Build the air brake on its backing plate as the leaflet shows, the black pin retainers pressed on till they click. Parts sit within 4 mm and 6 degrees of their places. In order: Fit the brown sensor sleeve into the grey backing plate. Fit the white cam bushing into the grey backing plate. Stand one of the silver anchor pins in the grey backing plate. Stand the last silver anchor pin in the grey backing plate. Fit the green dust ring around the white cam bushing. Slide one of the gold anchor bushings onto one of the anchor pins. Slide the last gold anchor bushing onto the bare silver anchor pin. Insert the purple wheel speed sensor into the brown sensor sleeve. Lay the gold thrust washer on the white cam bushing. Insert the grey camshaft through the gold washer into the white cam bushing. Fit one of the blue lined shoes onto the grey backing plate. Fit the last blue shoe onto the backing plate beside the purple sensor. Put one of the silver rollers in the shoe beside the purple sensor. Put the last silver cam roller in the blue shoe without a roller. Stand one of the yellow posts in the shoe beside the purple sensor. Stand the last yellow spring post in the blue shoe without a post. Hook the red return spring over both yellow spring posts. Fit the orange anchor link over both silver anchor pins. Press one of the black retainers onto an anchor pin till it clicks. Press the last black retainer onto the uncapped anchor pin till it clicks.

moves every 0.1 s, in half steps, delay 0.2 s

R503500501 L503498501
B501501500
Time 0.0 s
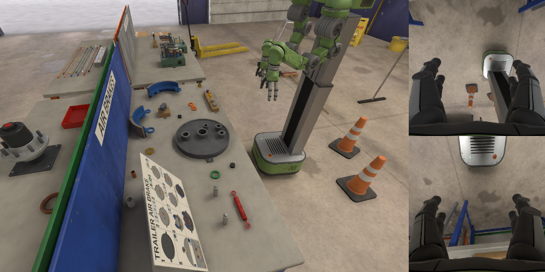C542 R616682628500600500509500400126t518426647i518574647m482574647r482426647e677640672 L600657528500600500491500600126t518574647i518426647m482426647r482574647e664622562

B505503501
L501500502 B511507502
B517511502
B523515503
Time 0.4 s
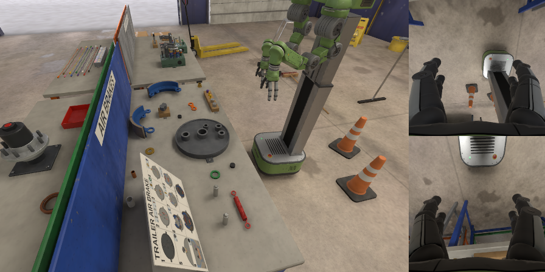C542 R616682628500600500509500400126t518426647i518574647m482574647r482426647e676640672 L600656528500600500491500600126t518574647i518426647m482426647r482574647e664622561

B528518504
R495500496 B533522505
B538525505
B542528506
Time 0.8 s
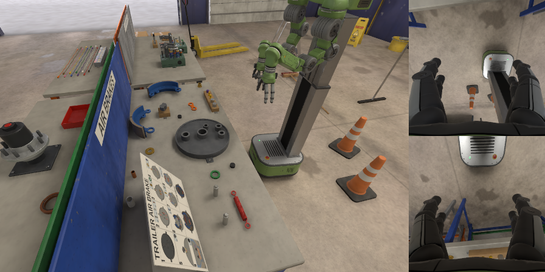C542 R604682618500600500511500401126t518426647i518574647m482574647r482426647e664640662 L590657518500600500489500599126t518574647i518426647m482426647r482574647e653622552

B546530507
B550533507
B554535508
B556537508
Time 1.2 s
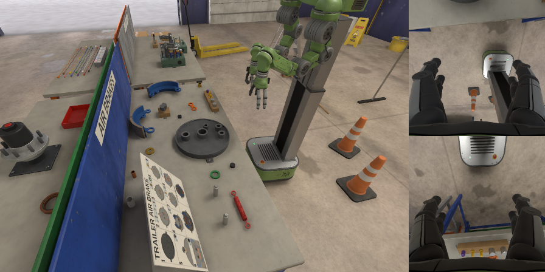C542 R587682602500600500512500401126t518426647i518574647m482574647r482426647e646640648 L574657502500600500488500599126t518574647i518426647m482426647r482574647e637622537

B559539509
B561541509
B563542509
B563542509
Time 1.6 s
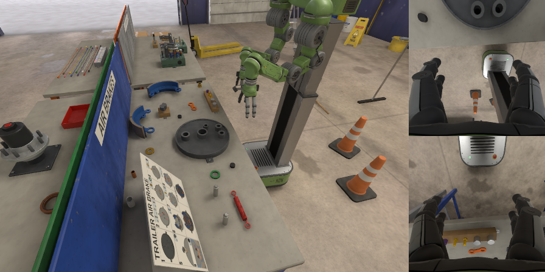C542 R565682581500600500515500401126t518426647i518574647m482574647r482426647e622640628 L555657481500600500485500599126t518574647i518426647m482426647r482574647e616622517

B564542509
B564542509
B564542509
B563541509
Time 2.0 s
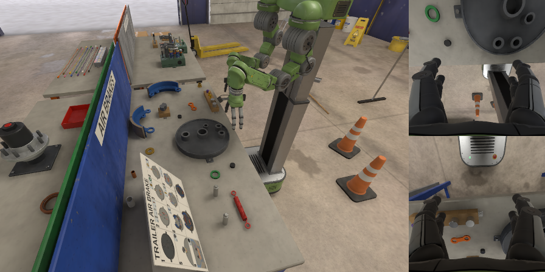C542 R541682558500600500517500402126t518426647i518574647m482574647r482426647e598640606 L534657457500600500483500598126t518574647i518426647m482426647r482574647e595622495

B561540509
B559539509
B557538509
B554536508
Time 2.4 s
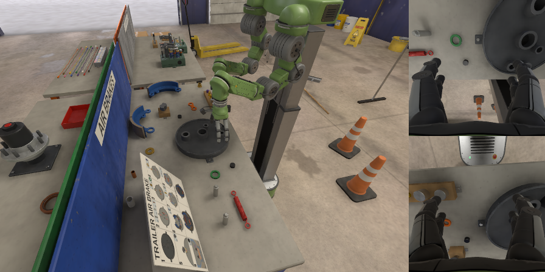C542 R521682537500600500520500402126t518426647i518574647m482574647r482426647e580640590 L516657436500600500480500598126t518574647i518426647m482426647r482574647e579622479

B551534507
B547531506
B543528506
B538525506
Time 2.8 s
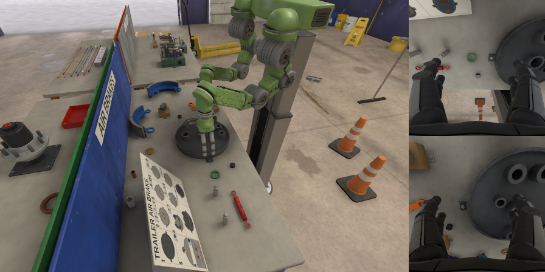C542 R501682514500600500522500402126t518426647i518574647m482574647r482426647e555639566 L498657413500600500478500598126t518574647i518426647m482426647r482574647e558622455

B534522505
B529519504
B524516503
B518512503
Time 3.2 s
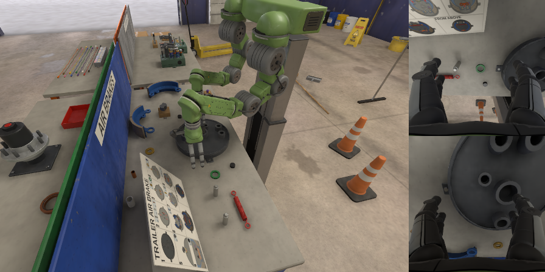C542 R489682501500600500523500403126t518426647i518574647m482574647r482426647e543639553 L488657400500600500477500597126t518574647i518426647m482426647r482574647e547622442

B512508502
B506504501
hold
hold
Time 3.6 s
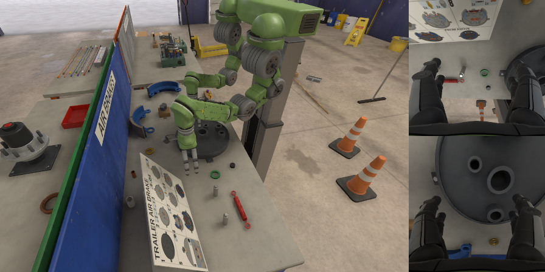C542 R484682495500600500524500403126t518426647i518574647m482574647r482426647e538639548 L484657394500600500476500597126t518574647i518426647m482426647r482574647e542622437

hold
hold
hold
hold
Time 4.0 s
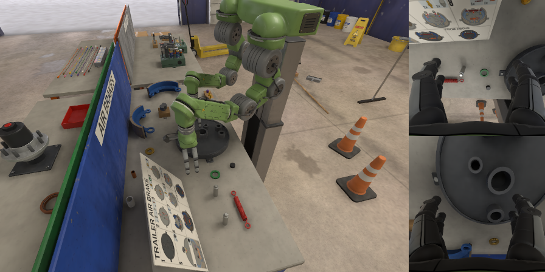C542 R485682496500600500524500403126t518426647i518574647m482574647r482426647e538640548 L484657395500600500476500597126t518574647i518426647m482426647r482574647e542622437

hold
hold
hold
R485496510 L496502517500510500500t500497500i500503500m500503500r500497500
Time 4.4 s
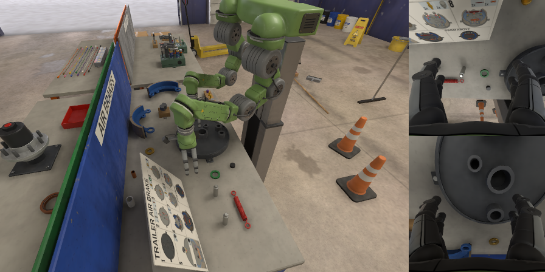C542 R485682495500600500524500403126t518426647i518574647m482574647r482426647e538640548 L484657394500600500476500597126t518574647i518426647m482426647r482574647e542622437

R463494520 L487508532501524497500t500492500i500509500m500509500r500491500
R437490531 L473518551500542493500t500488500i500512500m500512500r500488500
R419488541 L463522564499556491500t500489500i500511500m500511500r500489500
R410486552 L454526573499568491500t500492500i500511500m500511500r500489500
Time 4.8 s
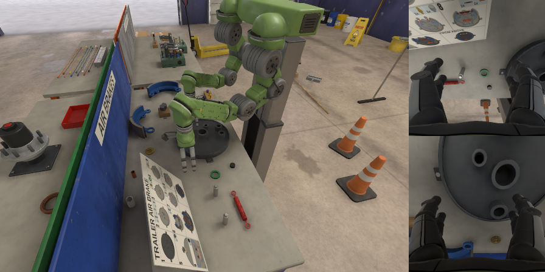C542 R480681498500600500524500403126t518426647i518574647m482574647r482426647e537639546 L482658399501600500487500599121t518569647i518432647m482432647r482568647e542623437

R411484560 L449528576499574491500t500494500i500511500m500511500r500489500
R415484567 L446528571498576489500t500495500i500511500m500511500r500489500
R419484574 L447526565496578491500t500495500i500511500m500511500r500489500e461510513
R427484583 L446526556496578493500t500493500i500511500m500511500r500489500e461508513
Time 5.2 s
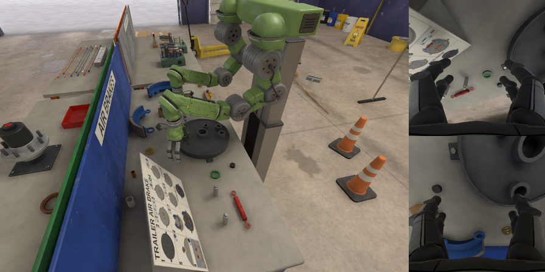C542 R461679509501600500524500403126t518426647i518574647m482574647r482426647e529637541 L472664413508600496535500593096t518557647i518446647m482446647r482554647e537625440

R436482589 L443526549494576494500t500492500i500511500m500511500r500489500e462508515
R449482598 L441526541492576495500t500491500i500512500m500512500r500488500e460506516
R459482603 L439524535492578495500t500491500i500512500m500512500r500488500e463506517
R474486607 L438524526491578497500t500491500i500512500m500512500r500488500e464514514
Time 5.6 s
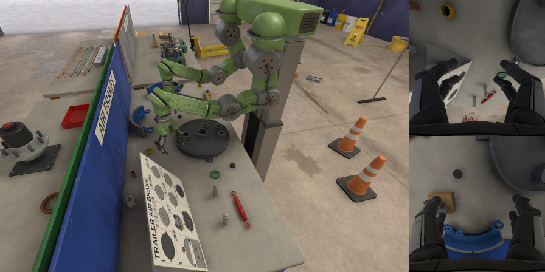C542 R445675529500600499524499403126t518426647i518574647m482574647r482426647e519632541 L459670425510598486583500555072t518548647i518460647m482460647r482540647e527627444

R484484608 L438524519490578499500t500492500i500512500m500512500r500488500
R498484611 L437526510489578502500t500489500i500505500m500505500r500495500
R509482609 L435524502489578502500t500488500i500506500m500506500r500494500
R520484608 L434526493489578502500t500488500
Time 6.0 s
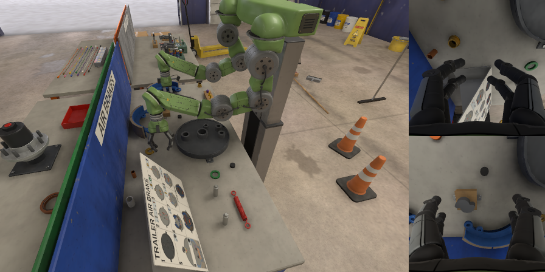C542 R441672551500600499524499403126t518426647i518574647m482574647r482426647e515629545 L445676429501597476600499503048t518537647i518473647m482473647r482527647e520631446

R528486606 L433524484489578505500t500496499i500510498m500510498r500490498
R532486601 L432526475491578508500t500485495i500524491m500524491r500476491
R534486590 L429526468491578508500t500497499i500502499m500503499r500498499
R530488569e500500514 L428528459492578510500t500499501i500493502m500493502r500507502e491508489
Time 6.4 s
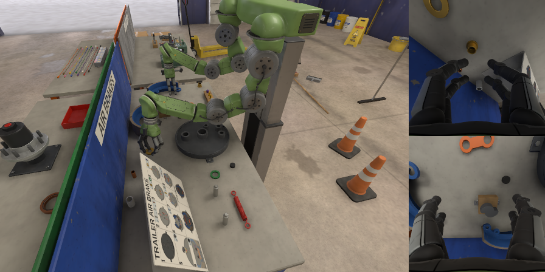C542 R446669573500600499524499403126t518426647i518574647m482574647r482426647e516627549 L430681427485595473586499450026t518525646i518483645m482483645r482517645e515636446

R522492545 L426528453493576512500
R513496520 L431526449495570510500
R506496506 L437522448495562510500
L456518457498546508500
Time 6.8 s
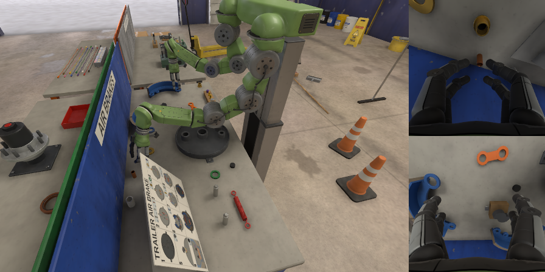C542 R450668584500600500524500403126t518426647i518574647m482574647r482426647e517626551 L414687419467593481549499413031t518524647i518477647m482477647r482523647e511637441

L473514470500530507500
L489506483501514504500
hold
hold
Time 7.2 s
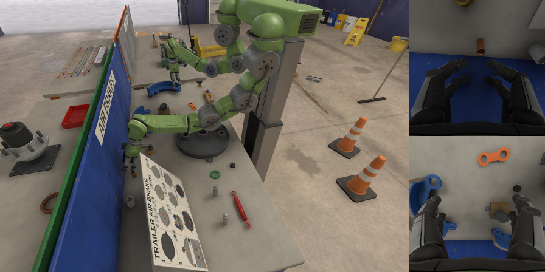C542 R450668584500600500524500403126t518426647i518574647m482574647r482426647e517626551 L406691413460591489526500403032t518524647i518476647m482476647r482524647e507636436

hold
L502500499
hold
R501498497
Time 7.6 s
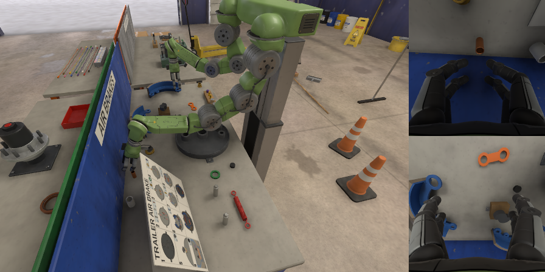C542 R450668584500600500524500403126t518426647i518574647m482574647r482426647e517626551 L406691413460591489526500403032t518524647i518476647m482476647r482524647e507636436

hold
R503498498
R504498499
hold
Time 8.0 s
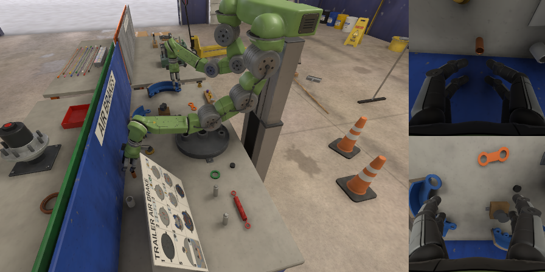C542 R450667584500600500524500403126t518426647i518574647m482574647r482426647e517626551 L406691413460591489526500404032t518524647i518476647m482476647r482524647e507636436

hold
L501512497
L501526494498502501500
L503540493
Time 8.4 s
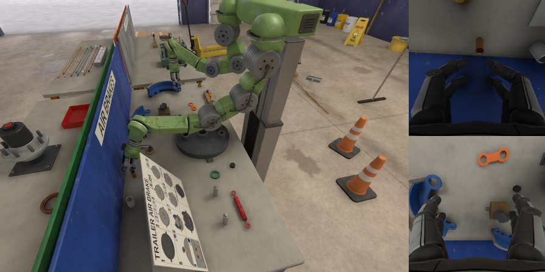C542 R450667584500600500524500403126t518426647i518574647m482574647r482426647e517626551 L406692412460591489526500404032t518524647i518476647m482476647r482524647e507636436

L503544493t500497500i500503500m500503500r500497500
L502540496501500502500t500491500i500509500m500509500r500491500
L502530499t500496499i500506499m500506499r500494499
L503516501t500484493i500524490m500524490r500476490
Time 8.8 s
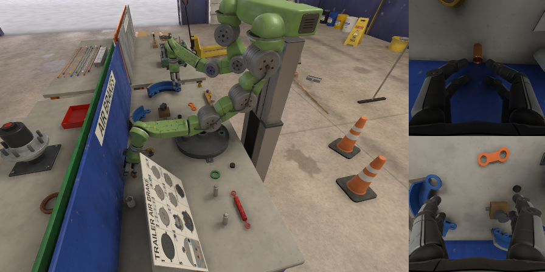C542 R450667584500600500524500403126t518426647i518574647m482574647r482426647e517626551 L406699411459591489525499403029t518523647i518477647m482477647r482523647e507637436

Lt500497500i500503500m500503500r500497500
Lt500496499i500506498m500505499r500495499
L502498499t500482492i500526487m500517491r500483491
Lt500469481i500543470m500537473r500463473
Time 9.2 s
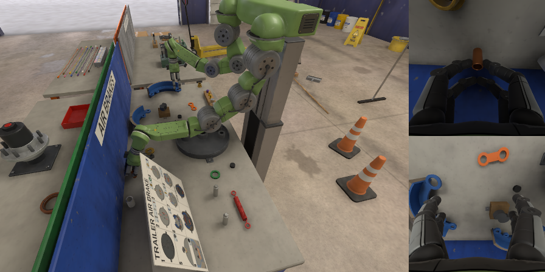C542 R450667584500600500524500403126t518426647i518574647m482574647r482426647e517626551 L406703411459591489525500403017t518517646i518484646m482491643r482509643e507637436

Lt500468480i500544468m500535473r500465473
Lt500468482i500544470m500533476r500467476
L504494499t500469483i500543471m500532477r500468477
Re498498501 L504476499t500470483e500504500
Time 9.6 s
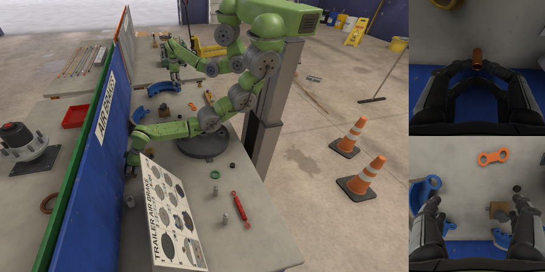C542 R450667584500600500524500403126t518426647i518574647m482574647r482426647e517626551 L406703411459591489525500403013t518514645i518486645m482495641r482505641e507637436

L503458501t500468481i500546467m500534474r500466474
L502450499t500467479i500547465m500536472r500464472
L502454499t500466478i500548464m500536471r500464471
L502470499
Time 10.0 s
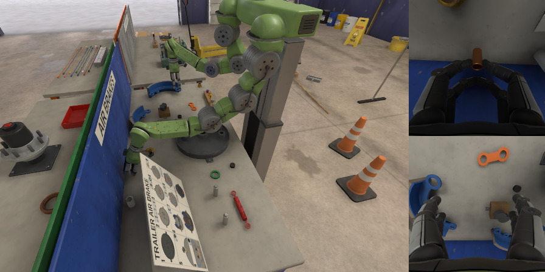C542 R450667584500600500524500403126t518426647i518574647m482574647r482426647e517626551 L406696411459590489525500403013t518514645i518486645m482495641r482505641e508638436

hold
hold
hold
hold
hold
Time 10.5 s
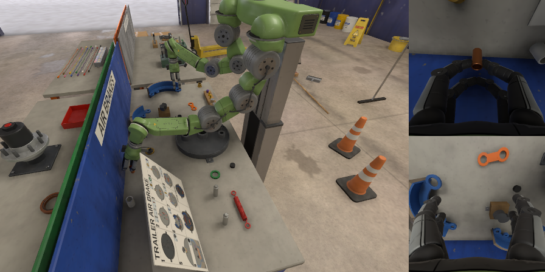C542 R450667584500600500524500403126t518426647i518574647m482574647r482426647e517626551 L406693411459591489525500403013t518514645i518486645m482495641r482504641e507637436

L504498499
hold
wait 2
R501500502 L515490512500504500500
L532482527500508500500
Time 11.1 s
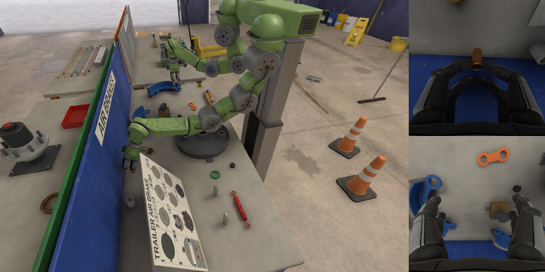C542 R450667584500600500524500403126t518426647i518574647m482574647r482426647e517626551 L406692411459591489525500403013t518514645i518486645m482495641r482504641e508637436

R502500503 L552476547500512500500
L566470562500516500500
L577470571500520500500
L581474576500522500500
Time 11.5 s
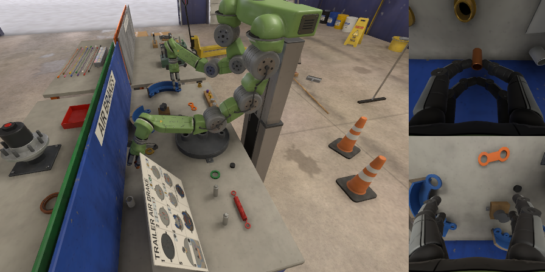C542 R450668584500600500524500403126t518426647i518574647m482574647r482426647e517626551 L413689418458590492519500402013t518514645i518486645m482495641r482504641e514640438

L583480577502522499500
L581482576502522499500
L582484578502522499500
L582486578501522497500
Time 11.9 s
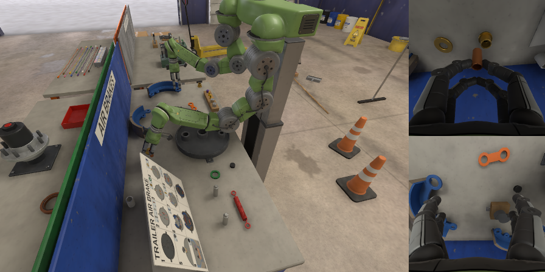C542 R450668585500600500524500403126t518426647i518574647m482574647r482426647e516626551 L432683436457590499503500400013t518514645i518486645m482495641r482504641e533646445

L584486579501522497500
L584484579502522499500
L584484579502524499500
L582484578502524499500
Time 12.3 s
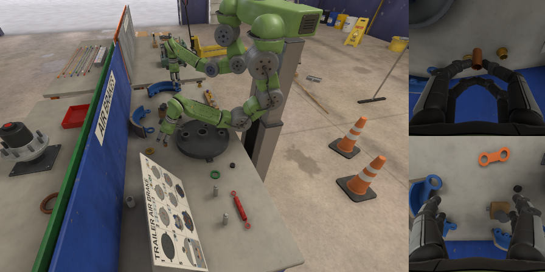C542 R450668584500600500524500403126t518426647i518574647m482574647r482426647e516626551 L446681450458591504490500401013t518514645i518486645m482495641r482504641e545647447

L582488578502522499500
L583490580502522499500
L584494579502522499500
L584496579502522499500
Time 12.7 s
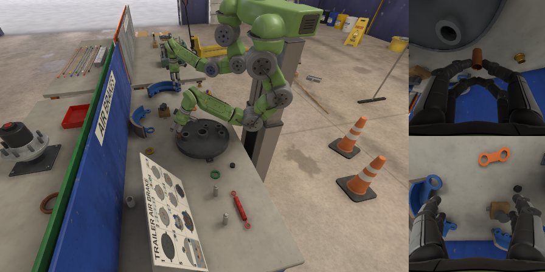C542 R450668584500600500524500403126t518426647i518574647m482574647r482426647e516626551 L465678468459591511472500404013t518514645i518486645m482495641r482504641e562646446

L584500579502524499500
L583500580502524499500
L584502579502524499500
L582504578502522499500
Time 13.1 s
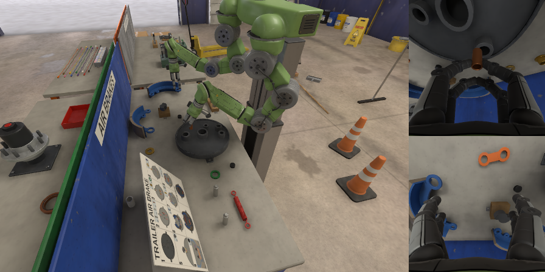C542 R450668584500600500524500403126t518426647i518574647m482574647r482426647e516626551 L482677485461591518458500409013t518514645i518486645m482495641r482504641e571644440

L576514572502520499500
L566524565502518499500
L547532543502514499500
L528534525502508499500
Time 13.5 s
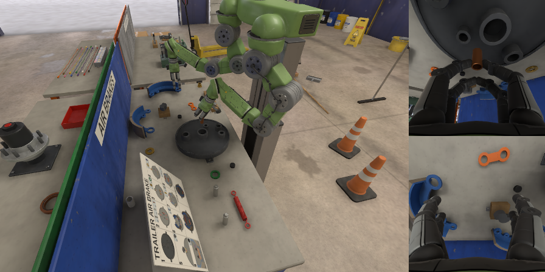C542 R450668584500600500524500403126t518426647i518574647m482574647r482426647e516626551 L497680500464591523446500416013t518514645i518486645m482495641r482504641e572643432

L512522511
hold
hold
hold
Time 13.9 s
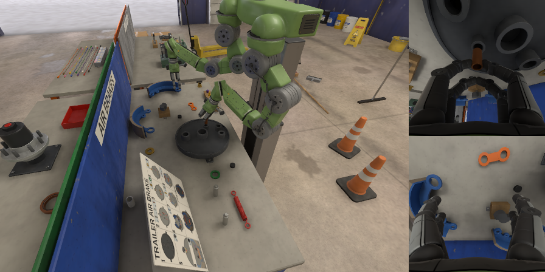C542 R450668584500600500524500403126t518426647i518574647m482574647r482426647e516626551 L501684503465591524443500418013t518514645i518486645m482495641r482504641e571644430

L501508497
L499516496501502502500
L499518496
L501518497
L502520499
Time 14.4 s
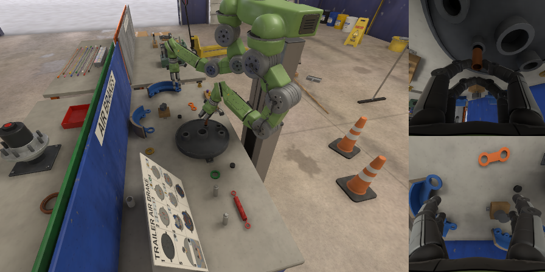C542 R450668585500600500524500403126t518426647i518574647m482574647r482426647e516626551 L500687503465590525442500418013t518514645i518486645m482495641r482504641e572644430

L503520501
L504518499
L503512498
hold
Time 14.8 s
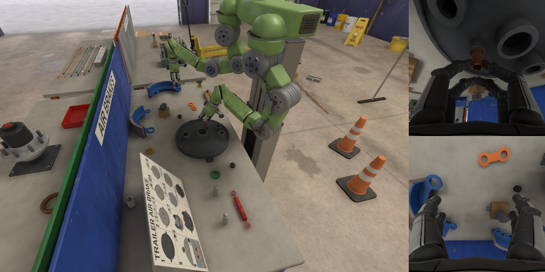C542 R450668584500600500524500403126t518426647i518574647m482574647r482426647e516626551 L500689503465590526442500418012t518514645i518486645m482495641r482504641e572645429

hold
L504504499
L506498501t500474486i500539476m500529480r500471480
L506498501t500490496i500515494m500511495r500489495
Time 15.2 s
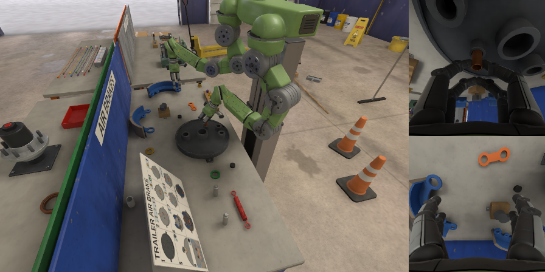C542 R450668584500600500524500403126t518426647i518574647m482574647r482426647e516626551 L500690503465590526442501419013t518514645i518486645m482495641r482504641e572645429

Lt500501500i500500501m500500501r500500501
Lt500501500i500499500m500499500r500501500
L503500501t500501499i500499499m500499499r500501499
Lt500500499i500499499
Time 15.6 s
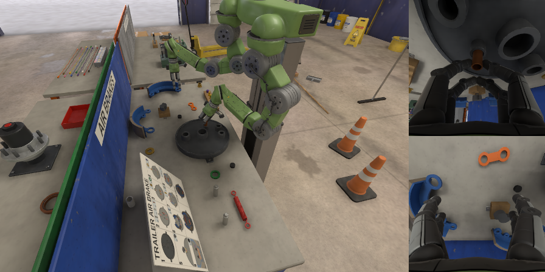C542 R450668584500600500524500403126t518426647i518574647m482574647r482426647e516626551 L501690503465590525442500419017t518517645i518484646m482493643r482507643e572645429

Lm500500499r500500499
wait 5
L502496499
L507486496499500498500
L510476493498498497500t500504502i500500501m500493505r500507505
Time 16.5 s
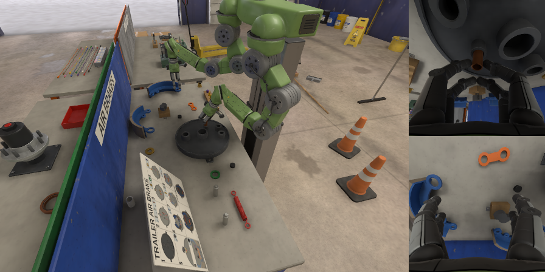C542 R450668584500600500524500403126t518426647i518574647m482574647r482426647e516626551 L501690503465590525442500419019t518517645i518483645m482493642r482507642e572645429

L506478498491498487500i500502501m500496505r500504505
L498486504483500478500t500504502
L490490507479500471500i500503501m500502501r500498501
R500500500 L488492508478500469500i500504500
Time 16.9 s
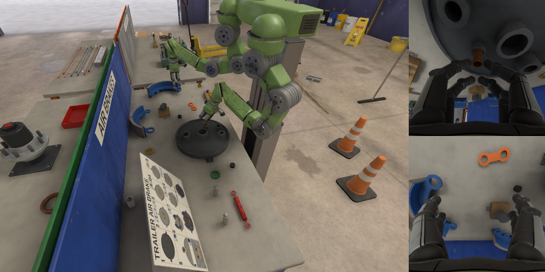C542 R450668584500600500524500403126t518426647i518574647m482574647r482426647e516626551 L502686502471593521443501418022t518521646i518483646m482488646r482512646e568644434

L490492507480500473500i500504500
L493492504482500476500t500499500i500501500
L497494499490500485500t500484494i500520491m500521490r500479490
L501498497t500497500i500502500m500500501r500500501
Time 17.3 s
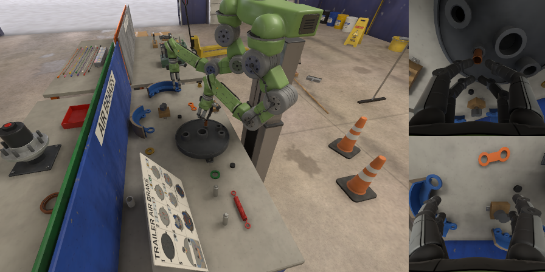C542 R450668585500600500524500403126t518426647i518574647m482574647r482426647e516626551 L500685504488599509443500418019t518522647i518487646m482490646r482510646e560641444

L503510498t500497501i500500501m500497501r500503501
L503522498t500501503
L503528498t500497501
L502530499t500495500
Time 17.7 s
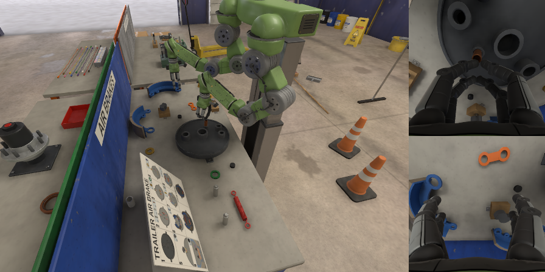C542 R450668584500600500524500403126t518426647i518574647m482574647r482426647e516626551 L500686504495600504443501418008t518516646i518492645m482491646r482508646e556640448

L502532499t500488495i500516493m500517492r500483492
L503534498t500479488i500531482m500532481r500468481
L504538495t500500501i500499501m500497501r500503501
L503542491t500504503i500496503
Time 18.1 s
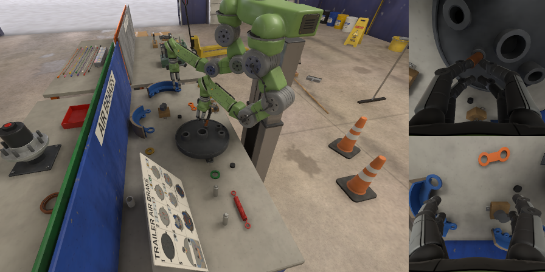C542 R450668585500600500524500403126t518426647i518574647m482574647r482426647e516626551 L500691504495600505443501418000t518507645i518492645m482494645r482506645e557642447

L502540489t501505504i500495503
L502532492i500497502
hold
L506520498
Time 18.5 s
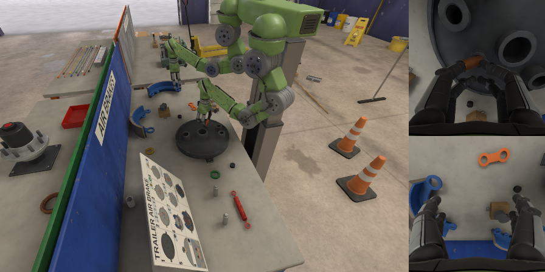C542 R450668584500600500524500403126t518426647i518574647m482574647r482426647e516626551 L500694503495600505443501418005t518511647i518490646m482490646r482509646e557643447

L506518498497500502500t500500501
L506512498i500497502
L503504498
L503496498t501499500
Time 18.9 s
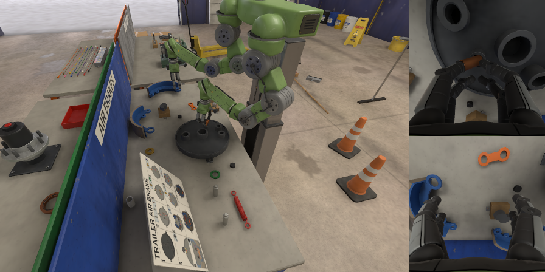C542 R450668584500600500524500403126t518426647i518574647m482574647r482426647e516626551 L500694503495600504442501418005t518511647i518491646m482490646r482510646e557643447

L502490499501500502500
hold
L503492501
Lt499499499i500500499
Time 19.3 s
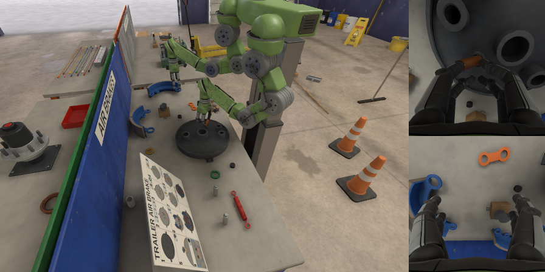C542 R450668585500600500524500403126t518426647i518574647m482574647r482426647e516626551 L500693503495600503442500418007t519511647i518488648m482490646r482510646e557643447

Li500501499
hold
Li500502499
L503500501499498498500
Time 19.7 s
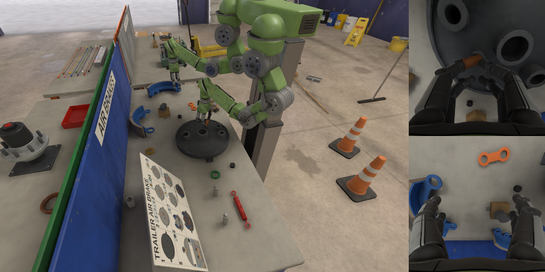C542 R450668584500600500524500403126t518426647i518574647m482574647r482426647e516626551 L500693503494600504442500418006t518510646i518488648m482490646r482510646e557642447

L503504501498498497500t500503500i500500498m500497500r500503500
L501504497t500505500i500497498m500496500r500504500
L498502494497498499500t500504500i500498499m500497500r500503500
L497500492t500505500i500494499m500495500r500505500
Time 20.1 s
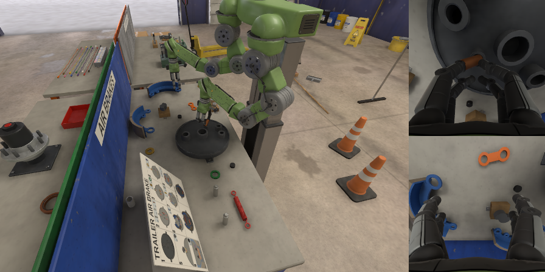C542 R450668584500600500524500403126t518426647i518574647m482574647r482426647e516626551 L500693503496600503443500418006t518511646i518489647m482489646r482511646e556642448

L498498494497500502500i500495500
L498498494t500505500i500492500m500494500r500506500
L498498494498500501500t500503500m500497500r500503500
L498498494498500501500t500505500i500491500m500495500r500505500
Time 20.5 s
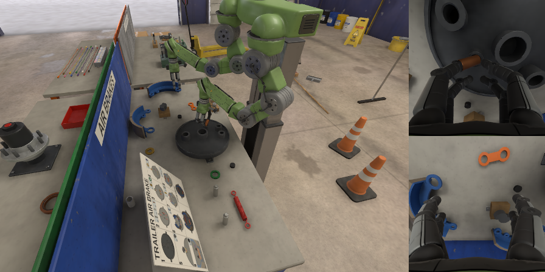C542 R450668584500600500524500403126t518426647i518574647m482574647r482426647e516626551 L499693502495600501443498418018t518516646i518483646m482484646r482516646e556642448

L498498494t500503500
L498498494498500501500t500505500i500491500m500494500r500506500
L498496494498498501500t500503500m500496500r500504500
L499496496497498502500t500506500i500490500m500494500r500506500
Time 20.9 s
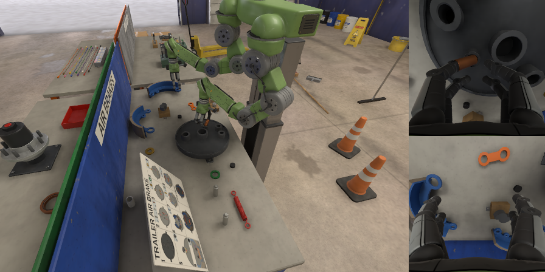C542 R450668584500600500524500403126t518426647i518574647m482574647r482426647e516626551 L498693501494600500443497418029t518521646i518477646m482479646r482521646e556642448

L499496496t500503500m500497500r500504500
L499496496498500501500t500505500i500490500m500494500r500506500
L498496494i500491501m500496500r500504500
L498496494498500501500t500506500i500489501m500494500r500505500
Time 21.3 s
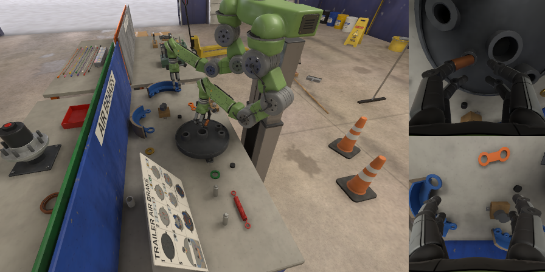C542 R450668584500600500524500403126t518426647i518574647m482574647r482426647e516626551 L497693500493600498444494417040t518527646i518471646m482474646r482526646e556642448

L499496496t500503500i500491501m500497500
L499496496497500499500t500505500i500489500m500495500r500505500
L498496494i500491500
L498496494498500501500t500506500i500488500m500494500r500506500
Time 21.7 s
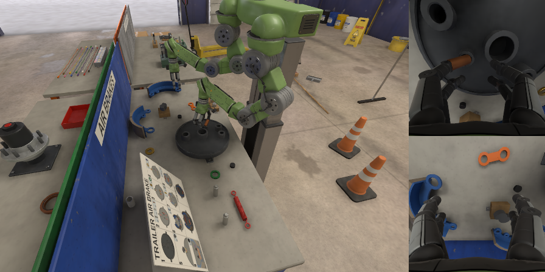C542 R450668584500600500524500403126t518426647i518574647m482574647r482426647e516626551 L496693499492600496444493418050t518532646i518465646m482469646r482531646e556642448

L498496494t500503500i500491500m500497500r500503500
L498494494t500506500i500489500m500494500r500506500
L498494494499498498500t500503500m500497500r500503500
L498494494497498499500t500506500i500489500m500494500r500506500
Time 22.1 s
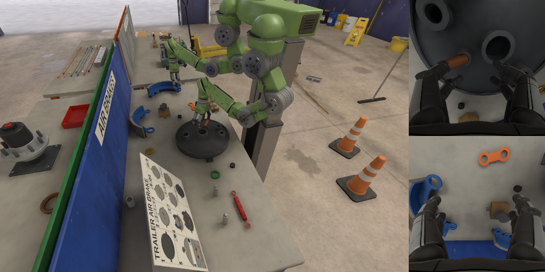C542 R450668584500600500524500403126t518426647i518574647m482574647r482426647e516626551 L496693497492599494444491418062t518537646i518459646m482464646r482536646e556642448

L499496496
L502498496500500500500i500491500
hold
hold
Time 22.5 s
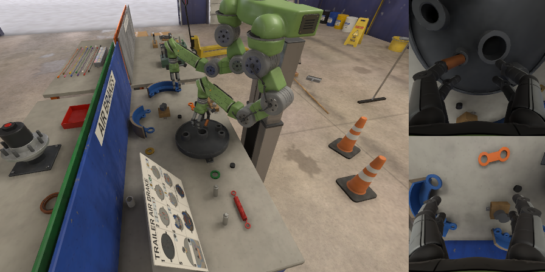C542 R450668584500600500524500403126t518426647i518574647m482574647r482426647e516626551 L495692496492599493444489418071t518542646i518455646m482459646r482541646e555642448

Li500494500
Lt500502500i500492500m500497500r500503500
L502498499500500500500
L499498496t500503500m500497500r500503500
L499498496498500501500t500504500i500489500m500496500r500504500
L498498494t500503500i500491500m500497500r500503500
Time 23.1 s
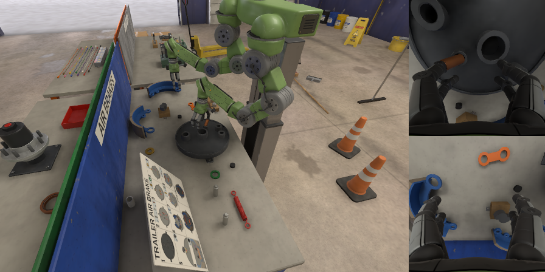C542 R450668584500600500524500403126t518426647i518574647m482574647r482426647e516626551 L495692496491599493444489418076t518545646i518453646m482456646r482545646e556642448

L498498494497500499500t500505500i500488500m500495500r500505500
L498498494497500499500t500502500i500491500m500497500r500503500
L498498494t500505500i500488499m500494500r500506500
L498496494498500501500t500502500i500490499m500497500r500502500
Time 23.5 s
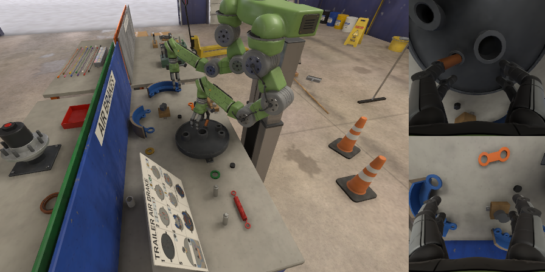C542 R450668584500600500524500403126t518426647i518574647m482574647r482426647e516626551 L494691495491599491444487418086t518550647i518448647m482451646r482549647e555641449

L499498491498500501500t500506500i500487499m500494500r500506500
L498498494498500501500t500501500i500490499m500498500r500502500
L498498494497500499500t500506500i500487498m500494500r500506500
L498498494497502499500t500501500i500491499m500498500r500502500
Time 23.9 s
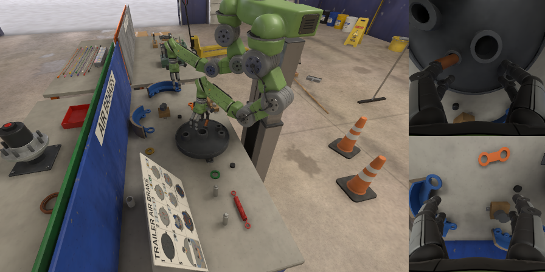C542 R450668584500600500524500403126t518426647i518574647m482574647r482426647e516626551 L493691494491599489444486418095t518554647i518443646m482446647r482553647e555641449

L497498492498502501500t500507500i500486498m500494500r500507500
L497498492498500501500t500501500i500490499m500499500r500502500
L498498494498500501500t500507500i500486498m500493500r500507500
L498498494497500502500t500501500i500490499m500498500r500501500
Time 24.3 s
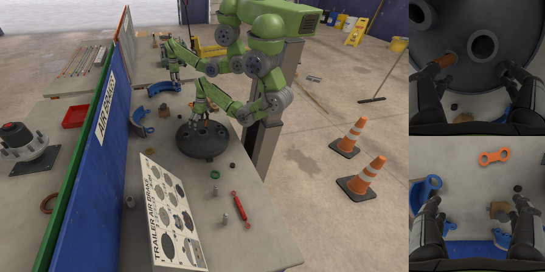C542 R450668584500600500524500403126t518426647i518574647m482574647r482426647e516626551 L492690492490599488444484419104t518558647i518438646m482442647r482558647e555641449

L498498494t500507500i500486498m500493500r500507500
L498500494498500501500t500502500i500490498m500498500r500502500
L498500494498502501500t500507500i500486497m500493500r500507500
L498500494t500501500i500489497m500498500r500502500
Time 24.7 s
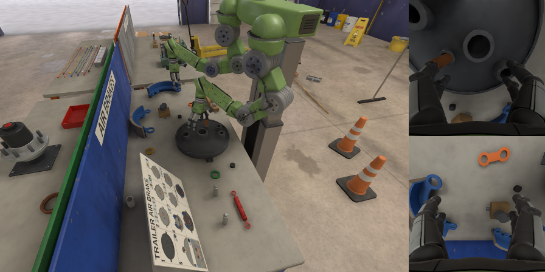C542 R450668584500600500524500403126t518426647i518574647m482574647r482426647e516626551 L491689491490598486444483419115t518564647i518433647m482436647r482564647e554641449

L498500494497500502500t500506500i500485496m500493500r500507500
L498500494497500502500t500501500i500489497m500498500r500501500
L499500496t500507500i500484496m500494500r500506500
L499502496497500502500m500496500
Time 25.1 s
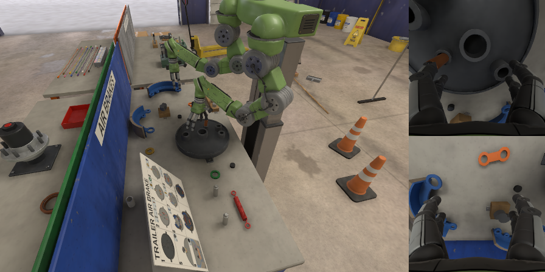C542 R450668584500600500524500403126t518426647i518574647m482574647r482426647e516626551 L490689490489598485443481420124t518569647i518429646m482431647r482569647e554641449

L501502497
L504504499498500501500i500486493
Li500486492
hold
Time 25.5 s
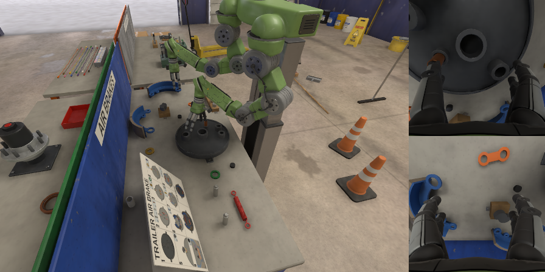C542 R450668584500600500524500403126t518426647i518574647m482574647r482426647e516626551 L489688489489598483443480420126t518574647i518427649m482426647r482574647e554641450

Li500486491
Li500485490
Li500484489
Li500485488
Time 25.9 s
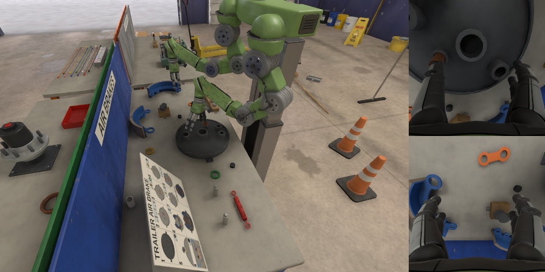C542 R450668584500600500524500403126t518426647i518574647m482574647r482426647e516626551 L489688489488598483443480420126t518574647i518428649m482426647r482574647e554641450

Li500487490
hold
hold
Li500490496
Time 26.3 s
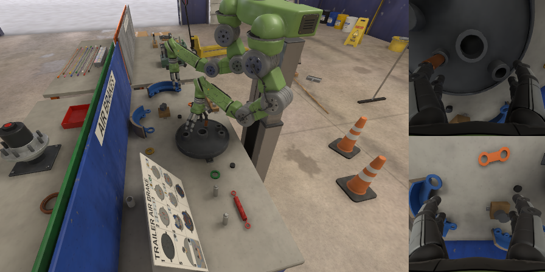C542 R450668584500600500524500403126t518426647i518574647m482574647r482426647e516626551 L489689489488598483443479420126t518574647i518423643m482426647r482574647e554641450

Li500491497
Li500492498
Li500492499
Li500492499
Li500492498
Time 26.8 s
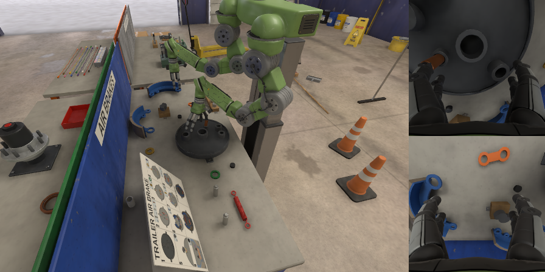C542 R450668584500600500524500403126t518426647i518574647m482574647r482426647e516626551 L489689489488598482443479421126t518574647i518424643m482426647r482574647e554641450

Li500492497
hold
hold
L503502501
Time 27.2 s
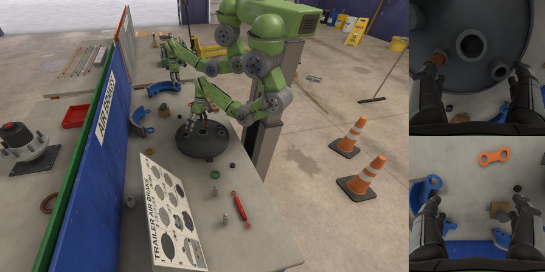C542 R450668584500600500524500403126t518426647i518574647m482574647r482426647e516626551 L489689489488598483443479420126t518574647i518425646m482426647r482574647e554641450

L501506497i500492497
L501510497
L501514497i500493497
L504518499
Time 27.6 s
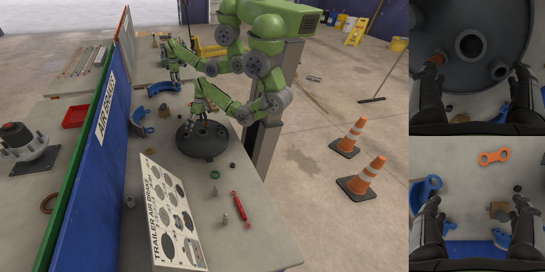C542 R450668584500600500524500403126t518426647i518574647m482574647r482426647e516626551 L489689488489598484443480420126t518574647i518424647m482426647r482574647e554641450

L504518499i500494497
L504520499i500495497
L504520499
L504518499
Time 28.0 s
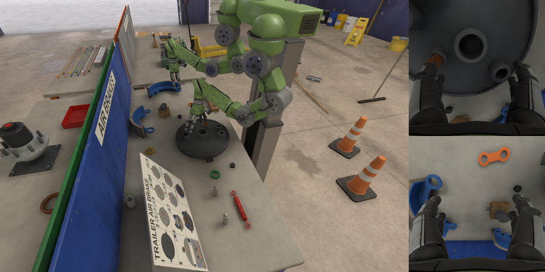C542 R450668584500600500524500403126t518426647i518574647m482574647r482426647e516626551 L489691488489598485442481420126t518574647i518424646m482426647r482574647e554642450

Li500495498
L504512499i500496498
hold
Li500497499
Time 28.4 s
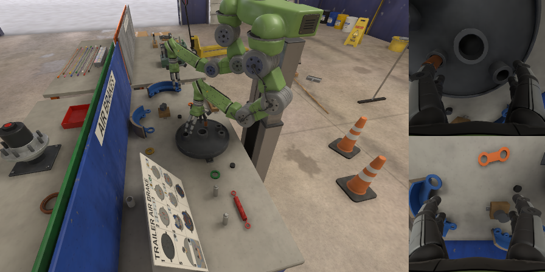C542 R450668584500600500524500403126t518426647i518574647m482574647r482426647e516626551 L488692488490598485442482420126t518574647i518424645m482426647r482574647e554642450

L506508501
L507502503i500498500
L508496502
L507492503i500498500
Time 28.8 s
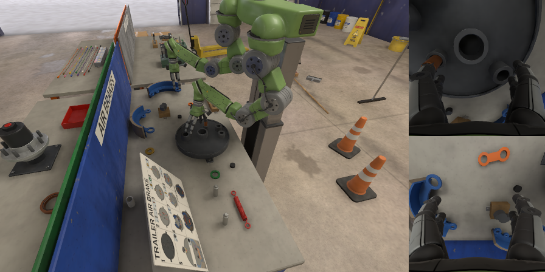C542 R450668584500600500524500403126t518426647i518574647m482574647r482426647e516626551 L489692488490598485442482420126t518574647i518425646m482426647r482574647e554642450

L507490503i500497499
L507486503
L506488501
hold
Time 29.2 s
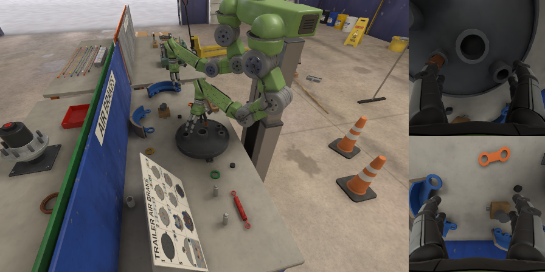C542 R450668585500600500524500403126t518426647i518574647m482574647r482426647e516626551 L489691489488598483443479420126t518574647i518427648m482426647r482574647e554642449

Li500494497
hold
hold
L503492498i500494497
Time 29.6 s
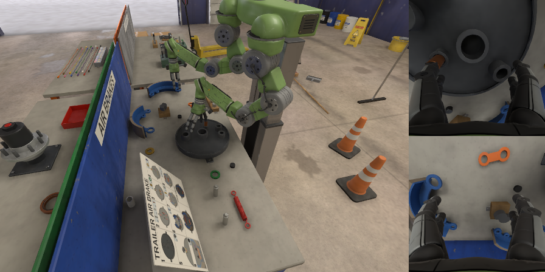C542 R450668584500600500524500403126t518426647i518574647m482574647r482426647e516626551 L489690489487598482443478421126t518574647i518427647m482426647r482574647e554642449

L503490498
L503490498i500494497
L502488499
Li500494498
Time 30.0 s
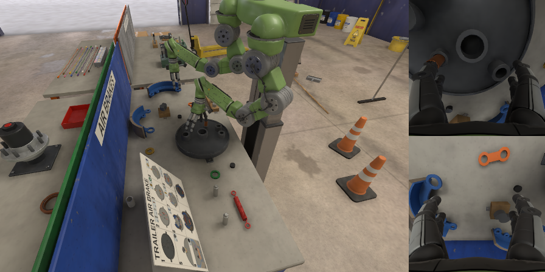C542 R450668584500600500524500403126t518426647i518574647m482574647r482426647e516626551 L489689489487598482443478421126t518574647i518426646m482426647r482574647e554641449

hold
hold
L503490498
L503484498i500496498
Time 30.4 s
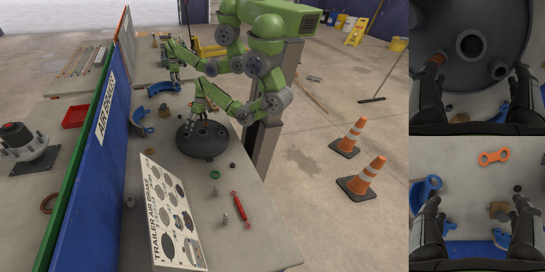C542 R450668584500600500524500403126t518426647i518574647m482574647r482426647e516626551 L489689489487598482443478421126t518574647i518425646m482426647r482574647e554641450

L503482498
L503482498
L502480499i500498499
L502478499
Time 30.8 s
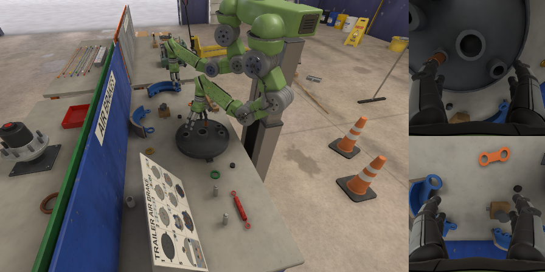C542 R450668584500600500524500403126t518426647i518574647m482574647r482426647e516626551 L489686489487598483443479421126t518574647i518423646m482426647r482574647e554640450

L502474499i500502501
L503472498i500503501
L503480498e497496502
Li500502501e497502502
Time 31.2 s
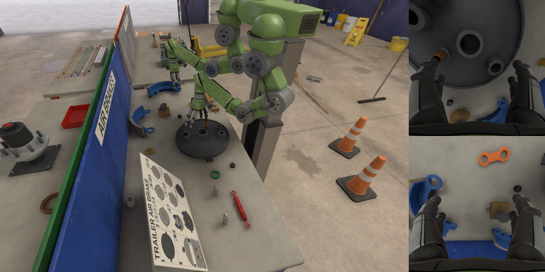C542 R450668584500600500524500403126t518426647i518574647m482574647r482426647e516626551 L489681489488598483443479420126t518574647i518423646m482426647r482574647e554637450

Li500501501
hold
L502498499
L502492499
L502484499
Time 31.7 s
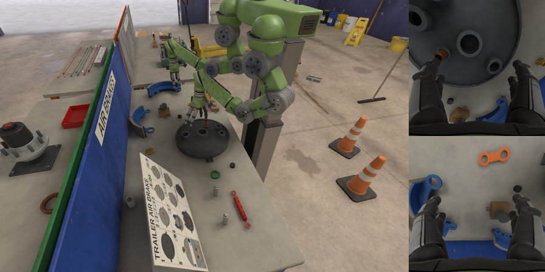C542 R450668584500600500524500403126t518426647i518574647m482574647r482426647e516626551 L489680489488598483443479420126t518574647i518425647m482426647r482574647e553637450

hold
hold
hold
hold
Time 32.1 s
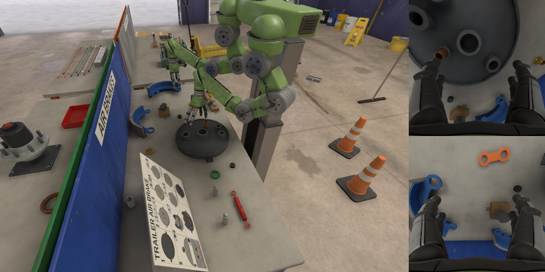C542 R450668584500600500524500403126t518426647i518574647m482574647r482426647e516626551 L489678489488598483443479420126t518574647i518426647m482426647r482574647e553636450

B499496500
B495486500
L503498501 B490475500
B488470500
B491475500
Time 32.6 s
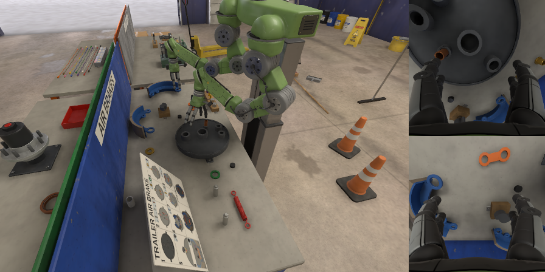C542 R450667586500600501524501403126t518426647i518574647m482574647r482426647e517626557 L489678491488598484443480420126t518574647i518426647m482426647r482574647e554636456

hold
hold
hold
hold
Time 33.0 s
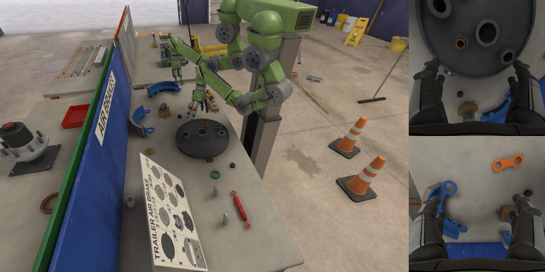C542 R452668600500600499524499403126t518426647i518574647m482574647r482426647e518626564 L491677504488598482443478421126t518574647i518426647m482426647r482574647e554636463

hold
hold
hold
hold
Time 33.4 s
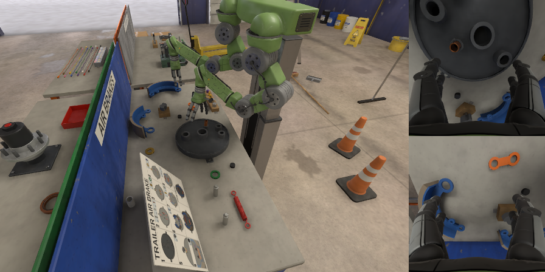C542 R451667594500600501524501403126t518426647i518574647m482574647r482426647e518626563 L490678498488598484443480420126t518574647i518426647m482426647r482574647e554636462

hold
L501500494
Lt500499500i500501500m500501500
L509502496503500501500t500494500i500507500m500506500r500494500
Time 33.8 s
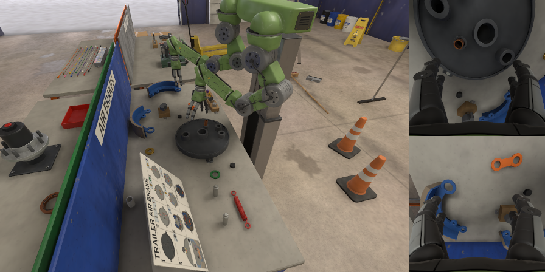C542 R451668597500600500524500403126t518426647i518574647m482574647r482426647e518626563 L490677501488598483443479421126t518574647i518426647m482426647r482574647e554636462

L521504503507500500500t500488500i500512500m500512500r500488500
L533504507511500502500t500489500i500511500m500511500
L541506509516500502500t500491499i500510499m500510499r500490499
L540508507516500502500t500494499i500510499m500510499r500490499
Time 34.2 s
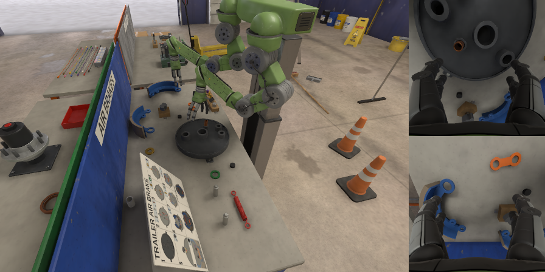C542 R451668596500600500524500403126t518426647i518574647m482574647r482426647e518626563 L492678501488598485443481420120t518568647i518433647m482432647r482568647e556637461

L533506503513500501500t500495500i500510500m500511500r500489500
L522504500t500494500i500512500m500512500r500488500
Lt500493500i500512500m500513500r500487500
Lt500492500i500511500m500512500r500488500
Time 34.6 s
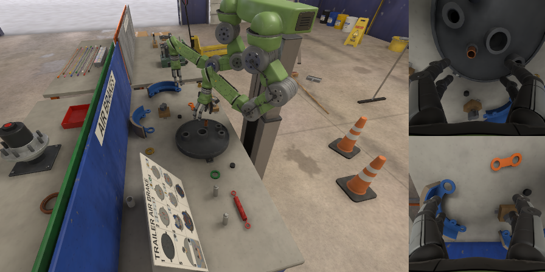C542 R451668596500600500524500403126t518426647i518574647m482574647r482426647e518626563 L499679503487599495443488418097t518558646i518445647m482445646r482555646e562638455

Lt500492500i500512500m500512500r500488500
Lt500492500i500512500m500512500r500488500
Lt500491500i500512500m500512500r500488500
Lt500491500i500512500m500512500r500488500
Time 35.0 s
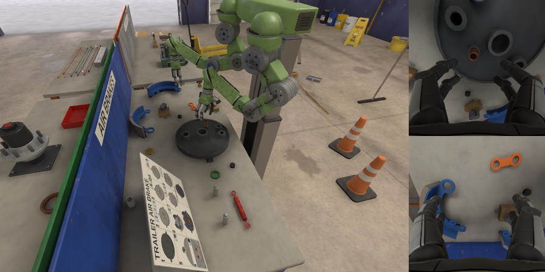C542 R451668596500600500524500403126t518426647i518574647m482574647r482426647e518626563 L500680503487599496443489418075t518549647i518459647m482460647r482541647e563638454

Lt500489500i500506500m500505500r500495500
Lt500488500i500505500m500505500r500495500
Lt500488500i500504500m500504500r500496500
Lt500497500i500506499m500506499r500494499
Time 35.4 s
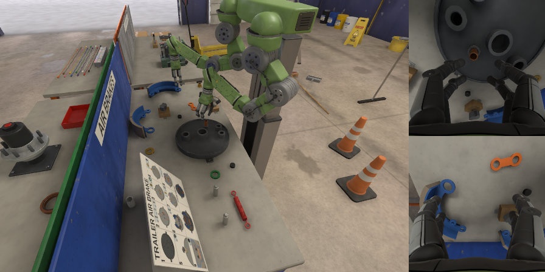C542 R451668596500600500524500403126t518426647i518574647m482574647r482426647e518626563 L500680503487599496443489418048t518536647i518472647m482472647r482528647e563638454

Lt500485496i500526492m500525492r500475492
Lt500496500i500501500m500501500r500499500
Lt500489498i500511497m500511497r500489497
Lt500503502i500488504m500488504r500512504
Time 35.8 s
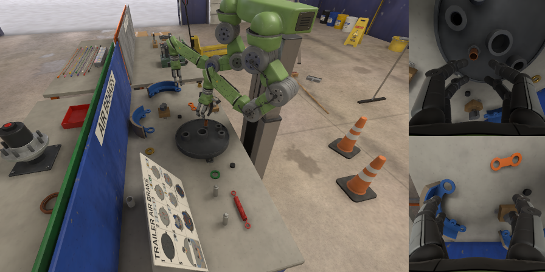C542 R451668596500600500524500403126t518426647i518574647m482574647r482426647e518626563 L500680503487599496443489418021t518523645i518486644m482486644r482514644e563638454

Li500492502
hold
hold
Li500498500m500498500
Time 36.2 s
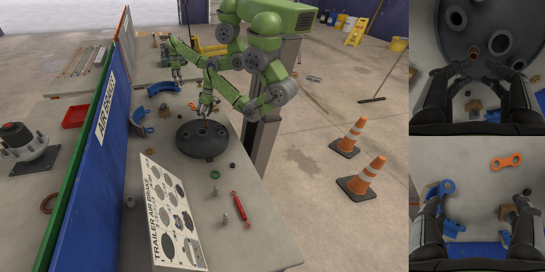C542 R451668596500600500524500403126t518426647i518574647m482574647r482426647e518626563 L500680503487599496443489418026t518522646i518481646m482481646r482519646e563638454

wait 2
L504512502503500501500
L504526507
L504540507
L502544503t500497500i500503500m500503500r500496500
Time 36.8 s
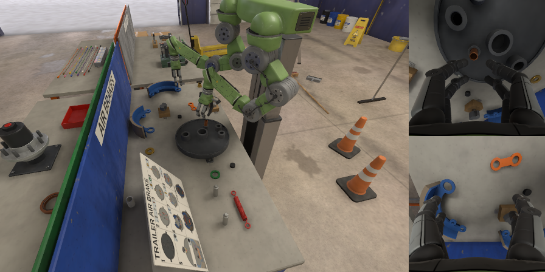C542 R451668596500600500524500403126t518426647i518574647m482574647r482426647e518626563 L501682503487599497443490418032t518524647i518476647m482476647r482524647e563639454

L502540499t500491500i500508500m500509500r500494500
L502530499t500490500i500511500m500511500
L501516497t500495500i500505500m500506500r500494500
L502504499t500501500i500505500m500505500r500494500
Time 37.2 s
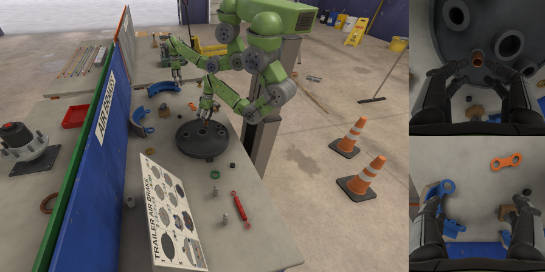C542 R451668596500600500524500403126t518426647i518574647m482574647r482426647e518626563 L501689504487599497443490418026t518521647i518478647m482478647r482521647e564642454

Lt500493498i500509497m500508497r500491497
Lt500483492i500523489m500522489r500478489
L502500499t500474487i500534481m500531481r500469482
Lt500477489i500530484m500522487r500479488
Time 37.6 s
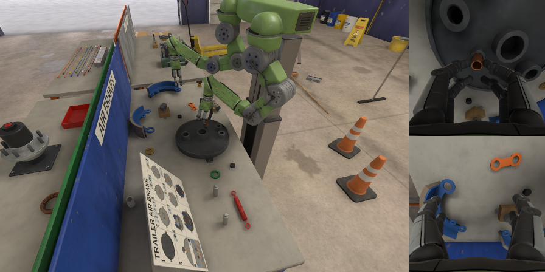C542 R451668596500600500524500403126t518426647i518574647m482574647r482426647e518626563 L501691504487599497443490418016t518516647i518484647m482489646r482512646e564642453

Lt500479490i500529485m500518490r500483490
Lt500476488i500534481m500522487r500478487
Lt500466478i500547466m500535473r500465474
Lt500463476i500549462m500537470r500463470
Lm500537470
Lr500463470
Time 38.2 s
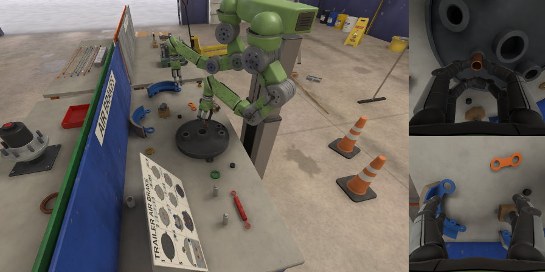C542 R451668596500600500524500403126t518426647i518574647m482574647r482426647e518626563 L501691504487599497443490418013t518514646i518485646m482496642r482505642e564643453

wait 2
L499500496511502491500
L496500493518502484500
L495506492519500485500
L497512495512500490500
L501522497
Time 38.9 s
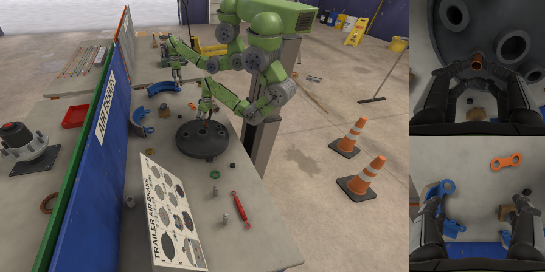C542 R451668596500600500524500403126t518426647i518574647m482574647r482426647e518626563 L500691503492600503442498418013t518513646i518485646m482496642r482505642e564642454

L503528498
L503528498
hold
hold
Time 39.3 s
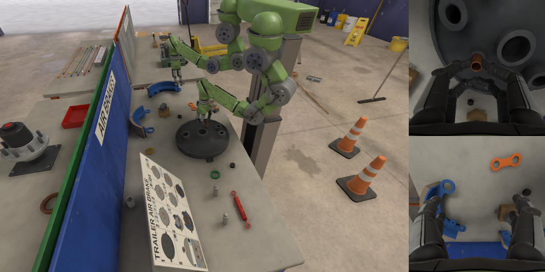C542 R451668596500600500524500403126t518426647i518574647m482574647r482426647e518626563 L500694503497600509442505419012t518513645i518485646m482496642r482505642e564643455

hold
L504506495
L502504492t500472484i500540475m500530479r500470479
Lt500490496i500516494m500511495r500489495
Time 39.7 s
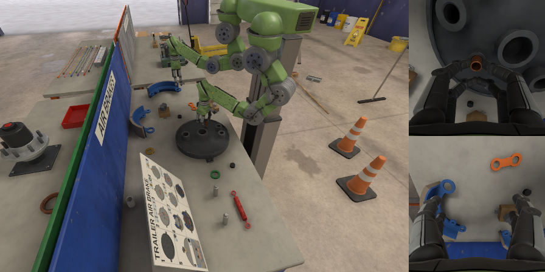C542 R451668596500600500524500403126t518426647i518574647m482574647r482426647e518626563 L499694503497600509442506418012t518513645i518485646m482496642r482505642e564643455

L501504494500500500500t500501500i500501500m500500501r500500501
Lt500502500i500500501m500499500r500501500
Lt500502500i500500499m500499499r500501499
Lt500502500i500500499m500499499r500501499
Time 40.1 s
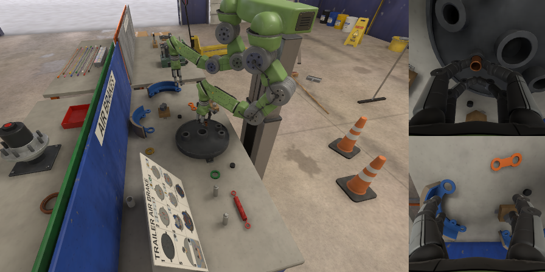C542 R451668597500600500524500403126t518426647i518574647m482574647r482426647e518626563 L499694503498600509442506418016t518514645i518482647m482495643r482507643e565643455

Lt500503500i500499499m500498499r500502499
Lt500501500
Lm500499500r500501500
Li500501499
hold
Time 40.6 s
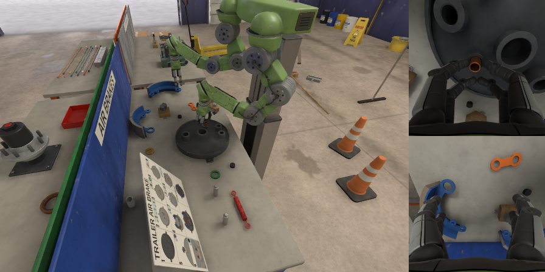C542 R451668596500600500524500403126t518426647i518574647m482574647r482426647e518626563 L499695502497600509442506418021t518517645i518480646m482492642r482510642e565643455

hold
Li500502500
hold
L502496499
L502482496
L502468496t501500501i500500501m500494504r500506504
L505464504495500503500t501498501i500499500m500497504r500503504
L507470510490500507500t501497501
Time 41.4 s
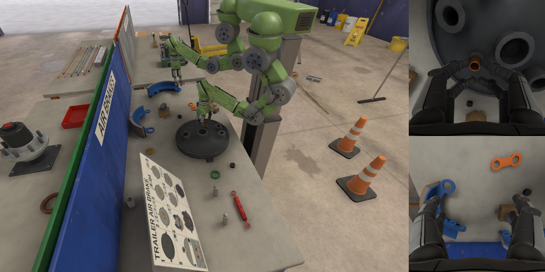C542 R451668596500600500524500403126t518426647i518574647m482574647r482426647e518626563 L499693502497600509442506418021t518517645i518480647m482492642r482510643e565643454

L505482511t500496500m500502501r500498501
Lt500495500r500497500
Lt500496499i500507498m500505498r500494498
L502500499t500485493i500525490m500522489r500478489
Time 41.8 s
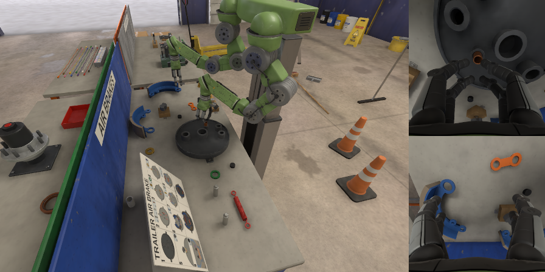C542 R451668596500600500524500403126t518426647i518574647m482574647r482426647e518626563 L500688503494600504442500418018t519512646i518479646m482490646r482512646e564641455

Lt500499500i500504500m500500501r500499500
L503502498t500502502i500500502m500496502r500503502
L503510498i500497504
L502522499
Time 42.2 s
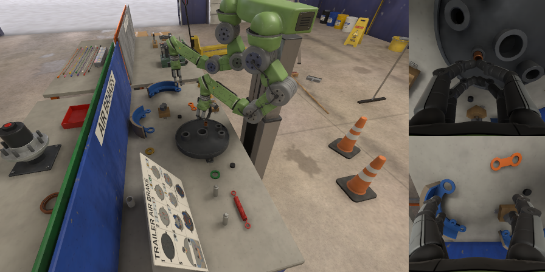C542 R451668596500600500524500403126t518426647i518574647m482574647r482426647e518626563 L500688503494600505442501418004t519508645i518488645m482493646r482508645e564641455

L502528499t500499500i500502500m500501500r500499500
L504534499t500502501i500502500m500499500r500501500
L506542498i500502500
L504536495t500507503
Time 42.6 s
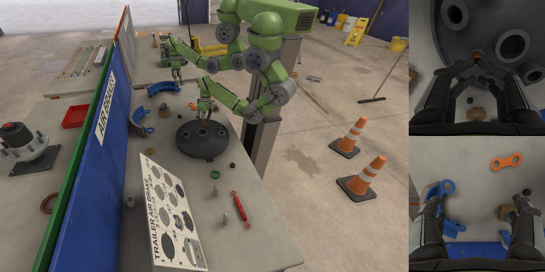C542 R451668596500600500524500403126t518426647i518574647m482574647r482426647e518626563 L500692504494600505442501418000t519505644i518488646m482491646r482509646e564642455

L505526492t500510505i500503500
Lt500512506
Lt500514506
Lt500515506i500503499
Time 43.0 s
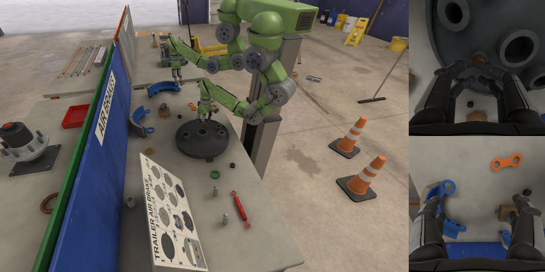C542 R452668597500600500524500403126t518426647i518574647m482574647r482426647e518626563 L500695504494600504443500418000t518502643i518488647m482490646r482510646e564643454

L502514492t500517507i500504499
L502502492t500518507
L502488492t500519508
L499478491t500519507
L497474492t500518506
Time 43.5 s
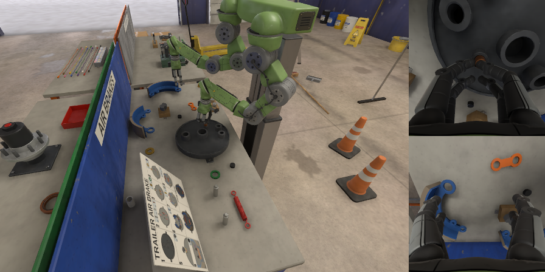C542 R451668597500600500524500403126t518426647i518574647m482574647r482426647e518626563 L501694504495600504443500418000t518506646i518490647m482490646r482510646e564643454

L496486491t501518504i500500499
L498508494t500515503i500499500
L501522497t500495498i500498500
L503526498t500487496
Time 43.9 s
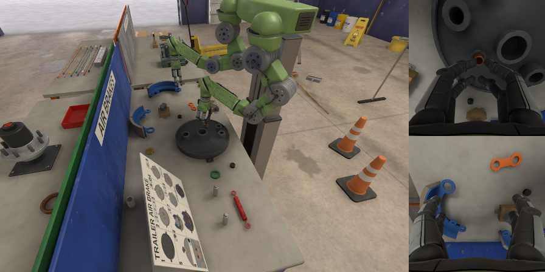C542 R451668596500600500524500403126t518426647i518574647m482574647r482426647e518626563 L500691503494600505443501418018t519524651i518491646m482490646r482510646e564642454

L504534495t500487496i500499501
L503536493t500491497i500498502m500502500r500498500e505516497
Re500500500 L503532493t500486495i500507499m500510496r500490496e505518497
Lt500479491i500516495m500519490r500481490
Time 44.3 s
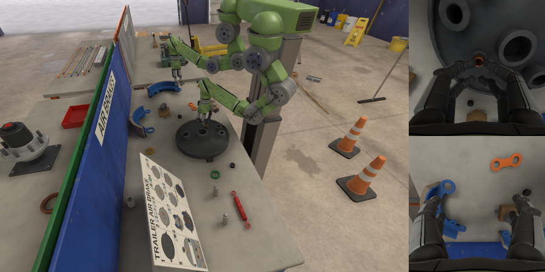C542 R452668597500600500524500403126t518426647i518574647m482574647r482426647e517626563 L500694504494600505442501418012t518518649i518490643m482490646r482510646e564643455

Lt500481492i500513498m500514493r500486493
Lt500486495i500507501m500505498r500495498
Lt500488496i500505502m500503499r500497499
L503518493t500490497i500502503m500500499r500501500
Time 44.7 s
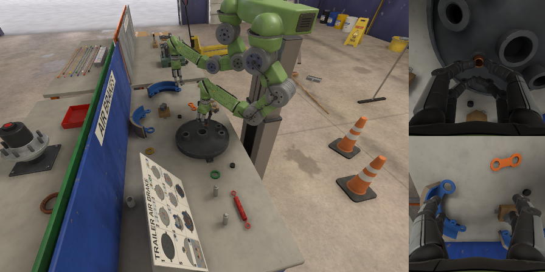C542 R452668596500600500524500403126t518426647i518574647m482574647r482426647e518626563 L500694504495600505442501418012t518518648i518490642m482494645r482506645e564644455

L503508493t500495498i500497504m500494501r500506501
L503502493t500499498i500494504m500490501r500510501
L503492493t500498498i500494504m500492502r500508502
L500474493t500504498i500488504m500489501r500511501
L493456493498502501500t500511500i500483503m500487501r500513501
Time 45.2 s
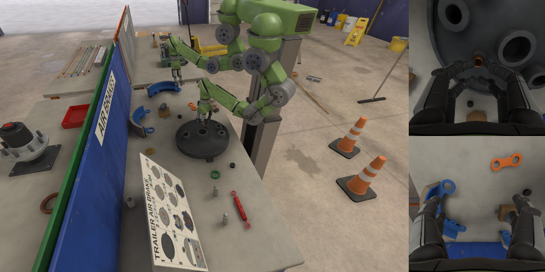C542 R451668596500600500524500403126t518426647i518574647m482574647r482426647e518626563 L500693503495600505442501418014t518517647i518488644m482488646r482512646e564643455

L476454482494510494500t500512500i500487500m500487500r500513500
L456464469490518488500
L436478456486524483500i500498499
L422490446484526482500
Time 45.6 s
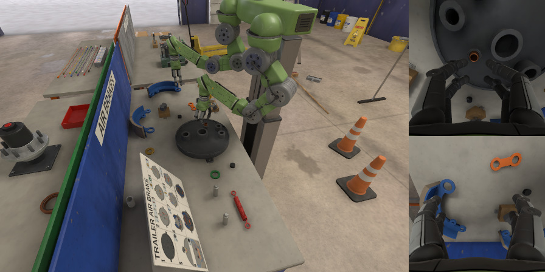C542 R451667596500600500524500403126t518426647i518574647m482574647r482426647e518626563 L497686500498600502439500421039t518527647i518472647m482474647r482526647e559640458

L420498440481528481500e417470535
L424500438479530483500
L427500435476530485500
L431502435477530486500
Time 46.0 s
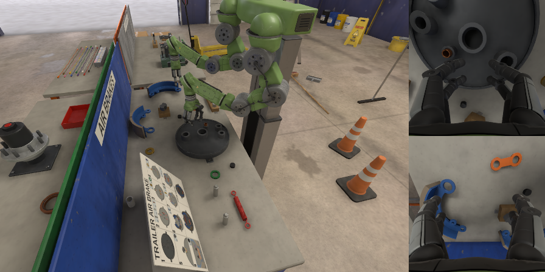C542 R451668596500600500524500403126t518426647i518574647m482574647r482426647e518626563 L481684489511599490425502434042t518529646i518471646m482471646r482529647e542634466

L436500434476530489500
L436500432475532490500
L440502429475532490500
L442504428473530491500
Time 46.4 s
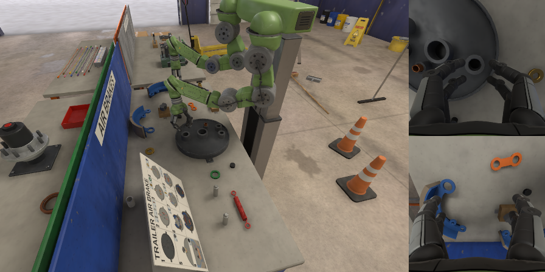C542 R451668596500600500524500403126t518426647i518574647m482574647r482426647e518626563 L469684477517595474414501449042t518529646i518471646m482471646r482529647e531633468

L446508428473530491500
L448510427472532494500
L451512425472532497500
L454514422473532499500
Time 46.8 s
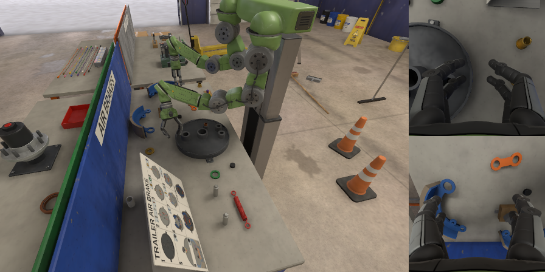C542 R451668596500600500524500403126t518426647i518574647m482574647r482426647e518626563 L454685459516586451404502471042t518529646i518471646m482471646r482529647e518639470

L456514421471532500500
L458514417471532500500
L461514418471532502500
L463514414472532504500
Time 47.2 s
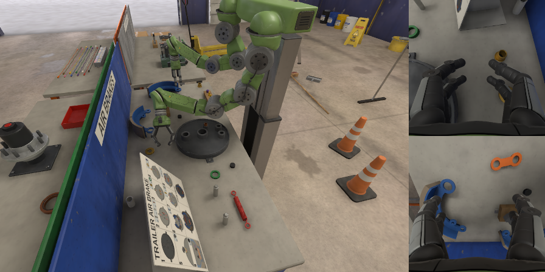C542 R451668596500600500524500403126t518426647i518574647m482574647r482426647e518626563 L444688443507574434400501492042t518529646i518471646m482471646r482529647e516644468

L466514415471532507500
L469514413471532507500
L473516410471534507500
L473516408472534509500
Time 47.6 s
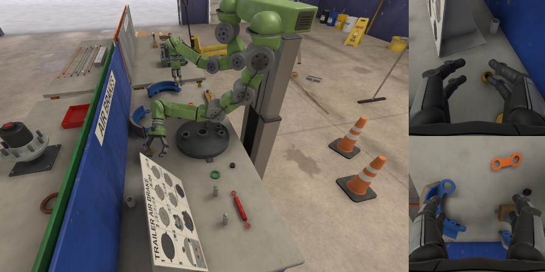C542 R451668596500600500524500403126t518426647i518574647m482574647r482426647e518626563 L436690425491560421401501512042t518529646i518471646m482471646r482529647e519648464

L475518407472534511500
L479518406472534511500
L483518408474534512500
L487518413475530514500
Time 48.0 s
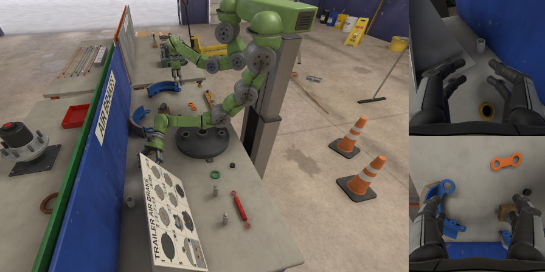C542 R451668596500600500524500403126t518426647i518574647m482574647r482426647e518626563 L430693405470544415406501533042t518529646i518471646m482471646r482529647e525652458

L490516430482526512500
L494510454487518509500
L497504478493512504500
L499500496497506502500
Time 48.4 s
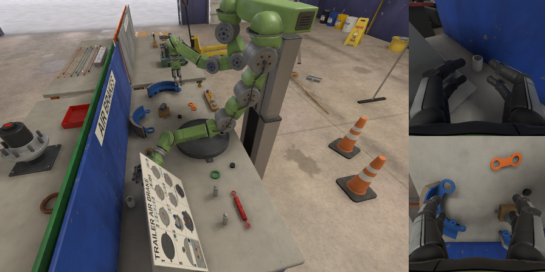C542 R451668596500600500524500403126t518426647i518574647m482574647r482426647e518626563 L426696390454530416412500548042t518529646i518471646m482471646r482529647e528654454

hold
hold
L503500501
hold
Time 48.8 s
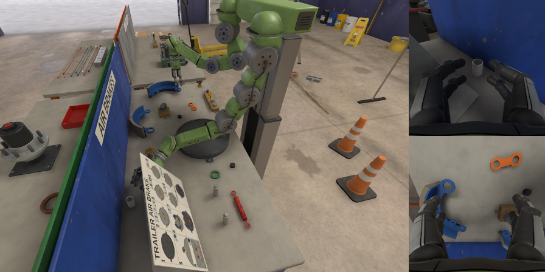C542 R451668596500600500524500403126t518426647i518574647m482574647r482426647e518626563 L426696387450526418415500552042t518529646i518471646m482471646r482529647e529654453

L497502492
L490508480
L484512472
L480512470
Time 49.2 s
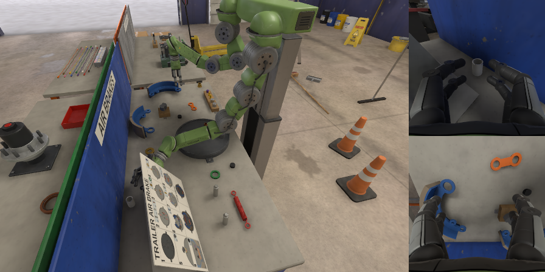C542 R451668596500600500524500403126t518426647i518574647m482574647r482426647e518626563 L425697386450526418415500552042t518529646i518471646m482471646r482529647e527654452

L481508471
L485504474
L489504476
L489502479
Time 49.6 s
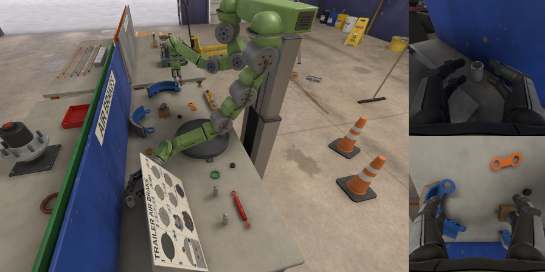C542 R451668596500600500524500403126t518426647i518574647m482574647r482426647e518626563 L421699380450526418415500552042t518529646i518471646m482471646r482529647e520651449

L492500484
hold
hold
L503498501
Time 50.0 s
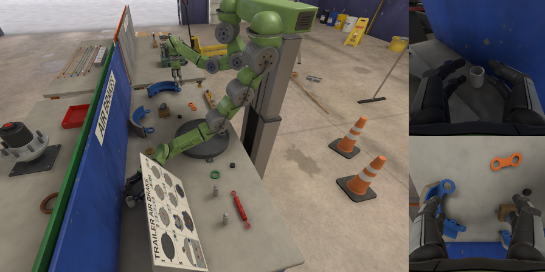C542 R451668596500600500524500403126t518426647i518574647m482574647r482426647e518626563 L419700376450526418415500552042t518529646i518471646m482471646r482529647e516648447

hold
L502498499
hold
L497498492
L494498487501500502500
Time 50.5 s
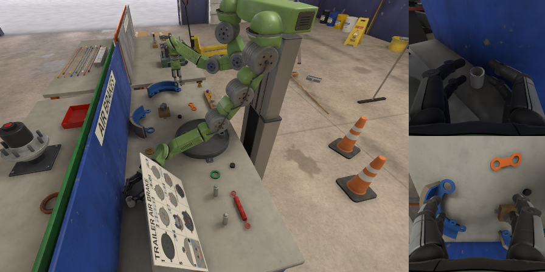C542 R451668596500600500524500403126t518426647i518574647m482574647r482426647e518626563 L419700376449526418415500552042t518529646i518471646m482471646r482529647e516648447

L492498484
L492498484
hold
hold
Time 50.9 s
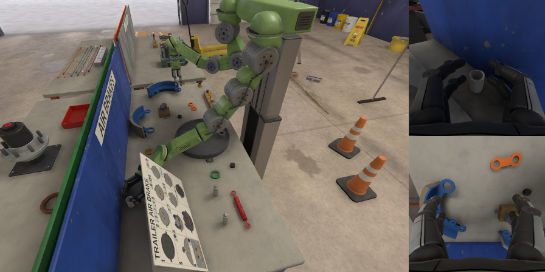C542 R451668596500600500524500403126t518426647i518574647m482574647r482426647e518626563 L417700373449526418415499552042t518529646i518471646m482471646r482529647e514647446

hold
Lt500498500i500503500m500502500r500497500
Lt500492500i500508500m500508500r500495500
L502498499t500495500i500505500m500506500
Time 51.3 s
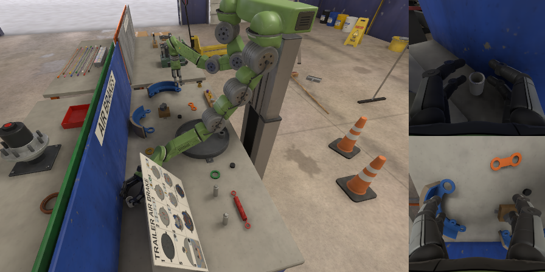C542 R451668596500600500524500403126t518426647i518574647m482574647r482426647e518626563 L416700373449526418415499552041t518528646i518471646m482471646r482528647e513646445

Lt500495500i500505500r500495500
Lt500496500i500505500m500505500r500495500
Lm500504500r500495500
Lt500495498i500508497m500509497r500491497
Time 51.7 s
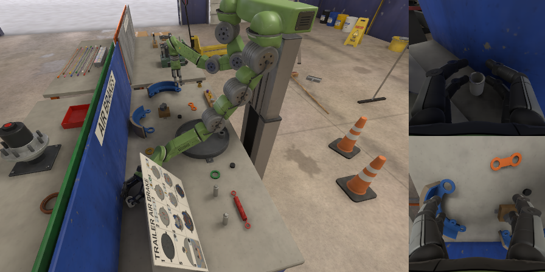C542 R451668596500600500524500403126t518426647i518574647m482574647r482426647e518626563 L416700372449526418415500552029t518522646i518477646m482477646r482524647e512646445

Lt500488495i500519492m500521492r500479492
Lt500482492i500526487m500529486r500471486
Lt500487494i500519491m500527488r500473488
Lt500497499i500505498m500523491r500477491
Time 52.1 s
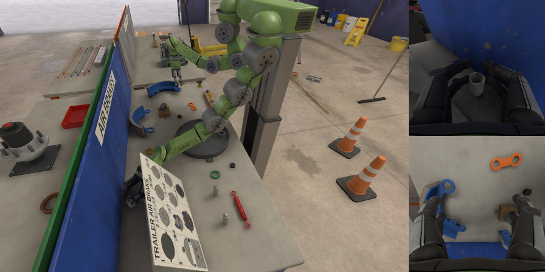C542 R451668596500600500524500403126t518426647i518574647m482574647r482426647e518626563 L416700372449526418415499552000t518509642i518495640m482480646r482521646e512646445

Lt500511505i500484507m500501501r500498501
Lt500511505
Lt500509504i500486506m500502501r500497501
Lm500504500r500495500
Lm500505500
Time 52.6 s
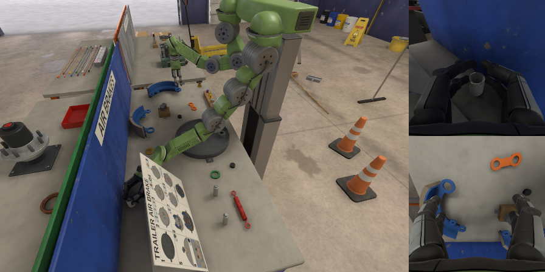C542 R451668596500600500524500403126t518426647i518574647m482574647r482426647e518626563 L416700372449526418415499552013t518516645i518487644m482478647r482522647e512646445

Lr500494499
Lm500506499
L503496501m500507498r500493498
L504488502
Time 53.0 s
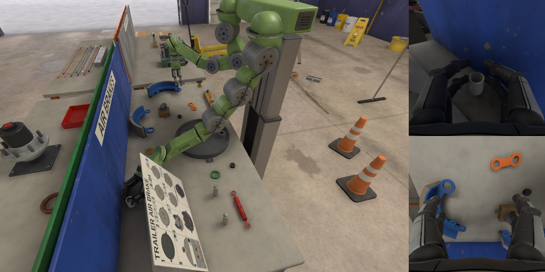C542 R451668596500600500524500403126t518426647i518574647m482574647r482426647e518626563 L416700373449526418415499552022t518519647i518482646m482478648r482522648e512646445

L507478507m500508497r500492497
L518474524
L529476541m500508497r500492497
L537482553m500509497r500491497
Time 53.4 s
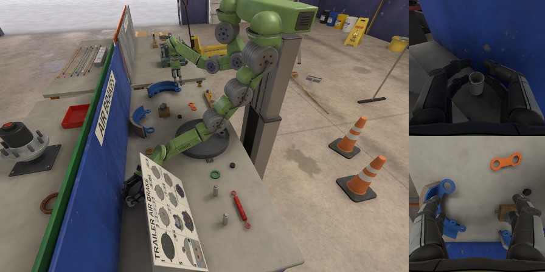C542 R451668596500600500524500403126t518426647i518574647m482574647r482426647e518626563 L417697374449526418415499552022t518519647i518482646m482478648r482521648e517648447

L539484560498500501500
L541490564498498501500m500510497
L541492564498494501500r500490497
L541496567500490500500m500511497
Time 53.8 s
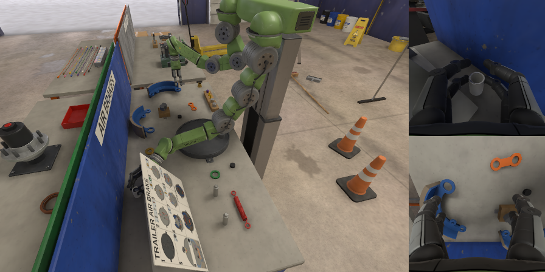C542 R451668596500600500524500403126t518426647i518574647m482574647r482426647e518626563 L424694385449526418415499553022t518519647i518481646m482478647r482521647e529654453

L540498569500486500500m500511496
L540502572500482500500r500489496
L541504574498478501500m500512496
L541506574498478501500r500488496
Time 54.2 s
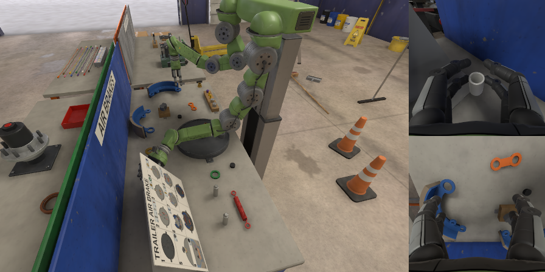C542 R451668596500600500524500403126t518426647i518574647m482574647r482426647e518626563 L432693399455526414411500546022t518519647i518481646m482479647r482521647e535656458

L541506574500478500500m500512496
L540506572500476500500m500513496r500487496
L537504569500476500500t500497500i500502500m500506498r500494498
L532504556500480500500t500495500i500505500m500502499r500498499
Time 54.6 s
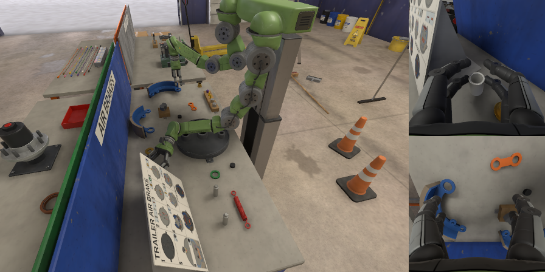C542 R451668596500600500524500403126t518426647i518574647m482574647r482426647e518626563 L440695412467526409406500534022t518519647i518481646m482479647r482521647e534656462

L522502541500486500500t500495500m500501500r500499500
L514502522500492500500t500495500i500505500m500501500
Lt500495500i500505500m500501500r500499500
Lt500495500i500505500
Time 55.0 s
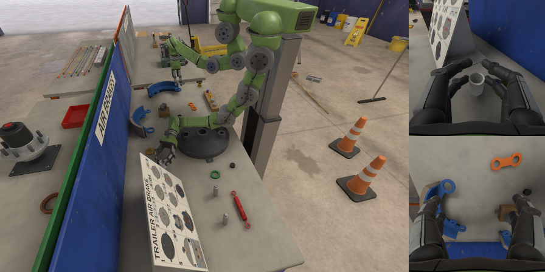C542 R451668596500600500524500403126t518426647i518574647m482574647r482426647e518626563 L447696425479525406402500521013t518514647i518485646m482478647r482522647e530654466

Lt500495500i500505500
Lt500495500i500505500
Lt500495500i500505500
Lt500499499i500501499m500503499r500497499
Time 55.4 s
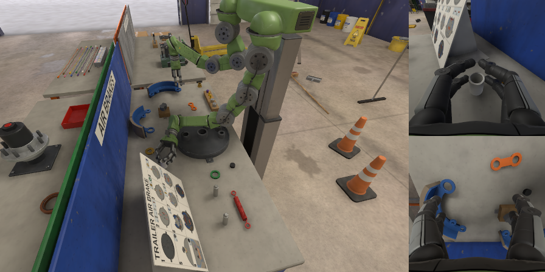C542 R451668596500600500524500403126t518426647i518574647m482574647r482426647e518626563 L447696425480526405402500521003t518509647i518490647m482477647r482523647e530654466

Lt500494496i500510495m500513496r500487496
L502504499t500490494i500516491m500519493r500480493
L501514497504500499500t500488494i500517491m500521492r500479492
L502522496t500496498i500507497m500510497r500490497
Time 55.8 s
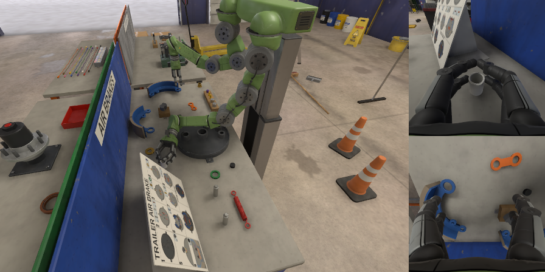C542 R451668596500600500524500403126t518426647i518574647m482574647r482426647e518626563 L447696425480526405402500520000t518505645i518494646m482479647r482521647e530654466

L503520498t500499500i500502500m500505499r500495499
L502514499503500501500t500500499
L502506499t500499499i500502499r500494498
Lt500499499r500494498
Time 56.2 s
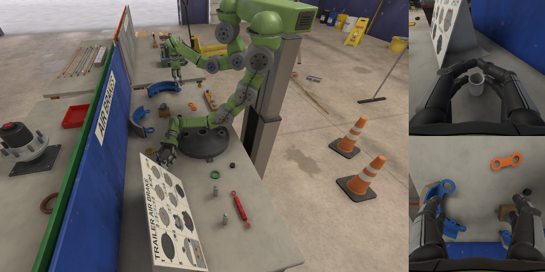C542 R451668596500600500524500403126t518426647i518574647m482574647r482426647e518626563 L447700425480527406402500520000t518506646i518493646m482479647r482521647e529654466

L503502498500500500500
L502502499
hold
hold
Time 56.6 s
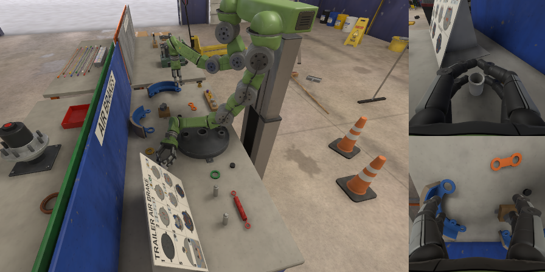C542 R451668596500600500524500403126t518426647i518574647m482574647r482426647e518626563 L447700425480528406402499520000t518507646i518493646m482478647r482521647e529654467

hold
hold
Lt500497500i500503499
hold
hold
Lt500498499
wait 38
Lt500501500i500500499m500504499r500496499
Lt500511501i500490501m500499500r500502500
Lt500521501i500480501m500493500r500507500
Lt500522500i500478501m500492500r500509500
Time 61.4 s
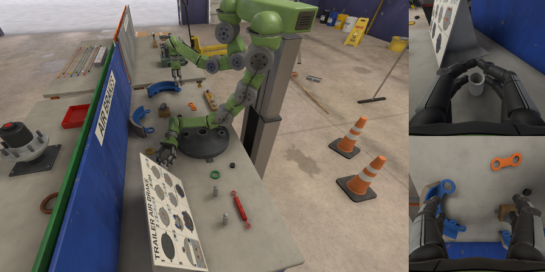C542 R451668596500600500524500403126t518426647i518574647m482574647r482426647e518626563 L447700425480528406402499520001t518509646i518492646m482478647r482522647e529654467

Lm500492500
Lm500496500
hold
hold
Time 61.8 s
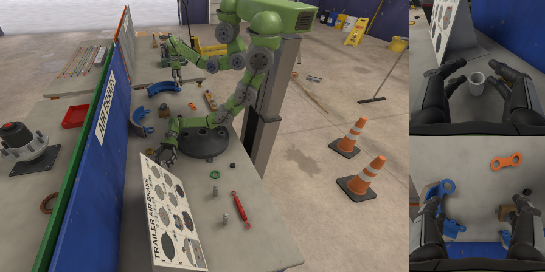C542 R451668596500600500524500403126t518426647i518574647m482574647r482426647e518626563 L447700425480528406402499520044t518530646i518471647m482470647r482530647e529654467

hold
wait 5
L503494498
L503486498
L502478499
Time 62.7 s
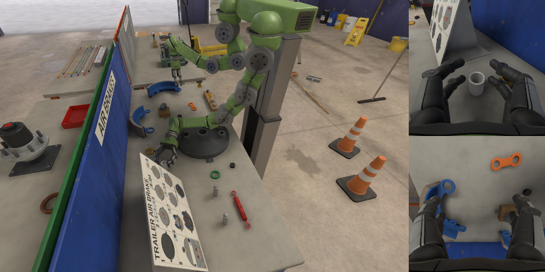C542 R451668596500600500524500403126t518426647i518574647m482574647r482426647e518626563 L447700425480528406402499520045t518531646i518470647m482470647r482531647e529654467

L502470499t500499500r500499500
L502472499506496498500
L502478499519490497500
L498482501528486496500
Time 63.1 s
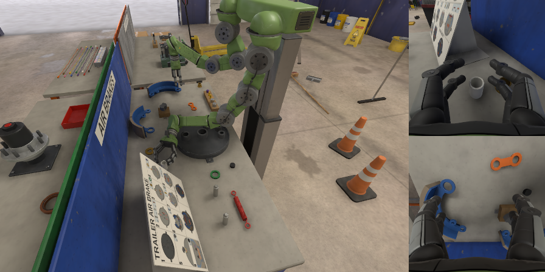C542 R451668596500600500524500403126t518426647i518574647m482574647r482426647e518626563 L447695425481530406402500520045t518530646i518470647m482470647r482530647e531654466

L498484501533484495500
L498484501536484496500
L498484501537484498500
L498484501537482498500
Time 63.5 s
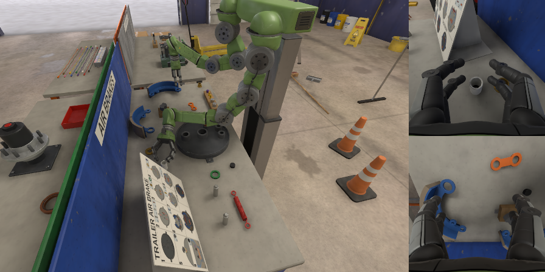C542 R451668596500600500524500403126t518426647i518574647m482574647r482426647e518626563 L447693426492550414400499509044t518530646i518470647m482470647r482530647e527652465

L500484500537482498500
L497484499536482500500
L499486498536482500500
L499488498536482500500
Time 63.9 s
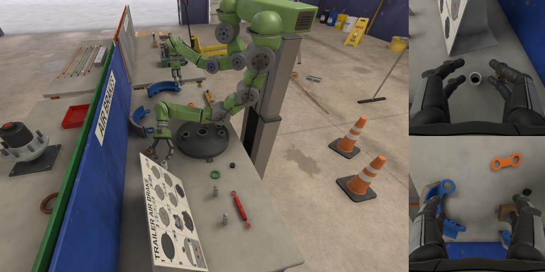C542 R451668596500600500524500403126t518426647i518574647m482574647r482426647e518626563 L446690427502571429400499497044t518530646i518470647m482470647r482530647e522649463

L502488499535484503500
L500490500537484505500
L502494499537484505500
L501498497535482506500
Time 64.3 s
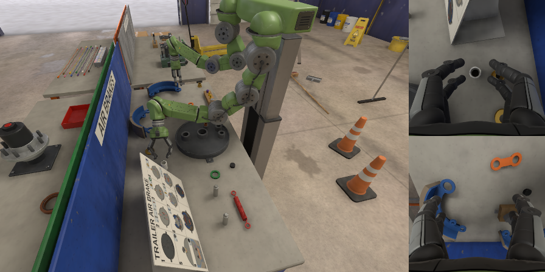C542 R451668596500600500524500403126t518426647i518574647m482574647r482426647e518626563 L446688427507586450401500485044t518530646i518470647m482470647r482530647e518645459

L502500499536482508500
L500502500534482509500e496494472
L500504500535484510500
L502506499535484510500
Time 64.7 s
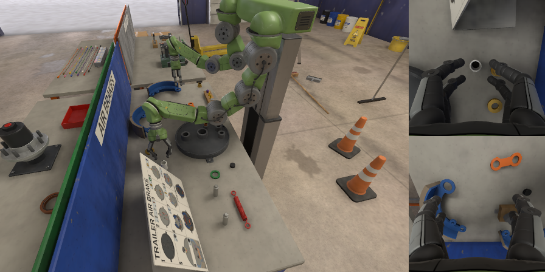C542 R451668596500600500524500403126t518426647i518574647m482574647r482426647e518626563 L446689428507596474404500472044t518530646i518470647m482470647r482530647e516643454

L502506499534484512500
L502508499531484511500
L503510498526486511500
L502508499520490509500
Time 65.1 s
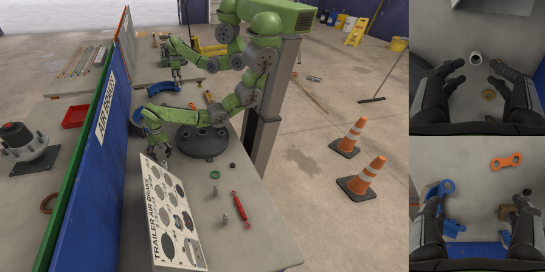C542 R451668596500600500524500403126t518426647i518574647m482574647r482426647e518626563 L445691429501600498408501462044t518530646i518470647m482470647r482530647e518642449

hold
hold
L503500501
L504512502
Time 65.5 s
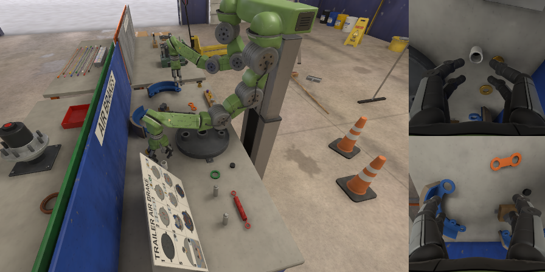C542 R451668596500600500524500403126t518426647i518574647m482574647r482426647e518626563 L445692429498600507409501458044t518530646i518470647m482470647r482530647e519643447

L504524507499500503500
L504538507
L504544507t500498500i500503500m500503500r500497500
L502540503t500492500i500509500m500509500r500491500
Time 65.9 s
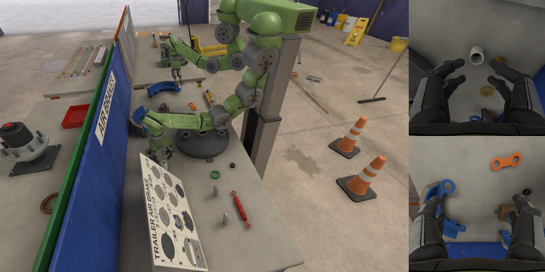C542 R451668596500600500524500403126t518426647i518574647m482574647r482426647e518626563 L445695430497600507409500458044t518530646i518470647m482470647r482530647e520644448

L503528501t500497500i500506499m500506499r500494499
L502514499t500484495i500524492m500524492r500476492
L503504501t500497500i500503500m500503500r500497500
Lt500499500i500502500m500501500r500499500
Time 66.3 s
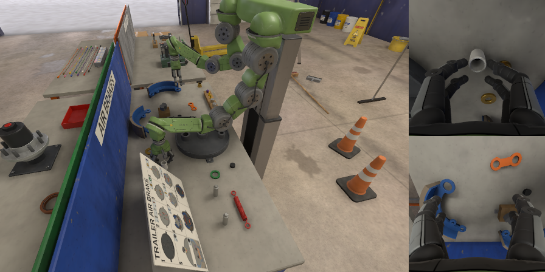C542 R451668596500600500524500403126t518426647i518574647m482574647r482426647e518626563 L445703430497600507409500458029t518523646i518479646m482479645r482520645e521646448

Lt500484494i500522491m500515494r500486494
Lt500470485i500541476m500536478r500464478
Lt500467482i500545471m500539474r500461474
Lt500468484i500543474m500527483r500473483
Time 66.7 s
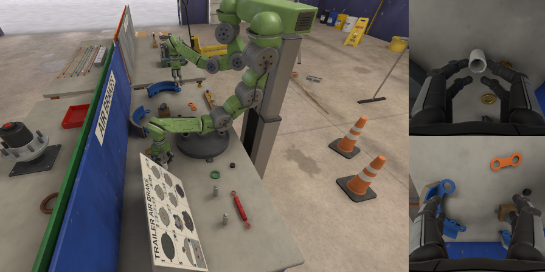C542 R451668596500600500524500403126t518426647i518574647m482574647r482426647e518626563 L446703430497600506409500458025t518521645i518480645m482495640r482506640e522646448

L502494499t500471487i500540478m500523487r500477487
L502478499t500473488i500538480m500521489r500479489
L503460501t500469485i500543475m500526484r500475484
L503450501t500465481i500549468m500532477r500469477
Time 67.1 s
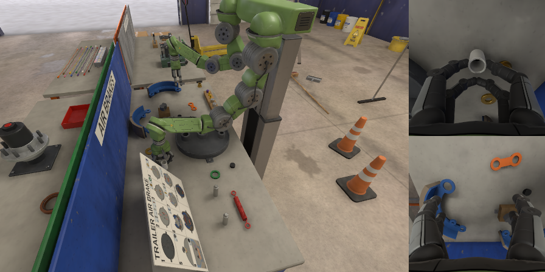C542 R451668596500600500524500403126t518426647i518574647m482574647r482426647e518626563 L445701430497600506409500458025t518520645i518480645m482495641r482505640e522646448

L503454501t500464480i500550466m500533475r500468475
L502472499r500467475
hold
L502498499
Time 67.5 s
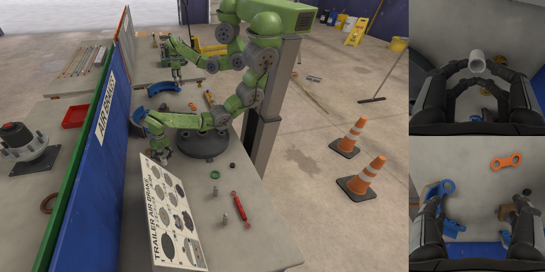C542 R451668596500600500524500403126t518426647i518574647m482574647r482426647e518626563 L445693430496600506409499458024t519520645i518480645m482496641r482505640e521644448

hold
L504496502
L510492515
L519486533
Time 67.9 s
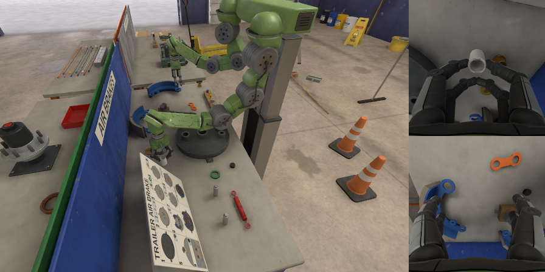C542 R451668596500600500524500403126t518426647i518574647m482574647r482426647e518626563 L446693430497600506409500458024t519520645i518480645m482495641r482505640e521644448

L532478556
L540470572
L541468585e536504529
L537466593e530500528
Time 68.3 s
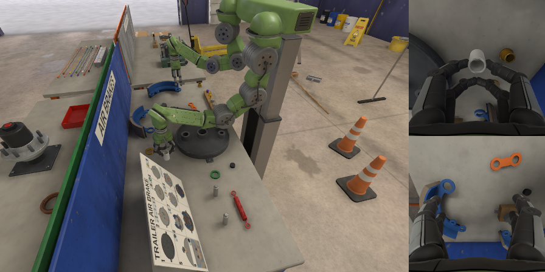C542 R451668596500600500524500403126t518426647i518574647m482574647r482426647e518626563 L451689440496600506409499458024t519520645i518480645m482495641r482505640e527645452

L533464595
L532464596
L536470596503500498500
L542476594
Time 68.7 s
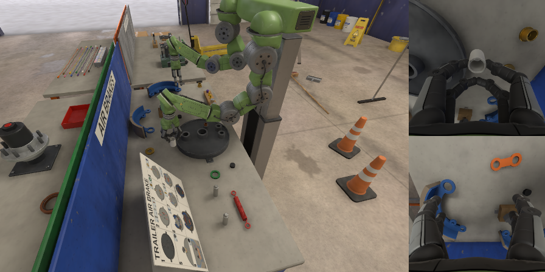C542 R451668596500600500524500403126t518426647i518574647m482574647r482426647e518626563 L458682460496600506409499458024t519520645i518480645m482495641r482505640e533644458

L550496584
L553516571
L544526545
L531524525
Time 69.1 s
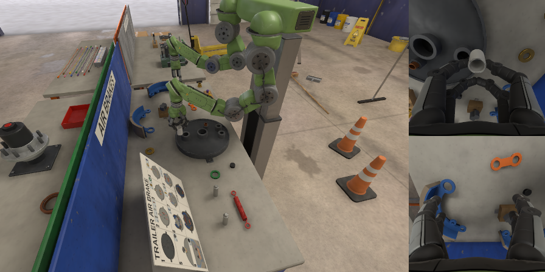C542 R451668596500600500524500403126t518426647i518574647m482574647r482426647e518626563 L465680476496600506409499458024t519520645i518480645m482495641r482505640e539642461

L518514510
L508504502503500501500
hold
L502500499
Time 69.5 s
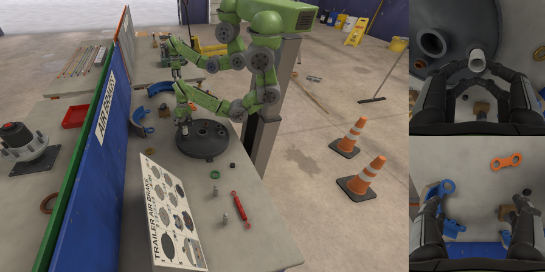C542 R451668596500600500524500403126t518426647i518574647m482574647r482426647e518626563 L471684481496600507409500458024t519520645i518480645m482495641r482505640e545645462

L503500501
L502506503
L502512506
L502518506
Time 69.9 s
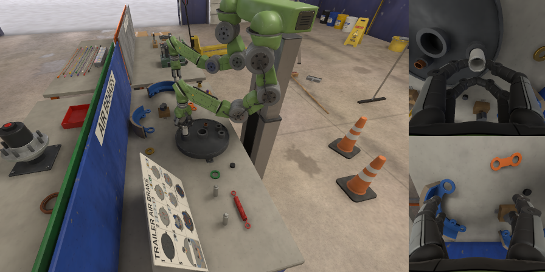C542 R451668596500600500524500403126t518426647i518574647m482574647r482426647e518626563 L471684481496600508409500457024t519520645i518480645m482495641r482505640e545645462

L503524501
L502528499
L504538499
L504542499
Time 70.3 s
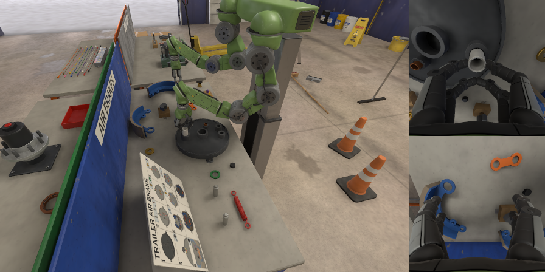C542 R451668596500600500524500403126t518426647i518574647m482574647r482426647e518626563 L470688482496600507410499457024t519520645i518480645m482495641r482505640e545647462

L504542499
L502528499
hold
hold
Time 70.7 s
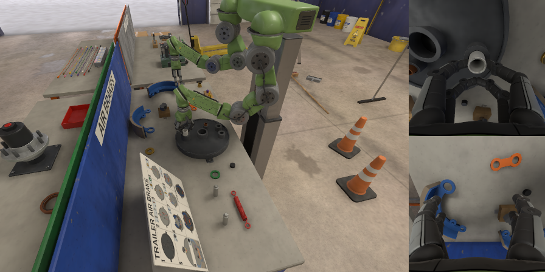C542 R451668596500600500524500403126t518426647i518574647m482574647r482426647e518626563 L471692482496600507410500457024t519520645i518480645m482495641r482505640e546648462

hold
L502508496
L502504492t500472486i500540478m500526483r500474483
L502504492t500490496i500516495m500510495r500490495
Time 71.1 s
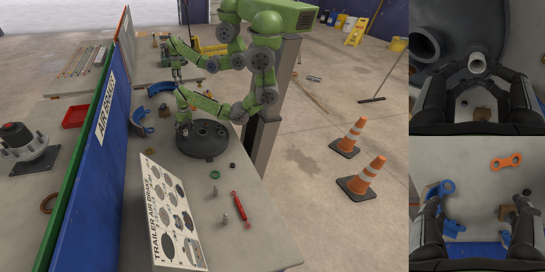C542 R451668596500600500524500403126t518426647i518574647m482574647r482426647e518626563 L471692482496600507409500457024t519520645i518480645m482495641r482505640e546648462

Lt500501500i500501500m500500501r500500501
Lt500502500i500501500m500499500r500501500
Lt500502500i500500499m500499500r500501500
Lt500502500i500500499m500499499r500501499
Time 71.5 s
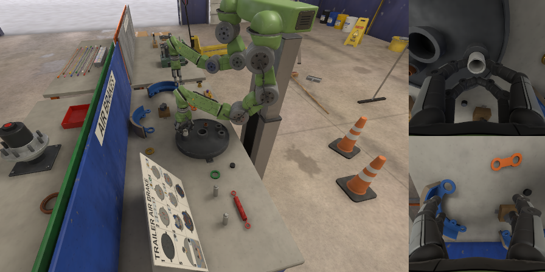C542 R451668597500600500524500403126t518426647i518574647m482574647r482426647e518626563 L471692481497600507410500457028t518521645i518477646m482493642r482507642e546648462

Lt500503500i500499499m500498499r500502499
Lt500502500i500499500
Lt500499500
hold
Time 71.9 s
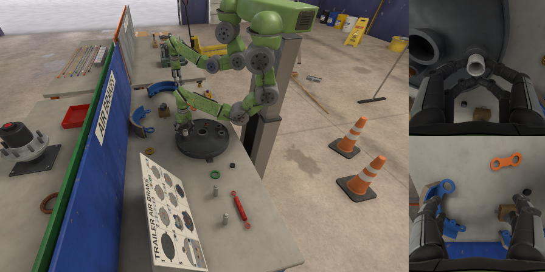C542 R451668596500600500524500403126t518426647i518574647m482574647r482426647e518626563 L471693481496600508410500457034t518524645i518475645m482492641r482509641e546648461

Lt500498500i500501500
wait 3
L502496499
L502486499
L503474498t500501502i500500502m500492506r500508506
L504470502497500499500t500499502i500498502m500494506r500506506
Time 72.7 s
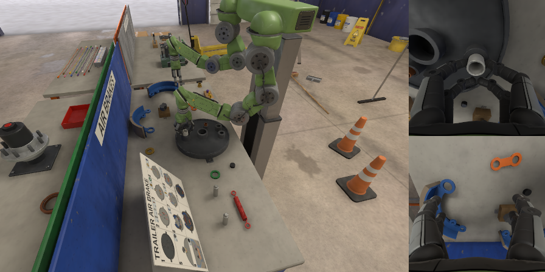C542 R451668596500600500524500403126t518426647i518574647m482574647r482426647e518626563 L471693481496600508409500457031t518522645i518475645m482491641r482509641e546648461

L504472507i500498501m500496505
L504482507499502498500t500496500m500502501r500498501
Lt500495500m500505500r500495500
Lt500495500m500505500r500495500
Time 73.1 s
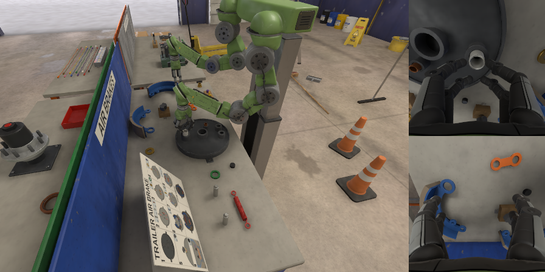C542 R451668596500600500524500403126t518426647i518574647m482574647r482426647e518626563 L471687482497600506409500457032t518521647i518473647m482485647r482515647e545646462

Lt500495500
Lt500495500
Lt500495500
Lt500495500
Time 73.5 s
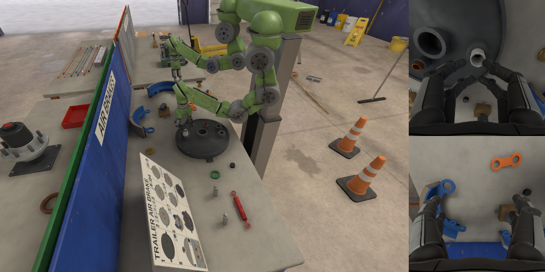C542 R451668596500600500524500403126t518426647i518574647m482574647r482426647e518626563 L471687482497600507409500458027t518515647i518473647m482490647r482510647e545646462

Lt500492496i500515496m500513494r500487494
Lt500498500i500503500m500500499r500499500
L502500499i500504501m500498501
L502508499i500501501m500497501
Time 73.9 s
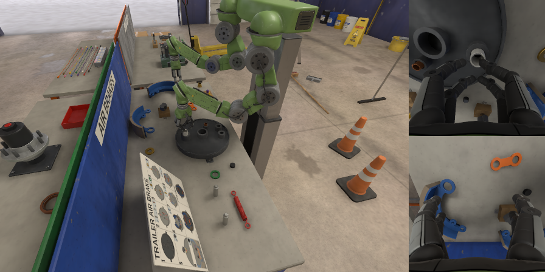C542 R451668596500600500524500403126t518426647i518574647m482574647r482426647e518626563 L471687482497600507409500458019t518509646i518475646m482492646r482508646e545646462

L503518498i500504501r500502501
L503524498i500505500
L503526498i500502500r500501500
L503530498t500496499i500509497m500508497r500491497
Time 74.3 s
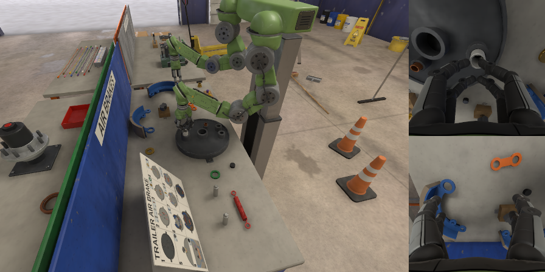C542 R451668596500600500524500403126t518426647i518574647m482574647r482426647e518626563 L471689482497600507409500458011t518507646i518481647m482491646r482509647e546647462

L503530498t500496498i500510496m500510495r500489495
L501530497t500497499i500511496m500511495r500488495
L501528494t500499500i500511496m500511495r500489495
L501528494m500511496
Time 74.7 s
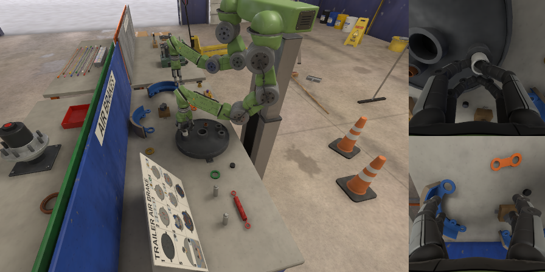C542 R451668596500600500524500403126t518426647i518574647m482574647r482426647e518626563 L472694482497600506409500458000t518499642i518484645m482494645r482506645e547649462

L501526494t500501501i500510497m500510496
Lt500502502i500509498r500490496
Li500508498m500509496r500491496
L501524494i500506499m500506497r500493497
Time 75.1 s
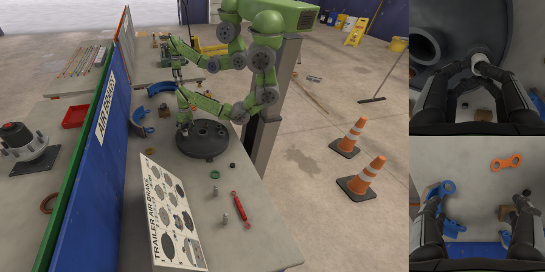C542 R452668597500600500524500403126t518426647i518574647m482574647r482426647e518626563 L472694482496600505409498458000t518499642i518484644m482494645r482506645e547649462

L503518498t500501500i500503500m500502499r500498499
L506512498i500501500m500499500r500501500
L507504500t500501500i500499500m500499500
L508498502503500498500t500502500i500498500m500498500r500502500
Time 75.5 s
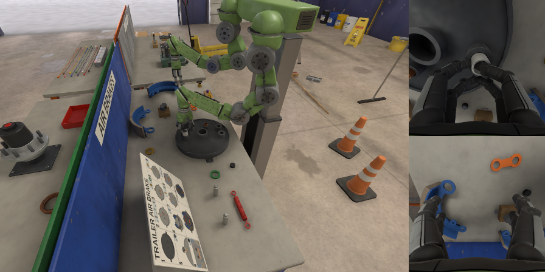C542 R452668597500600500524500403126t518426647i518574647m482574647r482426647e518626563 L472694482496600505409499458000t518499642i518484644m482493646r482506646e547649462

L506488501t500503500i500497500m500498500r500502500
L506478501i500498500
L504470499i500501500
L502468499
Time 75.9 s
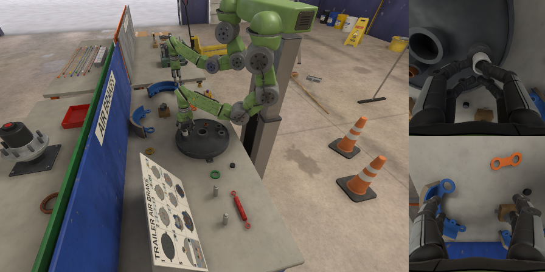C542 R451668596500600500524500403126t518426647i518574647m482574647r482426647e518626563 L472692483497600506409500458006t518503642i518482645m482491646r482509646e547648462

L497472495t500498499i500504500
L493478493t500503501m500497500r500503500
L494486494t500507503i500502501m500496500r500504500
Lt500509504i500501502m500496501
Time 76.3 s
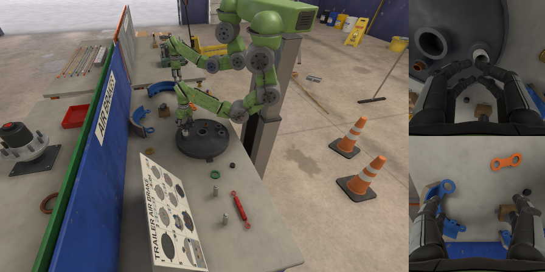C542 R451668596500600500524500403126t518426647i518574647m482574647r482426647e518626563 L472687482497600506409500458003t518503642i518484645m482491646r482509646e546646462

Lt500507503i500501502
Lt500501502i500500501m500501501r500498501
Li500504500m500504500
Lt501500500i500502499m500502499r500499500
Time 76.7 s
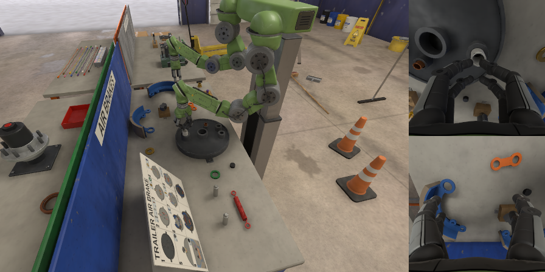C542 R451668596500600500524500403126t518426647i518574647m482574647r482426647e518626563 L471686482497600507409500458011t518512646i518485647m482487647r482513646e545645462

Lt500493497i500513496m500512495r500489495
Lt500499500i500502500m500501500r500499500
Lt500497499i500504499m500504499r500495498
Lt500492497i500510495m500512495r500487495
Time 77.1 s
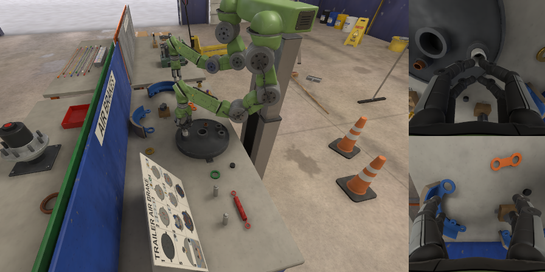C542 R451668596500600500524500403126t518426647i518574647m482574647r482426647e518626563 L471686482497600506409500458000t519508645i518492645m482493645r482507645e545645462

Lt500501501i500499501m500498501r500502501
hold
L503500501i500497502
L503504501
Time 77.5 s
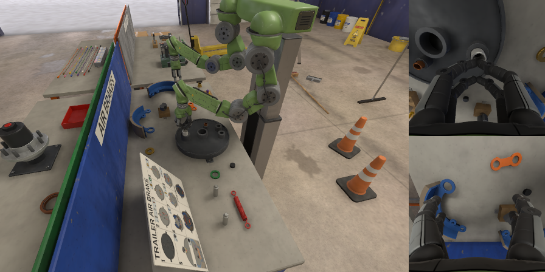C542 R451668596500600500524500403126t518426647i518574647m482574647r482426647e518626563 L471686482497600506409500458000t518508646i518492646m482492646r482508646e545645462

L503508501t500501500
L502514499
L503518498
L503524498
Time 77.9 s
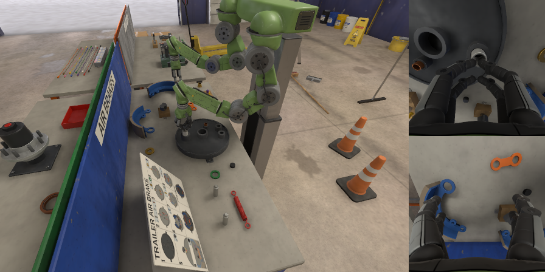C542 R451668596500600500524500403126t518426647i518574647m482574647r482426647e518626563 L471687482497600506409500458002t518509647i518492646m482491646r482510647e545646462

L505530497i500496502
L506536498i500493504
L508544497i500491505
L508552497t500504502i500489506
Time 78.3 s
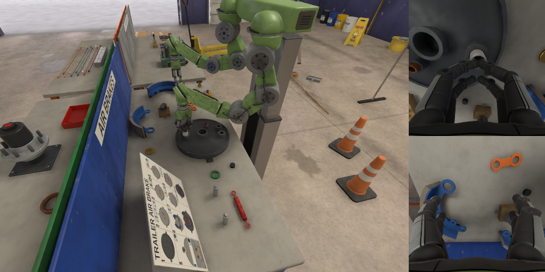C542 R451668596500600500524500403126t518426647i518574647m482574647r482426647e518626563 L471689482496600506409499458000t518507645i518496643m482491646r482510647e545647462

L505548497i500488506
L505540497i500486507
L505532497t500505501i500484508
Lt500507502i500482508
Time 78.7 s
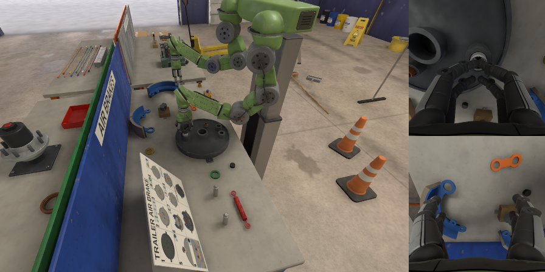C542 R452668597500600500524500403126t518426647i518574647m482574647r482426647e518626563 L471693482497600505409499458000t518506645i518497643m482491646r482510647e546648462

Lt500508502i500480509
L504526495t500506501i500485506m500502499r500498499
L503516493t500500499i500496502m500508496r500491496
L501502494t500495498i500504499m500515493r500484493
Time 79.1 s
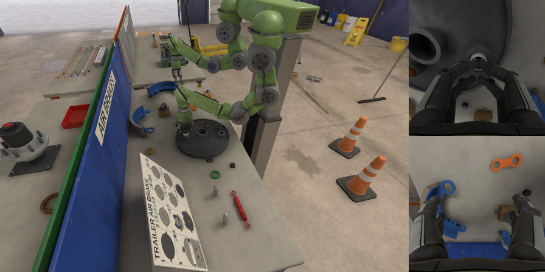C542 R452668597500600500524500403126t518426647i518574647m482574647r482426647e518626563 L471693482497600505409500458000t518508644i518498642m482491646r482509646e546648462

L500488493t500488495i500512494m500521489r500478489
L500478493t500483491i500519489m500526484r500474484
L501470494t500485492i500520489m500524486r500476485
L505472497t500487493i500517491m500522488r500479488
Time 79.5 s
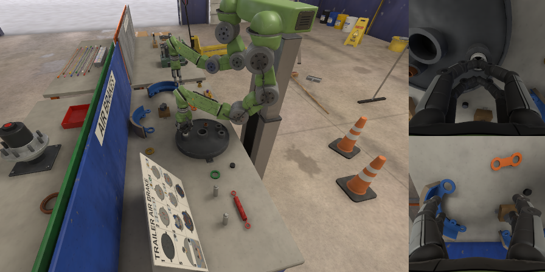C542 R451668596500600500524500403126t518426647i518574647m482574647r482426647e518626563 L471691481498600506409501458000t518507644i518496642m482495644r482505645e546647462

L504474499t500488494i500515493m500519490r500481489
L502480499t500488495i500513494m500518491r500482491
L502488499t500489495i500512494m500517491r500484491
Lt500490495i500512494m500516492r500485492
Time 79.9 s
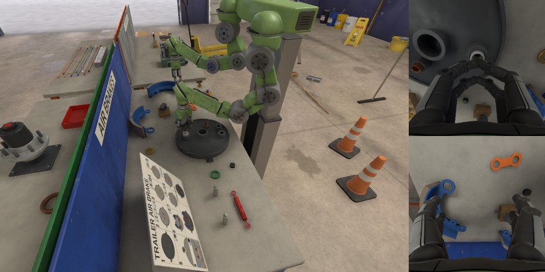C542 R451668596500600500524500403126t518426647i518574647m482574647r482426647e518626563 L471686481497600506409500458000t518507645i518497643m482495645r482505645e546645462

L502500499t500503502i500493504m500495502r500505502
Lt500504502
Li500493503r500505501
Lr500503501
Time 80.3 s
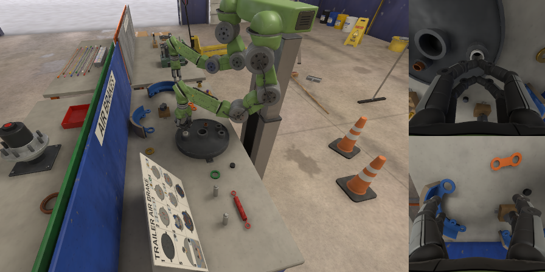C542 R451668596500600500524500403126t518426647i518574647m482574647r482426647e518626563 L471686481497600506409500458000t518508646i518495644m482493645r482507646e545645462

Li500499500r500501500 B498502500
Lt500500499 B494509500
Lt500499500 B488520499
Li500501500m500501500r500499500 B482532499
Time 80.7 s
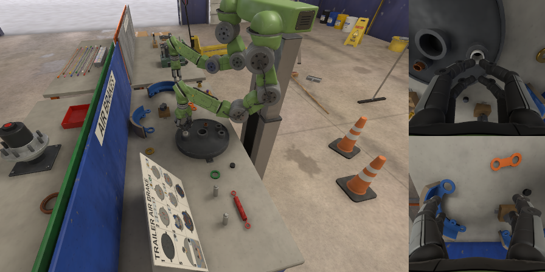C542 R452668596500600500524500403126t518426647i518574647m482574647r482426647e519626562 L472686481498600506409500458006t518511647i518489646m482490646r482510647e547645461

B476542499
B472550500
B469555500
B467558499
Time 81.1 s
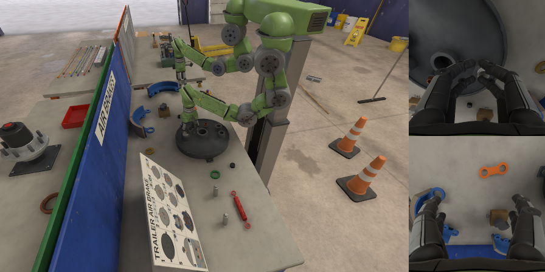C542 R465668582500600500524500403126t518426647i518574647m482574647r482426647e532626549 L485686467497600506409500458004t518510647i518490646m482491646r482510646e560645447

B466559499
B467558499
B469554499
B472548499
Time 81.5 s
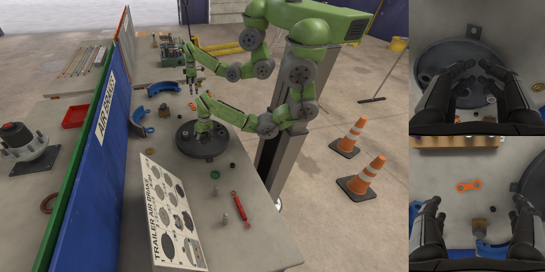C542 R482668565500600500524500403126t518426647i518574647m482574647r482426647e546626534 L502686449497600507409500458004t518510647i518490646m482491646r482509646e573645432

B476541499
B482532500
B488521500
B494510500
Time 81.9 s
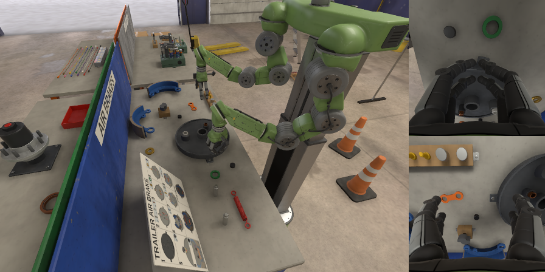C542 R498667548500600501523501403126t518426647i518574647m482574647r482426647e563626517 L517686433497600507409500459004t518510647i518490646m482491646r482509646e590645415

hold
hold
hold
hold
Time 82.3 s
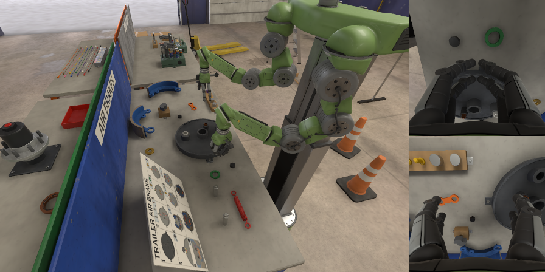C542 R501668546500600500523500403126t518426647i518574647m482574647r482426647e567626512 L520686431497600507409500459004t518510647i518490646m482491646r482509646e594645411

hold
hold
hold
hold
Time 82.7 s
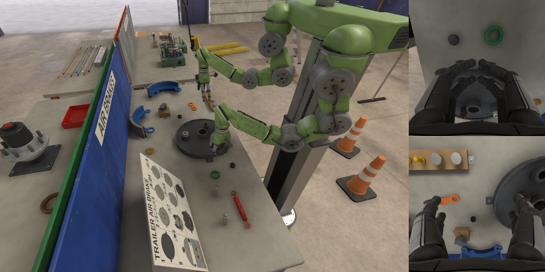C542 R501668546500600500523500403126t518426647i518574647m482574647r482426647e567626512 L520686431497600506409500459004t518510647i518490646m482491646r482509646e594645411

hold
hold
R511498517t500504500i500496500m500496500r500504500 L502496482t500504500i500496500m500495500r500505500
R526498536t500510500i500490500m500490500r500510500e503506508 L503492457500498500500t500510500i500490500m500490500r500510500
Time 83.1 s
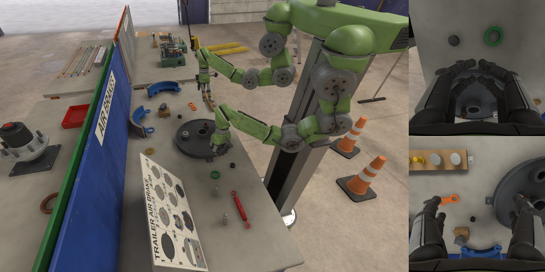C542 R501668546500600500523500403126t518426647i518574647m482574647r482426647e567626512 L520686431497600506409500459004t518510647i518490646m482491646r482509646e594645411

R543498558t500512500i500488500m500488500r500512500e506506513 L504488428t500515500i500485500m500485500r500515500
R553498575t500510500i500489500m500489500r500511500e508506516 L505486409500498500500
R563498583t500507500i500489500m500489500r500511500e509504518 L503484395500496500500
R571500583t500505500i500489500m500489500r500511500e512502518 L501486392498496501500
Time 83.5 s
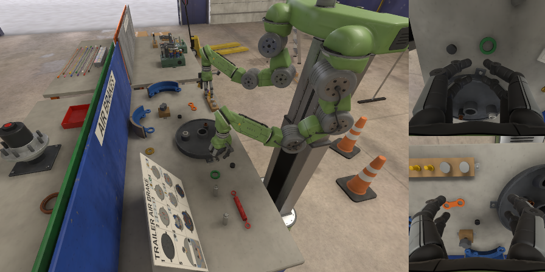C542 R506668555500600500523500403110t518437647i518563647m482563647r482437647e568627514 L520684420497600507409500458025t518521647i518480646m482480646r482520646e595645409

R573498576t500505500i500489500m500489500r500511500e508502509 L500486390498496501500e493486485
R572498567t500506500i500489500m500489500r500511500 L501490387498496501500
R559498550t500507500i500489500m500489500r500511500 L502494386497496499500
R542500532t500508500i500489500m500489500r500511500 L502496386497496499500
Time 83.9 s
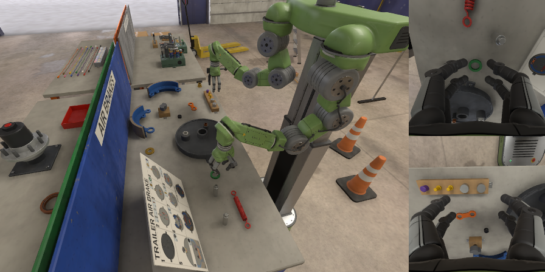C542 R522668573500600500523500403088t518445647i518549647m482549647r482451647e571627518 L520681395497600507411500455035t518525647i518475646m482475646r482525647e594642405

R521498515t500509500i500489500m500489500r500511500 L502498386498496501500
Rt500509500i500488500m500488500r500512500 L502500389498496501500
Rt500509500i500490500m500490500r500510500 L502504394497496499500
R502500499500500500500t500509500i500494500m500494500r500506500 L502508403497496499500
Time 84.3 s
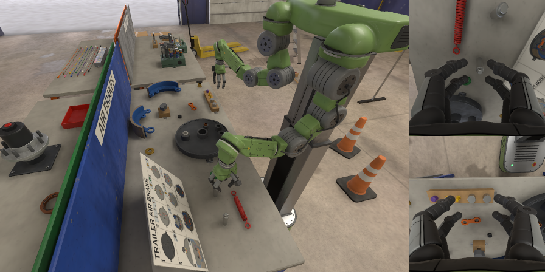C542 R527668578500600500523500403064t518456647i518536647m482536647r482464647e572627519 L520681372496600507412500452035t518525647i518475646m482475646r482525647e589642399

Rt500511500i500496500m500496500r500504500 L501512425
Rt500504499i500493498m500493498r500507498 L502514451498498501500
Rt500516496i500475492m500475492r500525492 L502510477
Rt500504500i500501500m500501500r500499500
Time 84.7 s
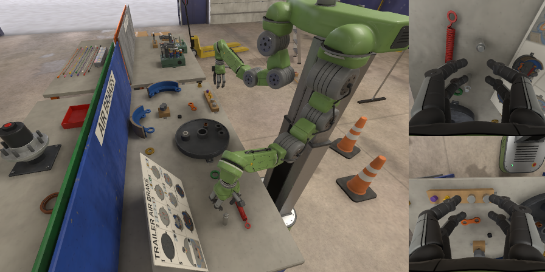C542 R527668577500600500523500403046t518467647i518529647m482529647r482471647e572627519 L520684356497600507413500450035t518525647i518475646m482475646r482525647e584642393

Rt500510498i500492498m500492498r500508498
Rt500497501i500513503m500513503r500487503
R502498499t500497501
Ri500509502m500509502r500491502
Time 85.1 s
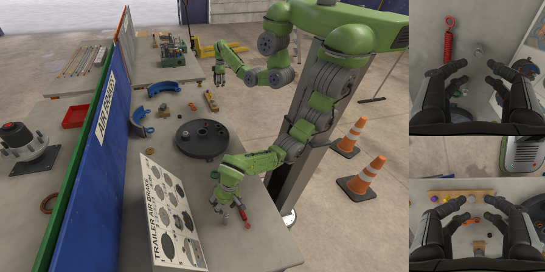C542 R527668578500600500523500403029t518475645i518520645m482520645r482480645e572627519 L520684356496600506413500450035t518525647i518475646m482475646r482525647e584643393

L502506496
L505522492
L505538492
L504548495
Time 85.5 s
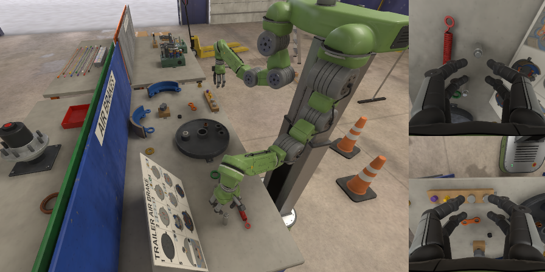C542 R527668577500600500523500403041t518471647i518528647m482528647r482472647e572627519 L520686355496600506413500450035t518525647i518475646m482475646r482525647e584644393

L502548496t500494500i500505500m500505500r500495500
L503542498t500489500i500511500m500511500r500489500
L504528499t500490497i500513496m500513496r500486496
L503512501t500498500i500501500m500501500r500499500
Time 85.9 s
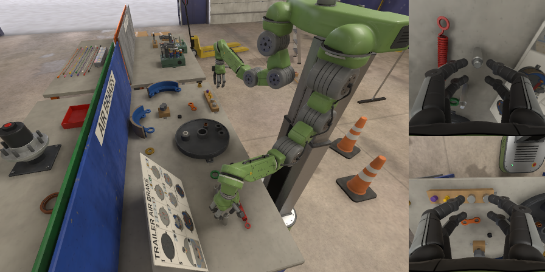C542 R527668577500600500523500403042t518471647i518529647m482529647r482471647e572627519 L520696354497600506413500450026t518520647i518479647m482479647r482521647e585647393

Li500499501m500502501r500498501
Lt500488496i500514495m500512496r500488496
Lt500474487i500535482m500533482r500467482
Lt500465478i500547467m500544467r500456467
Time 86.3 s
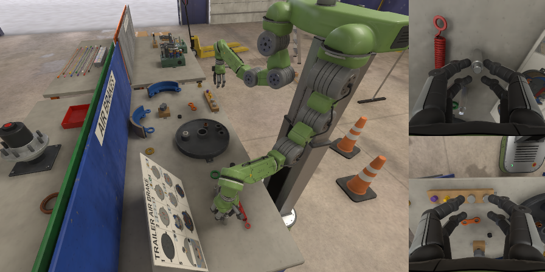C542 R527668577500600500523500403042t518471647i518529647m482529647r482471647e572627519 L521697354496600506413500450019t518517647i518483646m482486646r482514646e586648394

L502498499t500470482i500542472m500530478r500470478
Lt500472485i500539476m500527483r500473483
L502486499t500474487i500537478m500525485r500475485
L503466501t500475488i500536480m500524486r500476486
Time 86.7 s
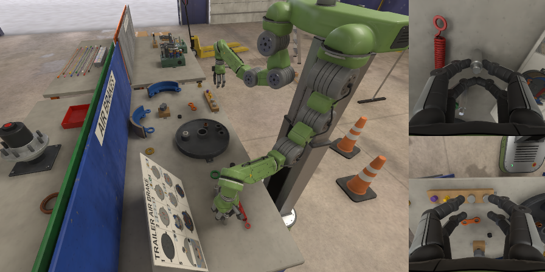C542 R527668577500600500523500403042t518471647i518529647m482529647r482471647e572627519 L521698354496600506413500450015t518515645i518484646m482495641r482505641e586648394

L502452499t500467480i500546467m500534475r500466474
L502448499t500465478i500548464m500536471r500464471
L503460501t500464477i500549463m500537471r500463470
hold
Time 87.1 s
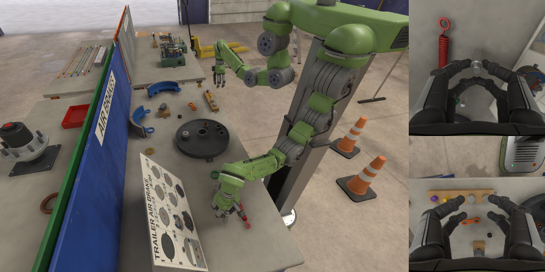C542 R527668577500600500523500403042t518471647i518529647m482529647r482471647e572627519 L521690354496600506413500450015t518514645i518484646m482496642r482505642e585645393

hold
hold
L502498499
L502494511
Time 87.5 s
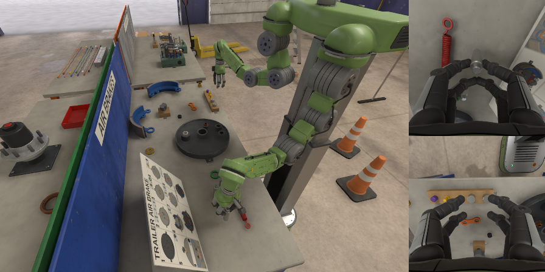C542 R527668577500600500523500403042t518471647i518529647m482529647r482471647e572627519 L521687354496600506413500450015t518514645i518484646m482496642r482505642e585644393

L504490528
L504486554500502500500
L505480580500504500500
L505478599500504500500
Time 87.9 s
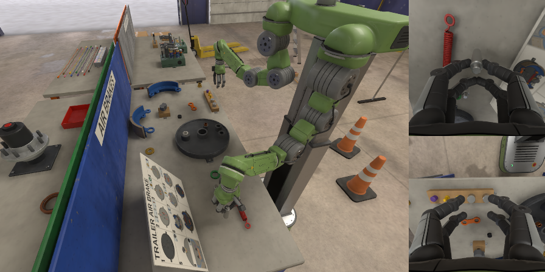C542 R527668577500600500523500403042t518471647i518529647m482529647r482471647e572627519 L521686360496600506413500450015t518514645i518484646m482496642r482505642e586644395

L506478608500504500500
L505480611502504499500
L506482613502506499500
L505486611
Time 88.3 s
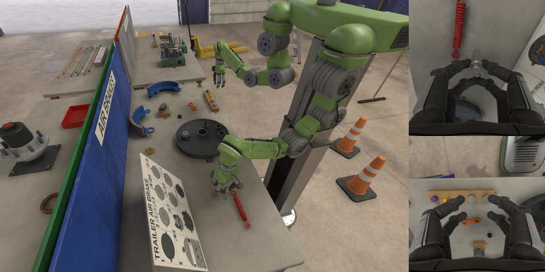C542 R527668578500600500523500403042t518471647i518529647m482529647r482471647e572627519 L522682381497600505412499453015t518514645i518484646m482496642r482505642e593642403

L505488611502504499500
L505488614503504501500
L505488614503506501500
L506488613
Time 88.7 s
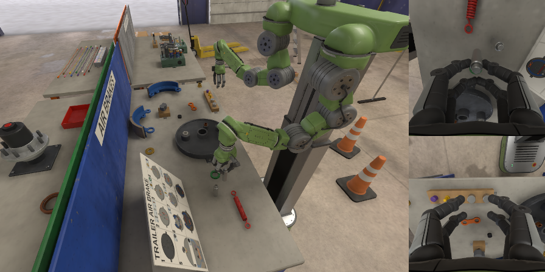C542 R527668577500600500523500403042t518471647i518529647m482529647r482471647e572627519 L522680404497600505410500456015t518514645i518484646m482496642r482505642e597640407

L506490613502504499500
L506490613502504499500
L505488611502504499500
L505488611503504501500
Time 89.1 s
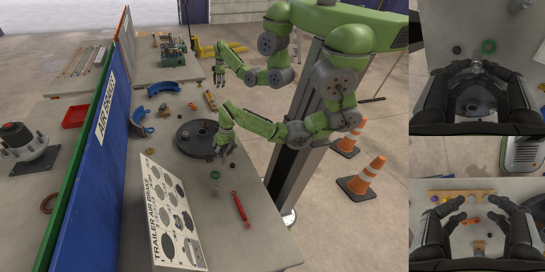C542 R527668578500600500523500403042t518471647i518529647m482529647r482471647e572627519 L523678427498600505409500459015t518514645i518484646m482496642r482505642e597638410

L505486614503504501500
L506488613502506499500
L506488613
L505488614503504501500
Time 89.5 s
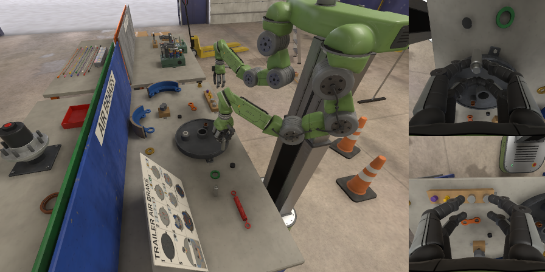C542 R527668578500600500523500403042t518471647i518529647m482529647r482471647e572627519 L524676450498600505408500462014t518514645i518484646m482496642r482505642e592635415

L505488611503504501500e463492550
L505494607502504499500
L505506597502504499500
L505516578
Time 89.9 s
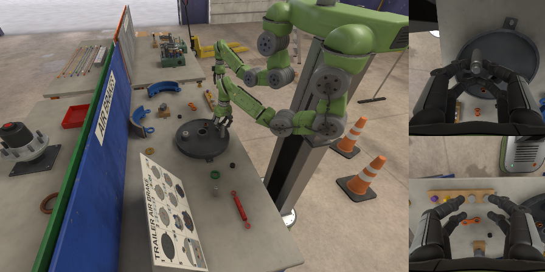C542 R527668578500600500523500403042t518471647i518529647m482529647r482471647e572627519 L524674474499600506407501464014t518514645i518484646m482496642r482505642e584633425

L505522552503502501500
L504518528
L502508511501502502500
hold
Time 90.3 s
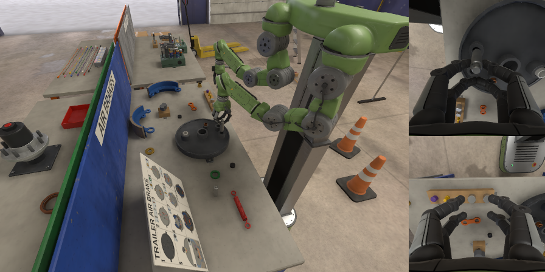C542 R527668578500600500523500403042t518471647i518529647m482529647r482471647e572627519 L525679486499600506406501466014t518514645i518484646m482496642r482505642e581633431

hold
hold
hold
L504508495
L505520492
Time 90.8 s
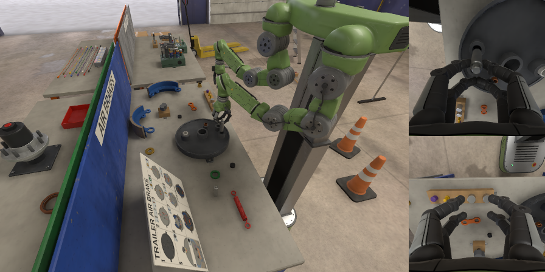C542 R527668578500600500523500403042t518471647i518529647m482529647r482471647e572627519 L525679486499600506406501466014t518514645i518484646m482496642r482505642e581634431

L505528492502498499500
L502530496
L503534498501500502500
L505546497t500466478m500536471
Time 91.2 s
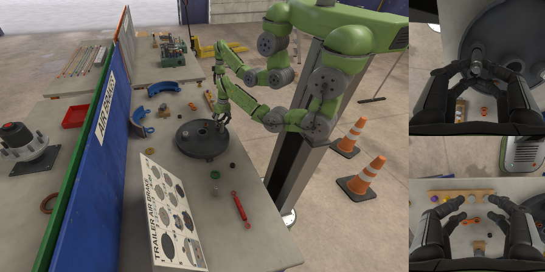C542 R527668578500600500523500403042t518471647i518529647m482529647r482471647e572627519 L525683486499600507406502466014t518514645i518484645m482496642r482505642e582636430

L507552496t500465477i500549464
L506556494
L505554492
L506550491
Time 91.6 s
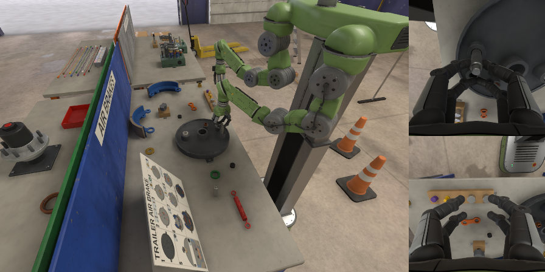C542 R528668578500600500523500403042t518471647i518529647m482529647r482471647e572627519 L525687486498600507406500466014t518514645i518484645m482496642r482505642e582637430

L507542493
hold
hold
hold
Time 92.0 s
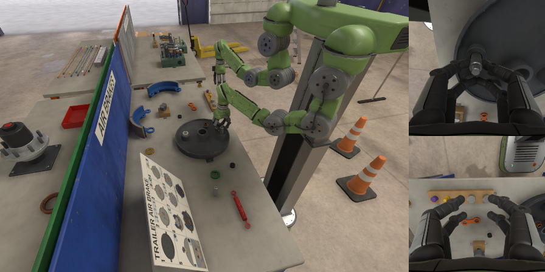C542 R528668578500600500523500403042t518471647i518529647m482529647r482471647e572627519 L525691486498600507406500466014t518513644i518483645m482496642r482505642e583639430

R500500500 L505524497
R501500502 L503516498
L502510499
L500506500t500473485i500540476m500529479r500470479
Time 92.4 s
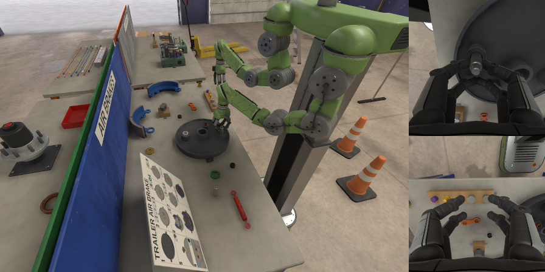C542 R528668578500600500523500403042t518471647i518529647m482529647r482471647e572627519 L525691486498600506406500466014t518513644i518483645m482496642r482505642e582638430

L501504502t500490496i500516495m500511495r500489495
Lt500501500i500501500m500500501r500500501
Lt500501500i500499500m500499500r500501500
R502500499 Lt500501500m500499500r500501500
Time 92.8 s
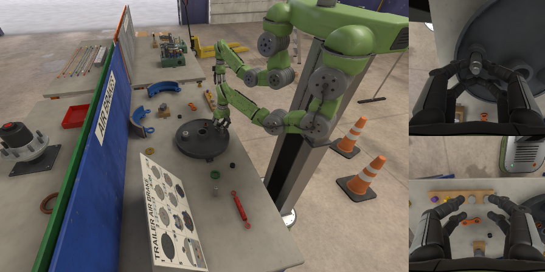C542 R528668578500600500523500403042t518471647i518529647m482529647r482471647e572627519 L525690486498600507406501466017t518514645i518482645m482495643r482506643e582638430

Lt500502500i500499500m500499499r500501499
Lt500505500i500496500m500493500r500507500
Lt500508501i500495500m500488502r500511502
L502498496t500506501i500495501m500487503r500513503
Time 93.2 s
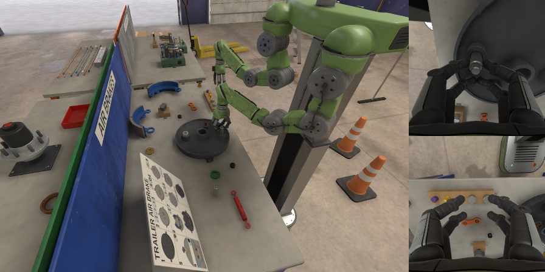C542 R528668578500600500523500403042t518471647i518529647m482529647r482471647e572627519 L525691486499600507406501466022t518518645i518480646m482492643r482509643e583639430

Lt500503501i500498501m500490503r500510503
Li500501501m500494502r500506502
Lm500496501r500503501
Li500501500r500502501
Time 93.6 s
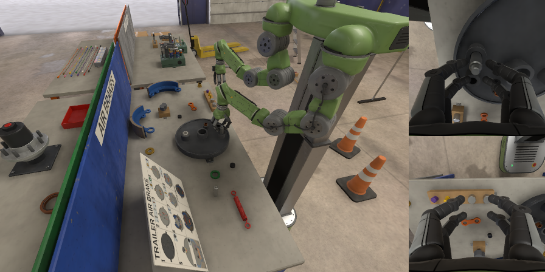C542 R528668578500600500523500403042t518471647i518529647m482529647r482471647e572627519 L525691486498600507406501466032t518523646i518476647m482479646r482521646e583639430

hold
L503496498r500501500
L505480492
L505458485t500502501i500498500m500498501r500502500
L505434475
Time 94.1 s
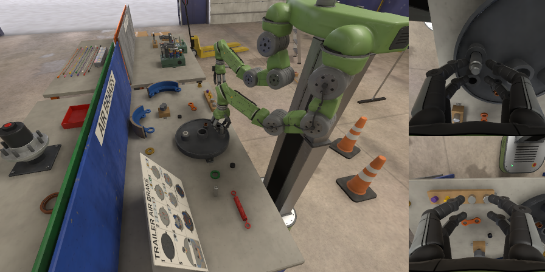C542 R528668578500600500523500403042t518471647i518529647m482529647r482471647e572627519 L525691486498600507406501466031t518523646i518477647m482477646r482523647e583639430

L508420464m500498500
L511434447
L511462429
L511488407
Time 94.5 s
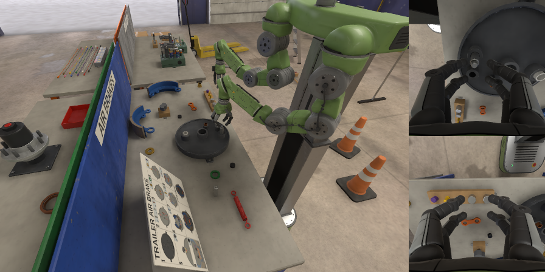C542 R528668578500600500523500403042t518471647i518529647m482529647r482471647e572627519 L526676479498600508406501466034t518525647i518475647m482475647r482524647e585634426

L507502390
L506508384e539516453
Re498500501 L502510382497500499500e536518460
Re500498500 L498510382e531516468
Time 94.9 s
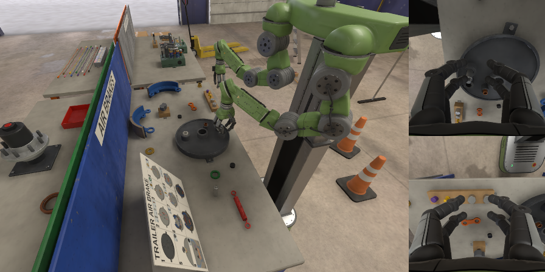C542 R528668578500600500523500403042t518471647i518529647m482529647r482471647e572627519 L527675458498600508406501466034t518525647i518475647m482475646r482525647e592635416

L494510385
L490512385
L486512383
L480512382
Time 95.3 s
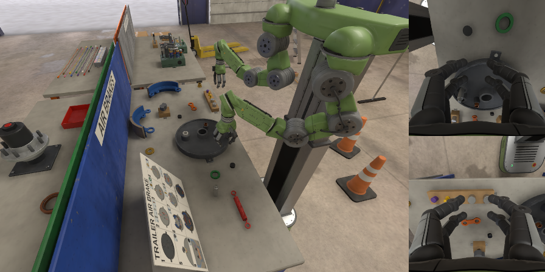C542 R528668578500600500523500403042t518471647i518529647m482529647r482471647e572627519 L526677437498600508406501466034t518525647i518475647m482475646r482525647e597638411

L475510385
L471510385
L468512388497500502500
L466512393
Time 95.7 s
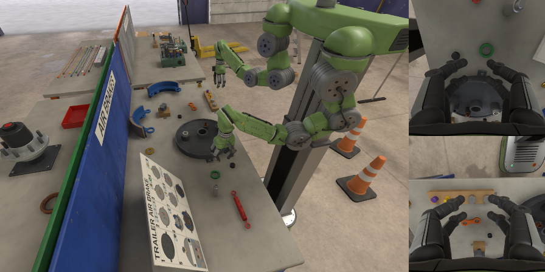C542 R528668578500600500523500403042t518471647i518529647m482529647r482471647e572627519 L521679411499600508406501466034t518525647i518475647m482475646r482525647e595640408

L467514402
L473518425
L480518451
L492512477
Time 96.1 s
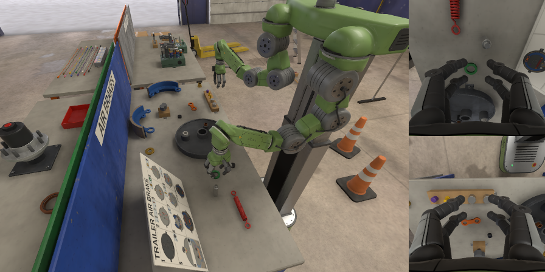C542 R528668578500600500523500403042t518471647i518529647m482529647r482471647e572627519 L514682392498600507406500466034t518525647i518475647m482475646r482525647e588641404

L499502491
hold
hold
L502516499
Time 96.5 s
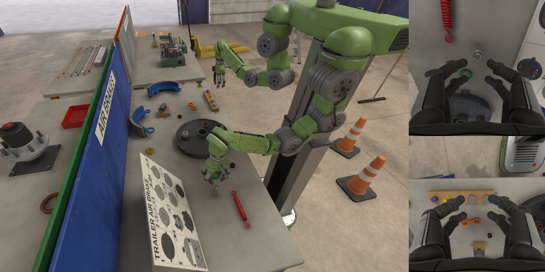C542 R528668578500600500523500403042t518471647i518529647m482529647r482471647e572627519 L513684389498600506406500466034t518525647i518475647m482475646r482525647e586642403

L501532497
L502546496
L503550498t500496500i500503500m500502500r500497500
L503546501t500494500i500509500m500508500r500491500
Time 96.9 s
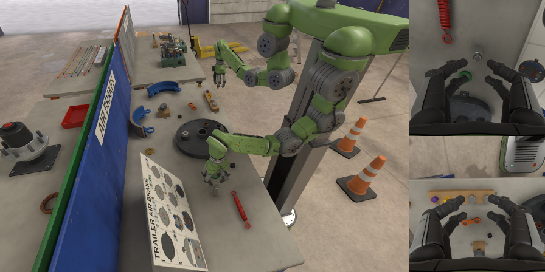C542 R528668578500600500523500403042t518471647i518529647m482529647r482471647e572627519 L513688389498600506406500466034t518525647i518475647m482475646r482525647e587644403

L503534501t500494499i500511500m500511500r500493500
L503520501t500494500i500505500m500506501r500495500
Lt500494500i500505500m500505500r500495500
Lt500494498i500509497m500508497r500491497
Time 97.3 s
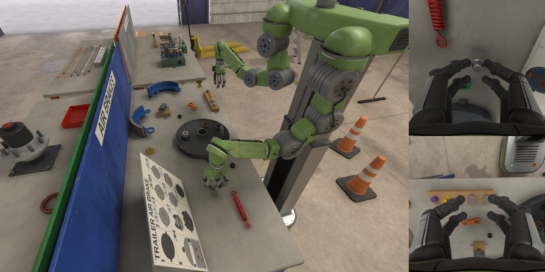C542 R528668578500600500523500403042t518471647i518529647m482529647r482471647e572627519 L513697389498600506406500466020t518519647i518483647m482483647r482518647e588647403

Lt500483491i500528486m500526487r500474487
Lt500474485i500540475m500536477r500464477
Lt500477488i500534480m500524485r500475485
Lt500477489i500534481m500521488r500479488
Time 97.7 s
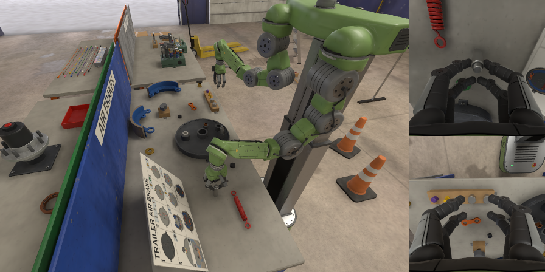C542 R528668578500600500523500403042t518471647i518529647m482529647r482471647e572627519 L513698389498600506406500466016t518516646i518485646m482495642r482505642e588648403

L502494499i500534482
L502476499
L502458499t500474487i500539477m500526484r500474484
L502450499t500465479i500548464m500536473r500464473
L503454501t501464478i500549462m500537471r500463471
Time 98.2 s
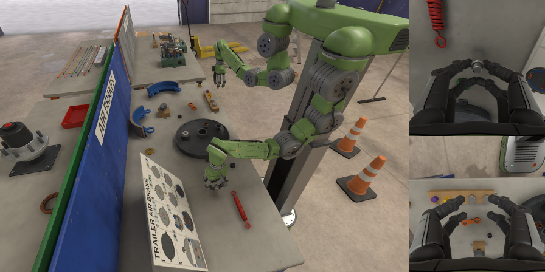C542 R528668578500600500523500403042t518471647i518529647m482529647r482471647e572627519 L513696389498600506406500466015t518516646i518485646m482495642r482505642e588647403

L502468499t501464477i500550461m500537470r500463470
hold
hold
hold
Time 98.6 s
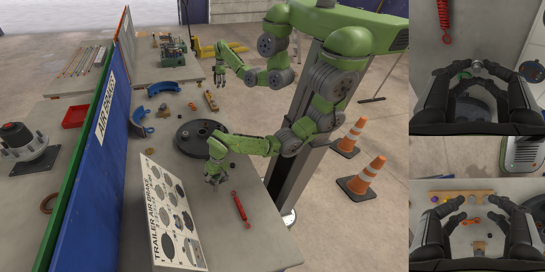C542 R528668578500600500523500403042t518471647i518529647m482529647r482471647e572627519 L513687389497600506406500466015t519516646i518485646m482495642r482504642e587644403

hold
R500498500
R497498499 L502498503
R497498499 L495494518
L488492536
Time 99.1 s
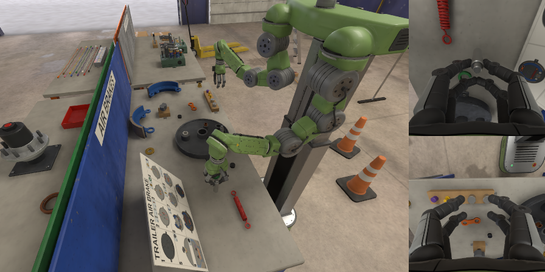C542 R527668578500600500523500403042t518471647i518529647m482529647r482471647e572627519 L513687389497600506406500466014t519516645i518485646m482495642r482504642e587644403

L479488564
L473484587
L470480601
L472482604
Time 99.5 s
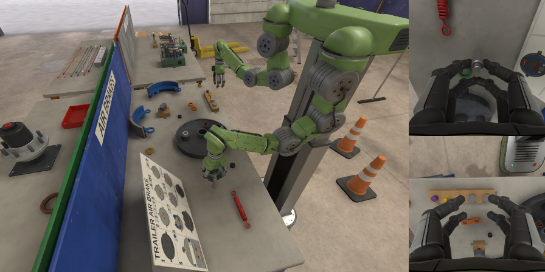C542 R527668578500600500523500403042t518471647i518529647m482529647r482471647e572627519 L509686398498600506406500466014t519516645i518485646m482495642r482504642e584642405

L479482607
L483480606
L489482607503500501500
L494482609
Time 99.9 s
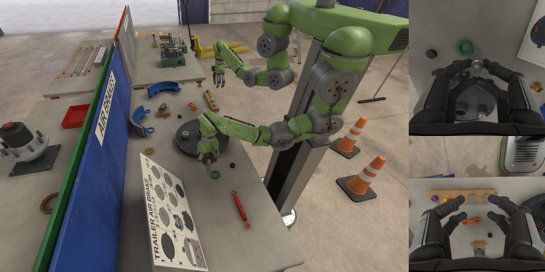C542 R527668578500600500523500403042t518471647i518529647m482529647r482471647e572627519 L504683417498600506406500466014t519516645i518485646m482495642r482504642e580640409

L501482609
L506482608
L511484609502500499500
L516484609i501550460
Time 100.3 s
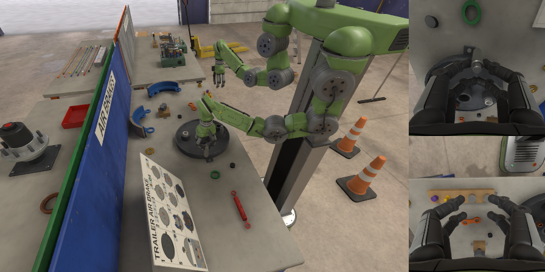C542 R527668578500600500523500403042t518471647i518529647m482529647r482471647e572627519 L502680443498600506406500466014t519516645i518485646m482495642r482504642e575635418

L522484607i501550460
L528484606i501550460
L534486604t499465477i501550460
L540486603t499465478i501550460
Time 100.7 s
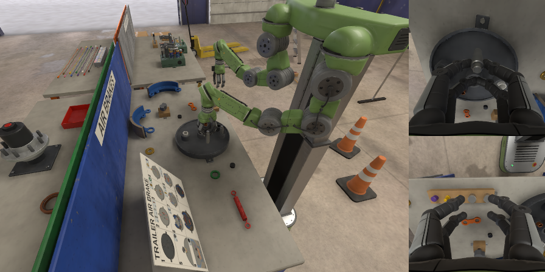C542 R527668578500600500523500403042t518471647i518529647m482529647r482471647e572627519 L505677466498600506406500466014t519516645i518485646m482495642r482504642e573632427

L545484599i501550460
L547486598i502550460
L546498589i502550460
L545512576i502550460
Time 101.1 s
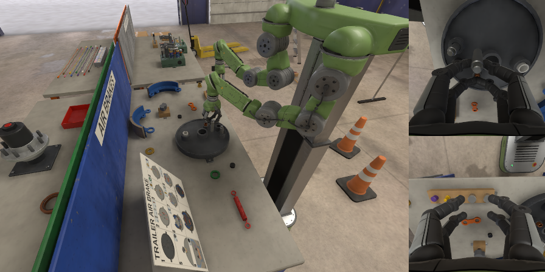C542 R527668578500600500523500403042t518471647i518529647m482529647r482471647e572627519 L512675485498600506406500466014t518516645i518485646m482495642r482504642e573629434

L535520554i501550460
L523522532i501550460
L511512514i501550460
L507502503i501550460
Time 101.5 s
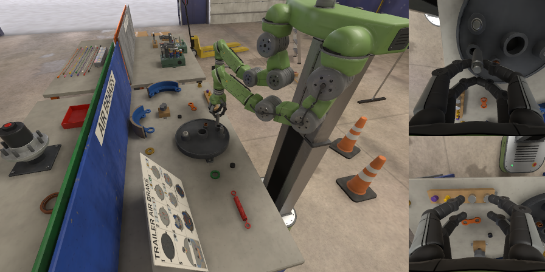C542 R527668578500600500523500403042t518471647i518529647m482529647r482471647e572627519 L520677501498600506406500466014t518516645i518485646m482495642r482504642e574628442

L503498498502500499500i501550460
Li501550460
Li501550460
Li501550460
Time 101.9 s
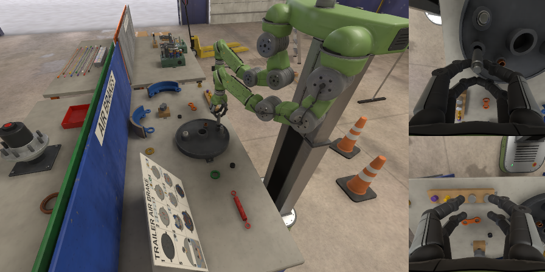C542 R527668578500600500523500403042t518471647i518529647m482529647r482471647e572627519 L522679503499600507406501466014t518516645i518485646m482495642r482504642e575628442

Li501550460
R503498498 Li501550460
R505498497 Li501550460
Li501550460
Li501550460
Li501550460
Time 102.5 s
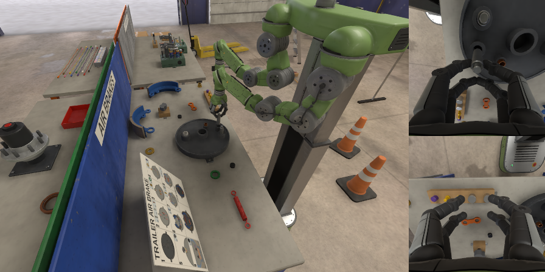C542 R527668578500600500523500403042t518471647i518529647m482529647r482471647e572627519 L521679503499600507406501466014t518516645i518485646m482495642r482504642e575628442

Li501550460
L503502498i501550460
L504512495i501550460
L504524495i501550460
L503528498i501550460
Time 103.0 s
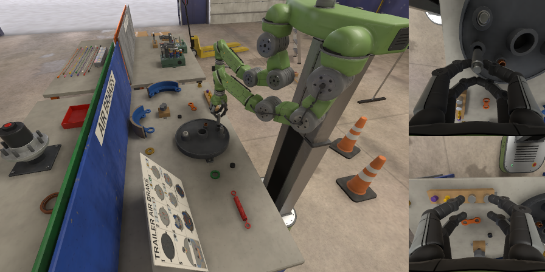C542 R527668578500600500523500403042t518471647i518529647m482529647r482471647e572627519 L522679503499600507406501466014t518516645i518485646m482495642r482504642e575629442

L502532499i501550460
L503540498i501550460
L506550494i501550461
L507556493i500549462
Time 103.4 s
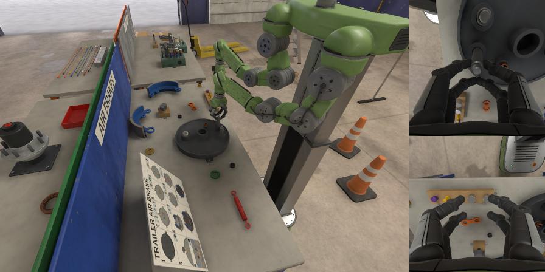C542 R527668578500600500523500403042t518471647i518529647m482529647r482471647e572627519 L521684503498600508406501466014t518515645i518485645m482495642r482504642e575631442

L506558491
R497500499 L506558491
L508556490i500549464
Le506536494
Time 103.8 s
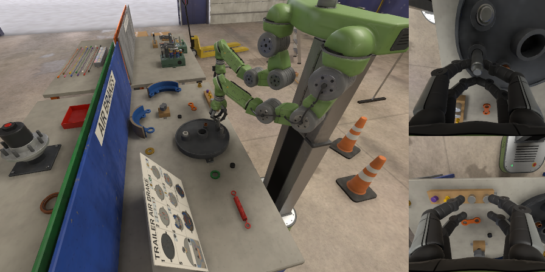C542 R528668578500600500523500403042t518471647i518529647m482529647r482471647e572627519 L521689503498600507406500466014t518515645i518486644m482495642r482504642e575632442

hold
Le504524495
hold
hold
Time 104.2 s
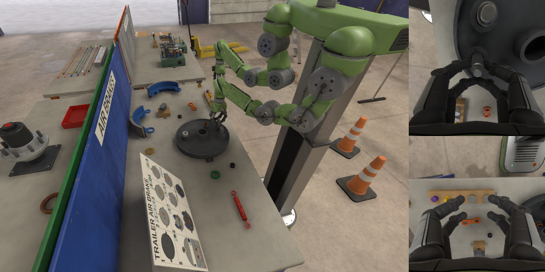C542 R527668578500600500523500403042t518471647i518529647m482529647r482471647e572627519 L522691503498600507406500466014t518516645i518486644m482495642r482504642e575634442

L504520495
L503512498
L502506499
L501500502
L501500502
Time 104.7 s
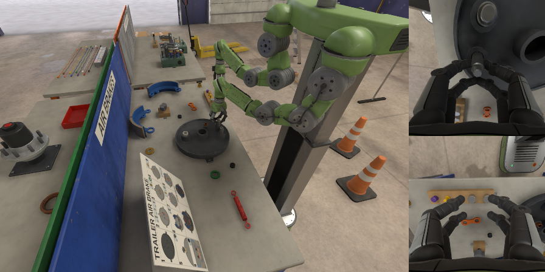C542 R527668578500600500523500403042t518471647i518529647m482529647r482471647e572627519 L522691503498600507406501466014t518516645i518486644m482495642r482504642e575634442

hold
L501500502500500500500
hold
hold
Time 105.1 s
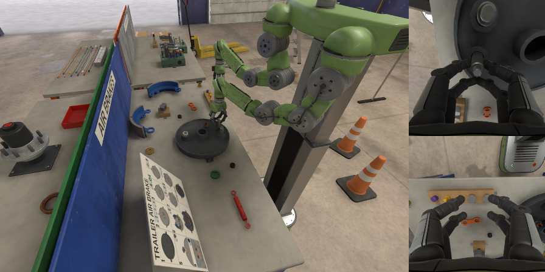C542 R527668578500600500523500403042t518471647i518529647m482529647r482471647e572627519 L521691503499600507406501466014t518516645i518486645m482495642r482504642e575634442

L502512499504500502500
L505522497505500504500
L506532494506500506500
L507540493505500504500
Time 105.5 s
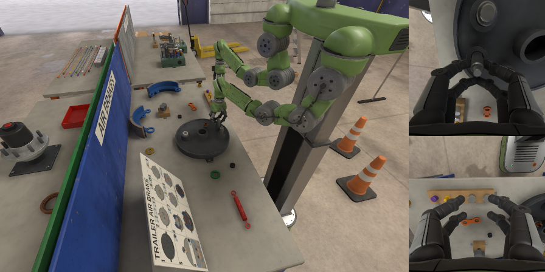C542 R527668578500600500523500403042t518471647i518529647m482529647r482471647e572627519 L521691503497600508406500466014t518516645i518486645m482495642r482504642e576635442

L507540493
hold
hold
L504526495
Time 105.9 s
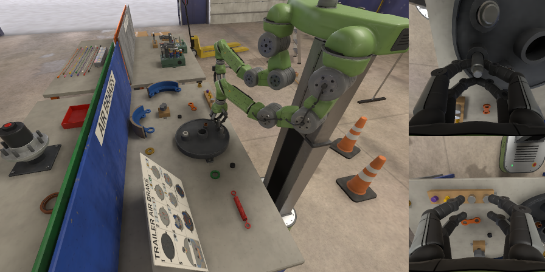C542 R528668578500600500523500403042t518471647i518529647m482529647r482471647e572627519 L522692503494599510406498466014t518516645i518486644m482495642r482504642e577636440

L503518498
L502510499
L501504502t500472485i500540476m500530479r500470479
Lt500490496i500516494m500511494r500489494
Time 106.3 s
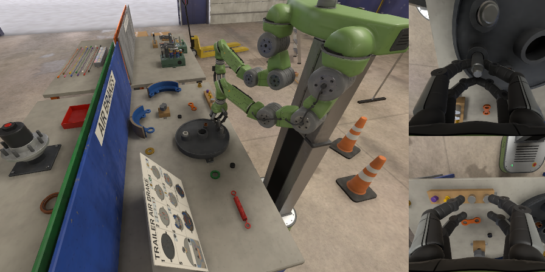C542 R527668578500600500523500403042t518471647i518529647m482529647r482471647e572627519 L522692503495599510406499466014t518516645i518486644m482495642r482504642e577636441

L501504502t500501500i500501500m500500501r500500501
L501504502503500501500t500501500i500499500m500499500r500501500
Lt500501500m500499500r500501500
Lt500501499i500499499m500499499r500501499
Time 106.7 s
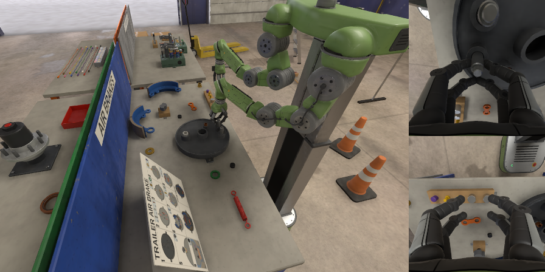C542 R527668578500600500523500403042t518471647i518529647m482529647r482471647e572627519 L522692503495599510406499466019t518518645i518484645m482493643r482507643e577636441

Lt500503499i500498499m500498499r500502499
Lt500503500
Lt500501500
Lt500499501i500499501m500494502r500506502
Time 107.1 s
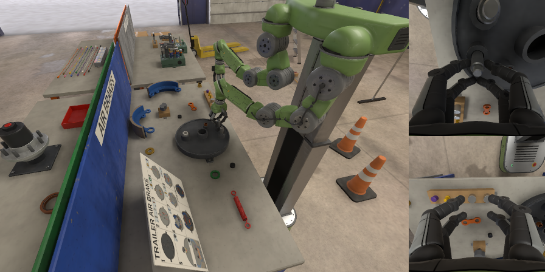C542 R527668578500600500523500403042t518471647i518529647m482529647r482471647e572627519 L521692504495599511406499466023t518520645i518482645m482492642r482508642e577636440

Lt500500501i500498501m500490503r500510503
L502500499i500497502m500489504r500511504
Lt500502501m500491503r500509503
Li500498501
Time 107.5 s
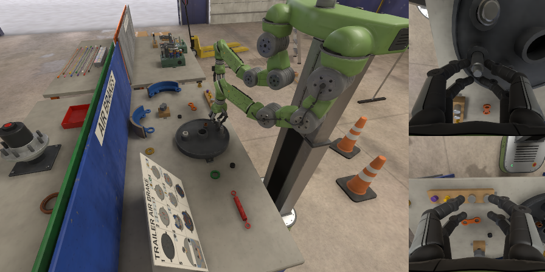C542 R527668578500600500523500403042t518471647i518529647m482529647r482471647e572627519 L521692503495599511406499466024t518520646i518480645m482485644r482515644e577636440

L501496494m500497501r500503501
L496486483i500499500
L491474468t500503500i500497500m500496500r500504500
L484458446499500498500t500509500i500491500m500491500r500509500
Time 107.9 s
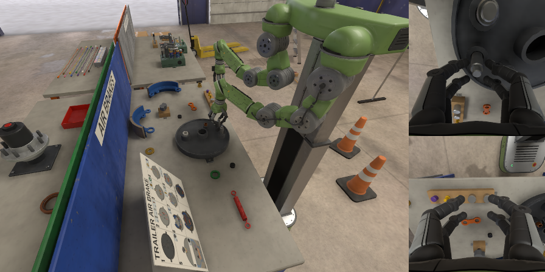C542 R527668578500600500523500403042t518471647i518529647m482529647r482471647e572627519 L521691502495599511406499466028t518522646i518478646m482478647r482522647e577636439

L476448427496500498500t500512500i500488500m500488500r500512500
L473444415
L474448405494500499500i500495500
L476466397
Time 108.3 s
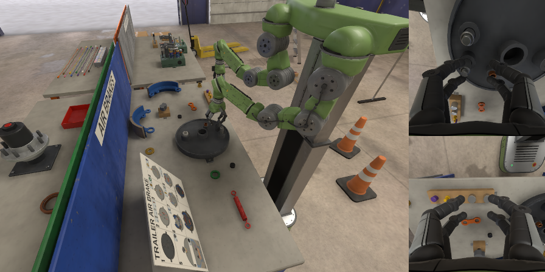C542 R527668578500600500523500403042t518471647i518529647m482529647r482471647e572627519 L517683492496599510406500466047t518531646i518469647m482465647r482530647e577635435

L478484393494500499500
L484510391
L488526393494500499500
L494538395493500497500
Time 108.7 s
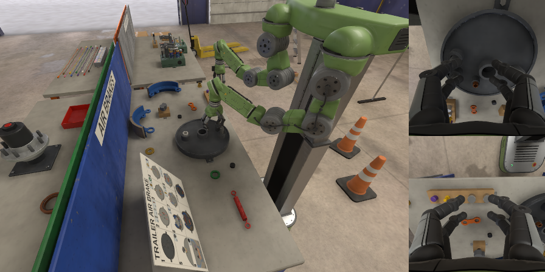C542 R527668578500600500523500403042t518471647i518529647m482529647r482471647e572627519 L512678468497600507406499466053t518534646i518466647m482465647r482534647e578635425

L496540395
L502540396494500499500
L506542396
L511542395494500499500
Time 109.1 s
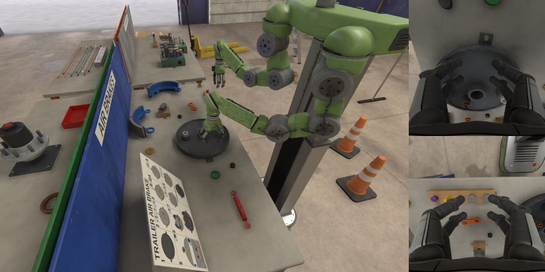C542 R527668578500600500523500403042t518471647i518529647m482529647r482471647e572627519 L510686446498600504406500466053t518534646i518466647m482465647r482534647e582639417

L513540396
L517538401494500499500
L519536411
L516528430
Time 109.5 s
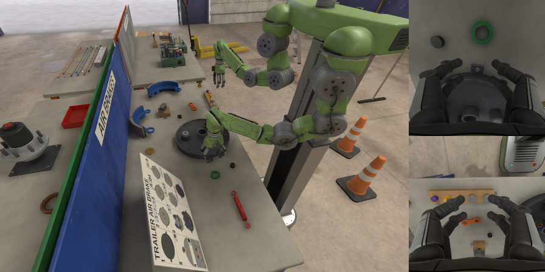C542 R527668578500600500523500403042t518471647i518529647m482529647r482471647e572627519 L513695425500600502406500466053t518534646i518466647m482465647r482534647e588644411

L512518452497500499500
L508508476
hold
hold
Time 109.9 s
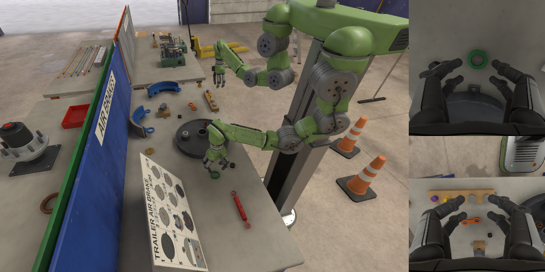C542 R527668578500600500523500403042t518471647i518529647m482529647r482471647e572627519 L515699414500600501406500466053t518534646i518466647m482465647r482534647e591646409

hold
L502512499498500501500
L502526499
L504540499
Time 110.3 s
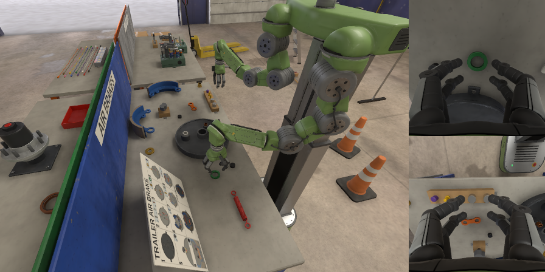C542 R527668578500600500523500403042t518471647i518529647m482529647r482471647e572627519 L515700414500600500406500466053t518534646i518466647m482465647r482534647e592646409

L503544498
L503540498
L502528499
L503514501
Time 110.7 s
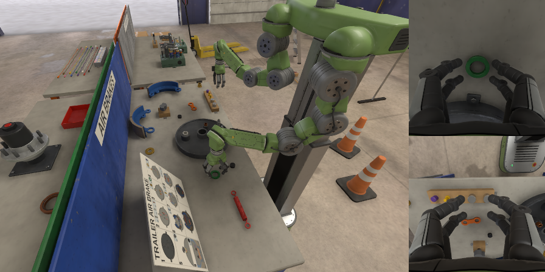C542 R527668578500600500523500403042t518471647i518529647m482529647r482471647e572627519 L515708414500600500406500466053t518534646i518466647m482465647r482534647e592648409

L503504501
Lt500498500i500503500m500503500r500497500
Lt500495500i500505500m500505500r500495500
hold
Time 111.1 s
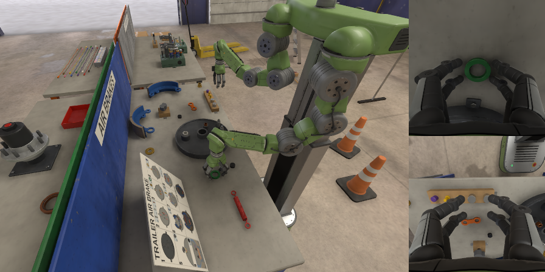C542 R527668578500600500523500403042t518471647i518529647m482529647r482471647e572627519 L515710414500600500406500466052t518534646i518466647m482466646r482534647e592649409

Lt500495500i500505500m500505500r500495500
Lt500495500i500505500m500505500r500495500
Li500505500m500505500r500495500
Lt500495500i500505500m500505500r500495500
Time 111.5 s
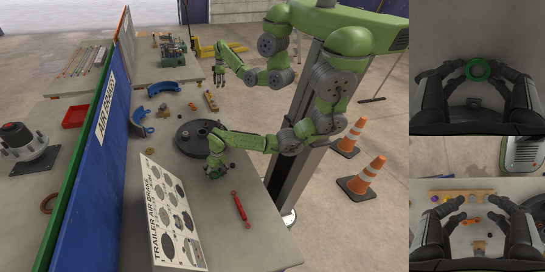C542 R527668578500600500523500403042t518471647i518529647m482529647r482471647e572627519 L515710414500600500406500466042t518528646i518470647m482470646r482528647e592649409

Lt500496500i500505500m500505500r500495500
Lt500501500i500505500m500500501r500495500
Lt500497499i500505499m500505499r500495499
Lt500492497i500513496m500513496r500488496
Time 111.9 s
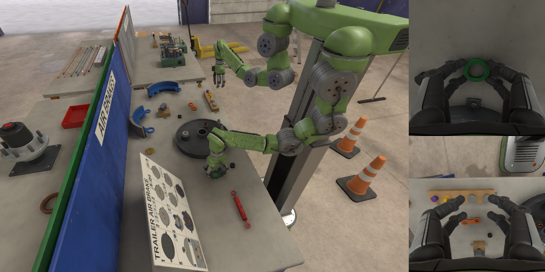C542 R527668578500600500523500403042t518471647i518529647m482529647r482471647e572627519 L515710414500600500406500466036t518525647i518473647m482473647r482525647e592649409

Lt500486495i500520493m500521493r500480492
Lt500487496i500520493r500480493
hold
L502496499
L502480499
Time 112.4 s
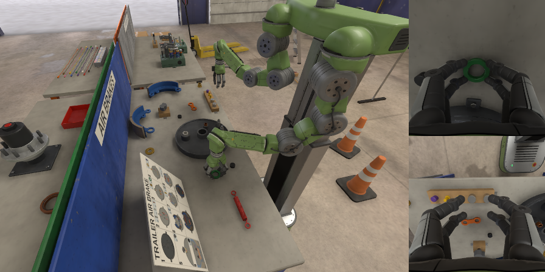C542 R527668578500600500523500403042t518471647i518529647m482529647r482471647e572627519 L515710414500600500406500466032t519523646i518475646m482475646r482523646e592649409

L502460499
L503450498
L503454498
L502470499500498500500
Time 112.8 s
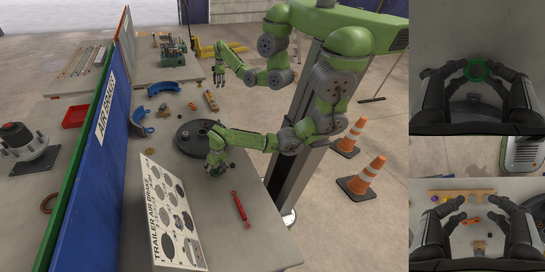C542 R527668578500600500523500403042t518471647i518529647m482529647r482471647e572627519 L515705414500600500406500466032t519523646i518475646m482475646r482523646e592648409

hold
hold
hold
hold
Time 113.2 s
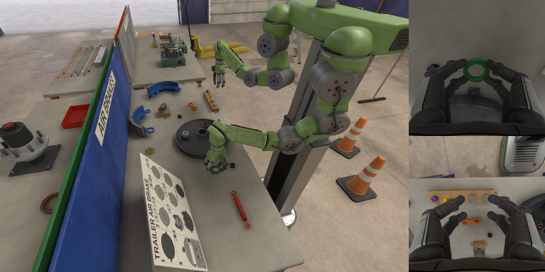C542 R527668578500600500523500403042t518471647i518529647m482529647r482471647e572627519 L515700414500600500406500465032t519523646i518475646m482475646r482523646e592646409

L503488498
L503476498
L502470499
L502474499
L502482499
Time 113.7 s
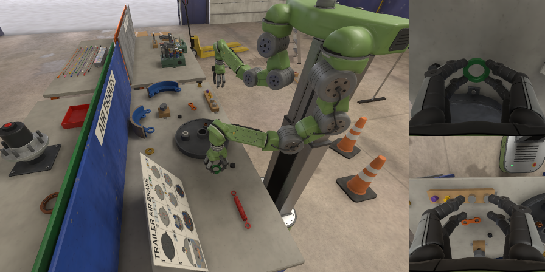C542 R527668578500600500523500403042t518471647i518529647m482529647r482471647e572627519 L515698414500600499406500465032t519523646i518475646m482475646r482523646e592645409

hold
hold
hold
B502498500
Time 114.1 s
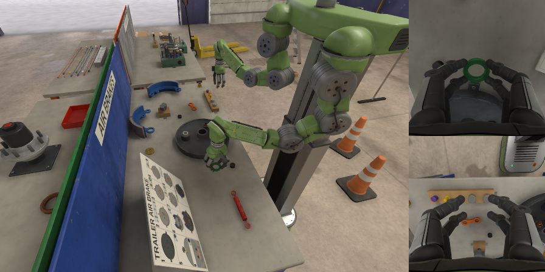C542 R527668578500600500523500403042t518471647i518529647m482529647r482471647e572627519 L515695414500600500406500465032t519523646i518475646m482475646r482523646e591644409

B509491500
B519480500
B529469500
B537461501
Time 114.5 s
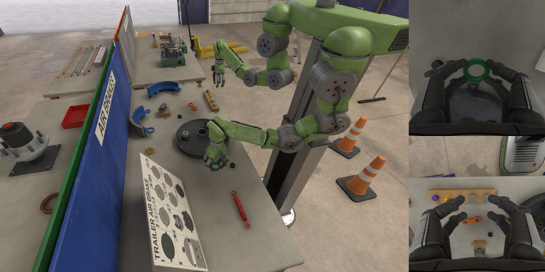C542 R525667579499600500523501403042t518471647i518529647m482529647r482471647e568627522 L513694416499600500406499465032t519523646i518475646m482475646r482523646e587644412

B542457501
B545454500
B544455500
B540459500
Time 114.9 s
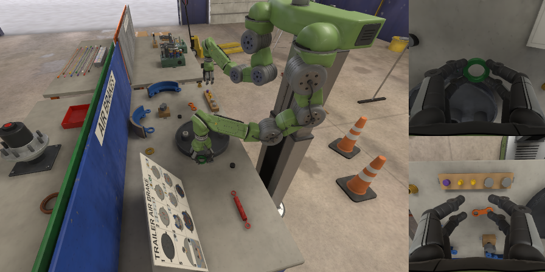C542 R502668594500600500524500403042t518471647i518529647m482529647r482471647e548627535 L491695430500600499406500465032t519523646i518475646m482475646r482523646e567644424

B533465501
B525473500
B515484500
hold
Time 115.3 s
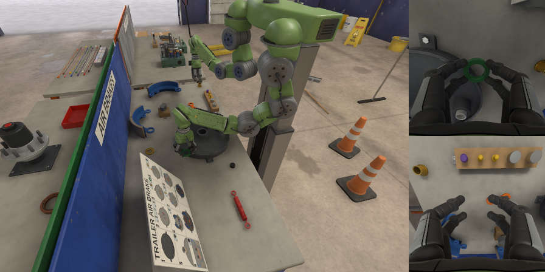C542 R484668605500600500524500403042t518471647i518529647m482529647r482471647e530627545 L473695441500600499406500465032t519523646i518475646m482475646r482523646e550644436

L507498496
hold
hold
hold
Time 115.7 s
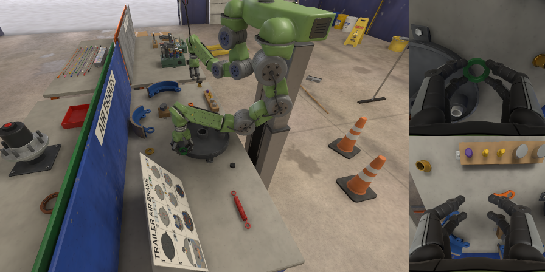C542 R484667605500600500524500403042t518471647i518529647m482529647r482471647e529627546 L472695441500600500406500465032t519523646i518475646m482475646r482523646e549644437

hold
hold
hold
hold
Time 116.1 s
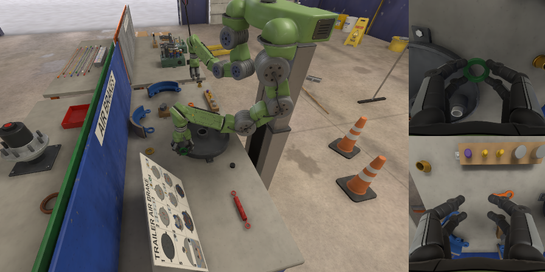C542 R483668605500600500524500403042t518471647i518529647m482529647r482471647e529627547 L472695442500600500406500465032t519523646i518475646m482475646r482523646e548644437

hold
L504490514
L504482536
L503470560
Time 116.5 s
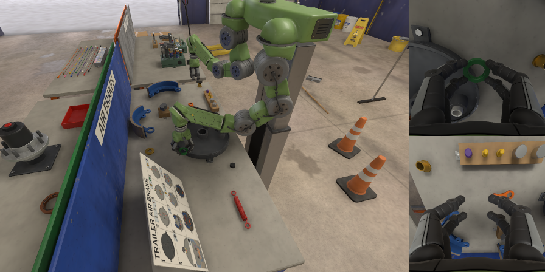C542 R484668605500600500524500403042t518471647i518529647m482529647r482471647e528627547 L472694443500600500406500465032t519523646i518475646m482475646r482523646e548644437

L503462579
L505460592498500501500
L508464597
L509478594500502500500
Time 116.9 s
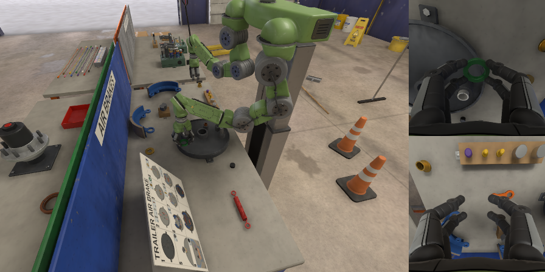C542 R483668605500600500524500403042t518471647i518529647m482529647r482471647e528627547 L472688458499600498406499465032t519523646i518475646m482475646r482523646e546640440

L507496584
L505514559
L503522534
L502516513
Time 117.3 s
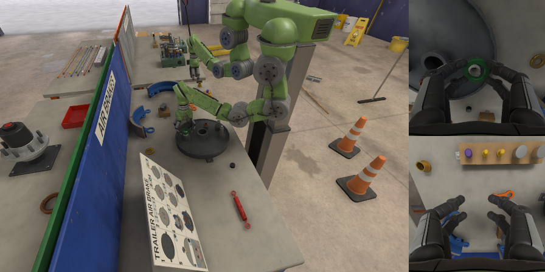C542 R483668605500600500524500403042t518471647i518529647m482529647r482471647e528627547 L473686475499600498406499466032t519523646i518475646m482475646r482523646e543638445

hold
hold
L503498498
L502500499
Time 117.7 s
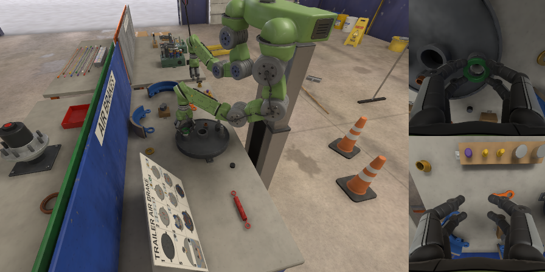C542 R483668605500600500524500403042t518471647i518529647m482529647r482471647e528627547 L473688477500600498406499466032t519523646i518475646m482475646r482523646e542639446

L498506501
L497512502
L498516501
L502516499i501519493m501518494r501481493
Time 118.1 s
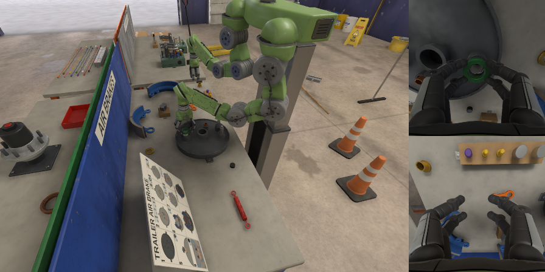C542 R483668605500600500524500403042t518471647i518529647m482529647r482471647e528627547 L473690478500600498406499466032t519523646i518475646m482475646r482523646e542639446

L503516498i501519493m501518494r501481493
L503518498i501519494m501518495r501481494
hold
hold
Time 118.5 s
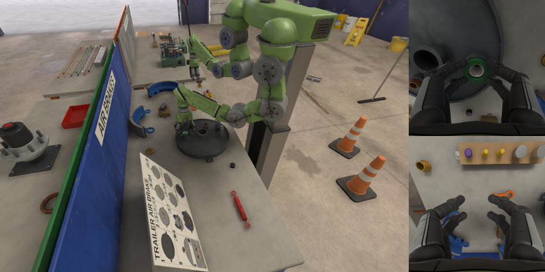C542 R483668605500600500524500403042t518471647i518529647m482529647r482471647e528627547 L472693478500600498406499466032t519523646i518476646m482475646r482523646e542641446

L502500499i501519494m501518495r501481493
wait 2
Li501519494m501518495r501481493
Lt500494498i501510497m501509497r501490497
Lt500501500i500501500m500501500r500499500
Li500499500m500499500r500501500
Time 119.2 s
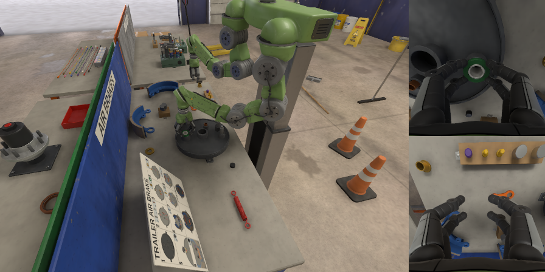C542 R483668605500600500524500403042t518471647i518529647m482529647r482471647e528627547 L472694478499600498406499466034t519524646i518475646m482474646r482525646e542641446

Lt500501500i500498500m500499500r500501500
Lt500502500i500498500m500498500r500502500
Lt500503500i500498500m500497500r500502500
Lt500506500i500495500m500494500r500506500
hold
Li500497500m500497500
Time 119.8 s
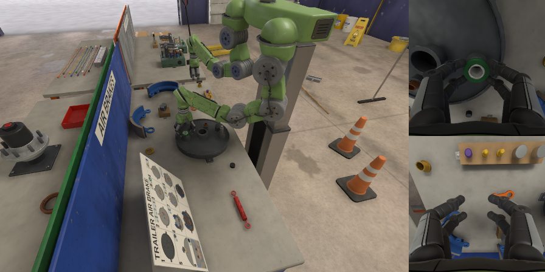C542 R483668605500600500524500403042t518471647i518529647m482529647r482471647e528627547 L472694478500600498406499466039t519527646i518472646m482472646r482527646e542641446

hold
hold
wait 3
L499494491
L495486477501498502500
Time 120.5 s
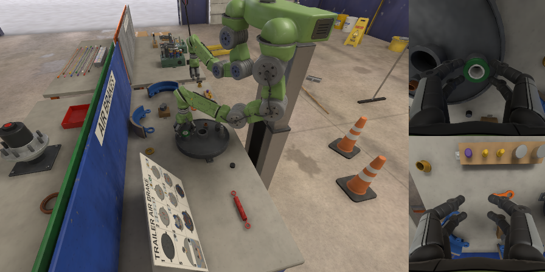C542 R483668605500600500524500403042t518471647i518529647m482529647r482471647e528627547 L472694478500600498406499466047t519531646i518469646m482468646r482532646e542641446

L486476457r500499500
L477466436501498502500t500496500i500506499m500507499r500493499
L465464420503496501500t500494499i500510498m500513498r500490498
L456470414t500494499m500512498r500491498
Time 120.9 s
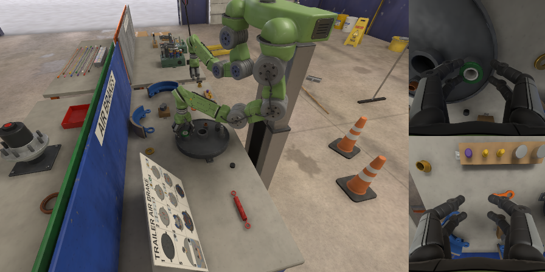C542 R483668606500600500524500403042t518471647i518529647m482529647r482471647e528627547 L469690470499600499406498465046t519531646i518469646m482467646r482530646e542640444

L447482411503496501500t500493499i500510498m500510498r500491498
L442498414503496501500t500503501i500495502m500496502r500505502
L436510420504496502500r500507502
L430518426502496503500
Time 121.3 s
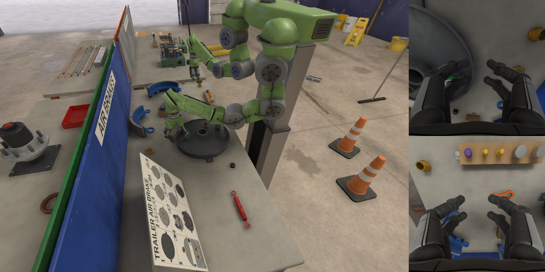C542 R483668605500600500524500403042t518471647i518529647m482529647r482471647e528627547 L459686452499600502407500462029t519524645i518479644m482478645r482521645e534638440

L424522430502496503500
L421524437502496503500
L420522442502496503500
L421522451502496503500
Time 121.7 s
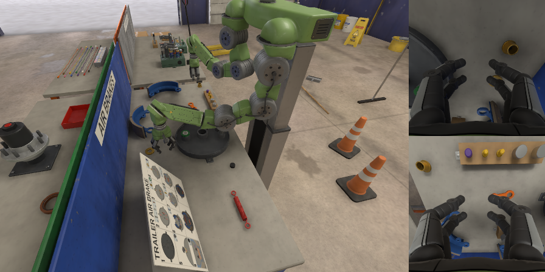C542 R483668605500600500524500403042t518471647i518529647m482529647r482471647e529627547 L443690438498600505408500460041t519529646i518472647m482471647r482528646e521636435

L432520465
L453518478
L474512489
hold
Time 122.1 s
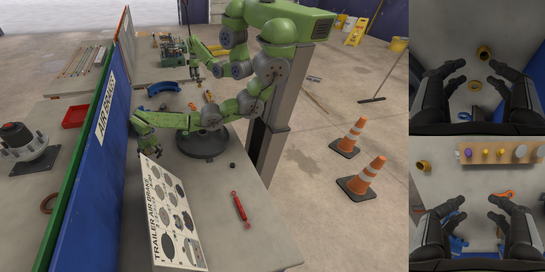C542 R483668605500600500524500403042t518471647i518529647m482529647r482471647e529627547 L429695430498600506409501458042t519529646i518472647m482471647r482528646e508631432

L500500500501498502500
hold
L503500498501500502500
hold
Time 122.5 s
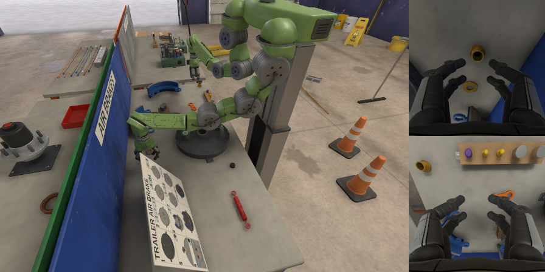C542 R483668605500600500524500403042t518471647i518529647m482529647r482471647e529627547 L427696430497600506409500458042t519529646i518472647m482471647r482528646e506630432

L502498499
hold
hold
L503498501
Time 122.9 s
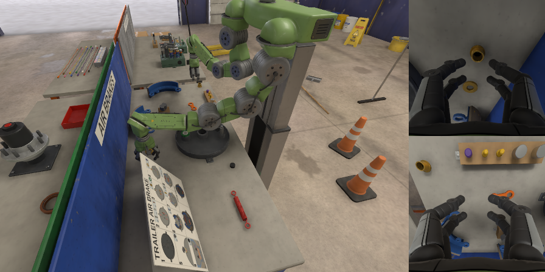C542 R483668605500600500524500403042t518471647i518529647m482529647r482471647e529627547 L427696430497600507409500458042t519529646i518472647m482471647r482528646e507631431

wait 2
L502498499
hold
L502500499
L502512499
L502526499
L503538501
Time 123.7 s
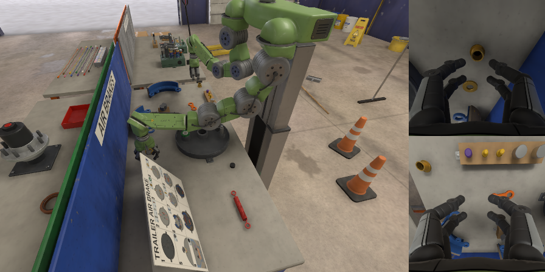C542 R483668605500600500524500403042t518471647i518529647m482529647r482471647e529627547 L427696430497600507409500458042t519529646i518472647m482471647r482528646e507630432

L502544499t500498500i500503500m500504500r500498500
L503540498t500492500i500508500m500506500r500492500
L503530498t500489500i500510500r500490500
Lt500496500i500505500m500506500r500495500
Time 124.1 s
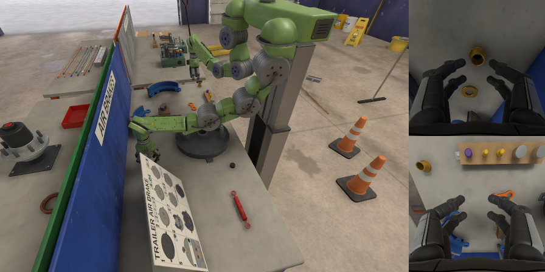C542 R483668605500600500524500403042t518471647i518529647m482529647r482471647e529627547 L427704430497600507409500458040t519528646i518473647m482473647r482528646e506632432

Lt500501500i500504500m500506500r500495500
L503500501t500493498i500511496m500511496r500491497
Lt500479491i500530486m500528486r500472487
Lt500467484i500542474m500540475r500460475
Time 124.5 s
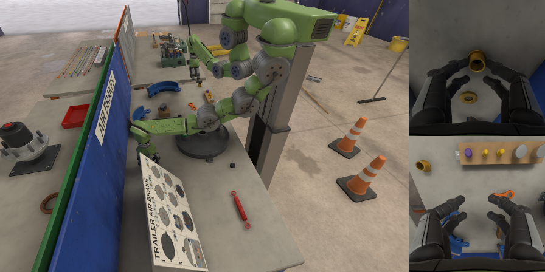C542 R483668605500600500524500403042t518471647i518529647m482529647r482471647e529627547 L427707430497600507409500458028t519523646i518479647m482480647r482520646e506633432

Lt500469484i500541475m500531481r500469480
Lt500472487i500538479m500521489r500478488
L503494498t499476489i500535482m500517491r500482490
L503478498t499478491i500532485m500514493r500485493
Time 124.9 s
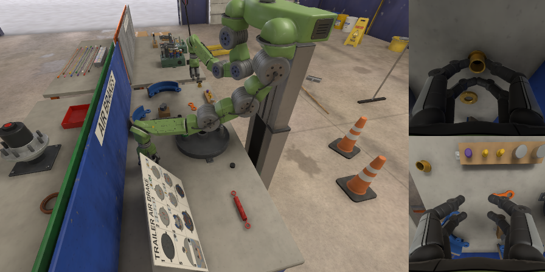C542 R483668605500600500524500403042t518471647i518529647m482529647r482471647e529627547 L427707430497600507409500458022t519519646i518481646m482495640r482505640e506633432

L503458498t500475489i500536481m500519490r500481489
L502448499t500465480i500548467m500531478r500468477
L502452499499500498500t500463478i500550464m500533475r500466474
L502470499i500551463m500533474r500466473
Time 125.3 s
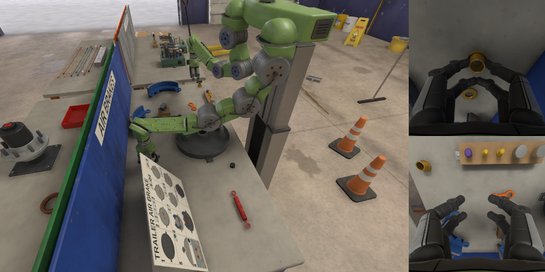C542 R483668605500600500524500403042t518471647i518529647m482529647r482471647e529627547 L427701430496600507409500458022t518519646i518481646m482495641r482505641e507632432

Lt500463478r500466474
hold
hold
hold
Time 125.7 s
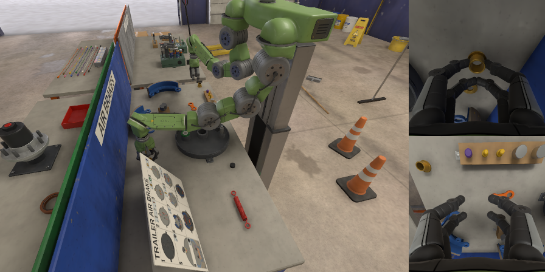C542 R483668605500600500524500403042t518471647i518529647m482529647r482471647e529627547 L427697430497600506409500458022t518519646i518481646m482495640r482505641e506630432

hold
L505498497
hold
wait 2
L502488499
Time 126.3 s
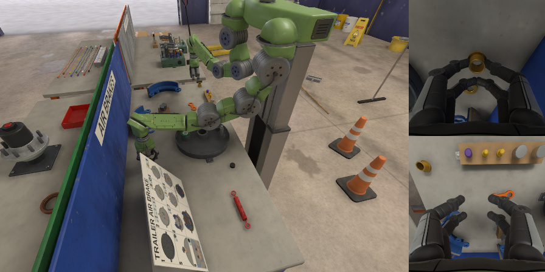C542 R483668605500600500524500403042t518471647i518529647m482529647r482471647e529627547 L427697430497600506409500458022t518519646i518481646m482495640r482505641e506630432

L502476499
L503470501
L504472499e500500500
hold
hold
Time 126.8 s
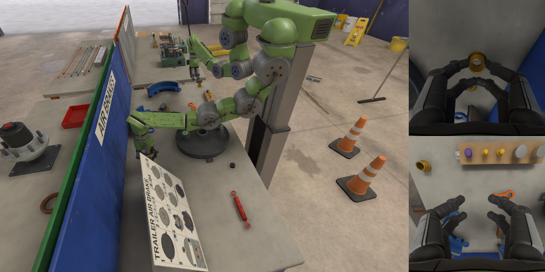C542 R483668605500600500524500403042t518471647i518529647m482529647r482471647e529627547 L427693430497600506409500458022t518519646i518481646m482495640r482505641e506630432

L502496499
hold
hold
B492497500
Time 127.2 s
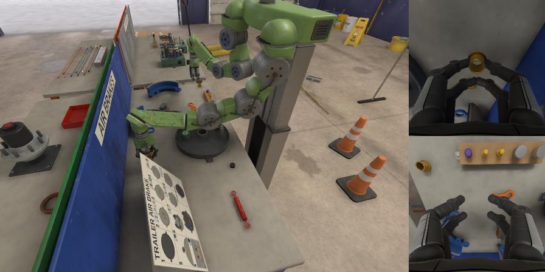C542 R483668605500600500524500403042t518471647i518529647m482529647r482471647e528627547 L427691430497600506409500458022t518519646i518481646m482495640r482505641e506630432

B478492500
B463487500
B452484500
B446482500
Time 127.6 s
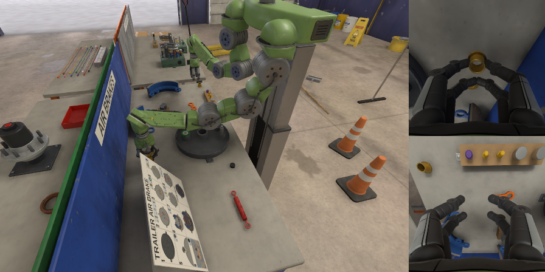C542 R485668606501600500524500403042t518471647i518529647m482529647r482471647e532627549 L429693431498600506409501458022t518519646i518481646m482495640r482505641e510630434

B445482500
L502500499 B450483500
B461487500
Li499551464 B476492500
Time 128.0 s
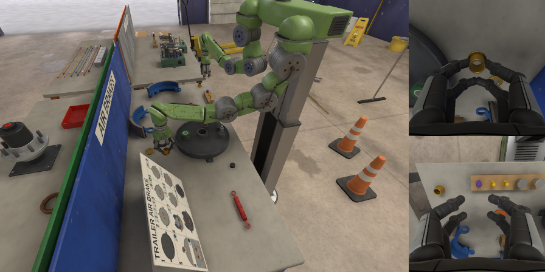C542 R509668622499600500523500403042t518471647i518529647m482529647r482471647e555627563 L453690446497600506409500458022t518519646i518481646m482495640r482505641e533630449

hold
hold
hold
Li499551464
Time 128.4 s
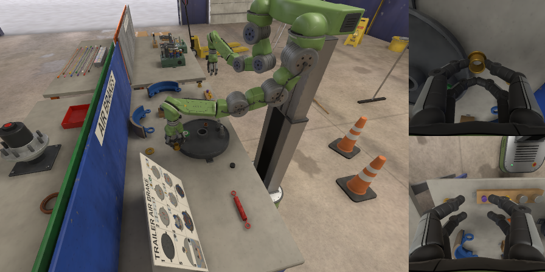C542 R517668626499600499524500403042t518471647i518529647m482529647r482471647e561627567 L461691451497600506409500458021t518519646i518481646m482495640r482505641e538630452

Li499551464
Li499551464
Li499551464
Li499551464
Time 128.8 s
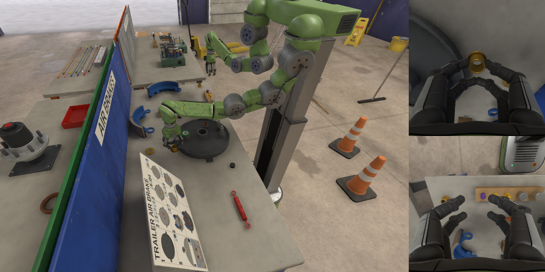C542 R515668625500600500524500403042t518471647i518529647m482529647r482471647e560627567 L459692450498600506409500458021t518519646i518481646m482495640r482505641e538630452

Li499551464
Li499551464
Li498551464
L516490506i498551464
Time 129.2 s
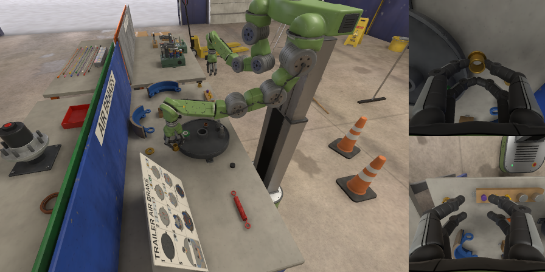C542 R516668626500600500524500403042t518471647i518529647m482529647r482471647e560627567 L460691450497600506409500458021t518519646i518481646m482495640r482505641e538630452

L534480516i498551464
L562472529i498551464
L582470542i498551464
L598470548i498551464
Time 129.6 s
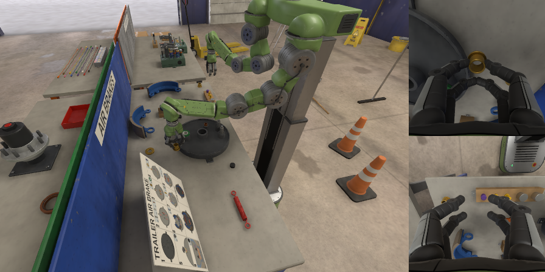C542 R515668625500600500524500403042t518471647i518529647m482529647r482471647e560627567 L463689452497600506409500458021t518519646i518481646m482495640r482505641e544632453

L602468551i498551464
L603466552i498551464
L603466552i498551464
L603468552i498551464
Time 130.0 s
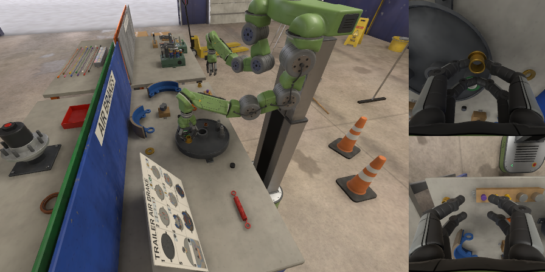C542 R515668626500600500524500403042t518471647i518529647m482529647r482471647e560627567 L480684461496600506409499458021t518519646i518481646m482495640r482505641e558636456

L605468551i498551464
L605468551i498551464
L605468551i498551464
L595476548i498551464
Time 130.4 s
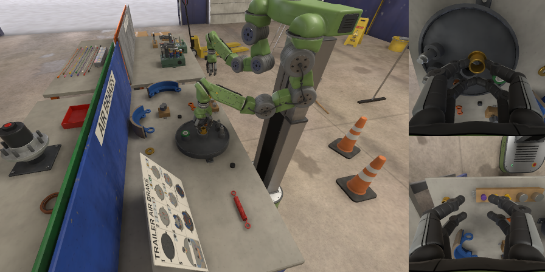C542 R515668626500600500524500403042t518471647i518529647m482529647r482471647e560627567 L503676473496600505409499458021t518519646i518481646m482495640r482505641e581635458

L585486543501500497500i498551464
L563506531i498551464
L538524518i498551464
L517524508i498551464
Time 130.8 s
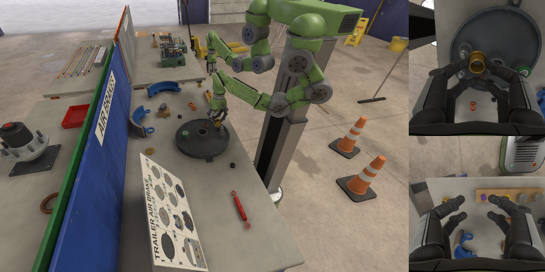C542 R515668626500600500524500403042t518471647i518529647m482529647r482471647e560627567 L520672482496600505409499458021t518519646i518481646m482495640r482505641e593633457

Li498551464
L503502501i498551464
Li498551464
Li498551464
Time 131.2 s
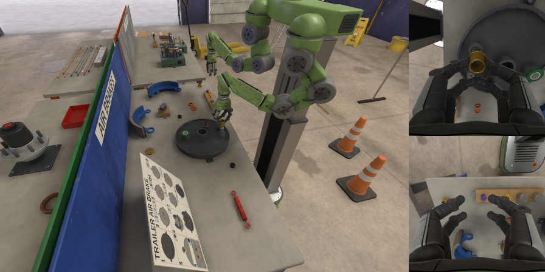C542 R515668625500600500524500403042t518471647i518529647m482529647r482471647e560627567 L525676484497600505409500458021t518519646i518481646m482495640r482505641e596634455

Li498551464
L503502498i498551464
L504510499i498551464
L506518501i498551464
L506520501501500502500i497551464
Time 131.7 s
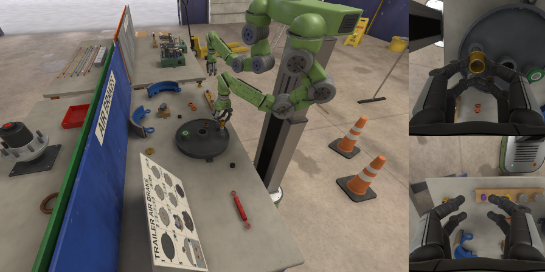C542 R515668626500600500524500403042t518471647i518529647m482529647r482471647e560627567 L525676485497600506409500458021t518519646i518481646m482495640r482505641e597634455

L504524499i497551464
Re500498500 L502528499i497551464e503522498
L502534499t501462477i497551464
L502538499i497551464
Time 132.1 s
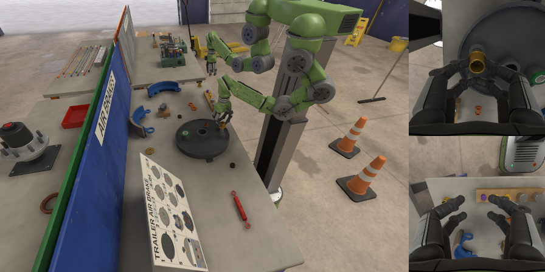C542 R515668626500600500524500403042t518471647i518529647m482529647r482471647e560627567 L526681485497600506409500458021t518519646i518481646m482495640r482505641e598638455

L502538499i497551464
L502536496i497551464
L504528495i497551464
Li497551464
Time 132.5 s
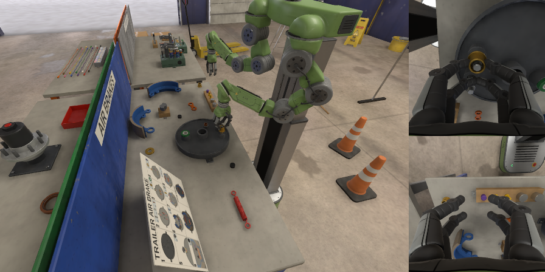C542 R515668626500600500524500403042t518471647i518529647m482529647r482471647e560627567 L525689485497600506409500458021t520518645i518481646m482495640r482505641e598641455

L503504498i497551464
Li498551464
Li498551464
R498500501 Lt499474487i498537480m500524485r500476484
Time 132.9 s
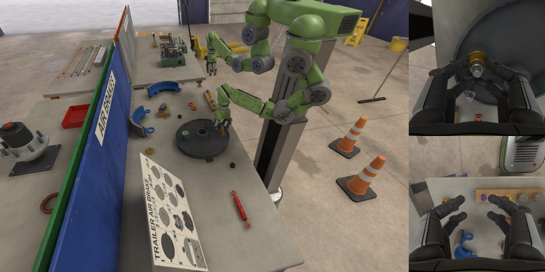C542 R515668626500600500524500403042t518471647i518529647m482529647r482471647e560627567 L525692485497600506409500458021t520518645i518481646m482495640r482505641e599642454

R490510511 Lt500494498i499510497m500506497r500494497
R478522524499500503500 Lt500501500i500500501m500499500r500501500
R463538538 Lt500501500i500499500m500499500
R452548550501498504500 Lt500501500i500499500m500499500r500501500
R444556558501498504500 Lt500501500i500498500m500499500r500501500
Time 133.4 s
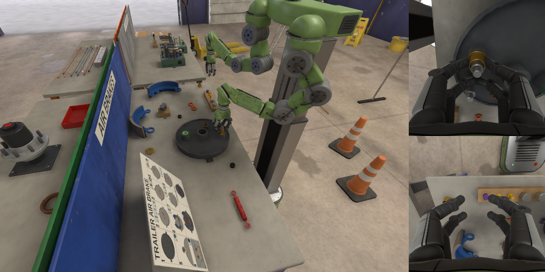C542 R512671629499600499524500403042t518471647i518529647m482529647r482471647e557629572 L526692485497600506409500458025t520521646i518480647m482494641r482507642e599642454

R441558560501498504500 L502494499t500505500i500495500m500490502r500509502
R442558561502500506500 L502474499t499507500i500494499m500486503r500514503
R444556560502500506500 L497450499500496500500t499504501i500498500m500488504r500512504
R446554556502500506500 L488428503500490500500t499500500m500491503r500509503
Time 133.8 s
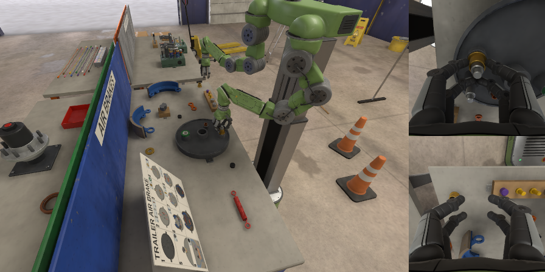C542 R502681639498600498525499403042t518471647i518529647m482529647r482471647e550632581 L526692485497600506409500458029t519523646i518478647m482491642r482509642e599642454

R453546549502498506500 L477422508499480498500t500497500m500495502r500505502
R465536537 L464436514499470498500m500496501r500504501
R478522524 L455460512500464500500
R489510509502500503500 L450480504500462500500
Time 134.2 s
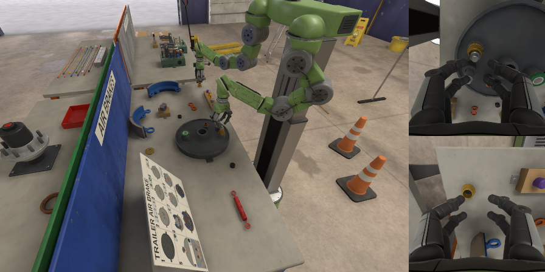C542 R489694652495600498526499403042t518471647i518529647m482529647r482471647e539632594 L522677486497600505414500449034t519525646i518475647m482478646r482522646e592634457

L447490489500460500500
L444496469499462498500
L444498451500464500500
L448498431498466501500
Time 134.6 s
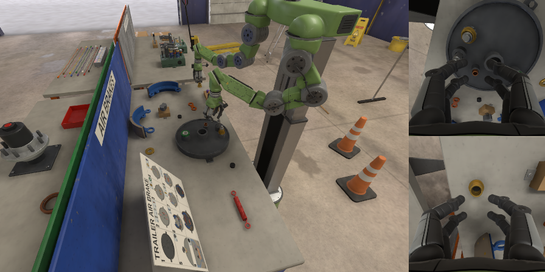C542 R487696655494600498526500403042t518471647i518529647m482529647r482471647e539632595 L511673486496600504431500427033t519524646i518475647m482476646r482524646e583631460

L453498413498468501500
L462496401498472501500
L469496394500474500500
L480496389498478501500
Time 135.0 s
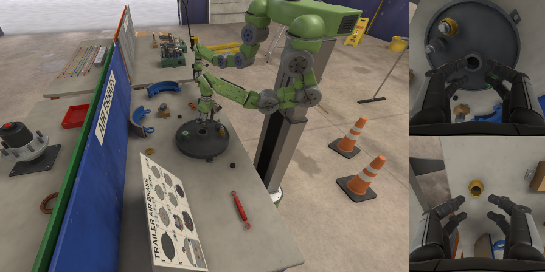C542 R487696655493600498526500403042t518471647i518529647m482529647r482471647e539632595 L500673471496600502450500413033t519524646i518475647m482476646r482524646e576630458

L491496387498480501500
L500496386498480501500
L508498387498482501500
L515498388498484501500
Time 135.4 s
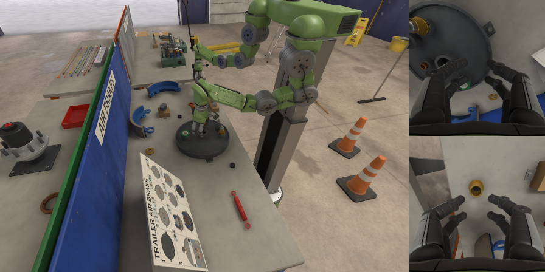C542 R487696654493600498526500403042t518471647i518529647m482529647r482471647e539632595 L496672449496600502465501406033t519524646i518475647m482476646r482524646e573629453

L524498389497484499500
L531496389499484498500
L537496392499484498500
L544496395497484499500
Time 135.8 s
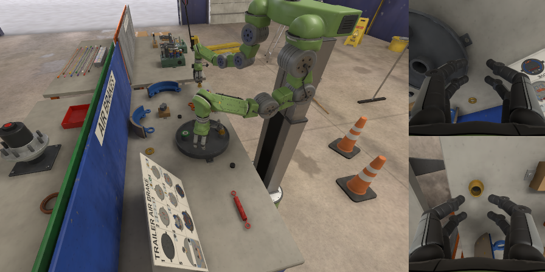C542 R487696655493600498526500403042t518471647i518529647m482529647r482471647e539632595 L498672429496600501475500403033t519524646i518475647m482476646r482524646e572629449

L551498398497484499500
L557496404498486501500
L561496410498486501500
L568496413499486498500
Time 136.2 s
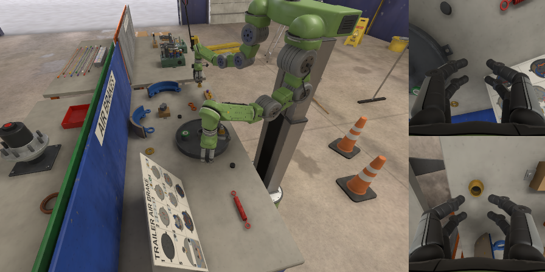C542 R487696655493600498526500403042t518471647i518529647m482529647r482471647e539632595 L508672404497600501488500401033t519524646i518475647m482476646r482524646e574629442

L573498414499484498500
L578498418499484498500
L584498424499484498500
L590498432499484498500
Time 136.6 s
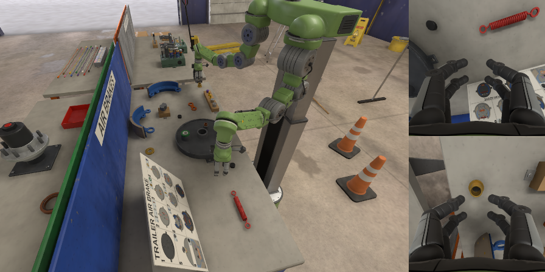C542 R487696655493600498526500403042t518471647i518529647m482529647r482471647e539632595 L522671387496600501499501400033t519524646i518475647m482476646r482524646e578628438

L595498436499484498500
L601496442499482498500
L603496450499482498500
L607498459499480498500
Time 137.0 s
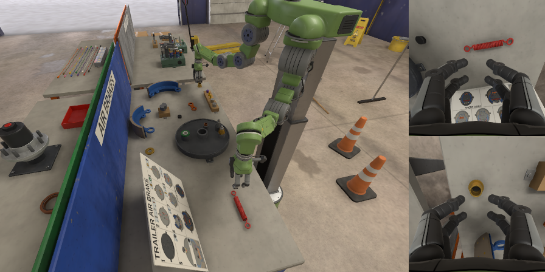C542 R487696654493600498526500403042t518471647i518529647m482529647r482471647e539632595 L540671373497600500510501401033t519524646i518475647m482476646r482524646e583628435

L610498467499480498500
L609498477499478498500
L608498487499476498500
L604498499501472497500
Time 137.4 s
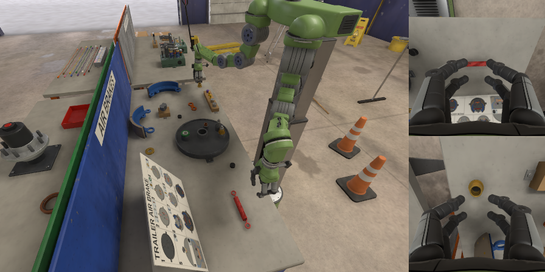C542 R487696654493600498526500403042t518471647i518529647m482529647r482471647e539632595 L562670365497600500524500403033t519524646i518475647m482476646r482524646e589629435

L598498511501470497500
L585496524501466497500
L571498535501464497500
L552498543501462497500
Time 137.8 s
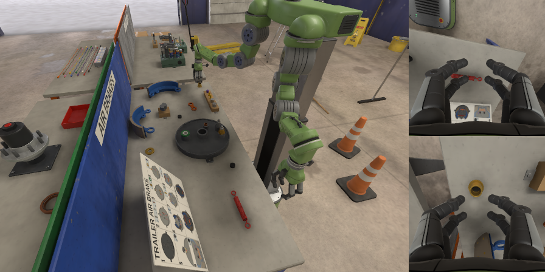C542 R487696654493600498526500403042t518471647i518529647m482529647r482471647e538632595 L583670365498600499543500410033t519524646i518475647m482476646r482524646e594628440

L534500549502460499500
L518500553502460499500
L509500551502464499500
L505500544502470499500
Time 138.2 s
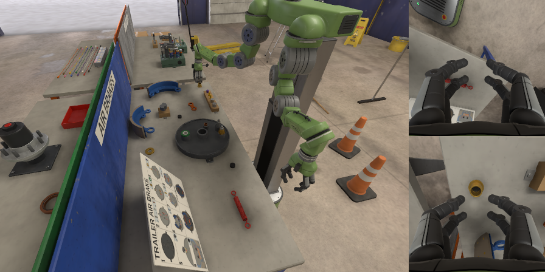C542 R487696654493600498526500403042t518471647i518529647m482529647r482471647e538632595 L592669373499600499564500423033t519524646i518475647m482476646r482524646e595628448

L505500533502478499500
L503500515503488501500
hold
hold
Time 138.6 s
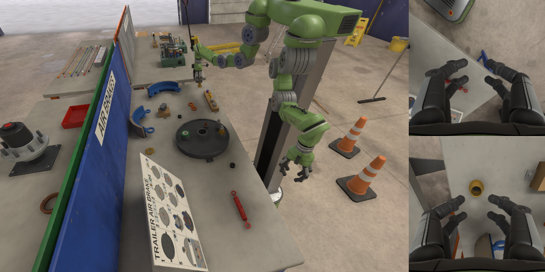C542 R487696655493600498526500403042t518471647i518529647m482529647r482471647e538632595 L593669384500600499580499440033t519524646i518475647m482476646r482524646e595628458

hold
hold
hold
R503498501 L503502501
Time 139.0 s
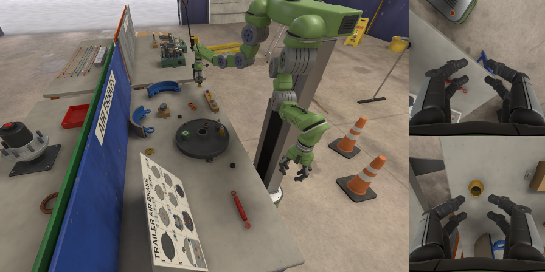C542 R487696654493600498526500403042t518471647i518529647m482529647r482471647e538632595 L593669383500600500580500440033t519524646i518475647m482476646r482524646e595628457

R503498501
hold
R502498499
hold
hold
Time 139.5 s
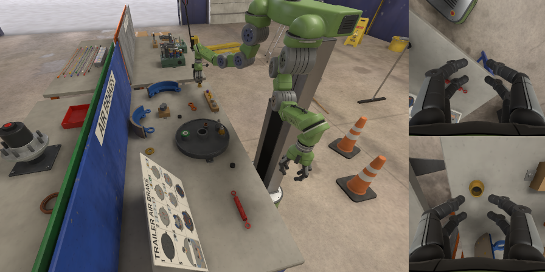C542 R487696655493600498526500403042t518471647i518529647m482529647r482471647e538632595 L593669384500600500580500440033t519524646i518475647m482476646r482524646e595628457

R502508499
R503520498
R503532498
R503540498t500501500i500499500m500499500r500501500
R502538499t500507500i500493500m500493500r500507500
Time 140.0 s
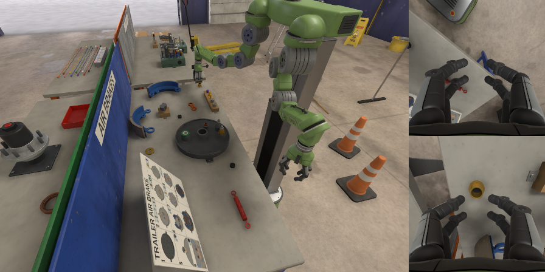C542 R487699655493600498526500403042t518471647i518529647m482529647r482471647e538632595 L593669384500600500580500440033t519524646i518475647m482476646r482524646e595628457

R502530499t500509500i500492500m500492500r500508500
R502518499t500512497i500482495m500482495r500518495
Rt500502500i500498500m500498500r500502500
Rt500501500i500499500m500499500r500501500
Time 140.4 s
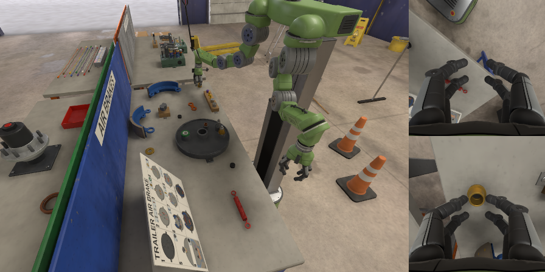C542 R487707655494600498526500403026t518479646i518521646m482520646r482480646e538634595 L593669384500600500580500440033t519524646i518475647m482476646r482524646e595628457

Rt500514496i500482494m500487496r500513496
Rt500526489i500465483m500468484r500532484
Rt500531484i500458475m500462477r500538477
Rt500526487i500463480m500479487r500522487
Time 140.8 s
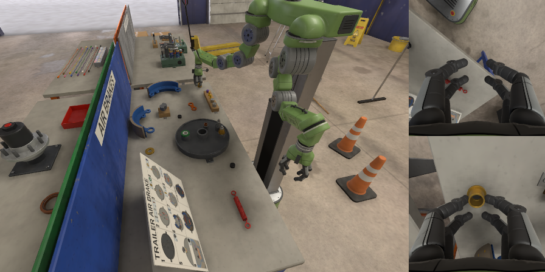C542 R487707655493600498526500403023t518481646i518520646m482506641r482494641e538634595 L593669384500600500580500440033t519524646i518475647m482476646r482524646e595628457

Rt500523490i500468485m500484492r500516492
R503482498t500518493i500473489m500489496r500511496
R503462498i500474489m500491496r500510496
R502450499t500528486i500460477m500476485r500524485
R502450499t500538477i500449463m500465472r500535472
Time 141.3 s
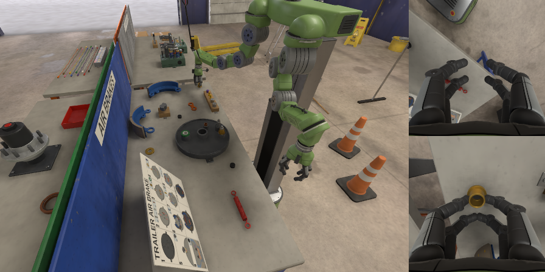C542 R487705655493600498526500403023t518481646i518520646m482506642r482495642e538634595 L593669384500600500580500440033t519524646i518475647m482476646r482524646e595628457

R502464499
R502482499t500538477i500448463m500465472r500535472
hold
hold
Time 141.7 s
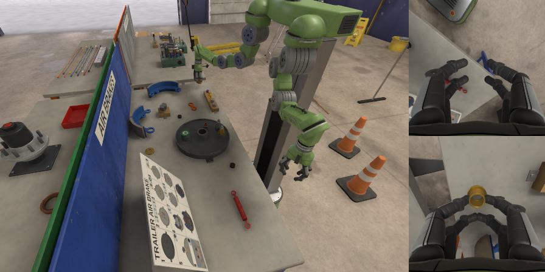C542 R487697655493600499526501403022t518482646i518520646m482505641r482495641e539632595 L593669384500600500580500440033t519524646i518475647m482476646r482524646e595628457

R503496479
R502492456
R488488429
R471482411
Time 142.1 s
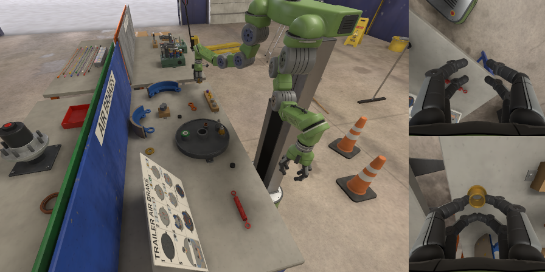C542 R487697652493600498526500403022t518482646i518520646m482505641r482496641e540634592 L593669384500600500580500440033t519524646i518475647m482476646r482524646e595628457

R461482399
R457482397
R456482395497500499500
R457482397
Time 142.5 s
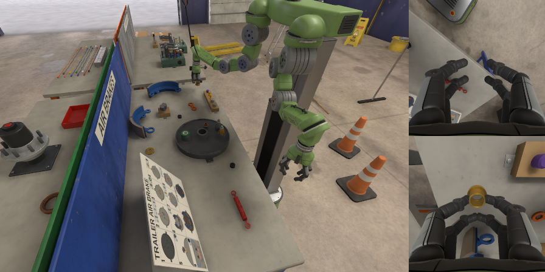C542 R482694637493600499526501403022t518482646i518520646m482505641r482496641e541637583 L593669383500600500580500440033t519524646i518475647m482476646r482524646e595628457

R462482394
R467482390
R471482390
R476482389
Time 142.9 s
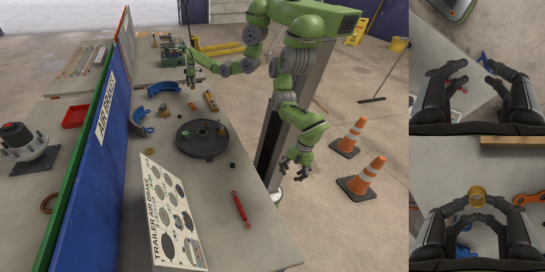C542 R473691615493600498526500403022t518482646i518520646m482505641r482496641e540639573 L593669384500600500580500440033t519524646i518475647m482476646r482524646e595628457

R481482390
R485482388
R492482388
R496482388
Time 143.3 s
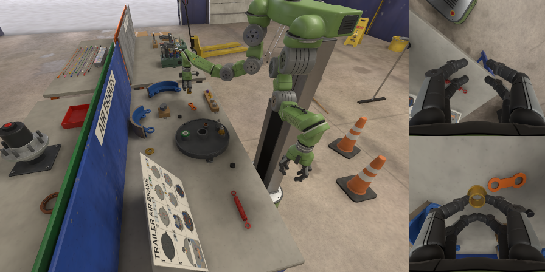C542 R467687590493600499526500403022t518482646i518520646m482505641r482496641e542640563 L593669383500600500580500440033t519524646i518475647m482476646r482524646e595628457

R504482388
R508482387e513496468
R516484389e516494470 Le500500500
R522482390
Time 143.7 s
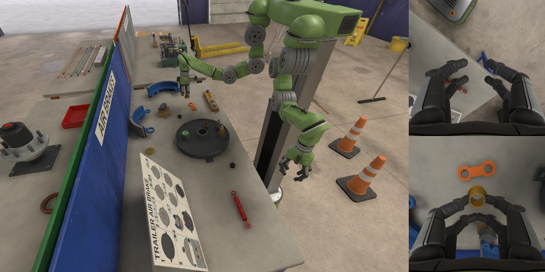C542 R466684566493600499526500403022t518482646i518520646m482505641r482496641e544641555 L593669383500600500580500440033t519524646i518475647m482476646r482524646e595628457

R527484392
R533482393499500498500
R540482396
R546482398
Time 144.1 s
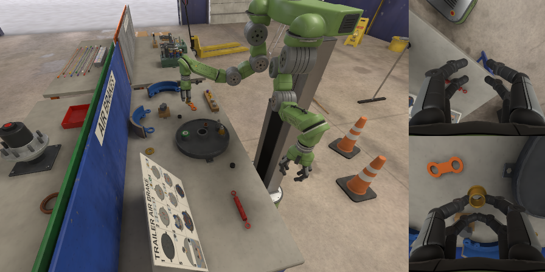C542 R470680543493600499526500403022t518482646i518520646m482505641r482496641e549640549 L593669383500600500580500440033t519524646i518475647m482476646r482524646e595628457

R554482400 L503500501
R560484406
R567482409
R573482414
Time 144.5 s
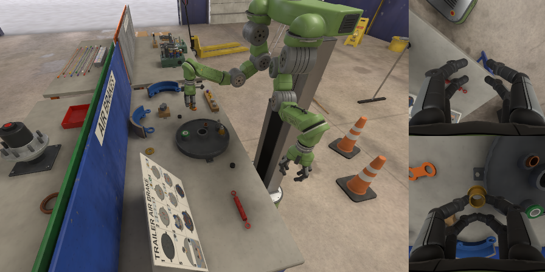C542 R479677525494600499526500403022t518482646i518520646m482505641r482496641e552640546 L593669383500600500580500440033t519524646i518475647m482476646r482524646e595628457

R580482422
R587484429
R594484439
R595484452
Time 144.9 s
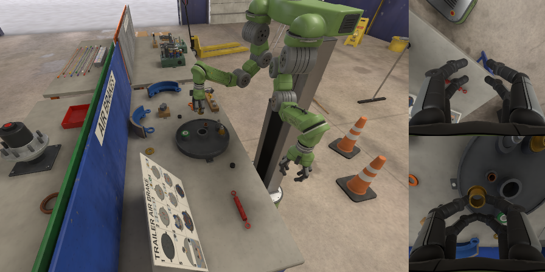C542 R495674505493600499526500403022t518482646i518520646m482505641r482496641e561640544 L593670383500600500580500440033t519524646i518475647m482476646r482524646e595628457

R588492474
R574504493
R549520506
R527530509
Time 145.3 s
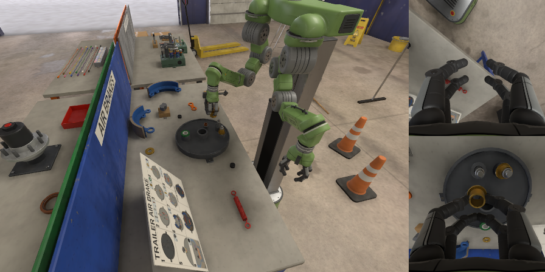C542 R514671496493600498526500403022t518482646i518520646m482505641r482496641e568640548 L593670383500600500580500440033t519524646i518475647m482476646r482524646e595628457

R510522508
hold
hold
hold
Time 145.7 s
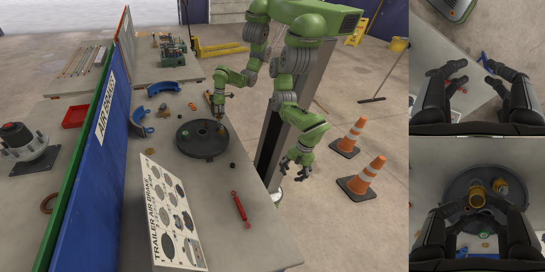C542 R519676497494600498526500403022t518482646i518520646m482505641r482496641e571643550 L593669383500600500580500440033t519524646i518475647m482476646r482524646e595628457

hold
hold
hold
R499500503
hold
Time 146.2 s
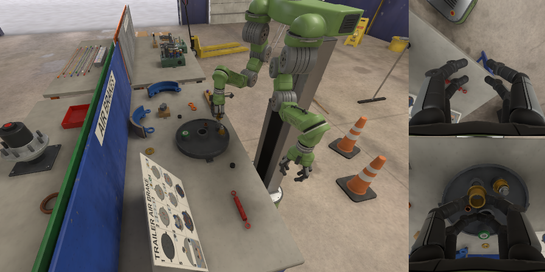C542 R519676497494600498526500403022t518482646i518520646m482505641r482496641e571643550 L593670383500600500580500440033t519524646i518475647m482476646r482524646e595628457

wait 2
R499510503
R499522503
R499530503e506512506
R501534502e508510509
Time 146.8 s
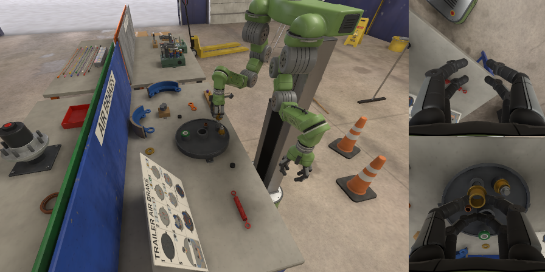C542 R519677497494600498526500403022t518482646i518520646m482505641r482496641e571644551 L593670383500600500580500440033t519524646i518475647m482476646r482524646e595628457

R502542503499500498500
R502546503
R501544504
R501540504
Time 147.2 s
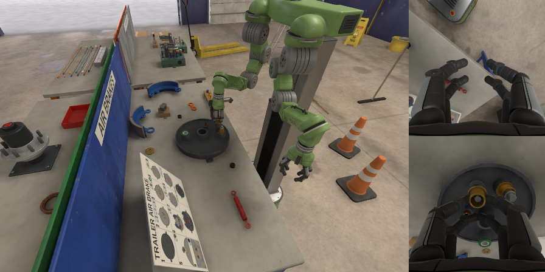C542 R519686497495600498526499403022t518483646i518520646m482505641r482496641e572648552 L593670383500600500580500440033t519524646i518475647m482476646r482524646e595628457

R501524504
hold
hold
hold
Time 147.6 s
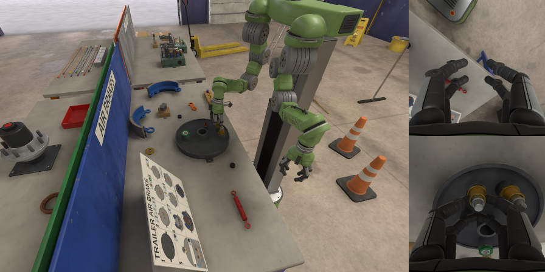C542 R519691497495600497526499403022t518483646i518520646m482505641r482496641e573650553 L593670383500600500580500440033t519524646i518475647m482476646r482524646e595628457

Rt500529485i500457475m500472481r500528481
Rt500510496i500483494m500489495r500511495
Rt500499500i500500501m500500501r500500501
Rt500499500i500501500m500501500r500499500
Rt500498500i500501500m500501499r500499499
Rt500498500i500501500m500501499r500499499
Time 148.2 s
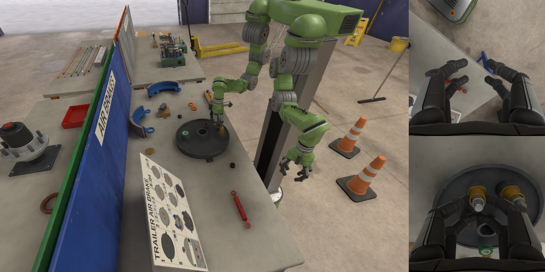C542 R519691497495600497526499403026t518481646i518523647m482507643r482493643e573650553 L593670383500600500580500440033t519524646i518475647m482476646r482524646e595628457

Rt500494500i500504500m500507501r500493501
R501500502t500494500i500505499m500514503r500486503
Rt500496500i500505499m500515503r500485503
Ri500501500m500512503r500488503
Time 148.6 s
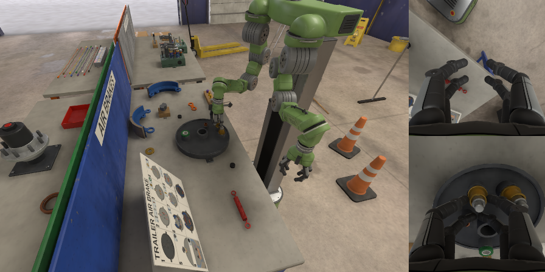C542 R519692497495600498526499403035t518476646i518526647m482513643r482488643e573651553 L593670383500600500580500440033t519524646i518475647m482476646r482524646e595628457

Ri500498500m500507502r500493502
Rm500504501r500496501
Rt500500501
Rr500498500
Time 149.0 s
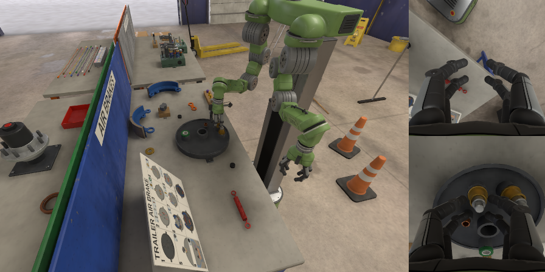C542 R519692497495600498526499403037t518474646i518527646m482524646r482476646e573651553 L593670383500600500580500440033t519524646i518475647m482476646r482524646e595628457

R501496502
R501480502
R501458502t500501499
R500434500i500499500r500501500
R497420502t500501500
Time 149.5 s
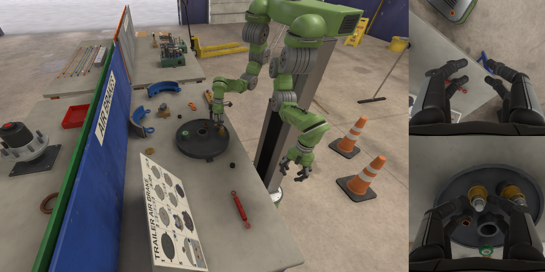C542 R519689498495600498526499403036t518474647i518526646m482525646r482474646e572649552 L593670383500600500580500440033t519524646i518475647m482476646r482524646e595628457

R484432513
R468456523500502500500
R442482540500506500500
R423498555501508502500
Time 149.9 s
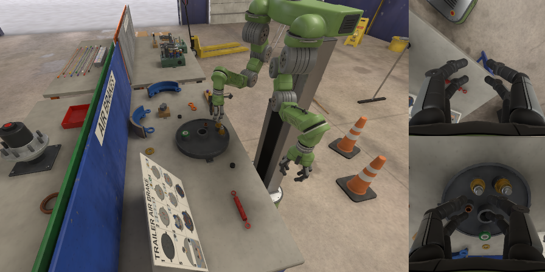C542 R516675499494600497526499403034t518475647i518525646m482525646r482475646e570642550 L593670383500600500580500440033t519524646i518475647m482476646r482524646e595628457

R414508566501510502500
R414512573501510502500
R415512579501512502500
R422512582501512502500
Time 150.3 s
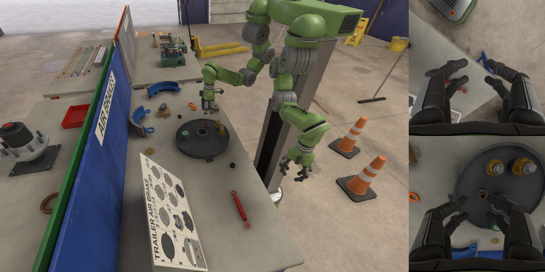C542 R501675510494600498520499402034t518475647i518525646m482525646r482475646e565641548 L593670383500600500580500440033t519524646i518475647m482476646r482524646e595628457

R427512586501512502500
R433512591501512502500
R440512599501512502500
R449512602501514502500
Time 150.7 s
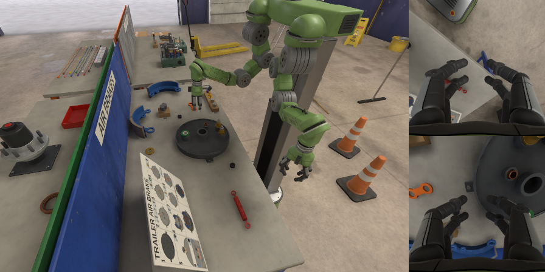C542 R485678527494600498512499401034t518475647i518525646m482525646r482475646e557642548 L593670383500600500580500440033t519524646i518475647m482476646r482524646e595628457

R462512606501514502500
R473512608501514502500
R486512614501514502500
R498512614504514502500
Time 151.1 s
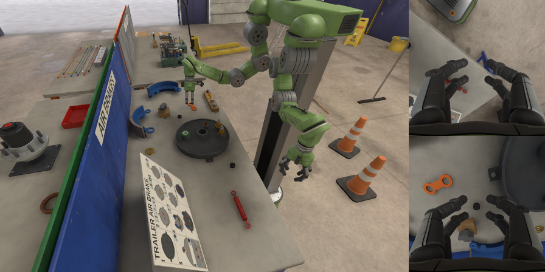C542 R475680548494600498502499400034t518475647i518525646m482525646r482475646e551642552 L593670383500600500580500440033t519524646i518475647m482476646r482524646e595628457

R511512612504514502500
R524512611503514501500
R535510609500514500500
R544512605503512501500
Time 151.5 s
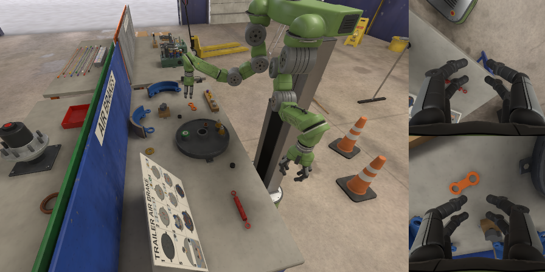C542 R474683569493600500494499400034t518475647i518525646m482525646r482475646e551643556 L593669383500600500580500440033t519524646i518475647m482476646r482524646e595628457

R552512602503512501500
R558512596502512499500
R561510594502510499500
R566512591503510501500
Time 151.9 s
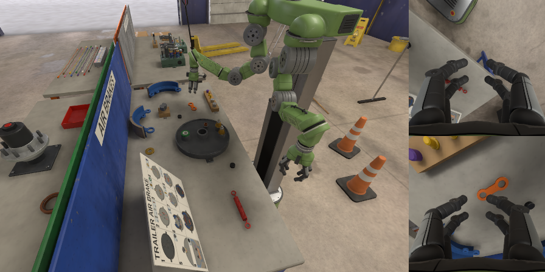C542 R482685591493600500485499401034t518475647i518525646m482525646r482475646e554644560 L593669383500600500580500440033t519524646i518475647m482476646r482524646e595628457

R567512585503510501500
R566512576502508499500
R551512557502506499500
R535514535502504499500
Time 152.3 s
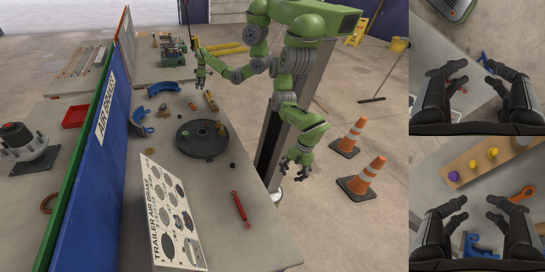C542 R495688609493600501477500403034t518475647i518525646m482525646r482475646e558645563 L593669383500600500580500440033t519524646i518475647m482476646r482524646e595628457

R516508518
hold
hold
hold
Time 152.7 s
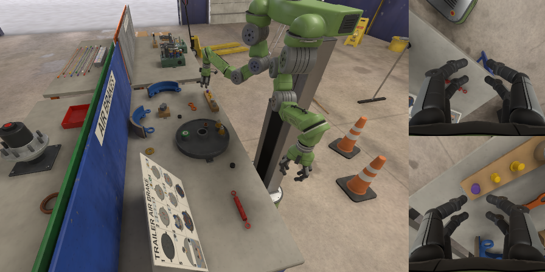C542 R503690618493600502474500403034t518475647i518525646m482525646r482475646e560646564 L593669383500600500580500440033t519524646i518475647m482476646r482524646e595628457

R502500499
R502502499
R504512499
R504524499
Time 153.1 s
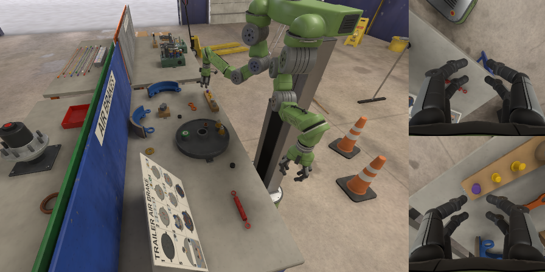C542 R503690618494600502474500403034t518475647i518525646m482525646r482475646e560646564 L593669383500600500580500440033t519524646i518475647m482476646r482524646e595628457

R504536499499500503500
R504544499t500503500i500498501m500498501r500502501
R504540499t500509500i500492501m500493501r500507501
R502530499t500505500i500489500m500489500r500511500
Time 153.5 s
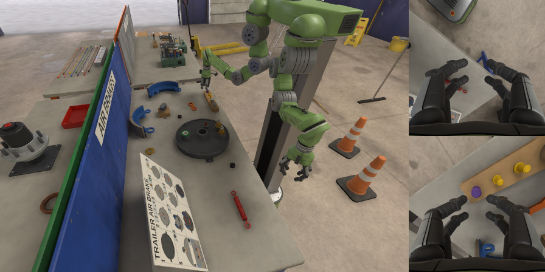C542 R504695618493600502474500403034t518475647i518525646m482525646r482475646e561647563 L593669383500600500580500440033t519524646i518475647m482476646r482524646e595628457

R502514499t500506500i500494500m500494500r500506500
Rt500501500i500494500m500494500r500506500
Rt500507498i500491497m500492497r500508497
Rt500517492i500475488m500477489r500523489
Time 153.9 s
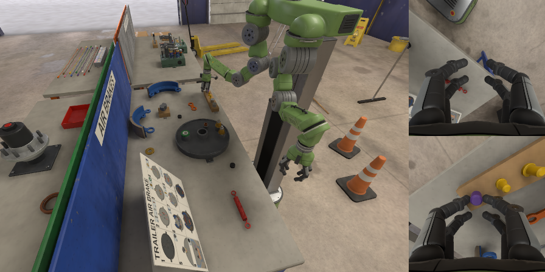C542 R504701618493600502474500403020t518482647i518517647m482517647r482483647e562650562 L593669383500600500580500440033t519524646i518475647m482476646r482524646e595628457

Rt500526486i500464478m500468480r500532480
Rt500523489i500469483m500478487r500522487
Rt500522490m500482491r500518490
Ri500470484r500518491
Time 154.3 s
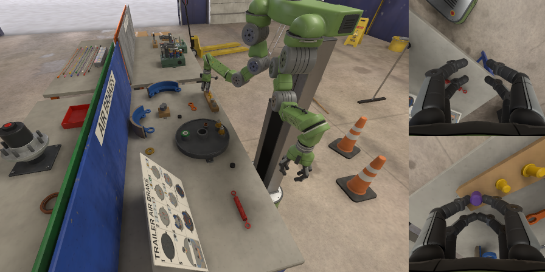C542 R504701618493600502474500403015t518484646i518515646m482505641r482495642e562650562 L593669383500600500580500440033t519524646i518475647m482476646r482524646e595628457

R500486500
R500470500
R500452500t500520491i500471485m500484491r500516491
R502444499t500524489i500467482m500479488r500521488
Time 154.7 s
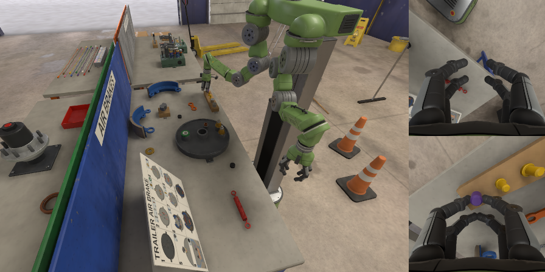C542 R504699618492600502474500403015t518484646i518515646m482505642r482495642e561649562 L593669383500600500580500440033t519524646i518475647m482476646r482524646e595628457

R502450499t500535479i500454467m500466474r500534474
R502462499t500537476i500451462m500463470r500537470
Rt500537476i500450461
R501492502r500537470
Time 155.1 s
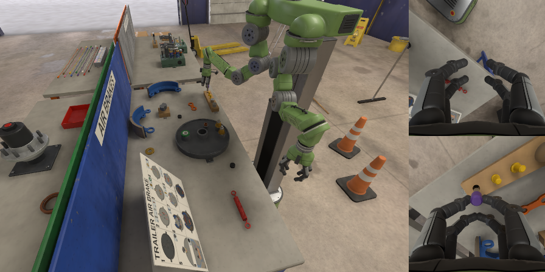C542 R504689618492600502474500403014t518485646i518515646m482505642r482495642e561646563 L593669383500600500580500440033t519524646i518475647m482476646r482524646e595628457

hold
hold
R502500499
hold
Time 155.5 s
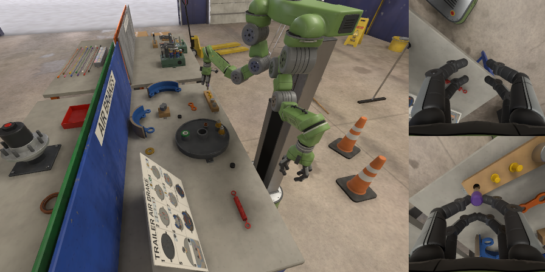C542 R504688618493600502474500403014t518485646i518515646m482505642r482496642e560645564 L593669383500600500580500440033t519524646i518475647m482476646r482524646e595628457

R502500496
hold
hold
hold
R493486485
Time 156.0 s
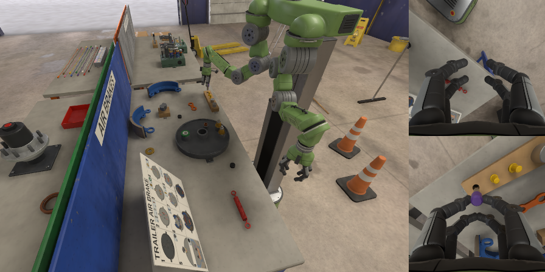C542 R504688618493600502474500403014t518485646i518515646m482505642r482496642e561645563 L593669383500600500580500440033t519524646i518475647m482476646r482524646e595628457

R480474470
R461472444
R448480419499500498500
R441486402
R442490397
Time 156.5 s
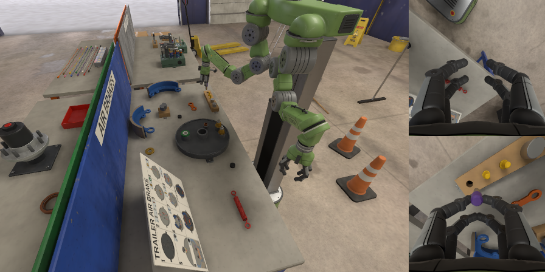C542 R498684610493600502474500403014t518485646i518515646m482505642r482496642e559644561 L593669383500600500580500440033t519524646i518475647m482476646r482524646e595628457

R449492392
R455492391
R464490390
R472490387
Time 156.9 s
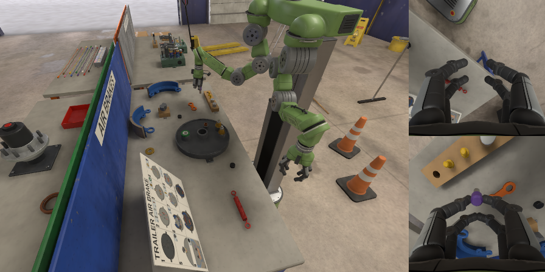C542 R488682591494600502474501403014t518485646i518515646m482505642r482496642e558645558 L593669383500600500580500440033t519524646i518475647m482476646r482524646e595628457

R480490384
R486490383
R495490382
R502492382e502494482
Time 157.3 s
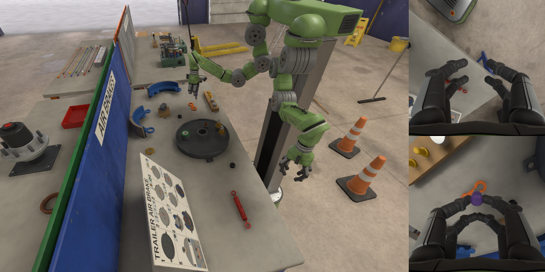C542 R481680565493600502474501403014t518485646i518515646m482505642r482496642e557645553 L593669383500600500580500440033t519524646i518475647m482476646r482524646e595628457

R510490384
R519490383
R527492384
R534490387
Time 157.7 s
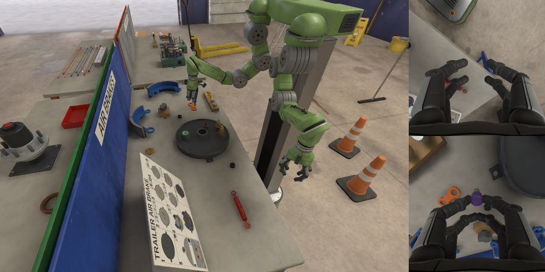C542 R482678540493600502474501403014t518485646i518515646m482505642r482496642e557644549 L593669383500600500580500440033t519524646i518475647m482476646r482524646e595628457

R542490392
R548492395
R553496406497500499500
R551504421
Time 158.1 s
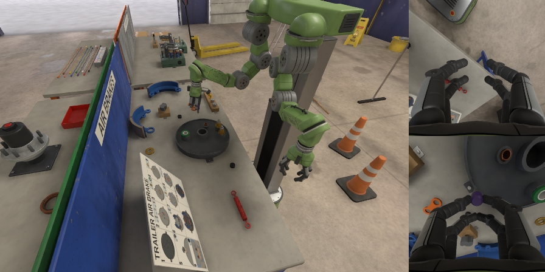C542 R488677519493600502474500403014t518485646i518515646m482505642r482496642e558644546 L593669383500600500580500440033t519524646i518475647m482476646r482524646e595628457

R538516449
R523526473
R512522492497500499500
hold
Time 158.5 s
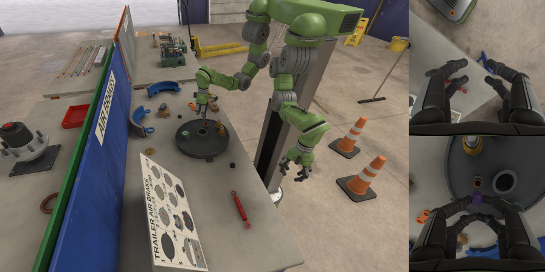C542 R498679502493600502474500403014t518485646i518515646m482505642r482496642e560647543 L593670383500600500580500440033t519524646i518475647m482476646r482524646e595628457

hold
hold
hold
hold
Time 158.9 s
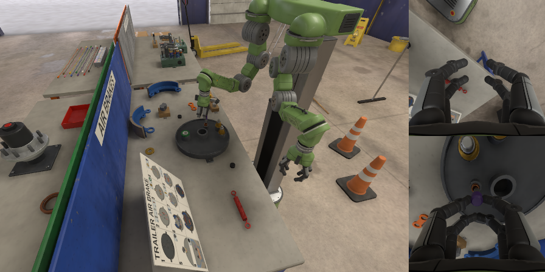C542 R498681502493600501474499403014t518485646i518515646m482505642r482496642e560648543 L593670383500600500580500440033t519524646i518475647m482476646r482524646e595628457

hold
R501498504
hold
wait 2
R501508502
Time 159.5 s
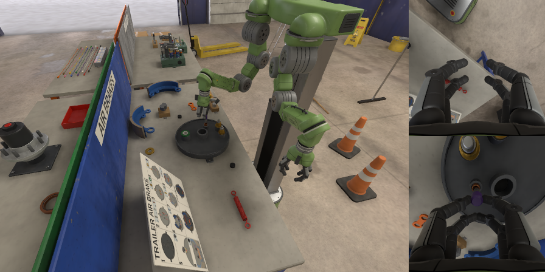C542 R498681502493600501474499403014t518485646i518515646m482505642r482496642e560648543 L593670383500600500580500440033t519524646i518475647m482476646r482524646e595628457

R502520503
R502528503e508512505
R502528503e509508506
R501532502
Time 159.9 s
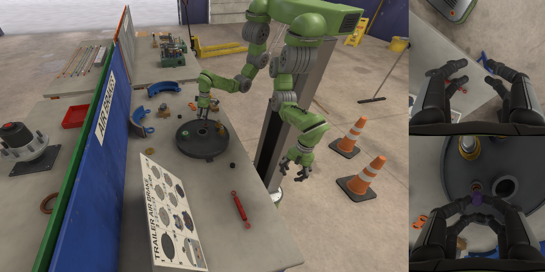C542 R498684502493600501474499403014t518485646i518515646m482505642r482496642e561650544 L593670383500600500580500440033t519524646i518475647m482476646r482524646e595628457

R504540502
R505544504
R503544505
R503544505
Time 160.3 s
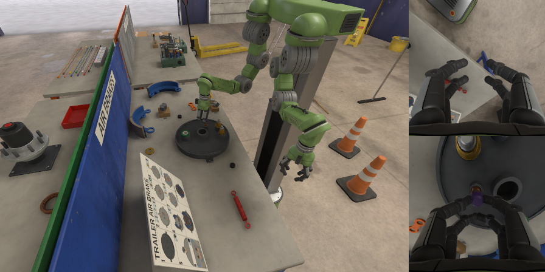C542 R499689502493600500474498403014t518486645i518516646m482505642r482496642e562651544 L593669383499600500580500440033t519524646i518475647m482476646r482524646e595628457

R503542505501500502500
hold
R505532504i500451463
hold
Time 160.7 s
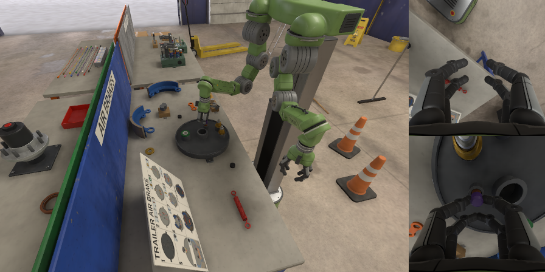C542 R499692502492600499474497403014t518486645i518516645m482505642r482496642e563653545 L594669383499600500580500440033t519524646i518475647m482476646r482524646e595628457

hold
R502524503
R501516502
R500510500
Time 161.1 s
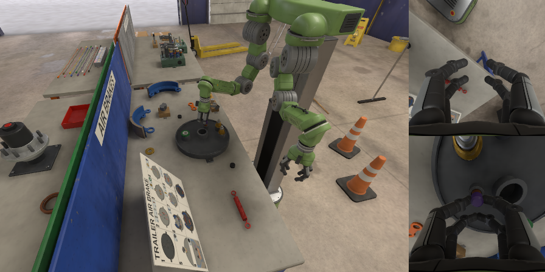C542 R499692502493600499474497403014t518486644i518516645m482505642r482496642e562653545 L593669383499600500580500440033t519524646i518475647m482476646r482524646e595628457

R500506500t500528485i500459475m500470479r500530479
R500504500t500510496i500484494m500489494r500511494
Rt500500499i500500501m500500501r500500501
Rt500499500i500501500m500501500r500499500
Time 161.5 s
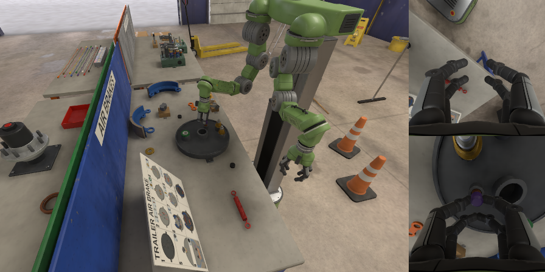C542 R499691502493600500474498403015t518485645i518516645m482505642r482495642e562653545 L593669383500600500580500440033t519524646i518475647m482476646r482524646e595628457

Rt500499500i500502500m500501500r500499500
Rt500499500i500502500m500501499r500499499
Rt500498500i500503500m500502500r500498500
Rm500502500r500498500
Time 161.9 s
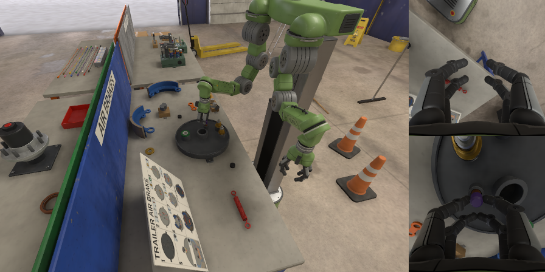C542 R499692502493600501474499403020t518482645i518518646m482507643r482493643e563653545 L593669383500600500580500440033t519524646i518475647m482476646r482524646e595628457

Ri500501500
Rt500499500i500501500m500506501r500494501
Ri500501500m500510502r500490502
Rt500498501m500510503r500489503
Ri500502500m500508502
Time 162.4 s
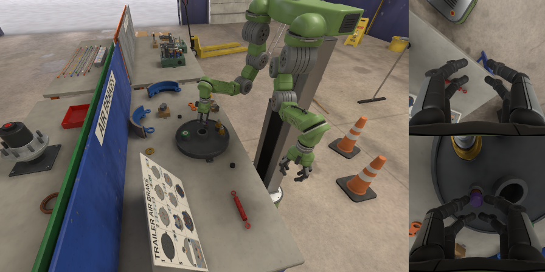C542 R499692502492600501474499403024t518480645i518520646m482511643r482489643e563653545 L593669383500600500580500440033t519524646i518475647m482476646r482524646e595628457

Rm500505502r500495502
R501498502i500501501m500503501r500497501
R501486502
R501474502
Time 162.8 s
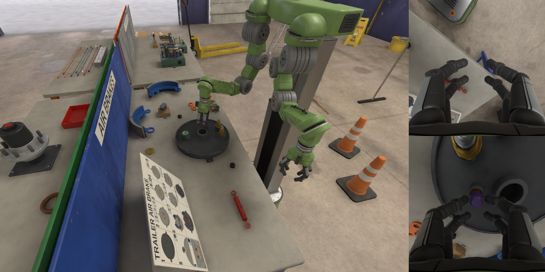C542 R498692502492600501474499403028t518478646i518522646m482521646r482479646e563653545 L593669383500600500580500440033t519524646i518475647m482476646r482524646e595628457

R501460502m500501500
R501452502
R501456502
R501468502
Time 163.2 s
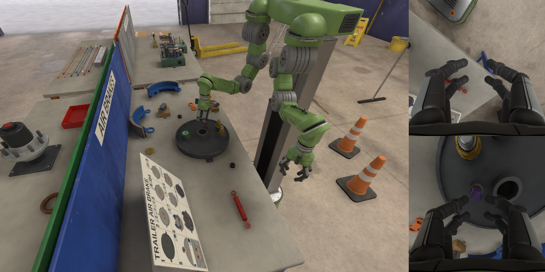C542 R498685502492600500474498403028t518478646i518522647m482522646r482478647e561650544 L593669383500600500580500440033t519524646i518475647m482476646r482524646e595628457

R501484502e500480500 Le500502500
R501494502
hold
hold
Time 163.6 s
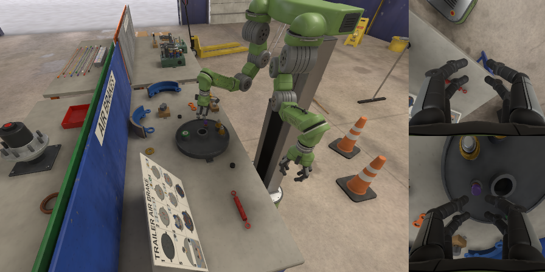C542 R498680502492600501474499403028t518478646i518522647m482522646r482478647e561646544 L593669383500600500580500440033t519524646i518475647m482476646r482524646e595628457

hold
B507504500
B518512500
B532520499
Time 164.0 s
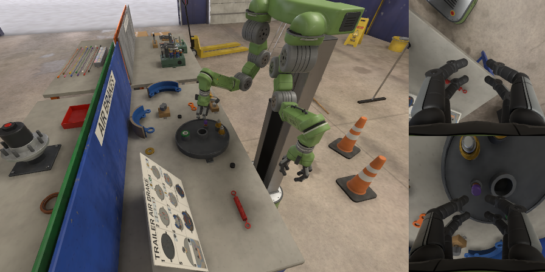C542 R498680502492600500474498403028t518478646i518522647m482522646r482478647e561646543 L593669383499600500580500440033t519524646i518475647m482476646r482524646e595628457

B542526499
B549531499
B552533500
B550531500
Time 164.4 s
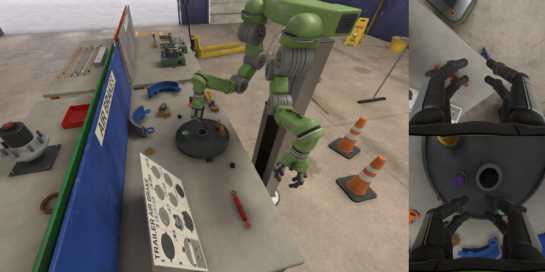C542 R485680489492600500474498403028t518478646i518522647m482522646r482478647e547646530 L579669370499600500580500440033t519524646i518475647m482476646r482524646e582628443

B543527500
B532521499
B520513499
hold
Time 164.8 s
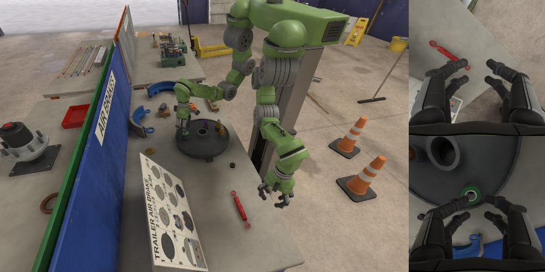C542 R469681472493600501474499403028t518478646i518522647m482522646r482478647e533646515 L563670353500600500580500440033t519524646i518475647m482476646r482524646e567628428

hold
hold
hold
hold
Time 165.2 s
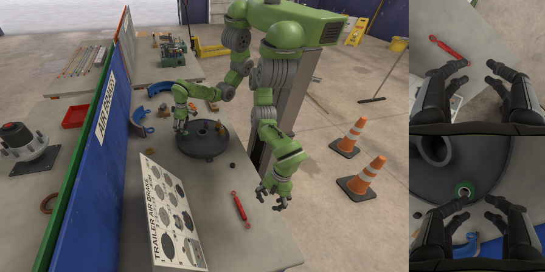C542 R469680472492600501474499404028t518478646i518522647m482522646r482478647e532646514 L563669352500600500580500440033t519524646i518475647m482476646r482524646e565628427

hold
hold
hold
hold
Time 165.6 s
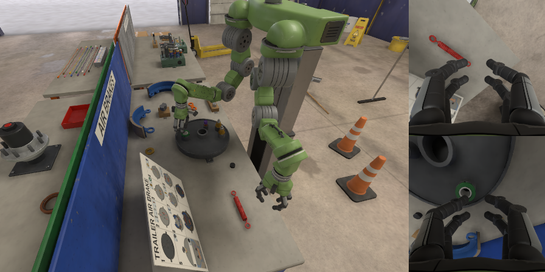C542 R468680471492600501474499404028t518478646i518522647m482522646r482478647e531646513 L562670352500600500580500440033t519524646i518475647m482476646r482524646e565628426

hold
Rt500498501i500501500m500501501r500498501
Rt500489504i500510503m500510503r500489503
Rt500475505i500528504m500528504r500472504
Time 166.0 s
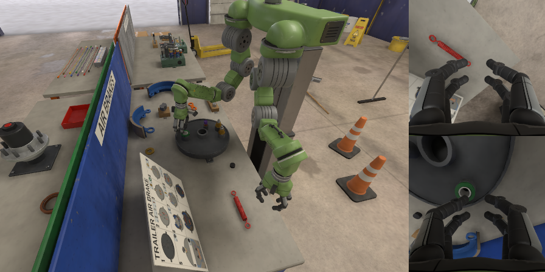C542 R468680472492600501474499404028t518478646i518522647m482522647r482478647e531646513 L562669352500600500580500440033t519524646i518475647m482476646r482524646e565628426

Rt500461502i500543501m500543501r500457501
Rt500462498i500542497m500542497r500458497
Rt500471495
hold
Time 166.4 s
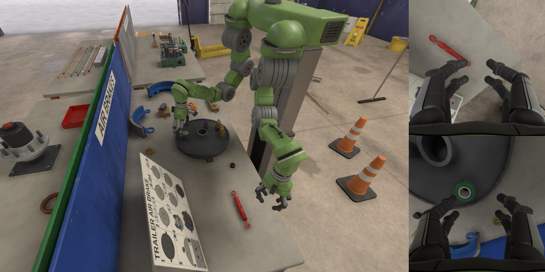C542 R468680471492600501474499404104t518441650i518561650m482561650r482439650e531646513 L562670352500600500580500440033t519524646i518475647m482476646r482524646e565628426

hold
hold
hold
R482504495t500509500i500497500m500496500r500503500
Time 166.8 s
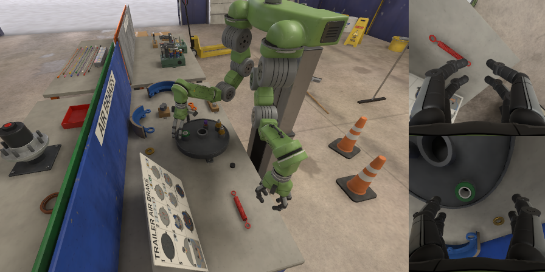C542 R468680471492600501474499404126t518426647i518573647m482573647r482427647e531646513 L562669352500600500580500440033t519524646i518475647m482476646r482524646e565628426

R460508490499500498500t500513500i500491500m500491500r500509500e468494480
R433516484499500496500t500512500i500489500m500488500r500511500e446490468
R414526477t500509500i500490500m500489500r500511500e432488465
R403538475499500498500t500506500i500490499m500489499r500510499
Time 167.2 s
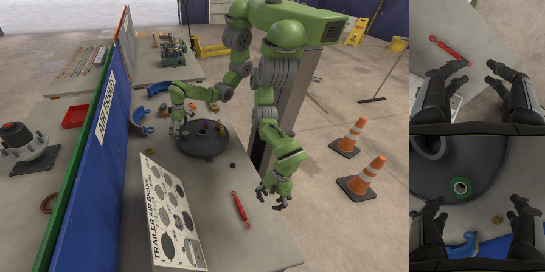C542 R461682469494600501474499404112t518437647i518565647m482565647r482435647e525645509 L562669352499600500580500440033t519524646i518475647m482476646r482524646e565628426

R402544473498500497500t500505500i500490500m500489500r500510500
R403548475498500497500t500504500i500490500m500489500r500511500
R404550474499500498500t500505500i500489500m500488498r500512500
R410550475499500498500t500507500i500489498m500488495r500511497
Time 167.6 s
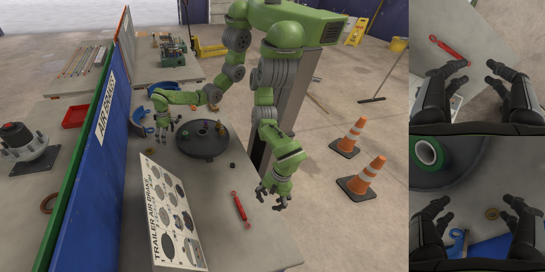C542 R441691464498600501474500404093t518444647i518553647m482552647r482447647e508642501 L562670352500600500580500440033t519524646i518475647m482476646r482524646e565628426

R418546477497500499500t500508500i500489494m500488490r500511493
R434534483t500508499i500488487r500512486
R456522491498500501500t500508496i500493491m500496493r500505493
R480510494t500508492i500496493m500496493r500504493
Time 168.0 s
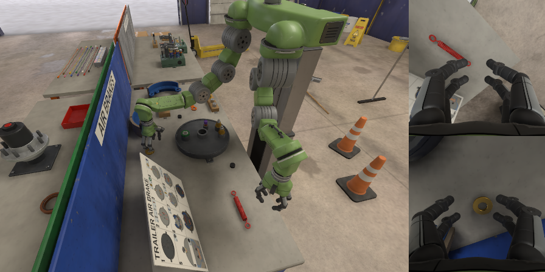C542 R424701459500600500474501404069t518453647i518539641m482537638r482462640e492635495 L562670352500600500580500440033t519524646i518475647m482476646r482524646e565628426

Rt500509489i500498495m500497495r500502496
R504500502t500505493
Rt500504495
Rt500503496
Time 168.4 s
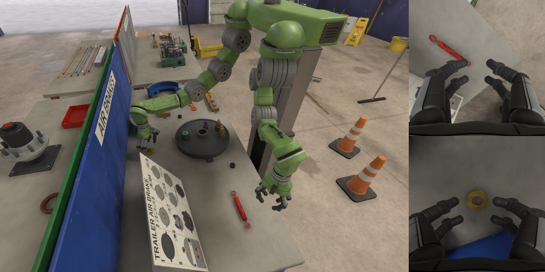C542 R421702458500600500474500404055t518463637i518534633m482533632r482467633e489633493 L562670352500600500580500440033t519524646i518475647m482476646r482524646e565628426

R498502501t500503500i500496499m500497499r500503499
R498514501t500499501i500500501m500501500r500499500
R498526501t500501499i500499500m500499500r500501500
R500538500i500502500m500501500r500499500
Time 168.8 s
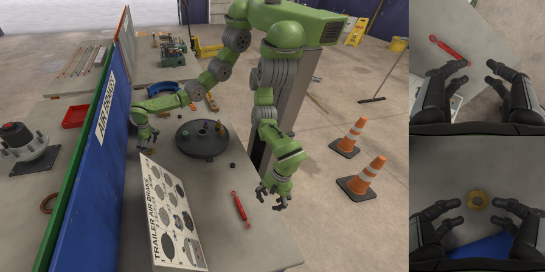C542 R420704458500600500474500403049t518466635i518531632m482532631r482468632e489633493 L562670352500600500580500440033t519524646i518475647m482476646r482524646e565628426

R498544501498500501500i500501500m500501500r500499500
R501542502
R502530503t500500499
R502516503
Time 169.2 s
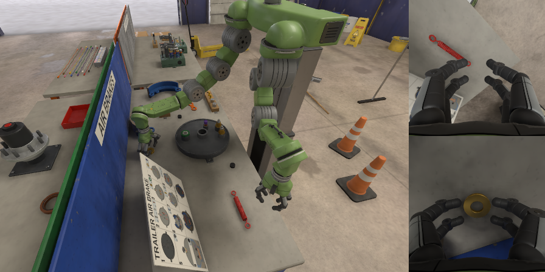C542 R420712458500600500474500404049t518467633i518533632m482533631r482467632e487633493 L562670352500600500580500440033t519524646i518475647m482476646r482524646e565628426

hold
hold
Rt500502499i500497499m500497499r500503499
Rt500505499i500495499m500495499r500505499
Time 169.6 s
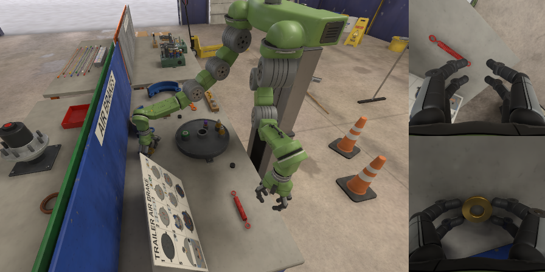C542 R420714458499600499474499403049t518467632i518533632m482533631r482467631e487633493 L562670352500600500580500440033t519524646i518475647m482476646r482524646e565628426

hold
Ri500495500m500495500r500505500
R504500502t500505500i500495500m500495500r500505500
Rt500506500i500499500m500495500r500505500
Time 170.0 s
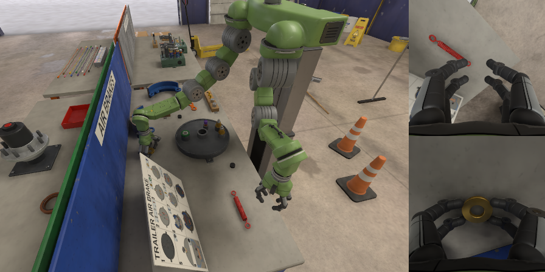C542 R420714458500600499474499403041t518472631i518529631m482529631r482471630e487633493 L562670352500600500580500440033t519524646i518475647m482476646r482524646e565628426

Rt500499500m500499500r500501500
Rt500501499i500496499m500496499r500503499
Rt500502498i500493497m500494497r500504498
Ri500493498
Ri500495498m500495498
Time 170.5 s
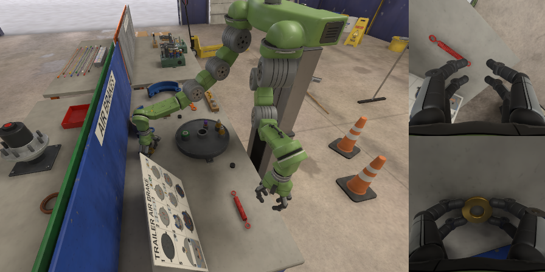C542 R420714458500600500474500403038t518473630i518527630m482526630r482474630e487633493 L562670352500600500580500440033t519524646i518475647m482476646r482524646e565628426

R501492502i500496499m500496499r500503499
R501486502
R501480502
R501480502
R501474502
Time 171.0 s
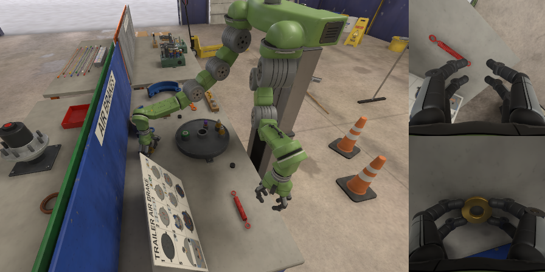C542 R420713458500600500474500404038t518473630i518526630m482526630r482474630e487633493 L562670352500600500580500440033t519524646i518475647m482476646r482524646e565628426

R501470502r500504499
R501468502i500495499
R501466502
R501476502
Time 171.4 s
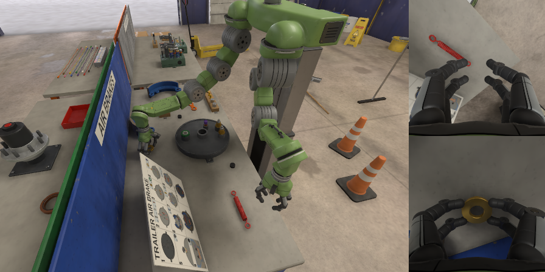C542 R420708458500600499474499403038t518473630i518526630m482526630r482474630e488633493 L562670352500600500580500440033t519524646i518475647m482476646r482524646e565628426

hold
hold
hold
R518490502
R538480504
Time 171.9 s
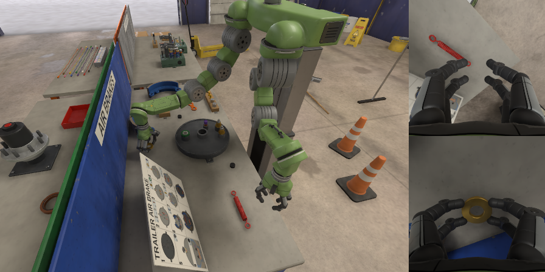C542 R420705458500600500474499403038t518473631i518526631m482526630r482474630e489633493 L562670352500600500580500440033t519524646i518475647m482476646r482524646e565628426

R563468509
R581458514499498498500
R592454524
R593452530501500497500
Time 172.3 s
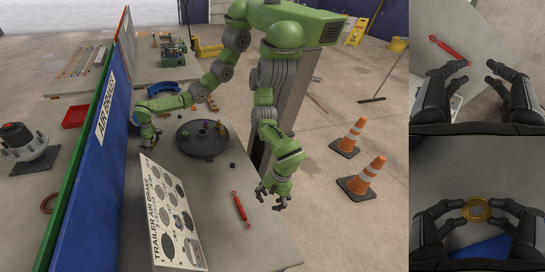C542 R429700459499600499474499403038t518473631i518526631m482526630r482474630e499640497 L562670352500600500580500440033t519524646i518475647m482476646r482524646e565628426

R595452536
R593456540
R594468546
R594482549
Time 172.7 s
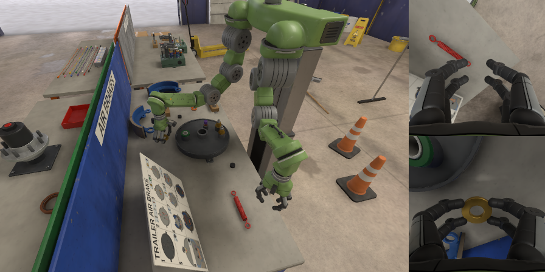C542 R448690465500600499474499403038t518473631i518526631m482526630r482474630e515645505 L562670352500600500580500440033t519524646i518475647m482476646r482524646e565628426

R591502548
R580518546
R559528536
R537526524
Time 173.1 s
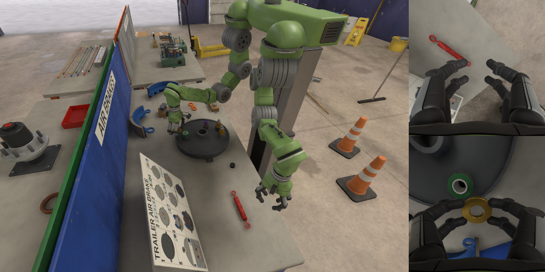C542 R466688474500600499474499403038t518473631i518526631m482526630r482474630e531648514 L562670352500600500580500440033t519524646i518475647m482476646r482524646e565628426

R517516511501500497500
hold
R501500502
hold
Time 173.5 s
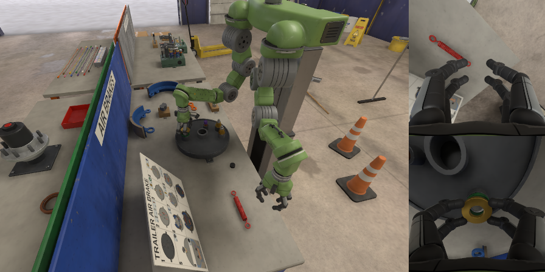C542 R473692478501600499474499403038t518473631i518526631m482526630r482474630e536650517 L562669352500600500580500440033t519524646i518475647m482476646r482524646e565628426

R503500501
R500506500
R499512498
R499516498
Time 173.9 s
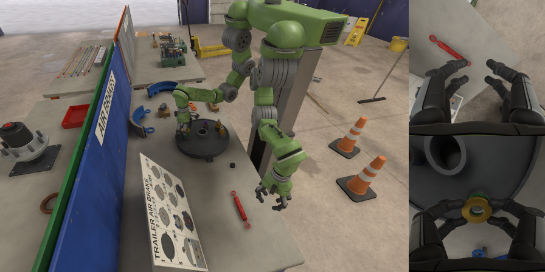C542 R473692478501600499474500403038t518473631i518526631m482526630r482474630e536650517 L562670352500600500580500440033t519524646i518475647m482476646r482524646e565628426

R500514500
R501508502
hold
hold
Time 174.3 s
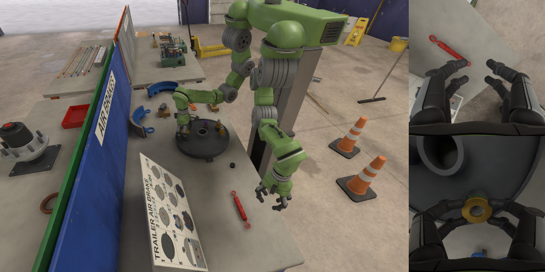C542 R472695478501600499474500403038t518473631i518526631m482526630r482474630e536651517 L562670352500600500580500440033t519524646i518475647m482476646r482524646e565628426

Rt500502499i500497499m500498499r500502499
Rt500499500i500499500m500499500r500501500
Ri500501500m500501500r500499500
Rt500498500i500502500m500502500r500498500
Rt500497500i500503500m500503500r500497500
Rt500497500i500503500m500503500r500497500
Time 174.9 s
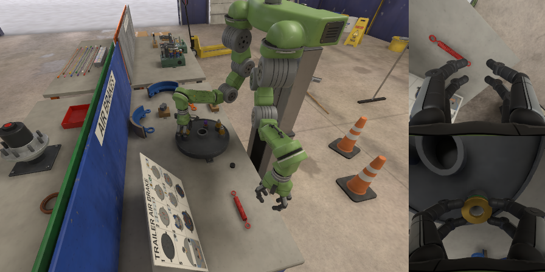C542 R472695478501600499474500403040t518472631i518527631m482527630r482473630e536651517 L562670352500600500580500440033t519524646i518475647m482476646r482524646e565628426

R501500502t500495503i500506503m500506503r500494503
hold
Ri500504502
Rm500502501
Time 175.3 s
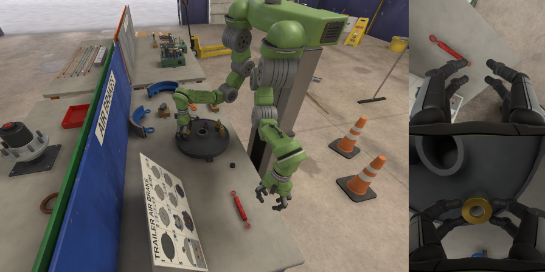C542 R472696478501600499474500403048t518467632i518532632m482531632r482469632e536651517 L562670352500600500580500440033t519524646i518475647m482476646r482524646e565628426

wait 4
R501490502
R501470502
R501458502
R503456501
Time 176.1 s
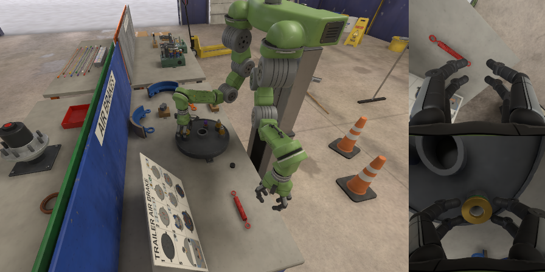C542 R472694478501600499474499403052t518466633i518534633m482534633r482466633e535650517 L562670352500600500580500440033t519524646i518475647m482476646r482524646e565628426

R501466502
hold
hold
R500500500
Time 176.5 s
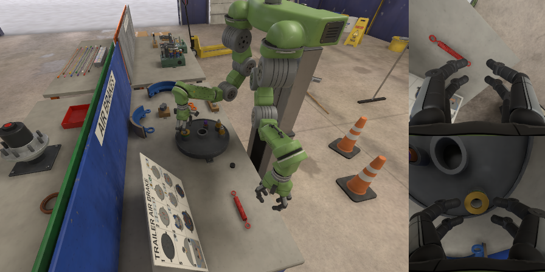C542 R472687478501600499474499403052t518466633i518534633m482534633r482466633e535647517 L562670352500600500580500440033t519524646i518475647m482476646r482524646e565628426

hold
B501497500
B503488500
B506474500
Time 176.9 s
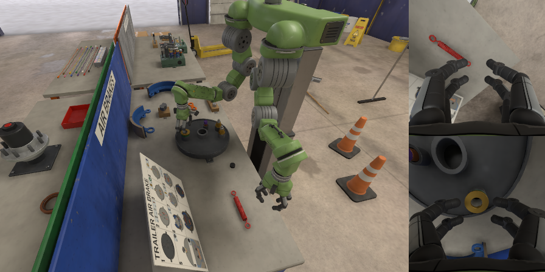C542 R472687478501600499474500403052t518466633i518534633m482534633r482466633e534647517 L562670352500600500580500440033t519524646i518475647m482476646r482524646e565628427

B509460500
B512450500
B513443499
B514441499
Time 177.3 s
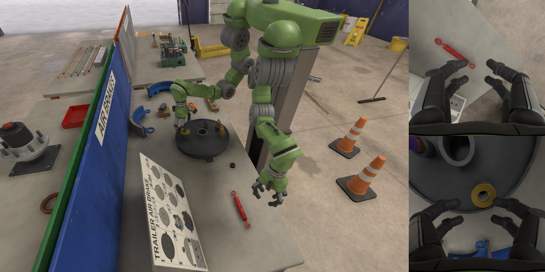C542 R468686488501600500474500403052t518466633i518534633m482534633r482466633e528647530 L558670362499600500580501440033t519524646i518475647m482476646r482524646e558628441

B513442500
B512448500
B510457500
B508469499
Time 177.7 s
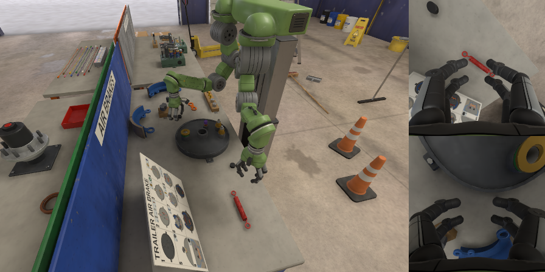C542 R455687512502600499474499403052t518466633i518534633m482534633r482466633e517647552 L545669386500600500580500440033t519524646i518475647m482476646r482524646e547628462

B504481500
R506498494
hold
hold
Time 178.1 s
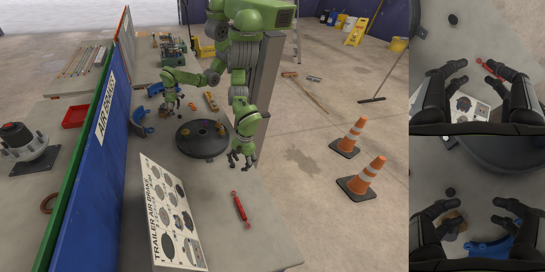C542 R450687523502600499474499403052t518466633i518534633m482534633r482466633e513647560 L540669397500600499580500440033t519524646i518475647m482476646r482524646e543628470

hold
hold
hold
hold
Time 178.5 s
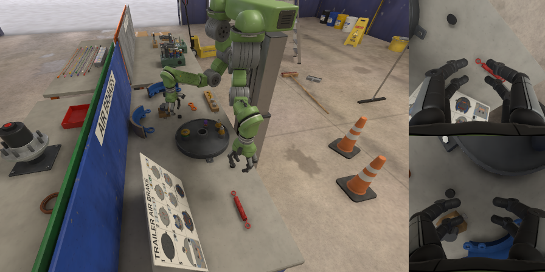C542 R451686521501600499474500403052t518466633i518534633m482534633r482466633e513647560 L541670395499600500580501440033t519524646i518475647m482476646r482524646e543628470

Rt500496504i500504504m500504504r500495504
Rt500486510i500516511m500516511r500484511
Rt500473513i500530513m500530513r500470513
Rt500467509i500534509m500534509r500466509
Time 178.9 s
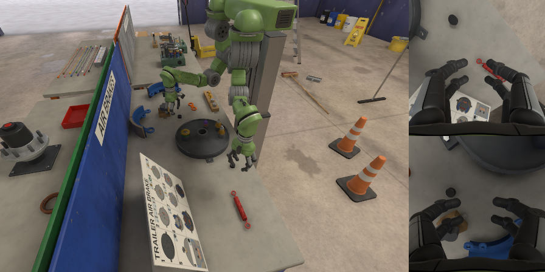C542 R451687522501600499474499403057t518464636i518537635m482536636r482464635e513647560 L540669396500600500580500440033t519524646i518475647m482476646r482524646e543628470

Rt500478504m500524503
Rt500486500m500512500r500488500
Ri500503500
hold
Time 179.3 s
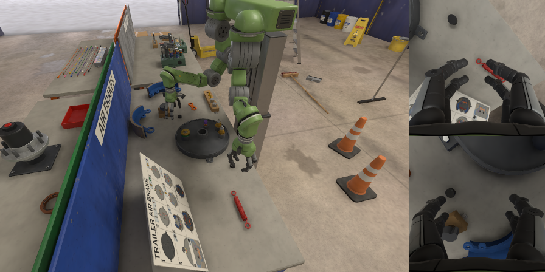C542 R451687522501600499474500403126t518430647i518573647m482572647r482428647e513647560 L540670396500600500580500440033t519524646i518475647m482476646r482524646e543628470

R501498502500498500500t500504500i500498500m500498500r500503500
R497496507500486500500t500513500i500492500m500492500r500508500
R493494512500472500500i500488500m500488500r500512500
R487490520500452500500t500509500i500489500m500489500r500511500
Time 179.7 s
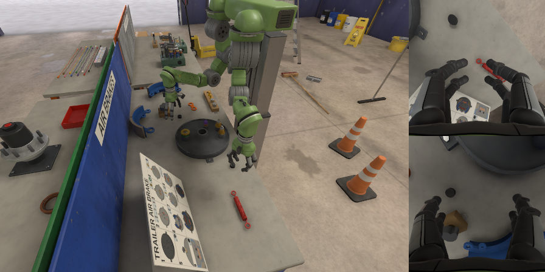C542 R451686522501600499475500403126t518429647i518573647m482573647r482428647e513647560 L540669396500600500580500440033t519524646i518475647m482476646r482524646e543628470

R482488528500436500500t500506500i500490500m500489500r500511500
R480486532498428501500t500505500i500490500m500489500r500511500
R479488533498424501500i500490500m500489500r500511500
R477490531501424502500t500505500i500490500m500489500r500511500
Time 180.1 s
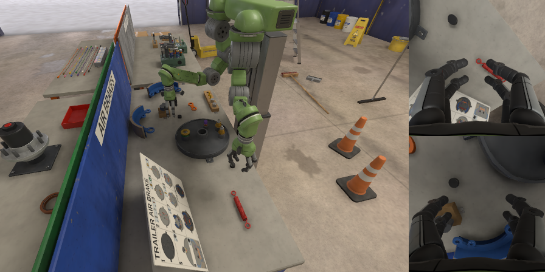C542 R448684526502600500512499401101t518442647i518559647m482559647r482442647e512643560 L540670396500600500580500440033t519524646i518475647m482476646r482524646e543628470

R479494530501424502500t500506500i500490500m500489500r500511500
R477498531501424502500t500508500i500491500m500496500r500505500
R479498533500422500500t500508500i500496500m500496500r500505500
R479498533500424500500t500508500i500496500m500497500
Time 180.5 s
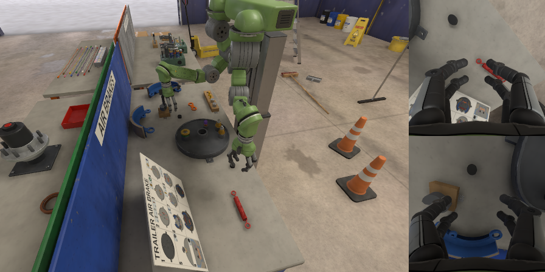C542 R443683533501600500562499421083t518448647i518547647m482545647r482455647e511639561 L540670396500600500580500440033t519524646i518475647m482476646r482524646e543628470

R480498532498424501500t500499500i500496500m500495500r500505500
R477500531499424503500t500498500i500499500m500499500r500501500
R477500531499422503500t500502500i500499500m500499500
R477498531501422502500t500503499i500496499m500496499r500503499
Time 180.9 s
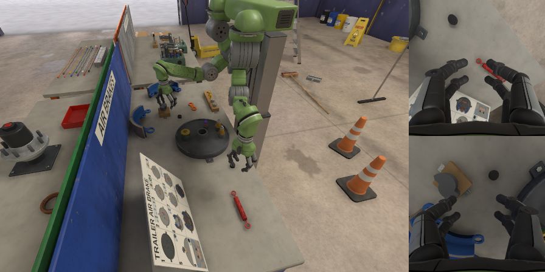C542 R438683539501600500594499465072t518454647i518542647m482542647r482459647e509636561 L540670396500600500580500440033t519524646i518475647m482476646r482524646e543628470

R480498532500424500500t500501500i500500499m500500499r500499500
R480500532500424500500t500500499i500500499m500499500r500501500
R479500530498424501500t500502500i500502500m500502500r500498500
R479500530499424503500e489478502 Le500502500
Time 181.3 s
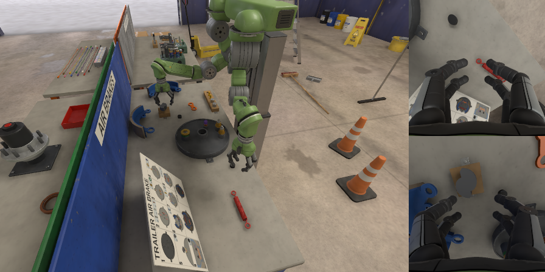C542 R433683545501600500598499519069t518455647i518540646m482540646r482460646e507633562 L540670396500600500580500440033t519524646i518475647m482476646r482524646e543628470

R481502529501428502500e488484503
R485506524501444502500m500501500
R490512518500462500500
R495508510500480500500
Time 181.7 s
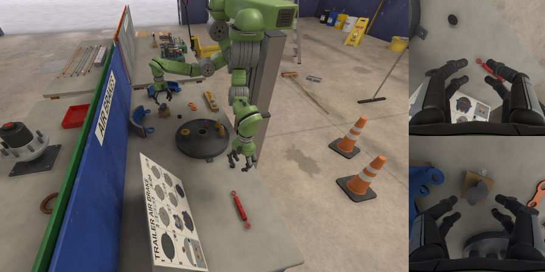C542 R429683551500600501576499566068t518458647i518541646m482541646r482458646e504630562 L540669396500600500580500440033t519524646i518475647m482476646r482524646e543629470

R499502503500492500500
hold
hold
hold
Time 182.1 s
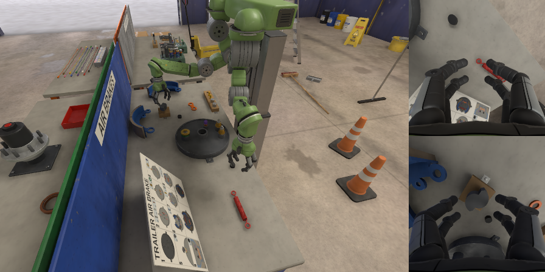C542 R428685553501600500566499575068t518458647i518542646m482542646r482458646e503630562 L540669396500600500580500440033t519524646i518475647m482476646r482524646e543629470

hold
hold
R502500499
hold
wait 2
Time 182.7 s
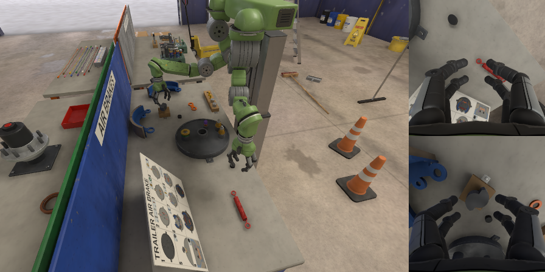C542 R428685552500600501566499575068t518458647i518542646m482542646r482458646e503630562 L540669396500600500580500440033t519524646i518475647m482476646r482524646e543629470

R506512501
R506526501498500501500
R507538500
R506542501t500503500i500497500m500497500r500503500
R504538502t500505500i500495500m500495500r500505500
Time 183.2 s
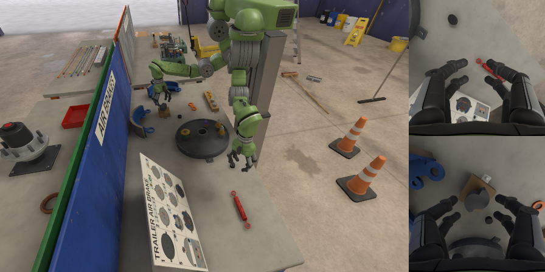C542 R428689552500600500566500575068t518458647i518542646m482542646r482458646e504632562 L540670396500600500580500440033t519524646i518475647m482476646r482524646e543629470

R501528502t500505500
R500514500t500505500i500495500m500495500r500505500
Rt500505500i500495500m500495500r500505500
Rt500505500i500495500m500495500r500505500
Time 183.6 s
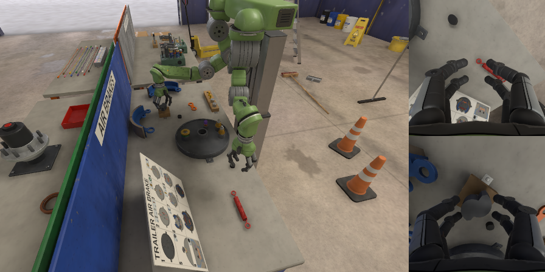C542 R429696552500600500566500575059t518462647i518537646m482538646r482462646e505635563 L540669396500600500580500440033t519524646i518475647m482476646r482524646e543629470

Rt500505500i500495500m500495500r500505500
Rt500505500i500495500m500495500r500505500
Rt500505500i500501500m500495500r500499500
Rt500505500i500501500m500495500r500499500
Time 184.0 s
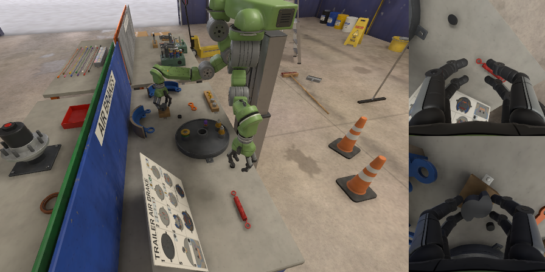C542 R429696552500600500566500575048t518469647i518533647m482532647r482467647e505635563 L540669396500600500580500440033t519524646i518475647m482476646r482524646e543629470

R501500502t500506500m500495500
Rt500501500m500495500
Rm500495500
Rm500495500
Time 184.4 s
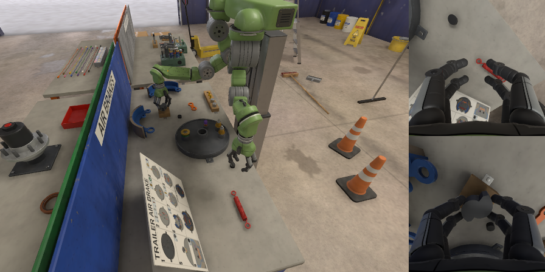C542 R428696552500600500566500575045t518474647i518534647m482526647r482466647e505635563 L540670396500600500580500440033t519524646i518475647m482476646r482524646e543629470

Rt500505499i500495499m500496499r500505499
Rt500514496i500483496m500485495r500517496
Rt500521493i500473492m500475490r500528492
hold
R503496501t500514495i500479495m500481493r500520495
R503482501
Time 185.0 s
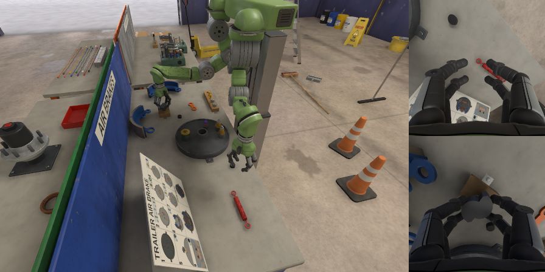C542 R429696552500600500566500575039t519477646i518531646m482522646r482469646e505635563 L540670396500600500580500440033t519524646i518475647m482476646r482524646e543629470

R501466502
R501446502t499515495i500476493m500478492r500522494
R503436501t499517494i500473492m500475490r500525493
R503438501t499519493i500470490m500473488r500528491
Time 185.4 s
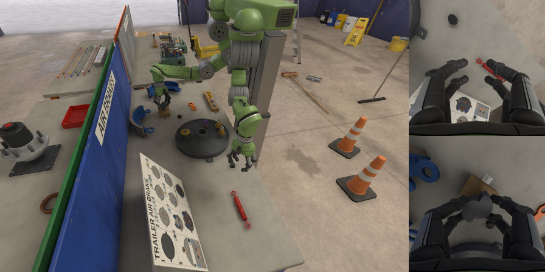C542 R429691553500600500566500575039t519477646i518531646m482522646r482469646e505633563 L540669396500600500580500440033t519524646i518475647m482476646r482524646e543629470

R502452499
R500474500
hold
hold
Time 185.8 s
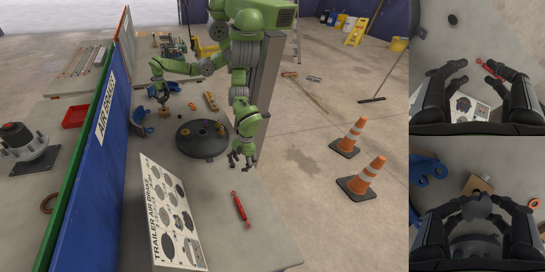C542 R429682552500600500566500575038t519477646i518531646m482521646r482469646e505630563 L540669396500600500580500440033t519524646i518475647m482476646r482524646e543629470

R503496501
R506494498
R512486485
R521478467e511506495
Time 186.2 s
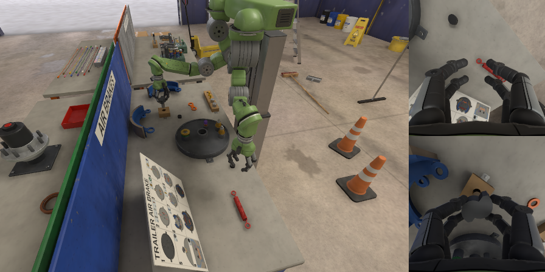C542 R429682552500600500566500575038t519477646i518531646m482521646r482469646e504630562 L540669396500600500580500440033t519524646i518475647m482476646r482524646e543629470

R536474441e519512492
R548474423500502500500
R555474409
R559476404500502500500
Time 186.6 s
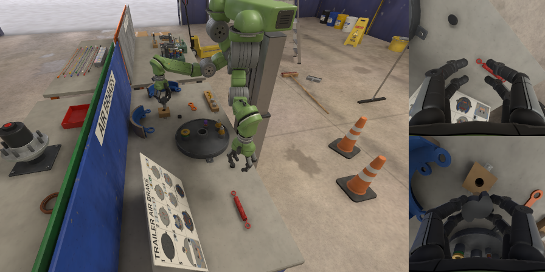C542 R435678542500600500567500574038t519477646i518531646m482521646r482469646e508631561 L540669396500600500580500440033t519524646i518475647m482476646r482524646e543629470

R558478403500502500500
R558476403
R559476404
R559476404500502500500
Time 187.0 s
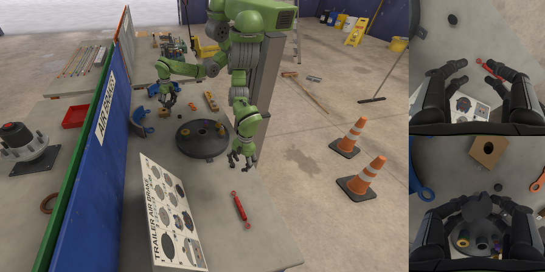C542 R447674521499600501568500574038t519477646i518531646m482521646r482469646e511631559 L540669396500600500580500440033t519524646i518475647m482476646r482524646e543629470

R558476403
R558476403499502498500
R558478403
R558480405
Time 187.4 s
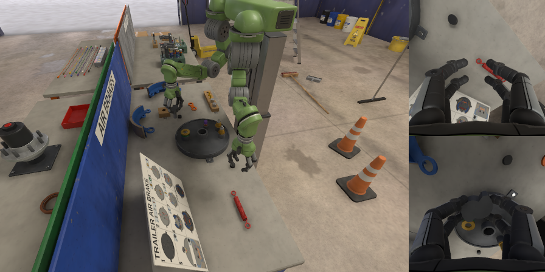C542 R457670504499600501568500573038t519477646i518531646m482521646r482469646e511630556 L540669396500600500580500440033t519524646i518475647m482476646r482524646e543629470

R553492413
R546506425500502500500
R534518447e499508472
R521520467
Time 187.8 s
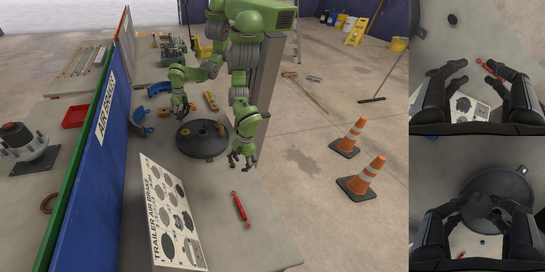C542 R468668485500600502569499573038t519477646i518531646m482521646r482469646e508629547 L540670396500600500580500440033t519524646i518475647m482476646r482524646e543629470

R510512486497500499500i501470490m501474489r501528491
R503502498
hold
hold
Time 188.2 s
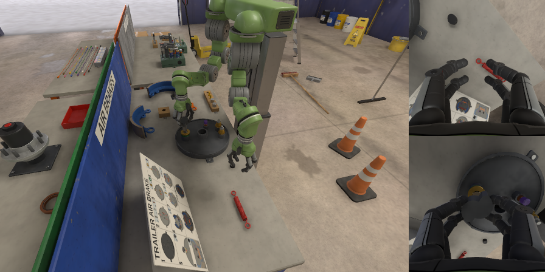C542 R472672478500600501569499572038t519477646i518531646m482521646r482469646e508631542 L540670396500600500580500440033t519524646i518475647m482476646r482524646e543629470

R501496502
hold
R503502501
R506512501498500501500
R506522501
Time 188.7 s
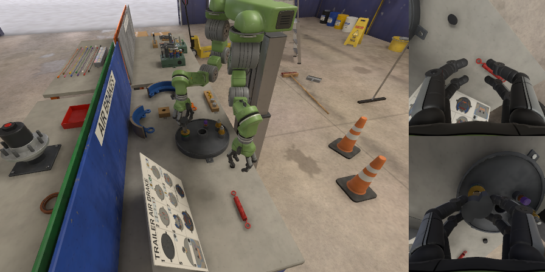C542 R472672478500600501569499572038t519477646i518531646m482521646r482469646e508631542 L540670396500600500580500440033t519524646i518475647m482476646r482524646e543629470

R504528502i501470490m501474489r501528491
R502534503i501470490m501474489r501528491
R502540503i501470490m501475490r501528491
R502542503i501470489m501475489r501528491
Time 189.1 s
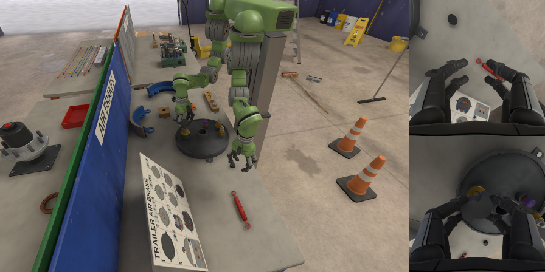C542 R473678477500600501569500572038t519477646i518531646m482521646r482469646e509635543 L540670396500600500580500440033t519524646i518475647m482476646r482524646e543629470

R501538502i501470489m501475489r501528491
R502526503i501470489m501475489r501528491
R502510503i501471490m501475489r501528491
Ri501471490m501475489r501528491
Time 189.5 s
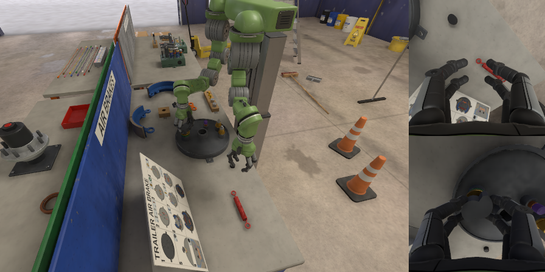C542 R473687478500600501569500572038t519477646i518531646m482521646r482469646e509639544 L540670396500600500580500440033t519524646i518475647m482476646r482524646e543629470

Ri501471490m501475489r501528491
Ri501471490m501475489r501528491
R501500502t500510497i501485496m501487496r501515497 L501494504
Rt500499500i500499500m500499500r500501500 L499486506
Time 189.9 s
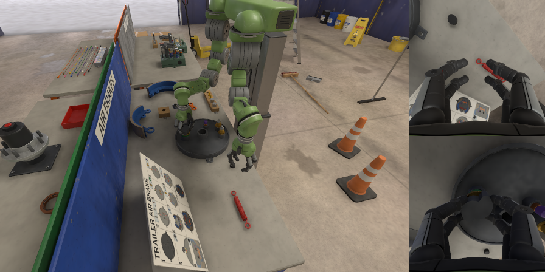C542 R473688478499600501569500572038t519477646i518531646m482521646r482469646e509640544 L540670396500600500580500440033t519524646i518475647m482476646r482524646e543629470

Ri500501500m500501500r500499500 L499482506499500498500
Rt500498500i500501500m500501500r500498500
Rt500498500i500501500m500501500r500498500
Rt500498500i500502500m500502500r500498500
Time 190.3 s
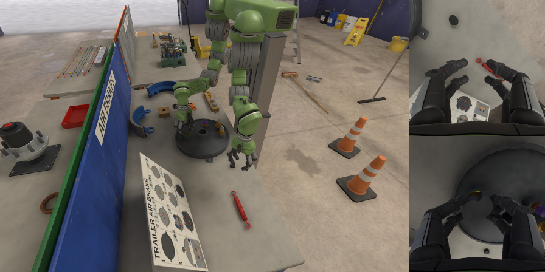C542 R473688478499600501569500572043t519474646i518533646m482524646r482467646e509640544 L540667396500600500580499440033t519524646i518475647m482476646r482524646e543628470

R501490502t500493500i500505500m500507500r500495500
R502470503t499487500i500511500m500517500r500490500
R499450503500504500500t499483500i500515500m500520500r500485500
R494438506500510500500t499482500i500518500m500521500r500482500
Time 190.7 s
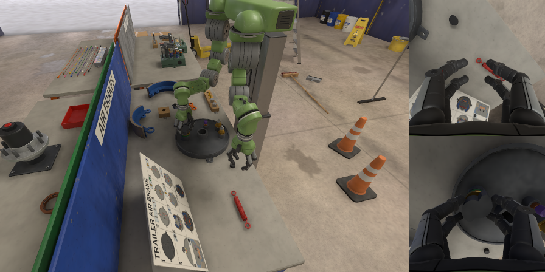C542 R473685478499600501569500572054t519467646i518538646m482530646r482462646e509639544 L540667396500600500580499440033t519524646i518475647m482476646r482524646e543628470

R483444511500524500500t500482500i500519500m500519500r500481500
R469464518500544500500t500482500i500519500m500519500r500481500
R456484524500560500500t500487500i500513500m500514500
R449494528500570500500t500492500i500505500r500494500e481496500
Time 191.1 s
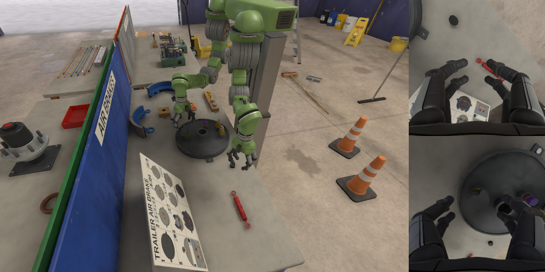C542 R469675479499600500581500559099t518445647i518560647m482554647r482440647e507634543 L540667396500600500580500440033t519524646i518475647m482476646r482524646e543628470

R444498532500574500500i500499500r500501500e482494502
R446500530500574500500i500497500r500503500
R446500530500574500500
R448500529501574502500e476500496
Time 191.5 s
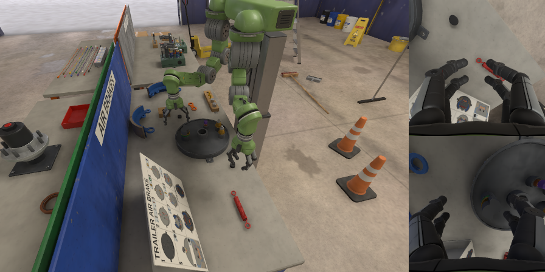C542 R459674484500600500598500518111t518437647i518564647m482562647r482435647e505633543 L540667396500600500580500440033t519524646i518475647m482476646r482524646e543627470

R448502529501574502500e477498498
R448502529500574500500
R446502530500574500500
R445502529500574500500
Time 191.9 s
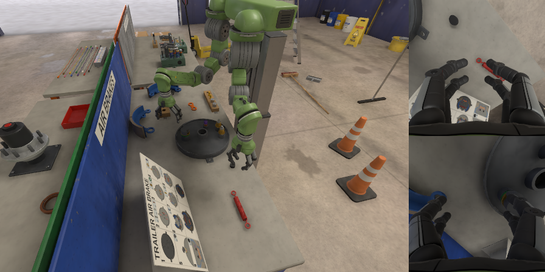C542 R447675491501600501591500459110t518437647i518563647m482562647r482437647e499634543 L540667396500600500580499440033t519524646i518475647m482476646r482524646e543628470

R445504529501574502500e472502497
R446504530501576502500e472498501
R448504529499576503500 L502498503
R449504531498574501500
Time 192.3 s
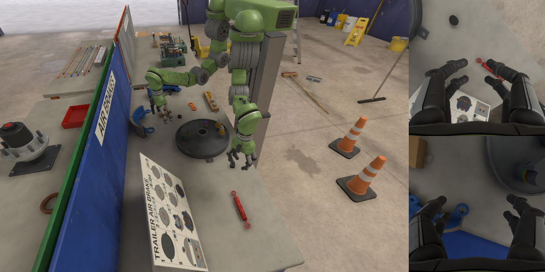C542 R435676496501600501557500418110t518437647i518563647m482563647r482437647e492635542 L540667396500600500580499440033t519524646i518475647m482476646r482524646e543627470

R446502530498574501500
R446504530500574500500
R446504528501574502500
R448502529501576502500
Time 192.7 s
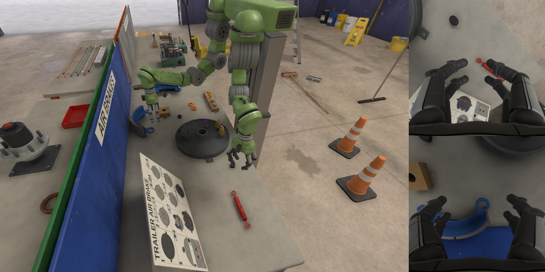C542 R424677502501600500507500400110t518437647i518563647m482563647r482437647e485636542 L540667397500600500580499440033t519524646i518475647m482476646r482524646e543627470

R446502530501576502500
R446504530500574500500
R448504529498574501500
R448504529499574503500
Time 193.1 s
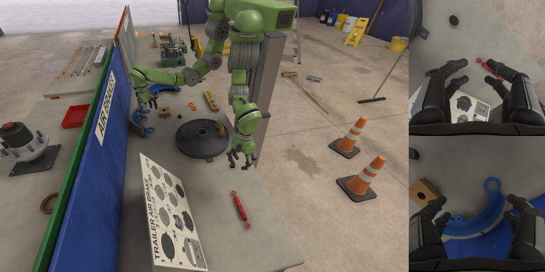C542 R412678508501600500455500411110t518437647i518563647m482563647r482437647e477636542 L540667396500600500580499440033t519524646i518475647m482476646r482524646e543627470

R448502529501574502500
R448502529501576502500
R451508527501570502500
R456516524499562503500
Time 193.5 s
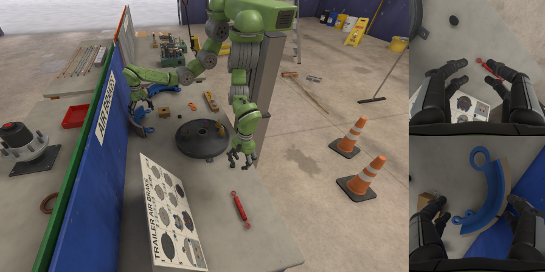C542 R402679513501600500420501441110t518437647i518563647m482563647r482437647e471636543 L540667397500600500580499440033t519524646i518475647m482476646r482524646e543627470

R469526518498544501500
R486532511498524501500
R498528504
R501514502501502502500
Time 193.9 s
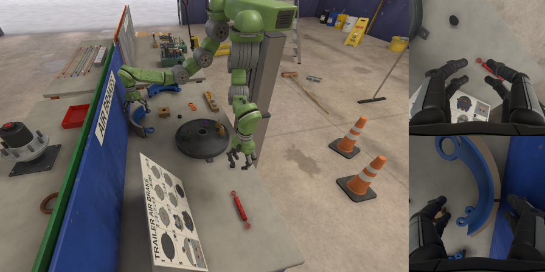C542 R393684517501600500403501477110t518437647i518563647m482563647r482437647e465634544 L540667397500600500580499440033t519524646i518475647m482476646r482524646e543627470

hold
hold
hold
hold
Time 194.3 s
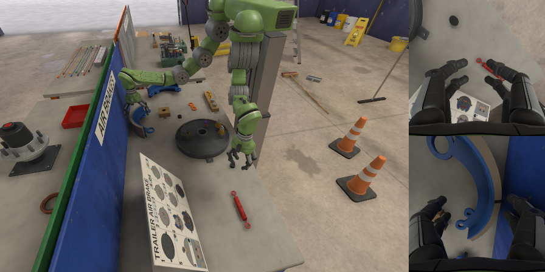C542 R393686517500600500403500477110t518437647i518563647m482563647r482437647e465634544 L540667396500600500580499440033t519524646i518475647m482476646r482524646e543627470

hold
hold
L502498503
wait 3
R503514501
R503528501498500501500
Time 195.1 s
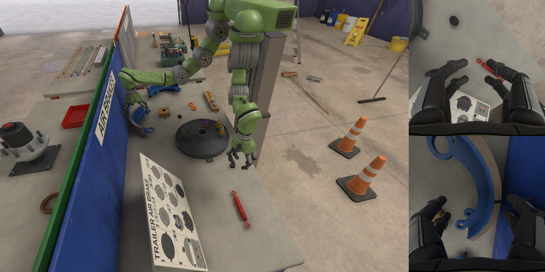C542 R393686517500600500403500477110t518437647i518563647m482563647r482437647e465635544 L540667397500600500580499440033t519524646i518475647m482476646r482524646e543627471

R504542499
R501548502
R501552502
R504546502
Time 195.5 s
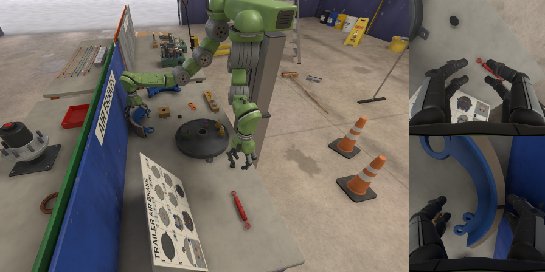C542 R393693517500600500403500477110t518437647i518563647m482563647r482437647e466636544 L540667397500600500580499440033t519524646i518475647m482476646r482524646e543627471

R511532502
R518516505
R523504506
R529502508
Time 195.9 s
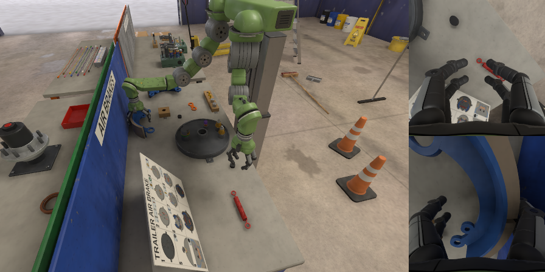C542 R395701517499600499403499477111t518437647i518564646m482564646r482437647e467638545 L540667397500600500580499440033t519524646i518475647m482476646r482524646e543627471

R536502508
R536500508i500497501m500497501
R536500508i500496501m500496501
R532500508i500495501
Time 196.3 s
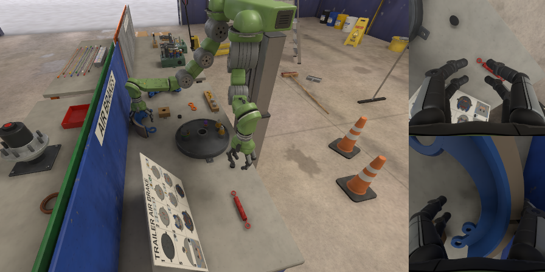C542 R399701518500600499403499477113t518437647i518566646m482566646r482437647e472642546 L540667397500600500580499440033t519524646i518475647m482476646r482524646e543627471

R522502505m500495502
Ri500495502
Rm500495502
hold
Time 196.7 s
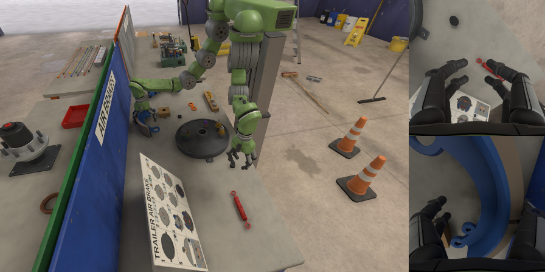C542 R403701519499600499403499477111t518437647i518564646m482564647r482437647e475644547 L540667397500600500580499440033t519524646i518475647m482476646r482524646e543627471

R504500502i500495501
R490502499
R475502497500502500500t500502500i500499501m500499501r500502500
R463500495500502500500t500505500i500502500m500502500r500505500
R463498495m500503499
R477498498t500504500i500502499m500503499r500505500
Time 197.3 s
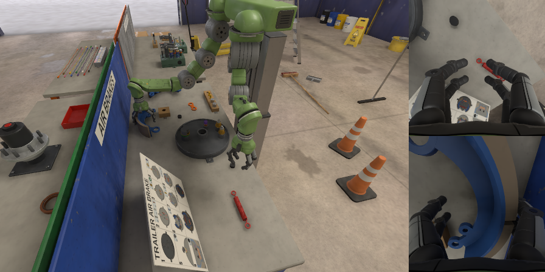C542 R399702518500600499402500478107t518438647i518561647m482561648r482438647e470641546 L540667397500600500580499440033t519524646i518475647m482476646r482524646e543627471

R493498500r500505500
Rt500502500r500505500
Rt500502500r500505500
Rt500502500r500505500
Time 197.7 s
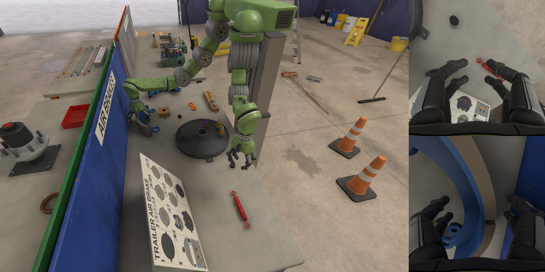C542 R395702517500600500402500478105t518442647i518563647m482564647r482444647e468639545 L540667397500600500580499440033t519524646i518475647m482476646r482524646e543627471

Rt500502500r500505500
Rr500505500
Rr500505500
Rt500496500r500505500
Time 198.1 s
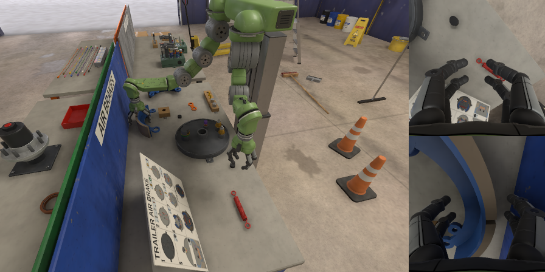C542 R395702517500600500402500478103t518445647i518563647m482564647r482450647e468639545 L540667397500600500580499440033t519524646i518475647m482476646r482524646e543627471

Rt500496500r500505500
Rr500505500
Rr500505500
Rr500505500
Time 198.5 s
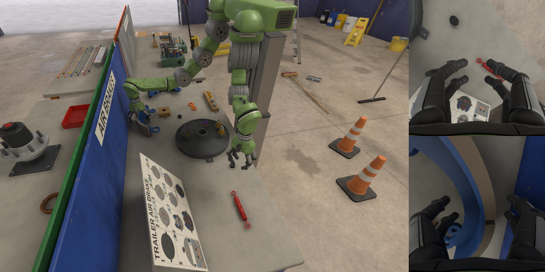C542 R395702517500600500402500478106t518442647i518563646m482564647r482455647e468639545 L540667397500600500580499440033t519524646i518475647m482476646r482524646e543627471

Rr500505500
Rr500505500
Rr500505500
Rr500505500
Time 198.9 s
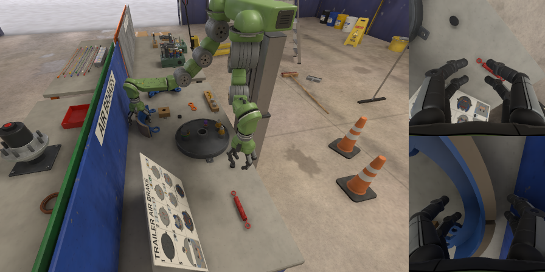C542 R395702517500600500402500478106t518441647i518563646m482564647r482461647e468639545 L540667397500600500580499440033t519524646i518475647m482476646r482524646e543627471

Rr500505500
Rr500505500
Rr500505500
Rr500501500
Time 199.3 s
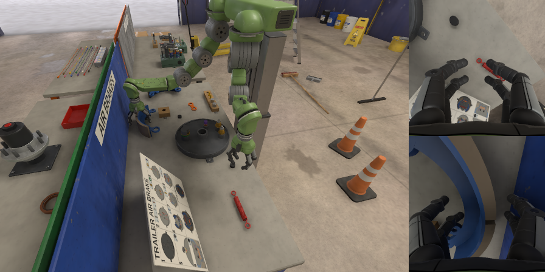C542 R395702517500600500402500478106t518441647i518563646m482564647r482466647e468639545 L540667397500600500580499440033t519524646i518475647m482476646r482524646e543627471

Rt500513500i500483502m500484502r500514496
Rt500529499i500460500m500460501r500533488
Rt500543493i500439490m500439491r500550474
Rt500538491i500445485m500444486r500551471
Rt500522494i500459487m500459487r500546473
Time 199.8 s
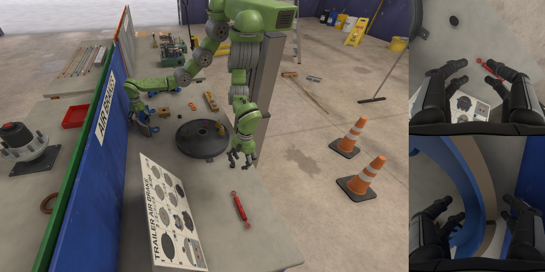C542 R396702517500600500402500479079t518453647i518549648m482550649r482471646e468639545 L540667397500600500580499440033t519524646i518475647m482476646r482524646e543627471

Rt500515496
R498490501r500547472
R498472501t500516495
R498454501
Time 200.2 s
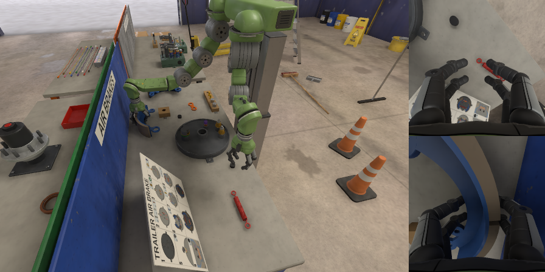C542 R396702517500600499402500479044t518473645i518534648m482534649r482475645e468639545 L540667397500600500580499440033t519524646i518475647m482476646r482524646e543627471

R497436499r500546472
R499428498i500460486
R503424498i500460485
hold
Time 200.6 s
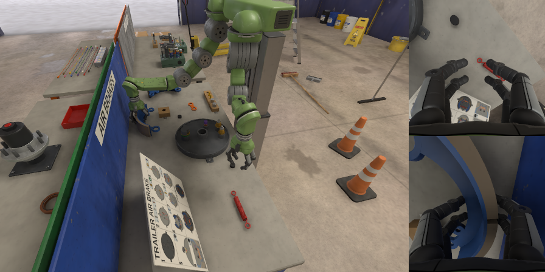C542 R395699518500600499402500478045t518473645i518534649m482535649r482476645e468639545 L539667397501600500580499440033t519524646i518475647m482476646r482524646e543627471

hold
hold
R498498501
R507544503t501527487i500461472m500456469r500545471
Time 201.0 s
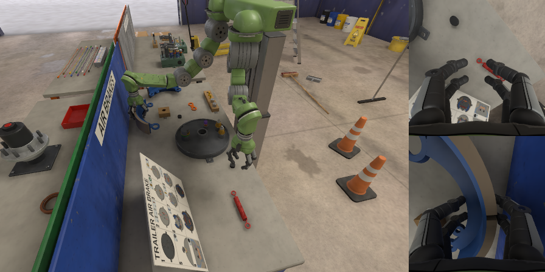C542 R395690517499600499402499478029t518482643i518527648m482530649r482481644e468637545 L540667397500600500580499440033t519524646i518475647m482476646r482524646e543627471

R508526505t501530484m500455468r500552465
R513520506t501527486i500460471m500453467r500549468
R513516506t500522488i500455468m500449465r500545468
R512526507r500544465
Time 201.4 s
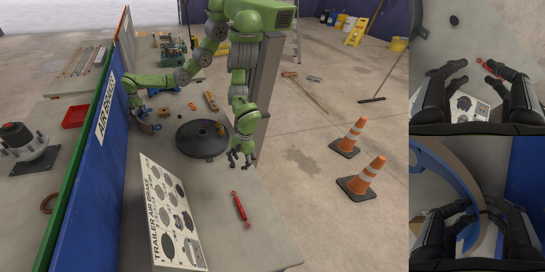C542 R394694517499600499402499478015t518490641i518521645m482527648r482498641e467638545 L540667396501600500580499440033t519524646i518475647m482476646r482524646e543627471

R510534505m500448465r500544464
R510558505t500515492i500462479m500458478r500536476
R509558506t500505498i500486496m500484496r500514494
Rt500501499i500502501m500502501r500502499
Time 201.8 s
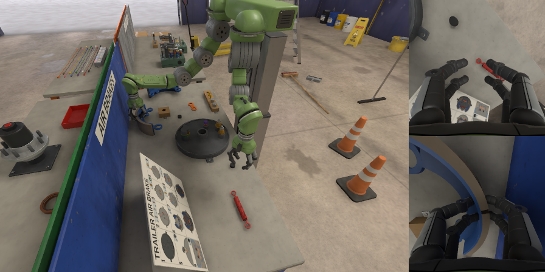C542 R394694517497600499402497479014t518491641i518521645m482527647r482499642e467637545 L541667397500600500580500440033t519524646i518475647m482476646r482524646e543627471

Rt501500500i500503502m500503502r500501499
Rt501499500m500502501r500500499
Rt500498500i500501500m500501500r500498500
Rt500493501i500505500m500504499r500493502
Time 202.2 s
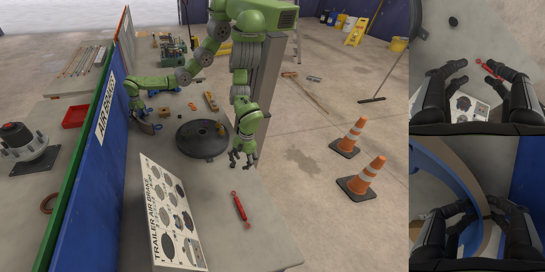C542 R395699517498600499402498479019t518489641i518524646m482530648r482497642e468638545 L540667397500600500580500440033t519524646i518475647m482476646r482524646e543628470

Rt500481504i500511500m500508499r500476504
Rt501469506i500516501m500513499r500458505 L498498501
Rt501463505i500514501r500451503
Rt501465503i500508500m500506499r500454500
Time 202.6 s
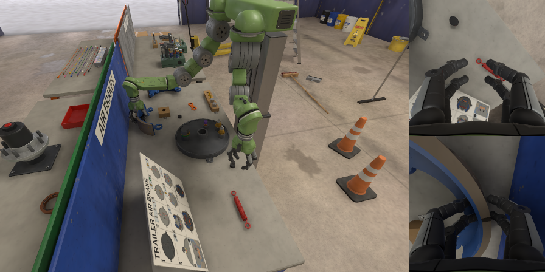C542 R394699517498600499402498478033t518482641i518530646m482535647r482490642e467638544 L540667397500600500580500440033t519524646i518475647m482476646r482524646e543627470

Rt500472501i500502500m500500499r500462498
Rt500484501m500497500r500490500
Rt500508501r500512502
Rt500517501r500519503
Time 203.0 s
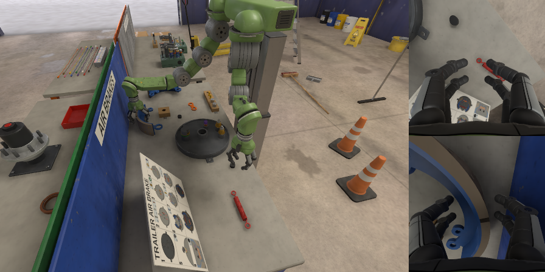C542 R395701517500600499402500478079t519446646i518540647m482543646r482444644e467638545 L540667397500600500580499440033t519524646i518475647m482476646r482524646e543627470

Rt500516500r500516502
hold
hold
hold
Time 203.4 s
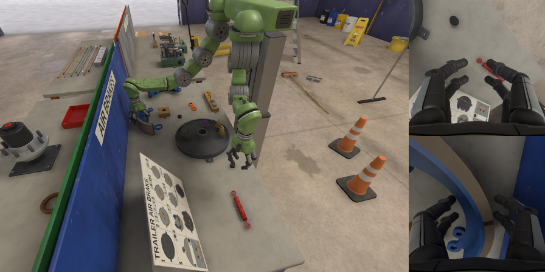C542 R395702517500600499402500478066t519458647i518540647m482540647r482457646e468639545 L540667397500600500580499440033t519524646i518475647m482476646r482524646e543627470

Rt500502500
hold
Rt499502500
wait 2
R502500503500490500500
R502500506500480500500i500497500m500497500r500503500
R501498509500476500500t501500500i500495500m500495500r500505500
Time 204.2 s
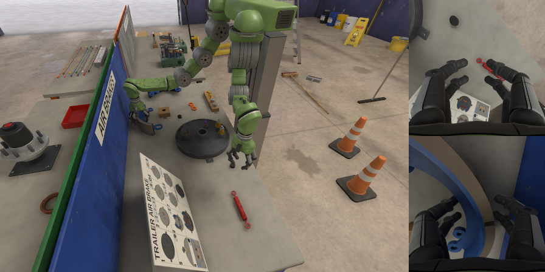C542 R395702517500600500403500478064t518460646i518540647m482540647r482460647e468639545 L540667397500600500580499440033t519524646i518475647m482476646r482524646e543627470

R502496506500480500500i500495500m500495500r500505500
R502498503500488500500i500495500m500495500r500505500
R502498503t500499500i500495500m500495500r500505500
Ri500495500m500495500r500505500
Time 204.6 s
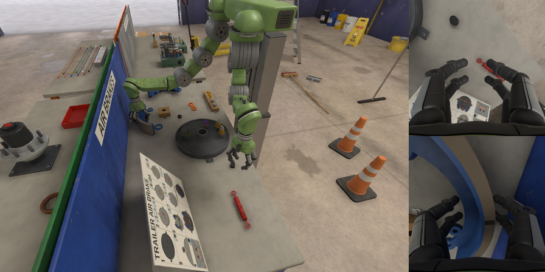C542 R395701518500600500407500463059t519461646i518536647m482536647r482464647e468639545 L540667397500600500580499440033t519524646i518475647m482476646r482524646e543627470

Ri500495500m500495500r500505500
Ri500495500m500495500r500501500
Rt500501501i500499500m500499500r500501500
Rt500511499i500485496m500485496r500516496
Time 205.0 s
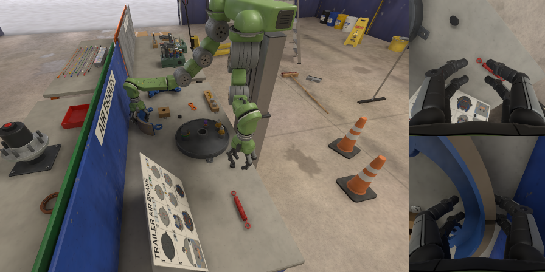C542 R395701519500600500407500463055t519460646i518531647m482531647r482467647e468639545 L540667397500600500580499440033t519524646i518475647m482476646r482524646e543627470

Rt500526494i500466487m500466487r500536487
Rt500538486i500450473m500450473r500552473
Rt500536485i500448468m500448468r500555468
Rt500535485
Rt500534486
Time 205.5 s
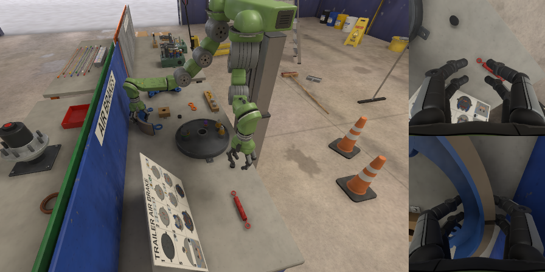C542 R395702519500600500407500463043t518469645i518528646m482528646r482469646e468639545 L540667397500600500580499440033t519524646i518475647m482476646r482524646e543627470

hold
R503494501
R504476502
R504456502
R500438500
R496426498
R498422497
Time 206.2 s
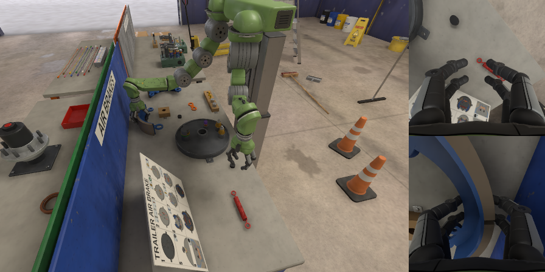C542 R396700519501600500407501463043t518468645i518528646m482528646r482469646e469640546 L539667397501600500580499440033t519524646i518475647m482476646r482524646e543627471

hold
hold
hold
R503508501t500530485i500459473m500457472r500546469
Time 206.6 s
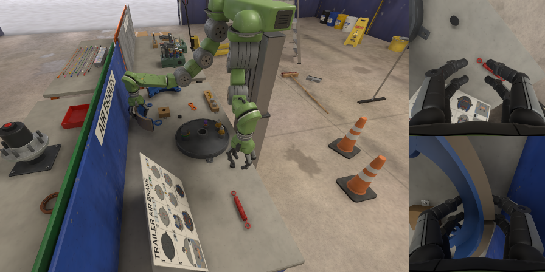C542 R395691519499600499407499463039t518471645i518526646m482527646r482470646e468638545 L540667397500600500580499440033t519524646i518475647m482476646r482524646e543627471

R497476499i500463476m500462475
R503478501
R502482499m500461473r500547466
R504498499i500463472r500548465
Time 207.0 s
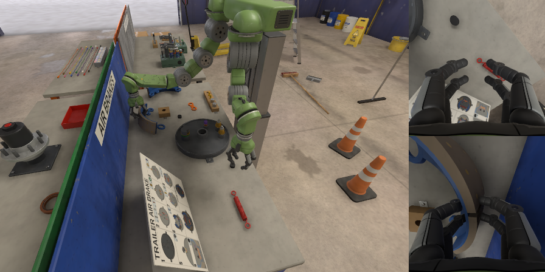C542 R395692519499600499407499463015t518478644i518509641m482510642r482481646e469639546 L539667397501600500580499440033t519524646i518475647m482476646r482524646e543627471

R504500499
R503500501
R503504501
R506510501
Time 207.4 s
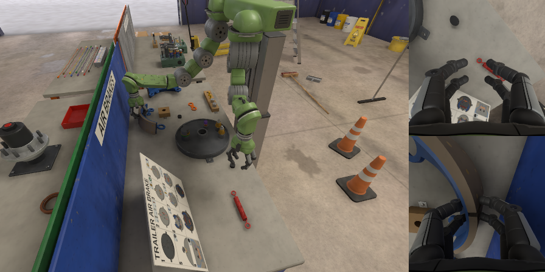C542 R395694519499600499407498463014t518480644i518510642m482511643r482482646e468638546 L540667397500600500580499440033t519524646i518475647m482476646r482524646e543627471

R508530502t501523489i500469481m500468480r500538477
Rt500507498i500488495m500487495r500514495
Rt500498501i500499499m500499499r500498501
R513508506t500496501i500499498r500497501
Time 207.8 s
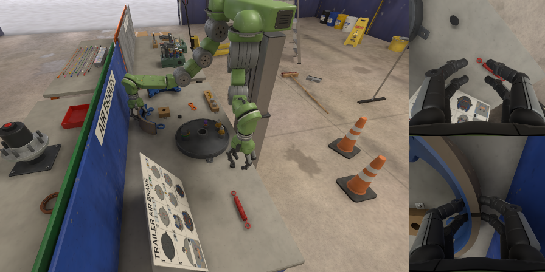C542 R394697518499600499407499463014t518482643i518512644m482513645r482484645e467638545 L540667397500600500580499440033t519524646i518475647m482476646r482524646e543627471

Rt500496501i500499498m500499498r500496501
Rt500496500i500499498m500499498r500496500
Rt500493501i500505500m500504499r500492500
Rt500486502i500518502m500517501r500485500
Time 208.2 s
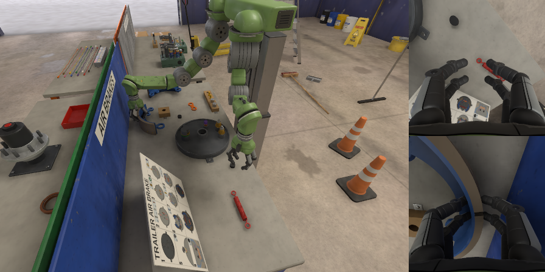C542 R394697518499600499407499463020t518479644i518515644m482516645r482481646e467638545 L540667397500600500580499440033t519524646i518475647m482476646r482524646e543627471

Rt500481502i500528502m500527501r500481500
Ri500524502m500523501r500484500
R505504504t500493500i500512501m500512501r500486500
Rt500499500m500503501r500489501
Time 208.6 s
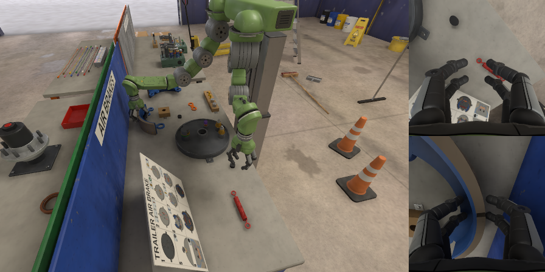C542 R395698518500600499407499463056t518462646i518534646m482535646r482467646e468638545 L540667397500600500580499440033t519524646i518475647m482476646r482524646e543627471

Rr500497501
Rr500501500
Rm500499500r500503500
hold
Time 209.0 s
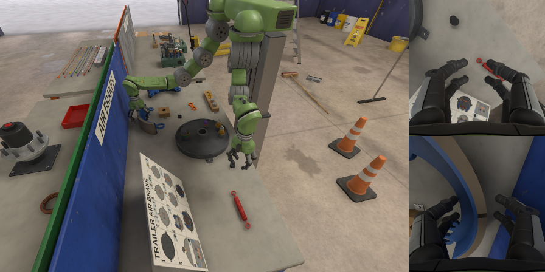C542 R395698519500600500407500463067t518458646i518541646m482542646r482456647e468638545 L540667397500600500580499440033t519524646i518475647m482476646r482524646e543627470

hold
R504498502502500499500r500501500
R504496502502500496500
R504496502504500495500
R507496503501500494500
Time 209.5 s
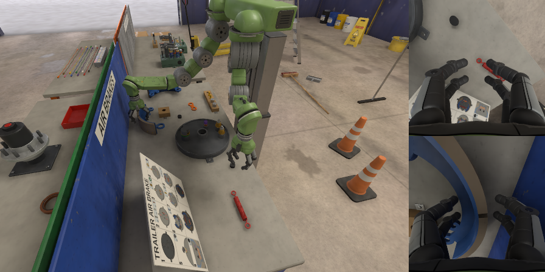C542 R395698519501600501407501463067t518459646i518541646m482541646r482458647e467638545 L540667397500600500580499440033t519524646i518475647m482476646r482524646e543627470

R507496503501500494500
R505496504502500496500
R507496503502500496500
R507498503501500494500
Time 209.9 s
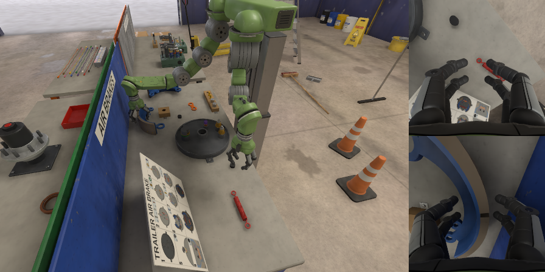C542 R396698519505600502407505463067t518459646i518541646m482541646r482459647e466636545 L540667397500600500580499440033t519524646i518475647m482476646r482524646e543627470

R507498503501500494500
R507500503504500495500
R507498503504500495500
R505498504502500496500
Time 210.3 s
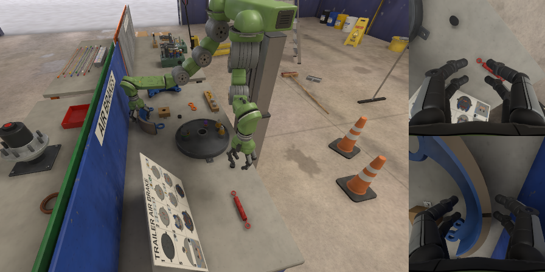C542 R397698519508600503408509463067t518459646i518541646m482541646r482459647e465636544 L540667397500600500580499440033t519524646i518475647m482476646r482524646e543627470

R505498504501500494500
R505498504
R504498502501500497500
hold
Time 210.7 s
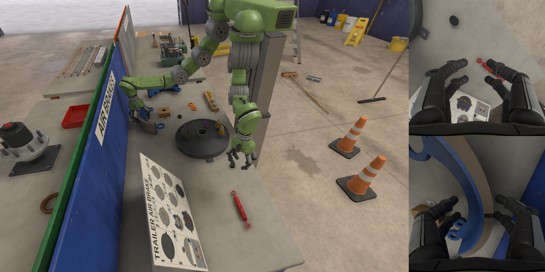C542 R398698520512599505408513463067t518459646i518541646m482541646r482459647e463634543 L540667397500600500580499440033t519524646i518475647m482476646r482524646e543627470

hold
R499504498500494500500
R495512496500488500500t500503500i500497500m500497500r500503500
R496522498t500505500i500495500m500495500r500505500
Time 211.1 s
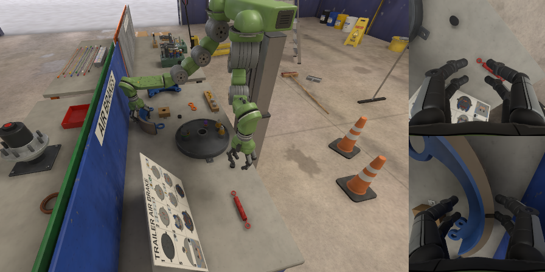C542 R398698520512599506409514462067t518459646i518541646m482541646r482459647e463633543 L540667397500600500580499440033t519524646i518475647m482476646r482524646e543627470

R500526500m500495500r500505500
R503518501t500505500i500495500m500495500r500505500
Rt500505500i500495500m500495500r500505500
Ri500495500m500495500r500505500
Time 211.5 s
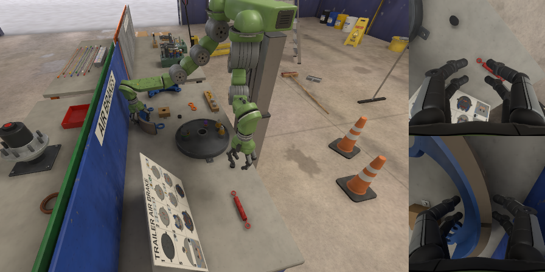C542 R398703519513599506410514458058t518463646i518537646m482537646r482463647e462632542 L540667397500600500580499440033t519524646i518475647m482476646r482524646e543627470

Rt500505500i500495500m500495500r500505500
Rt500505500i500495500m500495500r500505500
Rt501500500i500499500m500500501r500501500
Rt500514496i500479494m500478494r500522494
Rt500529489i500459483m500458482r500542482
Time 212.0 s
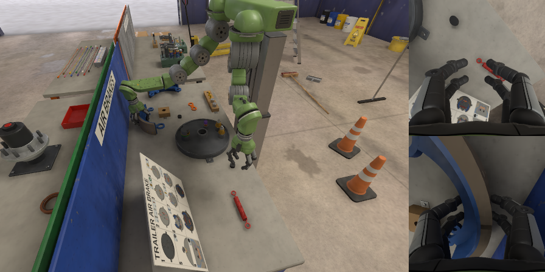C542 R397703519512599506410514458047t518468646i518531646m482531647r482469647e462633542 L540667397500600500580499440033t519524646i518475647m482476646r482524646e543627470

Rt500540481i500446469m500446468r500554468
Ri500448470
Ri500449471m500448470r500553469
hold
hold
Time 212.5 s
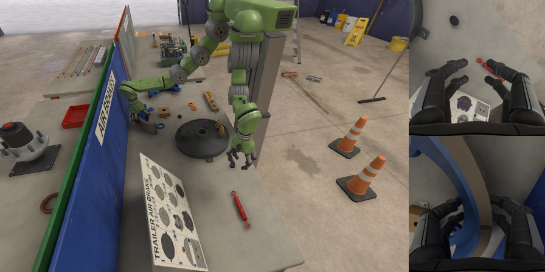C542 R397703519512599506410513458044t518470646i518530646m482530646r482470646e462633543 L540667397500600500580499440033t519524646i518475647m482476646r482524646e543627470

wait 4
R501492502
R501486502
R501476502
R501466502
R500454500
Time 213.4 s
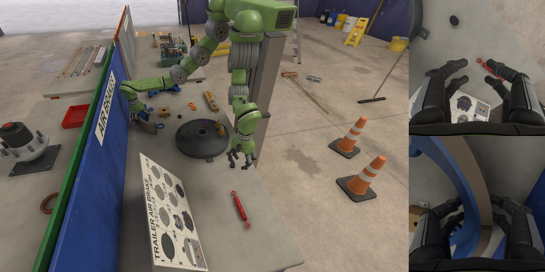C542 R398703519512599506410513458044t518470645i518530646m482530646r482470646e462633543 L540667397500600500580499440033t519524646i518475647m482476646r482524646e543627470

R499446498
R501440497
hold
hold
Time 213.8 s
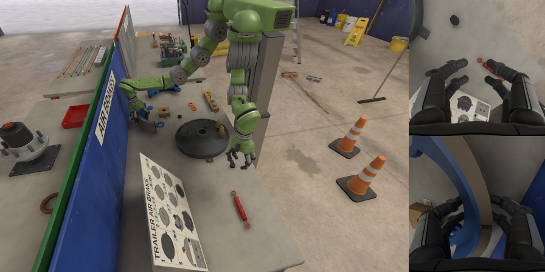C542 R397698520512599506410513458044t518470646i518530646m482530646r482470646e463634543 L539667397501600500580499440033t519524646i518475647m482476646r482524646e543627471

hold
R515470490501494497500
R531452478499488498500
R553434463499482498500
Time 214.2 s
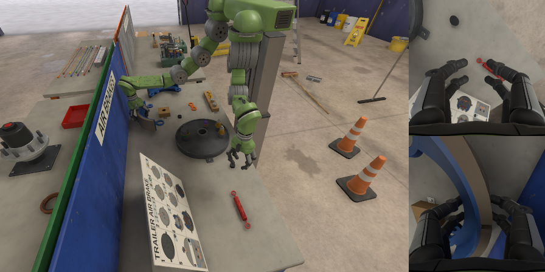C542 R397696519512599506410513458044t518470646i518530646m482530646r482471646e464634543 L540667397501600500580499440033t519524646i518475647m482476646r482524646e543627471

R568422454502478499500
R578412444502474499500
R581404441501474497500
R576408444501474497500
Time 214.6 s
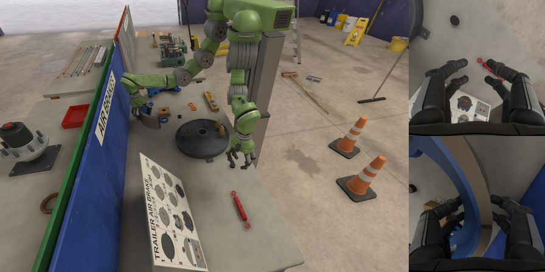C542 R406687513511599507415513448044t518470646i518530646m482530646r482471646e470636541 L539667397501600499580499440033t519524646i518475647m482476646r482524646e543627471

R569418448501476497500
R554436462502480496500e527438487 Le500502500
R539452475502486496500
R520472490e506466494 Le500502500
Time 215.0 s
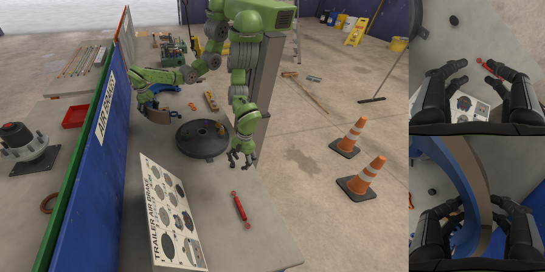C542 R423671500508599509427512432044t518470646i518530646m482530646r482471646e481627537 L540667396501600500580499440033t519524646i518475647m482476646r482524646e543627470

R508484497e498480497
Re494484499
R501484502e494484499 Le500502500
Re495486496
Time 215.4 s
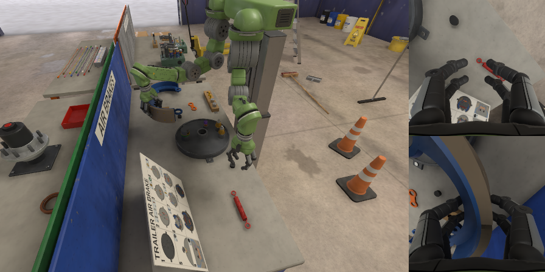C542 R426668498509599510430513429044t518470646i518530646m482530646r482471646e482624537 L540667396501600500580499440033t519524646i518475647m482476646r482524646e543628470

Re496484498
Re496484498
Re496482498
Re494482499
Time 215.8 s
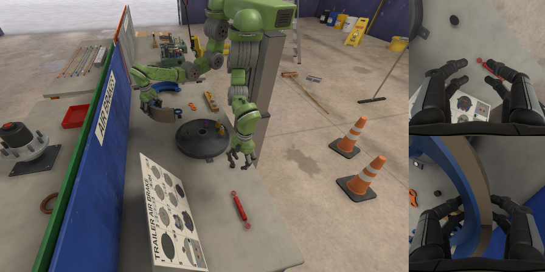C542 R426669498509599510430513429044t518470646i518530646m482530646r482471646e482625537 L540667397500600500580499440033t519524646i518475647m482476646r482524646e543628470

Re496484498 B499501500
Re496482498 B490501500
Re496482498 B477500500
Re496484498 B467499500
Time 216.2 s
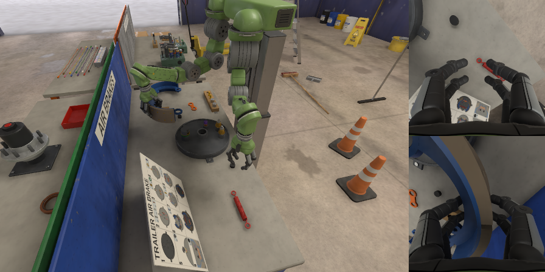C542 R426669498509599510430513429044t518470646i518530646m482530646r482471646e482625536 L540667396501600500580499440033t519524646i518475647m482476646r482524646e543628470

R518478505e493484497 B467500500
R516480506e492484495 B478500500
Re490484495
R483492496502500496500e490484495 Le501502497
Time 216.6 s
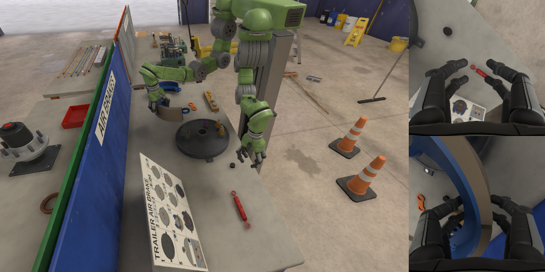C542 R441668502508599509430512429044t518470646i518530646m482530646r482471646e496624540 L555667400500600499580500440033t519524646i518475647m482476646r482524646e556628473

Re492486495
Re496484498
Re500484500
Re499482498
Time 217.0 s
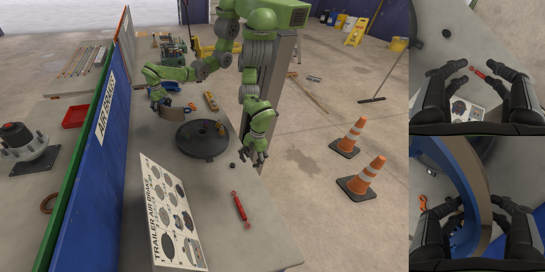C542 R437670501510599510431514429044t518471646i518530646m482530646r482471646e494625539 L551668399501600500580499440033t519524646i518475647m482476646r482524646e556628473

Re497482499
Re493484497
Re491482497
Re492482495
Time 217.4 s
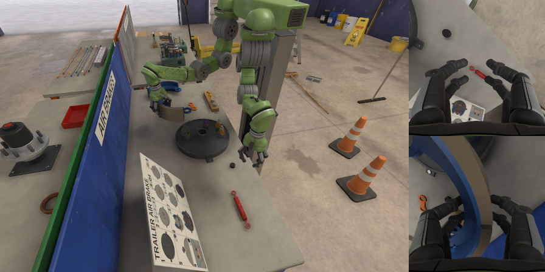C542 R440669502509599510430513429044t518470646i518530646m482530646r482471646e495625540 L553667400500600500580500440033t519524646i518475647m482476646r482524646e556628473

R496486501 L496500501
hold
R508480502500500500500 L509496503
L513494501
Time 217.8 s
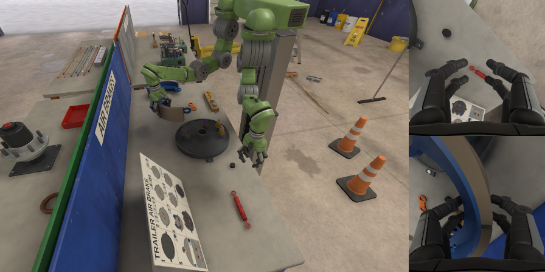C542 R438669501509599510431514429044t518471646i518530646m482530646r482471646e495624540 L552667399501600500580499440033t519524646i518475647m482476646r482524646e556628473

R511482498502498499500 L512494497
R514480484502494499500
R523478466501486497500e506486484 L502498499
R541476445501476497500e516476477
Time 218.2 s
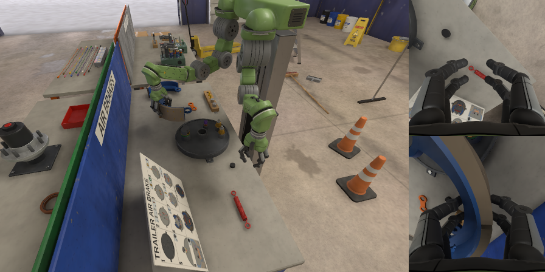C542 R441668501509599510432513428044t518470646i518530646m482530646r482471646e495624539 L553666399500600500580499440033t519524646i518475647m482476646r482524646e556628472

R557474430501470497500
R570474421501464497500
R578476421502462499500
R582480425502462499500
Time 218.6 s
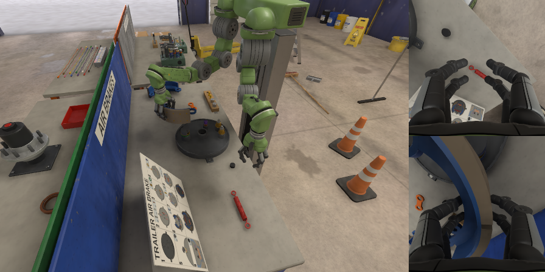C542 R448667489508599511445513418044t518471646i518530646m482530646r482471646e498623535 L553667399501600500580499440033t519524646i518475647m482476646r482524646e556627472

R583482429501462497500
R583484437501462497500
R587486439499462498500
R590488444499462498500
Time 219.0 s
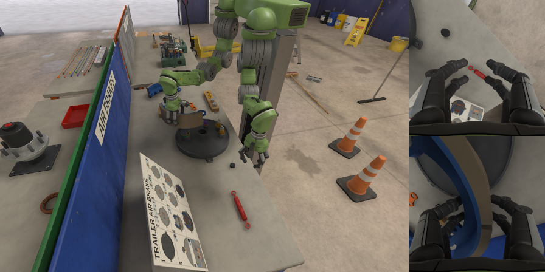C542 R467666472504599513473514405044t518471646i518530646m482530646r482471646e506621527 L553667398500600500580499440033t519524646i518475647m482476646r482524646e556628473

R594488446501462497500
R596488450501462497500
R598490453501462497500
R595494460502464499500
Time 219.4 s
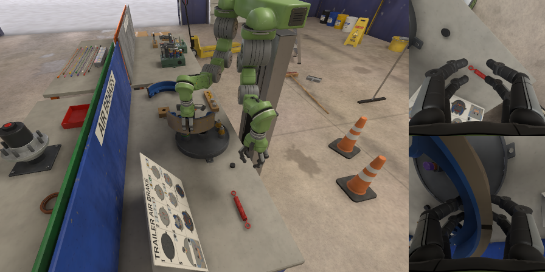C542 R486667460501599514500514401044t518471646i518530646m482530646r482471646e514622522 L553667398501600500580499440033t519524646i518475647m482476646r482524646e556628473

R588500467500468500500
R570524479500476500500
R552544488502482499500
R530544495502490499500
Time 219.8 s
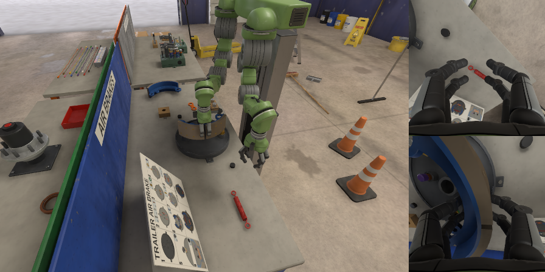C542 R502670453498599513521513403044t518470646i518530646m482530646r482471646e520623519 L553667398500600500580499440033t519524646i518475647m482476646r482524646e556628473

R517528496502494499500
R506506498500498500500
R503492501
Re502432503
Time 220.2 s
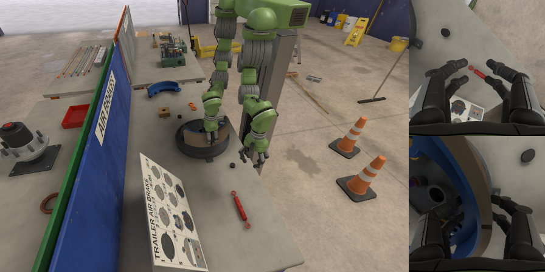C542 R508681451498599513528513405044t518471646i518530646m482530646r482471646e524631518 L553667398501600500580499440033t519524646i518475647m482476646r482524646e556628473

Re502430503
R502484503e502430503
hold
Re501430502 L503496505
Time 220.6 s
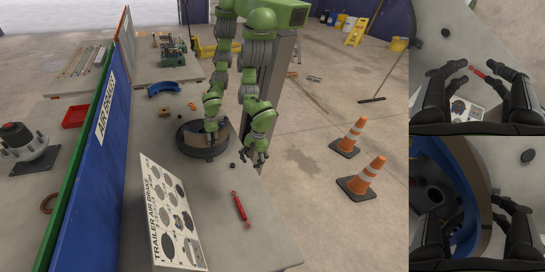C542 R508681451498599513528513405044t518471646i518530646m482530646r482471646e524631519 L553667398500600500580499440033t519524646i518475647m482476646r482524646e556627473

Re501430502 L504496507
Re501430502
Re501430502
Re501430502
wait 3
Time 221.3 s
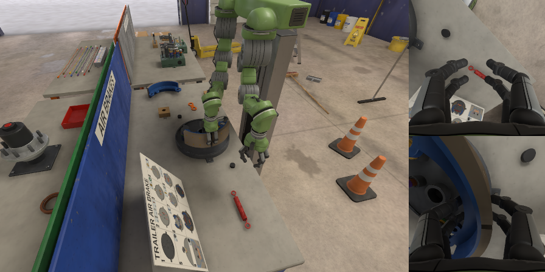C542 R507681451498599513528513405044t518471646i518530646m482530646r482471646e524631519 L553666399500600500580499440033t519524646i518475647m482476646r482524646e556627473

R499494503
R498506501504500502500
R499516503
R501518502
R501520502
R503518501
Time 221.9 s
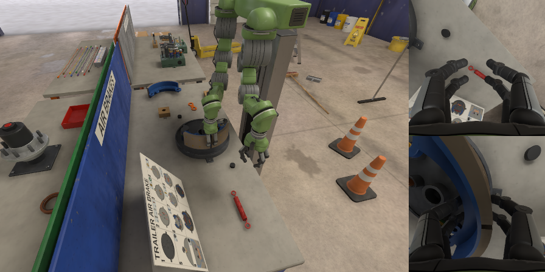C542 R507685451497599514528514405044t518471646i518530646m482530646r482471646e524633518 L553666399500600500580499440033t519524646i518475647m482476646r482524646e556627473

R502514503
R502508503
R499500503501502502500
R498494504501504502500
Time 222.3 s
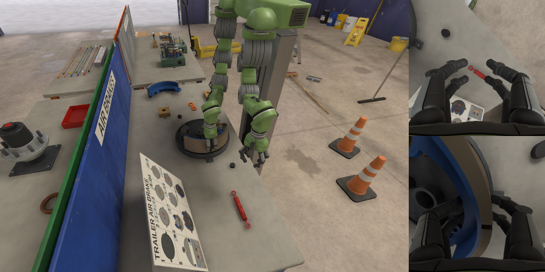C542 R507693452497599514528514405044t518470646i518530646m482530646r482471646e524636519 L553666399500600500580499440033t519524646i518475647m482476646r482524646e556627473

R499490503
R502490503
R503488501
hold
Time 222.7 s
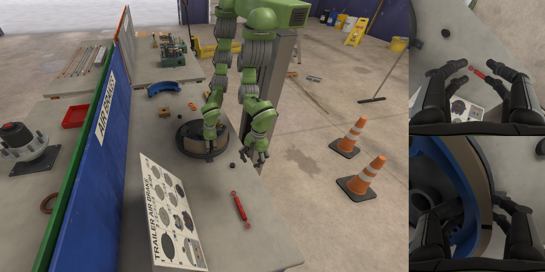C542 R506695452497599514526514404044t518471646i518530646m482530646r482471646e524637519 L553666399500600500580499440033t519524646i518475647m482476646r482524646e556627473

hold
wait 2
R502484503
R502484506
hold
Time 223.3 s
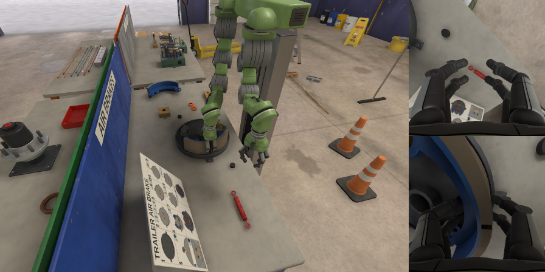C542 R506695452497599514526514404044t518471646i518530646m482530646r482471646e524637519 L553666399500600500580499440033t519524646i518475647m482476646r482524646e556627473

R502484503504500502500
hold
R503484501503500501500
R502498503500500500500t500530488i500458481m500457480r500542480
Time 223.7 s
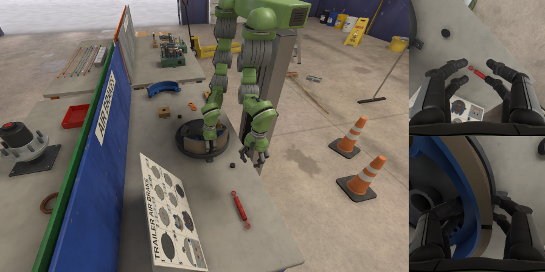C542 R506695452496599514526515404044t518471646i518530646m482530646r482471646e524637520 L553666399500600500580499440033t519524646i518475647m482476646r482524646e556627473

Rt500511497i500484496m500484496r500516496
Rt500499500i500501500m500501500r500500501
R502496503503500501500i500501500m500501500r500499500
Rt500498500i500501500m500501500r500498500
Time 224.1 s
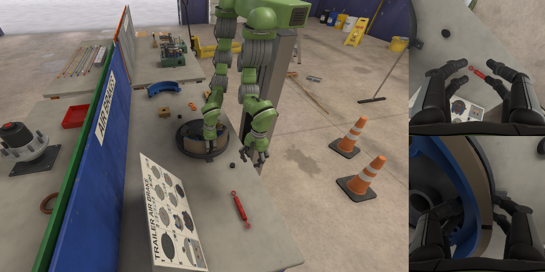C542 R506695452496599513526513404046t518469646i518532646m482532646r482470647e524637520 L554666399500600500580499440033t519524646i518475647m482476646r482524646e556627473

R502500503t500499500i500501500m500501500r500499499
Rt500495500i500505500m500505500r500494499
Rt500493500i500506500m500506500r500493499
Rr500494500
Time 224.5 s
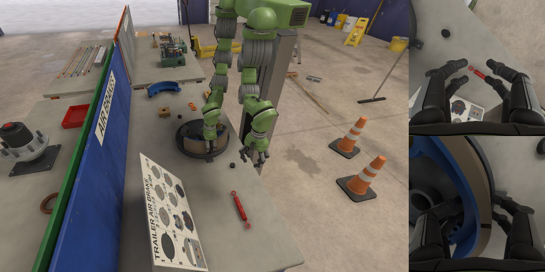C542 R506695452496599514526514404051t518466646i518534646m482534646r482466646e524637519 L554666399500600500580499440033t519524646i518475647m482476646r482524646e556627473

Rt501498500r500498500
hold
hold
hold
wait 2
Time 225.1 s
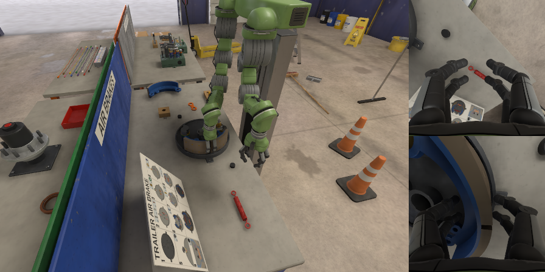C542 R506695452496599514526515404061t519461646i518538646m482538646r482461646e524637519 L554666399500600500580499440033t519524646i518475647m482476646r482524646e556627473

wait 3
R502496503
R502490503
R501482502
R501470502
R501460502
R501452502
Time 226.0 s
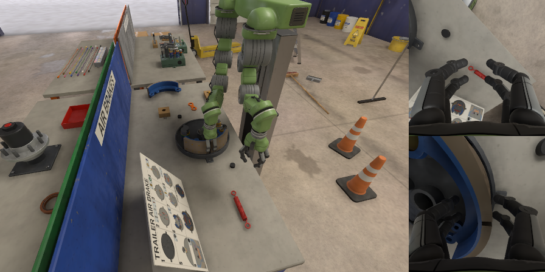C542 R506692452496599514526514404061t519461646i518538646m482538646r482461646e524636519 L554666399500600500580499440033t519524646i518475647m482476646r482524646e556627473

R499450506
R489454517
R475462531499500498500t500497500i500503500m500503500r500497500
R458460549497498499500
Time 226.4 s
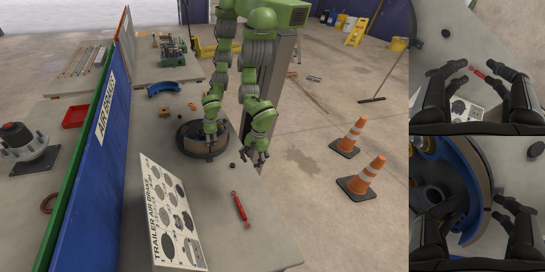C542 R505682453496599514526514404061t519461646i518539646m482539646r482461646e523633520 L554666399500600500580500440033t519524646i518475647m482476646r482524646e556627473

R442452569497498499500t500497501i500498500
R431454585497498499500
R426464588497498499500
R426480591497498499500
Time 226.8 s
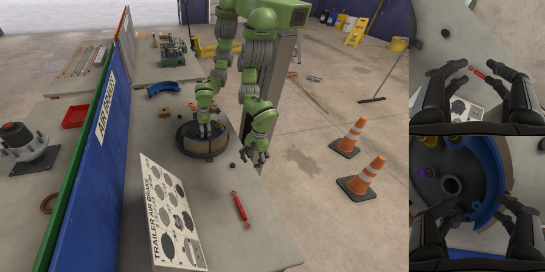C542 R497675463497599511527511404068t519458646i518542646m482542646r482459646e521631526 L554666399500600500580500440033t519524646i518475647m482476646r482524646e556627473

R427492593497498499500
R428500595499498498500
R430502598499498498500
R429504601497498499500
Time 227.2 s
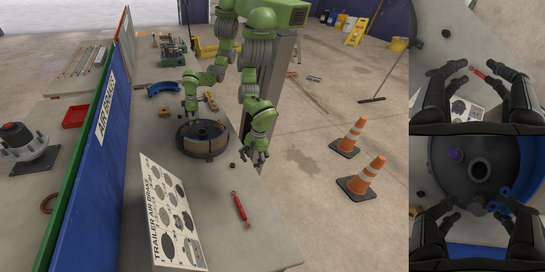C542 R481671482498600508528508404068t519458647i518542646m482542646r482459646e519630540 L554666399500600500580500440033t519524646i518475647m482476646r482524646e556627473

R431506602496498501500
R433506603497496499500
R436506604497496499500
R438504602497498499500
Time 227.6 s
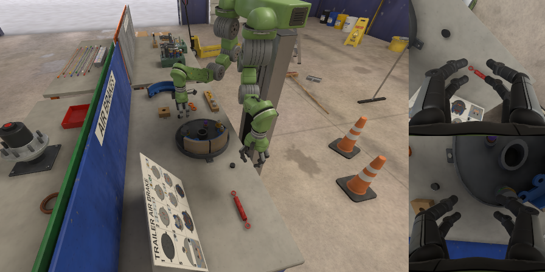C542 R465672504499600504530504405068t519458647i518542646m482542646r482459646e518632553 L554666399500600500580500440033t519524646i518475647m482476646r482524646e556627473

R439504604497498499500
R442504605497498499500
R443506606497498499500
R445504607497498499500
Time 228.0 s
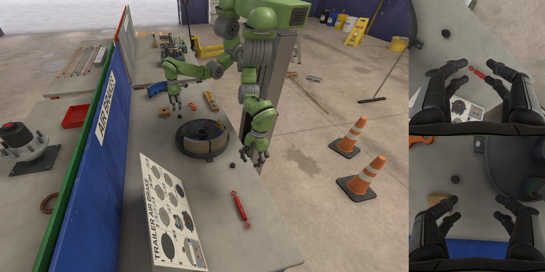C542 R452673525500600501532501405068t519458647i518542646m482542646r482459646e517633559 L554666399500600500580500440033t519524646i518475647m482476646r482524646e556627473

R448504608497498499500
R449504609498498501500
R450506611498498501500
R452504610496498501500
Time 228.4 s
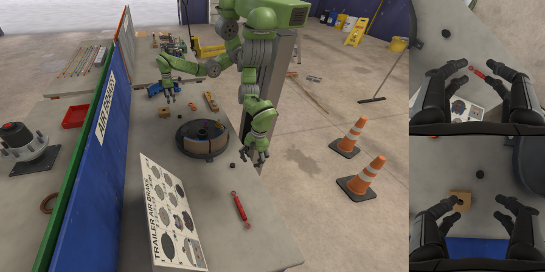C542 R443674544501600498533498406068t519458647i518542646m482542646r482459646e514632562 L554666399500600500580500440033t519524646i518475647m482476646r482524646e556627473

R455504610497496499500
R458504611497496499500
R459504613497498499500
R460502612497498499500
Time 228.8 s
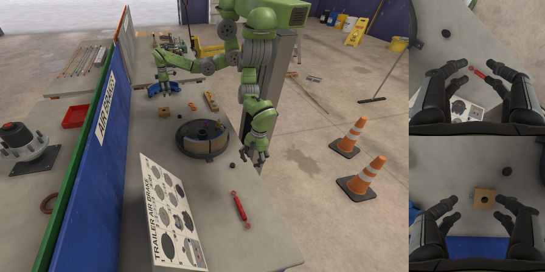C542 R432675569502600495536494407068t519458647i518542646m482542646r482459646e505630569 L553666399500600500580499440033t519524646i518475647m482476646r482524646e556627473

R463502612497498499500
R464504614497498499500
R467504614497498499500
R470502615497498499500
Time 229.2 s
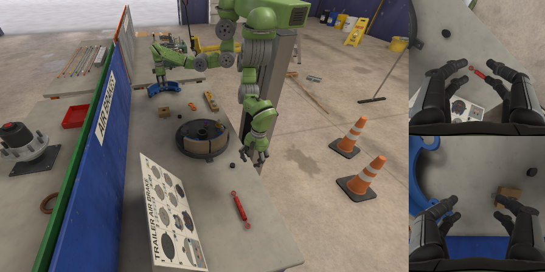C542 R424676593504600491537491408068t519458647i518542646m482542646r482459646e494627578 L553666399500600500580499440033t519524646i518475647m482476646r482524646e556627473

R470502615497498499500
R473502616498498501500
R475504612498498501500
R479514597498498501500
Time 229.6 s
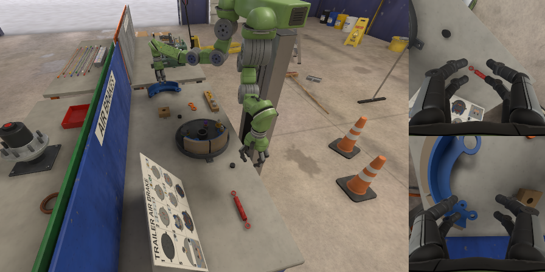C542 R417677617505599489538487409068t519458647i518542646m482542646r482459646e483621591 L553666399500600500580499440033t519524646i518475647m482476646r482524646e556627473

R484526577498498501500 L502500499
R490538547 L502500499
R496538519
R501526502
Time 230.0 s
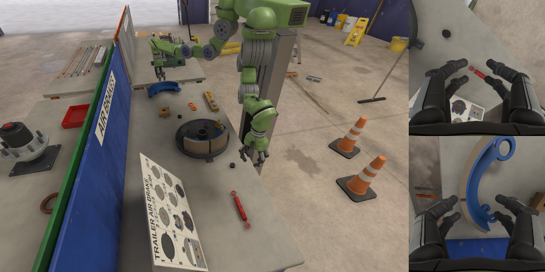C542 R414682633506599486540485409068t519458647i518542646m482542646r482459646e476616602 L553666400500600499580499440033t519524646i518475647m482476646r482524646e556627473

L503500498501500502500
Re497478502 L503500498
hold
Re495478503
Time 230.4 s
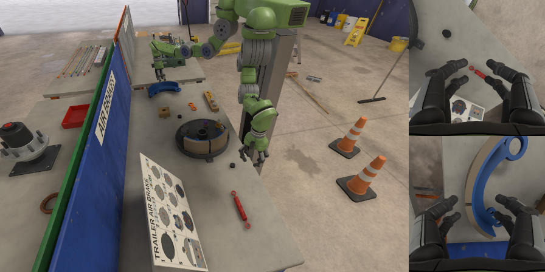C542 R413686634506599487539486409068t519458647i518542646m482542646r482459646e476617602 L553666400500600500580500440033t519524646i518475647m482476646r482524646e556627473

hold
Re495482503
R502500499
R501508494
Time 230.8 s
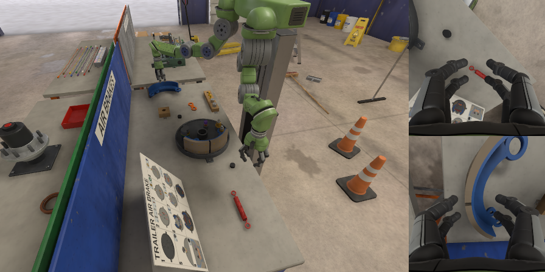C542 R413686634506599487539486409068t519458647i518542646m482542646r482459646e476616602 L553666400500600500580500440033t519524646i518475647m482476646r482524646e556627473

R499520491
R500534493500498500500
R501546497
R502552499
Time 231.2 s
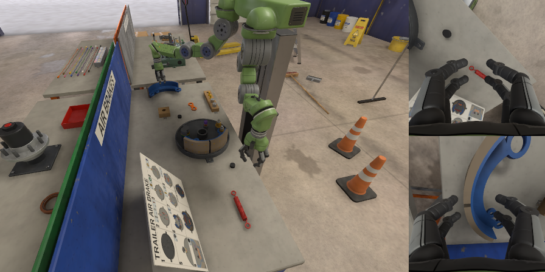C542 R413689633506599487540486409068t519458647i518542646m482542646r482459646e476617602 L553666399500600500580500440033t519524646i518475647m482476646r482524646e556627473

R502552499t500503499i500497500m500497500r500503500
R502542499t500505499i500495500m500495500r500505500
R502532499t500505500m500495500
R502516499t500505500i500495500m500495500r500505500
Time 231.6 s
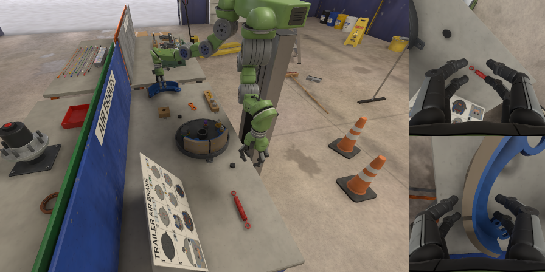C542 R413701633506599487540485410063t519460646i518540646m482540646r482460646e473619603 L553666400500600500580500440033t519524646i518475647m482476646r482524646e556627473

Rt500505500i500495500m500495500r500505500
Rt500505500i500495500m500495500r500505500
Rt500505500i500495500m500495500r500505500
Rt500504500i500495500m500495500r500505500
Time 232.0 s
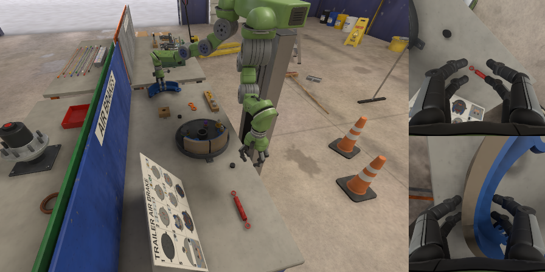C542 R413703633506599487540486410052t519466646i518534646m482534647r482466646e473619603 L553666400500600500580500440033t519524646i518475647m482476646r482524646e556627473

Rt500499500i500499500m500495500r500505500
Rt500507499i500489498m500489498r500511498
Rt500523493i500467489m500467489r500532489
Rt500537484i500450474m500450474r500549474
Rt500540481i500447469m500447469r500553469
Rr500552470
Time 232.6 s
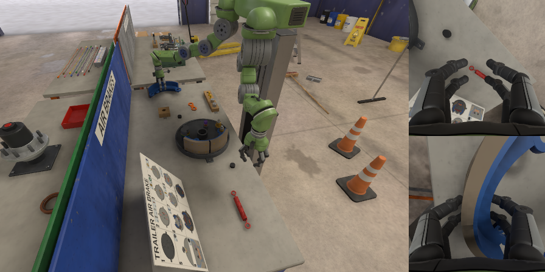C542 R413703633506599487540486410044t519471646i518531646m482530646r482471646e473619603 L553666400500600500580500440033t519524646i518475647m482476646r482524646e556627473

Rt499538482m500447469
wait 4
R503490498
R503482498
R503470498
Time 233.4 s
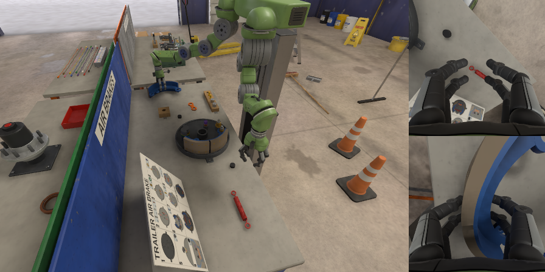C542 R413703633506599488540486409044t518471646i518530646m482530646r482471646e473620603 L553666400500600500580500440033t519524646i518475647m482476646r482524646e556627473

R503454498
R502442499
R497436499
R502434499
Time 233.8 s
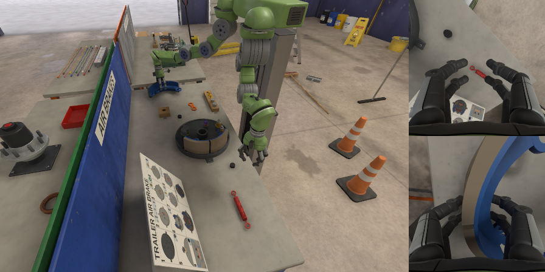C542 R413701633506599487540486409044t518471646i518530646m482530646r482471646e475621602 L552666400500600500580500440033t519524646i518475647m482476646r482524646e556627472

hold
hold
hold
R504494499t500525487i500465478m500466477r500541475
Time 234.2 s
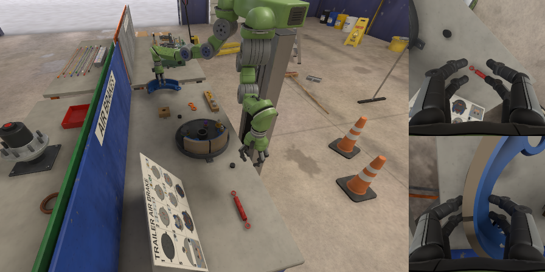C542 R412693633505599488540487409016t518482643i518515642m482514643r482480644e476619602 L553666400500600500580500440033t519524646i518475647m482476646r482524646e556627472

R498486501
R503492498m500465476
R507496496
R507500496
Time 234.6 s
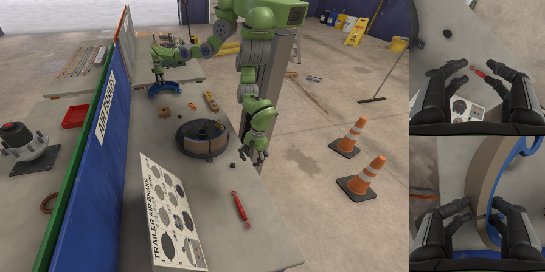C542 R412696633506599488540487409015t518483642i518515642m482515643r482483643e475620602 L553666400500600500580500440033t519524646i518475647m482476646r482524646e556627472

R507520496t500519491i500473485m500472483r500530483
R506518494t500507497i500491496m500490496r500511496
R509508492t500501499i500502501m500502501r500499500
Rt500501499i500504502m500504502
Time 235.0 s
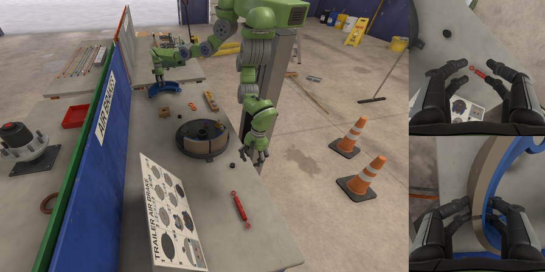C542 R412699634506599488540487409015t518480644i518511641m482512642r482481644e474619603 L553666400500600500580500440033t519524646i518475647m482476646r482524646e556627472

Rt500501499i500504502m500504501r500500499
Rt500500499i500504501m500504500r500500499
Rt500496500i500509501m500509501r500495500
Rt500486502i500517503m500517502r500486501
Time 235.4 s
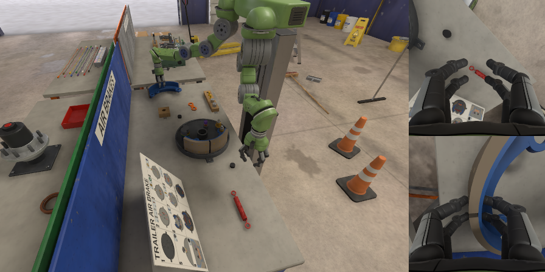C542 R412698634505599488540487409022t518478644i518516643m482516644r482478644e474619603 L553666399500600500580500440033t519524646i518475647m482476646r482524646e556627472

Rt500477502i500522503m500522502r500477501
Rt500481502i500519503m500518502r500482502
Rt500492501r500491501
Rt500501501m500505501
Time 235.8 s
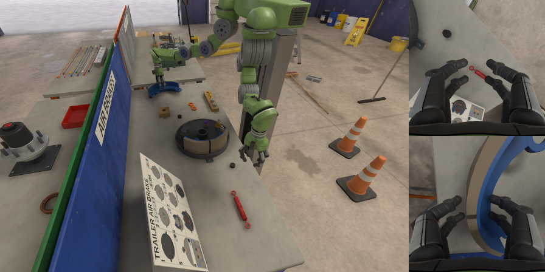C542 R412699633505599487540486410062t518458646i518536646m482536646r482460646e474619603 L553666400500600500580500440033t519524646i518475647m482476646r482524646e556627473

hold
Rt500501500i500501500
Ri500501500m500501500
hold
hold
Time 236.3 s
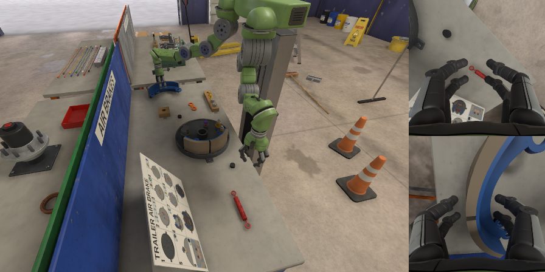C542 R413699633506599487540486410068t518458647i518541647m482542647r482458646e474619603 L553666400500600500580500440033t519524646i518475647m482476646r482524646e556627473

hold
hold
R502496499
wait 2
R503496498
hold
R502496499
R502496499
hold
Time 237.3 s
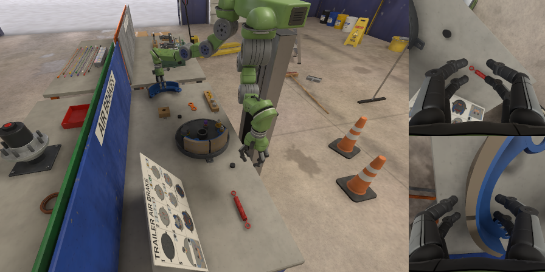C542 R413699633506599487540486410068t518458647i518541647m482542647r482458646e474619603 L553666400500600500580500440033t519524646i518475647m482476646r482524646e556627473

R503496498
hold
R503496501
hold
hold
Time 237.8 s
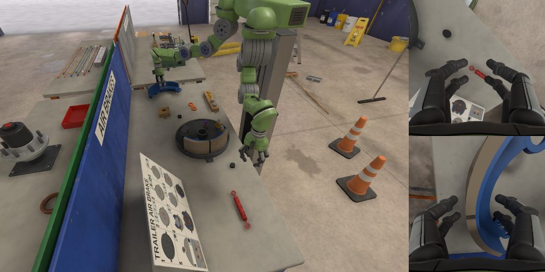C542 R413698633506599487540486410068t518458647i518541647m482542647r482458646e474619603 L553666400500600500580500440033t519524646i518475647m482476646r482524646e556627473

R503498498
hold
R503498498
R506504494
R510512489t500503500i500497500m500497500r500503500
R508520490t500505500i500495500m500495500r500505500
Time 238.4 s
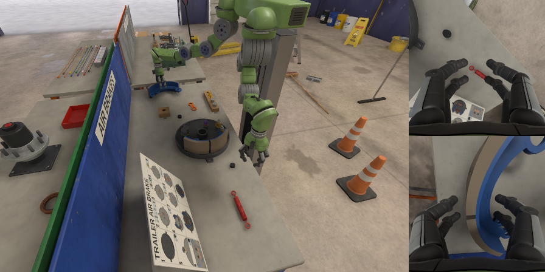C542 R413699633506599487540486410068t518458647i518541647m482542647r482458646e474620602 L553666400500600500580500440033t519524646i518475647m482476646r482524646e556627473

R504522495t500505500
R502514499t500505500i500495500m500495500r500505500
R502504499t500505500i500495500m500495500r500505500
Rt500505500i500495500m500495500r500505500
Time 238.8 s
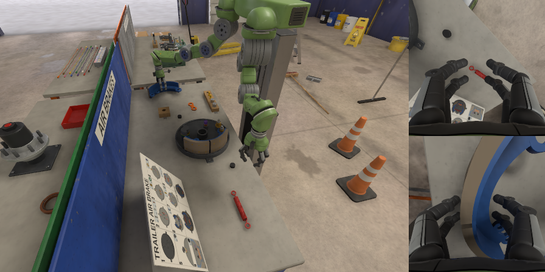C542 R414703631506599487540486410058t518463647i518537647m482537647r482463646e475621602 L553666399500600500580500440033t519524646i518475647m482476646r482524646e556627473

Rt500505500i500495500m500495500r500505500
Rt500505500i500495500m500494500r500505500
Rt501500500i500495500m500494500r500505500
Rt500507499i500490498m500489498r500510499
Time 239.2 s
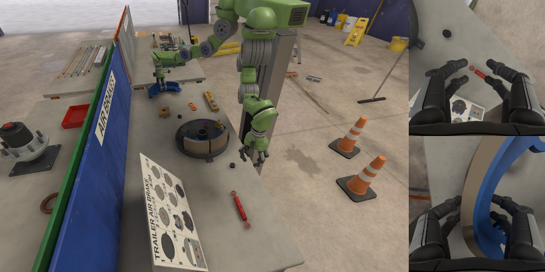C542 R414703632506599487540486410049t518467647i518532647m482532647r482467646e475621602 L553666400500600500580500440033t519524646i518475647m482476646r482524646e556627473

Rt500523492i500468488m500468488r500531489
Rt500538484i500451474m500451474r500549475
Rt500541480i500447469m500447468r500554469
Rr500552470
R503496498500500500500t500539482
Rr500551471
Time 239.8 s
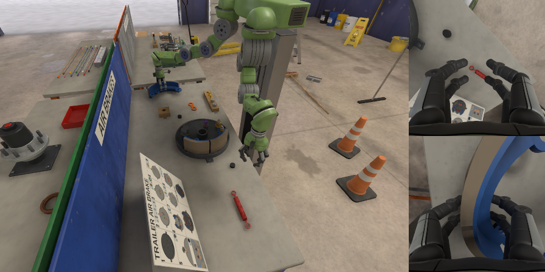C542 R414703632506599488540486410044t519470646i518530646m482530646r482470646e475622602 L553666400500600500580500440033t519524646i518475647m482476646r482524646e556627473

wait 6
R504494495
R505494492
hold
hold
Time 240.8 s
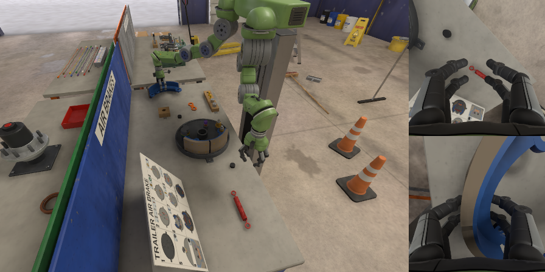C542 R414703632506599488541487410043t519470646i518530646m482530646r482470646e475622601 L553666400500600500580500440033t519524646i518475647m482476646r482524646e556627473

hold
R504488495
R504482495
R504472495
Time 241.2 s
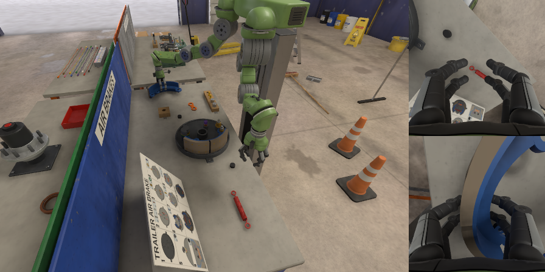C542 R414703631506599488541487410043t519470646i518529646m482529646r482470646e475622601 L553666400500600500580500440033t519524646i518475647m482476646r482524646e556627472

R502462496
R499452498
R497444502
R500452500
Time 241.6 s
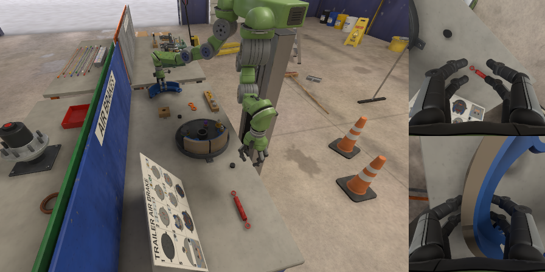C542 R414702631506599488540486410044t519470646i518530646m482530646r482470646e477624600 L553666400500600500580500440033t519524646i518475647m482476646r482524646e556627472

R502450499
hold
hold
R504464499
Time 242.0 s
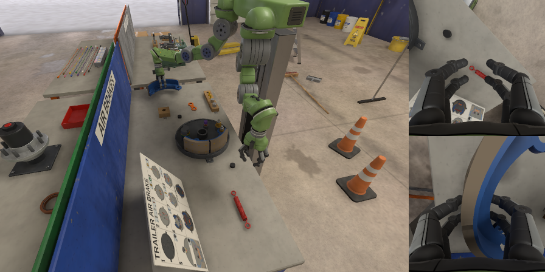C542 R414696631505599488540487409044t519470646i518530646m482530646r482470646e477622600 L553666400500600500580500440033t519524646i518475647m482476646r482524646e556627472

R504448499
R502436499
R505444497
R505460497
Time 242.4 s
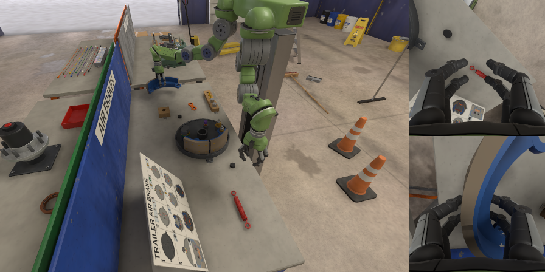C542 R413692631505599488540487409044t519470646i518530646m482530646r482470646e478622600 L553666400500600500580500440033t519524646i518475647m482476646r482524646e556627472

R503472498
hold
hold
B500502500
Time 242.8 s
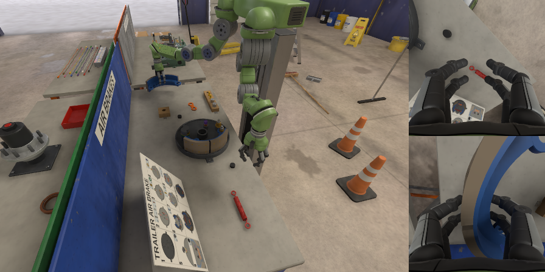C542 R414688631505599488540487409044t519470646i518530646m482530646r482470646e478620600 L553666400500600500580500440033t519524646i518475647m482476646r482524646e556627472

B498508500
B496518500
B493528500
B491538500
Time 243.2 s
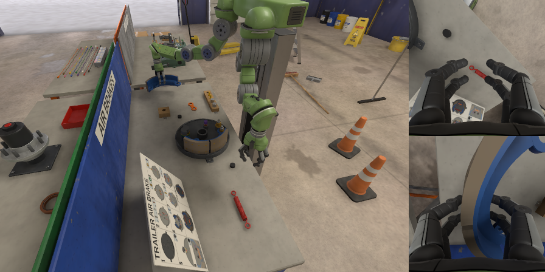C542 R414689630506599488540487409044t519470646i518530646m482530646r482470646e478620599 L553665399500600499580499440033t519524646i518475647m482476646r482524646e556627471

B489546500
R509476492 B488553500
B487558500
R504482499 B485563499
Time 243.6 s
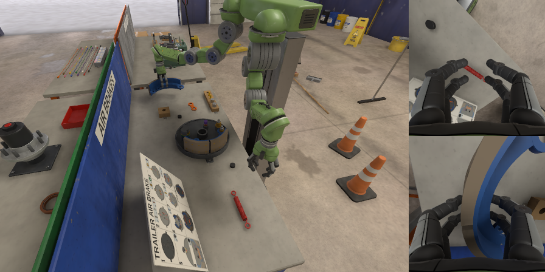C542 R422688615505599488540487409044t519470646i518530646m482530646r482470646e485620585 L561666383500600500580500440033t519524646i518475647m482476646r482524646e563627457

B485567499
R504480499497500499500 B484568500
B484569500
B484568500
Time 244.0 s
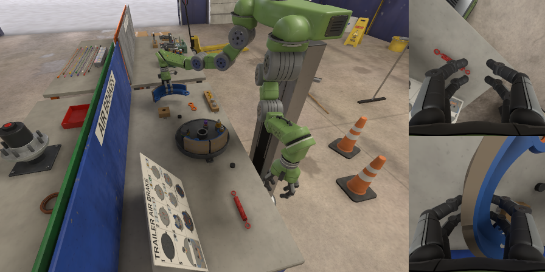C542 R435689587506599488540487409044t519470646i518530646m482530646r482470646e500620556 L574666356500600500580500439033t519524646i518475647m482476646r482524646e578627428

B485566499
B486562500
B487557500
B488550500
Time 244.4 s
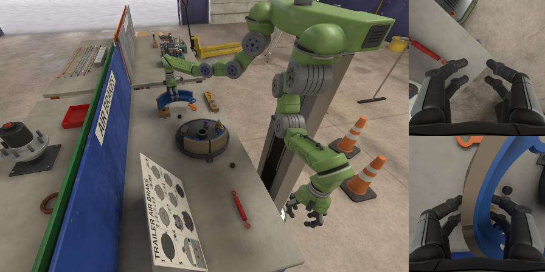C542 R448688562505599488540487409044t519470646i518530646m482530646r482470646e512620531 L587666330500600500580500439033t519524646i518475647m482476646r482524646e590627403

B490543500
B492534500
B494525500
B496515499
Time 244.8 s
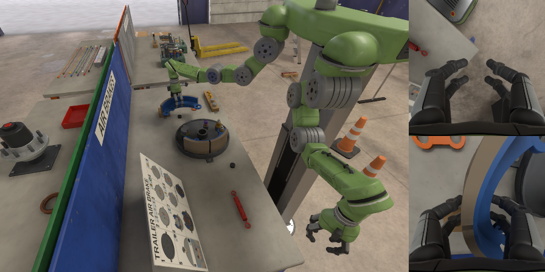C542 R457688545505599488540487409044t519470646i518530646m482530646r482470646e520620514 L596666313500600500580500439033t519524646i518475647m482476646r482524646e598627386

hold
hold
R502484503
hold
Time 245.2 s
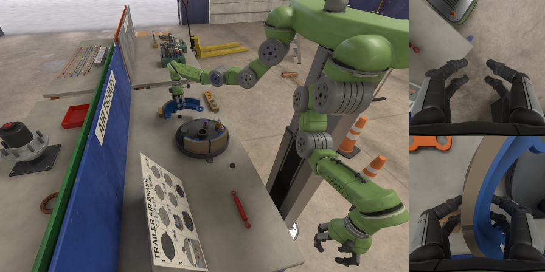C542 R459688541505599488540487409044t519470646i518530646m482530646r482470646e522620510 L597666309500600500580500439033t519524646i518475647m482476646r482524646e600627383

hold
R508474490499500498500
hold
hold
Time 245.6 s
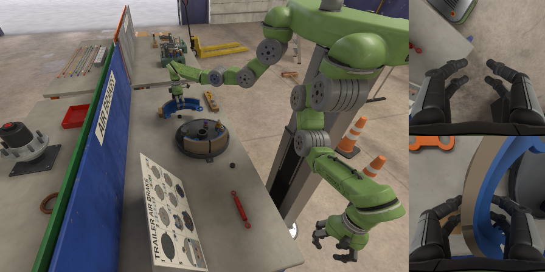C542 R458689542506599487540486409044t519470646i518530646m482530646r482470646e522620510 L597666310500600500579500439033t519524646i518475647m482476646r482524646e600627382

R503480501
hold
R504480499
R515476490499502498500
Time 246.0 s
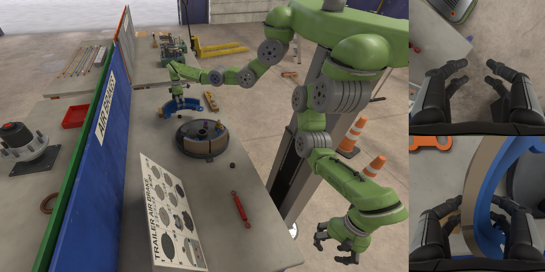C542 R458688542506599488540486409044t519470646i518530646m482530646r482470646e522620510 L597666310500600500580500439033t519524646i518475647m482476646r482524646e600627383

R529466479499504498500
R549458461497510499500
R567448449497514499500
R581444441497516499500
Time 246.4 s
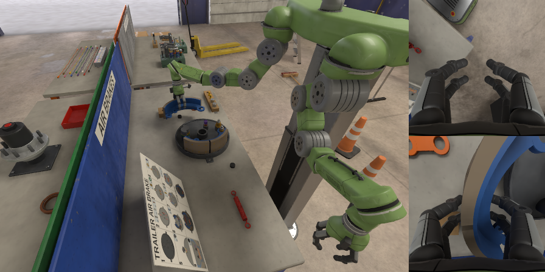C542 R462687540506599487538486409044t519470646i518530646m482530646r482470646e525621509 L597666310500600500579500439033t519524646i518475647m482476646r482524646e600627382

R586430437499518498500
R586430437498518497500
R581436441496518498500
R568462451495516496500
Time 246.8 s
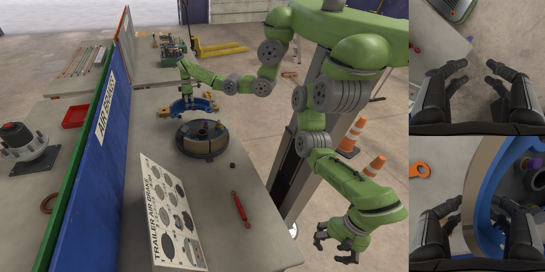C542 R477678528504599487527487405044t519470646i518530646m482530646r482470646e540627499 L597666310500600500580500439033t519524646i518475647m482476646r482524646e600627383

R553486461495512496500
R532506477
R517520489498502497500
R505524497
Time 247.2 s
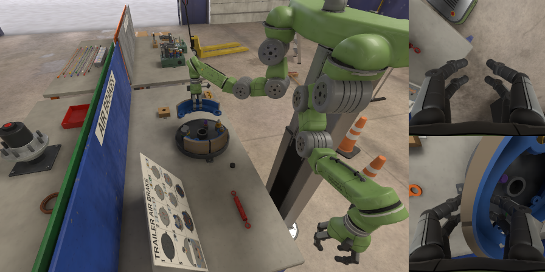C542 R491676518503599486517485402043t519470646i518530646m482530646r482470646e555629490 L597666310500600500580500439033t519524646i518475647m482476646r482524646e600627383

R502512496
hold
hold
R507480496
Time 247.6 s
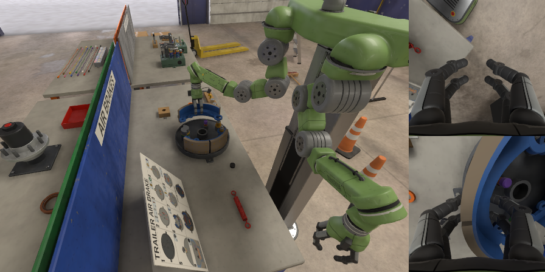C542 R490682518504599486516486402043t519470646i518530646m482529646r482470646e556633490 L597666310500600500579500439033t519524646i518475647m482476646r482524646e600627383

R510488493499500498500
R512496492501500497500
R510508493
R507516496
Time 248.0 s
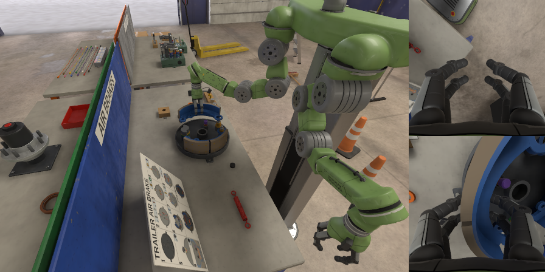C542 R492682517505599487516486402043t519470646i518530646m482529646r482470646e556633489 L597666310500600500580500439033t519524646i518475647m482476646r482524646e600627383

R503520498
R503518498
R503512498
R502506496500498500500
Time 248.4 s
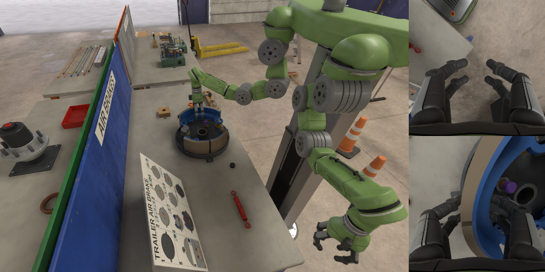C542 R492690517505599487516486402043t519470646i518530646m482529646r482470646e557637489 L597666310500600500579500439033t519524646i518475647m482476646r482524646e600627383

R501498494500496500500
R503492493497496499500
R502488496
R503490498
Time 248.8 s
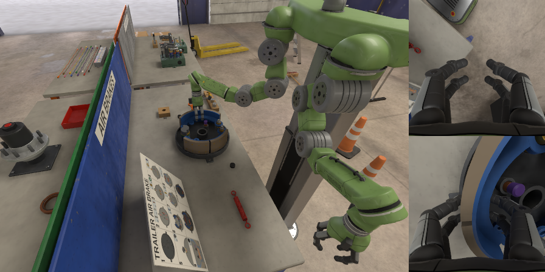C542 R492694516506599487518487403043t519470646i518530646m482529646r482470646e557639488 L597666310500600500579500439033t519524646i518475647m482476646r482524646e600627383

hold
hold
R505498497501500502500t499530488i500457480m500457480r500542481
Rt500511497i500484496m500484496r500516496
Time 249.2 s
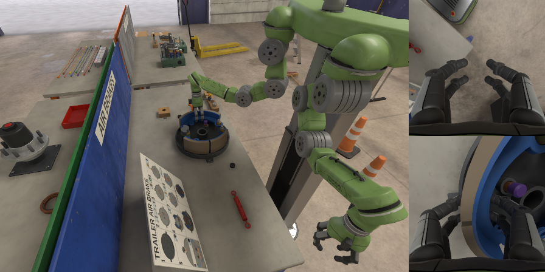C542 R492694516506599487518486403043t519470646i518530646m482529646r482470646e557639489 L597666310500600500579500439033t519524646i518475647m482476646r482524646e600627383

R505496497t500499500i500500501m500500501r500500501
Rt500499500i500501500m500501500r500499500
Rt500499500i500502500m500502500r500499500
Rt500499500i500502499m500502499r500499499
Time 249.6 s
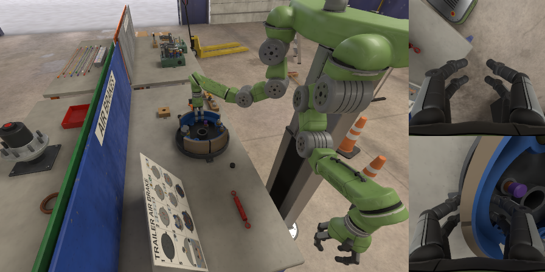C542 R491694516504599488518488402048t519468646i518532647m482531647r482468647e557639488 L597666310500600500579500439033t519524646i518475647m482476646r482524646e600627383

Rt500495500i500506499m500506499r500496499
Rt499492501i500507500m500508500r500493500
Rt499493500i500506500m500506500
Rt499497500
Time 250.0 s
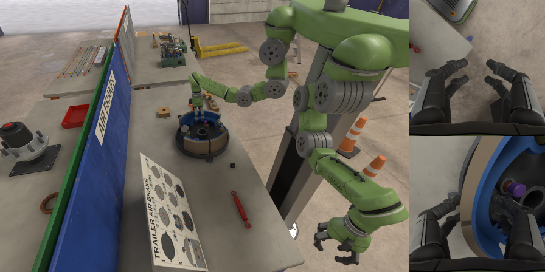C542 R492694516505599488518487403057t519463646i518536646m482536646r482464646e557639489 L597666310500600500579500439033t519524646i518475647m482476646r482524646e600627383

Rr500499500
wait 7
R502496499
R502490499
R503482501
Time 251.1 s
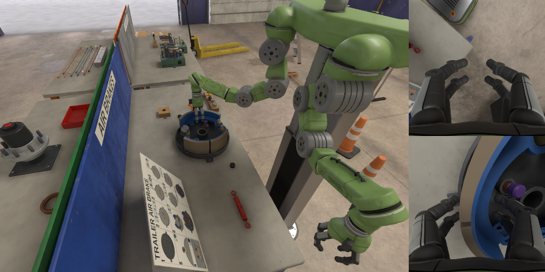C542 R492694516505599488518487403064t518460646i518539647m482539647r482461646e557639488 L597666310500600500579500439033t519524646i518475647m482476646r482524646e600627383

R503470501
R501460502
R502452499
R503450501t500503500i500497500m500497500r500503500
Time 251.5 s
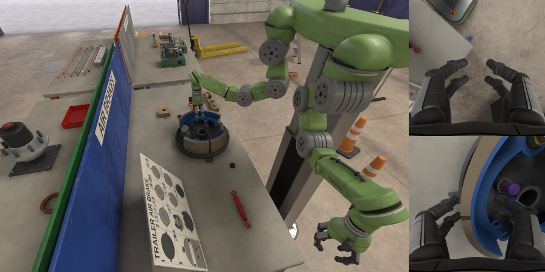C542 R492690516505599488518487403064t518460646i518539647m482539647r482461646e557638489 L597666310500600500579500439033t519524646i518475647m482476646r482524646e600627383

R506450506500496500500t500508500i500495500m500495500r500505500
R513452513499492503500t500505500
R526448526499486510500t500505500i500495500m500495500r500505500
R541446540500482514500t500504500i500495500m500495500r500505500
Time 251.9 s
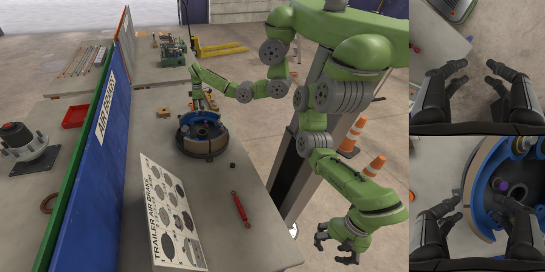C542 R493679517504599488521487403054t518466646i518536647m482536647r482464646e557632489 L597666310500600500579500439033t519524646i518475647m482476646r482524646e600627383

R549462554498476518500t500504500i500495500m500495500r500505500
R552486562496472519500t500509498i500487497m500487497r500513497
R550504566496470519500t500501500i500498500m500498500r500502500
R545512569497470521500
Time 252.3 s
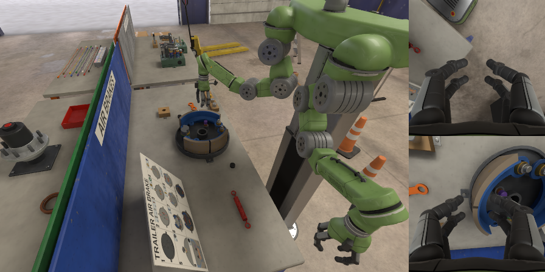C542 R502671527494599486538489408043t518471646i518529646m482529646r482471646e564629489 L597666309500600500579500439033t519524646i518475647m482476646r482524646e600627383

R539518570494470520500
R535522573491468520500
R532524572491470520500
R529524574491470520500
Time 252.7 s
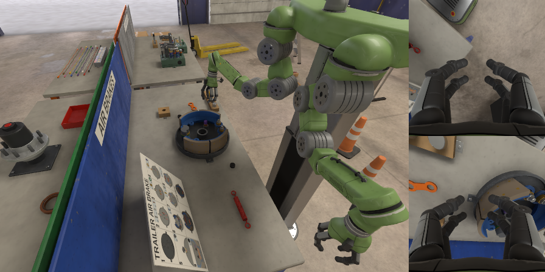C542 R510675541483596479558492419043t518470646i518529647m482529647r482471646e565629494 L597666310500600500579500439033t519524646i518475647m482476646r482524646e600627383

R526524576490470518500
R521522580490470518500
R515524578488470518500
R512524581488470518500
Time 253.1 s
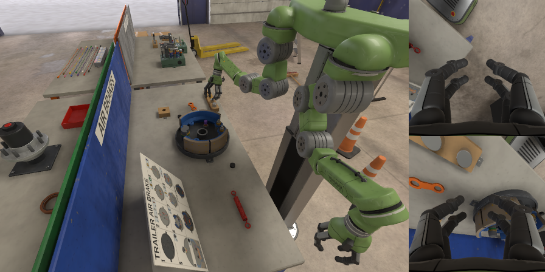C542 R514680556476591467575495434044t518470646i518530647m482530647r482470646e563627508 L597666310500600500579500439033t519524646i518475647m482476646r482524646e600627383

R507524581488472515500
R504522576490474514500
R502516558490480511500
R500512540494486506500
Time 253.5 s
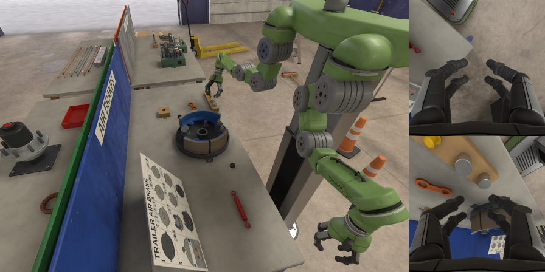C542 R516685573475584452587499451044t518470646i518530647m482530647r482470646e558619531 L597666310500600500579500439033t519524646i518475647m482476646r482524646e600627383

R499506517499492503500e491500530 Le500498500
R499502503
hold
R501496497
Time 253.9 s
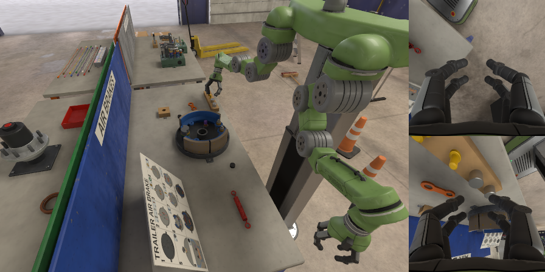C542 R516687578476582448591500458044t518470646i518530647m482530647r482470646e556617540 L597666310500600500579500439033t519524646i518475647m482476646r482524646e600627383

R502498499
hold
R500500500
R500502500
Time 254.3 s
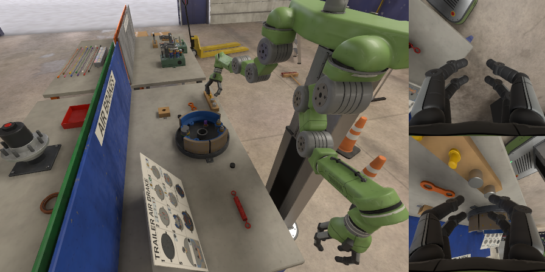C542 R516687578476582448591500458044t518470646i518530647m482530647r482470646e556617540 L597666310500600500579500439033t519524646i518475647m482476646r482524646e600627383

hold
hold
hold
R501510497
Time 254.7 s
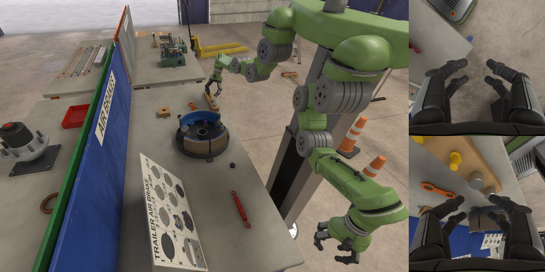C542 R516687578476582448591500458044t518470646i518530647m482530647r482470646e556617540 L597666310500600500579500439033t519524646i518475647m482476646r482524646e600627383

R501524497
R499536496
R501542497500502500500
R502538496
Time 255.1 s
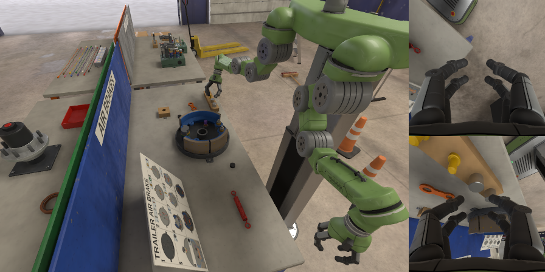C542 R516692578476582448591500458044t518470646i518530647m482530647r482470646e556619541 L597666310500600500579500439033t519524646i518475647m482476646r482524646e600627383

R503528498
hold
R501502497
hold
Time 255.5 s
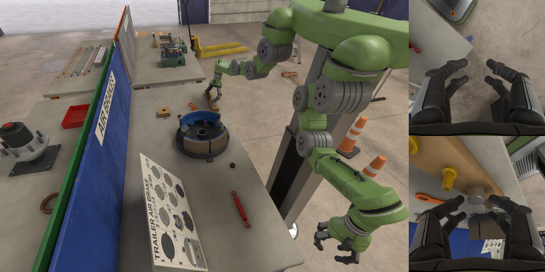C542 R516698578475582448590500457044t518470646i518530647m482530647r482470646e555621542 L597666310500600500579500439033t519524646i518475647m482476646r482524646e600627383

hold
hold
hold
R501498502t500505500i500494500m500494500r500505500
R501500502t500511500i500489500m500489500r500511500
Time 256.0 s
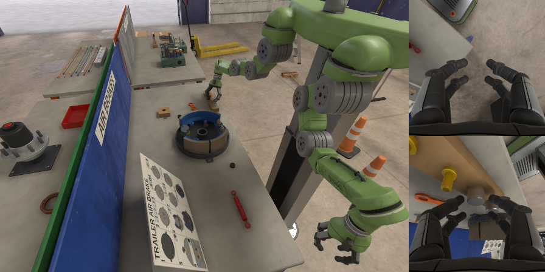C542 R516698577475582448590500457044t518470646i518530647m482530647r482470646e555621541 L597666310500600500579500439033t519524646i518475647m482476646r482524646e600627383

R503500501t500504499i500493498m500492498r500507498
Rt500517494i500475490m500475490r500525491
Rt500499500i500501500m500497500r500502500
Rt500507499i500490498m500492499r500507499
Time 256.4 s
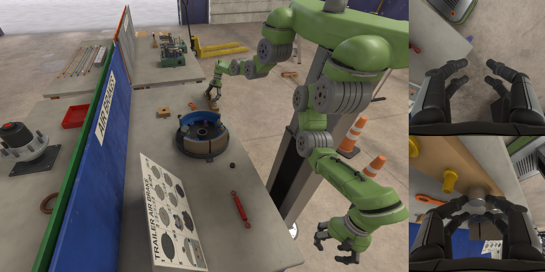C542 R516698578475582448590500457028t518477646i518521645m482518644r482482644e555620542 L597666310500600500579500439033t519524646i518475647m482476646r482524646e600627383

Rt500521492i500471488m500482492r500518492
Rt500534482i500454471m500463474r500538475
Rt500532483i500457473m500469478r500531479
Rt500530486i500460478m500477486r500523486
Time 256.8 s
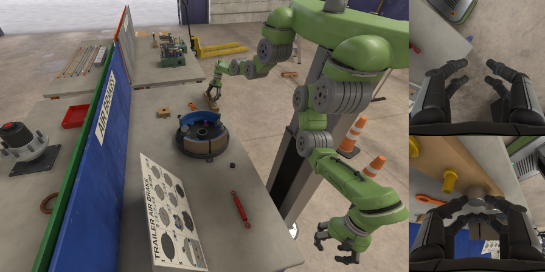C542 R516698578475582448590500457025t518479646i518520646m482505640r482494641e555621542 L597666310500600500579500439033t519524646i518475647m482476646r482524646e600627383

Rt500526489i500464482m500481490r500519490
R502494499t500524490i500467484m500484492r500516492
R501484497t500522492i500469486m500485493r500514493e501506494
R501472497t500520492i500471487m500488494r500512494e503504491
R502458496t500518494i500474490m500490496r500510496e503500491
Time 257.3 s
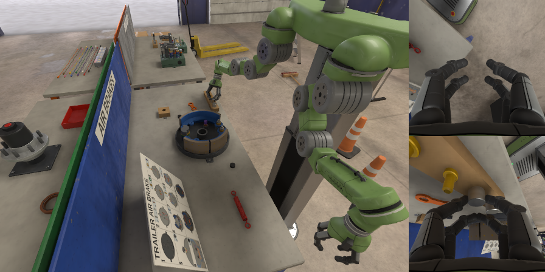C542 R516697578475582448590500457025t518479646i518520646m482505641r482494641e555621542 L597666310500600500579500439033t519524646i518475647m482476646r482524646e600627383

R502448499t500521492i500470487m500486493r500514494
R502456499t500532483i500456473m500472481r500528481
R502468499t500537478i500449464m500466473r500534473
R503482498t500539477i500448463m500465472r500535472
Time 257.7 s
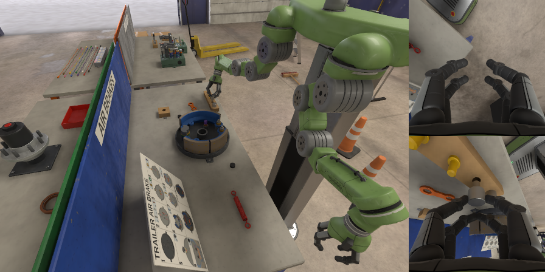C542 R516689578475582449590500457025t518479646i518520646m482505641r482494642e556620539 L597666310500600500580500439033t519524646i518475647m482476646r482524646e600627383

Rr500535473
R501496497
hold
R499496496500498500500
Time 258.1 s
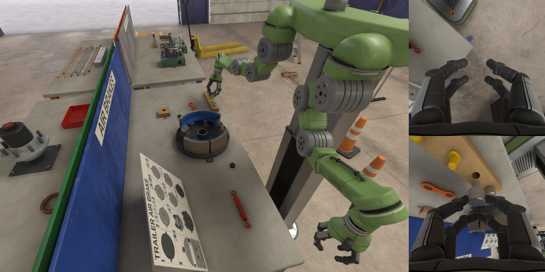C542 R516687578475582448590500457024t519480646i518520646m482504641r482495641e556620539 L597666310500600500579500439033t519524646i518475647m482476646r482524646e600627383

R491492487500492500500
R475484473500484500500
R453476454500480500500
R433470437500480500500
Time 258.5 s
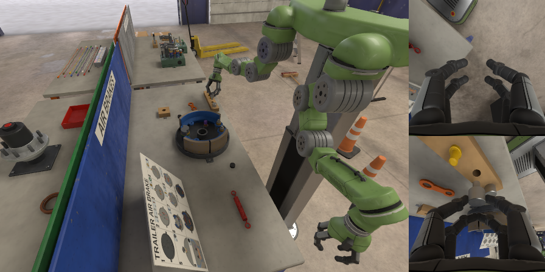C542 R514686577477582447592500460024t519480646i518520646m482504641r482495641e556619539 L597666310500600500579500439033t519524646i518475647m482476646r482524646e600627383

R424466423500482500500
R423462419500482500500
R427462414498484501500
R431462412498486501500
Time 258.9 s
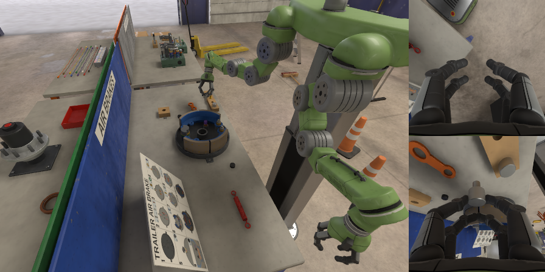C542 R501680563485582445596500473024t519480646i518520646m482504641r482495641e549618533 L597666310500600500580500439033t519524646i518475647m482476646r482524646e600627383

R436464408498488501500
R439462406498488501500
R444462403498488501500
R449464400500486500500
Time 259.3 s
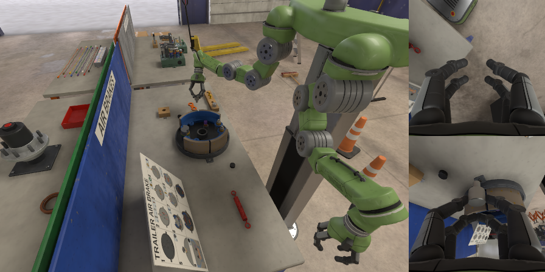C542 R485672543491582443599500484024t519480646i518520646m482504641r482495641e541618520 L597666310500600500579500439033t519524646i518475647m482476646r482524646e600627383

R456466395500486500500
R461468392498486501500e486492449 Le500502500
R467478390498486501500e489494450 Le500504500
R472488387498486501500
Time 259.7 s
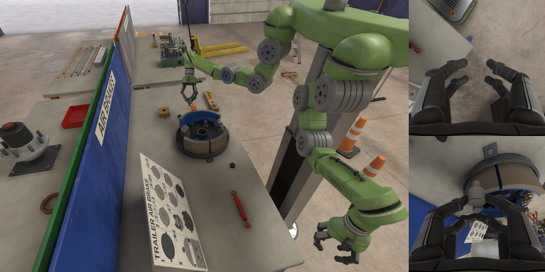C542 R475666521497582443600500494024t519480646i518520646m482504641r482495641e537617510 L597666310500600500579500439033t519524646i518475647m482476646r482524646e600627383

R481496386497484499500
R486498390497482499500
R493500409500480500500
R500508431500482500500
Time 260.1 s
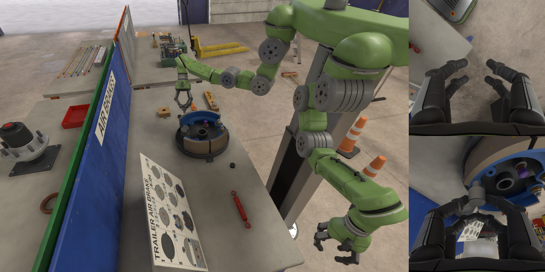C542 R470665498504582442600500506024t519480646i518520646m482504641r482495641e536619499 L597666310500600500579500439033t519524646i518475647m482476646r482524646e600627383

R504528462498486501500
R505550482498490501500
R503554498
R503546501
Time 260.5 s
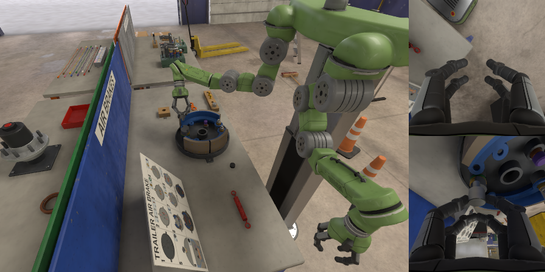C542 R470669488510581443599500516024t519480646i518520646m482504641r482495641e535621495 L597666309500600500579500439033t519524646i518475647m482476646r482524646e600627383

R504526502
R503508501
hold
hold
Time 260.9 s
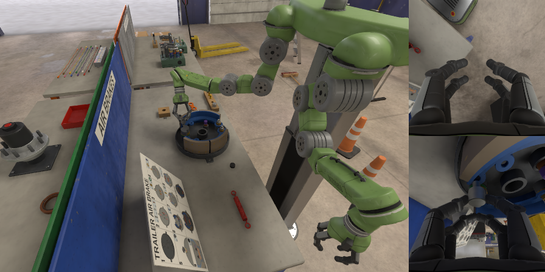C542 R470677488510581443599500517024t519480646i518520646m482504641r482495641e535626495 L597666310500600500579500439033t519524646i518475647m482476646r482524646e600627383

hold
hold
R503506501
R504514499
R503520498500498500500
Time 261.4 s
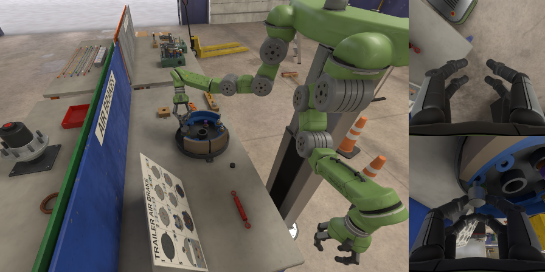C542 R470677488510581443599500517024t519480646i518520646m482504641r482495641e535626495 L597666310500600500579500439033t519524646i518475647m482476646r482524646e600627383

R502522499
R502524499
R503522501
R503514501
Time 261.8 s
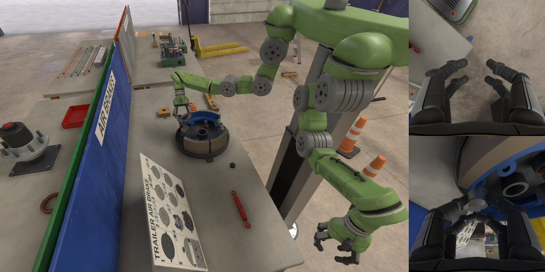C542 R470681488511581443598500518024t519480646i518520646m482504641r482495641e535627495 L597666310500600500579500439033t519524646i518475647m482476646r482524646e600627383

hold
hold
hold
hold
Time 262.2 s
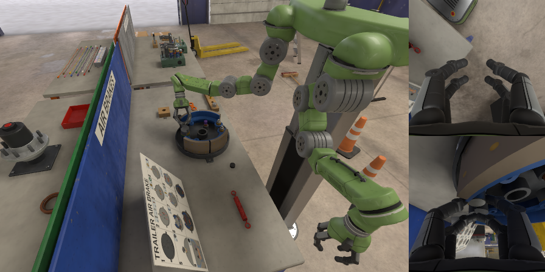C542 R470685488511581443598500518024t519480646i518520646m482504641r482495641e535629495 L597666310500600500579500439033t519524646i518475647m482476646r482524646e600627383

R502498499t500530485i501457475m500472481r500528481
Rt500511497i500483495m500490495r500511495
Rt500499500i500500501m500500501r500500501
Rt500499500i500501500m500501500r500499500
Rt500499499i500501499m500501499r500499499
Rt500499499i500501499m500501499r500499499
Rt500495500i500504499m500507501r500493501
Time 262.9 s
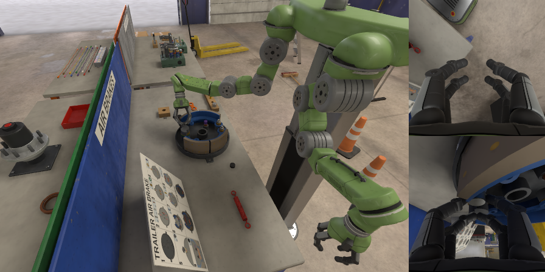C542 R470685488511581443598500518029t519478646i518523647m482506642r482493643e535629495 L597666310500600500579500439033t519524646i518475647m482476646r482524646e600627383

Rt500490500i500509499m500518503r500483503
Rt500492501i500507500m500519504r500482504
Rt500497500i500503500m500516503r500485503
Rm500509502
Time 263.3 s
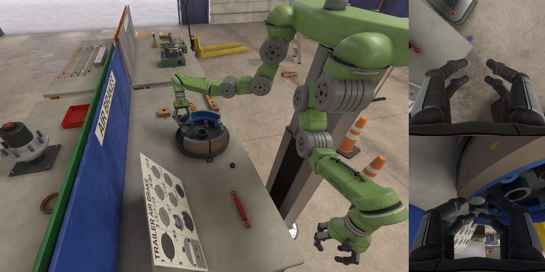C542 R470685488511581443598500518037t519473646i518526646m482512643r482487643e535629495 L597666310500600500579500439033t519524646i518475647m482476646r482524646e600627383

Rt500502500r500496501
Rr500498501
Rm500501500
Rm500501500r500499500
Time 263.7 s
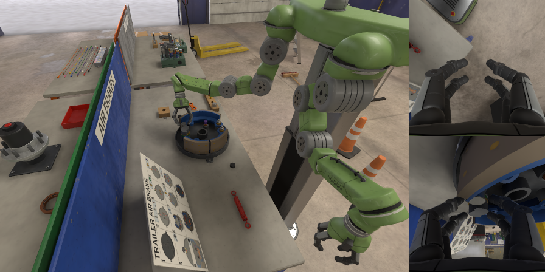C542 R470685488511581443598500518043t519471646i518530646m482529646r482471647e535629495 L597666310500600500579500439033t519524646i518475647m482476646r482524646e600627383

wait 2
R503492501
R503482501
R503468501
R502460499
R502456499
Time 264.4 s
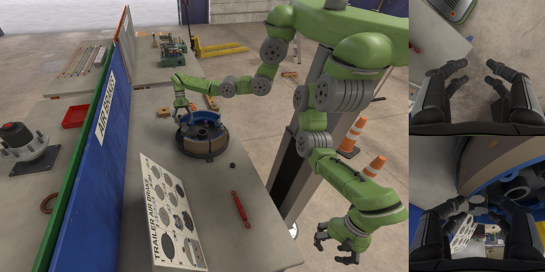C542 R470683488510581443598500518043t519471646i518530646m482529646r482471646e535628495 L597666310500600500579500439033t519524646i518475647m482476646r482524646e600627383

R503456501t500499500m500501500r500499500
R507462515500504500500
R512470530500508500500
R520478556500514500500
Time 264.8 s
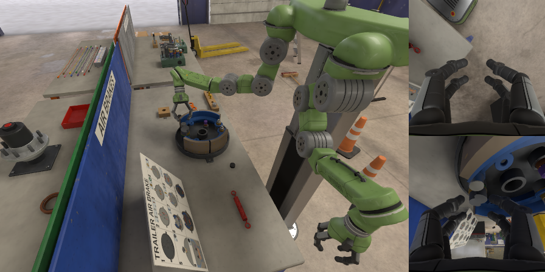C542 R470674488510582443598500518043t519470646i518530646m482529646r482470646e536624495 L597666310500600500579500439033t519524646i518475647m482476646r482524646e600627383

R527482578500520500500
R537490593500524500500
R543496599500526500500
R548498600500526500500
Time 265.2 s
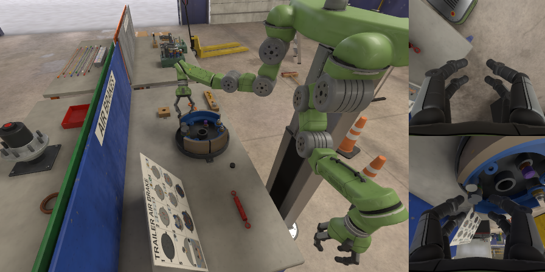C542 R473670499504582442600500508044t519470646i518530646m482530646r482470646e538622499 L597666309500600500579500439033t519524646i518475647m482476646r482524646e600627383

R550500596500526500500
R554506594502526499500
R556514590502526499500
R560524585502526499500
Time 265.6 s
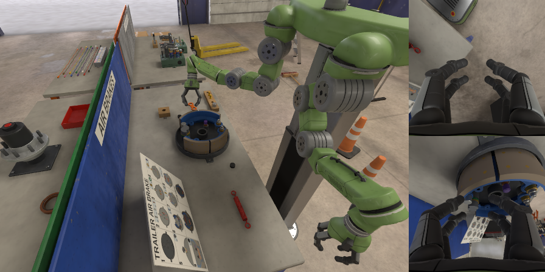C542 R483670522492581442599501487044t519470646i518530646m482530646r482470646e547622507 L597666310500600500580500439033t519524646i518475647m482476646r482524646e600627383

R563530583500526500500
R567534581500526500500
R568534580502526499500
R571532576502526499500
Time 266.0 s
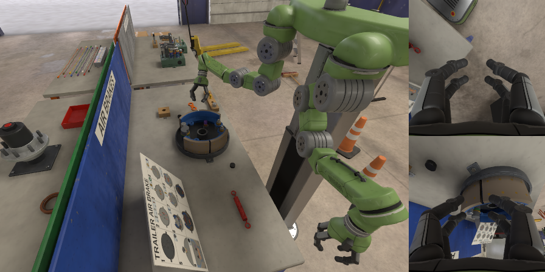C542 R495675540481581445595500468044t519470646i518530646m482530646r482470646e553625513 L597666310500600500579500439033t519524646i518475647m482476646r482524646e600627383

R572532570502524499500
R572532563502524499500
R568528556502522499500
R552522540503516501500
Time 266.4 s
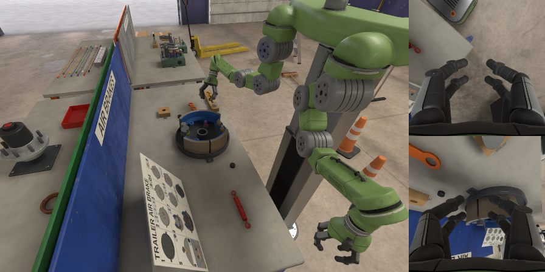C542 R509682556472581449587500452044t519470646i518530646m482530646r482470646e560628518 L597666310500600500579500439033t519524646i518475647m482476646r482524646e600627383

R534516526503510501500
R518508512
hold
hold
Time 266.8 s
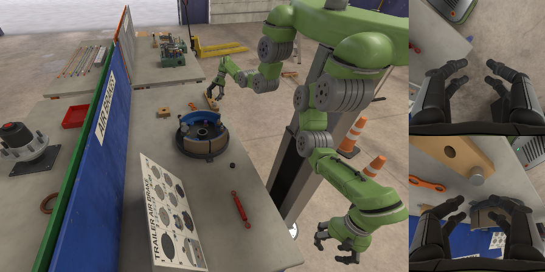C542 R519687564466582453582501442044t519470646i518530646m482530646r482470646e564629520 L598666310500600500579500439033t519524646i518475647m482476646r482524646e600627383

hold
hold
hold
R499498496
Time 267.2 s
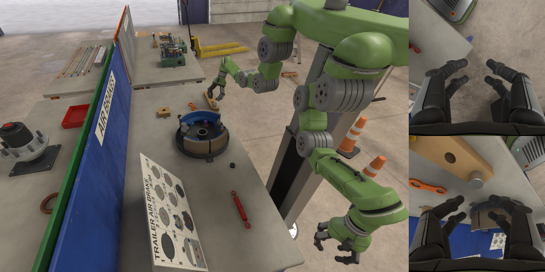C542 R519687564467582453582500442044t519470646i518530646m482530646r482470646e564629520 L597666310500600500579500439033t519524646i518475647m482476646r482524646e600627383

hold
hold
hold
R502512499
R501526497
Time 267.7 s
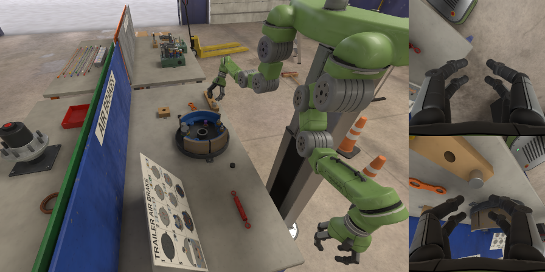C542 R519687563467582453582500442044t519470646i518530646m482530646r482470646e564629520 L597666310500600500579500439033t519524646i518475647m482476646r482524646e600627383

R501538497
R499544498
R500540500
R501528497
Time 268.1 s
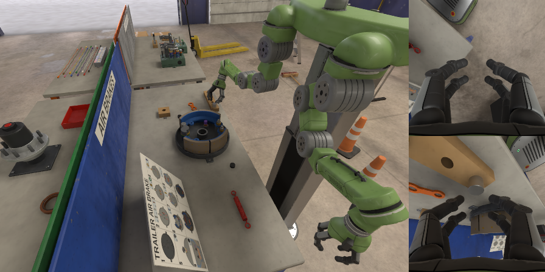C542 R519694563467582453582500443044t519470646i518530646m482530646r482470646e564632520 L597666310500600500579500439033t519524646i518475647m482476646r482524646e600627383

R502514499
hold
hold
hold
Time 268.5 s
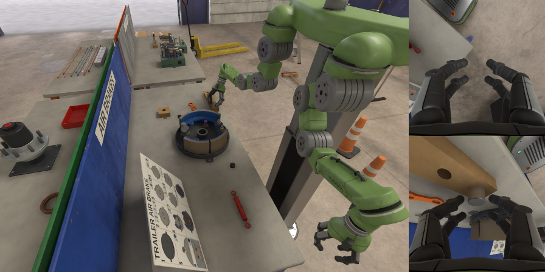C542 R519698563467582453582500443044t519470646i518530646m482530646r482470646e563634521 L597666310500600500579500439033t519524646i518475647m482476646r482524646e600627383

Rt500505500i500495500m500495500r500505500
R501498497499500498500t500510500i500490500m500489500r500511500
Rt500504499i500493499m500493499r500507499
Rt500517494i500476491m500475491r500525491
R503498498t500499500i500501500m500498500r500502500
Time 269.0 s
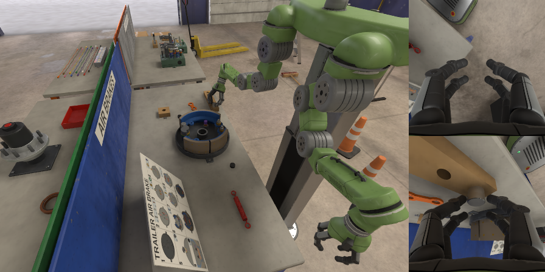C542 R518698563467582453582500442030t519477646i518523646m482522646r482477646e563633521 L597666310500600500579500439033t519524646i518475647m482476646r482524646e600627383

Rt500507499i500490498m500491498r500509498
Rt500522492i500470487m500480491r500520491
Rt500535481i500453470m500461473r500539473
Rt500533482i500455472m500467477r500533477
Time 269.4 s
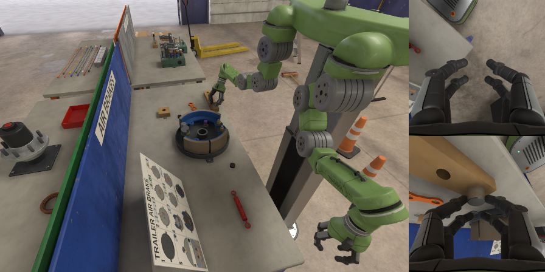C542 R519698563467582453582500442026t519478646i518520646m482509642r482491643e563633521 L597666310500600500579500439033t519524646i518475647m482476646r482524646e600627383

Rt500531485i500458476m500475484r500526484
Rt500527488i500463481m500480489r500521489
Rt500524490i500465483m500482491r500518491
Rt500522491i500468485m500484492r500516492
Rt500521492i500470487m500487493r500513493
Rt500519493i500473489m500489495r500511495
Rt500518494i500475490m500490496r500510496
Rt500516494i500476491m500492496r500508496
Rt500515495i500478492m500494497r500506497
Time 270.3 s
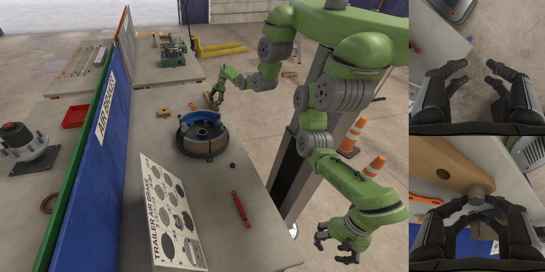C542 R519698563467582453582500442026t519479646i518520646m482506642r482494642e563633521 L597666310500600500579500439033t519524646i518475647m482476646r482524646e600627383

R501492497t500513496i500481494m500496498r500504498
R501480497t500512496i500483494m500498499r500502499
R500464500t500511497i500485495m500499500r500501500
R500452500t499510497i500486496m500501501r500499501
R502450499t499519493i500473489m500488494r500512494
R502460499t500532484i500458475m500472481r500528481
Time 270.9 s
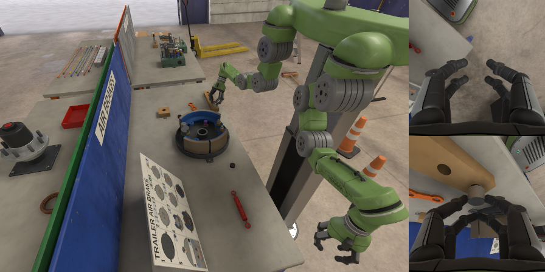C542 R519693563467582453582500442026t519478647i518520646m482507642r482493643e564632520 L597666310500600500579500439033t519524646i518475647m482476646r482524646e600627383

R502474499t500539477i500449464m500464471r500536471
R501488497m500466473
Rt500539477i500448463m500465473r500535472
hold
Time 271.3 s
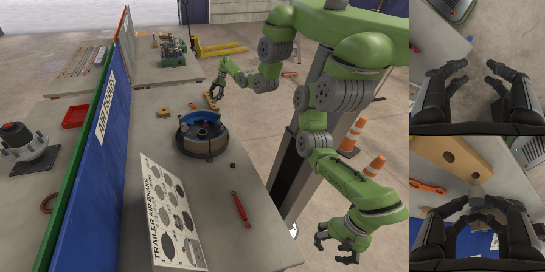C542 R519687563467582453582500442024t518480646i518520646m482505641r482495641e564630520 L597666310500600500579500439033t519524646i518475647m482476646r482524646e600627383

hold
R497486485507496496500
R490474470513492491500
R480468451521486489500
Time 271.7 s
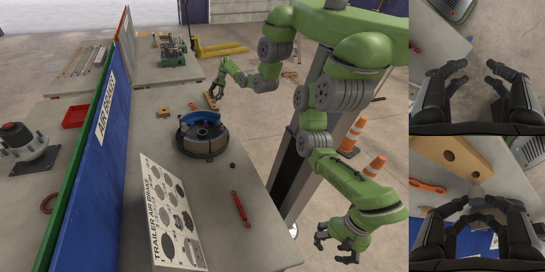C542 R519687563467582453582499442024t519480646i518520646m482504641r482495641e564629520 L597666310500600500579500439033t519524646i518475647m482476646r482524646e600627383

R474468438525484486500
R473468432528482484500
R472468435530480483500
R472470435531480485500
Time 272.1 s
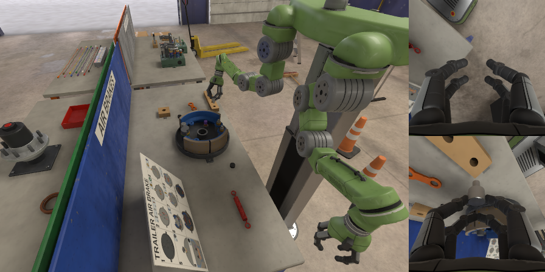C542 R515681553479591464587500451024t519480646i518520646m482504641r482495641e563630505 L597666310500600500580500439033t519524646i518475647m482476646r482524646e600627383

R472472435529482486500
R474472434530482488500
R476472437528482489500
R481478448523484492500
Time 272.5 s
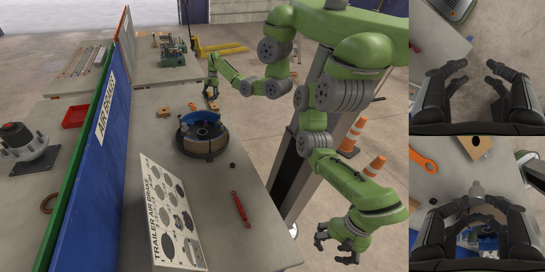C542 R509675540493598484593500463024t519480646i518520646m482504641r482495641e564629493 L597666310500600500579500439033t519524646i518475647m482476646r482524646e600627383

R482484462517490494500
R474488479508500497500
R458490494498514501500
R432490501491528504500
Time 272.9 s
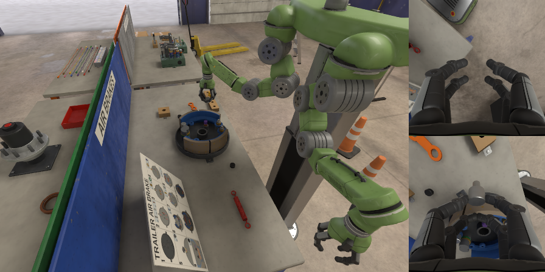C542 R505671531500600500596500472024t519480646i518520646m482504641r482495641e564629488 L597666309500600500579500439033t519524646i518475647m482476646r482524646e600627383

R409488499489538505500e431490537
R394486495488548508500e426490536
R390484488487556509500
R396482479488560510500
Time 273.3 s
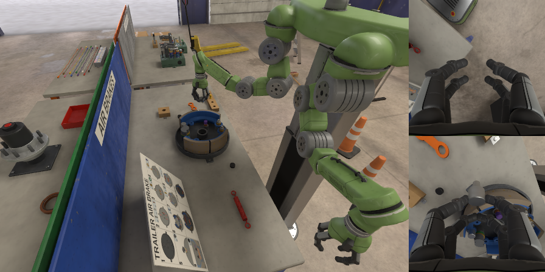C542 R492670531498600495590500456024t519480646i518520646m482504641r482495641e555628493 L597666310500600500579500439033t519524646i518475647m482476646r482524646e600627383

R407480474490560514500
R422482467491560515500
R434482461492560517500
R447484451492560517500
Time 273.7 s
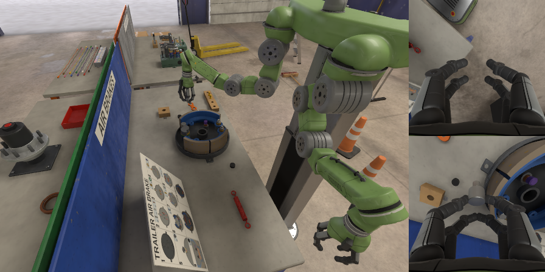C542 R468667526487599489561499421024t519480646i518520646m482504641r482495641e540629498 L597666310500600500579500439033t519524646i518475647m482476646r482524646e600627383

R458486446493560519500
R471486440495560518500
R484488434496560517500
R495488427499560517500
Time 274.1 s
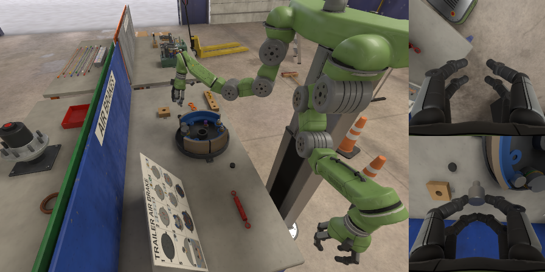C542 R456664517471596493523500403024t519480646i518520646m482504641r482495641e540636493 L597666310500600500580500439033t519524646i518475647m482476646r482524646e600627383

R506490422499560517500
R521494415502560518500
R532498410504560517500
R542502403505558516500
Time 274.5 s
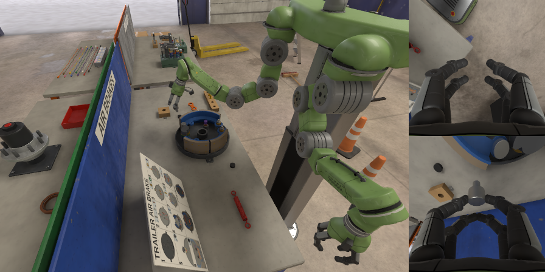C542 R455662502460591508480500402024t519480646i518520646m482504641r482495641e548643483 L597666310500600500580500439033t519524646i518475647m482476646r482524646e600627383

R551506398505558516500
R561510399506556513500
R564516404507552510500
R552538426506538506500
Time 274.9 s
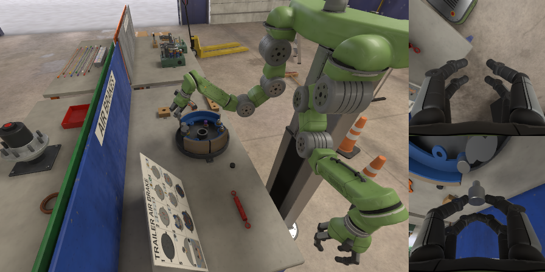C542 R464663482457585529442499418024t519480646i518520646m482504641r482495641e558647474 L597666309500600500580500439033t519524646i518475647m482476646r482524646e600627383

R537560450505526504500
R521562477501514502500
R509550492
R503528501
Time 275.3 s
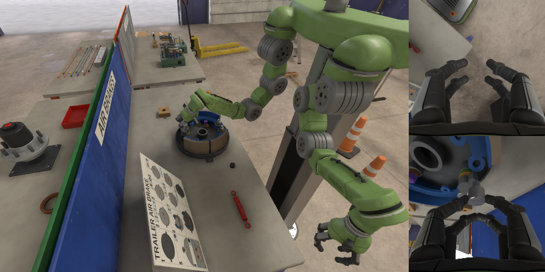C542 R473670469462582543425499434024t519480646i518520646m482504641r482495641e561649471 L597666309500600500579500439033t519524646i518475647m482476646r482524646e600627383

R504510502
hold
hold
hold
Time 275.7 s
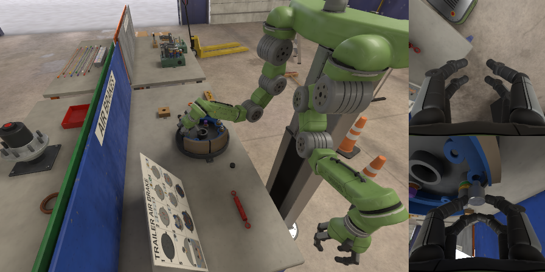C542 R474677468463582543423499436024t519480646i518520646m482504641r482495641e563651471 L597666309500600500579500439033t519524646i518475647m482476646r482524646e600627383

hold
R502498503
hold
R502498503
hold
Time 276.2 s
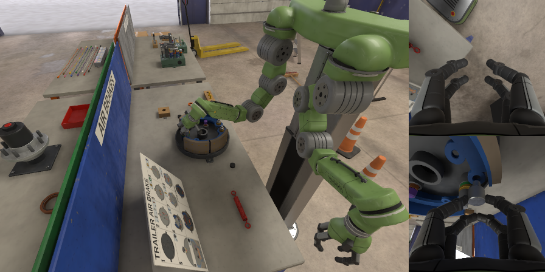C542 R474677468463582543424499436024t519480646i518520646m482504641r482495641e563651471 L597666309500600500579500439033t519524646i518475647m482476646r482524646e600627383

hold
hold
R502506499499500498500
R502514496498500497500
R501520497
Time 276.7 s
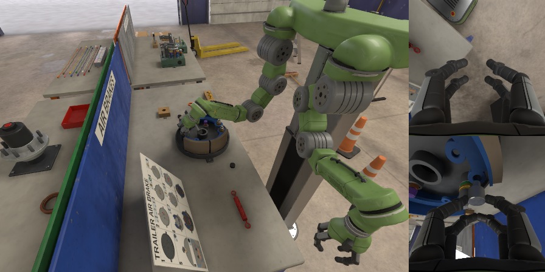C542 R474677468463582543424499436024t519480646i518520646m482504641r482495641e563651471 L597666309500600500579500439033t519524646i518475647m482476646r482524646e600627383

R502522499
R502526499
R503528501
R503516501
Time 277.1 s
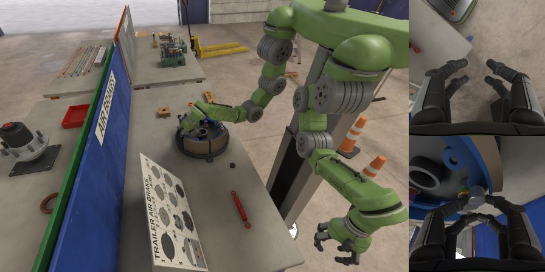C542 R474682467464583543423500436024t519480646i518520646m482504641r482495641e564652471 L597666309500600500579500439033t519524646i518475647m482476646r482524646e600627383

hold
R503498501
hold
Rt500530485i500457475m500472481r500528481
Rt500511496i500483494m500489495r500511495
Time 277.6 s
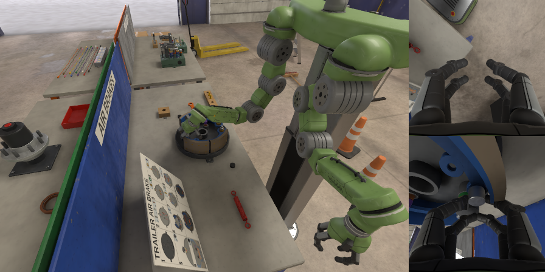C542 R474685468464583543423500436024t519480646i518520646m482504641r482495641e564653472 L597666309500600500579500439033t519524646i518475647m482476646r482524646e600627383

Rt500499500i500500501m500500501r500500501
Rt500499500i500501500m500501500r500499500
Rt500498499i500501499m500501499r500499499
Rt500499500i500501499m500501499r500499499
Rt500495500i500505500m500507501r500493501
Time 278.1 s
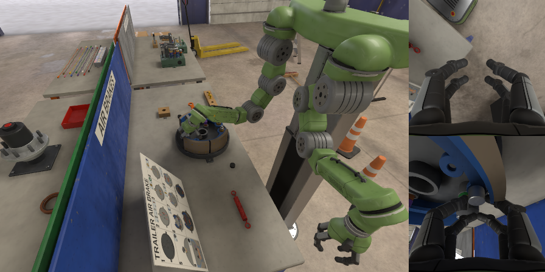C542 R474685467464583542424500436029t519477646i518523647m482507642r482493643e564653472 L597666309500600500579500439033t519524646i518475647m482476646r482524646e600627383

Rt500491500i500509500m500517503r500483503
Rt500493500i500507500m500519504r500482504
Rt500497500i500503500m500515503r500485503
Rt500501501m500509502r500491502
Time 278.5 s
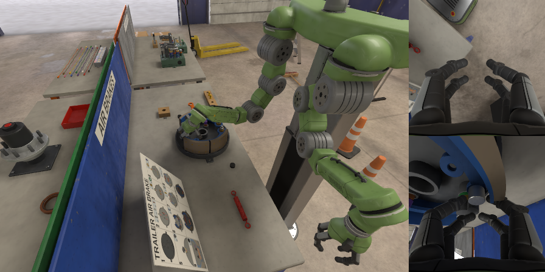C542 R474685467464583542424500436041t519471646i518528647m482516644r482483644e564653472 L597666309500600500579500439033t519524646i518475647m482476646r482524646e600627383

hold
Rt500501500m500503501
hold
Rr500499500
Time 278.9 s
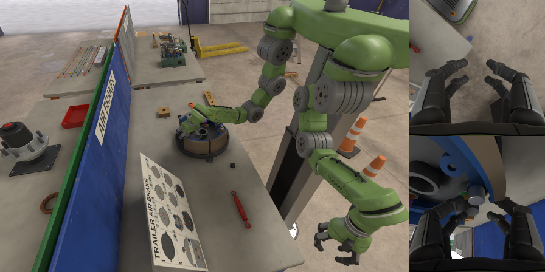C542 R474685467464583542424500436043t519471646i518530647m482529647r482471647e564653472 L597666309500600500579500439033t519524646i518475647m482476646r482524646e600627383

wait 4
R501492502
R501482502
R501470502
R503460501
R503456501
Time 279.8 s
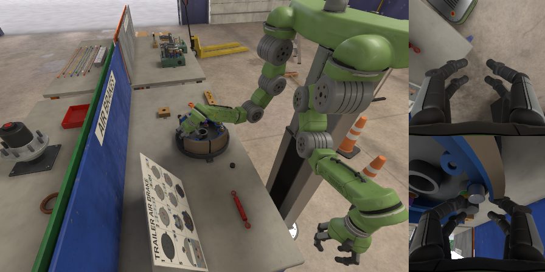C542 R474682467464583542424500436043t519471646i518530647m482529647r482471647e563652471 L597666309500600500579500439033t519524646i518475647m482476646r482524646e600627383

R501458502
R501474502
R501490502
hold
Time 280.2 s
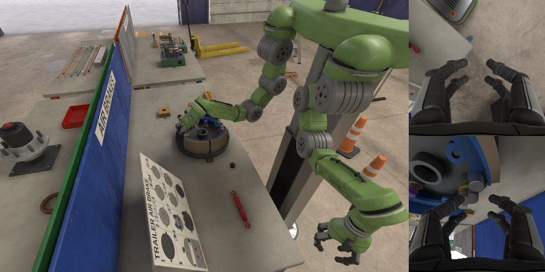C542 R474674467464583542424499435043t519471646i518530647m482529647r482471647e562650471 L597666309500600500579500439033t519524646i518475647m482476646r482524646e600627383

hold
B499497500
B495490500
B490478500
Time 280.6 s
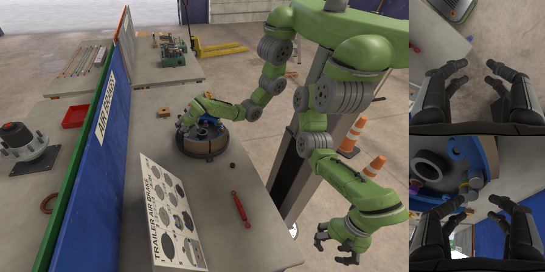C542 R474674468464583542423500436043t519471646i518530647m482529647r482471647e562650471 L597666309500600500579500439033t519524646i518475647m482476646r482524646e600627383

B485465500
B481454500
B477447500
B474442500
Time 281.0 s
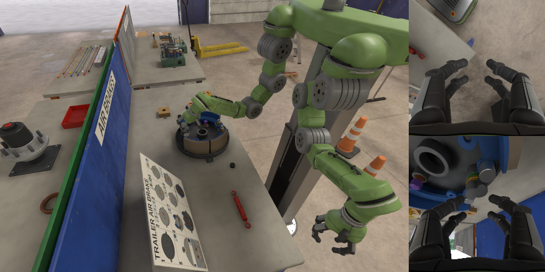C542 R476674480464583543423500436043t519471646i518530647m482529647r482471647e564650485 L600667322500600501580501439033t519524646i518475647m482476646r482524646e603627397

B473439500
B473438501
B474440501
B477446500
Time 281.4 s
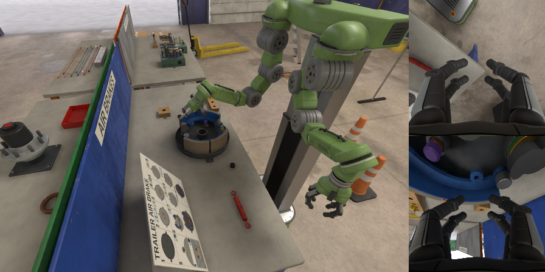C542 R481674508464583542424500436043t519471646i518530647m482529647r482471647e569650511 L605666350500600500580500439033t519524646i518475647m482476646r482524646e608627423

B480453500
B484462500
B488473500
B494486500
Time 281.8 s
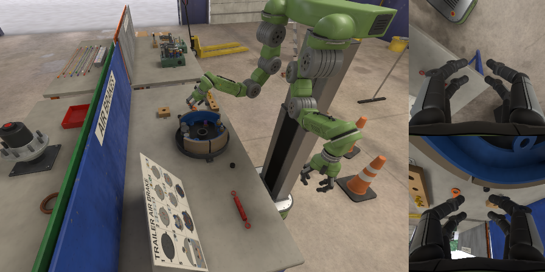C542 R485674531464583542424499435043t519471646i518530647m482529647r482471647e573650533 L609666373500600499580500439033t519524646i518475647m482476646r482524646e612627445

hold
hold
hold
hold
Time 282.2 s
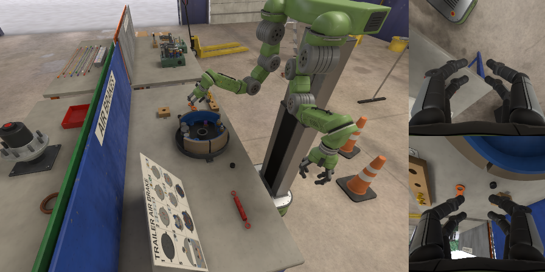C542 R486674533464583542424500435043t519471646i518530647m482529647r482471647e574650536 L610666375500600500580500439033t519524646i518475647m482476646r482524646e612627448

hold
hold
hold
hold
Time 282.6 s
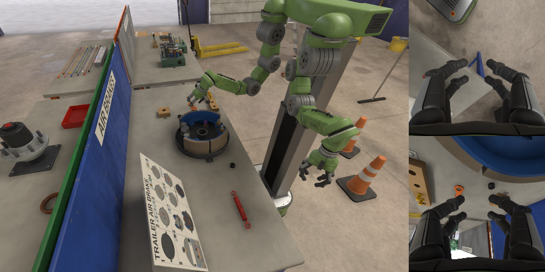C542 R486674533464583542424500435043t519471646i518530647m482529647r482471647e574650536 L610666375500600500580500439033t519524646i518475647m482476646r482524646e612627449

hold
hold
R500492512495494496500t500502500i500497500m500497500r500503500
R501486528490486492500t500505500i500495500m500495500r500505500
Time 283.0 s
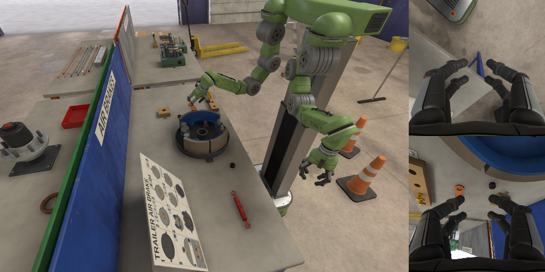C542 R486674533464583542424500435043t519471646i518530647m482529647r482471647e574650536 L610666375500600500580500439033t519524646i518475647m482476646r482524646e612627449

R501494557487482487500i500495500m500495500r500505500
R501506583487482487500t500505500i500495500m500495500r500505500
R503516600487482487500t500504500i500495500m500495500r500505500
R509518606490484488500t500502500i500498500m500499500r500501500
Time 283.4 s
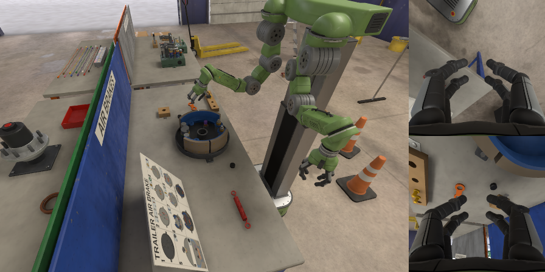C542 R485673543467589531431500427033t519476646i518525647m482524647r482476647e574650540 L610666375500600500580500439033t519524646i518475647m482476646r482524646e612627449

R515518607490484488500t500509498i500487496m500487496r500513496
R518516605492486488500t500502500i500498500m500498500r500502500
R524518606493486490500t500507498i500490497m500489497r500511497
R530518605493486490500t500498501i500504502m500504502r500496502
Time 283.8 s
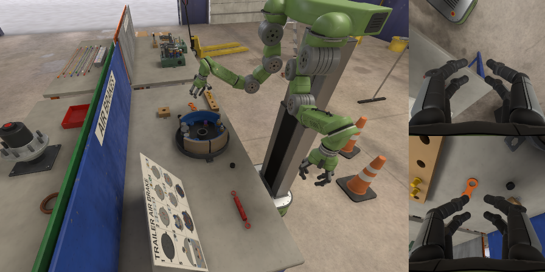C542 R488677564472594520440499420018t519482645i518516645m482516645r482484645e576650545 L610666375500600500580500439033t519524646i518475647m482476646r482524646e612627449

R536518603492486488500
R539516601494486487500
R544518598494486487500
R548520593493484485500m500501500
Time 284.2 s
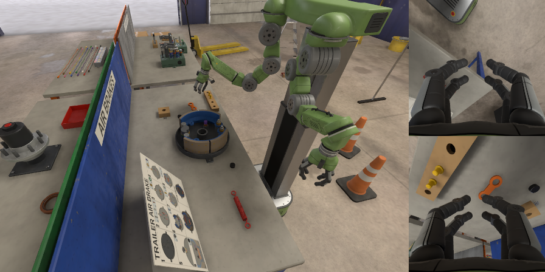C542 R495681585478597512449499414022t519481646i518519647m482519647r482481647e575649550 L610666375500600500580500439033t519524646i518475647m482476646r482524646e612627449

R549520583494484483500
R546520570494482483500
R533522548495482484500
R519520526497486488500
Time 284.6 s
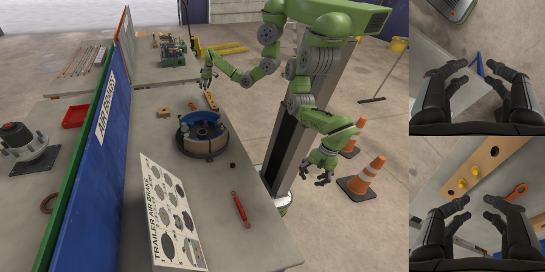C542 R505686603487599505459499409023t519481646i518520647m482520647r482480647e572647557 L610666376500600500580500439033t519524646i518475647m482476646r482524646e612627449

R508512509499492491500
hold
hold
hold
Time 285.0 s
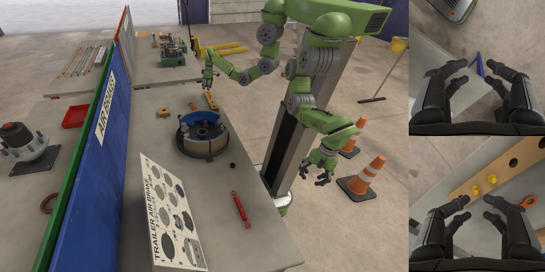C542 R507689606493600502466499406023t519481646i518520647m482520647r482480647e570646559 L610666376500600500580500439033t519524646i518475647m482476646r482524646e612627449

hold
hold
R503514501
R501528502
R501540502
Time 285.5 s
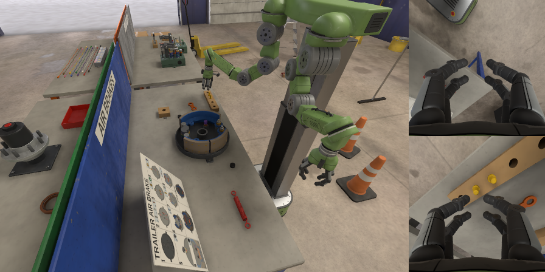C542 R507689606494600502466500406023t519481646i518520647m482520647r482480647e570646559 L610666375500600500580500439033t519524646i518475647m482476646r482524646e612627449

R501544502501500502500
R503540501
R502530499
R502516499
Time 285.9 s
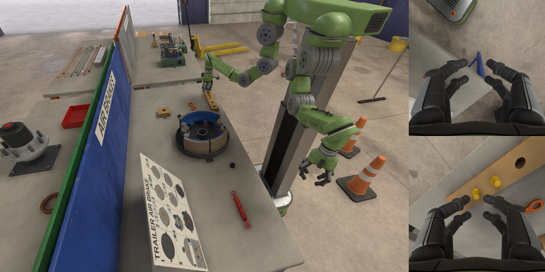C542 R507698606493600502466500406023t519481646i518520647m482520647r482480647e571648558 L610666376500600500580500439033t519524646i518475647m482476646r482524646e612627449

hold
hold
Rt500502500i500497500m500497500r500503500
Rt500504500i500495500m500495500r500505500
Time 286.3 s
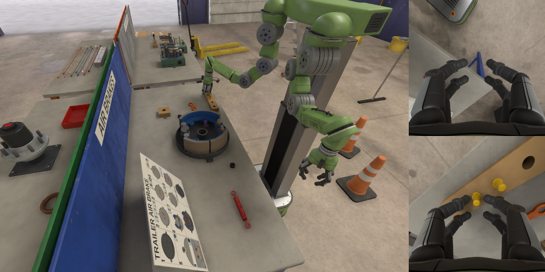C542 R507701606493600503466500406023t519481646i518519647m482520647r482481647e571649558 L610666375500600500580500439033t519524646i518475647m482476646r482524646e612627449

Rt500504500i500495500m500495500r500505500
Rt500504500i500495500m500495500r500505500
Rt500504500i500495500m500495500r500505500
Rt500504500i500495500m500495500r500505500
Rt500504500i500494500m500495500r500505500
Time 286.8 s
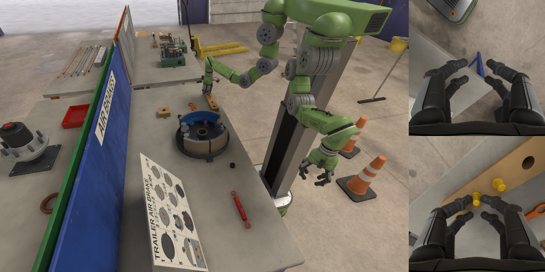C542 R507701606493600503466500406012t519486646i518514647m482514647r482486647e571649558 L610666376500600500580500439033t519524646i518475647m482476646r482524646e612627449

Rt500499500i500499500m500494500r500506500
Rt500499500m500494500r500506500
Rt500501500i500497499m500497500r500503500
Rt500508497i500488496m500492496r500508496
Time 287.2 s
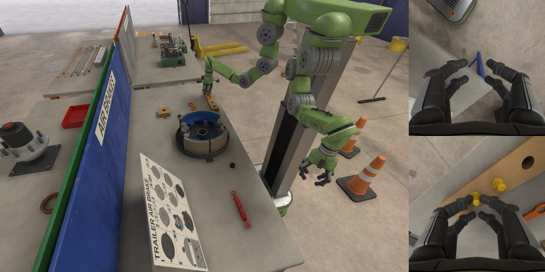C542 R507701606493600503466500406010t519486647i518512648m482508647r482493647e571649558 L610666375500600500580500439033t519524646i518475647m482476646r482524646e612627449

Rt500514494i500480491m500484491r500516491
Rt500518491i500475487m500479487r500521487
Rt500517492
hold
hold
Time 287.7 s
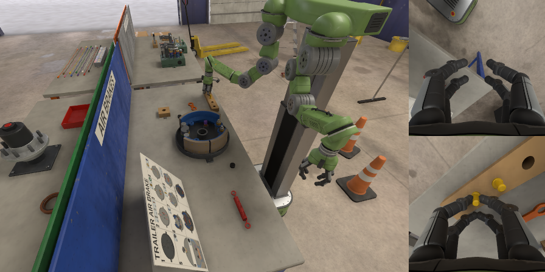C542 R507701606493600502466500406006t519488646i518510647m482505645r482495646e571649558 L610666376500600500580500439033t519524646i518475647m482476646r482524646e612627449

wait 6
R502496499
R502486499
R502474499
R503462501
R503454501
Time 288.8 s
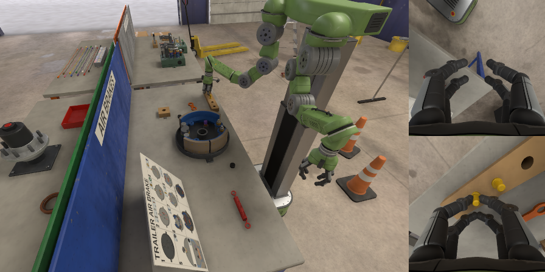C542 R507699606493600503466500406006t519488646i518510647m482505645r482495645e571649558 L610666376500600500580500439033t519524646i518475647m482476646r482524646e612627449

R500458500
R500470500
R502484499
hold
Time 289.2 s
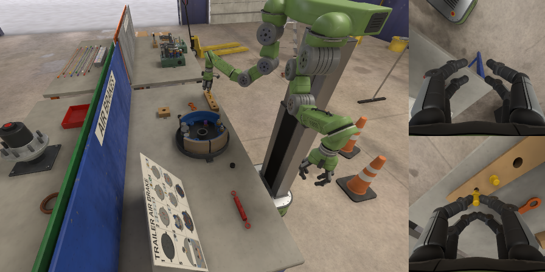C542 R507691606493600503466500406006t519488646i518510647m482505645r482495645e570646559 L610666375500600500580500439033t519524646i518475647m482476646r482524646e612627449

hold
hold
R499484491500494500500
R496466476500486500500
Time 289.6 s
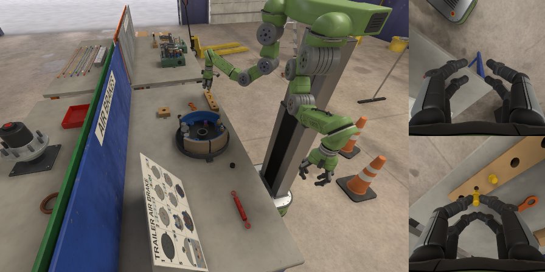C542 R507690606493600503466500406006t519488646i518510647m482505645r482495645e570646559 L610666376500600500580500439033t519524646i518475647m482476646r482524646e612627449

R491448453500472500500
R488440434500460500500
R483448415500448500500
R479464406497442499500
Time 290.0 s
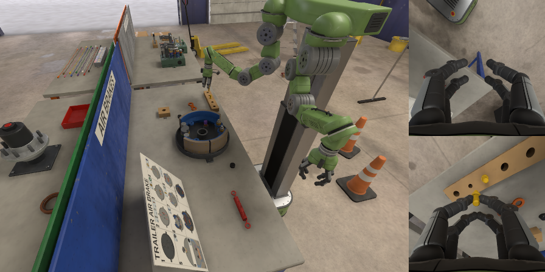C542 R505681598493600502483500401006t519488646i518510647m482505645r482495645e571643556 L610666376500600500580500439033t519524646i518475647m482476646r482524646e612627449

R479476402497440499500
R479480402497440499500
R479480402498438501500
R480482403498438501500
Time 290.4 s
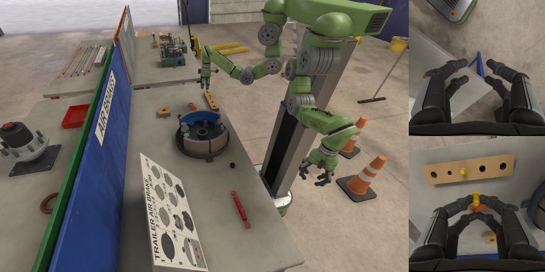C542 R501675580493600499519500402006t519488646i518510647m482505645r482495645e571640553 L610666375500600500580500439033t519524646i518475647m482476646r482524646e612627449

R480482403497438499500
R479480402497440499500
R479480402498440501500
R479480402498440501500
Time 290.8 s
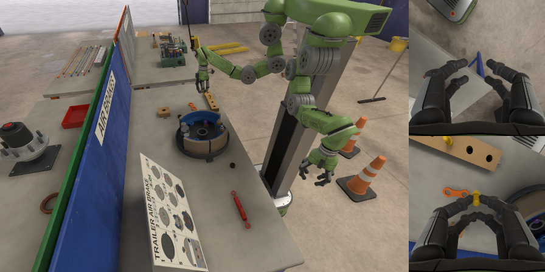C542 R497672560495600495560499420006t519488646i518510647m482505645r482495645e571636548 L610666375500600500580500439033t519524646i518475647m482476646r482524646e612627449

R478480404497440499500
R478480404497438499500
R480482403498438501500
R479482402498440501500
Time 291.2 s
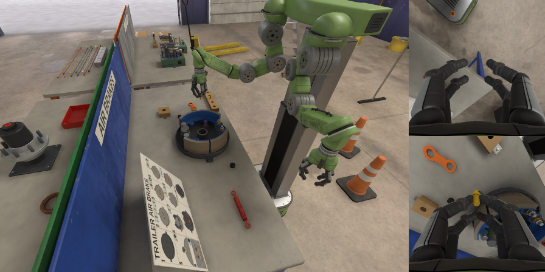C542 R491667537498600493590498457006t519488646i518510647m482505645r482495645e565631543 L610666375500600500580500439033t519524646i518475647m482476646r482524646e612627449

R480486403498440501500
R480490403498440501500
R480506403500440500500e464472464 Le500502500
R479522406499442498500
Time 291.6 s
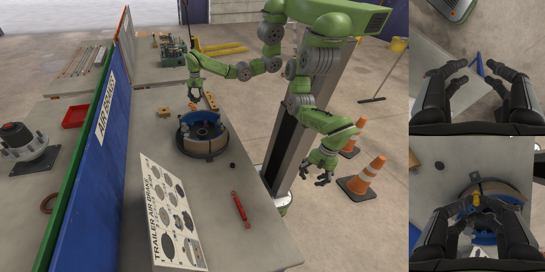C542 R487665517502600493600498500006t519488646i518510647m482505645r482495645e558626537 L610666375500600500580500439033t519524646i518475647m482476646r482524646e612627449

R482546421497450499500
R487566439498462501500
R492564462498476504500
R496546479497486502500
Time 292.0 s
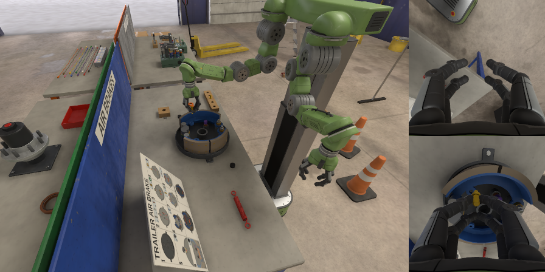C542 R483673499506600494593497536006t519488646i518510647m482505645r482495645e551625529 L609666375500600500580500439033t519524646i518475647m482476646r482524646e612628449

R500524493498494501500
hold
hold
hold
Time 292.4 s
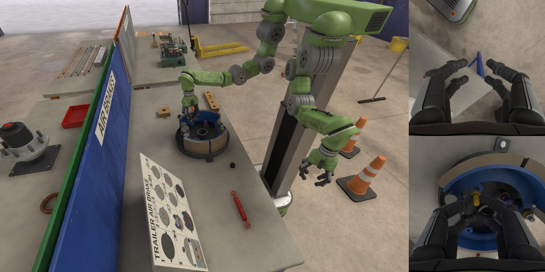C542 R482680496506600494591497542006t519488646i518510647m482505645r482495645e550627528 L610666375500600500580500439033t519524646i518475647m482476646r482524646e612628449

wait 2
R499500503
hold
R502498503
hold
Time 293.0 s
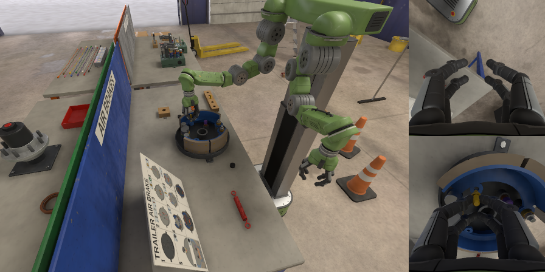C542 R482680496506600494591498542006t519488646i518510647m482505645r482495645e550628528 L610666375500600500580500439033t519524646i518475647m482476646r482524646e612628449

hold
R504510502
R505520504499500503500
R505530504
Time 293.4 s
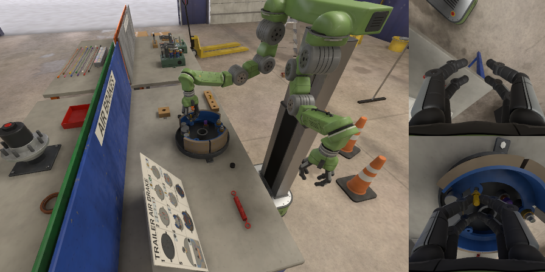C542 R482680497505600494591498542006t519488646i518510647m482505645r482495645e550628528 L610666375500600500580500439033t519524646i518475647m482476646r482524646e612628449

R502530503
R501532502
R504536502
R504538502
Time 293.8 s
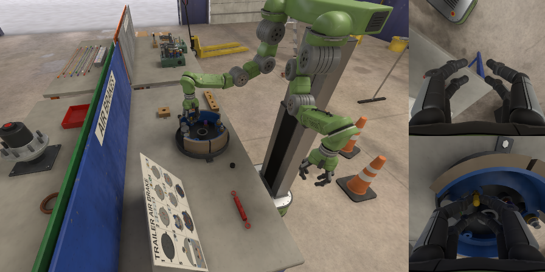C542 R482685497504600494591499542006t519488646i518510647m482505645r482495645e551631529 L610666375500600500580500439033t519524646i518475647m482476646r482524646e612628449

R504536502
R504528502
hold
hold
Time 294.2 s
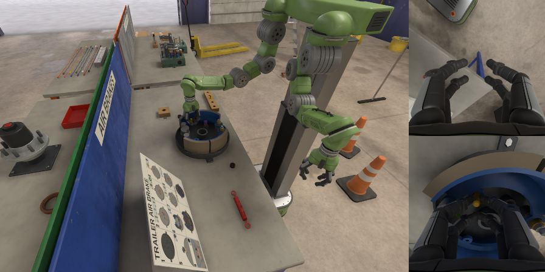C542 R483689497503600494591500542006t519489646i518510646m482505645r482495645e552632529 L610666375500600500580500439033t519524646i518475647m482476646r482524646e612628448

hold
R504516502
R501506502t500512495i500481492m500485492r500515492
R500504500498498497500t500504499i500493498m500495498r500505498
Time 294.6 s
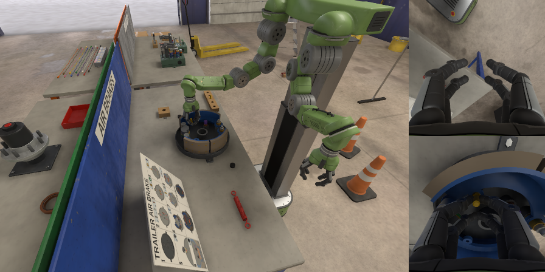C542 R482689497503600495591500542006t519489646i518511645m482505645r482495645e551632529 L610666375499600500580500439033t519524646i518475647m482476646r482524646e612628449

Rt500499500i500500499m500501500r500499500
R503504501t500498500i500501500m500501500r500499500
Rt500497500i500501500m500502500r500498500
Rt500497500i500502500m500502500r500498500
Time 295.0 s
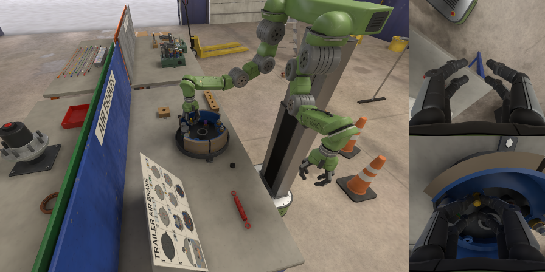C542 R482689497504600494591499542008t519488646i518512646m482506646r482494646e551632528 L610666375500600500580500439033t519524646i518475647m482476646r482524646e612628448

Rt500494500i500505500m500507500r500493500
Rt500491500i500508500m500511500r500489500
Rt500494501i500509501m500510501
Rt500499501i500504501r500493501
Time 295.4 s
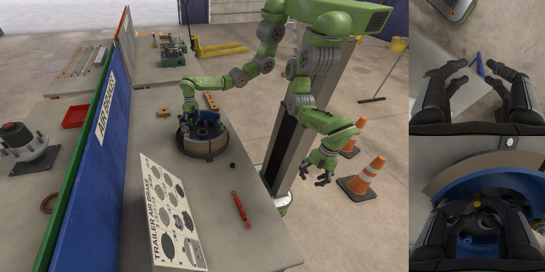C542 R482689497504600494591498542014t519484646i518514646m482509646r482491646e551632529 L610666375500600500580500439033t519524646i518475647m482476646r482524646e612628448

hold
Ri500499500m500502500
Rr500499500
Ri500499500
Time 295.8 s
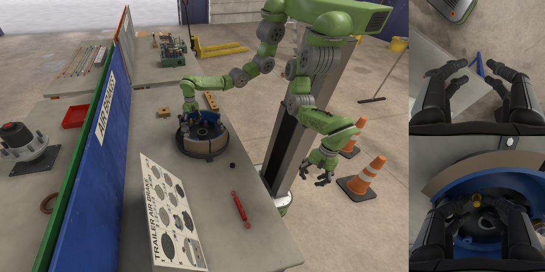C542 R482689497504600494591499542025t519480647i518521647m482519647r482481647e551632529 L610666375500600500580500439033t519524646i518475647m482476646r482524646e612628448

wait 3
R501492502
R501482502
R503470501
R503462501
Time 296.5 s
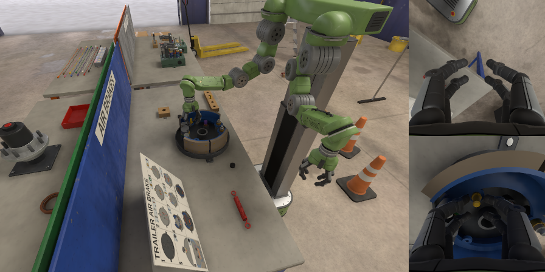C542 R482688497504600494591499542024t519480647i518520647m482520646r482480646e551631529 L610666375500600500580500439033t519524646i518475647m482476646r482524646e612628448

R501456502
R502454503
R507456515
R512460530500496500500
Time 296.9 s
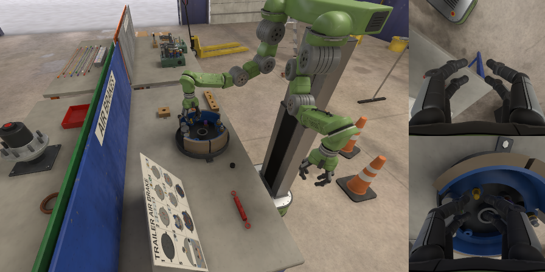C542 R482681497504600494591499542024t519480647i518520647m482520646r482480646e551628529 L610666375500600500580500439033t519524646i518475647m482476646r482524646e612628449

R522466560500492500500
R532472586500488500500
R541482604500488500500
R543494610502486499500
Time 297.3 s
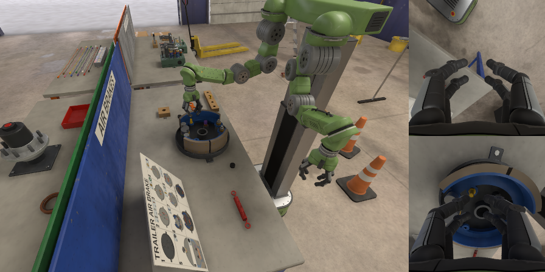C542 R485673505504600494589499546024t519480647i518520647m482520646r482480646e556626534 L609666375500600500580500439033t519524646i518475647m482476646r482524646e612628448

R542502613502484499500
R541508611502484499500
R541516611502486499500e545510528
R542522609502486499500e540520524
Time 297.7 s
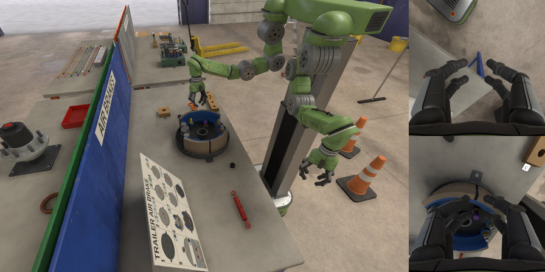C542 R493671524504600494585500553024t519480647i518520647m482520646r482480646e564625540 L610666375500600500580500439033t519524646i518475647m482476646r482524646e612628448

R542528609502486499500
R542528609500486500500
R542530609500486500500
R542530609502484499500
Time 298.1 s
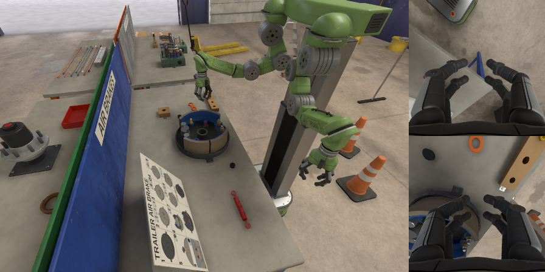C542 R501675547505600494579500562024t519480647i518520647m482520646r482480646e573628545 L610666375500600500580500439033t519524646i518475647m482476646r482524646e612628448

R542530609502484499500
R540530610503486501500
R539530604503486501500
R536528596503488501500
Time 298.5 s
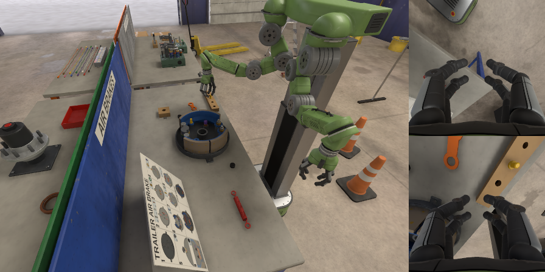C542 R510682572505600494571500570024t519480647i518520647m482520646r482480646e578629548 L610666375500600500580500439033t519524646i518475647m482476646r482524646e612628448

R529526574502490499500
R520522549502494499500
R509514525
R503506508501498502500
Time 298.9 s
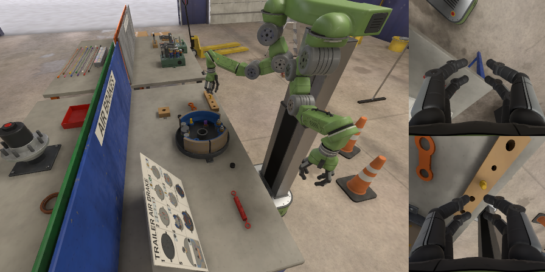C542 R516687588505600495566500575024t519480647i518520647m482520646r482480646e578630551 L610666375500600500580500439033t519524646i518475647m482476646r482524646e612628448

hold
hold
hold
hold
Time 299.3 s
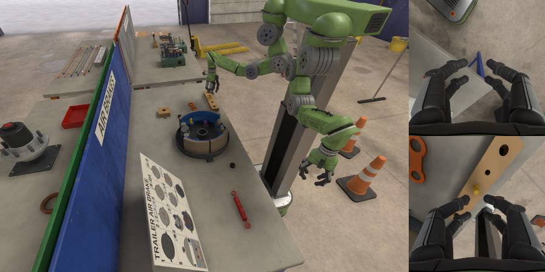C542 R517689591505600495564500577024t519480647i518520647m482520646r482480646e578630551 L610666375500600500580500439033t519524646i518475647m482476646r482524646e612628448

hold
R502498499
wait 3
R500514500
R501528502
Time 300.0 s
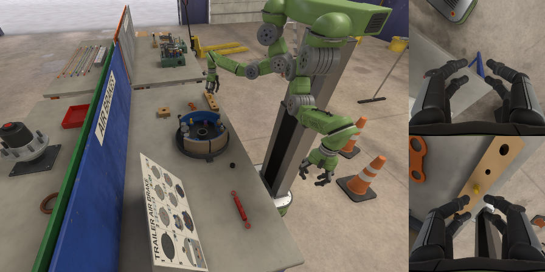C542 R517689591505600495564500577024t519480647i518520647m482520646r482480646e578630551 L610666375500600500580500439033t519524646i518475647m482476646r482524646e612628448

R501540502
R501544502500502500500
R502540499
R502532499
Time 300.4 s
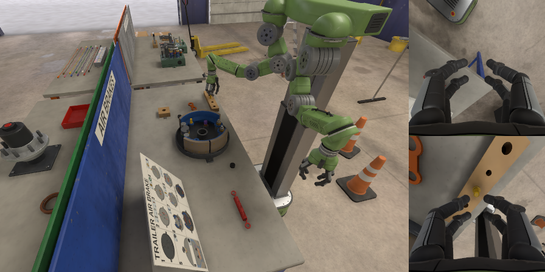C542 R517695591505600495564500577024t519480647i518520647m482520646r482480646e578633552 L610666375500600500580500439033t519524646i518475647m482476646r482524646e612628448

R502516499
R501506502
R503500501
hold
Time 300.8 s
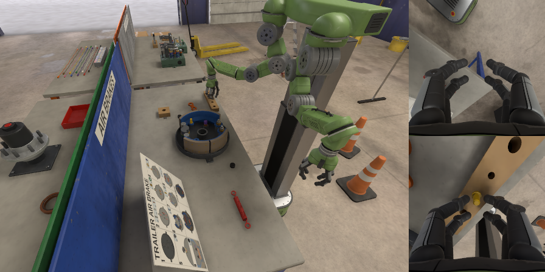C542 R517701591506600495565500576024t519480647i518520647m482520646r482480646e578635551 L610666375500600500580500439033t519524646i518475647m482476646r482524646e612628448

Rt500504500i500497500m500498500r500503500
Rt500506500i500495500m500495500r500505500
Rt500506500i500495500
Rt500506500i500495500m500495500r500505500
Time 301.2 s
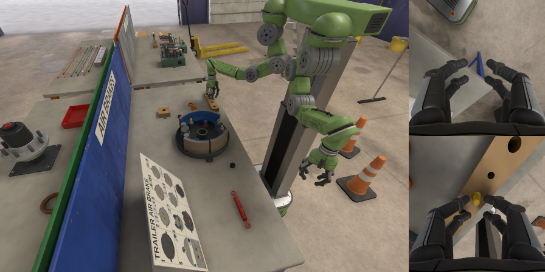C542 R517701591505600495565500576021t519482647i518519647m482519646r482481646e578635551 L610666375500600500580500439033t519524646i518475647m482476646r482524646e612628448

Rt500506500i500495500m500495500r500505500
Rt500506500i500495500m500495500r500505500
Rt500501499i500499499m500495500r500505500
Ri500499499m500495500r500505500
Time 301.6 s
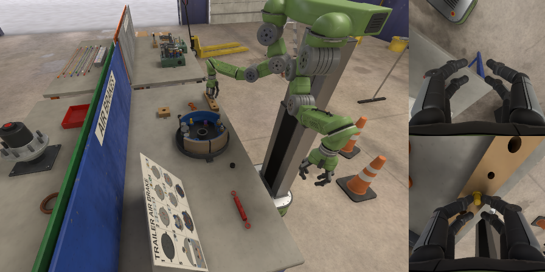C542 R517701591505600495565500576009t519489647i518514647m482513647r482487647e578635551 L610666375500600500580500439033t519524646i518475647m482476646r482524646e612628448

Rm500495500r500505500
Rm500495500r500505500
Ri500498499m500499499r500501499
Rt500507497i500490496m500491495r500509495
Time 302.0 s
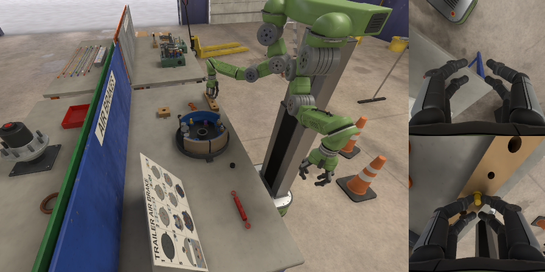C542 R517701591505600495565500576010t519488647i518514647m482508647r482493647e578635551 L610666375500600500580500439033t519524646i518475647m482476646r482524646e612628448

Rt500513494i500481492m500483491r500517491
Rt500517492i500477489m500479488r500521488
Rm500480489
hold
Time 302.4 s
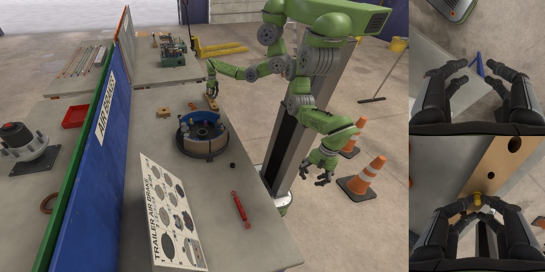C542 R517701591505600495565500576007t519490646i518512646m482506645r482495645e578635551 L610666375500600500580500439033t519524646i518475647m482476646r482524646e612628448

Rt500515493
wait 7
R500496500
R500486500
R502474499
R503462501
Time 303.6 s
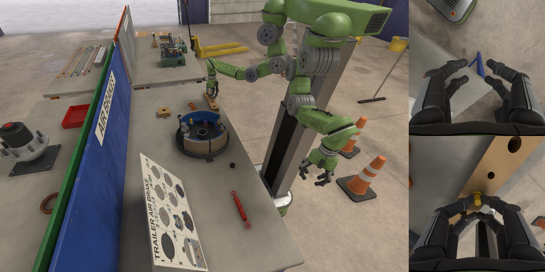C542 R517700591505600495565500576006t519490646i518512646m482506645r482495645e578635551 L610666375500600500580500439033t519524646i518475647m482476646r482524646e612628448

R501454502
R502460499
R502470499
R500484500
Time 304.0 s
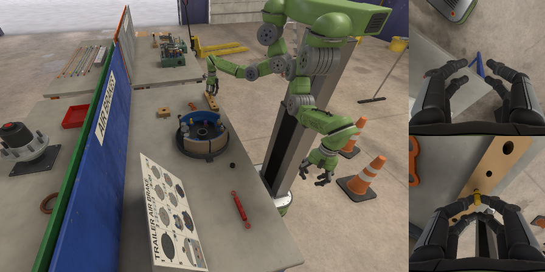C542 R517693591505600495565500576006t519490646i518512646m482506645r482495645e578632551 L610666375500600500580500439033t519524646i518475647m482476646r482524646e612628448

R501494502
hold
hold
R495490484500494500500
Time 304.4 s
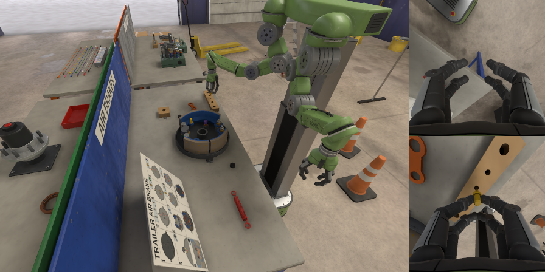C542 R517690591505600495565500576006t519490646i518512646m482506645r482495645e578631551 L610666375500600500580500439033t519524646i518475647m482476646r482524646e612628448

R486478464500488500500
R477468439502482499500
R469464420502476499500e498494487
R466460403500470500500e496496486
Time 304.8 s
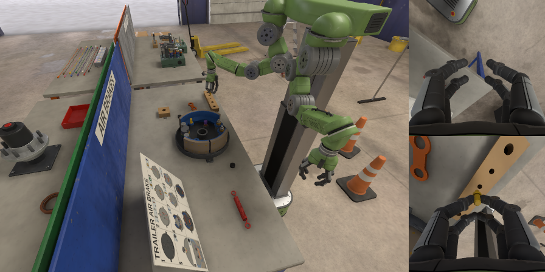C542 R515687586506600496561500579006t519490646i518512646m482506645r482495645e578629550 L610666376500600500580500439033t519524646i518475647m482476646r482524646e612628448

R464460397498468501500e491498487
R466460396498468501500e487492487
R467460395497470499500e480486487
R469460394497468499500e474488486
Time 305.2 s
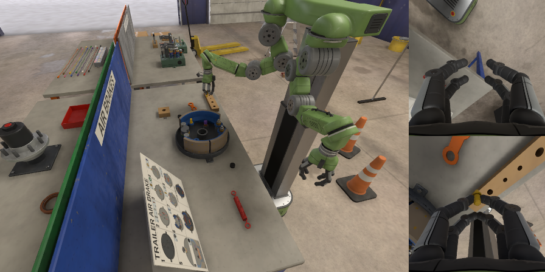C542 R509680569507600498545499589006t519490646i518512646m482506645r482495645e578629548 L610666375500600500580500439033t519524646i518475647m482476646r482524646e612628448

R472460394498468501500e472488482
R474460393498468501500
R475460392500468500500
R480466392499468498500
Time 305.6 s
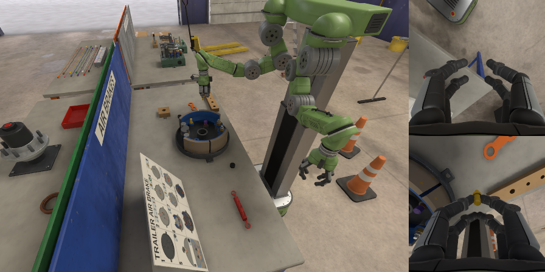C542 R502671545507600500521499598006t519490646i518512646m482506645r482495645e571625543 L610666375500600500580500439033t519524646i518475647m482476646r482524646e612628448

R480472389498468501500
R482488388498468501500
R486500387498466501500
R489512388497466499500
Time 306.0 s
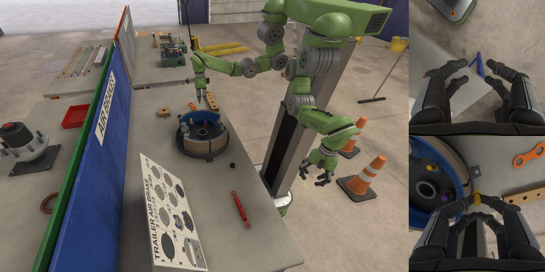C542 R497665522507600502498498600006t519490646i518512646m482506645r482495645e564621537 L610666375500600500580500439033t519524646i518475647m482476646r482524646e612628448

R489518388498466501500e468498454
R492522388498468501500e470494450
R495522386498468501500
R498524387498468501500
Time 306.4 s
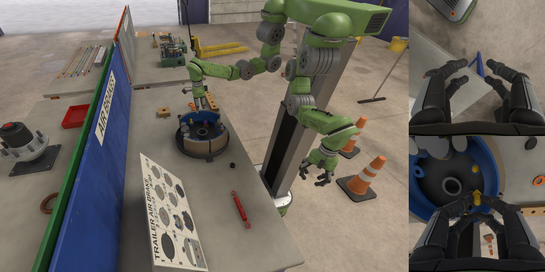C542 R494668498507600504474498597006t519490646i518512646m482506645r482495645e557620527 L609666375500600500580500439033t519524646i518475647m482476646r482524646e612628448

R497524390497468502500
R500528397497470502500
R502530411497474502500
R503534438498482501500
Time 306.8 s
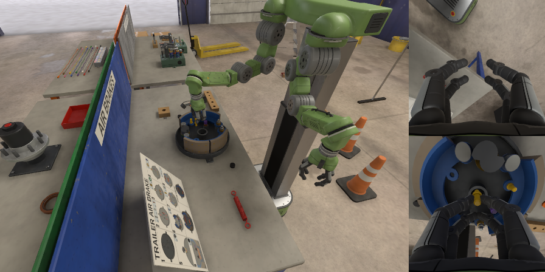C542 R493673475506600506453498588006t519490646i518512646m482506645r482495645e551620515 L610666375500600500580500439033t519524646i518475647m482476646r482524646e612628448

R501534468498490501500
R500524493
hold
hold
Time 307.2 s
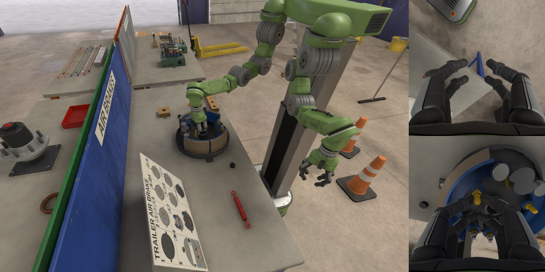C542 R494680463506600507443498582006t519490646i518512646m482506645r482495645e549621509 L610666375500600500580500439033t519524646i518475647m482476646r482524646e612628448

R502498503
R501498502498500501500
hold
R501504504
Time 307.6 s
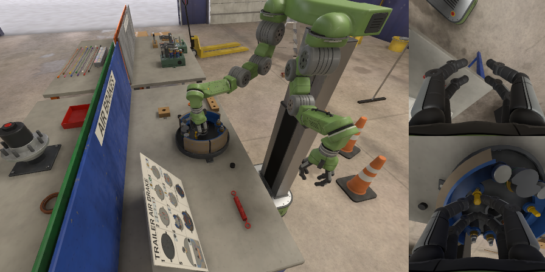C542 R494680463505600506443498582006t519490646i518512646m482506645r482495645e549621509 L610666375500600500580500439033t519524646i518475647m482476646r482524646e612628448

R500514507498500501500
R501524509
R502530506497500499500
R502530503
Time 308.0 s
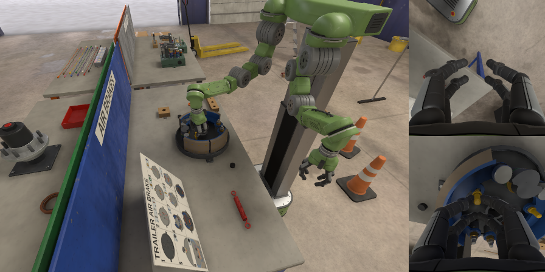C542 R493682463505600505443499582006t519490646i518512646m482506645r482495645e550623510 L610666375500600500580500439033t519524646i518475647m482476646r482524646e612628448

R503532505
R506540506500500500500
R506540506
R505534504
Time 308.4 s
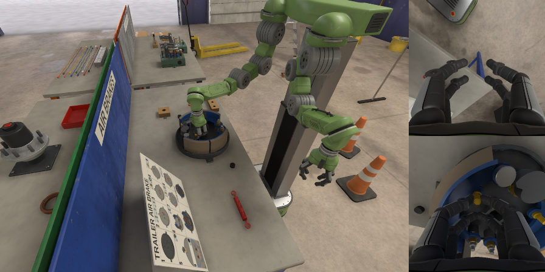C542 R493687464504600503443500582006t519490646i518512646m482506645r482495645e550626511 L610666375500600500580500439033t519524646i518475647m482476646r482524646e612628448

R505526504
hold
hold
hold
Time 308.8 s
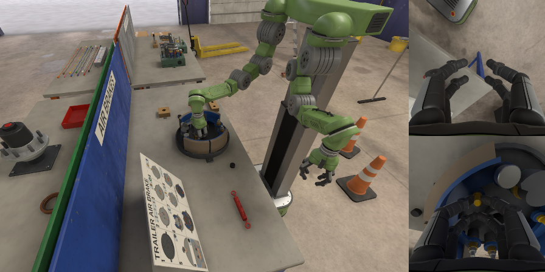C542 R493689464502600502443499582006t519491646i518513645m482506645r482495645e551627511 L610666376499600500580500439033t519524646i518475647m482476646r482524646e612628448

R501514502 L494506483499494498500
R500504500t500511495i500483493m500485492r500515492 L489512464498488497500
R501504497t500504499i500494498m500495498r500505498e495494496 L475520443497480495500e495520448
R501504497t500499500i500501500m500501500r500499500 L459528429497476495500
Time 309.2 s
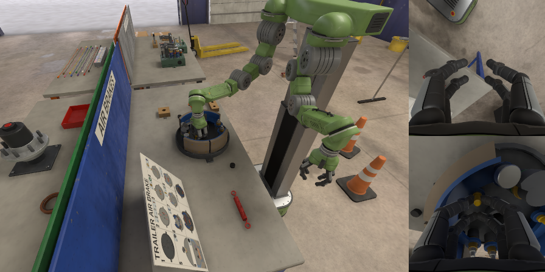C542 R493689464503600503443499582006t519491646i518513645m482506645r482495645e550626511 L610667373500600499581499442033t519524646i518475647m482476646r482524646e612629445

Rt500498500m500501500r500499500 L440532429496472493500
Rt500498500i500501500m500502500r500498500 L423532436496472493500
R501502502t500497500i500501500m500502500r500498500 L409532452496472493500
Rt500494500i500505500m500507500r500493500 L402532466494474494500
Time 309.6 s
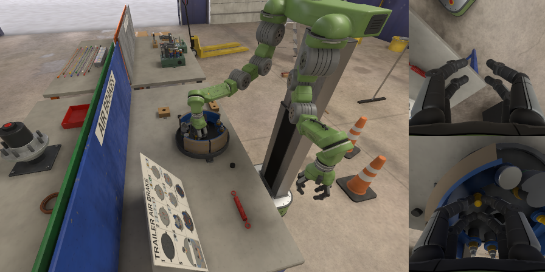C542 R493689463504600503443499582010t519489646i518515645m482508646r482493646e550626510 L600673359505600498590495457033t519524646i518475647m482476646r482524646e609632432

Rt500490501i500511501m500512501r500487501 L398534483495476496500
Ri500513501m500512501r500488501 L394534495497476495500
R502490503i500508501r500491501 L394534509497476495500
R502482503i500501500 L396532520497476495500
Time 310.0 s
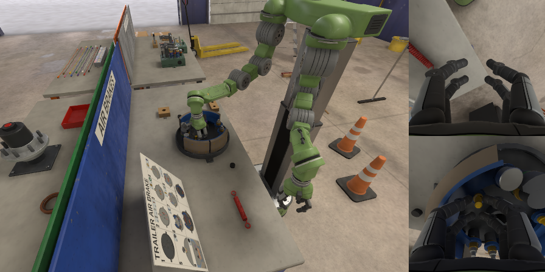C542 R493690463504600504443500582020t519483646i518520646m482513646r482487646e550626510 L583679352510599498595490472033t519524646i518475647m482476646r482524646e604632425

R502470503i500496500m500502500 L399532532498476497500
R502460503i500495500r500499500 L402532540498476497500
R502454503 L408534553499474496500
R502456503 L415534560498472494500
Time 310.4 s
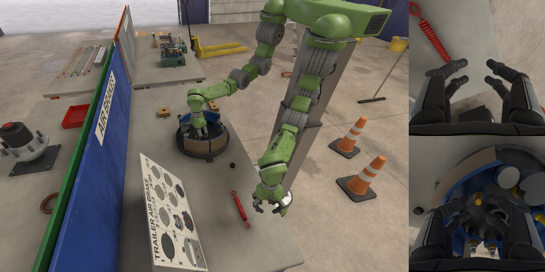C542 R493685463504600503443500582031t519478647i518525646m482521647r482479647e550624511 L558687356515599499598485491033t519524646i518475647m482476646r482524646e592630420

R502456506502504499500 L427534564500470493500
R502454513500510500500 L444532560501468494500
R498462534500524500500 L468526547501470494500
R498476559500540500500 L489520531502476496500
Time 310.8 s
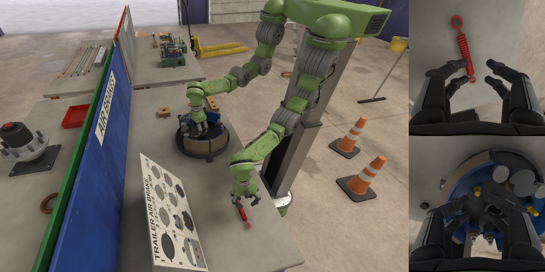C542 R493677463505600504444499583028t519478647i518522646m482522647r482478647e550621511 L543694366521598501597479509033t519524646i518475647m482476646r482524646e585629420

R496486581500558500500 L500510514502486499500
R494490597499570503500
R492492605501578502500
R492494605501578502500
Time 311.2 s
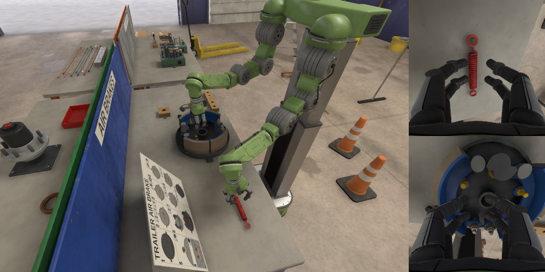C542 R492672476505600501474500596028t519478647i518522646m482522647r482478647e553622520 L539698373523597507594476525033t519524646i518475647m482476646r482524646e582628420

R491494604501578502500
R491496604501578502500 L501498502
R492494605503578501500
R494494604503578501500
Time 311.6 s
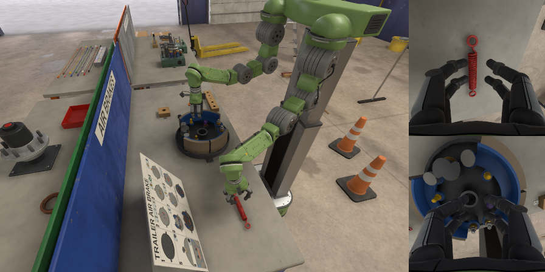C542 R490670497503600499529500596028t519478647i518522646m482522647r482478647e557626530 L539698373523597507594476525033t519524646i518475647m482476646r482524646e582628420

R494492604503578501500
R492494605503578501500e506500532
R491494604503576501500e505490530 Le497506499
R492494601503576501500e503490527
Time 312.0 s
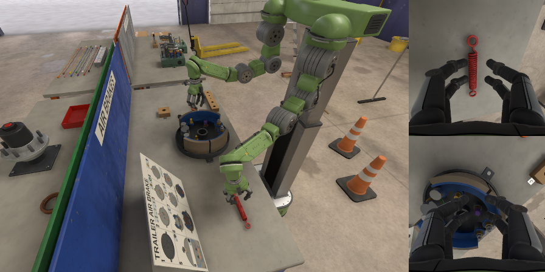C542 R489669516502600498571500571028t519478647i518522646m482522647r482478647e560628536 L539698373523597507594476525033t519524646i518475647m482476646r482524646e582628420

R494494594503570501500
R494494583503562501500
R495496563503546501500e492496517 L501498502
R498496542503530501500e493492512
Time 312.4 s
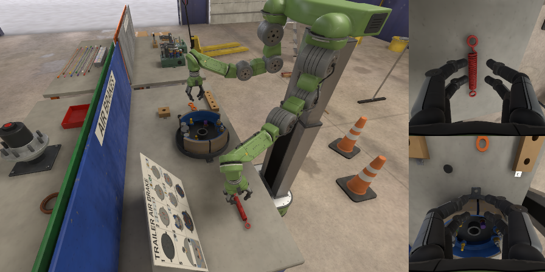C542 R487668538500600499598500519028t519478647i518522646m482522647r482478647e560627543 L539698373523597507594476525033t519524646i518475647m482476646r482524646e582629420

R501498521502514499500e496494505
Re497500502
hold
R502498499501500502500
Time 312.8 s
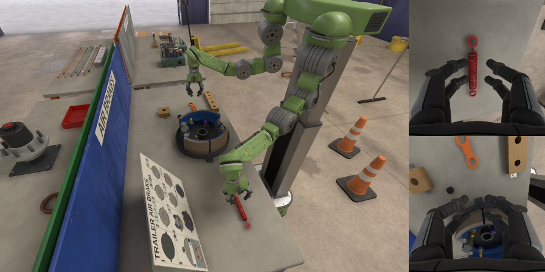C542 R486667546500600500600500500028t519478647i518522646m482522647r482478647e560626544 L539698373523597507594476525033t519524646i518475647m482476646r482524646e582628420

hold
R503500501500500500500
hold
hold
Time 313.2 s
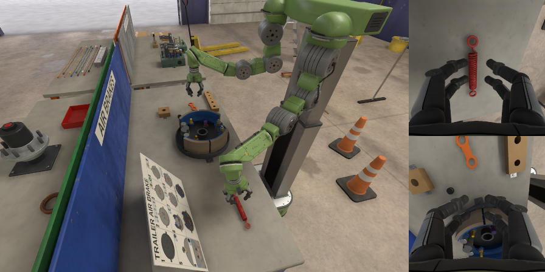C542 R486667546500600500600500500028t519478647i518522646m482522647r482478647e560626544 L539698373523597507594476525033t519524646i518475647m482476646r482524646e582628420

R501498502 L500500500
hold
hold
L502498499
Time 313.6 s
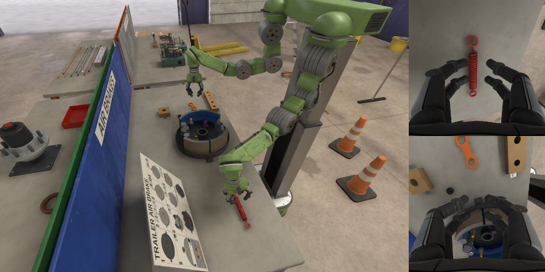C542 R486667546500600500600500500028t519478647i518522646m482522647r482478647e560626544 L538698373523597507594476525033t519524646i518475647m482476646r482524646e581628420

hold
hold
L505512504
L505526504499500498500
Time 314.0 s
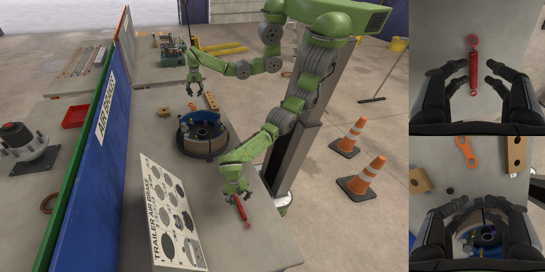C542 R486667546500600500600500500028t519478647i518522646m482522647r482478647e560626544 L538698373523597507594476525033t519524646i518475647m482476646r482524646e581628420

L505538504e497520499
Re497500499 L502542503t500498500i500503500m500502500r500498500e497524499
L502538503t500496500i500505500m500504500r500495500
L501526502i500505500
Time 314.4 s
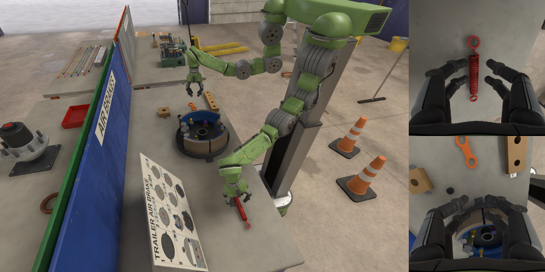C542 R486667546500600500600500500028t519478647i518522646m482522647r482478647e560626544 L539704374524597506594475525033t519524646i518475647m482476646r482524646e581630420

L503514501t500496500i500505500m500504500r500495500
Lt500496500i500505500m500504500r500495500
Lt500496500i500499500m500504500r500495500
Lt500501500i500499500m500504500r500501500
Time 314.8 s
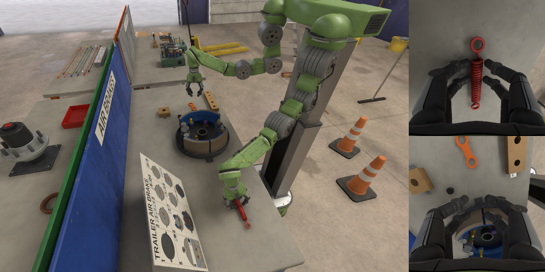C542 R486667546500600500600500500028t519478647i518522646m482522647r482478647e560626544 L539709373524597506594475525022t519519646i518481647m482480646r482519647e581633420

Lt500490496i500516493m500515494r500484493
L501500502t500479490i500533484m500530485r500469484
Lt500470484i500542474m500540475r500457473
hold
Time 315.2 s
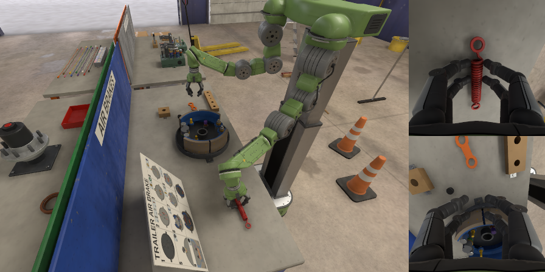C542 R486667546500600500600500500028t519478647i518522646m482522647r482478647e560626544 L539709374524597506594475525019t519518646i518483646m482483646r482517646e581633420

Li500540475r500460475
L501494502
L501476502
L503458501
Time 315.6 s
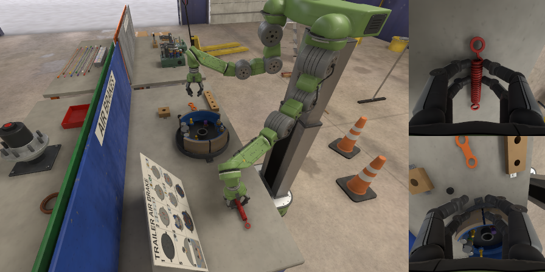C542 R486667546500600500600500500028t519478647i518522646m482522647r482478647e560626544 L539709374524597506594475525017t519516645i518483645m482483646r482516645e581633420

L503450501
L503452501500498500500
L501470502
L501486502
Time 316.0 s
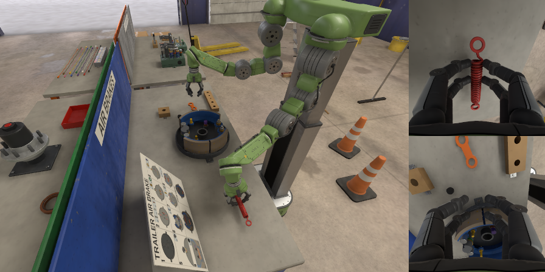C542 R486667546500600500600500500028t519478647i518522646m482522647r482478647e560626544 L539701374523597506594476525017t519516645i518483645m482483646r482516645e582630421

hold
hold
L494492513500512500500
L487484528500526500500
L478476547498542501500
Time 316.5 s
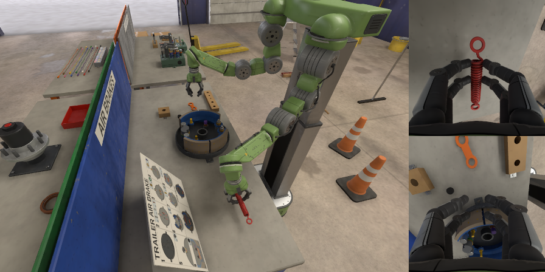C542 R486667546500600500600500500028t519478647i518522646m482522647r482478647e560626544 L539699374524597506594476525017t519516645i518483645m482483646r482516645e582629421

L474472562498552501500
L469468570500558500500
L468466568500560500500
L466466569500562500500
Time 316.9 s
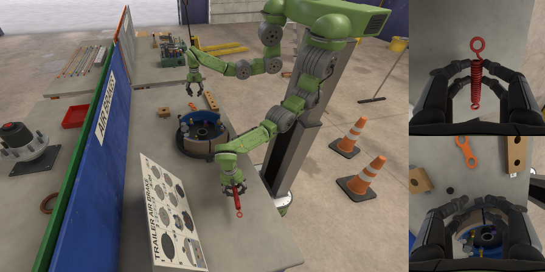C542 R486667546500600500600500500028t519478647i518522646m482522647r482478647e560626544 L534695384524597498597476495017t519516645i518483645m482483646r482516645e583630429

L466468569503562501500
L468468568503560501500
L468468568501560502500
L468468568500560500500t500473486m500540475r500461476
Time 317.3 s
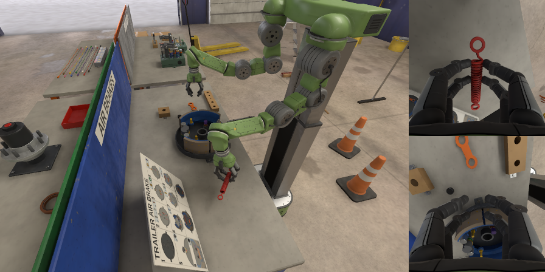C542 R486667546500600500600500500028t519478647i518522646m482522647r482478647e560626544 L526688398521597489586477454017t519516645i518483645m482483646r482516645e585630436

L468468568502560499500
L468466568503560501500
L470468567501562502500
L470468567501562502500
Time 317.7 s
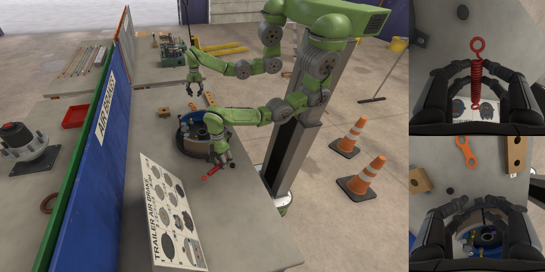C542 R486667546500600500600500500028t519478647i518522646m482522647r482478647e560626544 L520683410515597482562477425017t519516645i518483645m482483646r482516645e585630440

L470466567503562501500
L468466568502560499500
L469468566500560500500
L469474566501560502500
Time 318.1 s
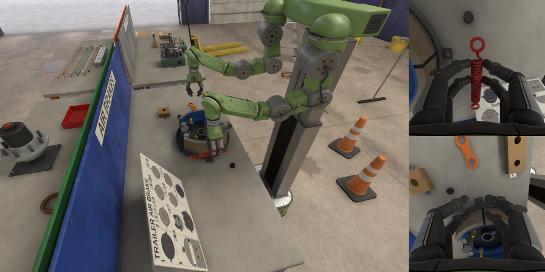C542 R486667546500600500600500500028t519478647i518522646m482522647r482478647e560626544 L513676424505598479524478405017t519516645i518483645m482483646r482516645e585629445

L469484566503560501500
L469492566503560501500
L469496566503562501500
L470498565500562500500
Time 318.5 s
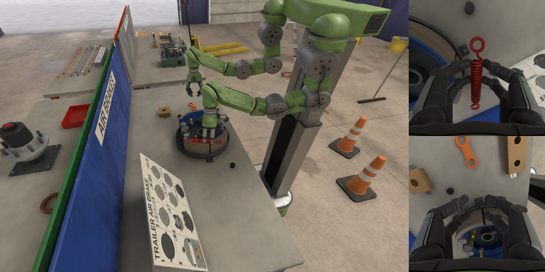C542 R486667546500600500600500500028t519478647i518522646m482522647r482478647e560626544 L505671439495598479476478405017t519516645i518483645m482483646r482516645e582630449

L469498566500562500500
L469498566503560501500
L469498566503562501500
L470502565503562501500
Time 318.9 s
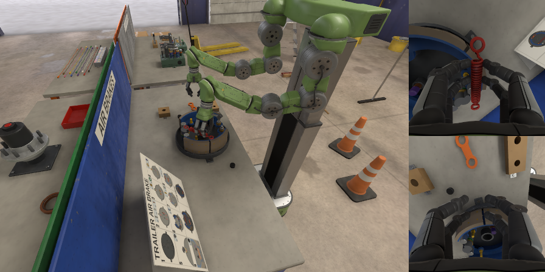C542 R486667546500600500600500500028t519478647i518522646m482522647r482478647e560626544 L497671453488598483438479425017t519516645i518483645m482483646r482516645e578631453

L470506565500560500500
L471518562500556500500
L474528552503550501500
L484538534503534501500
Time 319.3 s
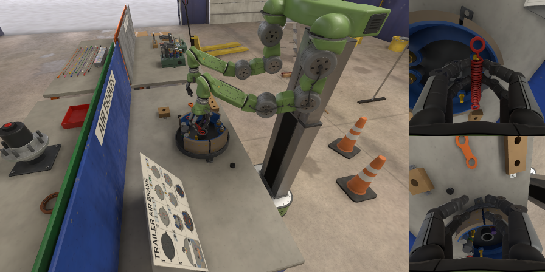C542 R486667546500600500600500500028t519478647i518522646m482522647r482478647e560626544 L490672467483598490412480458017t519516645i518483645m482483646r482516645e573632457

L494536516501518502500
L501524504
L502506499501502502500
L503498498
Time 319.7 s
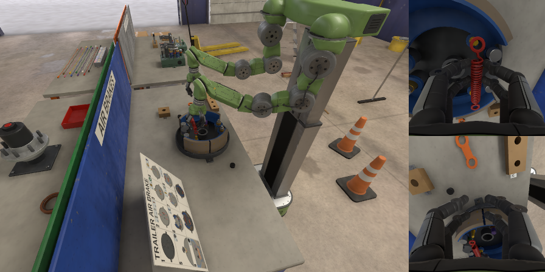C542 R485667546500600500600500500028t519478647i518522646m482522647r482478647e560626544 L487680474482598495404481478017t519516645i518483645m482483646r482516645e572635458

hold
hold
Lm500540474
hold
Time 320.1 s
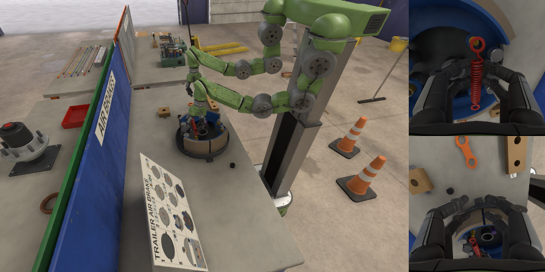C542 R486667546500600500600500500028t519478647i518522646m482522647r482478647e560626544 L487681474481598495404480478017t519516645i518483645m482483646r482516645e572635458

L503498498
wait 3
L502508496503500498500
L502518496505500497500
L502524496
L502522499
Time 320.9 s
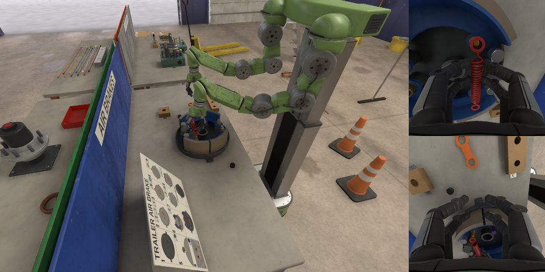C542 R486667546500600500600500500028t519478647i518522646m482522647r482478647e560626544 L487683473482598497404482477017t519516645i518483645m482483646r482516645e572635457

L502514499
hold
hold
hold
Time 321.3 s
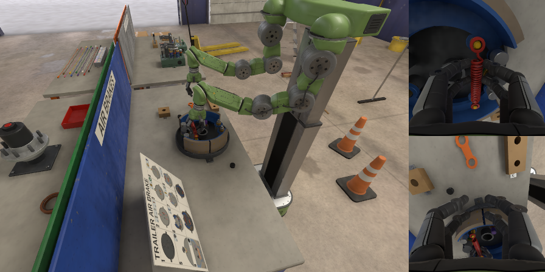C542 R486667546500600500600500500028t519478647i518522646m482522647r482478647e560626544 L487685473482598497404482477017t519516645i518483645m482483646r482516645e572636457

L503504498502500499500t500480491i500532484m500532482r500469484
Lt500493497i500512496m500512495r500489496
Lt500501500i500500501m500499500r500500501
L504502499t500501500i500499500m500499500r500501500
Lt500501500i500499500m500499500r500501500
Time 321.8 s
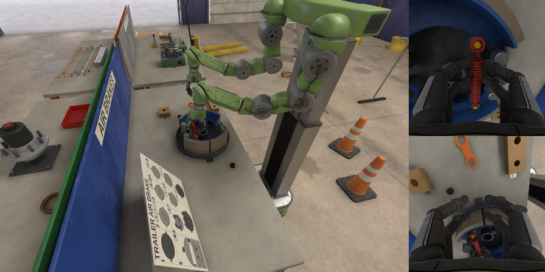C542 R486667546500600500600500500028t519478647i518522646m482522647r482478647e560626544 L487686473483598496404483478018t519517645i518483645m482483646r482516646e572636457

Lt500501500i500499499m500499500r500501499
hold
L502498499
L502498499
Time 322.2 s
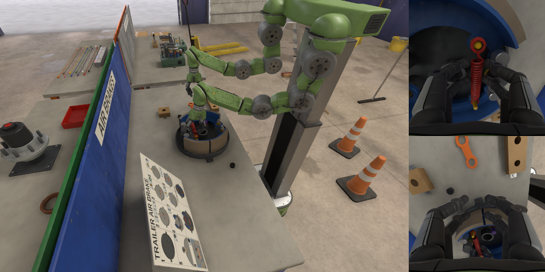C542 R486667546500600500600500500028t519478647i518522646m482522647r482478647e560626544 L487686473483599497404483477023t519520645i518481645m482481646r482519646e572636457

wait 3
L502496499
L503478498
L503458498500496500500t500500501i500500501m500502501r500499501
L506440494499482498500t500498501i500502501m500504501r500497501
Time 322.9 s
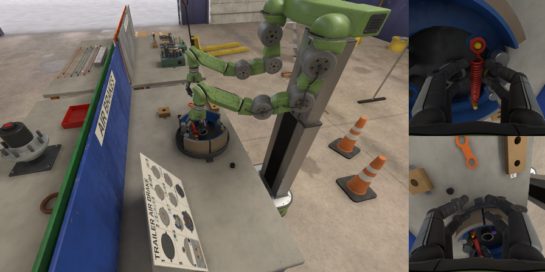C542 R486667546500600500600500500028t519478647i518522646m482522647r482478647e560626544 L487685473483599497404483477023t519520645i518481645m482480646r482519646e572636457

L506436491499464496500t500497501
L508450487500446493500t500496501i500504501m500505500r500496500
L511472483501434490500t500496500i500504500
L513490480501428490500t500493497i500511496m500512495r500488496
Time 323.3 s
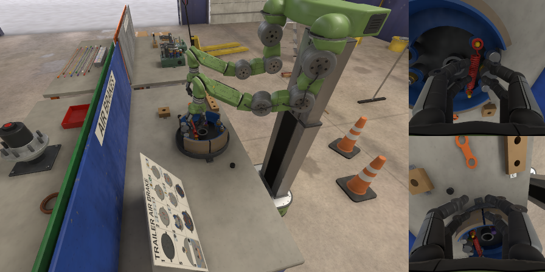C542 R486667546500600500600500500028t519478647i518522646m482522647r482478647e560626544 L487674472485599494409484461020t519518647i518482646m482483647r482517647e570631458

L512496478503424491500t500480490i500528486m500529485r500471485
L513500480505424492500t500500501i500500501m500499500r500501500
L512500478505424492500t500505503r500508503
L512500478507426493500m500491503
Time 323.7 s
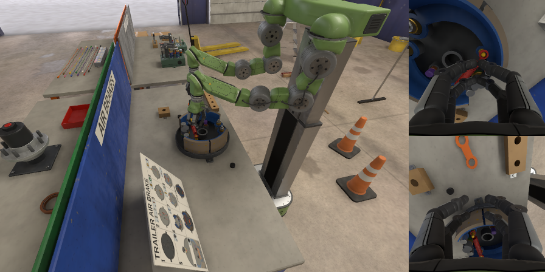C542 R486667546500600500600500500028t519478647i518522646m482522647r482478647e560626544 L490672468497600491445491417000t519507643i518495642m482495643r482506643e567623457

L513498480508426495500m500495502
L513498480508428495500
L513500480507432496500
L511508483505446497500
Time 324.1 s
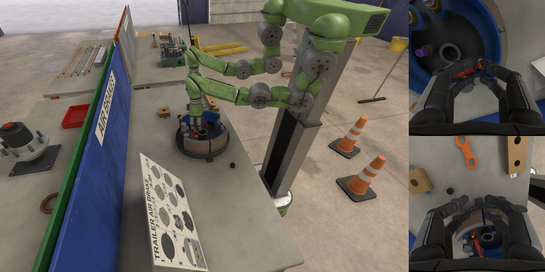C542 R486667546500600500600500500028t519478647i518522646m482522647r482478647e560626544 L492672464505600497494497400011t519513646i518486647m482486646r482514646e566618454

L508516490503464498500
L506528494
L503532498501496502500
L502524499
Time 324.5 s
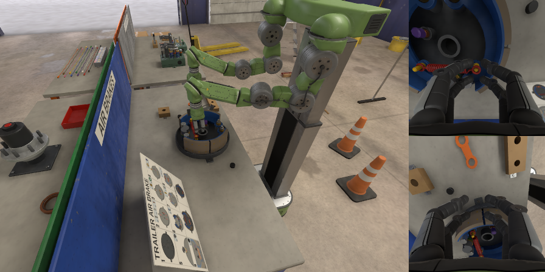C542 R486667546500600500600500500028t519478647i518522646m482522647r482478647e560626544 L494674461507600501522500402012t519514646i518486647m482486647r482514646e566617453

hold
L502498499500500500500
hold
L504498499
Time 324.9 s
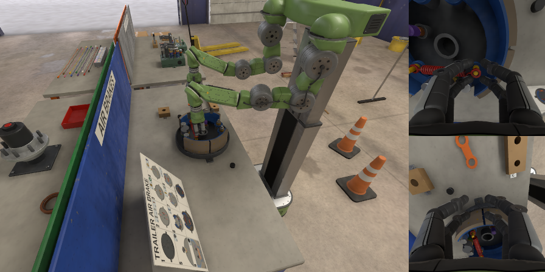C542 R486667546500600500600500500028t519478647i518522646m482522647r482478647e560626544 L494679461507600502522500402012t519514646i518486647m482486647r482514646e566620452

hold
hold
L503512501
L504524502
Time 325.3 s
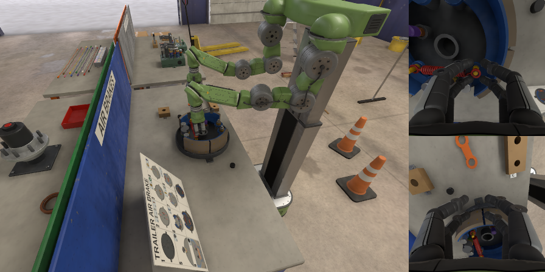C542 R486667546500600500600500500028t519478647i518522646m482522647r482478647e560626544 L494678461507600502522500402012t519514646i518486647m482486647r482514646e567619452

L506526501
L503520498
L504516495
L506522494
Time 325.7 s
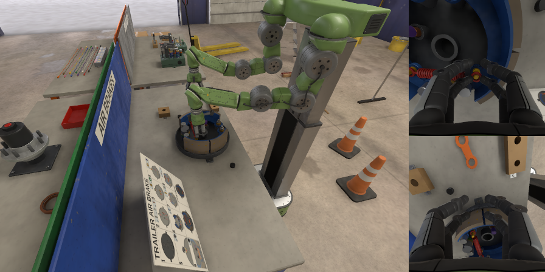C542 R486667546500600500600500500028t519478647i518522646m482522647r482478647e560626544 L494682462507600502522500402012t519514646i518486647m482486646r482514646e567621453

L506526494
L506530494r500500501
L506532494
L507534496r500499501
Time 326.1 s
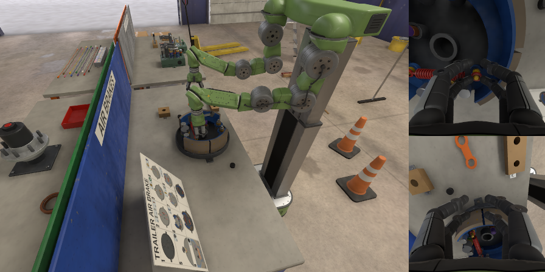C542 R486667546500600500600500500028t519478647i518522646m482522647r482478647e560626544 L494684462506600502522501402012t519514646i518486647m482486646r482514646e567622452

L508534497m500499502
L509534499r500499500
L509528499
Lm500497503
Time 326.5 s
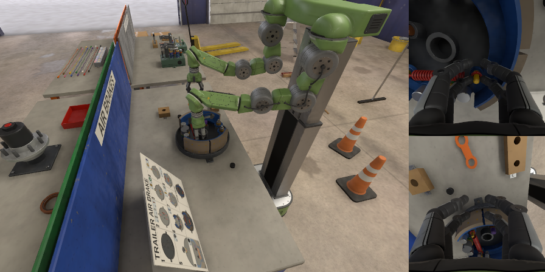C542 R486667546500600500600500500028t519478647i518522646m482522647r482478647e560626544 L494687462505600502522501402012t519514647i518486647m482488645r482515647e567624452

Lm500496504
Lr500498499
Lt500503500i500497500m500492504r500500499
L507520496498498494500m500490504r500501499
L505512497m500489505
L503506498m500488505
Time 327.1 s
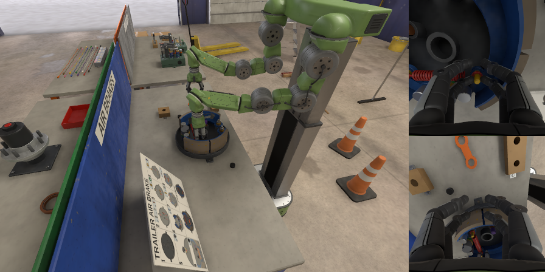C542 R486667546500600500600500500028t519478647i518522646m482522647r482478647e559626544 L494687462504600502522501402014t519515647i518485647m482489645r482516647e567624452

L502500499m500487505
L503500501m500487505
Lm500487504r500502501
Lm500487503
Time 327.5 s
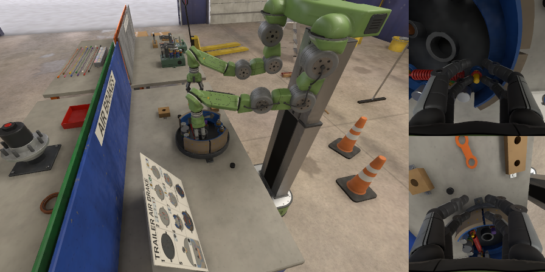C542 R486667546500600500600500500028t519478647i518522646m482522647r482478647e560626544 L493687462506600502523500403017t519517647i518483647m482486647r482516646e567623453

L504502502m500486503
L504488502
L504474502m500486503r500503501e496492501
L502464503m500488502r500501500e496492501
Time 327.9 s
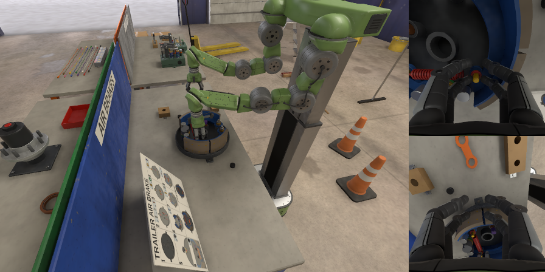C542 R486667546500600500600500500028t519478647i518522646m482522647r482478647e560626544 L494686462506600502523500403017t519517647i518483647m482483648r482517647e567623453

L501466502m500493500
L502478499m500505498
L503492498m500510497
Lm500510498
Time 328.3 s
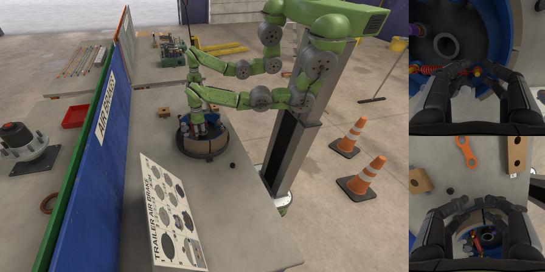C542 R486667546500600500600500500028t519478647i518522646m482522647r482478647e560626544 L493680462506600502523500403017t519517647i518483647m482472649r482517647e566622453

hold
Rr500499500
Rt500492502i500507502m500508502r500492502
Rt500476505i500524505m500524505r500476505
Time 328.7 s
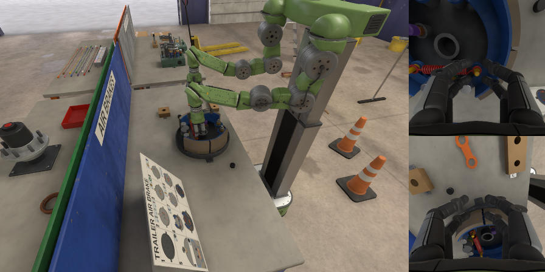C542 R486667546500600500600500500028t519478647i518522646m482522647r482478647e560626544 L493680462507600502523500403017t519517647i518483647m482482647r482517647e566621453

Rt500460503i500541503m500541503r500459503
Rt500461499i500544498m500544498r500456498
Rt500469495i500531495m500531495r500469495
hold
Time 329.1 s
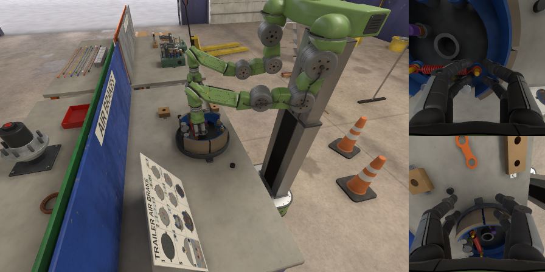C542 R486667546500600500600500500101t519442651i518558651m482558651r482442651e560626544 L493680462507600501523500403017t519517647i518483647m482483647r482517647e566621453

hold
hold
R501512509500496500500t500506500i500497500m500498500r500502500 L504480495
R497526521500490500500t500513500i500492500m500492500r500508500 L507462488
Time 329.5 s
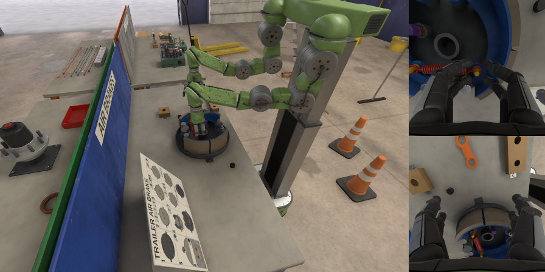C542 R486667546500600500600500500126t519425647i518573647m482573647r482427647e560626544 L493680462507600502523500403017t519517647i518483647m482483647r482517647e566621453

R493544538500484500500i500488500m500488500r500511500 L514458467500498500500
R489556550501480502500t500510499i500489499m500489499r500510499 L522468443500496500500
R488568558501478502500t500506499i500489499m500490499r500510499 L531482415500492500500
R487574561501474502500t500505500i500488500m500489500r500510500 L538490401498492501500
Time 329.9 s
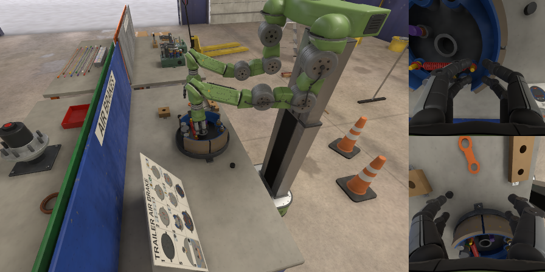C542 R484676553501600500599499510107t519439647i518562647m482562647r482438647e559630546 L496673456506600502524500403017t519517647i518483647m482483647r482517647e569618450

R486578564500474500500t500505500i500487500m500488500r500512500 L544496395498492501500
R486576564501474502500t500506500i500487498m500487500r500512500 L550496396500492500500
R487570561499476503500t500507500i500488493m500488495r500511497 L553496399500490500500
R490564554499478503500t500508500i500487488m500488490r500512492 L554496400498490501500
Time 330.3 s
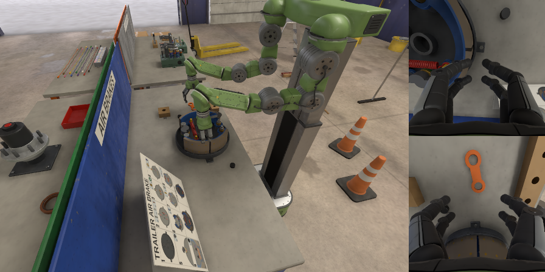C542 R481692566501600500596499528086t519446647i518547646m482548647r482451647e555635551 L504671435505600502530501405017t519517647i518483647m482483647r482517647e577620443

R494548542501482502500t500508500i500487486m500487485r500513486e490506511 L558496403498490501500e534520475
R496530527502488503500t500509496i500496493m500490488r500512486e494500506 L562496405498492501500e531524478
R499514513t500509492i500497495m500497493r500503493 L566496407498490501500
R501502504501498502500t500509489i500498498m500498498r500503496 L569496408498490501500
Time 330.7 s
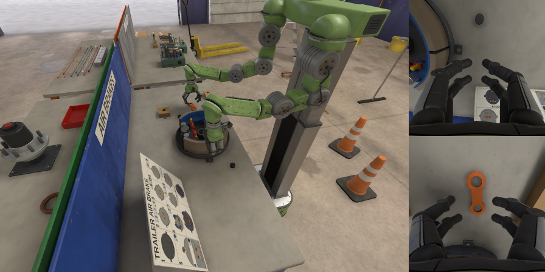C542 R479703575501600499592500540060t519456646i518532632m482532633r482467634e553636554 L515671415503600502536501407017t519517647i518483647m482483647r482517647e585623438

Rt500511489i500500499m500499499r500499500 L574496412497490499500
Rt500508498i500496498m500494498r500505497 L574496416497492499500
Rt500497503i500499500m500499500r500501500 L578496418498492501500
Rt500499500r500501500 L580496422498490501500
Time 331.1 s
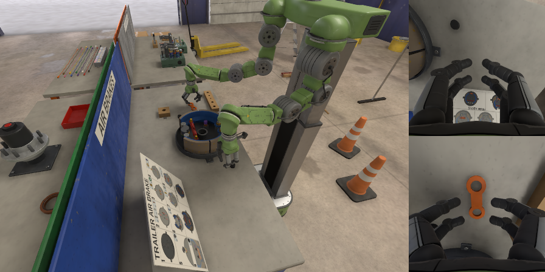C542 R478703576500600500591500541046t519468634i518531631m482529630r482469631e553636554 L530670397502600502543501410017t519517647i518483647m482483647r482517647e592624435

Rt500502494 L585496426497490499500
Rt500504496i500496499m500497499r500505499 L588496426497490499500
Rt500506497i500489496m500490496r500511496 L590496430498490501500
Rt500499499i500499500m500500499r500501500 L591496434500490500500
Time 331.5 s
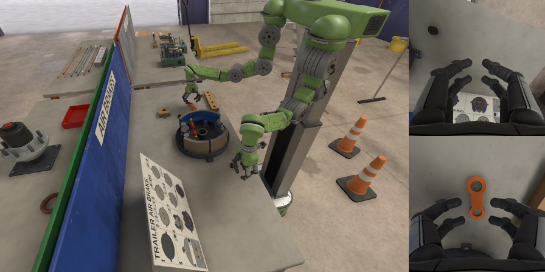C542 R478703576500600500591500541044t519469632i518529631m482529630r482471631e553636554 L547669381501600501549500413017t519517647i518483647m482483647r482517647e599625434

Rt500500498i500504501m500504501r500496501 L593496437499492498500
L595496441497492499500
L594496446497492499500
L587496453498492501500
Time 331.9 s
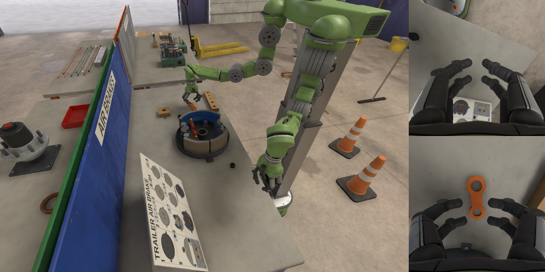C542 R478703575500600500591500541042t519470631i518528630m482528630r482473630e553636554 L563669369501600501553501415017t519517647i518483647m482483647r482517647e602626432

L568496465498494501500
L547498477497496499500
L524498489499498498500
hold
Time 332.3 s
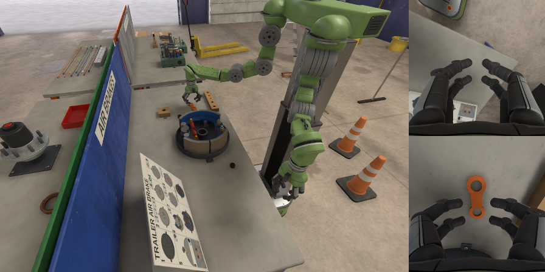C542 R478703575500600500591500541044t519470631i518530630m482530630r482470631e553636554 L579668360499600501558501418017t519517647i518483647m482483647r482517647e605626430

hold
L501500502
hold
hold
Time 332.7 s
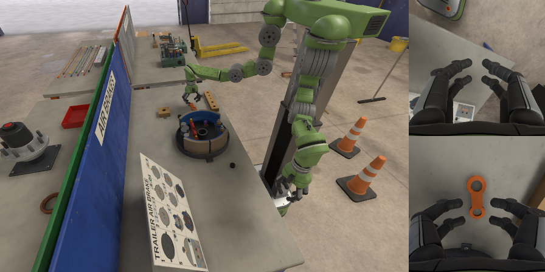C542 R478703575500600500591500541044t519470631i518530630m482530630r482470631e553636554 L581668359500600500558500419017t519517647i518483647m482483647r482517647e606626429

L504500502
R503498501
hold
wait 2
R503512501
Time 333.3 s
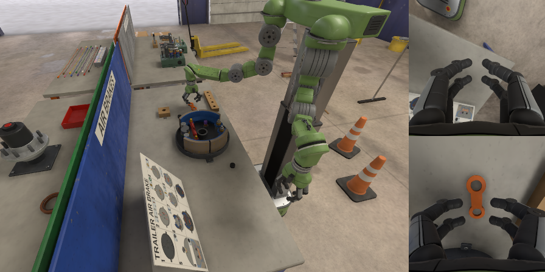C542 R479703575500600500591500541044t519470631i518530630m482530630r482470631e553636554 L581668360500600500558500419017t519517647i518483647m482483647r482517647e606627429

R503526501
R503540501
R503544501
R503542501
R501530502
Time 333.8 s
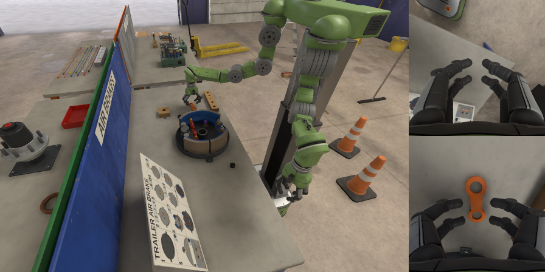C542 R479708576500600500591500541044t519470631i518530630m482530630r482470631e552638554 L581668360500600500558500419017t519517647i518483647m482483647r482517647e606626429

R503516501
hold
hold
Rt500505500i500497500m500498500r500503500
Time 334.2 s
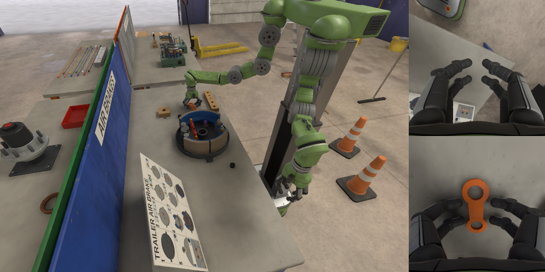C542 R479714576500600500591500541044t519470631i518530630m482530630r482470630e552640555 L581668360500600500558500419017t519517647i518483647m482483647r482517647e606626429

Rt500507500i500495500m500495500r500505500
hold
Ri500495500m500495500r500505500
Ri500495500m500495500r500505500
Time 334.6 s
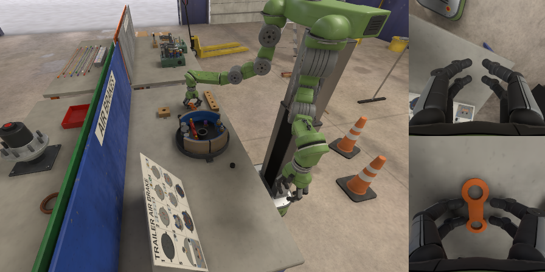C542 R479714576500600500591500541036t519475631i518527630m482527630r482473630e552640555 L581668360500600500558500419017t519517647i518483647m482483647r482517647e606626429

Rt500501500i500495500m500495500r500505500
Rt500502500i500495500m500495500r500505500
Rt500503500i500495500m500501500r500499500
Rt500499500i500495500m500501500r500499500
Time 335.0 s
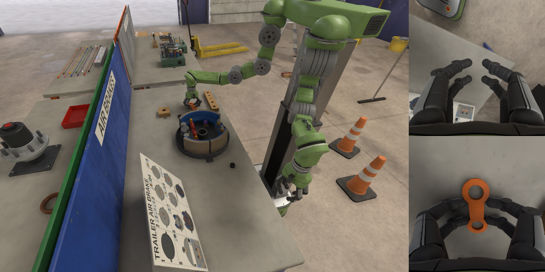C542 R479714576500600500591500541029t519477631i518522630m482523630r482477631e552640555 L581668360500600500558500419017t519517647i518483647m482483647r482517647e606626429

Rt500500499i500498499m500497499r500503499
Rt500501498i500497498m500494498r500506498
hold
Rt500502499i500498499m500496499
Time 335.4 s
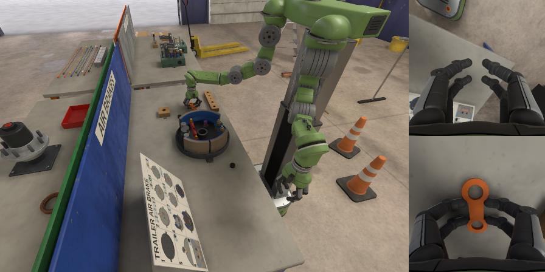C542 R479714576500600500591500541026t519477630i518519630m482522631r482478631e552640555 L581668360500600500558500419017t519517647i518483647m482483647r482517647e606626429

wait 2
R501492502
R501486502
R500482500m500495498
R502480499
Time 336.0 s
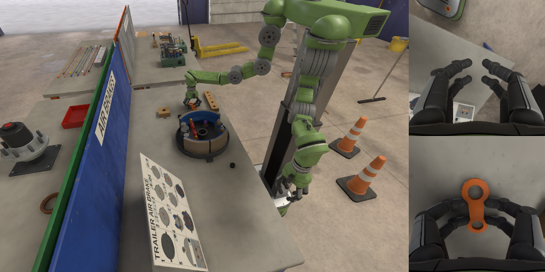C542 R479713576500600500591500541026t519477630i518519630m482522631r482478631e552639555 L581668360500600500558500419017t519517647i518483647m482483647r482517647e606626429

R502474499i500497498
R503470501t500502499i500496498m500494498r500506498
R501466502t500503499m500494497
R501466502
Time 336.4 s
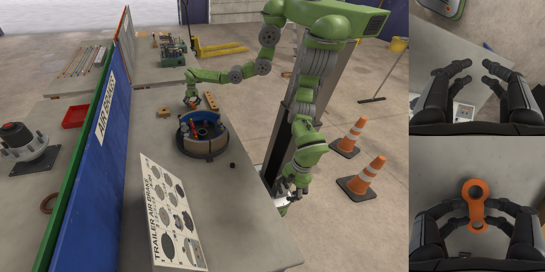C542 R479709576500600500591500541026t519477630i518519630m482522631r482478631e553638554 L581668360500600500558500419017t519517647i518483647m482483647r482517647e606626429

R500476500
hold
hold
hold
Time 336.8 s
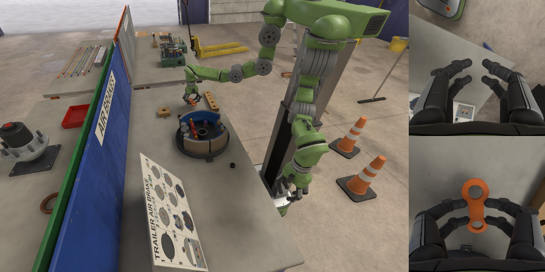C542 R479704576500600500591500541026t519477630i518519630m482522631r482478631e553637554 L581668360500600500558500419017t519517647i518483647m482483647r482517647e606626429

R506486484500502500500
R510470465
R517452441500504500500
R522440424500506500500
R527432413
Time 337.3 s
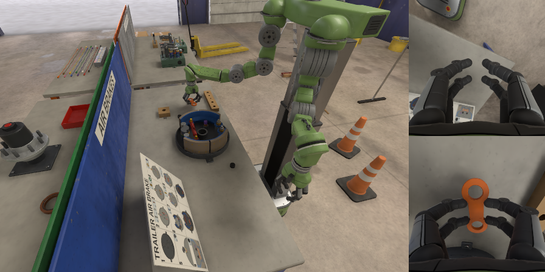C542 R479702572500600500592500540026t519477630i518519630m482522631r482478631e554637553 L581668360500600500558500419017t519517647i518483647m482483647r482517647e606626429

R530428411499506498500
R532426410499506498500
R533430412499506498500
R538442411499506498500
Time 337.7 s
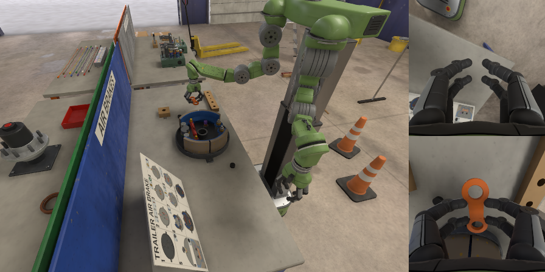C542 R484689556500600500593500537026t519477630i518519630m482522631r482478631e561635547 L581668360500600500558500419017t519517647i518483647m482483647r482517647e606627429

R543456408501506497500
R551474402501506497500
R556490399499506498500
R561498399499508498500
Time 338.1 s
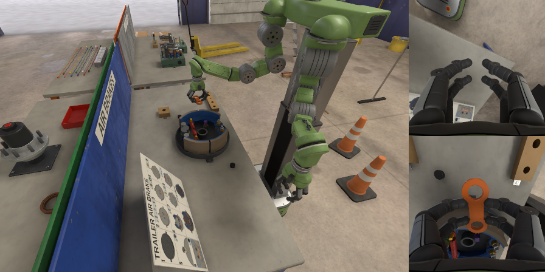C542 R492677537500600501595500533026t519477630i518519630m482522631r482478631e567632542 L581668360500600500558500419017t519517647i518483647m482483647r482517647e606627429

R564500401499508498500
R569500405499508498500
R573500407499508498500
R577500409499508498500
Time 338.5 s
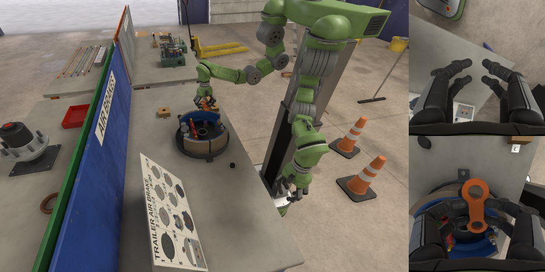C542 R505676514500600501596500527026t519477630i518519630m482522631r482478631e576634538 L581668360500600500558500419017t519517647i518483647m482483647r482517647e606626429

R578504414499506498500e524502496
R567520430499504498500
R552536447499504498500
R531546470e504516499 Le498514497
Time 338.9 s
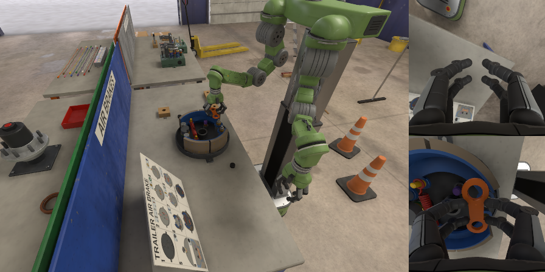C542 R518676497500600502597499523026t519477630i518519630m482522631r482478631e580635537 L581668360500600500558500419017t519517647i518483647m482483647r482517647e606626429

R514542489497502499500
R504526499
R501508502
R502500503
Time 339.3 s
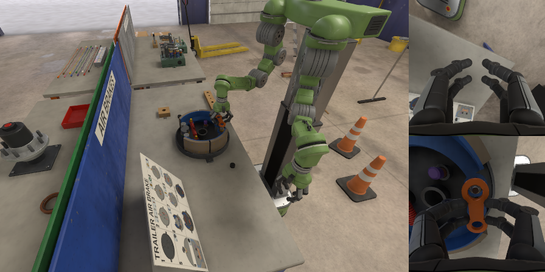C542 R526685489501600501598499520026t519477630i518519630m482522631r482478631e582638538 L581668359500600500558500419017t519517647i518483647m482483647r482517647e606628429

hold
hold
hold
hold
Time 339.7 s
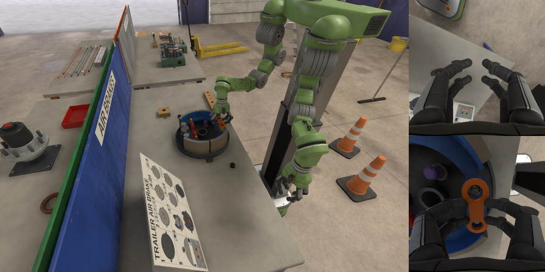C542 R526686489501600501598499520026t519477630i518519630m482522631r482478631e583639538 L581668360500600500558500419017t519517647i518483647m482483647r482517647e606628429

R499498503
hold
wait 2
R502510503500498500500
R504520502
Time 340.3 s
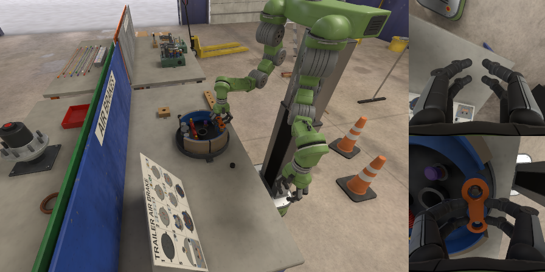C542 R525686490501600501598499520026t519477630i518519630m482522631r482478631e582639538 L581668359500600500558500419017t519517647i518483647m482483647r482517647e606628429

R504526502
R502524503499500503500
R502516503
Rt500501500m500495499r500506498
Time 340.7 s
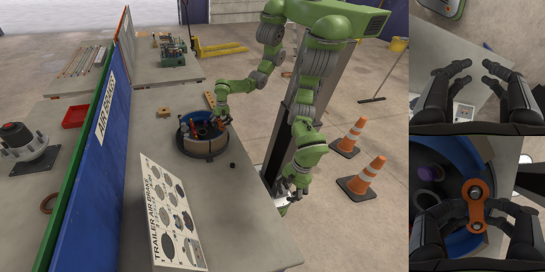C542 R525690490501600501598499521024t519478630i518519630m482521629r482479630e583641538 L581668360500600500558500419017t519517647i518483647m482483647r482517647e606628429

hold
hold
Rt500503500i500494498m500492498r500509497
Rt500511495i500483491m500482491r500519490
Rt500518490i500473482m500472482r500529481
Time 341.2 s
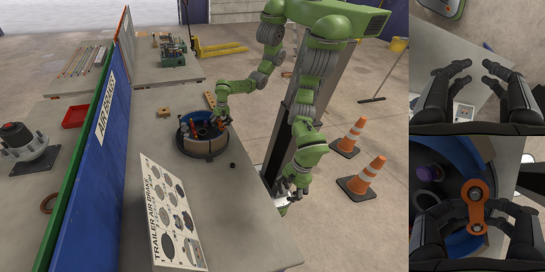C542 R525690490500600500598500521024t519478630i518518629m482521629r482479630e583641538 L581668360500600500558500419017t519517647i518483647m482483647r482517647e606628429

Rt500521488i500470479m500469479r500532477
R502512503m500470481r500532479
R504518502i500472482
R505524504
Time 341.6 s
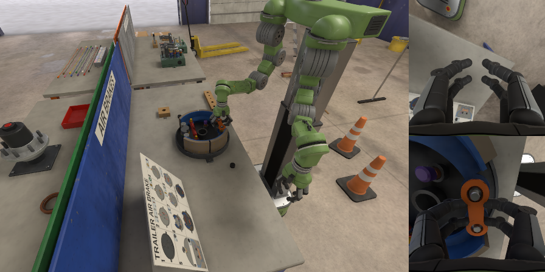C542 R525691490500600500598500521020t519480629i518517627m482519627r482480628e583641538 L581668360500600500558500419017t519517647i518483647m482483647r482517647e606628429

R505530504m500471483r500531480
hold
hold
R501510502
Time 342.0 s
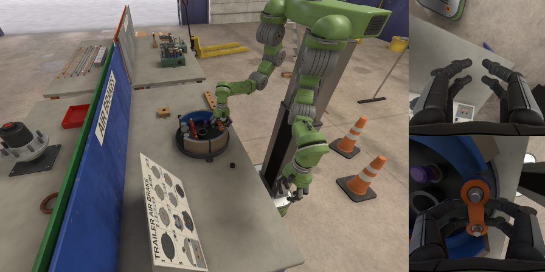C542 R525693490499600500598501521020t519481628i518517627m482519627r482480628e584642539 L581668360500600500558500419017t519517647i518483647m482483647r482517647e606628429

R500504500t500515492i500477487m500476487r500525486
R500504500t500505498i500491497m500490497r500510497
Rt500499500i500499500m500499500r500501500
Rt500499500i500499500m500499500r500500501
Rt500499500i500500499m500500499r500499500
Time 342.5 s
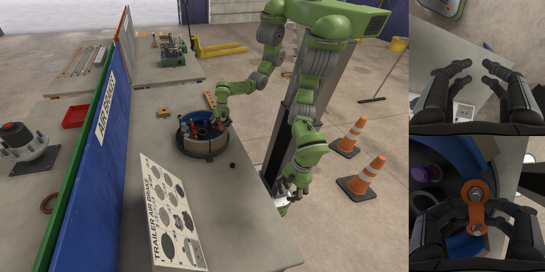C542 R525693490500600500598500521021t519480628i518517628m482520628r482480628e583642538 L581668360500600500558500419017t519517647i518483647m482483647r482517647e606628429

Rt500498500i500501499m500500499
Rt500496501i500502500m500502500r500497500
Rt500496501i500502500r500498499
Rt500497499r500498499
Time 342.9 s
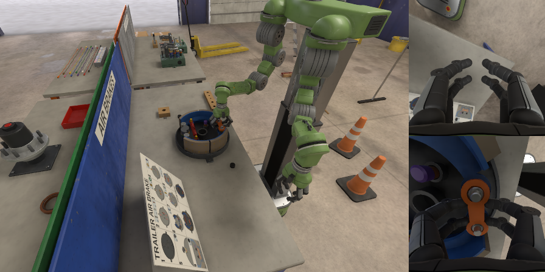C542 R525693489500600501598500521026t519477629i518520627m482522628r482478629e583642538 L581668360500600500558500419017t519517647i518483647m482483647r482517647e606628429

Rt500501499i500502500
Ri500501500
Ri500500501
R501498502i500499500r500501500
hold
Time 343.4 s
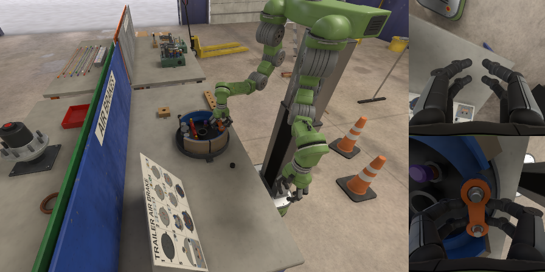C542 R525694489500600501598500521031t519475628i518522627m482524628r482475628e583642538 L581668359500600500558500419017t519517647i518483647m482483647r482517647e606628429

hold
Rm500499499
R501498502
R501486502
R501474502
R503460501
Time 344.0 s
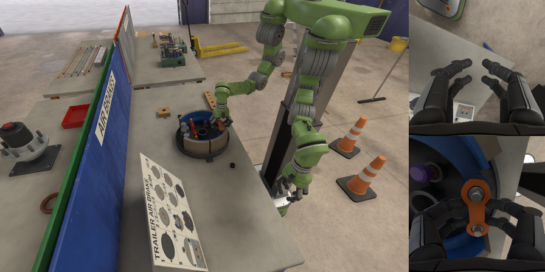C542 R525693489500600501598500521029t519476628i518521628m482524628r482476628e583642538 L581668360500600500558500419017t519517647i518483647m482483647r482517647e606628429

R501452502e494488494 Le500498500
R501456502t500499501i500503501m500501501r500499501
R501468502t499498501i500504502m500502502r500498502
R502484503t499498502i500505503m500503503r500497502
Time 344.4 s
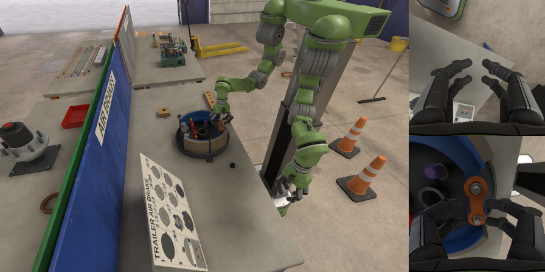C542 R525684489500600501598500521030t519476629i518521628m482523628r482476628e582639537 L581668359500600500558500419017t519517647i518483647m482483647r482517647e606628429

hold
Rt500499501m500502501
Ri500501500
Rr500499501
Rt500494506i500506506m500506506r500494506
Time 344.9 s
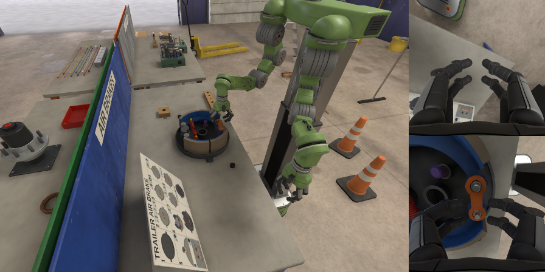C542 R525682489500600501598500521037t518473630i518526630m482527630r482473630e582638537 L581668359500600500558500419017t519517647i518483647m482483647r482517647e606628429

Rt500480514i500521514m500520514r500480514
Rt500468516i500537516m500537516r500464516
Rt500461510i500540510m500540510r500460510
hold
Rt500484499i500513499m500513499r500486499
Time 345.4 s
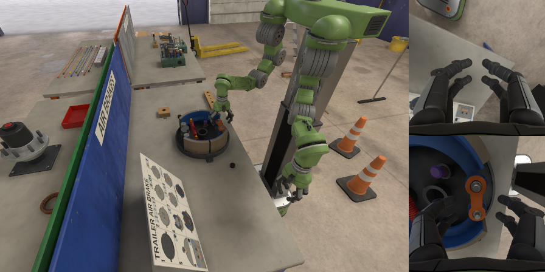C542 R525682489500600501598500521089t518449646i518553646m482553646r482447646e582638537 L581668359500600500558500419017t519517647i518483647m482483647r482517647e606628429

hold
Rr500499500
R503496501t500505500i500497500m500497500r500504500
R505482492500502500500t500511500i500491500m500491500r500509500
R505466482500506500500t500513500i500488500m500488500r500512500
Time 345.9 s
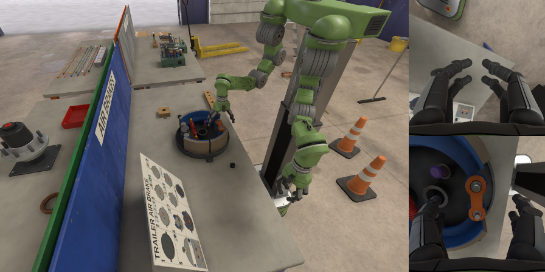C542 R525682489500600501598500521126t518426646i518573646m482573646r482426646e582638537 L581668359500600500558500419017t519517647i518483647m482483647r482517647e606628429

R507452462497514499500t500510500i500488500m500488500r500512500e484470479
R510452446497522499500t500507500i500488500m500488500r500512500
R514466426497528499500t500505500i500488500m500488500r500512500e477474460
R519488411497534499500t500504500i500488500m500488500r500512500e475490454
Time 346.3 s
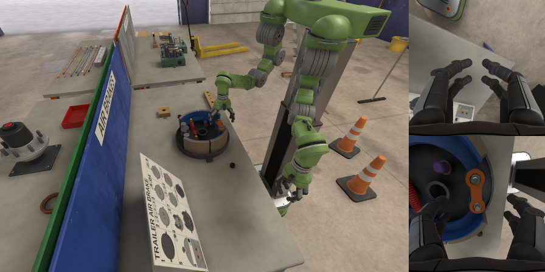C542 R526676485501600500599499517106t518439647i518561647m482561647r482438647e580635535 L581668360500600501558500419017t519517647i518483647m482483647r482517647e606628429

R519496401496536501500t500505500i500488500m500488500r500512500
R519498401496538501500t500507500i500488500m500488500r500512500
R519496401494538502500t500508500i500488500m500488500r500512500
R521498400494538502500t500509500i500488500m500488500r500512500
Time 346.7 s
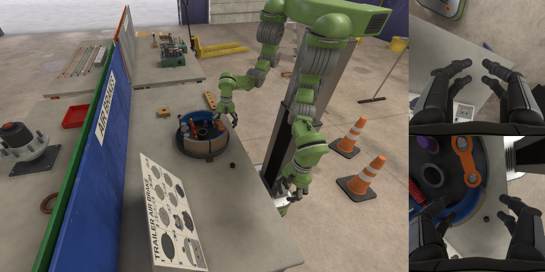C542 R530672465500600499600499491083t518446647i518546647m482546647r482454647e574632522 L581668359500600500558500419017t519517647i518483647m482483647r482517647e606627429

R521498400494538502500t500509500i500488500m500488500r500512500
R518500403494538502500t500509500i500495500m500495500r500505500
R517506415495534503500t500510500i500495500m500495500r500505500
R515518431497526502500t500512500r500503500
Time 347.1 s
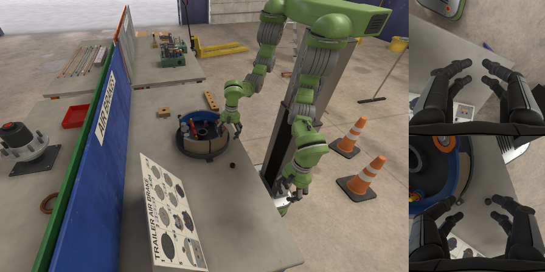C542 R533672444499600496593500464059t518457647i518532647m482532647r482467647e570633508 L581668359500600500558500419017t519517647i518483647m482483647r482517647e606627429

R509548451496520501500t500504500i500492499m500492499r500508499
R507576467496514501500t500516496i500474492m500474492r500526492
R506594477497510502500t500504500i500500499m500500499r500501500
R506592480497508502500t500502500i500506501m500506501r500494501
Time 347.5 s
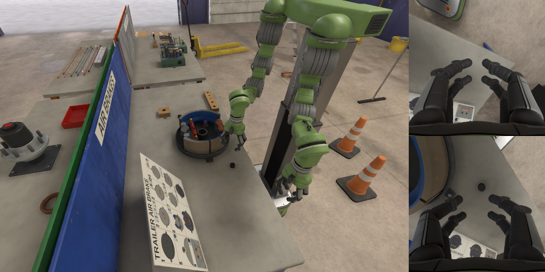C542 R536679430497600496585500448043t518468647i518527646m482527646r482473646e570636500 L581668359500600500558500419017t519517647i518483647m482483647r482517647e606627429

R504574483496508501500
R502550489
R502526496498502501500
hold
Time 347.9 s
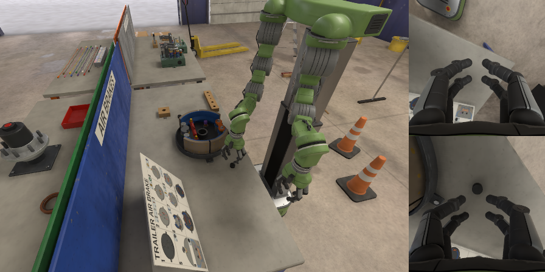C542 R536695425497600495582500443039t518472646i518527646m482527646r482473646e570639499 L581668359500600500558500419017t519517647i518483647m482483647r482517647e606627429

hold
hold
hold
R499512503
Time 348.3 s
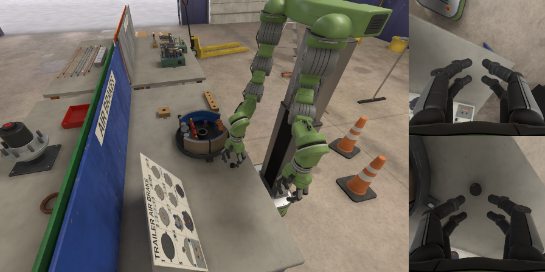C542 R537698425496600495582500443040t518472646i518528646m482528646r482472646e570640499 L581668359500600500558500419017t519517647i518483647m482483647r482517647e606627429

R499526503
R501540504
R501542504497502499500t500502500i500498500m500498500r500502500
R501540504t500508500i500492500m500492500r500508500
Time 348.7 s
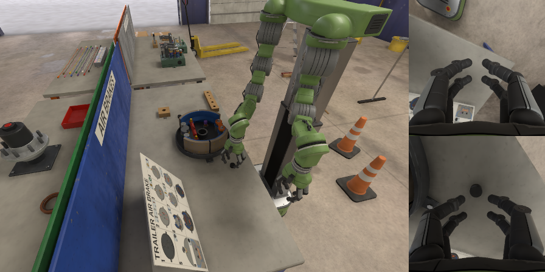C542 R536701425496600495582500443040t518472646i518528646m482528646r482472646e570641499 L581668359500600500558500419017t519517647i518483647m482483647r482517647e606627429

R502528503498500501500t500503500i500498500m500498500r500502500
R501514502t500510497i500485496m500485496r500515496
Rt500501500i500499500m500499500r500501500
Rt500503501i500497501m500497501r500503501
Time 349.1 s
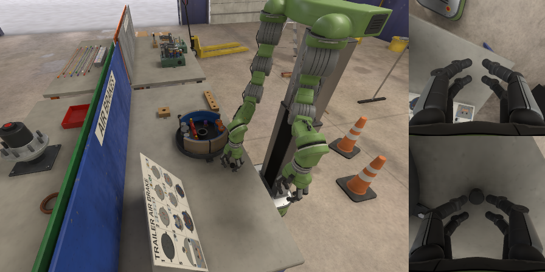C542 R536709425496600494582500442031t518477646i518524646m482524646r482476646e570642499 L581668359500600500558500419017t519517647i518483647m482483647r482517647e606627429

Rt500499501i500501501m500501502r500499502
Rt500515494i500477491m500478491r500522491
Rt500528485i500459476m500460476r500540476
Rt500533481i500455470m500458471r500542471
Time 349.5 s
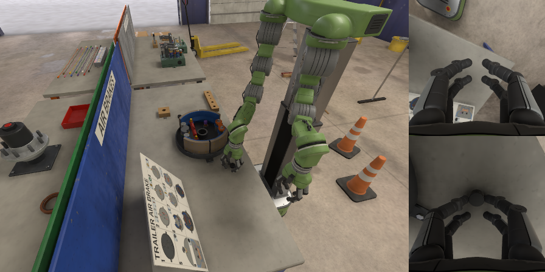C542 R536709425496600494582500442027t518479647i518521647m482520646r482480646e570642500 L581668359500600500558500419017t519517647i518483647m482483647r482517647e606627429

Rt500529485i500459475m500474483r500526483
Rt500529486i500460477m500475485r500525485
R502494503t500527487i500461478m500477487r500523487
R502478503t500526488i500462479r500522487
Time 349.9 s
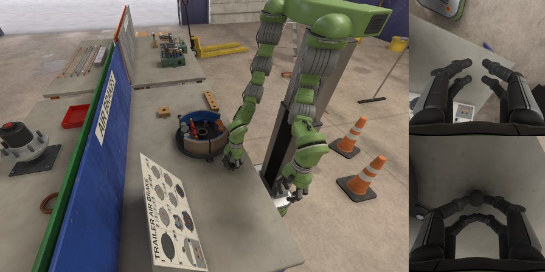C542 R536709425496600494582500442021t518481645i518519645m482505640r482495640e570642500 L581668359500600500558500419017t519517647i518483647m482483647r482517647e606627429

R501460502t500530485i500458475m500473483r500527483
R501452502t500535480i500452467m500467475r500533476
R501454502i500451465m500466474r500534474
R501470502t500535479
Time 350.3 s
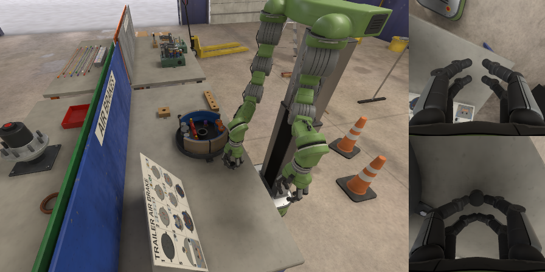C542 R536705425496600494582500442021t518481645i518519645m482505641r482495641e570642500 L581668359500600500558500419017t519517647i518483647m482483647r482517647e606627429

hold
hold
hold
R499482513500506500500
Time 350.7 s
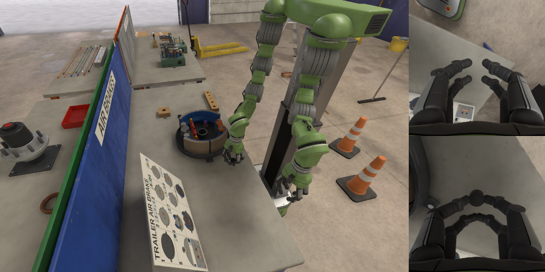C542 R536699425496600494582500442021t518482645i518519645m482504641r482495641e570640500 L581668359500600500558500419017t519517647i518483647m482483647r482517647e606627429

R497464525500512500500
R493440540500518500500
R489424553500522500500
R488412558502528499500
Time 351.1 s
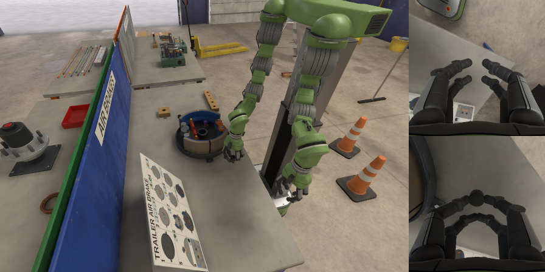C542 R535693429495600494577500436021t518482645i518519645m482504641r482495641e571641503 L581668359500600501558500419017t519517647i518483647m482483647r482517647e606627429

R488412563503530501500
R488428565503532501500
R484450570502534499500
R482468576502536499500
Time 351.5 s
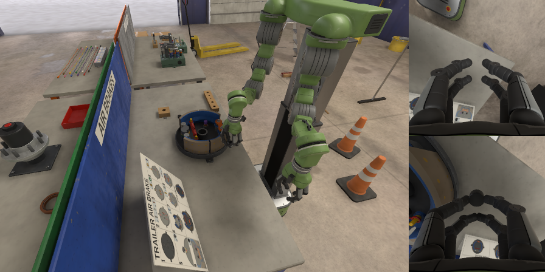C542 R533677440494600495565500424021t518482645i518519645m482504641r482495641e571639507 L581668360500600501558500419017t519517647i518483647m482483647r482517647e606627429

R483478580503538501500
R482488583504540499500
R481494581503540498500
R481498581502540499500
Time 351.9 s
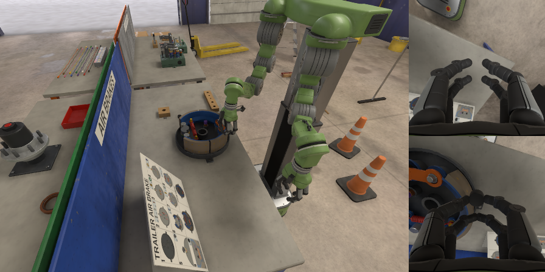C542 R529671457493600497540500408021t518482645i518519645m482504641r482495641e573638518 L581668359500600501558501419017t519517647i518483647m482483647r482517647e606627429

R483500580503538501500
R483500580503536501500
R484502575503534501500
R489512557502528499500
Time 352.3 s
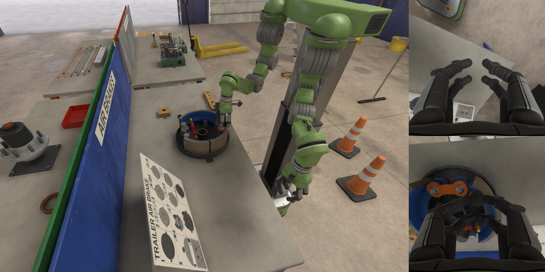C542 R525671473493600500514501401021t518482645i518519645m482504641r482495641e575639527 L581668359500600501558500419017t519517647i518483647m482483647r482517647e606627429

R494522535502518499500
R496534517
R499536506
R501524502
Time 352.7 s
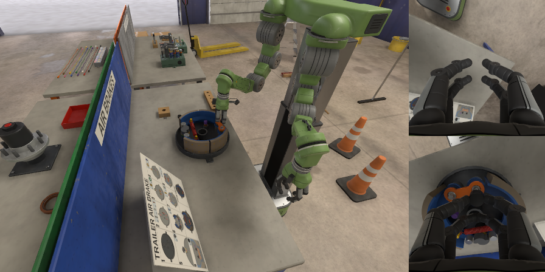C542 R523675482494600501500501400021t518482645i518519645m482504641r482495641e577642531 L581668360500600500558500419017t519517647i518483647m482483647r482517647e606627429

hold
hold
hold
R502500503
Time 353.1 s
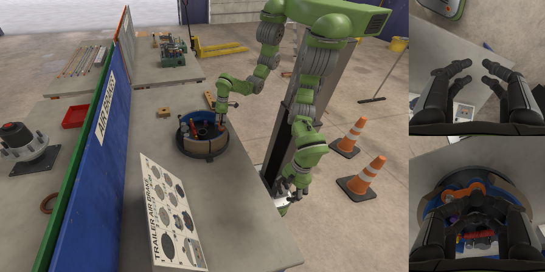C542 R523678482494600502500502400021t518482645i518519645m482504641r482495641e577645531 L581668359500600501558500419017t519517647i518483647m482483647r482517647e606627429

hold
R501508502
R501516502
R502520503
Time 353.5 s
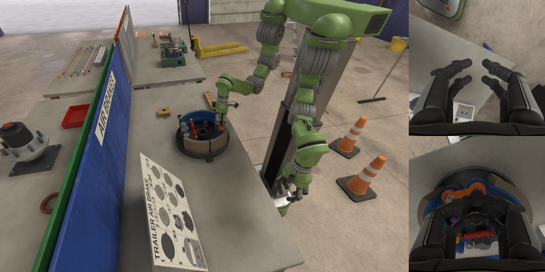C542 R523678482494600501500501400021t518482645i518519645m482504641r482495641e577645531 L581668359500600500558500419017t519517647i518483647m482483647r482517647e606627429

R502520503e505508504
R502520503e506506506
R502522503
R503522505
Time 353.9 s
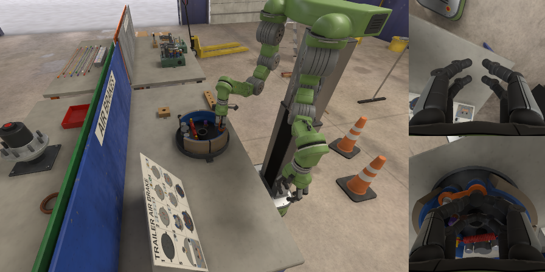C542 R523683482494600502500502400021t518482645i518519645m482504641r482495641e578647532 L581668359500600500558500419017t519517647i518483647m482483647r482517647e606627429

R503520505
R503520505500502500500
hold
hold
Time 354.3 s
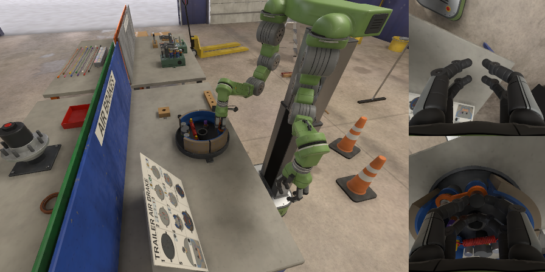C542 R522685482493600501500501400020t518482644i518519644m482504641r482495641e578648532 L581668360500600500558500419017t519517647i518483647m482483647r482517647e606627429

R505520504
R505524504
R506528506
R506530506t500535480i500452467
hold
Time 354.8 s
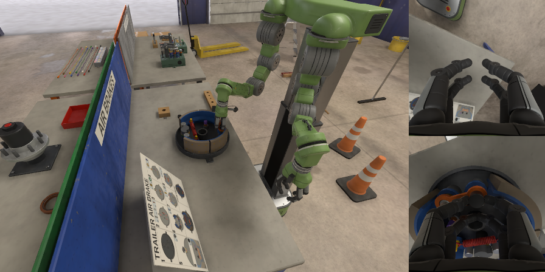C542 R523685482493600500499500400020t518482644i518518644m482504641r482495641e578649532 L581668360500600500558500419017t519517647i518483647m482483647r482517647e606627429

hold
R503520505
R503510505
R502502503
R502494503
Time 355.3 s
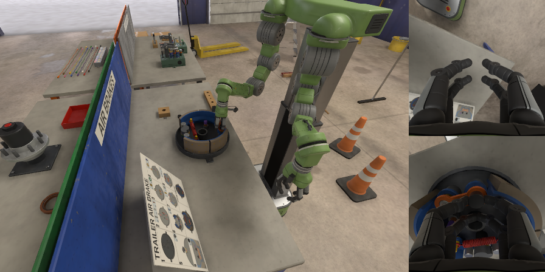C542 R523685482494600501499501400020t518482644i518518644m482504641r482495641e578648532 L581668360500600500558500419017t519517647i518483647m482483647r482517647e606627429

R502494503
hold
hold
hold
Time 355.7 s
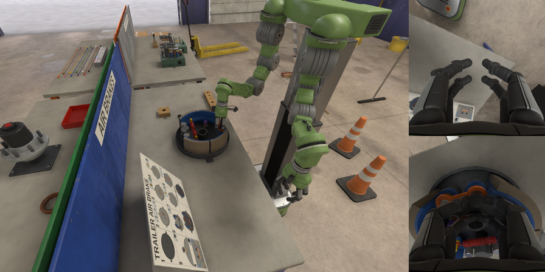C542 R522685482494600501499501400021t518481645i518518644m482504641r482495641e578648532 L581668359500600501558500419017t519517647i518483647m482483647r482517647e606627429

Rt500528486i500461478m500473482r500527482
Rt500510496i500485495m500490495r500510495
Rt500499500i500500501m500500501r500500501
Rt500499500i500501500m500501500r500499500
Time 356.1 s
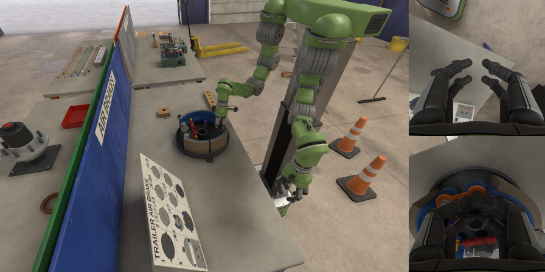C542 R523684482493600501499501400022t518481645i518518645m482505641r482495641e578648532 L581668359500600501558500419017t519517647i518483647m482483647r482517647e606627429

Rt500499500i500501500m500501500r500499500
Rt500499499i500501499m500501499r500499499
Rt500497499i500502499m500502499r500498499
Ri500502499
Rt500499500
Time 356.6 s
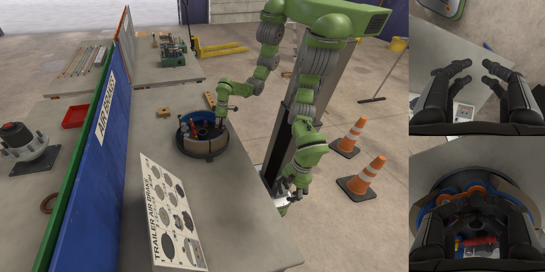C542 R523684482494600501499501400028t518478645i518522645m482507642r482492641e578648532 L581668359500600500558500419017t519517647i518483647m482483647r482517647e606627429

Ri500501501m500506502r500494502
Rt500500502m500512504r500488504
Rt500499502i500502502m500514505r500487505
Rm500511503r500489503
Rt500499501m500507502r500493502
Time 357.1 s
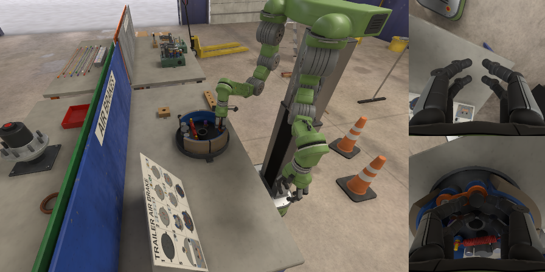C542 R523684482494600501499501400031t518476645i518524646m482515644r482484644e578648532 L581668359500600500558500419017t519517647i518483647m482483647r482517647e606627429

R501496502t500497500i500502500m500506501r500494501
R501478504t500496500i500503500m500506501r500495501
R496460512500498500500i500503500
R484444530500496500500
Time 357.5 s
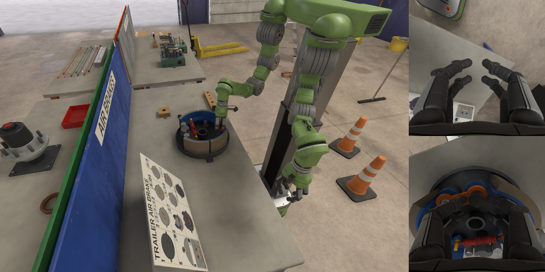C542 R522684482494600501499501400035t518475647i518525647m482524646r482475646e578648532 L581668359500600500558500419017t519517647i518483647m482483647r482517647e606627429

R471442550500494500500
R455458570500492500500r500499500
R440480584500490500500
R431494588500488500500
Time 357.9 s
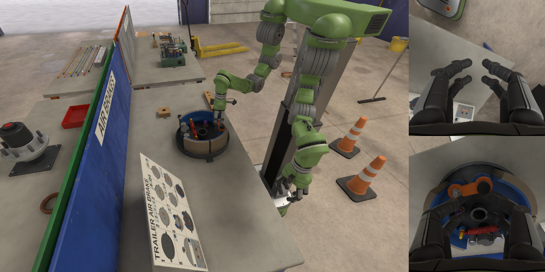C542 R519674487494600501502501400041t518471647i518528647m482528647r482472647e577642533 L581668359500600501558500419017t519517647i518483647m482483647r482517647e606627429

R426496588499486503500
R424500585501488502500
R422500582501488502500
R417498578501488502500
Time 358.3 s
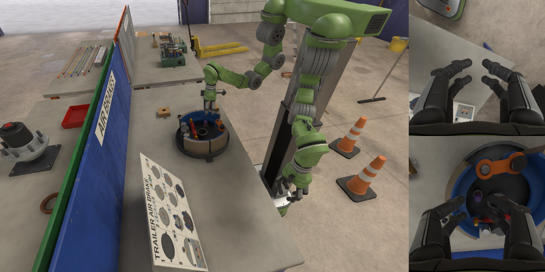C542 R503672506493600499511500401041t518471647i518528647m482528647r482472647e571639536 L581668360500600500558500419017t519517647i518483647m482483647r482517647e606627429

R415498574499488503500
R410500570501488502500
R408504564501488502500
R409518559499488503500
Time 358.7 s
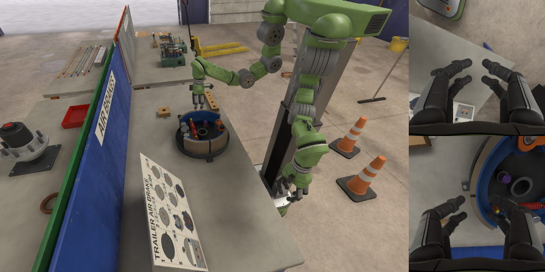C542 R486672522494600499520500402041t518471647i518528647m482528647r482472647e558636538 L581668359500600500558500419017t519517647i518483647m482483647r482517647e606627429

R412538552499488503500
R421560544499490503500
R432576535499492503500
R442584528499492503500
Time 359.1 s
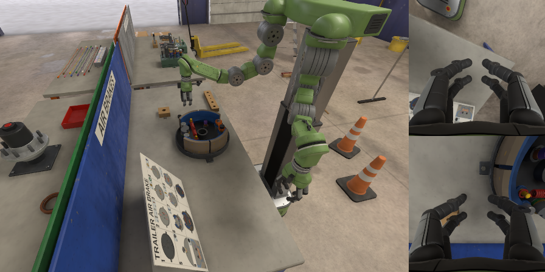C542 R467677534494600498528500404041t518471647i518528647m482528647r482472647e544635541 L581668360500600500558500419017t519517647i518483647m482483647r482517647e606627429

R449580524
R460562516499496503500
R475542509
R488520503
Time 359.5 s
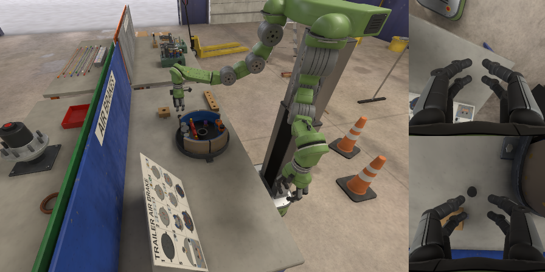C542 R455694540495600497533499406041t518471647i518528647m482528647r482472647e535634543 L581668360500600500558500419017t519517647i518483647m482483647r482517647e606627429

hold
hold
R503500498501500502500
R502500499
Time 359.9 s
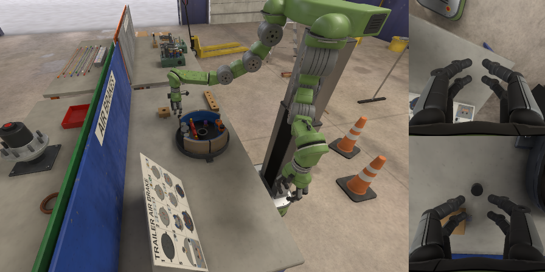C542 R453698541494600497534499406041t518471647i518528647m482528647r482472647e534634543 L581668360500600500558500419017t519517647i518483647m482483647r482517647e606627429

R502502499
R500512500
R503524501
R503538501501498502500
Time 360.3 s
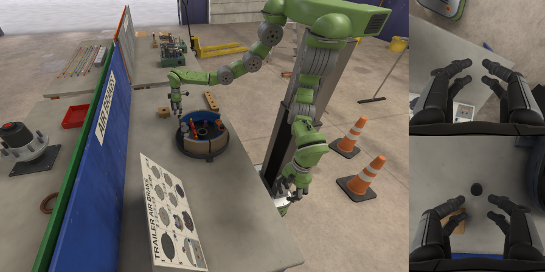C542 R453698540493600498534500406041t518471647i518528647m482528647r482472647e534634543 L581668360500600500558500419017t519517647i518483647m482483647r482517647e606627429

R503544501t500503500i500497500m500497500r500503500
R504540499t500508500i500492500m500491500r500509500
R503528501t500503500i500495499m500494499r500506499
R500514500t500516495i500477492m500476492r500524492
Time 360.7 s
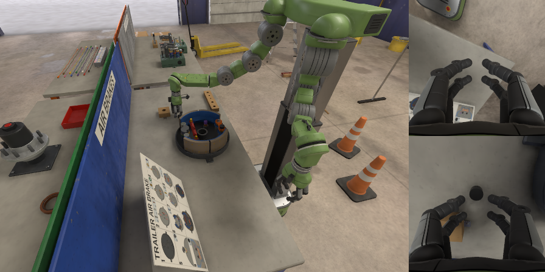C542 R453705540493600498534500406040t518472647i518528647m482528647r482472647e534636543 L581668360500600500558500419017t519517647i518483647m482483647r482517647e606627429

Rt500503500i500497500m500497500r500503500
Rt500502500i500499500m500499500r500501500
Rt500516494i500478492m500486494r500514494
Rt500529485i500459476m500465478r500535478
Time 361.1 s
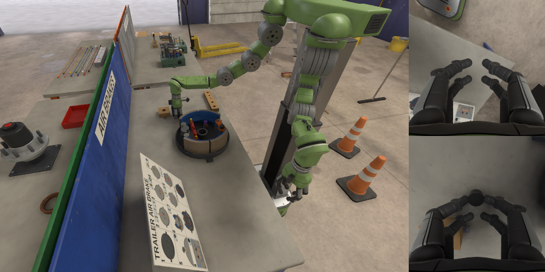C542 R452709540493600498534501406025t518479646i518520646m482513644r482487644e534636543 L581668360500600500558500419017t519517647i518483647m482483647r482517647e606627429

Rt500533482i500456471m500461474r500539474
Rt500531484i500458474m500472482r500528482
Rt501529486i500461478m500476486r500524486
Rt501527488i500464480m500478488r500521488
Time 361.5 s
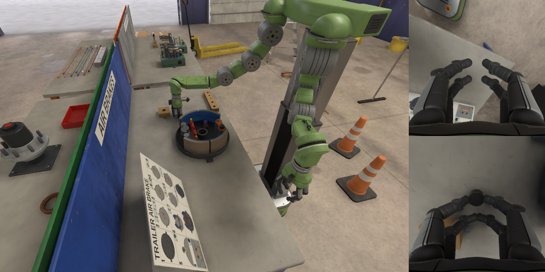C542 R453709540493600498534501406021t518481645i518518645m482505640r482495640e534636543 L581668360500600500558500419017t519517647i518483647m482483647r482517647e606627429

R503496501t500525489i500466482m500480489r500520489
R503478501t500523490i500468484m500482490r500518490
R503458501t500527487i500463480m500478486r500522487
R501448502t500536479i500453467m500467475r500533475
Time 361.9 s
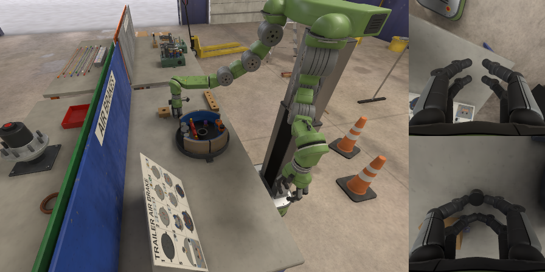C542 R453709540493600498534501406022t519481646i518518645m482505641r482495641e534636543 L581668360500600500558500419017t519517647i518483647m482483647r482517647e606627429

R503452501t500537478i500451465m500466473r500534473
R501468502t500537478m500465473r500534473
hold
hold
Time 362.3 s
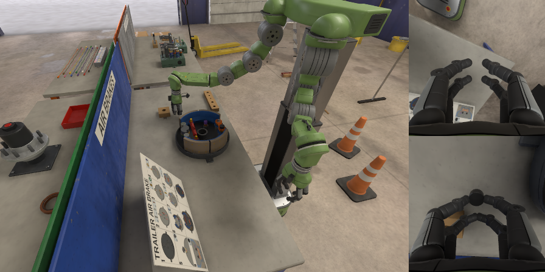C542 R453699540492600498534501406021t518481645i518518645m482505641r482495641e535635543 L581668360500600500558500419017t519517647i518483647m482483647r482517647e606627429

hold
R516486499
R532468494500498500500
R549448487
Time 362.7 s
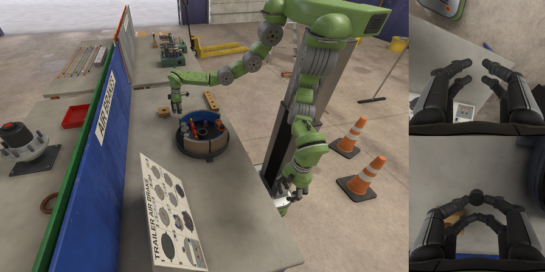C542 R453699540493600498534501406021t519481645i518518645m482504641r482495641e535635543 L581668360500600500558500419017t519517647i518483647m482483647r482517647e606627429

R563432483500496500500
R571422478502496499500
R575420473502494499500
R579426468
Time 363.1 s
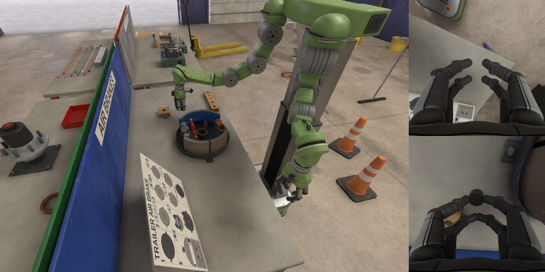C542 R463687537492600498536501407021t519481645i518518645m482504641r482495641e546638541 L581668360500600500558500419017t519517647i518483647m482483647r482517647e606627429

R584436464501494497500
R589452457501494497500
R593468449501492497500
R595484441502492499500
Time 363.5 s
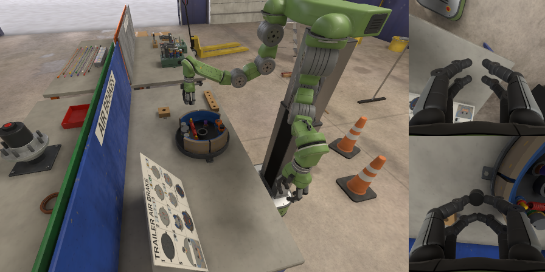C542 R479673530492600499540502408021t519481645i518518645m482504641r482495641e558638539 L581668360500600500558500419017t519517647i518483647m482483647r482517647e606627429

R593494435502492499500
R588500431499494498500
R586502427499494498500
R581502423499494498500
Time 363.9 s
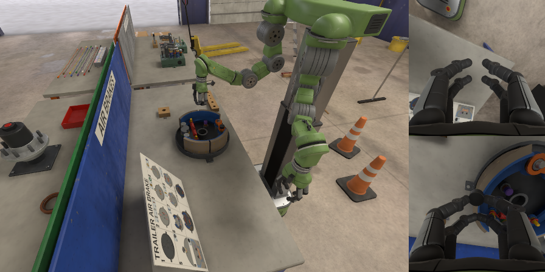C542 R498670518491600500544503410021t519481645i518518645m482504641r482495641e573639538 L581668360500600500558500419017t519517647i518483647m482483647r482517647e606627429

R576502422502492499500
R564512430
R549524444499496498500
R530534466
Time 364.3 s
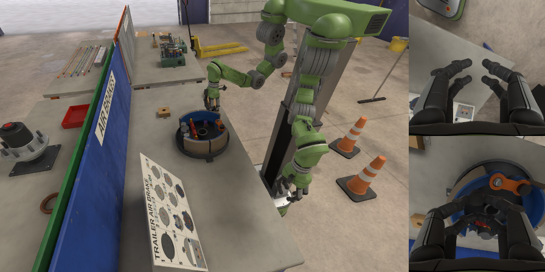C542 R512670504491600500548504412021t519481645i518518645m482504641r482495641e579640538 L581668360500600500558500419017t519517647i518483647m482483647r482517647e606627429

R512534485
R503524498
R501508502500498500500
hold
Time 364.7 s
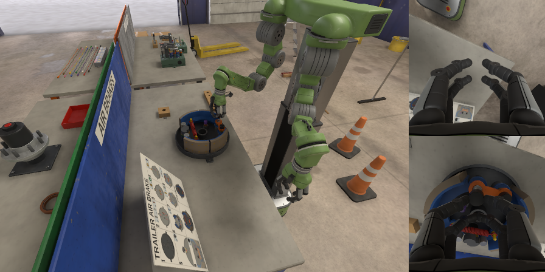C542 R519677495492600500549504413021t519481645i518518645m482504641r482495641e581645538 L581668359500600500558500419017t519517647i518483647m482483647r482517647e606627429

hold
R504510502498500501500
R505520504
R505526504
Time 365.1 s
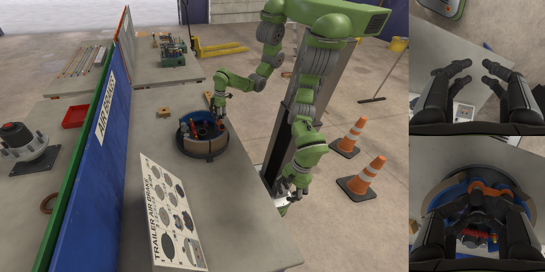C542 R519678495492600500550504413021t519481645i518518645m482504641r482495641e581645538 L581668360500600500558500419017t519517647i518483647m482483647r482517647e606627429

R502526503i501451464e508508505
R503528501e509506506
R504528502
R508530505
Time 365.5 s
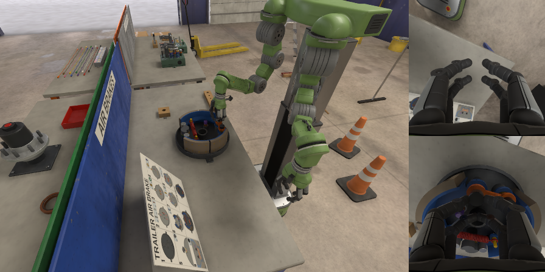C542 R519683496492600499550503413021t518481645i518518645m482504641r482495641e583648539 L581668360500600500558500419017t519517647i518483647m482483647r482517647e606627429

R506534506t500536479i501451466
R506532506
Rt500538478i500453468
R505528504499500498500
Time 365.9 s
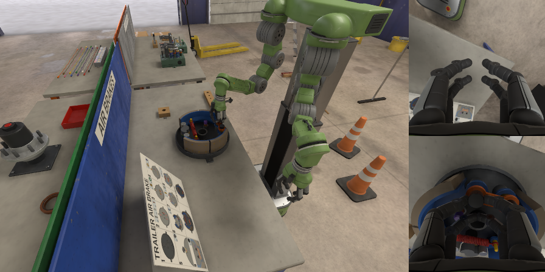C542 R519685496491600499550504413020t519480645i518516643m482504641r482495641e583648539 L582668360500600500558500419017t519517647i518483647m482483647r482517647e606627429

hold
hold
R505518504
R504508502
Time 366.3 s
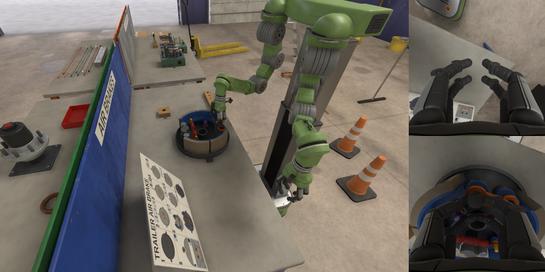C542 R519685496491600499550504413020t519480645i518516643m482504641r482495641e583648539 L581668360500600500558500419017t519517647i518483647m482483647r482517647e606627429

R502500503
R501494502
R501494502
R504494502t500535480i500455470m500468476r500532476
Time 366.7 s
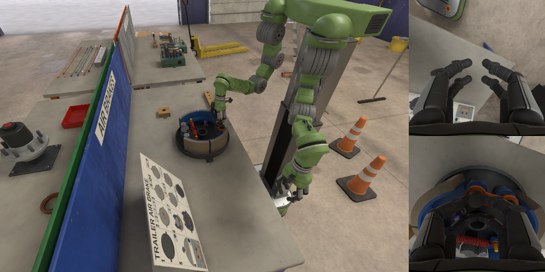C542 R520685496492600499550503413020t518480645i518517644m482504641r482495641e583648539 L581668359500600500558500419017t519517647i518483647m482483647r482517647e606627429

Rt500530485i500460477m500474483r500526483
Rt500526489i500465482m500479488r500521488
Rt500529486i500461478m500475484r500525484
Rt500524489i500467483m500478487r500521487
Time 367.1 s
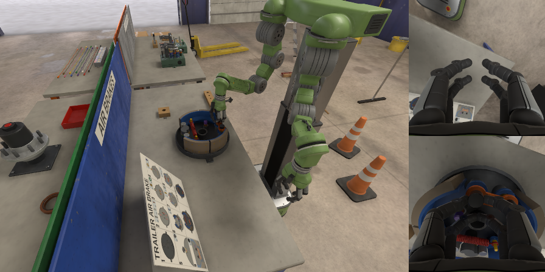C542 R520684496492600499550503413021t519480645i518517644m482505641r482495641e584648539 L581668359500600500558500419017t519517647i518483647m482483647r482517647e606627429

R501498502t500509497i500488496m500492496r500508496
Rt500500499i500500501m500500499r500500499
Rt500499500i500501500m500501500r500499500
Rt500499500i500501500m500501500r500499500
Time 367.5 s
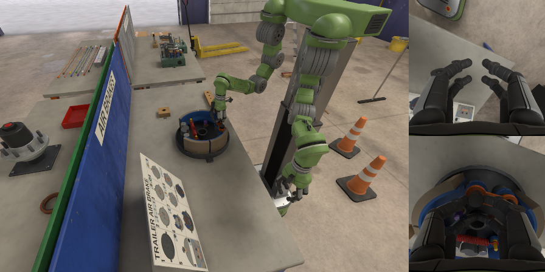C542 R520684495492600499550503413025t519478646i518519646m482506642r482494642e584648539 L581668359500600500558500419017t519517647i518483647m482483647r482517647e606627429

Rt500499499i500502499m500502500r500499500
Rt500496499i500504500m500507501r500493501
Rt500494500i500507501m500514503r500486503
Ri500505501m500515504r500485504
Rt500499501m500512503r500488503
Rt500502501m500507502r500493502
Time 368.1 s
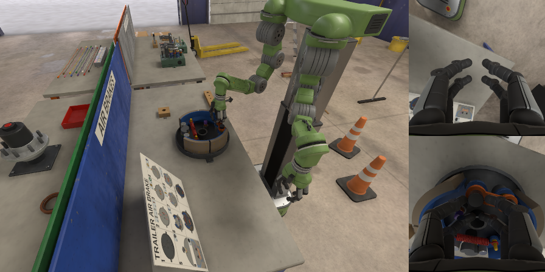C542 R520684496492600499550503413035t519473646i518524646m482515644r482485644e583648539 L581668359500600500558500419017t519517647i518483647m482483647r482517647e606627429

Rm500504501r500496501
hold
hold
R501496502
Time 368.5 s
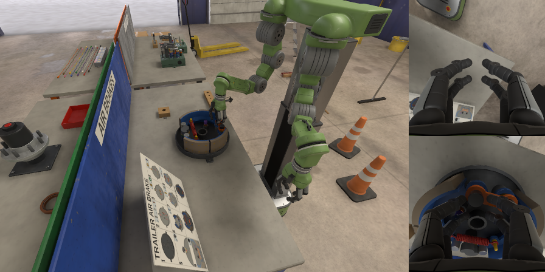C542 R520684496492600499550503413036t519474647i518526646m482525646r482475646e583648539 L581668359500600500558500419017t519517647i518483647m482483647r482517647e606627429

R501484502r500499500
R501470502
R502464503
R502466503
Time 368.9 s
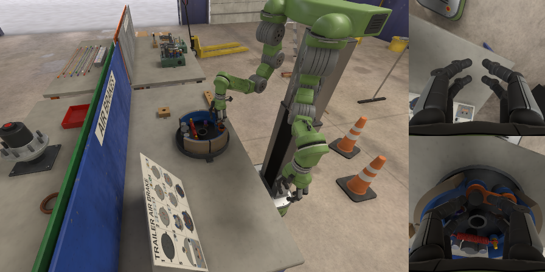C542 R520681495492600499550503413036t519474647i518526646m482525647r482474646e583646539 L581668359500600500558500419017t519517647i518483647m482483647r482517647e606627429

R502478503e500478500 Le500502500
hold
hold
hold
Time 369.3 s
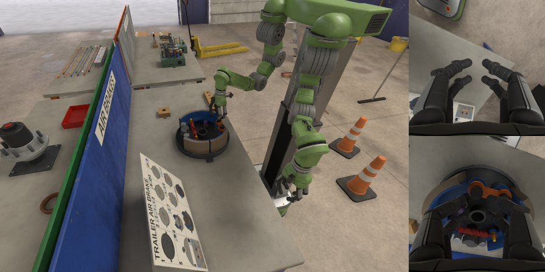C542 R520676496492600499550503413036t519474647i518526646m482525647r482474646e583643539 L581668359500600500558500419017t519517647i518483647m482483647r482517647e606627429

R514490507t500497500i500503501m500503500r500497500
R530482514501500497500t500492500i500509501m500509500r500492500
R554482525t500486500i500514500m500514500r500487500
R572486534501500494500t500483500i500517500m500517500r500483500
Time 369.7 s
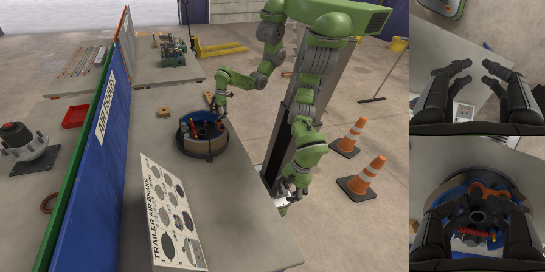C542 R522675497492600499550503413041t519471647i518528647m482528647r482472646e585642540 L581668359500600500558500419017t519517647i518483647m482483647r482517647e606628429

R588490540500500493500t500482500i500518500m500519500r500481500
R592490543500500493500t500486500i500515500m500516500r500484500
R588492540502500492500m500510500
R579494537502500492500
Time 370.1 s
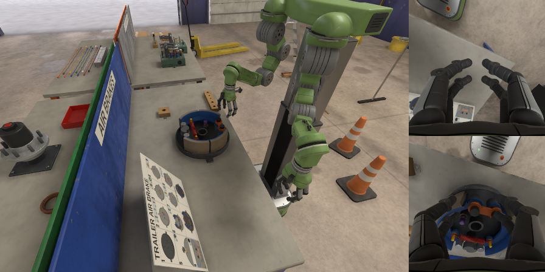C542 R536673503495600499550501413077t519453647i518546647m482546647r482454647e593640547 L581668360500600501558500419017t519517647i518483647m482483647r482517647e606628429

R561496527
R541498519
R521500510501500497500
hold
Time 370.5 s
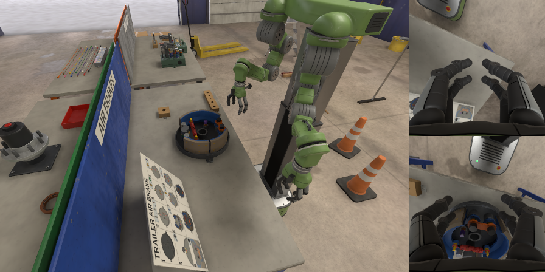C542 R551671509499600499550500413089t519447647i518552647m482553647r482447647e605637557 L581668360500600500558500419017t519517647i518483647m482483647r482517647e606628429

hold
R501500502
R500500500t500504500i500498500m500498500r500503500
R487500494t500506500i500495500m500496500r500505500
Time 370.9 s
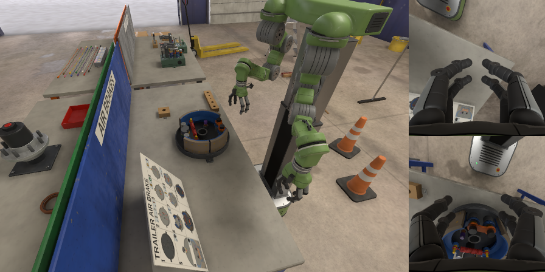C542 R553671510500600500550500413089t519447647i518552647m482553647r482447647e606636559 L581668360500600500558500419017t519517647i518483647m482483647r482517647e606628429

R468502487r500505500
R445504478499500503500i500495500m500496500r500505500
R427506469498500504500i500495500m500496500r500505500
R414506463496500505500i500495500m500496500r500505500
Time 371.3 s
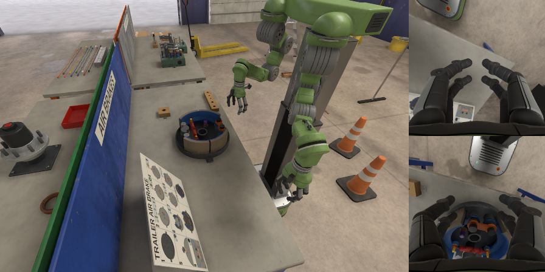C542 R547672507499600500550500413079t519453647i518548647m482549647r482452646e602637554 L581668360500600500558500419017t519517647i518483647m482483647r482517647e606628429

R408506462497500507500t500501500i500495500m500495500r500505500
R412506464497500507500t500503500i500495500m500495500r500505500
R423504469497500507500i500495500m500495500r500505500
R444506477496500505500t500504500i500495500m500495500r500505500
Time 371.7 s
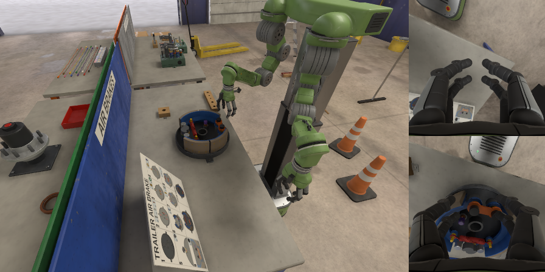C542 R528673499497600498550500413072t519454647i518542647m482544647r482458646e588640543 L581668359500600500558500419017t519517647i518483647m482483647r482517647e606628429

R464510485t500504500i500495500m500495500r500505500
R484508494t500504500i500495500m500495500r500505500
R496502501499500503500t500505500i500495500m500495500r500505500
Rt500505500i500495500m500495500r500505500
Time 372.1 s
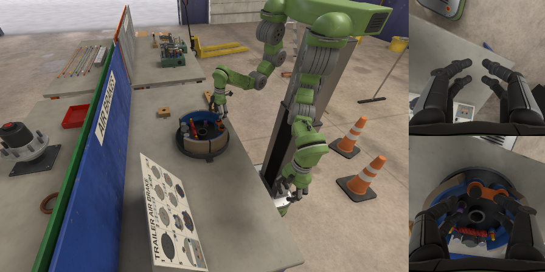C542 R520675495495600497550500413063t519458647i518537647m482539647r482462646e582642538 L581668359500600500558500419017t519517647i518483647m482483647r482517647e606628429

Rt500505500i500495500m500495500r500505500
Rt500505500i500495500m500495500r500505500
Rt500505500i500495500m500495500r500505500
Rt500506500i500495500m500495500r500505500
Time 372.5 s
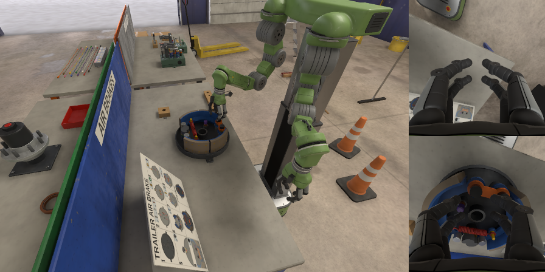C542 R519675495494600497550500413051t519465647i518531647m482533647r482468647e582642538 L581668360500600500558500419017t519517647i518483647m482483647r482517647e606628429

Rt500506500i500495500m500494500r500505500
Rt500506500i500495500m500494500r500505500
Rt500506500i500495500m500494500r500505500
Rt500506500i500495500m500494500r500505500
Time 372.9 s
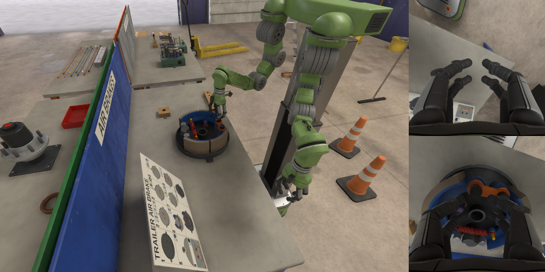C542 R519675495494600497550500413039t519471647i518526647m482528647r482473647e582642538 L581668359500600500558500419017t519517647i518483647m482483647r482517647e606628429

Rt500506500i500495500m500494500r500505500
Rt500506500i500495500m500494500r500505500
Rt500506500i500495500m500494500r500505500
Rt500506500i500495500m500494500r500505500
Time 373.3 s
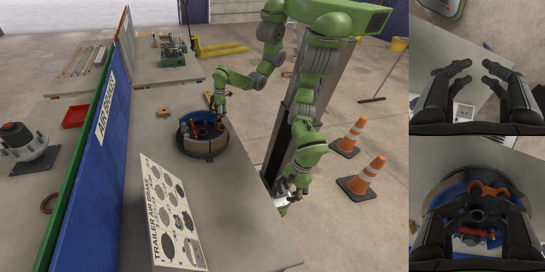C542 R519675495494600497550500413025t519479647i518520647m482520647r482480647e582642538 L581668359500600500558500419017t519517647i518483647m482483647r482517647e606628429

Rt500506500i500495500m500494500r500505500
Rt500506500i500495500m500494500r500505500
Rt500506500i500495500m500494500r500505500
Ri500495500r500505500
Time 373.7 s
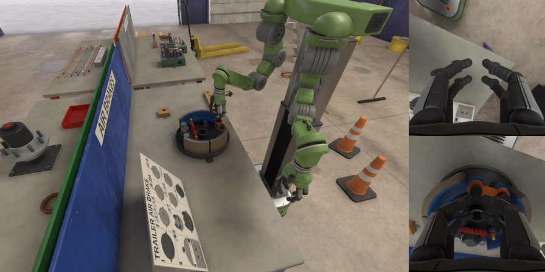C542 R519675495494600497550500413012t519487647i518514647m482513647r482485647e582642538 L581668359500600500558500419017t519517647i518483647m482483647r482517647e606628429

Rt500506498i500492497m500492497r500508497
R502508503t500501500i500498500m500499500r500502500
R502518503m500501500
R502522503e507508503
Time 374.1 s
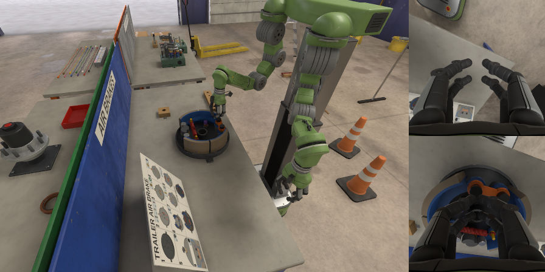C542 R519675495494600497550500413000t519492646i518508646m482507646r482491645e582642538 L581668359500600500558500419017t519517647i518483647m482483647r482517647e606628429

R502518503t500499500e507504503
R502518503e508504505
R502518503
R502520503
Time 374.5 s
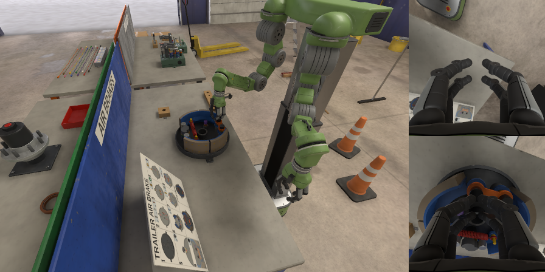C542 R519680496494600497550500413003t519491647i518510647m482510647r482490647e582644539 L581668359500600500558500419017t519517647i518483647m482483647r482517647e606627429

R505528504
R505536504
R505540504
R506542506t500502500i500496499m500494498r500505498
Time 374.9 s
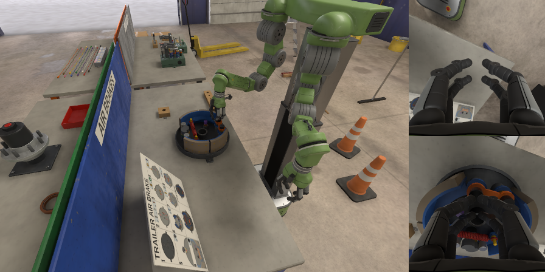C542 R519680496493600497550500413003t519490646i518509646m482510647r482490647e583644539 L582668360500600500558500419017t519517647i518483647m482483647r482517647e606627429

Rt500507498i500489496m500487495r500513495
Rt500513495i500481492m500480490r500520490
Rt500516492i500476487m500476485r500525485
R507534503t500515494 Lt500503500i500497500m500497500r500503500
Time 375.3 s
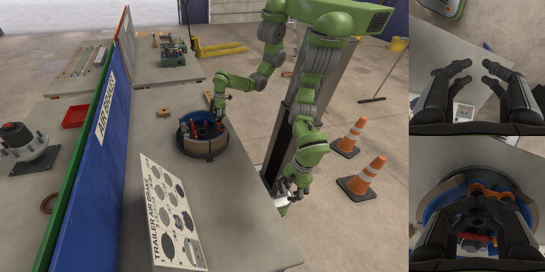C542 R519681496494600498550501413000t519493643i518505643m482505645r482494645e582644539 L582668360500600500558500419017t519517647i518483647m482483647r482517647e606628429

R506522501t500508498i500487494m500485492r500515492 Lt500509500i500491500m500492500r500508500
R504510499t500497502i500502501m500501499r500500499 Lt500514500i500486500m500486500r500513500
R503500498t500490504i500511504m500511502r500490502 Lt500517500i500482500m500483500r500517500
R504488499 Lt500518500i500481500m500481500r500519500
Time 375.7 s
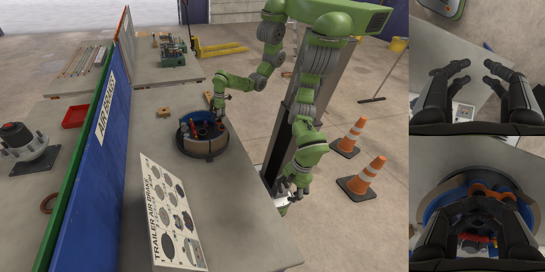C542 R519681496495600498550501413000t519494643i518505643m482506645r482494645e582644539 L581668360500600500558500419032t519524647i518476647m482476647r482524647e606628429

R507470503t499484504i500516503m500513502r500486502 Lt500518500i500481500m500481500r500519500
R515458509t499483502i500518502m500515501r500485501
R542462520499500498500t500483500i500518500m500517500r500482500
R570472531501500497500t500484500i500518500m500519500r500481500 Lm500497499
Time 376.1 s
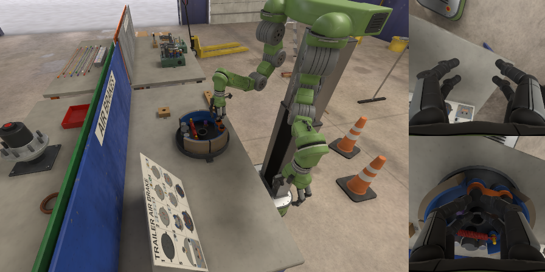C542 R520676496494600497550500413026t518478647i518520647m482519647r482481647e583642539 L581668359500600501558500419075t519546647i518455647m482455647r482545647e606628429

R593484540502500496500t500484500i500518500m500519500r500481500
R603490545504500495500t500484500i500519500m500519500r500481500
R603494545505500492500t500484500i500517500m500518500r500483500
R594494542e566464562 Le500502500
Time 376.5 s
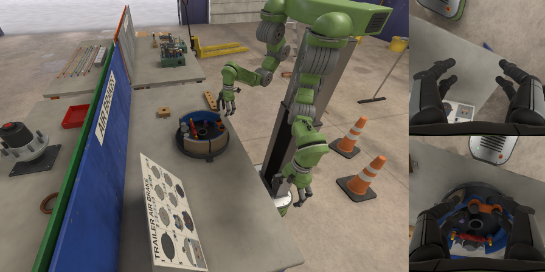C542 R535672502496600498550500413063t518460647i518539647m482538647r482462647e592639545 L581668359500600501558500419079t519548647i518453647m482452647r482547647e606627429

R574496533503500493500e551472553
R550498522e532484534
R524502511e513498516
Re503498505
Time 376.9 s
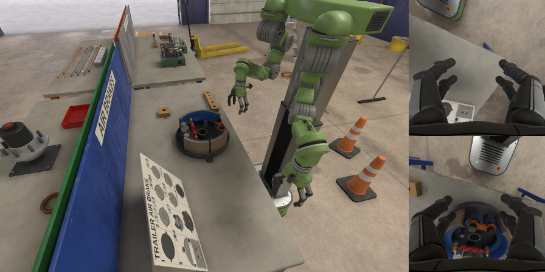C542 R553671510499600499550500413089t518447647i518552647m482553647r482448647e607634559 L581668360500600500558500419079t519548647i518453647m482452646r482547647e606628429

hold
hold
R501500502
hold
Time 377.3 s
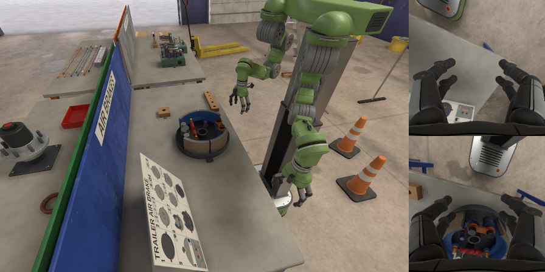C542 R554671510500600500550500413090t518447647i518552647m482553647r482448647e607634560 L581668360500600500558500419079t519548647i518453647m482452646r482547647e606628429

hold
L499498503
hold
hold
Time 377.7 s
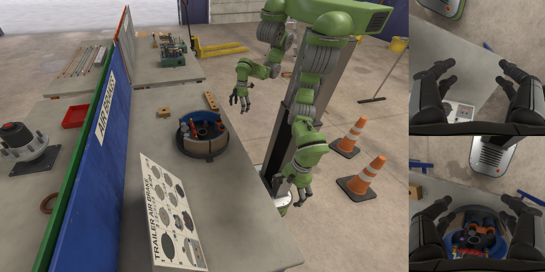C542 R554671510500600500550500413090t518447647i518552647m482553647r482448647e607634560 L581668360500600500558500419079t519548647i518453647m482452646r482547647e606628429

hold
hold
hold
hold
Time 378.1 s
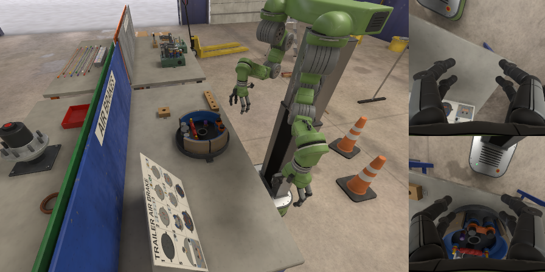C542 R554671510500600500550500413090t518447647i518552647m482553647r482448647e607634560 L581668360500600500558500419079t519548647i518453647m482452646r482547647e606628429

done
